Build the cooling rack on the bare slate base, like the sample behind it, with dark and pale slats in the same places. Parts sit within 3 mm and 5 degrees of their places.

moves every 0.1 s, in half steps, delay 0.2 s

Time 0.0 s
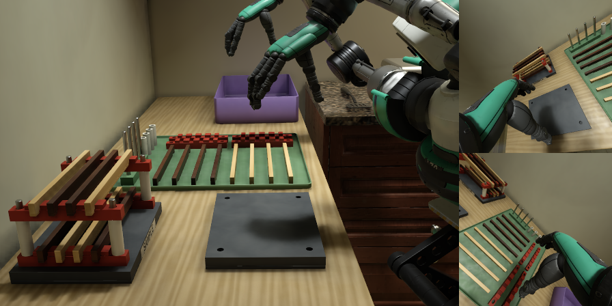C518 R514534570500600499401500485096t515488623i521606624m504606625r487607622l472604602e584549605 L523544465500600500599500515096t515512623i521394624m504394625r487393622l472396602e576518391

hold
R503492501 L503492501e492504503
R504478499e499486498 L506478501e485506503
R506462501499500503500e499472498 L506462501499500503500e482500505
R506450501e498462497 L506450501e482492509
R506444501e495454496 L504444502e486486512
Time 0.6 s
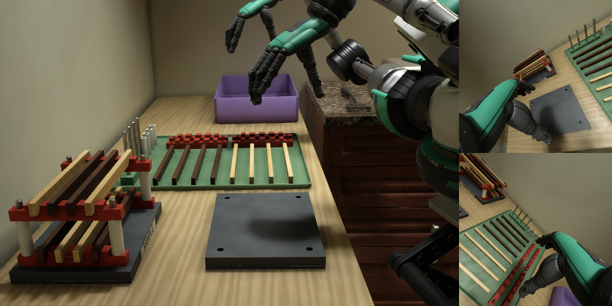C518 R515531570500600499401499485096t515488623i521606624m504606625r487607622l472604602e583548605 L524541465500600500599500516096t515512623i521394624m504394625r487393622l472396602e574519391

R502450499e498454497 L503452501e492482510
R499456498e501456497 L499454498e497478509
R499462498e503460498 L497462499e500478507
R500466500e502464499 L498466501e500480507
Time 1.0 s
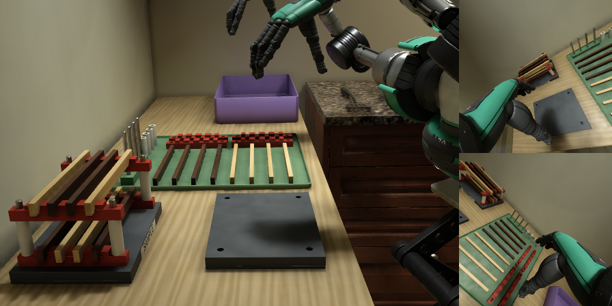C518 R515520571499600499401499485096t515488623i521606624m504606625r487607622l472604602e583539604 L524530465499600500599501516096t515512623i521394624m504394625r487393622l472396602e572516394

R500466500e501466497 L500466500e500480507
R498466501e501466497 L500466500e500480507
R499468498e501468497 L500470500e499484506
R497466499e498466497 L497468499e498484508
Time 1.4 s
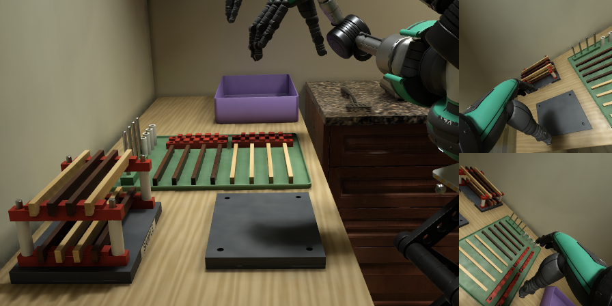C518 R515512571499600499401499485096t515488623i521606624m504606625r487607622l472604602e583531604 L524522465499600500599501516096t515512623i521394624m504394625r487393622l472396602e571512395

R497466499e494468494 L497466499e495488511
R497474499e496472498 L497474499e493494512
R496488498501500497500e498482497 L496488501501500497500e491506511
R497498499e498494497 Le494514509
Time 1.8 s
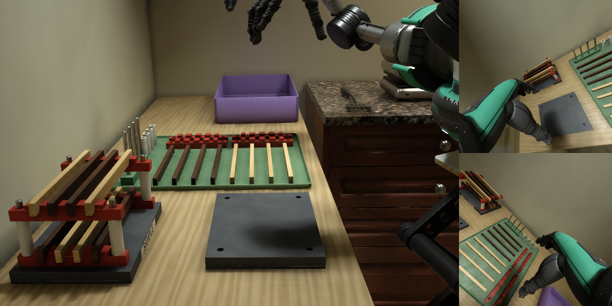C518 R515506570499600499401499485096t515488623i521606624m504606625r487607622l472604602e583524603 L524516465499600500599501516096t515512623i521394624m504394625r487393622l472396602e571508397

Re493504497 Le496512505
hold
hold
hold
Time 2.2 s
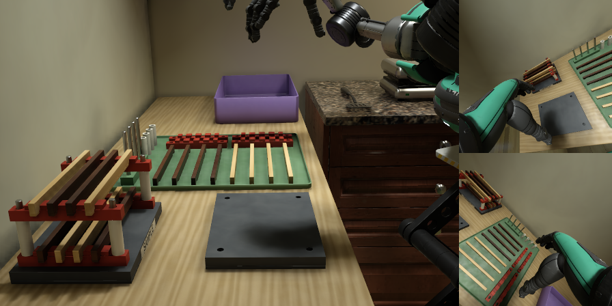C518 R514505570500600499401500485096t515488623i521606624m504606625r487607622l472604602e582523602 L523515465500600500599500516096t515512623i521394624m504394625r487393622l472396602e570510399

B500497507
R500498500 B500490522
B500481541
B500475555
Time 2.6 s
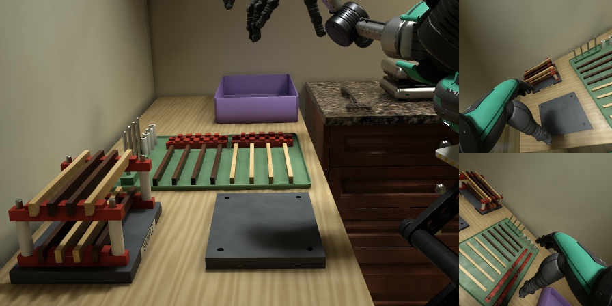C518 R514505570500600500401500485096t515488623i521606624m504606625r487607622l472604602e581523602 L523515465500600500599500516096t515512623i521394624m504394625r487393622l472396602e570510399

B500472561
B500473557
B500479546
B500488529
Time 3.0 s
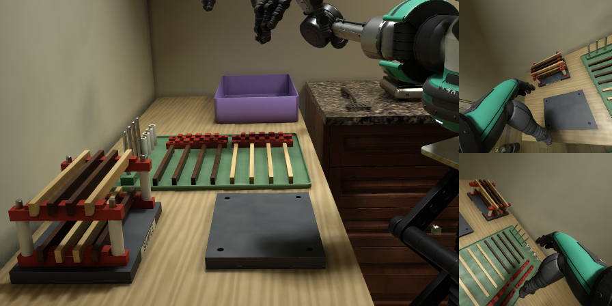C518 R500505560500600499405500469096t515488623i521606624m504606625r487607622l472604602e564523602 L526515458500600500595500532096t515512623i521394624m504394625r487393622l472396602e581510399

hold
hold
hold
hold
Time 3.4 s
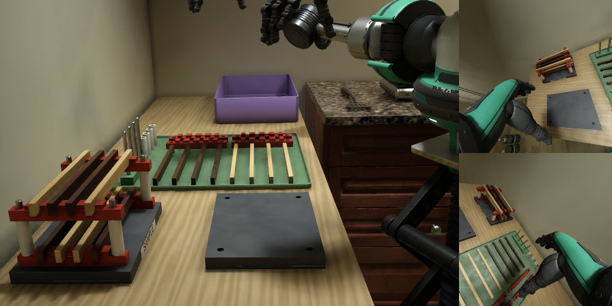C518 R494505554501600500407500462096t515488623i521606624m504606625r487607622l472604602e552523601 L527515454500600500592500539096t515512623i521394624m504394625r487393622l472396602e588510401

hold
hold
hold
hold
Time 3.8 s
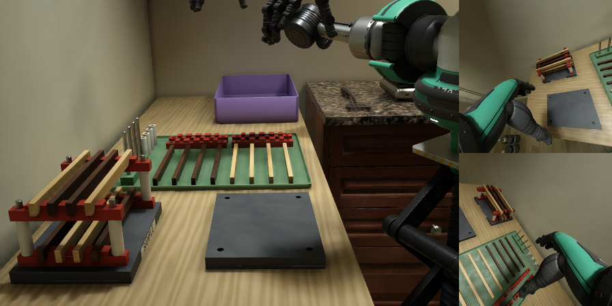C518 R494505554500600500407500463096t515488623i521606624m504606625r487607622l472604602e552523601 L528515454500600500592500539096t515512623i521394624m504394625r487393622l472396602e588510400

hold
Ri499500500m500495500r500499500
Ri497500500m500471496r500482501l500495503
Ri495500500m501446477r501452490l503467506
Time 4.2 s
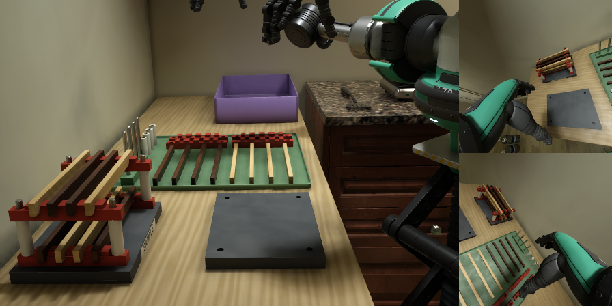C518 R494505554500600500407500463096t515488623i521606624m504606625r487607622l472604602e552523601 L528515454500600500592500539096t515512623i521394624m504394625r487393622l472396602e588510401

Ri495500500m502447460r502438461l507440489
Rm502469455r502456449l507443460
Rm501490471r501482461l502470455
Rr501498480l500495471
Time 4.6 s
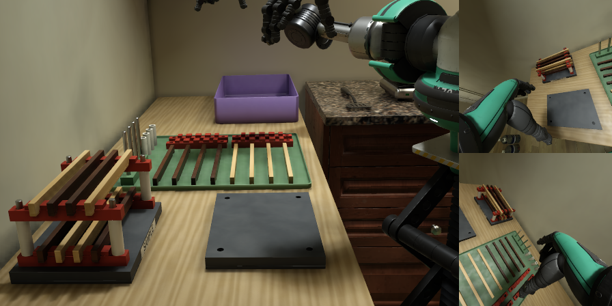C518 R494505554500600500407500463074t515488623i516605624m505548595r489547598l477555602e552523601 L528515454500600500592500539096t515512623i521394624m504394625r487393622l472396602e588510401

Rl501501489
Rr500500495l501500495
R497502499t500503501i500492502r500500498 L501502497
R486512500t500508502i500486502 L502512482504506502500e516508477
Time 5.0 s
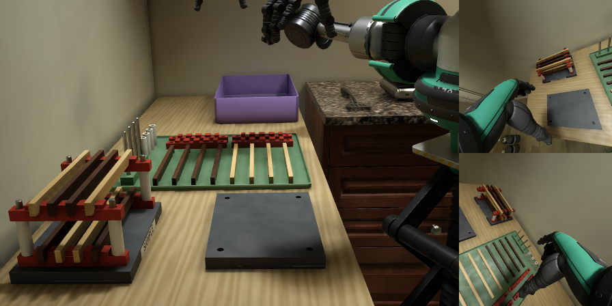C518 R494505554500600500407500463072t515488623i515605624m506544575r490540567l478539562e552523601 L528515454500600500592500539096t515512623i521394624m504394625r487393622l472396602e588510401

R468528499t500511501i500484497 L504526462508512502500e533528452
R449544495t500512501i500488494 L504544437512518504500e554550429
R433558494t500509498i500490487 L505556420516524506500
R422566494t500509493i501489486 L505562410519526507500
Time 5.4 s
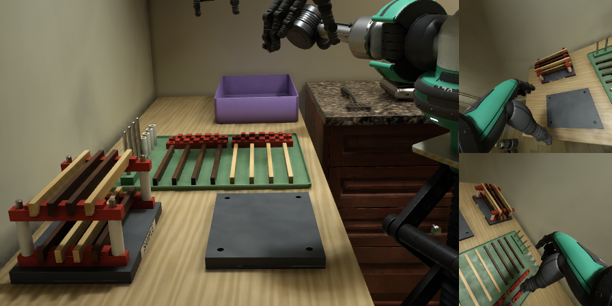C518 R490509554500600500407500462054t515497625i515589624m506544575r490540566l479539560e553523601 L528519449499600503594500533096t515512623i521394624m504394625r487393622l472396602e591512396

R420566495499502503500t500511486i501490489 L507564409519528507500
R421566497t500511484i501490495 L508566411519528507500
R422568498t501510488i501491499 L507564412520526508500
R421568497t501511494i501495500 L505562410520526508500
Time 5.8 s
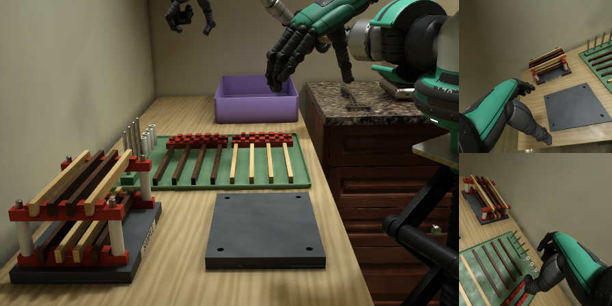C518 R474522553500600500407500463033t516511615i516575608m506544575r490540566l479539560e550527599 L529532432496599516599502515096t515512623i521394624m504394625r487393622l472396602e607527381

R421568497t501510498i501495500 L504564408519526507500
R420568495t501509500i500498500 L504566408519526507500
R420568495t500502499i501494497m500500498r500500499l500500499 L504566408519526507500
R423564496499502503500t500496500i500498500m500500499r500501500l501500500 L504566408519528507500
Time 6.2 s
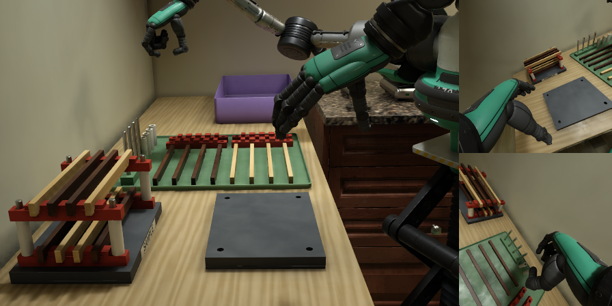C518 R458536552500600500407500463017t517524606i517568608m506544575r490540566l479539560e546530594 L530545414495595530600506496096t515512623i521394624m504394625r487393622l472396602e626538374

R428560497t500500499r500500501 L505566410517528508500e520522501
R444546499t501503500m500500501r500500501 L505564413517526508500e502522503
R463530498t500504500 L504558418514524507500e486524507
R482512498t500503500i500498499 L503546438511520505500e478522510
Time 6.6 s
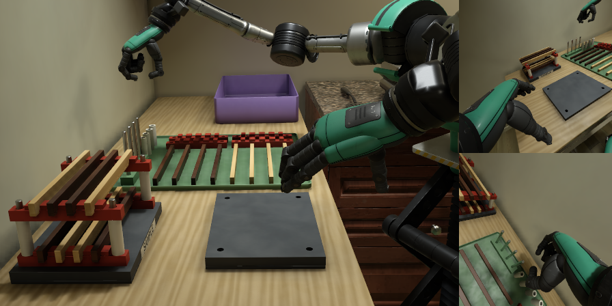C518 R443550551500600499407500464015t517525606i518565608m506544573r490540566l479539560e539534586 L532558396498590543597513478096t515512623i521394624m504394625r487393622l472396602e635544373

R494502499499500503500t501508497i502490495m500500498r500500498l500501498 L502530460508514504500
Rt500501500i500499500m500500501r500500499l499500500 L502516482
Rt500503499i500498499m501500500l500500499
Rt500498502i499505502m500500501r500500501l500500501
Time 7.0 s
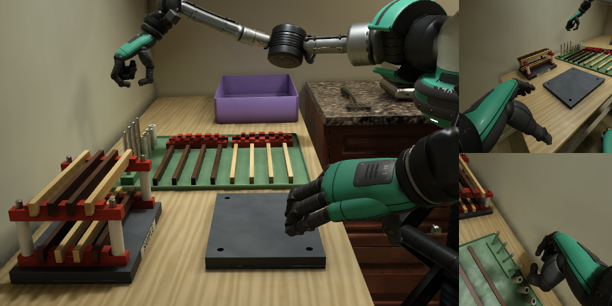C518 R439552551499600499407499464006t518531605i519560606m506543573r490540565l479539559e537534582 L532567384500586551593519468096t515512623i521394624m504394625r487393622l472396602e631548375

hold
R500504500t500498501
R498522501
R498544501
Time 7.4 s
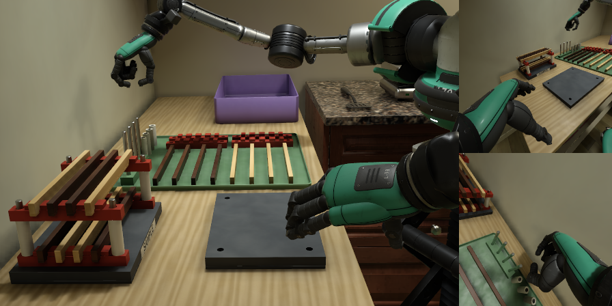C518 R439552551499600499407498464008t518530606i518564607m506543574r490540566l479539559e537534582 L532567384500586550593519467096t515512623i521394624m504394625r487393622l472396602e631548375

R498566504502500499500e510520512
R498578504e512520514
R498578504
R500570500t500503500i500498500
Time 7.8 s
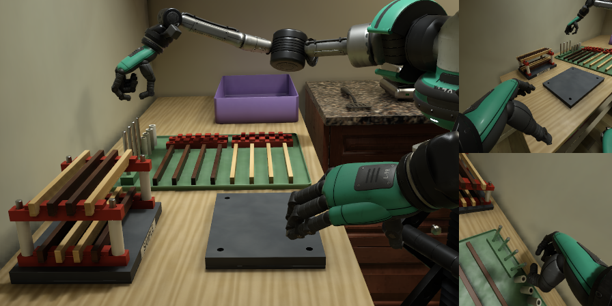C518 R439563552499600500407499464009t518529606i518564607m506543574r490540566l479539560e538537583 L532567384500586550593519467096t515512623i521394624m504394625r487393622l472396602e631548375

R500558500t500505500i500495500 L502500499
R500544500
R500524500i501495500
Ri501495500
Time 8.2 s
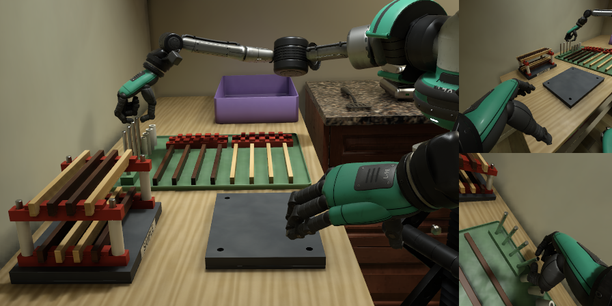C518 R438575552499600500407499464006t518532606i518563608m506543574r490540566l479539560e540541585 L532567384500586550593518467096t515512623i521394624m504394625r487393622l472396602e631548375

Rt500501500i501495500
Rt500502500i500495500
Rt500500499i500499499
Rt500502498i500498498m500500498r500500498l500500498
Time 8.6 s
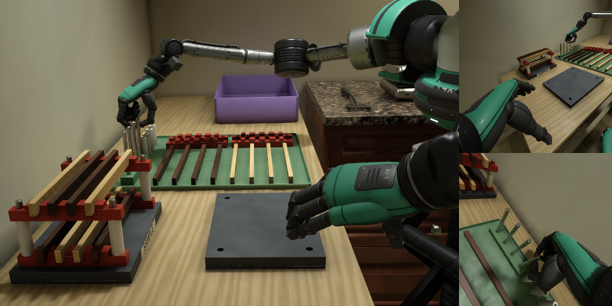C518 R438579552499600500407499464001t518534607i519557608m506543574r490540566l479539560e541543585 L532567384500586550593518467096t515512623i521394624m504394625r487393622l472396602e631548375

Rt501504497i501496497m500500497r500500497l501500497
Rm500500497
Rt501505498i501495498m500500497r500500497l501501497
Rm500500497r500500497
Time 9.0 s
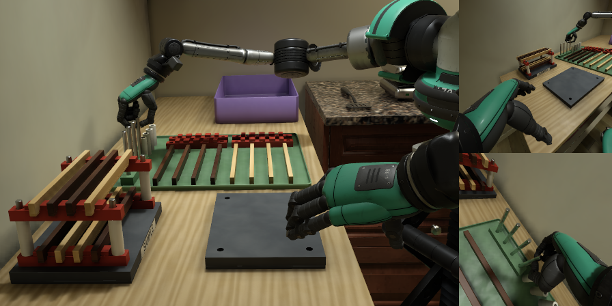C518 R438579552499600500407499464000t517535606i519556607m506543572r490540564l479539558e541543585 L532567384500586550593518467096t515512623i521394624m504394625r487393622l472396602e631548375

Rm500500497l500500498
R500496500t500506498m500500497r500500497l500500498
Rm500500497l500500498
hold
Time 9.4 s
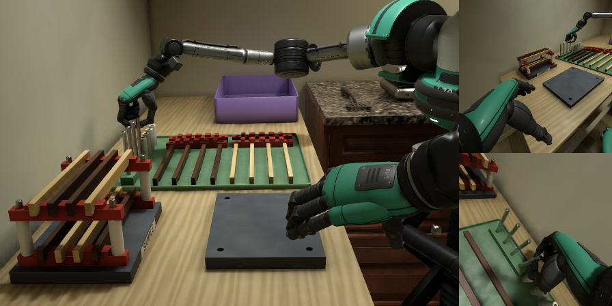C518 R438578552499600500407499464000t518535606i519556608m506544568r490540561l479540555e541543585 L532567384500586550593518467096t515512623i521394624m504394625r487393622l472396602e631548375

Ri501495497m500500497r500501498l500501498
hold
R503496501
R503490501m500501499r499501499l500501499
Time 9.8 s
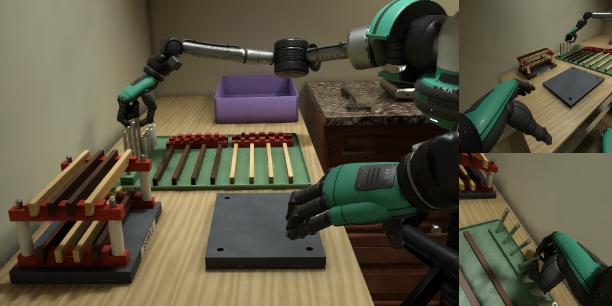C518 R438578552499600500407499464000t517535606i519556608m506544564r490541558l479541552e540543585 L532567384500586550593518467096t515512623i521394624m504394625r487393622l472396602e631548375

R501480502
R500470500
R503460498r500501499
R507450493
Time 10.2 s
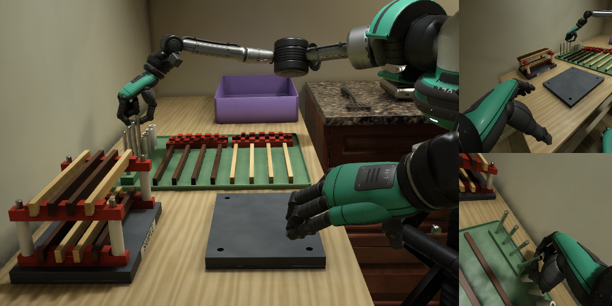C518 R438576552499600500407499464000t517535606i519556608m506544563r490541557l478542551e540542585 L532567384500586550593518467096t515512623i521394624m504394625r487393622l472396602e631548375

R515448483
R527454468500498500500
R539466453500496500500
R550478438500494500500
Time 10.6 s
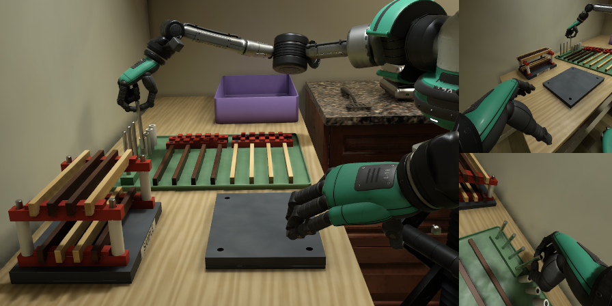C518 R440566549499600500407499464000t517536606i519556608m506544563r490542556l478542551e540540585 L532567384500586550593518467096t515512623i521394624m504394625r487393622l472396602e631548375

R560492424500492500500
R568500417498490501500e511502517
R571508412497490499500e513502516
R571510412497490499500
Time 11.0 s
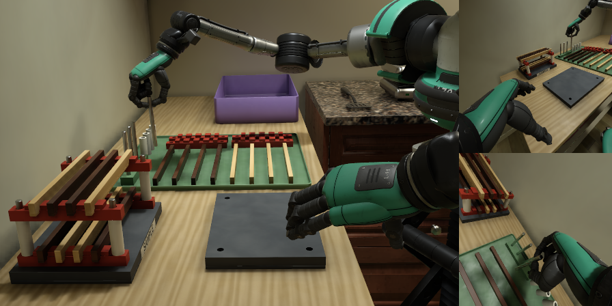C518 R449563538498600500408498460000t517536606i519556608m506544563r490542556l478542551e542540588 L532567384500586550593518467096t515512623i521394624m504394625r487393622l472396602e631548375

R569510409500490500500
R565510407500490500500
R560508403497490499500
R555508402497490499500
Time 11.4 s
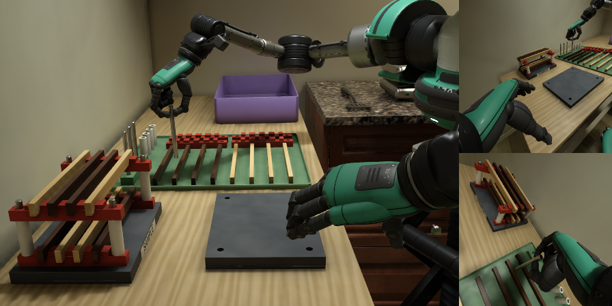C518 R464564520497600499411497454000t517536606i519556608m506544563r490542556l478542551e543541590 L532567384500586550593518467096t515512623i521394624m504394625r487393622l472396602e631548375

R548508399500490500500
R542504396498490501500e471510445
R535504393498488501500e469508439
R531504391498488501500e471508431
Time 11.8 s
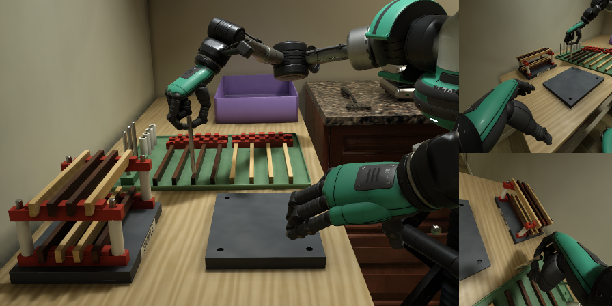C518 R475566500497600498415497448000t517536606i519556608m506544563r490542556l478542551e539544583 L532567384500586550593518467096t515512623i521394624m504394625r487393622l472396602e631548375

R528506390498488501500e473510422
R526502390498488501500e476506420
R524504391499488503500e480504415
R521502390499488503500e485504412
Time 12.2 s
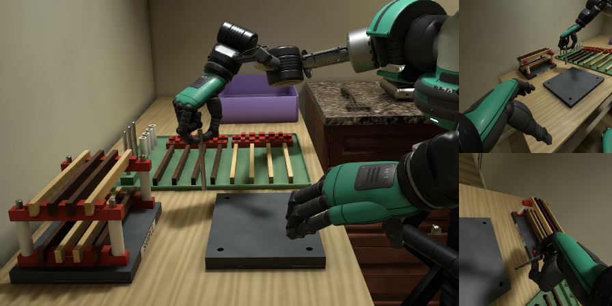C518 R482568474497600497420496440000t517536606i519556608m506544563r490542556l478542551e533546569 L532567384500586550593518467096t515512623i521394624m504394625r487393622l472396602e631548375

R521504390498488501500e489498411
R521504390497490502500
R520504396498490504500
R519506406498490504500
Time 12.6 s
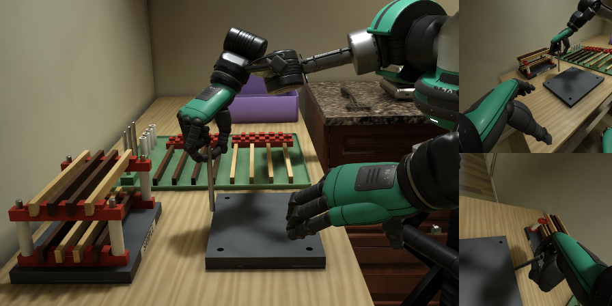C518 R487569452496600497425495434000t517536606i519556608m506544563r490542556l478542551e530546550 L532567384501586550593518467096t515512623i521394624m504394625r487393622l472396602e631548375

R516508422498492501500
R511508440498494501500
R508508461498496501500
R505508478
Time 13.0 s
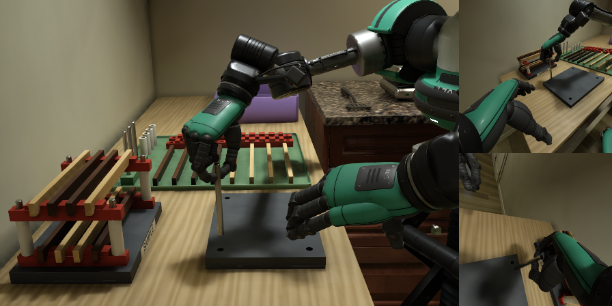C518 R490570433495600496430494429000t517536606i519556608m506544563r490542556l478542551e531545534 L532567384500586550593518467096t515512623i521394624m504394625r487393622l472396602e631548375

R502504492t502504498i501494497r500501500
hold
R500500500
hold
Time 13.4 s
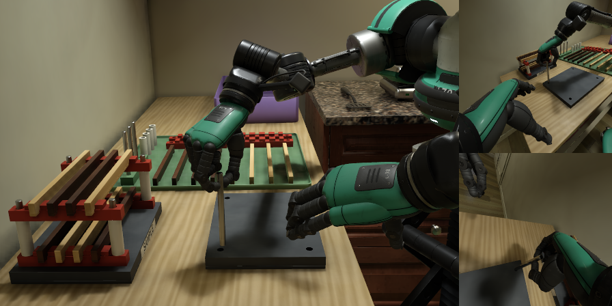C518 R491572429495600496431493428000t518536606i519556608m506544563r490542556l478542551e532545529 L532567384500586550593518467096t515512623i521394624m504394625r487393622l472396602e631548375

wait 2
R498500501
R498502501
R497504502
R497504502
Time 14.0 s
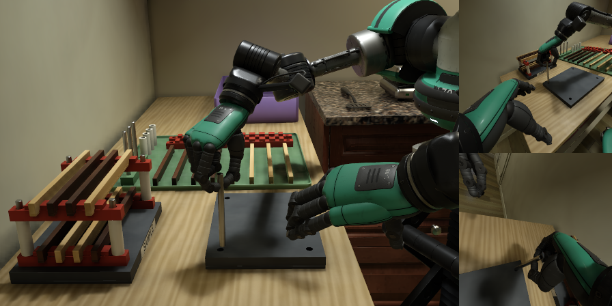C518 R491572429495600495431493428000t519535606i519555608m506544563r490543556l478542551e532546529 L532567384500586550593518467096t515512623i521394624m504394625r487393622l472396602e631548375

R497504502
R497504502
R498506501
R501508502
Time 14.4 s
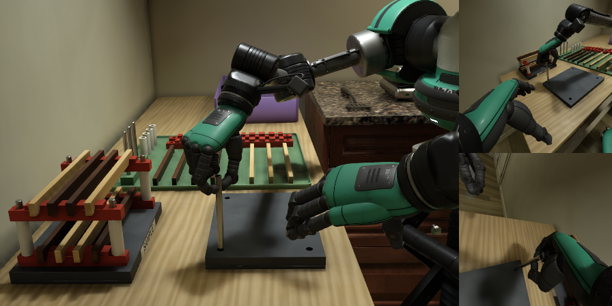C518 R490573429495600495431493428000t519535606i519555608m506544563r490543556l478542551e532546529 L532567384500586550593518467096t515512623i521394624m504394625r487393622l472396602e631549375

R501510502
R500514500
R500516500
R500516500502500499500
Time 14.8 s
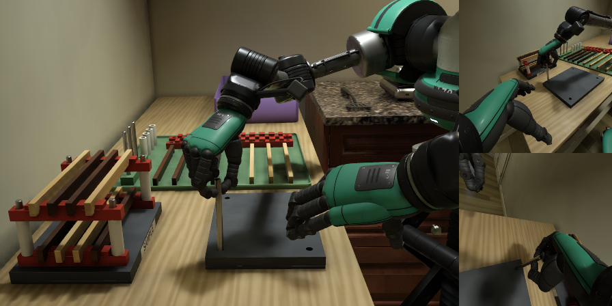C518 R490575429495600495431493428000t519535606i519555608m506544563r490543556l478542551e532547529 L532567384500586550593518467096t515512623i521394624m504394625r487393622l472396602e631548375

hold
hold
R502498499
hold
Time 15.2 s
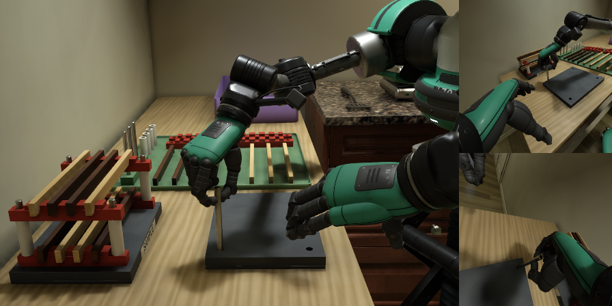C518 R490578429495600496431494428000t519535606i519555608m506544563r490543556l478542551e533548529 L532567384500586550593518467096t515512623i521394624m504394625r487393622l472396602e631548375

Rt500504499i501496498
Rt500501499i500499499
R500498500500502500500t500499500i500501500
Rt500498500
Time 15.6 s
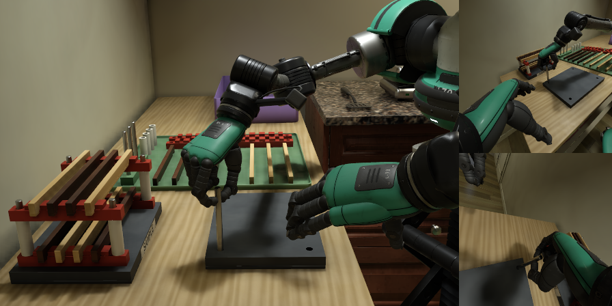C518 R490578429495600496431494428000t519535606i519555608m506544563r490543556l478542551e533548529 L532567384500586550593518467096t515512623i521394624m504394625r487393622l472396602e631548375

Rt500498500i500502500
R500496500t500497500i499502500
R501490502t500494501i499507499m500500502r500499501l500499501
R501470502t500496500i499507499m500499506r500498504l500500503e496482501
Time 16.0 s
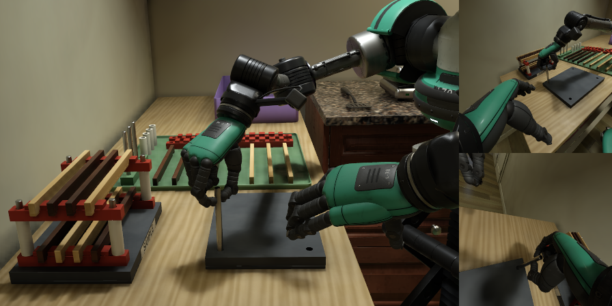C518 R490578429495600496430494429002t518533606i519557608m506544563r490543556l478542551e533548529 L532567384500586550593518467096t515512623i521394624m504394625r487393622l472396602e631548375

R501450504t499498500m500498507r500499503l501498505e494472502
R498428518m500499507r500499507l500499503
R493422540t499501500m500500505r500499505l501498504
R487444575502504499500m500501504r500499505l501499504
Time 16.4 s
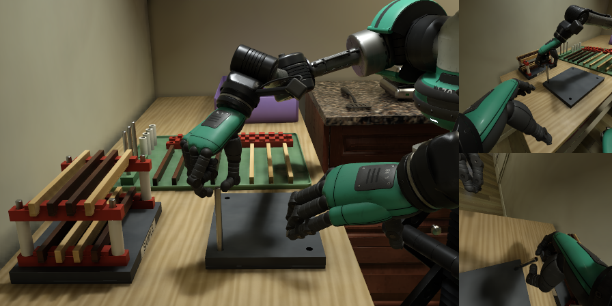C518 R490573429495600496430494429011t518528606i518564607m506543568r490541559l478541554e532545529 L532567384500586550593519467096t515512623i521394624m504394625r487393622l472396602e631548375

R485472601501506497500r500500502l501499503
R483494616501508497500r500500502l500500502
R483498619501508497500r500500501e501508603
R484500618503508498500e507502601
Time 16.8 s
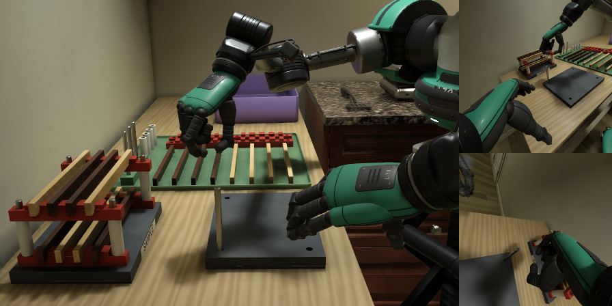C518 R488561443495600496428494430010t517529607i518565607m506543574r490540565l479539559e530542539 L532567384500586550593519467096t515512623i521394624m504394625r487393622l472396602e631548375

R483500616503508498500
R483502616502508496500
R482502617501508497500
R479502617502508499500
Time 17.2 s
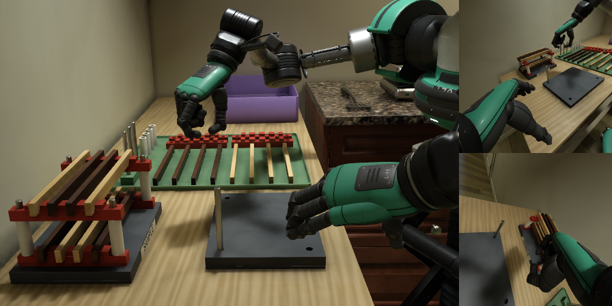C518 R484561467496600497425495435010t517529607i518565607m506544574r490540566l479539559e531543559 L532567384500586550593519467096t515512623i521394624m504394625r487393622l472396602e631548375

R472502614502508499500
R462502609503506498500
R451502604502506496500e526484555
R437504597501506497500
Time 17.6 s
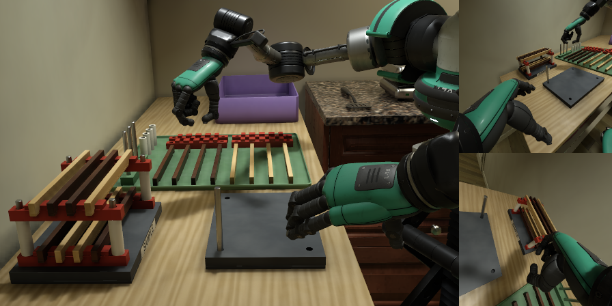C518 R480561491497600498421496439010t517529607i518565607m506544574r490540566l479539559e536544577 L532567384500586550593519467096t515512623i521394624m504394625r487393622l472396602e631548375

R426504592502506499500
R421506588502506499500
R419506584500506500500
R418506583500506500500
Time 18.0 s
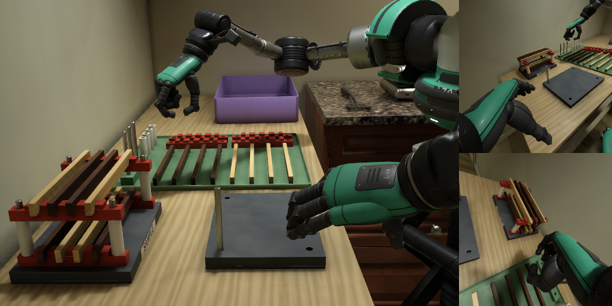C518 R467562511498600499418498442010t517529607i518565607m506544574r490540566l479539559e541541586 L532567384500586550593519467096t515512623i521394624m504394625r487393622l472396602e631548375

R417506581503506501500
R419506580503506501500
R424508574501506502500
R444514556
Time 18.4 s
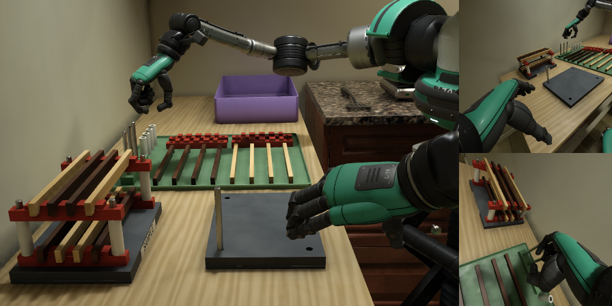C518 R453563526499600499416499445010t517529607i518565607m506544574r490540566l479539559e539541584 L532567384500586550593519467096t515512623i521394624m504394625r487393622l472396602e631548375

R465520535501502502500
R484514515
hold
hold
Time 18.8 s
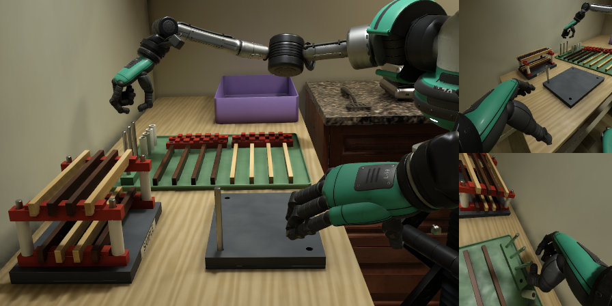C518 R439566541500600499415499448010t517529607i518565607m506544574r490540566l479539559e536540578 L532567384500586550593518467096t515512623i521394624m504394625r487393622l472396602e631548375

hold
R500514500500502500500
R500530500
R500542500
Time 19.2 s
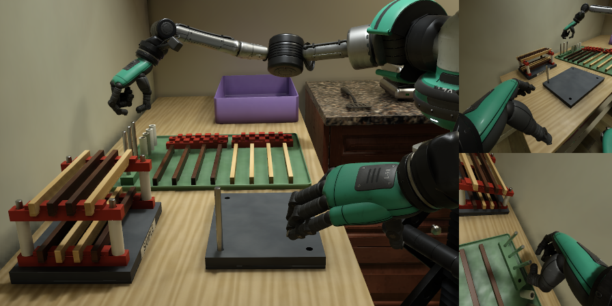C518 R438567541499600500415499448010t517529607i518565607m506544574r490540566l479539559e536540578 L532567384500586550593519467096t515512623i521394624m504394625r487393622l472396602e631548375

R500544500t500503500i500498501e504510507
R500540500t500505500i500496501
R501528502i500495500
R501514502i500495500
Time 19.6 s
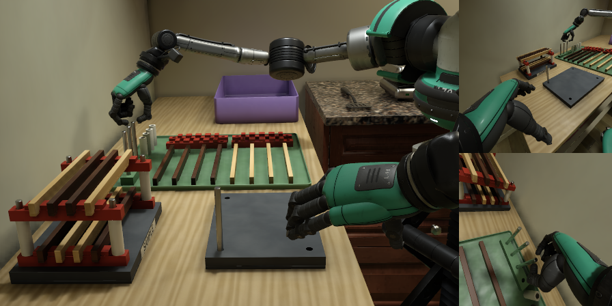C518 R438575541499600500414499449010t517530607i518565608m506544574r490540566l479539559e537542579 L532567384500586550593518467096t515512623i521394624m504394625r487393622l472396602e631548375

R500504500i500495500
Rt500501500i501495500
Rt500502500i501494500
Rt500498499i500499499
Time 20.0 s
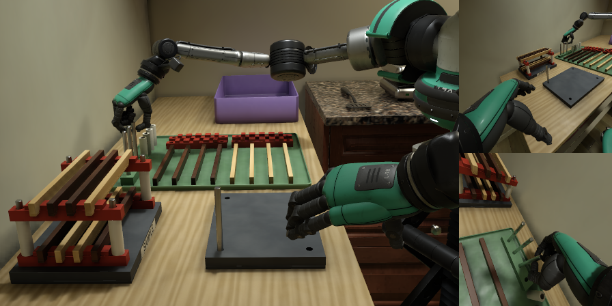C518 R438578541499600500414499449003t517534607i518560608m506544574r490540566l479539559e537543579 L532567384500586550593518467096t515512623i521394624m504394625r487393622l472396602e631548375

Rt500501498i500498498m500500499r500500499l500500499
Rt501504497i501496497m500500497r500500497l501500497
Rt501505498
Rt501505498i501495498m500500497r500500497l501501497
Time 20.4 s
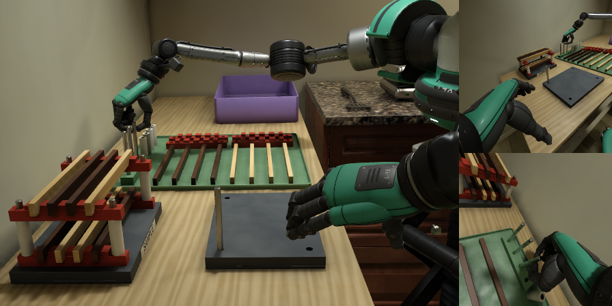C518 R438578541499600500414499449002t517533606i519556608m506544574r490540566l478539559e537543579 L532567384500586550593518467096t515512623i521394624m504394625r487393622l472396602e631548375

R502492499m500500497r500500497l501500498
R502486499t501505498m500500497r500500497l500500498
R501474502m500500497r500500497l500500498
R501466502m500500497r500500497l500500498
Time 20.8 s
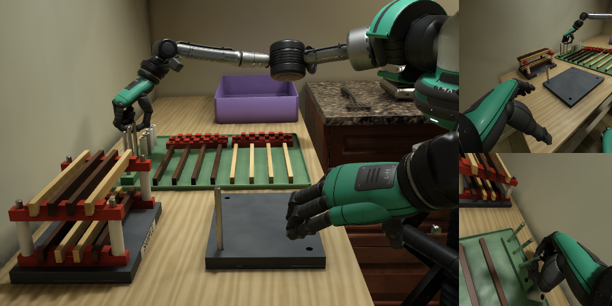C518 R438579541499600500414499449000t518535606i519556608m506544571r490540563l479540556e537543579 L532567384500586550593518467096t515512623i521394624m504394625r487393622l472396602e631548375

R505454497
R512448490m500500497r500501497l500501498
R522450478
R534460468500498500500
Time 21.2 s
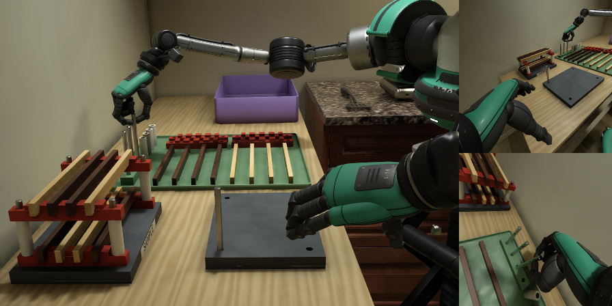C518 R438573541499600500414499449000t518535606i519556608m506544567r490540559l479540553e537541579 L532567384500586550593518467096t515512623i521394624m504394625r487393622l472396602e631548375

R550472453500496500500t500506498i501494497m500501498r499501499l500501499
R562484442500494500500
R573498433
R578506425499496498500t501505498r500502499e515504523
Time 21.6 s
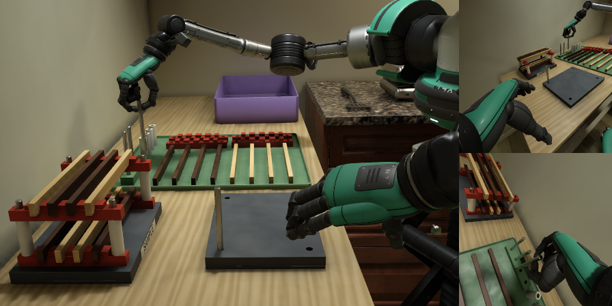C518 R443564536499600500415499448000t518535606i519555608m506544564r490541557l479541552e538540582 L532567384500586550593518467096t515512623i521394624m504394625r487393622l472396602e631548375

R580510421497494499500
R580510421497494499500
R579510419499494498500
R576508419500494500500
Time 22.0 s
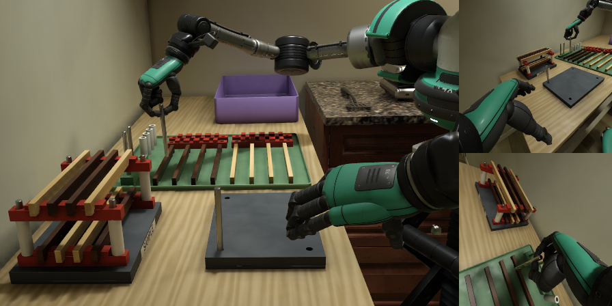C518 R460564520498600500417498445000t517535606i519555608m506545563r490543556l478541551e541541587 L532567384500586550593518467096t515512623i521394624m504394625r487393622l472396602e631548375

R571506415498494501500
R570508413498494501500
R567506413500494500500
R565504409499492498500e479508457
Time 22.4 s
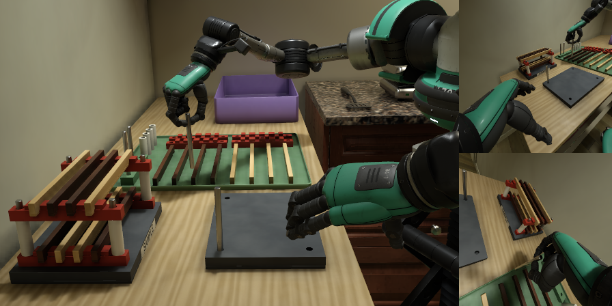C518 R474566505497600499419497442000t518535606i519555608m506545563r490543556l478541551e541544585 L532567384500586550593518467096t515512623i521394624m504394625r487393622l472396602e631548375

R564504408497492499500
R564504408498494501500
R564504408498494501500
R561500407498494501500
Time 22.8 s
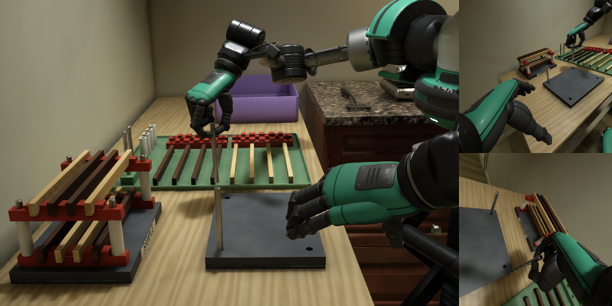C518 R489567484497600498422497438000t518535606i519555608m506545563r490543556l478541551e537546577 L532567384500586550593519467096t515512623i521394624m504394625r487393622l472396602e631548375

R559502408498494501500
R559502408499494503500e483504423
R561504407499492503500e486500421
R561502407498492501500e491500417
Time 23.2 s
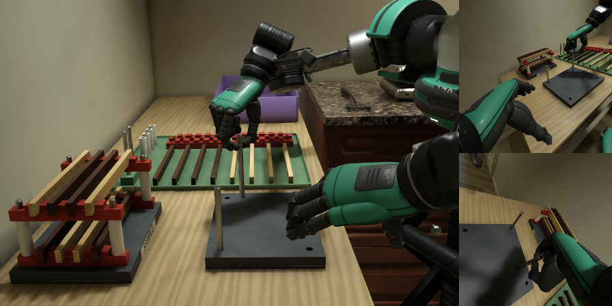C518 R501568465497600497424496435000t518535606i519555608m506545563r490543556l478541551e533549563 L532567384500586550593518467096t515512623i521394624m504394625r487393622l472396602e631548375

R559502408498494501500e497500416
R558502409498494501500
R553506417498494501500
R548508428
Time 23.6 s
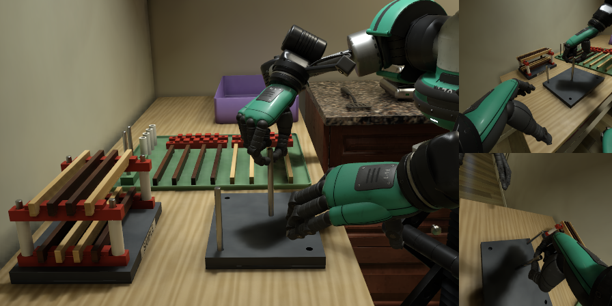C518 R514569446496600497428495431000t518535606i519555608m506545563r490543556l478541551e531549546 L532567384500586550593518467096t515512623i521394624m504394625r487393622l472396602e631548375

R537508444498496501500
R527508458
R517506475
R508506487
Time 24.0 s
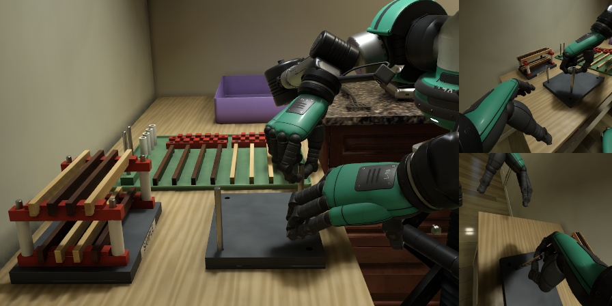C518 R524571430495600496430494429000t518535606i519555608m506545563r490543556l478541551e533549531 L532567384500586550593518467096t515512623i521394624m504394625r487393622l472396602e631548375

R504504495
hold
hold
hold
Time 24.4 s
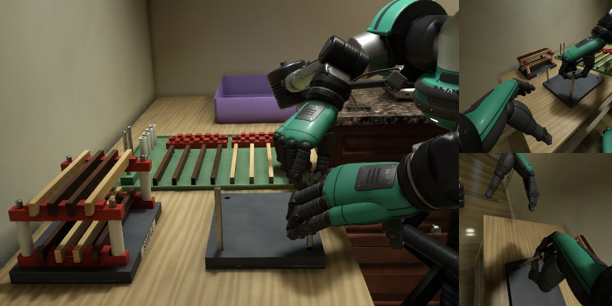C518 R526572427495600496431494428000t518535606i519555608m506545563r490543556l478541551e534550528 L532567384500586550593518467096t515512623i521394624m504394625r487393622l472396602e631548375

hold
R499500503
R499504503
hold
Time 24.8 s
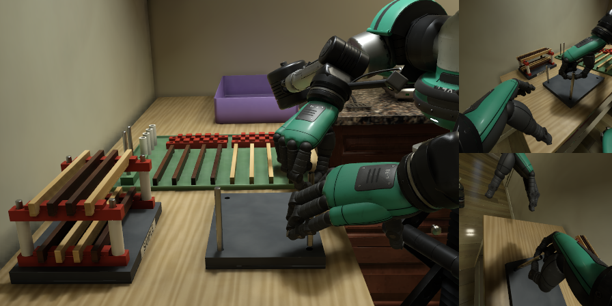C518 R526572427495600496431493428000t518535606i519555608m506545563r490543556l478541551e534550528 L532567384500586550593519467096t515512623i521394624m504394625r487393622l472396602e631548375

R500504500
R500502500
R500506500
R500508500
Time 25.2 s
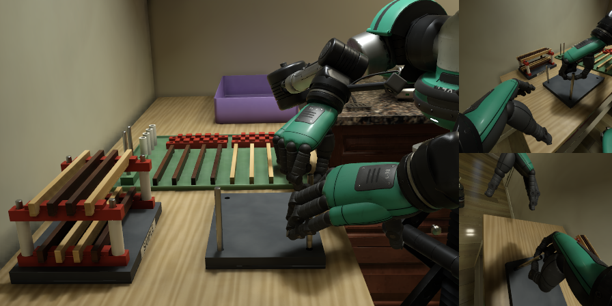C518 R526573427495600496431493428000t518535606i519555608m506545563r490543556l478541551e534550528 L532567384500586550593518467096t515512623i521394624m504394625r487393622l472396602e631548375

R500512500
R501512502
R501514502
R501514502
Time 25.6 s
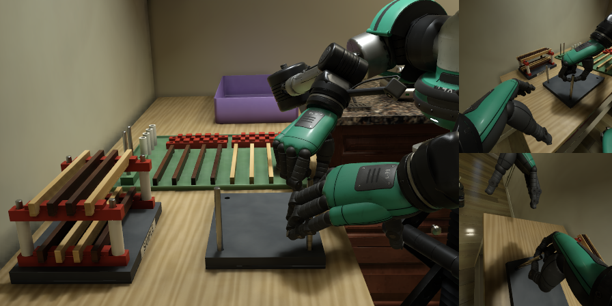C518 R526575427495600496431493428000t518535606i519555608m506545563r490543556l478541551e534551528 L532567384500586550593518467096t515512623i521394624m504394625r487393622l472396602e631548375

R500510500
hold
hold
hold
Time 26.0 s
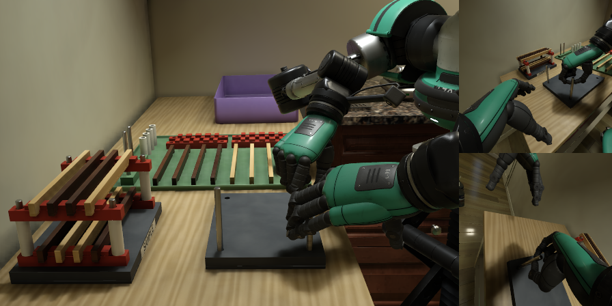C518 R526578427495600496431494428000t518535606i519555608m506545563r490543556l478541551e534553529 L532567384500586550593518467096t515512623i521394624m504394625r487393622l472396602e631548375

Rt501503499i501497498
R501498502500502500500t500500499i500499500
Rt500499500i500501500
R500498500t500498500i500502500
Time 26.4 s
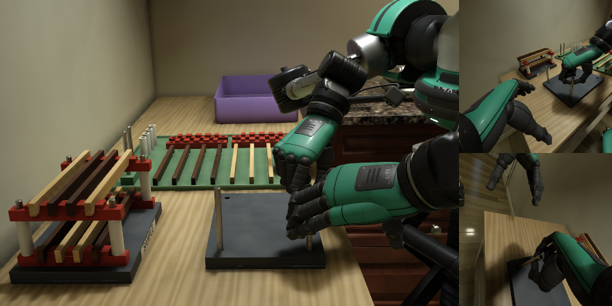C518 R526578427495600496431493428000t518535606i519556608m506545563r490543556l478541551e534553529 L532567384500586550593519467096t515512623i521394624m504394625r487393622l472396602e631548375

R500496500t500497500i500502499
R500490500t500497501i500503500e496490501
R500472500t500494501i499508500m500499504r500498504l500500502e493482497
R499450503t500497500m500499506l500499503e492474496
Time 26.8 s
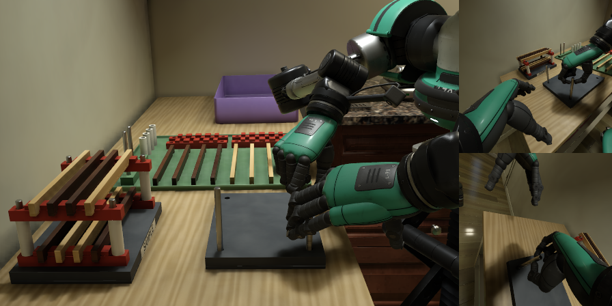C518 R526578427495600496430494429004t518532606i519558608m506545563r490543556l478541551e534553529 L532567384500586550593518467096t515512623i521394624m504394625r487393622l472396602e631548375

R491430515m500500506r500498507l501498506
R479422533t500501500i499501500m500500506
R461442561500502500500t500501500m500500505l500500503
R446472586502506499500m500499504r500500502l500500502
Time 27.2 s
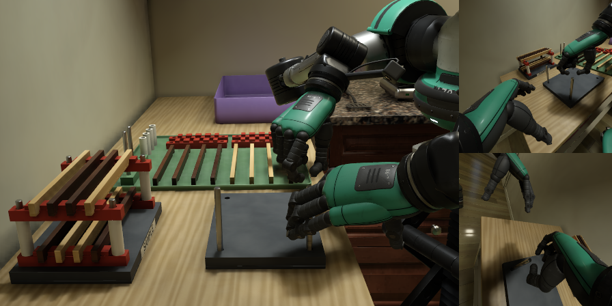C518 R525569428495600496430493429011t518528606i518565608m506544568r490541560l478540554e533548529 L532567384500586550593519467096t515512623i521394624m504394625r487393622l472396602e631549375

R438494598502508499500r500500502l500500502
R438498598502508499500r500500502e496502592
R438500596502506499500e502498590
R438500596502506499500
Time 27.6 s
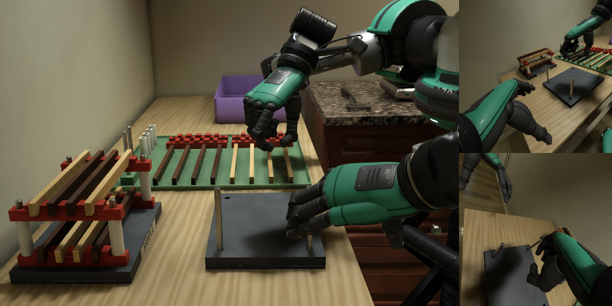C518 R513561446495600496427494432010t518529606i517565608m506543573r490541565l478540559e530546542 L532567384500586550593519467096t515512623i521394624m504394625r487393622l472396602e631549375

R438500598502506499500
R438500598503508498500
R437500597502508496500
R438500596501508497500
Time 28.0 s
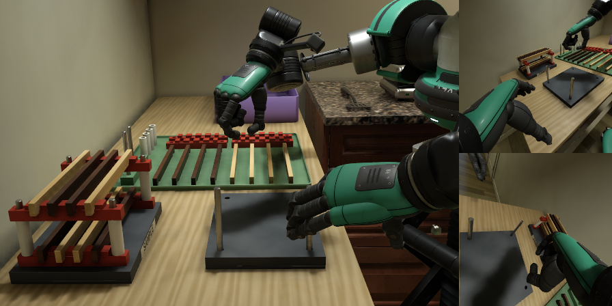C518 R501561466496600497424495435010t518529606i517565608m506543574r490541565l478540559e531546560 L532567384500586550593519468096t515512623i521394624m504394625r487393622l472396602e631548375

R437500597502508499500
R436498595502506499500e524486561
R432500593502506499500e521484553
R427502589502506499500
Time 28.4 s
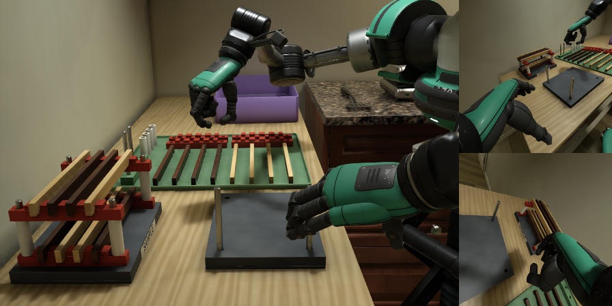C518 R489561483497600498421496439010t518529606i517565608m506543574r490541565l478540559e536546574 L532567384500586550593519467096t515512623i521394624m504394625r487393622l472396602e631548375

R421504583502506499500
R415504578500506500500
R413504574500506500500
R410506571503506501500
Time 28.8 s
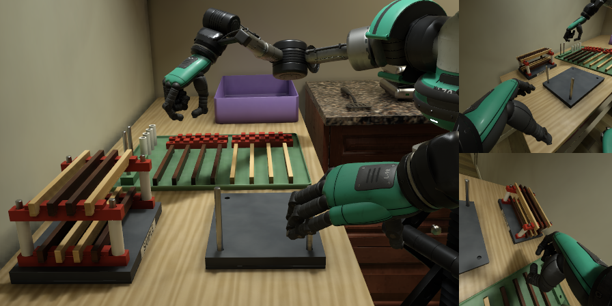C518 R472562504498600499418498442010t518529606i517565608m506543574r490541565l478540559e539543583 L532567384500586550593519467096t515512623i521394624m504394625r487393622l472396602e631549375

R408506568503506501500
R407506566501506502500
R409506565
R415510561501504502500
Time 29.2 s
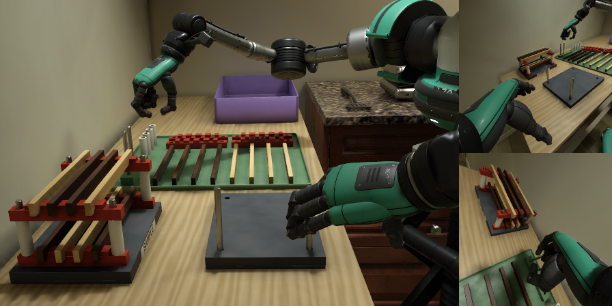C518 R456563517499600500416499445010t518529606i517565608m506543574r490541565l478540559e538543581 L532567384500586550593519467096t515512623i521394624m504394625r487393622l472396602e631549375

R439516545
R463520527501504502500
R483514511
hold
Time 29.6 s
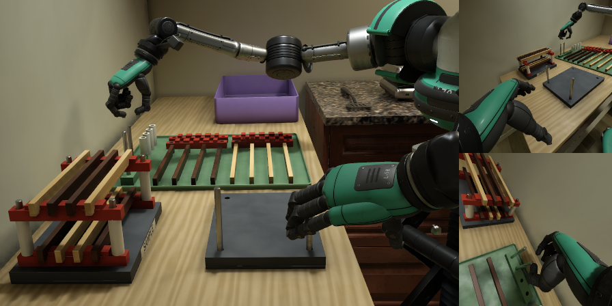C518 R439566530499600500415499448010t518529606i517565608m506543574r490541565l478540559e534540574 L532567384500586550593518467096t515512623i521394624m504394625r487393622l472396602e631549375

hold
hold
R500514500
R500528500499500498500
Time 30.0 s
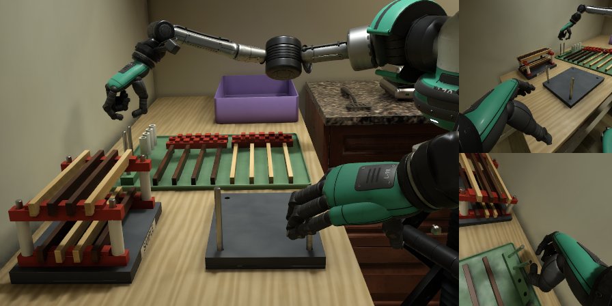C518 R437567531499600500414499448010t518529606i517565608m506543574r490541565l478540559e534541572 L532567384500586550593519467096t515512623i521394624m504394625r487393622l472396602e631549375

R500540500e505510504
R500544500t500502500i501496500e502510503
R501538502t500505500i501494500
R501530502
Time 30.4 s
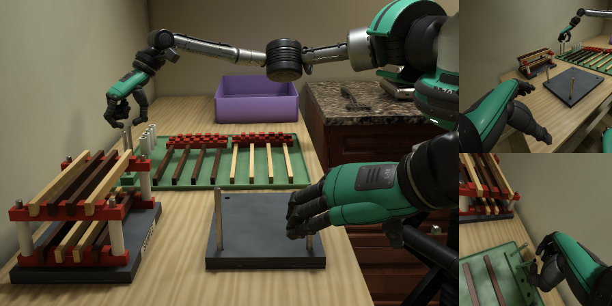C518 R437572530499600500414499448010t518529606i517565608m506543574r490541565l478540559e534542573 L532567384500586550593518467096t515512623i521394624m504394625r487393622l472396602e631549375

R500514500i501494500
Ri501494500
Rt500501500i501494500
Rt500498500i500499499
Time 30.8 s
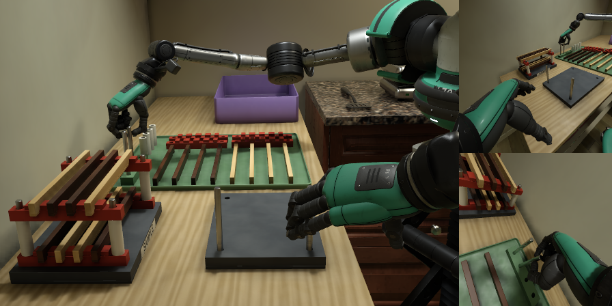C518 R437578531499600500414499448001t518534607i519558609m506543574r490541565l478540559e535544573 L532567384500586550593518467096t515512623i521394624m504394625r487393622l472396602e631548375

Rt500501498i500498497m500501499r500500499
Rt500505497i500496497m500500497r500500497l501500497
Rt501505497
Rt501505498i501495498m500500497r500500497
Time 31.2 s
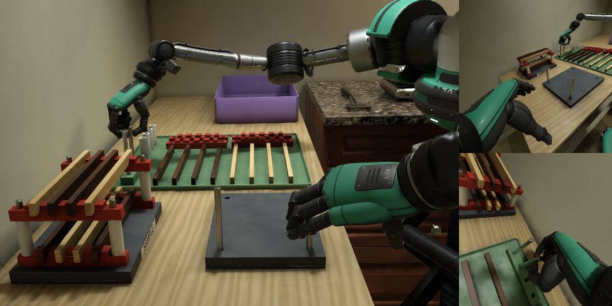C518 R437578531499600500414499448002t517533607i519556608m506543573r490541565l478540559e535544573 L532567384500586550593519467096t515512623i521394624m504394625r487393622l472396602e631548375

Rt501505498m500500497r500500497l500500498
R501494502m500500497l500500498
R501486502m500500497r500500497l500501498
R500474500
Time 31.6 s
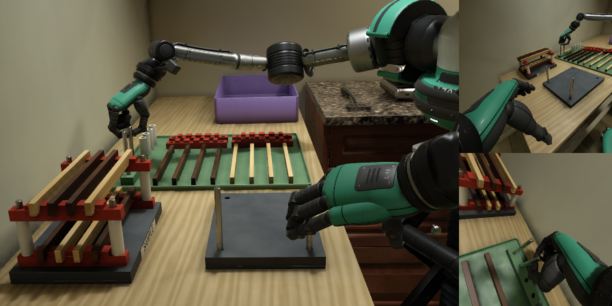C518 R437578530499600500414499448000t518534606i519555608m506543569r490541561l479540555e535544573 L532567384500586550593518467096t515512623i521394624m504394625r487393622l472396602e631548375

R502464499m500500497r500501497l500501498
R507454496
R512448492500498500500
R525450483500496500500t500505498i501494498m500501498r500501498l500501498
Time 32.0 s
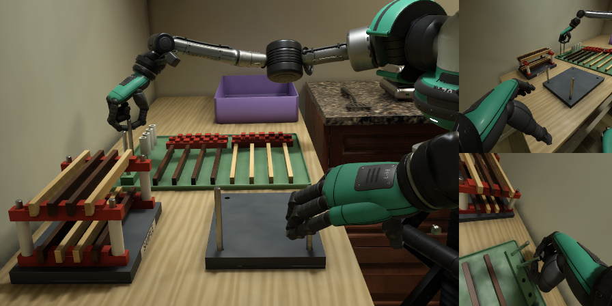C518 R437573530499600500414499448000t518535606i519555608m507543566r490541558l479541553e534543573 L532567384500586550593518467096t515512623i521394624m504394625r487393622l472396602e631548375

R538458475500496500500
R557474463500494500500
R572488453500492500500
R582500443498492501500e522508541
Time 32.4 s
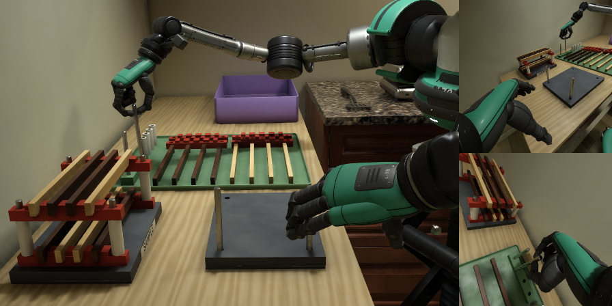C518 R443564526499600500415499447000t518535606i519555609m507544563r490542556l478542551e535541575 L532567384500586550593518467096t515512623i521394624m504394625r487393622l472396602e631548375

R589508439498492501500
R592512437498490501500
R590512433498488501500
R586512431497488499500
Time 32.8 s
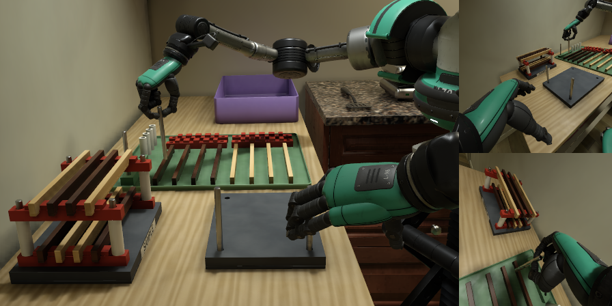C518 R460564515497600499419497442000t517535606i519555609m507544563r490542556l478542551e539543583 L532567384501586550593518467096t515512623i521394624m504394625r487393622l472396602e631549375

R581514427497488499500
R578512425498488501500
R574514423498488501500
R563514425498488501500
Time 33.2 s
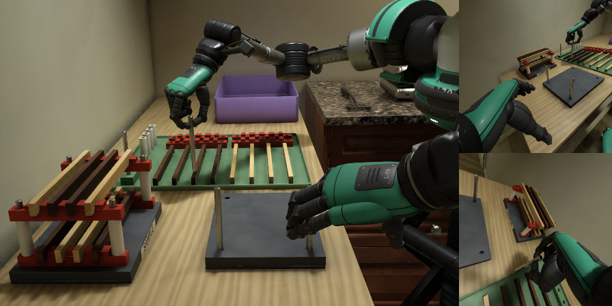C518 R477567501496600498424496435000t517535606i519555609m507544563r490542556l478542551e541545586 L532567384500586550593518467096t515512623i521394624m504394625r487393622l472396602e631549375

R554514433498490501500
R541514446498492501500e490508478
R530514461497494499500
R516508477497496499500
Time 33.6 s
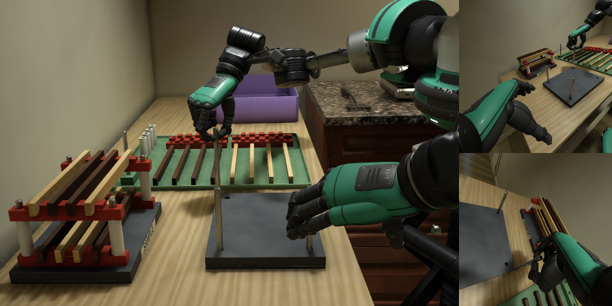C518 R490570486495600497429494430000t517535606i519555609m507544563r490542556l478542551e539549581 L532567384500586550593518467096t515512623i521394624m504394625r487393622l472396602e631549375

R510506486
R504502495500498500500
hold
hold
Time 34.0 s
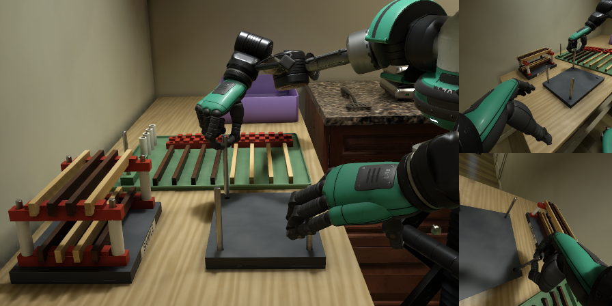C518 R493572481495600495431493428000t517535606i519555609m507544563r490542556l478542551e538550578 L532567384500586550593518467096t515512623i521394624m504394625r487393622l472396602e631548375

hold
hold
R500500500
R501502497
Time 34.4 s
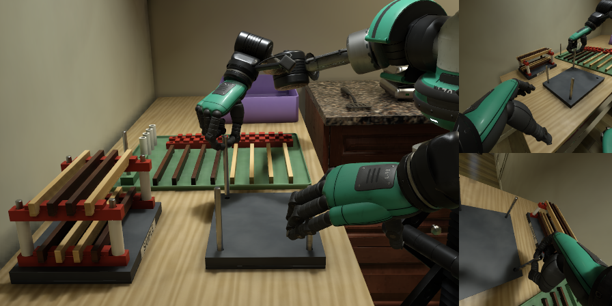C518 R493572481495600496431494428000t517535606i519555609m507544563r490542556l478542551e538550578 L532567384500586550593518467096t515512623i521394624m504394625r487393622l472396602e631549375

R501504497
R501504497
R499502498
R499502498
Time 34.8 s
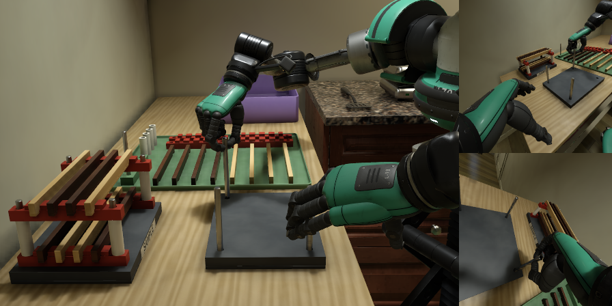C518 R493573481495600496431494428000t517535606i519555609m507544563r490542556l478542551e538550578 L532567384500586550593518467096t515512623i521394624m504394625r487393622l472396602e631549375

R499504498
R500508500
R501512502
R501514502498500501500
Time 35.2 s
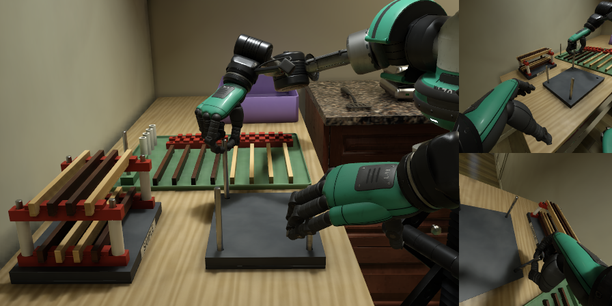C518 R492574480495600496431494428000t517535606i519555609m507544563r490542556l478542551e538550578 L532567384500586550593518467096t515512623i521394624m504394625r487393622l472396602e631549375

R502514503497500502500
R502514503497500502500
R502510503
hold
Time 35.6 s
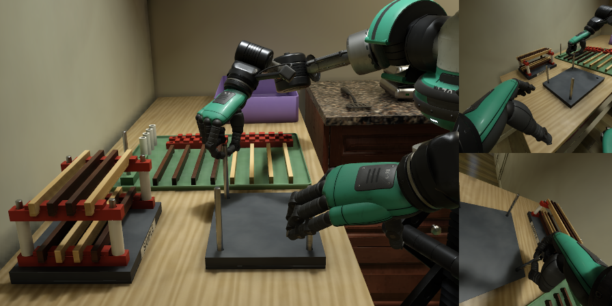C518 R493577481494600494431492428000t517535606i519555609m507544563r490542556l478542551e539551579 L532567384500586550593518467096t515512623i521394624m504394625r487393622l472396602e631549375

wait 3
R500500500
R500502500
Rt502505498i501494496m500501499r499501500
hold
hold
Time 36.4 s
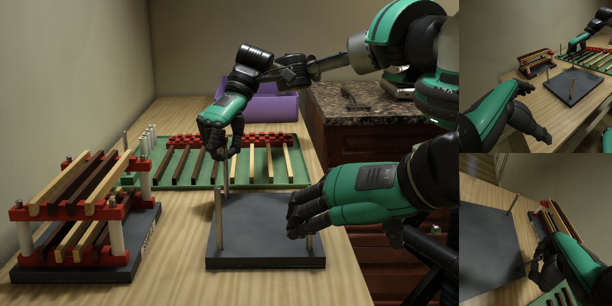C518 R493578481494600494431491428000t517535606i519555609m507544563r490542556l478542551e540552580 L532567384500586550593519467096t515512623i521394624m504394625r487393622l472396602e631549375

R500500500500502500500t500503499i500497498
Rt499500500i500500501m500499501r501500500
R500500500500502500500t500499500i500501500
Rt500498500i500502500
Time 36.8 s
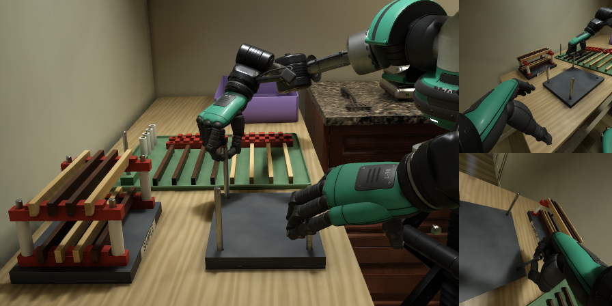C518 R493578481494600494431491429001t518534606i519555608m506545562r490543556l478542551e540552580 L532567384500586550593519467096t515512623i521394624m504394625r487393622l472396602e631549375

R500498500t500497500i500502499
R500492500t500496501i500503500
R500474500t500494500i499509500m500499504r500498503l500499503
R500452500t500497500m500500506r500497504
R496428508i499505499m500500506r499498506l501498506
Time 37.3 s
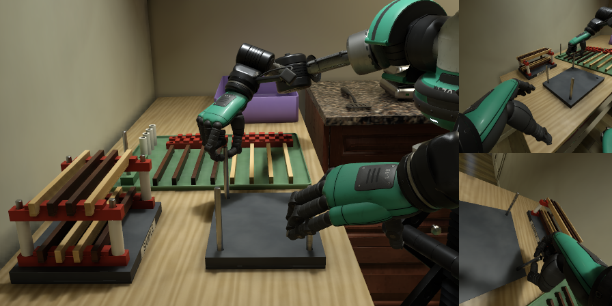C518 R493577481494600494430492429005t518531606i519558608m507544563r491543556l478542551e540552579 L532567384500586550593518467096t515512623i521394624m504394625r487393622l472396602e631549375

R488418518t500502500m500500506l500499503
R466440544502506499500i499499500m500500505l500500503
R446472567502514496500r500500502l500500502
R429496578504516495500r500500502e510482527
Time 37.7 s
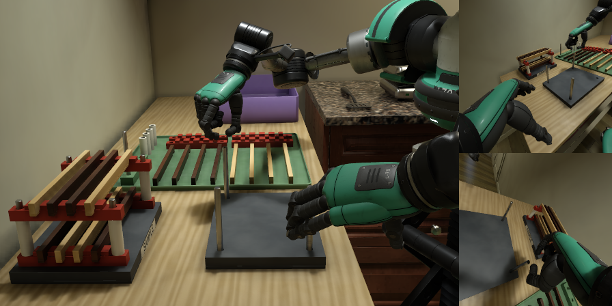C518 R492565483494600494430491429011t518528606i518565608m507544570r490540562l479540556e538548578 L532567384500586550593519467096t515512623i521394624m504394625r487393622l472396602e631548375

R422502575504516495500r500500502
R418504568503514498500r500500502l500500501
R414506562503512498500m500500501r500500502
R409506555502510499500
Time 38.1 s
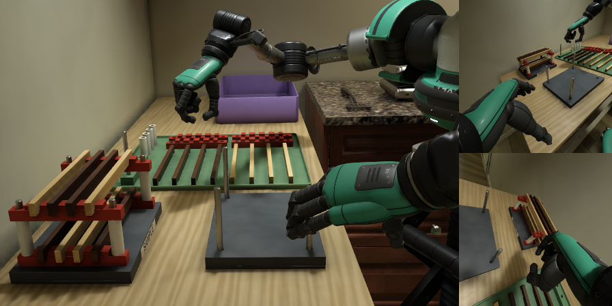C518 R479561497497600496423495436010t518530606i517565608m507544574r490540564l478540558e539544583 L532567384500586550593519467096t515512623i521394624m504394625r487393622l472396602e631548375

R406504550502510499500
R404506547503510501500l501499501
R404506544503508501500
R408508542503508501500
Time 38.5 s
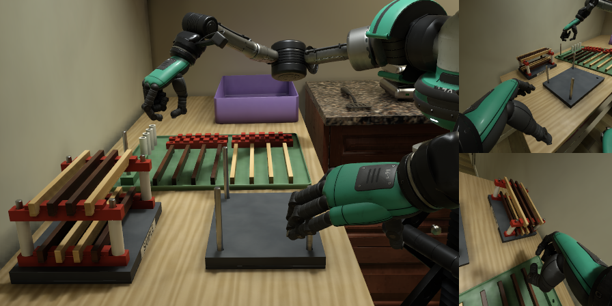C518 R460563509499600498418498442009t518530606i517565608m507544574r490540566l478540559e537543580 L532567384500586550593518467096t515512623i521394624m504394625r487393622l472396602e631548375

R415510539503508501500
R438516529503506501500
R462518518501504502500
R484514508
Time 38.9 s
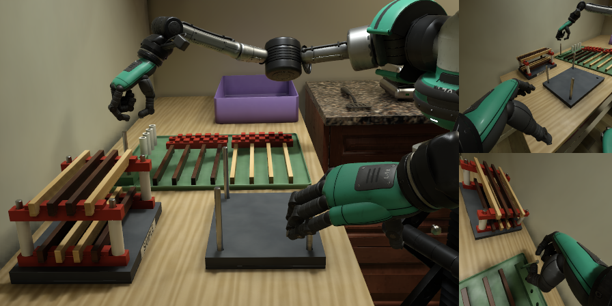C518 R444564517500600499416499446009t518530606i517565608m507544574r490540566l479539560e533541569 L532567384500586550593518467096t515512623i521394624m504394625r487393622l472396602e631548375

hold
hold
hold
R499522498
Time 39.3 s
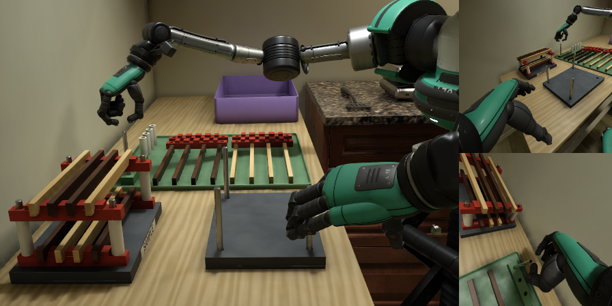C518 R437568520500600500414500448009t518530606i517565608m507544574r490540566l479539560e531540566 L532567384500586550593518467096t515512623i521394624m504394625r487393622l472396602e631548375

R499546498t500503500i501497499
R500556500t500505500i501494500
R500546500
R501528502i500495500
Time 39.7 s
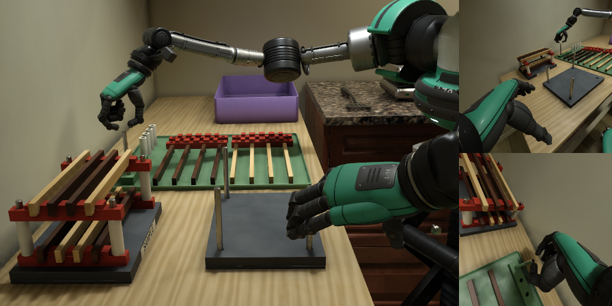C518 R437572520499600500414500448009t518530606i518564608m507544574r490540566l479539560e532542566 L532567384500586550593519467096t515512623i521394624m504394625r487393622l472396602e631548375

Ri501495500
Rt500501500i501495500
Rt500498499i500499499
Rt500502498i500498498m500500498r500501498l500500498
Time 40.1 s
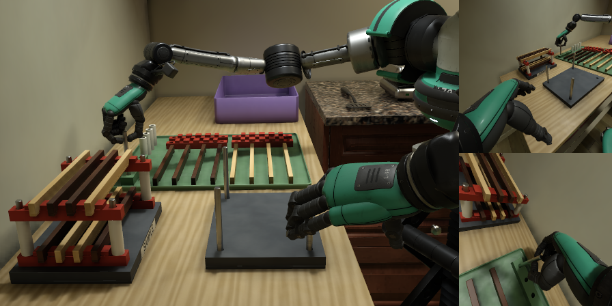C518 R436579520499600500414500448001t518535606i518558608m507544574r490540566l479539560e533545567 L532567384500586550593518467096t515512623i521394624m504394625r487393622l472396602e631548375

Rt501504497i501497497m500500497r500500497
Ri501497498m500500497l501500497
R502498499t501505498i501495498m500500497r500500497
Rm500500497r500500497l501501497
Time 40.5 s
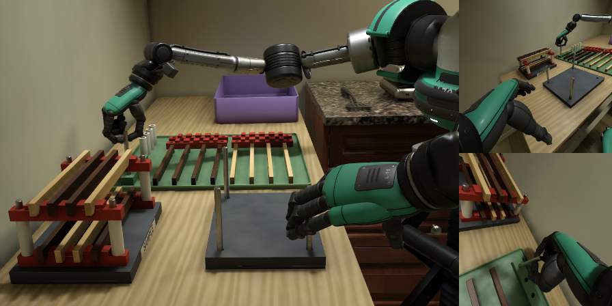C518 R436579520499600500414499448001t518534606i519556607m507544573r490540565l479539558e533545567 L532567384500586550593518467096t515512623i521394624m504394625r487393622l472396602e631548375

R500492500m500500497r500500497
R500486500t500505498m500500497r500500497l500500498
R500474500i500494497m500500497r500500497l500500498
R502466499e497480502
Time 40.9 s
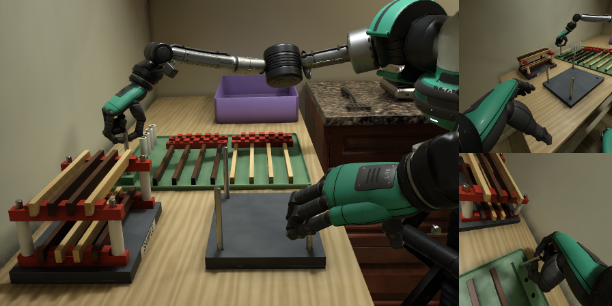C518 R437578520499600500414499448000t518535606i519556608m507544569r490540562l479540555e533545567 L532567384500586550593518467096t515512623i521394624m504394625r487393622l472396602e631548375

R508454497m500500497r500501498l500501498
R516448495500498500500
R530452487500492500500
R546462482500488500500m500501498r500501499l500501499
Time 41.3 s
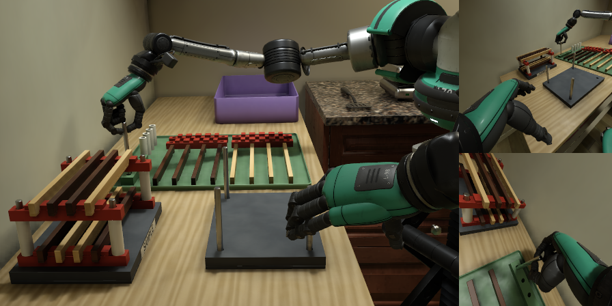C518 R437573520499600500414499448000t518535606i519555608m507544566r490540559l479540553e532541567 L532567384500586550593518467096t515512623i521394624m504394625r487393622l472396602e631548375

R567476475499484498500
R583488467497480499500
R595500462498476501500r499501499
R602508459497474499500
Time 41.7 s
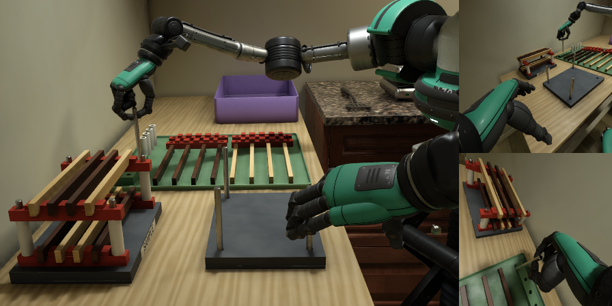C518 R446564516499600500418499442000t518535606i519555608m507545563r490541557l478541551e534541573 L532567384500586550593518467096t515512623i521394624m504394625r487393622l472396602e631548375

R606512457497474499500
R606514457497474499500
R606512454499472498500e522504533
R605512452499470498500
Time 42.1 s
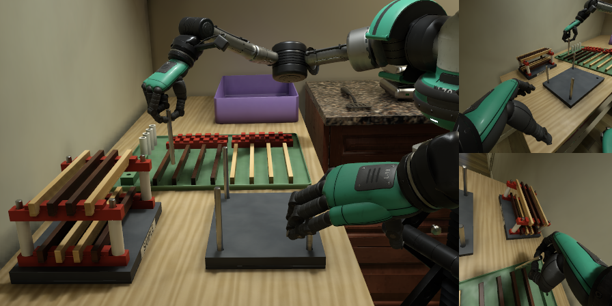C518 R463565509498600499428497431000t518535606i519555608m507545563r490542556l478541551e539545583 L532567384500586550593518467096t515512623i521394624m504394625r487393622l472396602e631548375

R605510452497470499500
R604508451497470499500
R602506452497470499500
R602506452497470499500
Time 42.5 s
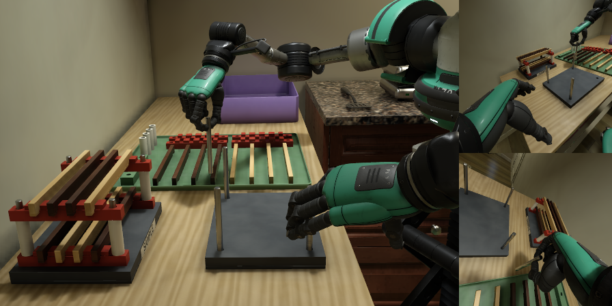C518 R484567500498600498443497418000t518535606i519555608m507545563r490542556l478541551e543546588 L532567384500586550593518467096t515512623i521394624m504394625r487393622l472396602e631549375

R602506452497470499500
R600504451498470501500
R591506457498472501500
R580510462499476498500
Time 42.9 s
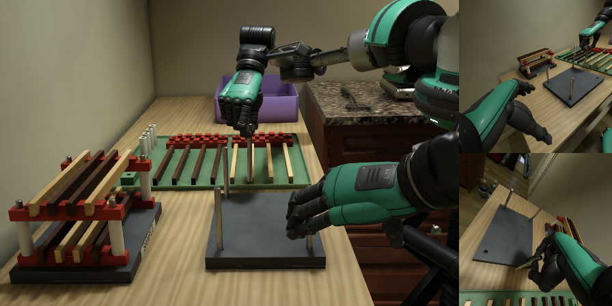C518 R505569490497600496461495408000t518535606i519555608m507545563r490542556l478541551e544548589 L532567384500586550593518467096t515512623i521394624m504394625r487393622l472396602e631549375

R564512470499482498500
R547510476499486498500e494502492
R529508486498492501500e498500497
R514504493498496501500
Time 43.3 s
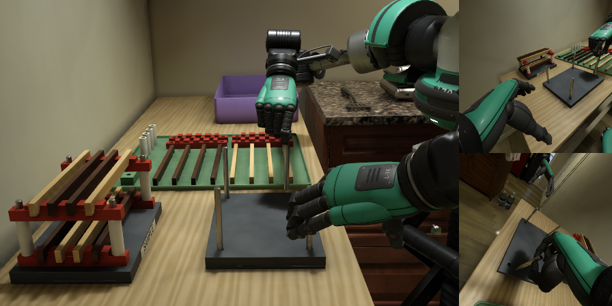C518 R525571480498600494480494402000t518535606i519555608m507545563r490542556l478541551e543551586 L532567384500586550593518467096t515512623i521394624m504394625r487393622l472396602e631549375

R506504498
hold
hold
hold
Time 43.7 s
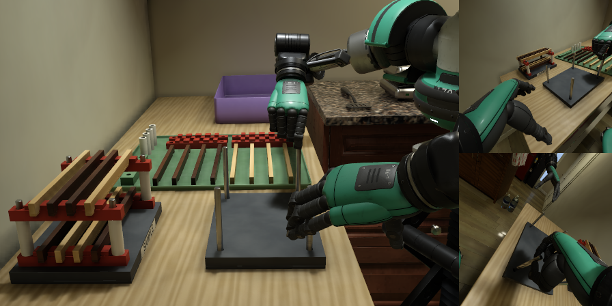C518 R529572478498600494484493401000t518535606i519555608m507545563r490542556l478541551e543551585 L532567384500586550593518467096t515512623i521394624m504394625r487393622l472396602e631549375

R501500502
hold
R503502501
R503504501
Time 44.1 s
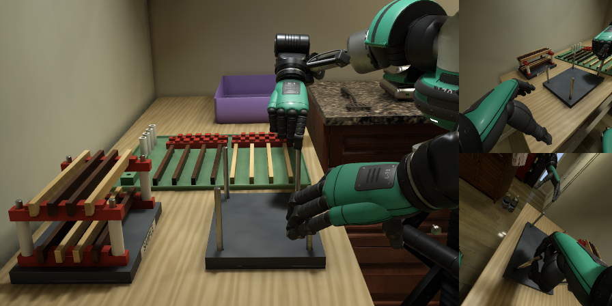C518 R529573478498600494484493401000t518535606i519555608m507545563r490542556l478541551e543551585 L532567384500586550593518467096t515512623i521394624m504394625r487393622l472396602e631548375

hold
R501502502
R501504502
R500508500
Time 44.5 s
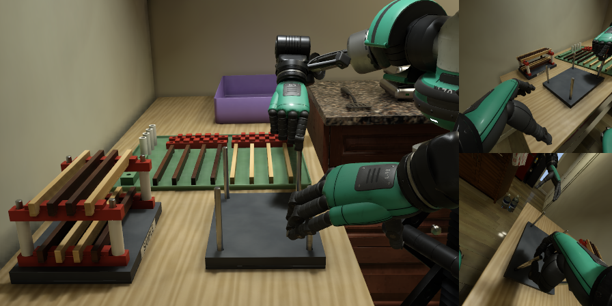C518 R529573478498600494484493401000t518535606i519555608m507545563r490542556l478541551e543551586 L532567384500586550593518467096t515512623i521394624m504394625r487393622l472396602e631548375

R500512500
R500514500
R500516500501500497500
R499514498502500496500
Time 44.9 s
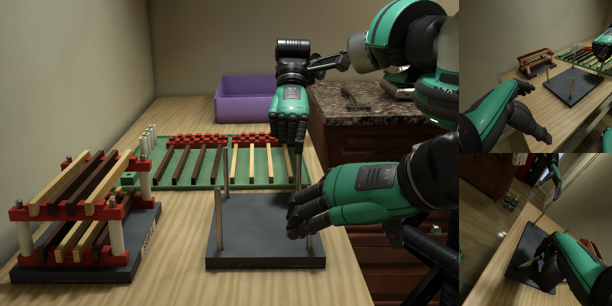C518 R529576479498600494484493401000t518535606i519555608m507545563r490542556l478541551e544552586 L532567384500586550593518467096t515512623i521394624m504394625r487393622l472396602e631548375

R499510498
hold
hold
Rt501504499i501496498r500501499
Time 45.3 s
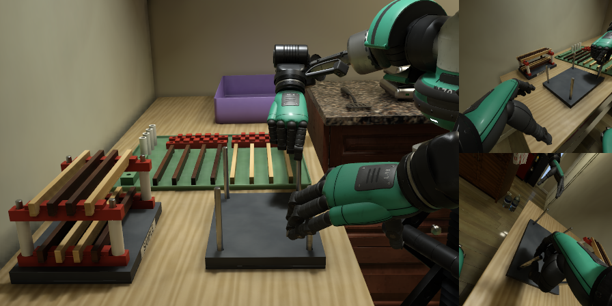C518 R529578478500600495484495401000t518535606i519555608m507545563r490542556l478541551e544553585 L532567384500586550593518467096t515512623i521394624m504394625r487393622l472396602e631548375

R498498501500502500500t500501499i500499499r500501500
Rt500499500i500501500r500499500
R500498500t500498500i500501500r500499500
R500496500t500497500i500501499
R500492500t500497500i500502499
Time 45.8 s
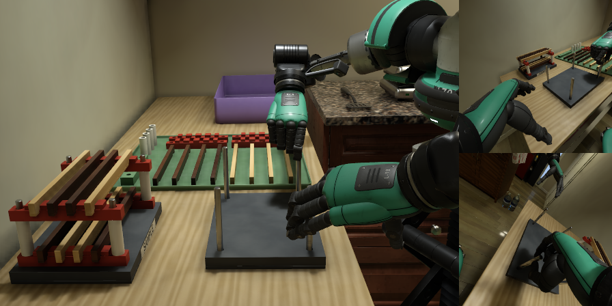C518 R529578478500600495483495402002t518534606i518557608m507545563r490542556l478541551e544553586 L532567384500586550593518467096t515512623i521394624m504394625r487393622l472396602e631548375

R500478500t500494501i499507500m500499502r500500501l500499501
R502462499t500496500i499508500m500499505r500499504l501498503
R500446500t500499500m500498507l501498505
R501438502t500501500m500499507r500499506l500499503
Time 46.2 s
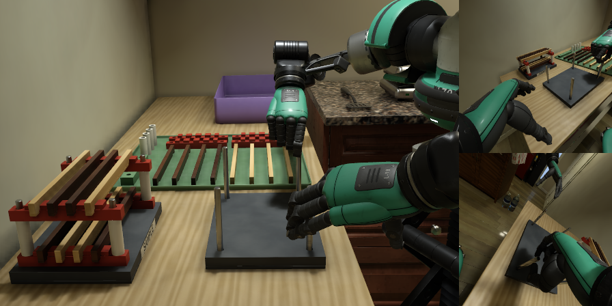C518 R529575478500600494483494402009t518529606i518561608m507544564r490542557l478541552e543552585 L532567384500586550593518467096t515512623i521394624m504394625r487393622l472396602e631549375

R500444500m500500506l500500502
R500460500r500500504l500500502
R500478500m500500503r500500502
Rr500500502l501500502
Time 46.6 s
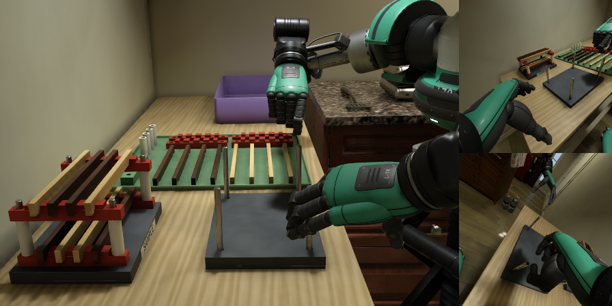C518 R529564478499600494483494402010t518529606i518565607m507543572r490540563l478539556e541549583 L532567384500586550593519467096t515512623i521394624m504394625r487393622l472396602e631548375

hold
Rr500500501l500500502
Rl500500502
Rt500498503i500502504m499500502
Rt501491511i500512513m499502515
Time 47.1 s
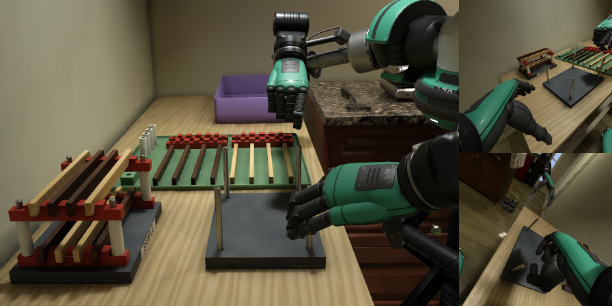C518 R529562478500600494483494402010t518529606i518565607m507543574r490540566l479539558e540548582 L532567384500586550593518467096t515512623i521394624m504394625r487393622l472396602e631549375

Rt501477517i500527517m498515536
Rt501466514i503531512m499547546
Rt498469506i505524504m501559534
Rt497481499i506511500m502543513
Rt497492498i504506499m502523501
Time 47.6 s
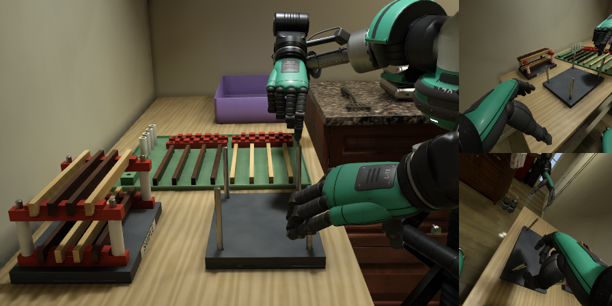C518 R529562478500600494483494402039t519514621i517586624m505549601r490540566l478539560e540548582 L532567384500586550593518467096t515512623i521394624m504394625r487393622l472396602e631548375

hold
Rt499499500m500505500
hold
hold
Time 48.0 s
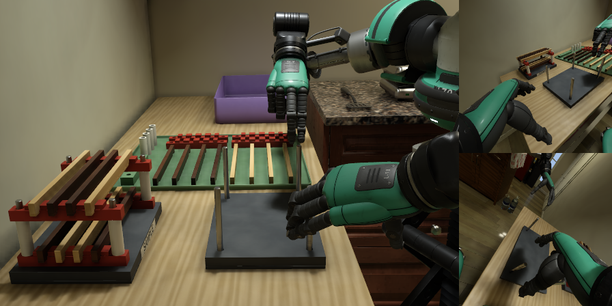C518 R529562478500600494483494402096t515488623i524605624m507605625r490540566l478539560e540548582 L532567384500586550593518467096t515512623i521394624m504394625r487393622l472396602e631548375

R492502520t500511501i500495501m500494500
R481504544t500512501i500489501m500488500
R469506573502498499500t500511501i500488501m500488500
R461510590t500510500i500489500m500488500
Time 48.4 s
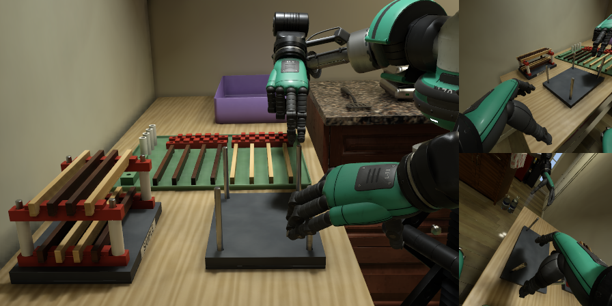C518 R529562479500600494483494402096t515488623i524606624m506606625r490540566l478539560e541548583 L532567384500586550593519467096t515512623i521394624m504394625r487393622l472396602e631548375

R455514599t500513500i500489500m500488500
R453516600501498502500t500512500i500489500m500488500
R455516599503496501500t500512500i500489500m500488500
R455516599t500511500i500489500m500488500
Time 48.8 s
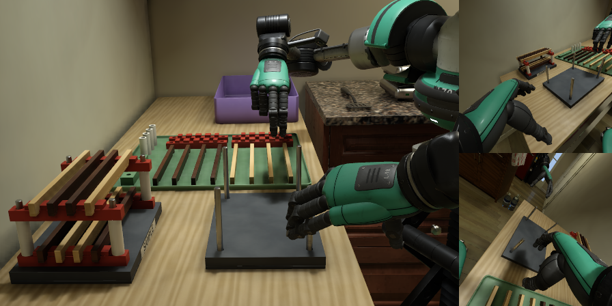C518 R521564497500600495484495401068t515506624i524589626m506589625r490540566l478539560e551543598 L532567384500586550593519467096t515512623i521394624m504394625r487393622l472396602e631549375

R453518600502498499500t500510500i500488500m500488500
R452518598503498501500t500509500i500494500m500495500
R452520598503496501500t500502500i500494500m500495500
R452520598t500503500
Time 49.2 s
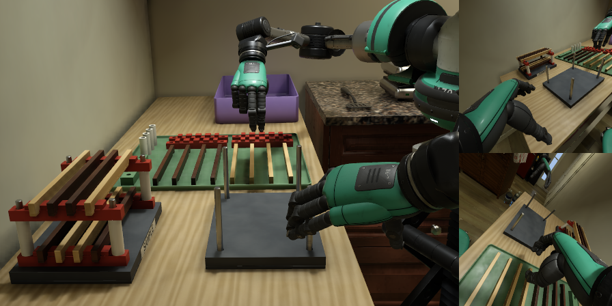C518 R512567515500600496486496401043t515518624i524576626m506575625r490540566l478539560e562533609 L532567384500586550593519468096t515512623i521394624m504394625r487393622l472396602e631549375

R452520598t500502499i500497499l500500499
R452520598503498501500t501507499i500495499m500496499r500500498l501500498
R452520598503496501500t500501500i500499500m500499500r500500501l501500500
R452520598t500503500i500498500m500498500r500500499l501500500
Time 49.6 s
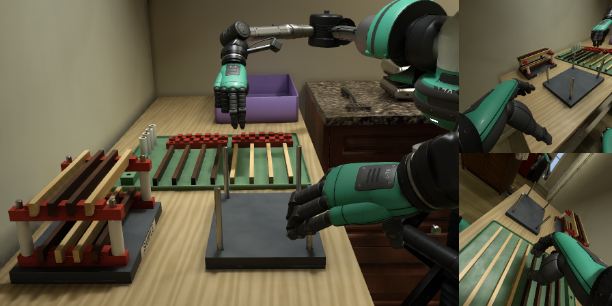C518 R501572538500600497488497401029t515524624i524569625m506569625r490540566l478539560e569526612 L532567384500586550593519467096t515512623i521394624m504394625r487393622l472396602e631549375

R452522598503498501500t500498500i500502500m500501500r500500501l500500501
R452522598503498501500t500498500m500501500
R452520598503496501500
R452518598
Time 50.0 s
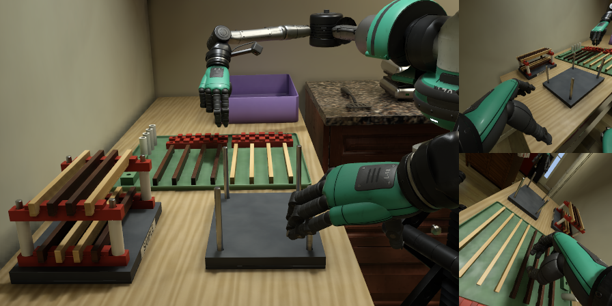C518 R491576558499600497490497401024t515528624i524566625m506567625r490540565l479539559e568527612 L532567384500586550593519467096t515512623i521394624m504394625r487393622l472396602e631548375

R452518598503498501500
R451520597504498502500e455538468
R456528589
R460532577504498499500
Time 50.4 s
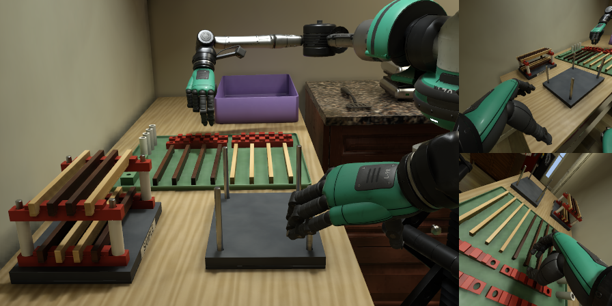C518 R482580579499600498492498400028t515525624i524568625m506568625r490540566l479539559e562535609 L532567384500586550593519467096t515512623i521394624m504394625r487393622l472396602e631548375

R475538550
R487536523503498501500
R496524508
hold
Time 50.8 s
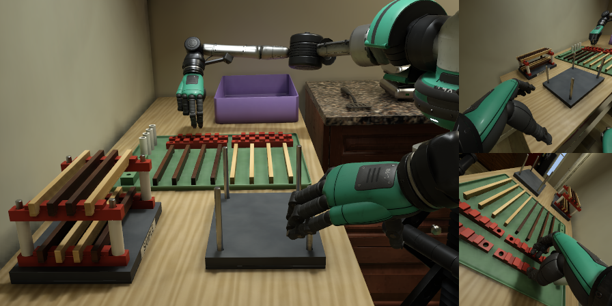C518 R474587594500600499493499400028t515525624i524568625m506568625r490540566l479539559e552541600 L532567384500586550593518468096t515512623i521394624m504394625r487393622l472396602e631548375

hold
hold
hold
hold
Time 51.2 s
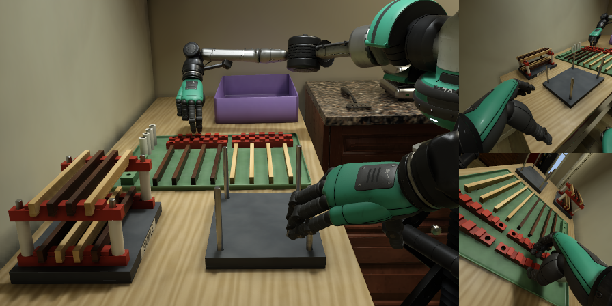C518 R474590595499600500494500400028t515525624i524568625m506568625r490540566l479539559e551542598 L533567384500586550593519467096t515512623i521394624m504394625r487393622l472396602e631548375

R503514501
R503528501499502498500t500502500i500499500m500498500
R503534501t500504500i500496500m500495500
R502530499
R500518500t500503500i500496500m500495500
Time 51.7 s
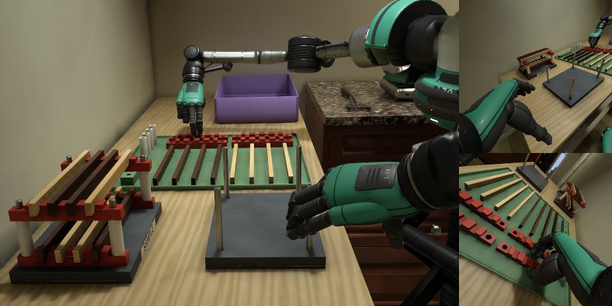C518 R474593595499600500493500400027t515526624i524568625m506568625r490540566l479539559e551543598 L532567384500586550593519467096t515512623i521394624m504394625r487393622l472396602e631548375

Rt500503500i500496500m500495500
Rt500503500i500496500m500495500
Rt500498500i500496500m500501500
Ri500498500
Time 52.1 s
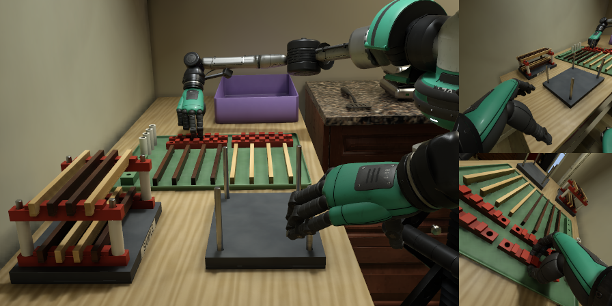C518 R474597595500600499493499400018t515529624i524563625m506562625r490540566l479539559e551544598 L532567384500586550593518467096t515512623i521394624m504394625r487393622l472396602e631548375

Rt500505499m500497499
Rt501511498i499498499m500494498r500500498l500500498
Rt501514497i499497499m500493498r500500497l501500497
R502498499t501511497
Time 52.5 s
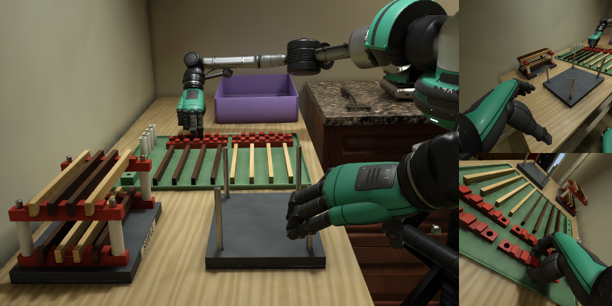C518 R474597595500600499493499400019t515528624i524561625m506562625r490540566l479539559e551544598 L532567384500586550593518467096t515512623i521394624m504394625r487393622l472396602e631548375

R502492499i499495498r500500497l501501497
R501482502m499493497r500500497
R500466500l500500498
R501454494i500496499r500500497l500500498
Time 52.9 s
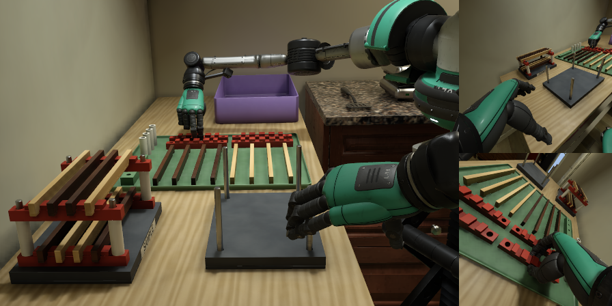C518 R474597595500600499493499400016t516530624i523561625m507561626r490540563l479539557e551544598 L532567384500586550593518467096t515512623i521394624m504394625r487393622l472396602e631548375

R506446472
R513446443m500494498r500501497l500501498
R519454416
R522464399
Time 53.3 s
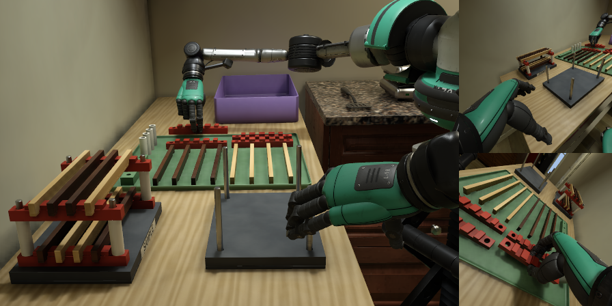C518 R474588593500600499493499400016t516530624i524561625m506560625r490540559l479540554e553541600 L532567384500586550593518467096t515512623i521394624m504394625r487393622l472396602e631548375

R525472393t500510498r500501499l500501499e523480521
R526474390e513484513
R524472391e506490506
R524472391t500511497r499501499l500500499
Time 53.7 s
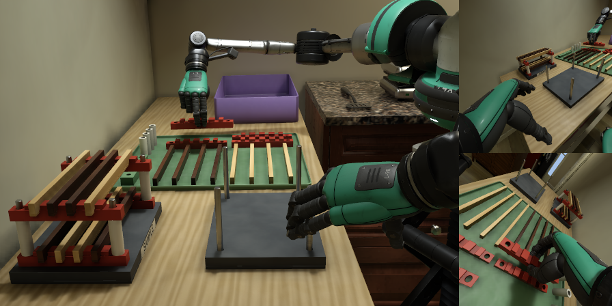C518 R478581577499600500493500400016t516530624i524561625m507560626r490541557l479541552e559538606 L532567384500586550593518467096t515512623i521394624m504394625r487393622l472396602e631548375

R522472392498500501500
R522472392
R522472392
R524470391
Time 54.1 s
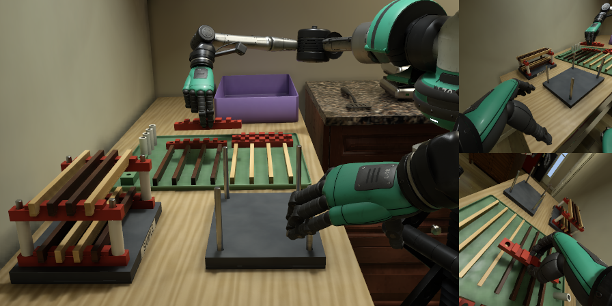C518 R483575552499600500493500400016t516530624i524561625m507560626r490542556l478541551e558537606 L532567384500586550593518467096t515512623i521394624m504394625r487393622l472396602e631548375

R525472393
R523472394498500501500
R523472394e461512459
R522472392
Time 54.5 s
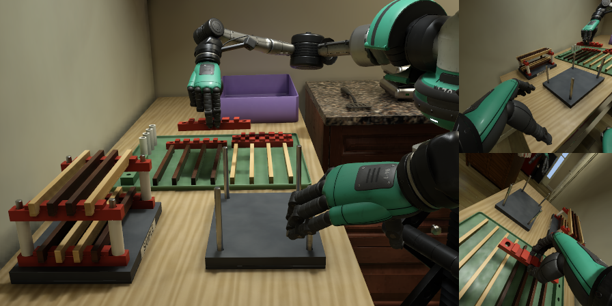C518 R488569529499600500493500400016t516530624i524561625m507560626r490542556l478541551e553541600 L532567384500586550593518467096t515512623i521394624m504394625r487393622l472396602e631548375

R522476392
R524480391
R524484391
R523488389
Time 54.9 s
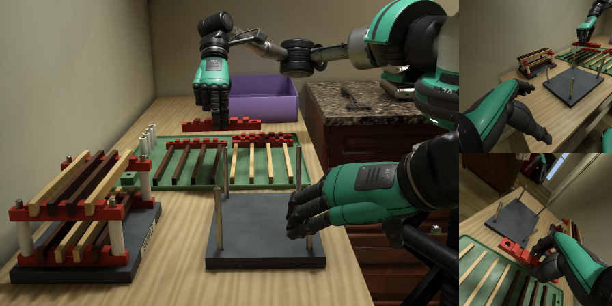C518 R493564507499600500493499400016t516530624i524561625m507560626r490542556l478541551e544544590 L532567384500586550593518467096t515512623i521394624m504394625r487393622l472396602e631549375

R521494390499500503500
R521496390
R523498389e473498422
R523498389e476494420
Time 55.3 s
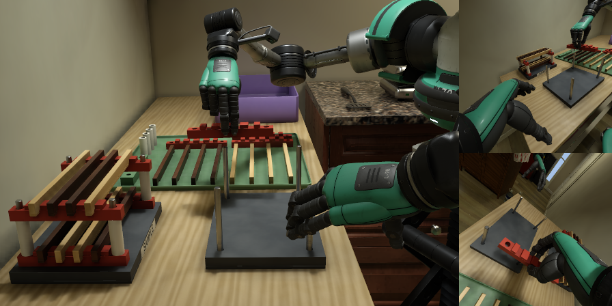C518 R497562484499600500493500400016t516530624i524561625m507560626r490542556l478541551e536546575 L532567384500586550593518467096t515512623i521394624m504394625r487393622l472396602e631549375

R523498389e480494415
R523500389498500501500e485494412
R523498389
R521498390
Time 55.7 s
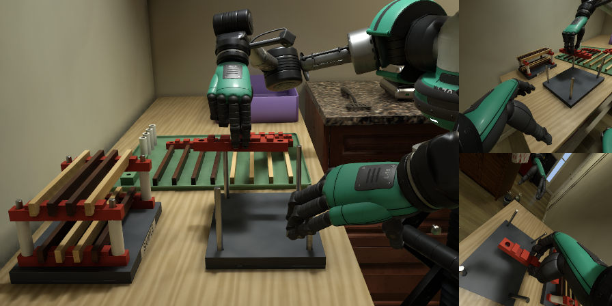C518 R501561464498600500493500400016t515530624i524561625m507560626r490542556l478541551e531546557 L532567384500586550593518467096t515512623i521394624m504394625r487393622l472396602e631549375

R520500396
R517500402
R514504424
R511508447
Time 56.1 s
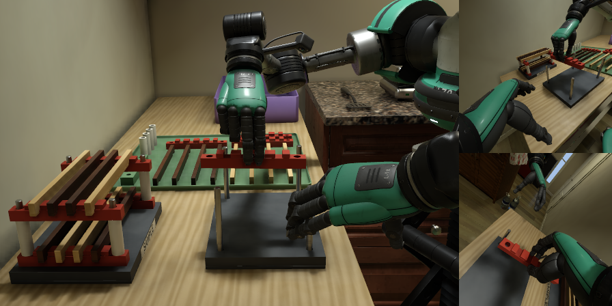C518 R506562441498600500493500400016t515530624i524561625m507560626r490542556l478541551e530543538 L532567384500586550593518467096t515512623i521394624m504394625r487393622l472396602e631549375

R503512476
R500508493
hold
R501500502498500501500
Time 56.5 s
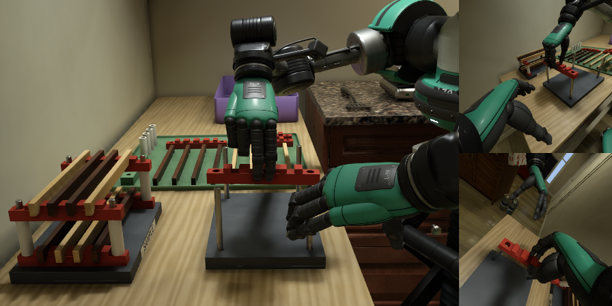C518 R509563427498600500493499400016t515530624i524561625m507560626r490542556l478541551e532542527 L532567384500586550593518467096t515512623i521394624m504394625r487393622l472396602e631549375

hold
hold
R501500502499498498500
R501500504499494498500
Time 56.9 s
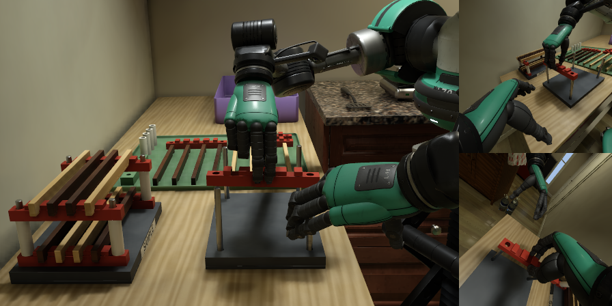C518 R508564427497600499493499400016t515530624i524561625m507560626r490542556l478541551e532543528 L532567384500586550593518467096t515512623i521394624m504394625r487393622l472396602e631549375

R501500504499494498500
R501500502499494498500
hold
hold
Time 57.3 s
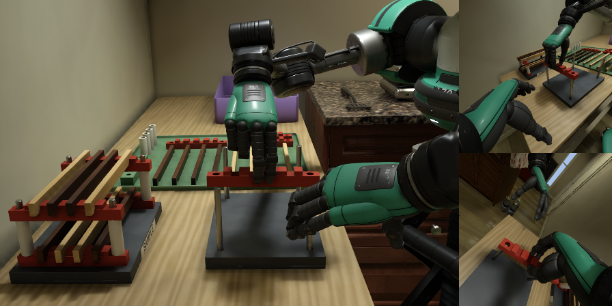C518 R509564427498600498496498400016t515530624i524561625m507560626r490542556l478541551e532543528 L532567384500586550593518467096t515512623i521394624m504394625r487393622l472396602e631549375

R501500502
hold
hold
hold
hold
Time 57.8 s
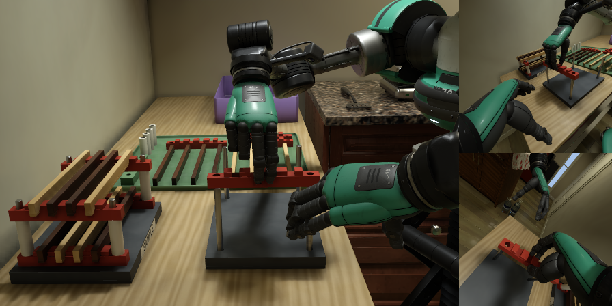C518 R509564427499600498497498400016t515530624i524561625m507560626r490542556l478541551e532543528 L532567384500586550593518467096t515512623i521394624m504394625r487393622l472396602e631549375

hold
R500504500
R500508500
R500512500
R500512500
hold
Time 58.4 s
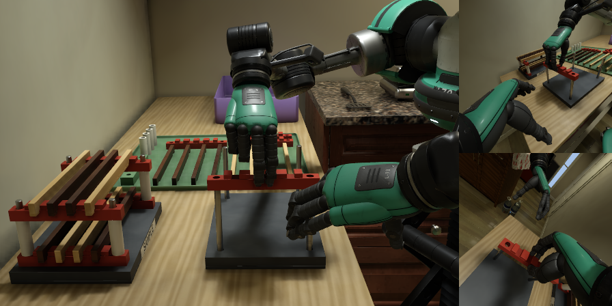C518 R509565427499600498497498400016t515530624i524561625m507560626r490542556l478541551e532544528 L532567384500586550593518467096t515512623i521394624m504394625r487393622l472396602e631549375

hold
Rt500510497m499493497r500501500
hold
hold
hold
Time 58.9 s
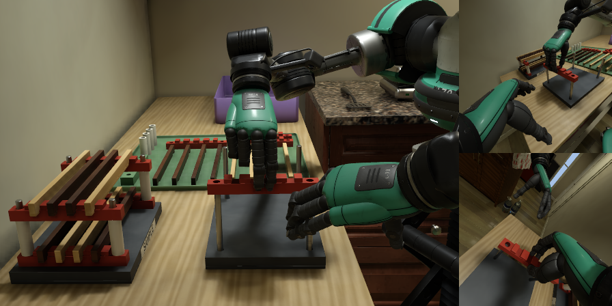C518 R509567427499600498497498400016t515530624i524561625m507560626r490542556l478541551e532545528 L532567384500586550593518467096t515512623i521394624m504394625r487393622l472396602e631549375

hold
R501498502
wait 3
R502518499
R502538499501500497500
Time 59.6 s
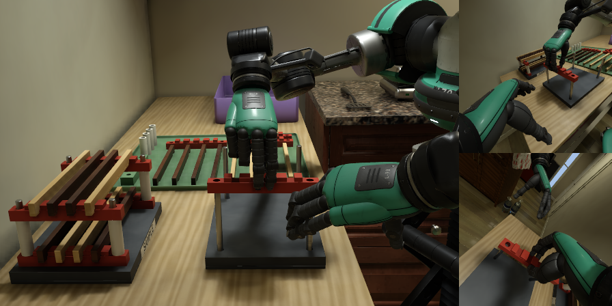C518 R509567427499600498497498400016t515530624i524561625m506560625r490543556l478541551e532545528 L532567384500586550593518467096t515512623i521394624m504394625r487393622l472396602e631549375

R502558499e504522507
R502566499
R502570499
R502568499
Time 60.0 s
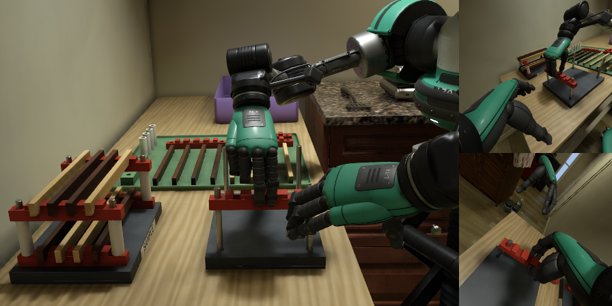C518 R509575427500600498497498400016t515530624i524561625m506560625r490543556l478541551e532548529 L532567384500586550593519467096t515512623i521394624m504394625r487393622l472396602e631549375

R500558500
R501548502
R501532502
R500518500
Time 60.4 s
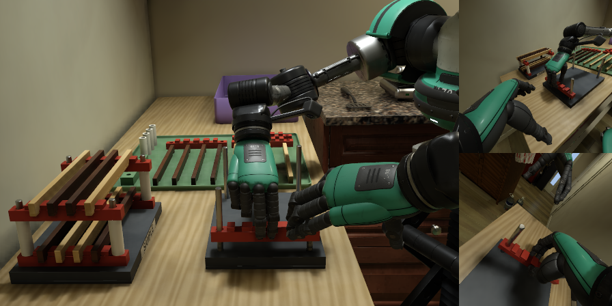C518 R509589427500600498497498400016t515530624i524561625m506560625r490543556l478541551e534554530 L532567384500586550593518467096t515512623i521394624m504394625r487393622l472396602e631549375

R500506500
hold
hold
hold
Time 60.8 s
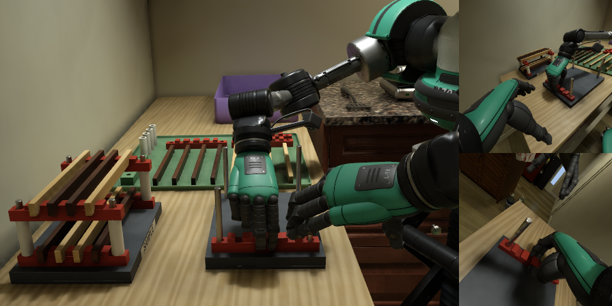C518 R509592427500600498497498400016t515530624i524561625m506560625r490543556l478541551e535556530 L532567384500586550593518467096t515512623i521394624m504394625r487393622l472396602e631549375

hold
R499498503t500508498i499497499m500495498
Rt500503500i500499500m500498500
Rt500499500i500501500m500501500
R500498500t500499500m500501500
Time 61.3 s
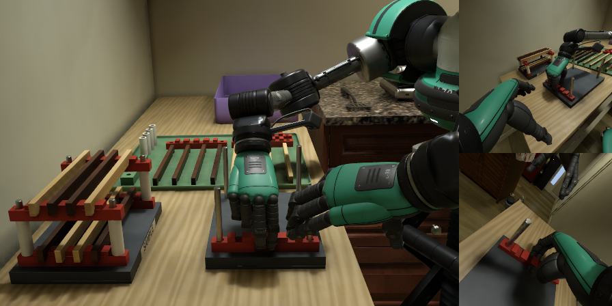C518 R509592427500600498497498400016t515530624i523561625m506560625r490543556l478541551e535556530 L532567384500586550593519467096t515512623i521394624m504394625r487393622l472396602e631549375

R500492500t500498500i500502500m500502500
R500472500t500498500i500503500m500503500
R500446500t500496500i500505500m500506500r500499501l500499501
R502418499t500498500r500500503
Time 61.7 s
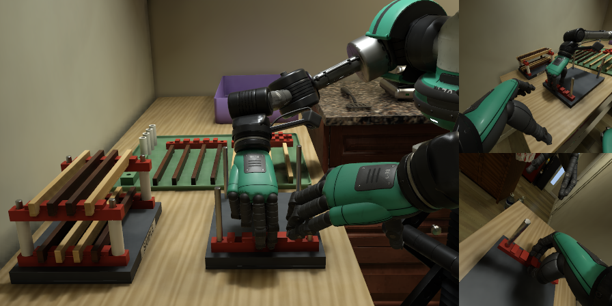C518 R509592427500600498497498400019t515528625i524562625m506562626r490543556l478541551e535556530 L532567384500586550593518467096t515512623i521394624m504394625r487393622l472396602e631549375

R501398502i500503500r500499504l501498505e487450494
R498394518r500499503l501499504
R491408542i500501500m500501499r500497504
R485442575r500498504l500500502
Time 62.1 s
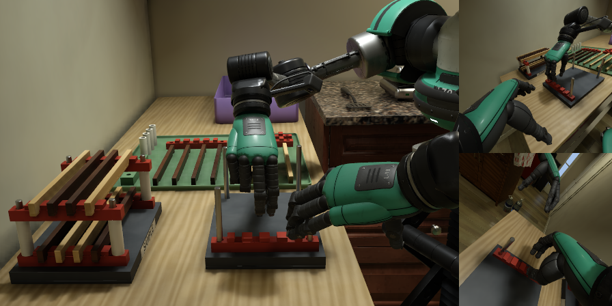C518 R509577427500600498497498400027t515525625i524567625m506567626r490542559l478540553e533549529 L532567384500586550593518467096t515512623i521394624m504394625r487393622l472396602e631548375

R478472601
R473494616r500500502l500500502
R474500617502500499500r500500502
R475502615l501500502e508504595
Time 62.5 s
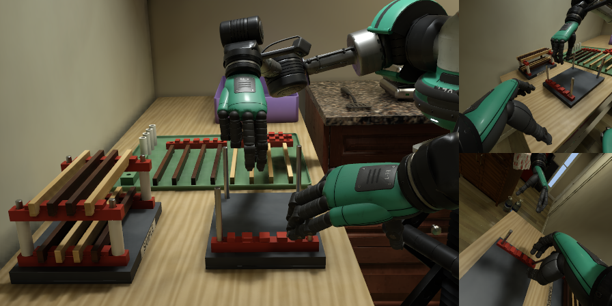C518 R505563444499600498497498400028t515525625i524568625m506568625r490540564l478539557e530545540 L532567384500586550593519467096t515512623i521394624m504394625r487393622l472396602e631548375

R475502615
R473502616502502499500
R474502617l500500501
R476504616
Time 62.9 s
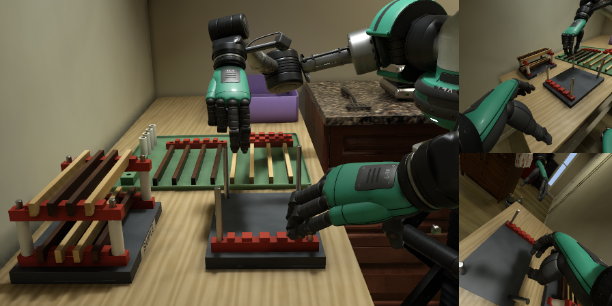C518 R500563467500600498497498400028t515525625i524568625m506568625r490540565l479539559e531547560 L532567384500586550593519468096t515512623i521394624m504394625r487393622l472396602e631548375

R475506615
R474510613
R474512613
R474516613502502499500e541486569
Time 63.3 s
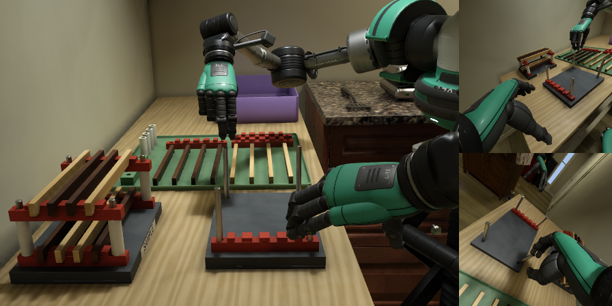C518 R495564491500600498496498400028t515525625i524568625m506568625r490540566l478539559e537547577 L532567384500586550593519467096t515512623i521394624m504394625r487393622l472396602e631548375

R474520613e540480565
R474522613
R474522613
R474522613
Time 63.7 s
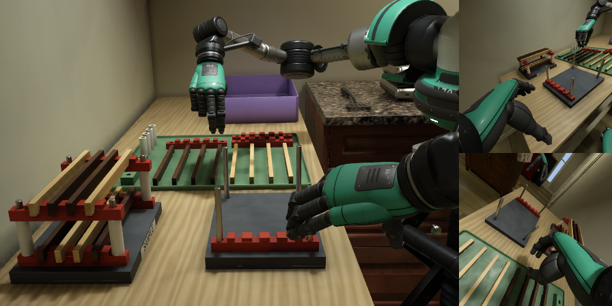C518 R490567511500600498495498400028t515525625i524568625m506568625r490540566l478539559e545545591 L532567384500586550593519467096t515512623i521394624m504394625r487393622l472396602e631549375

R474526613
R474526610503502501500
R474526610
R474526610
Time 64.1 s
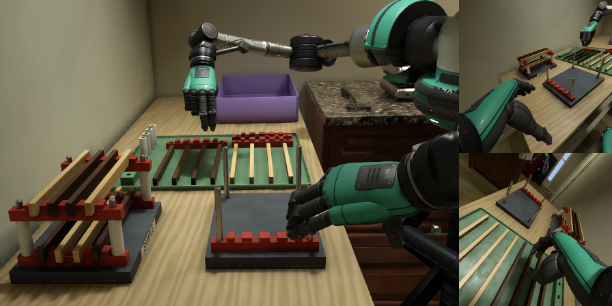C518 R484573538500600498495498400028t515525625i524568625m506568625r490540566l478539559e553542600 L532567384500586550593519467096t515512623i521394624m504394625r487393622l472396602e631549375

R473528611
R473526611
R474528610
R476532602502502499500
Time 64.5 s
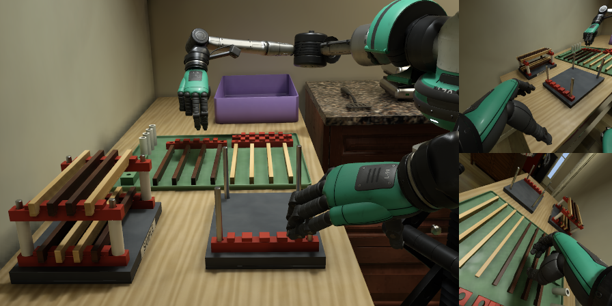C518 R478578561500600499494499400028t515525625i524568625m506568625r490540566l478539559e556540604 L532567384500586550593519467096t515512623i521394624m504394625r487393622l472396602e631549375

R479538588e485506484
R486542559
R493540529
R498526508
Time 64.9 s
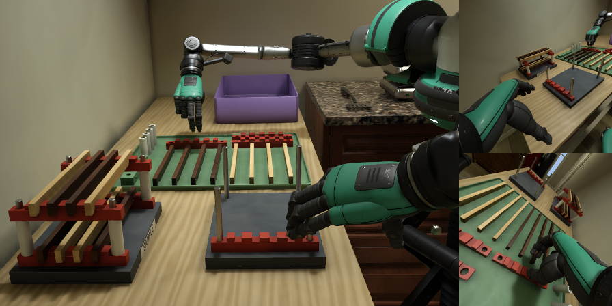C518 R474585581500600499493499400028t515525625i524568625m506568625r490540566l478539559e554541602 L532567384500586550593519467096t515512623i521394624m504394625r487393622l472396602e631549375

R498508501501500502500
hold
hold
R500516500
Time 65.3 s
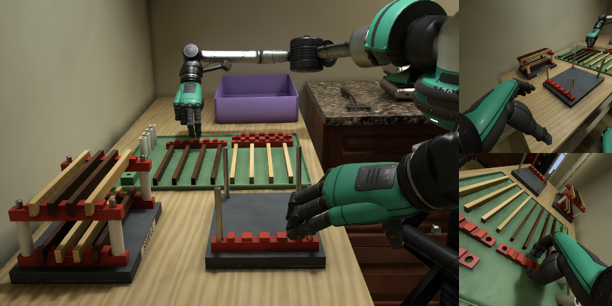C518 R473590583500600499493499400028t515525625i524568625m506568625r490540566l478539559e553542600 L532567384500586550593518467096t515512623i521394624m504394625r487393622l472396602e631548375

R499530498t500504500i500498500m500498500
R501536497t500506500i500496500m500496500
R500528500t500506500i500496500
R501518502t500505500i500495500m500496500
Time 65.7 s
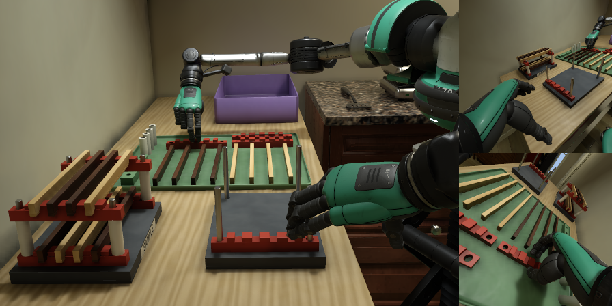C518 R473593583500600500493500400027t515526625i524568625m506568625r490540566l478539559e553543600 L532567384500586550593519467096t515512623i521394624m504394625r487393622l472396602e631548375

Rt500505500i500495500m500496500
Rt500500499i499500500m500496500
Rt501504499i500499500m500500499
Rt501509497i499497499m500498499r500501498l501500498
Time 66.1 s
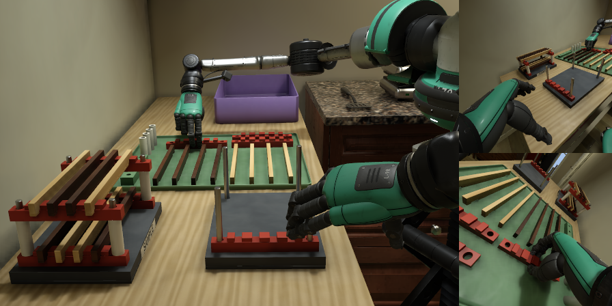C518 R473597582500600500493499400017t515531625i524563626m506563625r490540566l478539559e553545600 L532567384500586550593519467096t515512623i521394624m504394625r487393622l472396602e631548375

Rt501513496i500495498m500497498r500500497
Rt501511497l501500497
Ri499494498m500495498r500500497
R500498500r500500497l501500498
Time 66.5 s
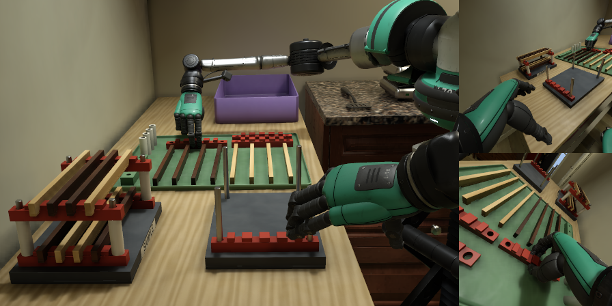C518 R473597583500600500493500400016t515532624i524563626m506564625r490540564l479539558e553545600 L532567384500586550593518467096t515512623i521394624m504394625r487393622l472396602e631548375

R500490500l500500498
R500482500r500500497l500500498
R500468500
R502456496r500501497l500501498
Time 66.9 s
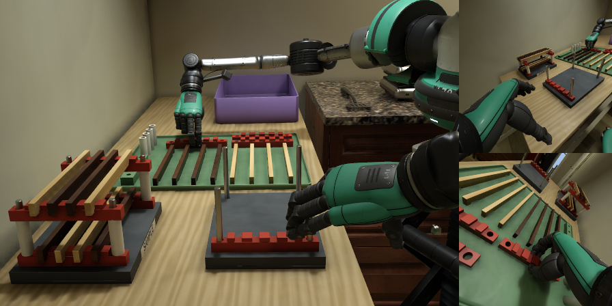C518 R473596583500600500493500400016t515532624i523563625m506563625r490540561l479539555e553545600 L532567384500586550593518467096t515512623i521394624m504394625r487393622l472396602e631548375

R510446475
R519446449
R531454424r500501499l500501498
R539462410
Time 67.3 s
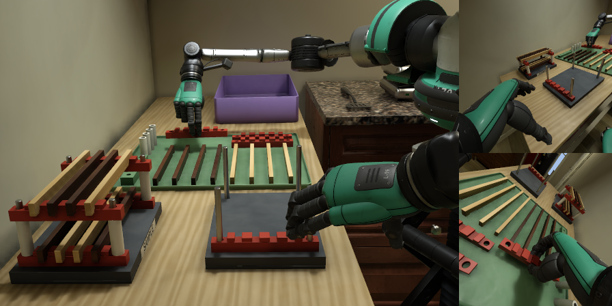C518 R474587579500600500493500400016t515532624i523563625m506563625r490540558l478540553e554542601 L532567384500586550593518467096t515512623i521394624m504394625r487393622l472396602e631548375

R540468401
R539470400r499501499
R539472400
R539470400
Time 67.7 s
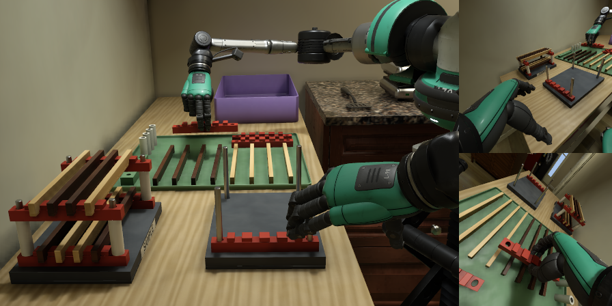C518 R482579561500600500493500400016t515532624i523563625m506563625r490541557l478541551e559538606 L532567384500586550593518467096t515512623i521394624m504394625r487393622l472396602e631548375

R539470400r500502499l500501500e496494498
R539470400497500502500e491500494
R539470403e485508488
R540472401
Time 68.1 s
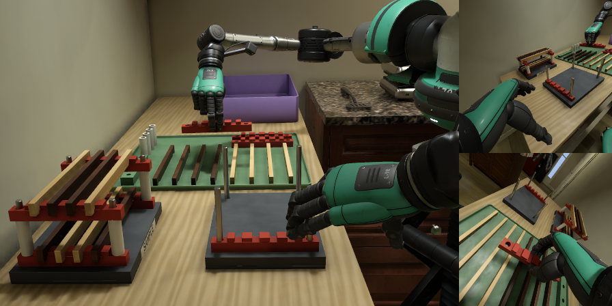C518 R489574543499600500493500400016t515532624i523563625m506563625r490542556l478542551e559537606 L532567384500586550593518467096t515512623i521394624m504394625r487393622l472396602e631548375

R538470401
R539470400
R539472400
R539472400
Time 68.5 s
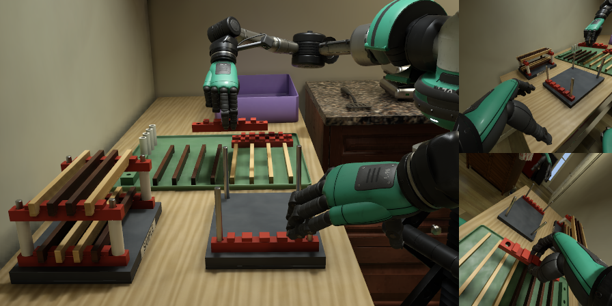C518 R497568522499600499493499400016t515532624i523563625m506563625r490543555l478542551e555540602 L532567384500586550593518467096t515512623i521394624m504394625r487393622l472396602e631548375

R538476401
R537480399
R534488403e459512438
R532494410498500501500e464508442
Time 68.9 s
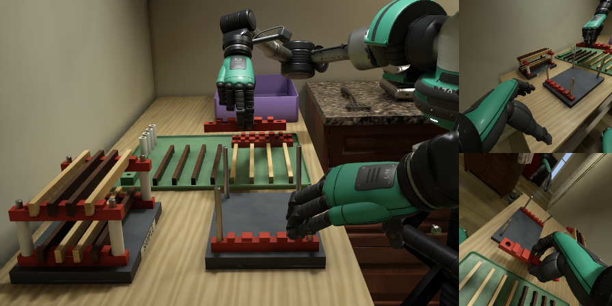C518 R506563499499600499493499400016t515532624i523563625m506563625r490543555l478542551e546545592 L532567384500586550593518467096t515512623i521394624m504394625r487393622l472396602e631548375

R523502430
R516508451
R506508477
R503508493497500499500
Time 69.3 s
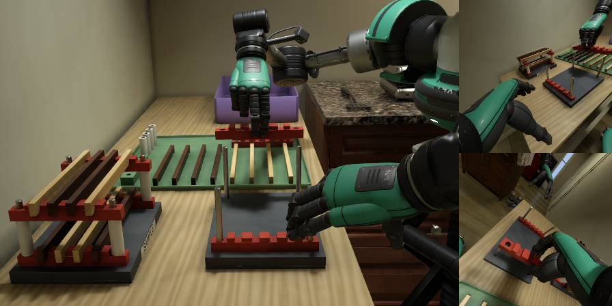C518 R511562482498600499493499400016t515532624i523563625m506563625r490543555l478542551e538547580 L532567384501586550593518467096t515512623i521394624m504394625r487393622l472396602e631549375

hold
R499502503
hold
hold
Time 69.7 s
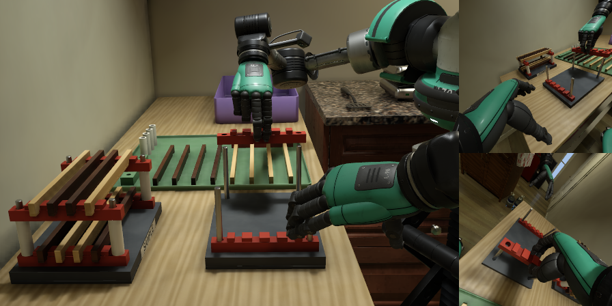C518 R512564480499600498493498400016t515532624i523563625m506563625r490543555l478542551e538548578 L532567384500586550593519467096t515512623i521394624m504394625r487393622l472396602e631549375

R503502501
R503508501
R503510501
R500510500
R500512500
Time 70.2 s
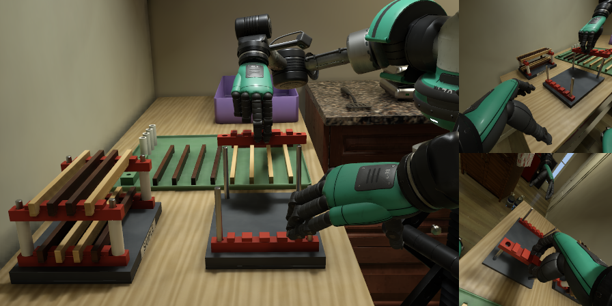C518 R512564480499600498493498400016t515532624i523563625m506563625r490543555l478542551e538549578 L532567384500586550593518467096t515512623i521394624m504394625r487393622l472396602e631549375

R500512500
R501508502
hold
hold
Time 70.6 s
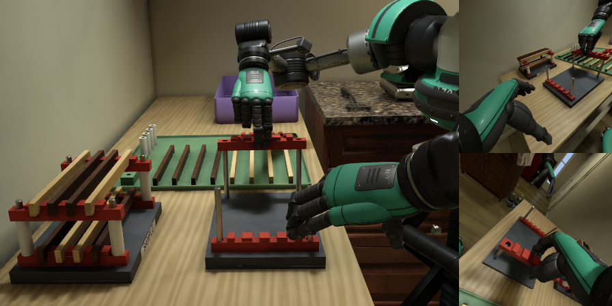C518 R512567480499600498493498400016t515532624i523563625m506563625r490543555l478542551e539550579 L532567384500586550593518467096t515512623i521394624m504394625r487393622l472396602e631549375

hold
R501518497
R501538497500502500500
R501556497
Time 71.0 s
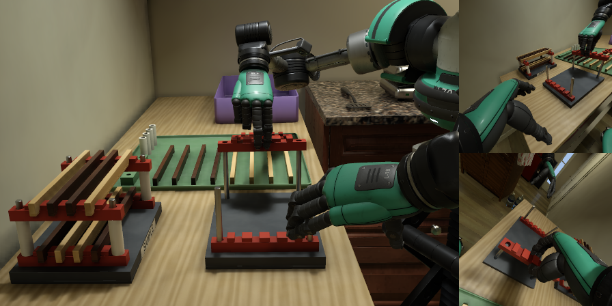C518 R512568480498600498493498400016t515532624i523563625m506563625r490543555l478542551e539550579 L532567384500586550593519467096t515512623i521394624m504394625r487393622l472396602e631549375

R500564500
R500570500
R500568500
R500560500
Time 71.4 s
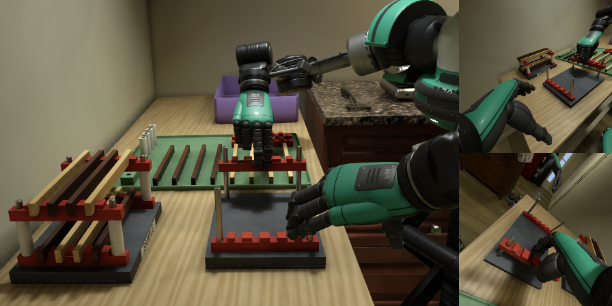C518 R512580480499600498492498400016t515532624i523563625m506563625r490543555l478542551e541553580 L532567384500586550593518467096t515512623i521394624m504394625r487393622l472396602e631549375

R500548500
R500530500
R503516501
R503506501
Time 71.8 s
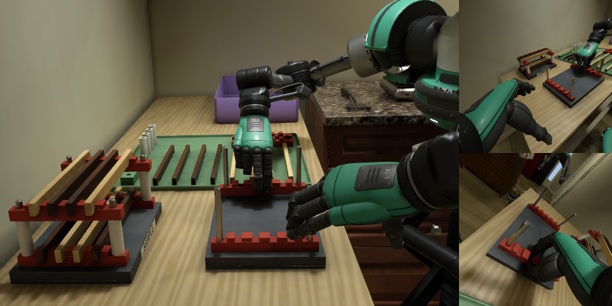C518 R512591480499600498492498400016t515532624i523563625m506563625r490543555l478542551e543557581 L532567384500586550593518467096t515512623i521394624m504394625r487393622l472396602e631549375

R500502500
hold
hold
hold
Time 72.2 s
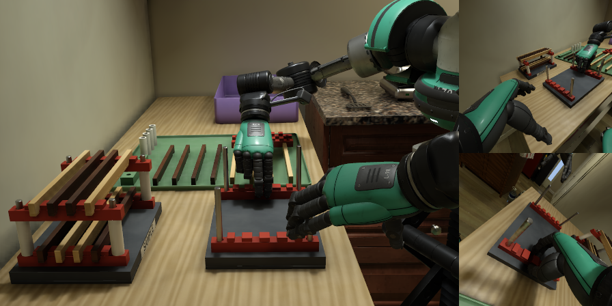C518 R512593480498600498492498400016t515532624i523563625m506563625r490543555l478542551e544558582 L532567384500586550593519467096t515512623i521394624m504394625r487393622l472396602e631549375

R501498502
R502498503498500501500t501507498i500496499
R501498502501500502500t500503500i500499500m500499500
Rt500499500i500501500m500501500
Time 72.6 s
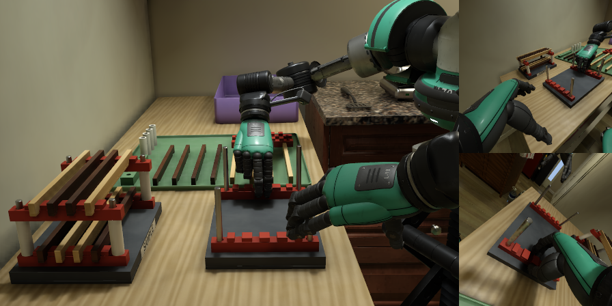C518 R512593480498600498492498400016t515532624i523563625m506563625r490543555l478542551e544558582 L532567384500586550593518467096t515512623i521394624m504394625r487393622l472396602e631549375

R500498500500500500500t500499500i500501500m500502500
R501494502t500498500i500502500m500502500
R501472502t500498500i500503500m500503500
R500448500t500497500i500503500m500503500e489478498
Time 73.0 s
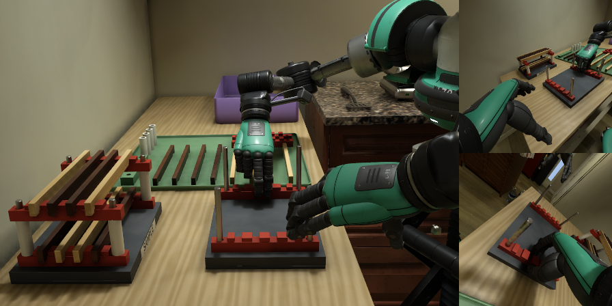C518 R512593480498600498492498400019t515530624i524564625m507565625r490543555l478542551e544558582 L532567384500586550593518467096t515512623i521394624m504394625r487393622l472396602e631549375

R499418498t500496500m500502500r500498502l501499502
R497398499r500499504l500499502
R493390507500502500500r500498507l501498505
R483400521502508499500t500498500i500502500m500501500l500499503
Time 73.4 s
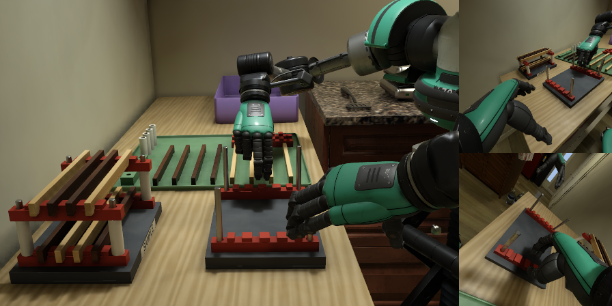C518 R512580480498600498492498400026t515527625i524568625m507568625r490542557l478542552e542554582 L532567384500586550593519467096t515512623i521394624m504394625r487393622l472396602e631548375

R460438548502516499500r500500504l501498505
R439476574500524500500r500500502l501499504
R426502587499528498500r500500502l501499503
R422506589499530498500l500500502
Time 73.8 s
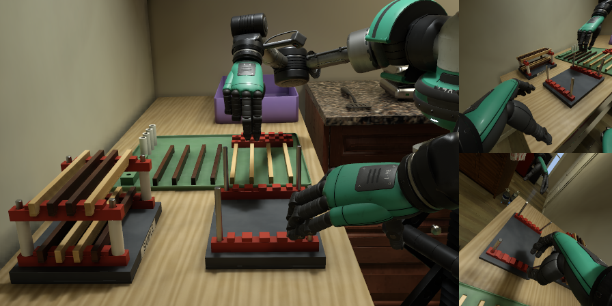C518 R506564487498600499485498401029t515525624i524569625m507569625r490541563l478539557e539548581 L532567384500586550593519467096t515512623i521394624m504394625r487393622l472396602e631548375

R424510588502530499500r500500501
R425512586502530499500r500499501e524482537
R425514586500530500500
R423516587501528502500r500499501
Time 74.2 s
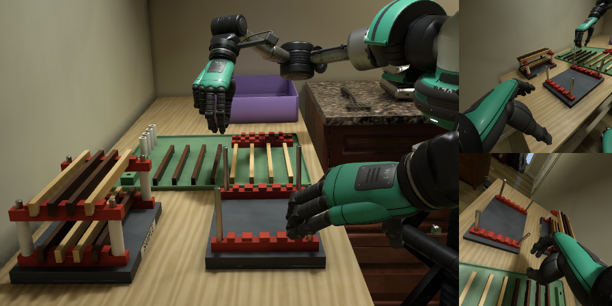C518 R490565505498600498464498407029t515525625i524569625m507569625r490541565l478539559e545545591 L532567384500586550593519467096t515512623i521394624m504394625r487393622l472396602e631548375

R423518587503528501500
R422516585500528500500
R424516584500530500500
R425516586500530500500
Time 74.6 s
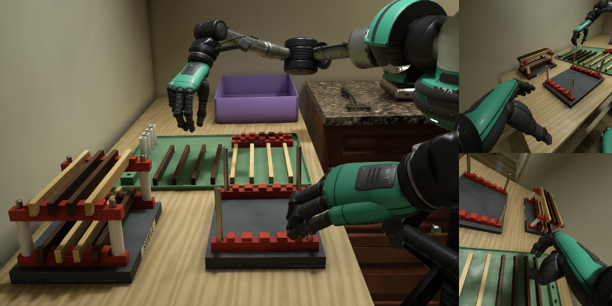C518 R477568521499600499448498414029t515525625i524569625m507569625r490540566l478539560e548543596 L532567384500586550593519467096t515512623i521394624m504394625r487393622l472396602e631549375

R425516586503530501500
R425516586501528502500
R424516584501528502500
R422516582500528500500
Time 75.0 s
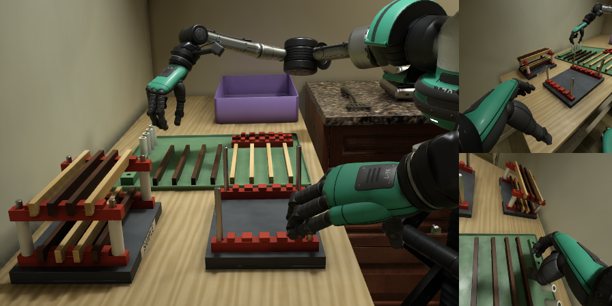C518 R461571538499600499431499427029t515525625i524569625m507569625r490540566l478539560e548543595 L532567384500586550593519467096t515512623i521394624m504394625r487393622l472396602e631548375

R427522579503526501500e475496469
R437530568501524502500e476496470
R458536545501516502500
R478536522501508502500
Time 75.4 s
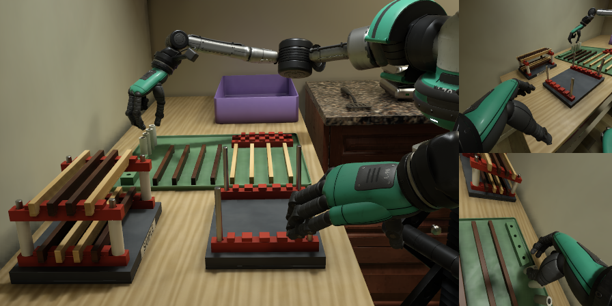C518 R444576557500600499417499444029t515525625i524570625m507569625r490540566l478539560e544543590 L532567384500586550593519467096t515512623i521394624m504394625r487393622l472396602e631548375

R493524507
hold
hold
hold
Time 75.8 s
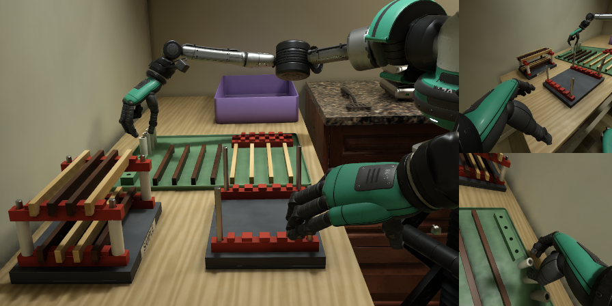C518 R440582562499600500414499448029t515525625i524570625m507569625r490540566l478539560e542544587 L532567384500586550593518467096t515512623i521394624m504394625r487393622l472396602e631548375

R501514497
R499528496t500503500i500497500m500498500
R499534496t500506500i500495500m500496500
R500528500i500495500m500496500
R500516500t500505500i500495500m500495500
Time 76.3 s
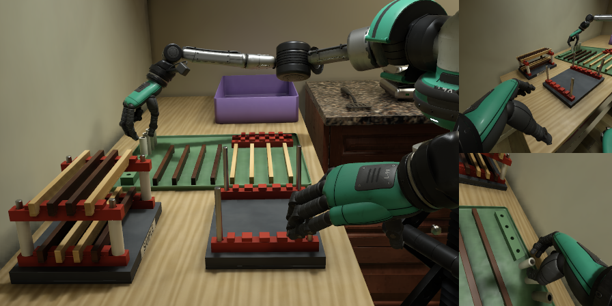C518 R440584562499600500414499448029t515525625i524569625m507569625r490540566l478539560e542545586 L532567384500586550593519467096t515512623i521394624m504394625r487393622l472396602e631548375

Rt500504500i500495500m500495500
Rt500505500i500495500m500495500
Rt500505500i500495500m500495500
Rt500500499i500495500m500501500
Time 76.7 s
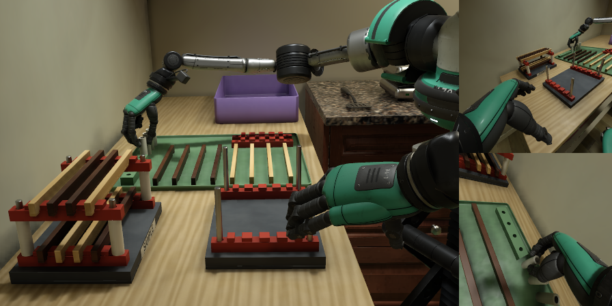C518 R439589561499600500414499448016t515532625i524562625m507563625r490540566l478539560e542547586 L532567384500586550593518467096t515512623i521394624m504394625r487393622l472396602e631548375

Rt500502499i500498499m500499499
Rt501508498i499498499m499497499r500500499l500500499
Rt501512498i499498499m499495499r500500497l501500497
Rt501509498m500496499
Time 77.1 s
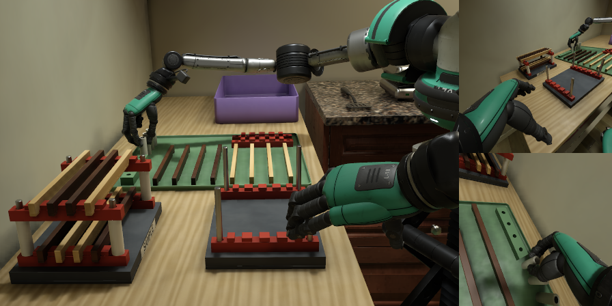C518 R439589561499600500414499448014t515531625i524558626m507562625r490540566l478539560e542547586 L532567384500586550593518467096t515512623i521394624m504394625r487393622l472396602e631548375

R500492500r500500497
R500482500i499496499m500495498r500500497l500500498
R500466500l500500498
R502452499
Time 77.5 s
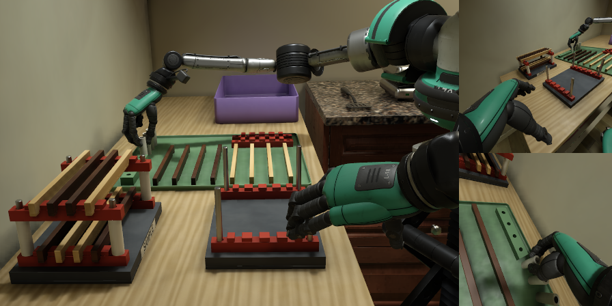C518 R439589561499600500414499448012t515534625i524559626m507562626r490540563l479539557e542546586 L532567384500586550593518467096t515512623i521394624m504394625r487393622l472396602e631548375

R504434495r500501498l500501498
R510422486t500508498
R525426462500498500500r500501498
R541442435502496499500r500501499l500501499
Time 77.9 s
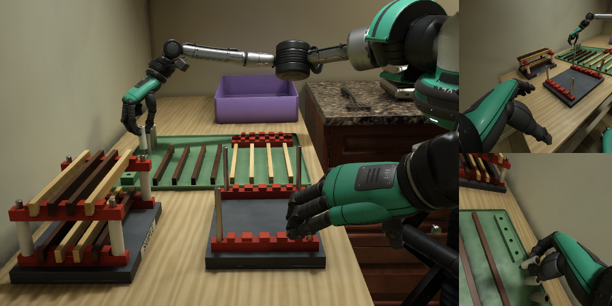C518 R440579561499600500414499448012t515534625i524559626m506561626r490540560l479539555e542544586 L532567384500586550593518467096t515512623i521394624m504394625r487393622l472396602e631548375

R552460415502496499500e513492520
R557468408500496500500t501509497r500501499l500501499
R558472402498494501500t501510497m500494497r499501498l500501498
R559474401499494498500i499496498
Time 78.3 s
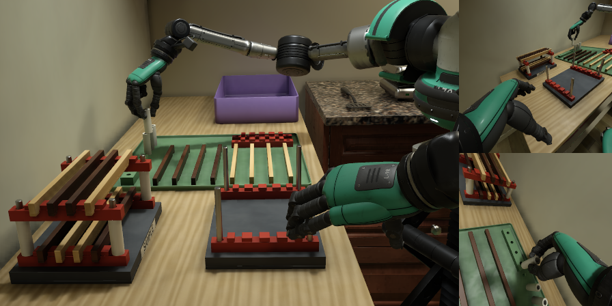C518 R447567549499600501415499447012t515533625i523559626m506561626r490541559l478541553e543541590 L532567384500586550593518467096t515512623i521394624m504394625r487393622l472396602e631548375

R560474403499494498500r500501498
R559472404500494500500r500501499
R559474404500494500500
R558474402500494500500e482500473
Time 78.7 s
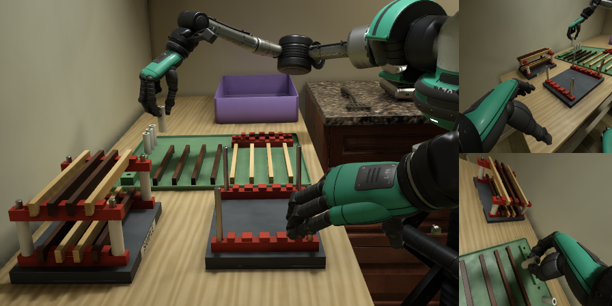C518 R457562532498600500417499444011t515534625i523559625m507561625r490542557l478542551e543541590 L532567384500586550593518467096t515512623i521394624m504394625r487393622l472396602e631548375

R555476402500494500500e478496467
R552476401500494500500
R547482397500494500500
R539486393498494501500
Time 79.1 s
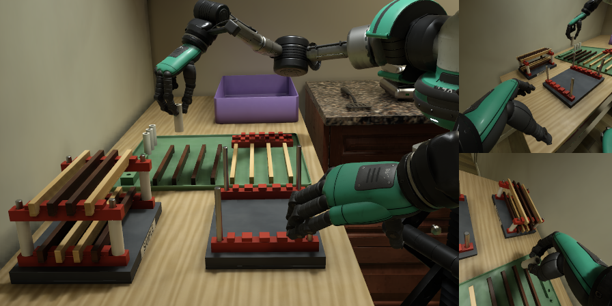C518 R470556509497600501420498440011t515534625i523559625m507561625r490543556l478542551e540541585 L532567384500586550593519467096t515512623i521394624m504394625r487393622l472396602e631548375

R532492388498492501500
R527496389500492500500
R524498388500494500500
R523498386498494501500e480490415
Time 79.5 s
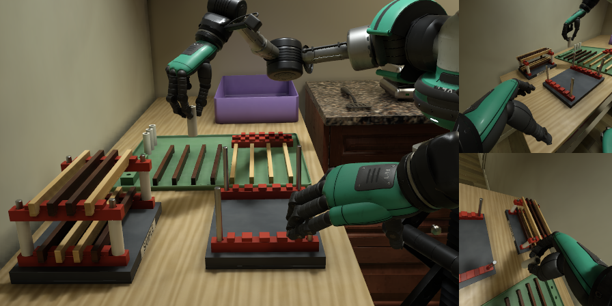C518 R478554490497600500422498438011t515534625i523559625m507561625r490543556l478542551e534542571 L532567384500586550593518467096t515512623i521394624m504394625r487393622l472396602e631548375

R523498386499494503500t499509497i500496499
R522498388499494503500
R524500388498494501500
R524498388498492501500
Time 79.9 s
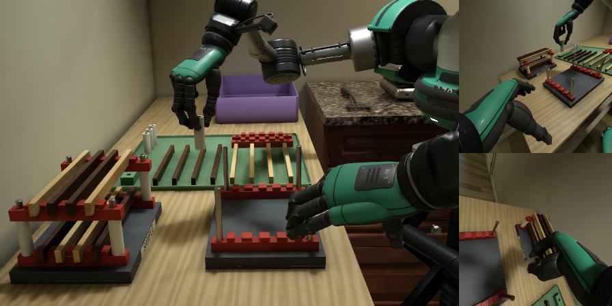C518 R483553467497600500425498434011t515534625i523559625m507561625r490543556l478542551e529540553 L532567384500586550593518467096t515512623i521394624m504394625r487393622l472396602e631548375

R522498392
R519500399499494503500
R517504420
R511508445498496501500
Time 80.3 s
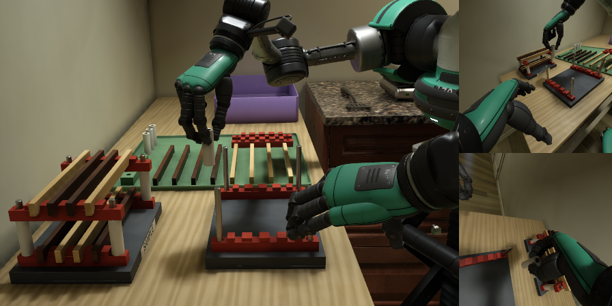C518 R488553441497600500429498430011t514533624i524558625m507561625r490543556l478542551e530538534 L532567384500586550593518467096t515512623i521394624m504394625r487393622l472396602e631548375

R505510475
R500508493t501510497i499497499
hold
hold
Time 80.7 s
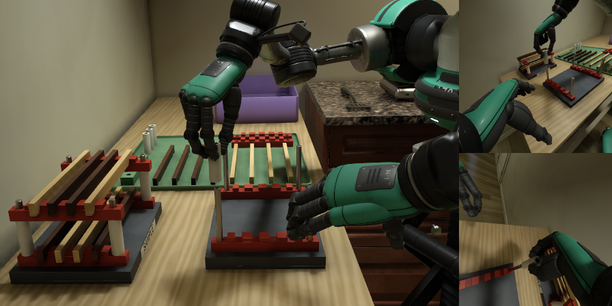C518 R491555428496600500431497428011t514533624i524558625m507561625r490543556l478542551e532536523 L532567384500586550593519467096t515512623i521394624m504394625r487393622l472396602e631548375

R501500502
hold
hold
R503504501
R506510501e497500507
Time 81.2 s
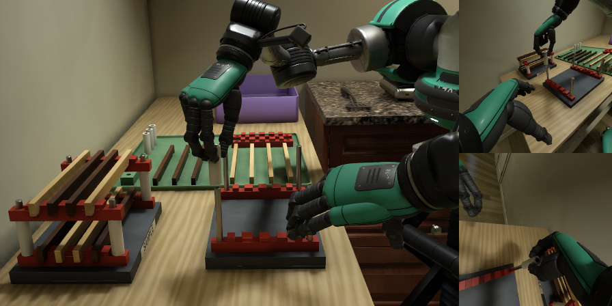C518 R491555428496600500431497428011t514533624i524558625m507561625r490543556l478542551e532537523 L532567384500586550593519467096t515512623i521394624m504394625r487393622l472396602e631548375

hold
R501502502501500502500
hold
hold
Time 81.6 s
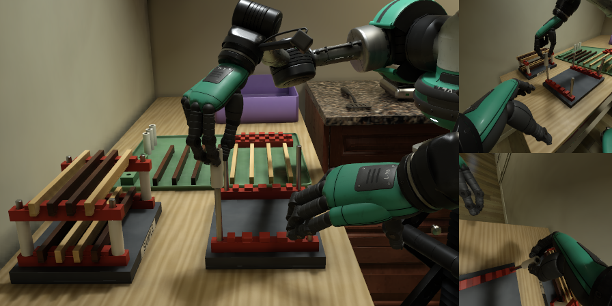C518 R492557428496600500431497428011t514533624i524558625m507561625r490543556l478542551e532537524 L532567384500586550593518467096t515512623i521394624m504394625r487393622l472396602e631548375

hold
R500500500
R500504500
R500508500
R501512502
R501512502
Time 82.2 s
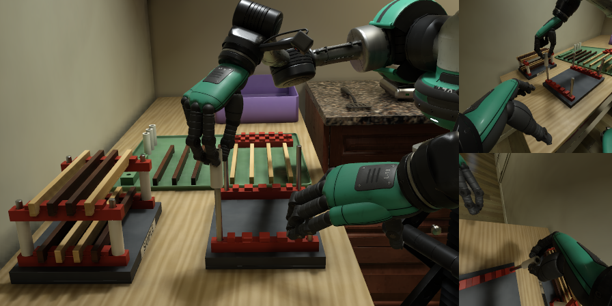C518 R491557428495600500430497428011t514533624i524558625m507561625r490543556l478542551e532537524 L532567384500586550593519467096t515512623i521394624m504394625r487393622l472396602e631548375

hold
R502502499
hold
hold
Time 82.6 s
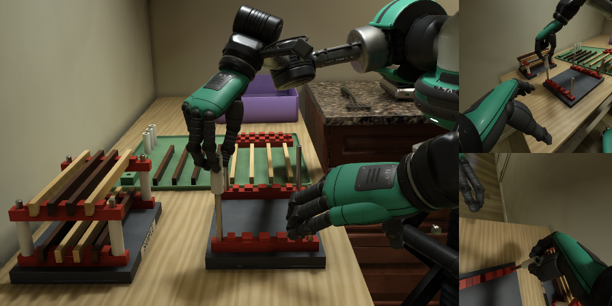C518 R491559429495600500430497428011t514533624i524558625m507561625r490543556l478542551e532538524 L532567384500586550593518467096t515512623i521394624m504394625r487393622l472396602e631548375

R500514500499500498500t502509498
R498532501
R498548501
R500556500499500498500
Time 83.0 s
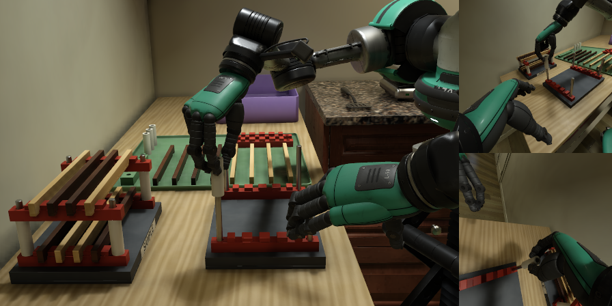C518 R492561428496600500430497428011t515533625i524558625m507561625r490543556l478542551e532539524 L532567384500586550593519467096t515512623i521394624m504394625r487393622l472396602e631548375

R500560500
R500558500
R500546500
R501534502
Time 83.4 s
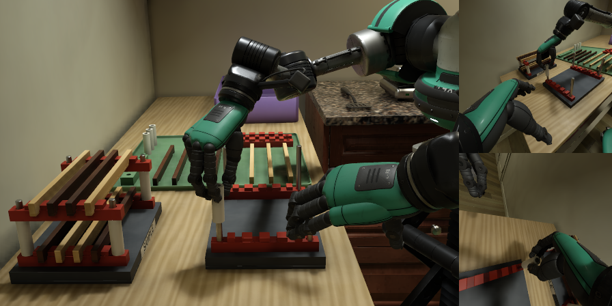C518 R491573428497600499430497428011t515533625i524558625m507561625r490543556l478542551e533544526 L532567384500586550593518467096t515512623i521394624m504394625r487393622l472396602e631548375

R503522501
R500514500t500510497
R500506500
hold
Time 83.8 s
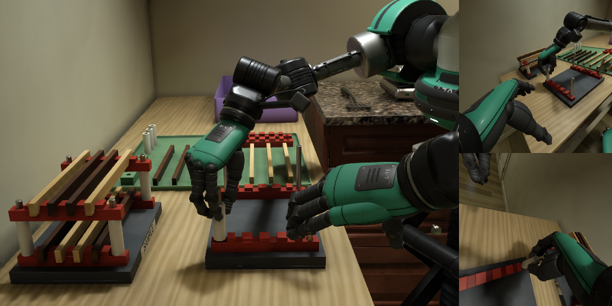C518 R491580428497600499430497428011t515533625i524558625m507561625r490543556l478542551e533548527 L532567384500586550593518467096t515512623i521394624m504394625r487393622l472396602e631548375

hold
hold
R500500500500502500500t500505499i500498500m500497499
Rt500499500i500499500m500499500
R500498500500502500500i500501500m500501500
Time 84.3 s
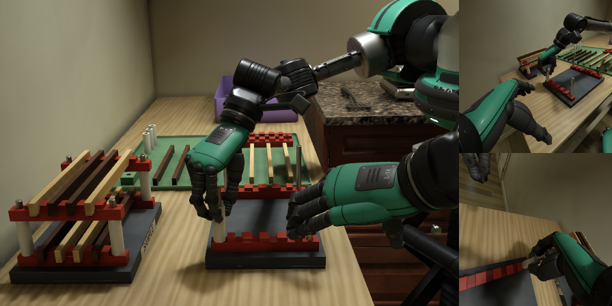C518 R491580428497600499430497428011t515534625i524559625m507561625r490543556l478542551e534549527 L532567384500586550593519467096t515512623i521394624m504394625r487393622l472396602e631548375

Rt500499500i500502500m500502500
R500496500t500499500i500503500m500503500
R500492500t500497500i500503500m500503500
R500472500t500492500i500508500m500507500r500499502l501498502
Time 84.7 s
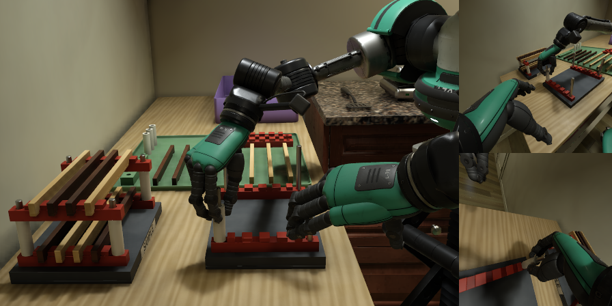C518 R491580428497600499429497429015t515532625i524560625m507563625r490543556l478542551e534549527 L532567384500586550593519467096t515512623i521394624m504394625r487393622l472396602e631548375

R501448502m500505500r500498506l500499502e493472500
R499422510500498500500t500496500i500506500r500499505l501498506
R497412524r500499503l500500504
R489430560500502500500r500500502l500499502
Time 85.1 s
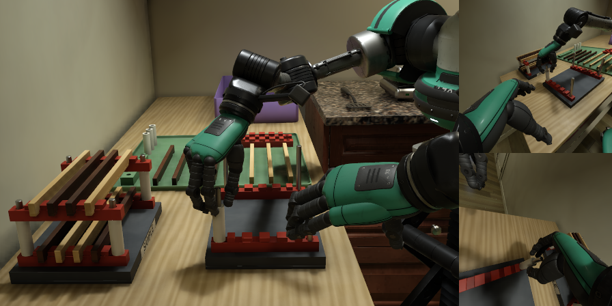C518 R491575428497600499430497429027t515525625i524567625m507569625r490541558l478540553e533546526 L532567384500586550593518467096t515512623i521394624m504394625r487393622l472396602e631548375

R485462594500506500500r500500502l500500502
R481488613502508499500r500500502
R481498616501508497500r500500502e496510599
R481500616501508497500r500500502l500500502e501506600
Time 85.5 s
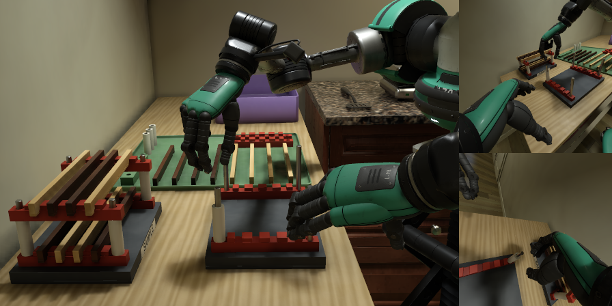C518 R489561439496600499429496430030t515524625i524569625m507569625r490541563l478540557e530542535 L533567384500586550593519467096t515512623i521394624m504394625r487393622l472396602e631548375

R482502615501508497500r500500502
R482502615502508499500l501500501
R479502614502508499500r500499501
R479502614502508499500
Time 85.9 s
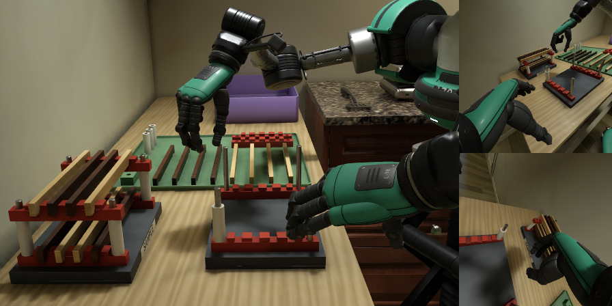C518 R486561463497600499425497434030t515524625i524569625m507569625r490541565l478540559e530544555 L532567384500586550593519467096t515512623i521394624m504394625r487393622l472396602e631548375

R478502615502508499500l500499500
R476504612501508497500
R470506611501508497500e535490575
R463510608500508500500e535486568
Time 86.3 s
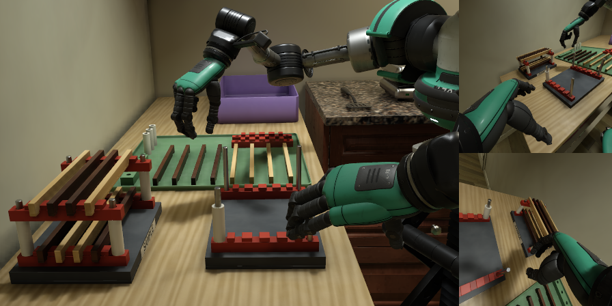C518 R482561483497600499422497438030t515524625i524569625m507569625r490540566l479540559e535545573 L532567384500586550593519467096t515512623i521394624m504394625r487393622l472396602e631548375

R457512605500508500500e534486559
R453518603502508499500
R449518601502506499500
R446520600500506500500
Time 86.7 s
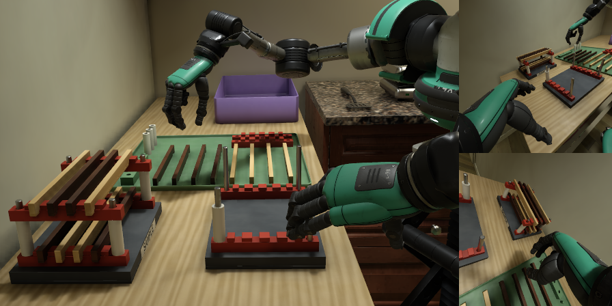C518 R475563506497600499418498443030t515524625i524569625m507569625r490540566l479539560e542543588 L532567384500586550593519467096t515512623i521394624m504394625r487393622l472396602e631548375

R446520600500508500500
R446520600500508500500
R446518600500506500500
R446520600500506500500
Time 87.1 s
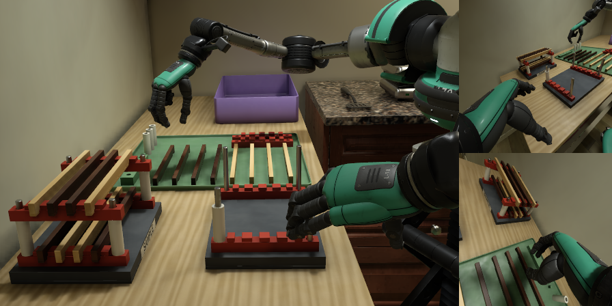C518 R463567529498600500415498447030t515524625i524569625m507569625r490540566l479539560e547541594 L532567384500586550593519467096t515512623i521394624m504394625r487393622l472396602e631548375

R448520599500508500500
R448518599500508500500
R447520597502508499500
R450526591503506501500e482498480
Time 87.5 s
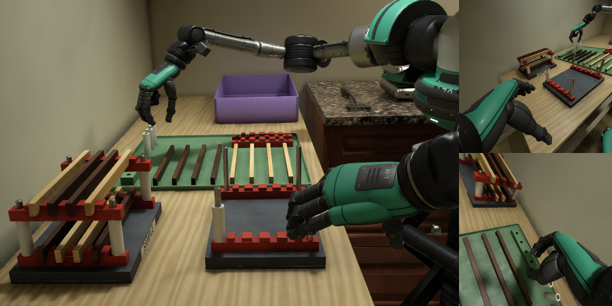C518 R452571550499600499413499451030t515524625i524569625m507569625r490540566l479539560e548541596 L532567384500586550593519467096t515512623i521394624m504394625r487393622l472396602e631548375

R456534579501506502500
R471536555
R486536526
R496524508
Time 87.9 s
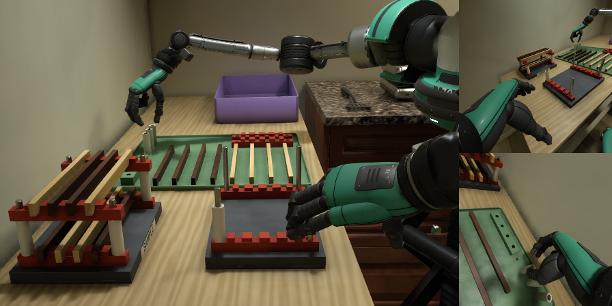C518 R443576567499600500411499455030t515524625i524569625m507569625r490540566l479539560e545542592 L532567384500586550593518467096t515512623i521394624m504394625r487393622l472396602e631549375

hold
R500500500
hold
R500502500
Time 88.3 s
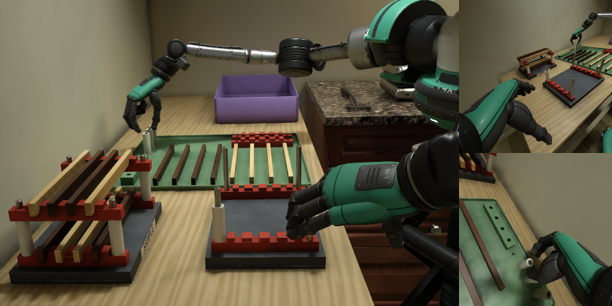C518 R440582572499600500410499456030t515524625i524569625m507569625r490540566l479539560e544543590 L532567384500586550593519467096t515512623i521394624m504394625r487393622l472396602e631548375

R502514499
R502530499502500499500t500505500i500497500m500497500
R502534499t500507500i500495500m500495500
R500528500i500495500m500495500
R500516500t500506500i500495500m500495500
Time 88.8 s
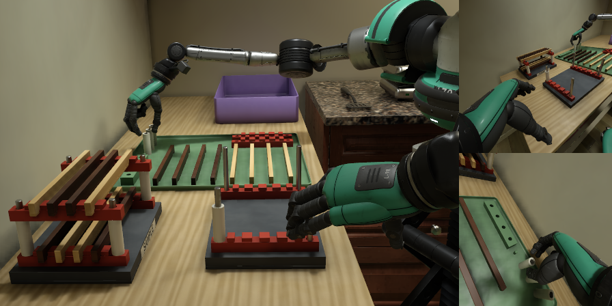C518 R440585572499600500410499456029t515525625i524569625m507569625r490540566l479539560e544544590 L532567384500586550593519467096t515512623i521394624m504394625r487393622l472396602e631548375

R500506500t500506500i500495500m500495500
Rt500506500i500495500m500495500
Rt500501499i500494500m500499500
Ri500496500
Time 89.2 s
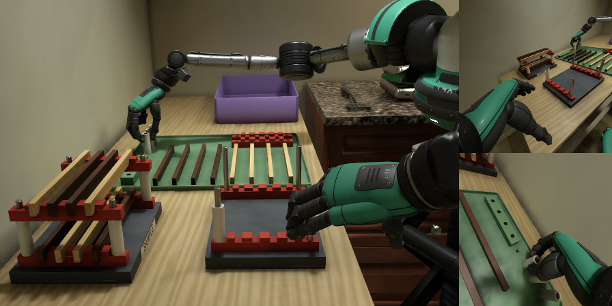C518 R440589572499600501410500456015t515533625i524562626m507563626r490540566l479539560e544545590 L532567384500586550593518467096t515512623i521394624m504394625r487393622l472396602e631548375

Rt500508497i499498499m499496498
Rt501513497i499498499m499495498r500500497l501501498
Rt501511498i499499499
Rt501509498i499497499r500500497l501500497
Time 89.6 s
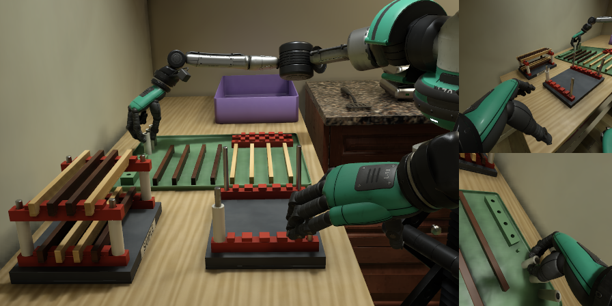C518 R440589572499600501410500456013t515532625i524559626m507562626r490540566l479539560e544545590 L532567384500586550593519467096t515512623i521394624m504394625r487393622l472396602e631548375

R500492500r500500497l500500498
R500482500i499495498r500500497l500500498
R500466500r500500497l500500498
R502452499r500501498l500501498
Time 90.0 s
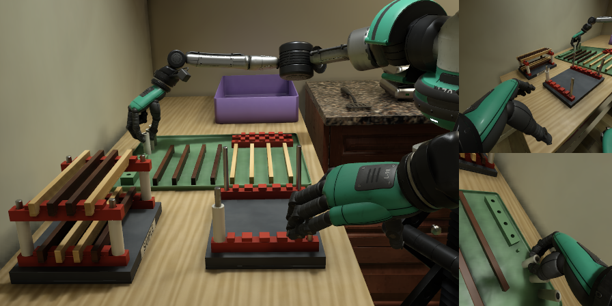C518 R440589572499600501410500456011t515535625i524561626m506562626r490540563l479539557e544545590 L532567384500586550593519467096t515512623i521394624m504394625r487393622l472396602e631549375

R504432495r500501498l500501498
R510420486l500501498
R526428459500498500500t501509497m500495498r500501498
R543446431500496500500l500501499
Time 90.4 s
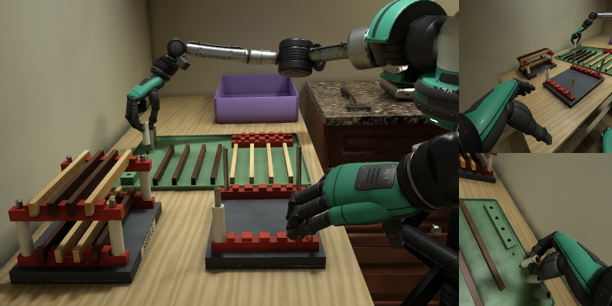C518 R440580572499600500410499456011t515535625i524560625m506562626r490540560l479540554e544542590 L532567384500586550593518467096t515512623i521394624m504394625r487393622l472396602e631548375

R555464413500494500500t501510497l500501499e520490527
R558474407500492500500i499495498m500494498r499501499e517490522
R559478401499492498500l500500499
R559478401499492498500r500501499
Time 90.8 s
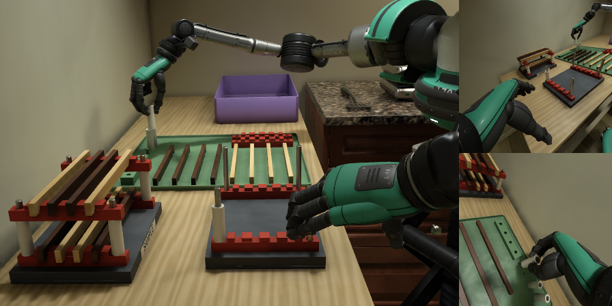C518 R448568560499600501411499454011t515535625i524560625m506561626r490541558l478541552e547540595 L532567384500586550593518467096t515512623i521394624m504394625r487393622l472396602e631548375

R560478403500494500500i499495499r500501499l500500499
R560478403500494500500
R560478403500492500500
R559476401499492498500
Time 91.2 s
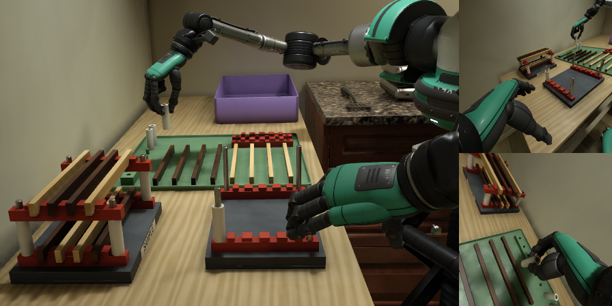C518 R460563540498600501414499450011t515535625i524560625m506561626r490542557l478541551e548539596 L532567384500586550593518467096t515512623i521394624m504394625r487393622l472396602e631549375

R560478403499494498500
R560478403500494500500e475500469
R560480403500492500500e473500463
R558482402500492500500e470504455
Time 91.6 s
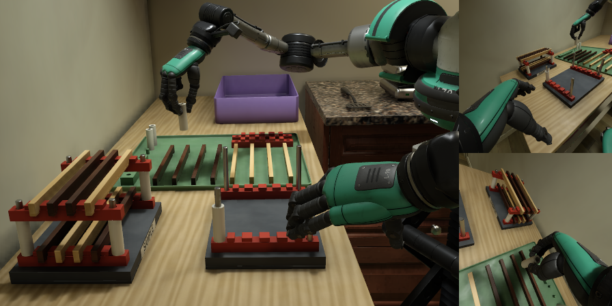C518 R472559520498600501416499446011t515535625i524560626m506561626r490543556l478542551e545540592 L532567384500586550593518467096t515512623i521394624m504394625r487393622l472396602e631549375

R559486401500492500500e468506447
R559490401500492500500e467506443
R558494399500494500500e468506437
R558494399500494500500e469504432
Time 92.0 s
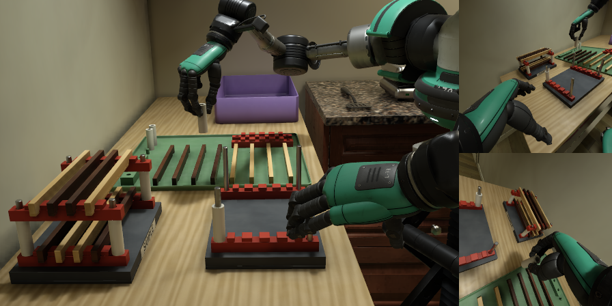C518 R484555499498600501419499441011t515535625i524560626m506561626r490543556l478542551e539541583 L532567384500586550593518467096t515512623i521394624m504394625r487393622l472396602e631548375

R559496401500492500500
R559498401498492501500
R558498399498492501500
R558498399500494500500
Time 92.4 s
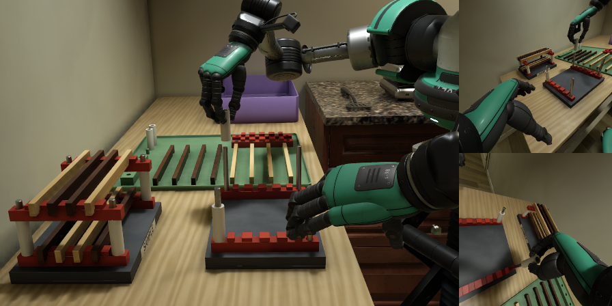C518 R496554479498600501422499437011t515535625i524560626m506561626r490543556l478542551e533542569 L532567384500586550593518467096t515512623i521394624m504394625r487393622l472396602e631548375

R559498401500494500500
R559498401501494502500e492488412
R558500399501492502500e498486410
R558500399498492501500e504486408
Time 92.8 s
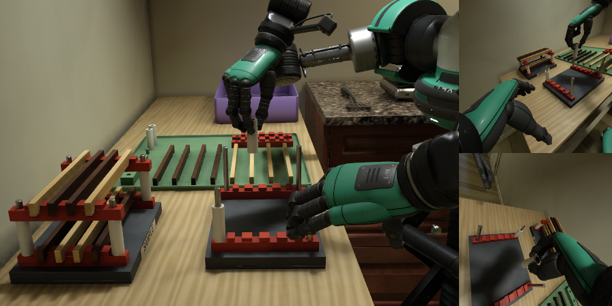C518 R508554458497600501425499434011t515535625i524560626m506561626r490543556l478542551e529542551 L532567384500586550593518467096t515512623i521394624m504394625r487393622l472396602e631548375

R557500405498492501500
R553500413498494501500
R540504430
R529508450498496501500
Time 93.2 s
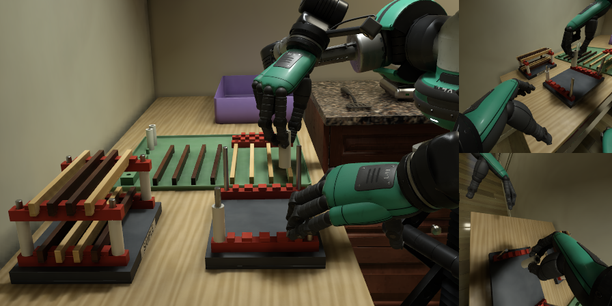C518 R520554437496600502429498430011t515535625i524560626m506561626r490543556l478542551e530539533 L532567384500586550593518467096t515512623i521394624m504394625r487393622l472396602e631548375

R515510476
R506508494
hold
hold
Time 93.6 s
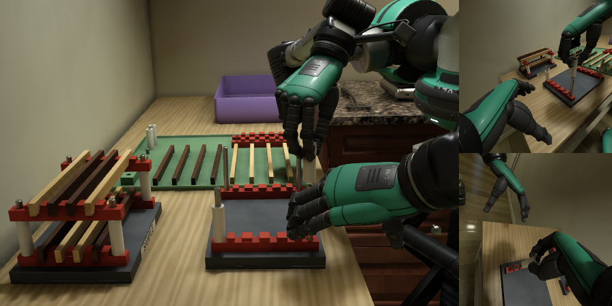C518 R527555426496600501431498428011t515535625i524560626m506561626r490543556l478542551e533538522 L532567384500586550593519467096t515512623i521394624m504394625r487393622l472396602e631548375

hold
R500500500
Rt500509498i499494498
R501502502
R504506502
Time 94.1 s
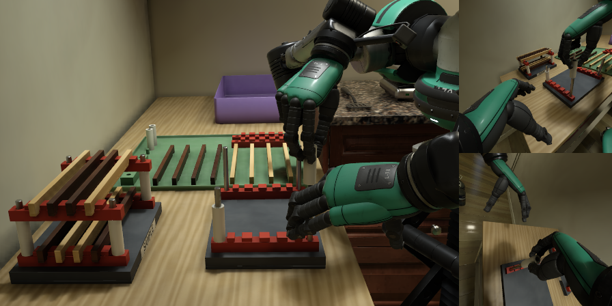C518 R527556426496600501431498428011t515535625i524560626m506561626r490543556l478542551e533539523 L532567384500586550593519467096t515512623i521394624m504394625r487393622l472396602e631548375

R503506501
R501506502
R500506500502500499500
R500508500
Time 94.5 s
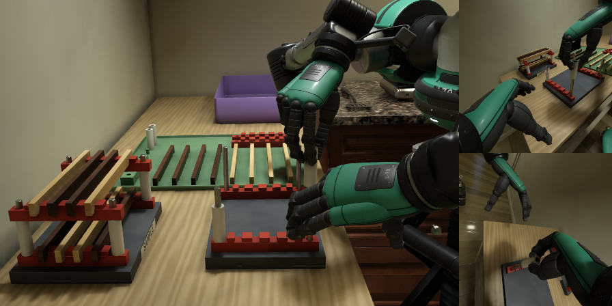C518 R527557426496600501431498428011t514534625i524559625m506561626r490543556l478542551e533539523 L532567384500586550593518467096t515512623i521394624m504394625r487393622l472396602e631548375

R500508500
R501510502
hold
hold
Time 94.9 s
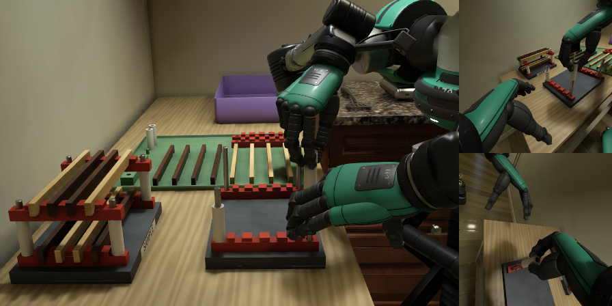C518 R527559426496600502431499428011t514534625i524559625m506561626r490543556l478542551e533540523 L532567384500586550593519467096t515512623i521394624m504394625r487393622l472396602e631548375

hold
R500514500
R499532498t502511497
R499548498502500499500
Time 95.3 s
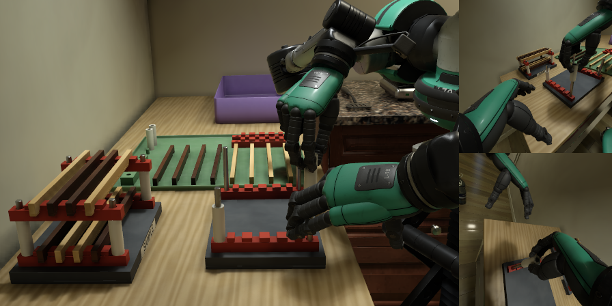C518 R527560427496600502431498428011t514534625i524559625m506561626r490543556l478542551e533540523 L532567384500586550593519467096t515512623i521394624m504394625r487393622l472396602e631548375

R499556498503500498500
R500560500e503520508
R500558500
R501546502
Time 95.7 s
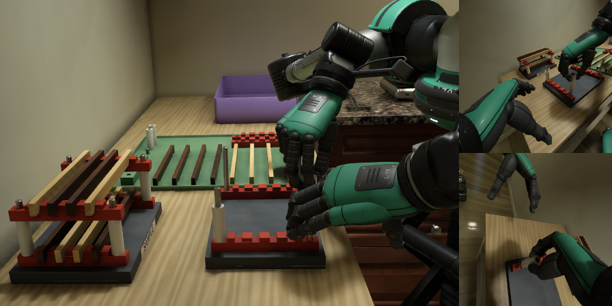C518 R527570426497600503431500428011t514534625i524559625m506561626r490543556l478542551e533545524 L532567384500586550593518467096t515512623i521394624m504394625r487393622l472396602e631548375

R501536502
R500522500
R500512500
R500504500
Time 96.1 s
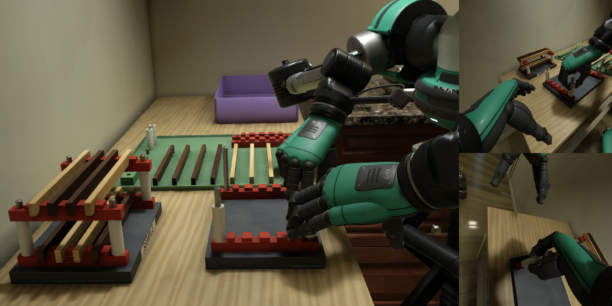C518 R527579426497600503431500428011t514534625i524559625m506561626r490543556l478542551e534549526 L532567384500586550593518467096t515512623i521394624m504394625r487393622l472396602e631548375

hold
hold
hold
R500500500500502500500t501505499i499497499m500498499
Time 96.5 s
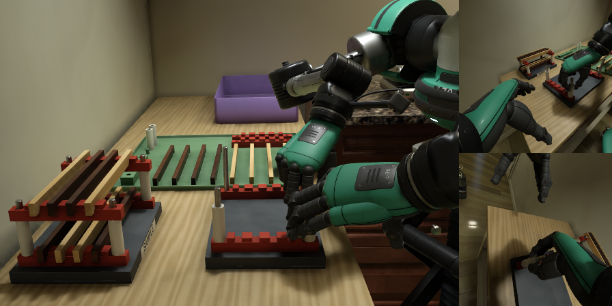C518 R527580426497600503431500428011t514534625i524559625m506561626r490543556l478542551e534549526 L532567384500586550593519467096t515512623i521394624m504394625r487393622l472396602e631548375

R500498500500504500500t500501500i500499500m500499500
Rt500499500i500501500m500501500
Rt500499500i500502500m500502500
R500496500t500498500i500503500m500503500
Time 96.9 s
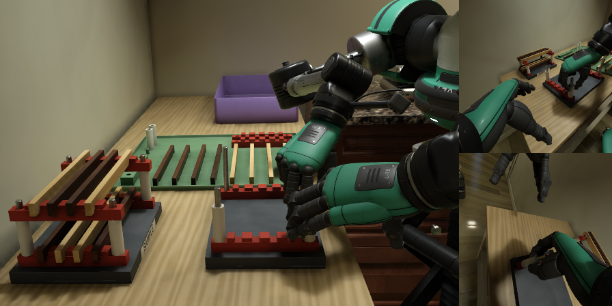C518 R527580426497600503430500429013t514533625i524560625m506561626r490543556l478542551e534549526 L532567384500586550593519467096t515512623i521394624m504394625r487393622l472396602e631548375

R500492500t500497500i500503500m500503500
R500472500t501491499i500508500m500508500r500499502l500499503
R499448503m500506500r500498506
R497422509t501495499i500505500m500503499r500500505l501498506
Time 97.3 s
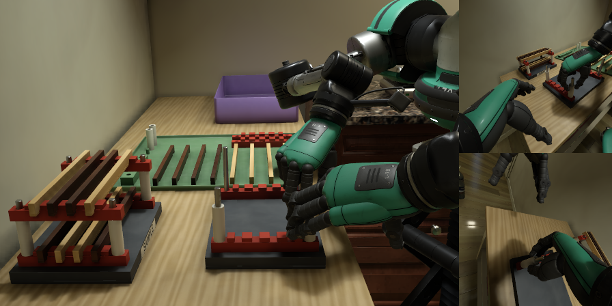C518 R527579426497600503429500429019t514530625i524563625m506565626r490543556l478542551e534549525 L532567384500586550593518467096t515512623i521394624m504394625r487393622l472396602e631548375

R490412521r500499503l501500503e487458509
R472432552500502500500r500500502l500501503
R454462583500506500500r500500502l500500502
R445486601499510498500r500500502l500500502
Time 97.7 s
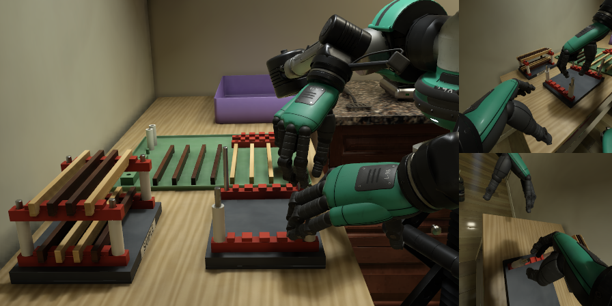C518 R525564429497600503429500429030t515524624i524569625m506569625r490541562l478540556e533543525 L533567384500586550593519467096t515512623i521394624m504394625r487393622l472396602e631548375

R444496604499510498500r500500502
R446502603500510500500l501499501
R446502600500510500500r500500502e502500594
R446500600502510499500r500499501
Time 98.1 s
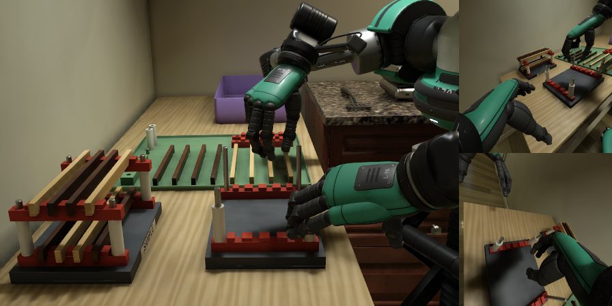C518 R514561449498600502425499434030t515524624i524569625m506569625r490541564l478540558e529543542 L532567384500586550593519467096t515512623i521394624m504394625r487393622l472396602e631549375

R446498600502510499500r500499501l500500501
R447500602500508500500
R446500603500510500500
R445502601500510500500
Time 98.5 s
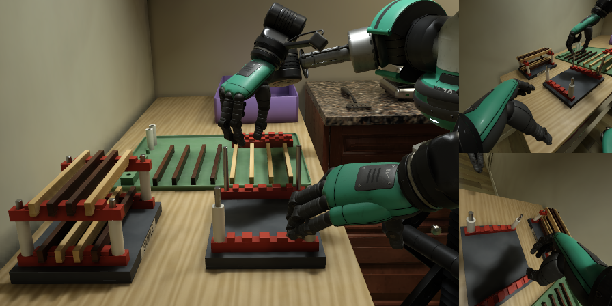C518 R505561467498600502421500439030t515524624i524569625m506569625r490540566l479539559e531544561 L532567384500586550593519468096t515512623i521394624m504394625r487393622l472396602e631549375

R445502601500510500500
R446506600500510500500e535484575
R446508600500510500500
R445510601500510500500
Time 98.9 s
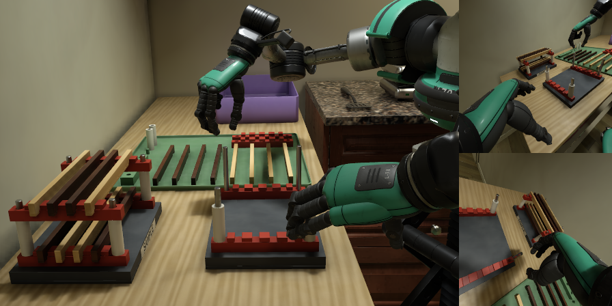C518 R493561488498600502417499444030t515524624i524569625m506569625r490540566l478539560e537544578 L532567384500586550593519467096t515512623i521394624m504394625r487393622l472396602e631549375

R445512601499510498500
R445514598500510500500
R445514598500510500500
R445514598500510500500
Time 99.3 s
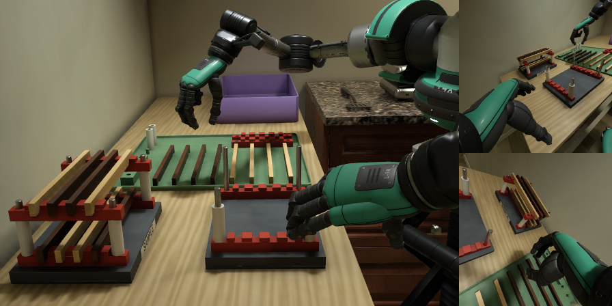C518 R480564512499600501413499451030t515524624i524569625m506569625r490540566l478539560e544541591 L532567384500586550593519467096t515512623i521394624m504394625r487393622l472396602e631548375

R445514601500510500500
R445516601500510500500
R443518600500510500500
R445518598498510501500
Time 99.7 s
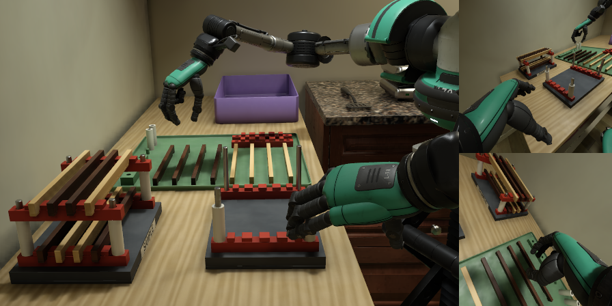C518 R469567532499600501410500457030t515524624i524569625m506569625r490540566l478539560e551539599 L532567384500586550593519467096t515512623i521394624m504394625r487393622l472396602e631548375

R445518598498510501500
R446516600500510500500
R445516598500510500500e495498496
R445516598501510502500
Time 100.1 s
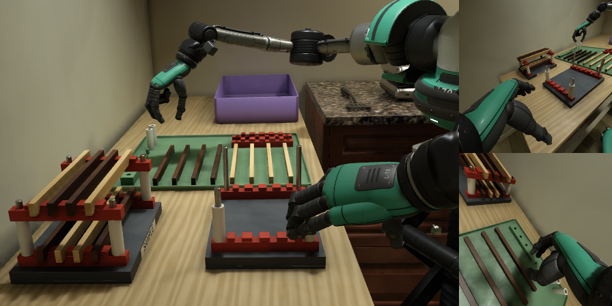C518 R458571553499600500407499463030t515524624i524569625m506569625r490540566l478539560e553538601 L532567384500586550593519467096t515512623i521394624m504394625r487393622l472396602e631548375

R445518598501510502500
R448524592500508500500
R455530580500508500500
R470536553
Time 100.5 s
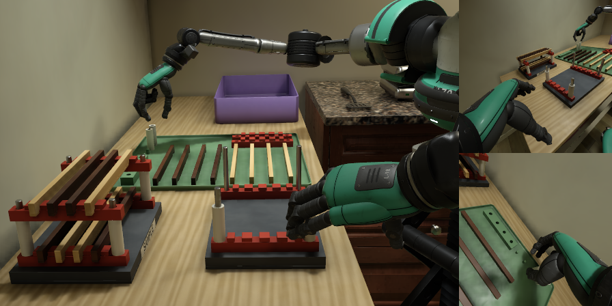C518 R448574571499600500405500469030t515524624i524569625m506569625r490540566l478539560e551538599 L532567384500586550593519467096t515512623i521394624m504394625r487393622l472396602e631549375

R486536526
R496524508
R498508501501502502500
hold
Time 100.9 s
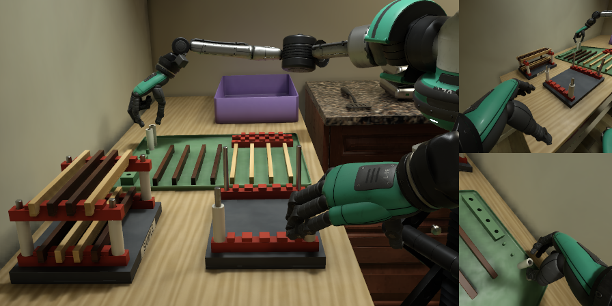C518 R441582583500600500404500472030t515524624i524569625m506569625r490540566l478539560e547541595 L532567384500586550593518467096t515512623i521394624m504394625r487393622l472396602e631549375

R502500499
hold
R500502500
R499514498
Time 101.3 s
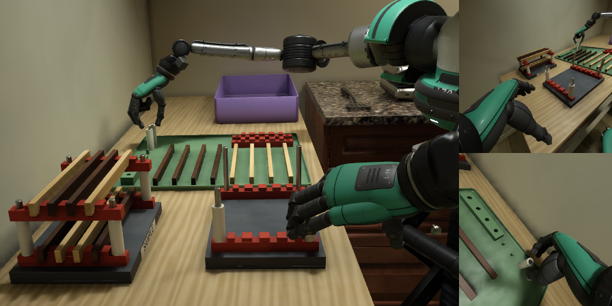C518 R441582583499600500404499473030t515524624i524569625m506569625r490540566l478539560e547541595 L532567384500586550593519467096t515512623i521394624m504394625r487393622l472396602e631549375

R499528498500498500500t500503500i500497500m500498500
R499534498t500505500i500495500m500496500
R500530500i500495500
R500516500t500504500i500495500m500496500
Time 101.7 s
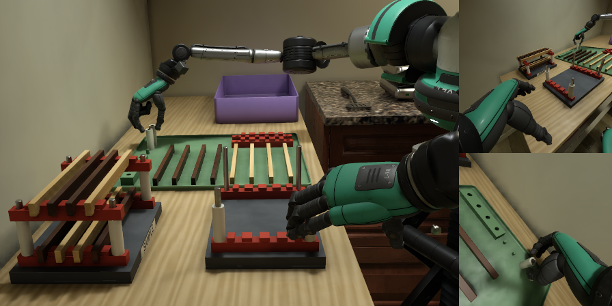C518 R441586583499600500404499472028t515525624i524568625m506568625r490540566l478539560e547542595 L532567384500586550593519467096t515512623i521394624m504394625r487393622l472396602e631549375

Rt500504500i500495500m500496500
Rt500504500i500495500m500496500
Rt500504500i500495500m500496500
R500500500t500504500i500494500m500496500
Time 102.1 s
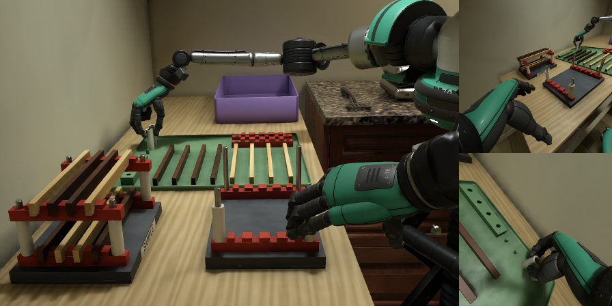C518 R441589583499600500404499472016t515531624i524561626m506563625r490540566l478539560e547543594 L532567384500586550593518467096t515512623i521394624m504394625r487393622l472396602e631549375

Rt500499500i500499500m500496500
Rt500504499i499498499m500499500l500500499
Rt501509497i499497498m500498498r500500497l500500497
Rm500499499l501500497
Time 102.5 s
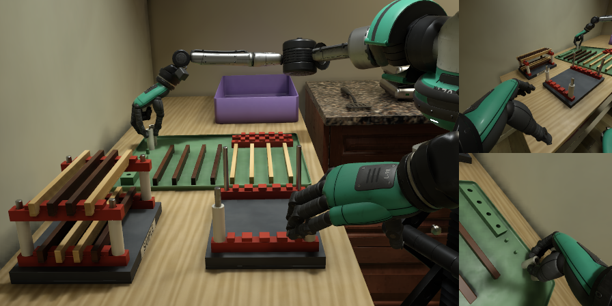C518 R441589583499600500404499472013t515531625i524558626m506560625r490540566l478539560e547543594 L532567384500586550593519467096t515512623i521394624m504394625r487393622l472396602e631549375

Ri499496499m500497499r500500497
R500496500i499495499r500500497l501501498
R500488500m500496498l500500498
R500476500r500500497l500500498
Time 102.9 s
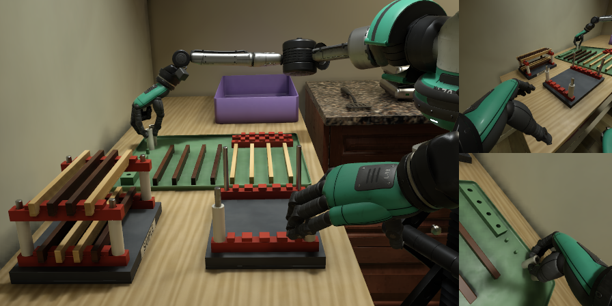C518 R441589583499600500404499472011t515533624i524559626m506561625r490540563l479539557e547543594 L532567384500586550593518467096t515512623i521394624m504394625r487393622l472396602e631549375

R500460500r500500497l500500498
R502444499t501508498l500501498
R506428494r500501498l500501498
R513426477500496500500r500501498l500501498
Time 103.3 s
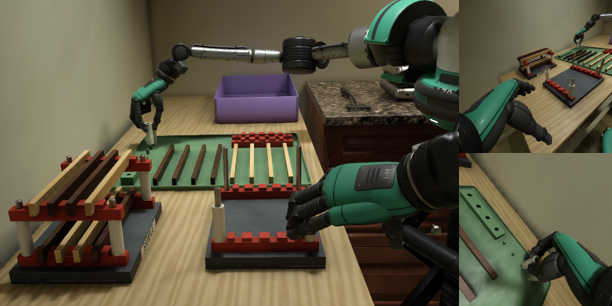C518 R441583583499600500404499472011t515533624i524558626m506560625r490540559l479540554e547542594 L532567384500586550593518467096t515512623i521394624m504394625r487393622l472396602e631549375

R528438448500492500500e514478517
R541456425500488500500
R549468410500486500500r500501499l500501499
R553478405500486500500
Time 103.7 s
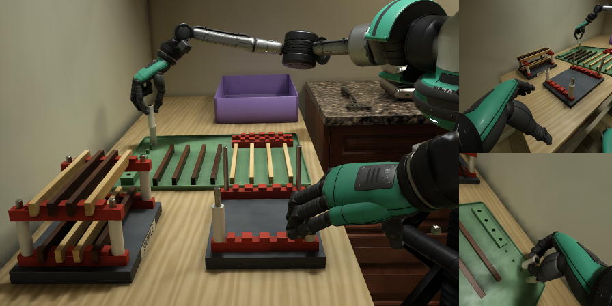C518 R444570575499600500405499469011t515533624i524558626m506560625r490541557l478541552e548538596 L532567384500586550593518467096t515512623i521394624m504394625r487393622l472396602e631548375

R553480403500486500500
R553480403500486500500r499501499
R552480404500486500500
R552480404499486498500
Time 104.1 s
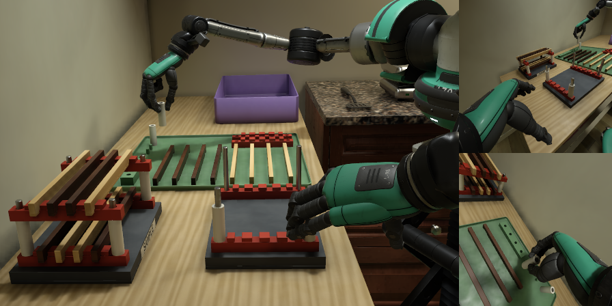C518 R455565556498600501409499460011t515533624i524558626m506560625r490542556l478542551e552537600 L532567384501586550593518467096t515512623i521394624m504394625r487393622l472396602e631548375

R553480403499484498500
R553480403500484500500
R552480404500486500500e481500482
R552480404500486500500
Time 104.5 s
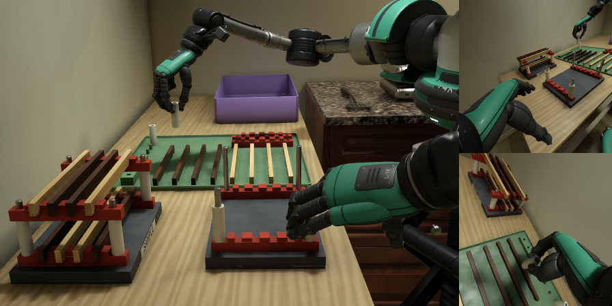C518 R464562539498600501413499452011t515533624i524558626m506560625r490542556l478542551e551537599 L532567384500586550593518467096t515512623i521394624m504394625r487393622l472396602e631548375

R552480404500486500500
R552480404500486500500
R553482405500486500500
R552484404500484500500
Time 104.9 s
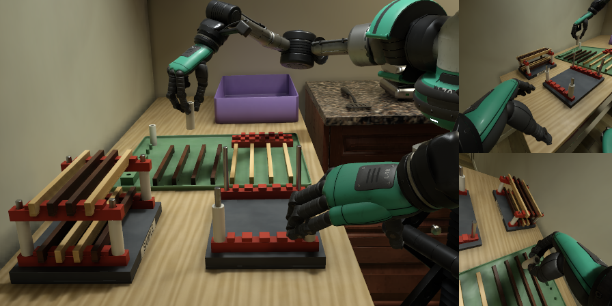C518 R475558519497600501418498443011t515533624i524558626m506560625r490542556l478542551e546538594 L532567384500586550593518467096t515512623i521394624m504394625r487393622l472396602e631548375

R550486402500484500500
R549490403500486500500
R545492408500488500500e470500443
R538500423500488500500e475498452
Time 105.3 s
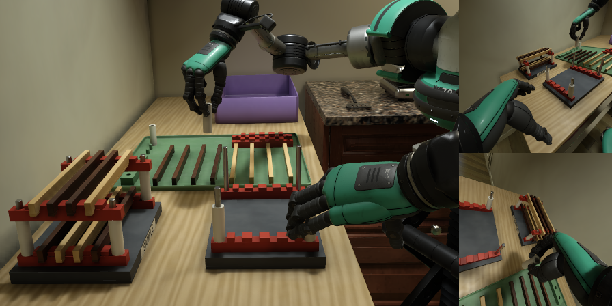C518 R487554496497600501425499434011t515533624i524558626m506560625r490542556l478542551e539540584 L532567384500586550593518467096t515512623i521394624m504394625r487393622l472396602e631548375

R527504444
R517510467500494500500
R507508486
R501508497
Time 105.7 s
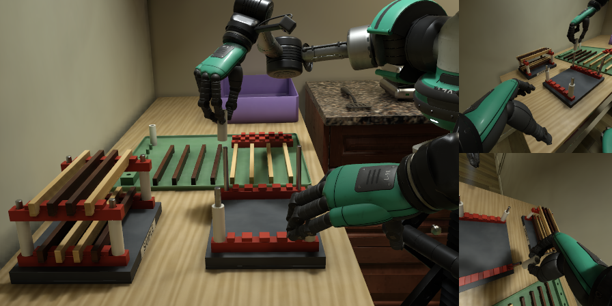C518 R494555482497600502430499429011t515533624i524558626m506560625r490542556l478542551e534540574 L532567384501586550593518467096t515512623i521394624m504394625r487393622l472396602e631549375

hold
hold
hold
R501500502497500499500
R501502502493500497500
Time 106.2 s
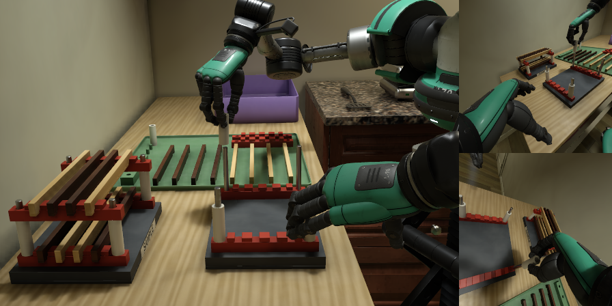C518 R494556481497600502431499428011t515533624i524558626m506560625r490542556l478542551e534541573 L532567384500586550593519467096t515512623i521394624m504394625r487393622l472396602e631549375

R501504502493500497500
R501504502495500496500
hold
hold
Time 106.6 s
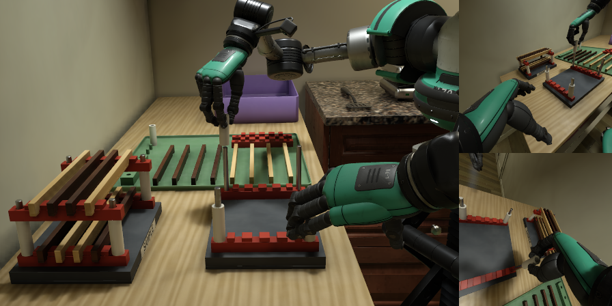C518 R494556481498600498431497428011t515533624i524558626m506560625r490542556l478542551e535542574 L532567384500586550593519467096t515512623i521394624m504394625r487393622l472396602e631549375

R500500500
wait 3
R500500500
R500504500
R500508500
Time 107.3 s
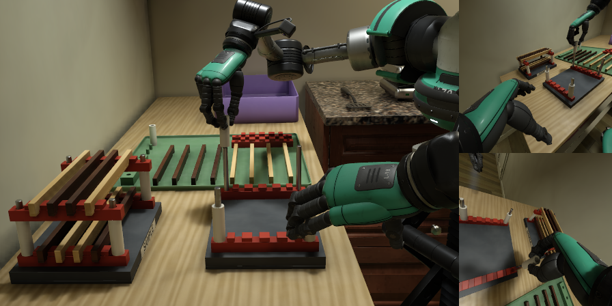C518 R494557481499600497431497428011t515533624i524558626m506560625r490542556l478542551e535542575 L532567384500586550593518467096t515512623i521394624m504394625r487393622l472396602e631549375

R500512500
R500512500
R500508500
hold
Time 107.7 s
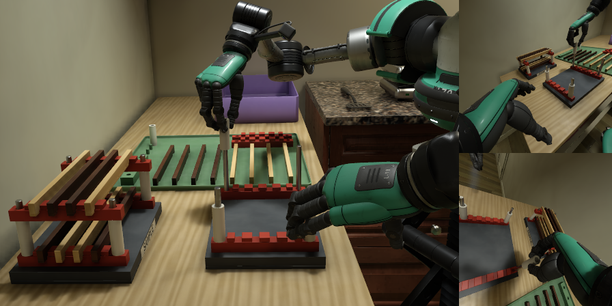C518 R494558481499600497431497428011t515533624i524558626m506560625r490542556l478542551e535543575 L532567384500586550593519467096t515512623i521394624m504394625r487393622l472396602e631549375

hold
R501516502497500499500
R501532502
R499548503t500508498i499494498m500497499r500501500
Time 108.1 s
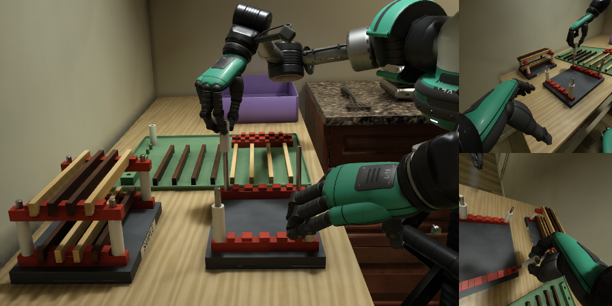C518 R494560481499600497431497428011t515533624i524558626m506560625r490542556l478542551e535543575 L532567384500586550593519467096t515512623i521394624m504394625r487393622l472396602e631549375

R500556500499500498500
R500560500
R500558500
R501546502
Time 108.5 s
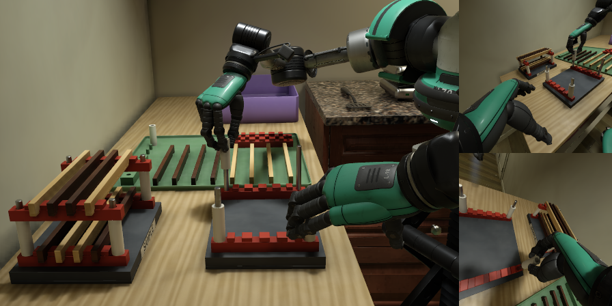C518 R494570481500600496431497428011t514533624i524557626m506560625r490543556l478542551e537547577 L532567384500586550593518467096t515512623i521394624m504394625r487393622l472396602e631549375

R501536502
R500522500
R500514500
hold
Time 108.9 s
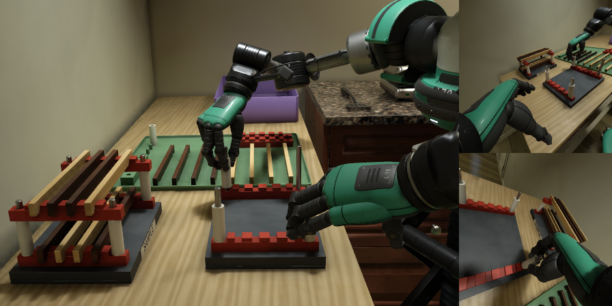C518 R494579481500600496431497428011t514533624i524557626m506560625r490543556l478542551e539550579 L532567384500586550593519467096t515512623i521394624m504394625r487393622l472396602e631549375

hold
R502500499
hold
Rt502506499i499496499
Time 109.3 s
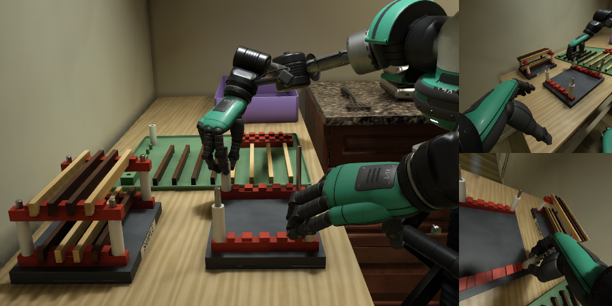C518 R494580481500600496431497428011t514533624i524557626m506560625r490543556l478542551e539551579 L532567384500586550593519467096t515512623i521394624m504394625r487393622l472396602e631549375

R500500500499502498500t501502500i500499500m500499500
Rt500499500i500501500m500501500
R500500500500502500500t500499500i500501500m500502500
R500498500t500498500i500502500m500502500
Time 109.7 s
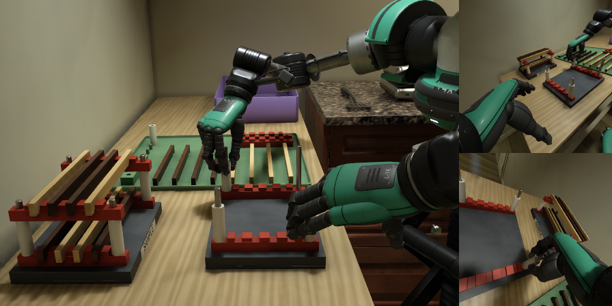C518 R494580481500600495430497429012t515532625i525558626m506560625r490543556l478542551e539551579 L532567384500586550593519467096t515512623i521394624m504394625r487393622l472396602e631549375

R500496500t500498500i500503500m500503500
R501490502t500495500i500507500m500506500r500499501l500499501
R501474502t500494500i500510500m500506500r500500503l500500503
R501452502i499508500r500499504l500499504
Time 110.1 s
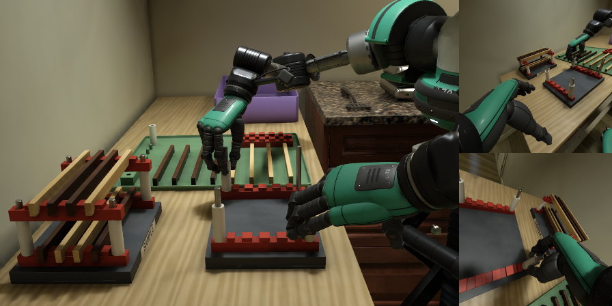C518 R494580481500600496430497429017t514530625i525560626m506563625r490543556l478542551e539551579 L532567384500586550593518467096t515512623i521394624m504394625r487393622l472396602e631549375

R499424503r500498507l501498506e488468493
R493410512t501499500m500501500
R481428544500506500500r500499504l500500502
R468466579502512499500r500500502l500500502
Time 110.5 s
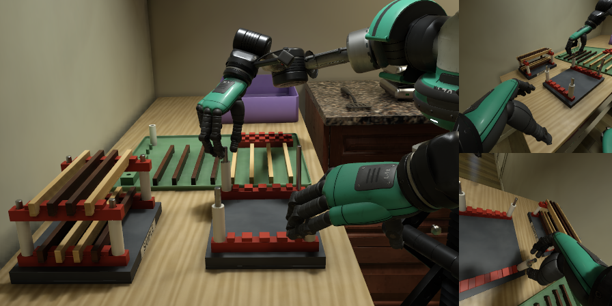C518 R494568481500600495430497429029t514525624i524569626m506569625r490541562l478540557e538548578 L532567384500586550593518467096t515512623i521394624m504394625r487393622l472396602e631549375

R458492597502516499500r500500502
R455504602502518499500
R455510602500518500500l501499501
R455512599501518502500
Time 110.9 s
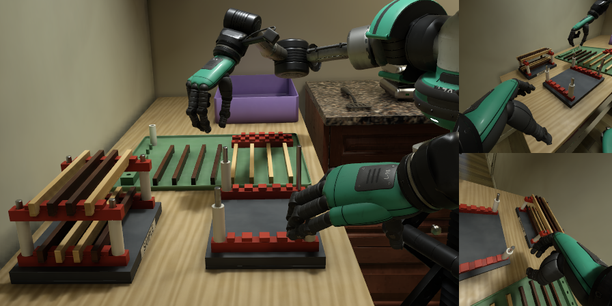C518 R488562494500600496425498434030t515524624i524570626m506569625r490540565l478540559e540543585 L532567384500586550593519467096t515512623i521394624m504394625r487393622l472396602e631548375

R455512599503518501500
R455512599502518499500
R453516600502518499500
R452516598503518501500
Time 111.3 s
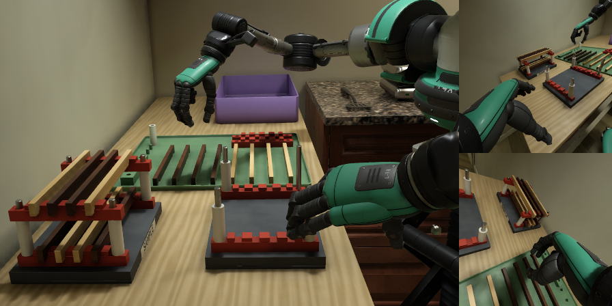C518 R478564518500600497416498446030t515524624i524570626m506569625r490540566l479539560e548540596 L532567384500586550593519467096t515512623i521394624m504394625r487393622l472396602e631548375

R452514598503518501500
R452514598501518502500
R453516600500518500500e519482518
R452514598502518499500e512488511
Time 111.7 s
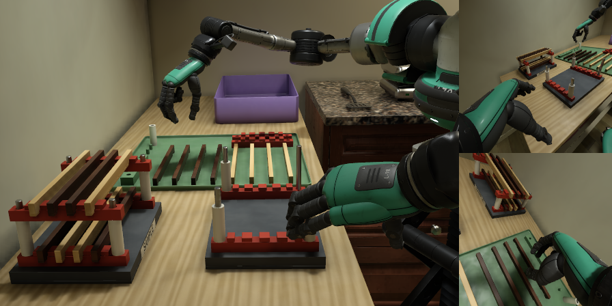C518 R468567538500600498410499457030t515524624i524570626m506569625r490540566l479539560e554538602 L532567384500586550593519467096t515512623i521394624m504394625r487393622l472396602e631548375

R452512598503518501500
R454516597503518501500
R452516598503518501500
R452514598501518502500
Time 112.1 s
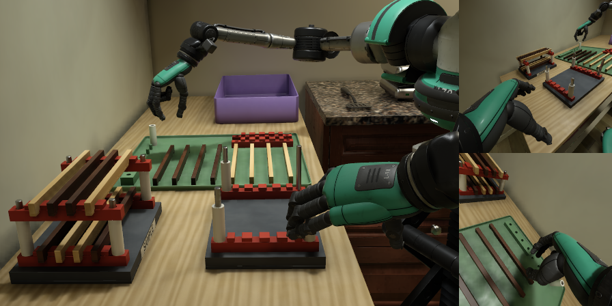C518 R459570556500600498406499467030t515524624i524570626m506569625r490540566l479539560e556536604 L532567384500586550593519467096t515512623i521394624m504394625r487393622l472396602e631549375

R452514598501518502500
R454516597503518501500
R457522588503516501500
R462530577503514501500
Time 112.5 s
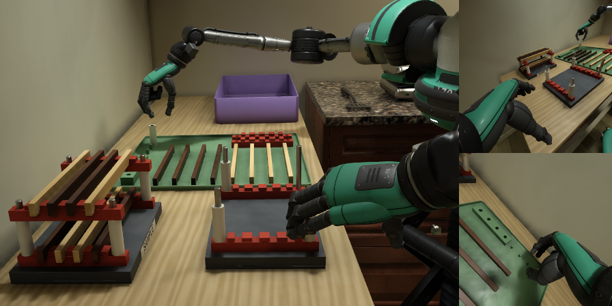C518 R448574579499600499402499481030t515524624i524570626m506569625r490540566l479539560e554537602 L532567384500586550593519467096t515512623i521394624m504394625r487393622l472396602e631549375

R475536550501510502500
R488534525
R496522508
hold
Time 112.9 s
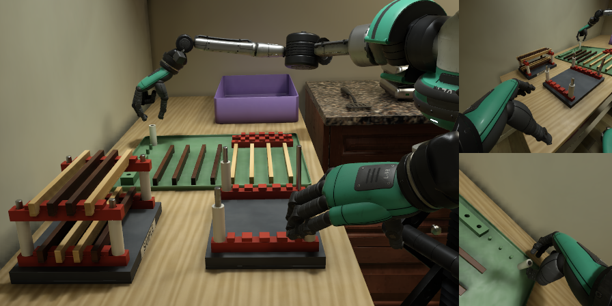C518 R442580593500600500401500489030t515524624i524570626m506569625r490540566l479539560e550540598 L532567384500586550593518467096t515512623i521394624m504394625r487393622l472396602e631549375

R501500497
hold
R500502500
R499514498
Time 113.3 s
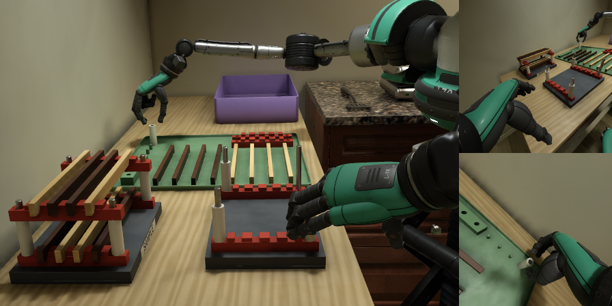C518 R442582593499600500401499489030t515524624i524570626m506569625r490540566l479539560e550540597 L532567384500586550593518467096t515512623i521394624m504394625r487393622l472396602e631549375

R498528497502500499500t500503500i500496500m500498500
R499532498t500505500i500493500m500495500
R500528500t500505500
R503518501t500505500i500493499m500495500
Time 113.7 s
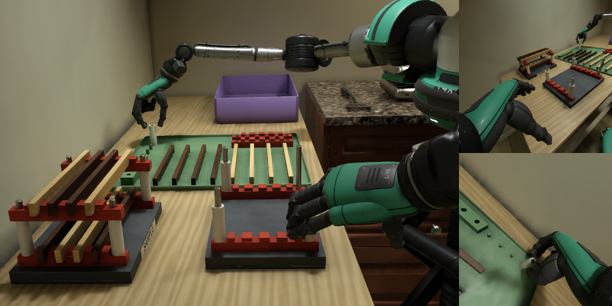C518 R441586593499600501401500489027t515526625i524568626m506568625r490540566l479539560e549541597 L532567384500586550593519467096t515512623i521394624m504394625r487393622l472396602e631549375

Rt500504500i500493500m500495500
Rt500504500i500494500m500495500
R500498500t500505500i500495500m500495500
Rt500502499i500498499m500500499
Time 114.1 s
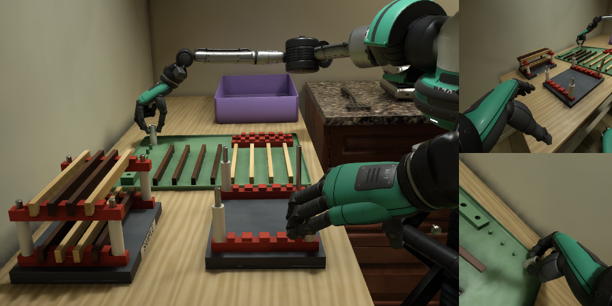C518 R441589593499600501401500489014t515531625i524559626m506562625r490540566l479539560e550543597 L532567384500586550593519467096t515512623i521394624m504394625r487393622l472396602e631549375

Rt500506498i499497499m500498499r500500499l500500499
Rt500510497i499496498m500497498r500500497l501500497
hold
R500498500i499495498m500495498r500500497l501501497
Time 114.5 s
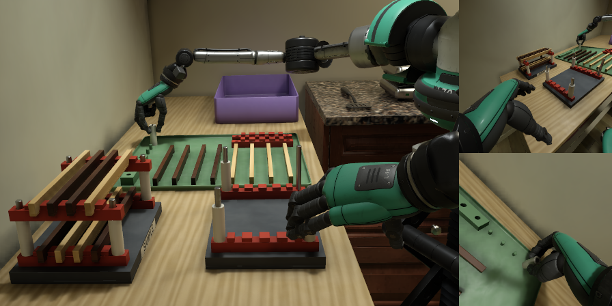C518 R441589593500600501401500489012t515532624i524557626m506561625r490540566l479539559e549542597 L532567384500586550593518467096t515512623i521394624m504394625r487393622l472396602e631549375

R500492500t501508498r500500497l501500497
R500482500
R500466500r500500497l500500498
R500452500
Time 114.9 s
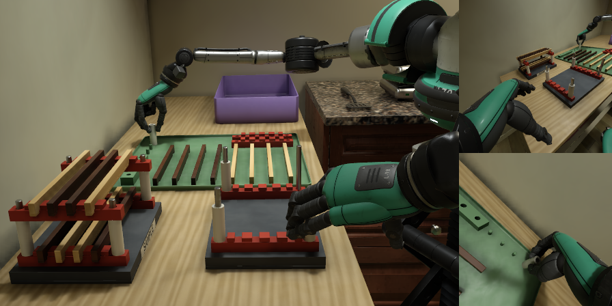C518 R441588593500600501401500489011t515533624i524557625m506561625r490540562l479539555e549542597 L532567384500586550593518467096t515512623i521394624m504394625r487393622l472396602e631549375

R504434495500498500500r500501497l500500498
R512422485500496500500e504474509
R530432461500488500500r500501498l500501498e520474523
R549450436500480500500
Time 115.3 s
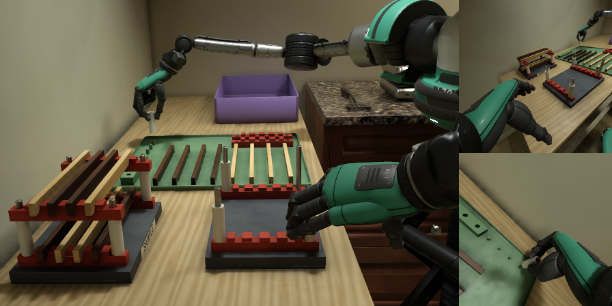C518 R442577592499600501401499489011t515533624i524557625m506561625r490540559l479539553e549540597 L532567384500586550593518467096t515512623i521394624m504394625r487393622l472396602e631549375

R564470419500472500500
R569478412499470498500r499501499l500501499
R571484408499470498500
R571484408499470498500
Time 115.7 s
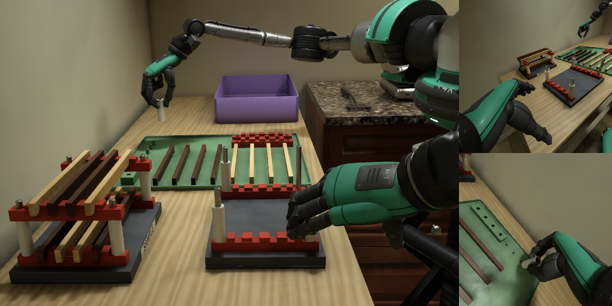C518 R450568581498600501403499477011t515533624i524557625m506561625r490541557l479540552e555535603 L532567384500586550593518467096t515512623i521394624m504394625r487393622l472396602e631548375

R571486408497468499500i499496499r500502499l500501500
R571484408497468499500
R571486408499470498500
R571484408499470498500
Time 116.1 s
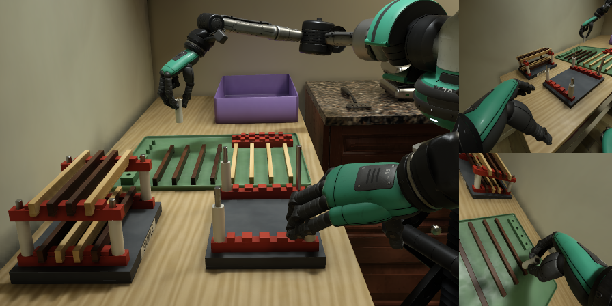C518 R466565560498600501411499454011t515533624i524557625m506561625r490543556l478542551e562532608 L532567384500586550593518467096t515512623i521394624m504394625r487393622l472396602e631548375

R569484409498470501500
R569484409498468501500
R571484408499468498500
R569484409499470498500
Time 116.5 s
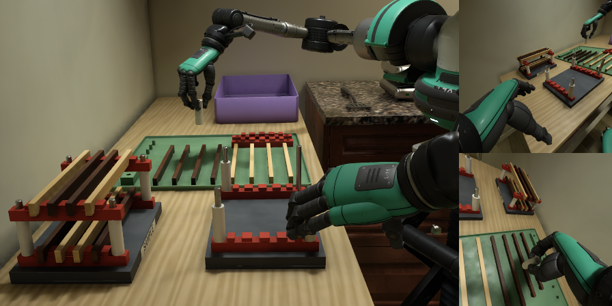C518 R480562542497600501423498436011t515533624i524557625m506561625r490543556l478542551e564530609 L532567384500586550593518467096t515512623i521394624m504394625r487393622l472396602e631548375

R569484409500470500500
R569484409500470500500e470512479
R569484409499470498500
R569482409499470498500
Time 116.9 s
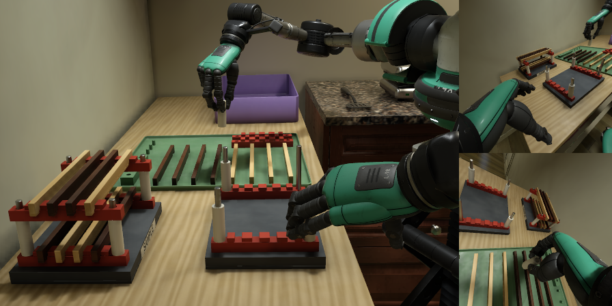C518 R495558523497600500439499421011t515533624i524557625m506561625r490543556l478542551e560532607 L532567384500586550593518467096t515512623i521394624m504394625r487393622l472396602e631548375

R570484411500470500500
R570486411498470501500t502509498
R571490412498470501500
R573492414500470500500
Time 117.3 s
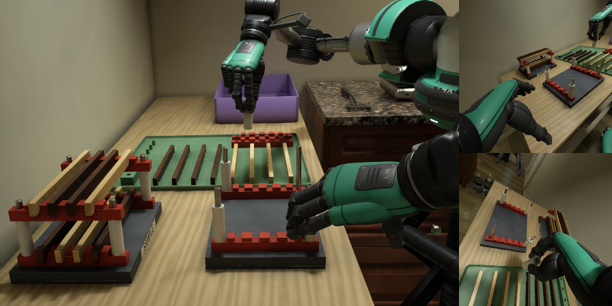C518 R509555504497600500456499410011t515533624i524557625m506561625r490543556l478542551e552536600 L532567384500586550593518467096t515512623i521394624m504394625r487393622l472396602e631549375

R572494417500472500500
R566498423499474498500
R553504439499480498500
R537508459498486501500
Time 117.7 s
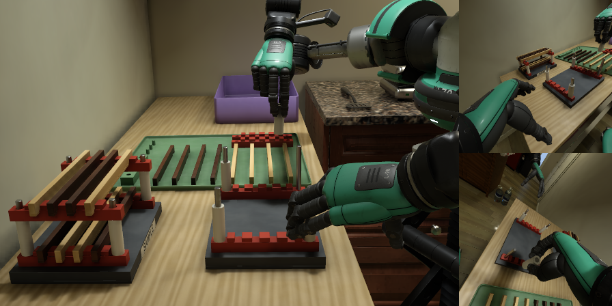C518 R524554487497600499476499403011t516533625i524557626m506561625r490543556l478542551e542540588 L532567384500586550593518467096t515512623i521394624m504394625r487393622l472396602e631549375

R520510480
R506508494
R500504500499500498500
hold
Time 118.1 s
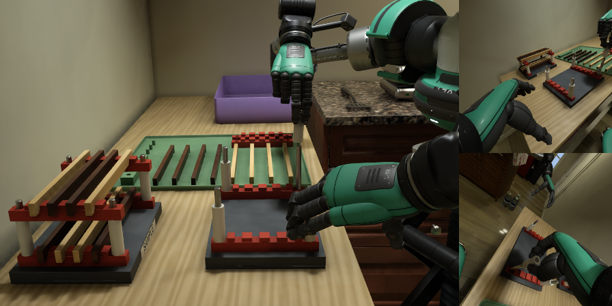C518 R530555479497600499484498401011t516533625i524557626m506561625r490543556l478542551e537543580 L532567384500586550593518467096t515512623i521394624m504394625r487393622l472396602e631549375

hold
hold
R498502501499500498500
R498502501499500496500
R500502500499500496500
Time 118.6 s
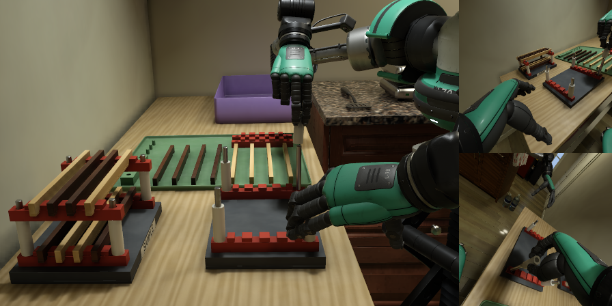C518 R530556479498600498484498401011t516533625i524557626m506561625r490543556l478542551e537543580 L532567384500586550593518467096t515512623i521394624m504394625r487393622l472396602e631549375

R500502500499500496500
hold
hold
hold
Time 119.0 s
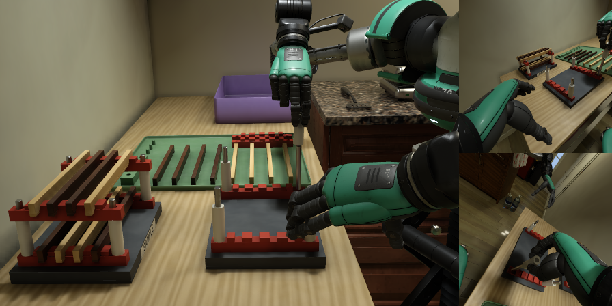C518 R530557479500600498484498401011t516533625i524557626m506561625r490543556l478542551e538544580 L532567384500586550593518467096t515512623i521394624m504394625r487393622l472396602e631549375

R503500501
Rt500508497
R503502501
R502504499
R500506500
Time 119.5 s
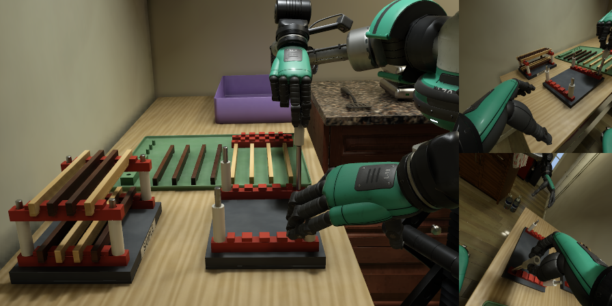C518 R530557479501600498484498401011t516533625i524557626m506561625r490543556l478542551e538544580 L532567384500586550593518467096t515512623i521394624m504394625r487393622l472396602e631549375

R500508500
R500510500
R500510500
hold
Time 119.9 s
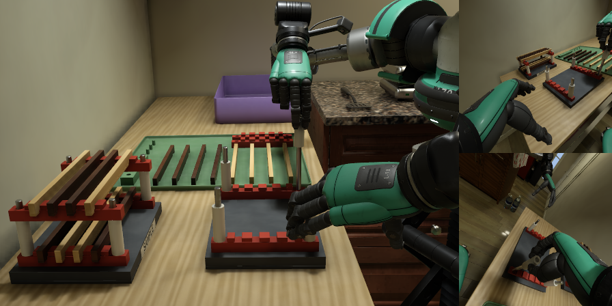C518 R530558479501600498484498401011t515533624i524557626m506561625r490543556l478542551e538544581 L532567384500586550593519467096t515512623i521394624m504394625r487393622l472396602e631549375

hold
hold
R501514502497500499500
R501532502496500498500
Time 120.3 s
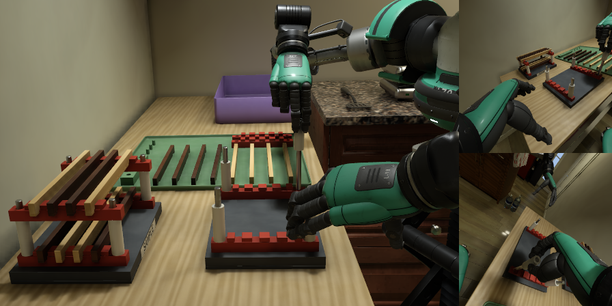C518 R530560479501600498484498401011t515533624i524557626m506561625r490543556l478542551e538545581 L532567384500586550593518467096t515512623i521394624m504394625r487393622l472396602e631549375

R501550502495500496500e517512522
R498556501493500497500
R498560501
R501558502
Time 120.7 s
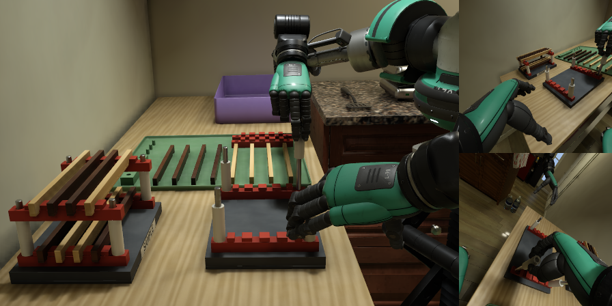C518 R531564479502600496484497401011t515533624i524557626m506561625r490543556l478542551e540547584 L532567384500586550593519467096t515512623i521394624m504394625r487393622l472396602e631549375

R502548499
R500534500
R500522500
R500514500
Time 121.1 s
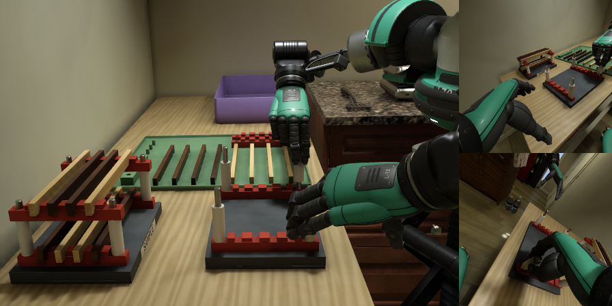C518 R530577479503600494484494401011t515533624i524557626m506561625r490543556l478542551e543550587 L532567384500586550593518467096t515512623i521394624m504394625r487393622l472396602e631549375

hold
hold
hold
R501498502500502500500t500504499i500498499m500498499
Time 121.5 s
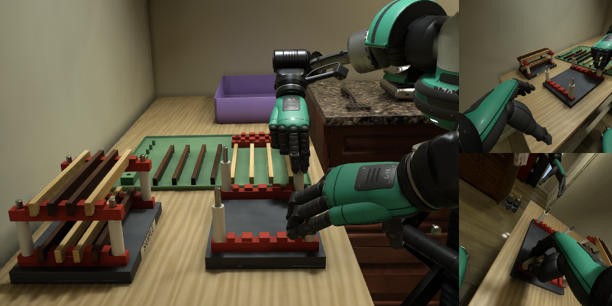C518 R530581479503600494484494401011t515533624i524557626m506561625r490543556l478542551e544551587 L532567384500586550593518467096t515512623i521394624m504394625r487393622l472396602e631549375

Rt500501500i500499500m500499500
R500498500500502500500t500499500i500501500m500501500
Rt500498500i500502500m500502500
R500498500t500498500i500503500m500503500
R500496500t500497500i500503500m500503500
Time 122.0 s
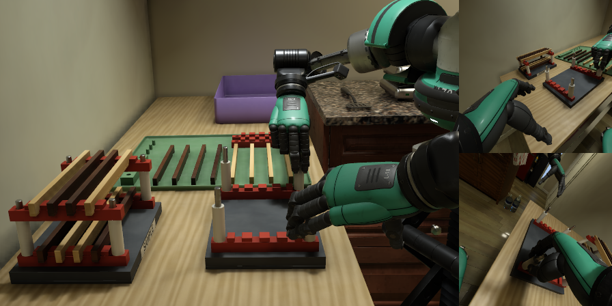C518 R530580479503600494483494402013t515532624i524558626m506561625r490543556l478542551e544551587 L532567384500586550593519467096t515512623i521394624m504394625r487393622l472396602e631549375

Rt500493500i500510500m500507500r500498503l501498502
Rt500495500m500505500r500497504l500499503
Rr500498507l501498505
Rt500499500m500501500l500499504
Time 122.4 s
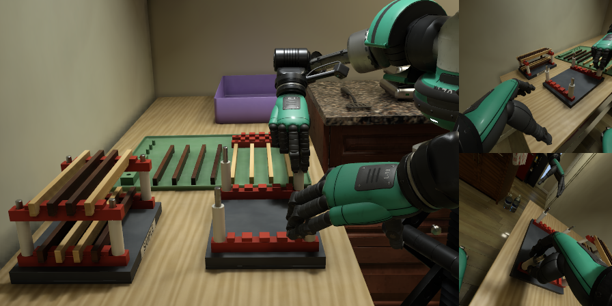C518 R530580479503600494483494402021t515528624i524562626m506566625r490543556l478542551e544551587 L532567384500586550593519467096t515512623i521394624m504394625r487393622l472396602e631549375

R501498502r500499503 L500500500
R501496502r500500502l500500502
R500492500r500500502e502496499 Le498494501
R500488500r500500502l501500502e503494498 L500500500
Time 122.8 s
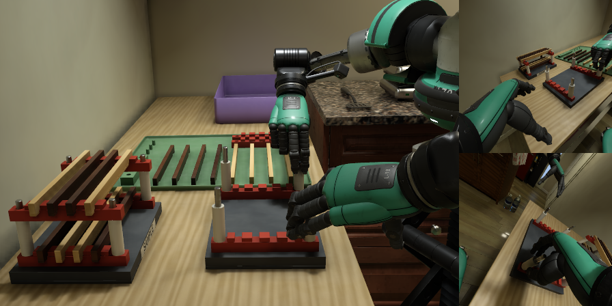C518 R530580479503600494483494402029t515525624i524569626m506569625r490541563l478540556e544551587 L532567384500586550593518467096t515512623i521394624m504394625r487393622l472396602e631549375

R500484500r500500502e506490498 L500500500e499486506
R503482501e506488498 Le499486506
R500474500l500500501e506482498 Le499482506
R500474500e506480498 Le500480507
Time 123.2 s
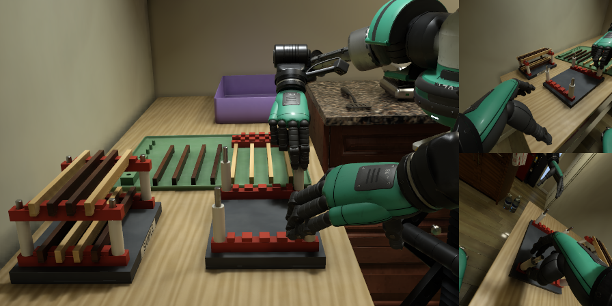C518 R530578479503600494483494402030t515525624i524569626m506569625r490540565l479540559e545550587 L532567384501586550593518467096t515512623i521394624m504394625r487393622l472396602e631547375

R500470500e508476497 L500502500e500476507
R500466500e508472497 Le499474510
R501462502e509468499 Le499474510
R500460500e509464499 Le498472511
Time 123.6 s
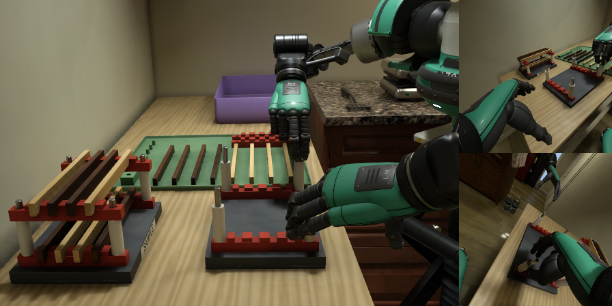C518 R530572479503600494483494402030t515525624i524569626m506569625r490540566l478539560e546545586 L532567384501586550593518467096t515512623i521394624m504394625r487393622l472396602e631543377

R500460500e508464497 Le498470511
R500456500e508462497 Le496468512
R500456500e508460497 Le496468512
R500454500e508458497 Le494466513
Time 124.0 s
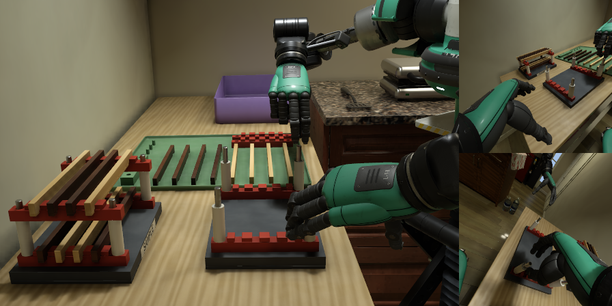C518 R530565479503600494483494402030t515525624i524569626m506569625r490540566l478539560e548538586 L532567384500586551593519467096t515512623i521394624m504394625r487393622l472396602e631537379

R500454500e508458497 Le494466513
R500452500e506458498 Le493466514
R502452499e506458498 Le493468514
R500454500e506458498 Le490468514
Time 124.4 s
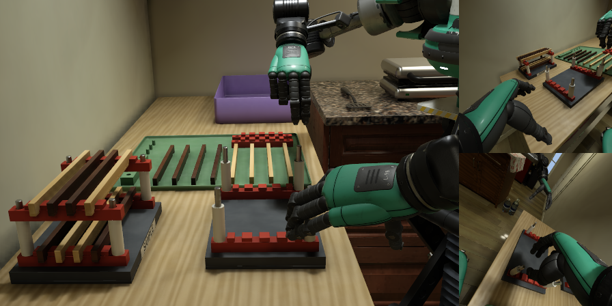C518 R530554479503600494483495402030t515525624i524569626m506569625r490540566l478539560e549530585 L532567384500586551593519467096t515512623i521394624m504394625r487393622l472396602e630530382

R500456500e506460498 Le490466514
R500456500e506460498 Le488466515
R500456500e506460498 Le487466516
R500460500e506458498 L500498500e487466516
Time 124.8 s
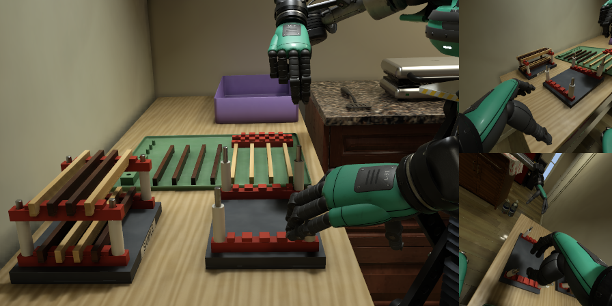C518 R530544479503600494483494402030t515525624i524569626m506569625r490540566l478539560e550521584 L532567384501586551593519467096t515512623i521394624m504394625r487393622l472396602e628523385

R500462500e506460501 Le484466515
R500464500e504466499 Le485470514
R500468500e504472499 Le487474513
R500472500e503476498 Le488478510
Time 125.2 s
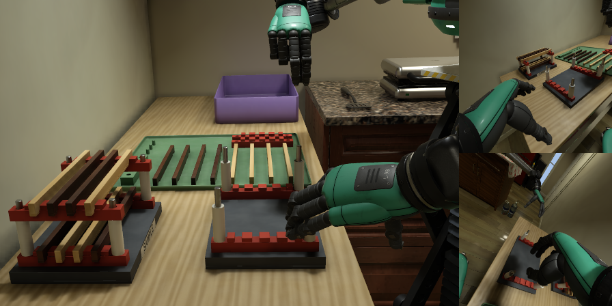C518 R530536479503600494483495402030t515525624i524569626m506569625r490540566l478539560e551513584 L532567384500586551593519467096t515512623i521394624m504394625r487393622l472396602e625516388

R500474500e502480499 Le489480509
R500478500e502484499 L500498500e491484508
R500482500e502488499 Le493486507
R500486500e502492499
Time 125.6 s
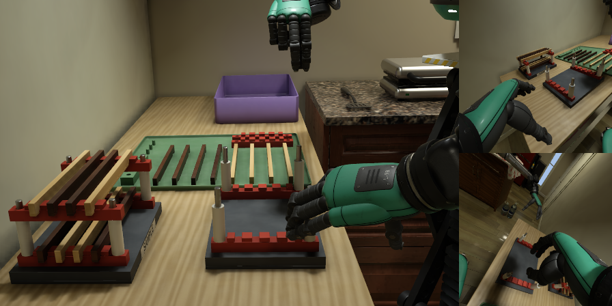C518 R530530479503600494483495402030t515525624i524569626m506569625r490540566l478539560e552507583 L532567384501586551593519467096t515512623i521394624m504394625r487393622l472396602e622511390

R500490500e502496499
Re502500499 L500498500
hold
hold
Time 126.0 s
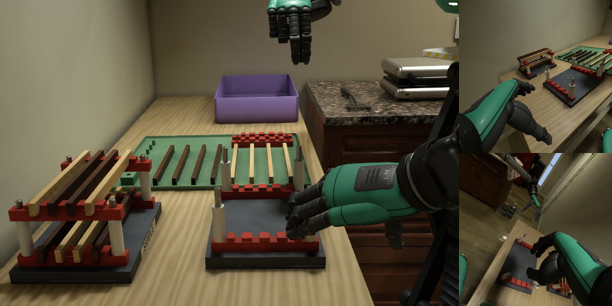C518 R530527479503600494483494402030t515525624i524569626m506569625r490540566l478539560e552505583 L532567384500586551593519467096t515512623i521394624m504394625r487393622l472396602e621509392

hold
R494508513500508500500t500504500i500495500m500496500
R486522526498518501500t500503500i499498500m500499500
R477540541499528503500t501507499i499496499m500497499r500500498l501500498
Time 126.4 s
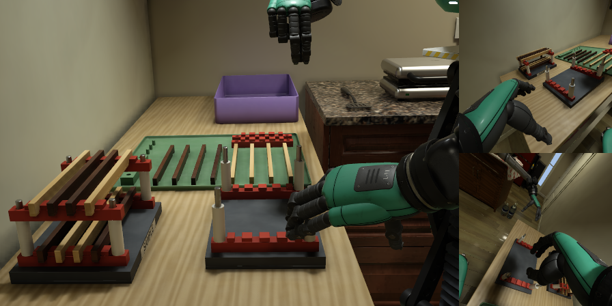C518 R530527479503600494483494402029t515525624i524569626m506569625r490540566l478539560e552506583 L532567384501586551593519467096t515512623i521394624m504394625r487393622l472396602e621509392

R470550553499534503500t500499500i500499500m501500500r500499500l501500500
R466556558498538504500t500503499i500497499m500498499r500500499
R465556559498540504500t500500501i500499500m500499500r500500501
R464556557499540503500t500501500
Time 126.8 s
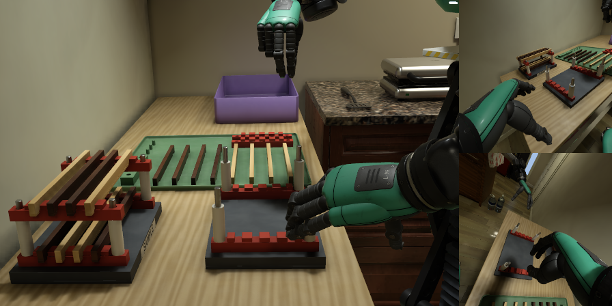C518 R525536488500600493463493407022t515529624i524565625m507567625r490540565l479539559e558505591 L532567384500586551593519467096t515512623i521394624m504394625r487393622l472396602e621509392

R464554557499538503500t500505499i500498500m500498500r500501498l500500498
R464554557499538506500t500501500i500501500m500501500r500501500l500499500
R464552557499540506500t500504499i500499500m500499500r500500499l500500499
R463550556499540503500t500497501i500501501m500500501r500500501l500500501
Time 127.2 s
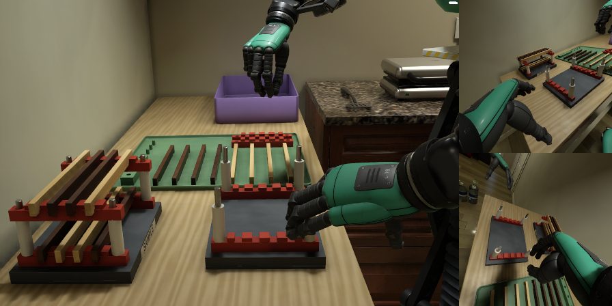C518 R517548500496600492439491421017t515532624i523563625m506565625r490540565l479540558e565503601 L532567384500586551593519467096t515512623i521394624m504394625r487393622l472396602e621509392

R461548557499540503500l500500501
R459550558501540504500i500501500r500500501
R461550557501540504500
R463550556499540503500
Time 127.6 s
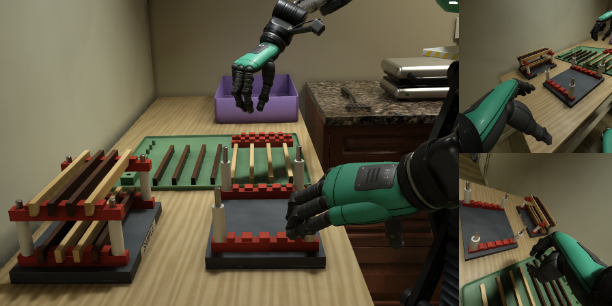C518 R509558512491599493420489442019t515530624i524564626m506565626r490541565l479539559e570502605 L532567384500586551593519467096t515512623i521394624m504394625r487393622l472396602e621509392

R461548557498540504500
R462550559499538506500
R462550559501538504500
R461550557501540504500
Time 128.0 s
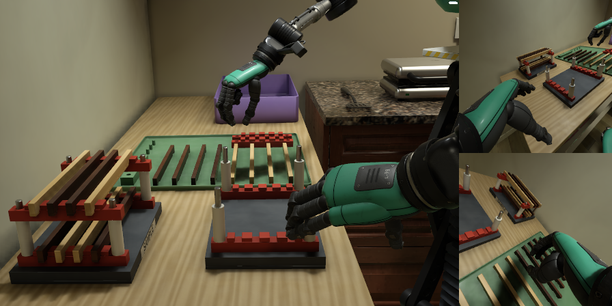C518 R502567522487599495408487463020t515530624i523565625m506565626r490540566l479539560e573505606 L532567384500586551593519467096t515512623i521394624m504394625r487393622l472396602e621509392

R461550554499540503500e506532484
R465556552499538503500e504534481
R468558545499532503500
R479554530499522503500
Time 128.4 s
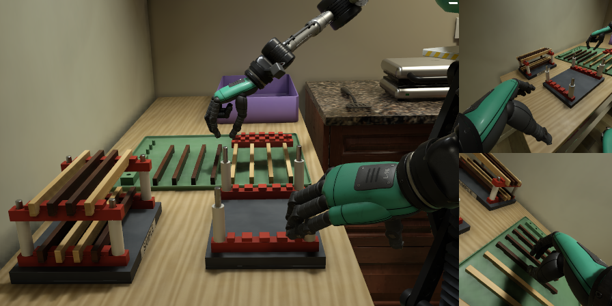C518 R493578534484599498402484490020t515530624i523565625m506565626r490540566l479539560e576511603 L532567384500586551593519467096t515512623i521394624m504394625r487393622l472396602e621509392

R490544514
R498526504501504502500
hold
hold
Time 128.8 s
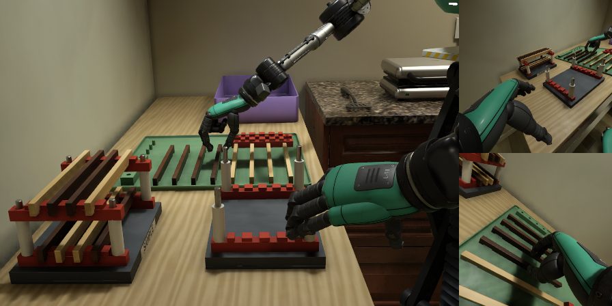C518 R488590541482598501402482506020t515530624i523565625m506565626r490540566l479539560e577518599 L532567384501586551593519467096t515512623i521394624m504394625r487393622l472396602e621509391

hold
R497514499
R494526499501498502500t500503500i500497500m500497500
R496532498t500505500i500495500m500494500
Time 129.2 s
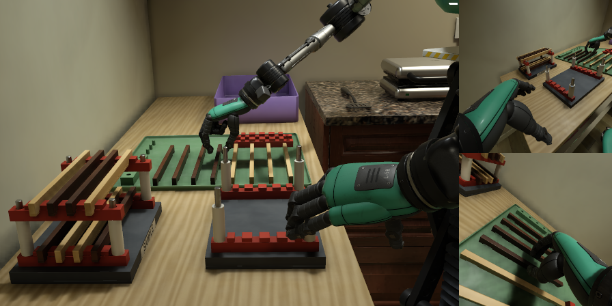C518 R488590541482598501402482507020t515530624i523565625m506565626r490540566l479539560e577519598 L532567384500586551593519467096t515512623i521394624m504394625r487393622l472396602e621509391

R500526500t500505500
R500514500t500505500i500495500m500494500
R500504500t500505500i500495500m500494500
Rt500505500i500495500m500494500
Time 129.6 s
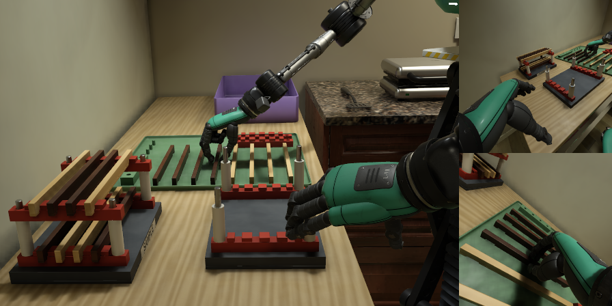C518 R488596541481598501402481506011t515534625i524560625m506559626r490540566l479539560e577522596 L532567384501586551593519467096t515512623i521394624m504394625r487393622l472396602e621509391

Rt500502499i500499500m500498499
Rt500507497i499497498m500496497r500500499l500500499
Rt501513495i499495498m499494496r500500497l500500497
Rt501516494i499494497m499493496l501500497
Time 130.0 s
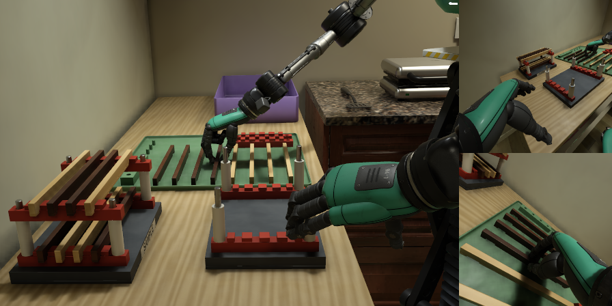C518 R488596541481598501402481506007t515535625i524557626m507557626r490540566l479539560e577522596 L532567384500586551593519467096t515512623i521394624m504394625r487393622l472396602e621509391

Ri499494498r500500497
Rt501515495r500500497l501501497
R500492500
R500482500r500500497
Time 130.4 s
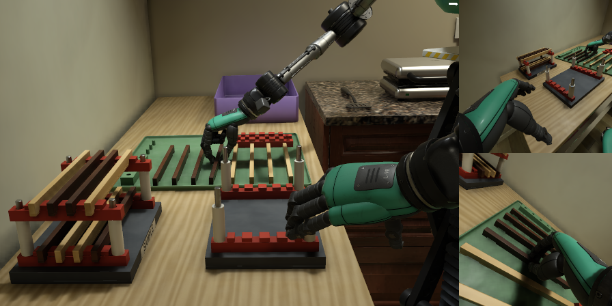C518 R488596541481598501402481506005t515536624i524557625m506556625r490540563l479539557e577522595 L532567384501586551593519467096t515512623i521394624m504394625r487393622l472396602e621509391

R502468499t501514495r500500497l500500498
R503454493
R503434483r500501497l500500498
R506418472501500502500e487474513
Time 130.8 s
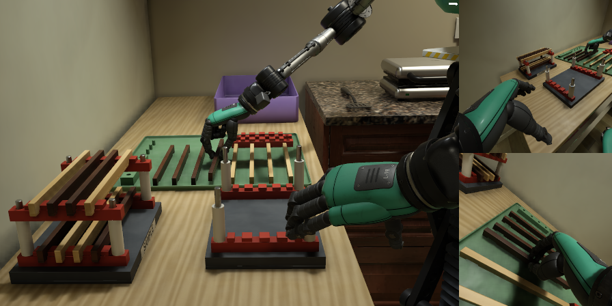C518 R488592541481598501402481506005t515536624i524557625m506556625r490540559l479540553e577521597 L532567384501586551593519467096t515512623i521394624m504394625r487393622l472396602e621509391

R509406463e482474509
R512404453r499501499l500501499
R514410441501498502500
R514422426499498503500
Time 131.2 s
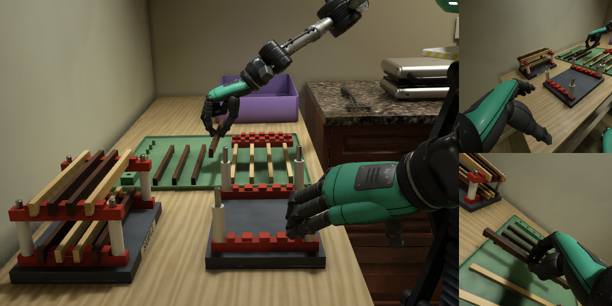C518 R489575535480598502402480506005t515536624i524557625m506556625r490541557l479540552e575516599 L532567384500586551593519467096t515512623i521394624m504394625r487393622l472396602e621509392

R514442412501498504500m500493497r500502499l500501499
R515464399501500504500
R515482392501500504500
R514494390499500506500e476540413
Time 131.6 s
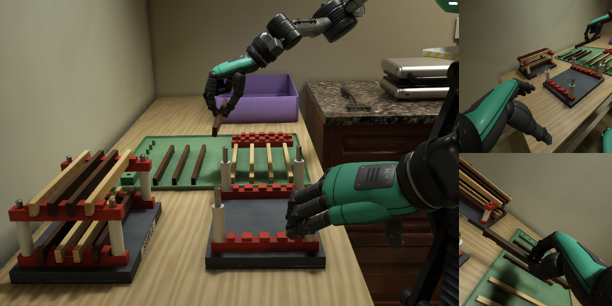C518 R492561519478598502403478505005t515536624i524557625m506556625r490543556l478541551e571519593 L532567384500586551593519467096t515512623i521394624m504394625r487393622l472396602e621509392

R514500390499498506500e478532412
R517500391499498506500e481526409
R517498391499498506500
R516498389500498507500
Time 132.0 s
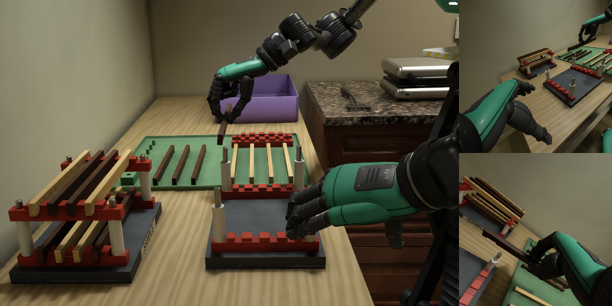C518 R495560496475597501403475505005t515536624i524557625m507556625r490543556l478542550e566527576 L532567384501586551593519467096t515512623i521394624m504394625r487393622l472396602e621509391

R514498390
R517500391501500504500
R515502392499500506500e496496402
R514510397499498506500e498490410
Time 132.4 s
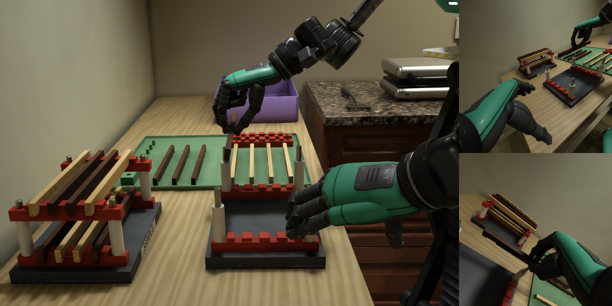C518 R498559476471596501404471504005t515536624i524557625m507556625r490543556l478542550e564531555 L532567384501586551593519467096t515512623i521394624m504394625r487393622l472396602e621509391

R510536428
R507566460499500503500
R503584486
R502584499
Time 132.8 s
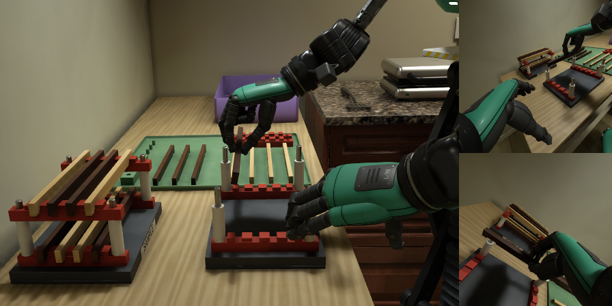C518 R500562456468595501405468503005t515536624i524557625m507556625r490543556l478542550e564530537 L532567384500586551593519467096t515512623i521394624m504394625r487393622l472396602e621509391

R502572503
R501554502
R500532500
R500516500
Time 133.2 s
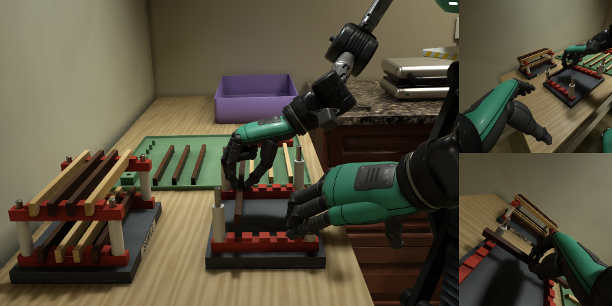C518 R501579455468595502405468504005t515536624i524557625m507556625r490543556l478542550e568532534 L532567384500586551593519467096t515512623i521394624m504394625r487393622l472396602e621509392

hold
hold
hold
R499508503
R498516501500498500500
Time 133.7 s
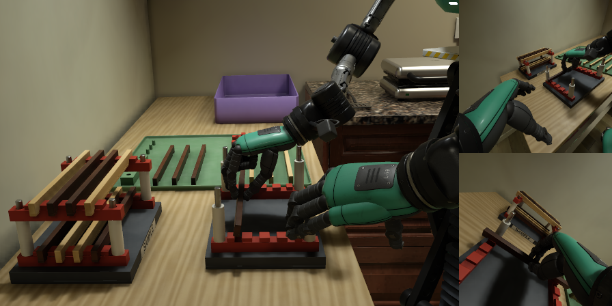C518 R501583454468595501405468504005t515536624i524557625m507556625r490543556l478542550e569533533 L532567384500586551593519467096t515512623i521394624m504394625r487393622l472396602e621509392

R498518501
R500514500
R503508501
R506502498499500498500
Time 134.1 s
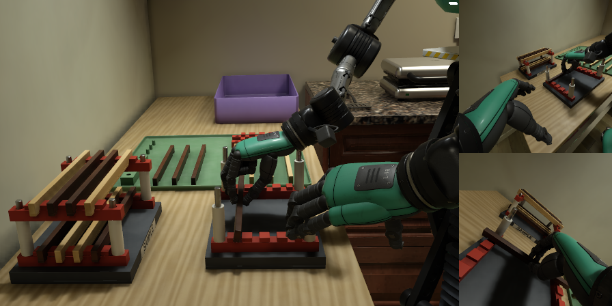C518 R500586455468595501405468503005t515536624i524557625m507556625r490543556l478542550e569533533 L532567384500586551593519467096t515512623i521394624m504394625r487393622l472396602e621509392

R503502501499500491500e494496502
R498504501497500485500
R493506500500500481500
R491506501498500479500
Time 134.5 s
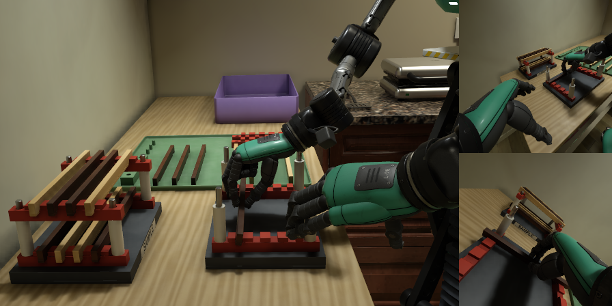C518 R501587455470595501405470503005t515537624i524557625m507556625r490543556l478542550e569533533 L532567384500586551593519467096t515512623i521394624m504394625r487393622l472396602e621509392

R493502500498500487500
hold
hold
Rt501513496i499493498m499494498
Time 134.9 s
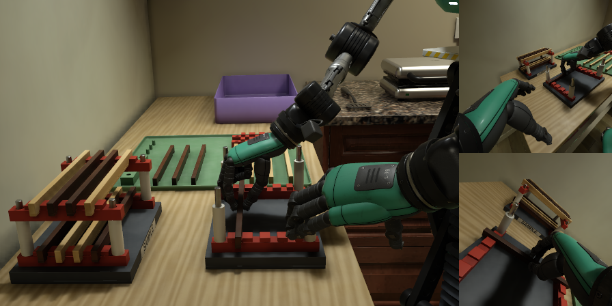C518 R500589455482598500402482503005t515536624i524557625m507556625r490543556l478542550e568531532 L532567384500586551593519467096t515512623i521394624m504394625r487393622l472396602e621509392

R501500502501500504500t500506498i499497499m500497499
R503500501500500507500t500499500i500501500m500500499
R503500501501500509500m500501500
R503500501501500509500t500499500i500502500m500502500
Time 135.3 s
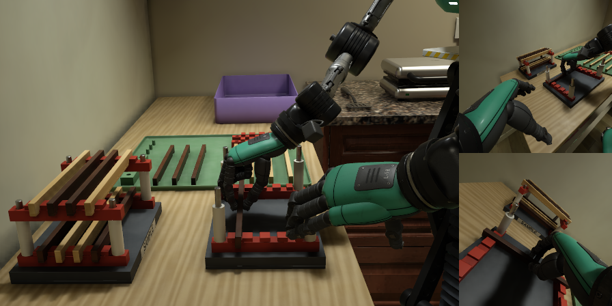C518 R500589455480598500402480503006t515536624i524557625m507557626r490543556l478542550e568532532 L532567384500586551593519467096t515512623i521394624m504394625r487393622l472396602e621509392

R501496502501500509500t500498500i500502500m500502500
R500490500t500497500i500503500m500503500
R500470500
R500446500499500496500t500499500m500502500r500499502l500499501
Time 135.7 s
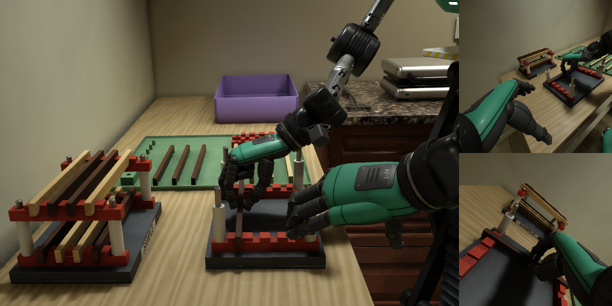C518 R500588455474597500403474503011t515534624i524560625m507559626r490543556l478542550e569532532 L532567384500586551593519467096t515512623i521394624m504394625r487393622l472396602e621509392

R498418501499500491500r500498506l501498505e478488514
R497402507499500491500r500498504l500498504e474484515
R496408534500500493500r500497504l501499506
R500430565502500492500t500498500i500503500m500503500r500498504
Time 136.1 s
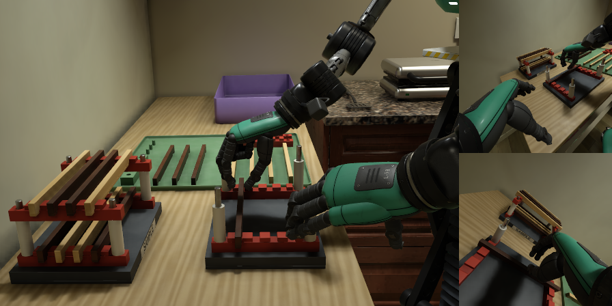C518 R500576455478597500403478503015t515532624i524562625m507561626r490542559l478540553e567531534 L532567384500586551593519467096t515512623i521394624m504394625r487393622l472396602e621509392

R501462595t500497500l501500504
R502486612501502497500l500500502
R500500620r500500502e509504609
R500502617l500500501e512496609
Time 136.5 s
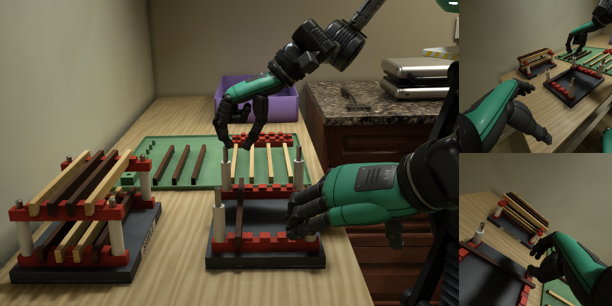C518 R500563469482598500402482503019t515530624i524564625m507564626r490539564l479539558e564531546 L532567384501586551593519467096t515512623i521394624m504394625r487393622l472396602e621509392

R499508615502502499500e517490606
R498516614r500501501e525484603
R499526611e529476598
R501534610e531470594
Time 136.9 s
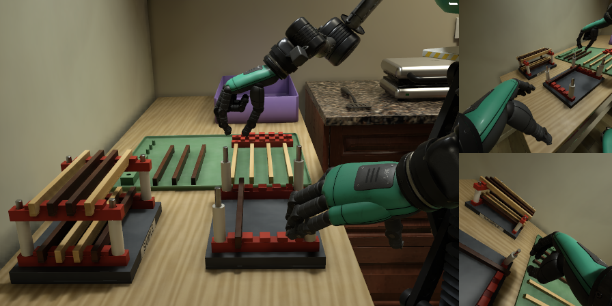C518 R500564493482598500402482505020t515529624i524564625m507564626r490539565l478539560e566531568 L532567384501586551593519467096t515512623i521394624m504394625r487393622l472396602e621509391

R499542608501502502500e532466589
R498548606
R497550605502502499500
R497552600
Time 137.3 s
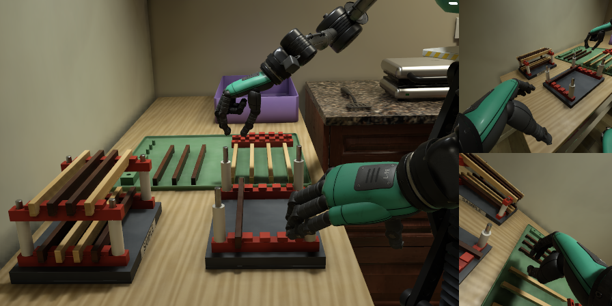C518 R500572515481598501402481505020t515529624i524564625m507564626r490540566l478539560e573525588 L532567384500586551593519467096t515512623i521394624m504394625r487393622l472396602e621509392

R497554590
R498556578501502502500
R501554552
R500544526
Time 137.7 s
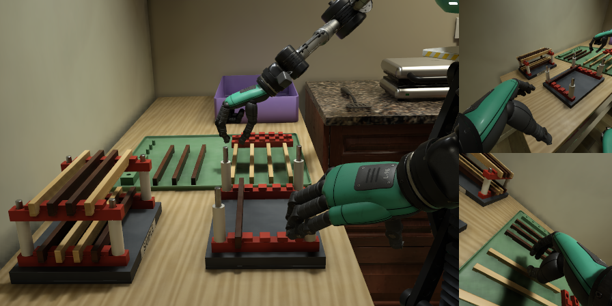C518 R499583535482598502402482506020t515529624i524564625m507564626r490540566l478539560e578517601 L532567384500586551593519467096t515512623i521394624m504394625r487393622l472396602e621509391

R500526507
hold
hold
hold
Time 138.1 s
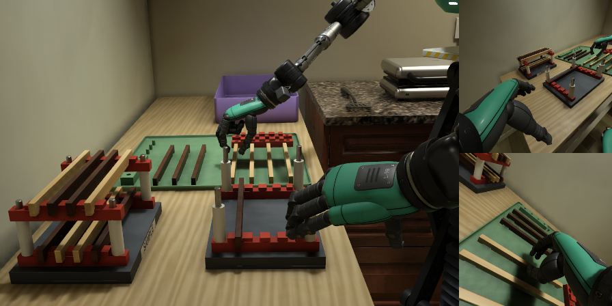C518 R499590541481598502402481506020t515529624i524564625m507564626r490540566l478539560e581517602 L532567384500586551593519467096t515512623i521394624m504394625r487393622l472396602e621509391

R499514498
R499528498t500503500i500497500m500497500
R499532498t500505500i500495500m500494500
R499526498i500495500
R500516500t500504500i500494500m500494500
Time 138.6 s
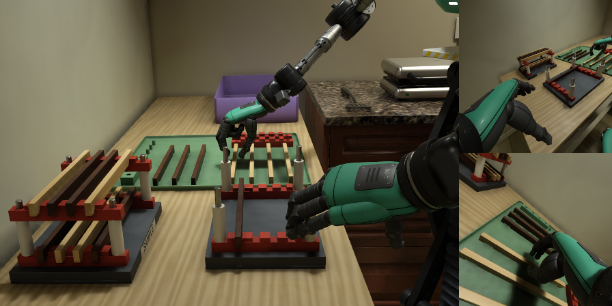C518 R499592540481598502402481506020t515529624i524564625m507564626r490540566l478539560e581519601 L532567384500586551593519467096t515512623i521394624m504394625r487393622l472396602e621509391

Rt500504500i500494500m500494500
Rt500504500i500494500m500494500
Rt500501499i500498499m500498499
Rt500507498i499497499m499497498r500500499l500500499
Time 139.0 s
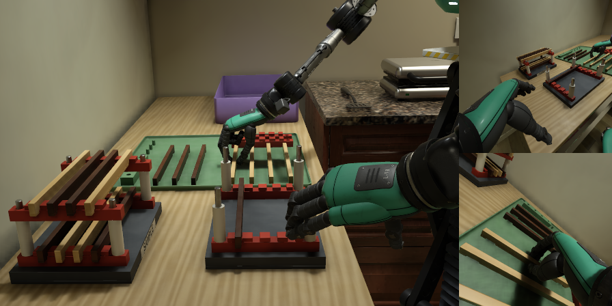C518 R499597540481598502402481506008t515534625i524557626m507557626r490540566l478539560e582521599 L532567384500586551593519467096t515512623i521394624m504394625r487393622l472396602e621509391

Rt501513496i498495498m499495497r500500497l500500497
Rt502516495i498494498m499493497l501500497
Ri499493497m500493496r500500497
R500498500t502515495i499492497m500492496r500500497l501501498
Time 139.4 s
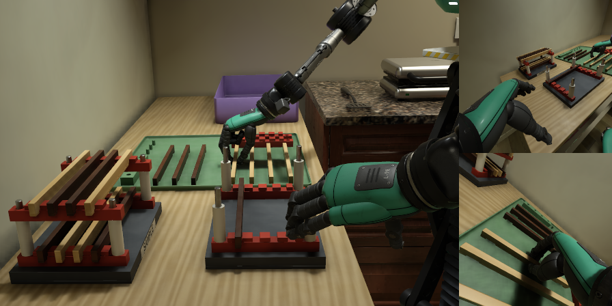C518 R499597540481598502402481506006t515535624i524556626m506556626r490540565l478539559e582521599 L532567384500586551593519467096t515512623i521394624m504394625r487393622l472396602e621509391

R500490500l501500498e493490504
R500482500t501515495r500500497l500500498
R501468497r500500497l500500498
R501456494
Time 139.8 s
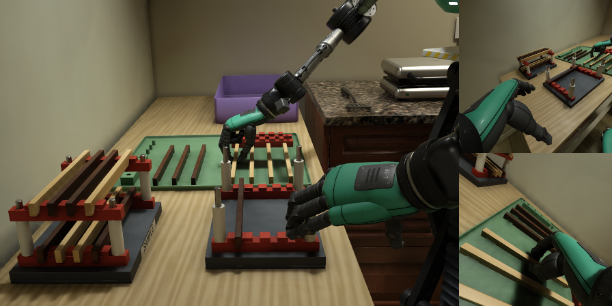C518 R499596540481598502402481506005t515535624i524555625m507555625r490540561l479540555e581520600 L532567384500586551593519467096t515512623i521394624m504394625r487393622l472396602e621509392

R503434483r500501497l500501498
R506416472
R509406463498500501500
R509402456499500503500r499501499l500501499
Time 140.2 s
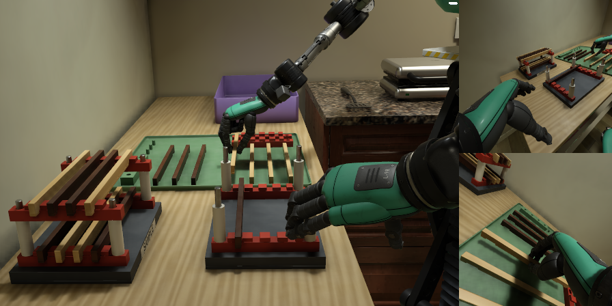C518 R499589539481598502402481506005t515535624i524555625m507555625r490540559l479540553e580517602 L532567384501586551593519467096t515512623i521394624m504394625r487393622l472396602e621509392

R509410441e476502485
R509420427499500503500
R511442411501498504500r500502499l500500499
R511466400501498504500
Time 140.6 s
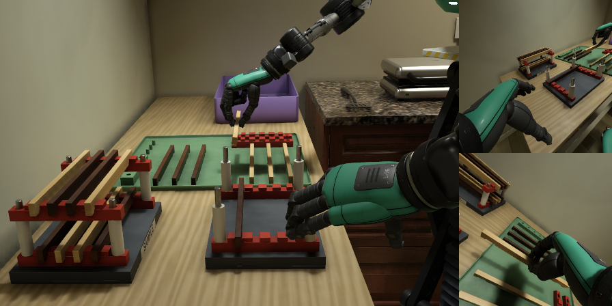C518 R501568530480598502402480506005t515535624i524555625m507555625r490541557l478542552e577514602 L532567384500586551593519467096t515512623i521394624m504394625r487393622l472396602e621509392

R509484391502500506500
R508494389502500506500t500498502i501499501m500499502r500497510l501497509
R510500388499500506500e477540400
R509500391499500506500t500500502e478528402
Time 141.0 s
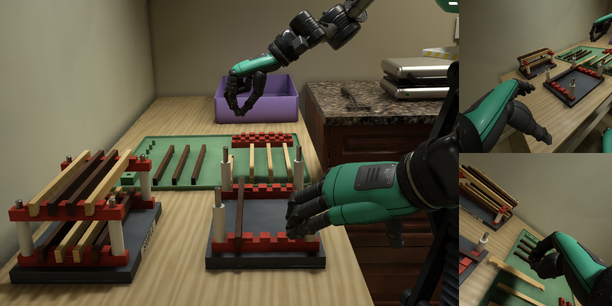C518 R503560510476597502403476506000t515543622i523552624m507551623r490543556l478542551e571525587 L532567384501586551593519467096t515512623i521394624m504394625r487393622l472396602e621509391

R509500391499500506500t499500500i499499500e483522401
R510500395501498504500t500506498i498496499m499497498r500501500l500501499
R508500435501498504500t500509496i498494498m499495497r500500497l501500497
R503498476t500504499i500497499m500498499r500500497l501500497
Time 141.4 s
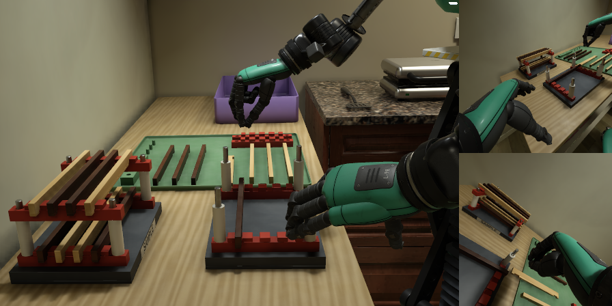C518 R505560487473596502404473506000t516541625i524551625m507551626r490540566l479539560e567532566 L532567384501586551593519467096t515512623i521394624m504394625r487393622l472396602e621509392

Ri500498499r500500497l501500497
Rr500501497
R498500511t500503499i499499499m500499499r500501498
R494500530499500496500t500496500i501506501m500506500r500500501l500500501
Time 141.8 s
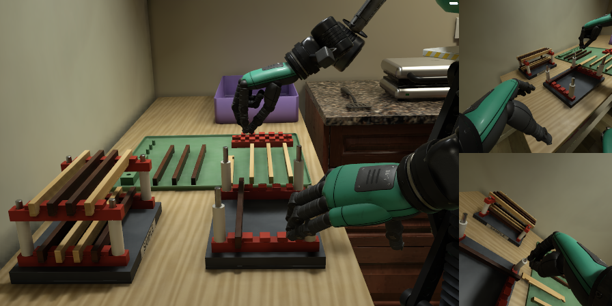C518 R505560478471596503404471505000t515541624i524550625m506550625r490540563l479539557e567533558 L532567384501586551593519467096t515512623i521394624m504394625r487393622l472396602e621509392

R488500558499500491500t500487500i501512500m500515500
R482498586498500487500t500483500i500513500m500516500r500500502l500500502
R479500607496500483500i500514500m500514500r500500502l500500502
R476500616496498483500i499510500r500500502e509464602
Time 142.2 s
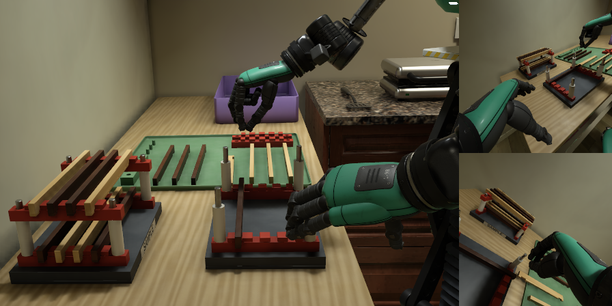C518 R505560482473596502404473505000t515540624i524553625m507553625r490540562l479539556e567532563 L532567384500586551593519467096t515512623i521394624m504394625r487393622l472396602e621509392

R476500616496498483500r500500502l500500502e511454600
R477500614496498483500r500500502e514448594
R477500611496500483500
R477506611496500483500
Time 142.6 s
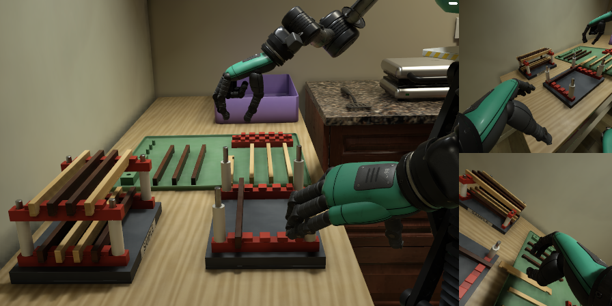C518 R500560507485599499401485505030t515525624i524569625m507570625r490540565l479539559e569526583 L532567384500586551593519467096t515512623i521394624m504394625r487393622l472396602e621509392

R480520597497500485500
R487546564499500491500
R494568530499500496500
R498578508
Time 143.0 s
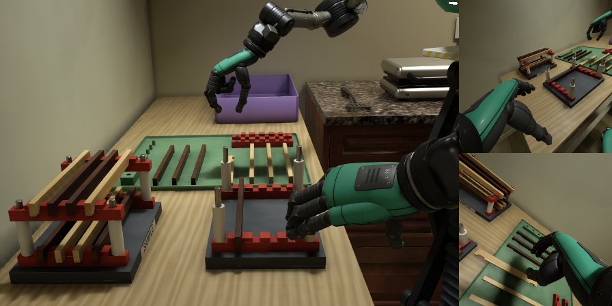C518 R496561529496600496400496505031t515524624i524570625m507570625r490540566l479539560e573515599 L532567384500586551593519467096t515512623i521394624m504394625r487393622l472396602e621509392

R500580500
R502580499
R502574499
R503562501
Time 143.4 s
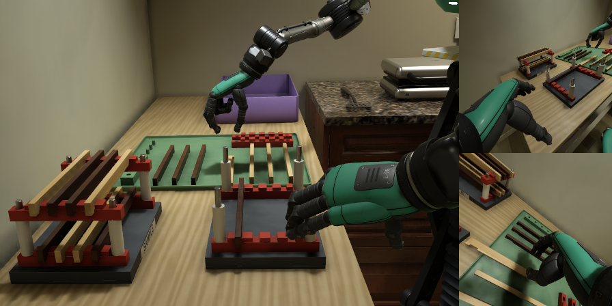C518 R495577533499600496400499504031t515524624i524570625m507570625r490540566l479539560e576518598 L532567384500586551593519467096t515512623i521394624m504394625r487393622l472396602e621509392

R500544500e502512489
R500522500
hold
hold
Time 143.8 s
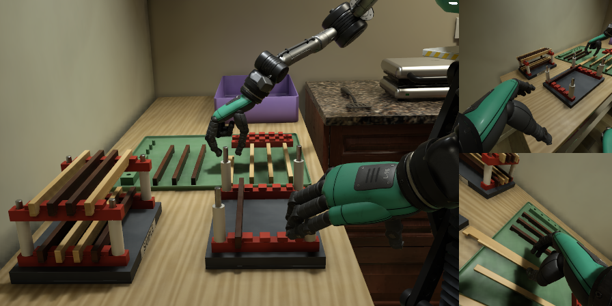C518 R495590533499600496400499504031t515524624i524570625m507570625r490540566l479539560e578523595 L532567384500586551593519467096t515512623i521394624m504394625r487393622l472396602e621509392

hold
R500512500
R499528498
R501536497
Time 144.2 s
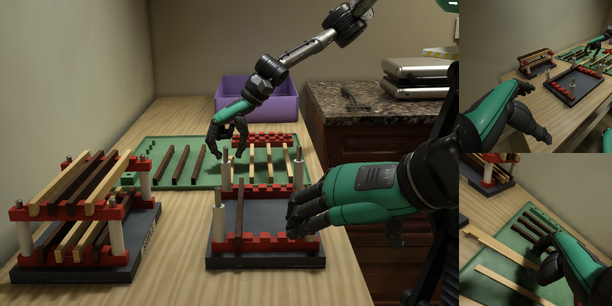C518 R495591532498600496400498504031t515524624i524570625m507570625r490540566l479539560e578523595 L532567384500586551593519467096t515512623i521394624m504394625r487393622l472396602e621509392

R501530497
R502518499
R500506500
hold
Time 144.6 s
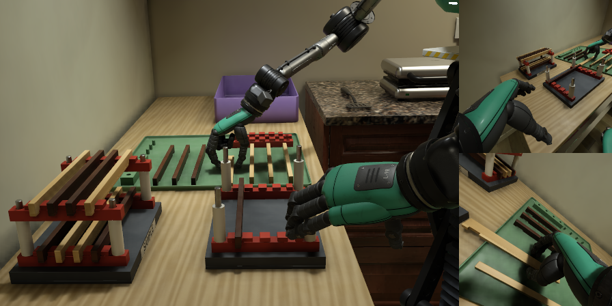C518 R495597532498600496400499504031t515524624i524570625m507570625r490540566l479539560e578525592 L532567384501586551593519467096t515512623i521394624m504394625r487393622l472396602e621509392

Rt500502500i500498500m500498500
Rt500504500i500496500m500496500
Ri500496500m500496500
Rt500504500i500496500m500496500
Ri500496500m500496500
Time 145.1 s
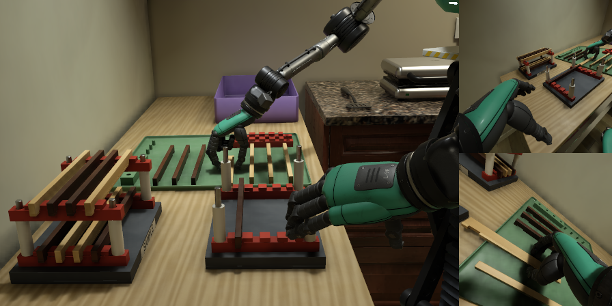C518 R495597532498600496400498504026t515527624i524568625m507567625r490540566l479539560e578526592 L532567384500586551593519467096t515512623i521394624m504394625r487393622l472396602e621509392

Rt500503500i500496500m500496500
Rt499503500i500495500m500495500
Rt499499500i500495500m499500500
Rt500504499i500498499m499498499
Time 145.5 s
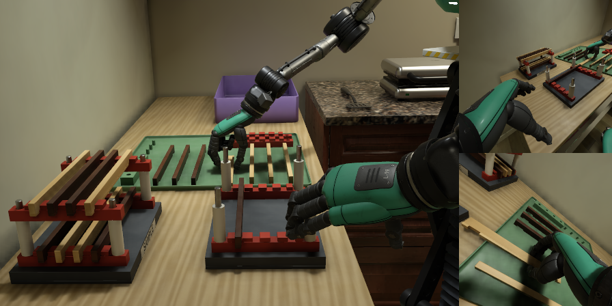C518 R495597532498600496400498504019t516529624i524564625m507564625r490540566l479539560e578526592 L532567384500586551593519467096t515512623i521394624m504394625r487393622l472396602e621509392

Rt501515496i499495498m499494497r500500498l500500498
Rt503525491i498491496m500490495r500500497l501500497
Rt503525491i498489496m500489495
Ri498488496m500488495r500500497l501501497
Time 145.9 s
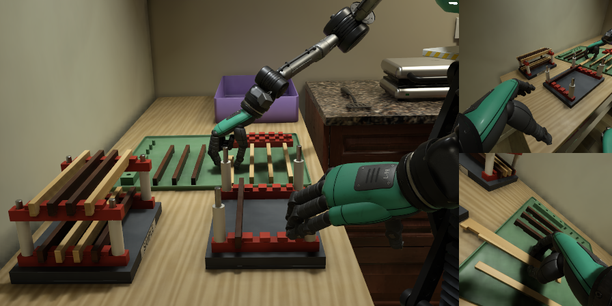C518 R495597532498600496400498505017t515530624i524562625m506562625r490540565l478539559e578526592 L532567384500586551593519467096t515512623i521394624m504394625r487393622l472396602e621509392

Rr500500497
Rl500500498
Rr500500497l500500498
hold
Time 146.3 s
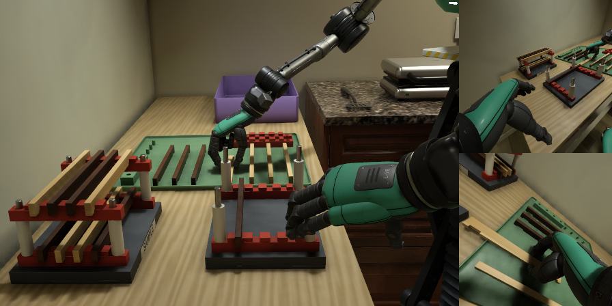C518 R495597532498600496400498504015t516531624i523562625m507562625r490540561l479540555e578526592 L532567384500586551593519467096t515512623i521394624m504394625r487393622l472396602e621509392

Rr500501497l500501498
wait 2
Rr499501498l500501499 Lr500502500
Li501500500m501500500r500520501l501508504
Li502500500r501552487l503537506
Li502500500m502500500r502562457l507561486
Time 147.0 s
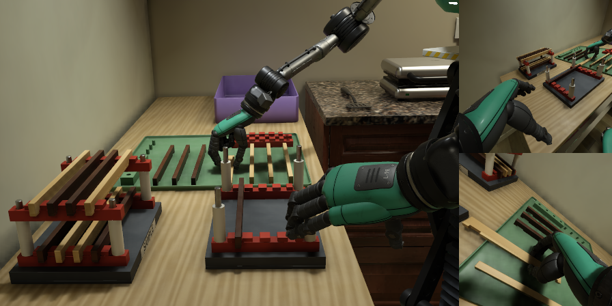C518 R495597532498600496400498504015t516531624i523562625m507562625r490542557l478541552e578526592 L532567384500586551593519467096t515512623i521394624m504394625r488395622l472396602e621509392

Lr502542447l506554460
Lr502514461l505527456
Lr501502487l501504474
Lr500500498l500500491
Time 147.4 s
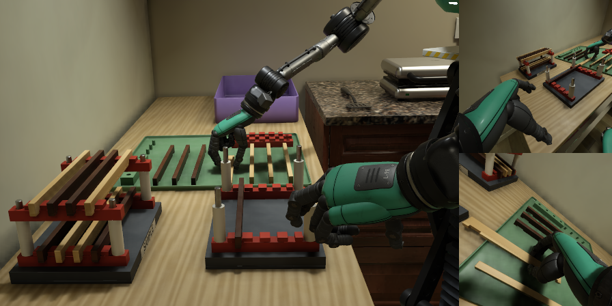C518 R495597532498600496400498504015t516531624i523562625m507562625r490542556l478541552e578526592 L532567384500586551593519467096t515512623i523394624m506394625r489459583l478457590e621509392

R500498500 Lr500500498
R500492500 Lr500499497l500500498
R500482500 Lr500500498l500500498
R501464502502498499500 Lr500500498
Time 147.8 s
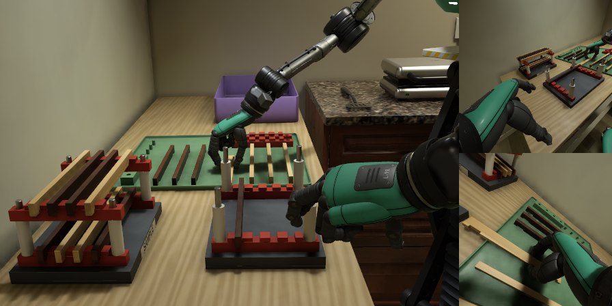C518 R495597532498600496400498504015t516531624i523562625m507562625r490542556l478541552e578526592 L532567384500586551593519467096t515512623i523394624m506394625r490460568l479462563e621509392

R501446502 Ll500500498
R500420500500500500500
R500400500
R500388500e481456529
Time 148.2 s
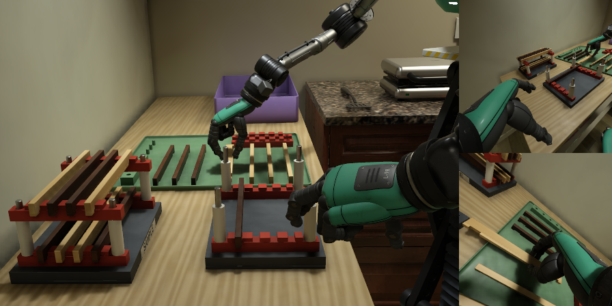C518 R495589532499600497400499504015t516531624i523562625m507562625r490542556l478541552e578523594 L532567384501586551593519467096t515512623i523394624m506394625r490460566l479462561e621509392

R502388499500500500500 L500496500t500497501i501506501m500503500
R515390490502502506500 L500476500t500492501i501511501m500508500
R533398481504504514500 L501452502t500488501i500514501m500512500
R555416466507508524500 L502424513496500498500t500488500i500512500m500512500
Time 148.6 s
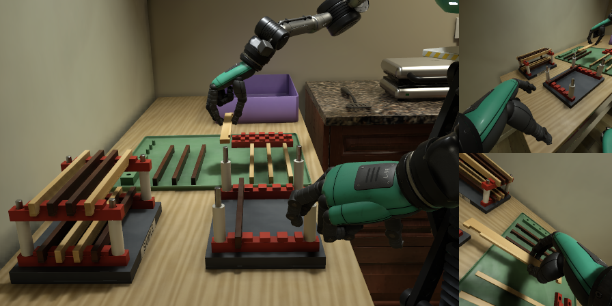C518 R495567532498600497400498504015t516531624i523562625m507562625r490542556l478541552e575515600 L532567384501586551593519467096t515511623i524398625m506395625r490460566l478462560e621509391

R571438458508512531500 L505408530492502496500t500489500i500511500m500512500
R579454453509514535500 L507408555487504492500t500488500i500511500m500512500
R578462451510514537500 L507418577482504488500t500486500i500512500m500512500
R577468449510512537500 L507430594477504484500t500488500i500512500m500512500e521460477
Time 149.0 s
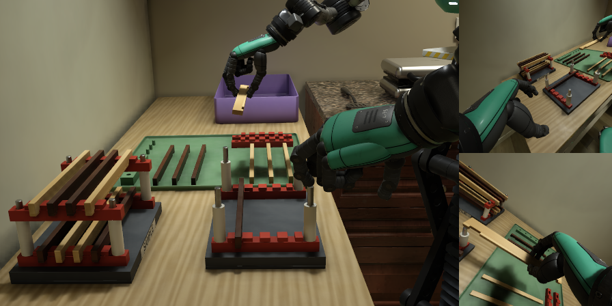C518 R506551525480598502403479510015t516531624i523562625m507562625r490542556l478541552e575514601 L533551388503588547593515466068t515496624i524414626m506411625r490460566l478462560e628506386

R575470450509512535500 L507438601475506483500t500489500i500511500m500512500
R575472450509512535500 L509446604473506482500t500490500i500506500m500510500
R577472449509514535500e523566422 L508452607472506483500t500498500i500503500m500505500
R577472449510514537500e548572416 L509456609472506483500t500497500m500503500
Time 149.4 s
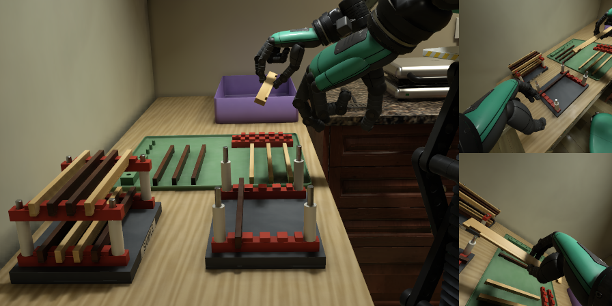C518 R521543516456589511412455516015t516531624i523562625m507562625r490542556l478541552e577525592 L535537406514594531592498462038t515481624i524429626m506426625r490460566l478462560e633498381

R577472449510514537500e570570413 L509456609471506481500t500499500i500502500
R577472449510512537500e582562417 L510458610471506481500t500492499i499505499m500504499r500500499l501499498
R576474452510512537500e587550421 L510460610471504481500t500499500i500501500m500501500r500500501l500499499
R573476452510512534500e584538428 L510462610471504481500t500499500i500499500r500500501
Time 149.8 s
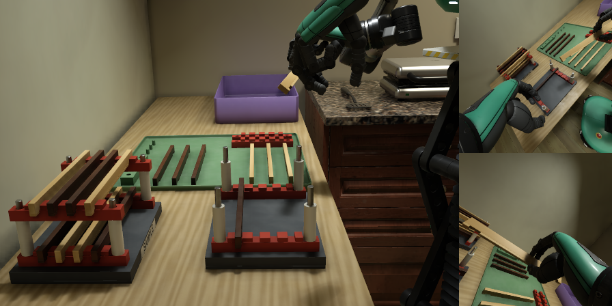C518 R536537506436574521429433520015t516531624i523562625m507562625r490542556l478541552e585538575 L537529427528596510589478461031t515477624i524431626m506430625r490460566l478461560e624493383

R568476455509512532500e579524434 L509462609472506483500t500502500m500498500r500500501l500500501
R554480462508510526500e565512450 L509466612475506483500
R536486474506506520500e550506467 L509472612478504485500i500499500
R518494488e529502486 L507478613485502488500
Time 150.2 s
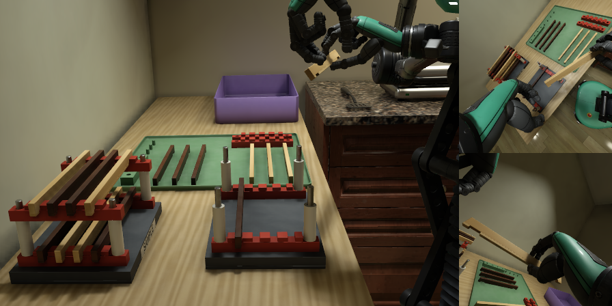C518 R549532498424558530446419521015t516531624i523562625m507562625r490542556l478541552e602546561 L539522446538592492585462464029t515475624i524432625m506431625r490460566l478461559e607487392

L507486613491502494500
L508494610496502498500e453476567
L509498602e464470557
L507500579e475478545
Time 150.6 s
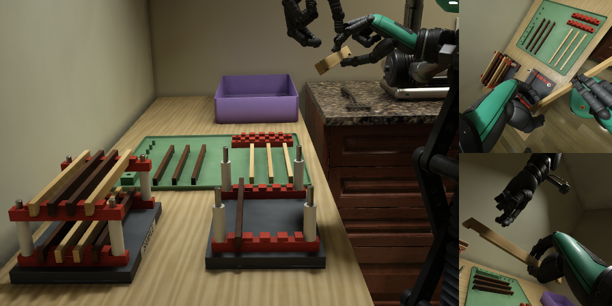C518 R554529495420550534454414520015t516531624i523562625m507562625r490542556l478541552e609547556 L541517472546587480581450467030t515476624i524431625m506430625r490460566l479461560e592482407

L504498553
L502500525
hold
L500500500
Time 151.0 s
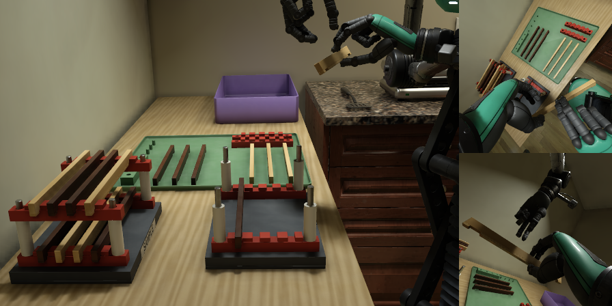C518 R554529495420550534454414520015t516531624i523562625m507562625r490542556l478541552e609547556 L542517486545587480580450467030t515476624i524431625m506430625r490460566l479461560e586478418

hold
L503502501
L506516501500502500500
L510534501500504500500
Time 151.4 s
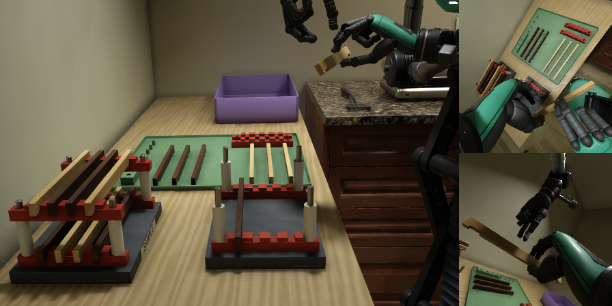C518 R554530495420550534454414520015t516531624i523562625m507562625r490542556l478541552e609547557 L542517487545587480580451467030t515476624i524431625m506430625r490460566l479461560e585478418

L515540497
L518538495
L517534493
L514530493
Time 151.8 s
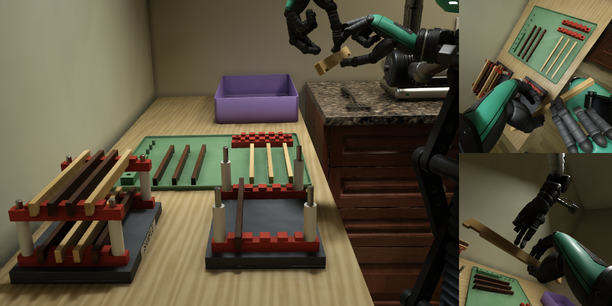C518 R554530495420550534454414520015t516531624i523562625m507562625r490542556l478541552e609547557 L544522487545587480580451466030t515476624i524431625m506430625r490460566l479461560e586481417

L509516496
L503506498
hold
Lt500498500i500503500m500502500
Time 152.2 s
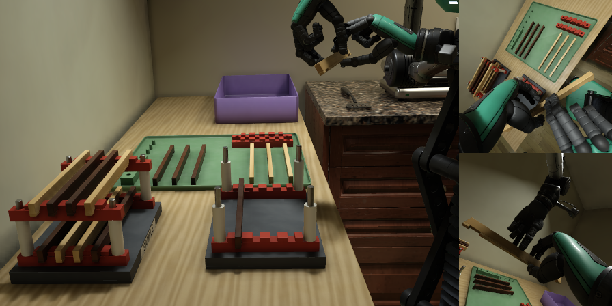C518 R554530495420550534454414520015t516531624i523562625m507562625r490542556l478541552e609547557 L547528486545587480580451466030t515476624i524431625m506430625r490460566l479461560e588484415

Lt500496500i500505500m500504500
Li500505500
Lt500497500i500505500m500504500
Lt500497500i500505500m500504500
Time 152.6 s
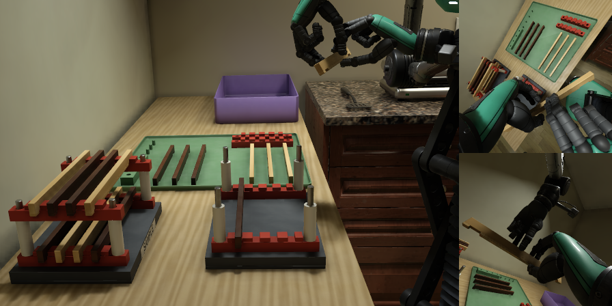C518 R554530495420550534454414520015t516531624i523562625m507562625r490542556l478541552e609547557 L546528486545587480580451466025t515473624i524434625m506433625r490460566l479461560e588484415

Lt500497500i500505500m500504500
Lt500497500i500506500m500504500
Lt500497500i500506500m500504500
Lt500497500i500506499m500504500
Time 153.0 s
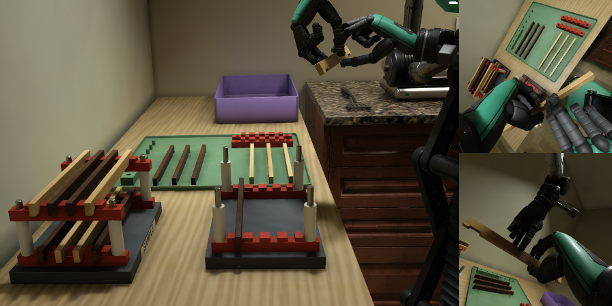C518 R554530495420550534454414520015t516531624i523562625m507562625r490542556l478541552e609547557 L546528486545587480580451466016t515470624i524440626m506438625r490460566l479461560e588484415

Lt500497500i500501499m500504500
Lt499496500m500504500
Lt499501500m500504500
Lm500502500
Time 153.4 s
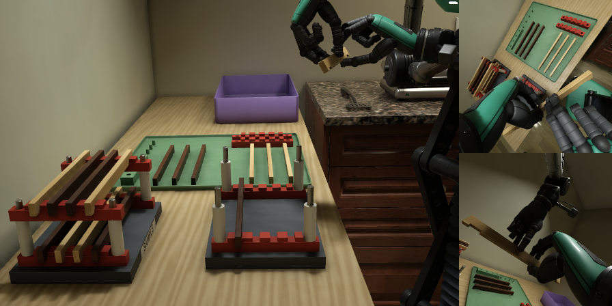C518 R554530495420550534454414520015t516531624i523562625m507562625r490542556l478541552e609547557 L546528486545587480580451466009t516467624i524443625m506443625r490460566l479461560e588484415

Lt501491497i499504499m500503498r500500499l500500499
Lt502481494i498509497m500507496r500500497l500500497
Lt503474490i498512495m499510494l501500497
Lt503477491m499511494r500500497
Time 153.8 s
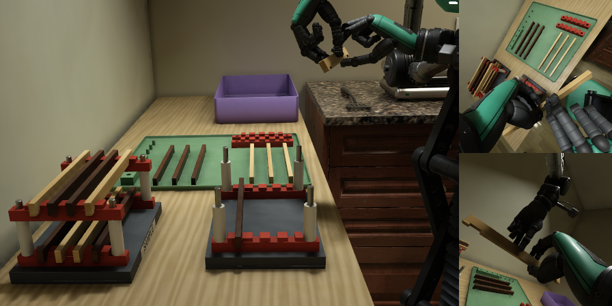C518 R554530495420550534454414520015t516531624i523562625m507562625r490542556l478541552e609547557 L546528486545587480580451466006t515466624i524444625m506444625r490460566l478461559e588484415

Li497512495m499512494r500500497l501499498
Lr500500497l501500498
Lt502478491r500500497l500500498
Lm500511494r500500497l500500498
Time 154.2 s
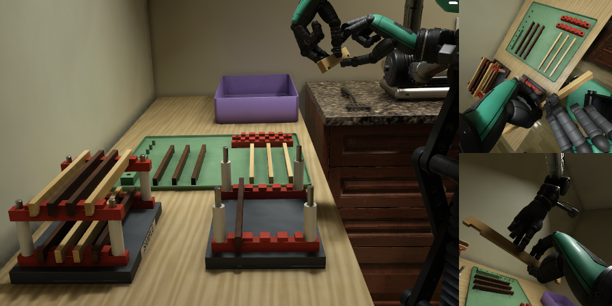C518 R554530495420550534454414520015t516531624i523562625m507562625r490542556l478541552e609547557 L546528486545587480580451466004t515464624i523444625m506445625r490460562l479460556e588484415

hold
Lr500499497l500499498
Rt502518494i500491497m499491496r500501500l500500499
Rt500506498i500497499m499497499l500500499
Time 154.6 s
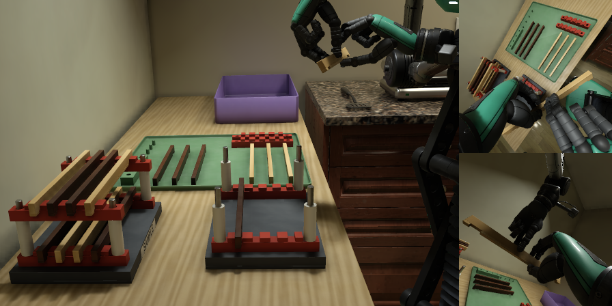C518 R554530495420550534454414520015t516531624i523562625m507562625r490542556l478541552e609547557 L546528486545587480580451466004t515464624i523444625m507445625r490460559l479460554e588484415

Rt500499500i500501500m500501500r500499500l500500501 Lr499499499l500499499
Rt500499500i499501500r500499500l500500501
Rt500499500i499502500m501502500
Rt500498500i499502500m500502500 Lr500499499l500499499
Rt500495500i500506500m500506500r500500501l501500501
Rt499492500i500508500m500508500r500499502l500500503
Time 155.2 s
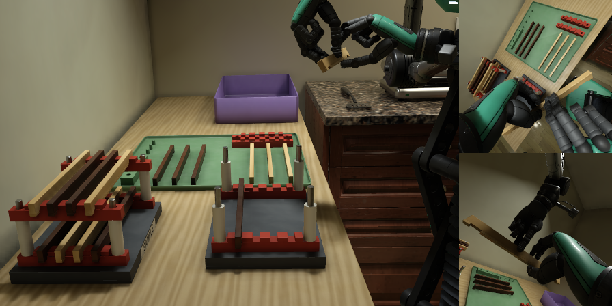C518 R554530495420550534454414520020t516529624i523564625m507564625r490541556l478541552e609547557 L546528486545587480580451466004t515464624i523444625m507445625r490459557l478458552e588484415

Rt499494500m500507500r500499506l501498505
Rr500499504l500499503
Ri501501500r500500503
Rr500500502l500500502
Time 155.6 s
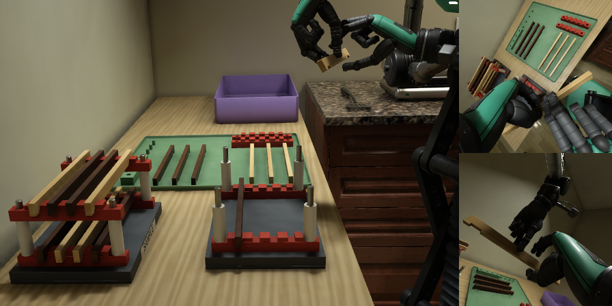C518 R554530495420550534454414520035t515522624i523572625m507572625r490540560l478540556e609547557 L546528486545587480580451466004t515464624i523444625m507445625r490458556l478458551e588484415

Rr500500502
Rr500500502
Rr500500502l501500501
Rr500500502l501500501
Rr500500502 L498500501
L484510508
Rl500499501 L467520512499500503500
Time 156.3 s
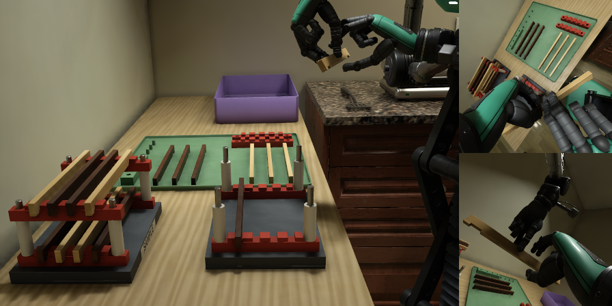C518 R554530495420550534454414520036t515521624i524572625m507573625r490540565l479540559e609547557 L546528486545587480580451466004t515464624i523444625m507445625r490458556l478458551e588484415

L454530499501496509500
R498502504 L448534479505492518500
R489510517501494494500e515498526 L449536455508488526500
R477520534502488489500e530492557 L450536439509486532500
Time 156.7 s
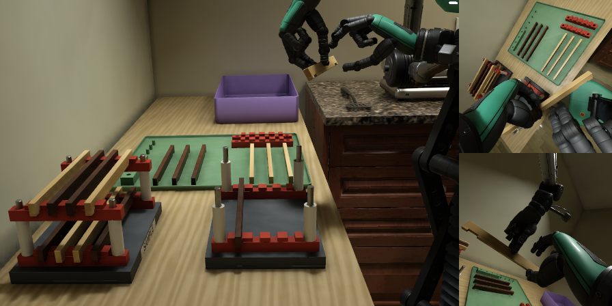C518 R554530495420550534454414520036t515521624i524572625m507573625r490540566l478539559e609547557 L541532487543588480581452466004t515464624i523444625m507445625r490458556l478458551e586485418

R464532557503480483500e543482591 L452536431509484535500
R452540577503474479500e524466621 L452536434508482538500e544518443
R446546586503470476500 L453538435508482538500
R445546587503468476500 L451538436510484537500
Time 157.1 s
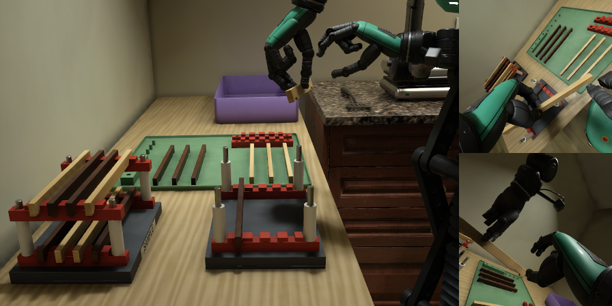C518 R548535503422557527444418513036t515521624i524572625m507573625r490540566l478539560e614545567 L528541474523597489593475474004t515464624i522444625m507445624r490458556l478458551e593489408

R446546581504468473500 L450540435509484535500
R447542573504470473500 L450542432509482535500
R454536561505470475500 L455550436509484535500
R458532549505470475500t500502500i500497500m499498500 L460562443508486531500
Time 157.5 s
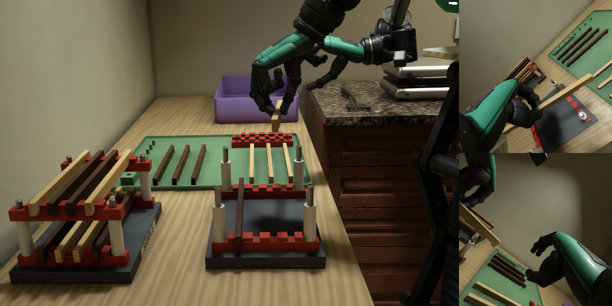C518 R537545520430570512429430497036t515521624i524572625m507573625r490540566l478539560e610532595 L517549461498600496599501485004t515464624i522444625m507445624r490458556l478458551e602495399

R464524533504470473500t500504500i500495500m499495500e428382565 L472578461506490520500e524544503
R468520521504472473500t500504500i500495500e423382546 L484588479503494512500e512542514
R471516514504472473500t500504500i500495500m500495500 L494594494e507542522
R473514510505470475500t500503500m500496500 L497592499e505542526
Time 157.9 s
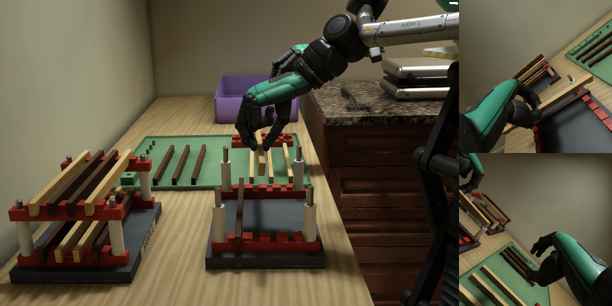C518 R529552528442582500420444479030t515523624i524569625m506569625r490540566l478539560e598509614 L509562451480598500598520494004t515464624i522444625m507445624r490458556l478458551e609503397

R477512505503472476500t500503500e385342482 L500572500e501534523
R479512502503474479500t500499500m501500500e401354462 L500552500e502524518
R476510507504476481500t500507499i499496499m500497499r500500499l501500499e432382459 L500536500e502516513
R474514508506474477500t500502500i500499500m500499500r500500501l501500500 L502522499
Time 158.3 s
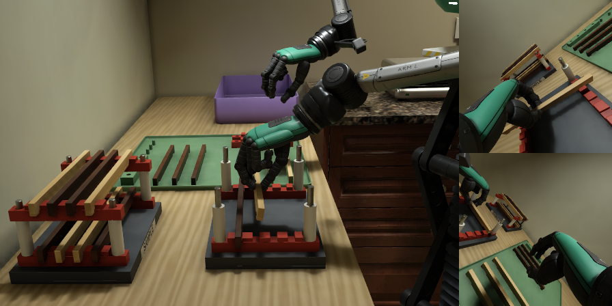C518 R524555530458590492418459461023t515527624i524565625m506565625r490540566l478539560e578480616 L509579451479598500598521494004t515464624i522444625m507445624r490458556l478458551e609511401

R472514509505472475500t500507499i499497499m500497499r500500499l500500499 L502510499
R474514508502472474500t500499501i500502501m500501501r500500501l500500501
R477512508503474479500
R482508505503480483500
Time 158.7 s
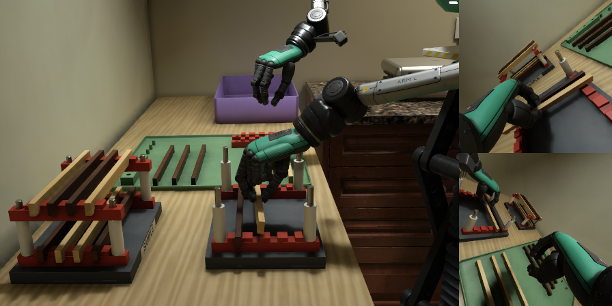C518 R519558531475596489421473444016t515532624i523562625m506563624r490540566l479539559e568460609 L509584450479598500598521495004t515464624i522444625m507445624r490458556l478458551e610514403

R489504502502488489500 Lt501478491i499511496m498511495r500499500
hold
hold
Li499510496m500510495
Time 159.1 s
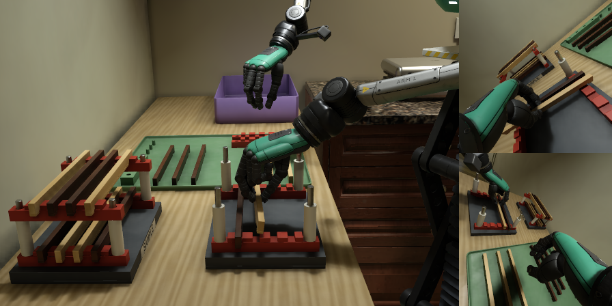C518 R516560532487598488426483435020t515529625i524564626m506564626r490540567l479539560e565456605 L509584450479598500598521495004t514464624i523444625m506445625r490458556l478458551e609514404

hold
R500500500 L497500499504500502500
L496502498511502505500
L496504498513504508500
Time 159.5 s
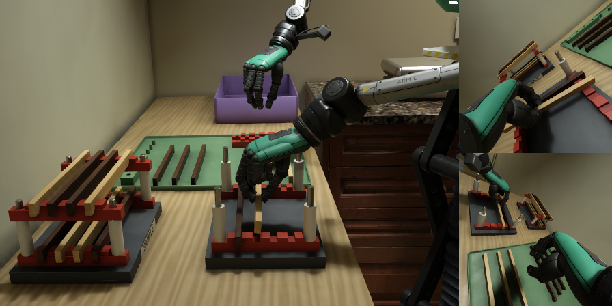C518 R516560532487598488426483435020t515529625i524564626m506564626r490540567l479539560e565455605 L509584451479598500598521495004t514464624i525445625m505444625r490457556l478458551e609514403

L498504497507502507500
L499504498503500505500
L500506500
L501508502
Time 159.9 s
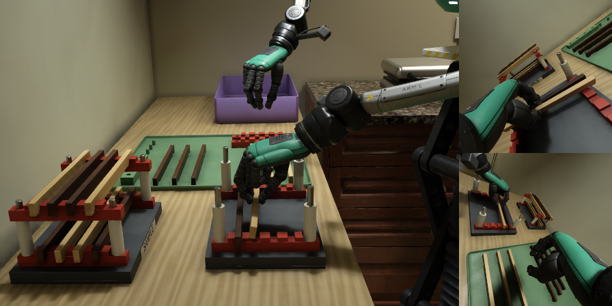C518 R516560531487598488426483435020t515529625i524564626m506564626r490540567l479539560e565456605 L508584450475596507596526494004t514464624i525445625m505444625r490457556l478458551e611515403

L500508500t503478491
L502508499
L504506499
L504504499501500497500
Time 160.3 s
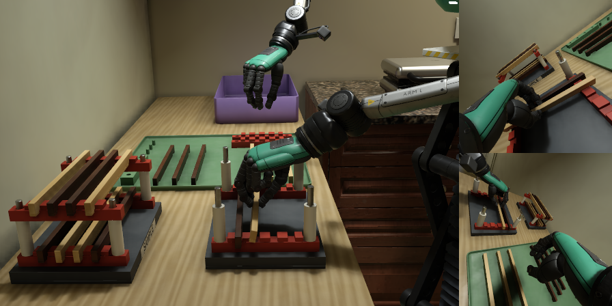C518 R516560532487598488426482435020t515529625i524564626m506564626r490540567l479539560e565456605 L508586450474596507596527495004t514464624i525445625m505444625r490457556l478458551e612517404

L502506499498500489500
L496508501498500482500
L491510501497500478500
L493512500500500481500
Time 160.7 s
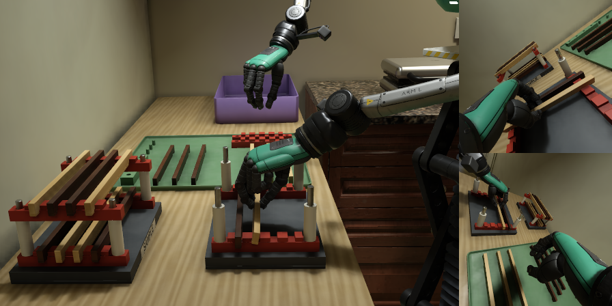C518 R516560532487598488426482435020t515529625i524564626m506564626r490540567l479539560e565456605 L508587450478597507597523494004t514464624i525445625m505444625r490457556l478458551e611516404

L496512498500500488500
hold
hold
L499504498498500501500t504478491
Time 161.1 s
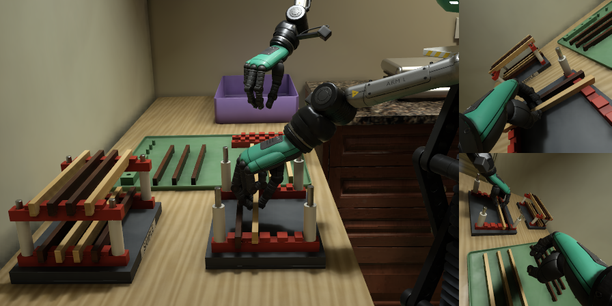C518 R516560532487598488426482435020t515529625i524564626m506564626r490540567l479539560e565456605 L507587451487599507599513495004t514464624i525445625m505445625r490457556l478458551e606511405

L502498499
L500496500
L500492500501498502500i497511495
L501490502501498509500
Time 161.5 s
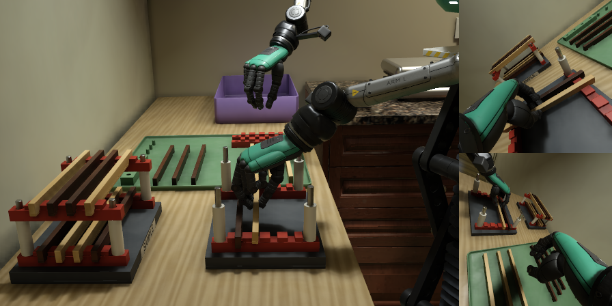C518 R516560532487598488426482435020t515529625i524564626m506564626r490540567l479539560e565456605 L508587450487599506599513494004t514464624i525445625m505444625r490457556l478458551e606511405

L504492499502498518500e522516490
L506494501501500523500
L504496499502500521500
L503496501502500513500
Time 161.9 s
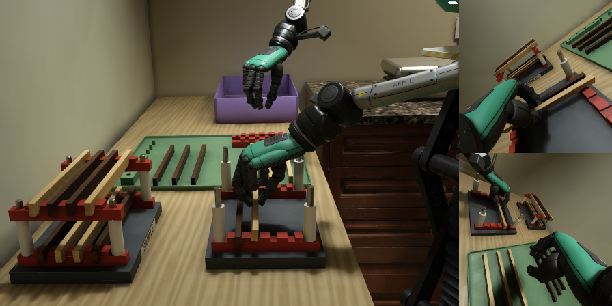C518 R516560532487598488426483435020t515529625i524564626m506564626r490540567l479539560e565456605 L507585451481598507598519496004t514464624i525445625m505444625r490457556l478458551e608513404

hold
hold
hold
hold
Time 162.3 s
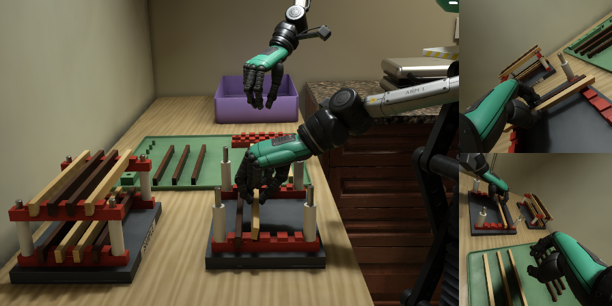C518 R516560531487598488426482435020t515529625i524564626m506564626r490540567l479539560e565456605 L508584450471596507596529496004t514464624i525445625m505444625r490457556l478458551e613517403

L500502500497500499500
L500506500496500498500
L500510500
L500512500
L504508499
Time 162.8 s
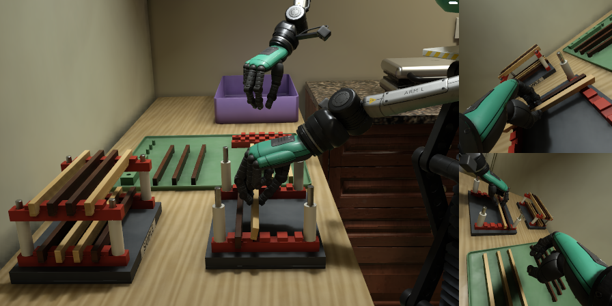C518 R516560532487598488426482435020t515529625i524564626m506564626r490540567l479539560e565456605 L508585450472596506596529496004t514464624i525445625m505444625r490457556l478458551e612517404

L506504498499498498500
L503504498499498491500
L498504501499500484500t504478491i496512495
L491504501500500481500
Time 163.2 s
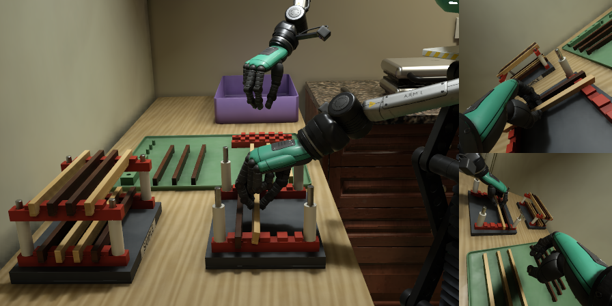C518 R516560532487598488426483435020t515529625i524564626m506564626r490540567l479539560e565456605 L508587450473596505596528496004t514464624i525445625m505444625r490457556l478458551e612517404

L491506501500500481500
L494504499498500487500
L497500499
hold
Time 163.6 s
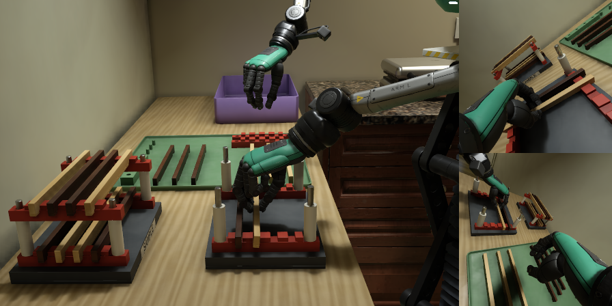C518 R516560532487598488426482435020t515529625i524564626m506564626r490540567l479539560e565456605 L508588450484599505599516496004t514464624i523445625m505444625r490457556l478458551e607513406

hold
L500500500502500503500t504483494i499510496m500507496
L502500499502500506500t501494498i500503499m500503499
L503500501501500509500t500501500i500499500m500499500
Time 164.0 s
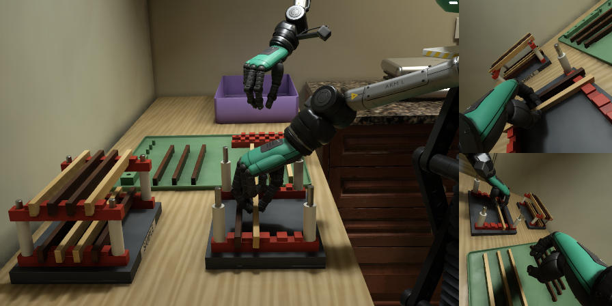C518 R516560532487598488426482435020t515529625i524564626m506564626r490540567l479539560e565456605 L507588450487599504599513496004t514464624i523445625m505444625r490457556l478458551e605512406

L503498501499500510500t500501500m500499500e511508495
L503496501501500509500t500501500i499498500m500498500
L500490500500500507500t500502500i499498500m500498500
L500470500i500497500m500498500
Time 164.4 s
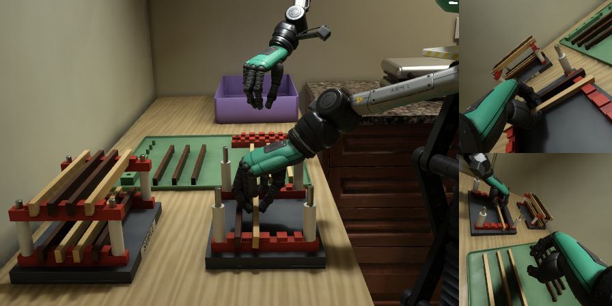C518 R516560532487598488426483435020t515529625i524564626m506564626r490540567l479539560e565456605 L507588450482598505598518496007t514466624i524443625m505443625r490457556l478458551e608514405

L500448500i500498500
L500418500i501498500m500497500r500501504l500500502
L502398499t501500500m501497500l501502505e497450463
L503388491502500499500i501498500r500503504l501503506e500440460
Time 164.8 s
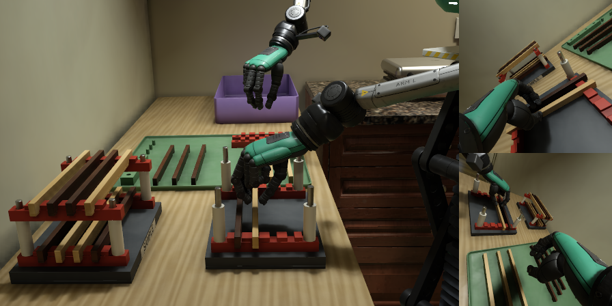C518 R516560532487598488426483435020t515529625i524564626m506564626r490540567l479539560e565456605 L507583450478597505597522496012t514468624i523440625m505441625r490457556l478458551e609513403

L508396476505504497500r500501505l500502503
L518422443511510495500r500501505l500500502
L530454411516514495500t500504500i500496500m500497500r500500504l500500502
L538480394520516494500t500509500i500491500m500491500
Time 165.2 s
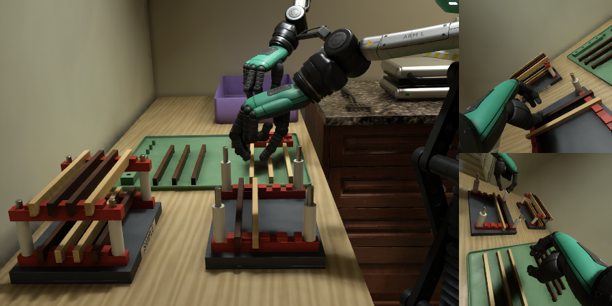C518 R516560532487598488426482435020t515529625i524564626m506564626r490540567l479539560e565455605 L508561448478597506597522495015t515468624i524438625m506438625r490460561l478460556e610502395

L538492391520516494500t500514500i500486500m500486500r500500501
L534498391520516494500t500517500i500483500m500483500r500500501l501500501e560484468
L532498393520516494500t500518500i500482500m500482500e554516481
L535502393520518494500t500519500i500482500m500482500
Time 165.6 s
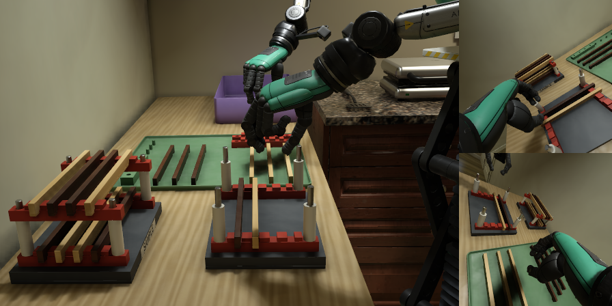C518 R516560531487598488426482435020t515529625i524564626m506564626r490540567l479539560e565456605 L516555430484597520597519487031t515476624i524430625m506430625r490460565l478460558e622492384

L536500390521518496500t500519500i500485500m500483500l500501501
L539500388521518496500t501517500i500483500m500483500
L539502388521520496500t501513499i500487499m500487500
L536520398518518495500
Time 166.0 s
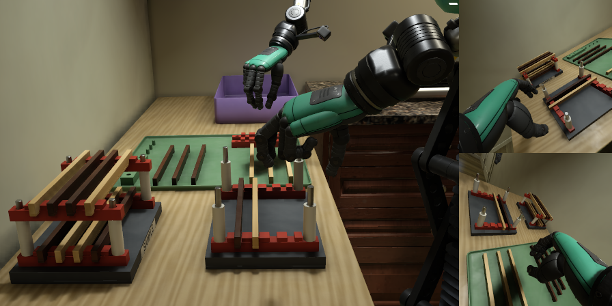C518 R516560532487598488426482435020t515529625i524564626m506564626r490540567l479539560e566456605 L523555408491593535596517478077t514499624i524407625m506407625r490460566l479461559e631496381

L528544412517516496500t500503499
L519560442511512495500
L510556472
L503538493
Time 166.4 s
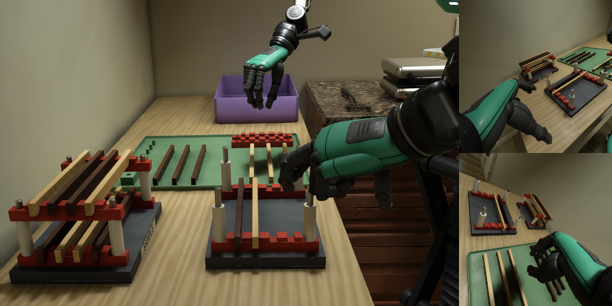C518 R516560531487598488426482435020t515529625i524564626m506564626r490540567l479539560e566456605 L531559388498588548593519469096t515512623i524396625m506394626r490460566l479461560e627502384

hold
hold
L502500499500500500500
hold
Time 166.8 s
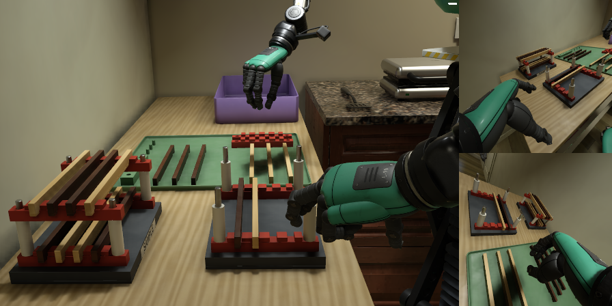C518 R516560532487598488426483435020t515529625i524564626m506564626r490540567l479539560e565456605 L532567384501586550593518467096t515512623i524396625m506394626r490460566l479461560e621505389

hold
hold
hold
R497500502498502501500
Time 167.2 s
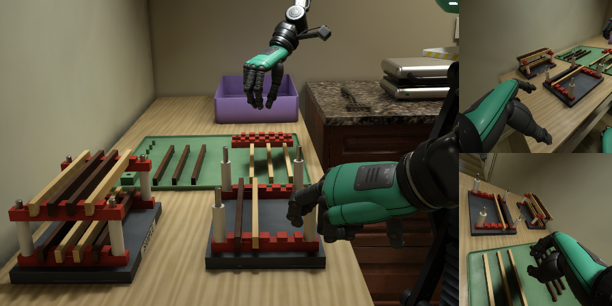C518 R516560531487598488426483435020t515529625i524564626m506564626r490540567l479539560e566456605 L532567384501586551593518467096t515512623i524396625m506394626r490460566l479461560e621505389

R488500508498506504500
R477500513497512509500
R469500518496518512500e518536524
R463504527494524513500e528554532
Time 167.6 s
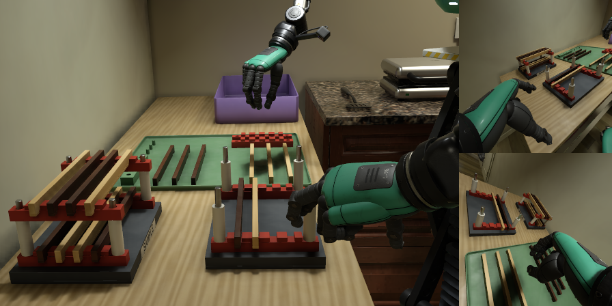C518 R515560532486598488425481436020t515529625i524564626m506564626r490540567l479539560e566457606 L532567384501586550593518467096t515512623i524396625m506394626r490460566l479461560e621505389

R460508534493530514500e539570537
R462516537495534515500e539584534
R467524536496536512500
R473530535497538509500e545600518
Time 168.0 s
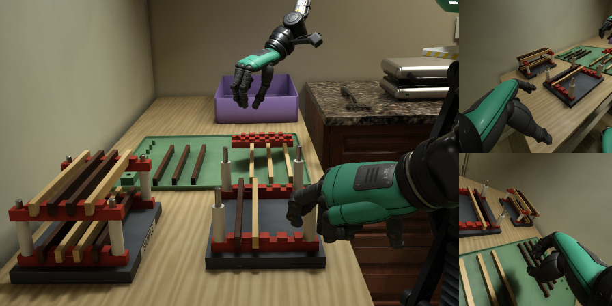C518 R507561537475596487418472450020t515529625i524564626m506564626r490540567l479539560e571467612 L532567384501586550593518467096t515512623i524396625m506394626r490460566l479461560e620505389

R483542533498540504500e549610509
R494548520500538500500
R505554511499536496500
R513556498499532491500e538604475
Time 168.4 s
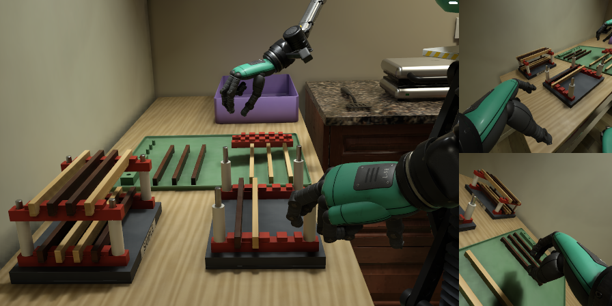C518 R501567545466594493410465474020t515529625i524564626m506564626r490540567l479539560e580487616 L532567384501586550593518467096t515512623i524396625m506394626r490460566l479461560e620505389

R521556488500528488500e534596468
R526552481501522487500e529584464
R524542475501516487500e524570463
R521534474500512488500e518554466
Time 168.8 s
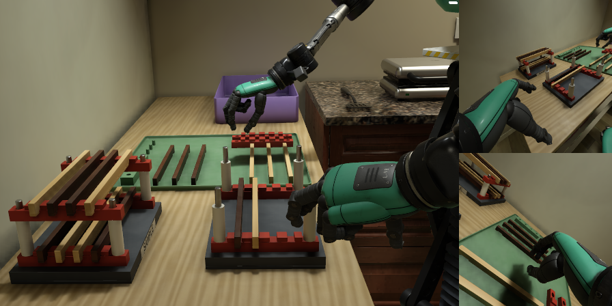C518 R504579546471596500404471496020t515529625i524564626m506564626r490540567l479539560e588508611 L532567384501586550593518467096t515512623i524396625m506394626r490460566l479461560e620505389

R519526478500508488500e513540472
R513516484500506493500
R507506493
hold
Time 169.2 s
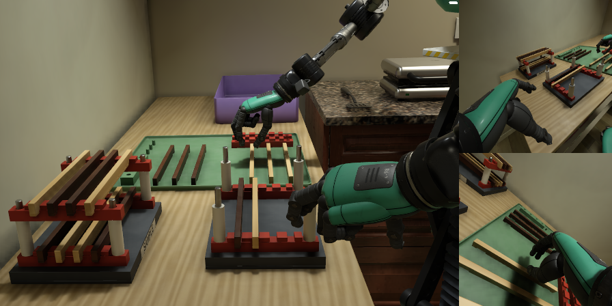C518 R509587541480598502402480505020t515529625i524564626m506564626r490540567l479539560e592520605 L532567384501586550593518467096t515512623i524396625m506394626r490460566l479461560e620505389

hold
hold
hold
hold
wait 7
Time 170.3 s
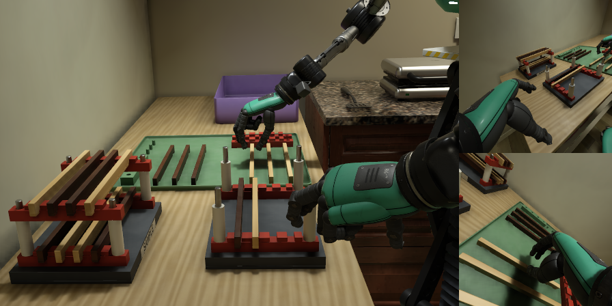C518 R510588540481598502402481506020t515529625i524564626m506564626r490540567l479539560e593521604 L532567384501586550593518467096t515512623i524396625m506394626r490460566l479461560e620505389

hold
hold
hold
hold
hold
hold
hold
R500500500
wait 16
R499520498499500498500
R499538498t500504500i500496500m500497500
R500546500t500506500i500493500m500495500
R500538500t500506500m500494500
R502524499t500506500i500493500m500494500
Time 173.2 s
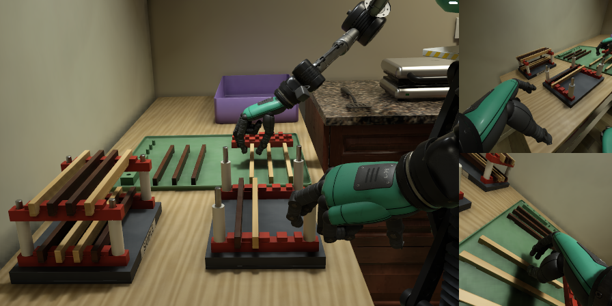C518 R510591539482598502402482506019t515530625i524564626m506564626r490540567l479539560e593523602 L532567384501586550593518467096t515512623i524396625m506394626r490460566l479461560e620505389

Rt500505500i500493500m500494500
Rt500501499i500497499m500499499
R501500502t501507498i499496498m500497498r500500499l500500499
Rt501513495i498494497m500496497r500500497l501500497
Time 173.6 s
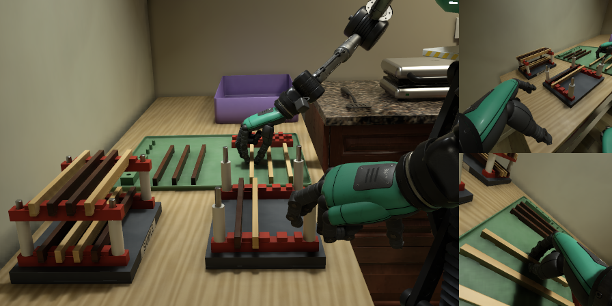C518 R510597539482598502402481506007t515535625i524557627m506558626r490540567l479539560e594526600 L532567384501586550593518467096t515512623i524396625m506394626r490460566l479461560e620505389

Rt502517494i498493497m500494497
Ri498492497r500500497l501500497
Rm499493497r500500497l501500497
Ri499491497r500500497
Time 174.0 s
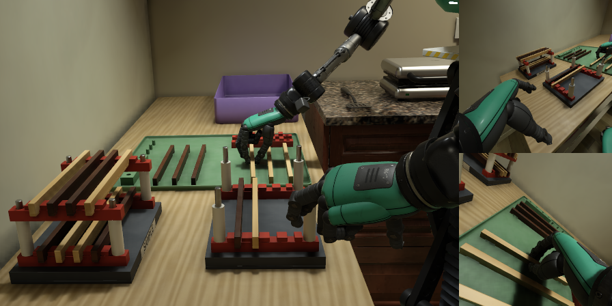C518 R510597540482598502402482506005t515536624i524556626m507557625r490540564l479539558e594525600 L532567384501586550593518467096t515512623i524396625m506394626r490460566l479461560e620505389

Rr500500497l500500498
Rr500500497l500500498
hold
Rr500501497l500501498
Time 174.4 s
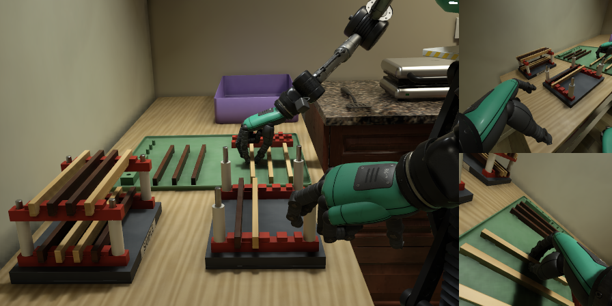C518 R510597540482598502402482506005t515536624i524556626m506557625r490540561l479539555e594525600 L532567384501586550593518467096t515512623i524396625m506394626r490460566l479461560e620505389

hold
hold
hold
Rr499501499l500501499
hold
hold
Rr500502499l500501499
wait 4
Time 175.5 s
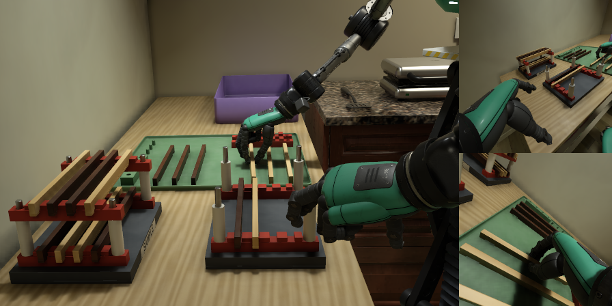C518 R510597540482598502402482506005t515536624i525556626m506557625r490543556l478542551e594525600 L532567384501586550593518467096t515512623i524396625m506394626r490460566l479461560e620505389

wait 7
Rt503515495i497491496
hold
hold
hold
hold
hold
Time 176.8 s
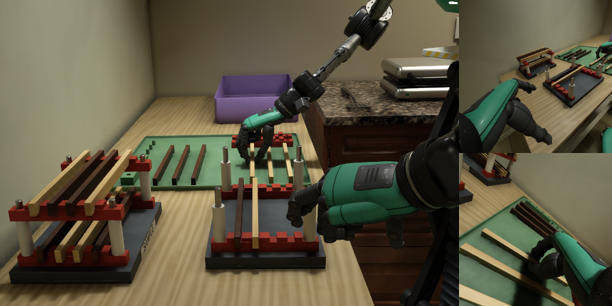C518 R510597540482598502402482506005t515536624i523556626m506557625r490543556l478542551e594525600 L532567384501586550593518467096t515512623i524396625m506394626r490460566l479461560e620505389

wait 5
R500492500
R500482500
R501466497
R500450493
R502426482e484478515
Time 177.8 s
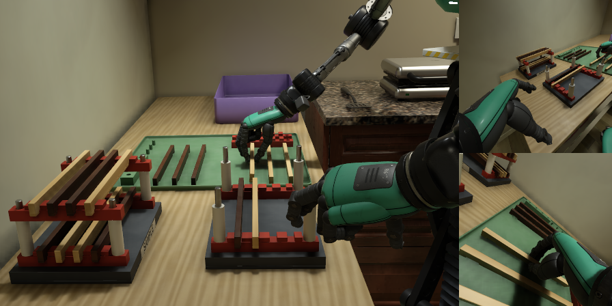C518 R510596540482598502402481506005t515536624i523556625m506557625r490543556l478542551e594525601 L532567384501586550593518467096t515512623i524396625m506394626r490460566l479461560e620505389

R505408471
R506398458499500503500m500495498
R508398447
R508408428499500503500
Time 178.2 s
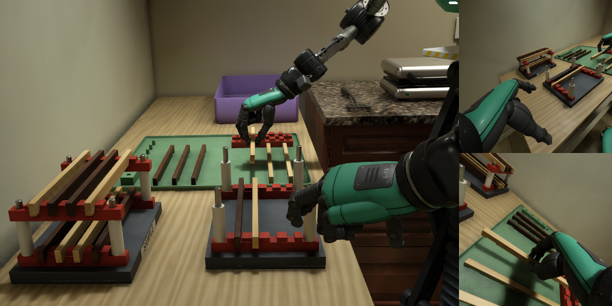C518 R510581536481598502402481506005t515536624i523556625m506557625r490543556l478542551e591521603 L532567384501586550593518467096t515512623i524396625m506394626r490460566l479461560e620505389

R507426412501500504500
R504454397501500504500e461554415
R505476387501500504500
R504490382499500506500
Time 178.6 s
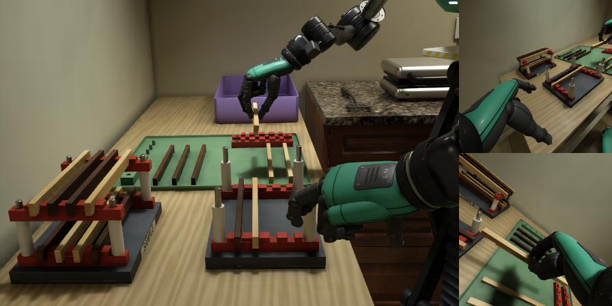C518 R512563522479598502403479507005t515536624i523556625m506557625r490543556l478542551e586527596 L532567384501586550593518467096t515512623i524396625m506394626r490460566l479461560e620505389

R506496381499500506500
R506498381499500506500
R506498381499500506500e476518391
R506500381499500506500e477508393
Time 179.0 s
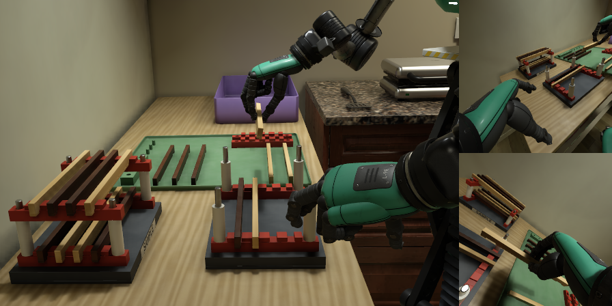C518 R512560499476597502403476507005t515536624i523556625m506557625r490543556l478542551e580537574 L532567384501586550593518467096t515512623i524396625m506394626r490460566l479461560e620505389

R506500381499500506500
R505500380499500506500
R506504386499500506500
R505528410499500506500
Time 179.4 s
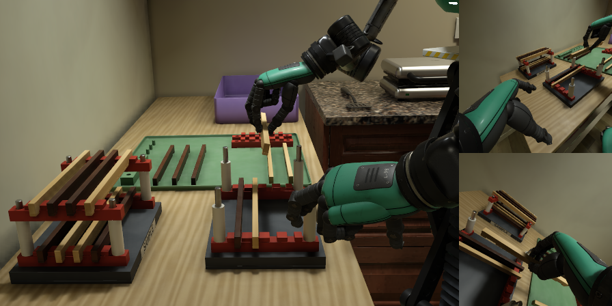C518 R514560474472596502404472507005t515536624i523556625m506557625r490543556l478542551e576539551 L532567384501586550593518467096t515512623i524396625m506394626r490460566l479461560e620505389

R504558440
R501582473e510500482
R500590493
R499582503
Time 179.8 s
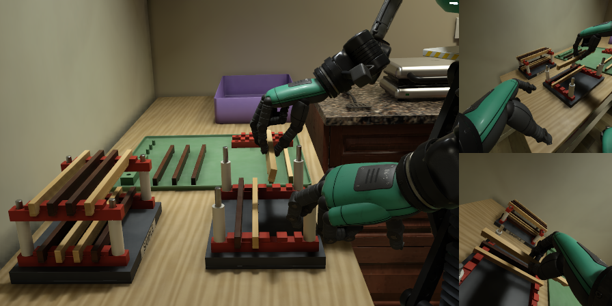C518 R514565455469595502405469508005t515536624i523556625m506557625r490543556l478542551e577538534 L532567384501586550593518467096t515512623i524396625m506394626r490460566l479461560e620505389

R502564503
R501540502
R501520502
R500506500
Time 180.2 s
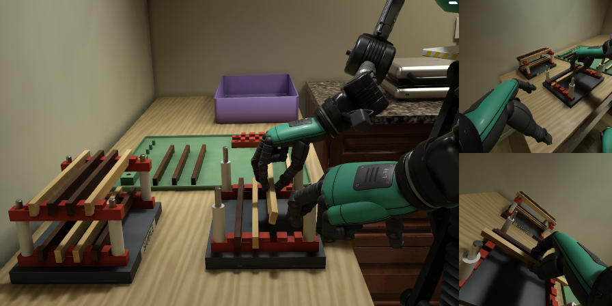C518 R514581454469595502405469508005t515536624i523556625m506557625r490543556l478542551e579538533 L532567384501586550593518467096t515512623i524396625m506394626r490460566l479461560e620505389

hold
hold
hold
hold
hold
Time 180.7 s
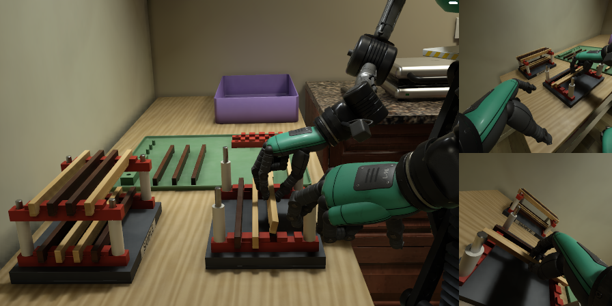C518 R514584454469595501405469508005t515536624i523556625m506557625r490543556l478542551e579538533 L532567384501586550593518467096t515512623i524396625m506394626r490460566l479461560e620505389

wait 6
Rm499494498
hold
Ri499492497
R500500500
R501506497501498497500
R498512494502496492500
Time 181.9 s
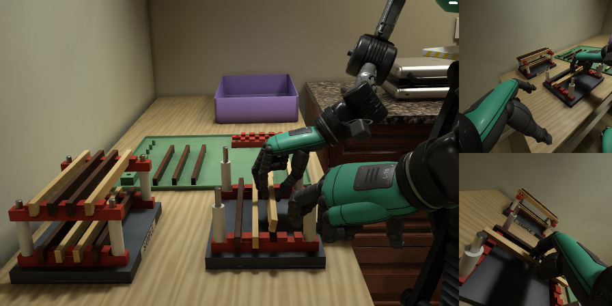C518 R514584454469595501405469508005t515536624i523556625m506557625r490543556l478542551e579538533 L532567384501586550593518467096t515512623i524396625m506394626r490460566l479461560e620505389

R499514496
R499512498
R504508499
R506506501502500499500
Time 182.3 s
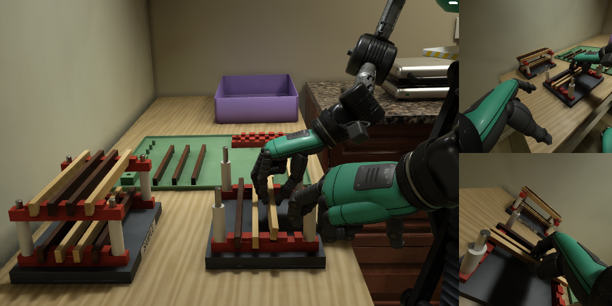C518 R514586453472596502404472506005t515536624i524556626m506557626r490543556l478542551e579538532 L532567384501586550593518467096t515512623i524396625m506394626r490460566l479461560e620505389

R503508501500500493500
R498508501500500486500
R493506500498500479500
R493506500498500479500
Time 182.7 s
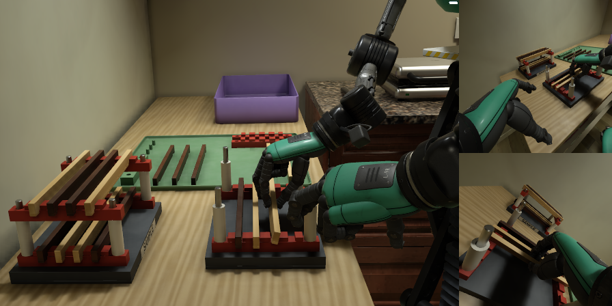C518 R515588453474596502404474506005t516536624i524556626m506557626r490543556l478542551e579538531 L532567384501586550593518467096t515512623i524396625m506394626r490460566l479461560e620505389

R496504501498500487500
hold
R500504500501500497500
hold
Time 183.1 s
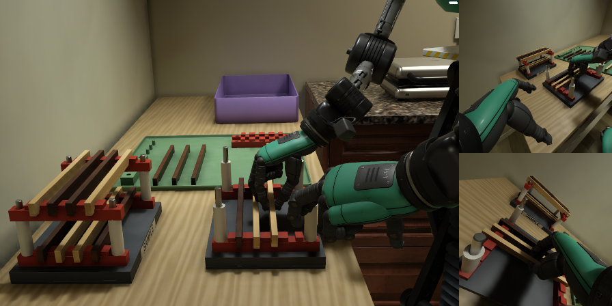C518 R514588453486599501401486506005t516537624i524556626m506557626r490543556l478542551e578537530 L532567384501586550593518467096t515512623i524396625m506394626r490460566l479461560e620505389

hold
hold
hold
hold
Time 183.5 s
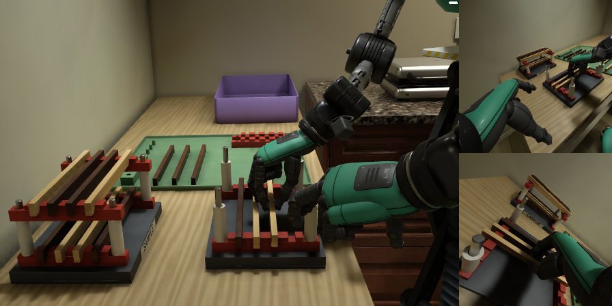C518 R514588453487599501401487506005t516537624i524556626m506557626r490543556l478542551e578537530 L532567384501586550593518467096t515512623i524396625m506394626r490460566l479461560e620505389

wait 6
Rt501515495i498491497m500493497
hold
hold
R502500503499500503500
R502494506
R502488506
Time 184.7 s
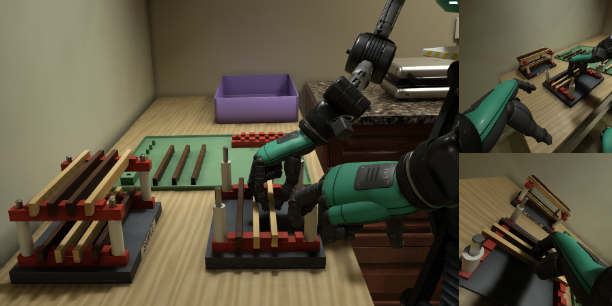C518 R514588453487599501401487506005t515537624i524556626m506557626r490543556l478542551e578537530 L532567384501586550593518467096t515512623i524396625m506394626r490460566l479461560e620505389

R499484503501500502500
R503486501501500509500
R503490501502500518500
R504494499501500523500
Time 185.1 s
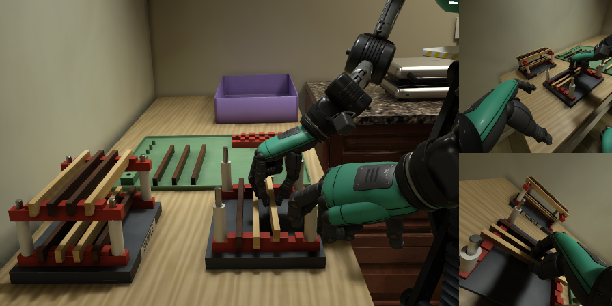C518 R514586454485599502401485506005t515536624i524556626m506557626r490543556l478542551e578538531 L532567384501586550593518467096t515512623i524396625m506394626r490460566l479461560e620505389

R503496501500500522500
R503496501502500513500
Re494498502
hold
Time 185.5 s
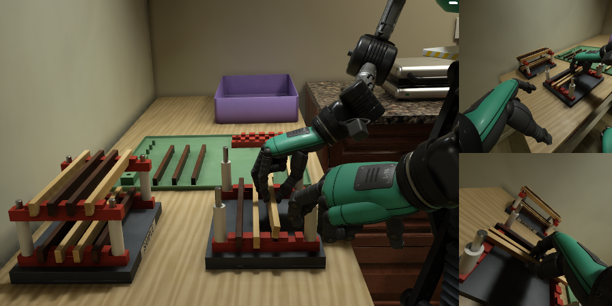C518 R514585454471596502404471506005t515536624i524556626m506557626r490543556l478542551e579538533 L532567384501586550593518467096t515512623i524396625m506394626r490460566l479461560e620505389

hold
R500498500
hold
hold
hold
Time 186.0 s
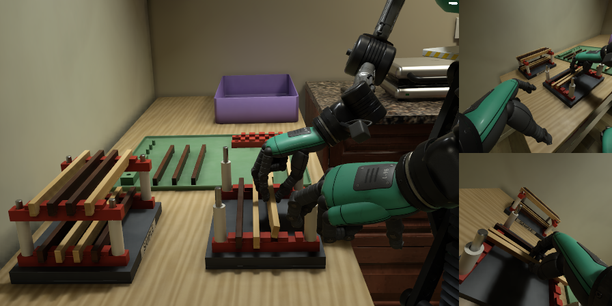C518 R514585454470595503405470506005t515536624i524556626m506557626r490543556l478542551e579538533 L532567384501586550593518467096t515512623i524396625m506394626r490460566l479461560e620505389

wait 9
R500500500
R501504497497502499500
R501510497494502499500
R501512497
R500512500497500499500
R504508499
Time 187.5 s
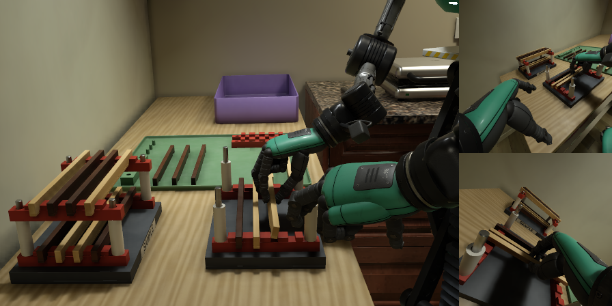C518 R514586453471596501405471507005t515536624i524556626m506557626r490543556l478542551e579538532 L532567384501586550593518467096t515512623i524396625m506394626r490460566l479461560e620505389

R506506501499500498500t503515495m500492496
R503508501499500491500
R497508499499500484500
R493510500498500479500
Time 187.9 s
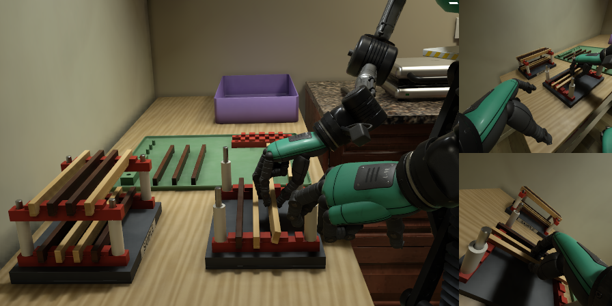C518 R515587453471596500405471507005t515536624i524556626m506557626r490543556l478542551e580539532 L532567384501586550593518467096t515512623i524396625m506394626r490460566l479461560e620505389

R491510501498500479500
hold
R498504501501500494500
hold
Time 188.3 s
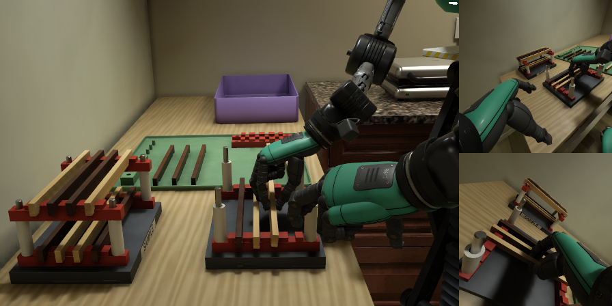C518 R514588453483599499402483508005t516536624i524556626m507556625r490543556l478542551e579538531 L532567384501586550593518467096t515512623i524396625m506394626r490460566l479461560e620505389

hold
hold
hold
hold
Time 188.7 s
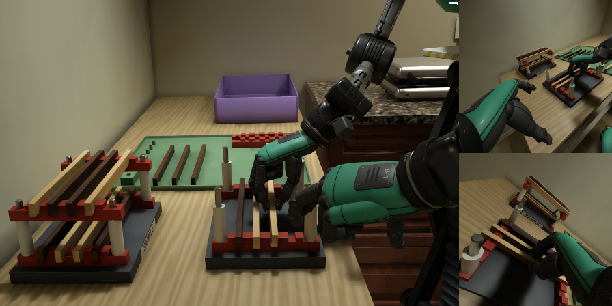C518 R514588453485599499401486508005t516536624i524556626m507557625r490543556l478542551e578537531 L532567384501586550593518467096t515512623i524396625m506394626r490460566l479461560e620505389

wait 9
R501498504501500497500
R500494507499500496500
R499488506
R499484503
R501486502501500509500
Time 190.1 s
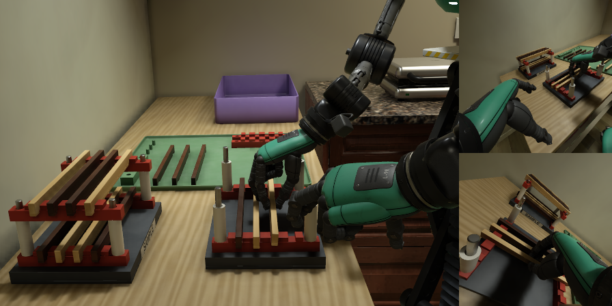C518 R514588454488599499401488508005t516536624i524556626m507556625r490543556l478542551e578538532 L532567384501586550593518467096t515512623i524396625m506394626r490460566l479461560e620505389

R503492501501500516500
R503494498502500521500
R503494498502500521500
R503496501502500513500
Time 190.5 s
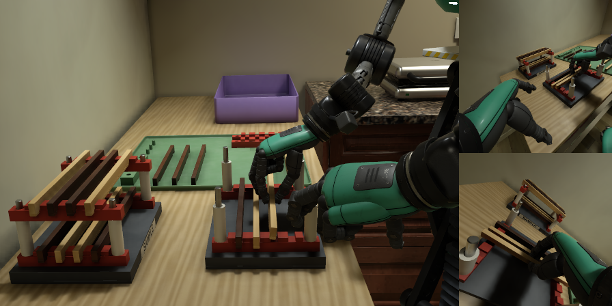C518 R514586454480598499402481508005t516536624i524556626m507556625r490543556l478542551e578538533 L532567384501586550593518467096t515512623i524396625m506394626r490460566l479461560e620505389

R501496502
hold
hold
R500500500
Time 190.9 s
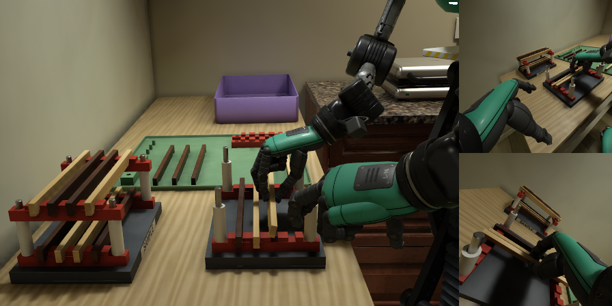C518 R514585454473596500404473507005t516536624i524556626m507556625r490543556l478542551e579539533 L532567384501586550593518467096t515512623i524396625m506394626r490460566l479461560e620505389

hold
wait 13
R503500501498500494500
R504502499498500482500
R507504500497500473500
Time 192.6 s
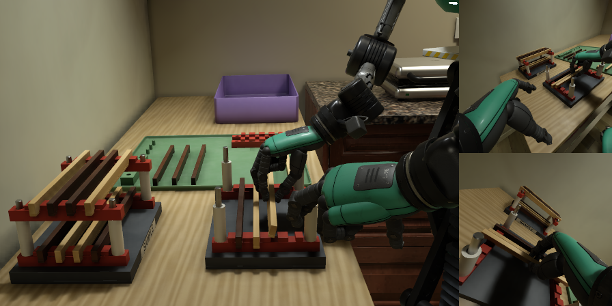C518 R514585454473596500404473507005t516536624i524556626m507556625r490543556l478542551e579539533 L532567384501586550593518467096t515512623i524396625m506394626r490460566l479461560e620505389

R509504499497498471500
R507504500497498478500
R504504499498500487500
R502506499500500493500
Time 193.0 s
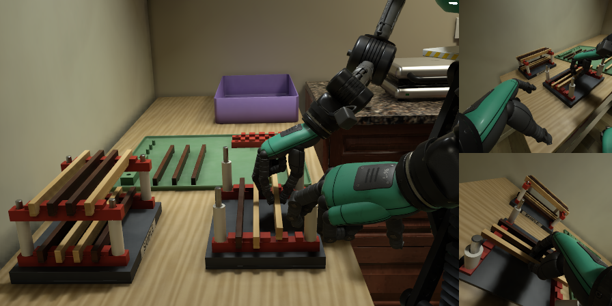C518 R517586453491600498401491507005t516536624i524556626m507556625r490543556l478542551e579538532 L532567384501586550593518467096t515512623i524396625m506394626r490460566l479461560e620505389

R500508500
hold
R501504502
hold
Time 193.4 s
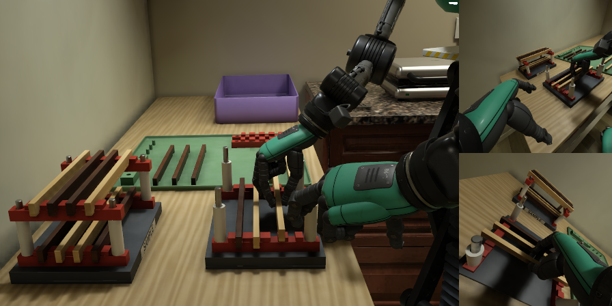C518 R517587453495600498400495507005t516536624i524556626m507556625r490543556l478542551e579538532 L532567384501586550593518467096t515512623i524396625m506394626r490460566l479461560e620505389

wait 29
Rt501509497i499496498m499496498
Rt500501500i500499500m500499500
Rt500499500i500501500m500501500
Rt500498500i500502500m500502500
Rt500498500i500502500m500502500
Rt500498500i500503500m500503500
Rt500495500i500506500m500505500r500499502l500499501
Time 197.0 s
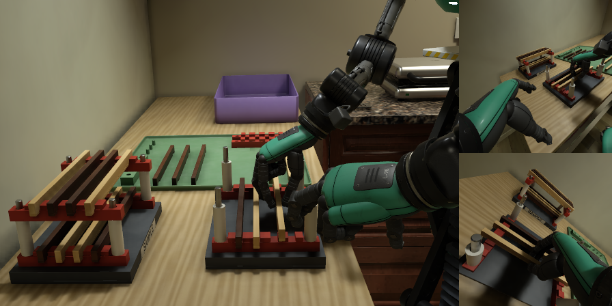C518 R517587453495600498400496507009t516534625i524558626m507558626r490543556l478542551e579538532 L532567384501586550593518467096t515512623i524396625m506394626r490460566l479461560e620505389

Rt500496500r500498506l501498505
Ri499503500r500499505l500498504
Rr500499503l501499506
Rr500500502
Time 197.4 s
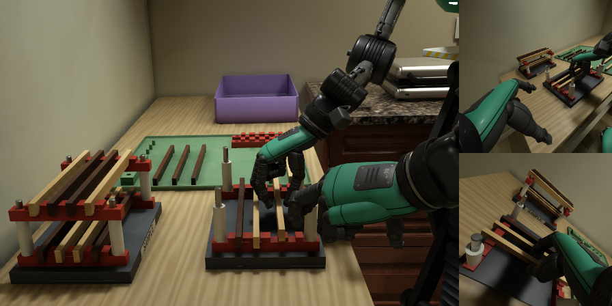C518 R517588453495600498400495507019t516530625i524564626m507563625r490541559l478540553e579538532 L532567384501586550593518467096t515512623i524396625m506394626r490460566l479461560e620505389

R500498500r500500502l501500504
R500498500499500503500t499500500r500500502l500500502
R502498499500500507500r500500502
R504498499502500511500r500500502
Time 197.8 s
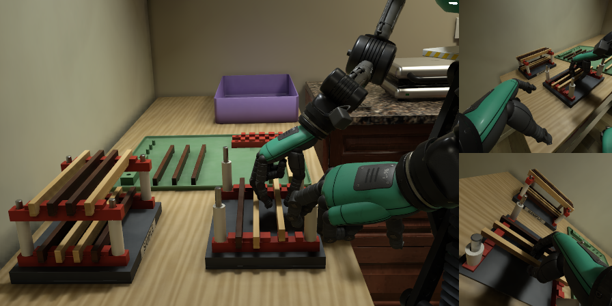C518 R517587453495600498400495507019t516529625i523564626m507564626r490541563l479539558e579538532 L532567384501586550593518467096t515512623i524396625m506394626r490460566l479461560e620505389

R506498501503500515500r500500502e499502506
R506498501502500518500
R503498501503500515500r500499501
R502500499501500509500
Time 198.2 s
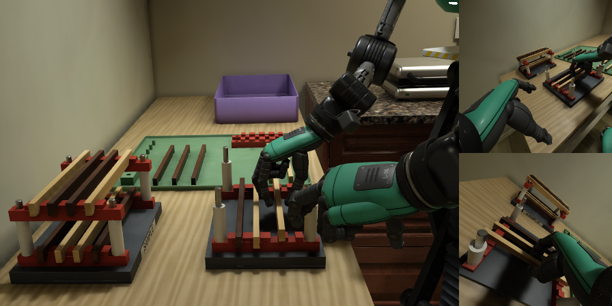C518 R517587453486599499401487507019t515529625i523564626m507564626r490541565l478539559e579538532 L532567384501586550593518467096t515512623i524396625m506394626r490460566l479461560e620505389

R502500499
hold
hold
hold
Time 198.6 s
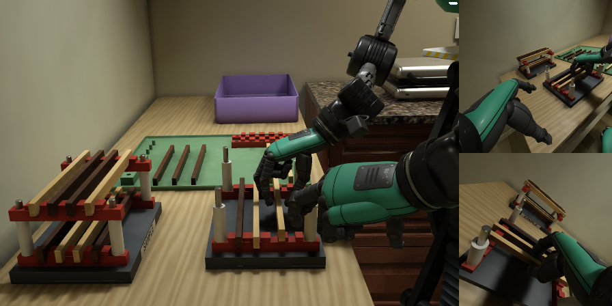C518 R518587453481598500402481507019t515529625i523564626m507564626r490540566l478539559e580539533 L532567384501586550593518467096t515512623i524396625m506394626r490460566l479461560e620505389

Rt500504500i500496500m499497500
Rt500506500i500494500m499494500
Rt500506500i500494500
R500498500t500506500i500493500m500494500
Rt500506500i500493500m500494500
Rt500504499i500497499m500498499
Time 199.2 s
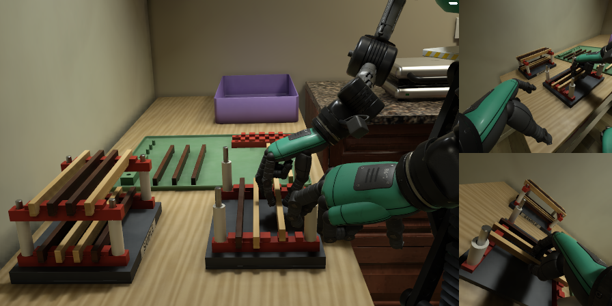C518 R518587453481598500402481507011t515533625i524560626m506560626r490540566l478539559e580539533 L532567384501586550593518467096t515512623i524396625m506394626r490460566l479461560e620505389

Rt501510496i499496497m500497497r500500499l501500499
Rt502515494i498494496m500495496r500500497l501500497
Rt502516494i498493497m500494497
Rr500500497
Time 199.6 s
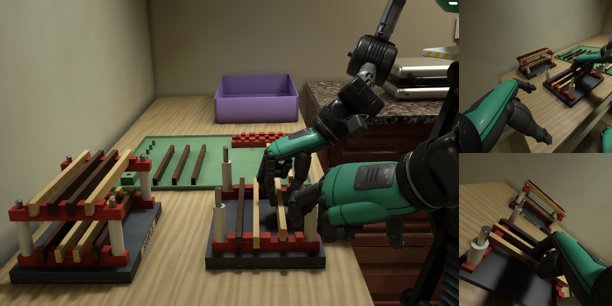C518 R518587453481598500402481507007t515535625i524556626m506557626r490540566l478539559e580539533 L532567384501586550593518467096t515512623i524396625m506394626r490460566l479461560e620505389

Rm499493497r500500497l500500498
Rl500500498
Ri499492497r500500497l500501498
hold
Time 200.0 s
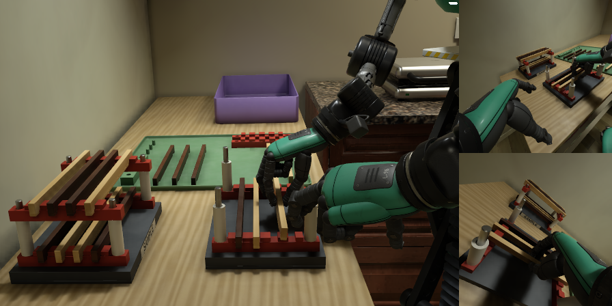C518 R518587453481598500402481507005t515537624i523557625m506557625r490540562l479540556e580539533 L532567384501586550593518467096t515512623i524396625m506394626r490460566l479461560e620505389

Rr500501497l500501498
hold
hold
R498492501501500502500r500501498l500501498
R498486501502500506500
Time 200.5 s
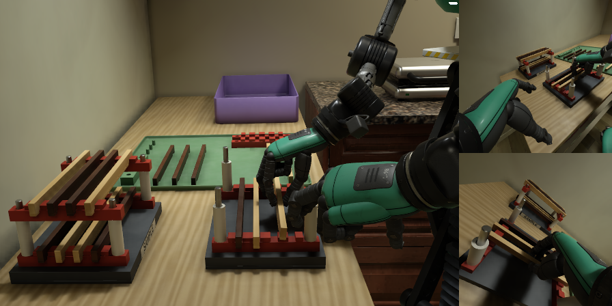C518 R518587453481598500402481507005t515536624i524556625m506557625r490541558l478541553e580539533 L532567384501586550593518467096t515512623i524396625m506394626r490460566l479461560e620505389

R494488502503500512500
R491496501504500517500r499502499
R491500501504500517500
R493500500502500513500
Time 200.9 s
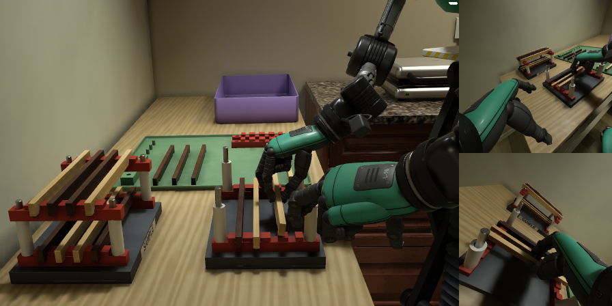C518 R516585454475597501403475506005t515536624i524556625m506557625r490542556l478542551e580539533 L532567384501586550593518467096t515512623i524396625m506394626r490460566l479461560e620505389

hold
hold
R501500502501500502500
hold
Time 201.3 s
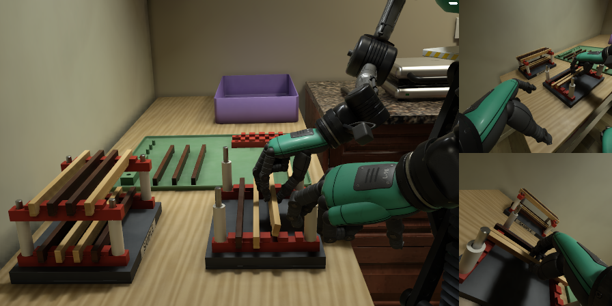C518 R515585454468595502405468506005t515536624i524556625m506557625r490543556l478542551e579539533 L532567384501586550593518467096t515512623i524396625m506394626r490460566l479461560e620505389

hold
hold
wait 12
R497506499501502494500
R494512499501506490500
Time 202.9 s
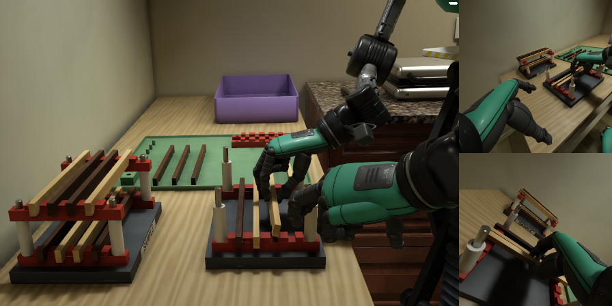C518 R515585454467594503406467506005t515536624i524556625m506557625r490543556l478542551e579539533 L532567384501586550593518467096t515512623i524396625m506394626r490460566l479461560e620505389

R494514499
R498512501501502497500
R503508501
R507504500
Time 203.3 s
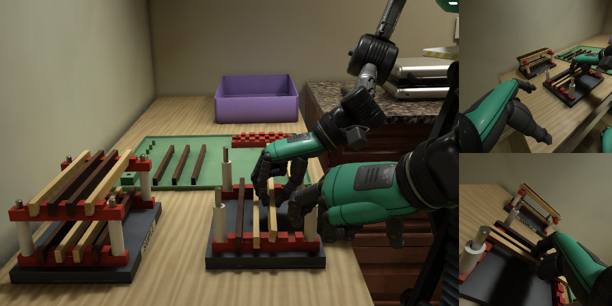C518 R514588454472596504405471508005t515536624i524556625m506557625r490543556l478542551e579538531 L532567384501586550593518467096t515512623i524396625m506394626r490460566l479461560e620505389

R504504499500500493500
R498506501499500484500
R493506500498500479500
R491506501498500479500
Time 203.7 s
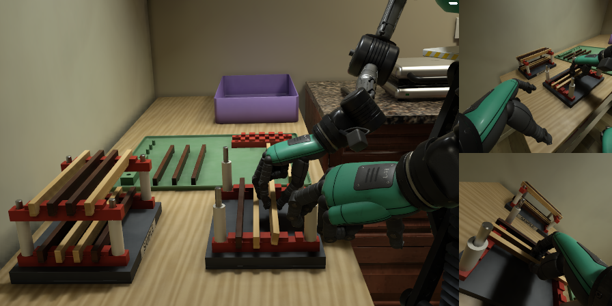C518 R515589454475597504404475508005t515537624i524556625m506557625r490543556l478542551e580538530 L532567384501586550593518467096t515512623i524396625m506394626r490460566l479461560e620505389

R493504500498500487500
Rt503515495m500495498
hold
hold
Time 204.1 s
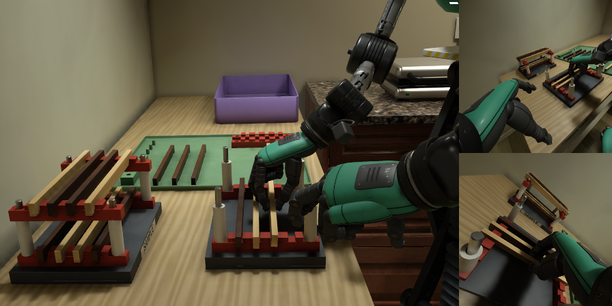C518 R514589454486599503401485509005t515536624i524556625m506556625r490543556l478542551e578537529 L533567384501586550593518467096t515512623i524396625m506394626r490460566l479461560e620505389

R498506501
hold
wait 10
R496500501499498496500
R496492501499498491500
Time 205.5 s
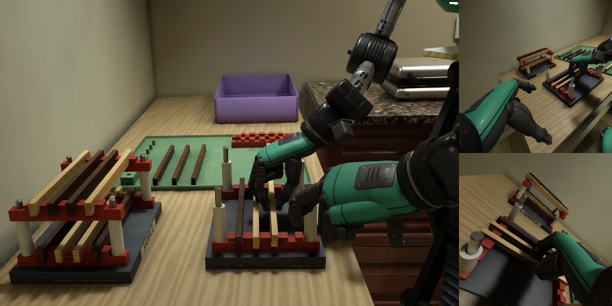C518 R514589454486599503401486509005t515536624i524556625m506556625r490543556l478542551e578537529 L533567384501586550593518467096t515512623i524396625m506394626r490460566l479461560e620505389

R496486501
R498484501
R501486502501500509500
R503490501501500516500
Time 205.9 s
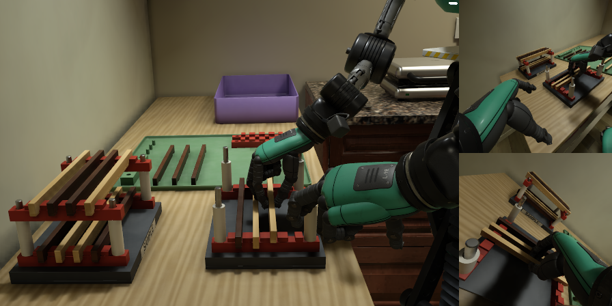C518 R514587454490599503401490508005t515536624i524556625m506557625r490543556l478542551e578537529 L532567384501586550593518467096t515512623i524396625m506394626r490460566l479461560e620505389

R504494499502500521500
R504494499502500521500
R502496499500500514500
R500496500
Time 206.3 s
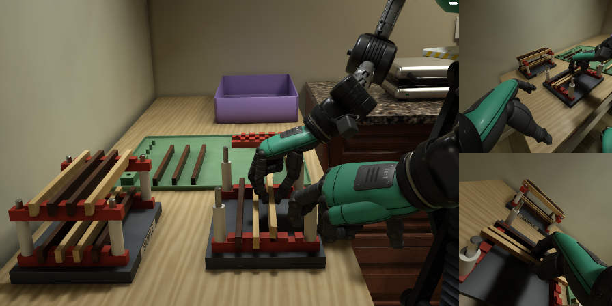C518 R514586454479598504403479508005t515536624i524556625m506557625r490543556l478542551e579538531 L532567384501586550593518467096t515512623i524396625m506394626r490460566l479461560e620505389

hold
hold
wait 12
R503500501500500493500
R507502500500500486500e492496496
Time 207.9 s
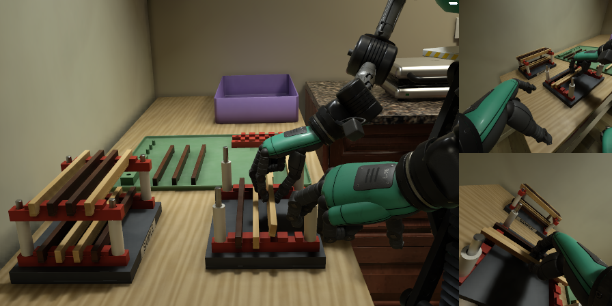C518 R514585454475597503404474508005t515536624i524556625m506557625r490543556l478542551e579538531 L532567384501586550593518467096t515512623i524396625m506394626r490460566l479461560e620505389

R509504499500500478500
R509504499501500476500
R507504500500500478500
R504506499498500487500
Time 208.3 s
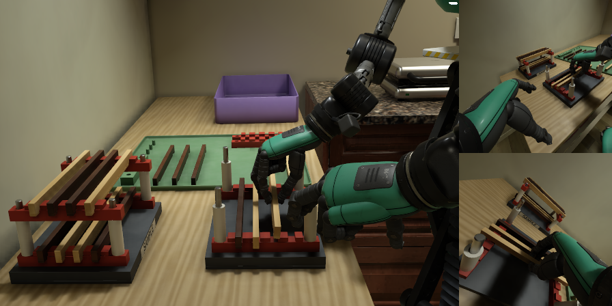C518 R515586454483599504402483508005t515536624i524556625m506557625r490543556l478542551e578537531 L532567384501586550593518467096t515512623i524396625m506394626r490460566l479461560e620505389

R503508501
R500508500t503516494i498492497m500495498
R500506500
hold
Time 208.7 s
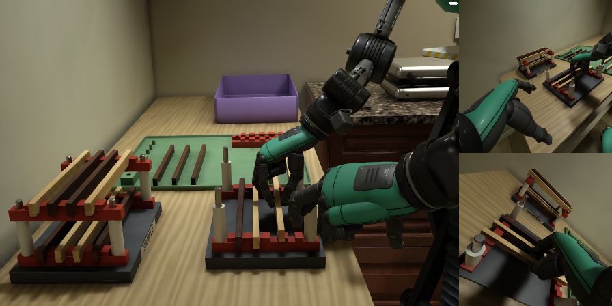C518 R517587453494600503401494508005t515536624i524556625m506557625r490543556l478542551e578537530 L532567384501586550593518467096t515512623i524396625m506394626r490460566l479461560e620505389

hold
R501500502502500499500
hold
hold
hold
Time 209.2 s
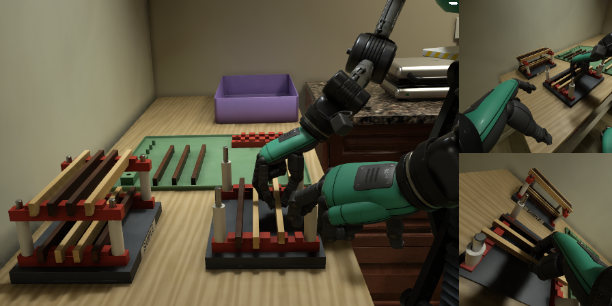C518 R517588453494600504400494508005t515536624i524556625m506557625r490543556l478542551e578537529 L532567384501586550593518467096t515512623i524396625m506394626r490460566l479461560e620505389

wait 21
Rt502513496i498493498m500495498
Rt501506498i499497499m500498499
Rt500499500i500500499m500501500
Rt500499500i500501500
R500500500t500499500i500502500m500502500
Rt500498500i500502500m500502500
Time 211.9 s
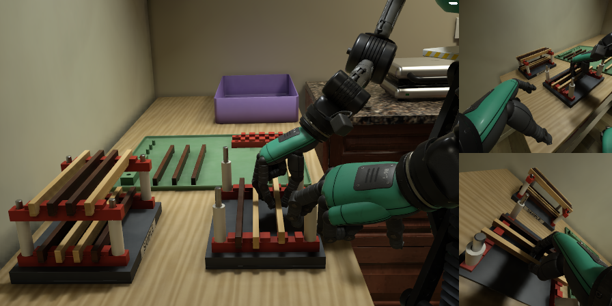C518 R517588454494600504400494508008t515535624i524557625m507558625r490543556l478542551e578537529 L532567384501586550593518467096t515512623i524396625m506394626r490460566l479461560e620505389

Rt500496500i500505500m500505500
Rt500495500i500505500r500499502l500499501
Rt500497500r500498506l501498505
Rr500498505l500498504
Rr500498504l501499506
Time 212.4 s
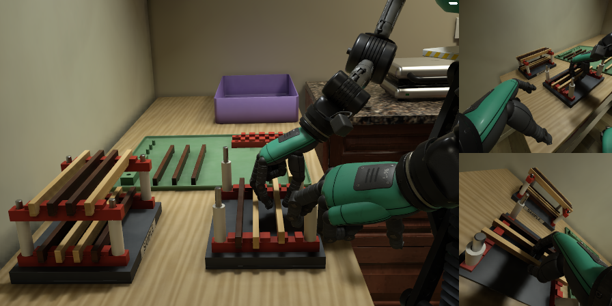C518 R517588454494600504400494508016t515531624i524562625m507562625r490543556l478542551e578537529 L532567384501586550593518467096t515512623i524396625m506394626r490460566l479461560e620505389

Rr500498504
R500498500l501499504
R503496501500500507500r500500502l500500502
R504496499499498513500r500501502l500500501
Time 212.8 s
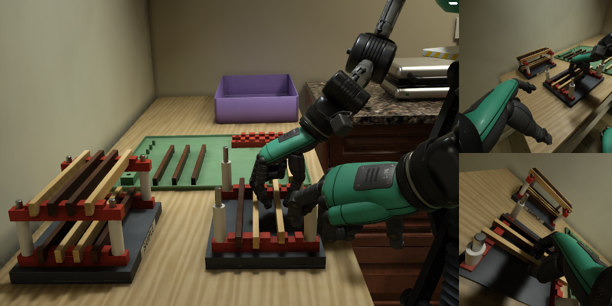C518 R517588453494600504400494508019t515530624i524563625m507563625r490539563l479539558e578537529 L532567384501586550593518467096t515512623i524396625m506394626r490460566l479461560e620505389

R506498501499498517500
R504496502498498516500
R503496501498498511500
hold
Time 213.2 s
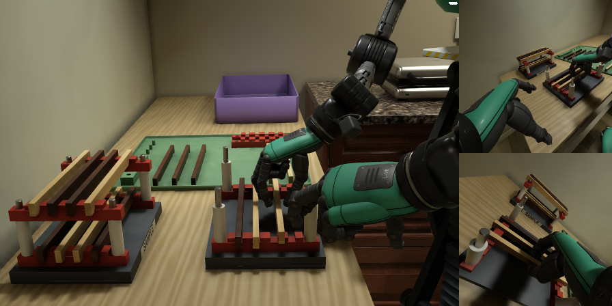C518 R517587453485599503401485507019t515530624i524563625m507563625r490540565l478539559e579538531 L532567384501586550593518467096t515512623i524396625m506394626r490460566l479461560e620505389

hold
hold
Rt500503500i500497500m500497500
Rt500505500i500495500m500495500
Rt500505500i500495500m500495500
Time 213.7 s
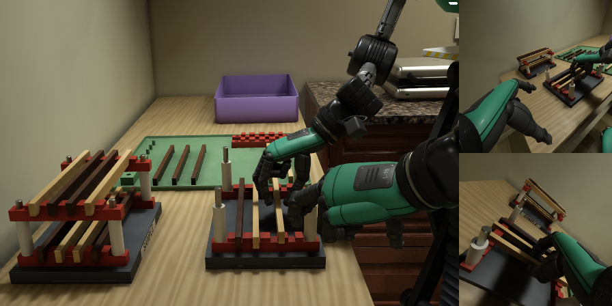C518 R517587453482598502402482506019t515530624i524563625m507563625r490540566l478539559e580538532 L532567384501586550593518467096t515512623i524396625m506394626r490460566l479461560e620505389

Rt500505500i500495500m500495500
Rt500504500i500495500m500495500
Rt500499500i500495500m500499500
Rt500504499i499498499m499498499
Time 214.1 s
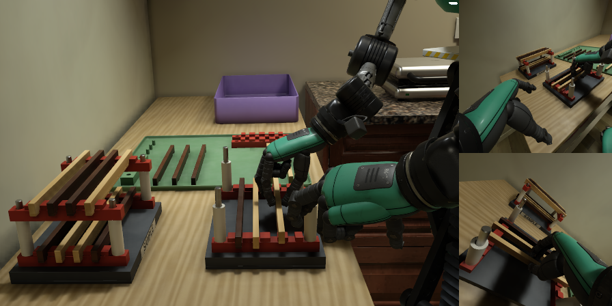C518 R517587453482598502402482506009t515534625i524558626m507558626r490540566l478539559e580538532 L532567384501586550593518467096t515512623i524396625m506394626r490460566l479461560e620505389

Rt501511496i499497498m499496497r500500498l501500498
Rt502517494i499495497m499494496r500500497
Rm500494497l501500497
Rt501514495i498493497r500500497
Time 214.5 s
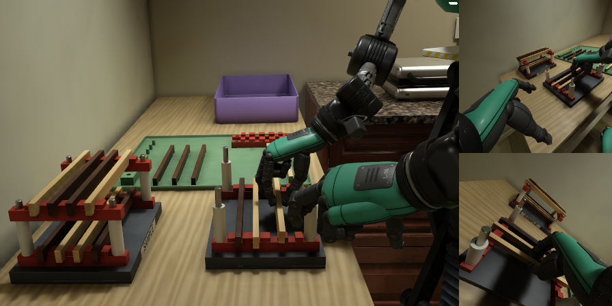C518 R517587453482598502402482506006t515536624i524557625m506557625r490540565l479539558e580538532 L532567384501586550593518467096t515512623i524396625m506394626r490460566l479461560e620505389

Rt501513496r500500497l501500498
Rl500500498
Ri499493498m499493497r500500497l500500498
hold
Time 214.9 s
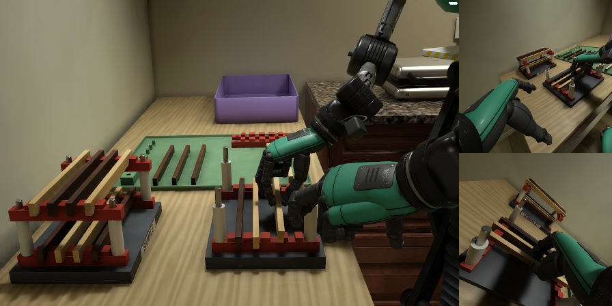C518 R517587453482598502402482506005t515537624i523557625m506557625r490540561l479539556e580538532 L532567384501586550593518467096t515512623i524396625m506394626r490460566l479461560e620505389

Rr500501497l500501498
hold
hold
R500492500501500502500r500501499l500501498
R498486501501500504500
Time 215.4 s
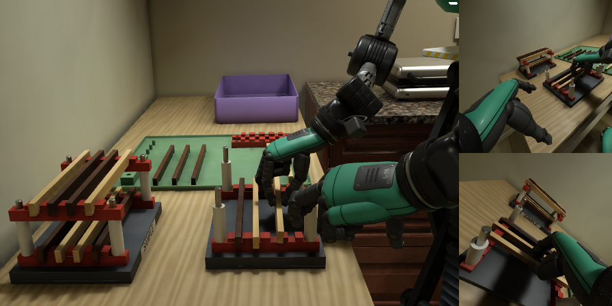C518 R517587453482598502402482506005t515536624i524557625m506557625r490541558l478540553e580538532 L532567384501586550593518467096t515512623i524396625m506394626r490460566l479461560e620505389

R496486501500500512500
R494494502502500518500r499501499l500501499
R494498502502500521500
R494498502501500516500
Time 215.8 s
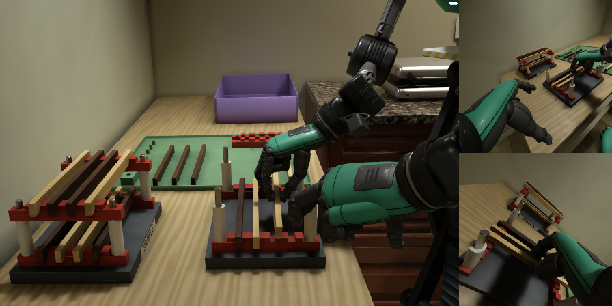C518 R516585453477597503403476506005t515536624i524557625m506557625r490541557l478541551e579539532 L532567384501586550593518467096t515512623i524396625m506394626r490460566l479461560e620505389

R496500501
hold
hold
hold
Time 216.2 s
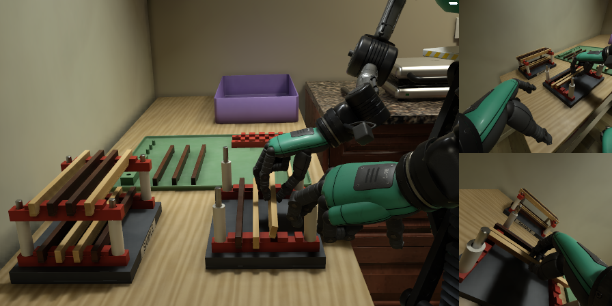C518 R515585454468595503406468506005t515536624i524557625m506557625r490542556l478542551e580539533 L532567384501586550593518467096t515512623i524396625m506394626r490460566l479461560e620505389

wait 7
Rt501514495m500494498r500501500
hold
hold
R497504499498498497500
R496508501497498492500
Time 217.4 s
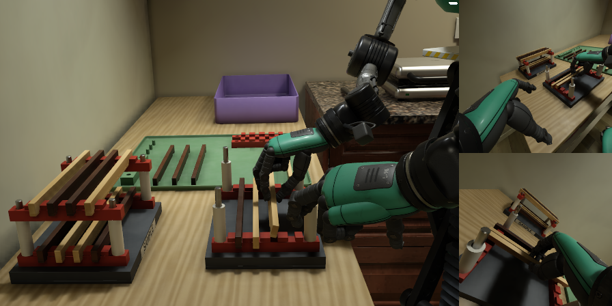C518 R515585454468595503405468506005t515536624i524557625m506557625r490543556l478542551e580539532 L532567384501586550593518467096t515512623i524396625m506394626r490460566l479461560e620505389

R496512501498498494500
R498512501
R504508499
R507504500501500497500
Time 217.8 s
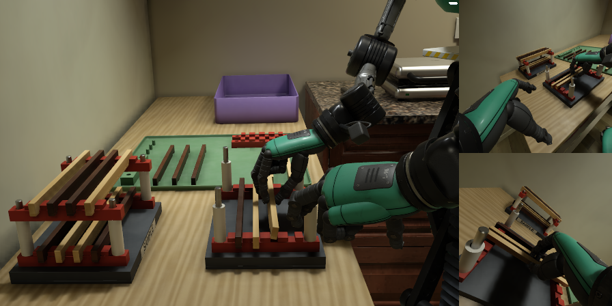C518 R514586454471596502404471505005t515536624i524557625m506557625r490543556l478542551e579539533 L532567384501586550593518467096t515512623i524396625m506394626r490460566l479461560e620505389

R504504499499500491500
R496504501500500486500
R493506500500500481500
R491504501498500479500
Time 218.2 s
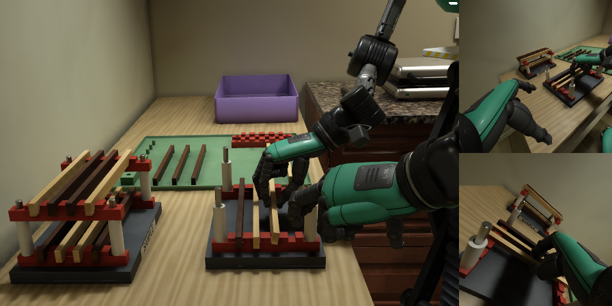C518 R515588454474597502404474505005t515537624i524557625m506557625r490543556l478542551e580539533 L532567384501586550593518467096t515512623i524396625m506394626r490460566l479461560e620505389

R493502500498500487500
hold
hold
R500502500
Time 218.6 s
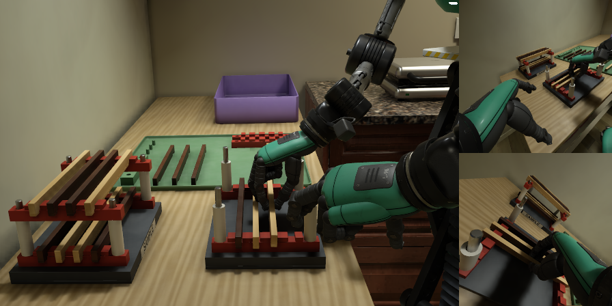C518 R514589454486599501401486505005t515536624i524557625m506556625r490543556l478542551e578538531 L532567384501586550593518467096t515512623i524396625m506394626r490460566l479461560e620505389

hold
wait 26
R500502500499500503500t501507498i499496499m500497499
R500502500500500507500t500501500i500499500m500499500
R501502502501500509500t500499500i500501500m500501500
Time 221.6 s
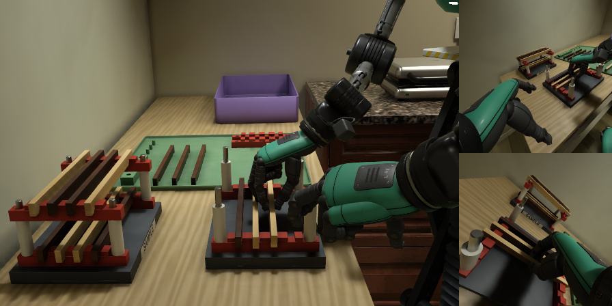C518 R514589454486599501401486505005t515536624i524557625m506556625r490543556l478542551e578538531 L532567384501586550593518467096t515512623i524396625m506394626r490460566l479461560e620505389

R501500502501500509500t500499500i500502500m500502500
R500496500500500507500t500499500i500503500m500503500
R500490500499500506500t500498500i500503500m500503500
R500472500498500501500m500503500e490498507
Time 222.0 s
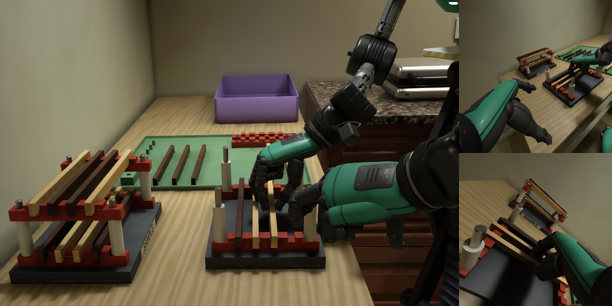C518 R514589454480598502402480505009t515534625i524558626m506558625r490543556l478542551e579538532 L532567384501586550593518467096t515512623i524396625m506394626r490460566l479461560e620505389

R501450502499500496500i500502500m500503500r500500501l500500501
R498420501500500493500m500502500r500500503l501498504
R494402506501500490500r500499504l501497504
R485408529501500490500r500498507l500499503
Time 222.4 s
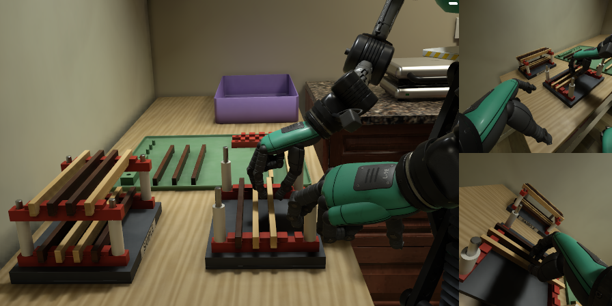C518 R514582454480598501402480505014t514532625i524561626m506561625r490543557l478542551e578538533 L532567384501586550593518467096t515512623i524396625m506394626r490460566l479461560e620505389

R475428557500500493500t501498500i500502500m500502500l501498503
R465460585t500497500i500503500r500501503l501498503e477500568
R460484599m500502500r500500502l501499503e476496588
R457498605501500502500r500500502e484496592
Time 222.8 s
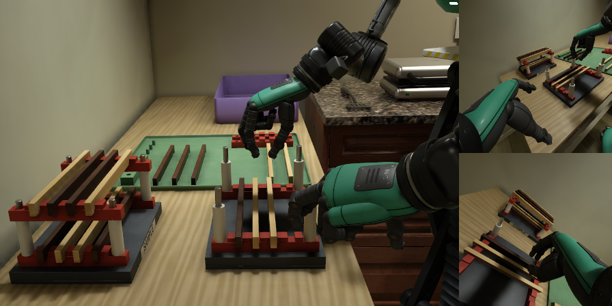C518 R511565461485599501401485505016t515531624i524562626m506563625r490541564l478539556e574537536 L532567384501586551593518467096t515512623i524396625m506394626r490460566l479461560e620505389

R457498605r500499502e495496587
R458502604l500500501e503494584
R458506604501500502500e505490583
R457514602l500501501e508486581
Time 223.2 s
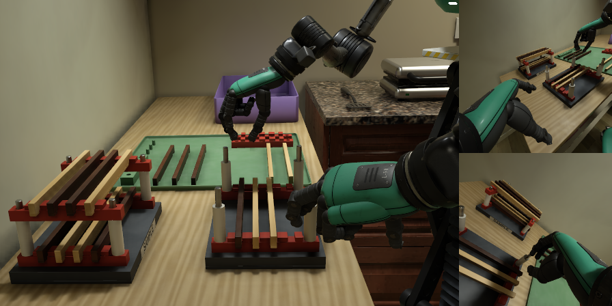C518 R503564480485599501401485505020t515529624i524564626m506564625r490541565l479538558e571536554 L532567384501586550593518467096t515512623i524396625m506394626r490460566l479461560e620505389

R457522602501502502500e512484576
R456528601499502503500e513482571
R458536600
R460544596
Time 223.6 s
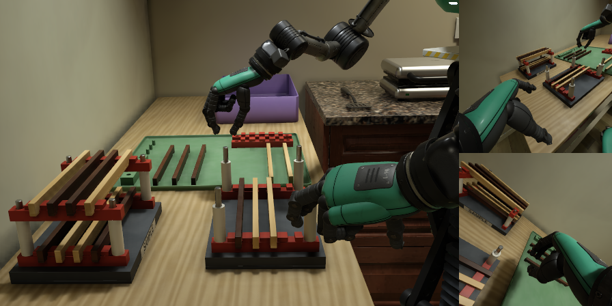C518 R494566501484599501401484506020t515529624i524564626m506564625r490541566l478539559e573534571 L532567384501586550593518467096t515512623i524396625m506394626r490460566l479461560e620505389

R459544594501500502500
R459546594
R459548594
R464552584499502503500e505482530
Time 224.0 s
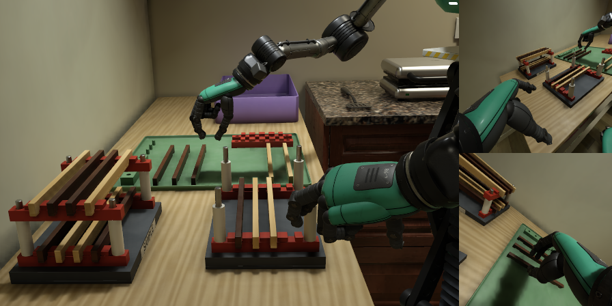C518 R484576524483598502402483506020t515529624i524564626m506564625r490541566l478539559e575530583 L532567384501586550593518467096t515512623i524396625m506394626r490460566l479461560e621505389

R471554572e502488518
R482550545
R491542523
R498526504
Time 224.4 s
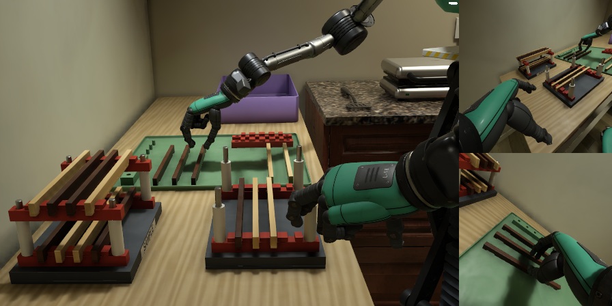C518 R477586540482598501402482507020t515529624i524564626m506564625r490541566l478539559e577527589 L532567384501586550593518467096t515512623i524396625m506394626r490460566l479461560e620505389

R500508500
hold
hold
hold
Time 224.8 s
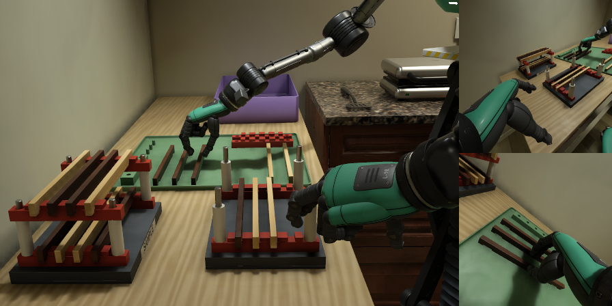C518 R476591541482598502402482507020t515529624i524564626m506564625r490541566l478539559e577528588 L532567384501586550593518467096t515512623i524396625m506394626r490460566l479461560e620505389

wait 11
R501512502
R501526502501500502500t500503500i500496500m500497500
R503532501t500505500i500494500m500495500
R503526501t500505500i500494500m500495500
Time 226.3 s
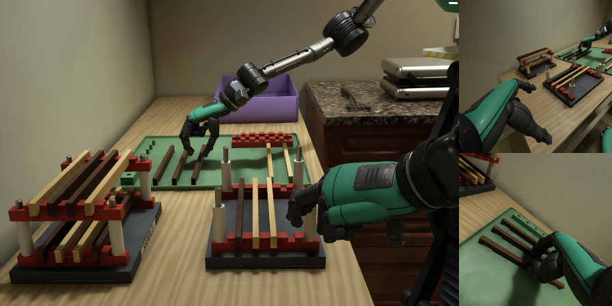C518 R476591541482598502402481507020t515529624i524564626m506564625r490541566l478539559e577528588 L532567384501586550593518467096t515512623i524396625m506394626r490460566l479461560e620505389

Rt500505500i500494500m500494500
R500504500t500505500i500494500m500494500
Rt500503500i500493500m500494500
Rt501504499i499497499m500498499
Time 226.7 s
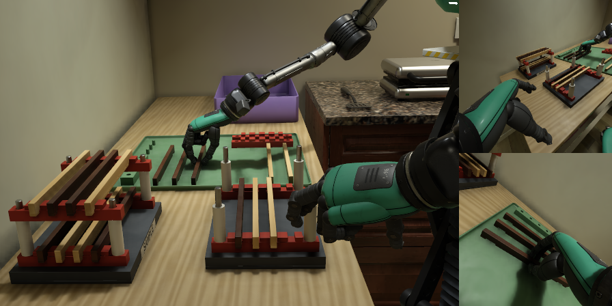C518 R477597541481598502402481507009t515534625i524558626m506559626r490541566l478539559e578530586 L532567384501586550593518467096t515512623i524396625m506394626r490460566l479461560e620505389

Rt501510496i499496497m500497497r500500498l500500499
Rt502516494i498494496m499495496r500500497l501500497
Rt502516494
Rt502515495i498492497m499493497r500500497l501501497
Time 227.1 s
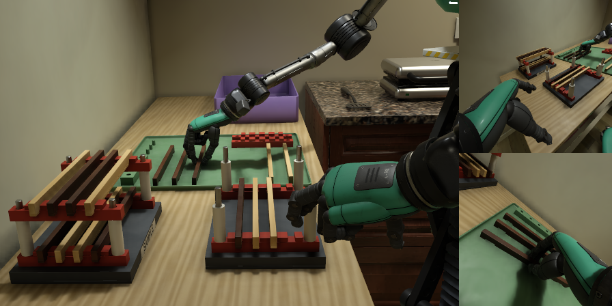C518 R477597541481598502402481507006t515535625i524556626m507556626r490541566l478539559e578530586 L532567384501586550593518467096t515512623i524396625m506394626r490460566l479461560e620505389

Rr500500497
Rl500500498
Rr500500497l500500498
hold
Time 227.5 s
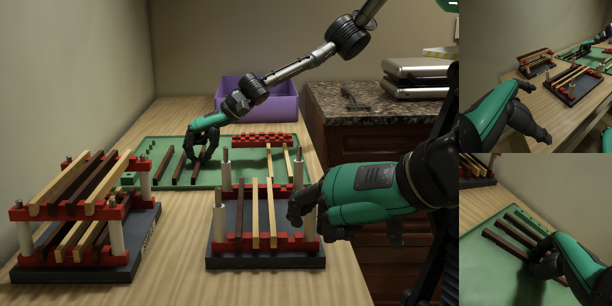C518 R477597541481598502402481507005t515536624i524556625m506557625r490541562l479540555e578530586 L532567384501586550593518467096t515512623i524396625m506394626r490460566l479461560e620505389

Rr500501497l500501498
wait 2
Rr500501498l500501498
hold
R500494500
R500484500
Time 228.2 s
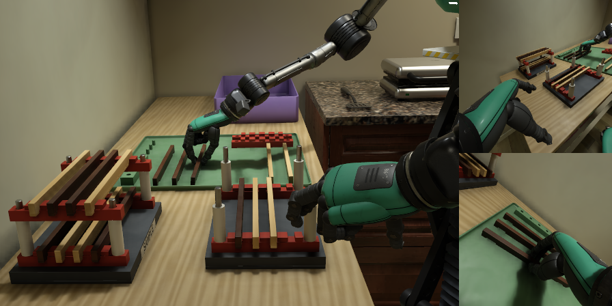C518 R477597541481598502402481507005t515536624i524556625m506556625r490541557l478541552e578530586 L532567384501586550593518467096t515512623i524396625m506394626r490460566l479461560e620505389

R502470499
R504456495
R511434483
R517414472
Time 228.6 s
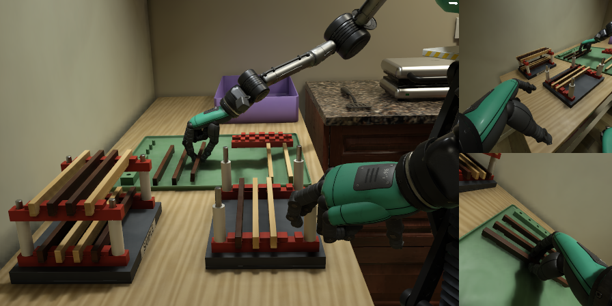C518 R477594541481598502402481507005t515536624i524556625m506556625r490542556l478542551e578529587 L532567384501586550593518467096t515512623i524396625m506394626r490460566l479461560e620505389

R526404459501500502500e492482517
R529402450
R535414434501498502500
R543430419499498503500
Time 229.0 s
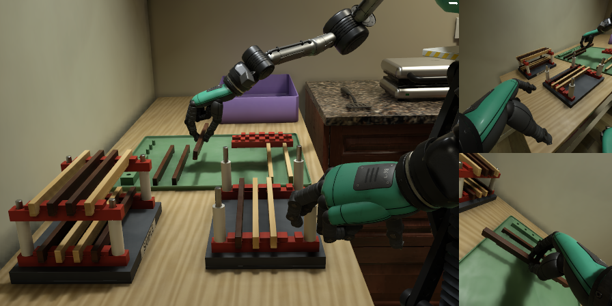C518 R480578536480598502402480507005t515536624i524556625m506556625r490542556l478542551e577526591 L532567384501586550593518467096t515512623i524396625m506394626r490460566l479461560e620505389

R550452405499500503500
R551464399499500503500
R552478394499500503500
R552486394501500504500e491528432
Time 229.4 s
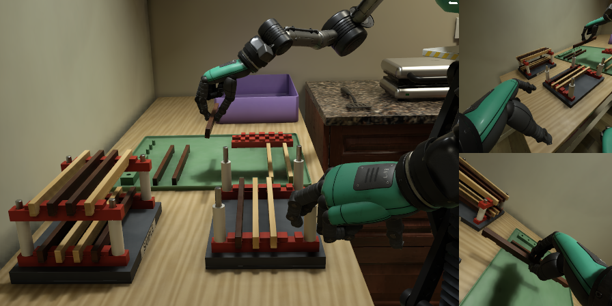C518 R487564523478598502403478506005t515536624i524556625m506556625r490542556l478542551e576528586 L532567384501586550593518467096t515512623i524396625m506394626r490460566l479461560e620505389

R552492394499500506500e492526426
R551496395e495524424
R553500395499498503500
R553498395501498504500
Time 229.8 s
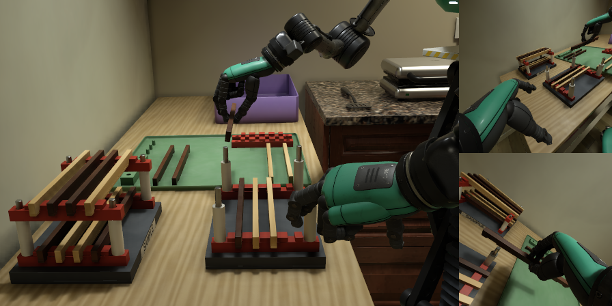C518 R498560502475597503403475506005t515536624i524556625m506556625r490542556l478542551e574534572 L532567384501586550593518467096t515512623i524396625m506394626r490460566l479461560e620505389

R552498394501500504500
R552500394499500506500
R554500393e507502412
R553502395499500503500e508496414
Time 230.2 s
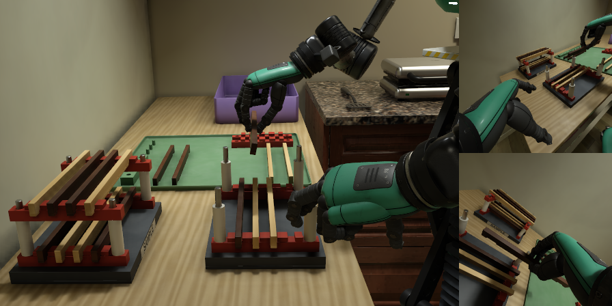C518 R508560480473596502404472506005t515536624i524556625m506556625r490542556l478542551e575539554 L532567384501586550593518467096t515512623i524396625m506394626r490460566l479461560e620505389

R540524416499500503500t501514495m500494497r499501500e511496430
R529554442
R516580473
R506588491
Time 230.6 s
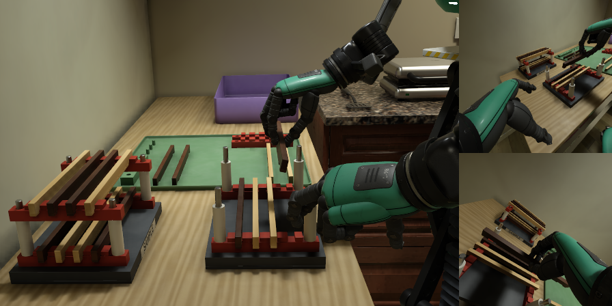C518 R519560458470595502405470506005t515536624i524556625m506556625r490542556l478542551e577538537 L532567384501586550593518467096t515512623i524396625m506394626r490460566l479461560e620505389

R501582502
R501566502
R500542500
R500520500
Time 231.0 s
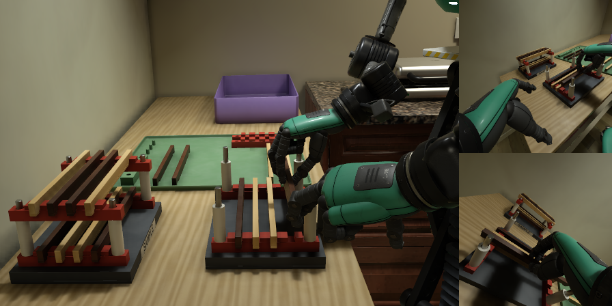C518 R522578453469595502405469506005t514536624i524556625m506557625r489543556l478542551e581540534 L532567384501586550593518467096t515512623i524396625m506394626r490460566l479461560e620505389

R500506500
hold
hold
hold
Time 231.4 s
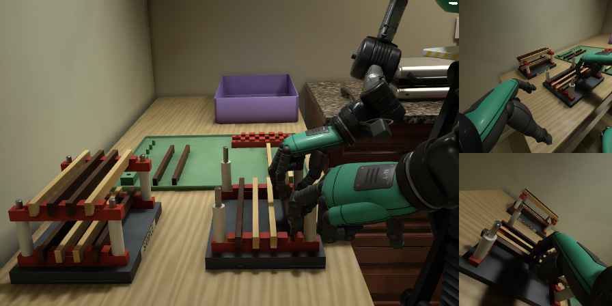C518 R522584453469595502405469506005t514536624i524556625m506557625r489543556l478542551e582540534 L532567384501586550593518467096t515512623i524396625m506394626r490460566l479461560e620505389

hold
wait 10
R497508499502502499500
R496516501503504498500
R496516501
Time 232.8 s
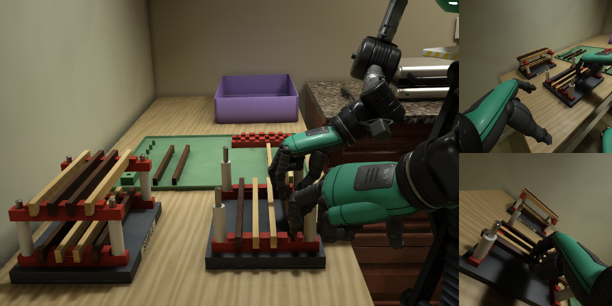C518 R522584453469595502405469506005t514536624i524556625m506557625r489543556l478542551e582540534 L532567384501586550593518467096t515512623i524396625m506394626r490460566l479461560e620505389

R498512501
R503508501
R507504500499500498500
R503504501499502491500
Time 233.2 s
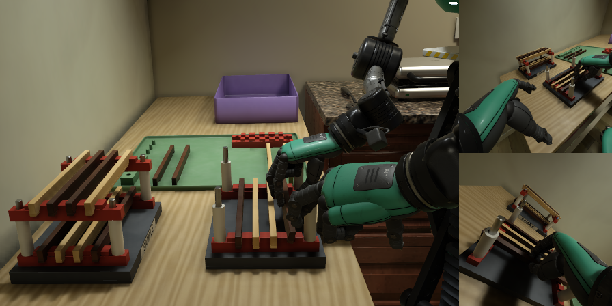C518 R521588453470595504405470507005t514536624i524556625m506557625r489543556l478542551e582540532 L532567384501586550593518467096t515512623i524396625m506394626r490460566l479461560e620505389

R497506502499502484500e489496498
R493506500498500479500
R491506501498500479500
R494502499498500487500
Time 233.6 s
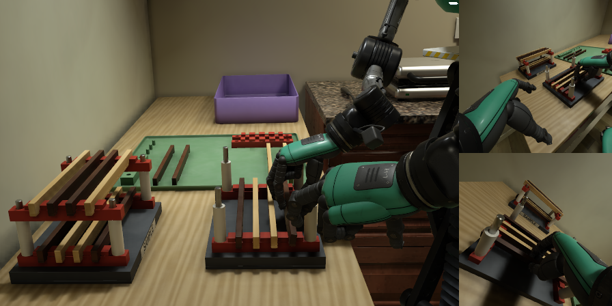C518 R521589453478597503403477508005t514536624i524556625m506557625r489543556l478542551e582539532 L532567384501586550593518467096t515512623i524396625m506394626r490460566l479461560e620505389

hold
hold
hold
hold
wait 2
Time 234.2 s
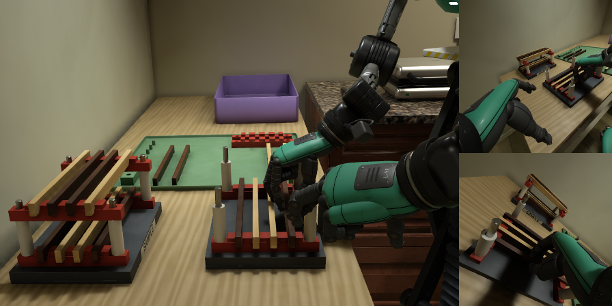C518 R521589453485599502402485508005t514536624i523555625m506556625r489543556l478542551e580539531 L532567384501586550593518467096t515512623i524396625m506394626r490460566l479461560e621505389

hold
hold
Rt502515495i499493498m500495499
hold
hold
R498504501
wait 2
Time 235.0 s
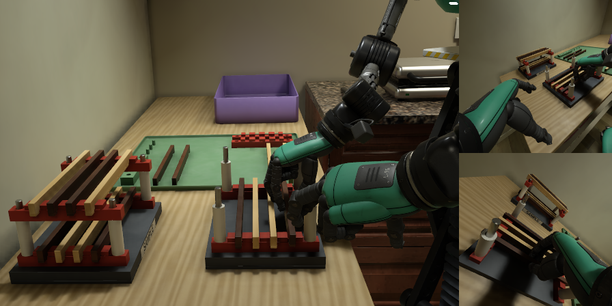C518 R521589453485599502402485508005t514536624i524556626m506556625r489543556l478542551e580539531 L532567384501586550593518467096t515512623i524396625m506394626r490460566l479461560e621505389

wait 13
R500504500501500502500t502513496i498494498m500496498
R500504500502500506500t501506498i499497499m500498499
R500504500501500509500t500499500i500501500m500501500
R500502500499498510500t500499500
R501498502501500509500t500499500i500502500m500503500
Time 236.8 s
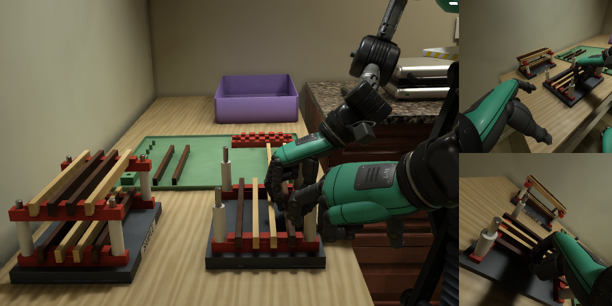C518 R521589453483598503402483508006t514535624i524556626m506556625r489543556l478542551e581539531 L532567384501586550593518467096t515512623i524396625m506394626r490460566l479461560e621505389

R501492502502500506500t500498500i500503500m500503500
R498470501500500500500t500497500i500504500m500504500
R498446501499500496500
R497416499500500493500t501500500i500503500m500503500r500499502l500499501
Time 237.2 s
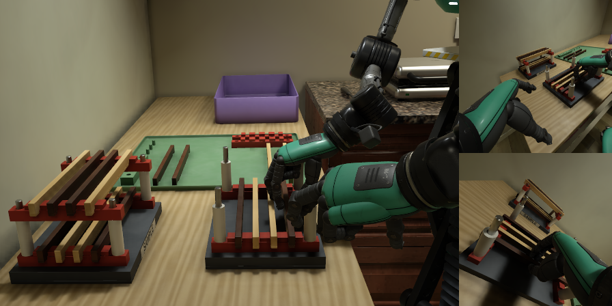C518 R521588453477597504403477508011t514533624i524558626m506559625r489543556l478542551e581539532 L532567384501586550593518467096t515512623i524396625m506394626r490460566l479461560e621505389

R499400506501498490500r500499504l501497503
R500406536501488490500m500501500l500499504e478498539
R500432565502480492500r500499507l501499503e484506570
R499464553501484494500r500499505l501500506e515516548
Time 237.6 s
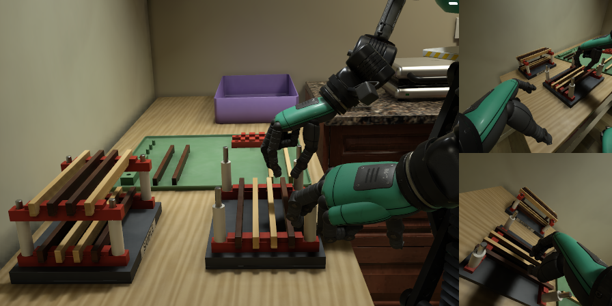C518 R521571454483598503402483507015t515532624i524562626m506562625r490542559l478540553e579538532 L532567384501586551593518467096t515512623i524396625m506394626r490460566l479461560e621505389

R499486524r500499505e548522500
Re567522470
Rl500500501e570518464
R501502504501498502500t500497500i500502500m500502500e562514474
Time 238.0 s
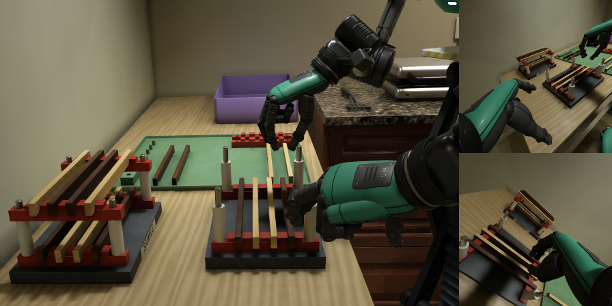C518 R521564463486599502401486498015t515532624i524562626m506562625r490540565l479539559e581541540 L532567385501586550593518467096t515512623i524396625m506394626r490460566l479461560e620505389

R499502549502486499500t500493500i500506500m500506500e522514545
R499498594502472499500t500494500e482508622
R500498620502462499500e477498659
R502500623502460496500e497486655
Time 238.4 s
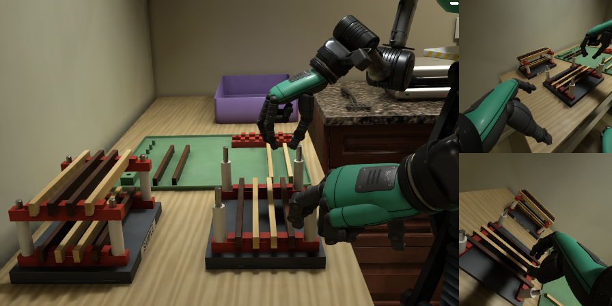C518 R521564465486599502401487494020t515529624i524564626m506564625r490540566l478539559e592544538 L533567384501586551593518467096t515512623i524396625m506394626r490460566l479461560e620505389

R503504620502460496500e510472649
R502508616502462496500
R504514615502462496500
R500516617502462496500
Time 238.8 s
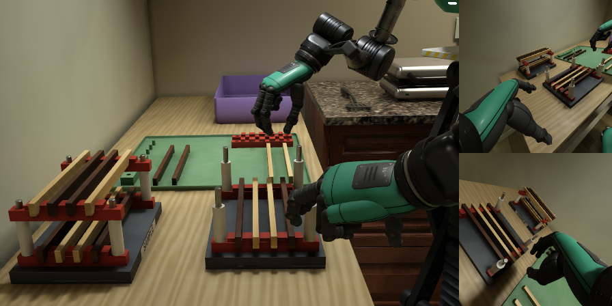C518 R521565493488599499407489464027t515526624i524568626m506568625r490540566l478539559e590542570 L532567385501586550593518467096t515512623i524396625m506394626r490460566l479461560e620505389

R499518618503462498500
R499522618502462496500
R499524615502462496500
R499522615502464496500
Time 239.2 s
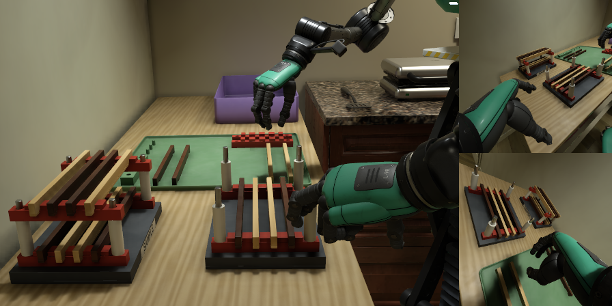C518 R521568517490599499420491440027t515526624i524568626m506568625r490540566l478539559e594527599 L532567384501586551593518467096t515512623i524396625m506394626r490460566l479461560e620505389

R498522614502464496500e487366561
R497524612504464495500e501404538
R495524613504464495500e519458518
R495524613503464498500e539510505
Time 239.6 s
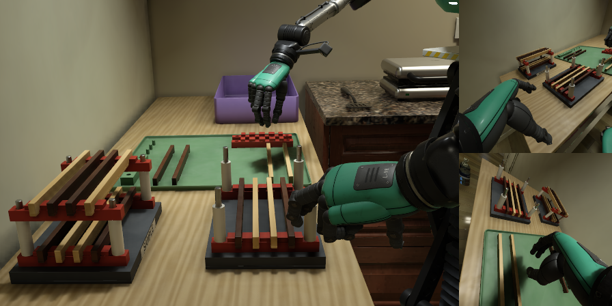C518 R521573540493600498439494421027t515526624i524568626m506568625r490540566l478539559e593499617 L532567384501586551593518467096t515512623i524396625m506394626r490460566l479461560e620505389

R497524612501462497500e541536497
R502524612502462496500
R500524613502460496500
R499526611503460498500
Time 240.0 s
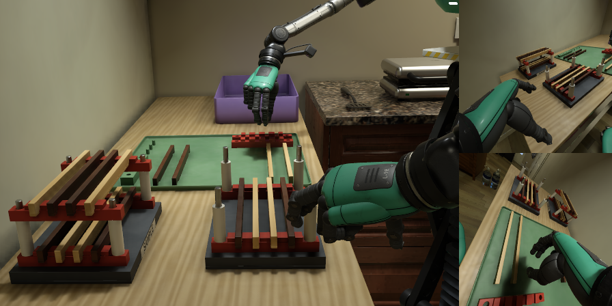C518 R520578564495600498461496408027t515526624i524568626m506568625r490540566l478539559e599497619 L532567384501586550593518467096t515512623i524396625m506394626r490460566l479461560e620505389

R497530605503464498500
R499536594502468496500e459506489
R500540565503478498500
R499540534503488498500
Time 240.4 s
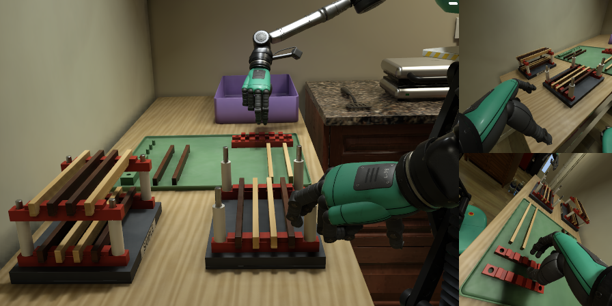C518 R520583586498600499485498401027t515526624i524568626m506568625r490540566l478539559e598502617 L532567384501586550593518467096t515512623i524396625m506394626r490460566l479461560e621505389

R500530512
hold
hold
hold
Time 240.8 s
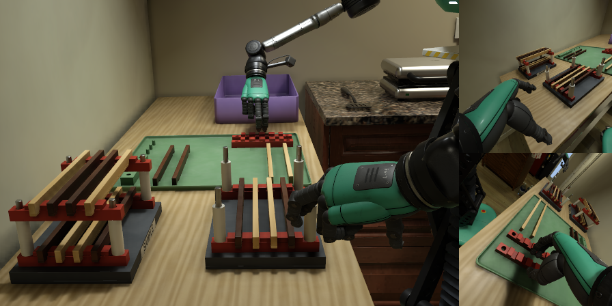C518 R519590593499600499493499400027t515526624i524568626m506568625r490540566l478539559e592505614 L532567384501586550593518467096t515512623i524396625m506394626r490460566l479461560e620505389

hold
hold
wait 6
R500516500500498500500
R502530499t500504500i500496500m500497500
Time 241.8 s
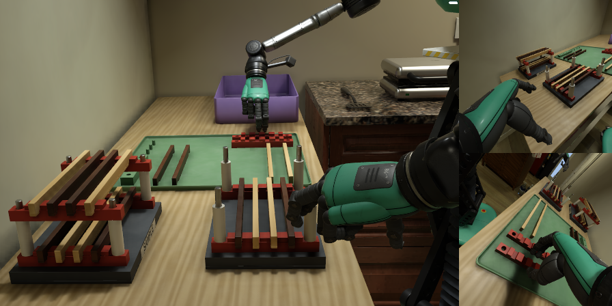C518 R520590593499600500493500400027t515526624i524568626m506568625r490540566l478539559e592505614 L532567384501586550593518467096t515512623i524396625m506394626r490460566l479461560e620505389

R502534499t500506500i500494500m500495500
R500528500t500506500i500494500m500495500
R500518500501500502500t500505500i500494500m500495500
Rt500499500i500498500m500495500
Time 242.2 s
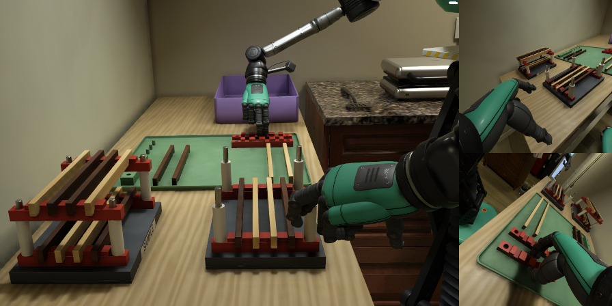C518 R520595593499600500494500400022t515529624i524565626m506566625r490540566l478539559e591508612 L532567384501586550593518467096t515512623i524396625m506394626r490460566l479461560e620505389

Rt500503499i499497499m500499499
Rt501508497i499496498m500498498r500500499l501500499
Rt501514496i499495498m500497498r500500497l501500497
hold
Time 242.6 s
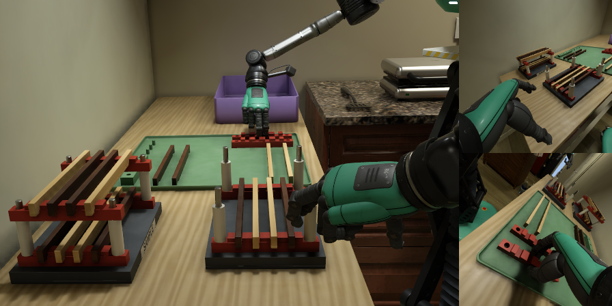C518 R520597593499600500494500400018t515529625i524561626m506562626r490540566l478539559e590509612 L532567384501586550593518467096t515512623i524396625m506394626r490460566l479461560e620505389

Rt501511497r500500497
Ri499494498r500500497l501500498
Rm499495498l500500498
Rr500500497l500500498
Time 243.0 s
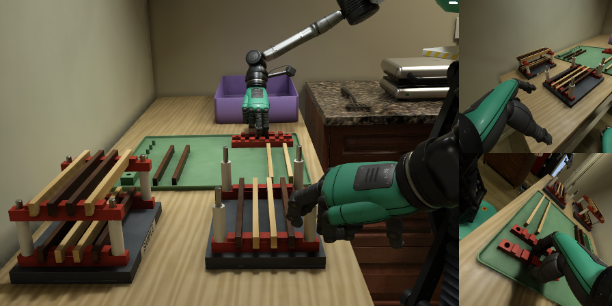C518 R520597593499600500494500400016t515531624i524562625m507563625r490540563l479539556e591509612 L532567384501586550593518467096t515512623i524396625m506394626r490460566l479461560e620505389

Rr500501497l500500498
hold
Rr500501497l500501498
hold
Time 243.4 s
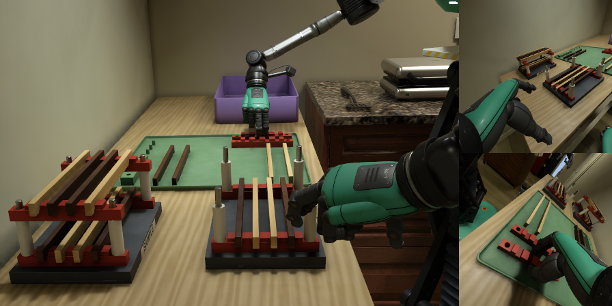C518 R520597593499600500494500400016t515531624i524562625m506562625r490540560l479539554e591509612 L532567384501586550593518467096t515512623i524396625m506394626r490460566l479461560e620505389

hold
R500492500r500501499l500501499
R500482500
R500466500
R499454496r500502499e506464520
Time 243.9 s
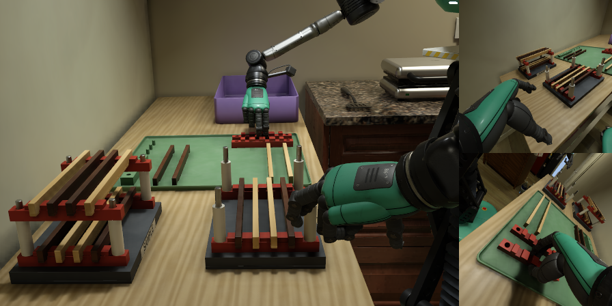C518 R520597593499600500494500400016t515531624i524562625m506562625r490541557l478541552e591509612 L532567384501586550593518467096t515512623i524396625m506394626r490460566l479461560e620505389

R499446469
R498444439
R496452410
R493462395
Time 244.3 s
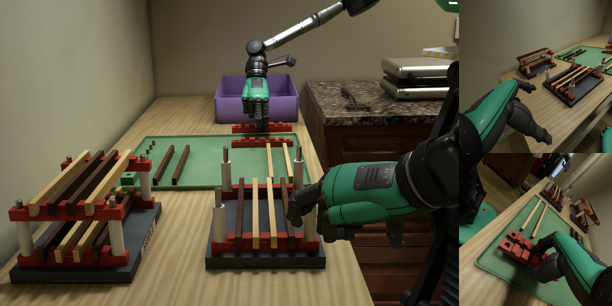C518 R519588590498600500494500400016t515531624i524562625m506562625r490543556l478541551e592503615 L532567384501586550593518467096t515512623i524396625m506394626r490460566l479461560e620505389

R493468387e476484499
R493470387e469484497
R494470389498502501500e466492491
R493470387e464504485
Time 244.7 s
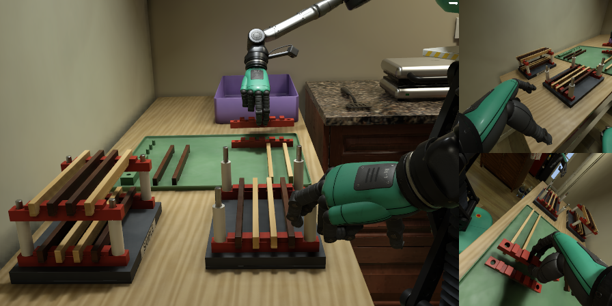C518 R518580570499600501494501400016t515531624i524562625m506562625r490543556l478541551e590499616 L532567384501586550593518467096t515512623i524396625m506394626r490460566l479461560e620505389

R495470386
R492470386
R492470386
R492468386
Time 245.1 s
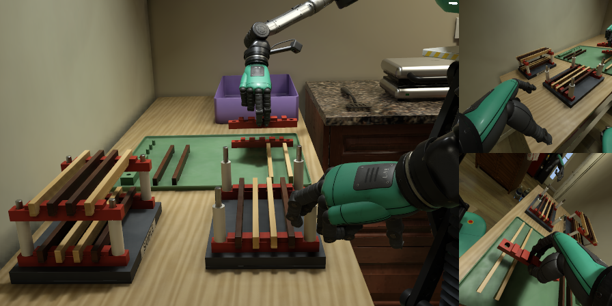C518 R517574547498600501493501400016t515531624i524562625m506562625r490543556l478541551e583499614 L532567384501586550593518467096t515512623i524396625m506394626r490460566l479461560e620505389

R495468386
R493470387498502501500
R495472386
R495472386
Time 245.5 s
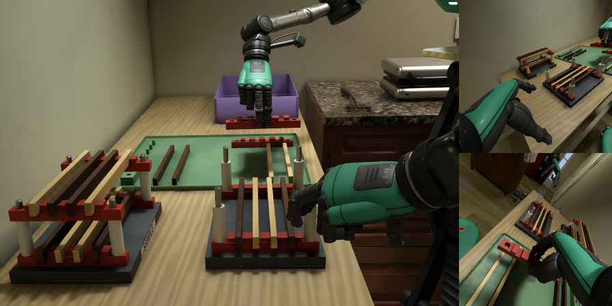C518 R516568524498600501493501400016t515531624i524562625m506562625r490543556l478541551e576510604 L532567384501586550593518467096t515512623i524396625m506394626r490460566l479461560e620505389

R493476387498500501500
R492482386
R492488386
R493494385
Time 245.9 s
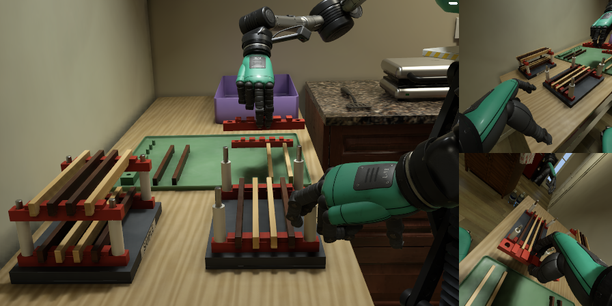C518 R514563500498600500492500400016t515531624i524562625m506562625r490543556l478541551e567519589 L532567384501586550593518467096t515512623i524396625m506394626r490460566l479461560e620505389

R493496385
R493498385498502501500
R492498386
R492498386
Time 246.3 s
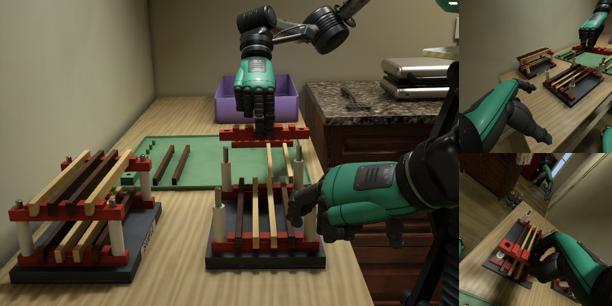C518 R513562476498600500492500400016t515531624i524562625m506562625r490543556l478541551e559524569 L532567384501586550593518467096t515512623i524396625m506394626r490460566l479461560e620505389

R491498384
R491500384498500504500
R491500388
R492500397
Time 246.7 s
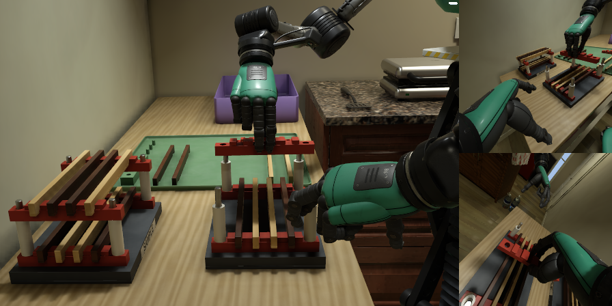C518 R511561452498600500491500400016t515531624i524562625m506562625r490543556l478541551e555523547 L532567384501586550593518467096t515512623i524396625m506394626r490460566l479461560e621505389

R495504420498502501500
R496510443
R497512473
R497510492
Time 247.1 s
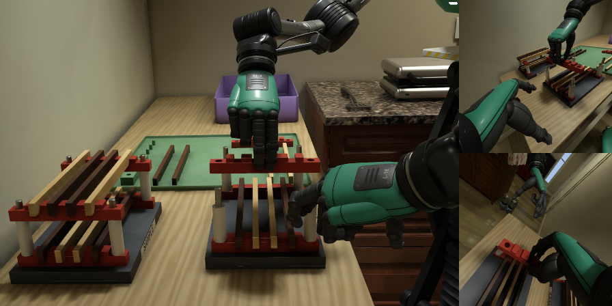C518 R510561433497600500492500400016t515531624i524562625m506562625r490543556l478541551e555516527 L532567384501586550593518467096t515512623i524396625m506394626r490460566l479461560e621505389

hold
hold
hold
hold
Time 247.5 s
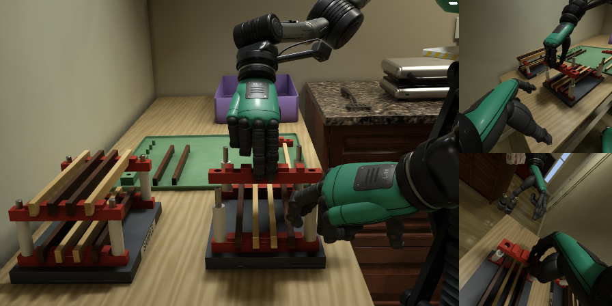C518 R509564428497600499491499400016t515531624i524562625m506562625r490543556l478541551e556515523 L532567384501586550593518467096t515512623i524396625m506394626r490460566l479461560e620505389

hold
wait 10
R498504501499498498500
R498510501
R500512500
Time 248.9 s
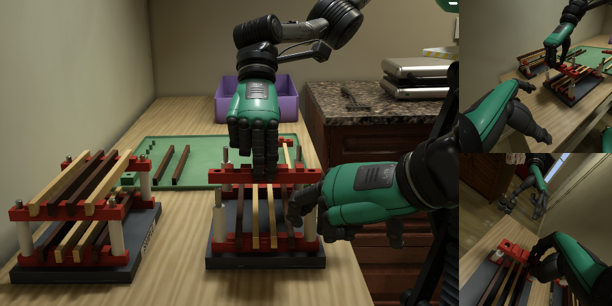C518 R509564428497600499491499400016t515531624i524562625m506562625r490543556l478541551e556515523 L532567384501586550593518467096t515512623i524396625m506394626r490460566l479461560e620505389

R502512499
R500512500502500499500
R500512500
hold
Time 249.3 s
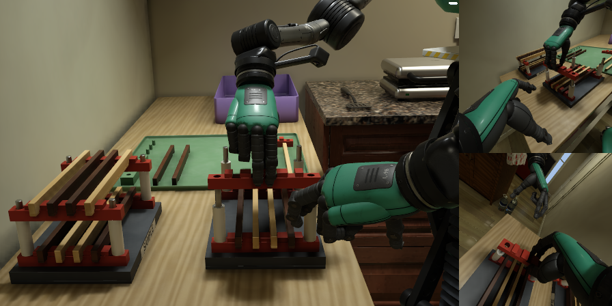C518 R509566428498600499492498400016t515531624i524562625m506562625r490543556l478541551e556515522 L532567384501586550593518467096t515512623i524396625m506394626r490460566l479461560e620505389

hold
hold
hold
hold
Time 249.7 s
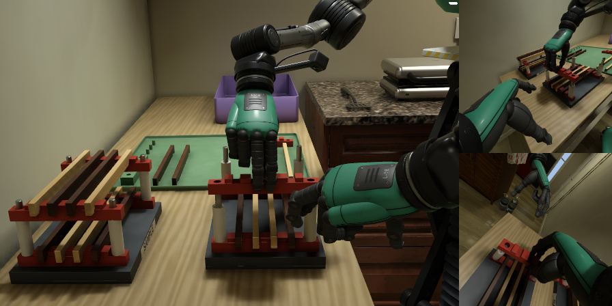C518 R509568428498600499492499400016t515531624i524562625m506562625r490543556l478541551e556515521 L532567384501586550593518467096t515512623i524396625m506394626r490460566l479461560e620505389

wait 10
R500512500
R501522502
R501526502
R500520500
R500514500
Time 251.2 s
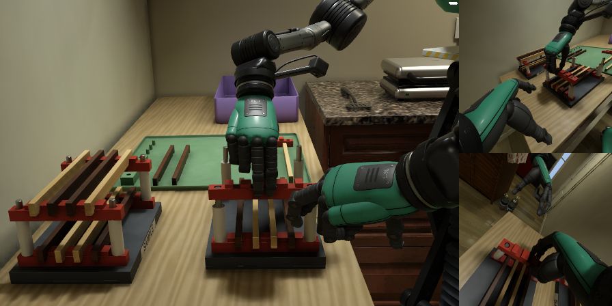C518 R509571428498600499492499400016t515531624i524562625m506562625r490543556l478541551e557515521 L532567384501586550593518467096t515512623i524396625m506394626r490460566l479461560e620505389

R500508500498500501500
hold
R500500500
hold
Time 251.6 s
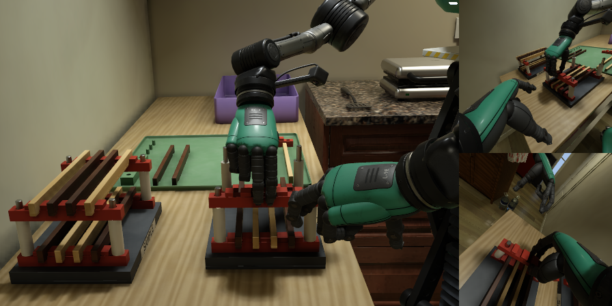C518 R509573428498600499492499400016t515531624i524562625m506562625r490543556l478541551e558516520 L532567384501586550593518467096t515512623i524396625m506394626r490460566l479461560e620505389

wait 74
R500500500502500499500t501509498i499495499
Rt501504499i500498499m500498499e493492500
R502498499t500499500i500501500m500501500
R501494502
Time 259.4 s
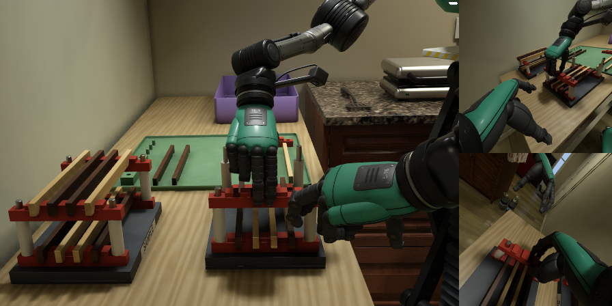C518 R509574428498600499492499400016t515531624i524562625m506562625r490543556l478541551e558516520 L532567384501586550593518467096t515512623i524396625m506394626r490460566l479461560e620505389

R501472502t500499500i500502500m500502500e492494513
R501452509t500498500i500502500m500502500e483494525
R503450541t500496500i500504500m500504500e481508563
R506464582t500497500i500504500r500498502l500500501e486528595
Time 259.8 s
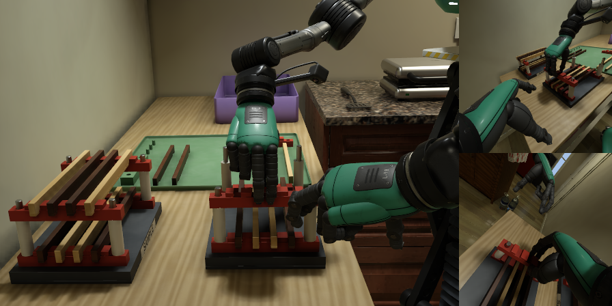C518 R509573428498600499492499400019t514530624i524563625m506564625r490543556l478541551e556515521 L532567384501586550593518467096t515512623i524396625m506394626r490460566l479461560e621505389

R508482610499500498500t500498500r500499504l500499503e499540611
R509492619r500498507l501497504e509538612
R510500620t501499500l501498505
R509500619502498499500r500500504l501500503
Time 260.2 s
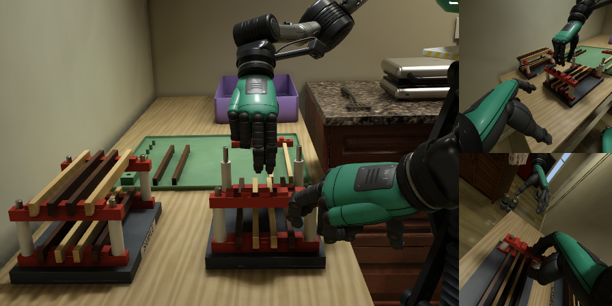C518 R510563441498600499491499400026t514526624i524568625m506568625r490542558l478541552e553519538 L532567384501586551593518467096t515512623i524396625m506394626r490460566l479461560e620505389

R509502619r500500502l500501503
R509502619r500500502l500500502
R510502620
R510502620r500499501l500500501
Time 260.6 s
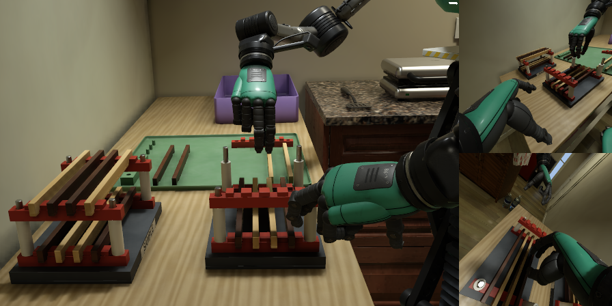C518 R512563465498600499492498400027t515526624i524568625m506568625r490541564l479540557e557523560 L532567384501586551593518467096t515512623i524396625m506394626r490460566l479461560e620505389

R509506619r500499501
R509510619l501500501
R506514618
R506518618502498499500
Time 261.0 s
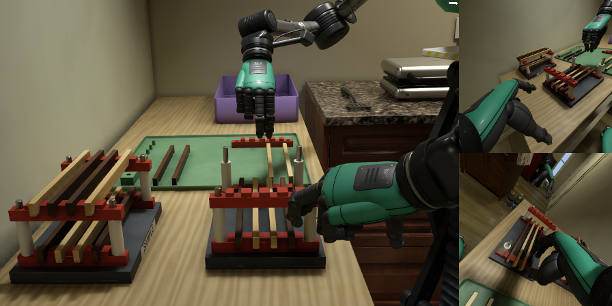C518 R514564489498600499492499400027t515526624i524568625m506568625r490540565l478539559e563521582 L532567384501586551593518467096t515512623i524396625m506394626r490460566l479461560e620505389

R507524615
R508526614
R505528614501500497500
R505528614
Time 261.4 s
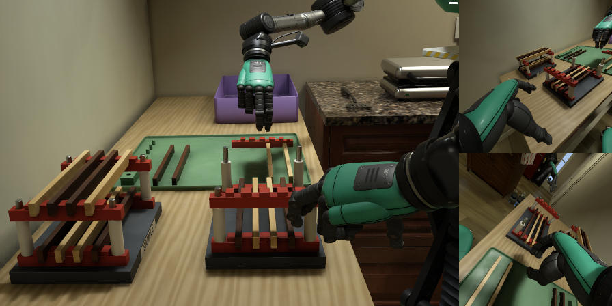C518 R515567511498600499493499400027t515526624i524568625m506568625r490540566l479539559e571513599 L532567384501586551593518467096t515512623i524396625m506394626r490460566l479461560e620505389

R507530615
R508528614
R507528615e515436531
R505528614502498499500e507440522
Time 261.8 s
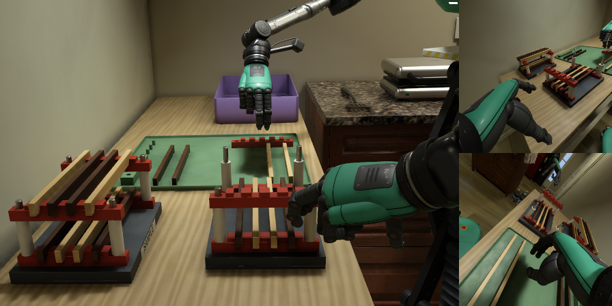C518 R517573537499600499493499400027t515526624i524568625m506568625r490540566l479539559e578501611 L532567384501586551593518467096t515512623i524396625m506394626r490460566l479461560e620505389

R507530613e508450516
R507530613
R507534605
R508538593
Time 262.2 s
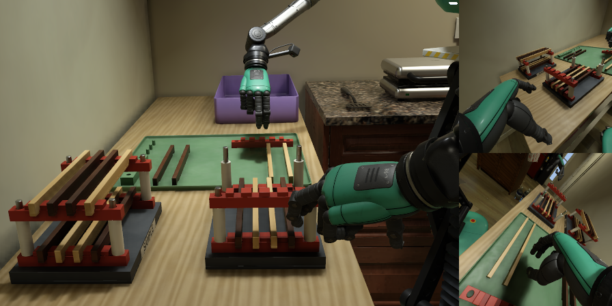C518 R518579560499600499494499400027t515526624i524568625m506568625r490540566l479539559e581489616 L532567384501586550593518467096t515512623i524396625m506394626r490460566l479461560e620505389

R506542560
R504542531
R500526507
R500510500
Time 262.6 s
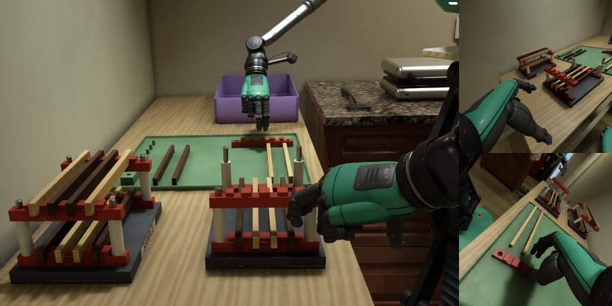C518 R519587579499600499494499400027t515526624i524568625m506568625r490540566l479539559e585492617 L532567384501586550593518467096t515512623i524396625m506394626r490460566l479461560e620505389

hold
hold
hold
hold
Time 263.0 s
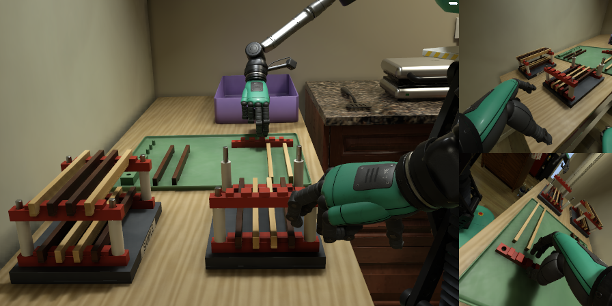C518 R519590580499600499494499400027t515526624i524568625m506568625r490540566l479539559e585496616 L532567384501586550593518467096t515512623i524396625m506394626r490460566l479461560e620505389

hold
R500500500
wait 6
R500502500
R500514500
R500528500503500501500t500502500i500497500m500498500
R500532500t500504500i500495500m500496500
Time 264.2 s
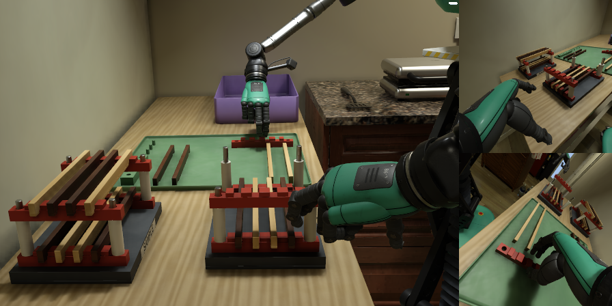C518 R519590580499600500494500400027t515526624i524568625m506568625r490540566l479539559e585496616 L532567384501586550593518467096t515512623i524396625m506394626r490460566l479461560e620505389

R498528501t500504500i500495500m500496500
R500518500t500504500i500495500m500495500
Rt500504500i500495500m500495500
Rt500499500i500494500m500495500
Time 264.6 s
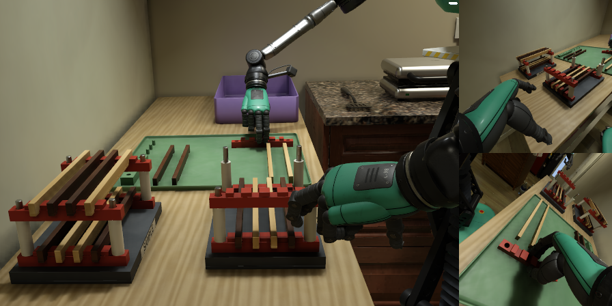C518 R519596580499600501494501400020t515529624i524564626m506565625r490540566l479539559e585502614 L532567384501586550593518467096t515512623i524396625m506394626r490460566l479461560e620505389

Rt500502499i500498499m500500499
Rt500508498i499498499m500499499r500500499l500500499
Rt501514496i499497498m500498498r500500497l500500497
Rt501512497
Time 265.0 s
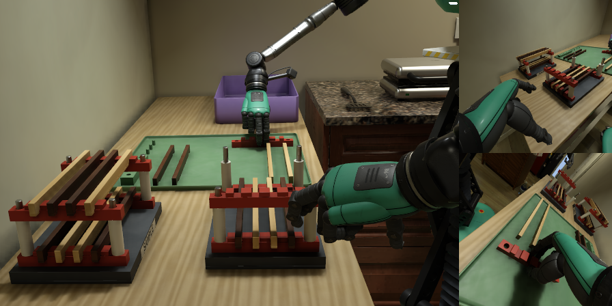C518 R519597580499600501494501400018t515527625i524560626m506561625r490540566l479539559e585502613 L532567384501586550593518467096t515512623i524396625m506394626r490460566l479461560e620505389

Ri499494498m500495498r500500497l501500497
Rt501509498r500500497l501501498
Rl501501498
Rr500500497l500500498
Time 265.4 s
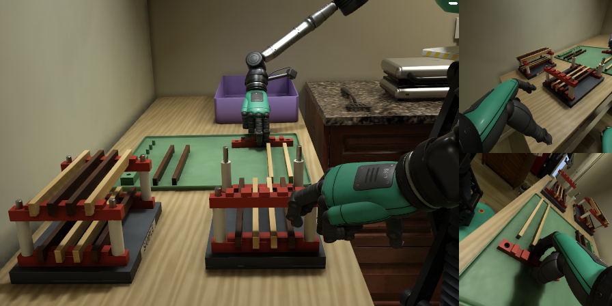C518 R519597580499600501494501400016t515531624i524561625m506562625r491540563l479539556e585502613 L532567384501586550593518467096t515512623i524396625m506394626r490460566l479461560e620505389

hold
Rr499500497l500500498
hold
R500498500
R500492500r500501499l500501499
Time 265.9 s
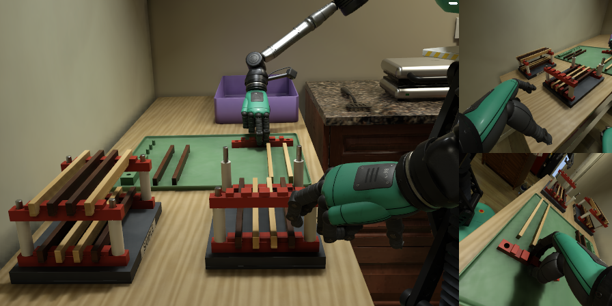C518 R519597580499600501494501400016t515530624i524561625m506562625r490540558l479540553e585502613 L532567384501586550593518467096t515512623i524396625m506394626r490460566l479461560e620505389

R500486500
R501472502e493466512
R500460500r500501499l500501499
R498448482500502500500
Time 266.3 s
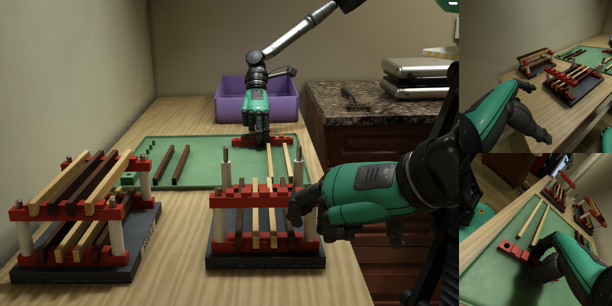C518 R519595580499600501494501400016t515530624i524561625m506562625r490541557l478541552e585501614 L532567384501586550593518467096t515512623i524396625m506394626r490460566l479461560e620505389

R498444453
R497448423t502511498r500502499
R496456402
R493464392
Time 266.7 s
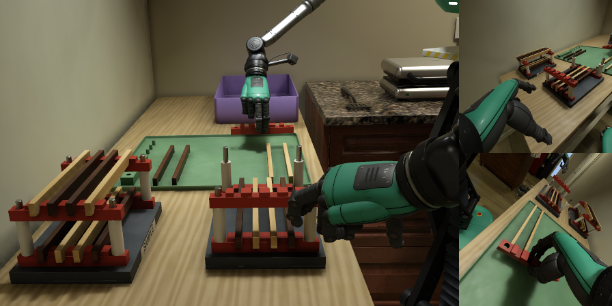C518 R518585574499600501493501400016t515530624i524561625m506562625r490541556l478542551e583490617 L532567384501586550593518467096t515512623i524396625m506394626r490460566l479461560e620505389

R492466390
R492468390
R493466392498502501500
R493466392
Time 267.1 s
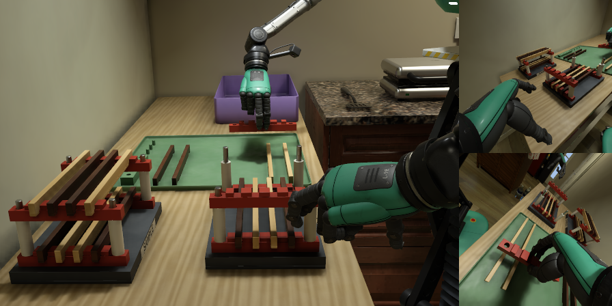C518 R517578552499600501493501400016t516531625i524561625m506562625r490543556l478542551e580491615 L532567384501586550593518467096t515512623i524396625m506394626r490460566l479461560e621505389

R495466391
R495468391
R495468391
R493468392498500501500
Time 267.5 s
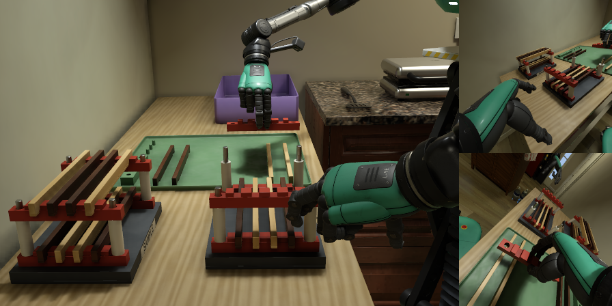C518 R516572533499600501492501400016t516531625i524561625m506562625r490543556l478542551e577502609 L532567384501586550593518467096t515512623i524396625m506394626r490460566l479461560e621505389

R493468392
R493470392498502501500
R492474390
R490482394
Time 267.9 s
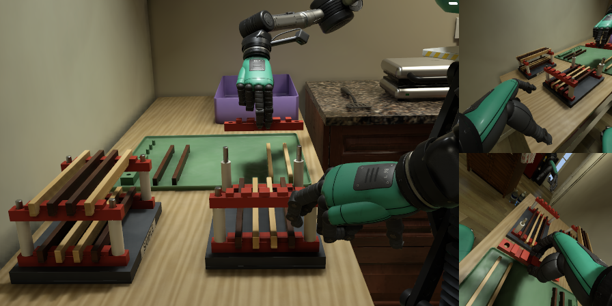C518 R515565508499600500492500400016t516531625i524561625m506562625r490543556l478542551e569513597 L532567384501586550593518467096t515512623i524396625m506394626r490460566l479461560e621505389

R491488398
R491498417
R494506440
R495510467
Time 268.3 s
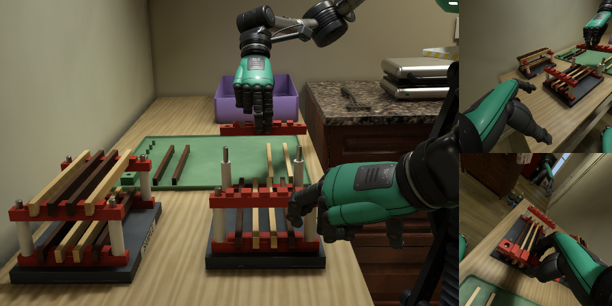C518 R513562486499600500491500400016t516531625i524561625m506562625r490543556l478542551e561520580 L532567384501586550593518467096t515512623i524396625m506394626r490460566l479461560e621505389

R500508488
R500504500
R501502502498502501500
hold
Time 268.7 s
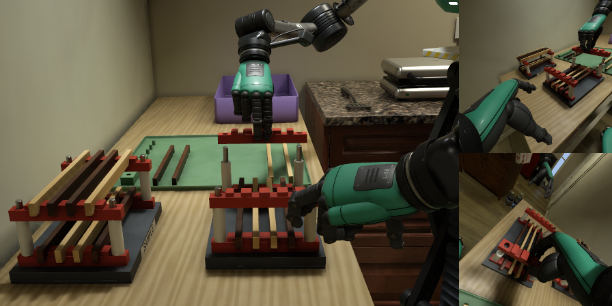C518 R512563480499600500491500400016t516531625i524561625m506562625r490543556l478542551e559522573 L532567384501586550593518467096t515512623i524396625m506394626r490460566l479461560e621505389

hold
hold
hold
hold
hold
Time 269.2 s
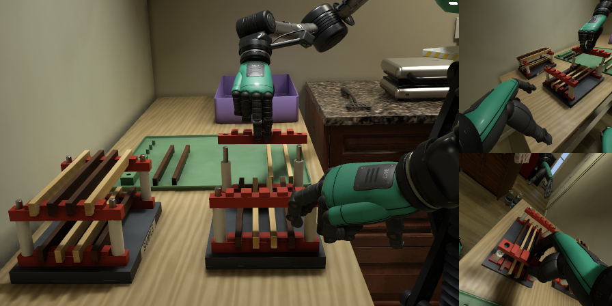C518 R512564480498600500490499400016t516531625i524561625m506562625r490543556l478542551e560522573 L532567384501586550593518467096t515512623i524396625m506394626r490460566l479461560e621505389

hold
hold
hold
Rt501511496i499495499m499496499
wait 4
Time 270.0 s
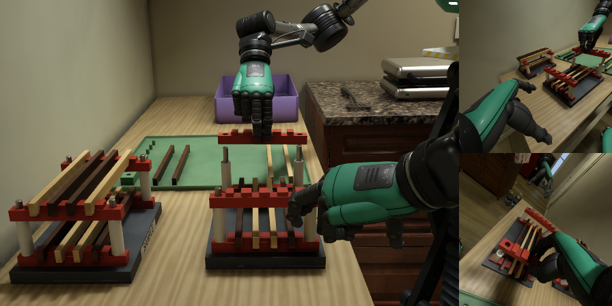C518 R512564480498600500490499400016t516531624i524562626m506562625r490543556l478542551e560522573 L532567384501586550593518467096t515512623i524396625m506394626r490460566l479461560e620505389

hold
R500502500503498501500
R500504500504496499500
R499504498506496498500
R499502498
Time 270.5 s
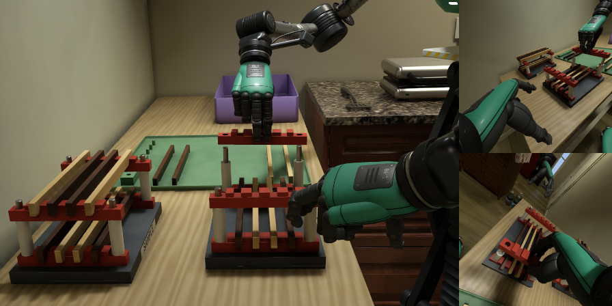C518 R512564480498600500491500400016t516531624i524562626m506562625r490543556l478542551e559522573 L532567384501586550593518467096t515512623i524396625m506394626r490460566l479461560e620505389

hold
R500502500502500499500
hold
Rt500509498i499493498
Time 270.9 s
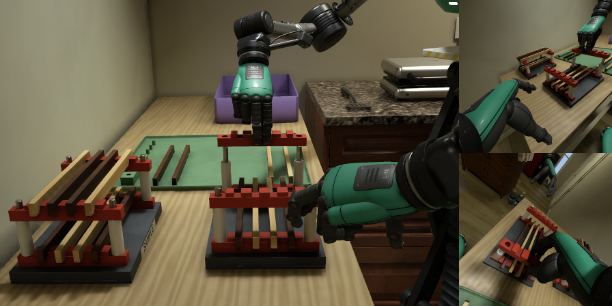C518 R512565480499600503493503400016t516531624i524562626m506562625r490543556l478542551e559522571 L532567384501586550593518467096t515512623i524396625m506394626r490460566l479461560e621505389

hold
hold
hold
hold
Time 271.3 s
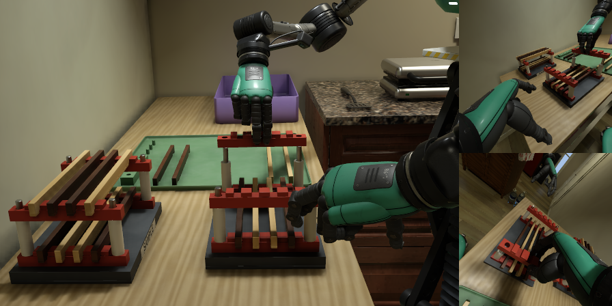C518 R512565480500600504493504400016t515531624i524561626m506562625r490543556l478542551e558522571 L532567384501586550593518467096t515512623i524396625m506394626r490460566l479461560e621505389

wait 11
R501498502496500501500
R502496503491500501500
R502498503491500501500
R501498502494500502500
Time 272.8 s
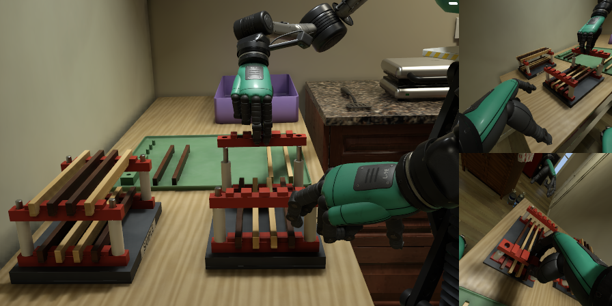C518 R512565480499600502493502400016t515531624i524561626m506562625r490543556l478542551e559522571 L532567384501586550593518467096t515512623i524396625m506394626r490460566l479461560e621505389

R501498502496500501500
R501500502
R500500500
hold
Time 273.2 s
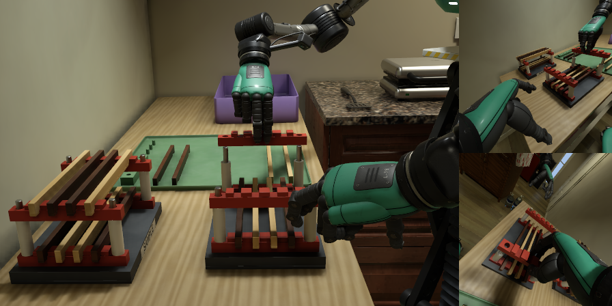C518 R512565480499600498493498400016t515531624i524561626m506562625r490543556l478542551e560523573 L532567384501586550593518467096t515512623i524396625m506394626r490460566l479461560e620505389

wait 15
R500500500
R500502500502502499500
R500504500
R500508500
R500512500
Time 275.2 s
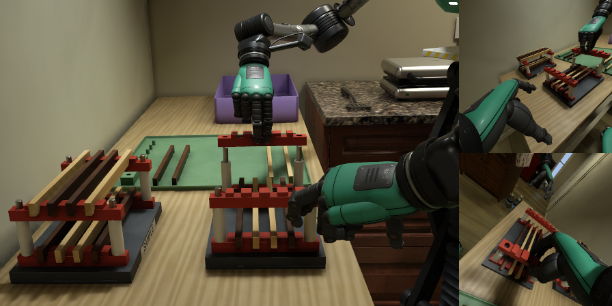C518 R512565480499600497493497400016t515531624i524561626m506562625r490543556l478542551e560523573 L532567384501586550593518467096t515512623i524396625m506394626r490460566l479461560e620505389

R500512500
R500506500
hold
hold
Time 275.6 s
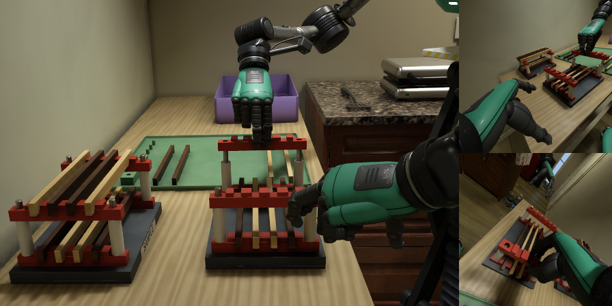C518 R512567480499600498492498400016t515531624i524561626m506562625r490543556l478542551e560523573 L532567384501586550593518467096t515512623i524396625m506394626r490460566l479461560e621505389

hold
hold
R500500500
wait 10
R500510500
R500520500
R501524502
R501520502498500501500
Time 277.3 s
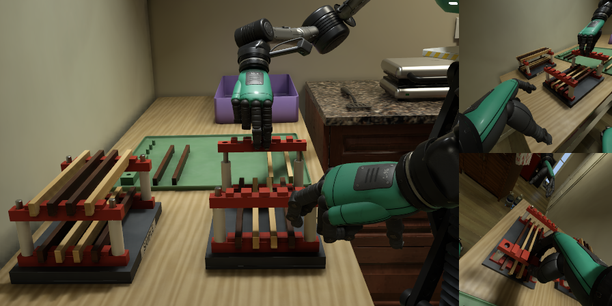C518 R512568480499600498492498400016t515531624i524561626m506562625r490543556l478542551e561524573 L532567384501586550593518467096t515512623i524396625m506394626r490460566l479461560e620505389

R502514499
R502510499
hold
hold
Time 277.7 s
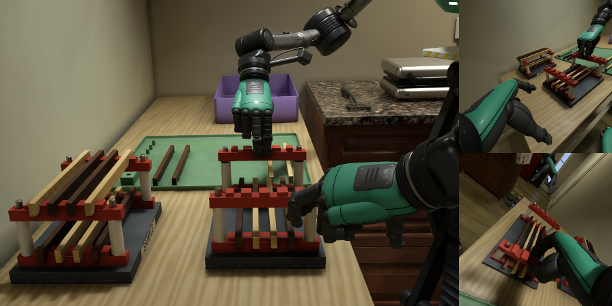C518 R512573480499600497492497400016t515531624i524561626m506562625r490543556l478542551e562525573 L532567384501586550593518467096t515512623i524396625m506394626r490460566l479461560e620505389

hold
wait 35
R500500500502500499500t500508498i499495498m500497499
Rt500503499i500498499m500499499
R500498500t500499500i500501500m500501500
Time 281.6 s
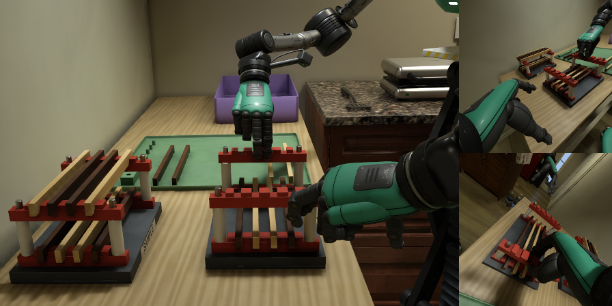C518 R512573480499600497492497400016t515531624i524561626m506562625r490543556l478542551e562525572 L532567384501586550593518467096t515512623i524396625m506394626r490460566l479461560e620505389

R501492502t500499500i500501500m500501500
R501472502498500501500t500498500i500502500m500502500
R501454504498502501500t500498500i500503500m500503500
R503454519498514501500t500496500i500506500m500505500r500499501l500500501
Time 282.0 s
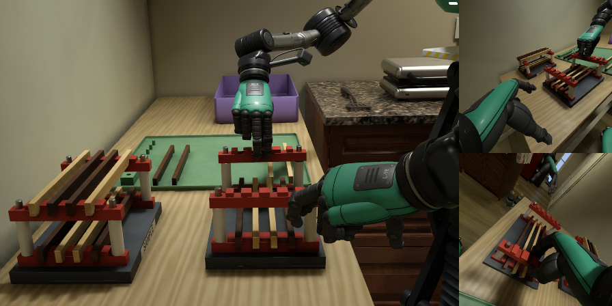C518 R512572480499600498492498400019t515529624i524562626m506563625r490543556l478542551e561525572 L532567384501586550593518467096t515512623i524396625m506394626r490460566l479461560e621505389

R508464538498528501500t500501500i500501500m501500500r500498504l500498504
R513482549497536502500l500499503
R512492552498538504500r500499507l501498505
R511504553498540504500m500499500r500499505l500500503
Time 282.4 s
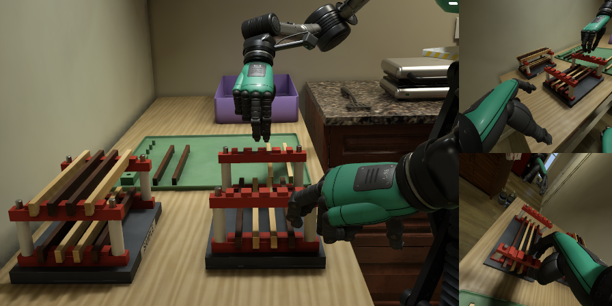C518 R513564485497600497479496402024t515527624i524566626m506566625r490541558l478540553e563523578 L532567384501586551593518467096t515512623i524396625m506394626r490460566l479461560e620505389

R511508553498540504500r500499504l500500503
R511512553497540502500r500500502l500500502
R510516551497538502500r500500502
R508518552497538502500l501499502
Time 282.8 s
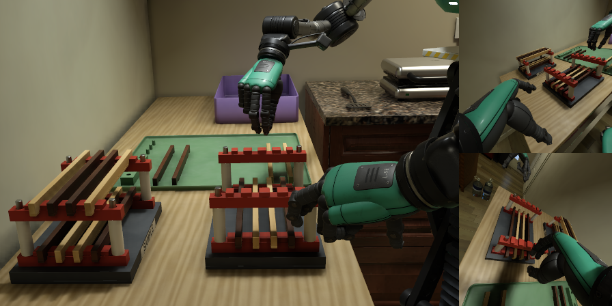C518 R515565496493600496453493412021t515529624i524565626m506564625r490540564l478540557e571521590 L532567384501586551593518467096t515512623i524396625m506394626r490460566l479461560e620505389

R508520552498540504500
R508522552498540504500
R508524552499540503500
R508526552499540503500
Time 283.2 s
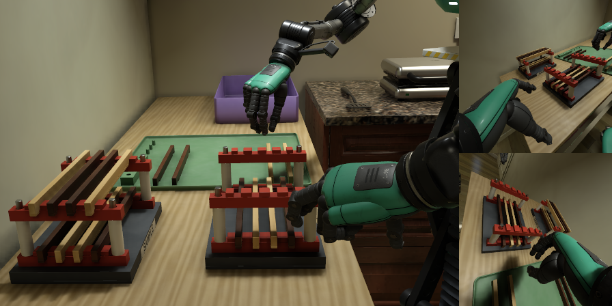C518 R517568506490599495431490429021t515529624i524565626m506564625r490540566l479539559e580520599 L532567384501586551593518467096t515512623i524396625m506394626r490460566l479461560e620505389

R508526552498540504500
R508526552498540504500e553512508
R508526552498540504500
R507526551498540504500
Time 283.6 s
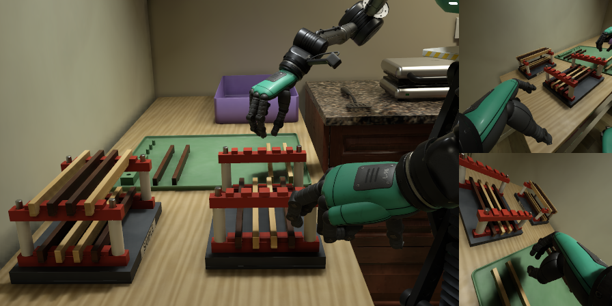C518 R518574517486599497414487451021t515529624i524565626m506564625r490540566l479539559e591522602 L532567384501586551593518467096t515512623i524396625m506394626r490460566l479461560e620505389

R506528553499540503500
R506528553499540503500
R507528551498540504500
R508534548498538504500
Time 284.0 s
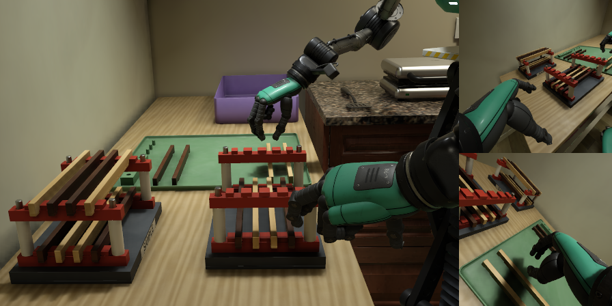C518 R519579528484599499404484477021t515529624i524565626m506564625r490540566l479539559e602526602 L532567384501586550593518467096t515512623i524396625m506394626r490460566l479461560e620505389

R506540546499534503500
R504544531498524501500
R503540515498512501500
R501526504e503504493
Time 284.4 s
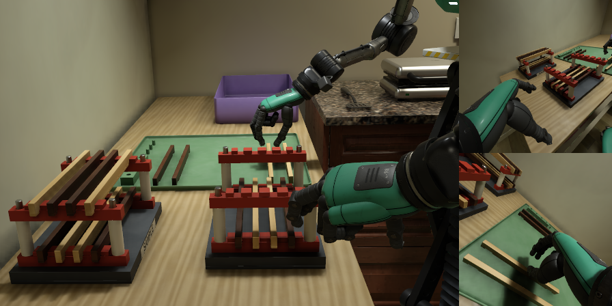C518 R521586538482598502402482503021t515529624i524565626m506564625r490540566l479539559e613530598 L532567384501586550593518467096t515512623i524396625m506394626r490460566l479461560e620505389

hold
hold
hold
hold
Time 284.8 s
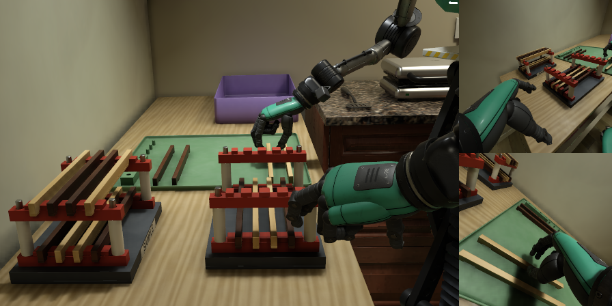C518 R521591539481598502402481506021t515529624i524565626m506564625r490540566l479539559e615532596 L532567384501586550593518467096t515512623i524396625m506394626r490460566l479461560e620505389

R501512497
R501526497502502499500t500503500i500496500m500497500
R502532499t500505500i500494500m500495500
R500524500i500494500m500495500
R502514499t500505500i500494500m500495500
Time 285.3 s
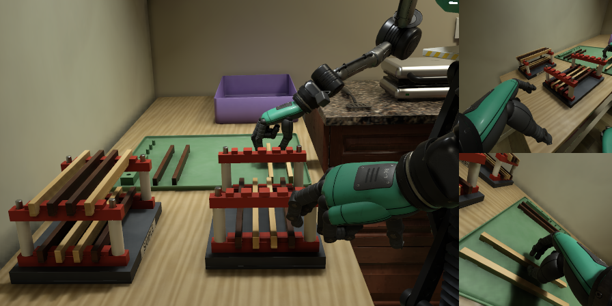C518 R521594539482598503402482506018t515530624i524563626m506563625r490540566l479539559e615533594 L532567384501586550593518467096t515512623i524396625m506394626r490460566l479461560e620505389

Rt500504500i500494500m500495500
Rt500504500i500494500m500495500
R501500502t500501499i500497499m500499499
Rt501507497i499496498m500498498r500500499l500500499
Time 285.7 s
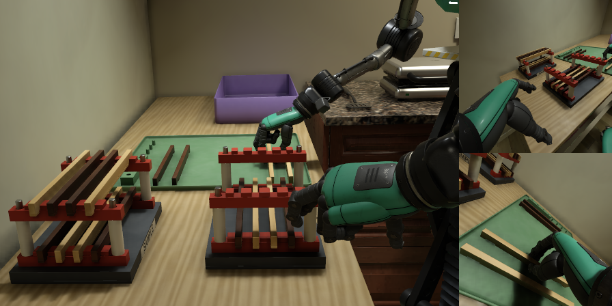C518 R521597539482598503402481506008t515534625i524557626m507557626r490540566l479539559e615534593 L532567384501586550593518467096t515512623i524396625m506394626r490460566l479461560e620505389

Rt502513495i498494497m499496497r500500497l500500497
Rt502516495i498493497m499494497l501500497
Rr500500497
Rt502514496r500500497l501501497
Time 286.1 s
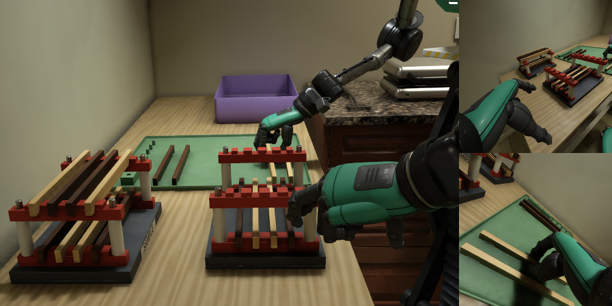C518 R521597539482598503402482506006t515535624i524555626m506557625r490540565l479539558e615534593 L532567384501586550593518467096t515512623i524396625m506394626r490460566l479461560e620505389

hold
Rr500500497
Rr499500497l500500498
hold
hold
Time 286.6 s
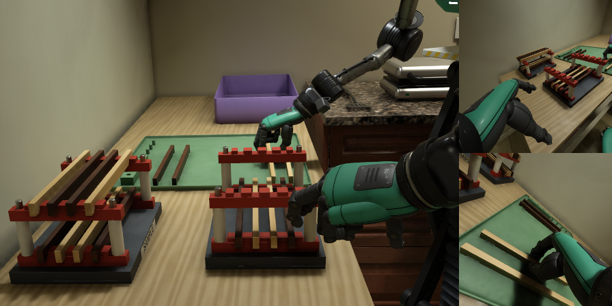C518 R521597539482598503402482506005t515536624i524556626m506557625r491540560l479540554e615534593 L532567384501586550593518467096t515512623i524396625m506394626r490460566l479461560e620505389

Rr500501498l500501498
R500498500
R500492500
R500482500
R499468498i498492497r500502499l500501500
R497454495
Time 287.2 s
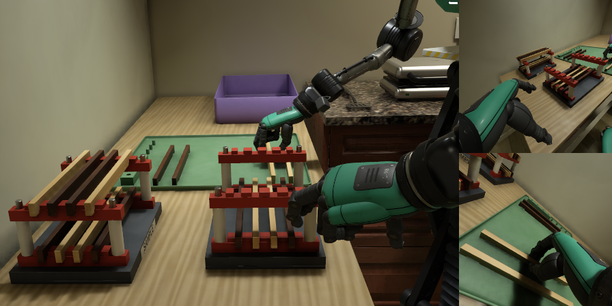C518 R521596539482598503402482506005t515536624i524556626m506557625r490541557l479541551e615533593 L532567384501586550593518467096t515512623i524396625m506394626r490460566l479461560e620505389

R493434486e483494511
R490418473501500502500e474498505
R486406464e468506495
R482402454499500503500e461514480
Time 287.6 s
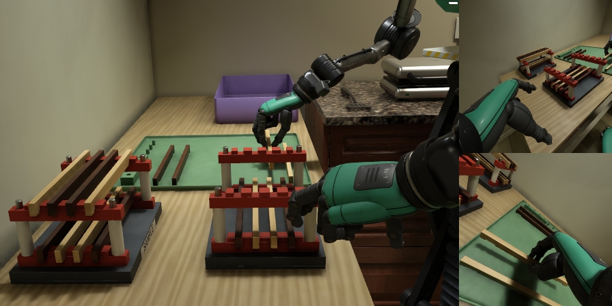C518 R520585537481598503402481506005t515536624i524556626m506557625r490542556l478542551e614532595 L532567384501586550593518467096t515512623i524396625m506394626r490460566l479461560e620505389

R480408441499500503500
R479420428499500503500
R478444412501500504500
R474466399499500506500
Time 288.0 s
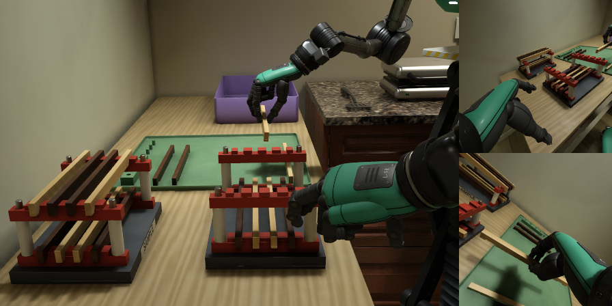C518 R517568528480598503402479507005t515536624i524556626m506557625r490542556l478542551e606535591 L532567384501586550593518467096t515512623i524396625m506394626r490460566l479461560e620505389

R476486391499500506500
R476496391499500506500
R478500390499502506500
R478500390499502506500e457506406
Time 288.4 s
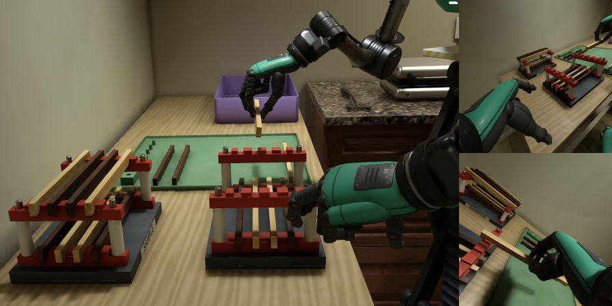C518 R512560506476597503403476507005t515536624i524556626m506557625r490542556l478542551e595542573 L532567384501586550593518467096t515512623i524396625m506394626r490460566l479461560e620505389

R478500390499500506500e446494418
R478500390499500506500e429478432
R478500390499500506500e419464436
R477500393499500506500e431460428
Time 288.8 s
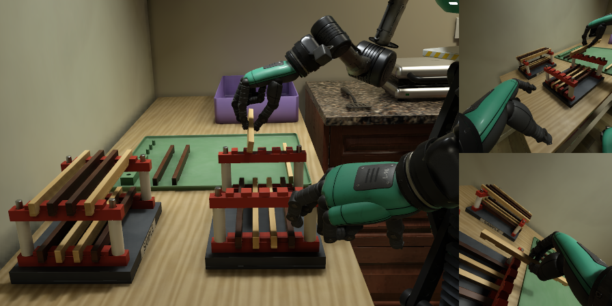C518 R507560483473596503404472508005t515536624i524556626m506557625r490542556l478542551e586543554 L532567384501586550593518467096t515512623i524396625m506394626r490460566l479461560e621505389

R477502400501500504500e456466419
R482504407499500503500
R488516434498500504500
R495526463
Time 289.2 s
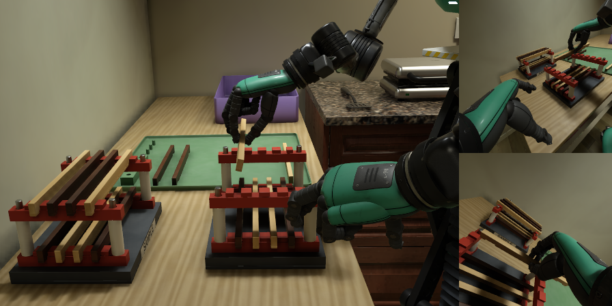C518 R502561461469595504405469508005t515536624i524556626m506557625r490542556l478542551e573536539 L532567384501586550593518467096t515512623i524396625m506394626r490460566l479461560e620505389

R498526489
R501514497
Rt501514495m500495498
R500502500
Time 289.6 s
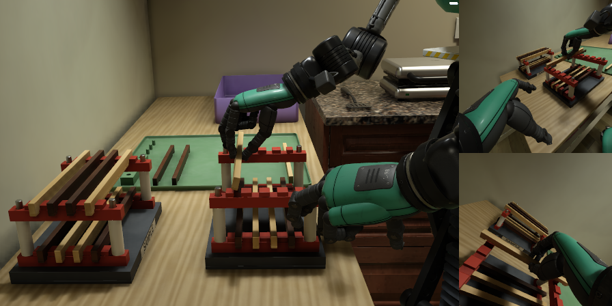C518 R500565454468595503406467509005t515536624i524556626m506557625r490542556l478542551e572534530 L532567384501586550593518467096t515512623i524396625m506394626r490460566l479461560e620505389

hold
hold
hold
hold
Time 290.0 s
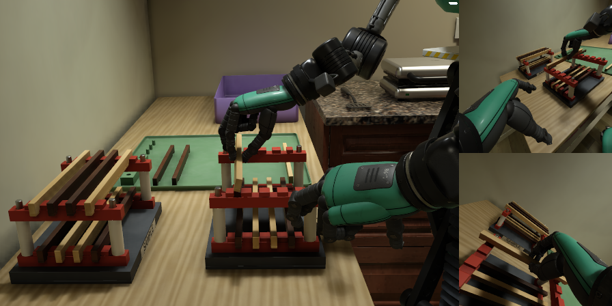C518 R500565454468595503406467509005t514536624i524556626m506557625r490542556l478542551e572534530 L532567384501586550593518467096t515512623i524396625m506394626r490460566l479461560e620505389

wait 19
Rt503513496
hold
hold
hold
hold
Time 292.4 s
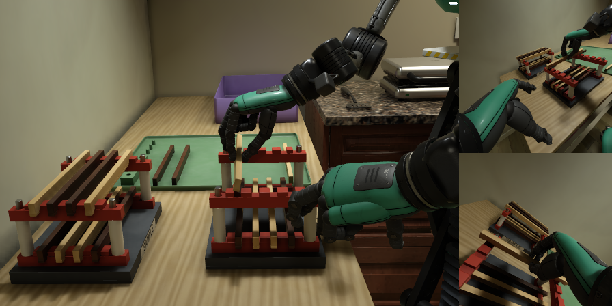C518 R500565454468595503406468509005t515536624i524556626m506557625r490542556l478542551e572534530 L532567384501586550593518467096t515512623i524396625m506394626r490460566l479461560e620505389

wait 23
R500504500502502496500
R500508500504502492500
R500510500503502493500
R500512500
R503508501
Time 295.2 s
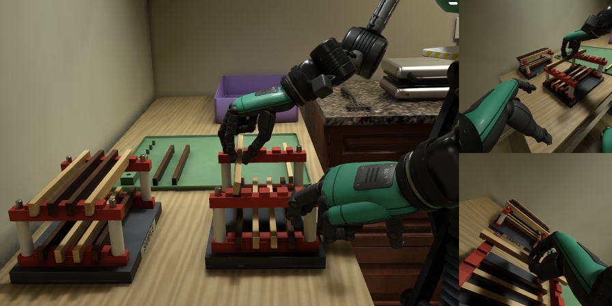C518 R500566454470595505405470509005t515536624i524556626m506557625r490542556l478542551e572533529 L532567384501586550593518467096t515512623i524396625m506394626r490460566l479461560e620505389

R507504500499500498500
R503504501500500493500
R497504499500500486500
R493504500498500479500
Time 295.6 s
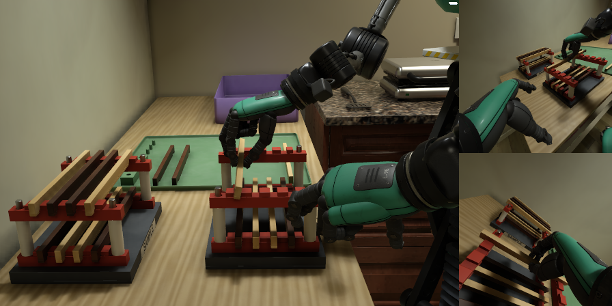C518 R501568454472596505404472509005t515536624i524556626m506557625r490542556l478542551e573534528 L532567384501586550593518467096t515512623i524396625m506394626r490460566l479461560e620505389

R491506501498500479500
R494504502498500487500
hold
hold
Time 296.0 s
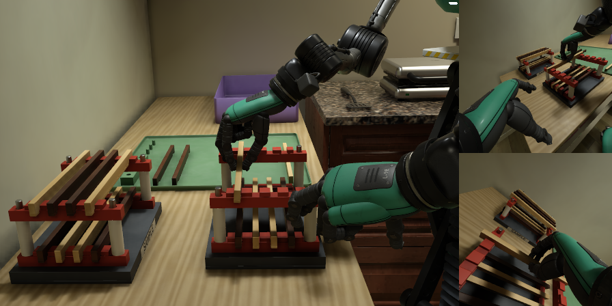C518 R500569454485599504402485510005t515536624i524556626m506557625r490542556l478542551e572532526 L532567384501586550593518467096t515512623i524396625m506394626r490460566l479461560e620505389

hold
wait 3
Rt501513495
hold
hold
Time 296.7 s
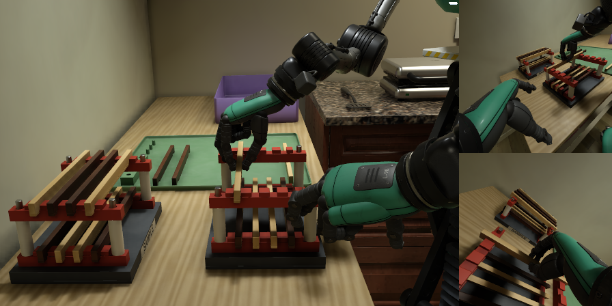C518 R500570454486599504402486510005t515536624i524556626m506557625r490542556l478542551e571532526 L532567384501586550593518467096t515512623i524396625m506394626r490460566l479461560e620505389

hold
hold
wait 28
R500500500501500504500t502511497i499493498
R501500502500500507500t501505499i500497499m500498499
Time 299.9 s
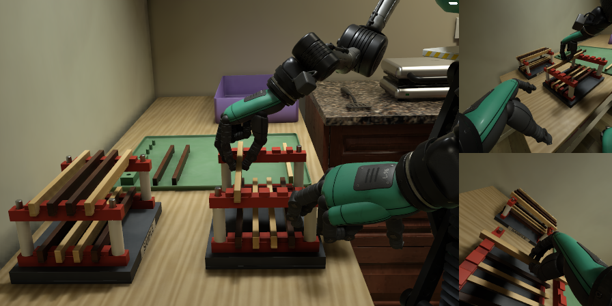C518 R500570454486599504402486510005t514536624i524556626m506557625r490542556l478542551e571532526 L532567384501586550593518467096t515512623i524396625m506394626r490460566l479461560e620505389

R503500501501500509500t500499500i500501500m500501500
R503500501501500509500
R502496499501500509500t500498500i499502500m500502500
R500492500t500498500i500502500m500502500
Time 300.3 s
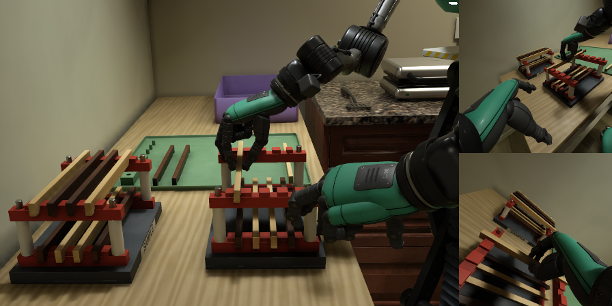C518 R500569454481598504402481510008t514534624i524557626m506558625r490542556l478542551e572532527 L532567384501586550593518467096t515512623i524396625m506394626r490460566l479461560e620505389

R498480504499500496500t500498500i500502500m500503500
R494470513500500488500t500499500m500502500
R481472544500500488500i500503500r500500503l500498502
R469482576500500493500t501499500i500504500m500502500r500499504l501497503e474502565
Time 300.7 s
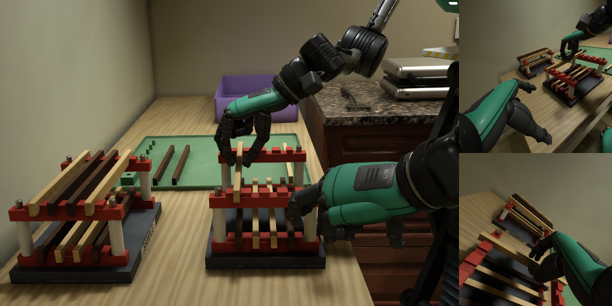C518 R500567454481598504402480510012t514532624i524559626m506560625r490542556l478542551e572533527 L532567384501586550593518467096t515512623i524396625m506394626r490460566l479461560e620505389

R462494599t501497500i500505499m500503500r500498507l501498505e468502590
R463498604499498498500m500503500l500500504e478502594
R463500604498498501500i500502500r500500504l500500503
R462500602r500500502
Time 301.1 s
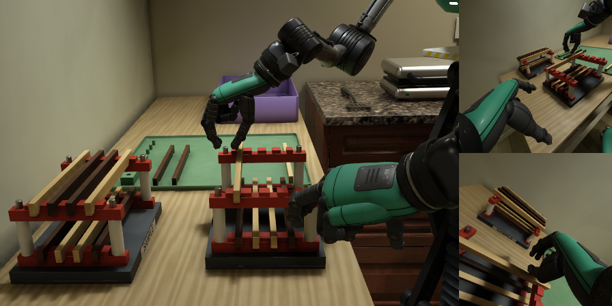C518 R494564470485599504402484510018t515530624i524563625m506563625r490541561l479539555e567533538 L532567384501586551593518467096t515512623i524396625m506394626r490460566l479461560e620505389

R463504601r500500502l500500502
R462508599500498500500
R462516599501498502500r500500502l500500502
R461524600e507488572
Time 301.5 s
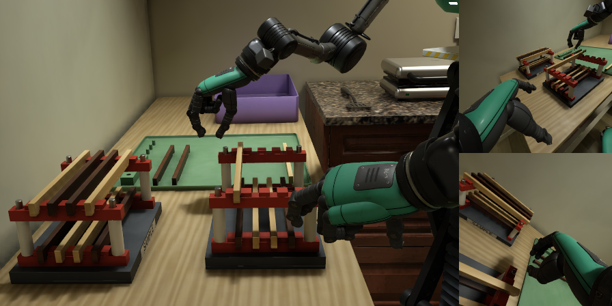C518 R486564491484599503402484509020t515529624i524565625m506564625r490541565l478539558e567533555 L532567384501586551593518467096t515512623i524396625m506394626r490460566l479461560e620505389

R461534597499500503500l501500501
R462538595
R465542592498498501500
R465542592
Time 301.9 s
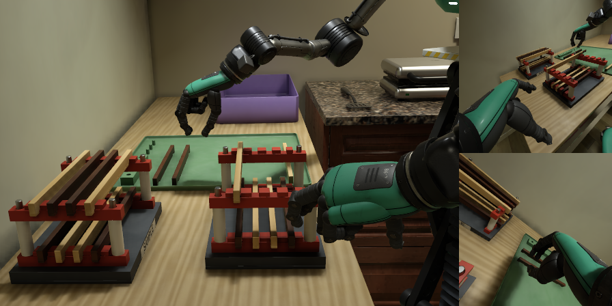C518 R478570511483598503402483508020t515529624i524565625m506564625r490541566l479539560e568531570 L532567384501586550593518467096t515512623i524396625m506394626r490460566l479461560e620505389

R464544591
R465546588501500502500
R467550581
R475554567499498503500
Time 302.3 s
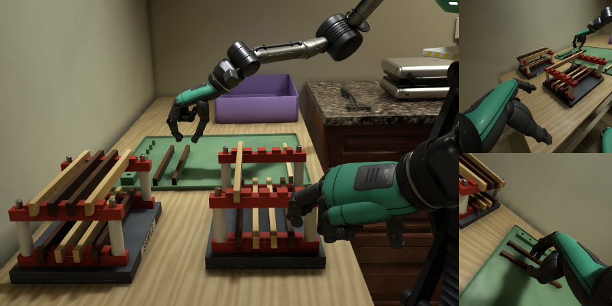C518 R471578527483598502402483507020t515529624i524565625m506564625r490541566l479539560e571529579 L532567384501586550593518467096t515512623i524396625m506394626r490460566l479461560e620505389

R484548542e499496506
R493538519
R498522504
hold
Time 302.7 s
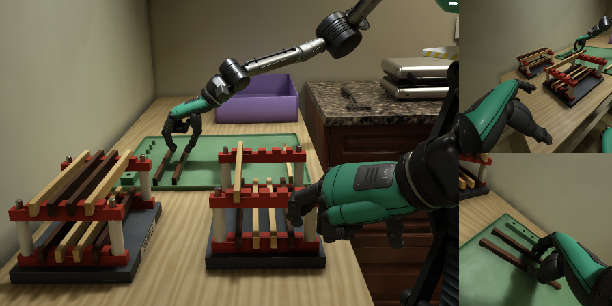C518 R466589542481598502402481506020t515529624i524565625m506564625r490541566l479539560e571528582 L532567384501586550593518467096t515512623i524396625m506394626r490460566l479461560e620505389

hold
hold
R501500502
hold
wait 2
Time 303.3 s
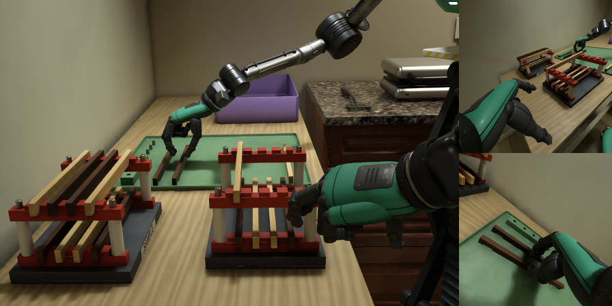C518 R466591542481598502402481506020t515529624i524565625m506564625r490541566l479539560e571528581 L532567384501586550593518467096t515512623i524396625m506394626r490460566l479461560e620505389

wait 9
R500512500
R500524500t500502500i500497500m500497500
R503530501t500504500i500495500m500495500
R502524499i500494500
R502514499t500504500i500494500m500495500
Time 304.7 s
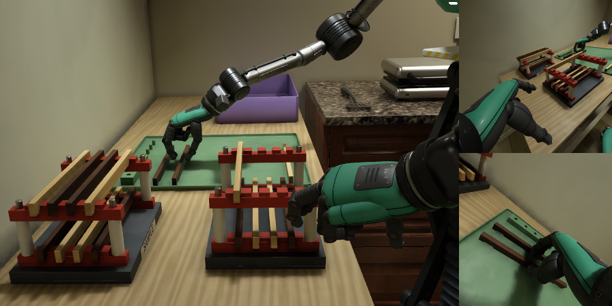C518 R466594542481598502402481506018t515530624i524563626m506563625r490541566l479539560e571529580 L532567384501586550593518467096t515512623i524396625m506394626r490460566l479461560e620505389

Rt500503500i500494500m500495500
Rt500503500i500494500m500495500
Rt500499500i500498499m500495500
Rt500505499i499497499m500498499r500500499
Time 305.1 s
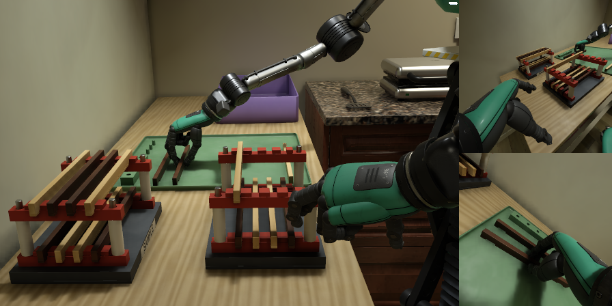C518 R466597542481598502402481506008t515534624i524556626m506557626r490541566l479539560e571530578 L532567384501586550593518467096t515512623i524396625m506394626r490460566l479461560e620505389

Rt501511497i499496498m499497498r500500497l500500498
Rt502517495i498494498m499496497
Rt502515495r500500497l501500497
Ri498492497m500493497r499500497
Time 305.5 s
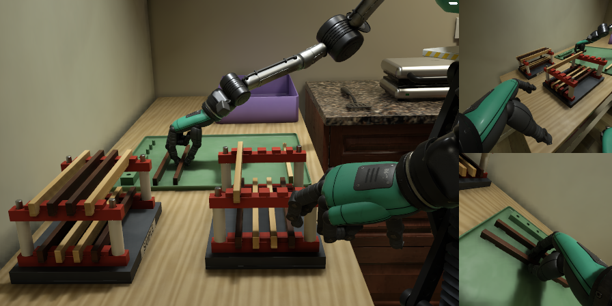C518 R466597542481598502402481506007t515534624i524555626m506556625r490541565l479539559e571530578 L532567384501586550593518467096t515512623i524396625m506394626r490460566l479461560e620505389

R500500500l501500498
Rr500500497l500500498
hold
Rt501514495r500501497l500500498
hold
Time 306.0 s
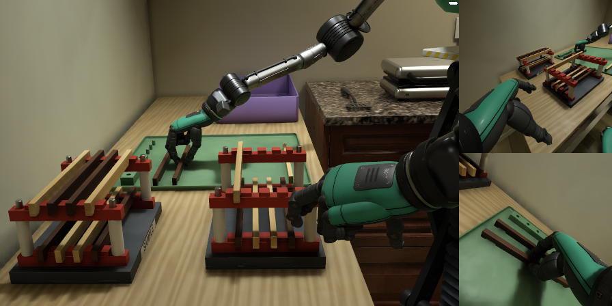C518 R466597542481598502402481506005t515535624i523555626m506556625r490540561l479539556e571530578 L532567384501586550593518467096t515512623i524396625m506394626r490460566l479461560e620505389

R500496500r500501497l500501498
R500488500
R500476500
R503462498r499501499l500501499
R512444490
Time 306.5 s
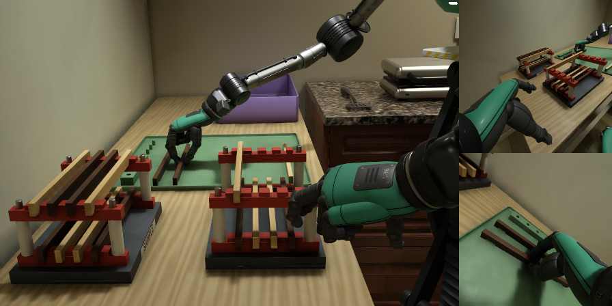C518 R466596542481598502402481506005t515535624i523555626m507556625r490541558l479540553e571530579 L532567384501586550593518467096t515512623i524396625m506394626r490460566l479461560e620505389

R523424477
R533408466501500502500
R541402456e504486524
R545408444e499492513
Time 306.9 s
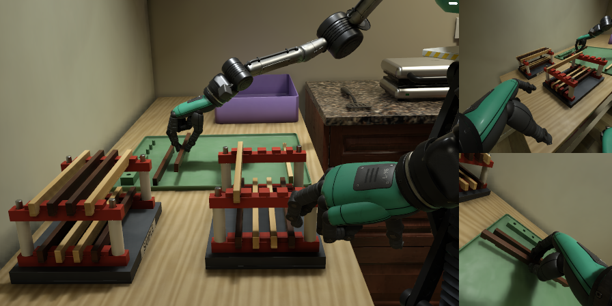C518 R468585540481598502402481506005t515535624i523555626m507556625r490542557l478541552e572528583 L532567384501586550593518467096t515512623i524396625m506394626r490460566l479461560e620505389

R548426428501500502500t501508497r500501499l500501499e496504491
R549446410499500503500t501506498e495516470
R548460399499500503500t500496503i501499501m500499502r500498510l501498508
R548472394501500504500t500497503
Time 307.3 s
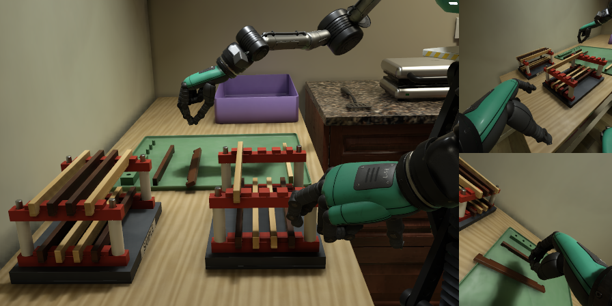C518 R477567529479598503402479506000t515543622i523551624m506551623r490542556l478541552e573527586 L532567384501586550593518467096t515512623i524396625m506394626r490460566l479461560e620505389

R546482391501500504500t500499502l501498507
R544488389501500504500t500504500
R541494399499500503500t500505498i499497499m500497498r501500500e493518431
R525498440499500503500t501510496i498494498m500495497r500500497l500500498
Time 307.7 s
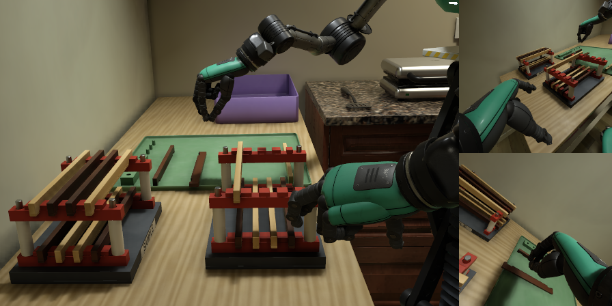C518 R485561510476597503403476506000t515539624i524551625m506551625r490540565l479539559e572532574 L532567384501586550593518467096t515512623i524396625m506394626r490460566l479461560e620505389

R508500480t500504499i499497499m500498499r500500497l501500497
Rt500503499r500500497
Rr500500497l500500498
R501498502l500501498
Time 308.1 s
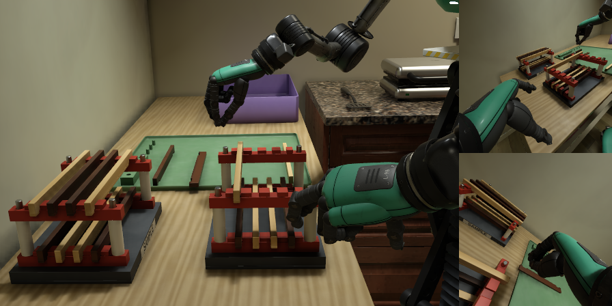C518 R492560494474597503404474507000t515542624i523550625m507550625r490540564l479539558e571534565 L532567384501586551593518467096t515512623i524396625m506394626r490460566l479461560e620505389

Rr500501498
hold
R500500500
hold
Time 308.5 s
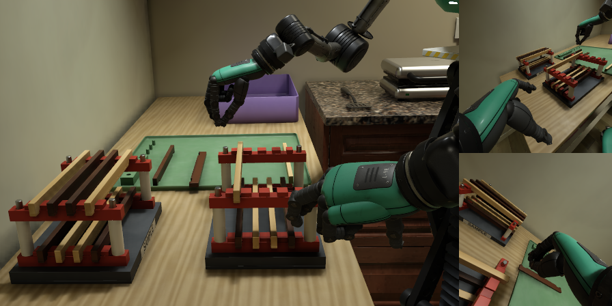C518 R492560494474597503404474506000t515541624i523550625m506550625r490541561l479540555e571535565 L532567384501586550593518467096t515512623i524396625m506394626r490460566l479461560e620505389

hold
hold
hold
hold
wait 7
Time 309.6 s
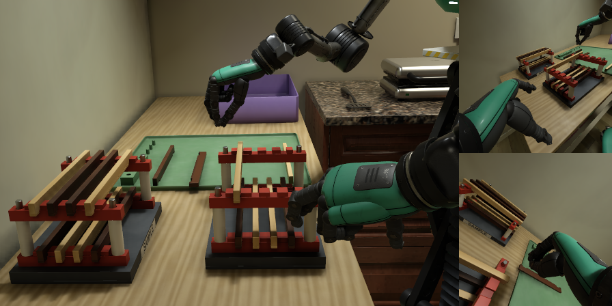C518 R492560494474597503404474506000t515541624i523550625m506550625r490541561l479540555e571535565 L532567384501586550593518467096t515512623i524396625m506394626r490460566l479461560e620505389

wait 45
R493500522499500498500
R484500549498500494500t500498500i500503501m500504500r500500501l500500501
R475498579498498489500t500490501i502512501m500513501r500499503l500500502
R470498596497498488500t500484500i502518500m500515500r500499505l500500503
R466500609497498485500t500485500i500516499m500516500l500500502
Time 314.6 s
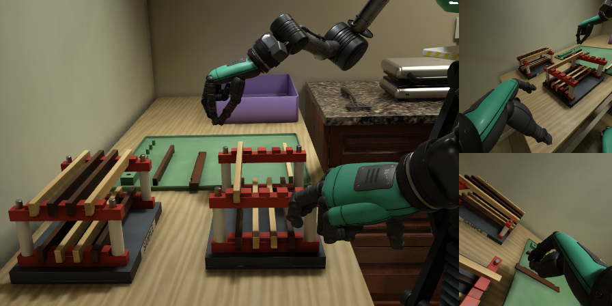C518 R490560500477597502403477506000t515540624i523552626m506552625r490541561l479540555e571534568 L532567384501586551593518467096t515512623i524396625m506394626r490460566l479461560e620505389

R467498610497498485500m500509500l500500502e501464571
R467498610497498485500i499504500m500505500e502460568
R466500609497498485500l500499501e504460560
R467508603496498486500e503466548
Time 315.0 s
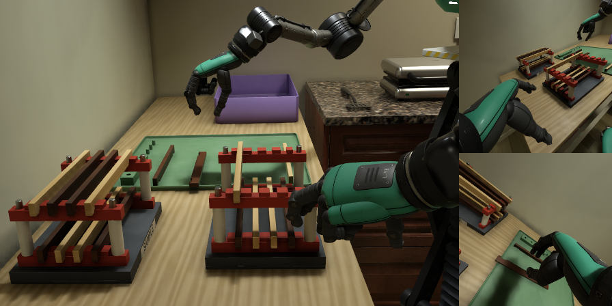C518 R484560522487599500401487505030t515524624i524569625m506569625r490540566l479540558e572528582 L532567384501586550593518467096t515512623i524396625m506394626r490460566l479461560e620505389

R471520594497500488500e505472537
R480544564499500491500
R490562533499500496500
R498578508
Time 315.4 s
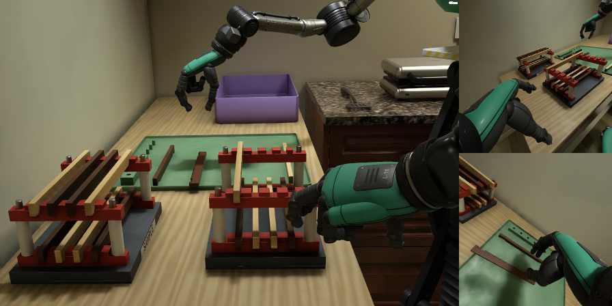C518 R477563542497600497400497505031t515523624i524570625m506570625r490540566l478539559e573521592 L532567384501586550593518467096t515512623i524396625m506394626r490460566l479461560e620505389

R501578502
R502578499
R502576499
R500564500
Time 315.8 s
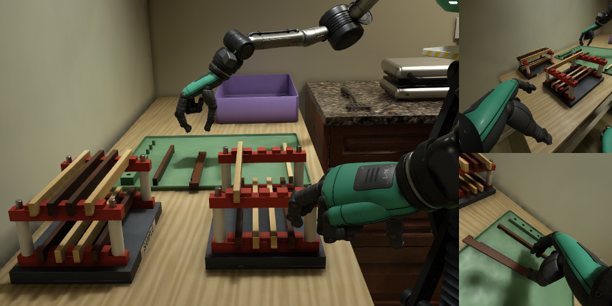C518 R477578544498600497400498504031t515523624i524570625m506570625r490540566l478539559e575524591 L532567384501586550593518467096t515512623i524396625m506394626r490460566l479461560e620504389

R500548500
R502528499
hold
hold
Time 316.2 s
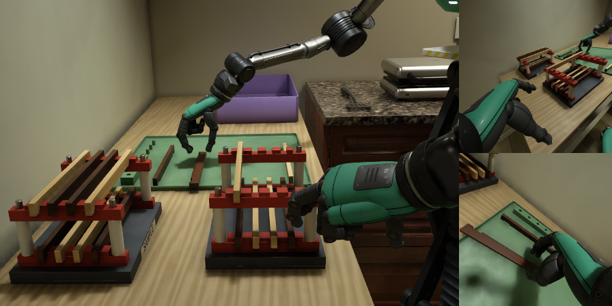C518 R477590544498600497400498504031t515523624i524570625m506570625r490540566l478539559e576528587 L532567384501586550593518467096t515512623i524396625m506394626r490460566l479461560e620504389

R500498500
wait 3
R499514498
R499528496
R499536496
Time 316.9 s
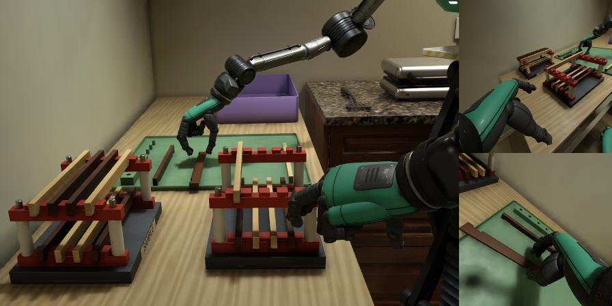C518 R477591544498600497400498504031t515523624i524570625m506570625r490540566l478539559e576528586 L532567384501586550593518467096t515512623i524396625m506394626r490460566l479461560e620504389

R499530498
R500520500
hold
hold
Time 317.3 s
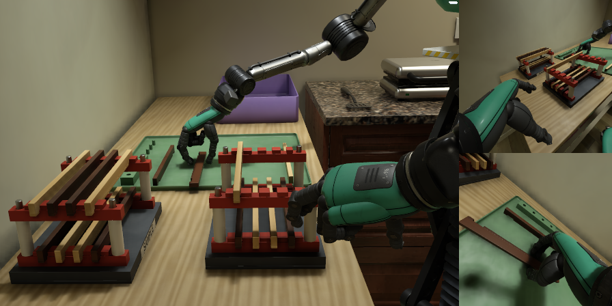C518 R477598544498600497400498504031t515523624i524570625m506570625r490540566l478539559e576530583 L532567384501586550593518467096t515512623i524396625m506394626r490460566l479461560e620504389

Rt500503500i500497500m500497500
Rt500505500i500495500m500495500
Ri500495500m500495500
Rt500504500i500495500m500495500
Rt500503500i500495500m500495500
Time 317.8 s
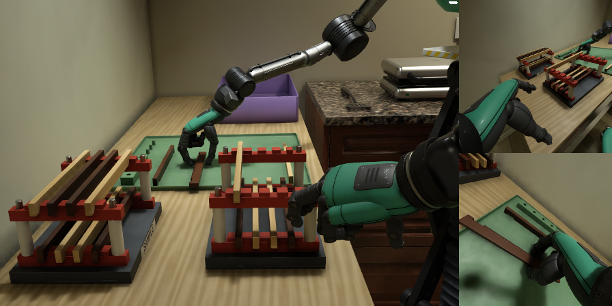C518 R477598544498600497400498504027t515526624i524567625m506567625r490540566l478539559e576530583 L532567384501586550593518467096t515512623i524396625m506394626r490460566l479461560e620504389

Rt500503500i500495500m500495500
Rt500499500m500499500
Rt501509498i499496499m500496498r500500499
Rt502519494i498492497m499492496r500500497l501500498
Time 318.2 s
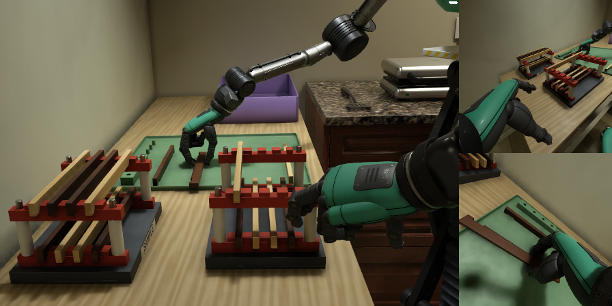C518 R477598544498600497400498504019t515528624i524562626m506562626r490540566l478539559e576530583 L532567384501586550593518467096t515512623i524396625m506394626r490460566l479461560e620504389

Rt503527490i498489495m499489494
Rt502525491m499489495r500500497l501501497
Rt502525491i498487495m500488495r500500497
Rl500500498
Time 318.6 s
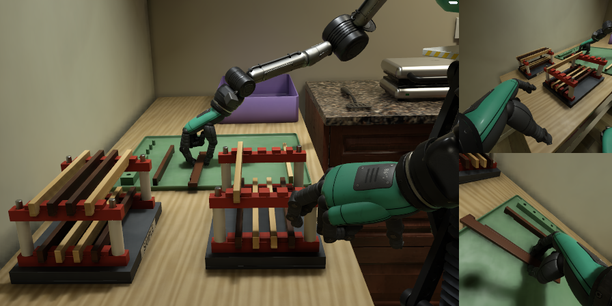C518 R477598544498600497400498504015t515531624i524561625m506561625r490540563l479539557e576530583 L532567384501586550593518467096t515512623i524396625m506394626r490460566l479461560e620504389

Ri498487496r500500497l500500498
hold
Rr500501497l500501498
hold
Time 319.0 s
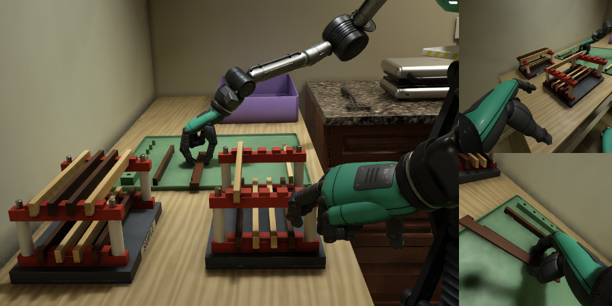C518 R477598544498600497400498504015t515530624i524561625m507561625r490540560l479540555e576530583 L532567384501586550593518467096t515512623i524396625m506394626r490460566l479461560e620504389

Rl500501498
Rr499501498l500501498
hold
hold
Rt503525491r500502499
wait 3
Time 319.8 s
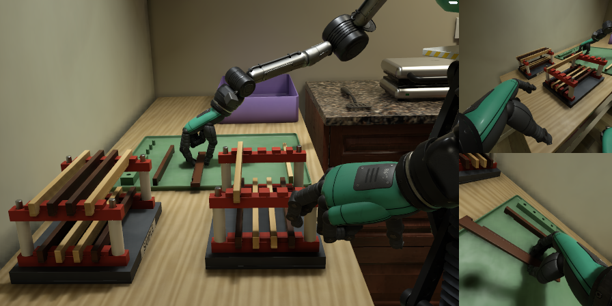C518 R477598544498600497400498504015t515530624i524561625m507561625r490542556l478542551e576530583 L532567384501586550593518467096t515512623i524396625m506394626r490460566l479461560e620504389

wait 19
R500492500 L500476500t500490502i500506501m500505500
R500480500 L501448504t500484502i500511501m500511500
R501462502 L499422520501498504500t500485501i500510500m500511500
R501446502 L496414545499496510500t500490500m500511500
R501420502 L495422573500492514500t500491500i500506499m500512500
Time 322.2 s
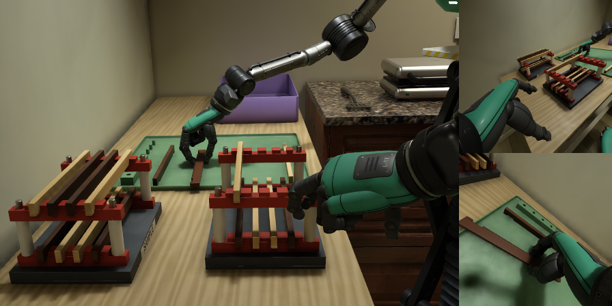C518 R477597544498600497400498504015t515530624i524561625m507561625r490543556l478542551e576530583 L532563384501586550593518467088t515504625i524402627m506399626r490460566l479461560e623503387

R501400502e490470535 L492440594499490517500t500488500i500510500m500512500e564484474
R500390500 L492454608500490522500t500488500i500511500m500512500e553488482
R500388500 L491466614500490522500t500491500i500511500m500512500e538494489
R507386496500500493500 L489474615500490522500t500492500i500512500m500512500e526498495
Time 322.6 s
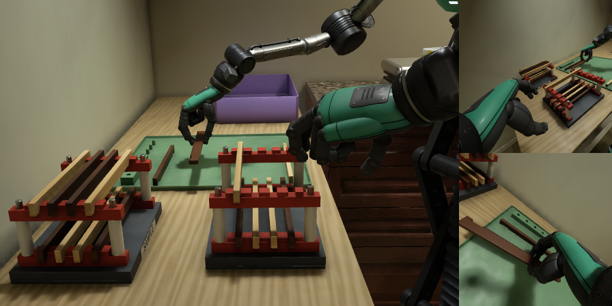C518 R477582544498600497400498505015t515530624i524561625m507561625r490543556l478542551e575526589 L530547397491587549592526471061t515490625i524413626m506415626r490460566l479461560e636499381

R515392490501504487500 L488480616498490523500t500493500i500511500m500506500e511498498
R527410482502510477500 L489484615499490524500t500497500i500506500m500505500e499494498
R533434478502512470500 L489486610500490522500m500501500e485480495
R530462480501510473500 L492488582499492517500t500494498i500504499m500505499r500500499l500499499e475472495
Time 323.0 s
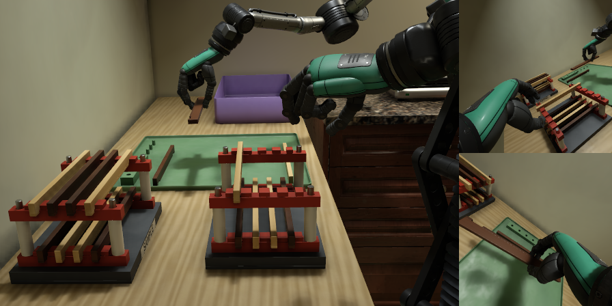C518 R478559543501600497400501506015t515531624i524561625m507561625r490543556l478542551e571519593 L527542420474585546589540477036t515479625i524427626m506428626r490460566l479461560e642498379

R520482487502506482500t504525491m498488495 L496488555500496512500t500498500i500501500m500501500r499500500l500499500e479478497
R512492490503504486500 L498494540501498509500t500499500r499500500e492504503
R512490490501504487500 L498494540500498507500r500500501e498532511
R513490491500506488500 L497496535500496507500r501500500
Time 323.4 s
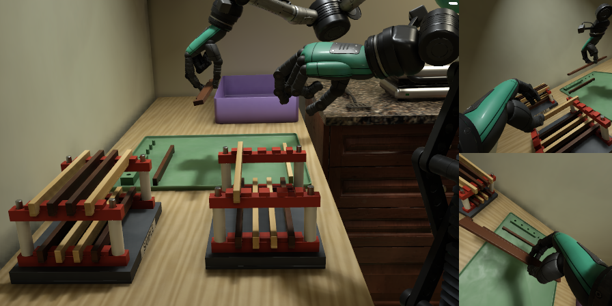C518 R485550540518598498402518513015t515531624i524561625m507561625r490543556l478542551e566518589 L525539438461581544584550482027t515474624i524432625m506432625r490460566l478461559e638493378

R514492493501506490500 L498494533500496507500l501501500
R518492491502506484500 L495494544501496509500
R527488482502508477500 L492490575500494514500e499598553
R535484477502512470500m500490496 L489490600499490520500e496622582
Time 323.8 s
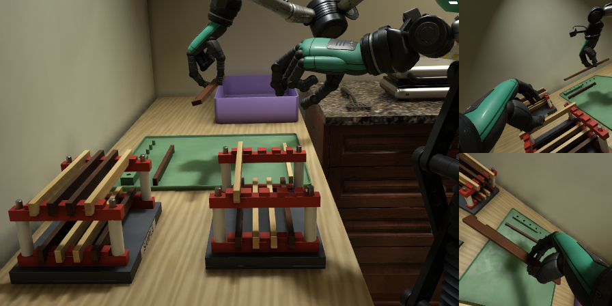C518 R488548538525597498405525517015t516530624i524561626m506560625r490543556l478542551e563517587 L524538445456579543582555484029t515475625i524431626m506431626r490460566l479461560e639502382

R541482475503514465500e470488469 L487486611498488523500e496628606
R544482476505516463500e467476479 L487484614497488524500e494618621
R541482475503514465500e465460494 L488486616497488524500e494602633
R538484477502512467500t502525490e467446508 L488488616497488521500
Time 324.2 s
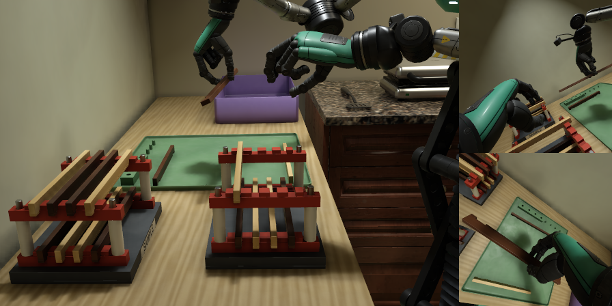C518 R494545534541591497411540523015t516530624i524561626m506561625r490543556l478542551e559516581 L522536460447574541577563487029t515475625i524431626m506431626r491460566l479461560e638524396

R529488486502510474500e474448512 L487490614499490517500
R521492491502508484500e484464508 L485496615499494513500e486538624
R509496496500504493500e493482504 L486504613e482522610
R502498499t501524491m499489495 L486506603e483512598
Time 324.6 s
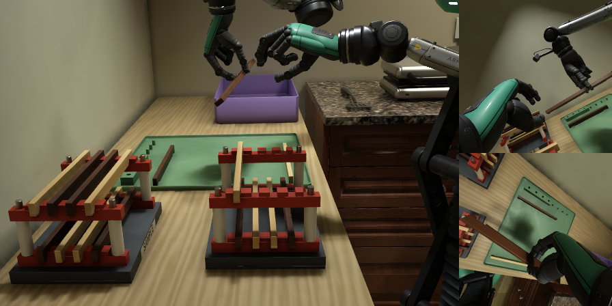C518 R504541529562578494427560533015t516531624i524561626m506561625r490543556l478542551e552507581 L518533486432565534567574493029t515475625i524431626m506431626r491460566l479461560e636542424

L490506579e487506575
L494504552e493502548
L498502523e498500523
Le500500507
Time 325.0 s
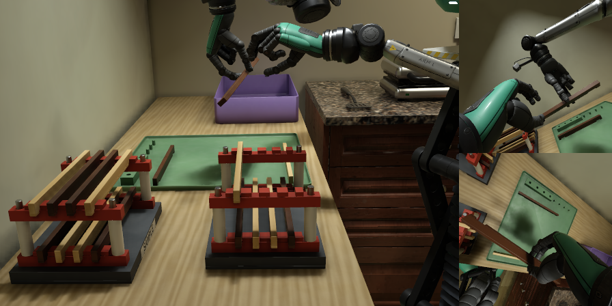C518 R505541528564576493430562534015t516531624i524561626m506561625r490543556l478542551e551505582 L515534507430563533565575493029t515475625i524431626m506431626r491460566l479461560e632545444

L501500497
hold
L500500500
hold
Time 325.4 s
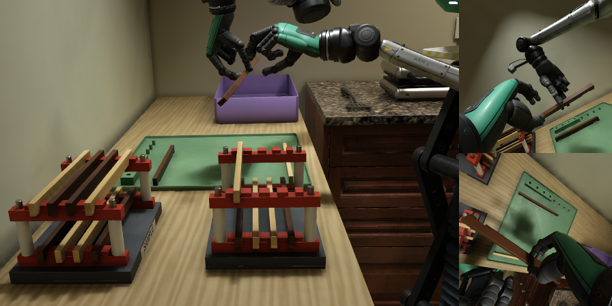C518 R505541528564576493430562534015t516531624i524561626m505561625r490543556l478542551e551505582 L514535510430563533565576493029t515475625i524431626m506431626r491460566l479461560e632545447

L489508502499500498500
L474518505498502494500
L465526509499502491500e458486491
L466528513500502493500e457484490
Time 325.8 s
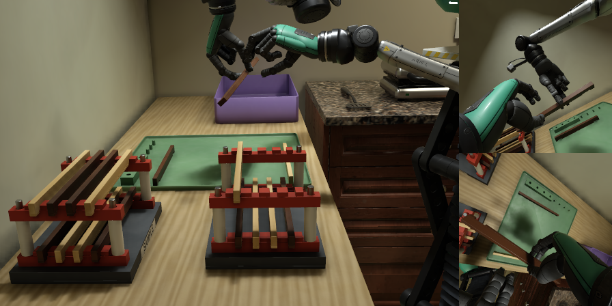C518 R505541528564576493430562534015t516531624i524561626m505561625r490543556l478542551e551505582 L514535510430564533565575493029t515475625i524431626m506431626r491460566l479461560e632545447

L470526513e465486494
L477522513e473488499
L486514507e483492499
L495506503
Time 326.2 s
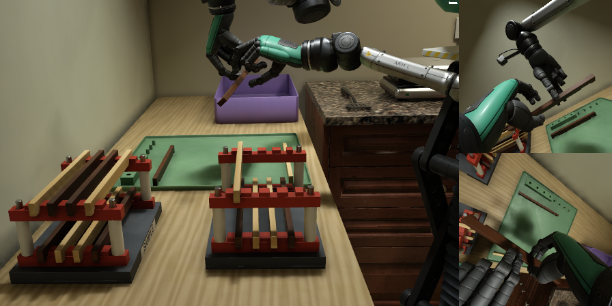C518 R505541528564576493430562534015t516531624i524561626m505561625r490543556l478542551e551505582 L506542512434567534569572492029t515475625i524431626m506431626r491460566l479461560e624542446

hold
Rt500524491m500489495 Lt500498500i500502500m500502500
Lt500494500i500506500m500505500
Lm500506500
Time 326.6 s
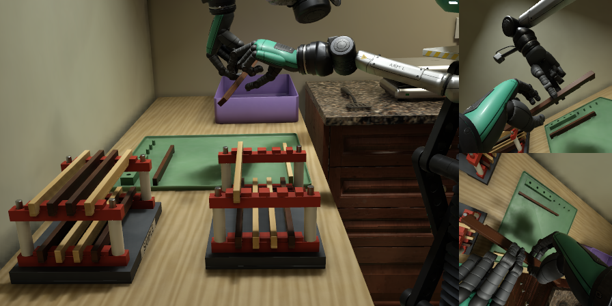C518 R505541528564576493430562534015t516531624i524561626m505561625r490543556l478542551e551505582 L505543513434567534569572492029t515475625i524431626m506431626r491460566l479461560e622541446

Lt500495500i500506500m500506500
Lt500495500i500506500m500506500
Lt500495500i500506500m500506500
Lt500495500i500506500m500506500
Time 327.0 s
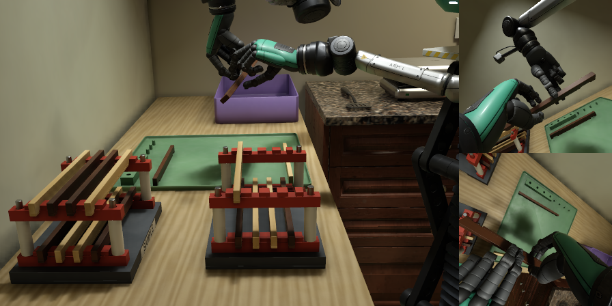C518 R505541528564576493430562534015t514531624i524561626m506562626r490543556l478542551e551505582 L505543513434567534569572492018t515470625i524437626m506437626r491460566l479461560e622541446

Lt500495500i500507500m500506500
Lt500499500i500502500m500503500
Lt500492497i499505498m500503498
Lt501481493i498508496m500507495r500500497l500500498
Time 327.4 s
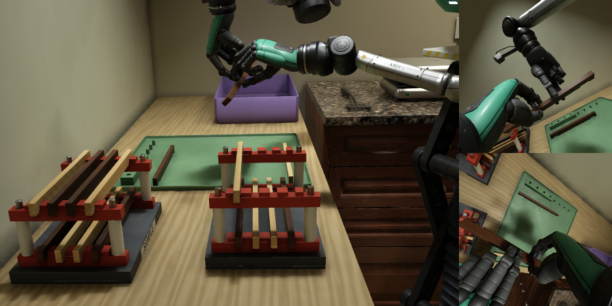C518 R505541528564576493430562534015t514531624i524561626m506562625r490543556l478542551e551505582 L505543513434567534569572492007t515465625i524443626m506443626r491460566l479461560e622541446

Lt503473488i497513494m499511493
Lt503475489l501500497
Rt503523492i498486495m500488495 Li497514494m499512494r500500497l501499497
hold
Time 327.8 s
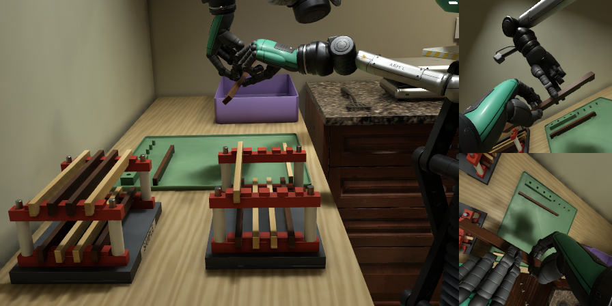C518 R505541528564576493430562534015t514531624i524561626m506562626r490543556l478542551e551505582 L505543513434567534569572492004t515463624i524444626m506444625r491460564l479461558e622541446

Lr499500497l500500498
Lr499500497l500500498
L500500500
Lr500499497l500499498
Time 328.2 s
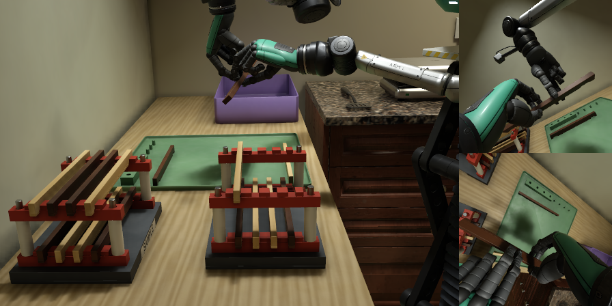C518 R505541528564576493430562534015t514531624i524561626m507562625r490543556l478542551e551505582 L505543513434567534568572492004t515463624i525444625m505444625r490460561l479461555e622541446

Lt502478491i497512495m500511495
Lt501490497i498506498m500505498r500500499
Lt500501500i500499500m499500500r500501501l500501501e498500497
L503500501498498501500i500499500m500499500e498500497
L503500501499496503500t500501500i500498500m500498500r500500501e502500499
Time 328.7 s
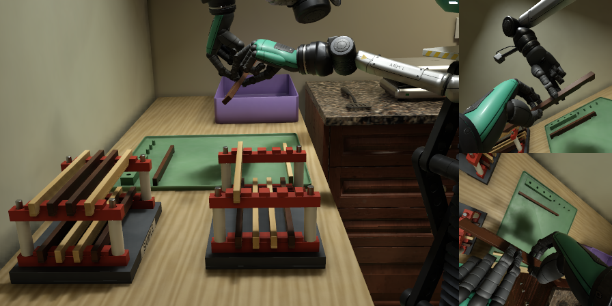C518 R505541528564576493430562534015t515531624i524561626m507561625r490543556l478542551e551505582 L505543513434567534568572492005t515464624i525444626m505444625r490459558l479460552e622541446

Rt503524491i497487495 L503498501499494506500t500501500i500498500m500498500e508504509
L506496501499492506500t500503500i500496500m500496500
L507498503499492506500e514506517
L504496502499494506500
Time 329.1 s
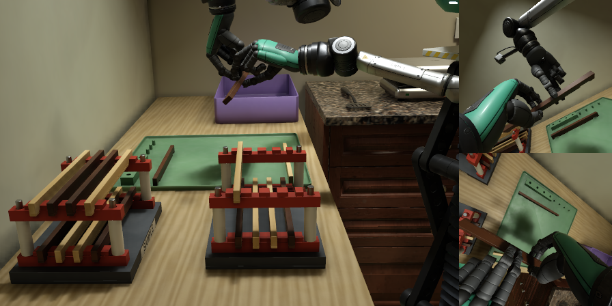C518 R505541528564576493430562534015t515531624i524561626m507561625r490543556l478542551e551505582 L505543513431566532567574493009t515466624i525441626m505441625r490460559l478461553e622541446

Lr500500502l501500501
Lm501500500r500500503l501501502
Li499500500r500500504l501501503e498500497
Lt500496500i499506500m501504500r500499506l500500505
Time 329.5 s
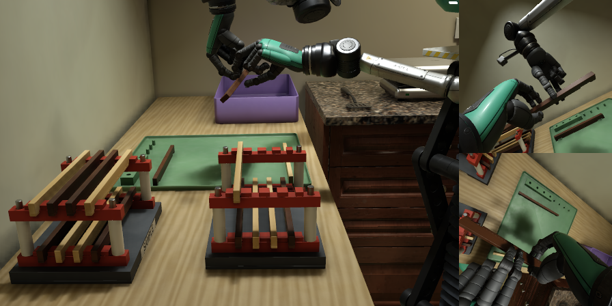C518 R505541528564576493430562534015t515531624i524561626m507561625r490543556l478542551e551505582 L506543513428564528565576495015t515468624i525438626m505438625r490460559l478461554e624542449

Lt500495500m500505500
Li500507499m500505500
Lt500496500i500506499m500506499
Lt500494498i499505498m500503498r500500499
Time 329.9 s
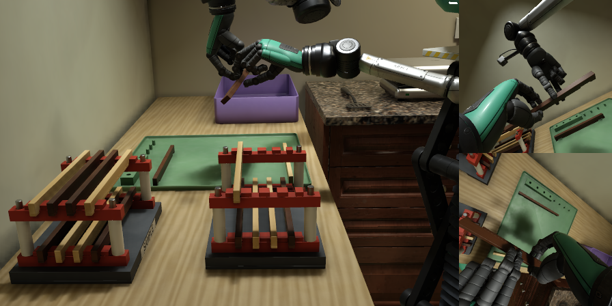C518 R505541528564576493430562534015t515531624i524561626m507561625r490543556l478542551e551505582 L506543513428564528565576495009t515466624i524442626m506441626r490460566l479461559e624542448

Lt501484494i498508497m500506496r500500497l500499498
Lt503475490i497512495m499510495l501500497
Lt503475489i497513494m499511494r500500497l501500497
Li497514495r500500497l501499498
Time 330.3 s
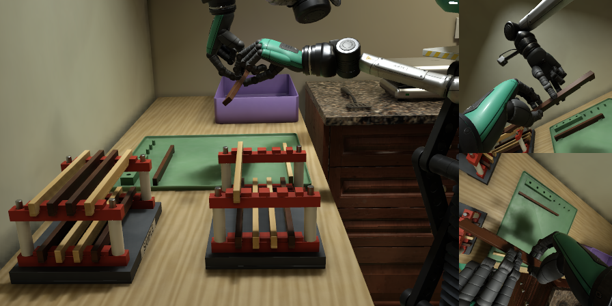C518 R505541528564576493430562534015t515531624i524561626m507561625r490543556l478542551e551505582 L506542513428564528565576495006t515465625i524444626m506444625r490459566l479461559e624542448

Lt503476490l501500498
Lm499511495r500500497l500500498
Li496514494l500500498
Lr499500497l500500498
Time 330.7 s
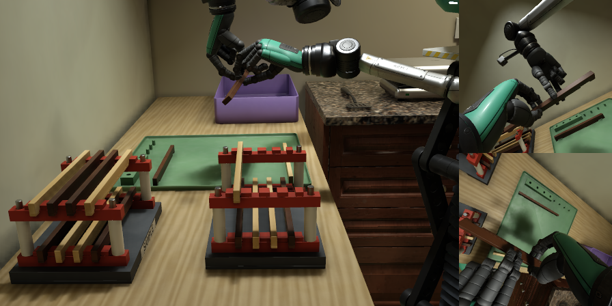C518 R505541528564576493430562534015t515531624i524561626m507561625r490543556l478542551e551505582 L506543513428564528565576495004t515463624i524444626m506444625r490459562l479460556e624542449

hold
Li498514494r500499497l500499498
hold
hold
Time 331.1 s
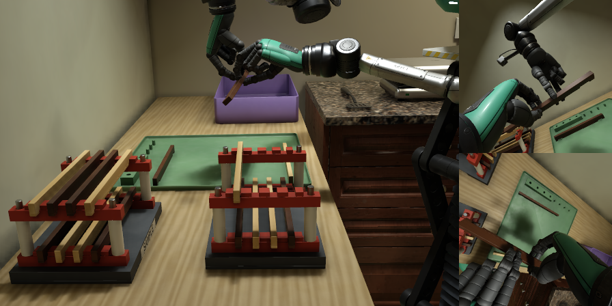C518 R505541528564576493430562534015t515531624i524561626m507561625r490543556l478542551e551505582 L506543513428563528565576495004t515463624i523444626m505444625r490460558l479460553e624542449

Rt503516495i499491497m499492497
Rt501504499i500498499m500498499 Lr499499499l500499499
Rt500499500i500501500m500501500
Rt500499500i499502500m500502500
Rt500499500i499502500m500502500
Rt500498500i500502500m500502500
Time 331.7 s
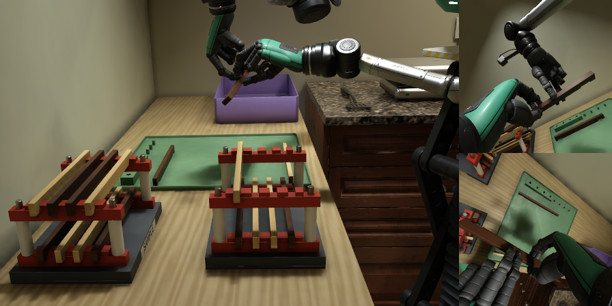C518 R505541528564576493430562534019t515529624i524562626m507563626r490543556l478542551e551505582 L506543513428564528565576495004t515463624i524444626m505444625r490458556l478458551e624542449

Rt500493500i500507500m500507500r500499502l500499501
Ri500508500m500507500r500497503l500499503
Rt500496500r500498506l500499503
Rr500499504l501498506
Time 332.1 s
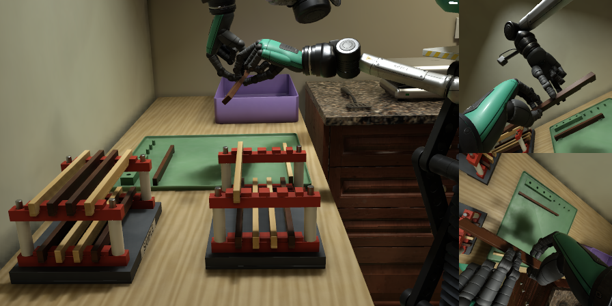C518 R505541528564576493430562534028t515524624i524567626m507568626r490542557l478541552e551505582 L506543513428564528565576495004t515463624i524444626m505444625r490458556l478458551e624542448

Rl500500503
Rr500500502l500500503
R496494501r500500502l500500502
R482478502r500500502e487480494
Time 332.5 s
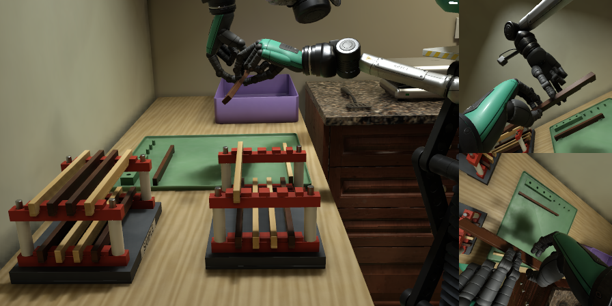C518 R505541528564576493430562534034t515522624i523572626m507571626r490541561l478539557e551505582 L506543513428564528565576495004t515463624i524444626m505444625r490458556l478458551e624542448

R471464503499496503500r500500502e481466496
R471466503495488511500r500500502l501500501e488462510
R481478503491478515500t500504500i500495500m499495500r500500502e501472523 L502502496
R493490504489472519500t500505500i500494500m499494500e513484534 L510510486e502498474
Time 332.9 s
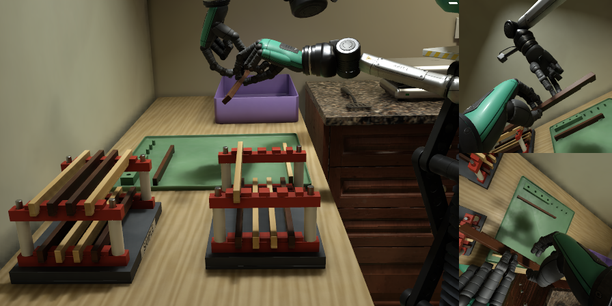C518 R501536529563577494428561533034t515522624i523572626m507571626r490541564l478539559e549502581 L506543513428564528565576495004t515463624i524444626m505444625r490458556l478458551e624542448

R502500503488468522500i500494499m500494499e522492541 L515518471498498497500e500498452
R506506501487468523500t500504500 L511518447495496489500
R503506501487468523500t500503499i500497499m500497499 L503512424492496481500
R503506501487468523500t500499500i500501500m499500500 L498510406488494474500
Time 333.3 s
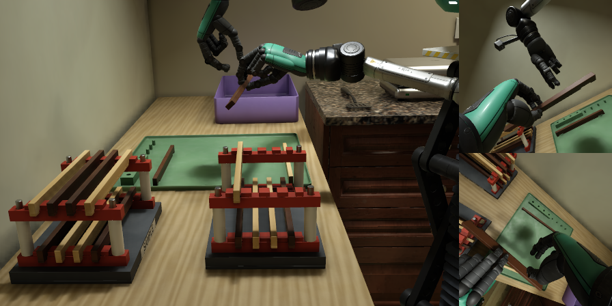C518 R499535530554584499417554515025t515526624i523566625m506566626r490541566l479539559e551498587 L507545510428564527566575495004t515463624i524444626m505444625r490458556l478458551e624542444

R503506501488468522500t500502500i500501501m500499500 L496510395486492471500
R504506502487470520500t501510498i500497500m500496499r500500498l500500498 L496510392486492471500
R503506505485470522500t500499500i500501500m500501500r500499500l500499500 L496510392486494471500
R503506505487468523500t500499501i500499500r500500501 L496510392487494470500
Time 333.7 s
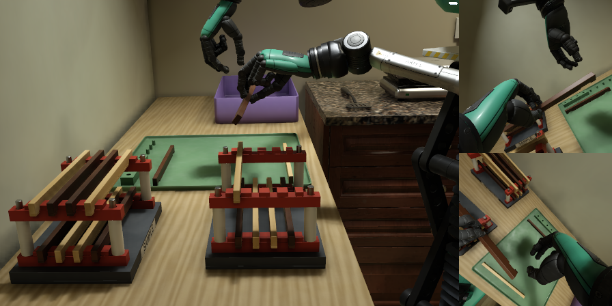C518 R499537530538593502408538488021t515529624i523565625m506564625r490541566l479539559e557496596 L508548489441578518579561493004t515463624i524444626m505444625r490458556l478458551e621537427

R503506505487468523500i500501500m500503501l500500501 L495510391486492468500
R505506504487468523500 L495510391485492469500
R505506504485470522500 L495516398487492473500
R502506503485470522500 L496532414489494476500
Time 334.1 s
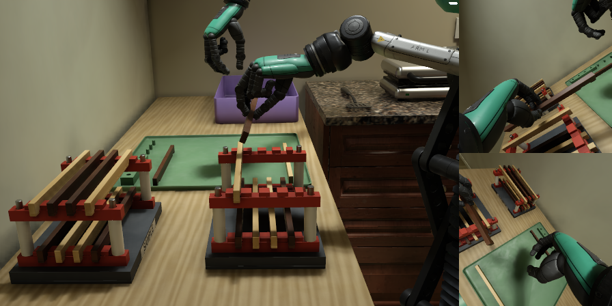C518 R499538531524597501409523467020t515529624i523564625m506565625r490540566l479539559e564492604 L508550469456589509589545492004t515463624i524444626m505444625r490458556l478458551e619529412

R503508505487468523500 L497546437492496481500
R503508505487468523500 L498550468
R503508505488470522500 L501544490
R503508505487470520500 L501528502
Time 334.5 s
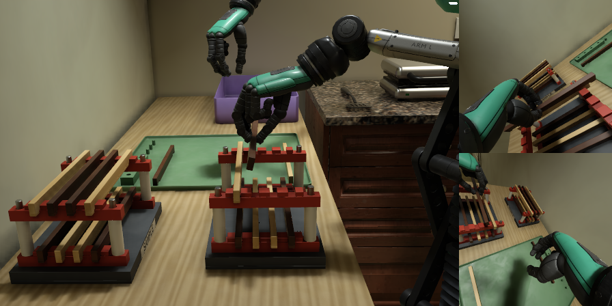C518 R499540531509600495416505445020t515530625i523564625m506565625r490540566l479539559e571485611 L508557451471596500596529493004t515463624i524444626m505444625r490458556l478458551e618523406

R503508505485468522500 L501514502
R502508506485468522500
R501506504487472520500
R501506504491478515500
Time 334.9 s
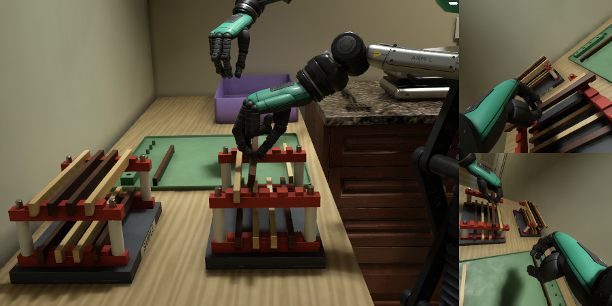C518 R499541532495599487431487428020t515530625i523564625m506565625r490540566l479539559e575478614 L508563450472596500596528493004t515463624i524444626m505444625r490458556l478458551e619525407

R499502503495486511500
R501502502497494507500
R500500500499498503500
R502500499
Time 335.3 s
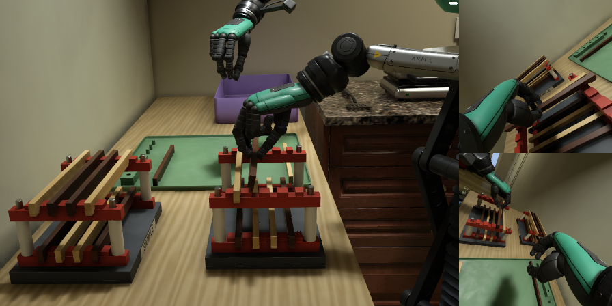C518 R499542533486597479446475420020t515530625i523564625m506565625r490540566l479539559e576475615 L508563450472596500596528493004t515463624i524444626m505444625r490458556l478458551e619525407

hold
hold
L499506498502496499500
L501510497502494499500
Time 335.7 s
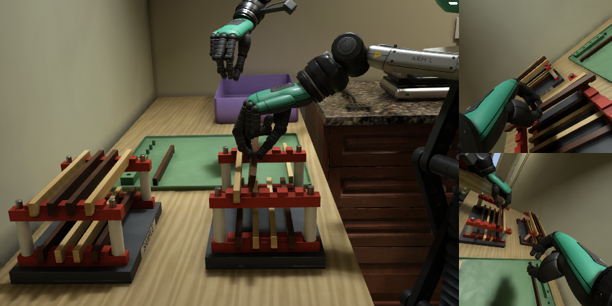C518 R499543533486597479447474419020t515530625i523564625m506565625r490540566l479539559e576475615 L508563450472596500596528493004t515463624i524444626m505444625r490458556l478458551e619525407

L502510499502496499500
L502504499
hold
Li497515494r500499500
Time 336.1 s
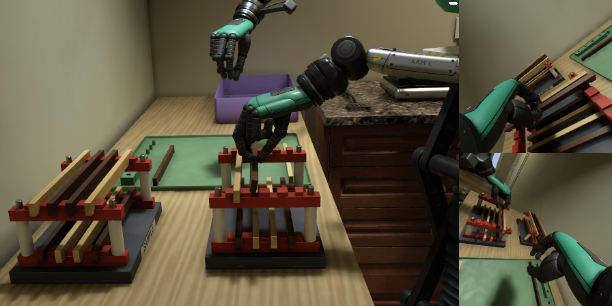C518 R499543533486597479447474419020t515530625i523564625m506565625r490540566l479539559e576475615 L508565450473596500596527496004t515463624i524444626m505444625r490458556l478458551e619526407

hold
hold
L500502500
L500506500501498502500
L501510502
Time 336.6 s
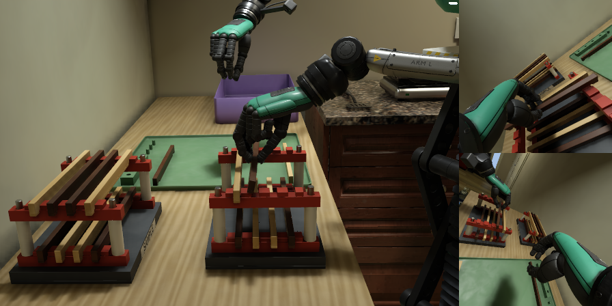C518 R499543533486597479447474419020t515530625i523564625m506565625r490540566l479539559e576475615 L508565450473596500596527496004t515463624i525445626m505444625r490457556l478458551e619526407

L503512501
L504508499
L506504498499500498500
L503506498499500491500
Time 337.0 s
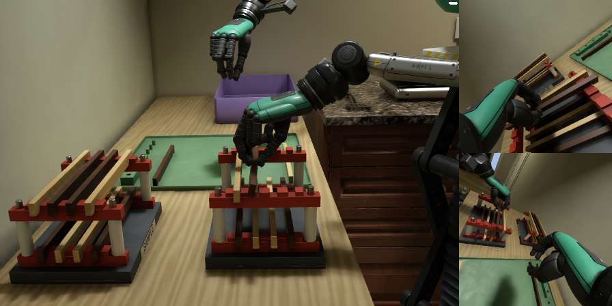C518 R499543533486597479447474419020t515530625i523564625m506565625r490540566l479539559e576475615 L508567450472596500596528497004t515463624i525445626m505444625r490457556l478458551e620527408

L497508499499500484500
L493512500498500479500i495515493
L493514500497500478500
L496514501499502484500
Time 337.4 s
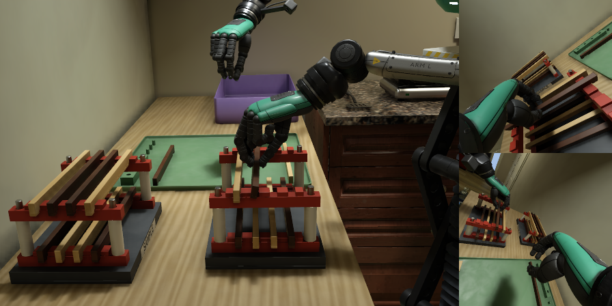C518 R499542533486597479447474419020t515530625i523564625m506565625r490540566l479539559e576475615 L509567450477597500597523497004t515463624i525445626m505444625r490457556l478458551e618526408

hold
hold
hold
hold
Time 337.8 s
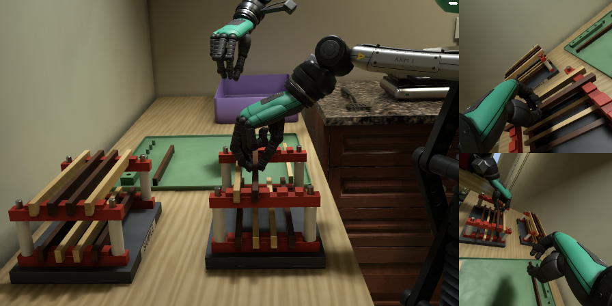C518 R499543533486597479447474419020t515530625i523564625m506565625r490540566l479539559e576475615 L508569450487599500599513496004t514463624i522444626m505444625r490457556l478458551e614524410

R489508502500508500500 L500500500501500504500t502487496i499508498m500506498
R477520505499516498500 L500502500500500507500t500501500i500501500m500501500
R464532507501524497500 L502500499499500510500i500499500m500499500
R453540509502532499500 L502500499501498509500t500501499i500499499m500499499e512502492
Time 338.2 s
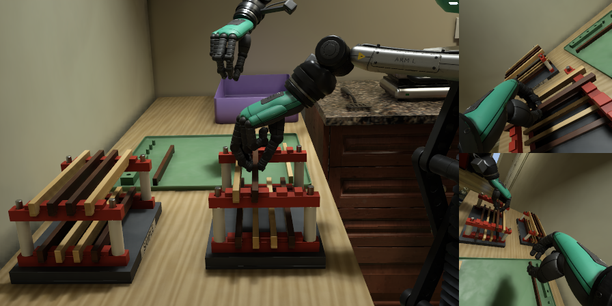C518 R498543533485597479445474420020t515530625i523564625m506565625r490540566l479539559e576475615 L508569450486599500599514496004t514463624i522444626m505443625r490457556l478458551e614524410

R447544511502536499500 L502498499501498509500t500501499i500498499m500498499
R447546511502538499500 L502490499t500502500i499497500m500497500
R447546511503538498500 L500472500t500503500i499496500m500497500
R446544512503538498500 L501452497501502502500i500497500r500501501l500501501
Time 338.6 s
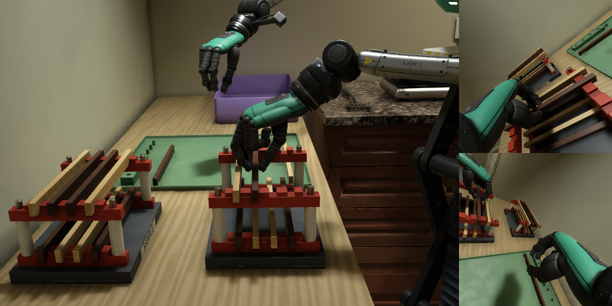C518 R489551535483597482430476433020t515530625i523564625m506565625r490540566l479539559e573484613 L508569450480598500598520497009t514466624i522442625m505442625r490457556l478458551e617525408

R446546512502538499500 L507436478504504499500t501501500i501498500r500502504
R446546512502538499500 L516432451509508496500t501503500i501496500m501497500r500501504l501502505
R447546511503538498500 L526452423516512495500t501508501i501491500m501491500r500502504l501501504
R446544509504538499500 L533478401520516494500t501513501i501487500m501486500r500501505
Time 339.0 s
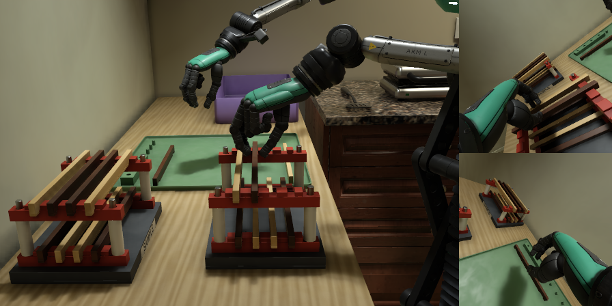C518 R478561537481598488414478454020t515530625i523564625m506565625r490540566l479539559e570497607 L508560448478598501598522496015t514469624i522438625m505439625r490458557l478459552e617523405

R446546509504538499500 L537496389523518495500t500517500i501484500m500483500r500501505l500500502
R444546510503538501500 L538498386524518493500t500518500i501483500m500482500r500499503
R444546513502538499500e475546433 L536500388524518493500t500518500i500482500m500482500r500500502l500500502
R448552512503536498500e473538429 L534500389523518495500t500518500i500482500m500482500
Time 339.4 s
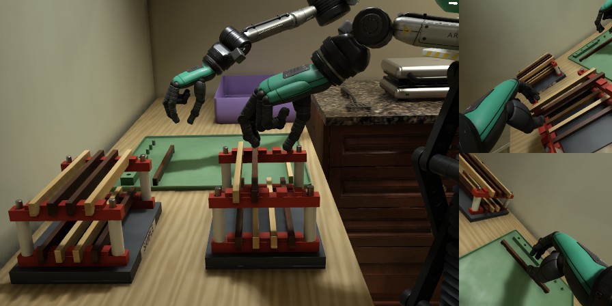C518 R467570540481598495405480478020t515530625i523564625m506565625r490540566l479539559e567510597 L515554431483597515597519488040t515481625i523425626m506425625r490460564l479460556e627515393

R456560510503530498500 L536500390523518495500t500518499i500484500m500483500r500500501l500500502
R470568505503522501500 L537502392523518495500t500515498i500490499m500486500
R485560503501512502500 L537504392523520495500i500493499
R494544502 L534510396523520495500
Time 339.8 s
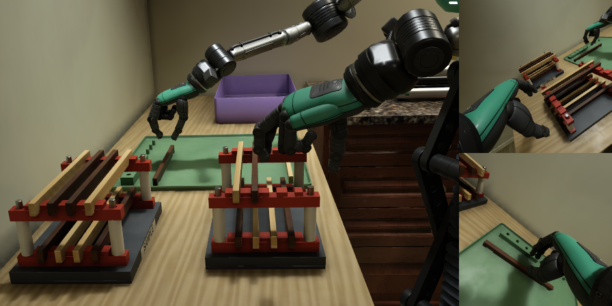C518 R457581542482598501402482501020t515530625i523564625m506565625r490540566l479539559e562518583 L523554409490594532596518479087t515504625i524402626m506402625r490460566l478460558e634510387

R498524501 L528534415518516495500l501501501
L521560438512512497500i500496499
R500502500 L513564465505506497500
L506550487502502499500
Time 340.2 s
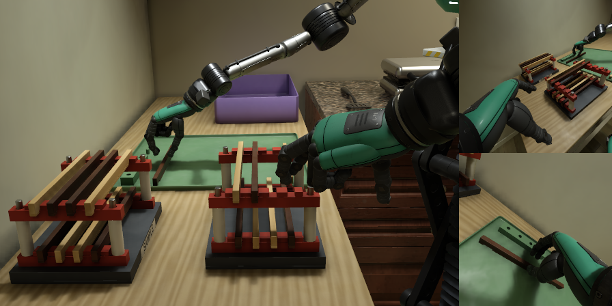C518 R455591543481598502402481506020t515530625i523564625m506565625r490540566l479539559e561522576 L530557388498588548593519469096t515512623i524397625m506394625r490460566l478461559e628510389

L502528496499500498500
hold
hold
hold
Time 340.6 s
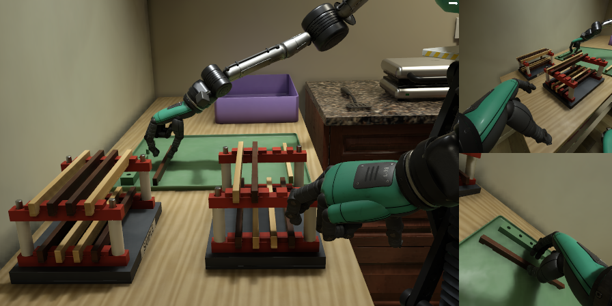C518 R455591543481598502402481506020t515530625i523564625m506565625r490540566l479539559e561522576 L532567384500586551593519467096t515512623i524394624m506394625r490460566l479461560e621511393

hold
hold
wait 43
R501512502500502500500
R501524502t500504500i500499501m500497500
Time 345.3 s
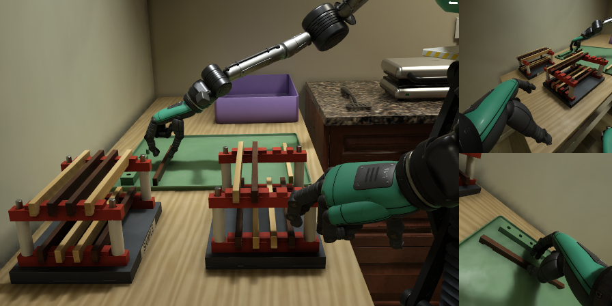C518 R455591543481598502402481506020t515530625i523564625m506565625r490540566l479539559e561522576 L532567384501587550593518467096t515512623i524394624m506394625r490460566l479461560e621511393

R501528502t500506500i500496501m500495500
R500522500t500506500i500495500m500495500
R500514500t500506500i500493500m500495500
Rt500505500i500493500m500495500
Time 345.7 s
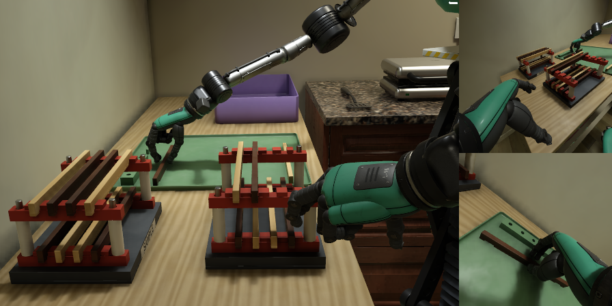C518 R455595543481598502402481507013t515534625i523562626m506561625r490540566l479539559e561523574 L532567384501587550593518467096t515512623i524394624m506394625r490460566l479461560e621511393

Rt499501500i500494500m500497500
Rt500505498i500497499m500498499
Rt501512496i499496498m500497498r500500498l500500498
Rt502518494i498494497m500495497r500500497l501500497
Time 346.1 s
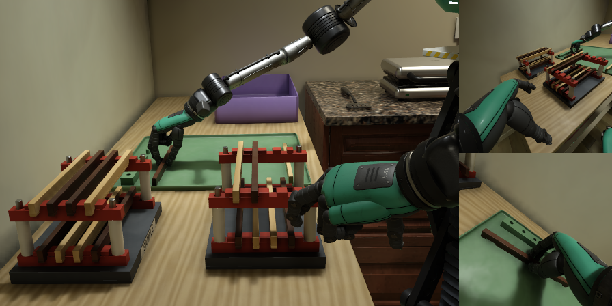C518 R455597543481598502402481507007t515535626i524557627m506558626r490540566l479539559e561524573 L532567384501587550593518467096t515512623i524394624m506394625r490460566l479461560e621511393

Rt501516494i498493497m499494497
Rt501516495i498491497m499492497r500500497l501501497
Rr500500497
Rt502515495l500500498
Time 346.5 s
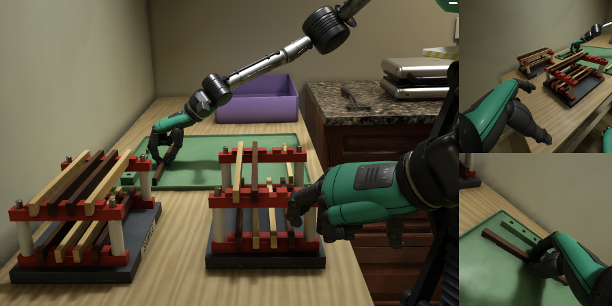C518 R455597543481598502402481507005t515538624i523558626m506558625r490540563l479539557e561524573 L532567384501587550593518467096t515512623i524394624m506394625r490460566l479461560e621511393

Rr500500497l500500498
hold
Rr500501497l500501498
hold
R500494500
R500486500r499501498l500501498
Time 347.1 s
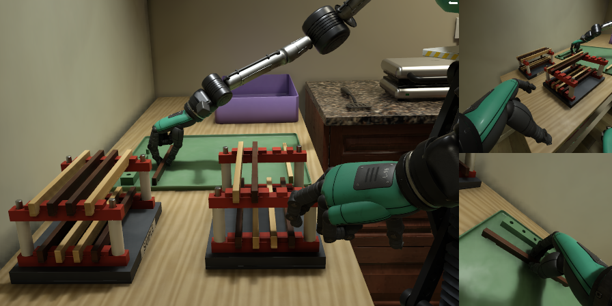C518 R455597543481598502402481507005t515537625i523557626m506558626r490541558l479540553e561524573 L532567384501587550593518467096t515512623i524394624m506394625r490460566l479461560e621511393

R503472498
R509458496
R523442487
R540426476e515484552
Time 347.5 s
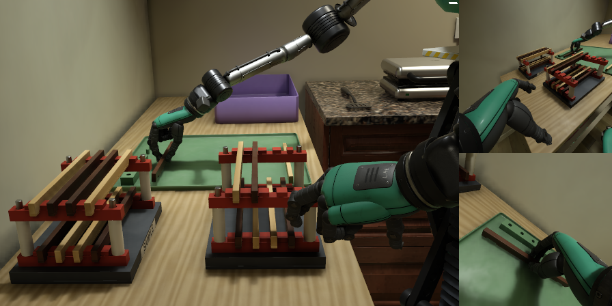C518 R455593543481598502402481507005t515537625i523557626m506558626r490542556l478542551e561523574 L532567384501587550593518467096t515512623i524394624m506394625r490460566l479461560e621511393

R555418466e519482554
R566416462500500500500e520482549
R569420452501500502500e517486537
R571426444
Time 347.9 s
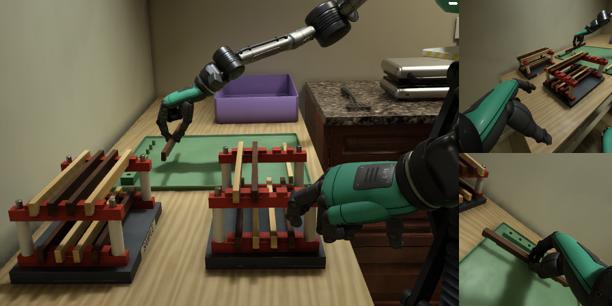C518 R464578537481598502402480507005t515537625i523557626m506558626r490542556l478542551e564521584 L532567384501587550593518467096t515512623i524394624m506394625r490460566l479461560e621511393

R568440429501500502500
R565454417499500503500
R563470406499500503500 L500500500
R559480401499500503500
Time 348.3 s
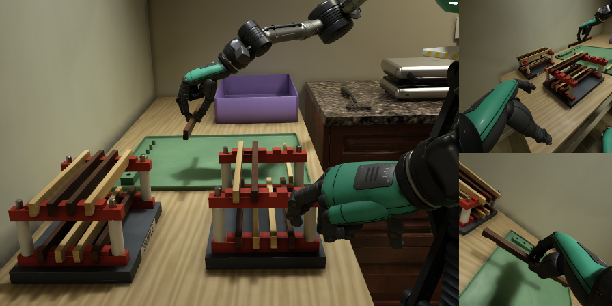C518 R478564525478598503403478507005t515537625i523557626m506558626r490542556l478542551e567519589 L532567384501587550593518467096t515512623i524394624m506394625r490460566l479461560e621511393

R556486396499500503500e491530439
R554490397501500504500e491528432
R552494397501500504500e492528426
R552498397499500503500e498528420
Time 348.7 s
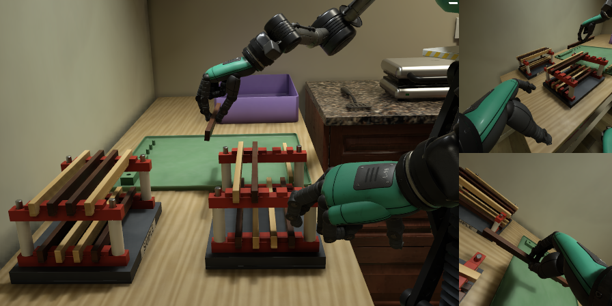C518 R490560505476597503403476508005t515537625i523557626m506558626r490542556l478542551e566526579 L532567384501587550593518467096t515512623i524394624m506394625r490460566l479461560e621511393

R551500395499500503500e500524416
R551500395501500504500e500520413
R551500395501500504500e504514411
R552500397501500504500e507510409
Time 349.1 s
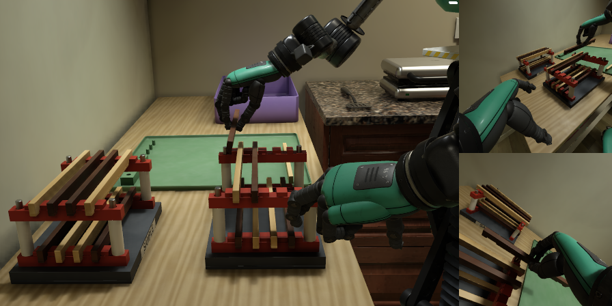C518 R499560486474596503404474508005t515537625i523557626m506558626r490542556l478542551e566531563 L532567384501587550593518467096t515512623i524394624m506394625r490460566l479461560e621511393

R550498398499500506500e509504412
R549502403
R537512425499500503500
R522526454
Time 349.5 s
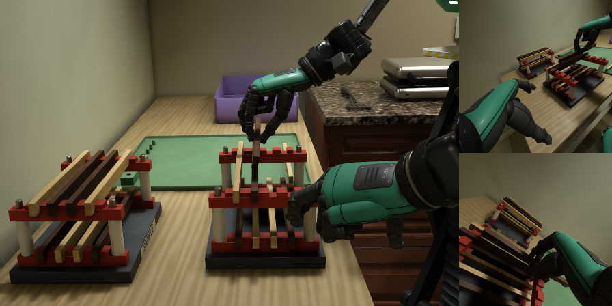C518 R511560462470595503405470508005t515537625i523557626m506558626r490542556l478542551e567533544 L532567384501587550593518467096t515512623i524394624m506394625r490460566l479461560e621511393

R510528482
R504518495
R501508502
hold
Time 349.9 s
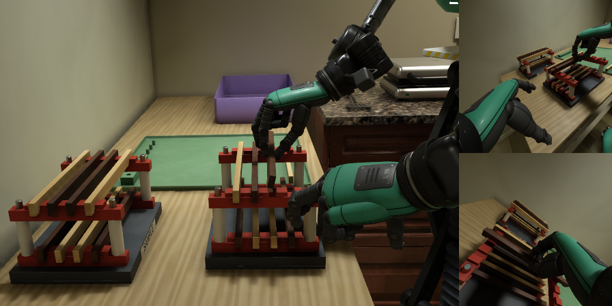C518 R515565453469595503405469508005t515537625i523557626m506558626r490542556l478542551e570533534 L532567384501587550593518467096t515512623i524394624m506394625r490460566l479461560e621511393

hold
hold
hold
hold
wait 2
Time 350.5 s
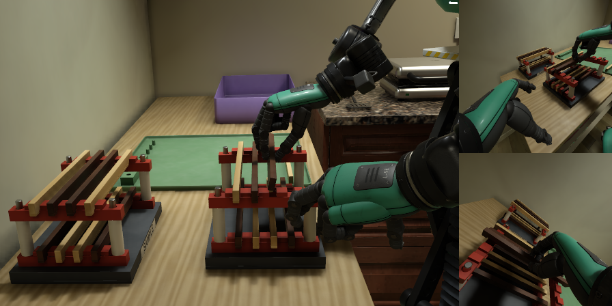C518 R515565453469595503405469508005t515537625i523557626m506558626r490542556l478542551e570534534 L532567384501587550593518467096t515512623i524394624m506394625r490460566l479461560e621511393

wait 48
R499504498501498502500
R499510498504496502500
R497512499
R500512500
R503508501
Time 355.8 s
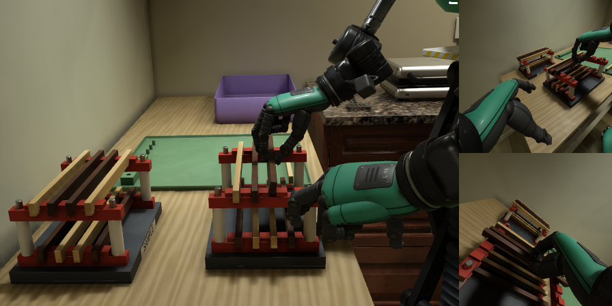C518 R515567453468595504405468506005t515537625i523557626m506558626r490542556l478542551e570534534 L532567384501587550593518467096t515512623i524394624m506394625r490460566l479461560e621511393

R507504500499500498500
R503504501499500491500
R496504501499500484500
R493504500500500481500
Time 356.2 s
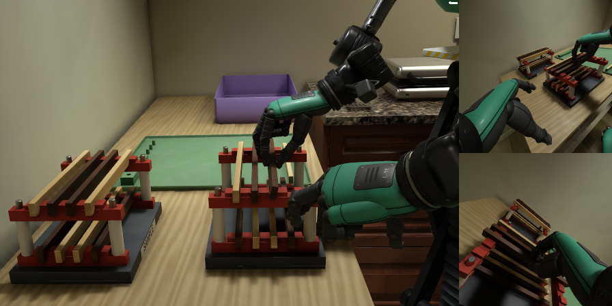C518 R515568453469595504405469506005t515537625i523557626m506558626r490542556l478542551e571534534 L532567384501587550593518467096t515512623i524394624m506394625r490460566l479461560e621511393

R493504500500500481500
R496502501498500487500
hold
R498500501
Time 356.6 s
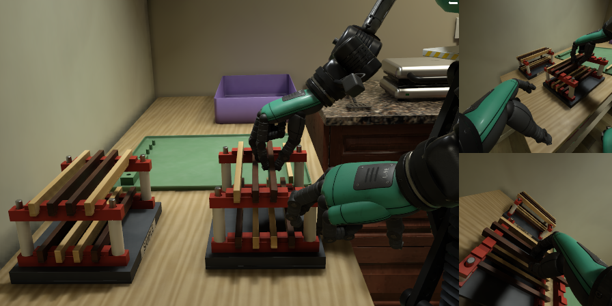C518 R514569453482598503402481506005t515537625i523557626m506557625r490542556l478542551e570533533 L532567384501587550593518467096t515512623i524394624m506394625r490460566l479461560e621511393

hold
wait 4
Ri499491496m500494497r500501500
hold
hold
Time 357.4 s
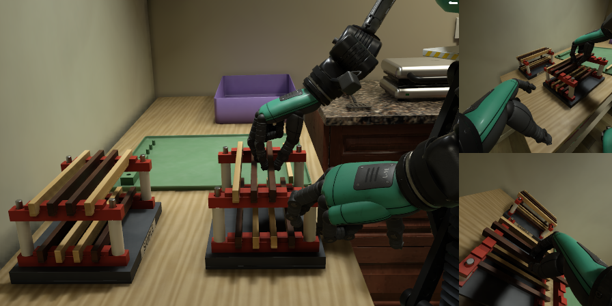C518 R514569453483598503402482506005t515537625i523557626m506557625r490542556l478542551e570533533 L532567384501587550593518467096t515512623i524394624m506394625r490460566l479461560e621511393

hold
hold
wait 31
R501500502501500504500t501509497i499495498m500497499
R503500501500498507500t500501500i500499500m500499500
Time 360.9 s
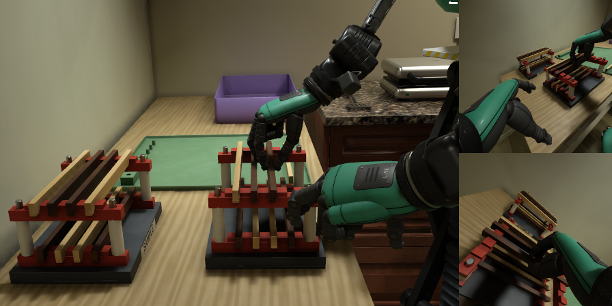C518 R514570453483598503402482506005t516537625i524557625m506557625r490543556l478542551e570533533 L532567384501587550593518467096t515512623i524394624m506394625r490460566l479461560e621511393

R503500501499498510500t500499500i500501500m500501500
R502500499501500509500t500499500i500502500m500502500
R502496499501500509500t500498500i500502500m500502500
R502490499t500498500i500503500m500503500
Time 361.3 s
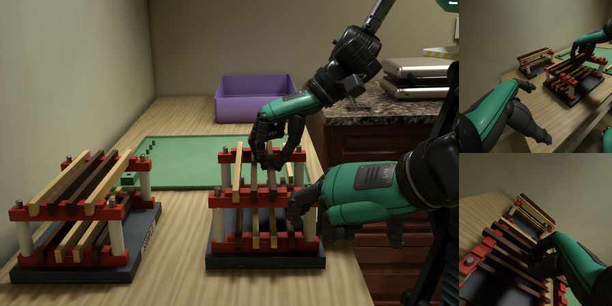C518 R514570453477597503403477505008t516535625i524558626m506558626r490543556l478542551e570534534 L532567384501587550593518467096t515512623i524394624m506394625r490460566l479461560e621511393

R501480504499500496500t500496500i500503500m500504500e489494505
R501470516498500487500m500502500r500500501l500500501
R507472551498500487500i500501500r500498502
R516482586499500491500t500499499r500497504l501498505
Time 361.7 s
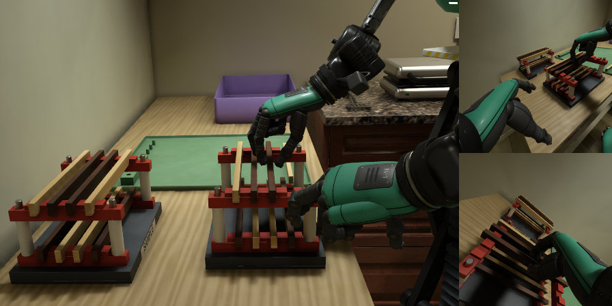C518 R514567454477597503403477505015t515532625i524562626m506562626r490543556l478542551e570533534 L532567384501587550593518467096t515512623i524394624m506394625r490460566l479461560e621511393

R523494607t500498499i499502500m500502500r500499506l500499503
R526498612r500500504l501498505
R528502611r500499503l500499504e518502610
R525504611r500500502l501499504e519492612
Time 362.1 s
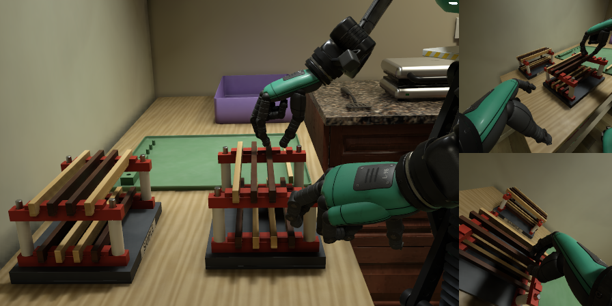C518 R517564468482598502402482505017t515531625i524563626m506563626r490540560l478540554e570536548 L532567384501586550593518467096t515512623i524394624m506394625r490460566l479461560e621511393

R524510609r500500502l500500502e526484612
R524518609r500500502l500500502e530476612
R524528609r500500502l500500501e534466609
R522536606500502500500e533456605
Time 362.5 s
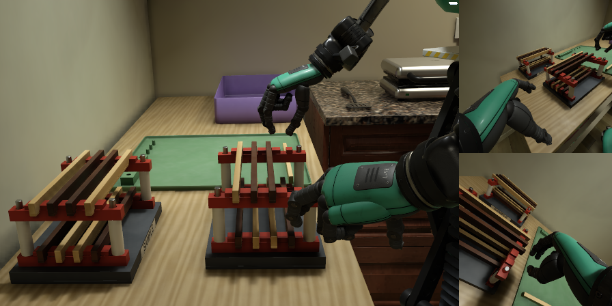C518 R523565493482598502402482505020t515529624i523564626m506564626r490540564l478539559e574535571 L532567384501586550593518467096t515512623i524394624m506394625r490460566l479461560e621511393

R521542601e532446599
R520548599e529436591
R520550599e525430582
R521550597e519428569
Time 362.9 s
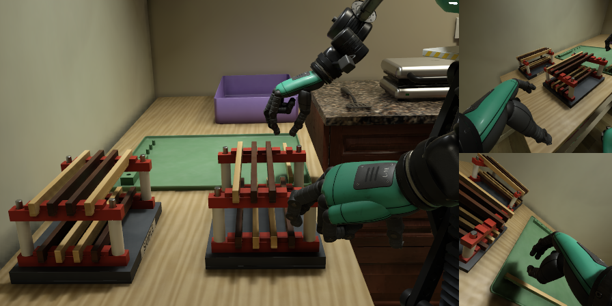C518 R527573515482598502402482506020t515529624i523564626m506564626r490540566l478539560e581526593 L532567384501587550593518467096t515512623i524394624m506394625r490460566l479461560e621511393

R518554586e512438552
R514558572
R509552547
R505542523
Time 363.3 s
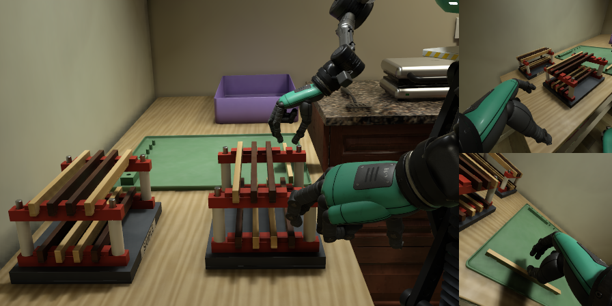C518 R531582532482598502402482506020t515529624i523564626m506564626r490540566l478539560e585512608 L532567384501587550593518467096t515512623i524394624m506394625r490460566l479461560e621511393

R503526508
R501510502
hold
hold
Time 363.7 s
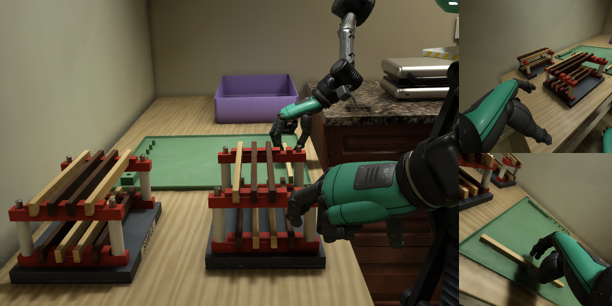C518 R532591538482598502402482506020t515529624i523564626m506564626r490540566l478539560e587510610 L532567384501587550593518467096t515512623i524394624m506394625r490460566l479461560e621511393

hold
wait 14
R498512501501502502500
R497524502t500502500i500496500m500497500
R498530501t500505500i500494500m500494500
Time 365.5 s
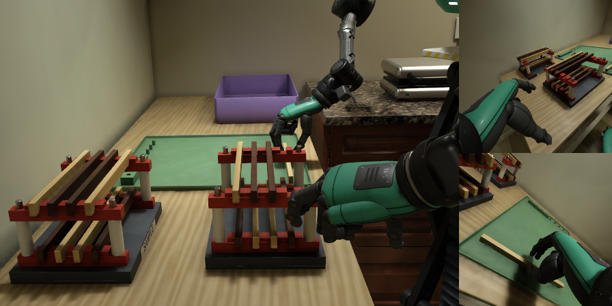C518 R532591538482598502402482506020t515529624i523564626m506564626r490540566l478539560e587510610 L532567384501587550593518467096t515512623i524394624m506394625r490460566l479461560e621511393

R500524500i500494500
R500514500t500504500i500494500m500494500
R500504500t500504500i500494500m500494500
Rt500504500i500493499m500494499
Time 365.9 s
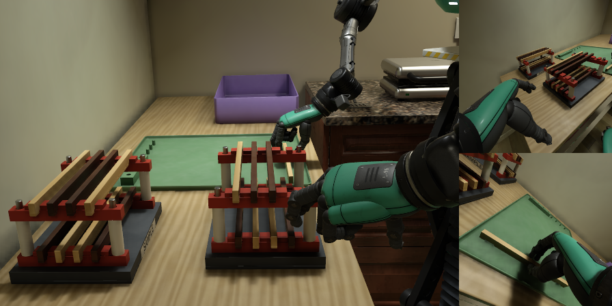C518 R531596538481598503402481507013t515532624i523560626m506560626r490540566l478539560e588514608 L532567384501587550593518467096t515512623i524394624m506394625r490460566l479461560e621511393

Rt500502499i500497499m500498499
Rt501508497i499496498m499497498r500500499l501500499
Rt501515495i498495497m499495497r500500497l501500497
Rt501516495i498494497
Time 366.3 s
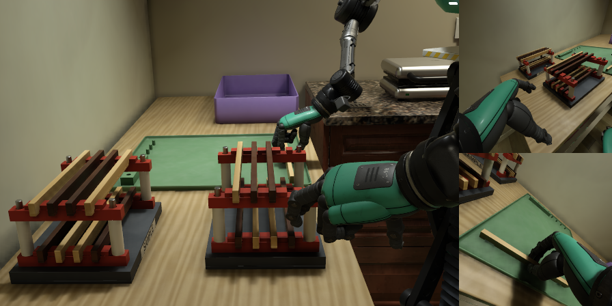C518 R531596538481598503402481507007t515533625i524555626m507555626r490540566l478539560e588514608 L532567384501587550593518467096t515512623i524394624m506394625r490460566l479461560e621511393

Ri499493497m500494497r500500497l501500497
Rr500500497l501500497
hold
Rr500500497l500500498
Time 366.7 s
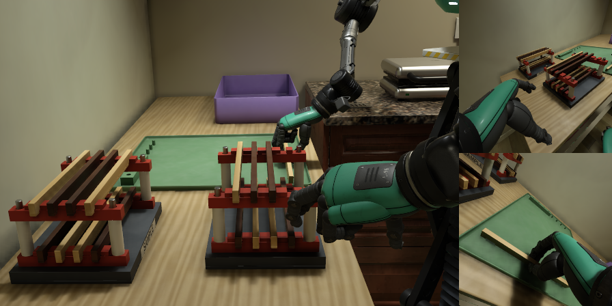C518 R532597538481598503402481507005t515535624i523555625m506556625r490540563l479539557e588514608 L532567384501587550593518467096t515512623i524394624m506394625r490460566l479461560e621511393

Rm499493497r500501497l500500498
R500498500
R500490500
R500480500t502514495r500501498l500501499
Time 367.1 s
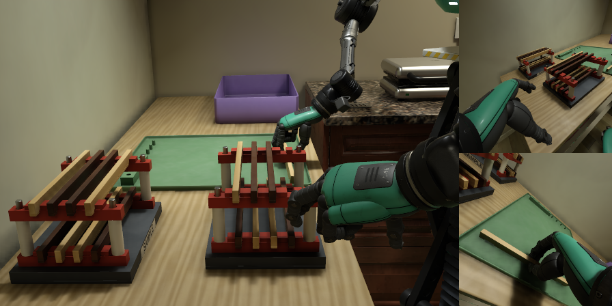C518 R531597538481598503402481507005t515535624i524555625m506556625r490540559l479539554e588514608 L532567384501587550593518467096t515512623i524394624m506394625r490460566l479461560e621511393

R496468498
R491454494
R480434484r499501499l500501499
R467418476501500502500
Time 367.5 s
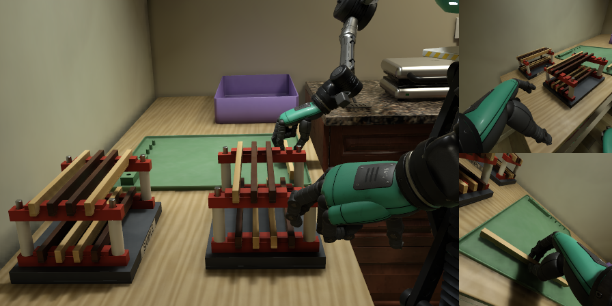C518 R531593538481598503402481507005t515535624i524555625m506555625r490541557l479540552e588512609 L532567384501587550593518467096t515512623i524394624m506394625r490460566l479461560e621511393

R456408466e470488494
R453408461499500503500
R454412449499500503500
R463424433499498503500
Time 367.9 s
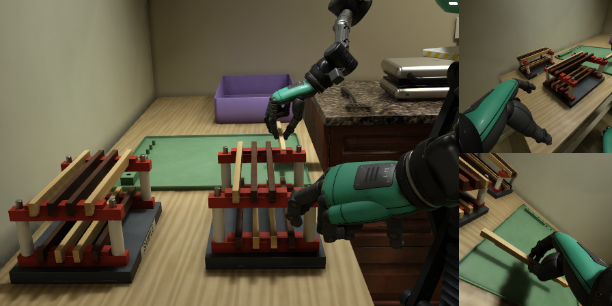C518 R527580535481598503402480507005t516535624i524555625m506555625r490542556l478541551e583509609 L532567384501587550593518467096t515512623i524394624m506394625r490460566l479461560e621511393

R474442414501498504500
R486462399501500504500
R497482390501500504500e471576394
R505494387502500506500e475562392
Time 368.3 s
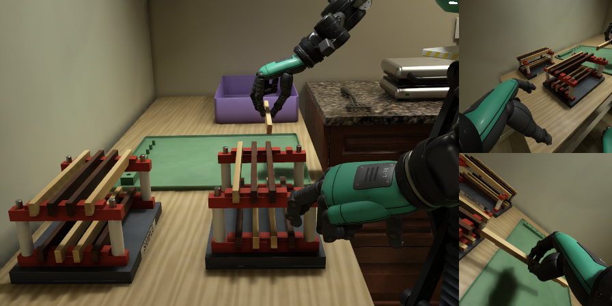C518 R518563523479598502402479506005t516535624i524555625m506555625r490542556l478541551e578517600 L532567384501587550593518467096t515512623i524394624m506394625r490460566l479461560e621511393

R509500386500500507500e478550390
R509498386499500506500e482540390
R509500386499500506500e485530390
R509500386e488520391
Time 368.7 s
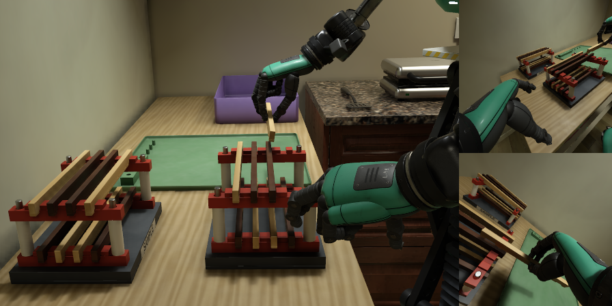C518 R518560500476597504403475506005t516535624i524555625m506555625r490542556l478541551e573531578 L532567384501587550593518467096t515512623i524394624m506394625r490460566l479461560e621511393

R510500388501500504500e491510391
R508498389499500506500
R509500394499500506500
R507504405501498504500
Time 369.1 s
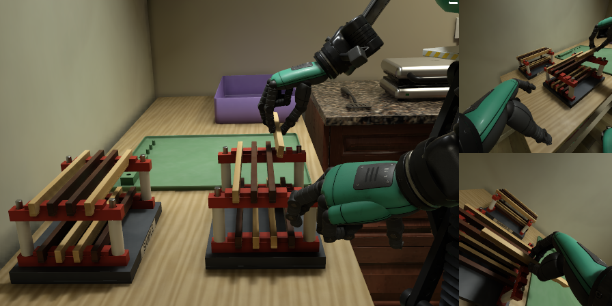C518 R520560474472596504404472506005t516535624i524555625m506555625r490542556l478541551e570535554 L532567384501587550593518467096t515512623i524394624m506394625r490460566l479461560e621511393

R506516433
R504524462
R501522487498500501500
R499512498
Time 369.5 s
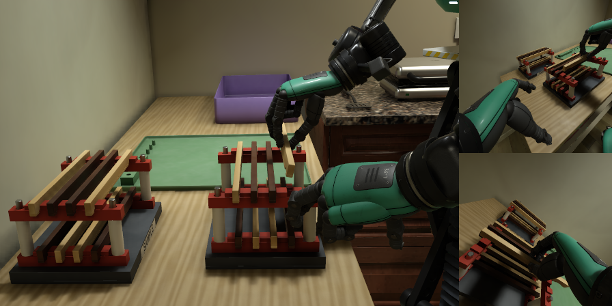C518 R521561455469595505405469506005t516535624i524555625m506555625r490542556l478541551e571535536 L532567384501587550593518467096t515512623i524394624m506394625r490460566l479461560e621511393

hold
hold
hold
hold
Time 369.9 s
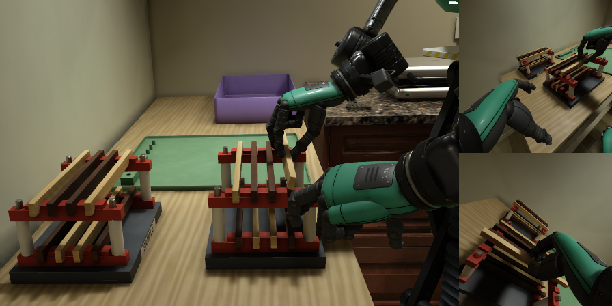C518 R521565453469595504405469506005t516535624i524555625m506555625r490542556l478541551e572535534 L532567384501587550593518467096t515512623i524394624m506394625r490460566l479461560e621511393

hold
hold
hold
hold
hold
hold
hold
hold
hold
hold
hold
Rt502515495i498492497r500501499l500501499
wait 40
R500506500502502499500
R500514500503502498500
R500516500
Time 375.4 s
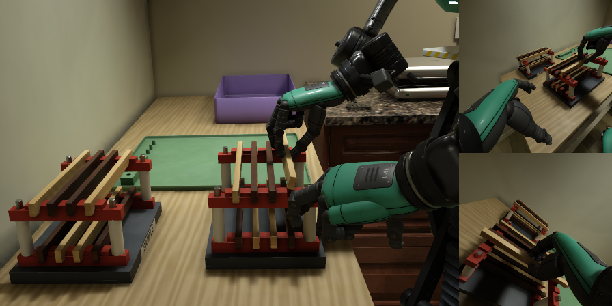C518 R521565453469595504405469506005t516535624i524555625m506555625r490543555l478542550e572535535 L532567384501587550593518467096t515512623i524394624m506394625r490460566l479461560e621511393

R503514501
R504508499
R506504501499502498500
R503502501499502491500
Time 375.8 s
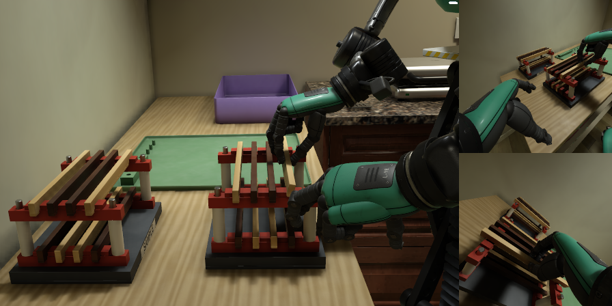C518 R521567453470595506405469506005t516535624i524555625m506555625r490543555l478542550e572535534 L532567384501587550593518467096t515512623i524394624m506394625r490460566l479461560e621511393

R498504501499500484500
R494506502500498481500e492494498
R493506500498500479500
R494502502498500487500
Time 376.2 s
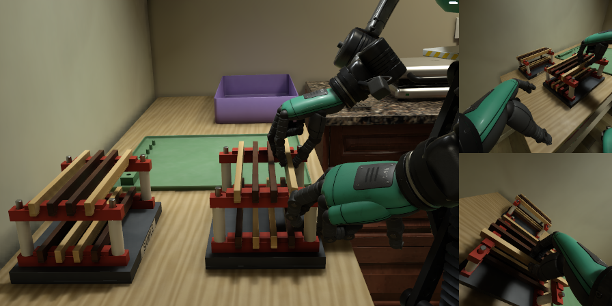C518 R522568453474596505404473507005t516535624i524555625m506555625r490543555l478542550e573535533 L532567384501587550593518467096t515512623i524394624m506394625r490460566l479461560e621511393

hold
hold
R500500500
hold
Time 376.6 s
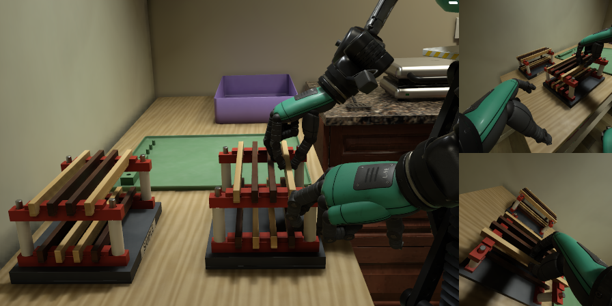C518 R521569453485599504401484507005t516535624i524555625m506555625r490543555l478542550e572534533 L532567384501587550593518467096t515512623i524394624m506394625r490460566l479461560e621511393

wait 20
R500500500501500504500t501512496i498494498m500495498
R503500501500500507500t500504499i499498499m500498499
R503500501501500509500t500499500i500501500m500501500
R503500501501500509500t500499500m500501500
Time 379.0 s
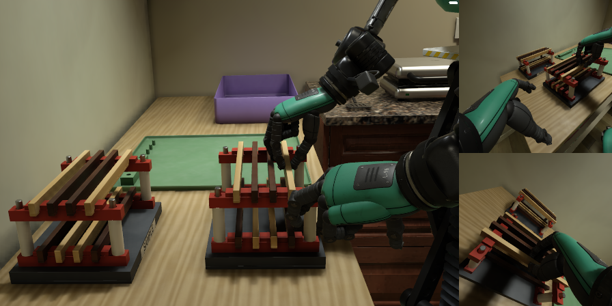C518 R521569453482598505402482507005t516535624i524555625m506555626r490543555l478542550e572534533 L532567384501587550593518467096t515512623i524394624m506394625r490460566l479461560e621511393

R500496500501500509500t500498500i500502500m500502500
R500490500t500498500i500502500m500502500
R501474502t500497500i500503500m500503500
R503460508t500499500i500504500m500504500r500499502l500499501
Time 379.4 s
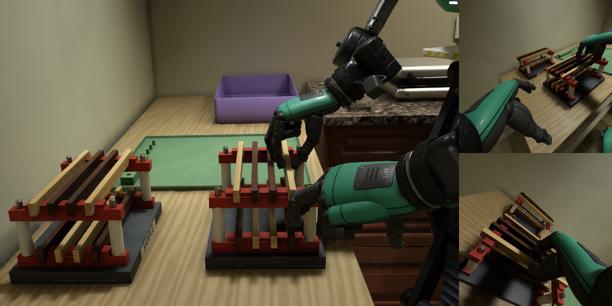C518 R521569453476597505403476506010t515533624i524557625m506558626r490543555l478542550e572535533 L532567384501587550593518467096t515512623i524394624m506394625r490460566l479461560e621511393

R511442524t500501500
R519432543501500502500t500499500i500503500m500503500r500498506l501498505e487500535
R526432562t500494500i500508500m500508500r500499504l501499503e487502549
R528438572t500488500i500513500m500513500r500499507l501499506
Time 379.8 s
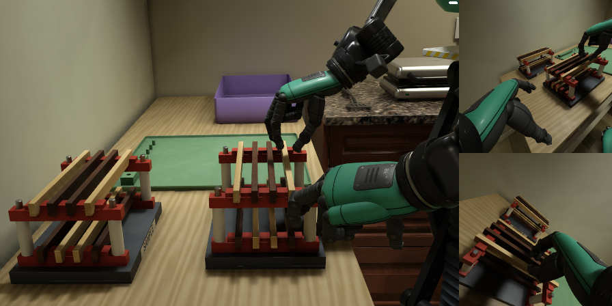C518 R522562455476597505403476506015t515531624i524561625m506561626r490542557l478541551e571534535 L532567384501586550593518467096t515512623i524394624m506394625r490460566l479461560e621511393

R532444575t500487500i500513500m500513500
R531450568r500500504l501499504
R522462552r500500502l500500502
R516474535l500500501
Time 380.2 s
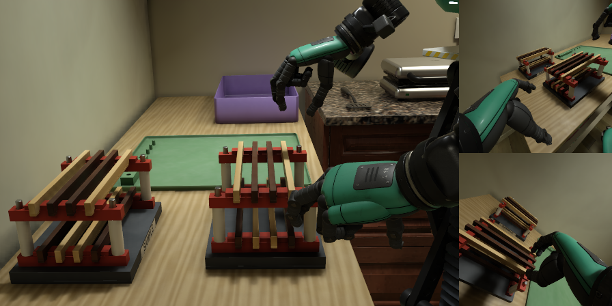C518 R528547470475597505403475506040t515520624i524574625m506575626r490540565l479539558e569535546 L532567384501587550593518467096t515512623i524394624m506394625r490460566l479461560e621511393

R509488518
R503496508
hold
hold
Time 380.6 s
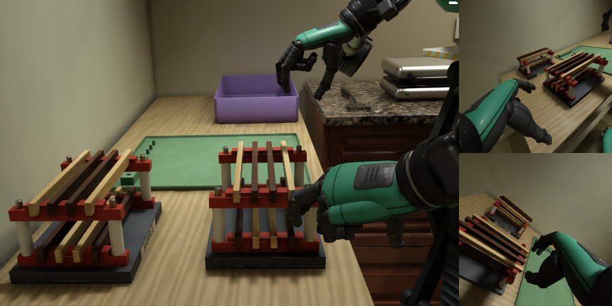C518 R531543477476597505403475506045t515517624i524576625m506577626r490540566l478539559e569535551 L532567384501587550593518467096t515512623i524394624m506394625r490460566l479461560e621511393

hold
hold
hold
hold
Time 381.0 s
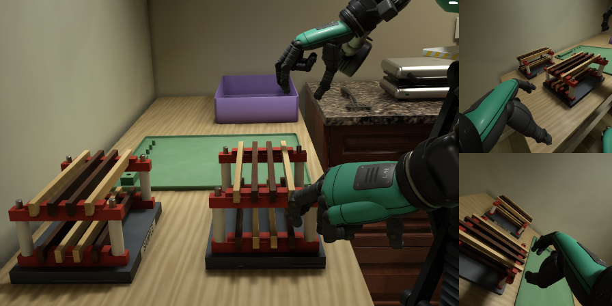C518 R531543477476597505403475506045t515517624i524576625m506577626r490540566l478539559e569535551 L532567384501587550593518467096t515512623i524394624m506394625r490460566l479461560e621511393

hold
hold
hold
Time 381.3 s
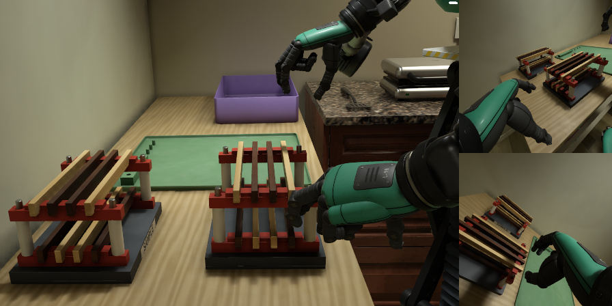C518 R531543477476597505403475506045t515517624i524576625m506577626r490540566l478539559e569535551 L532567384501587550593518467096t515512623i524394624m506394625r490460566l479461560e621511393

hold
hold
hold
hold
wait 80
done
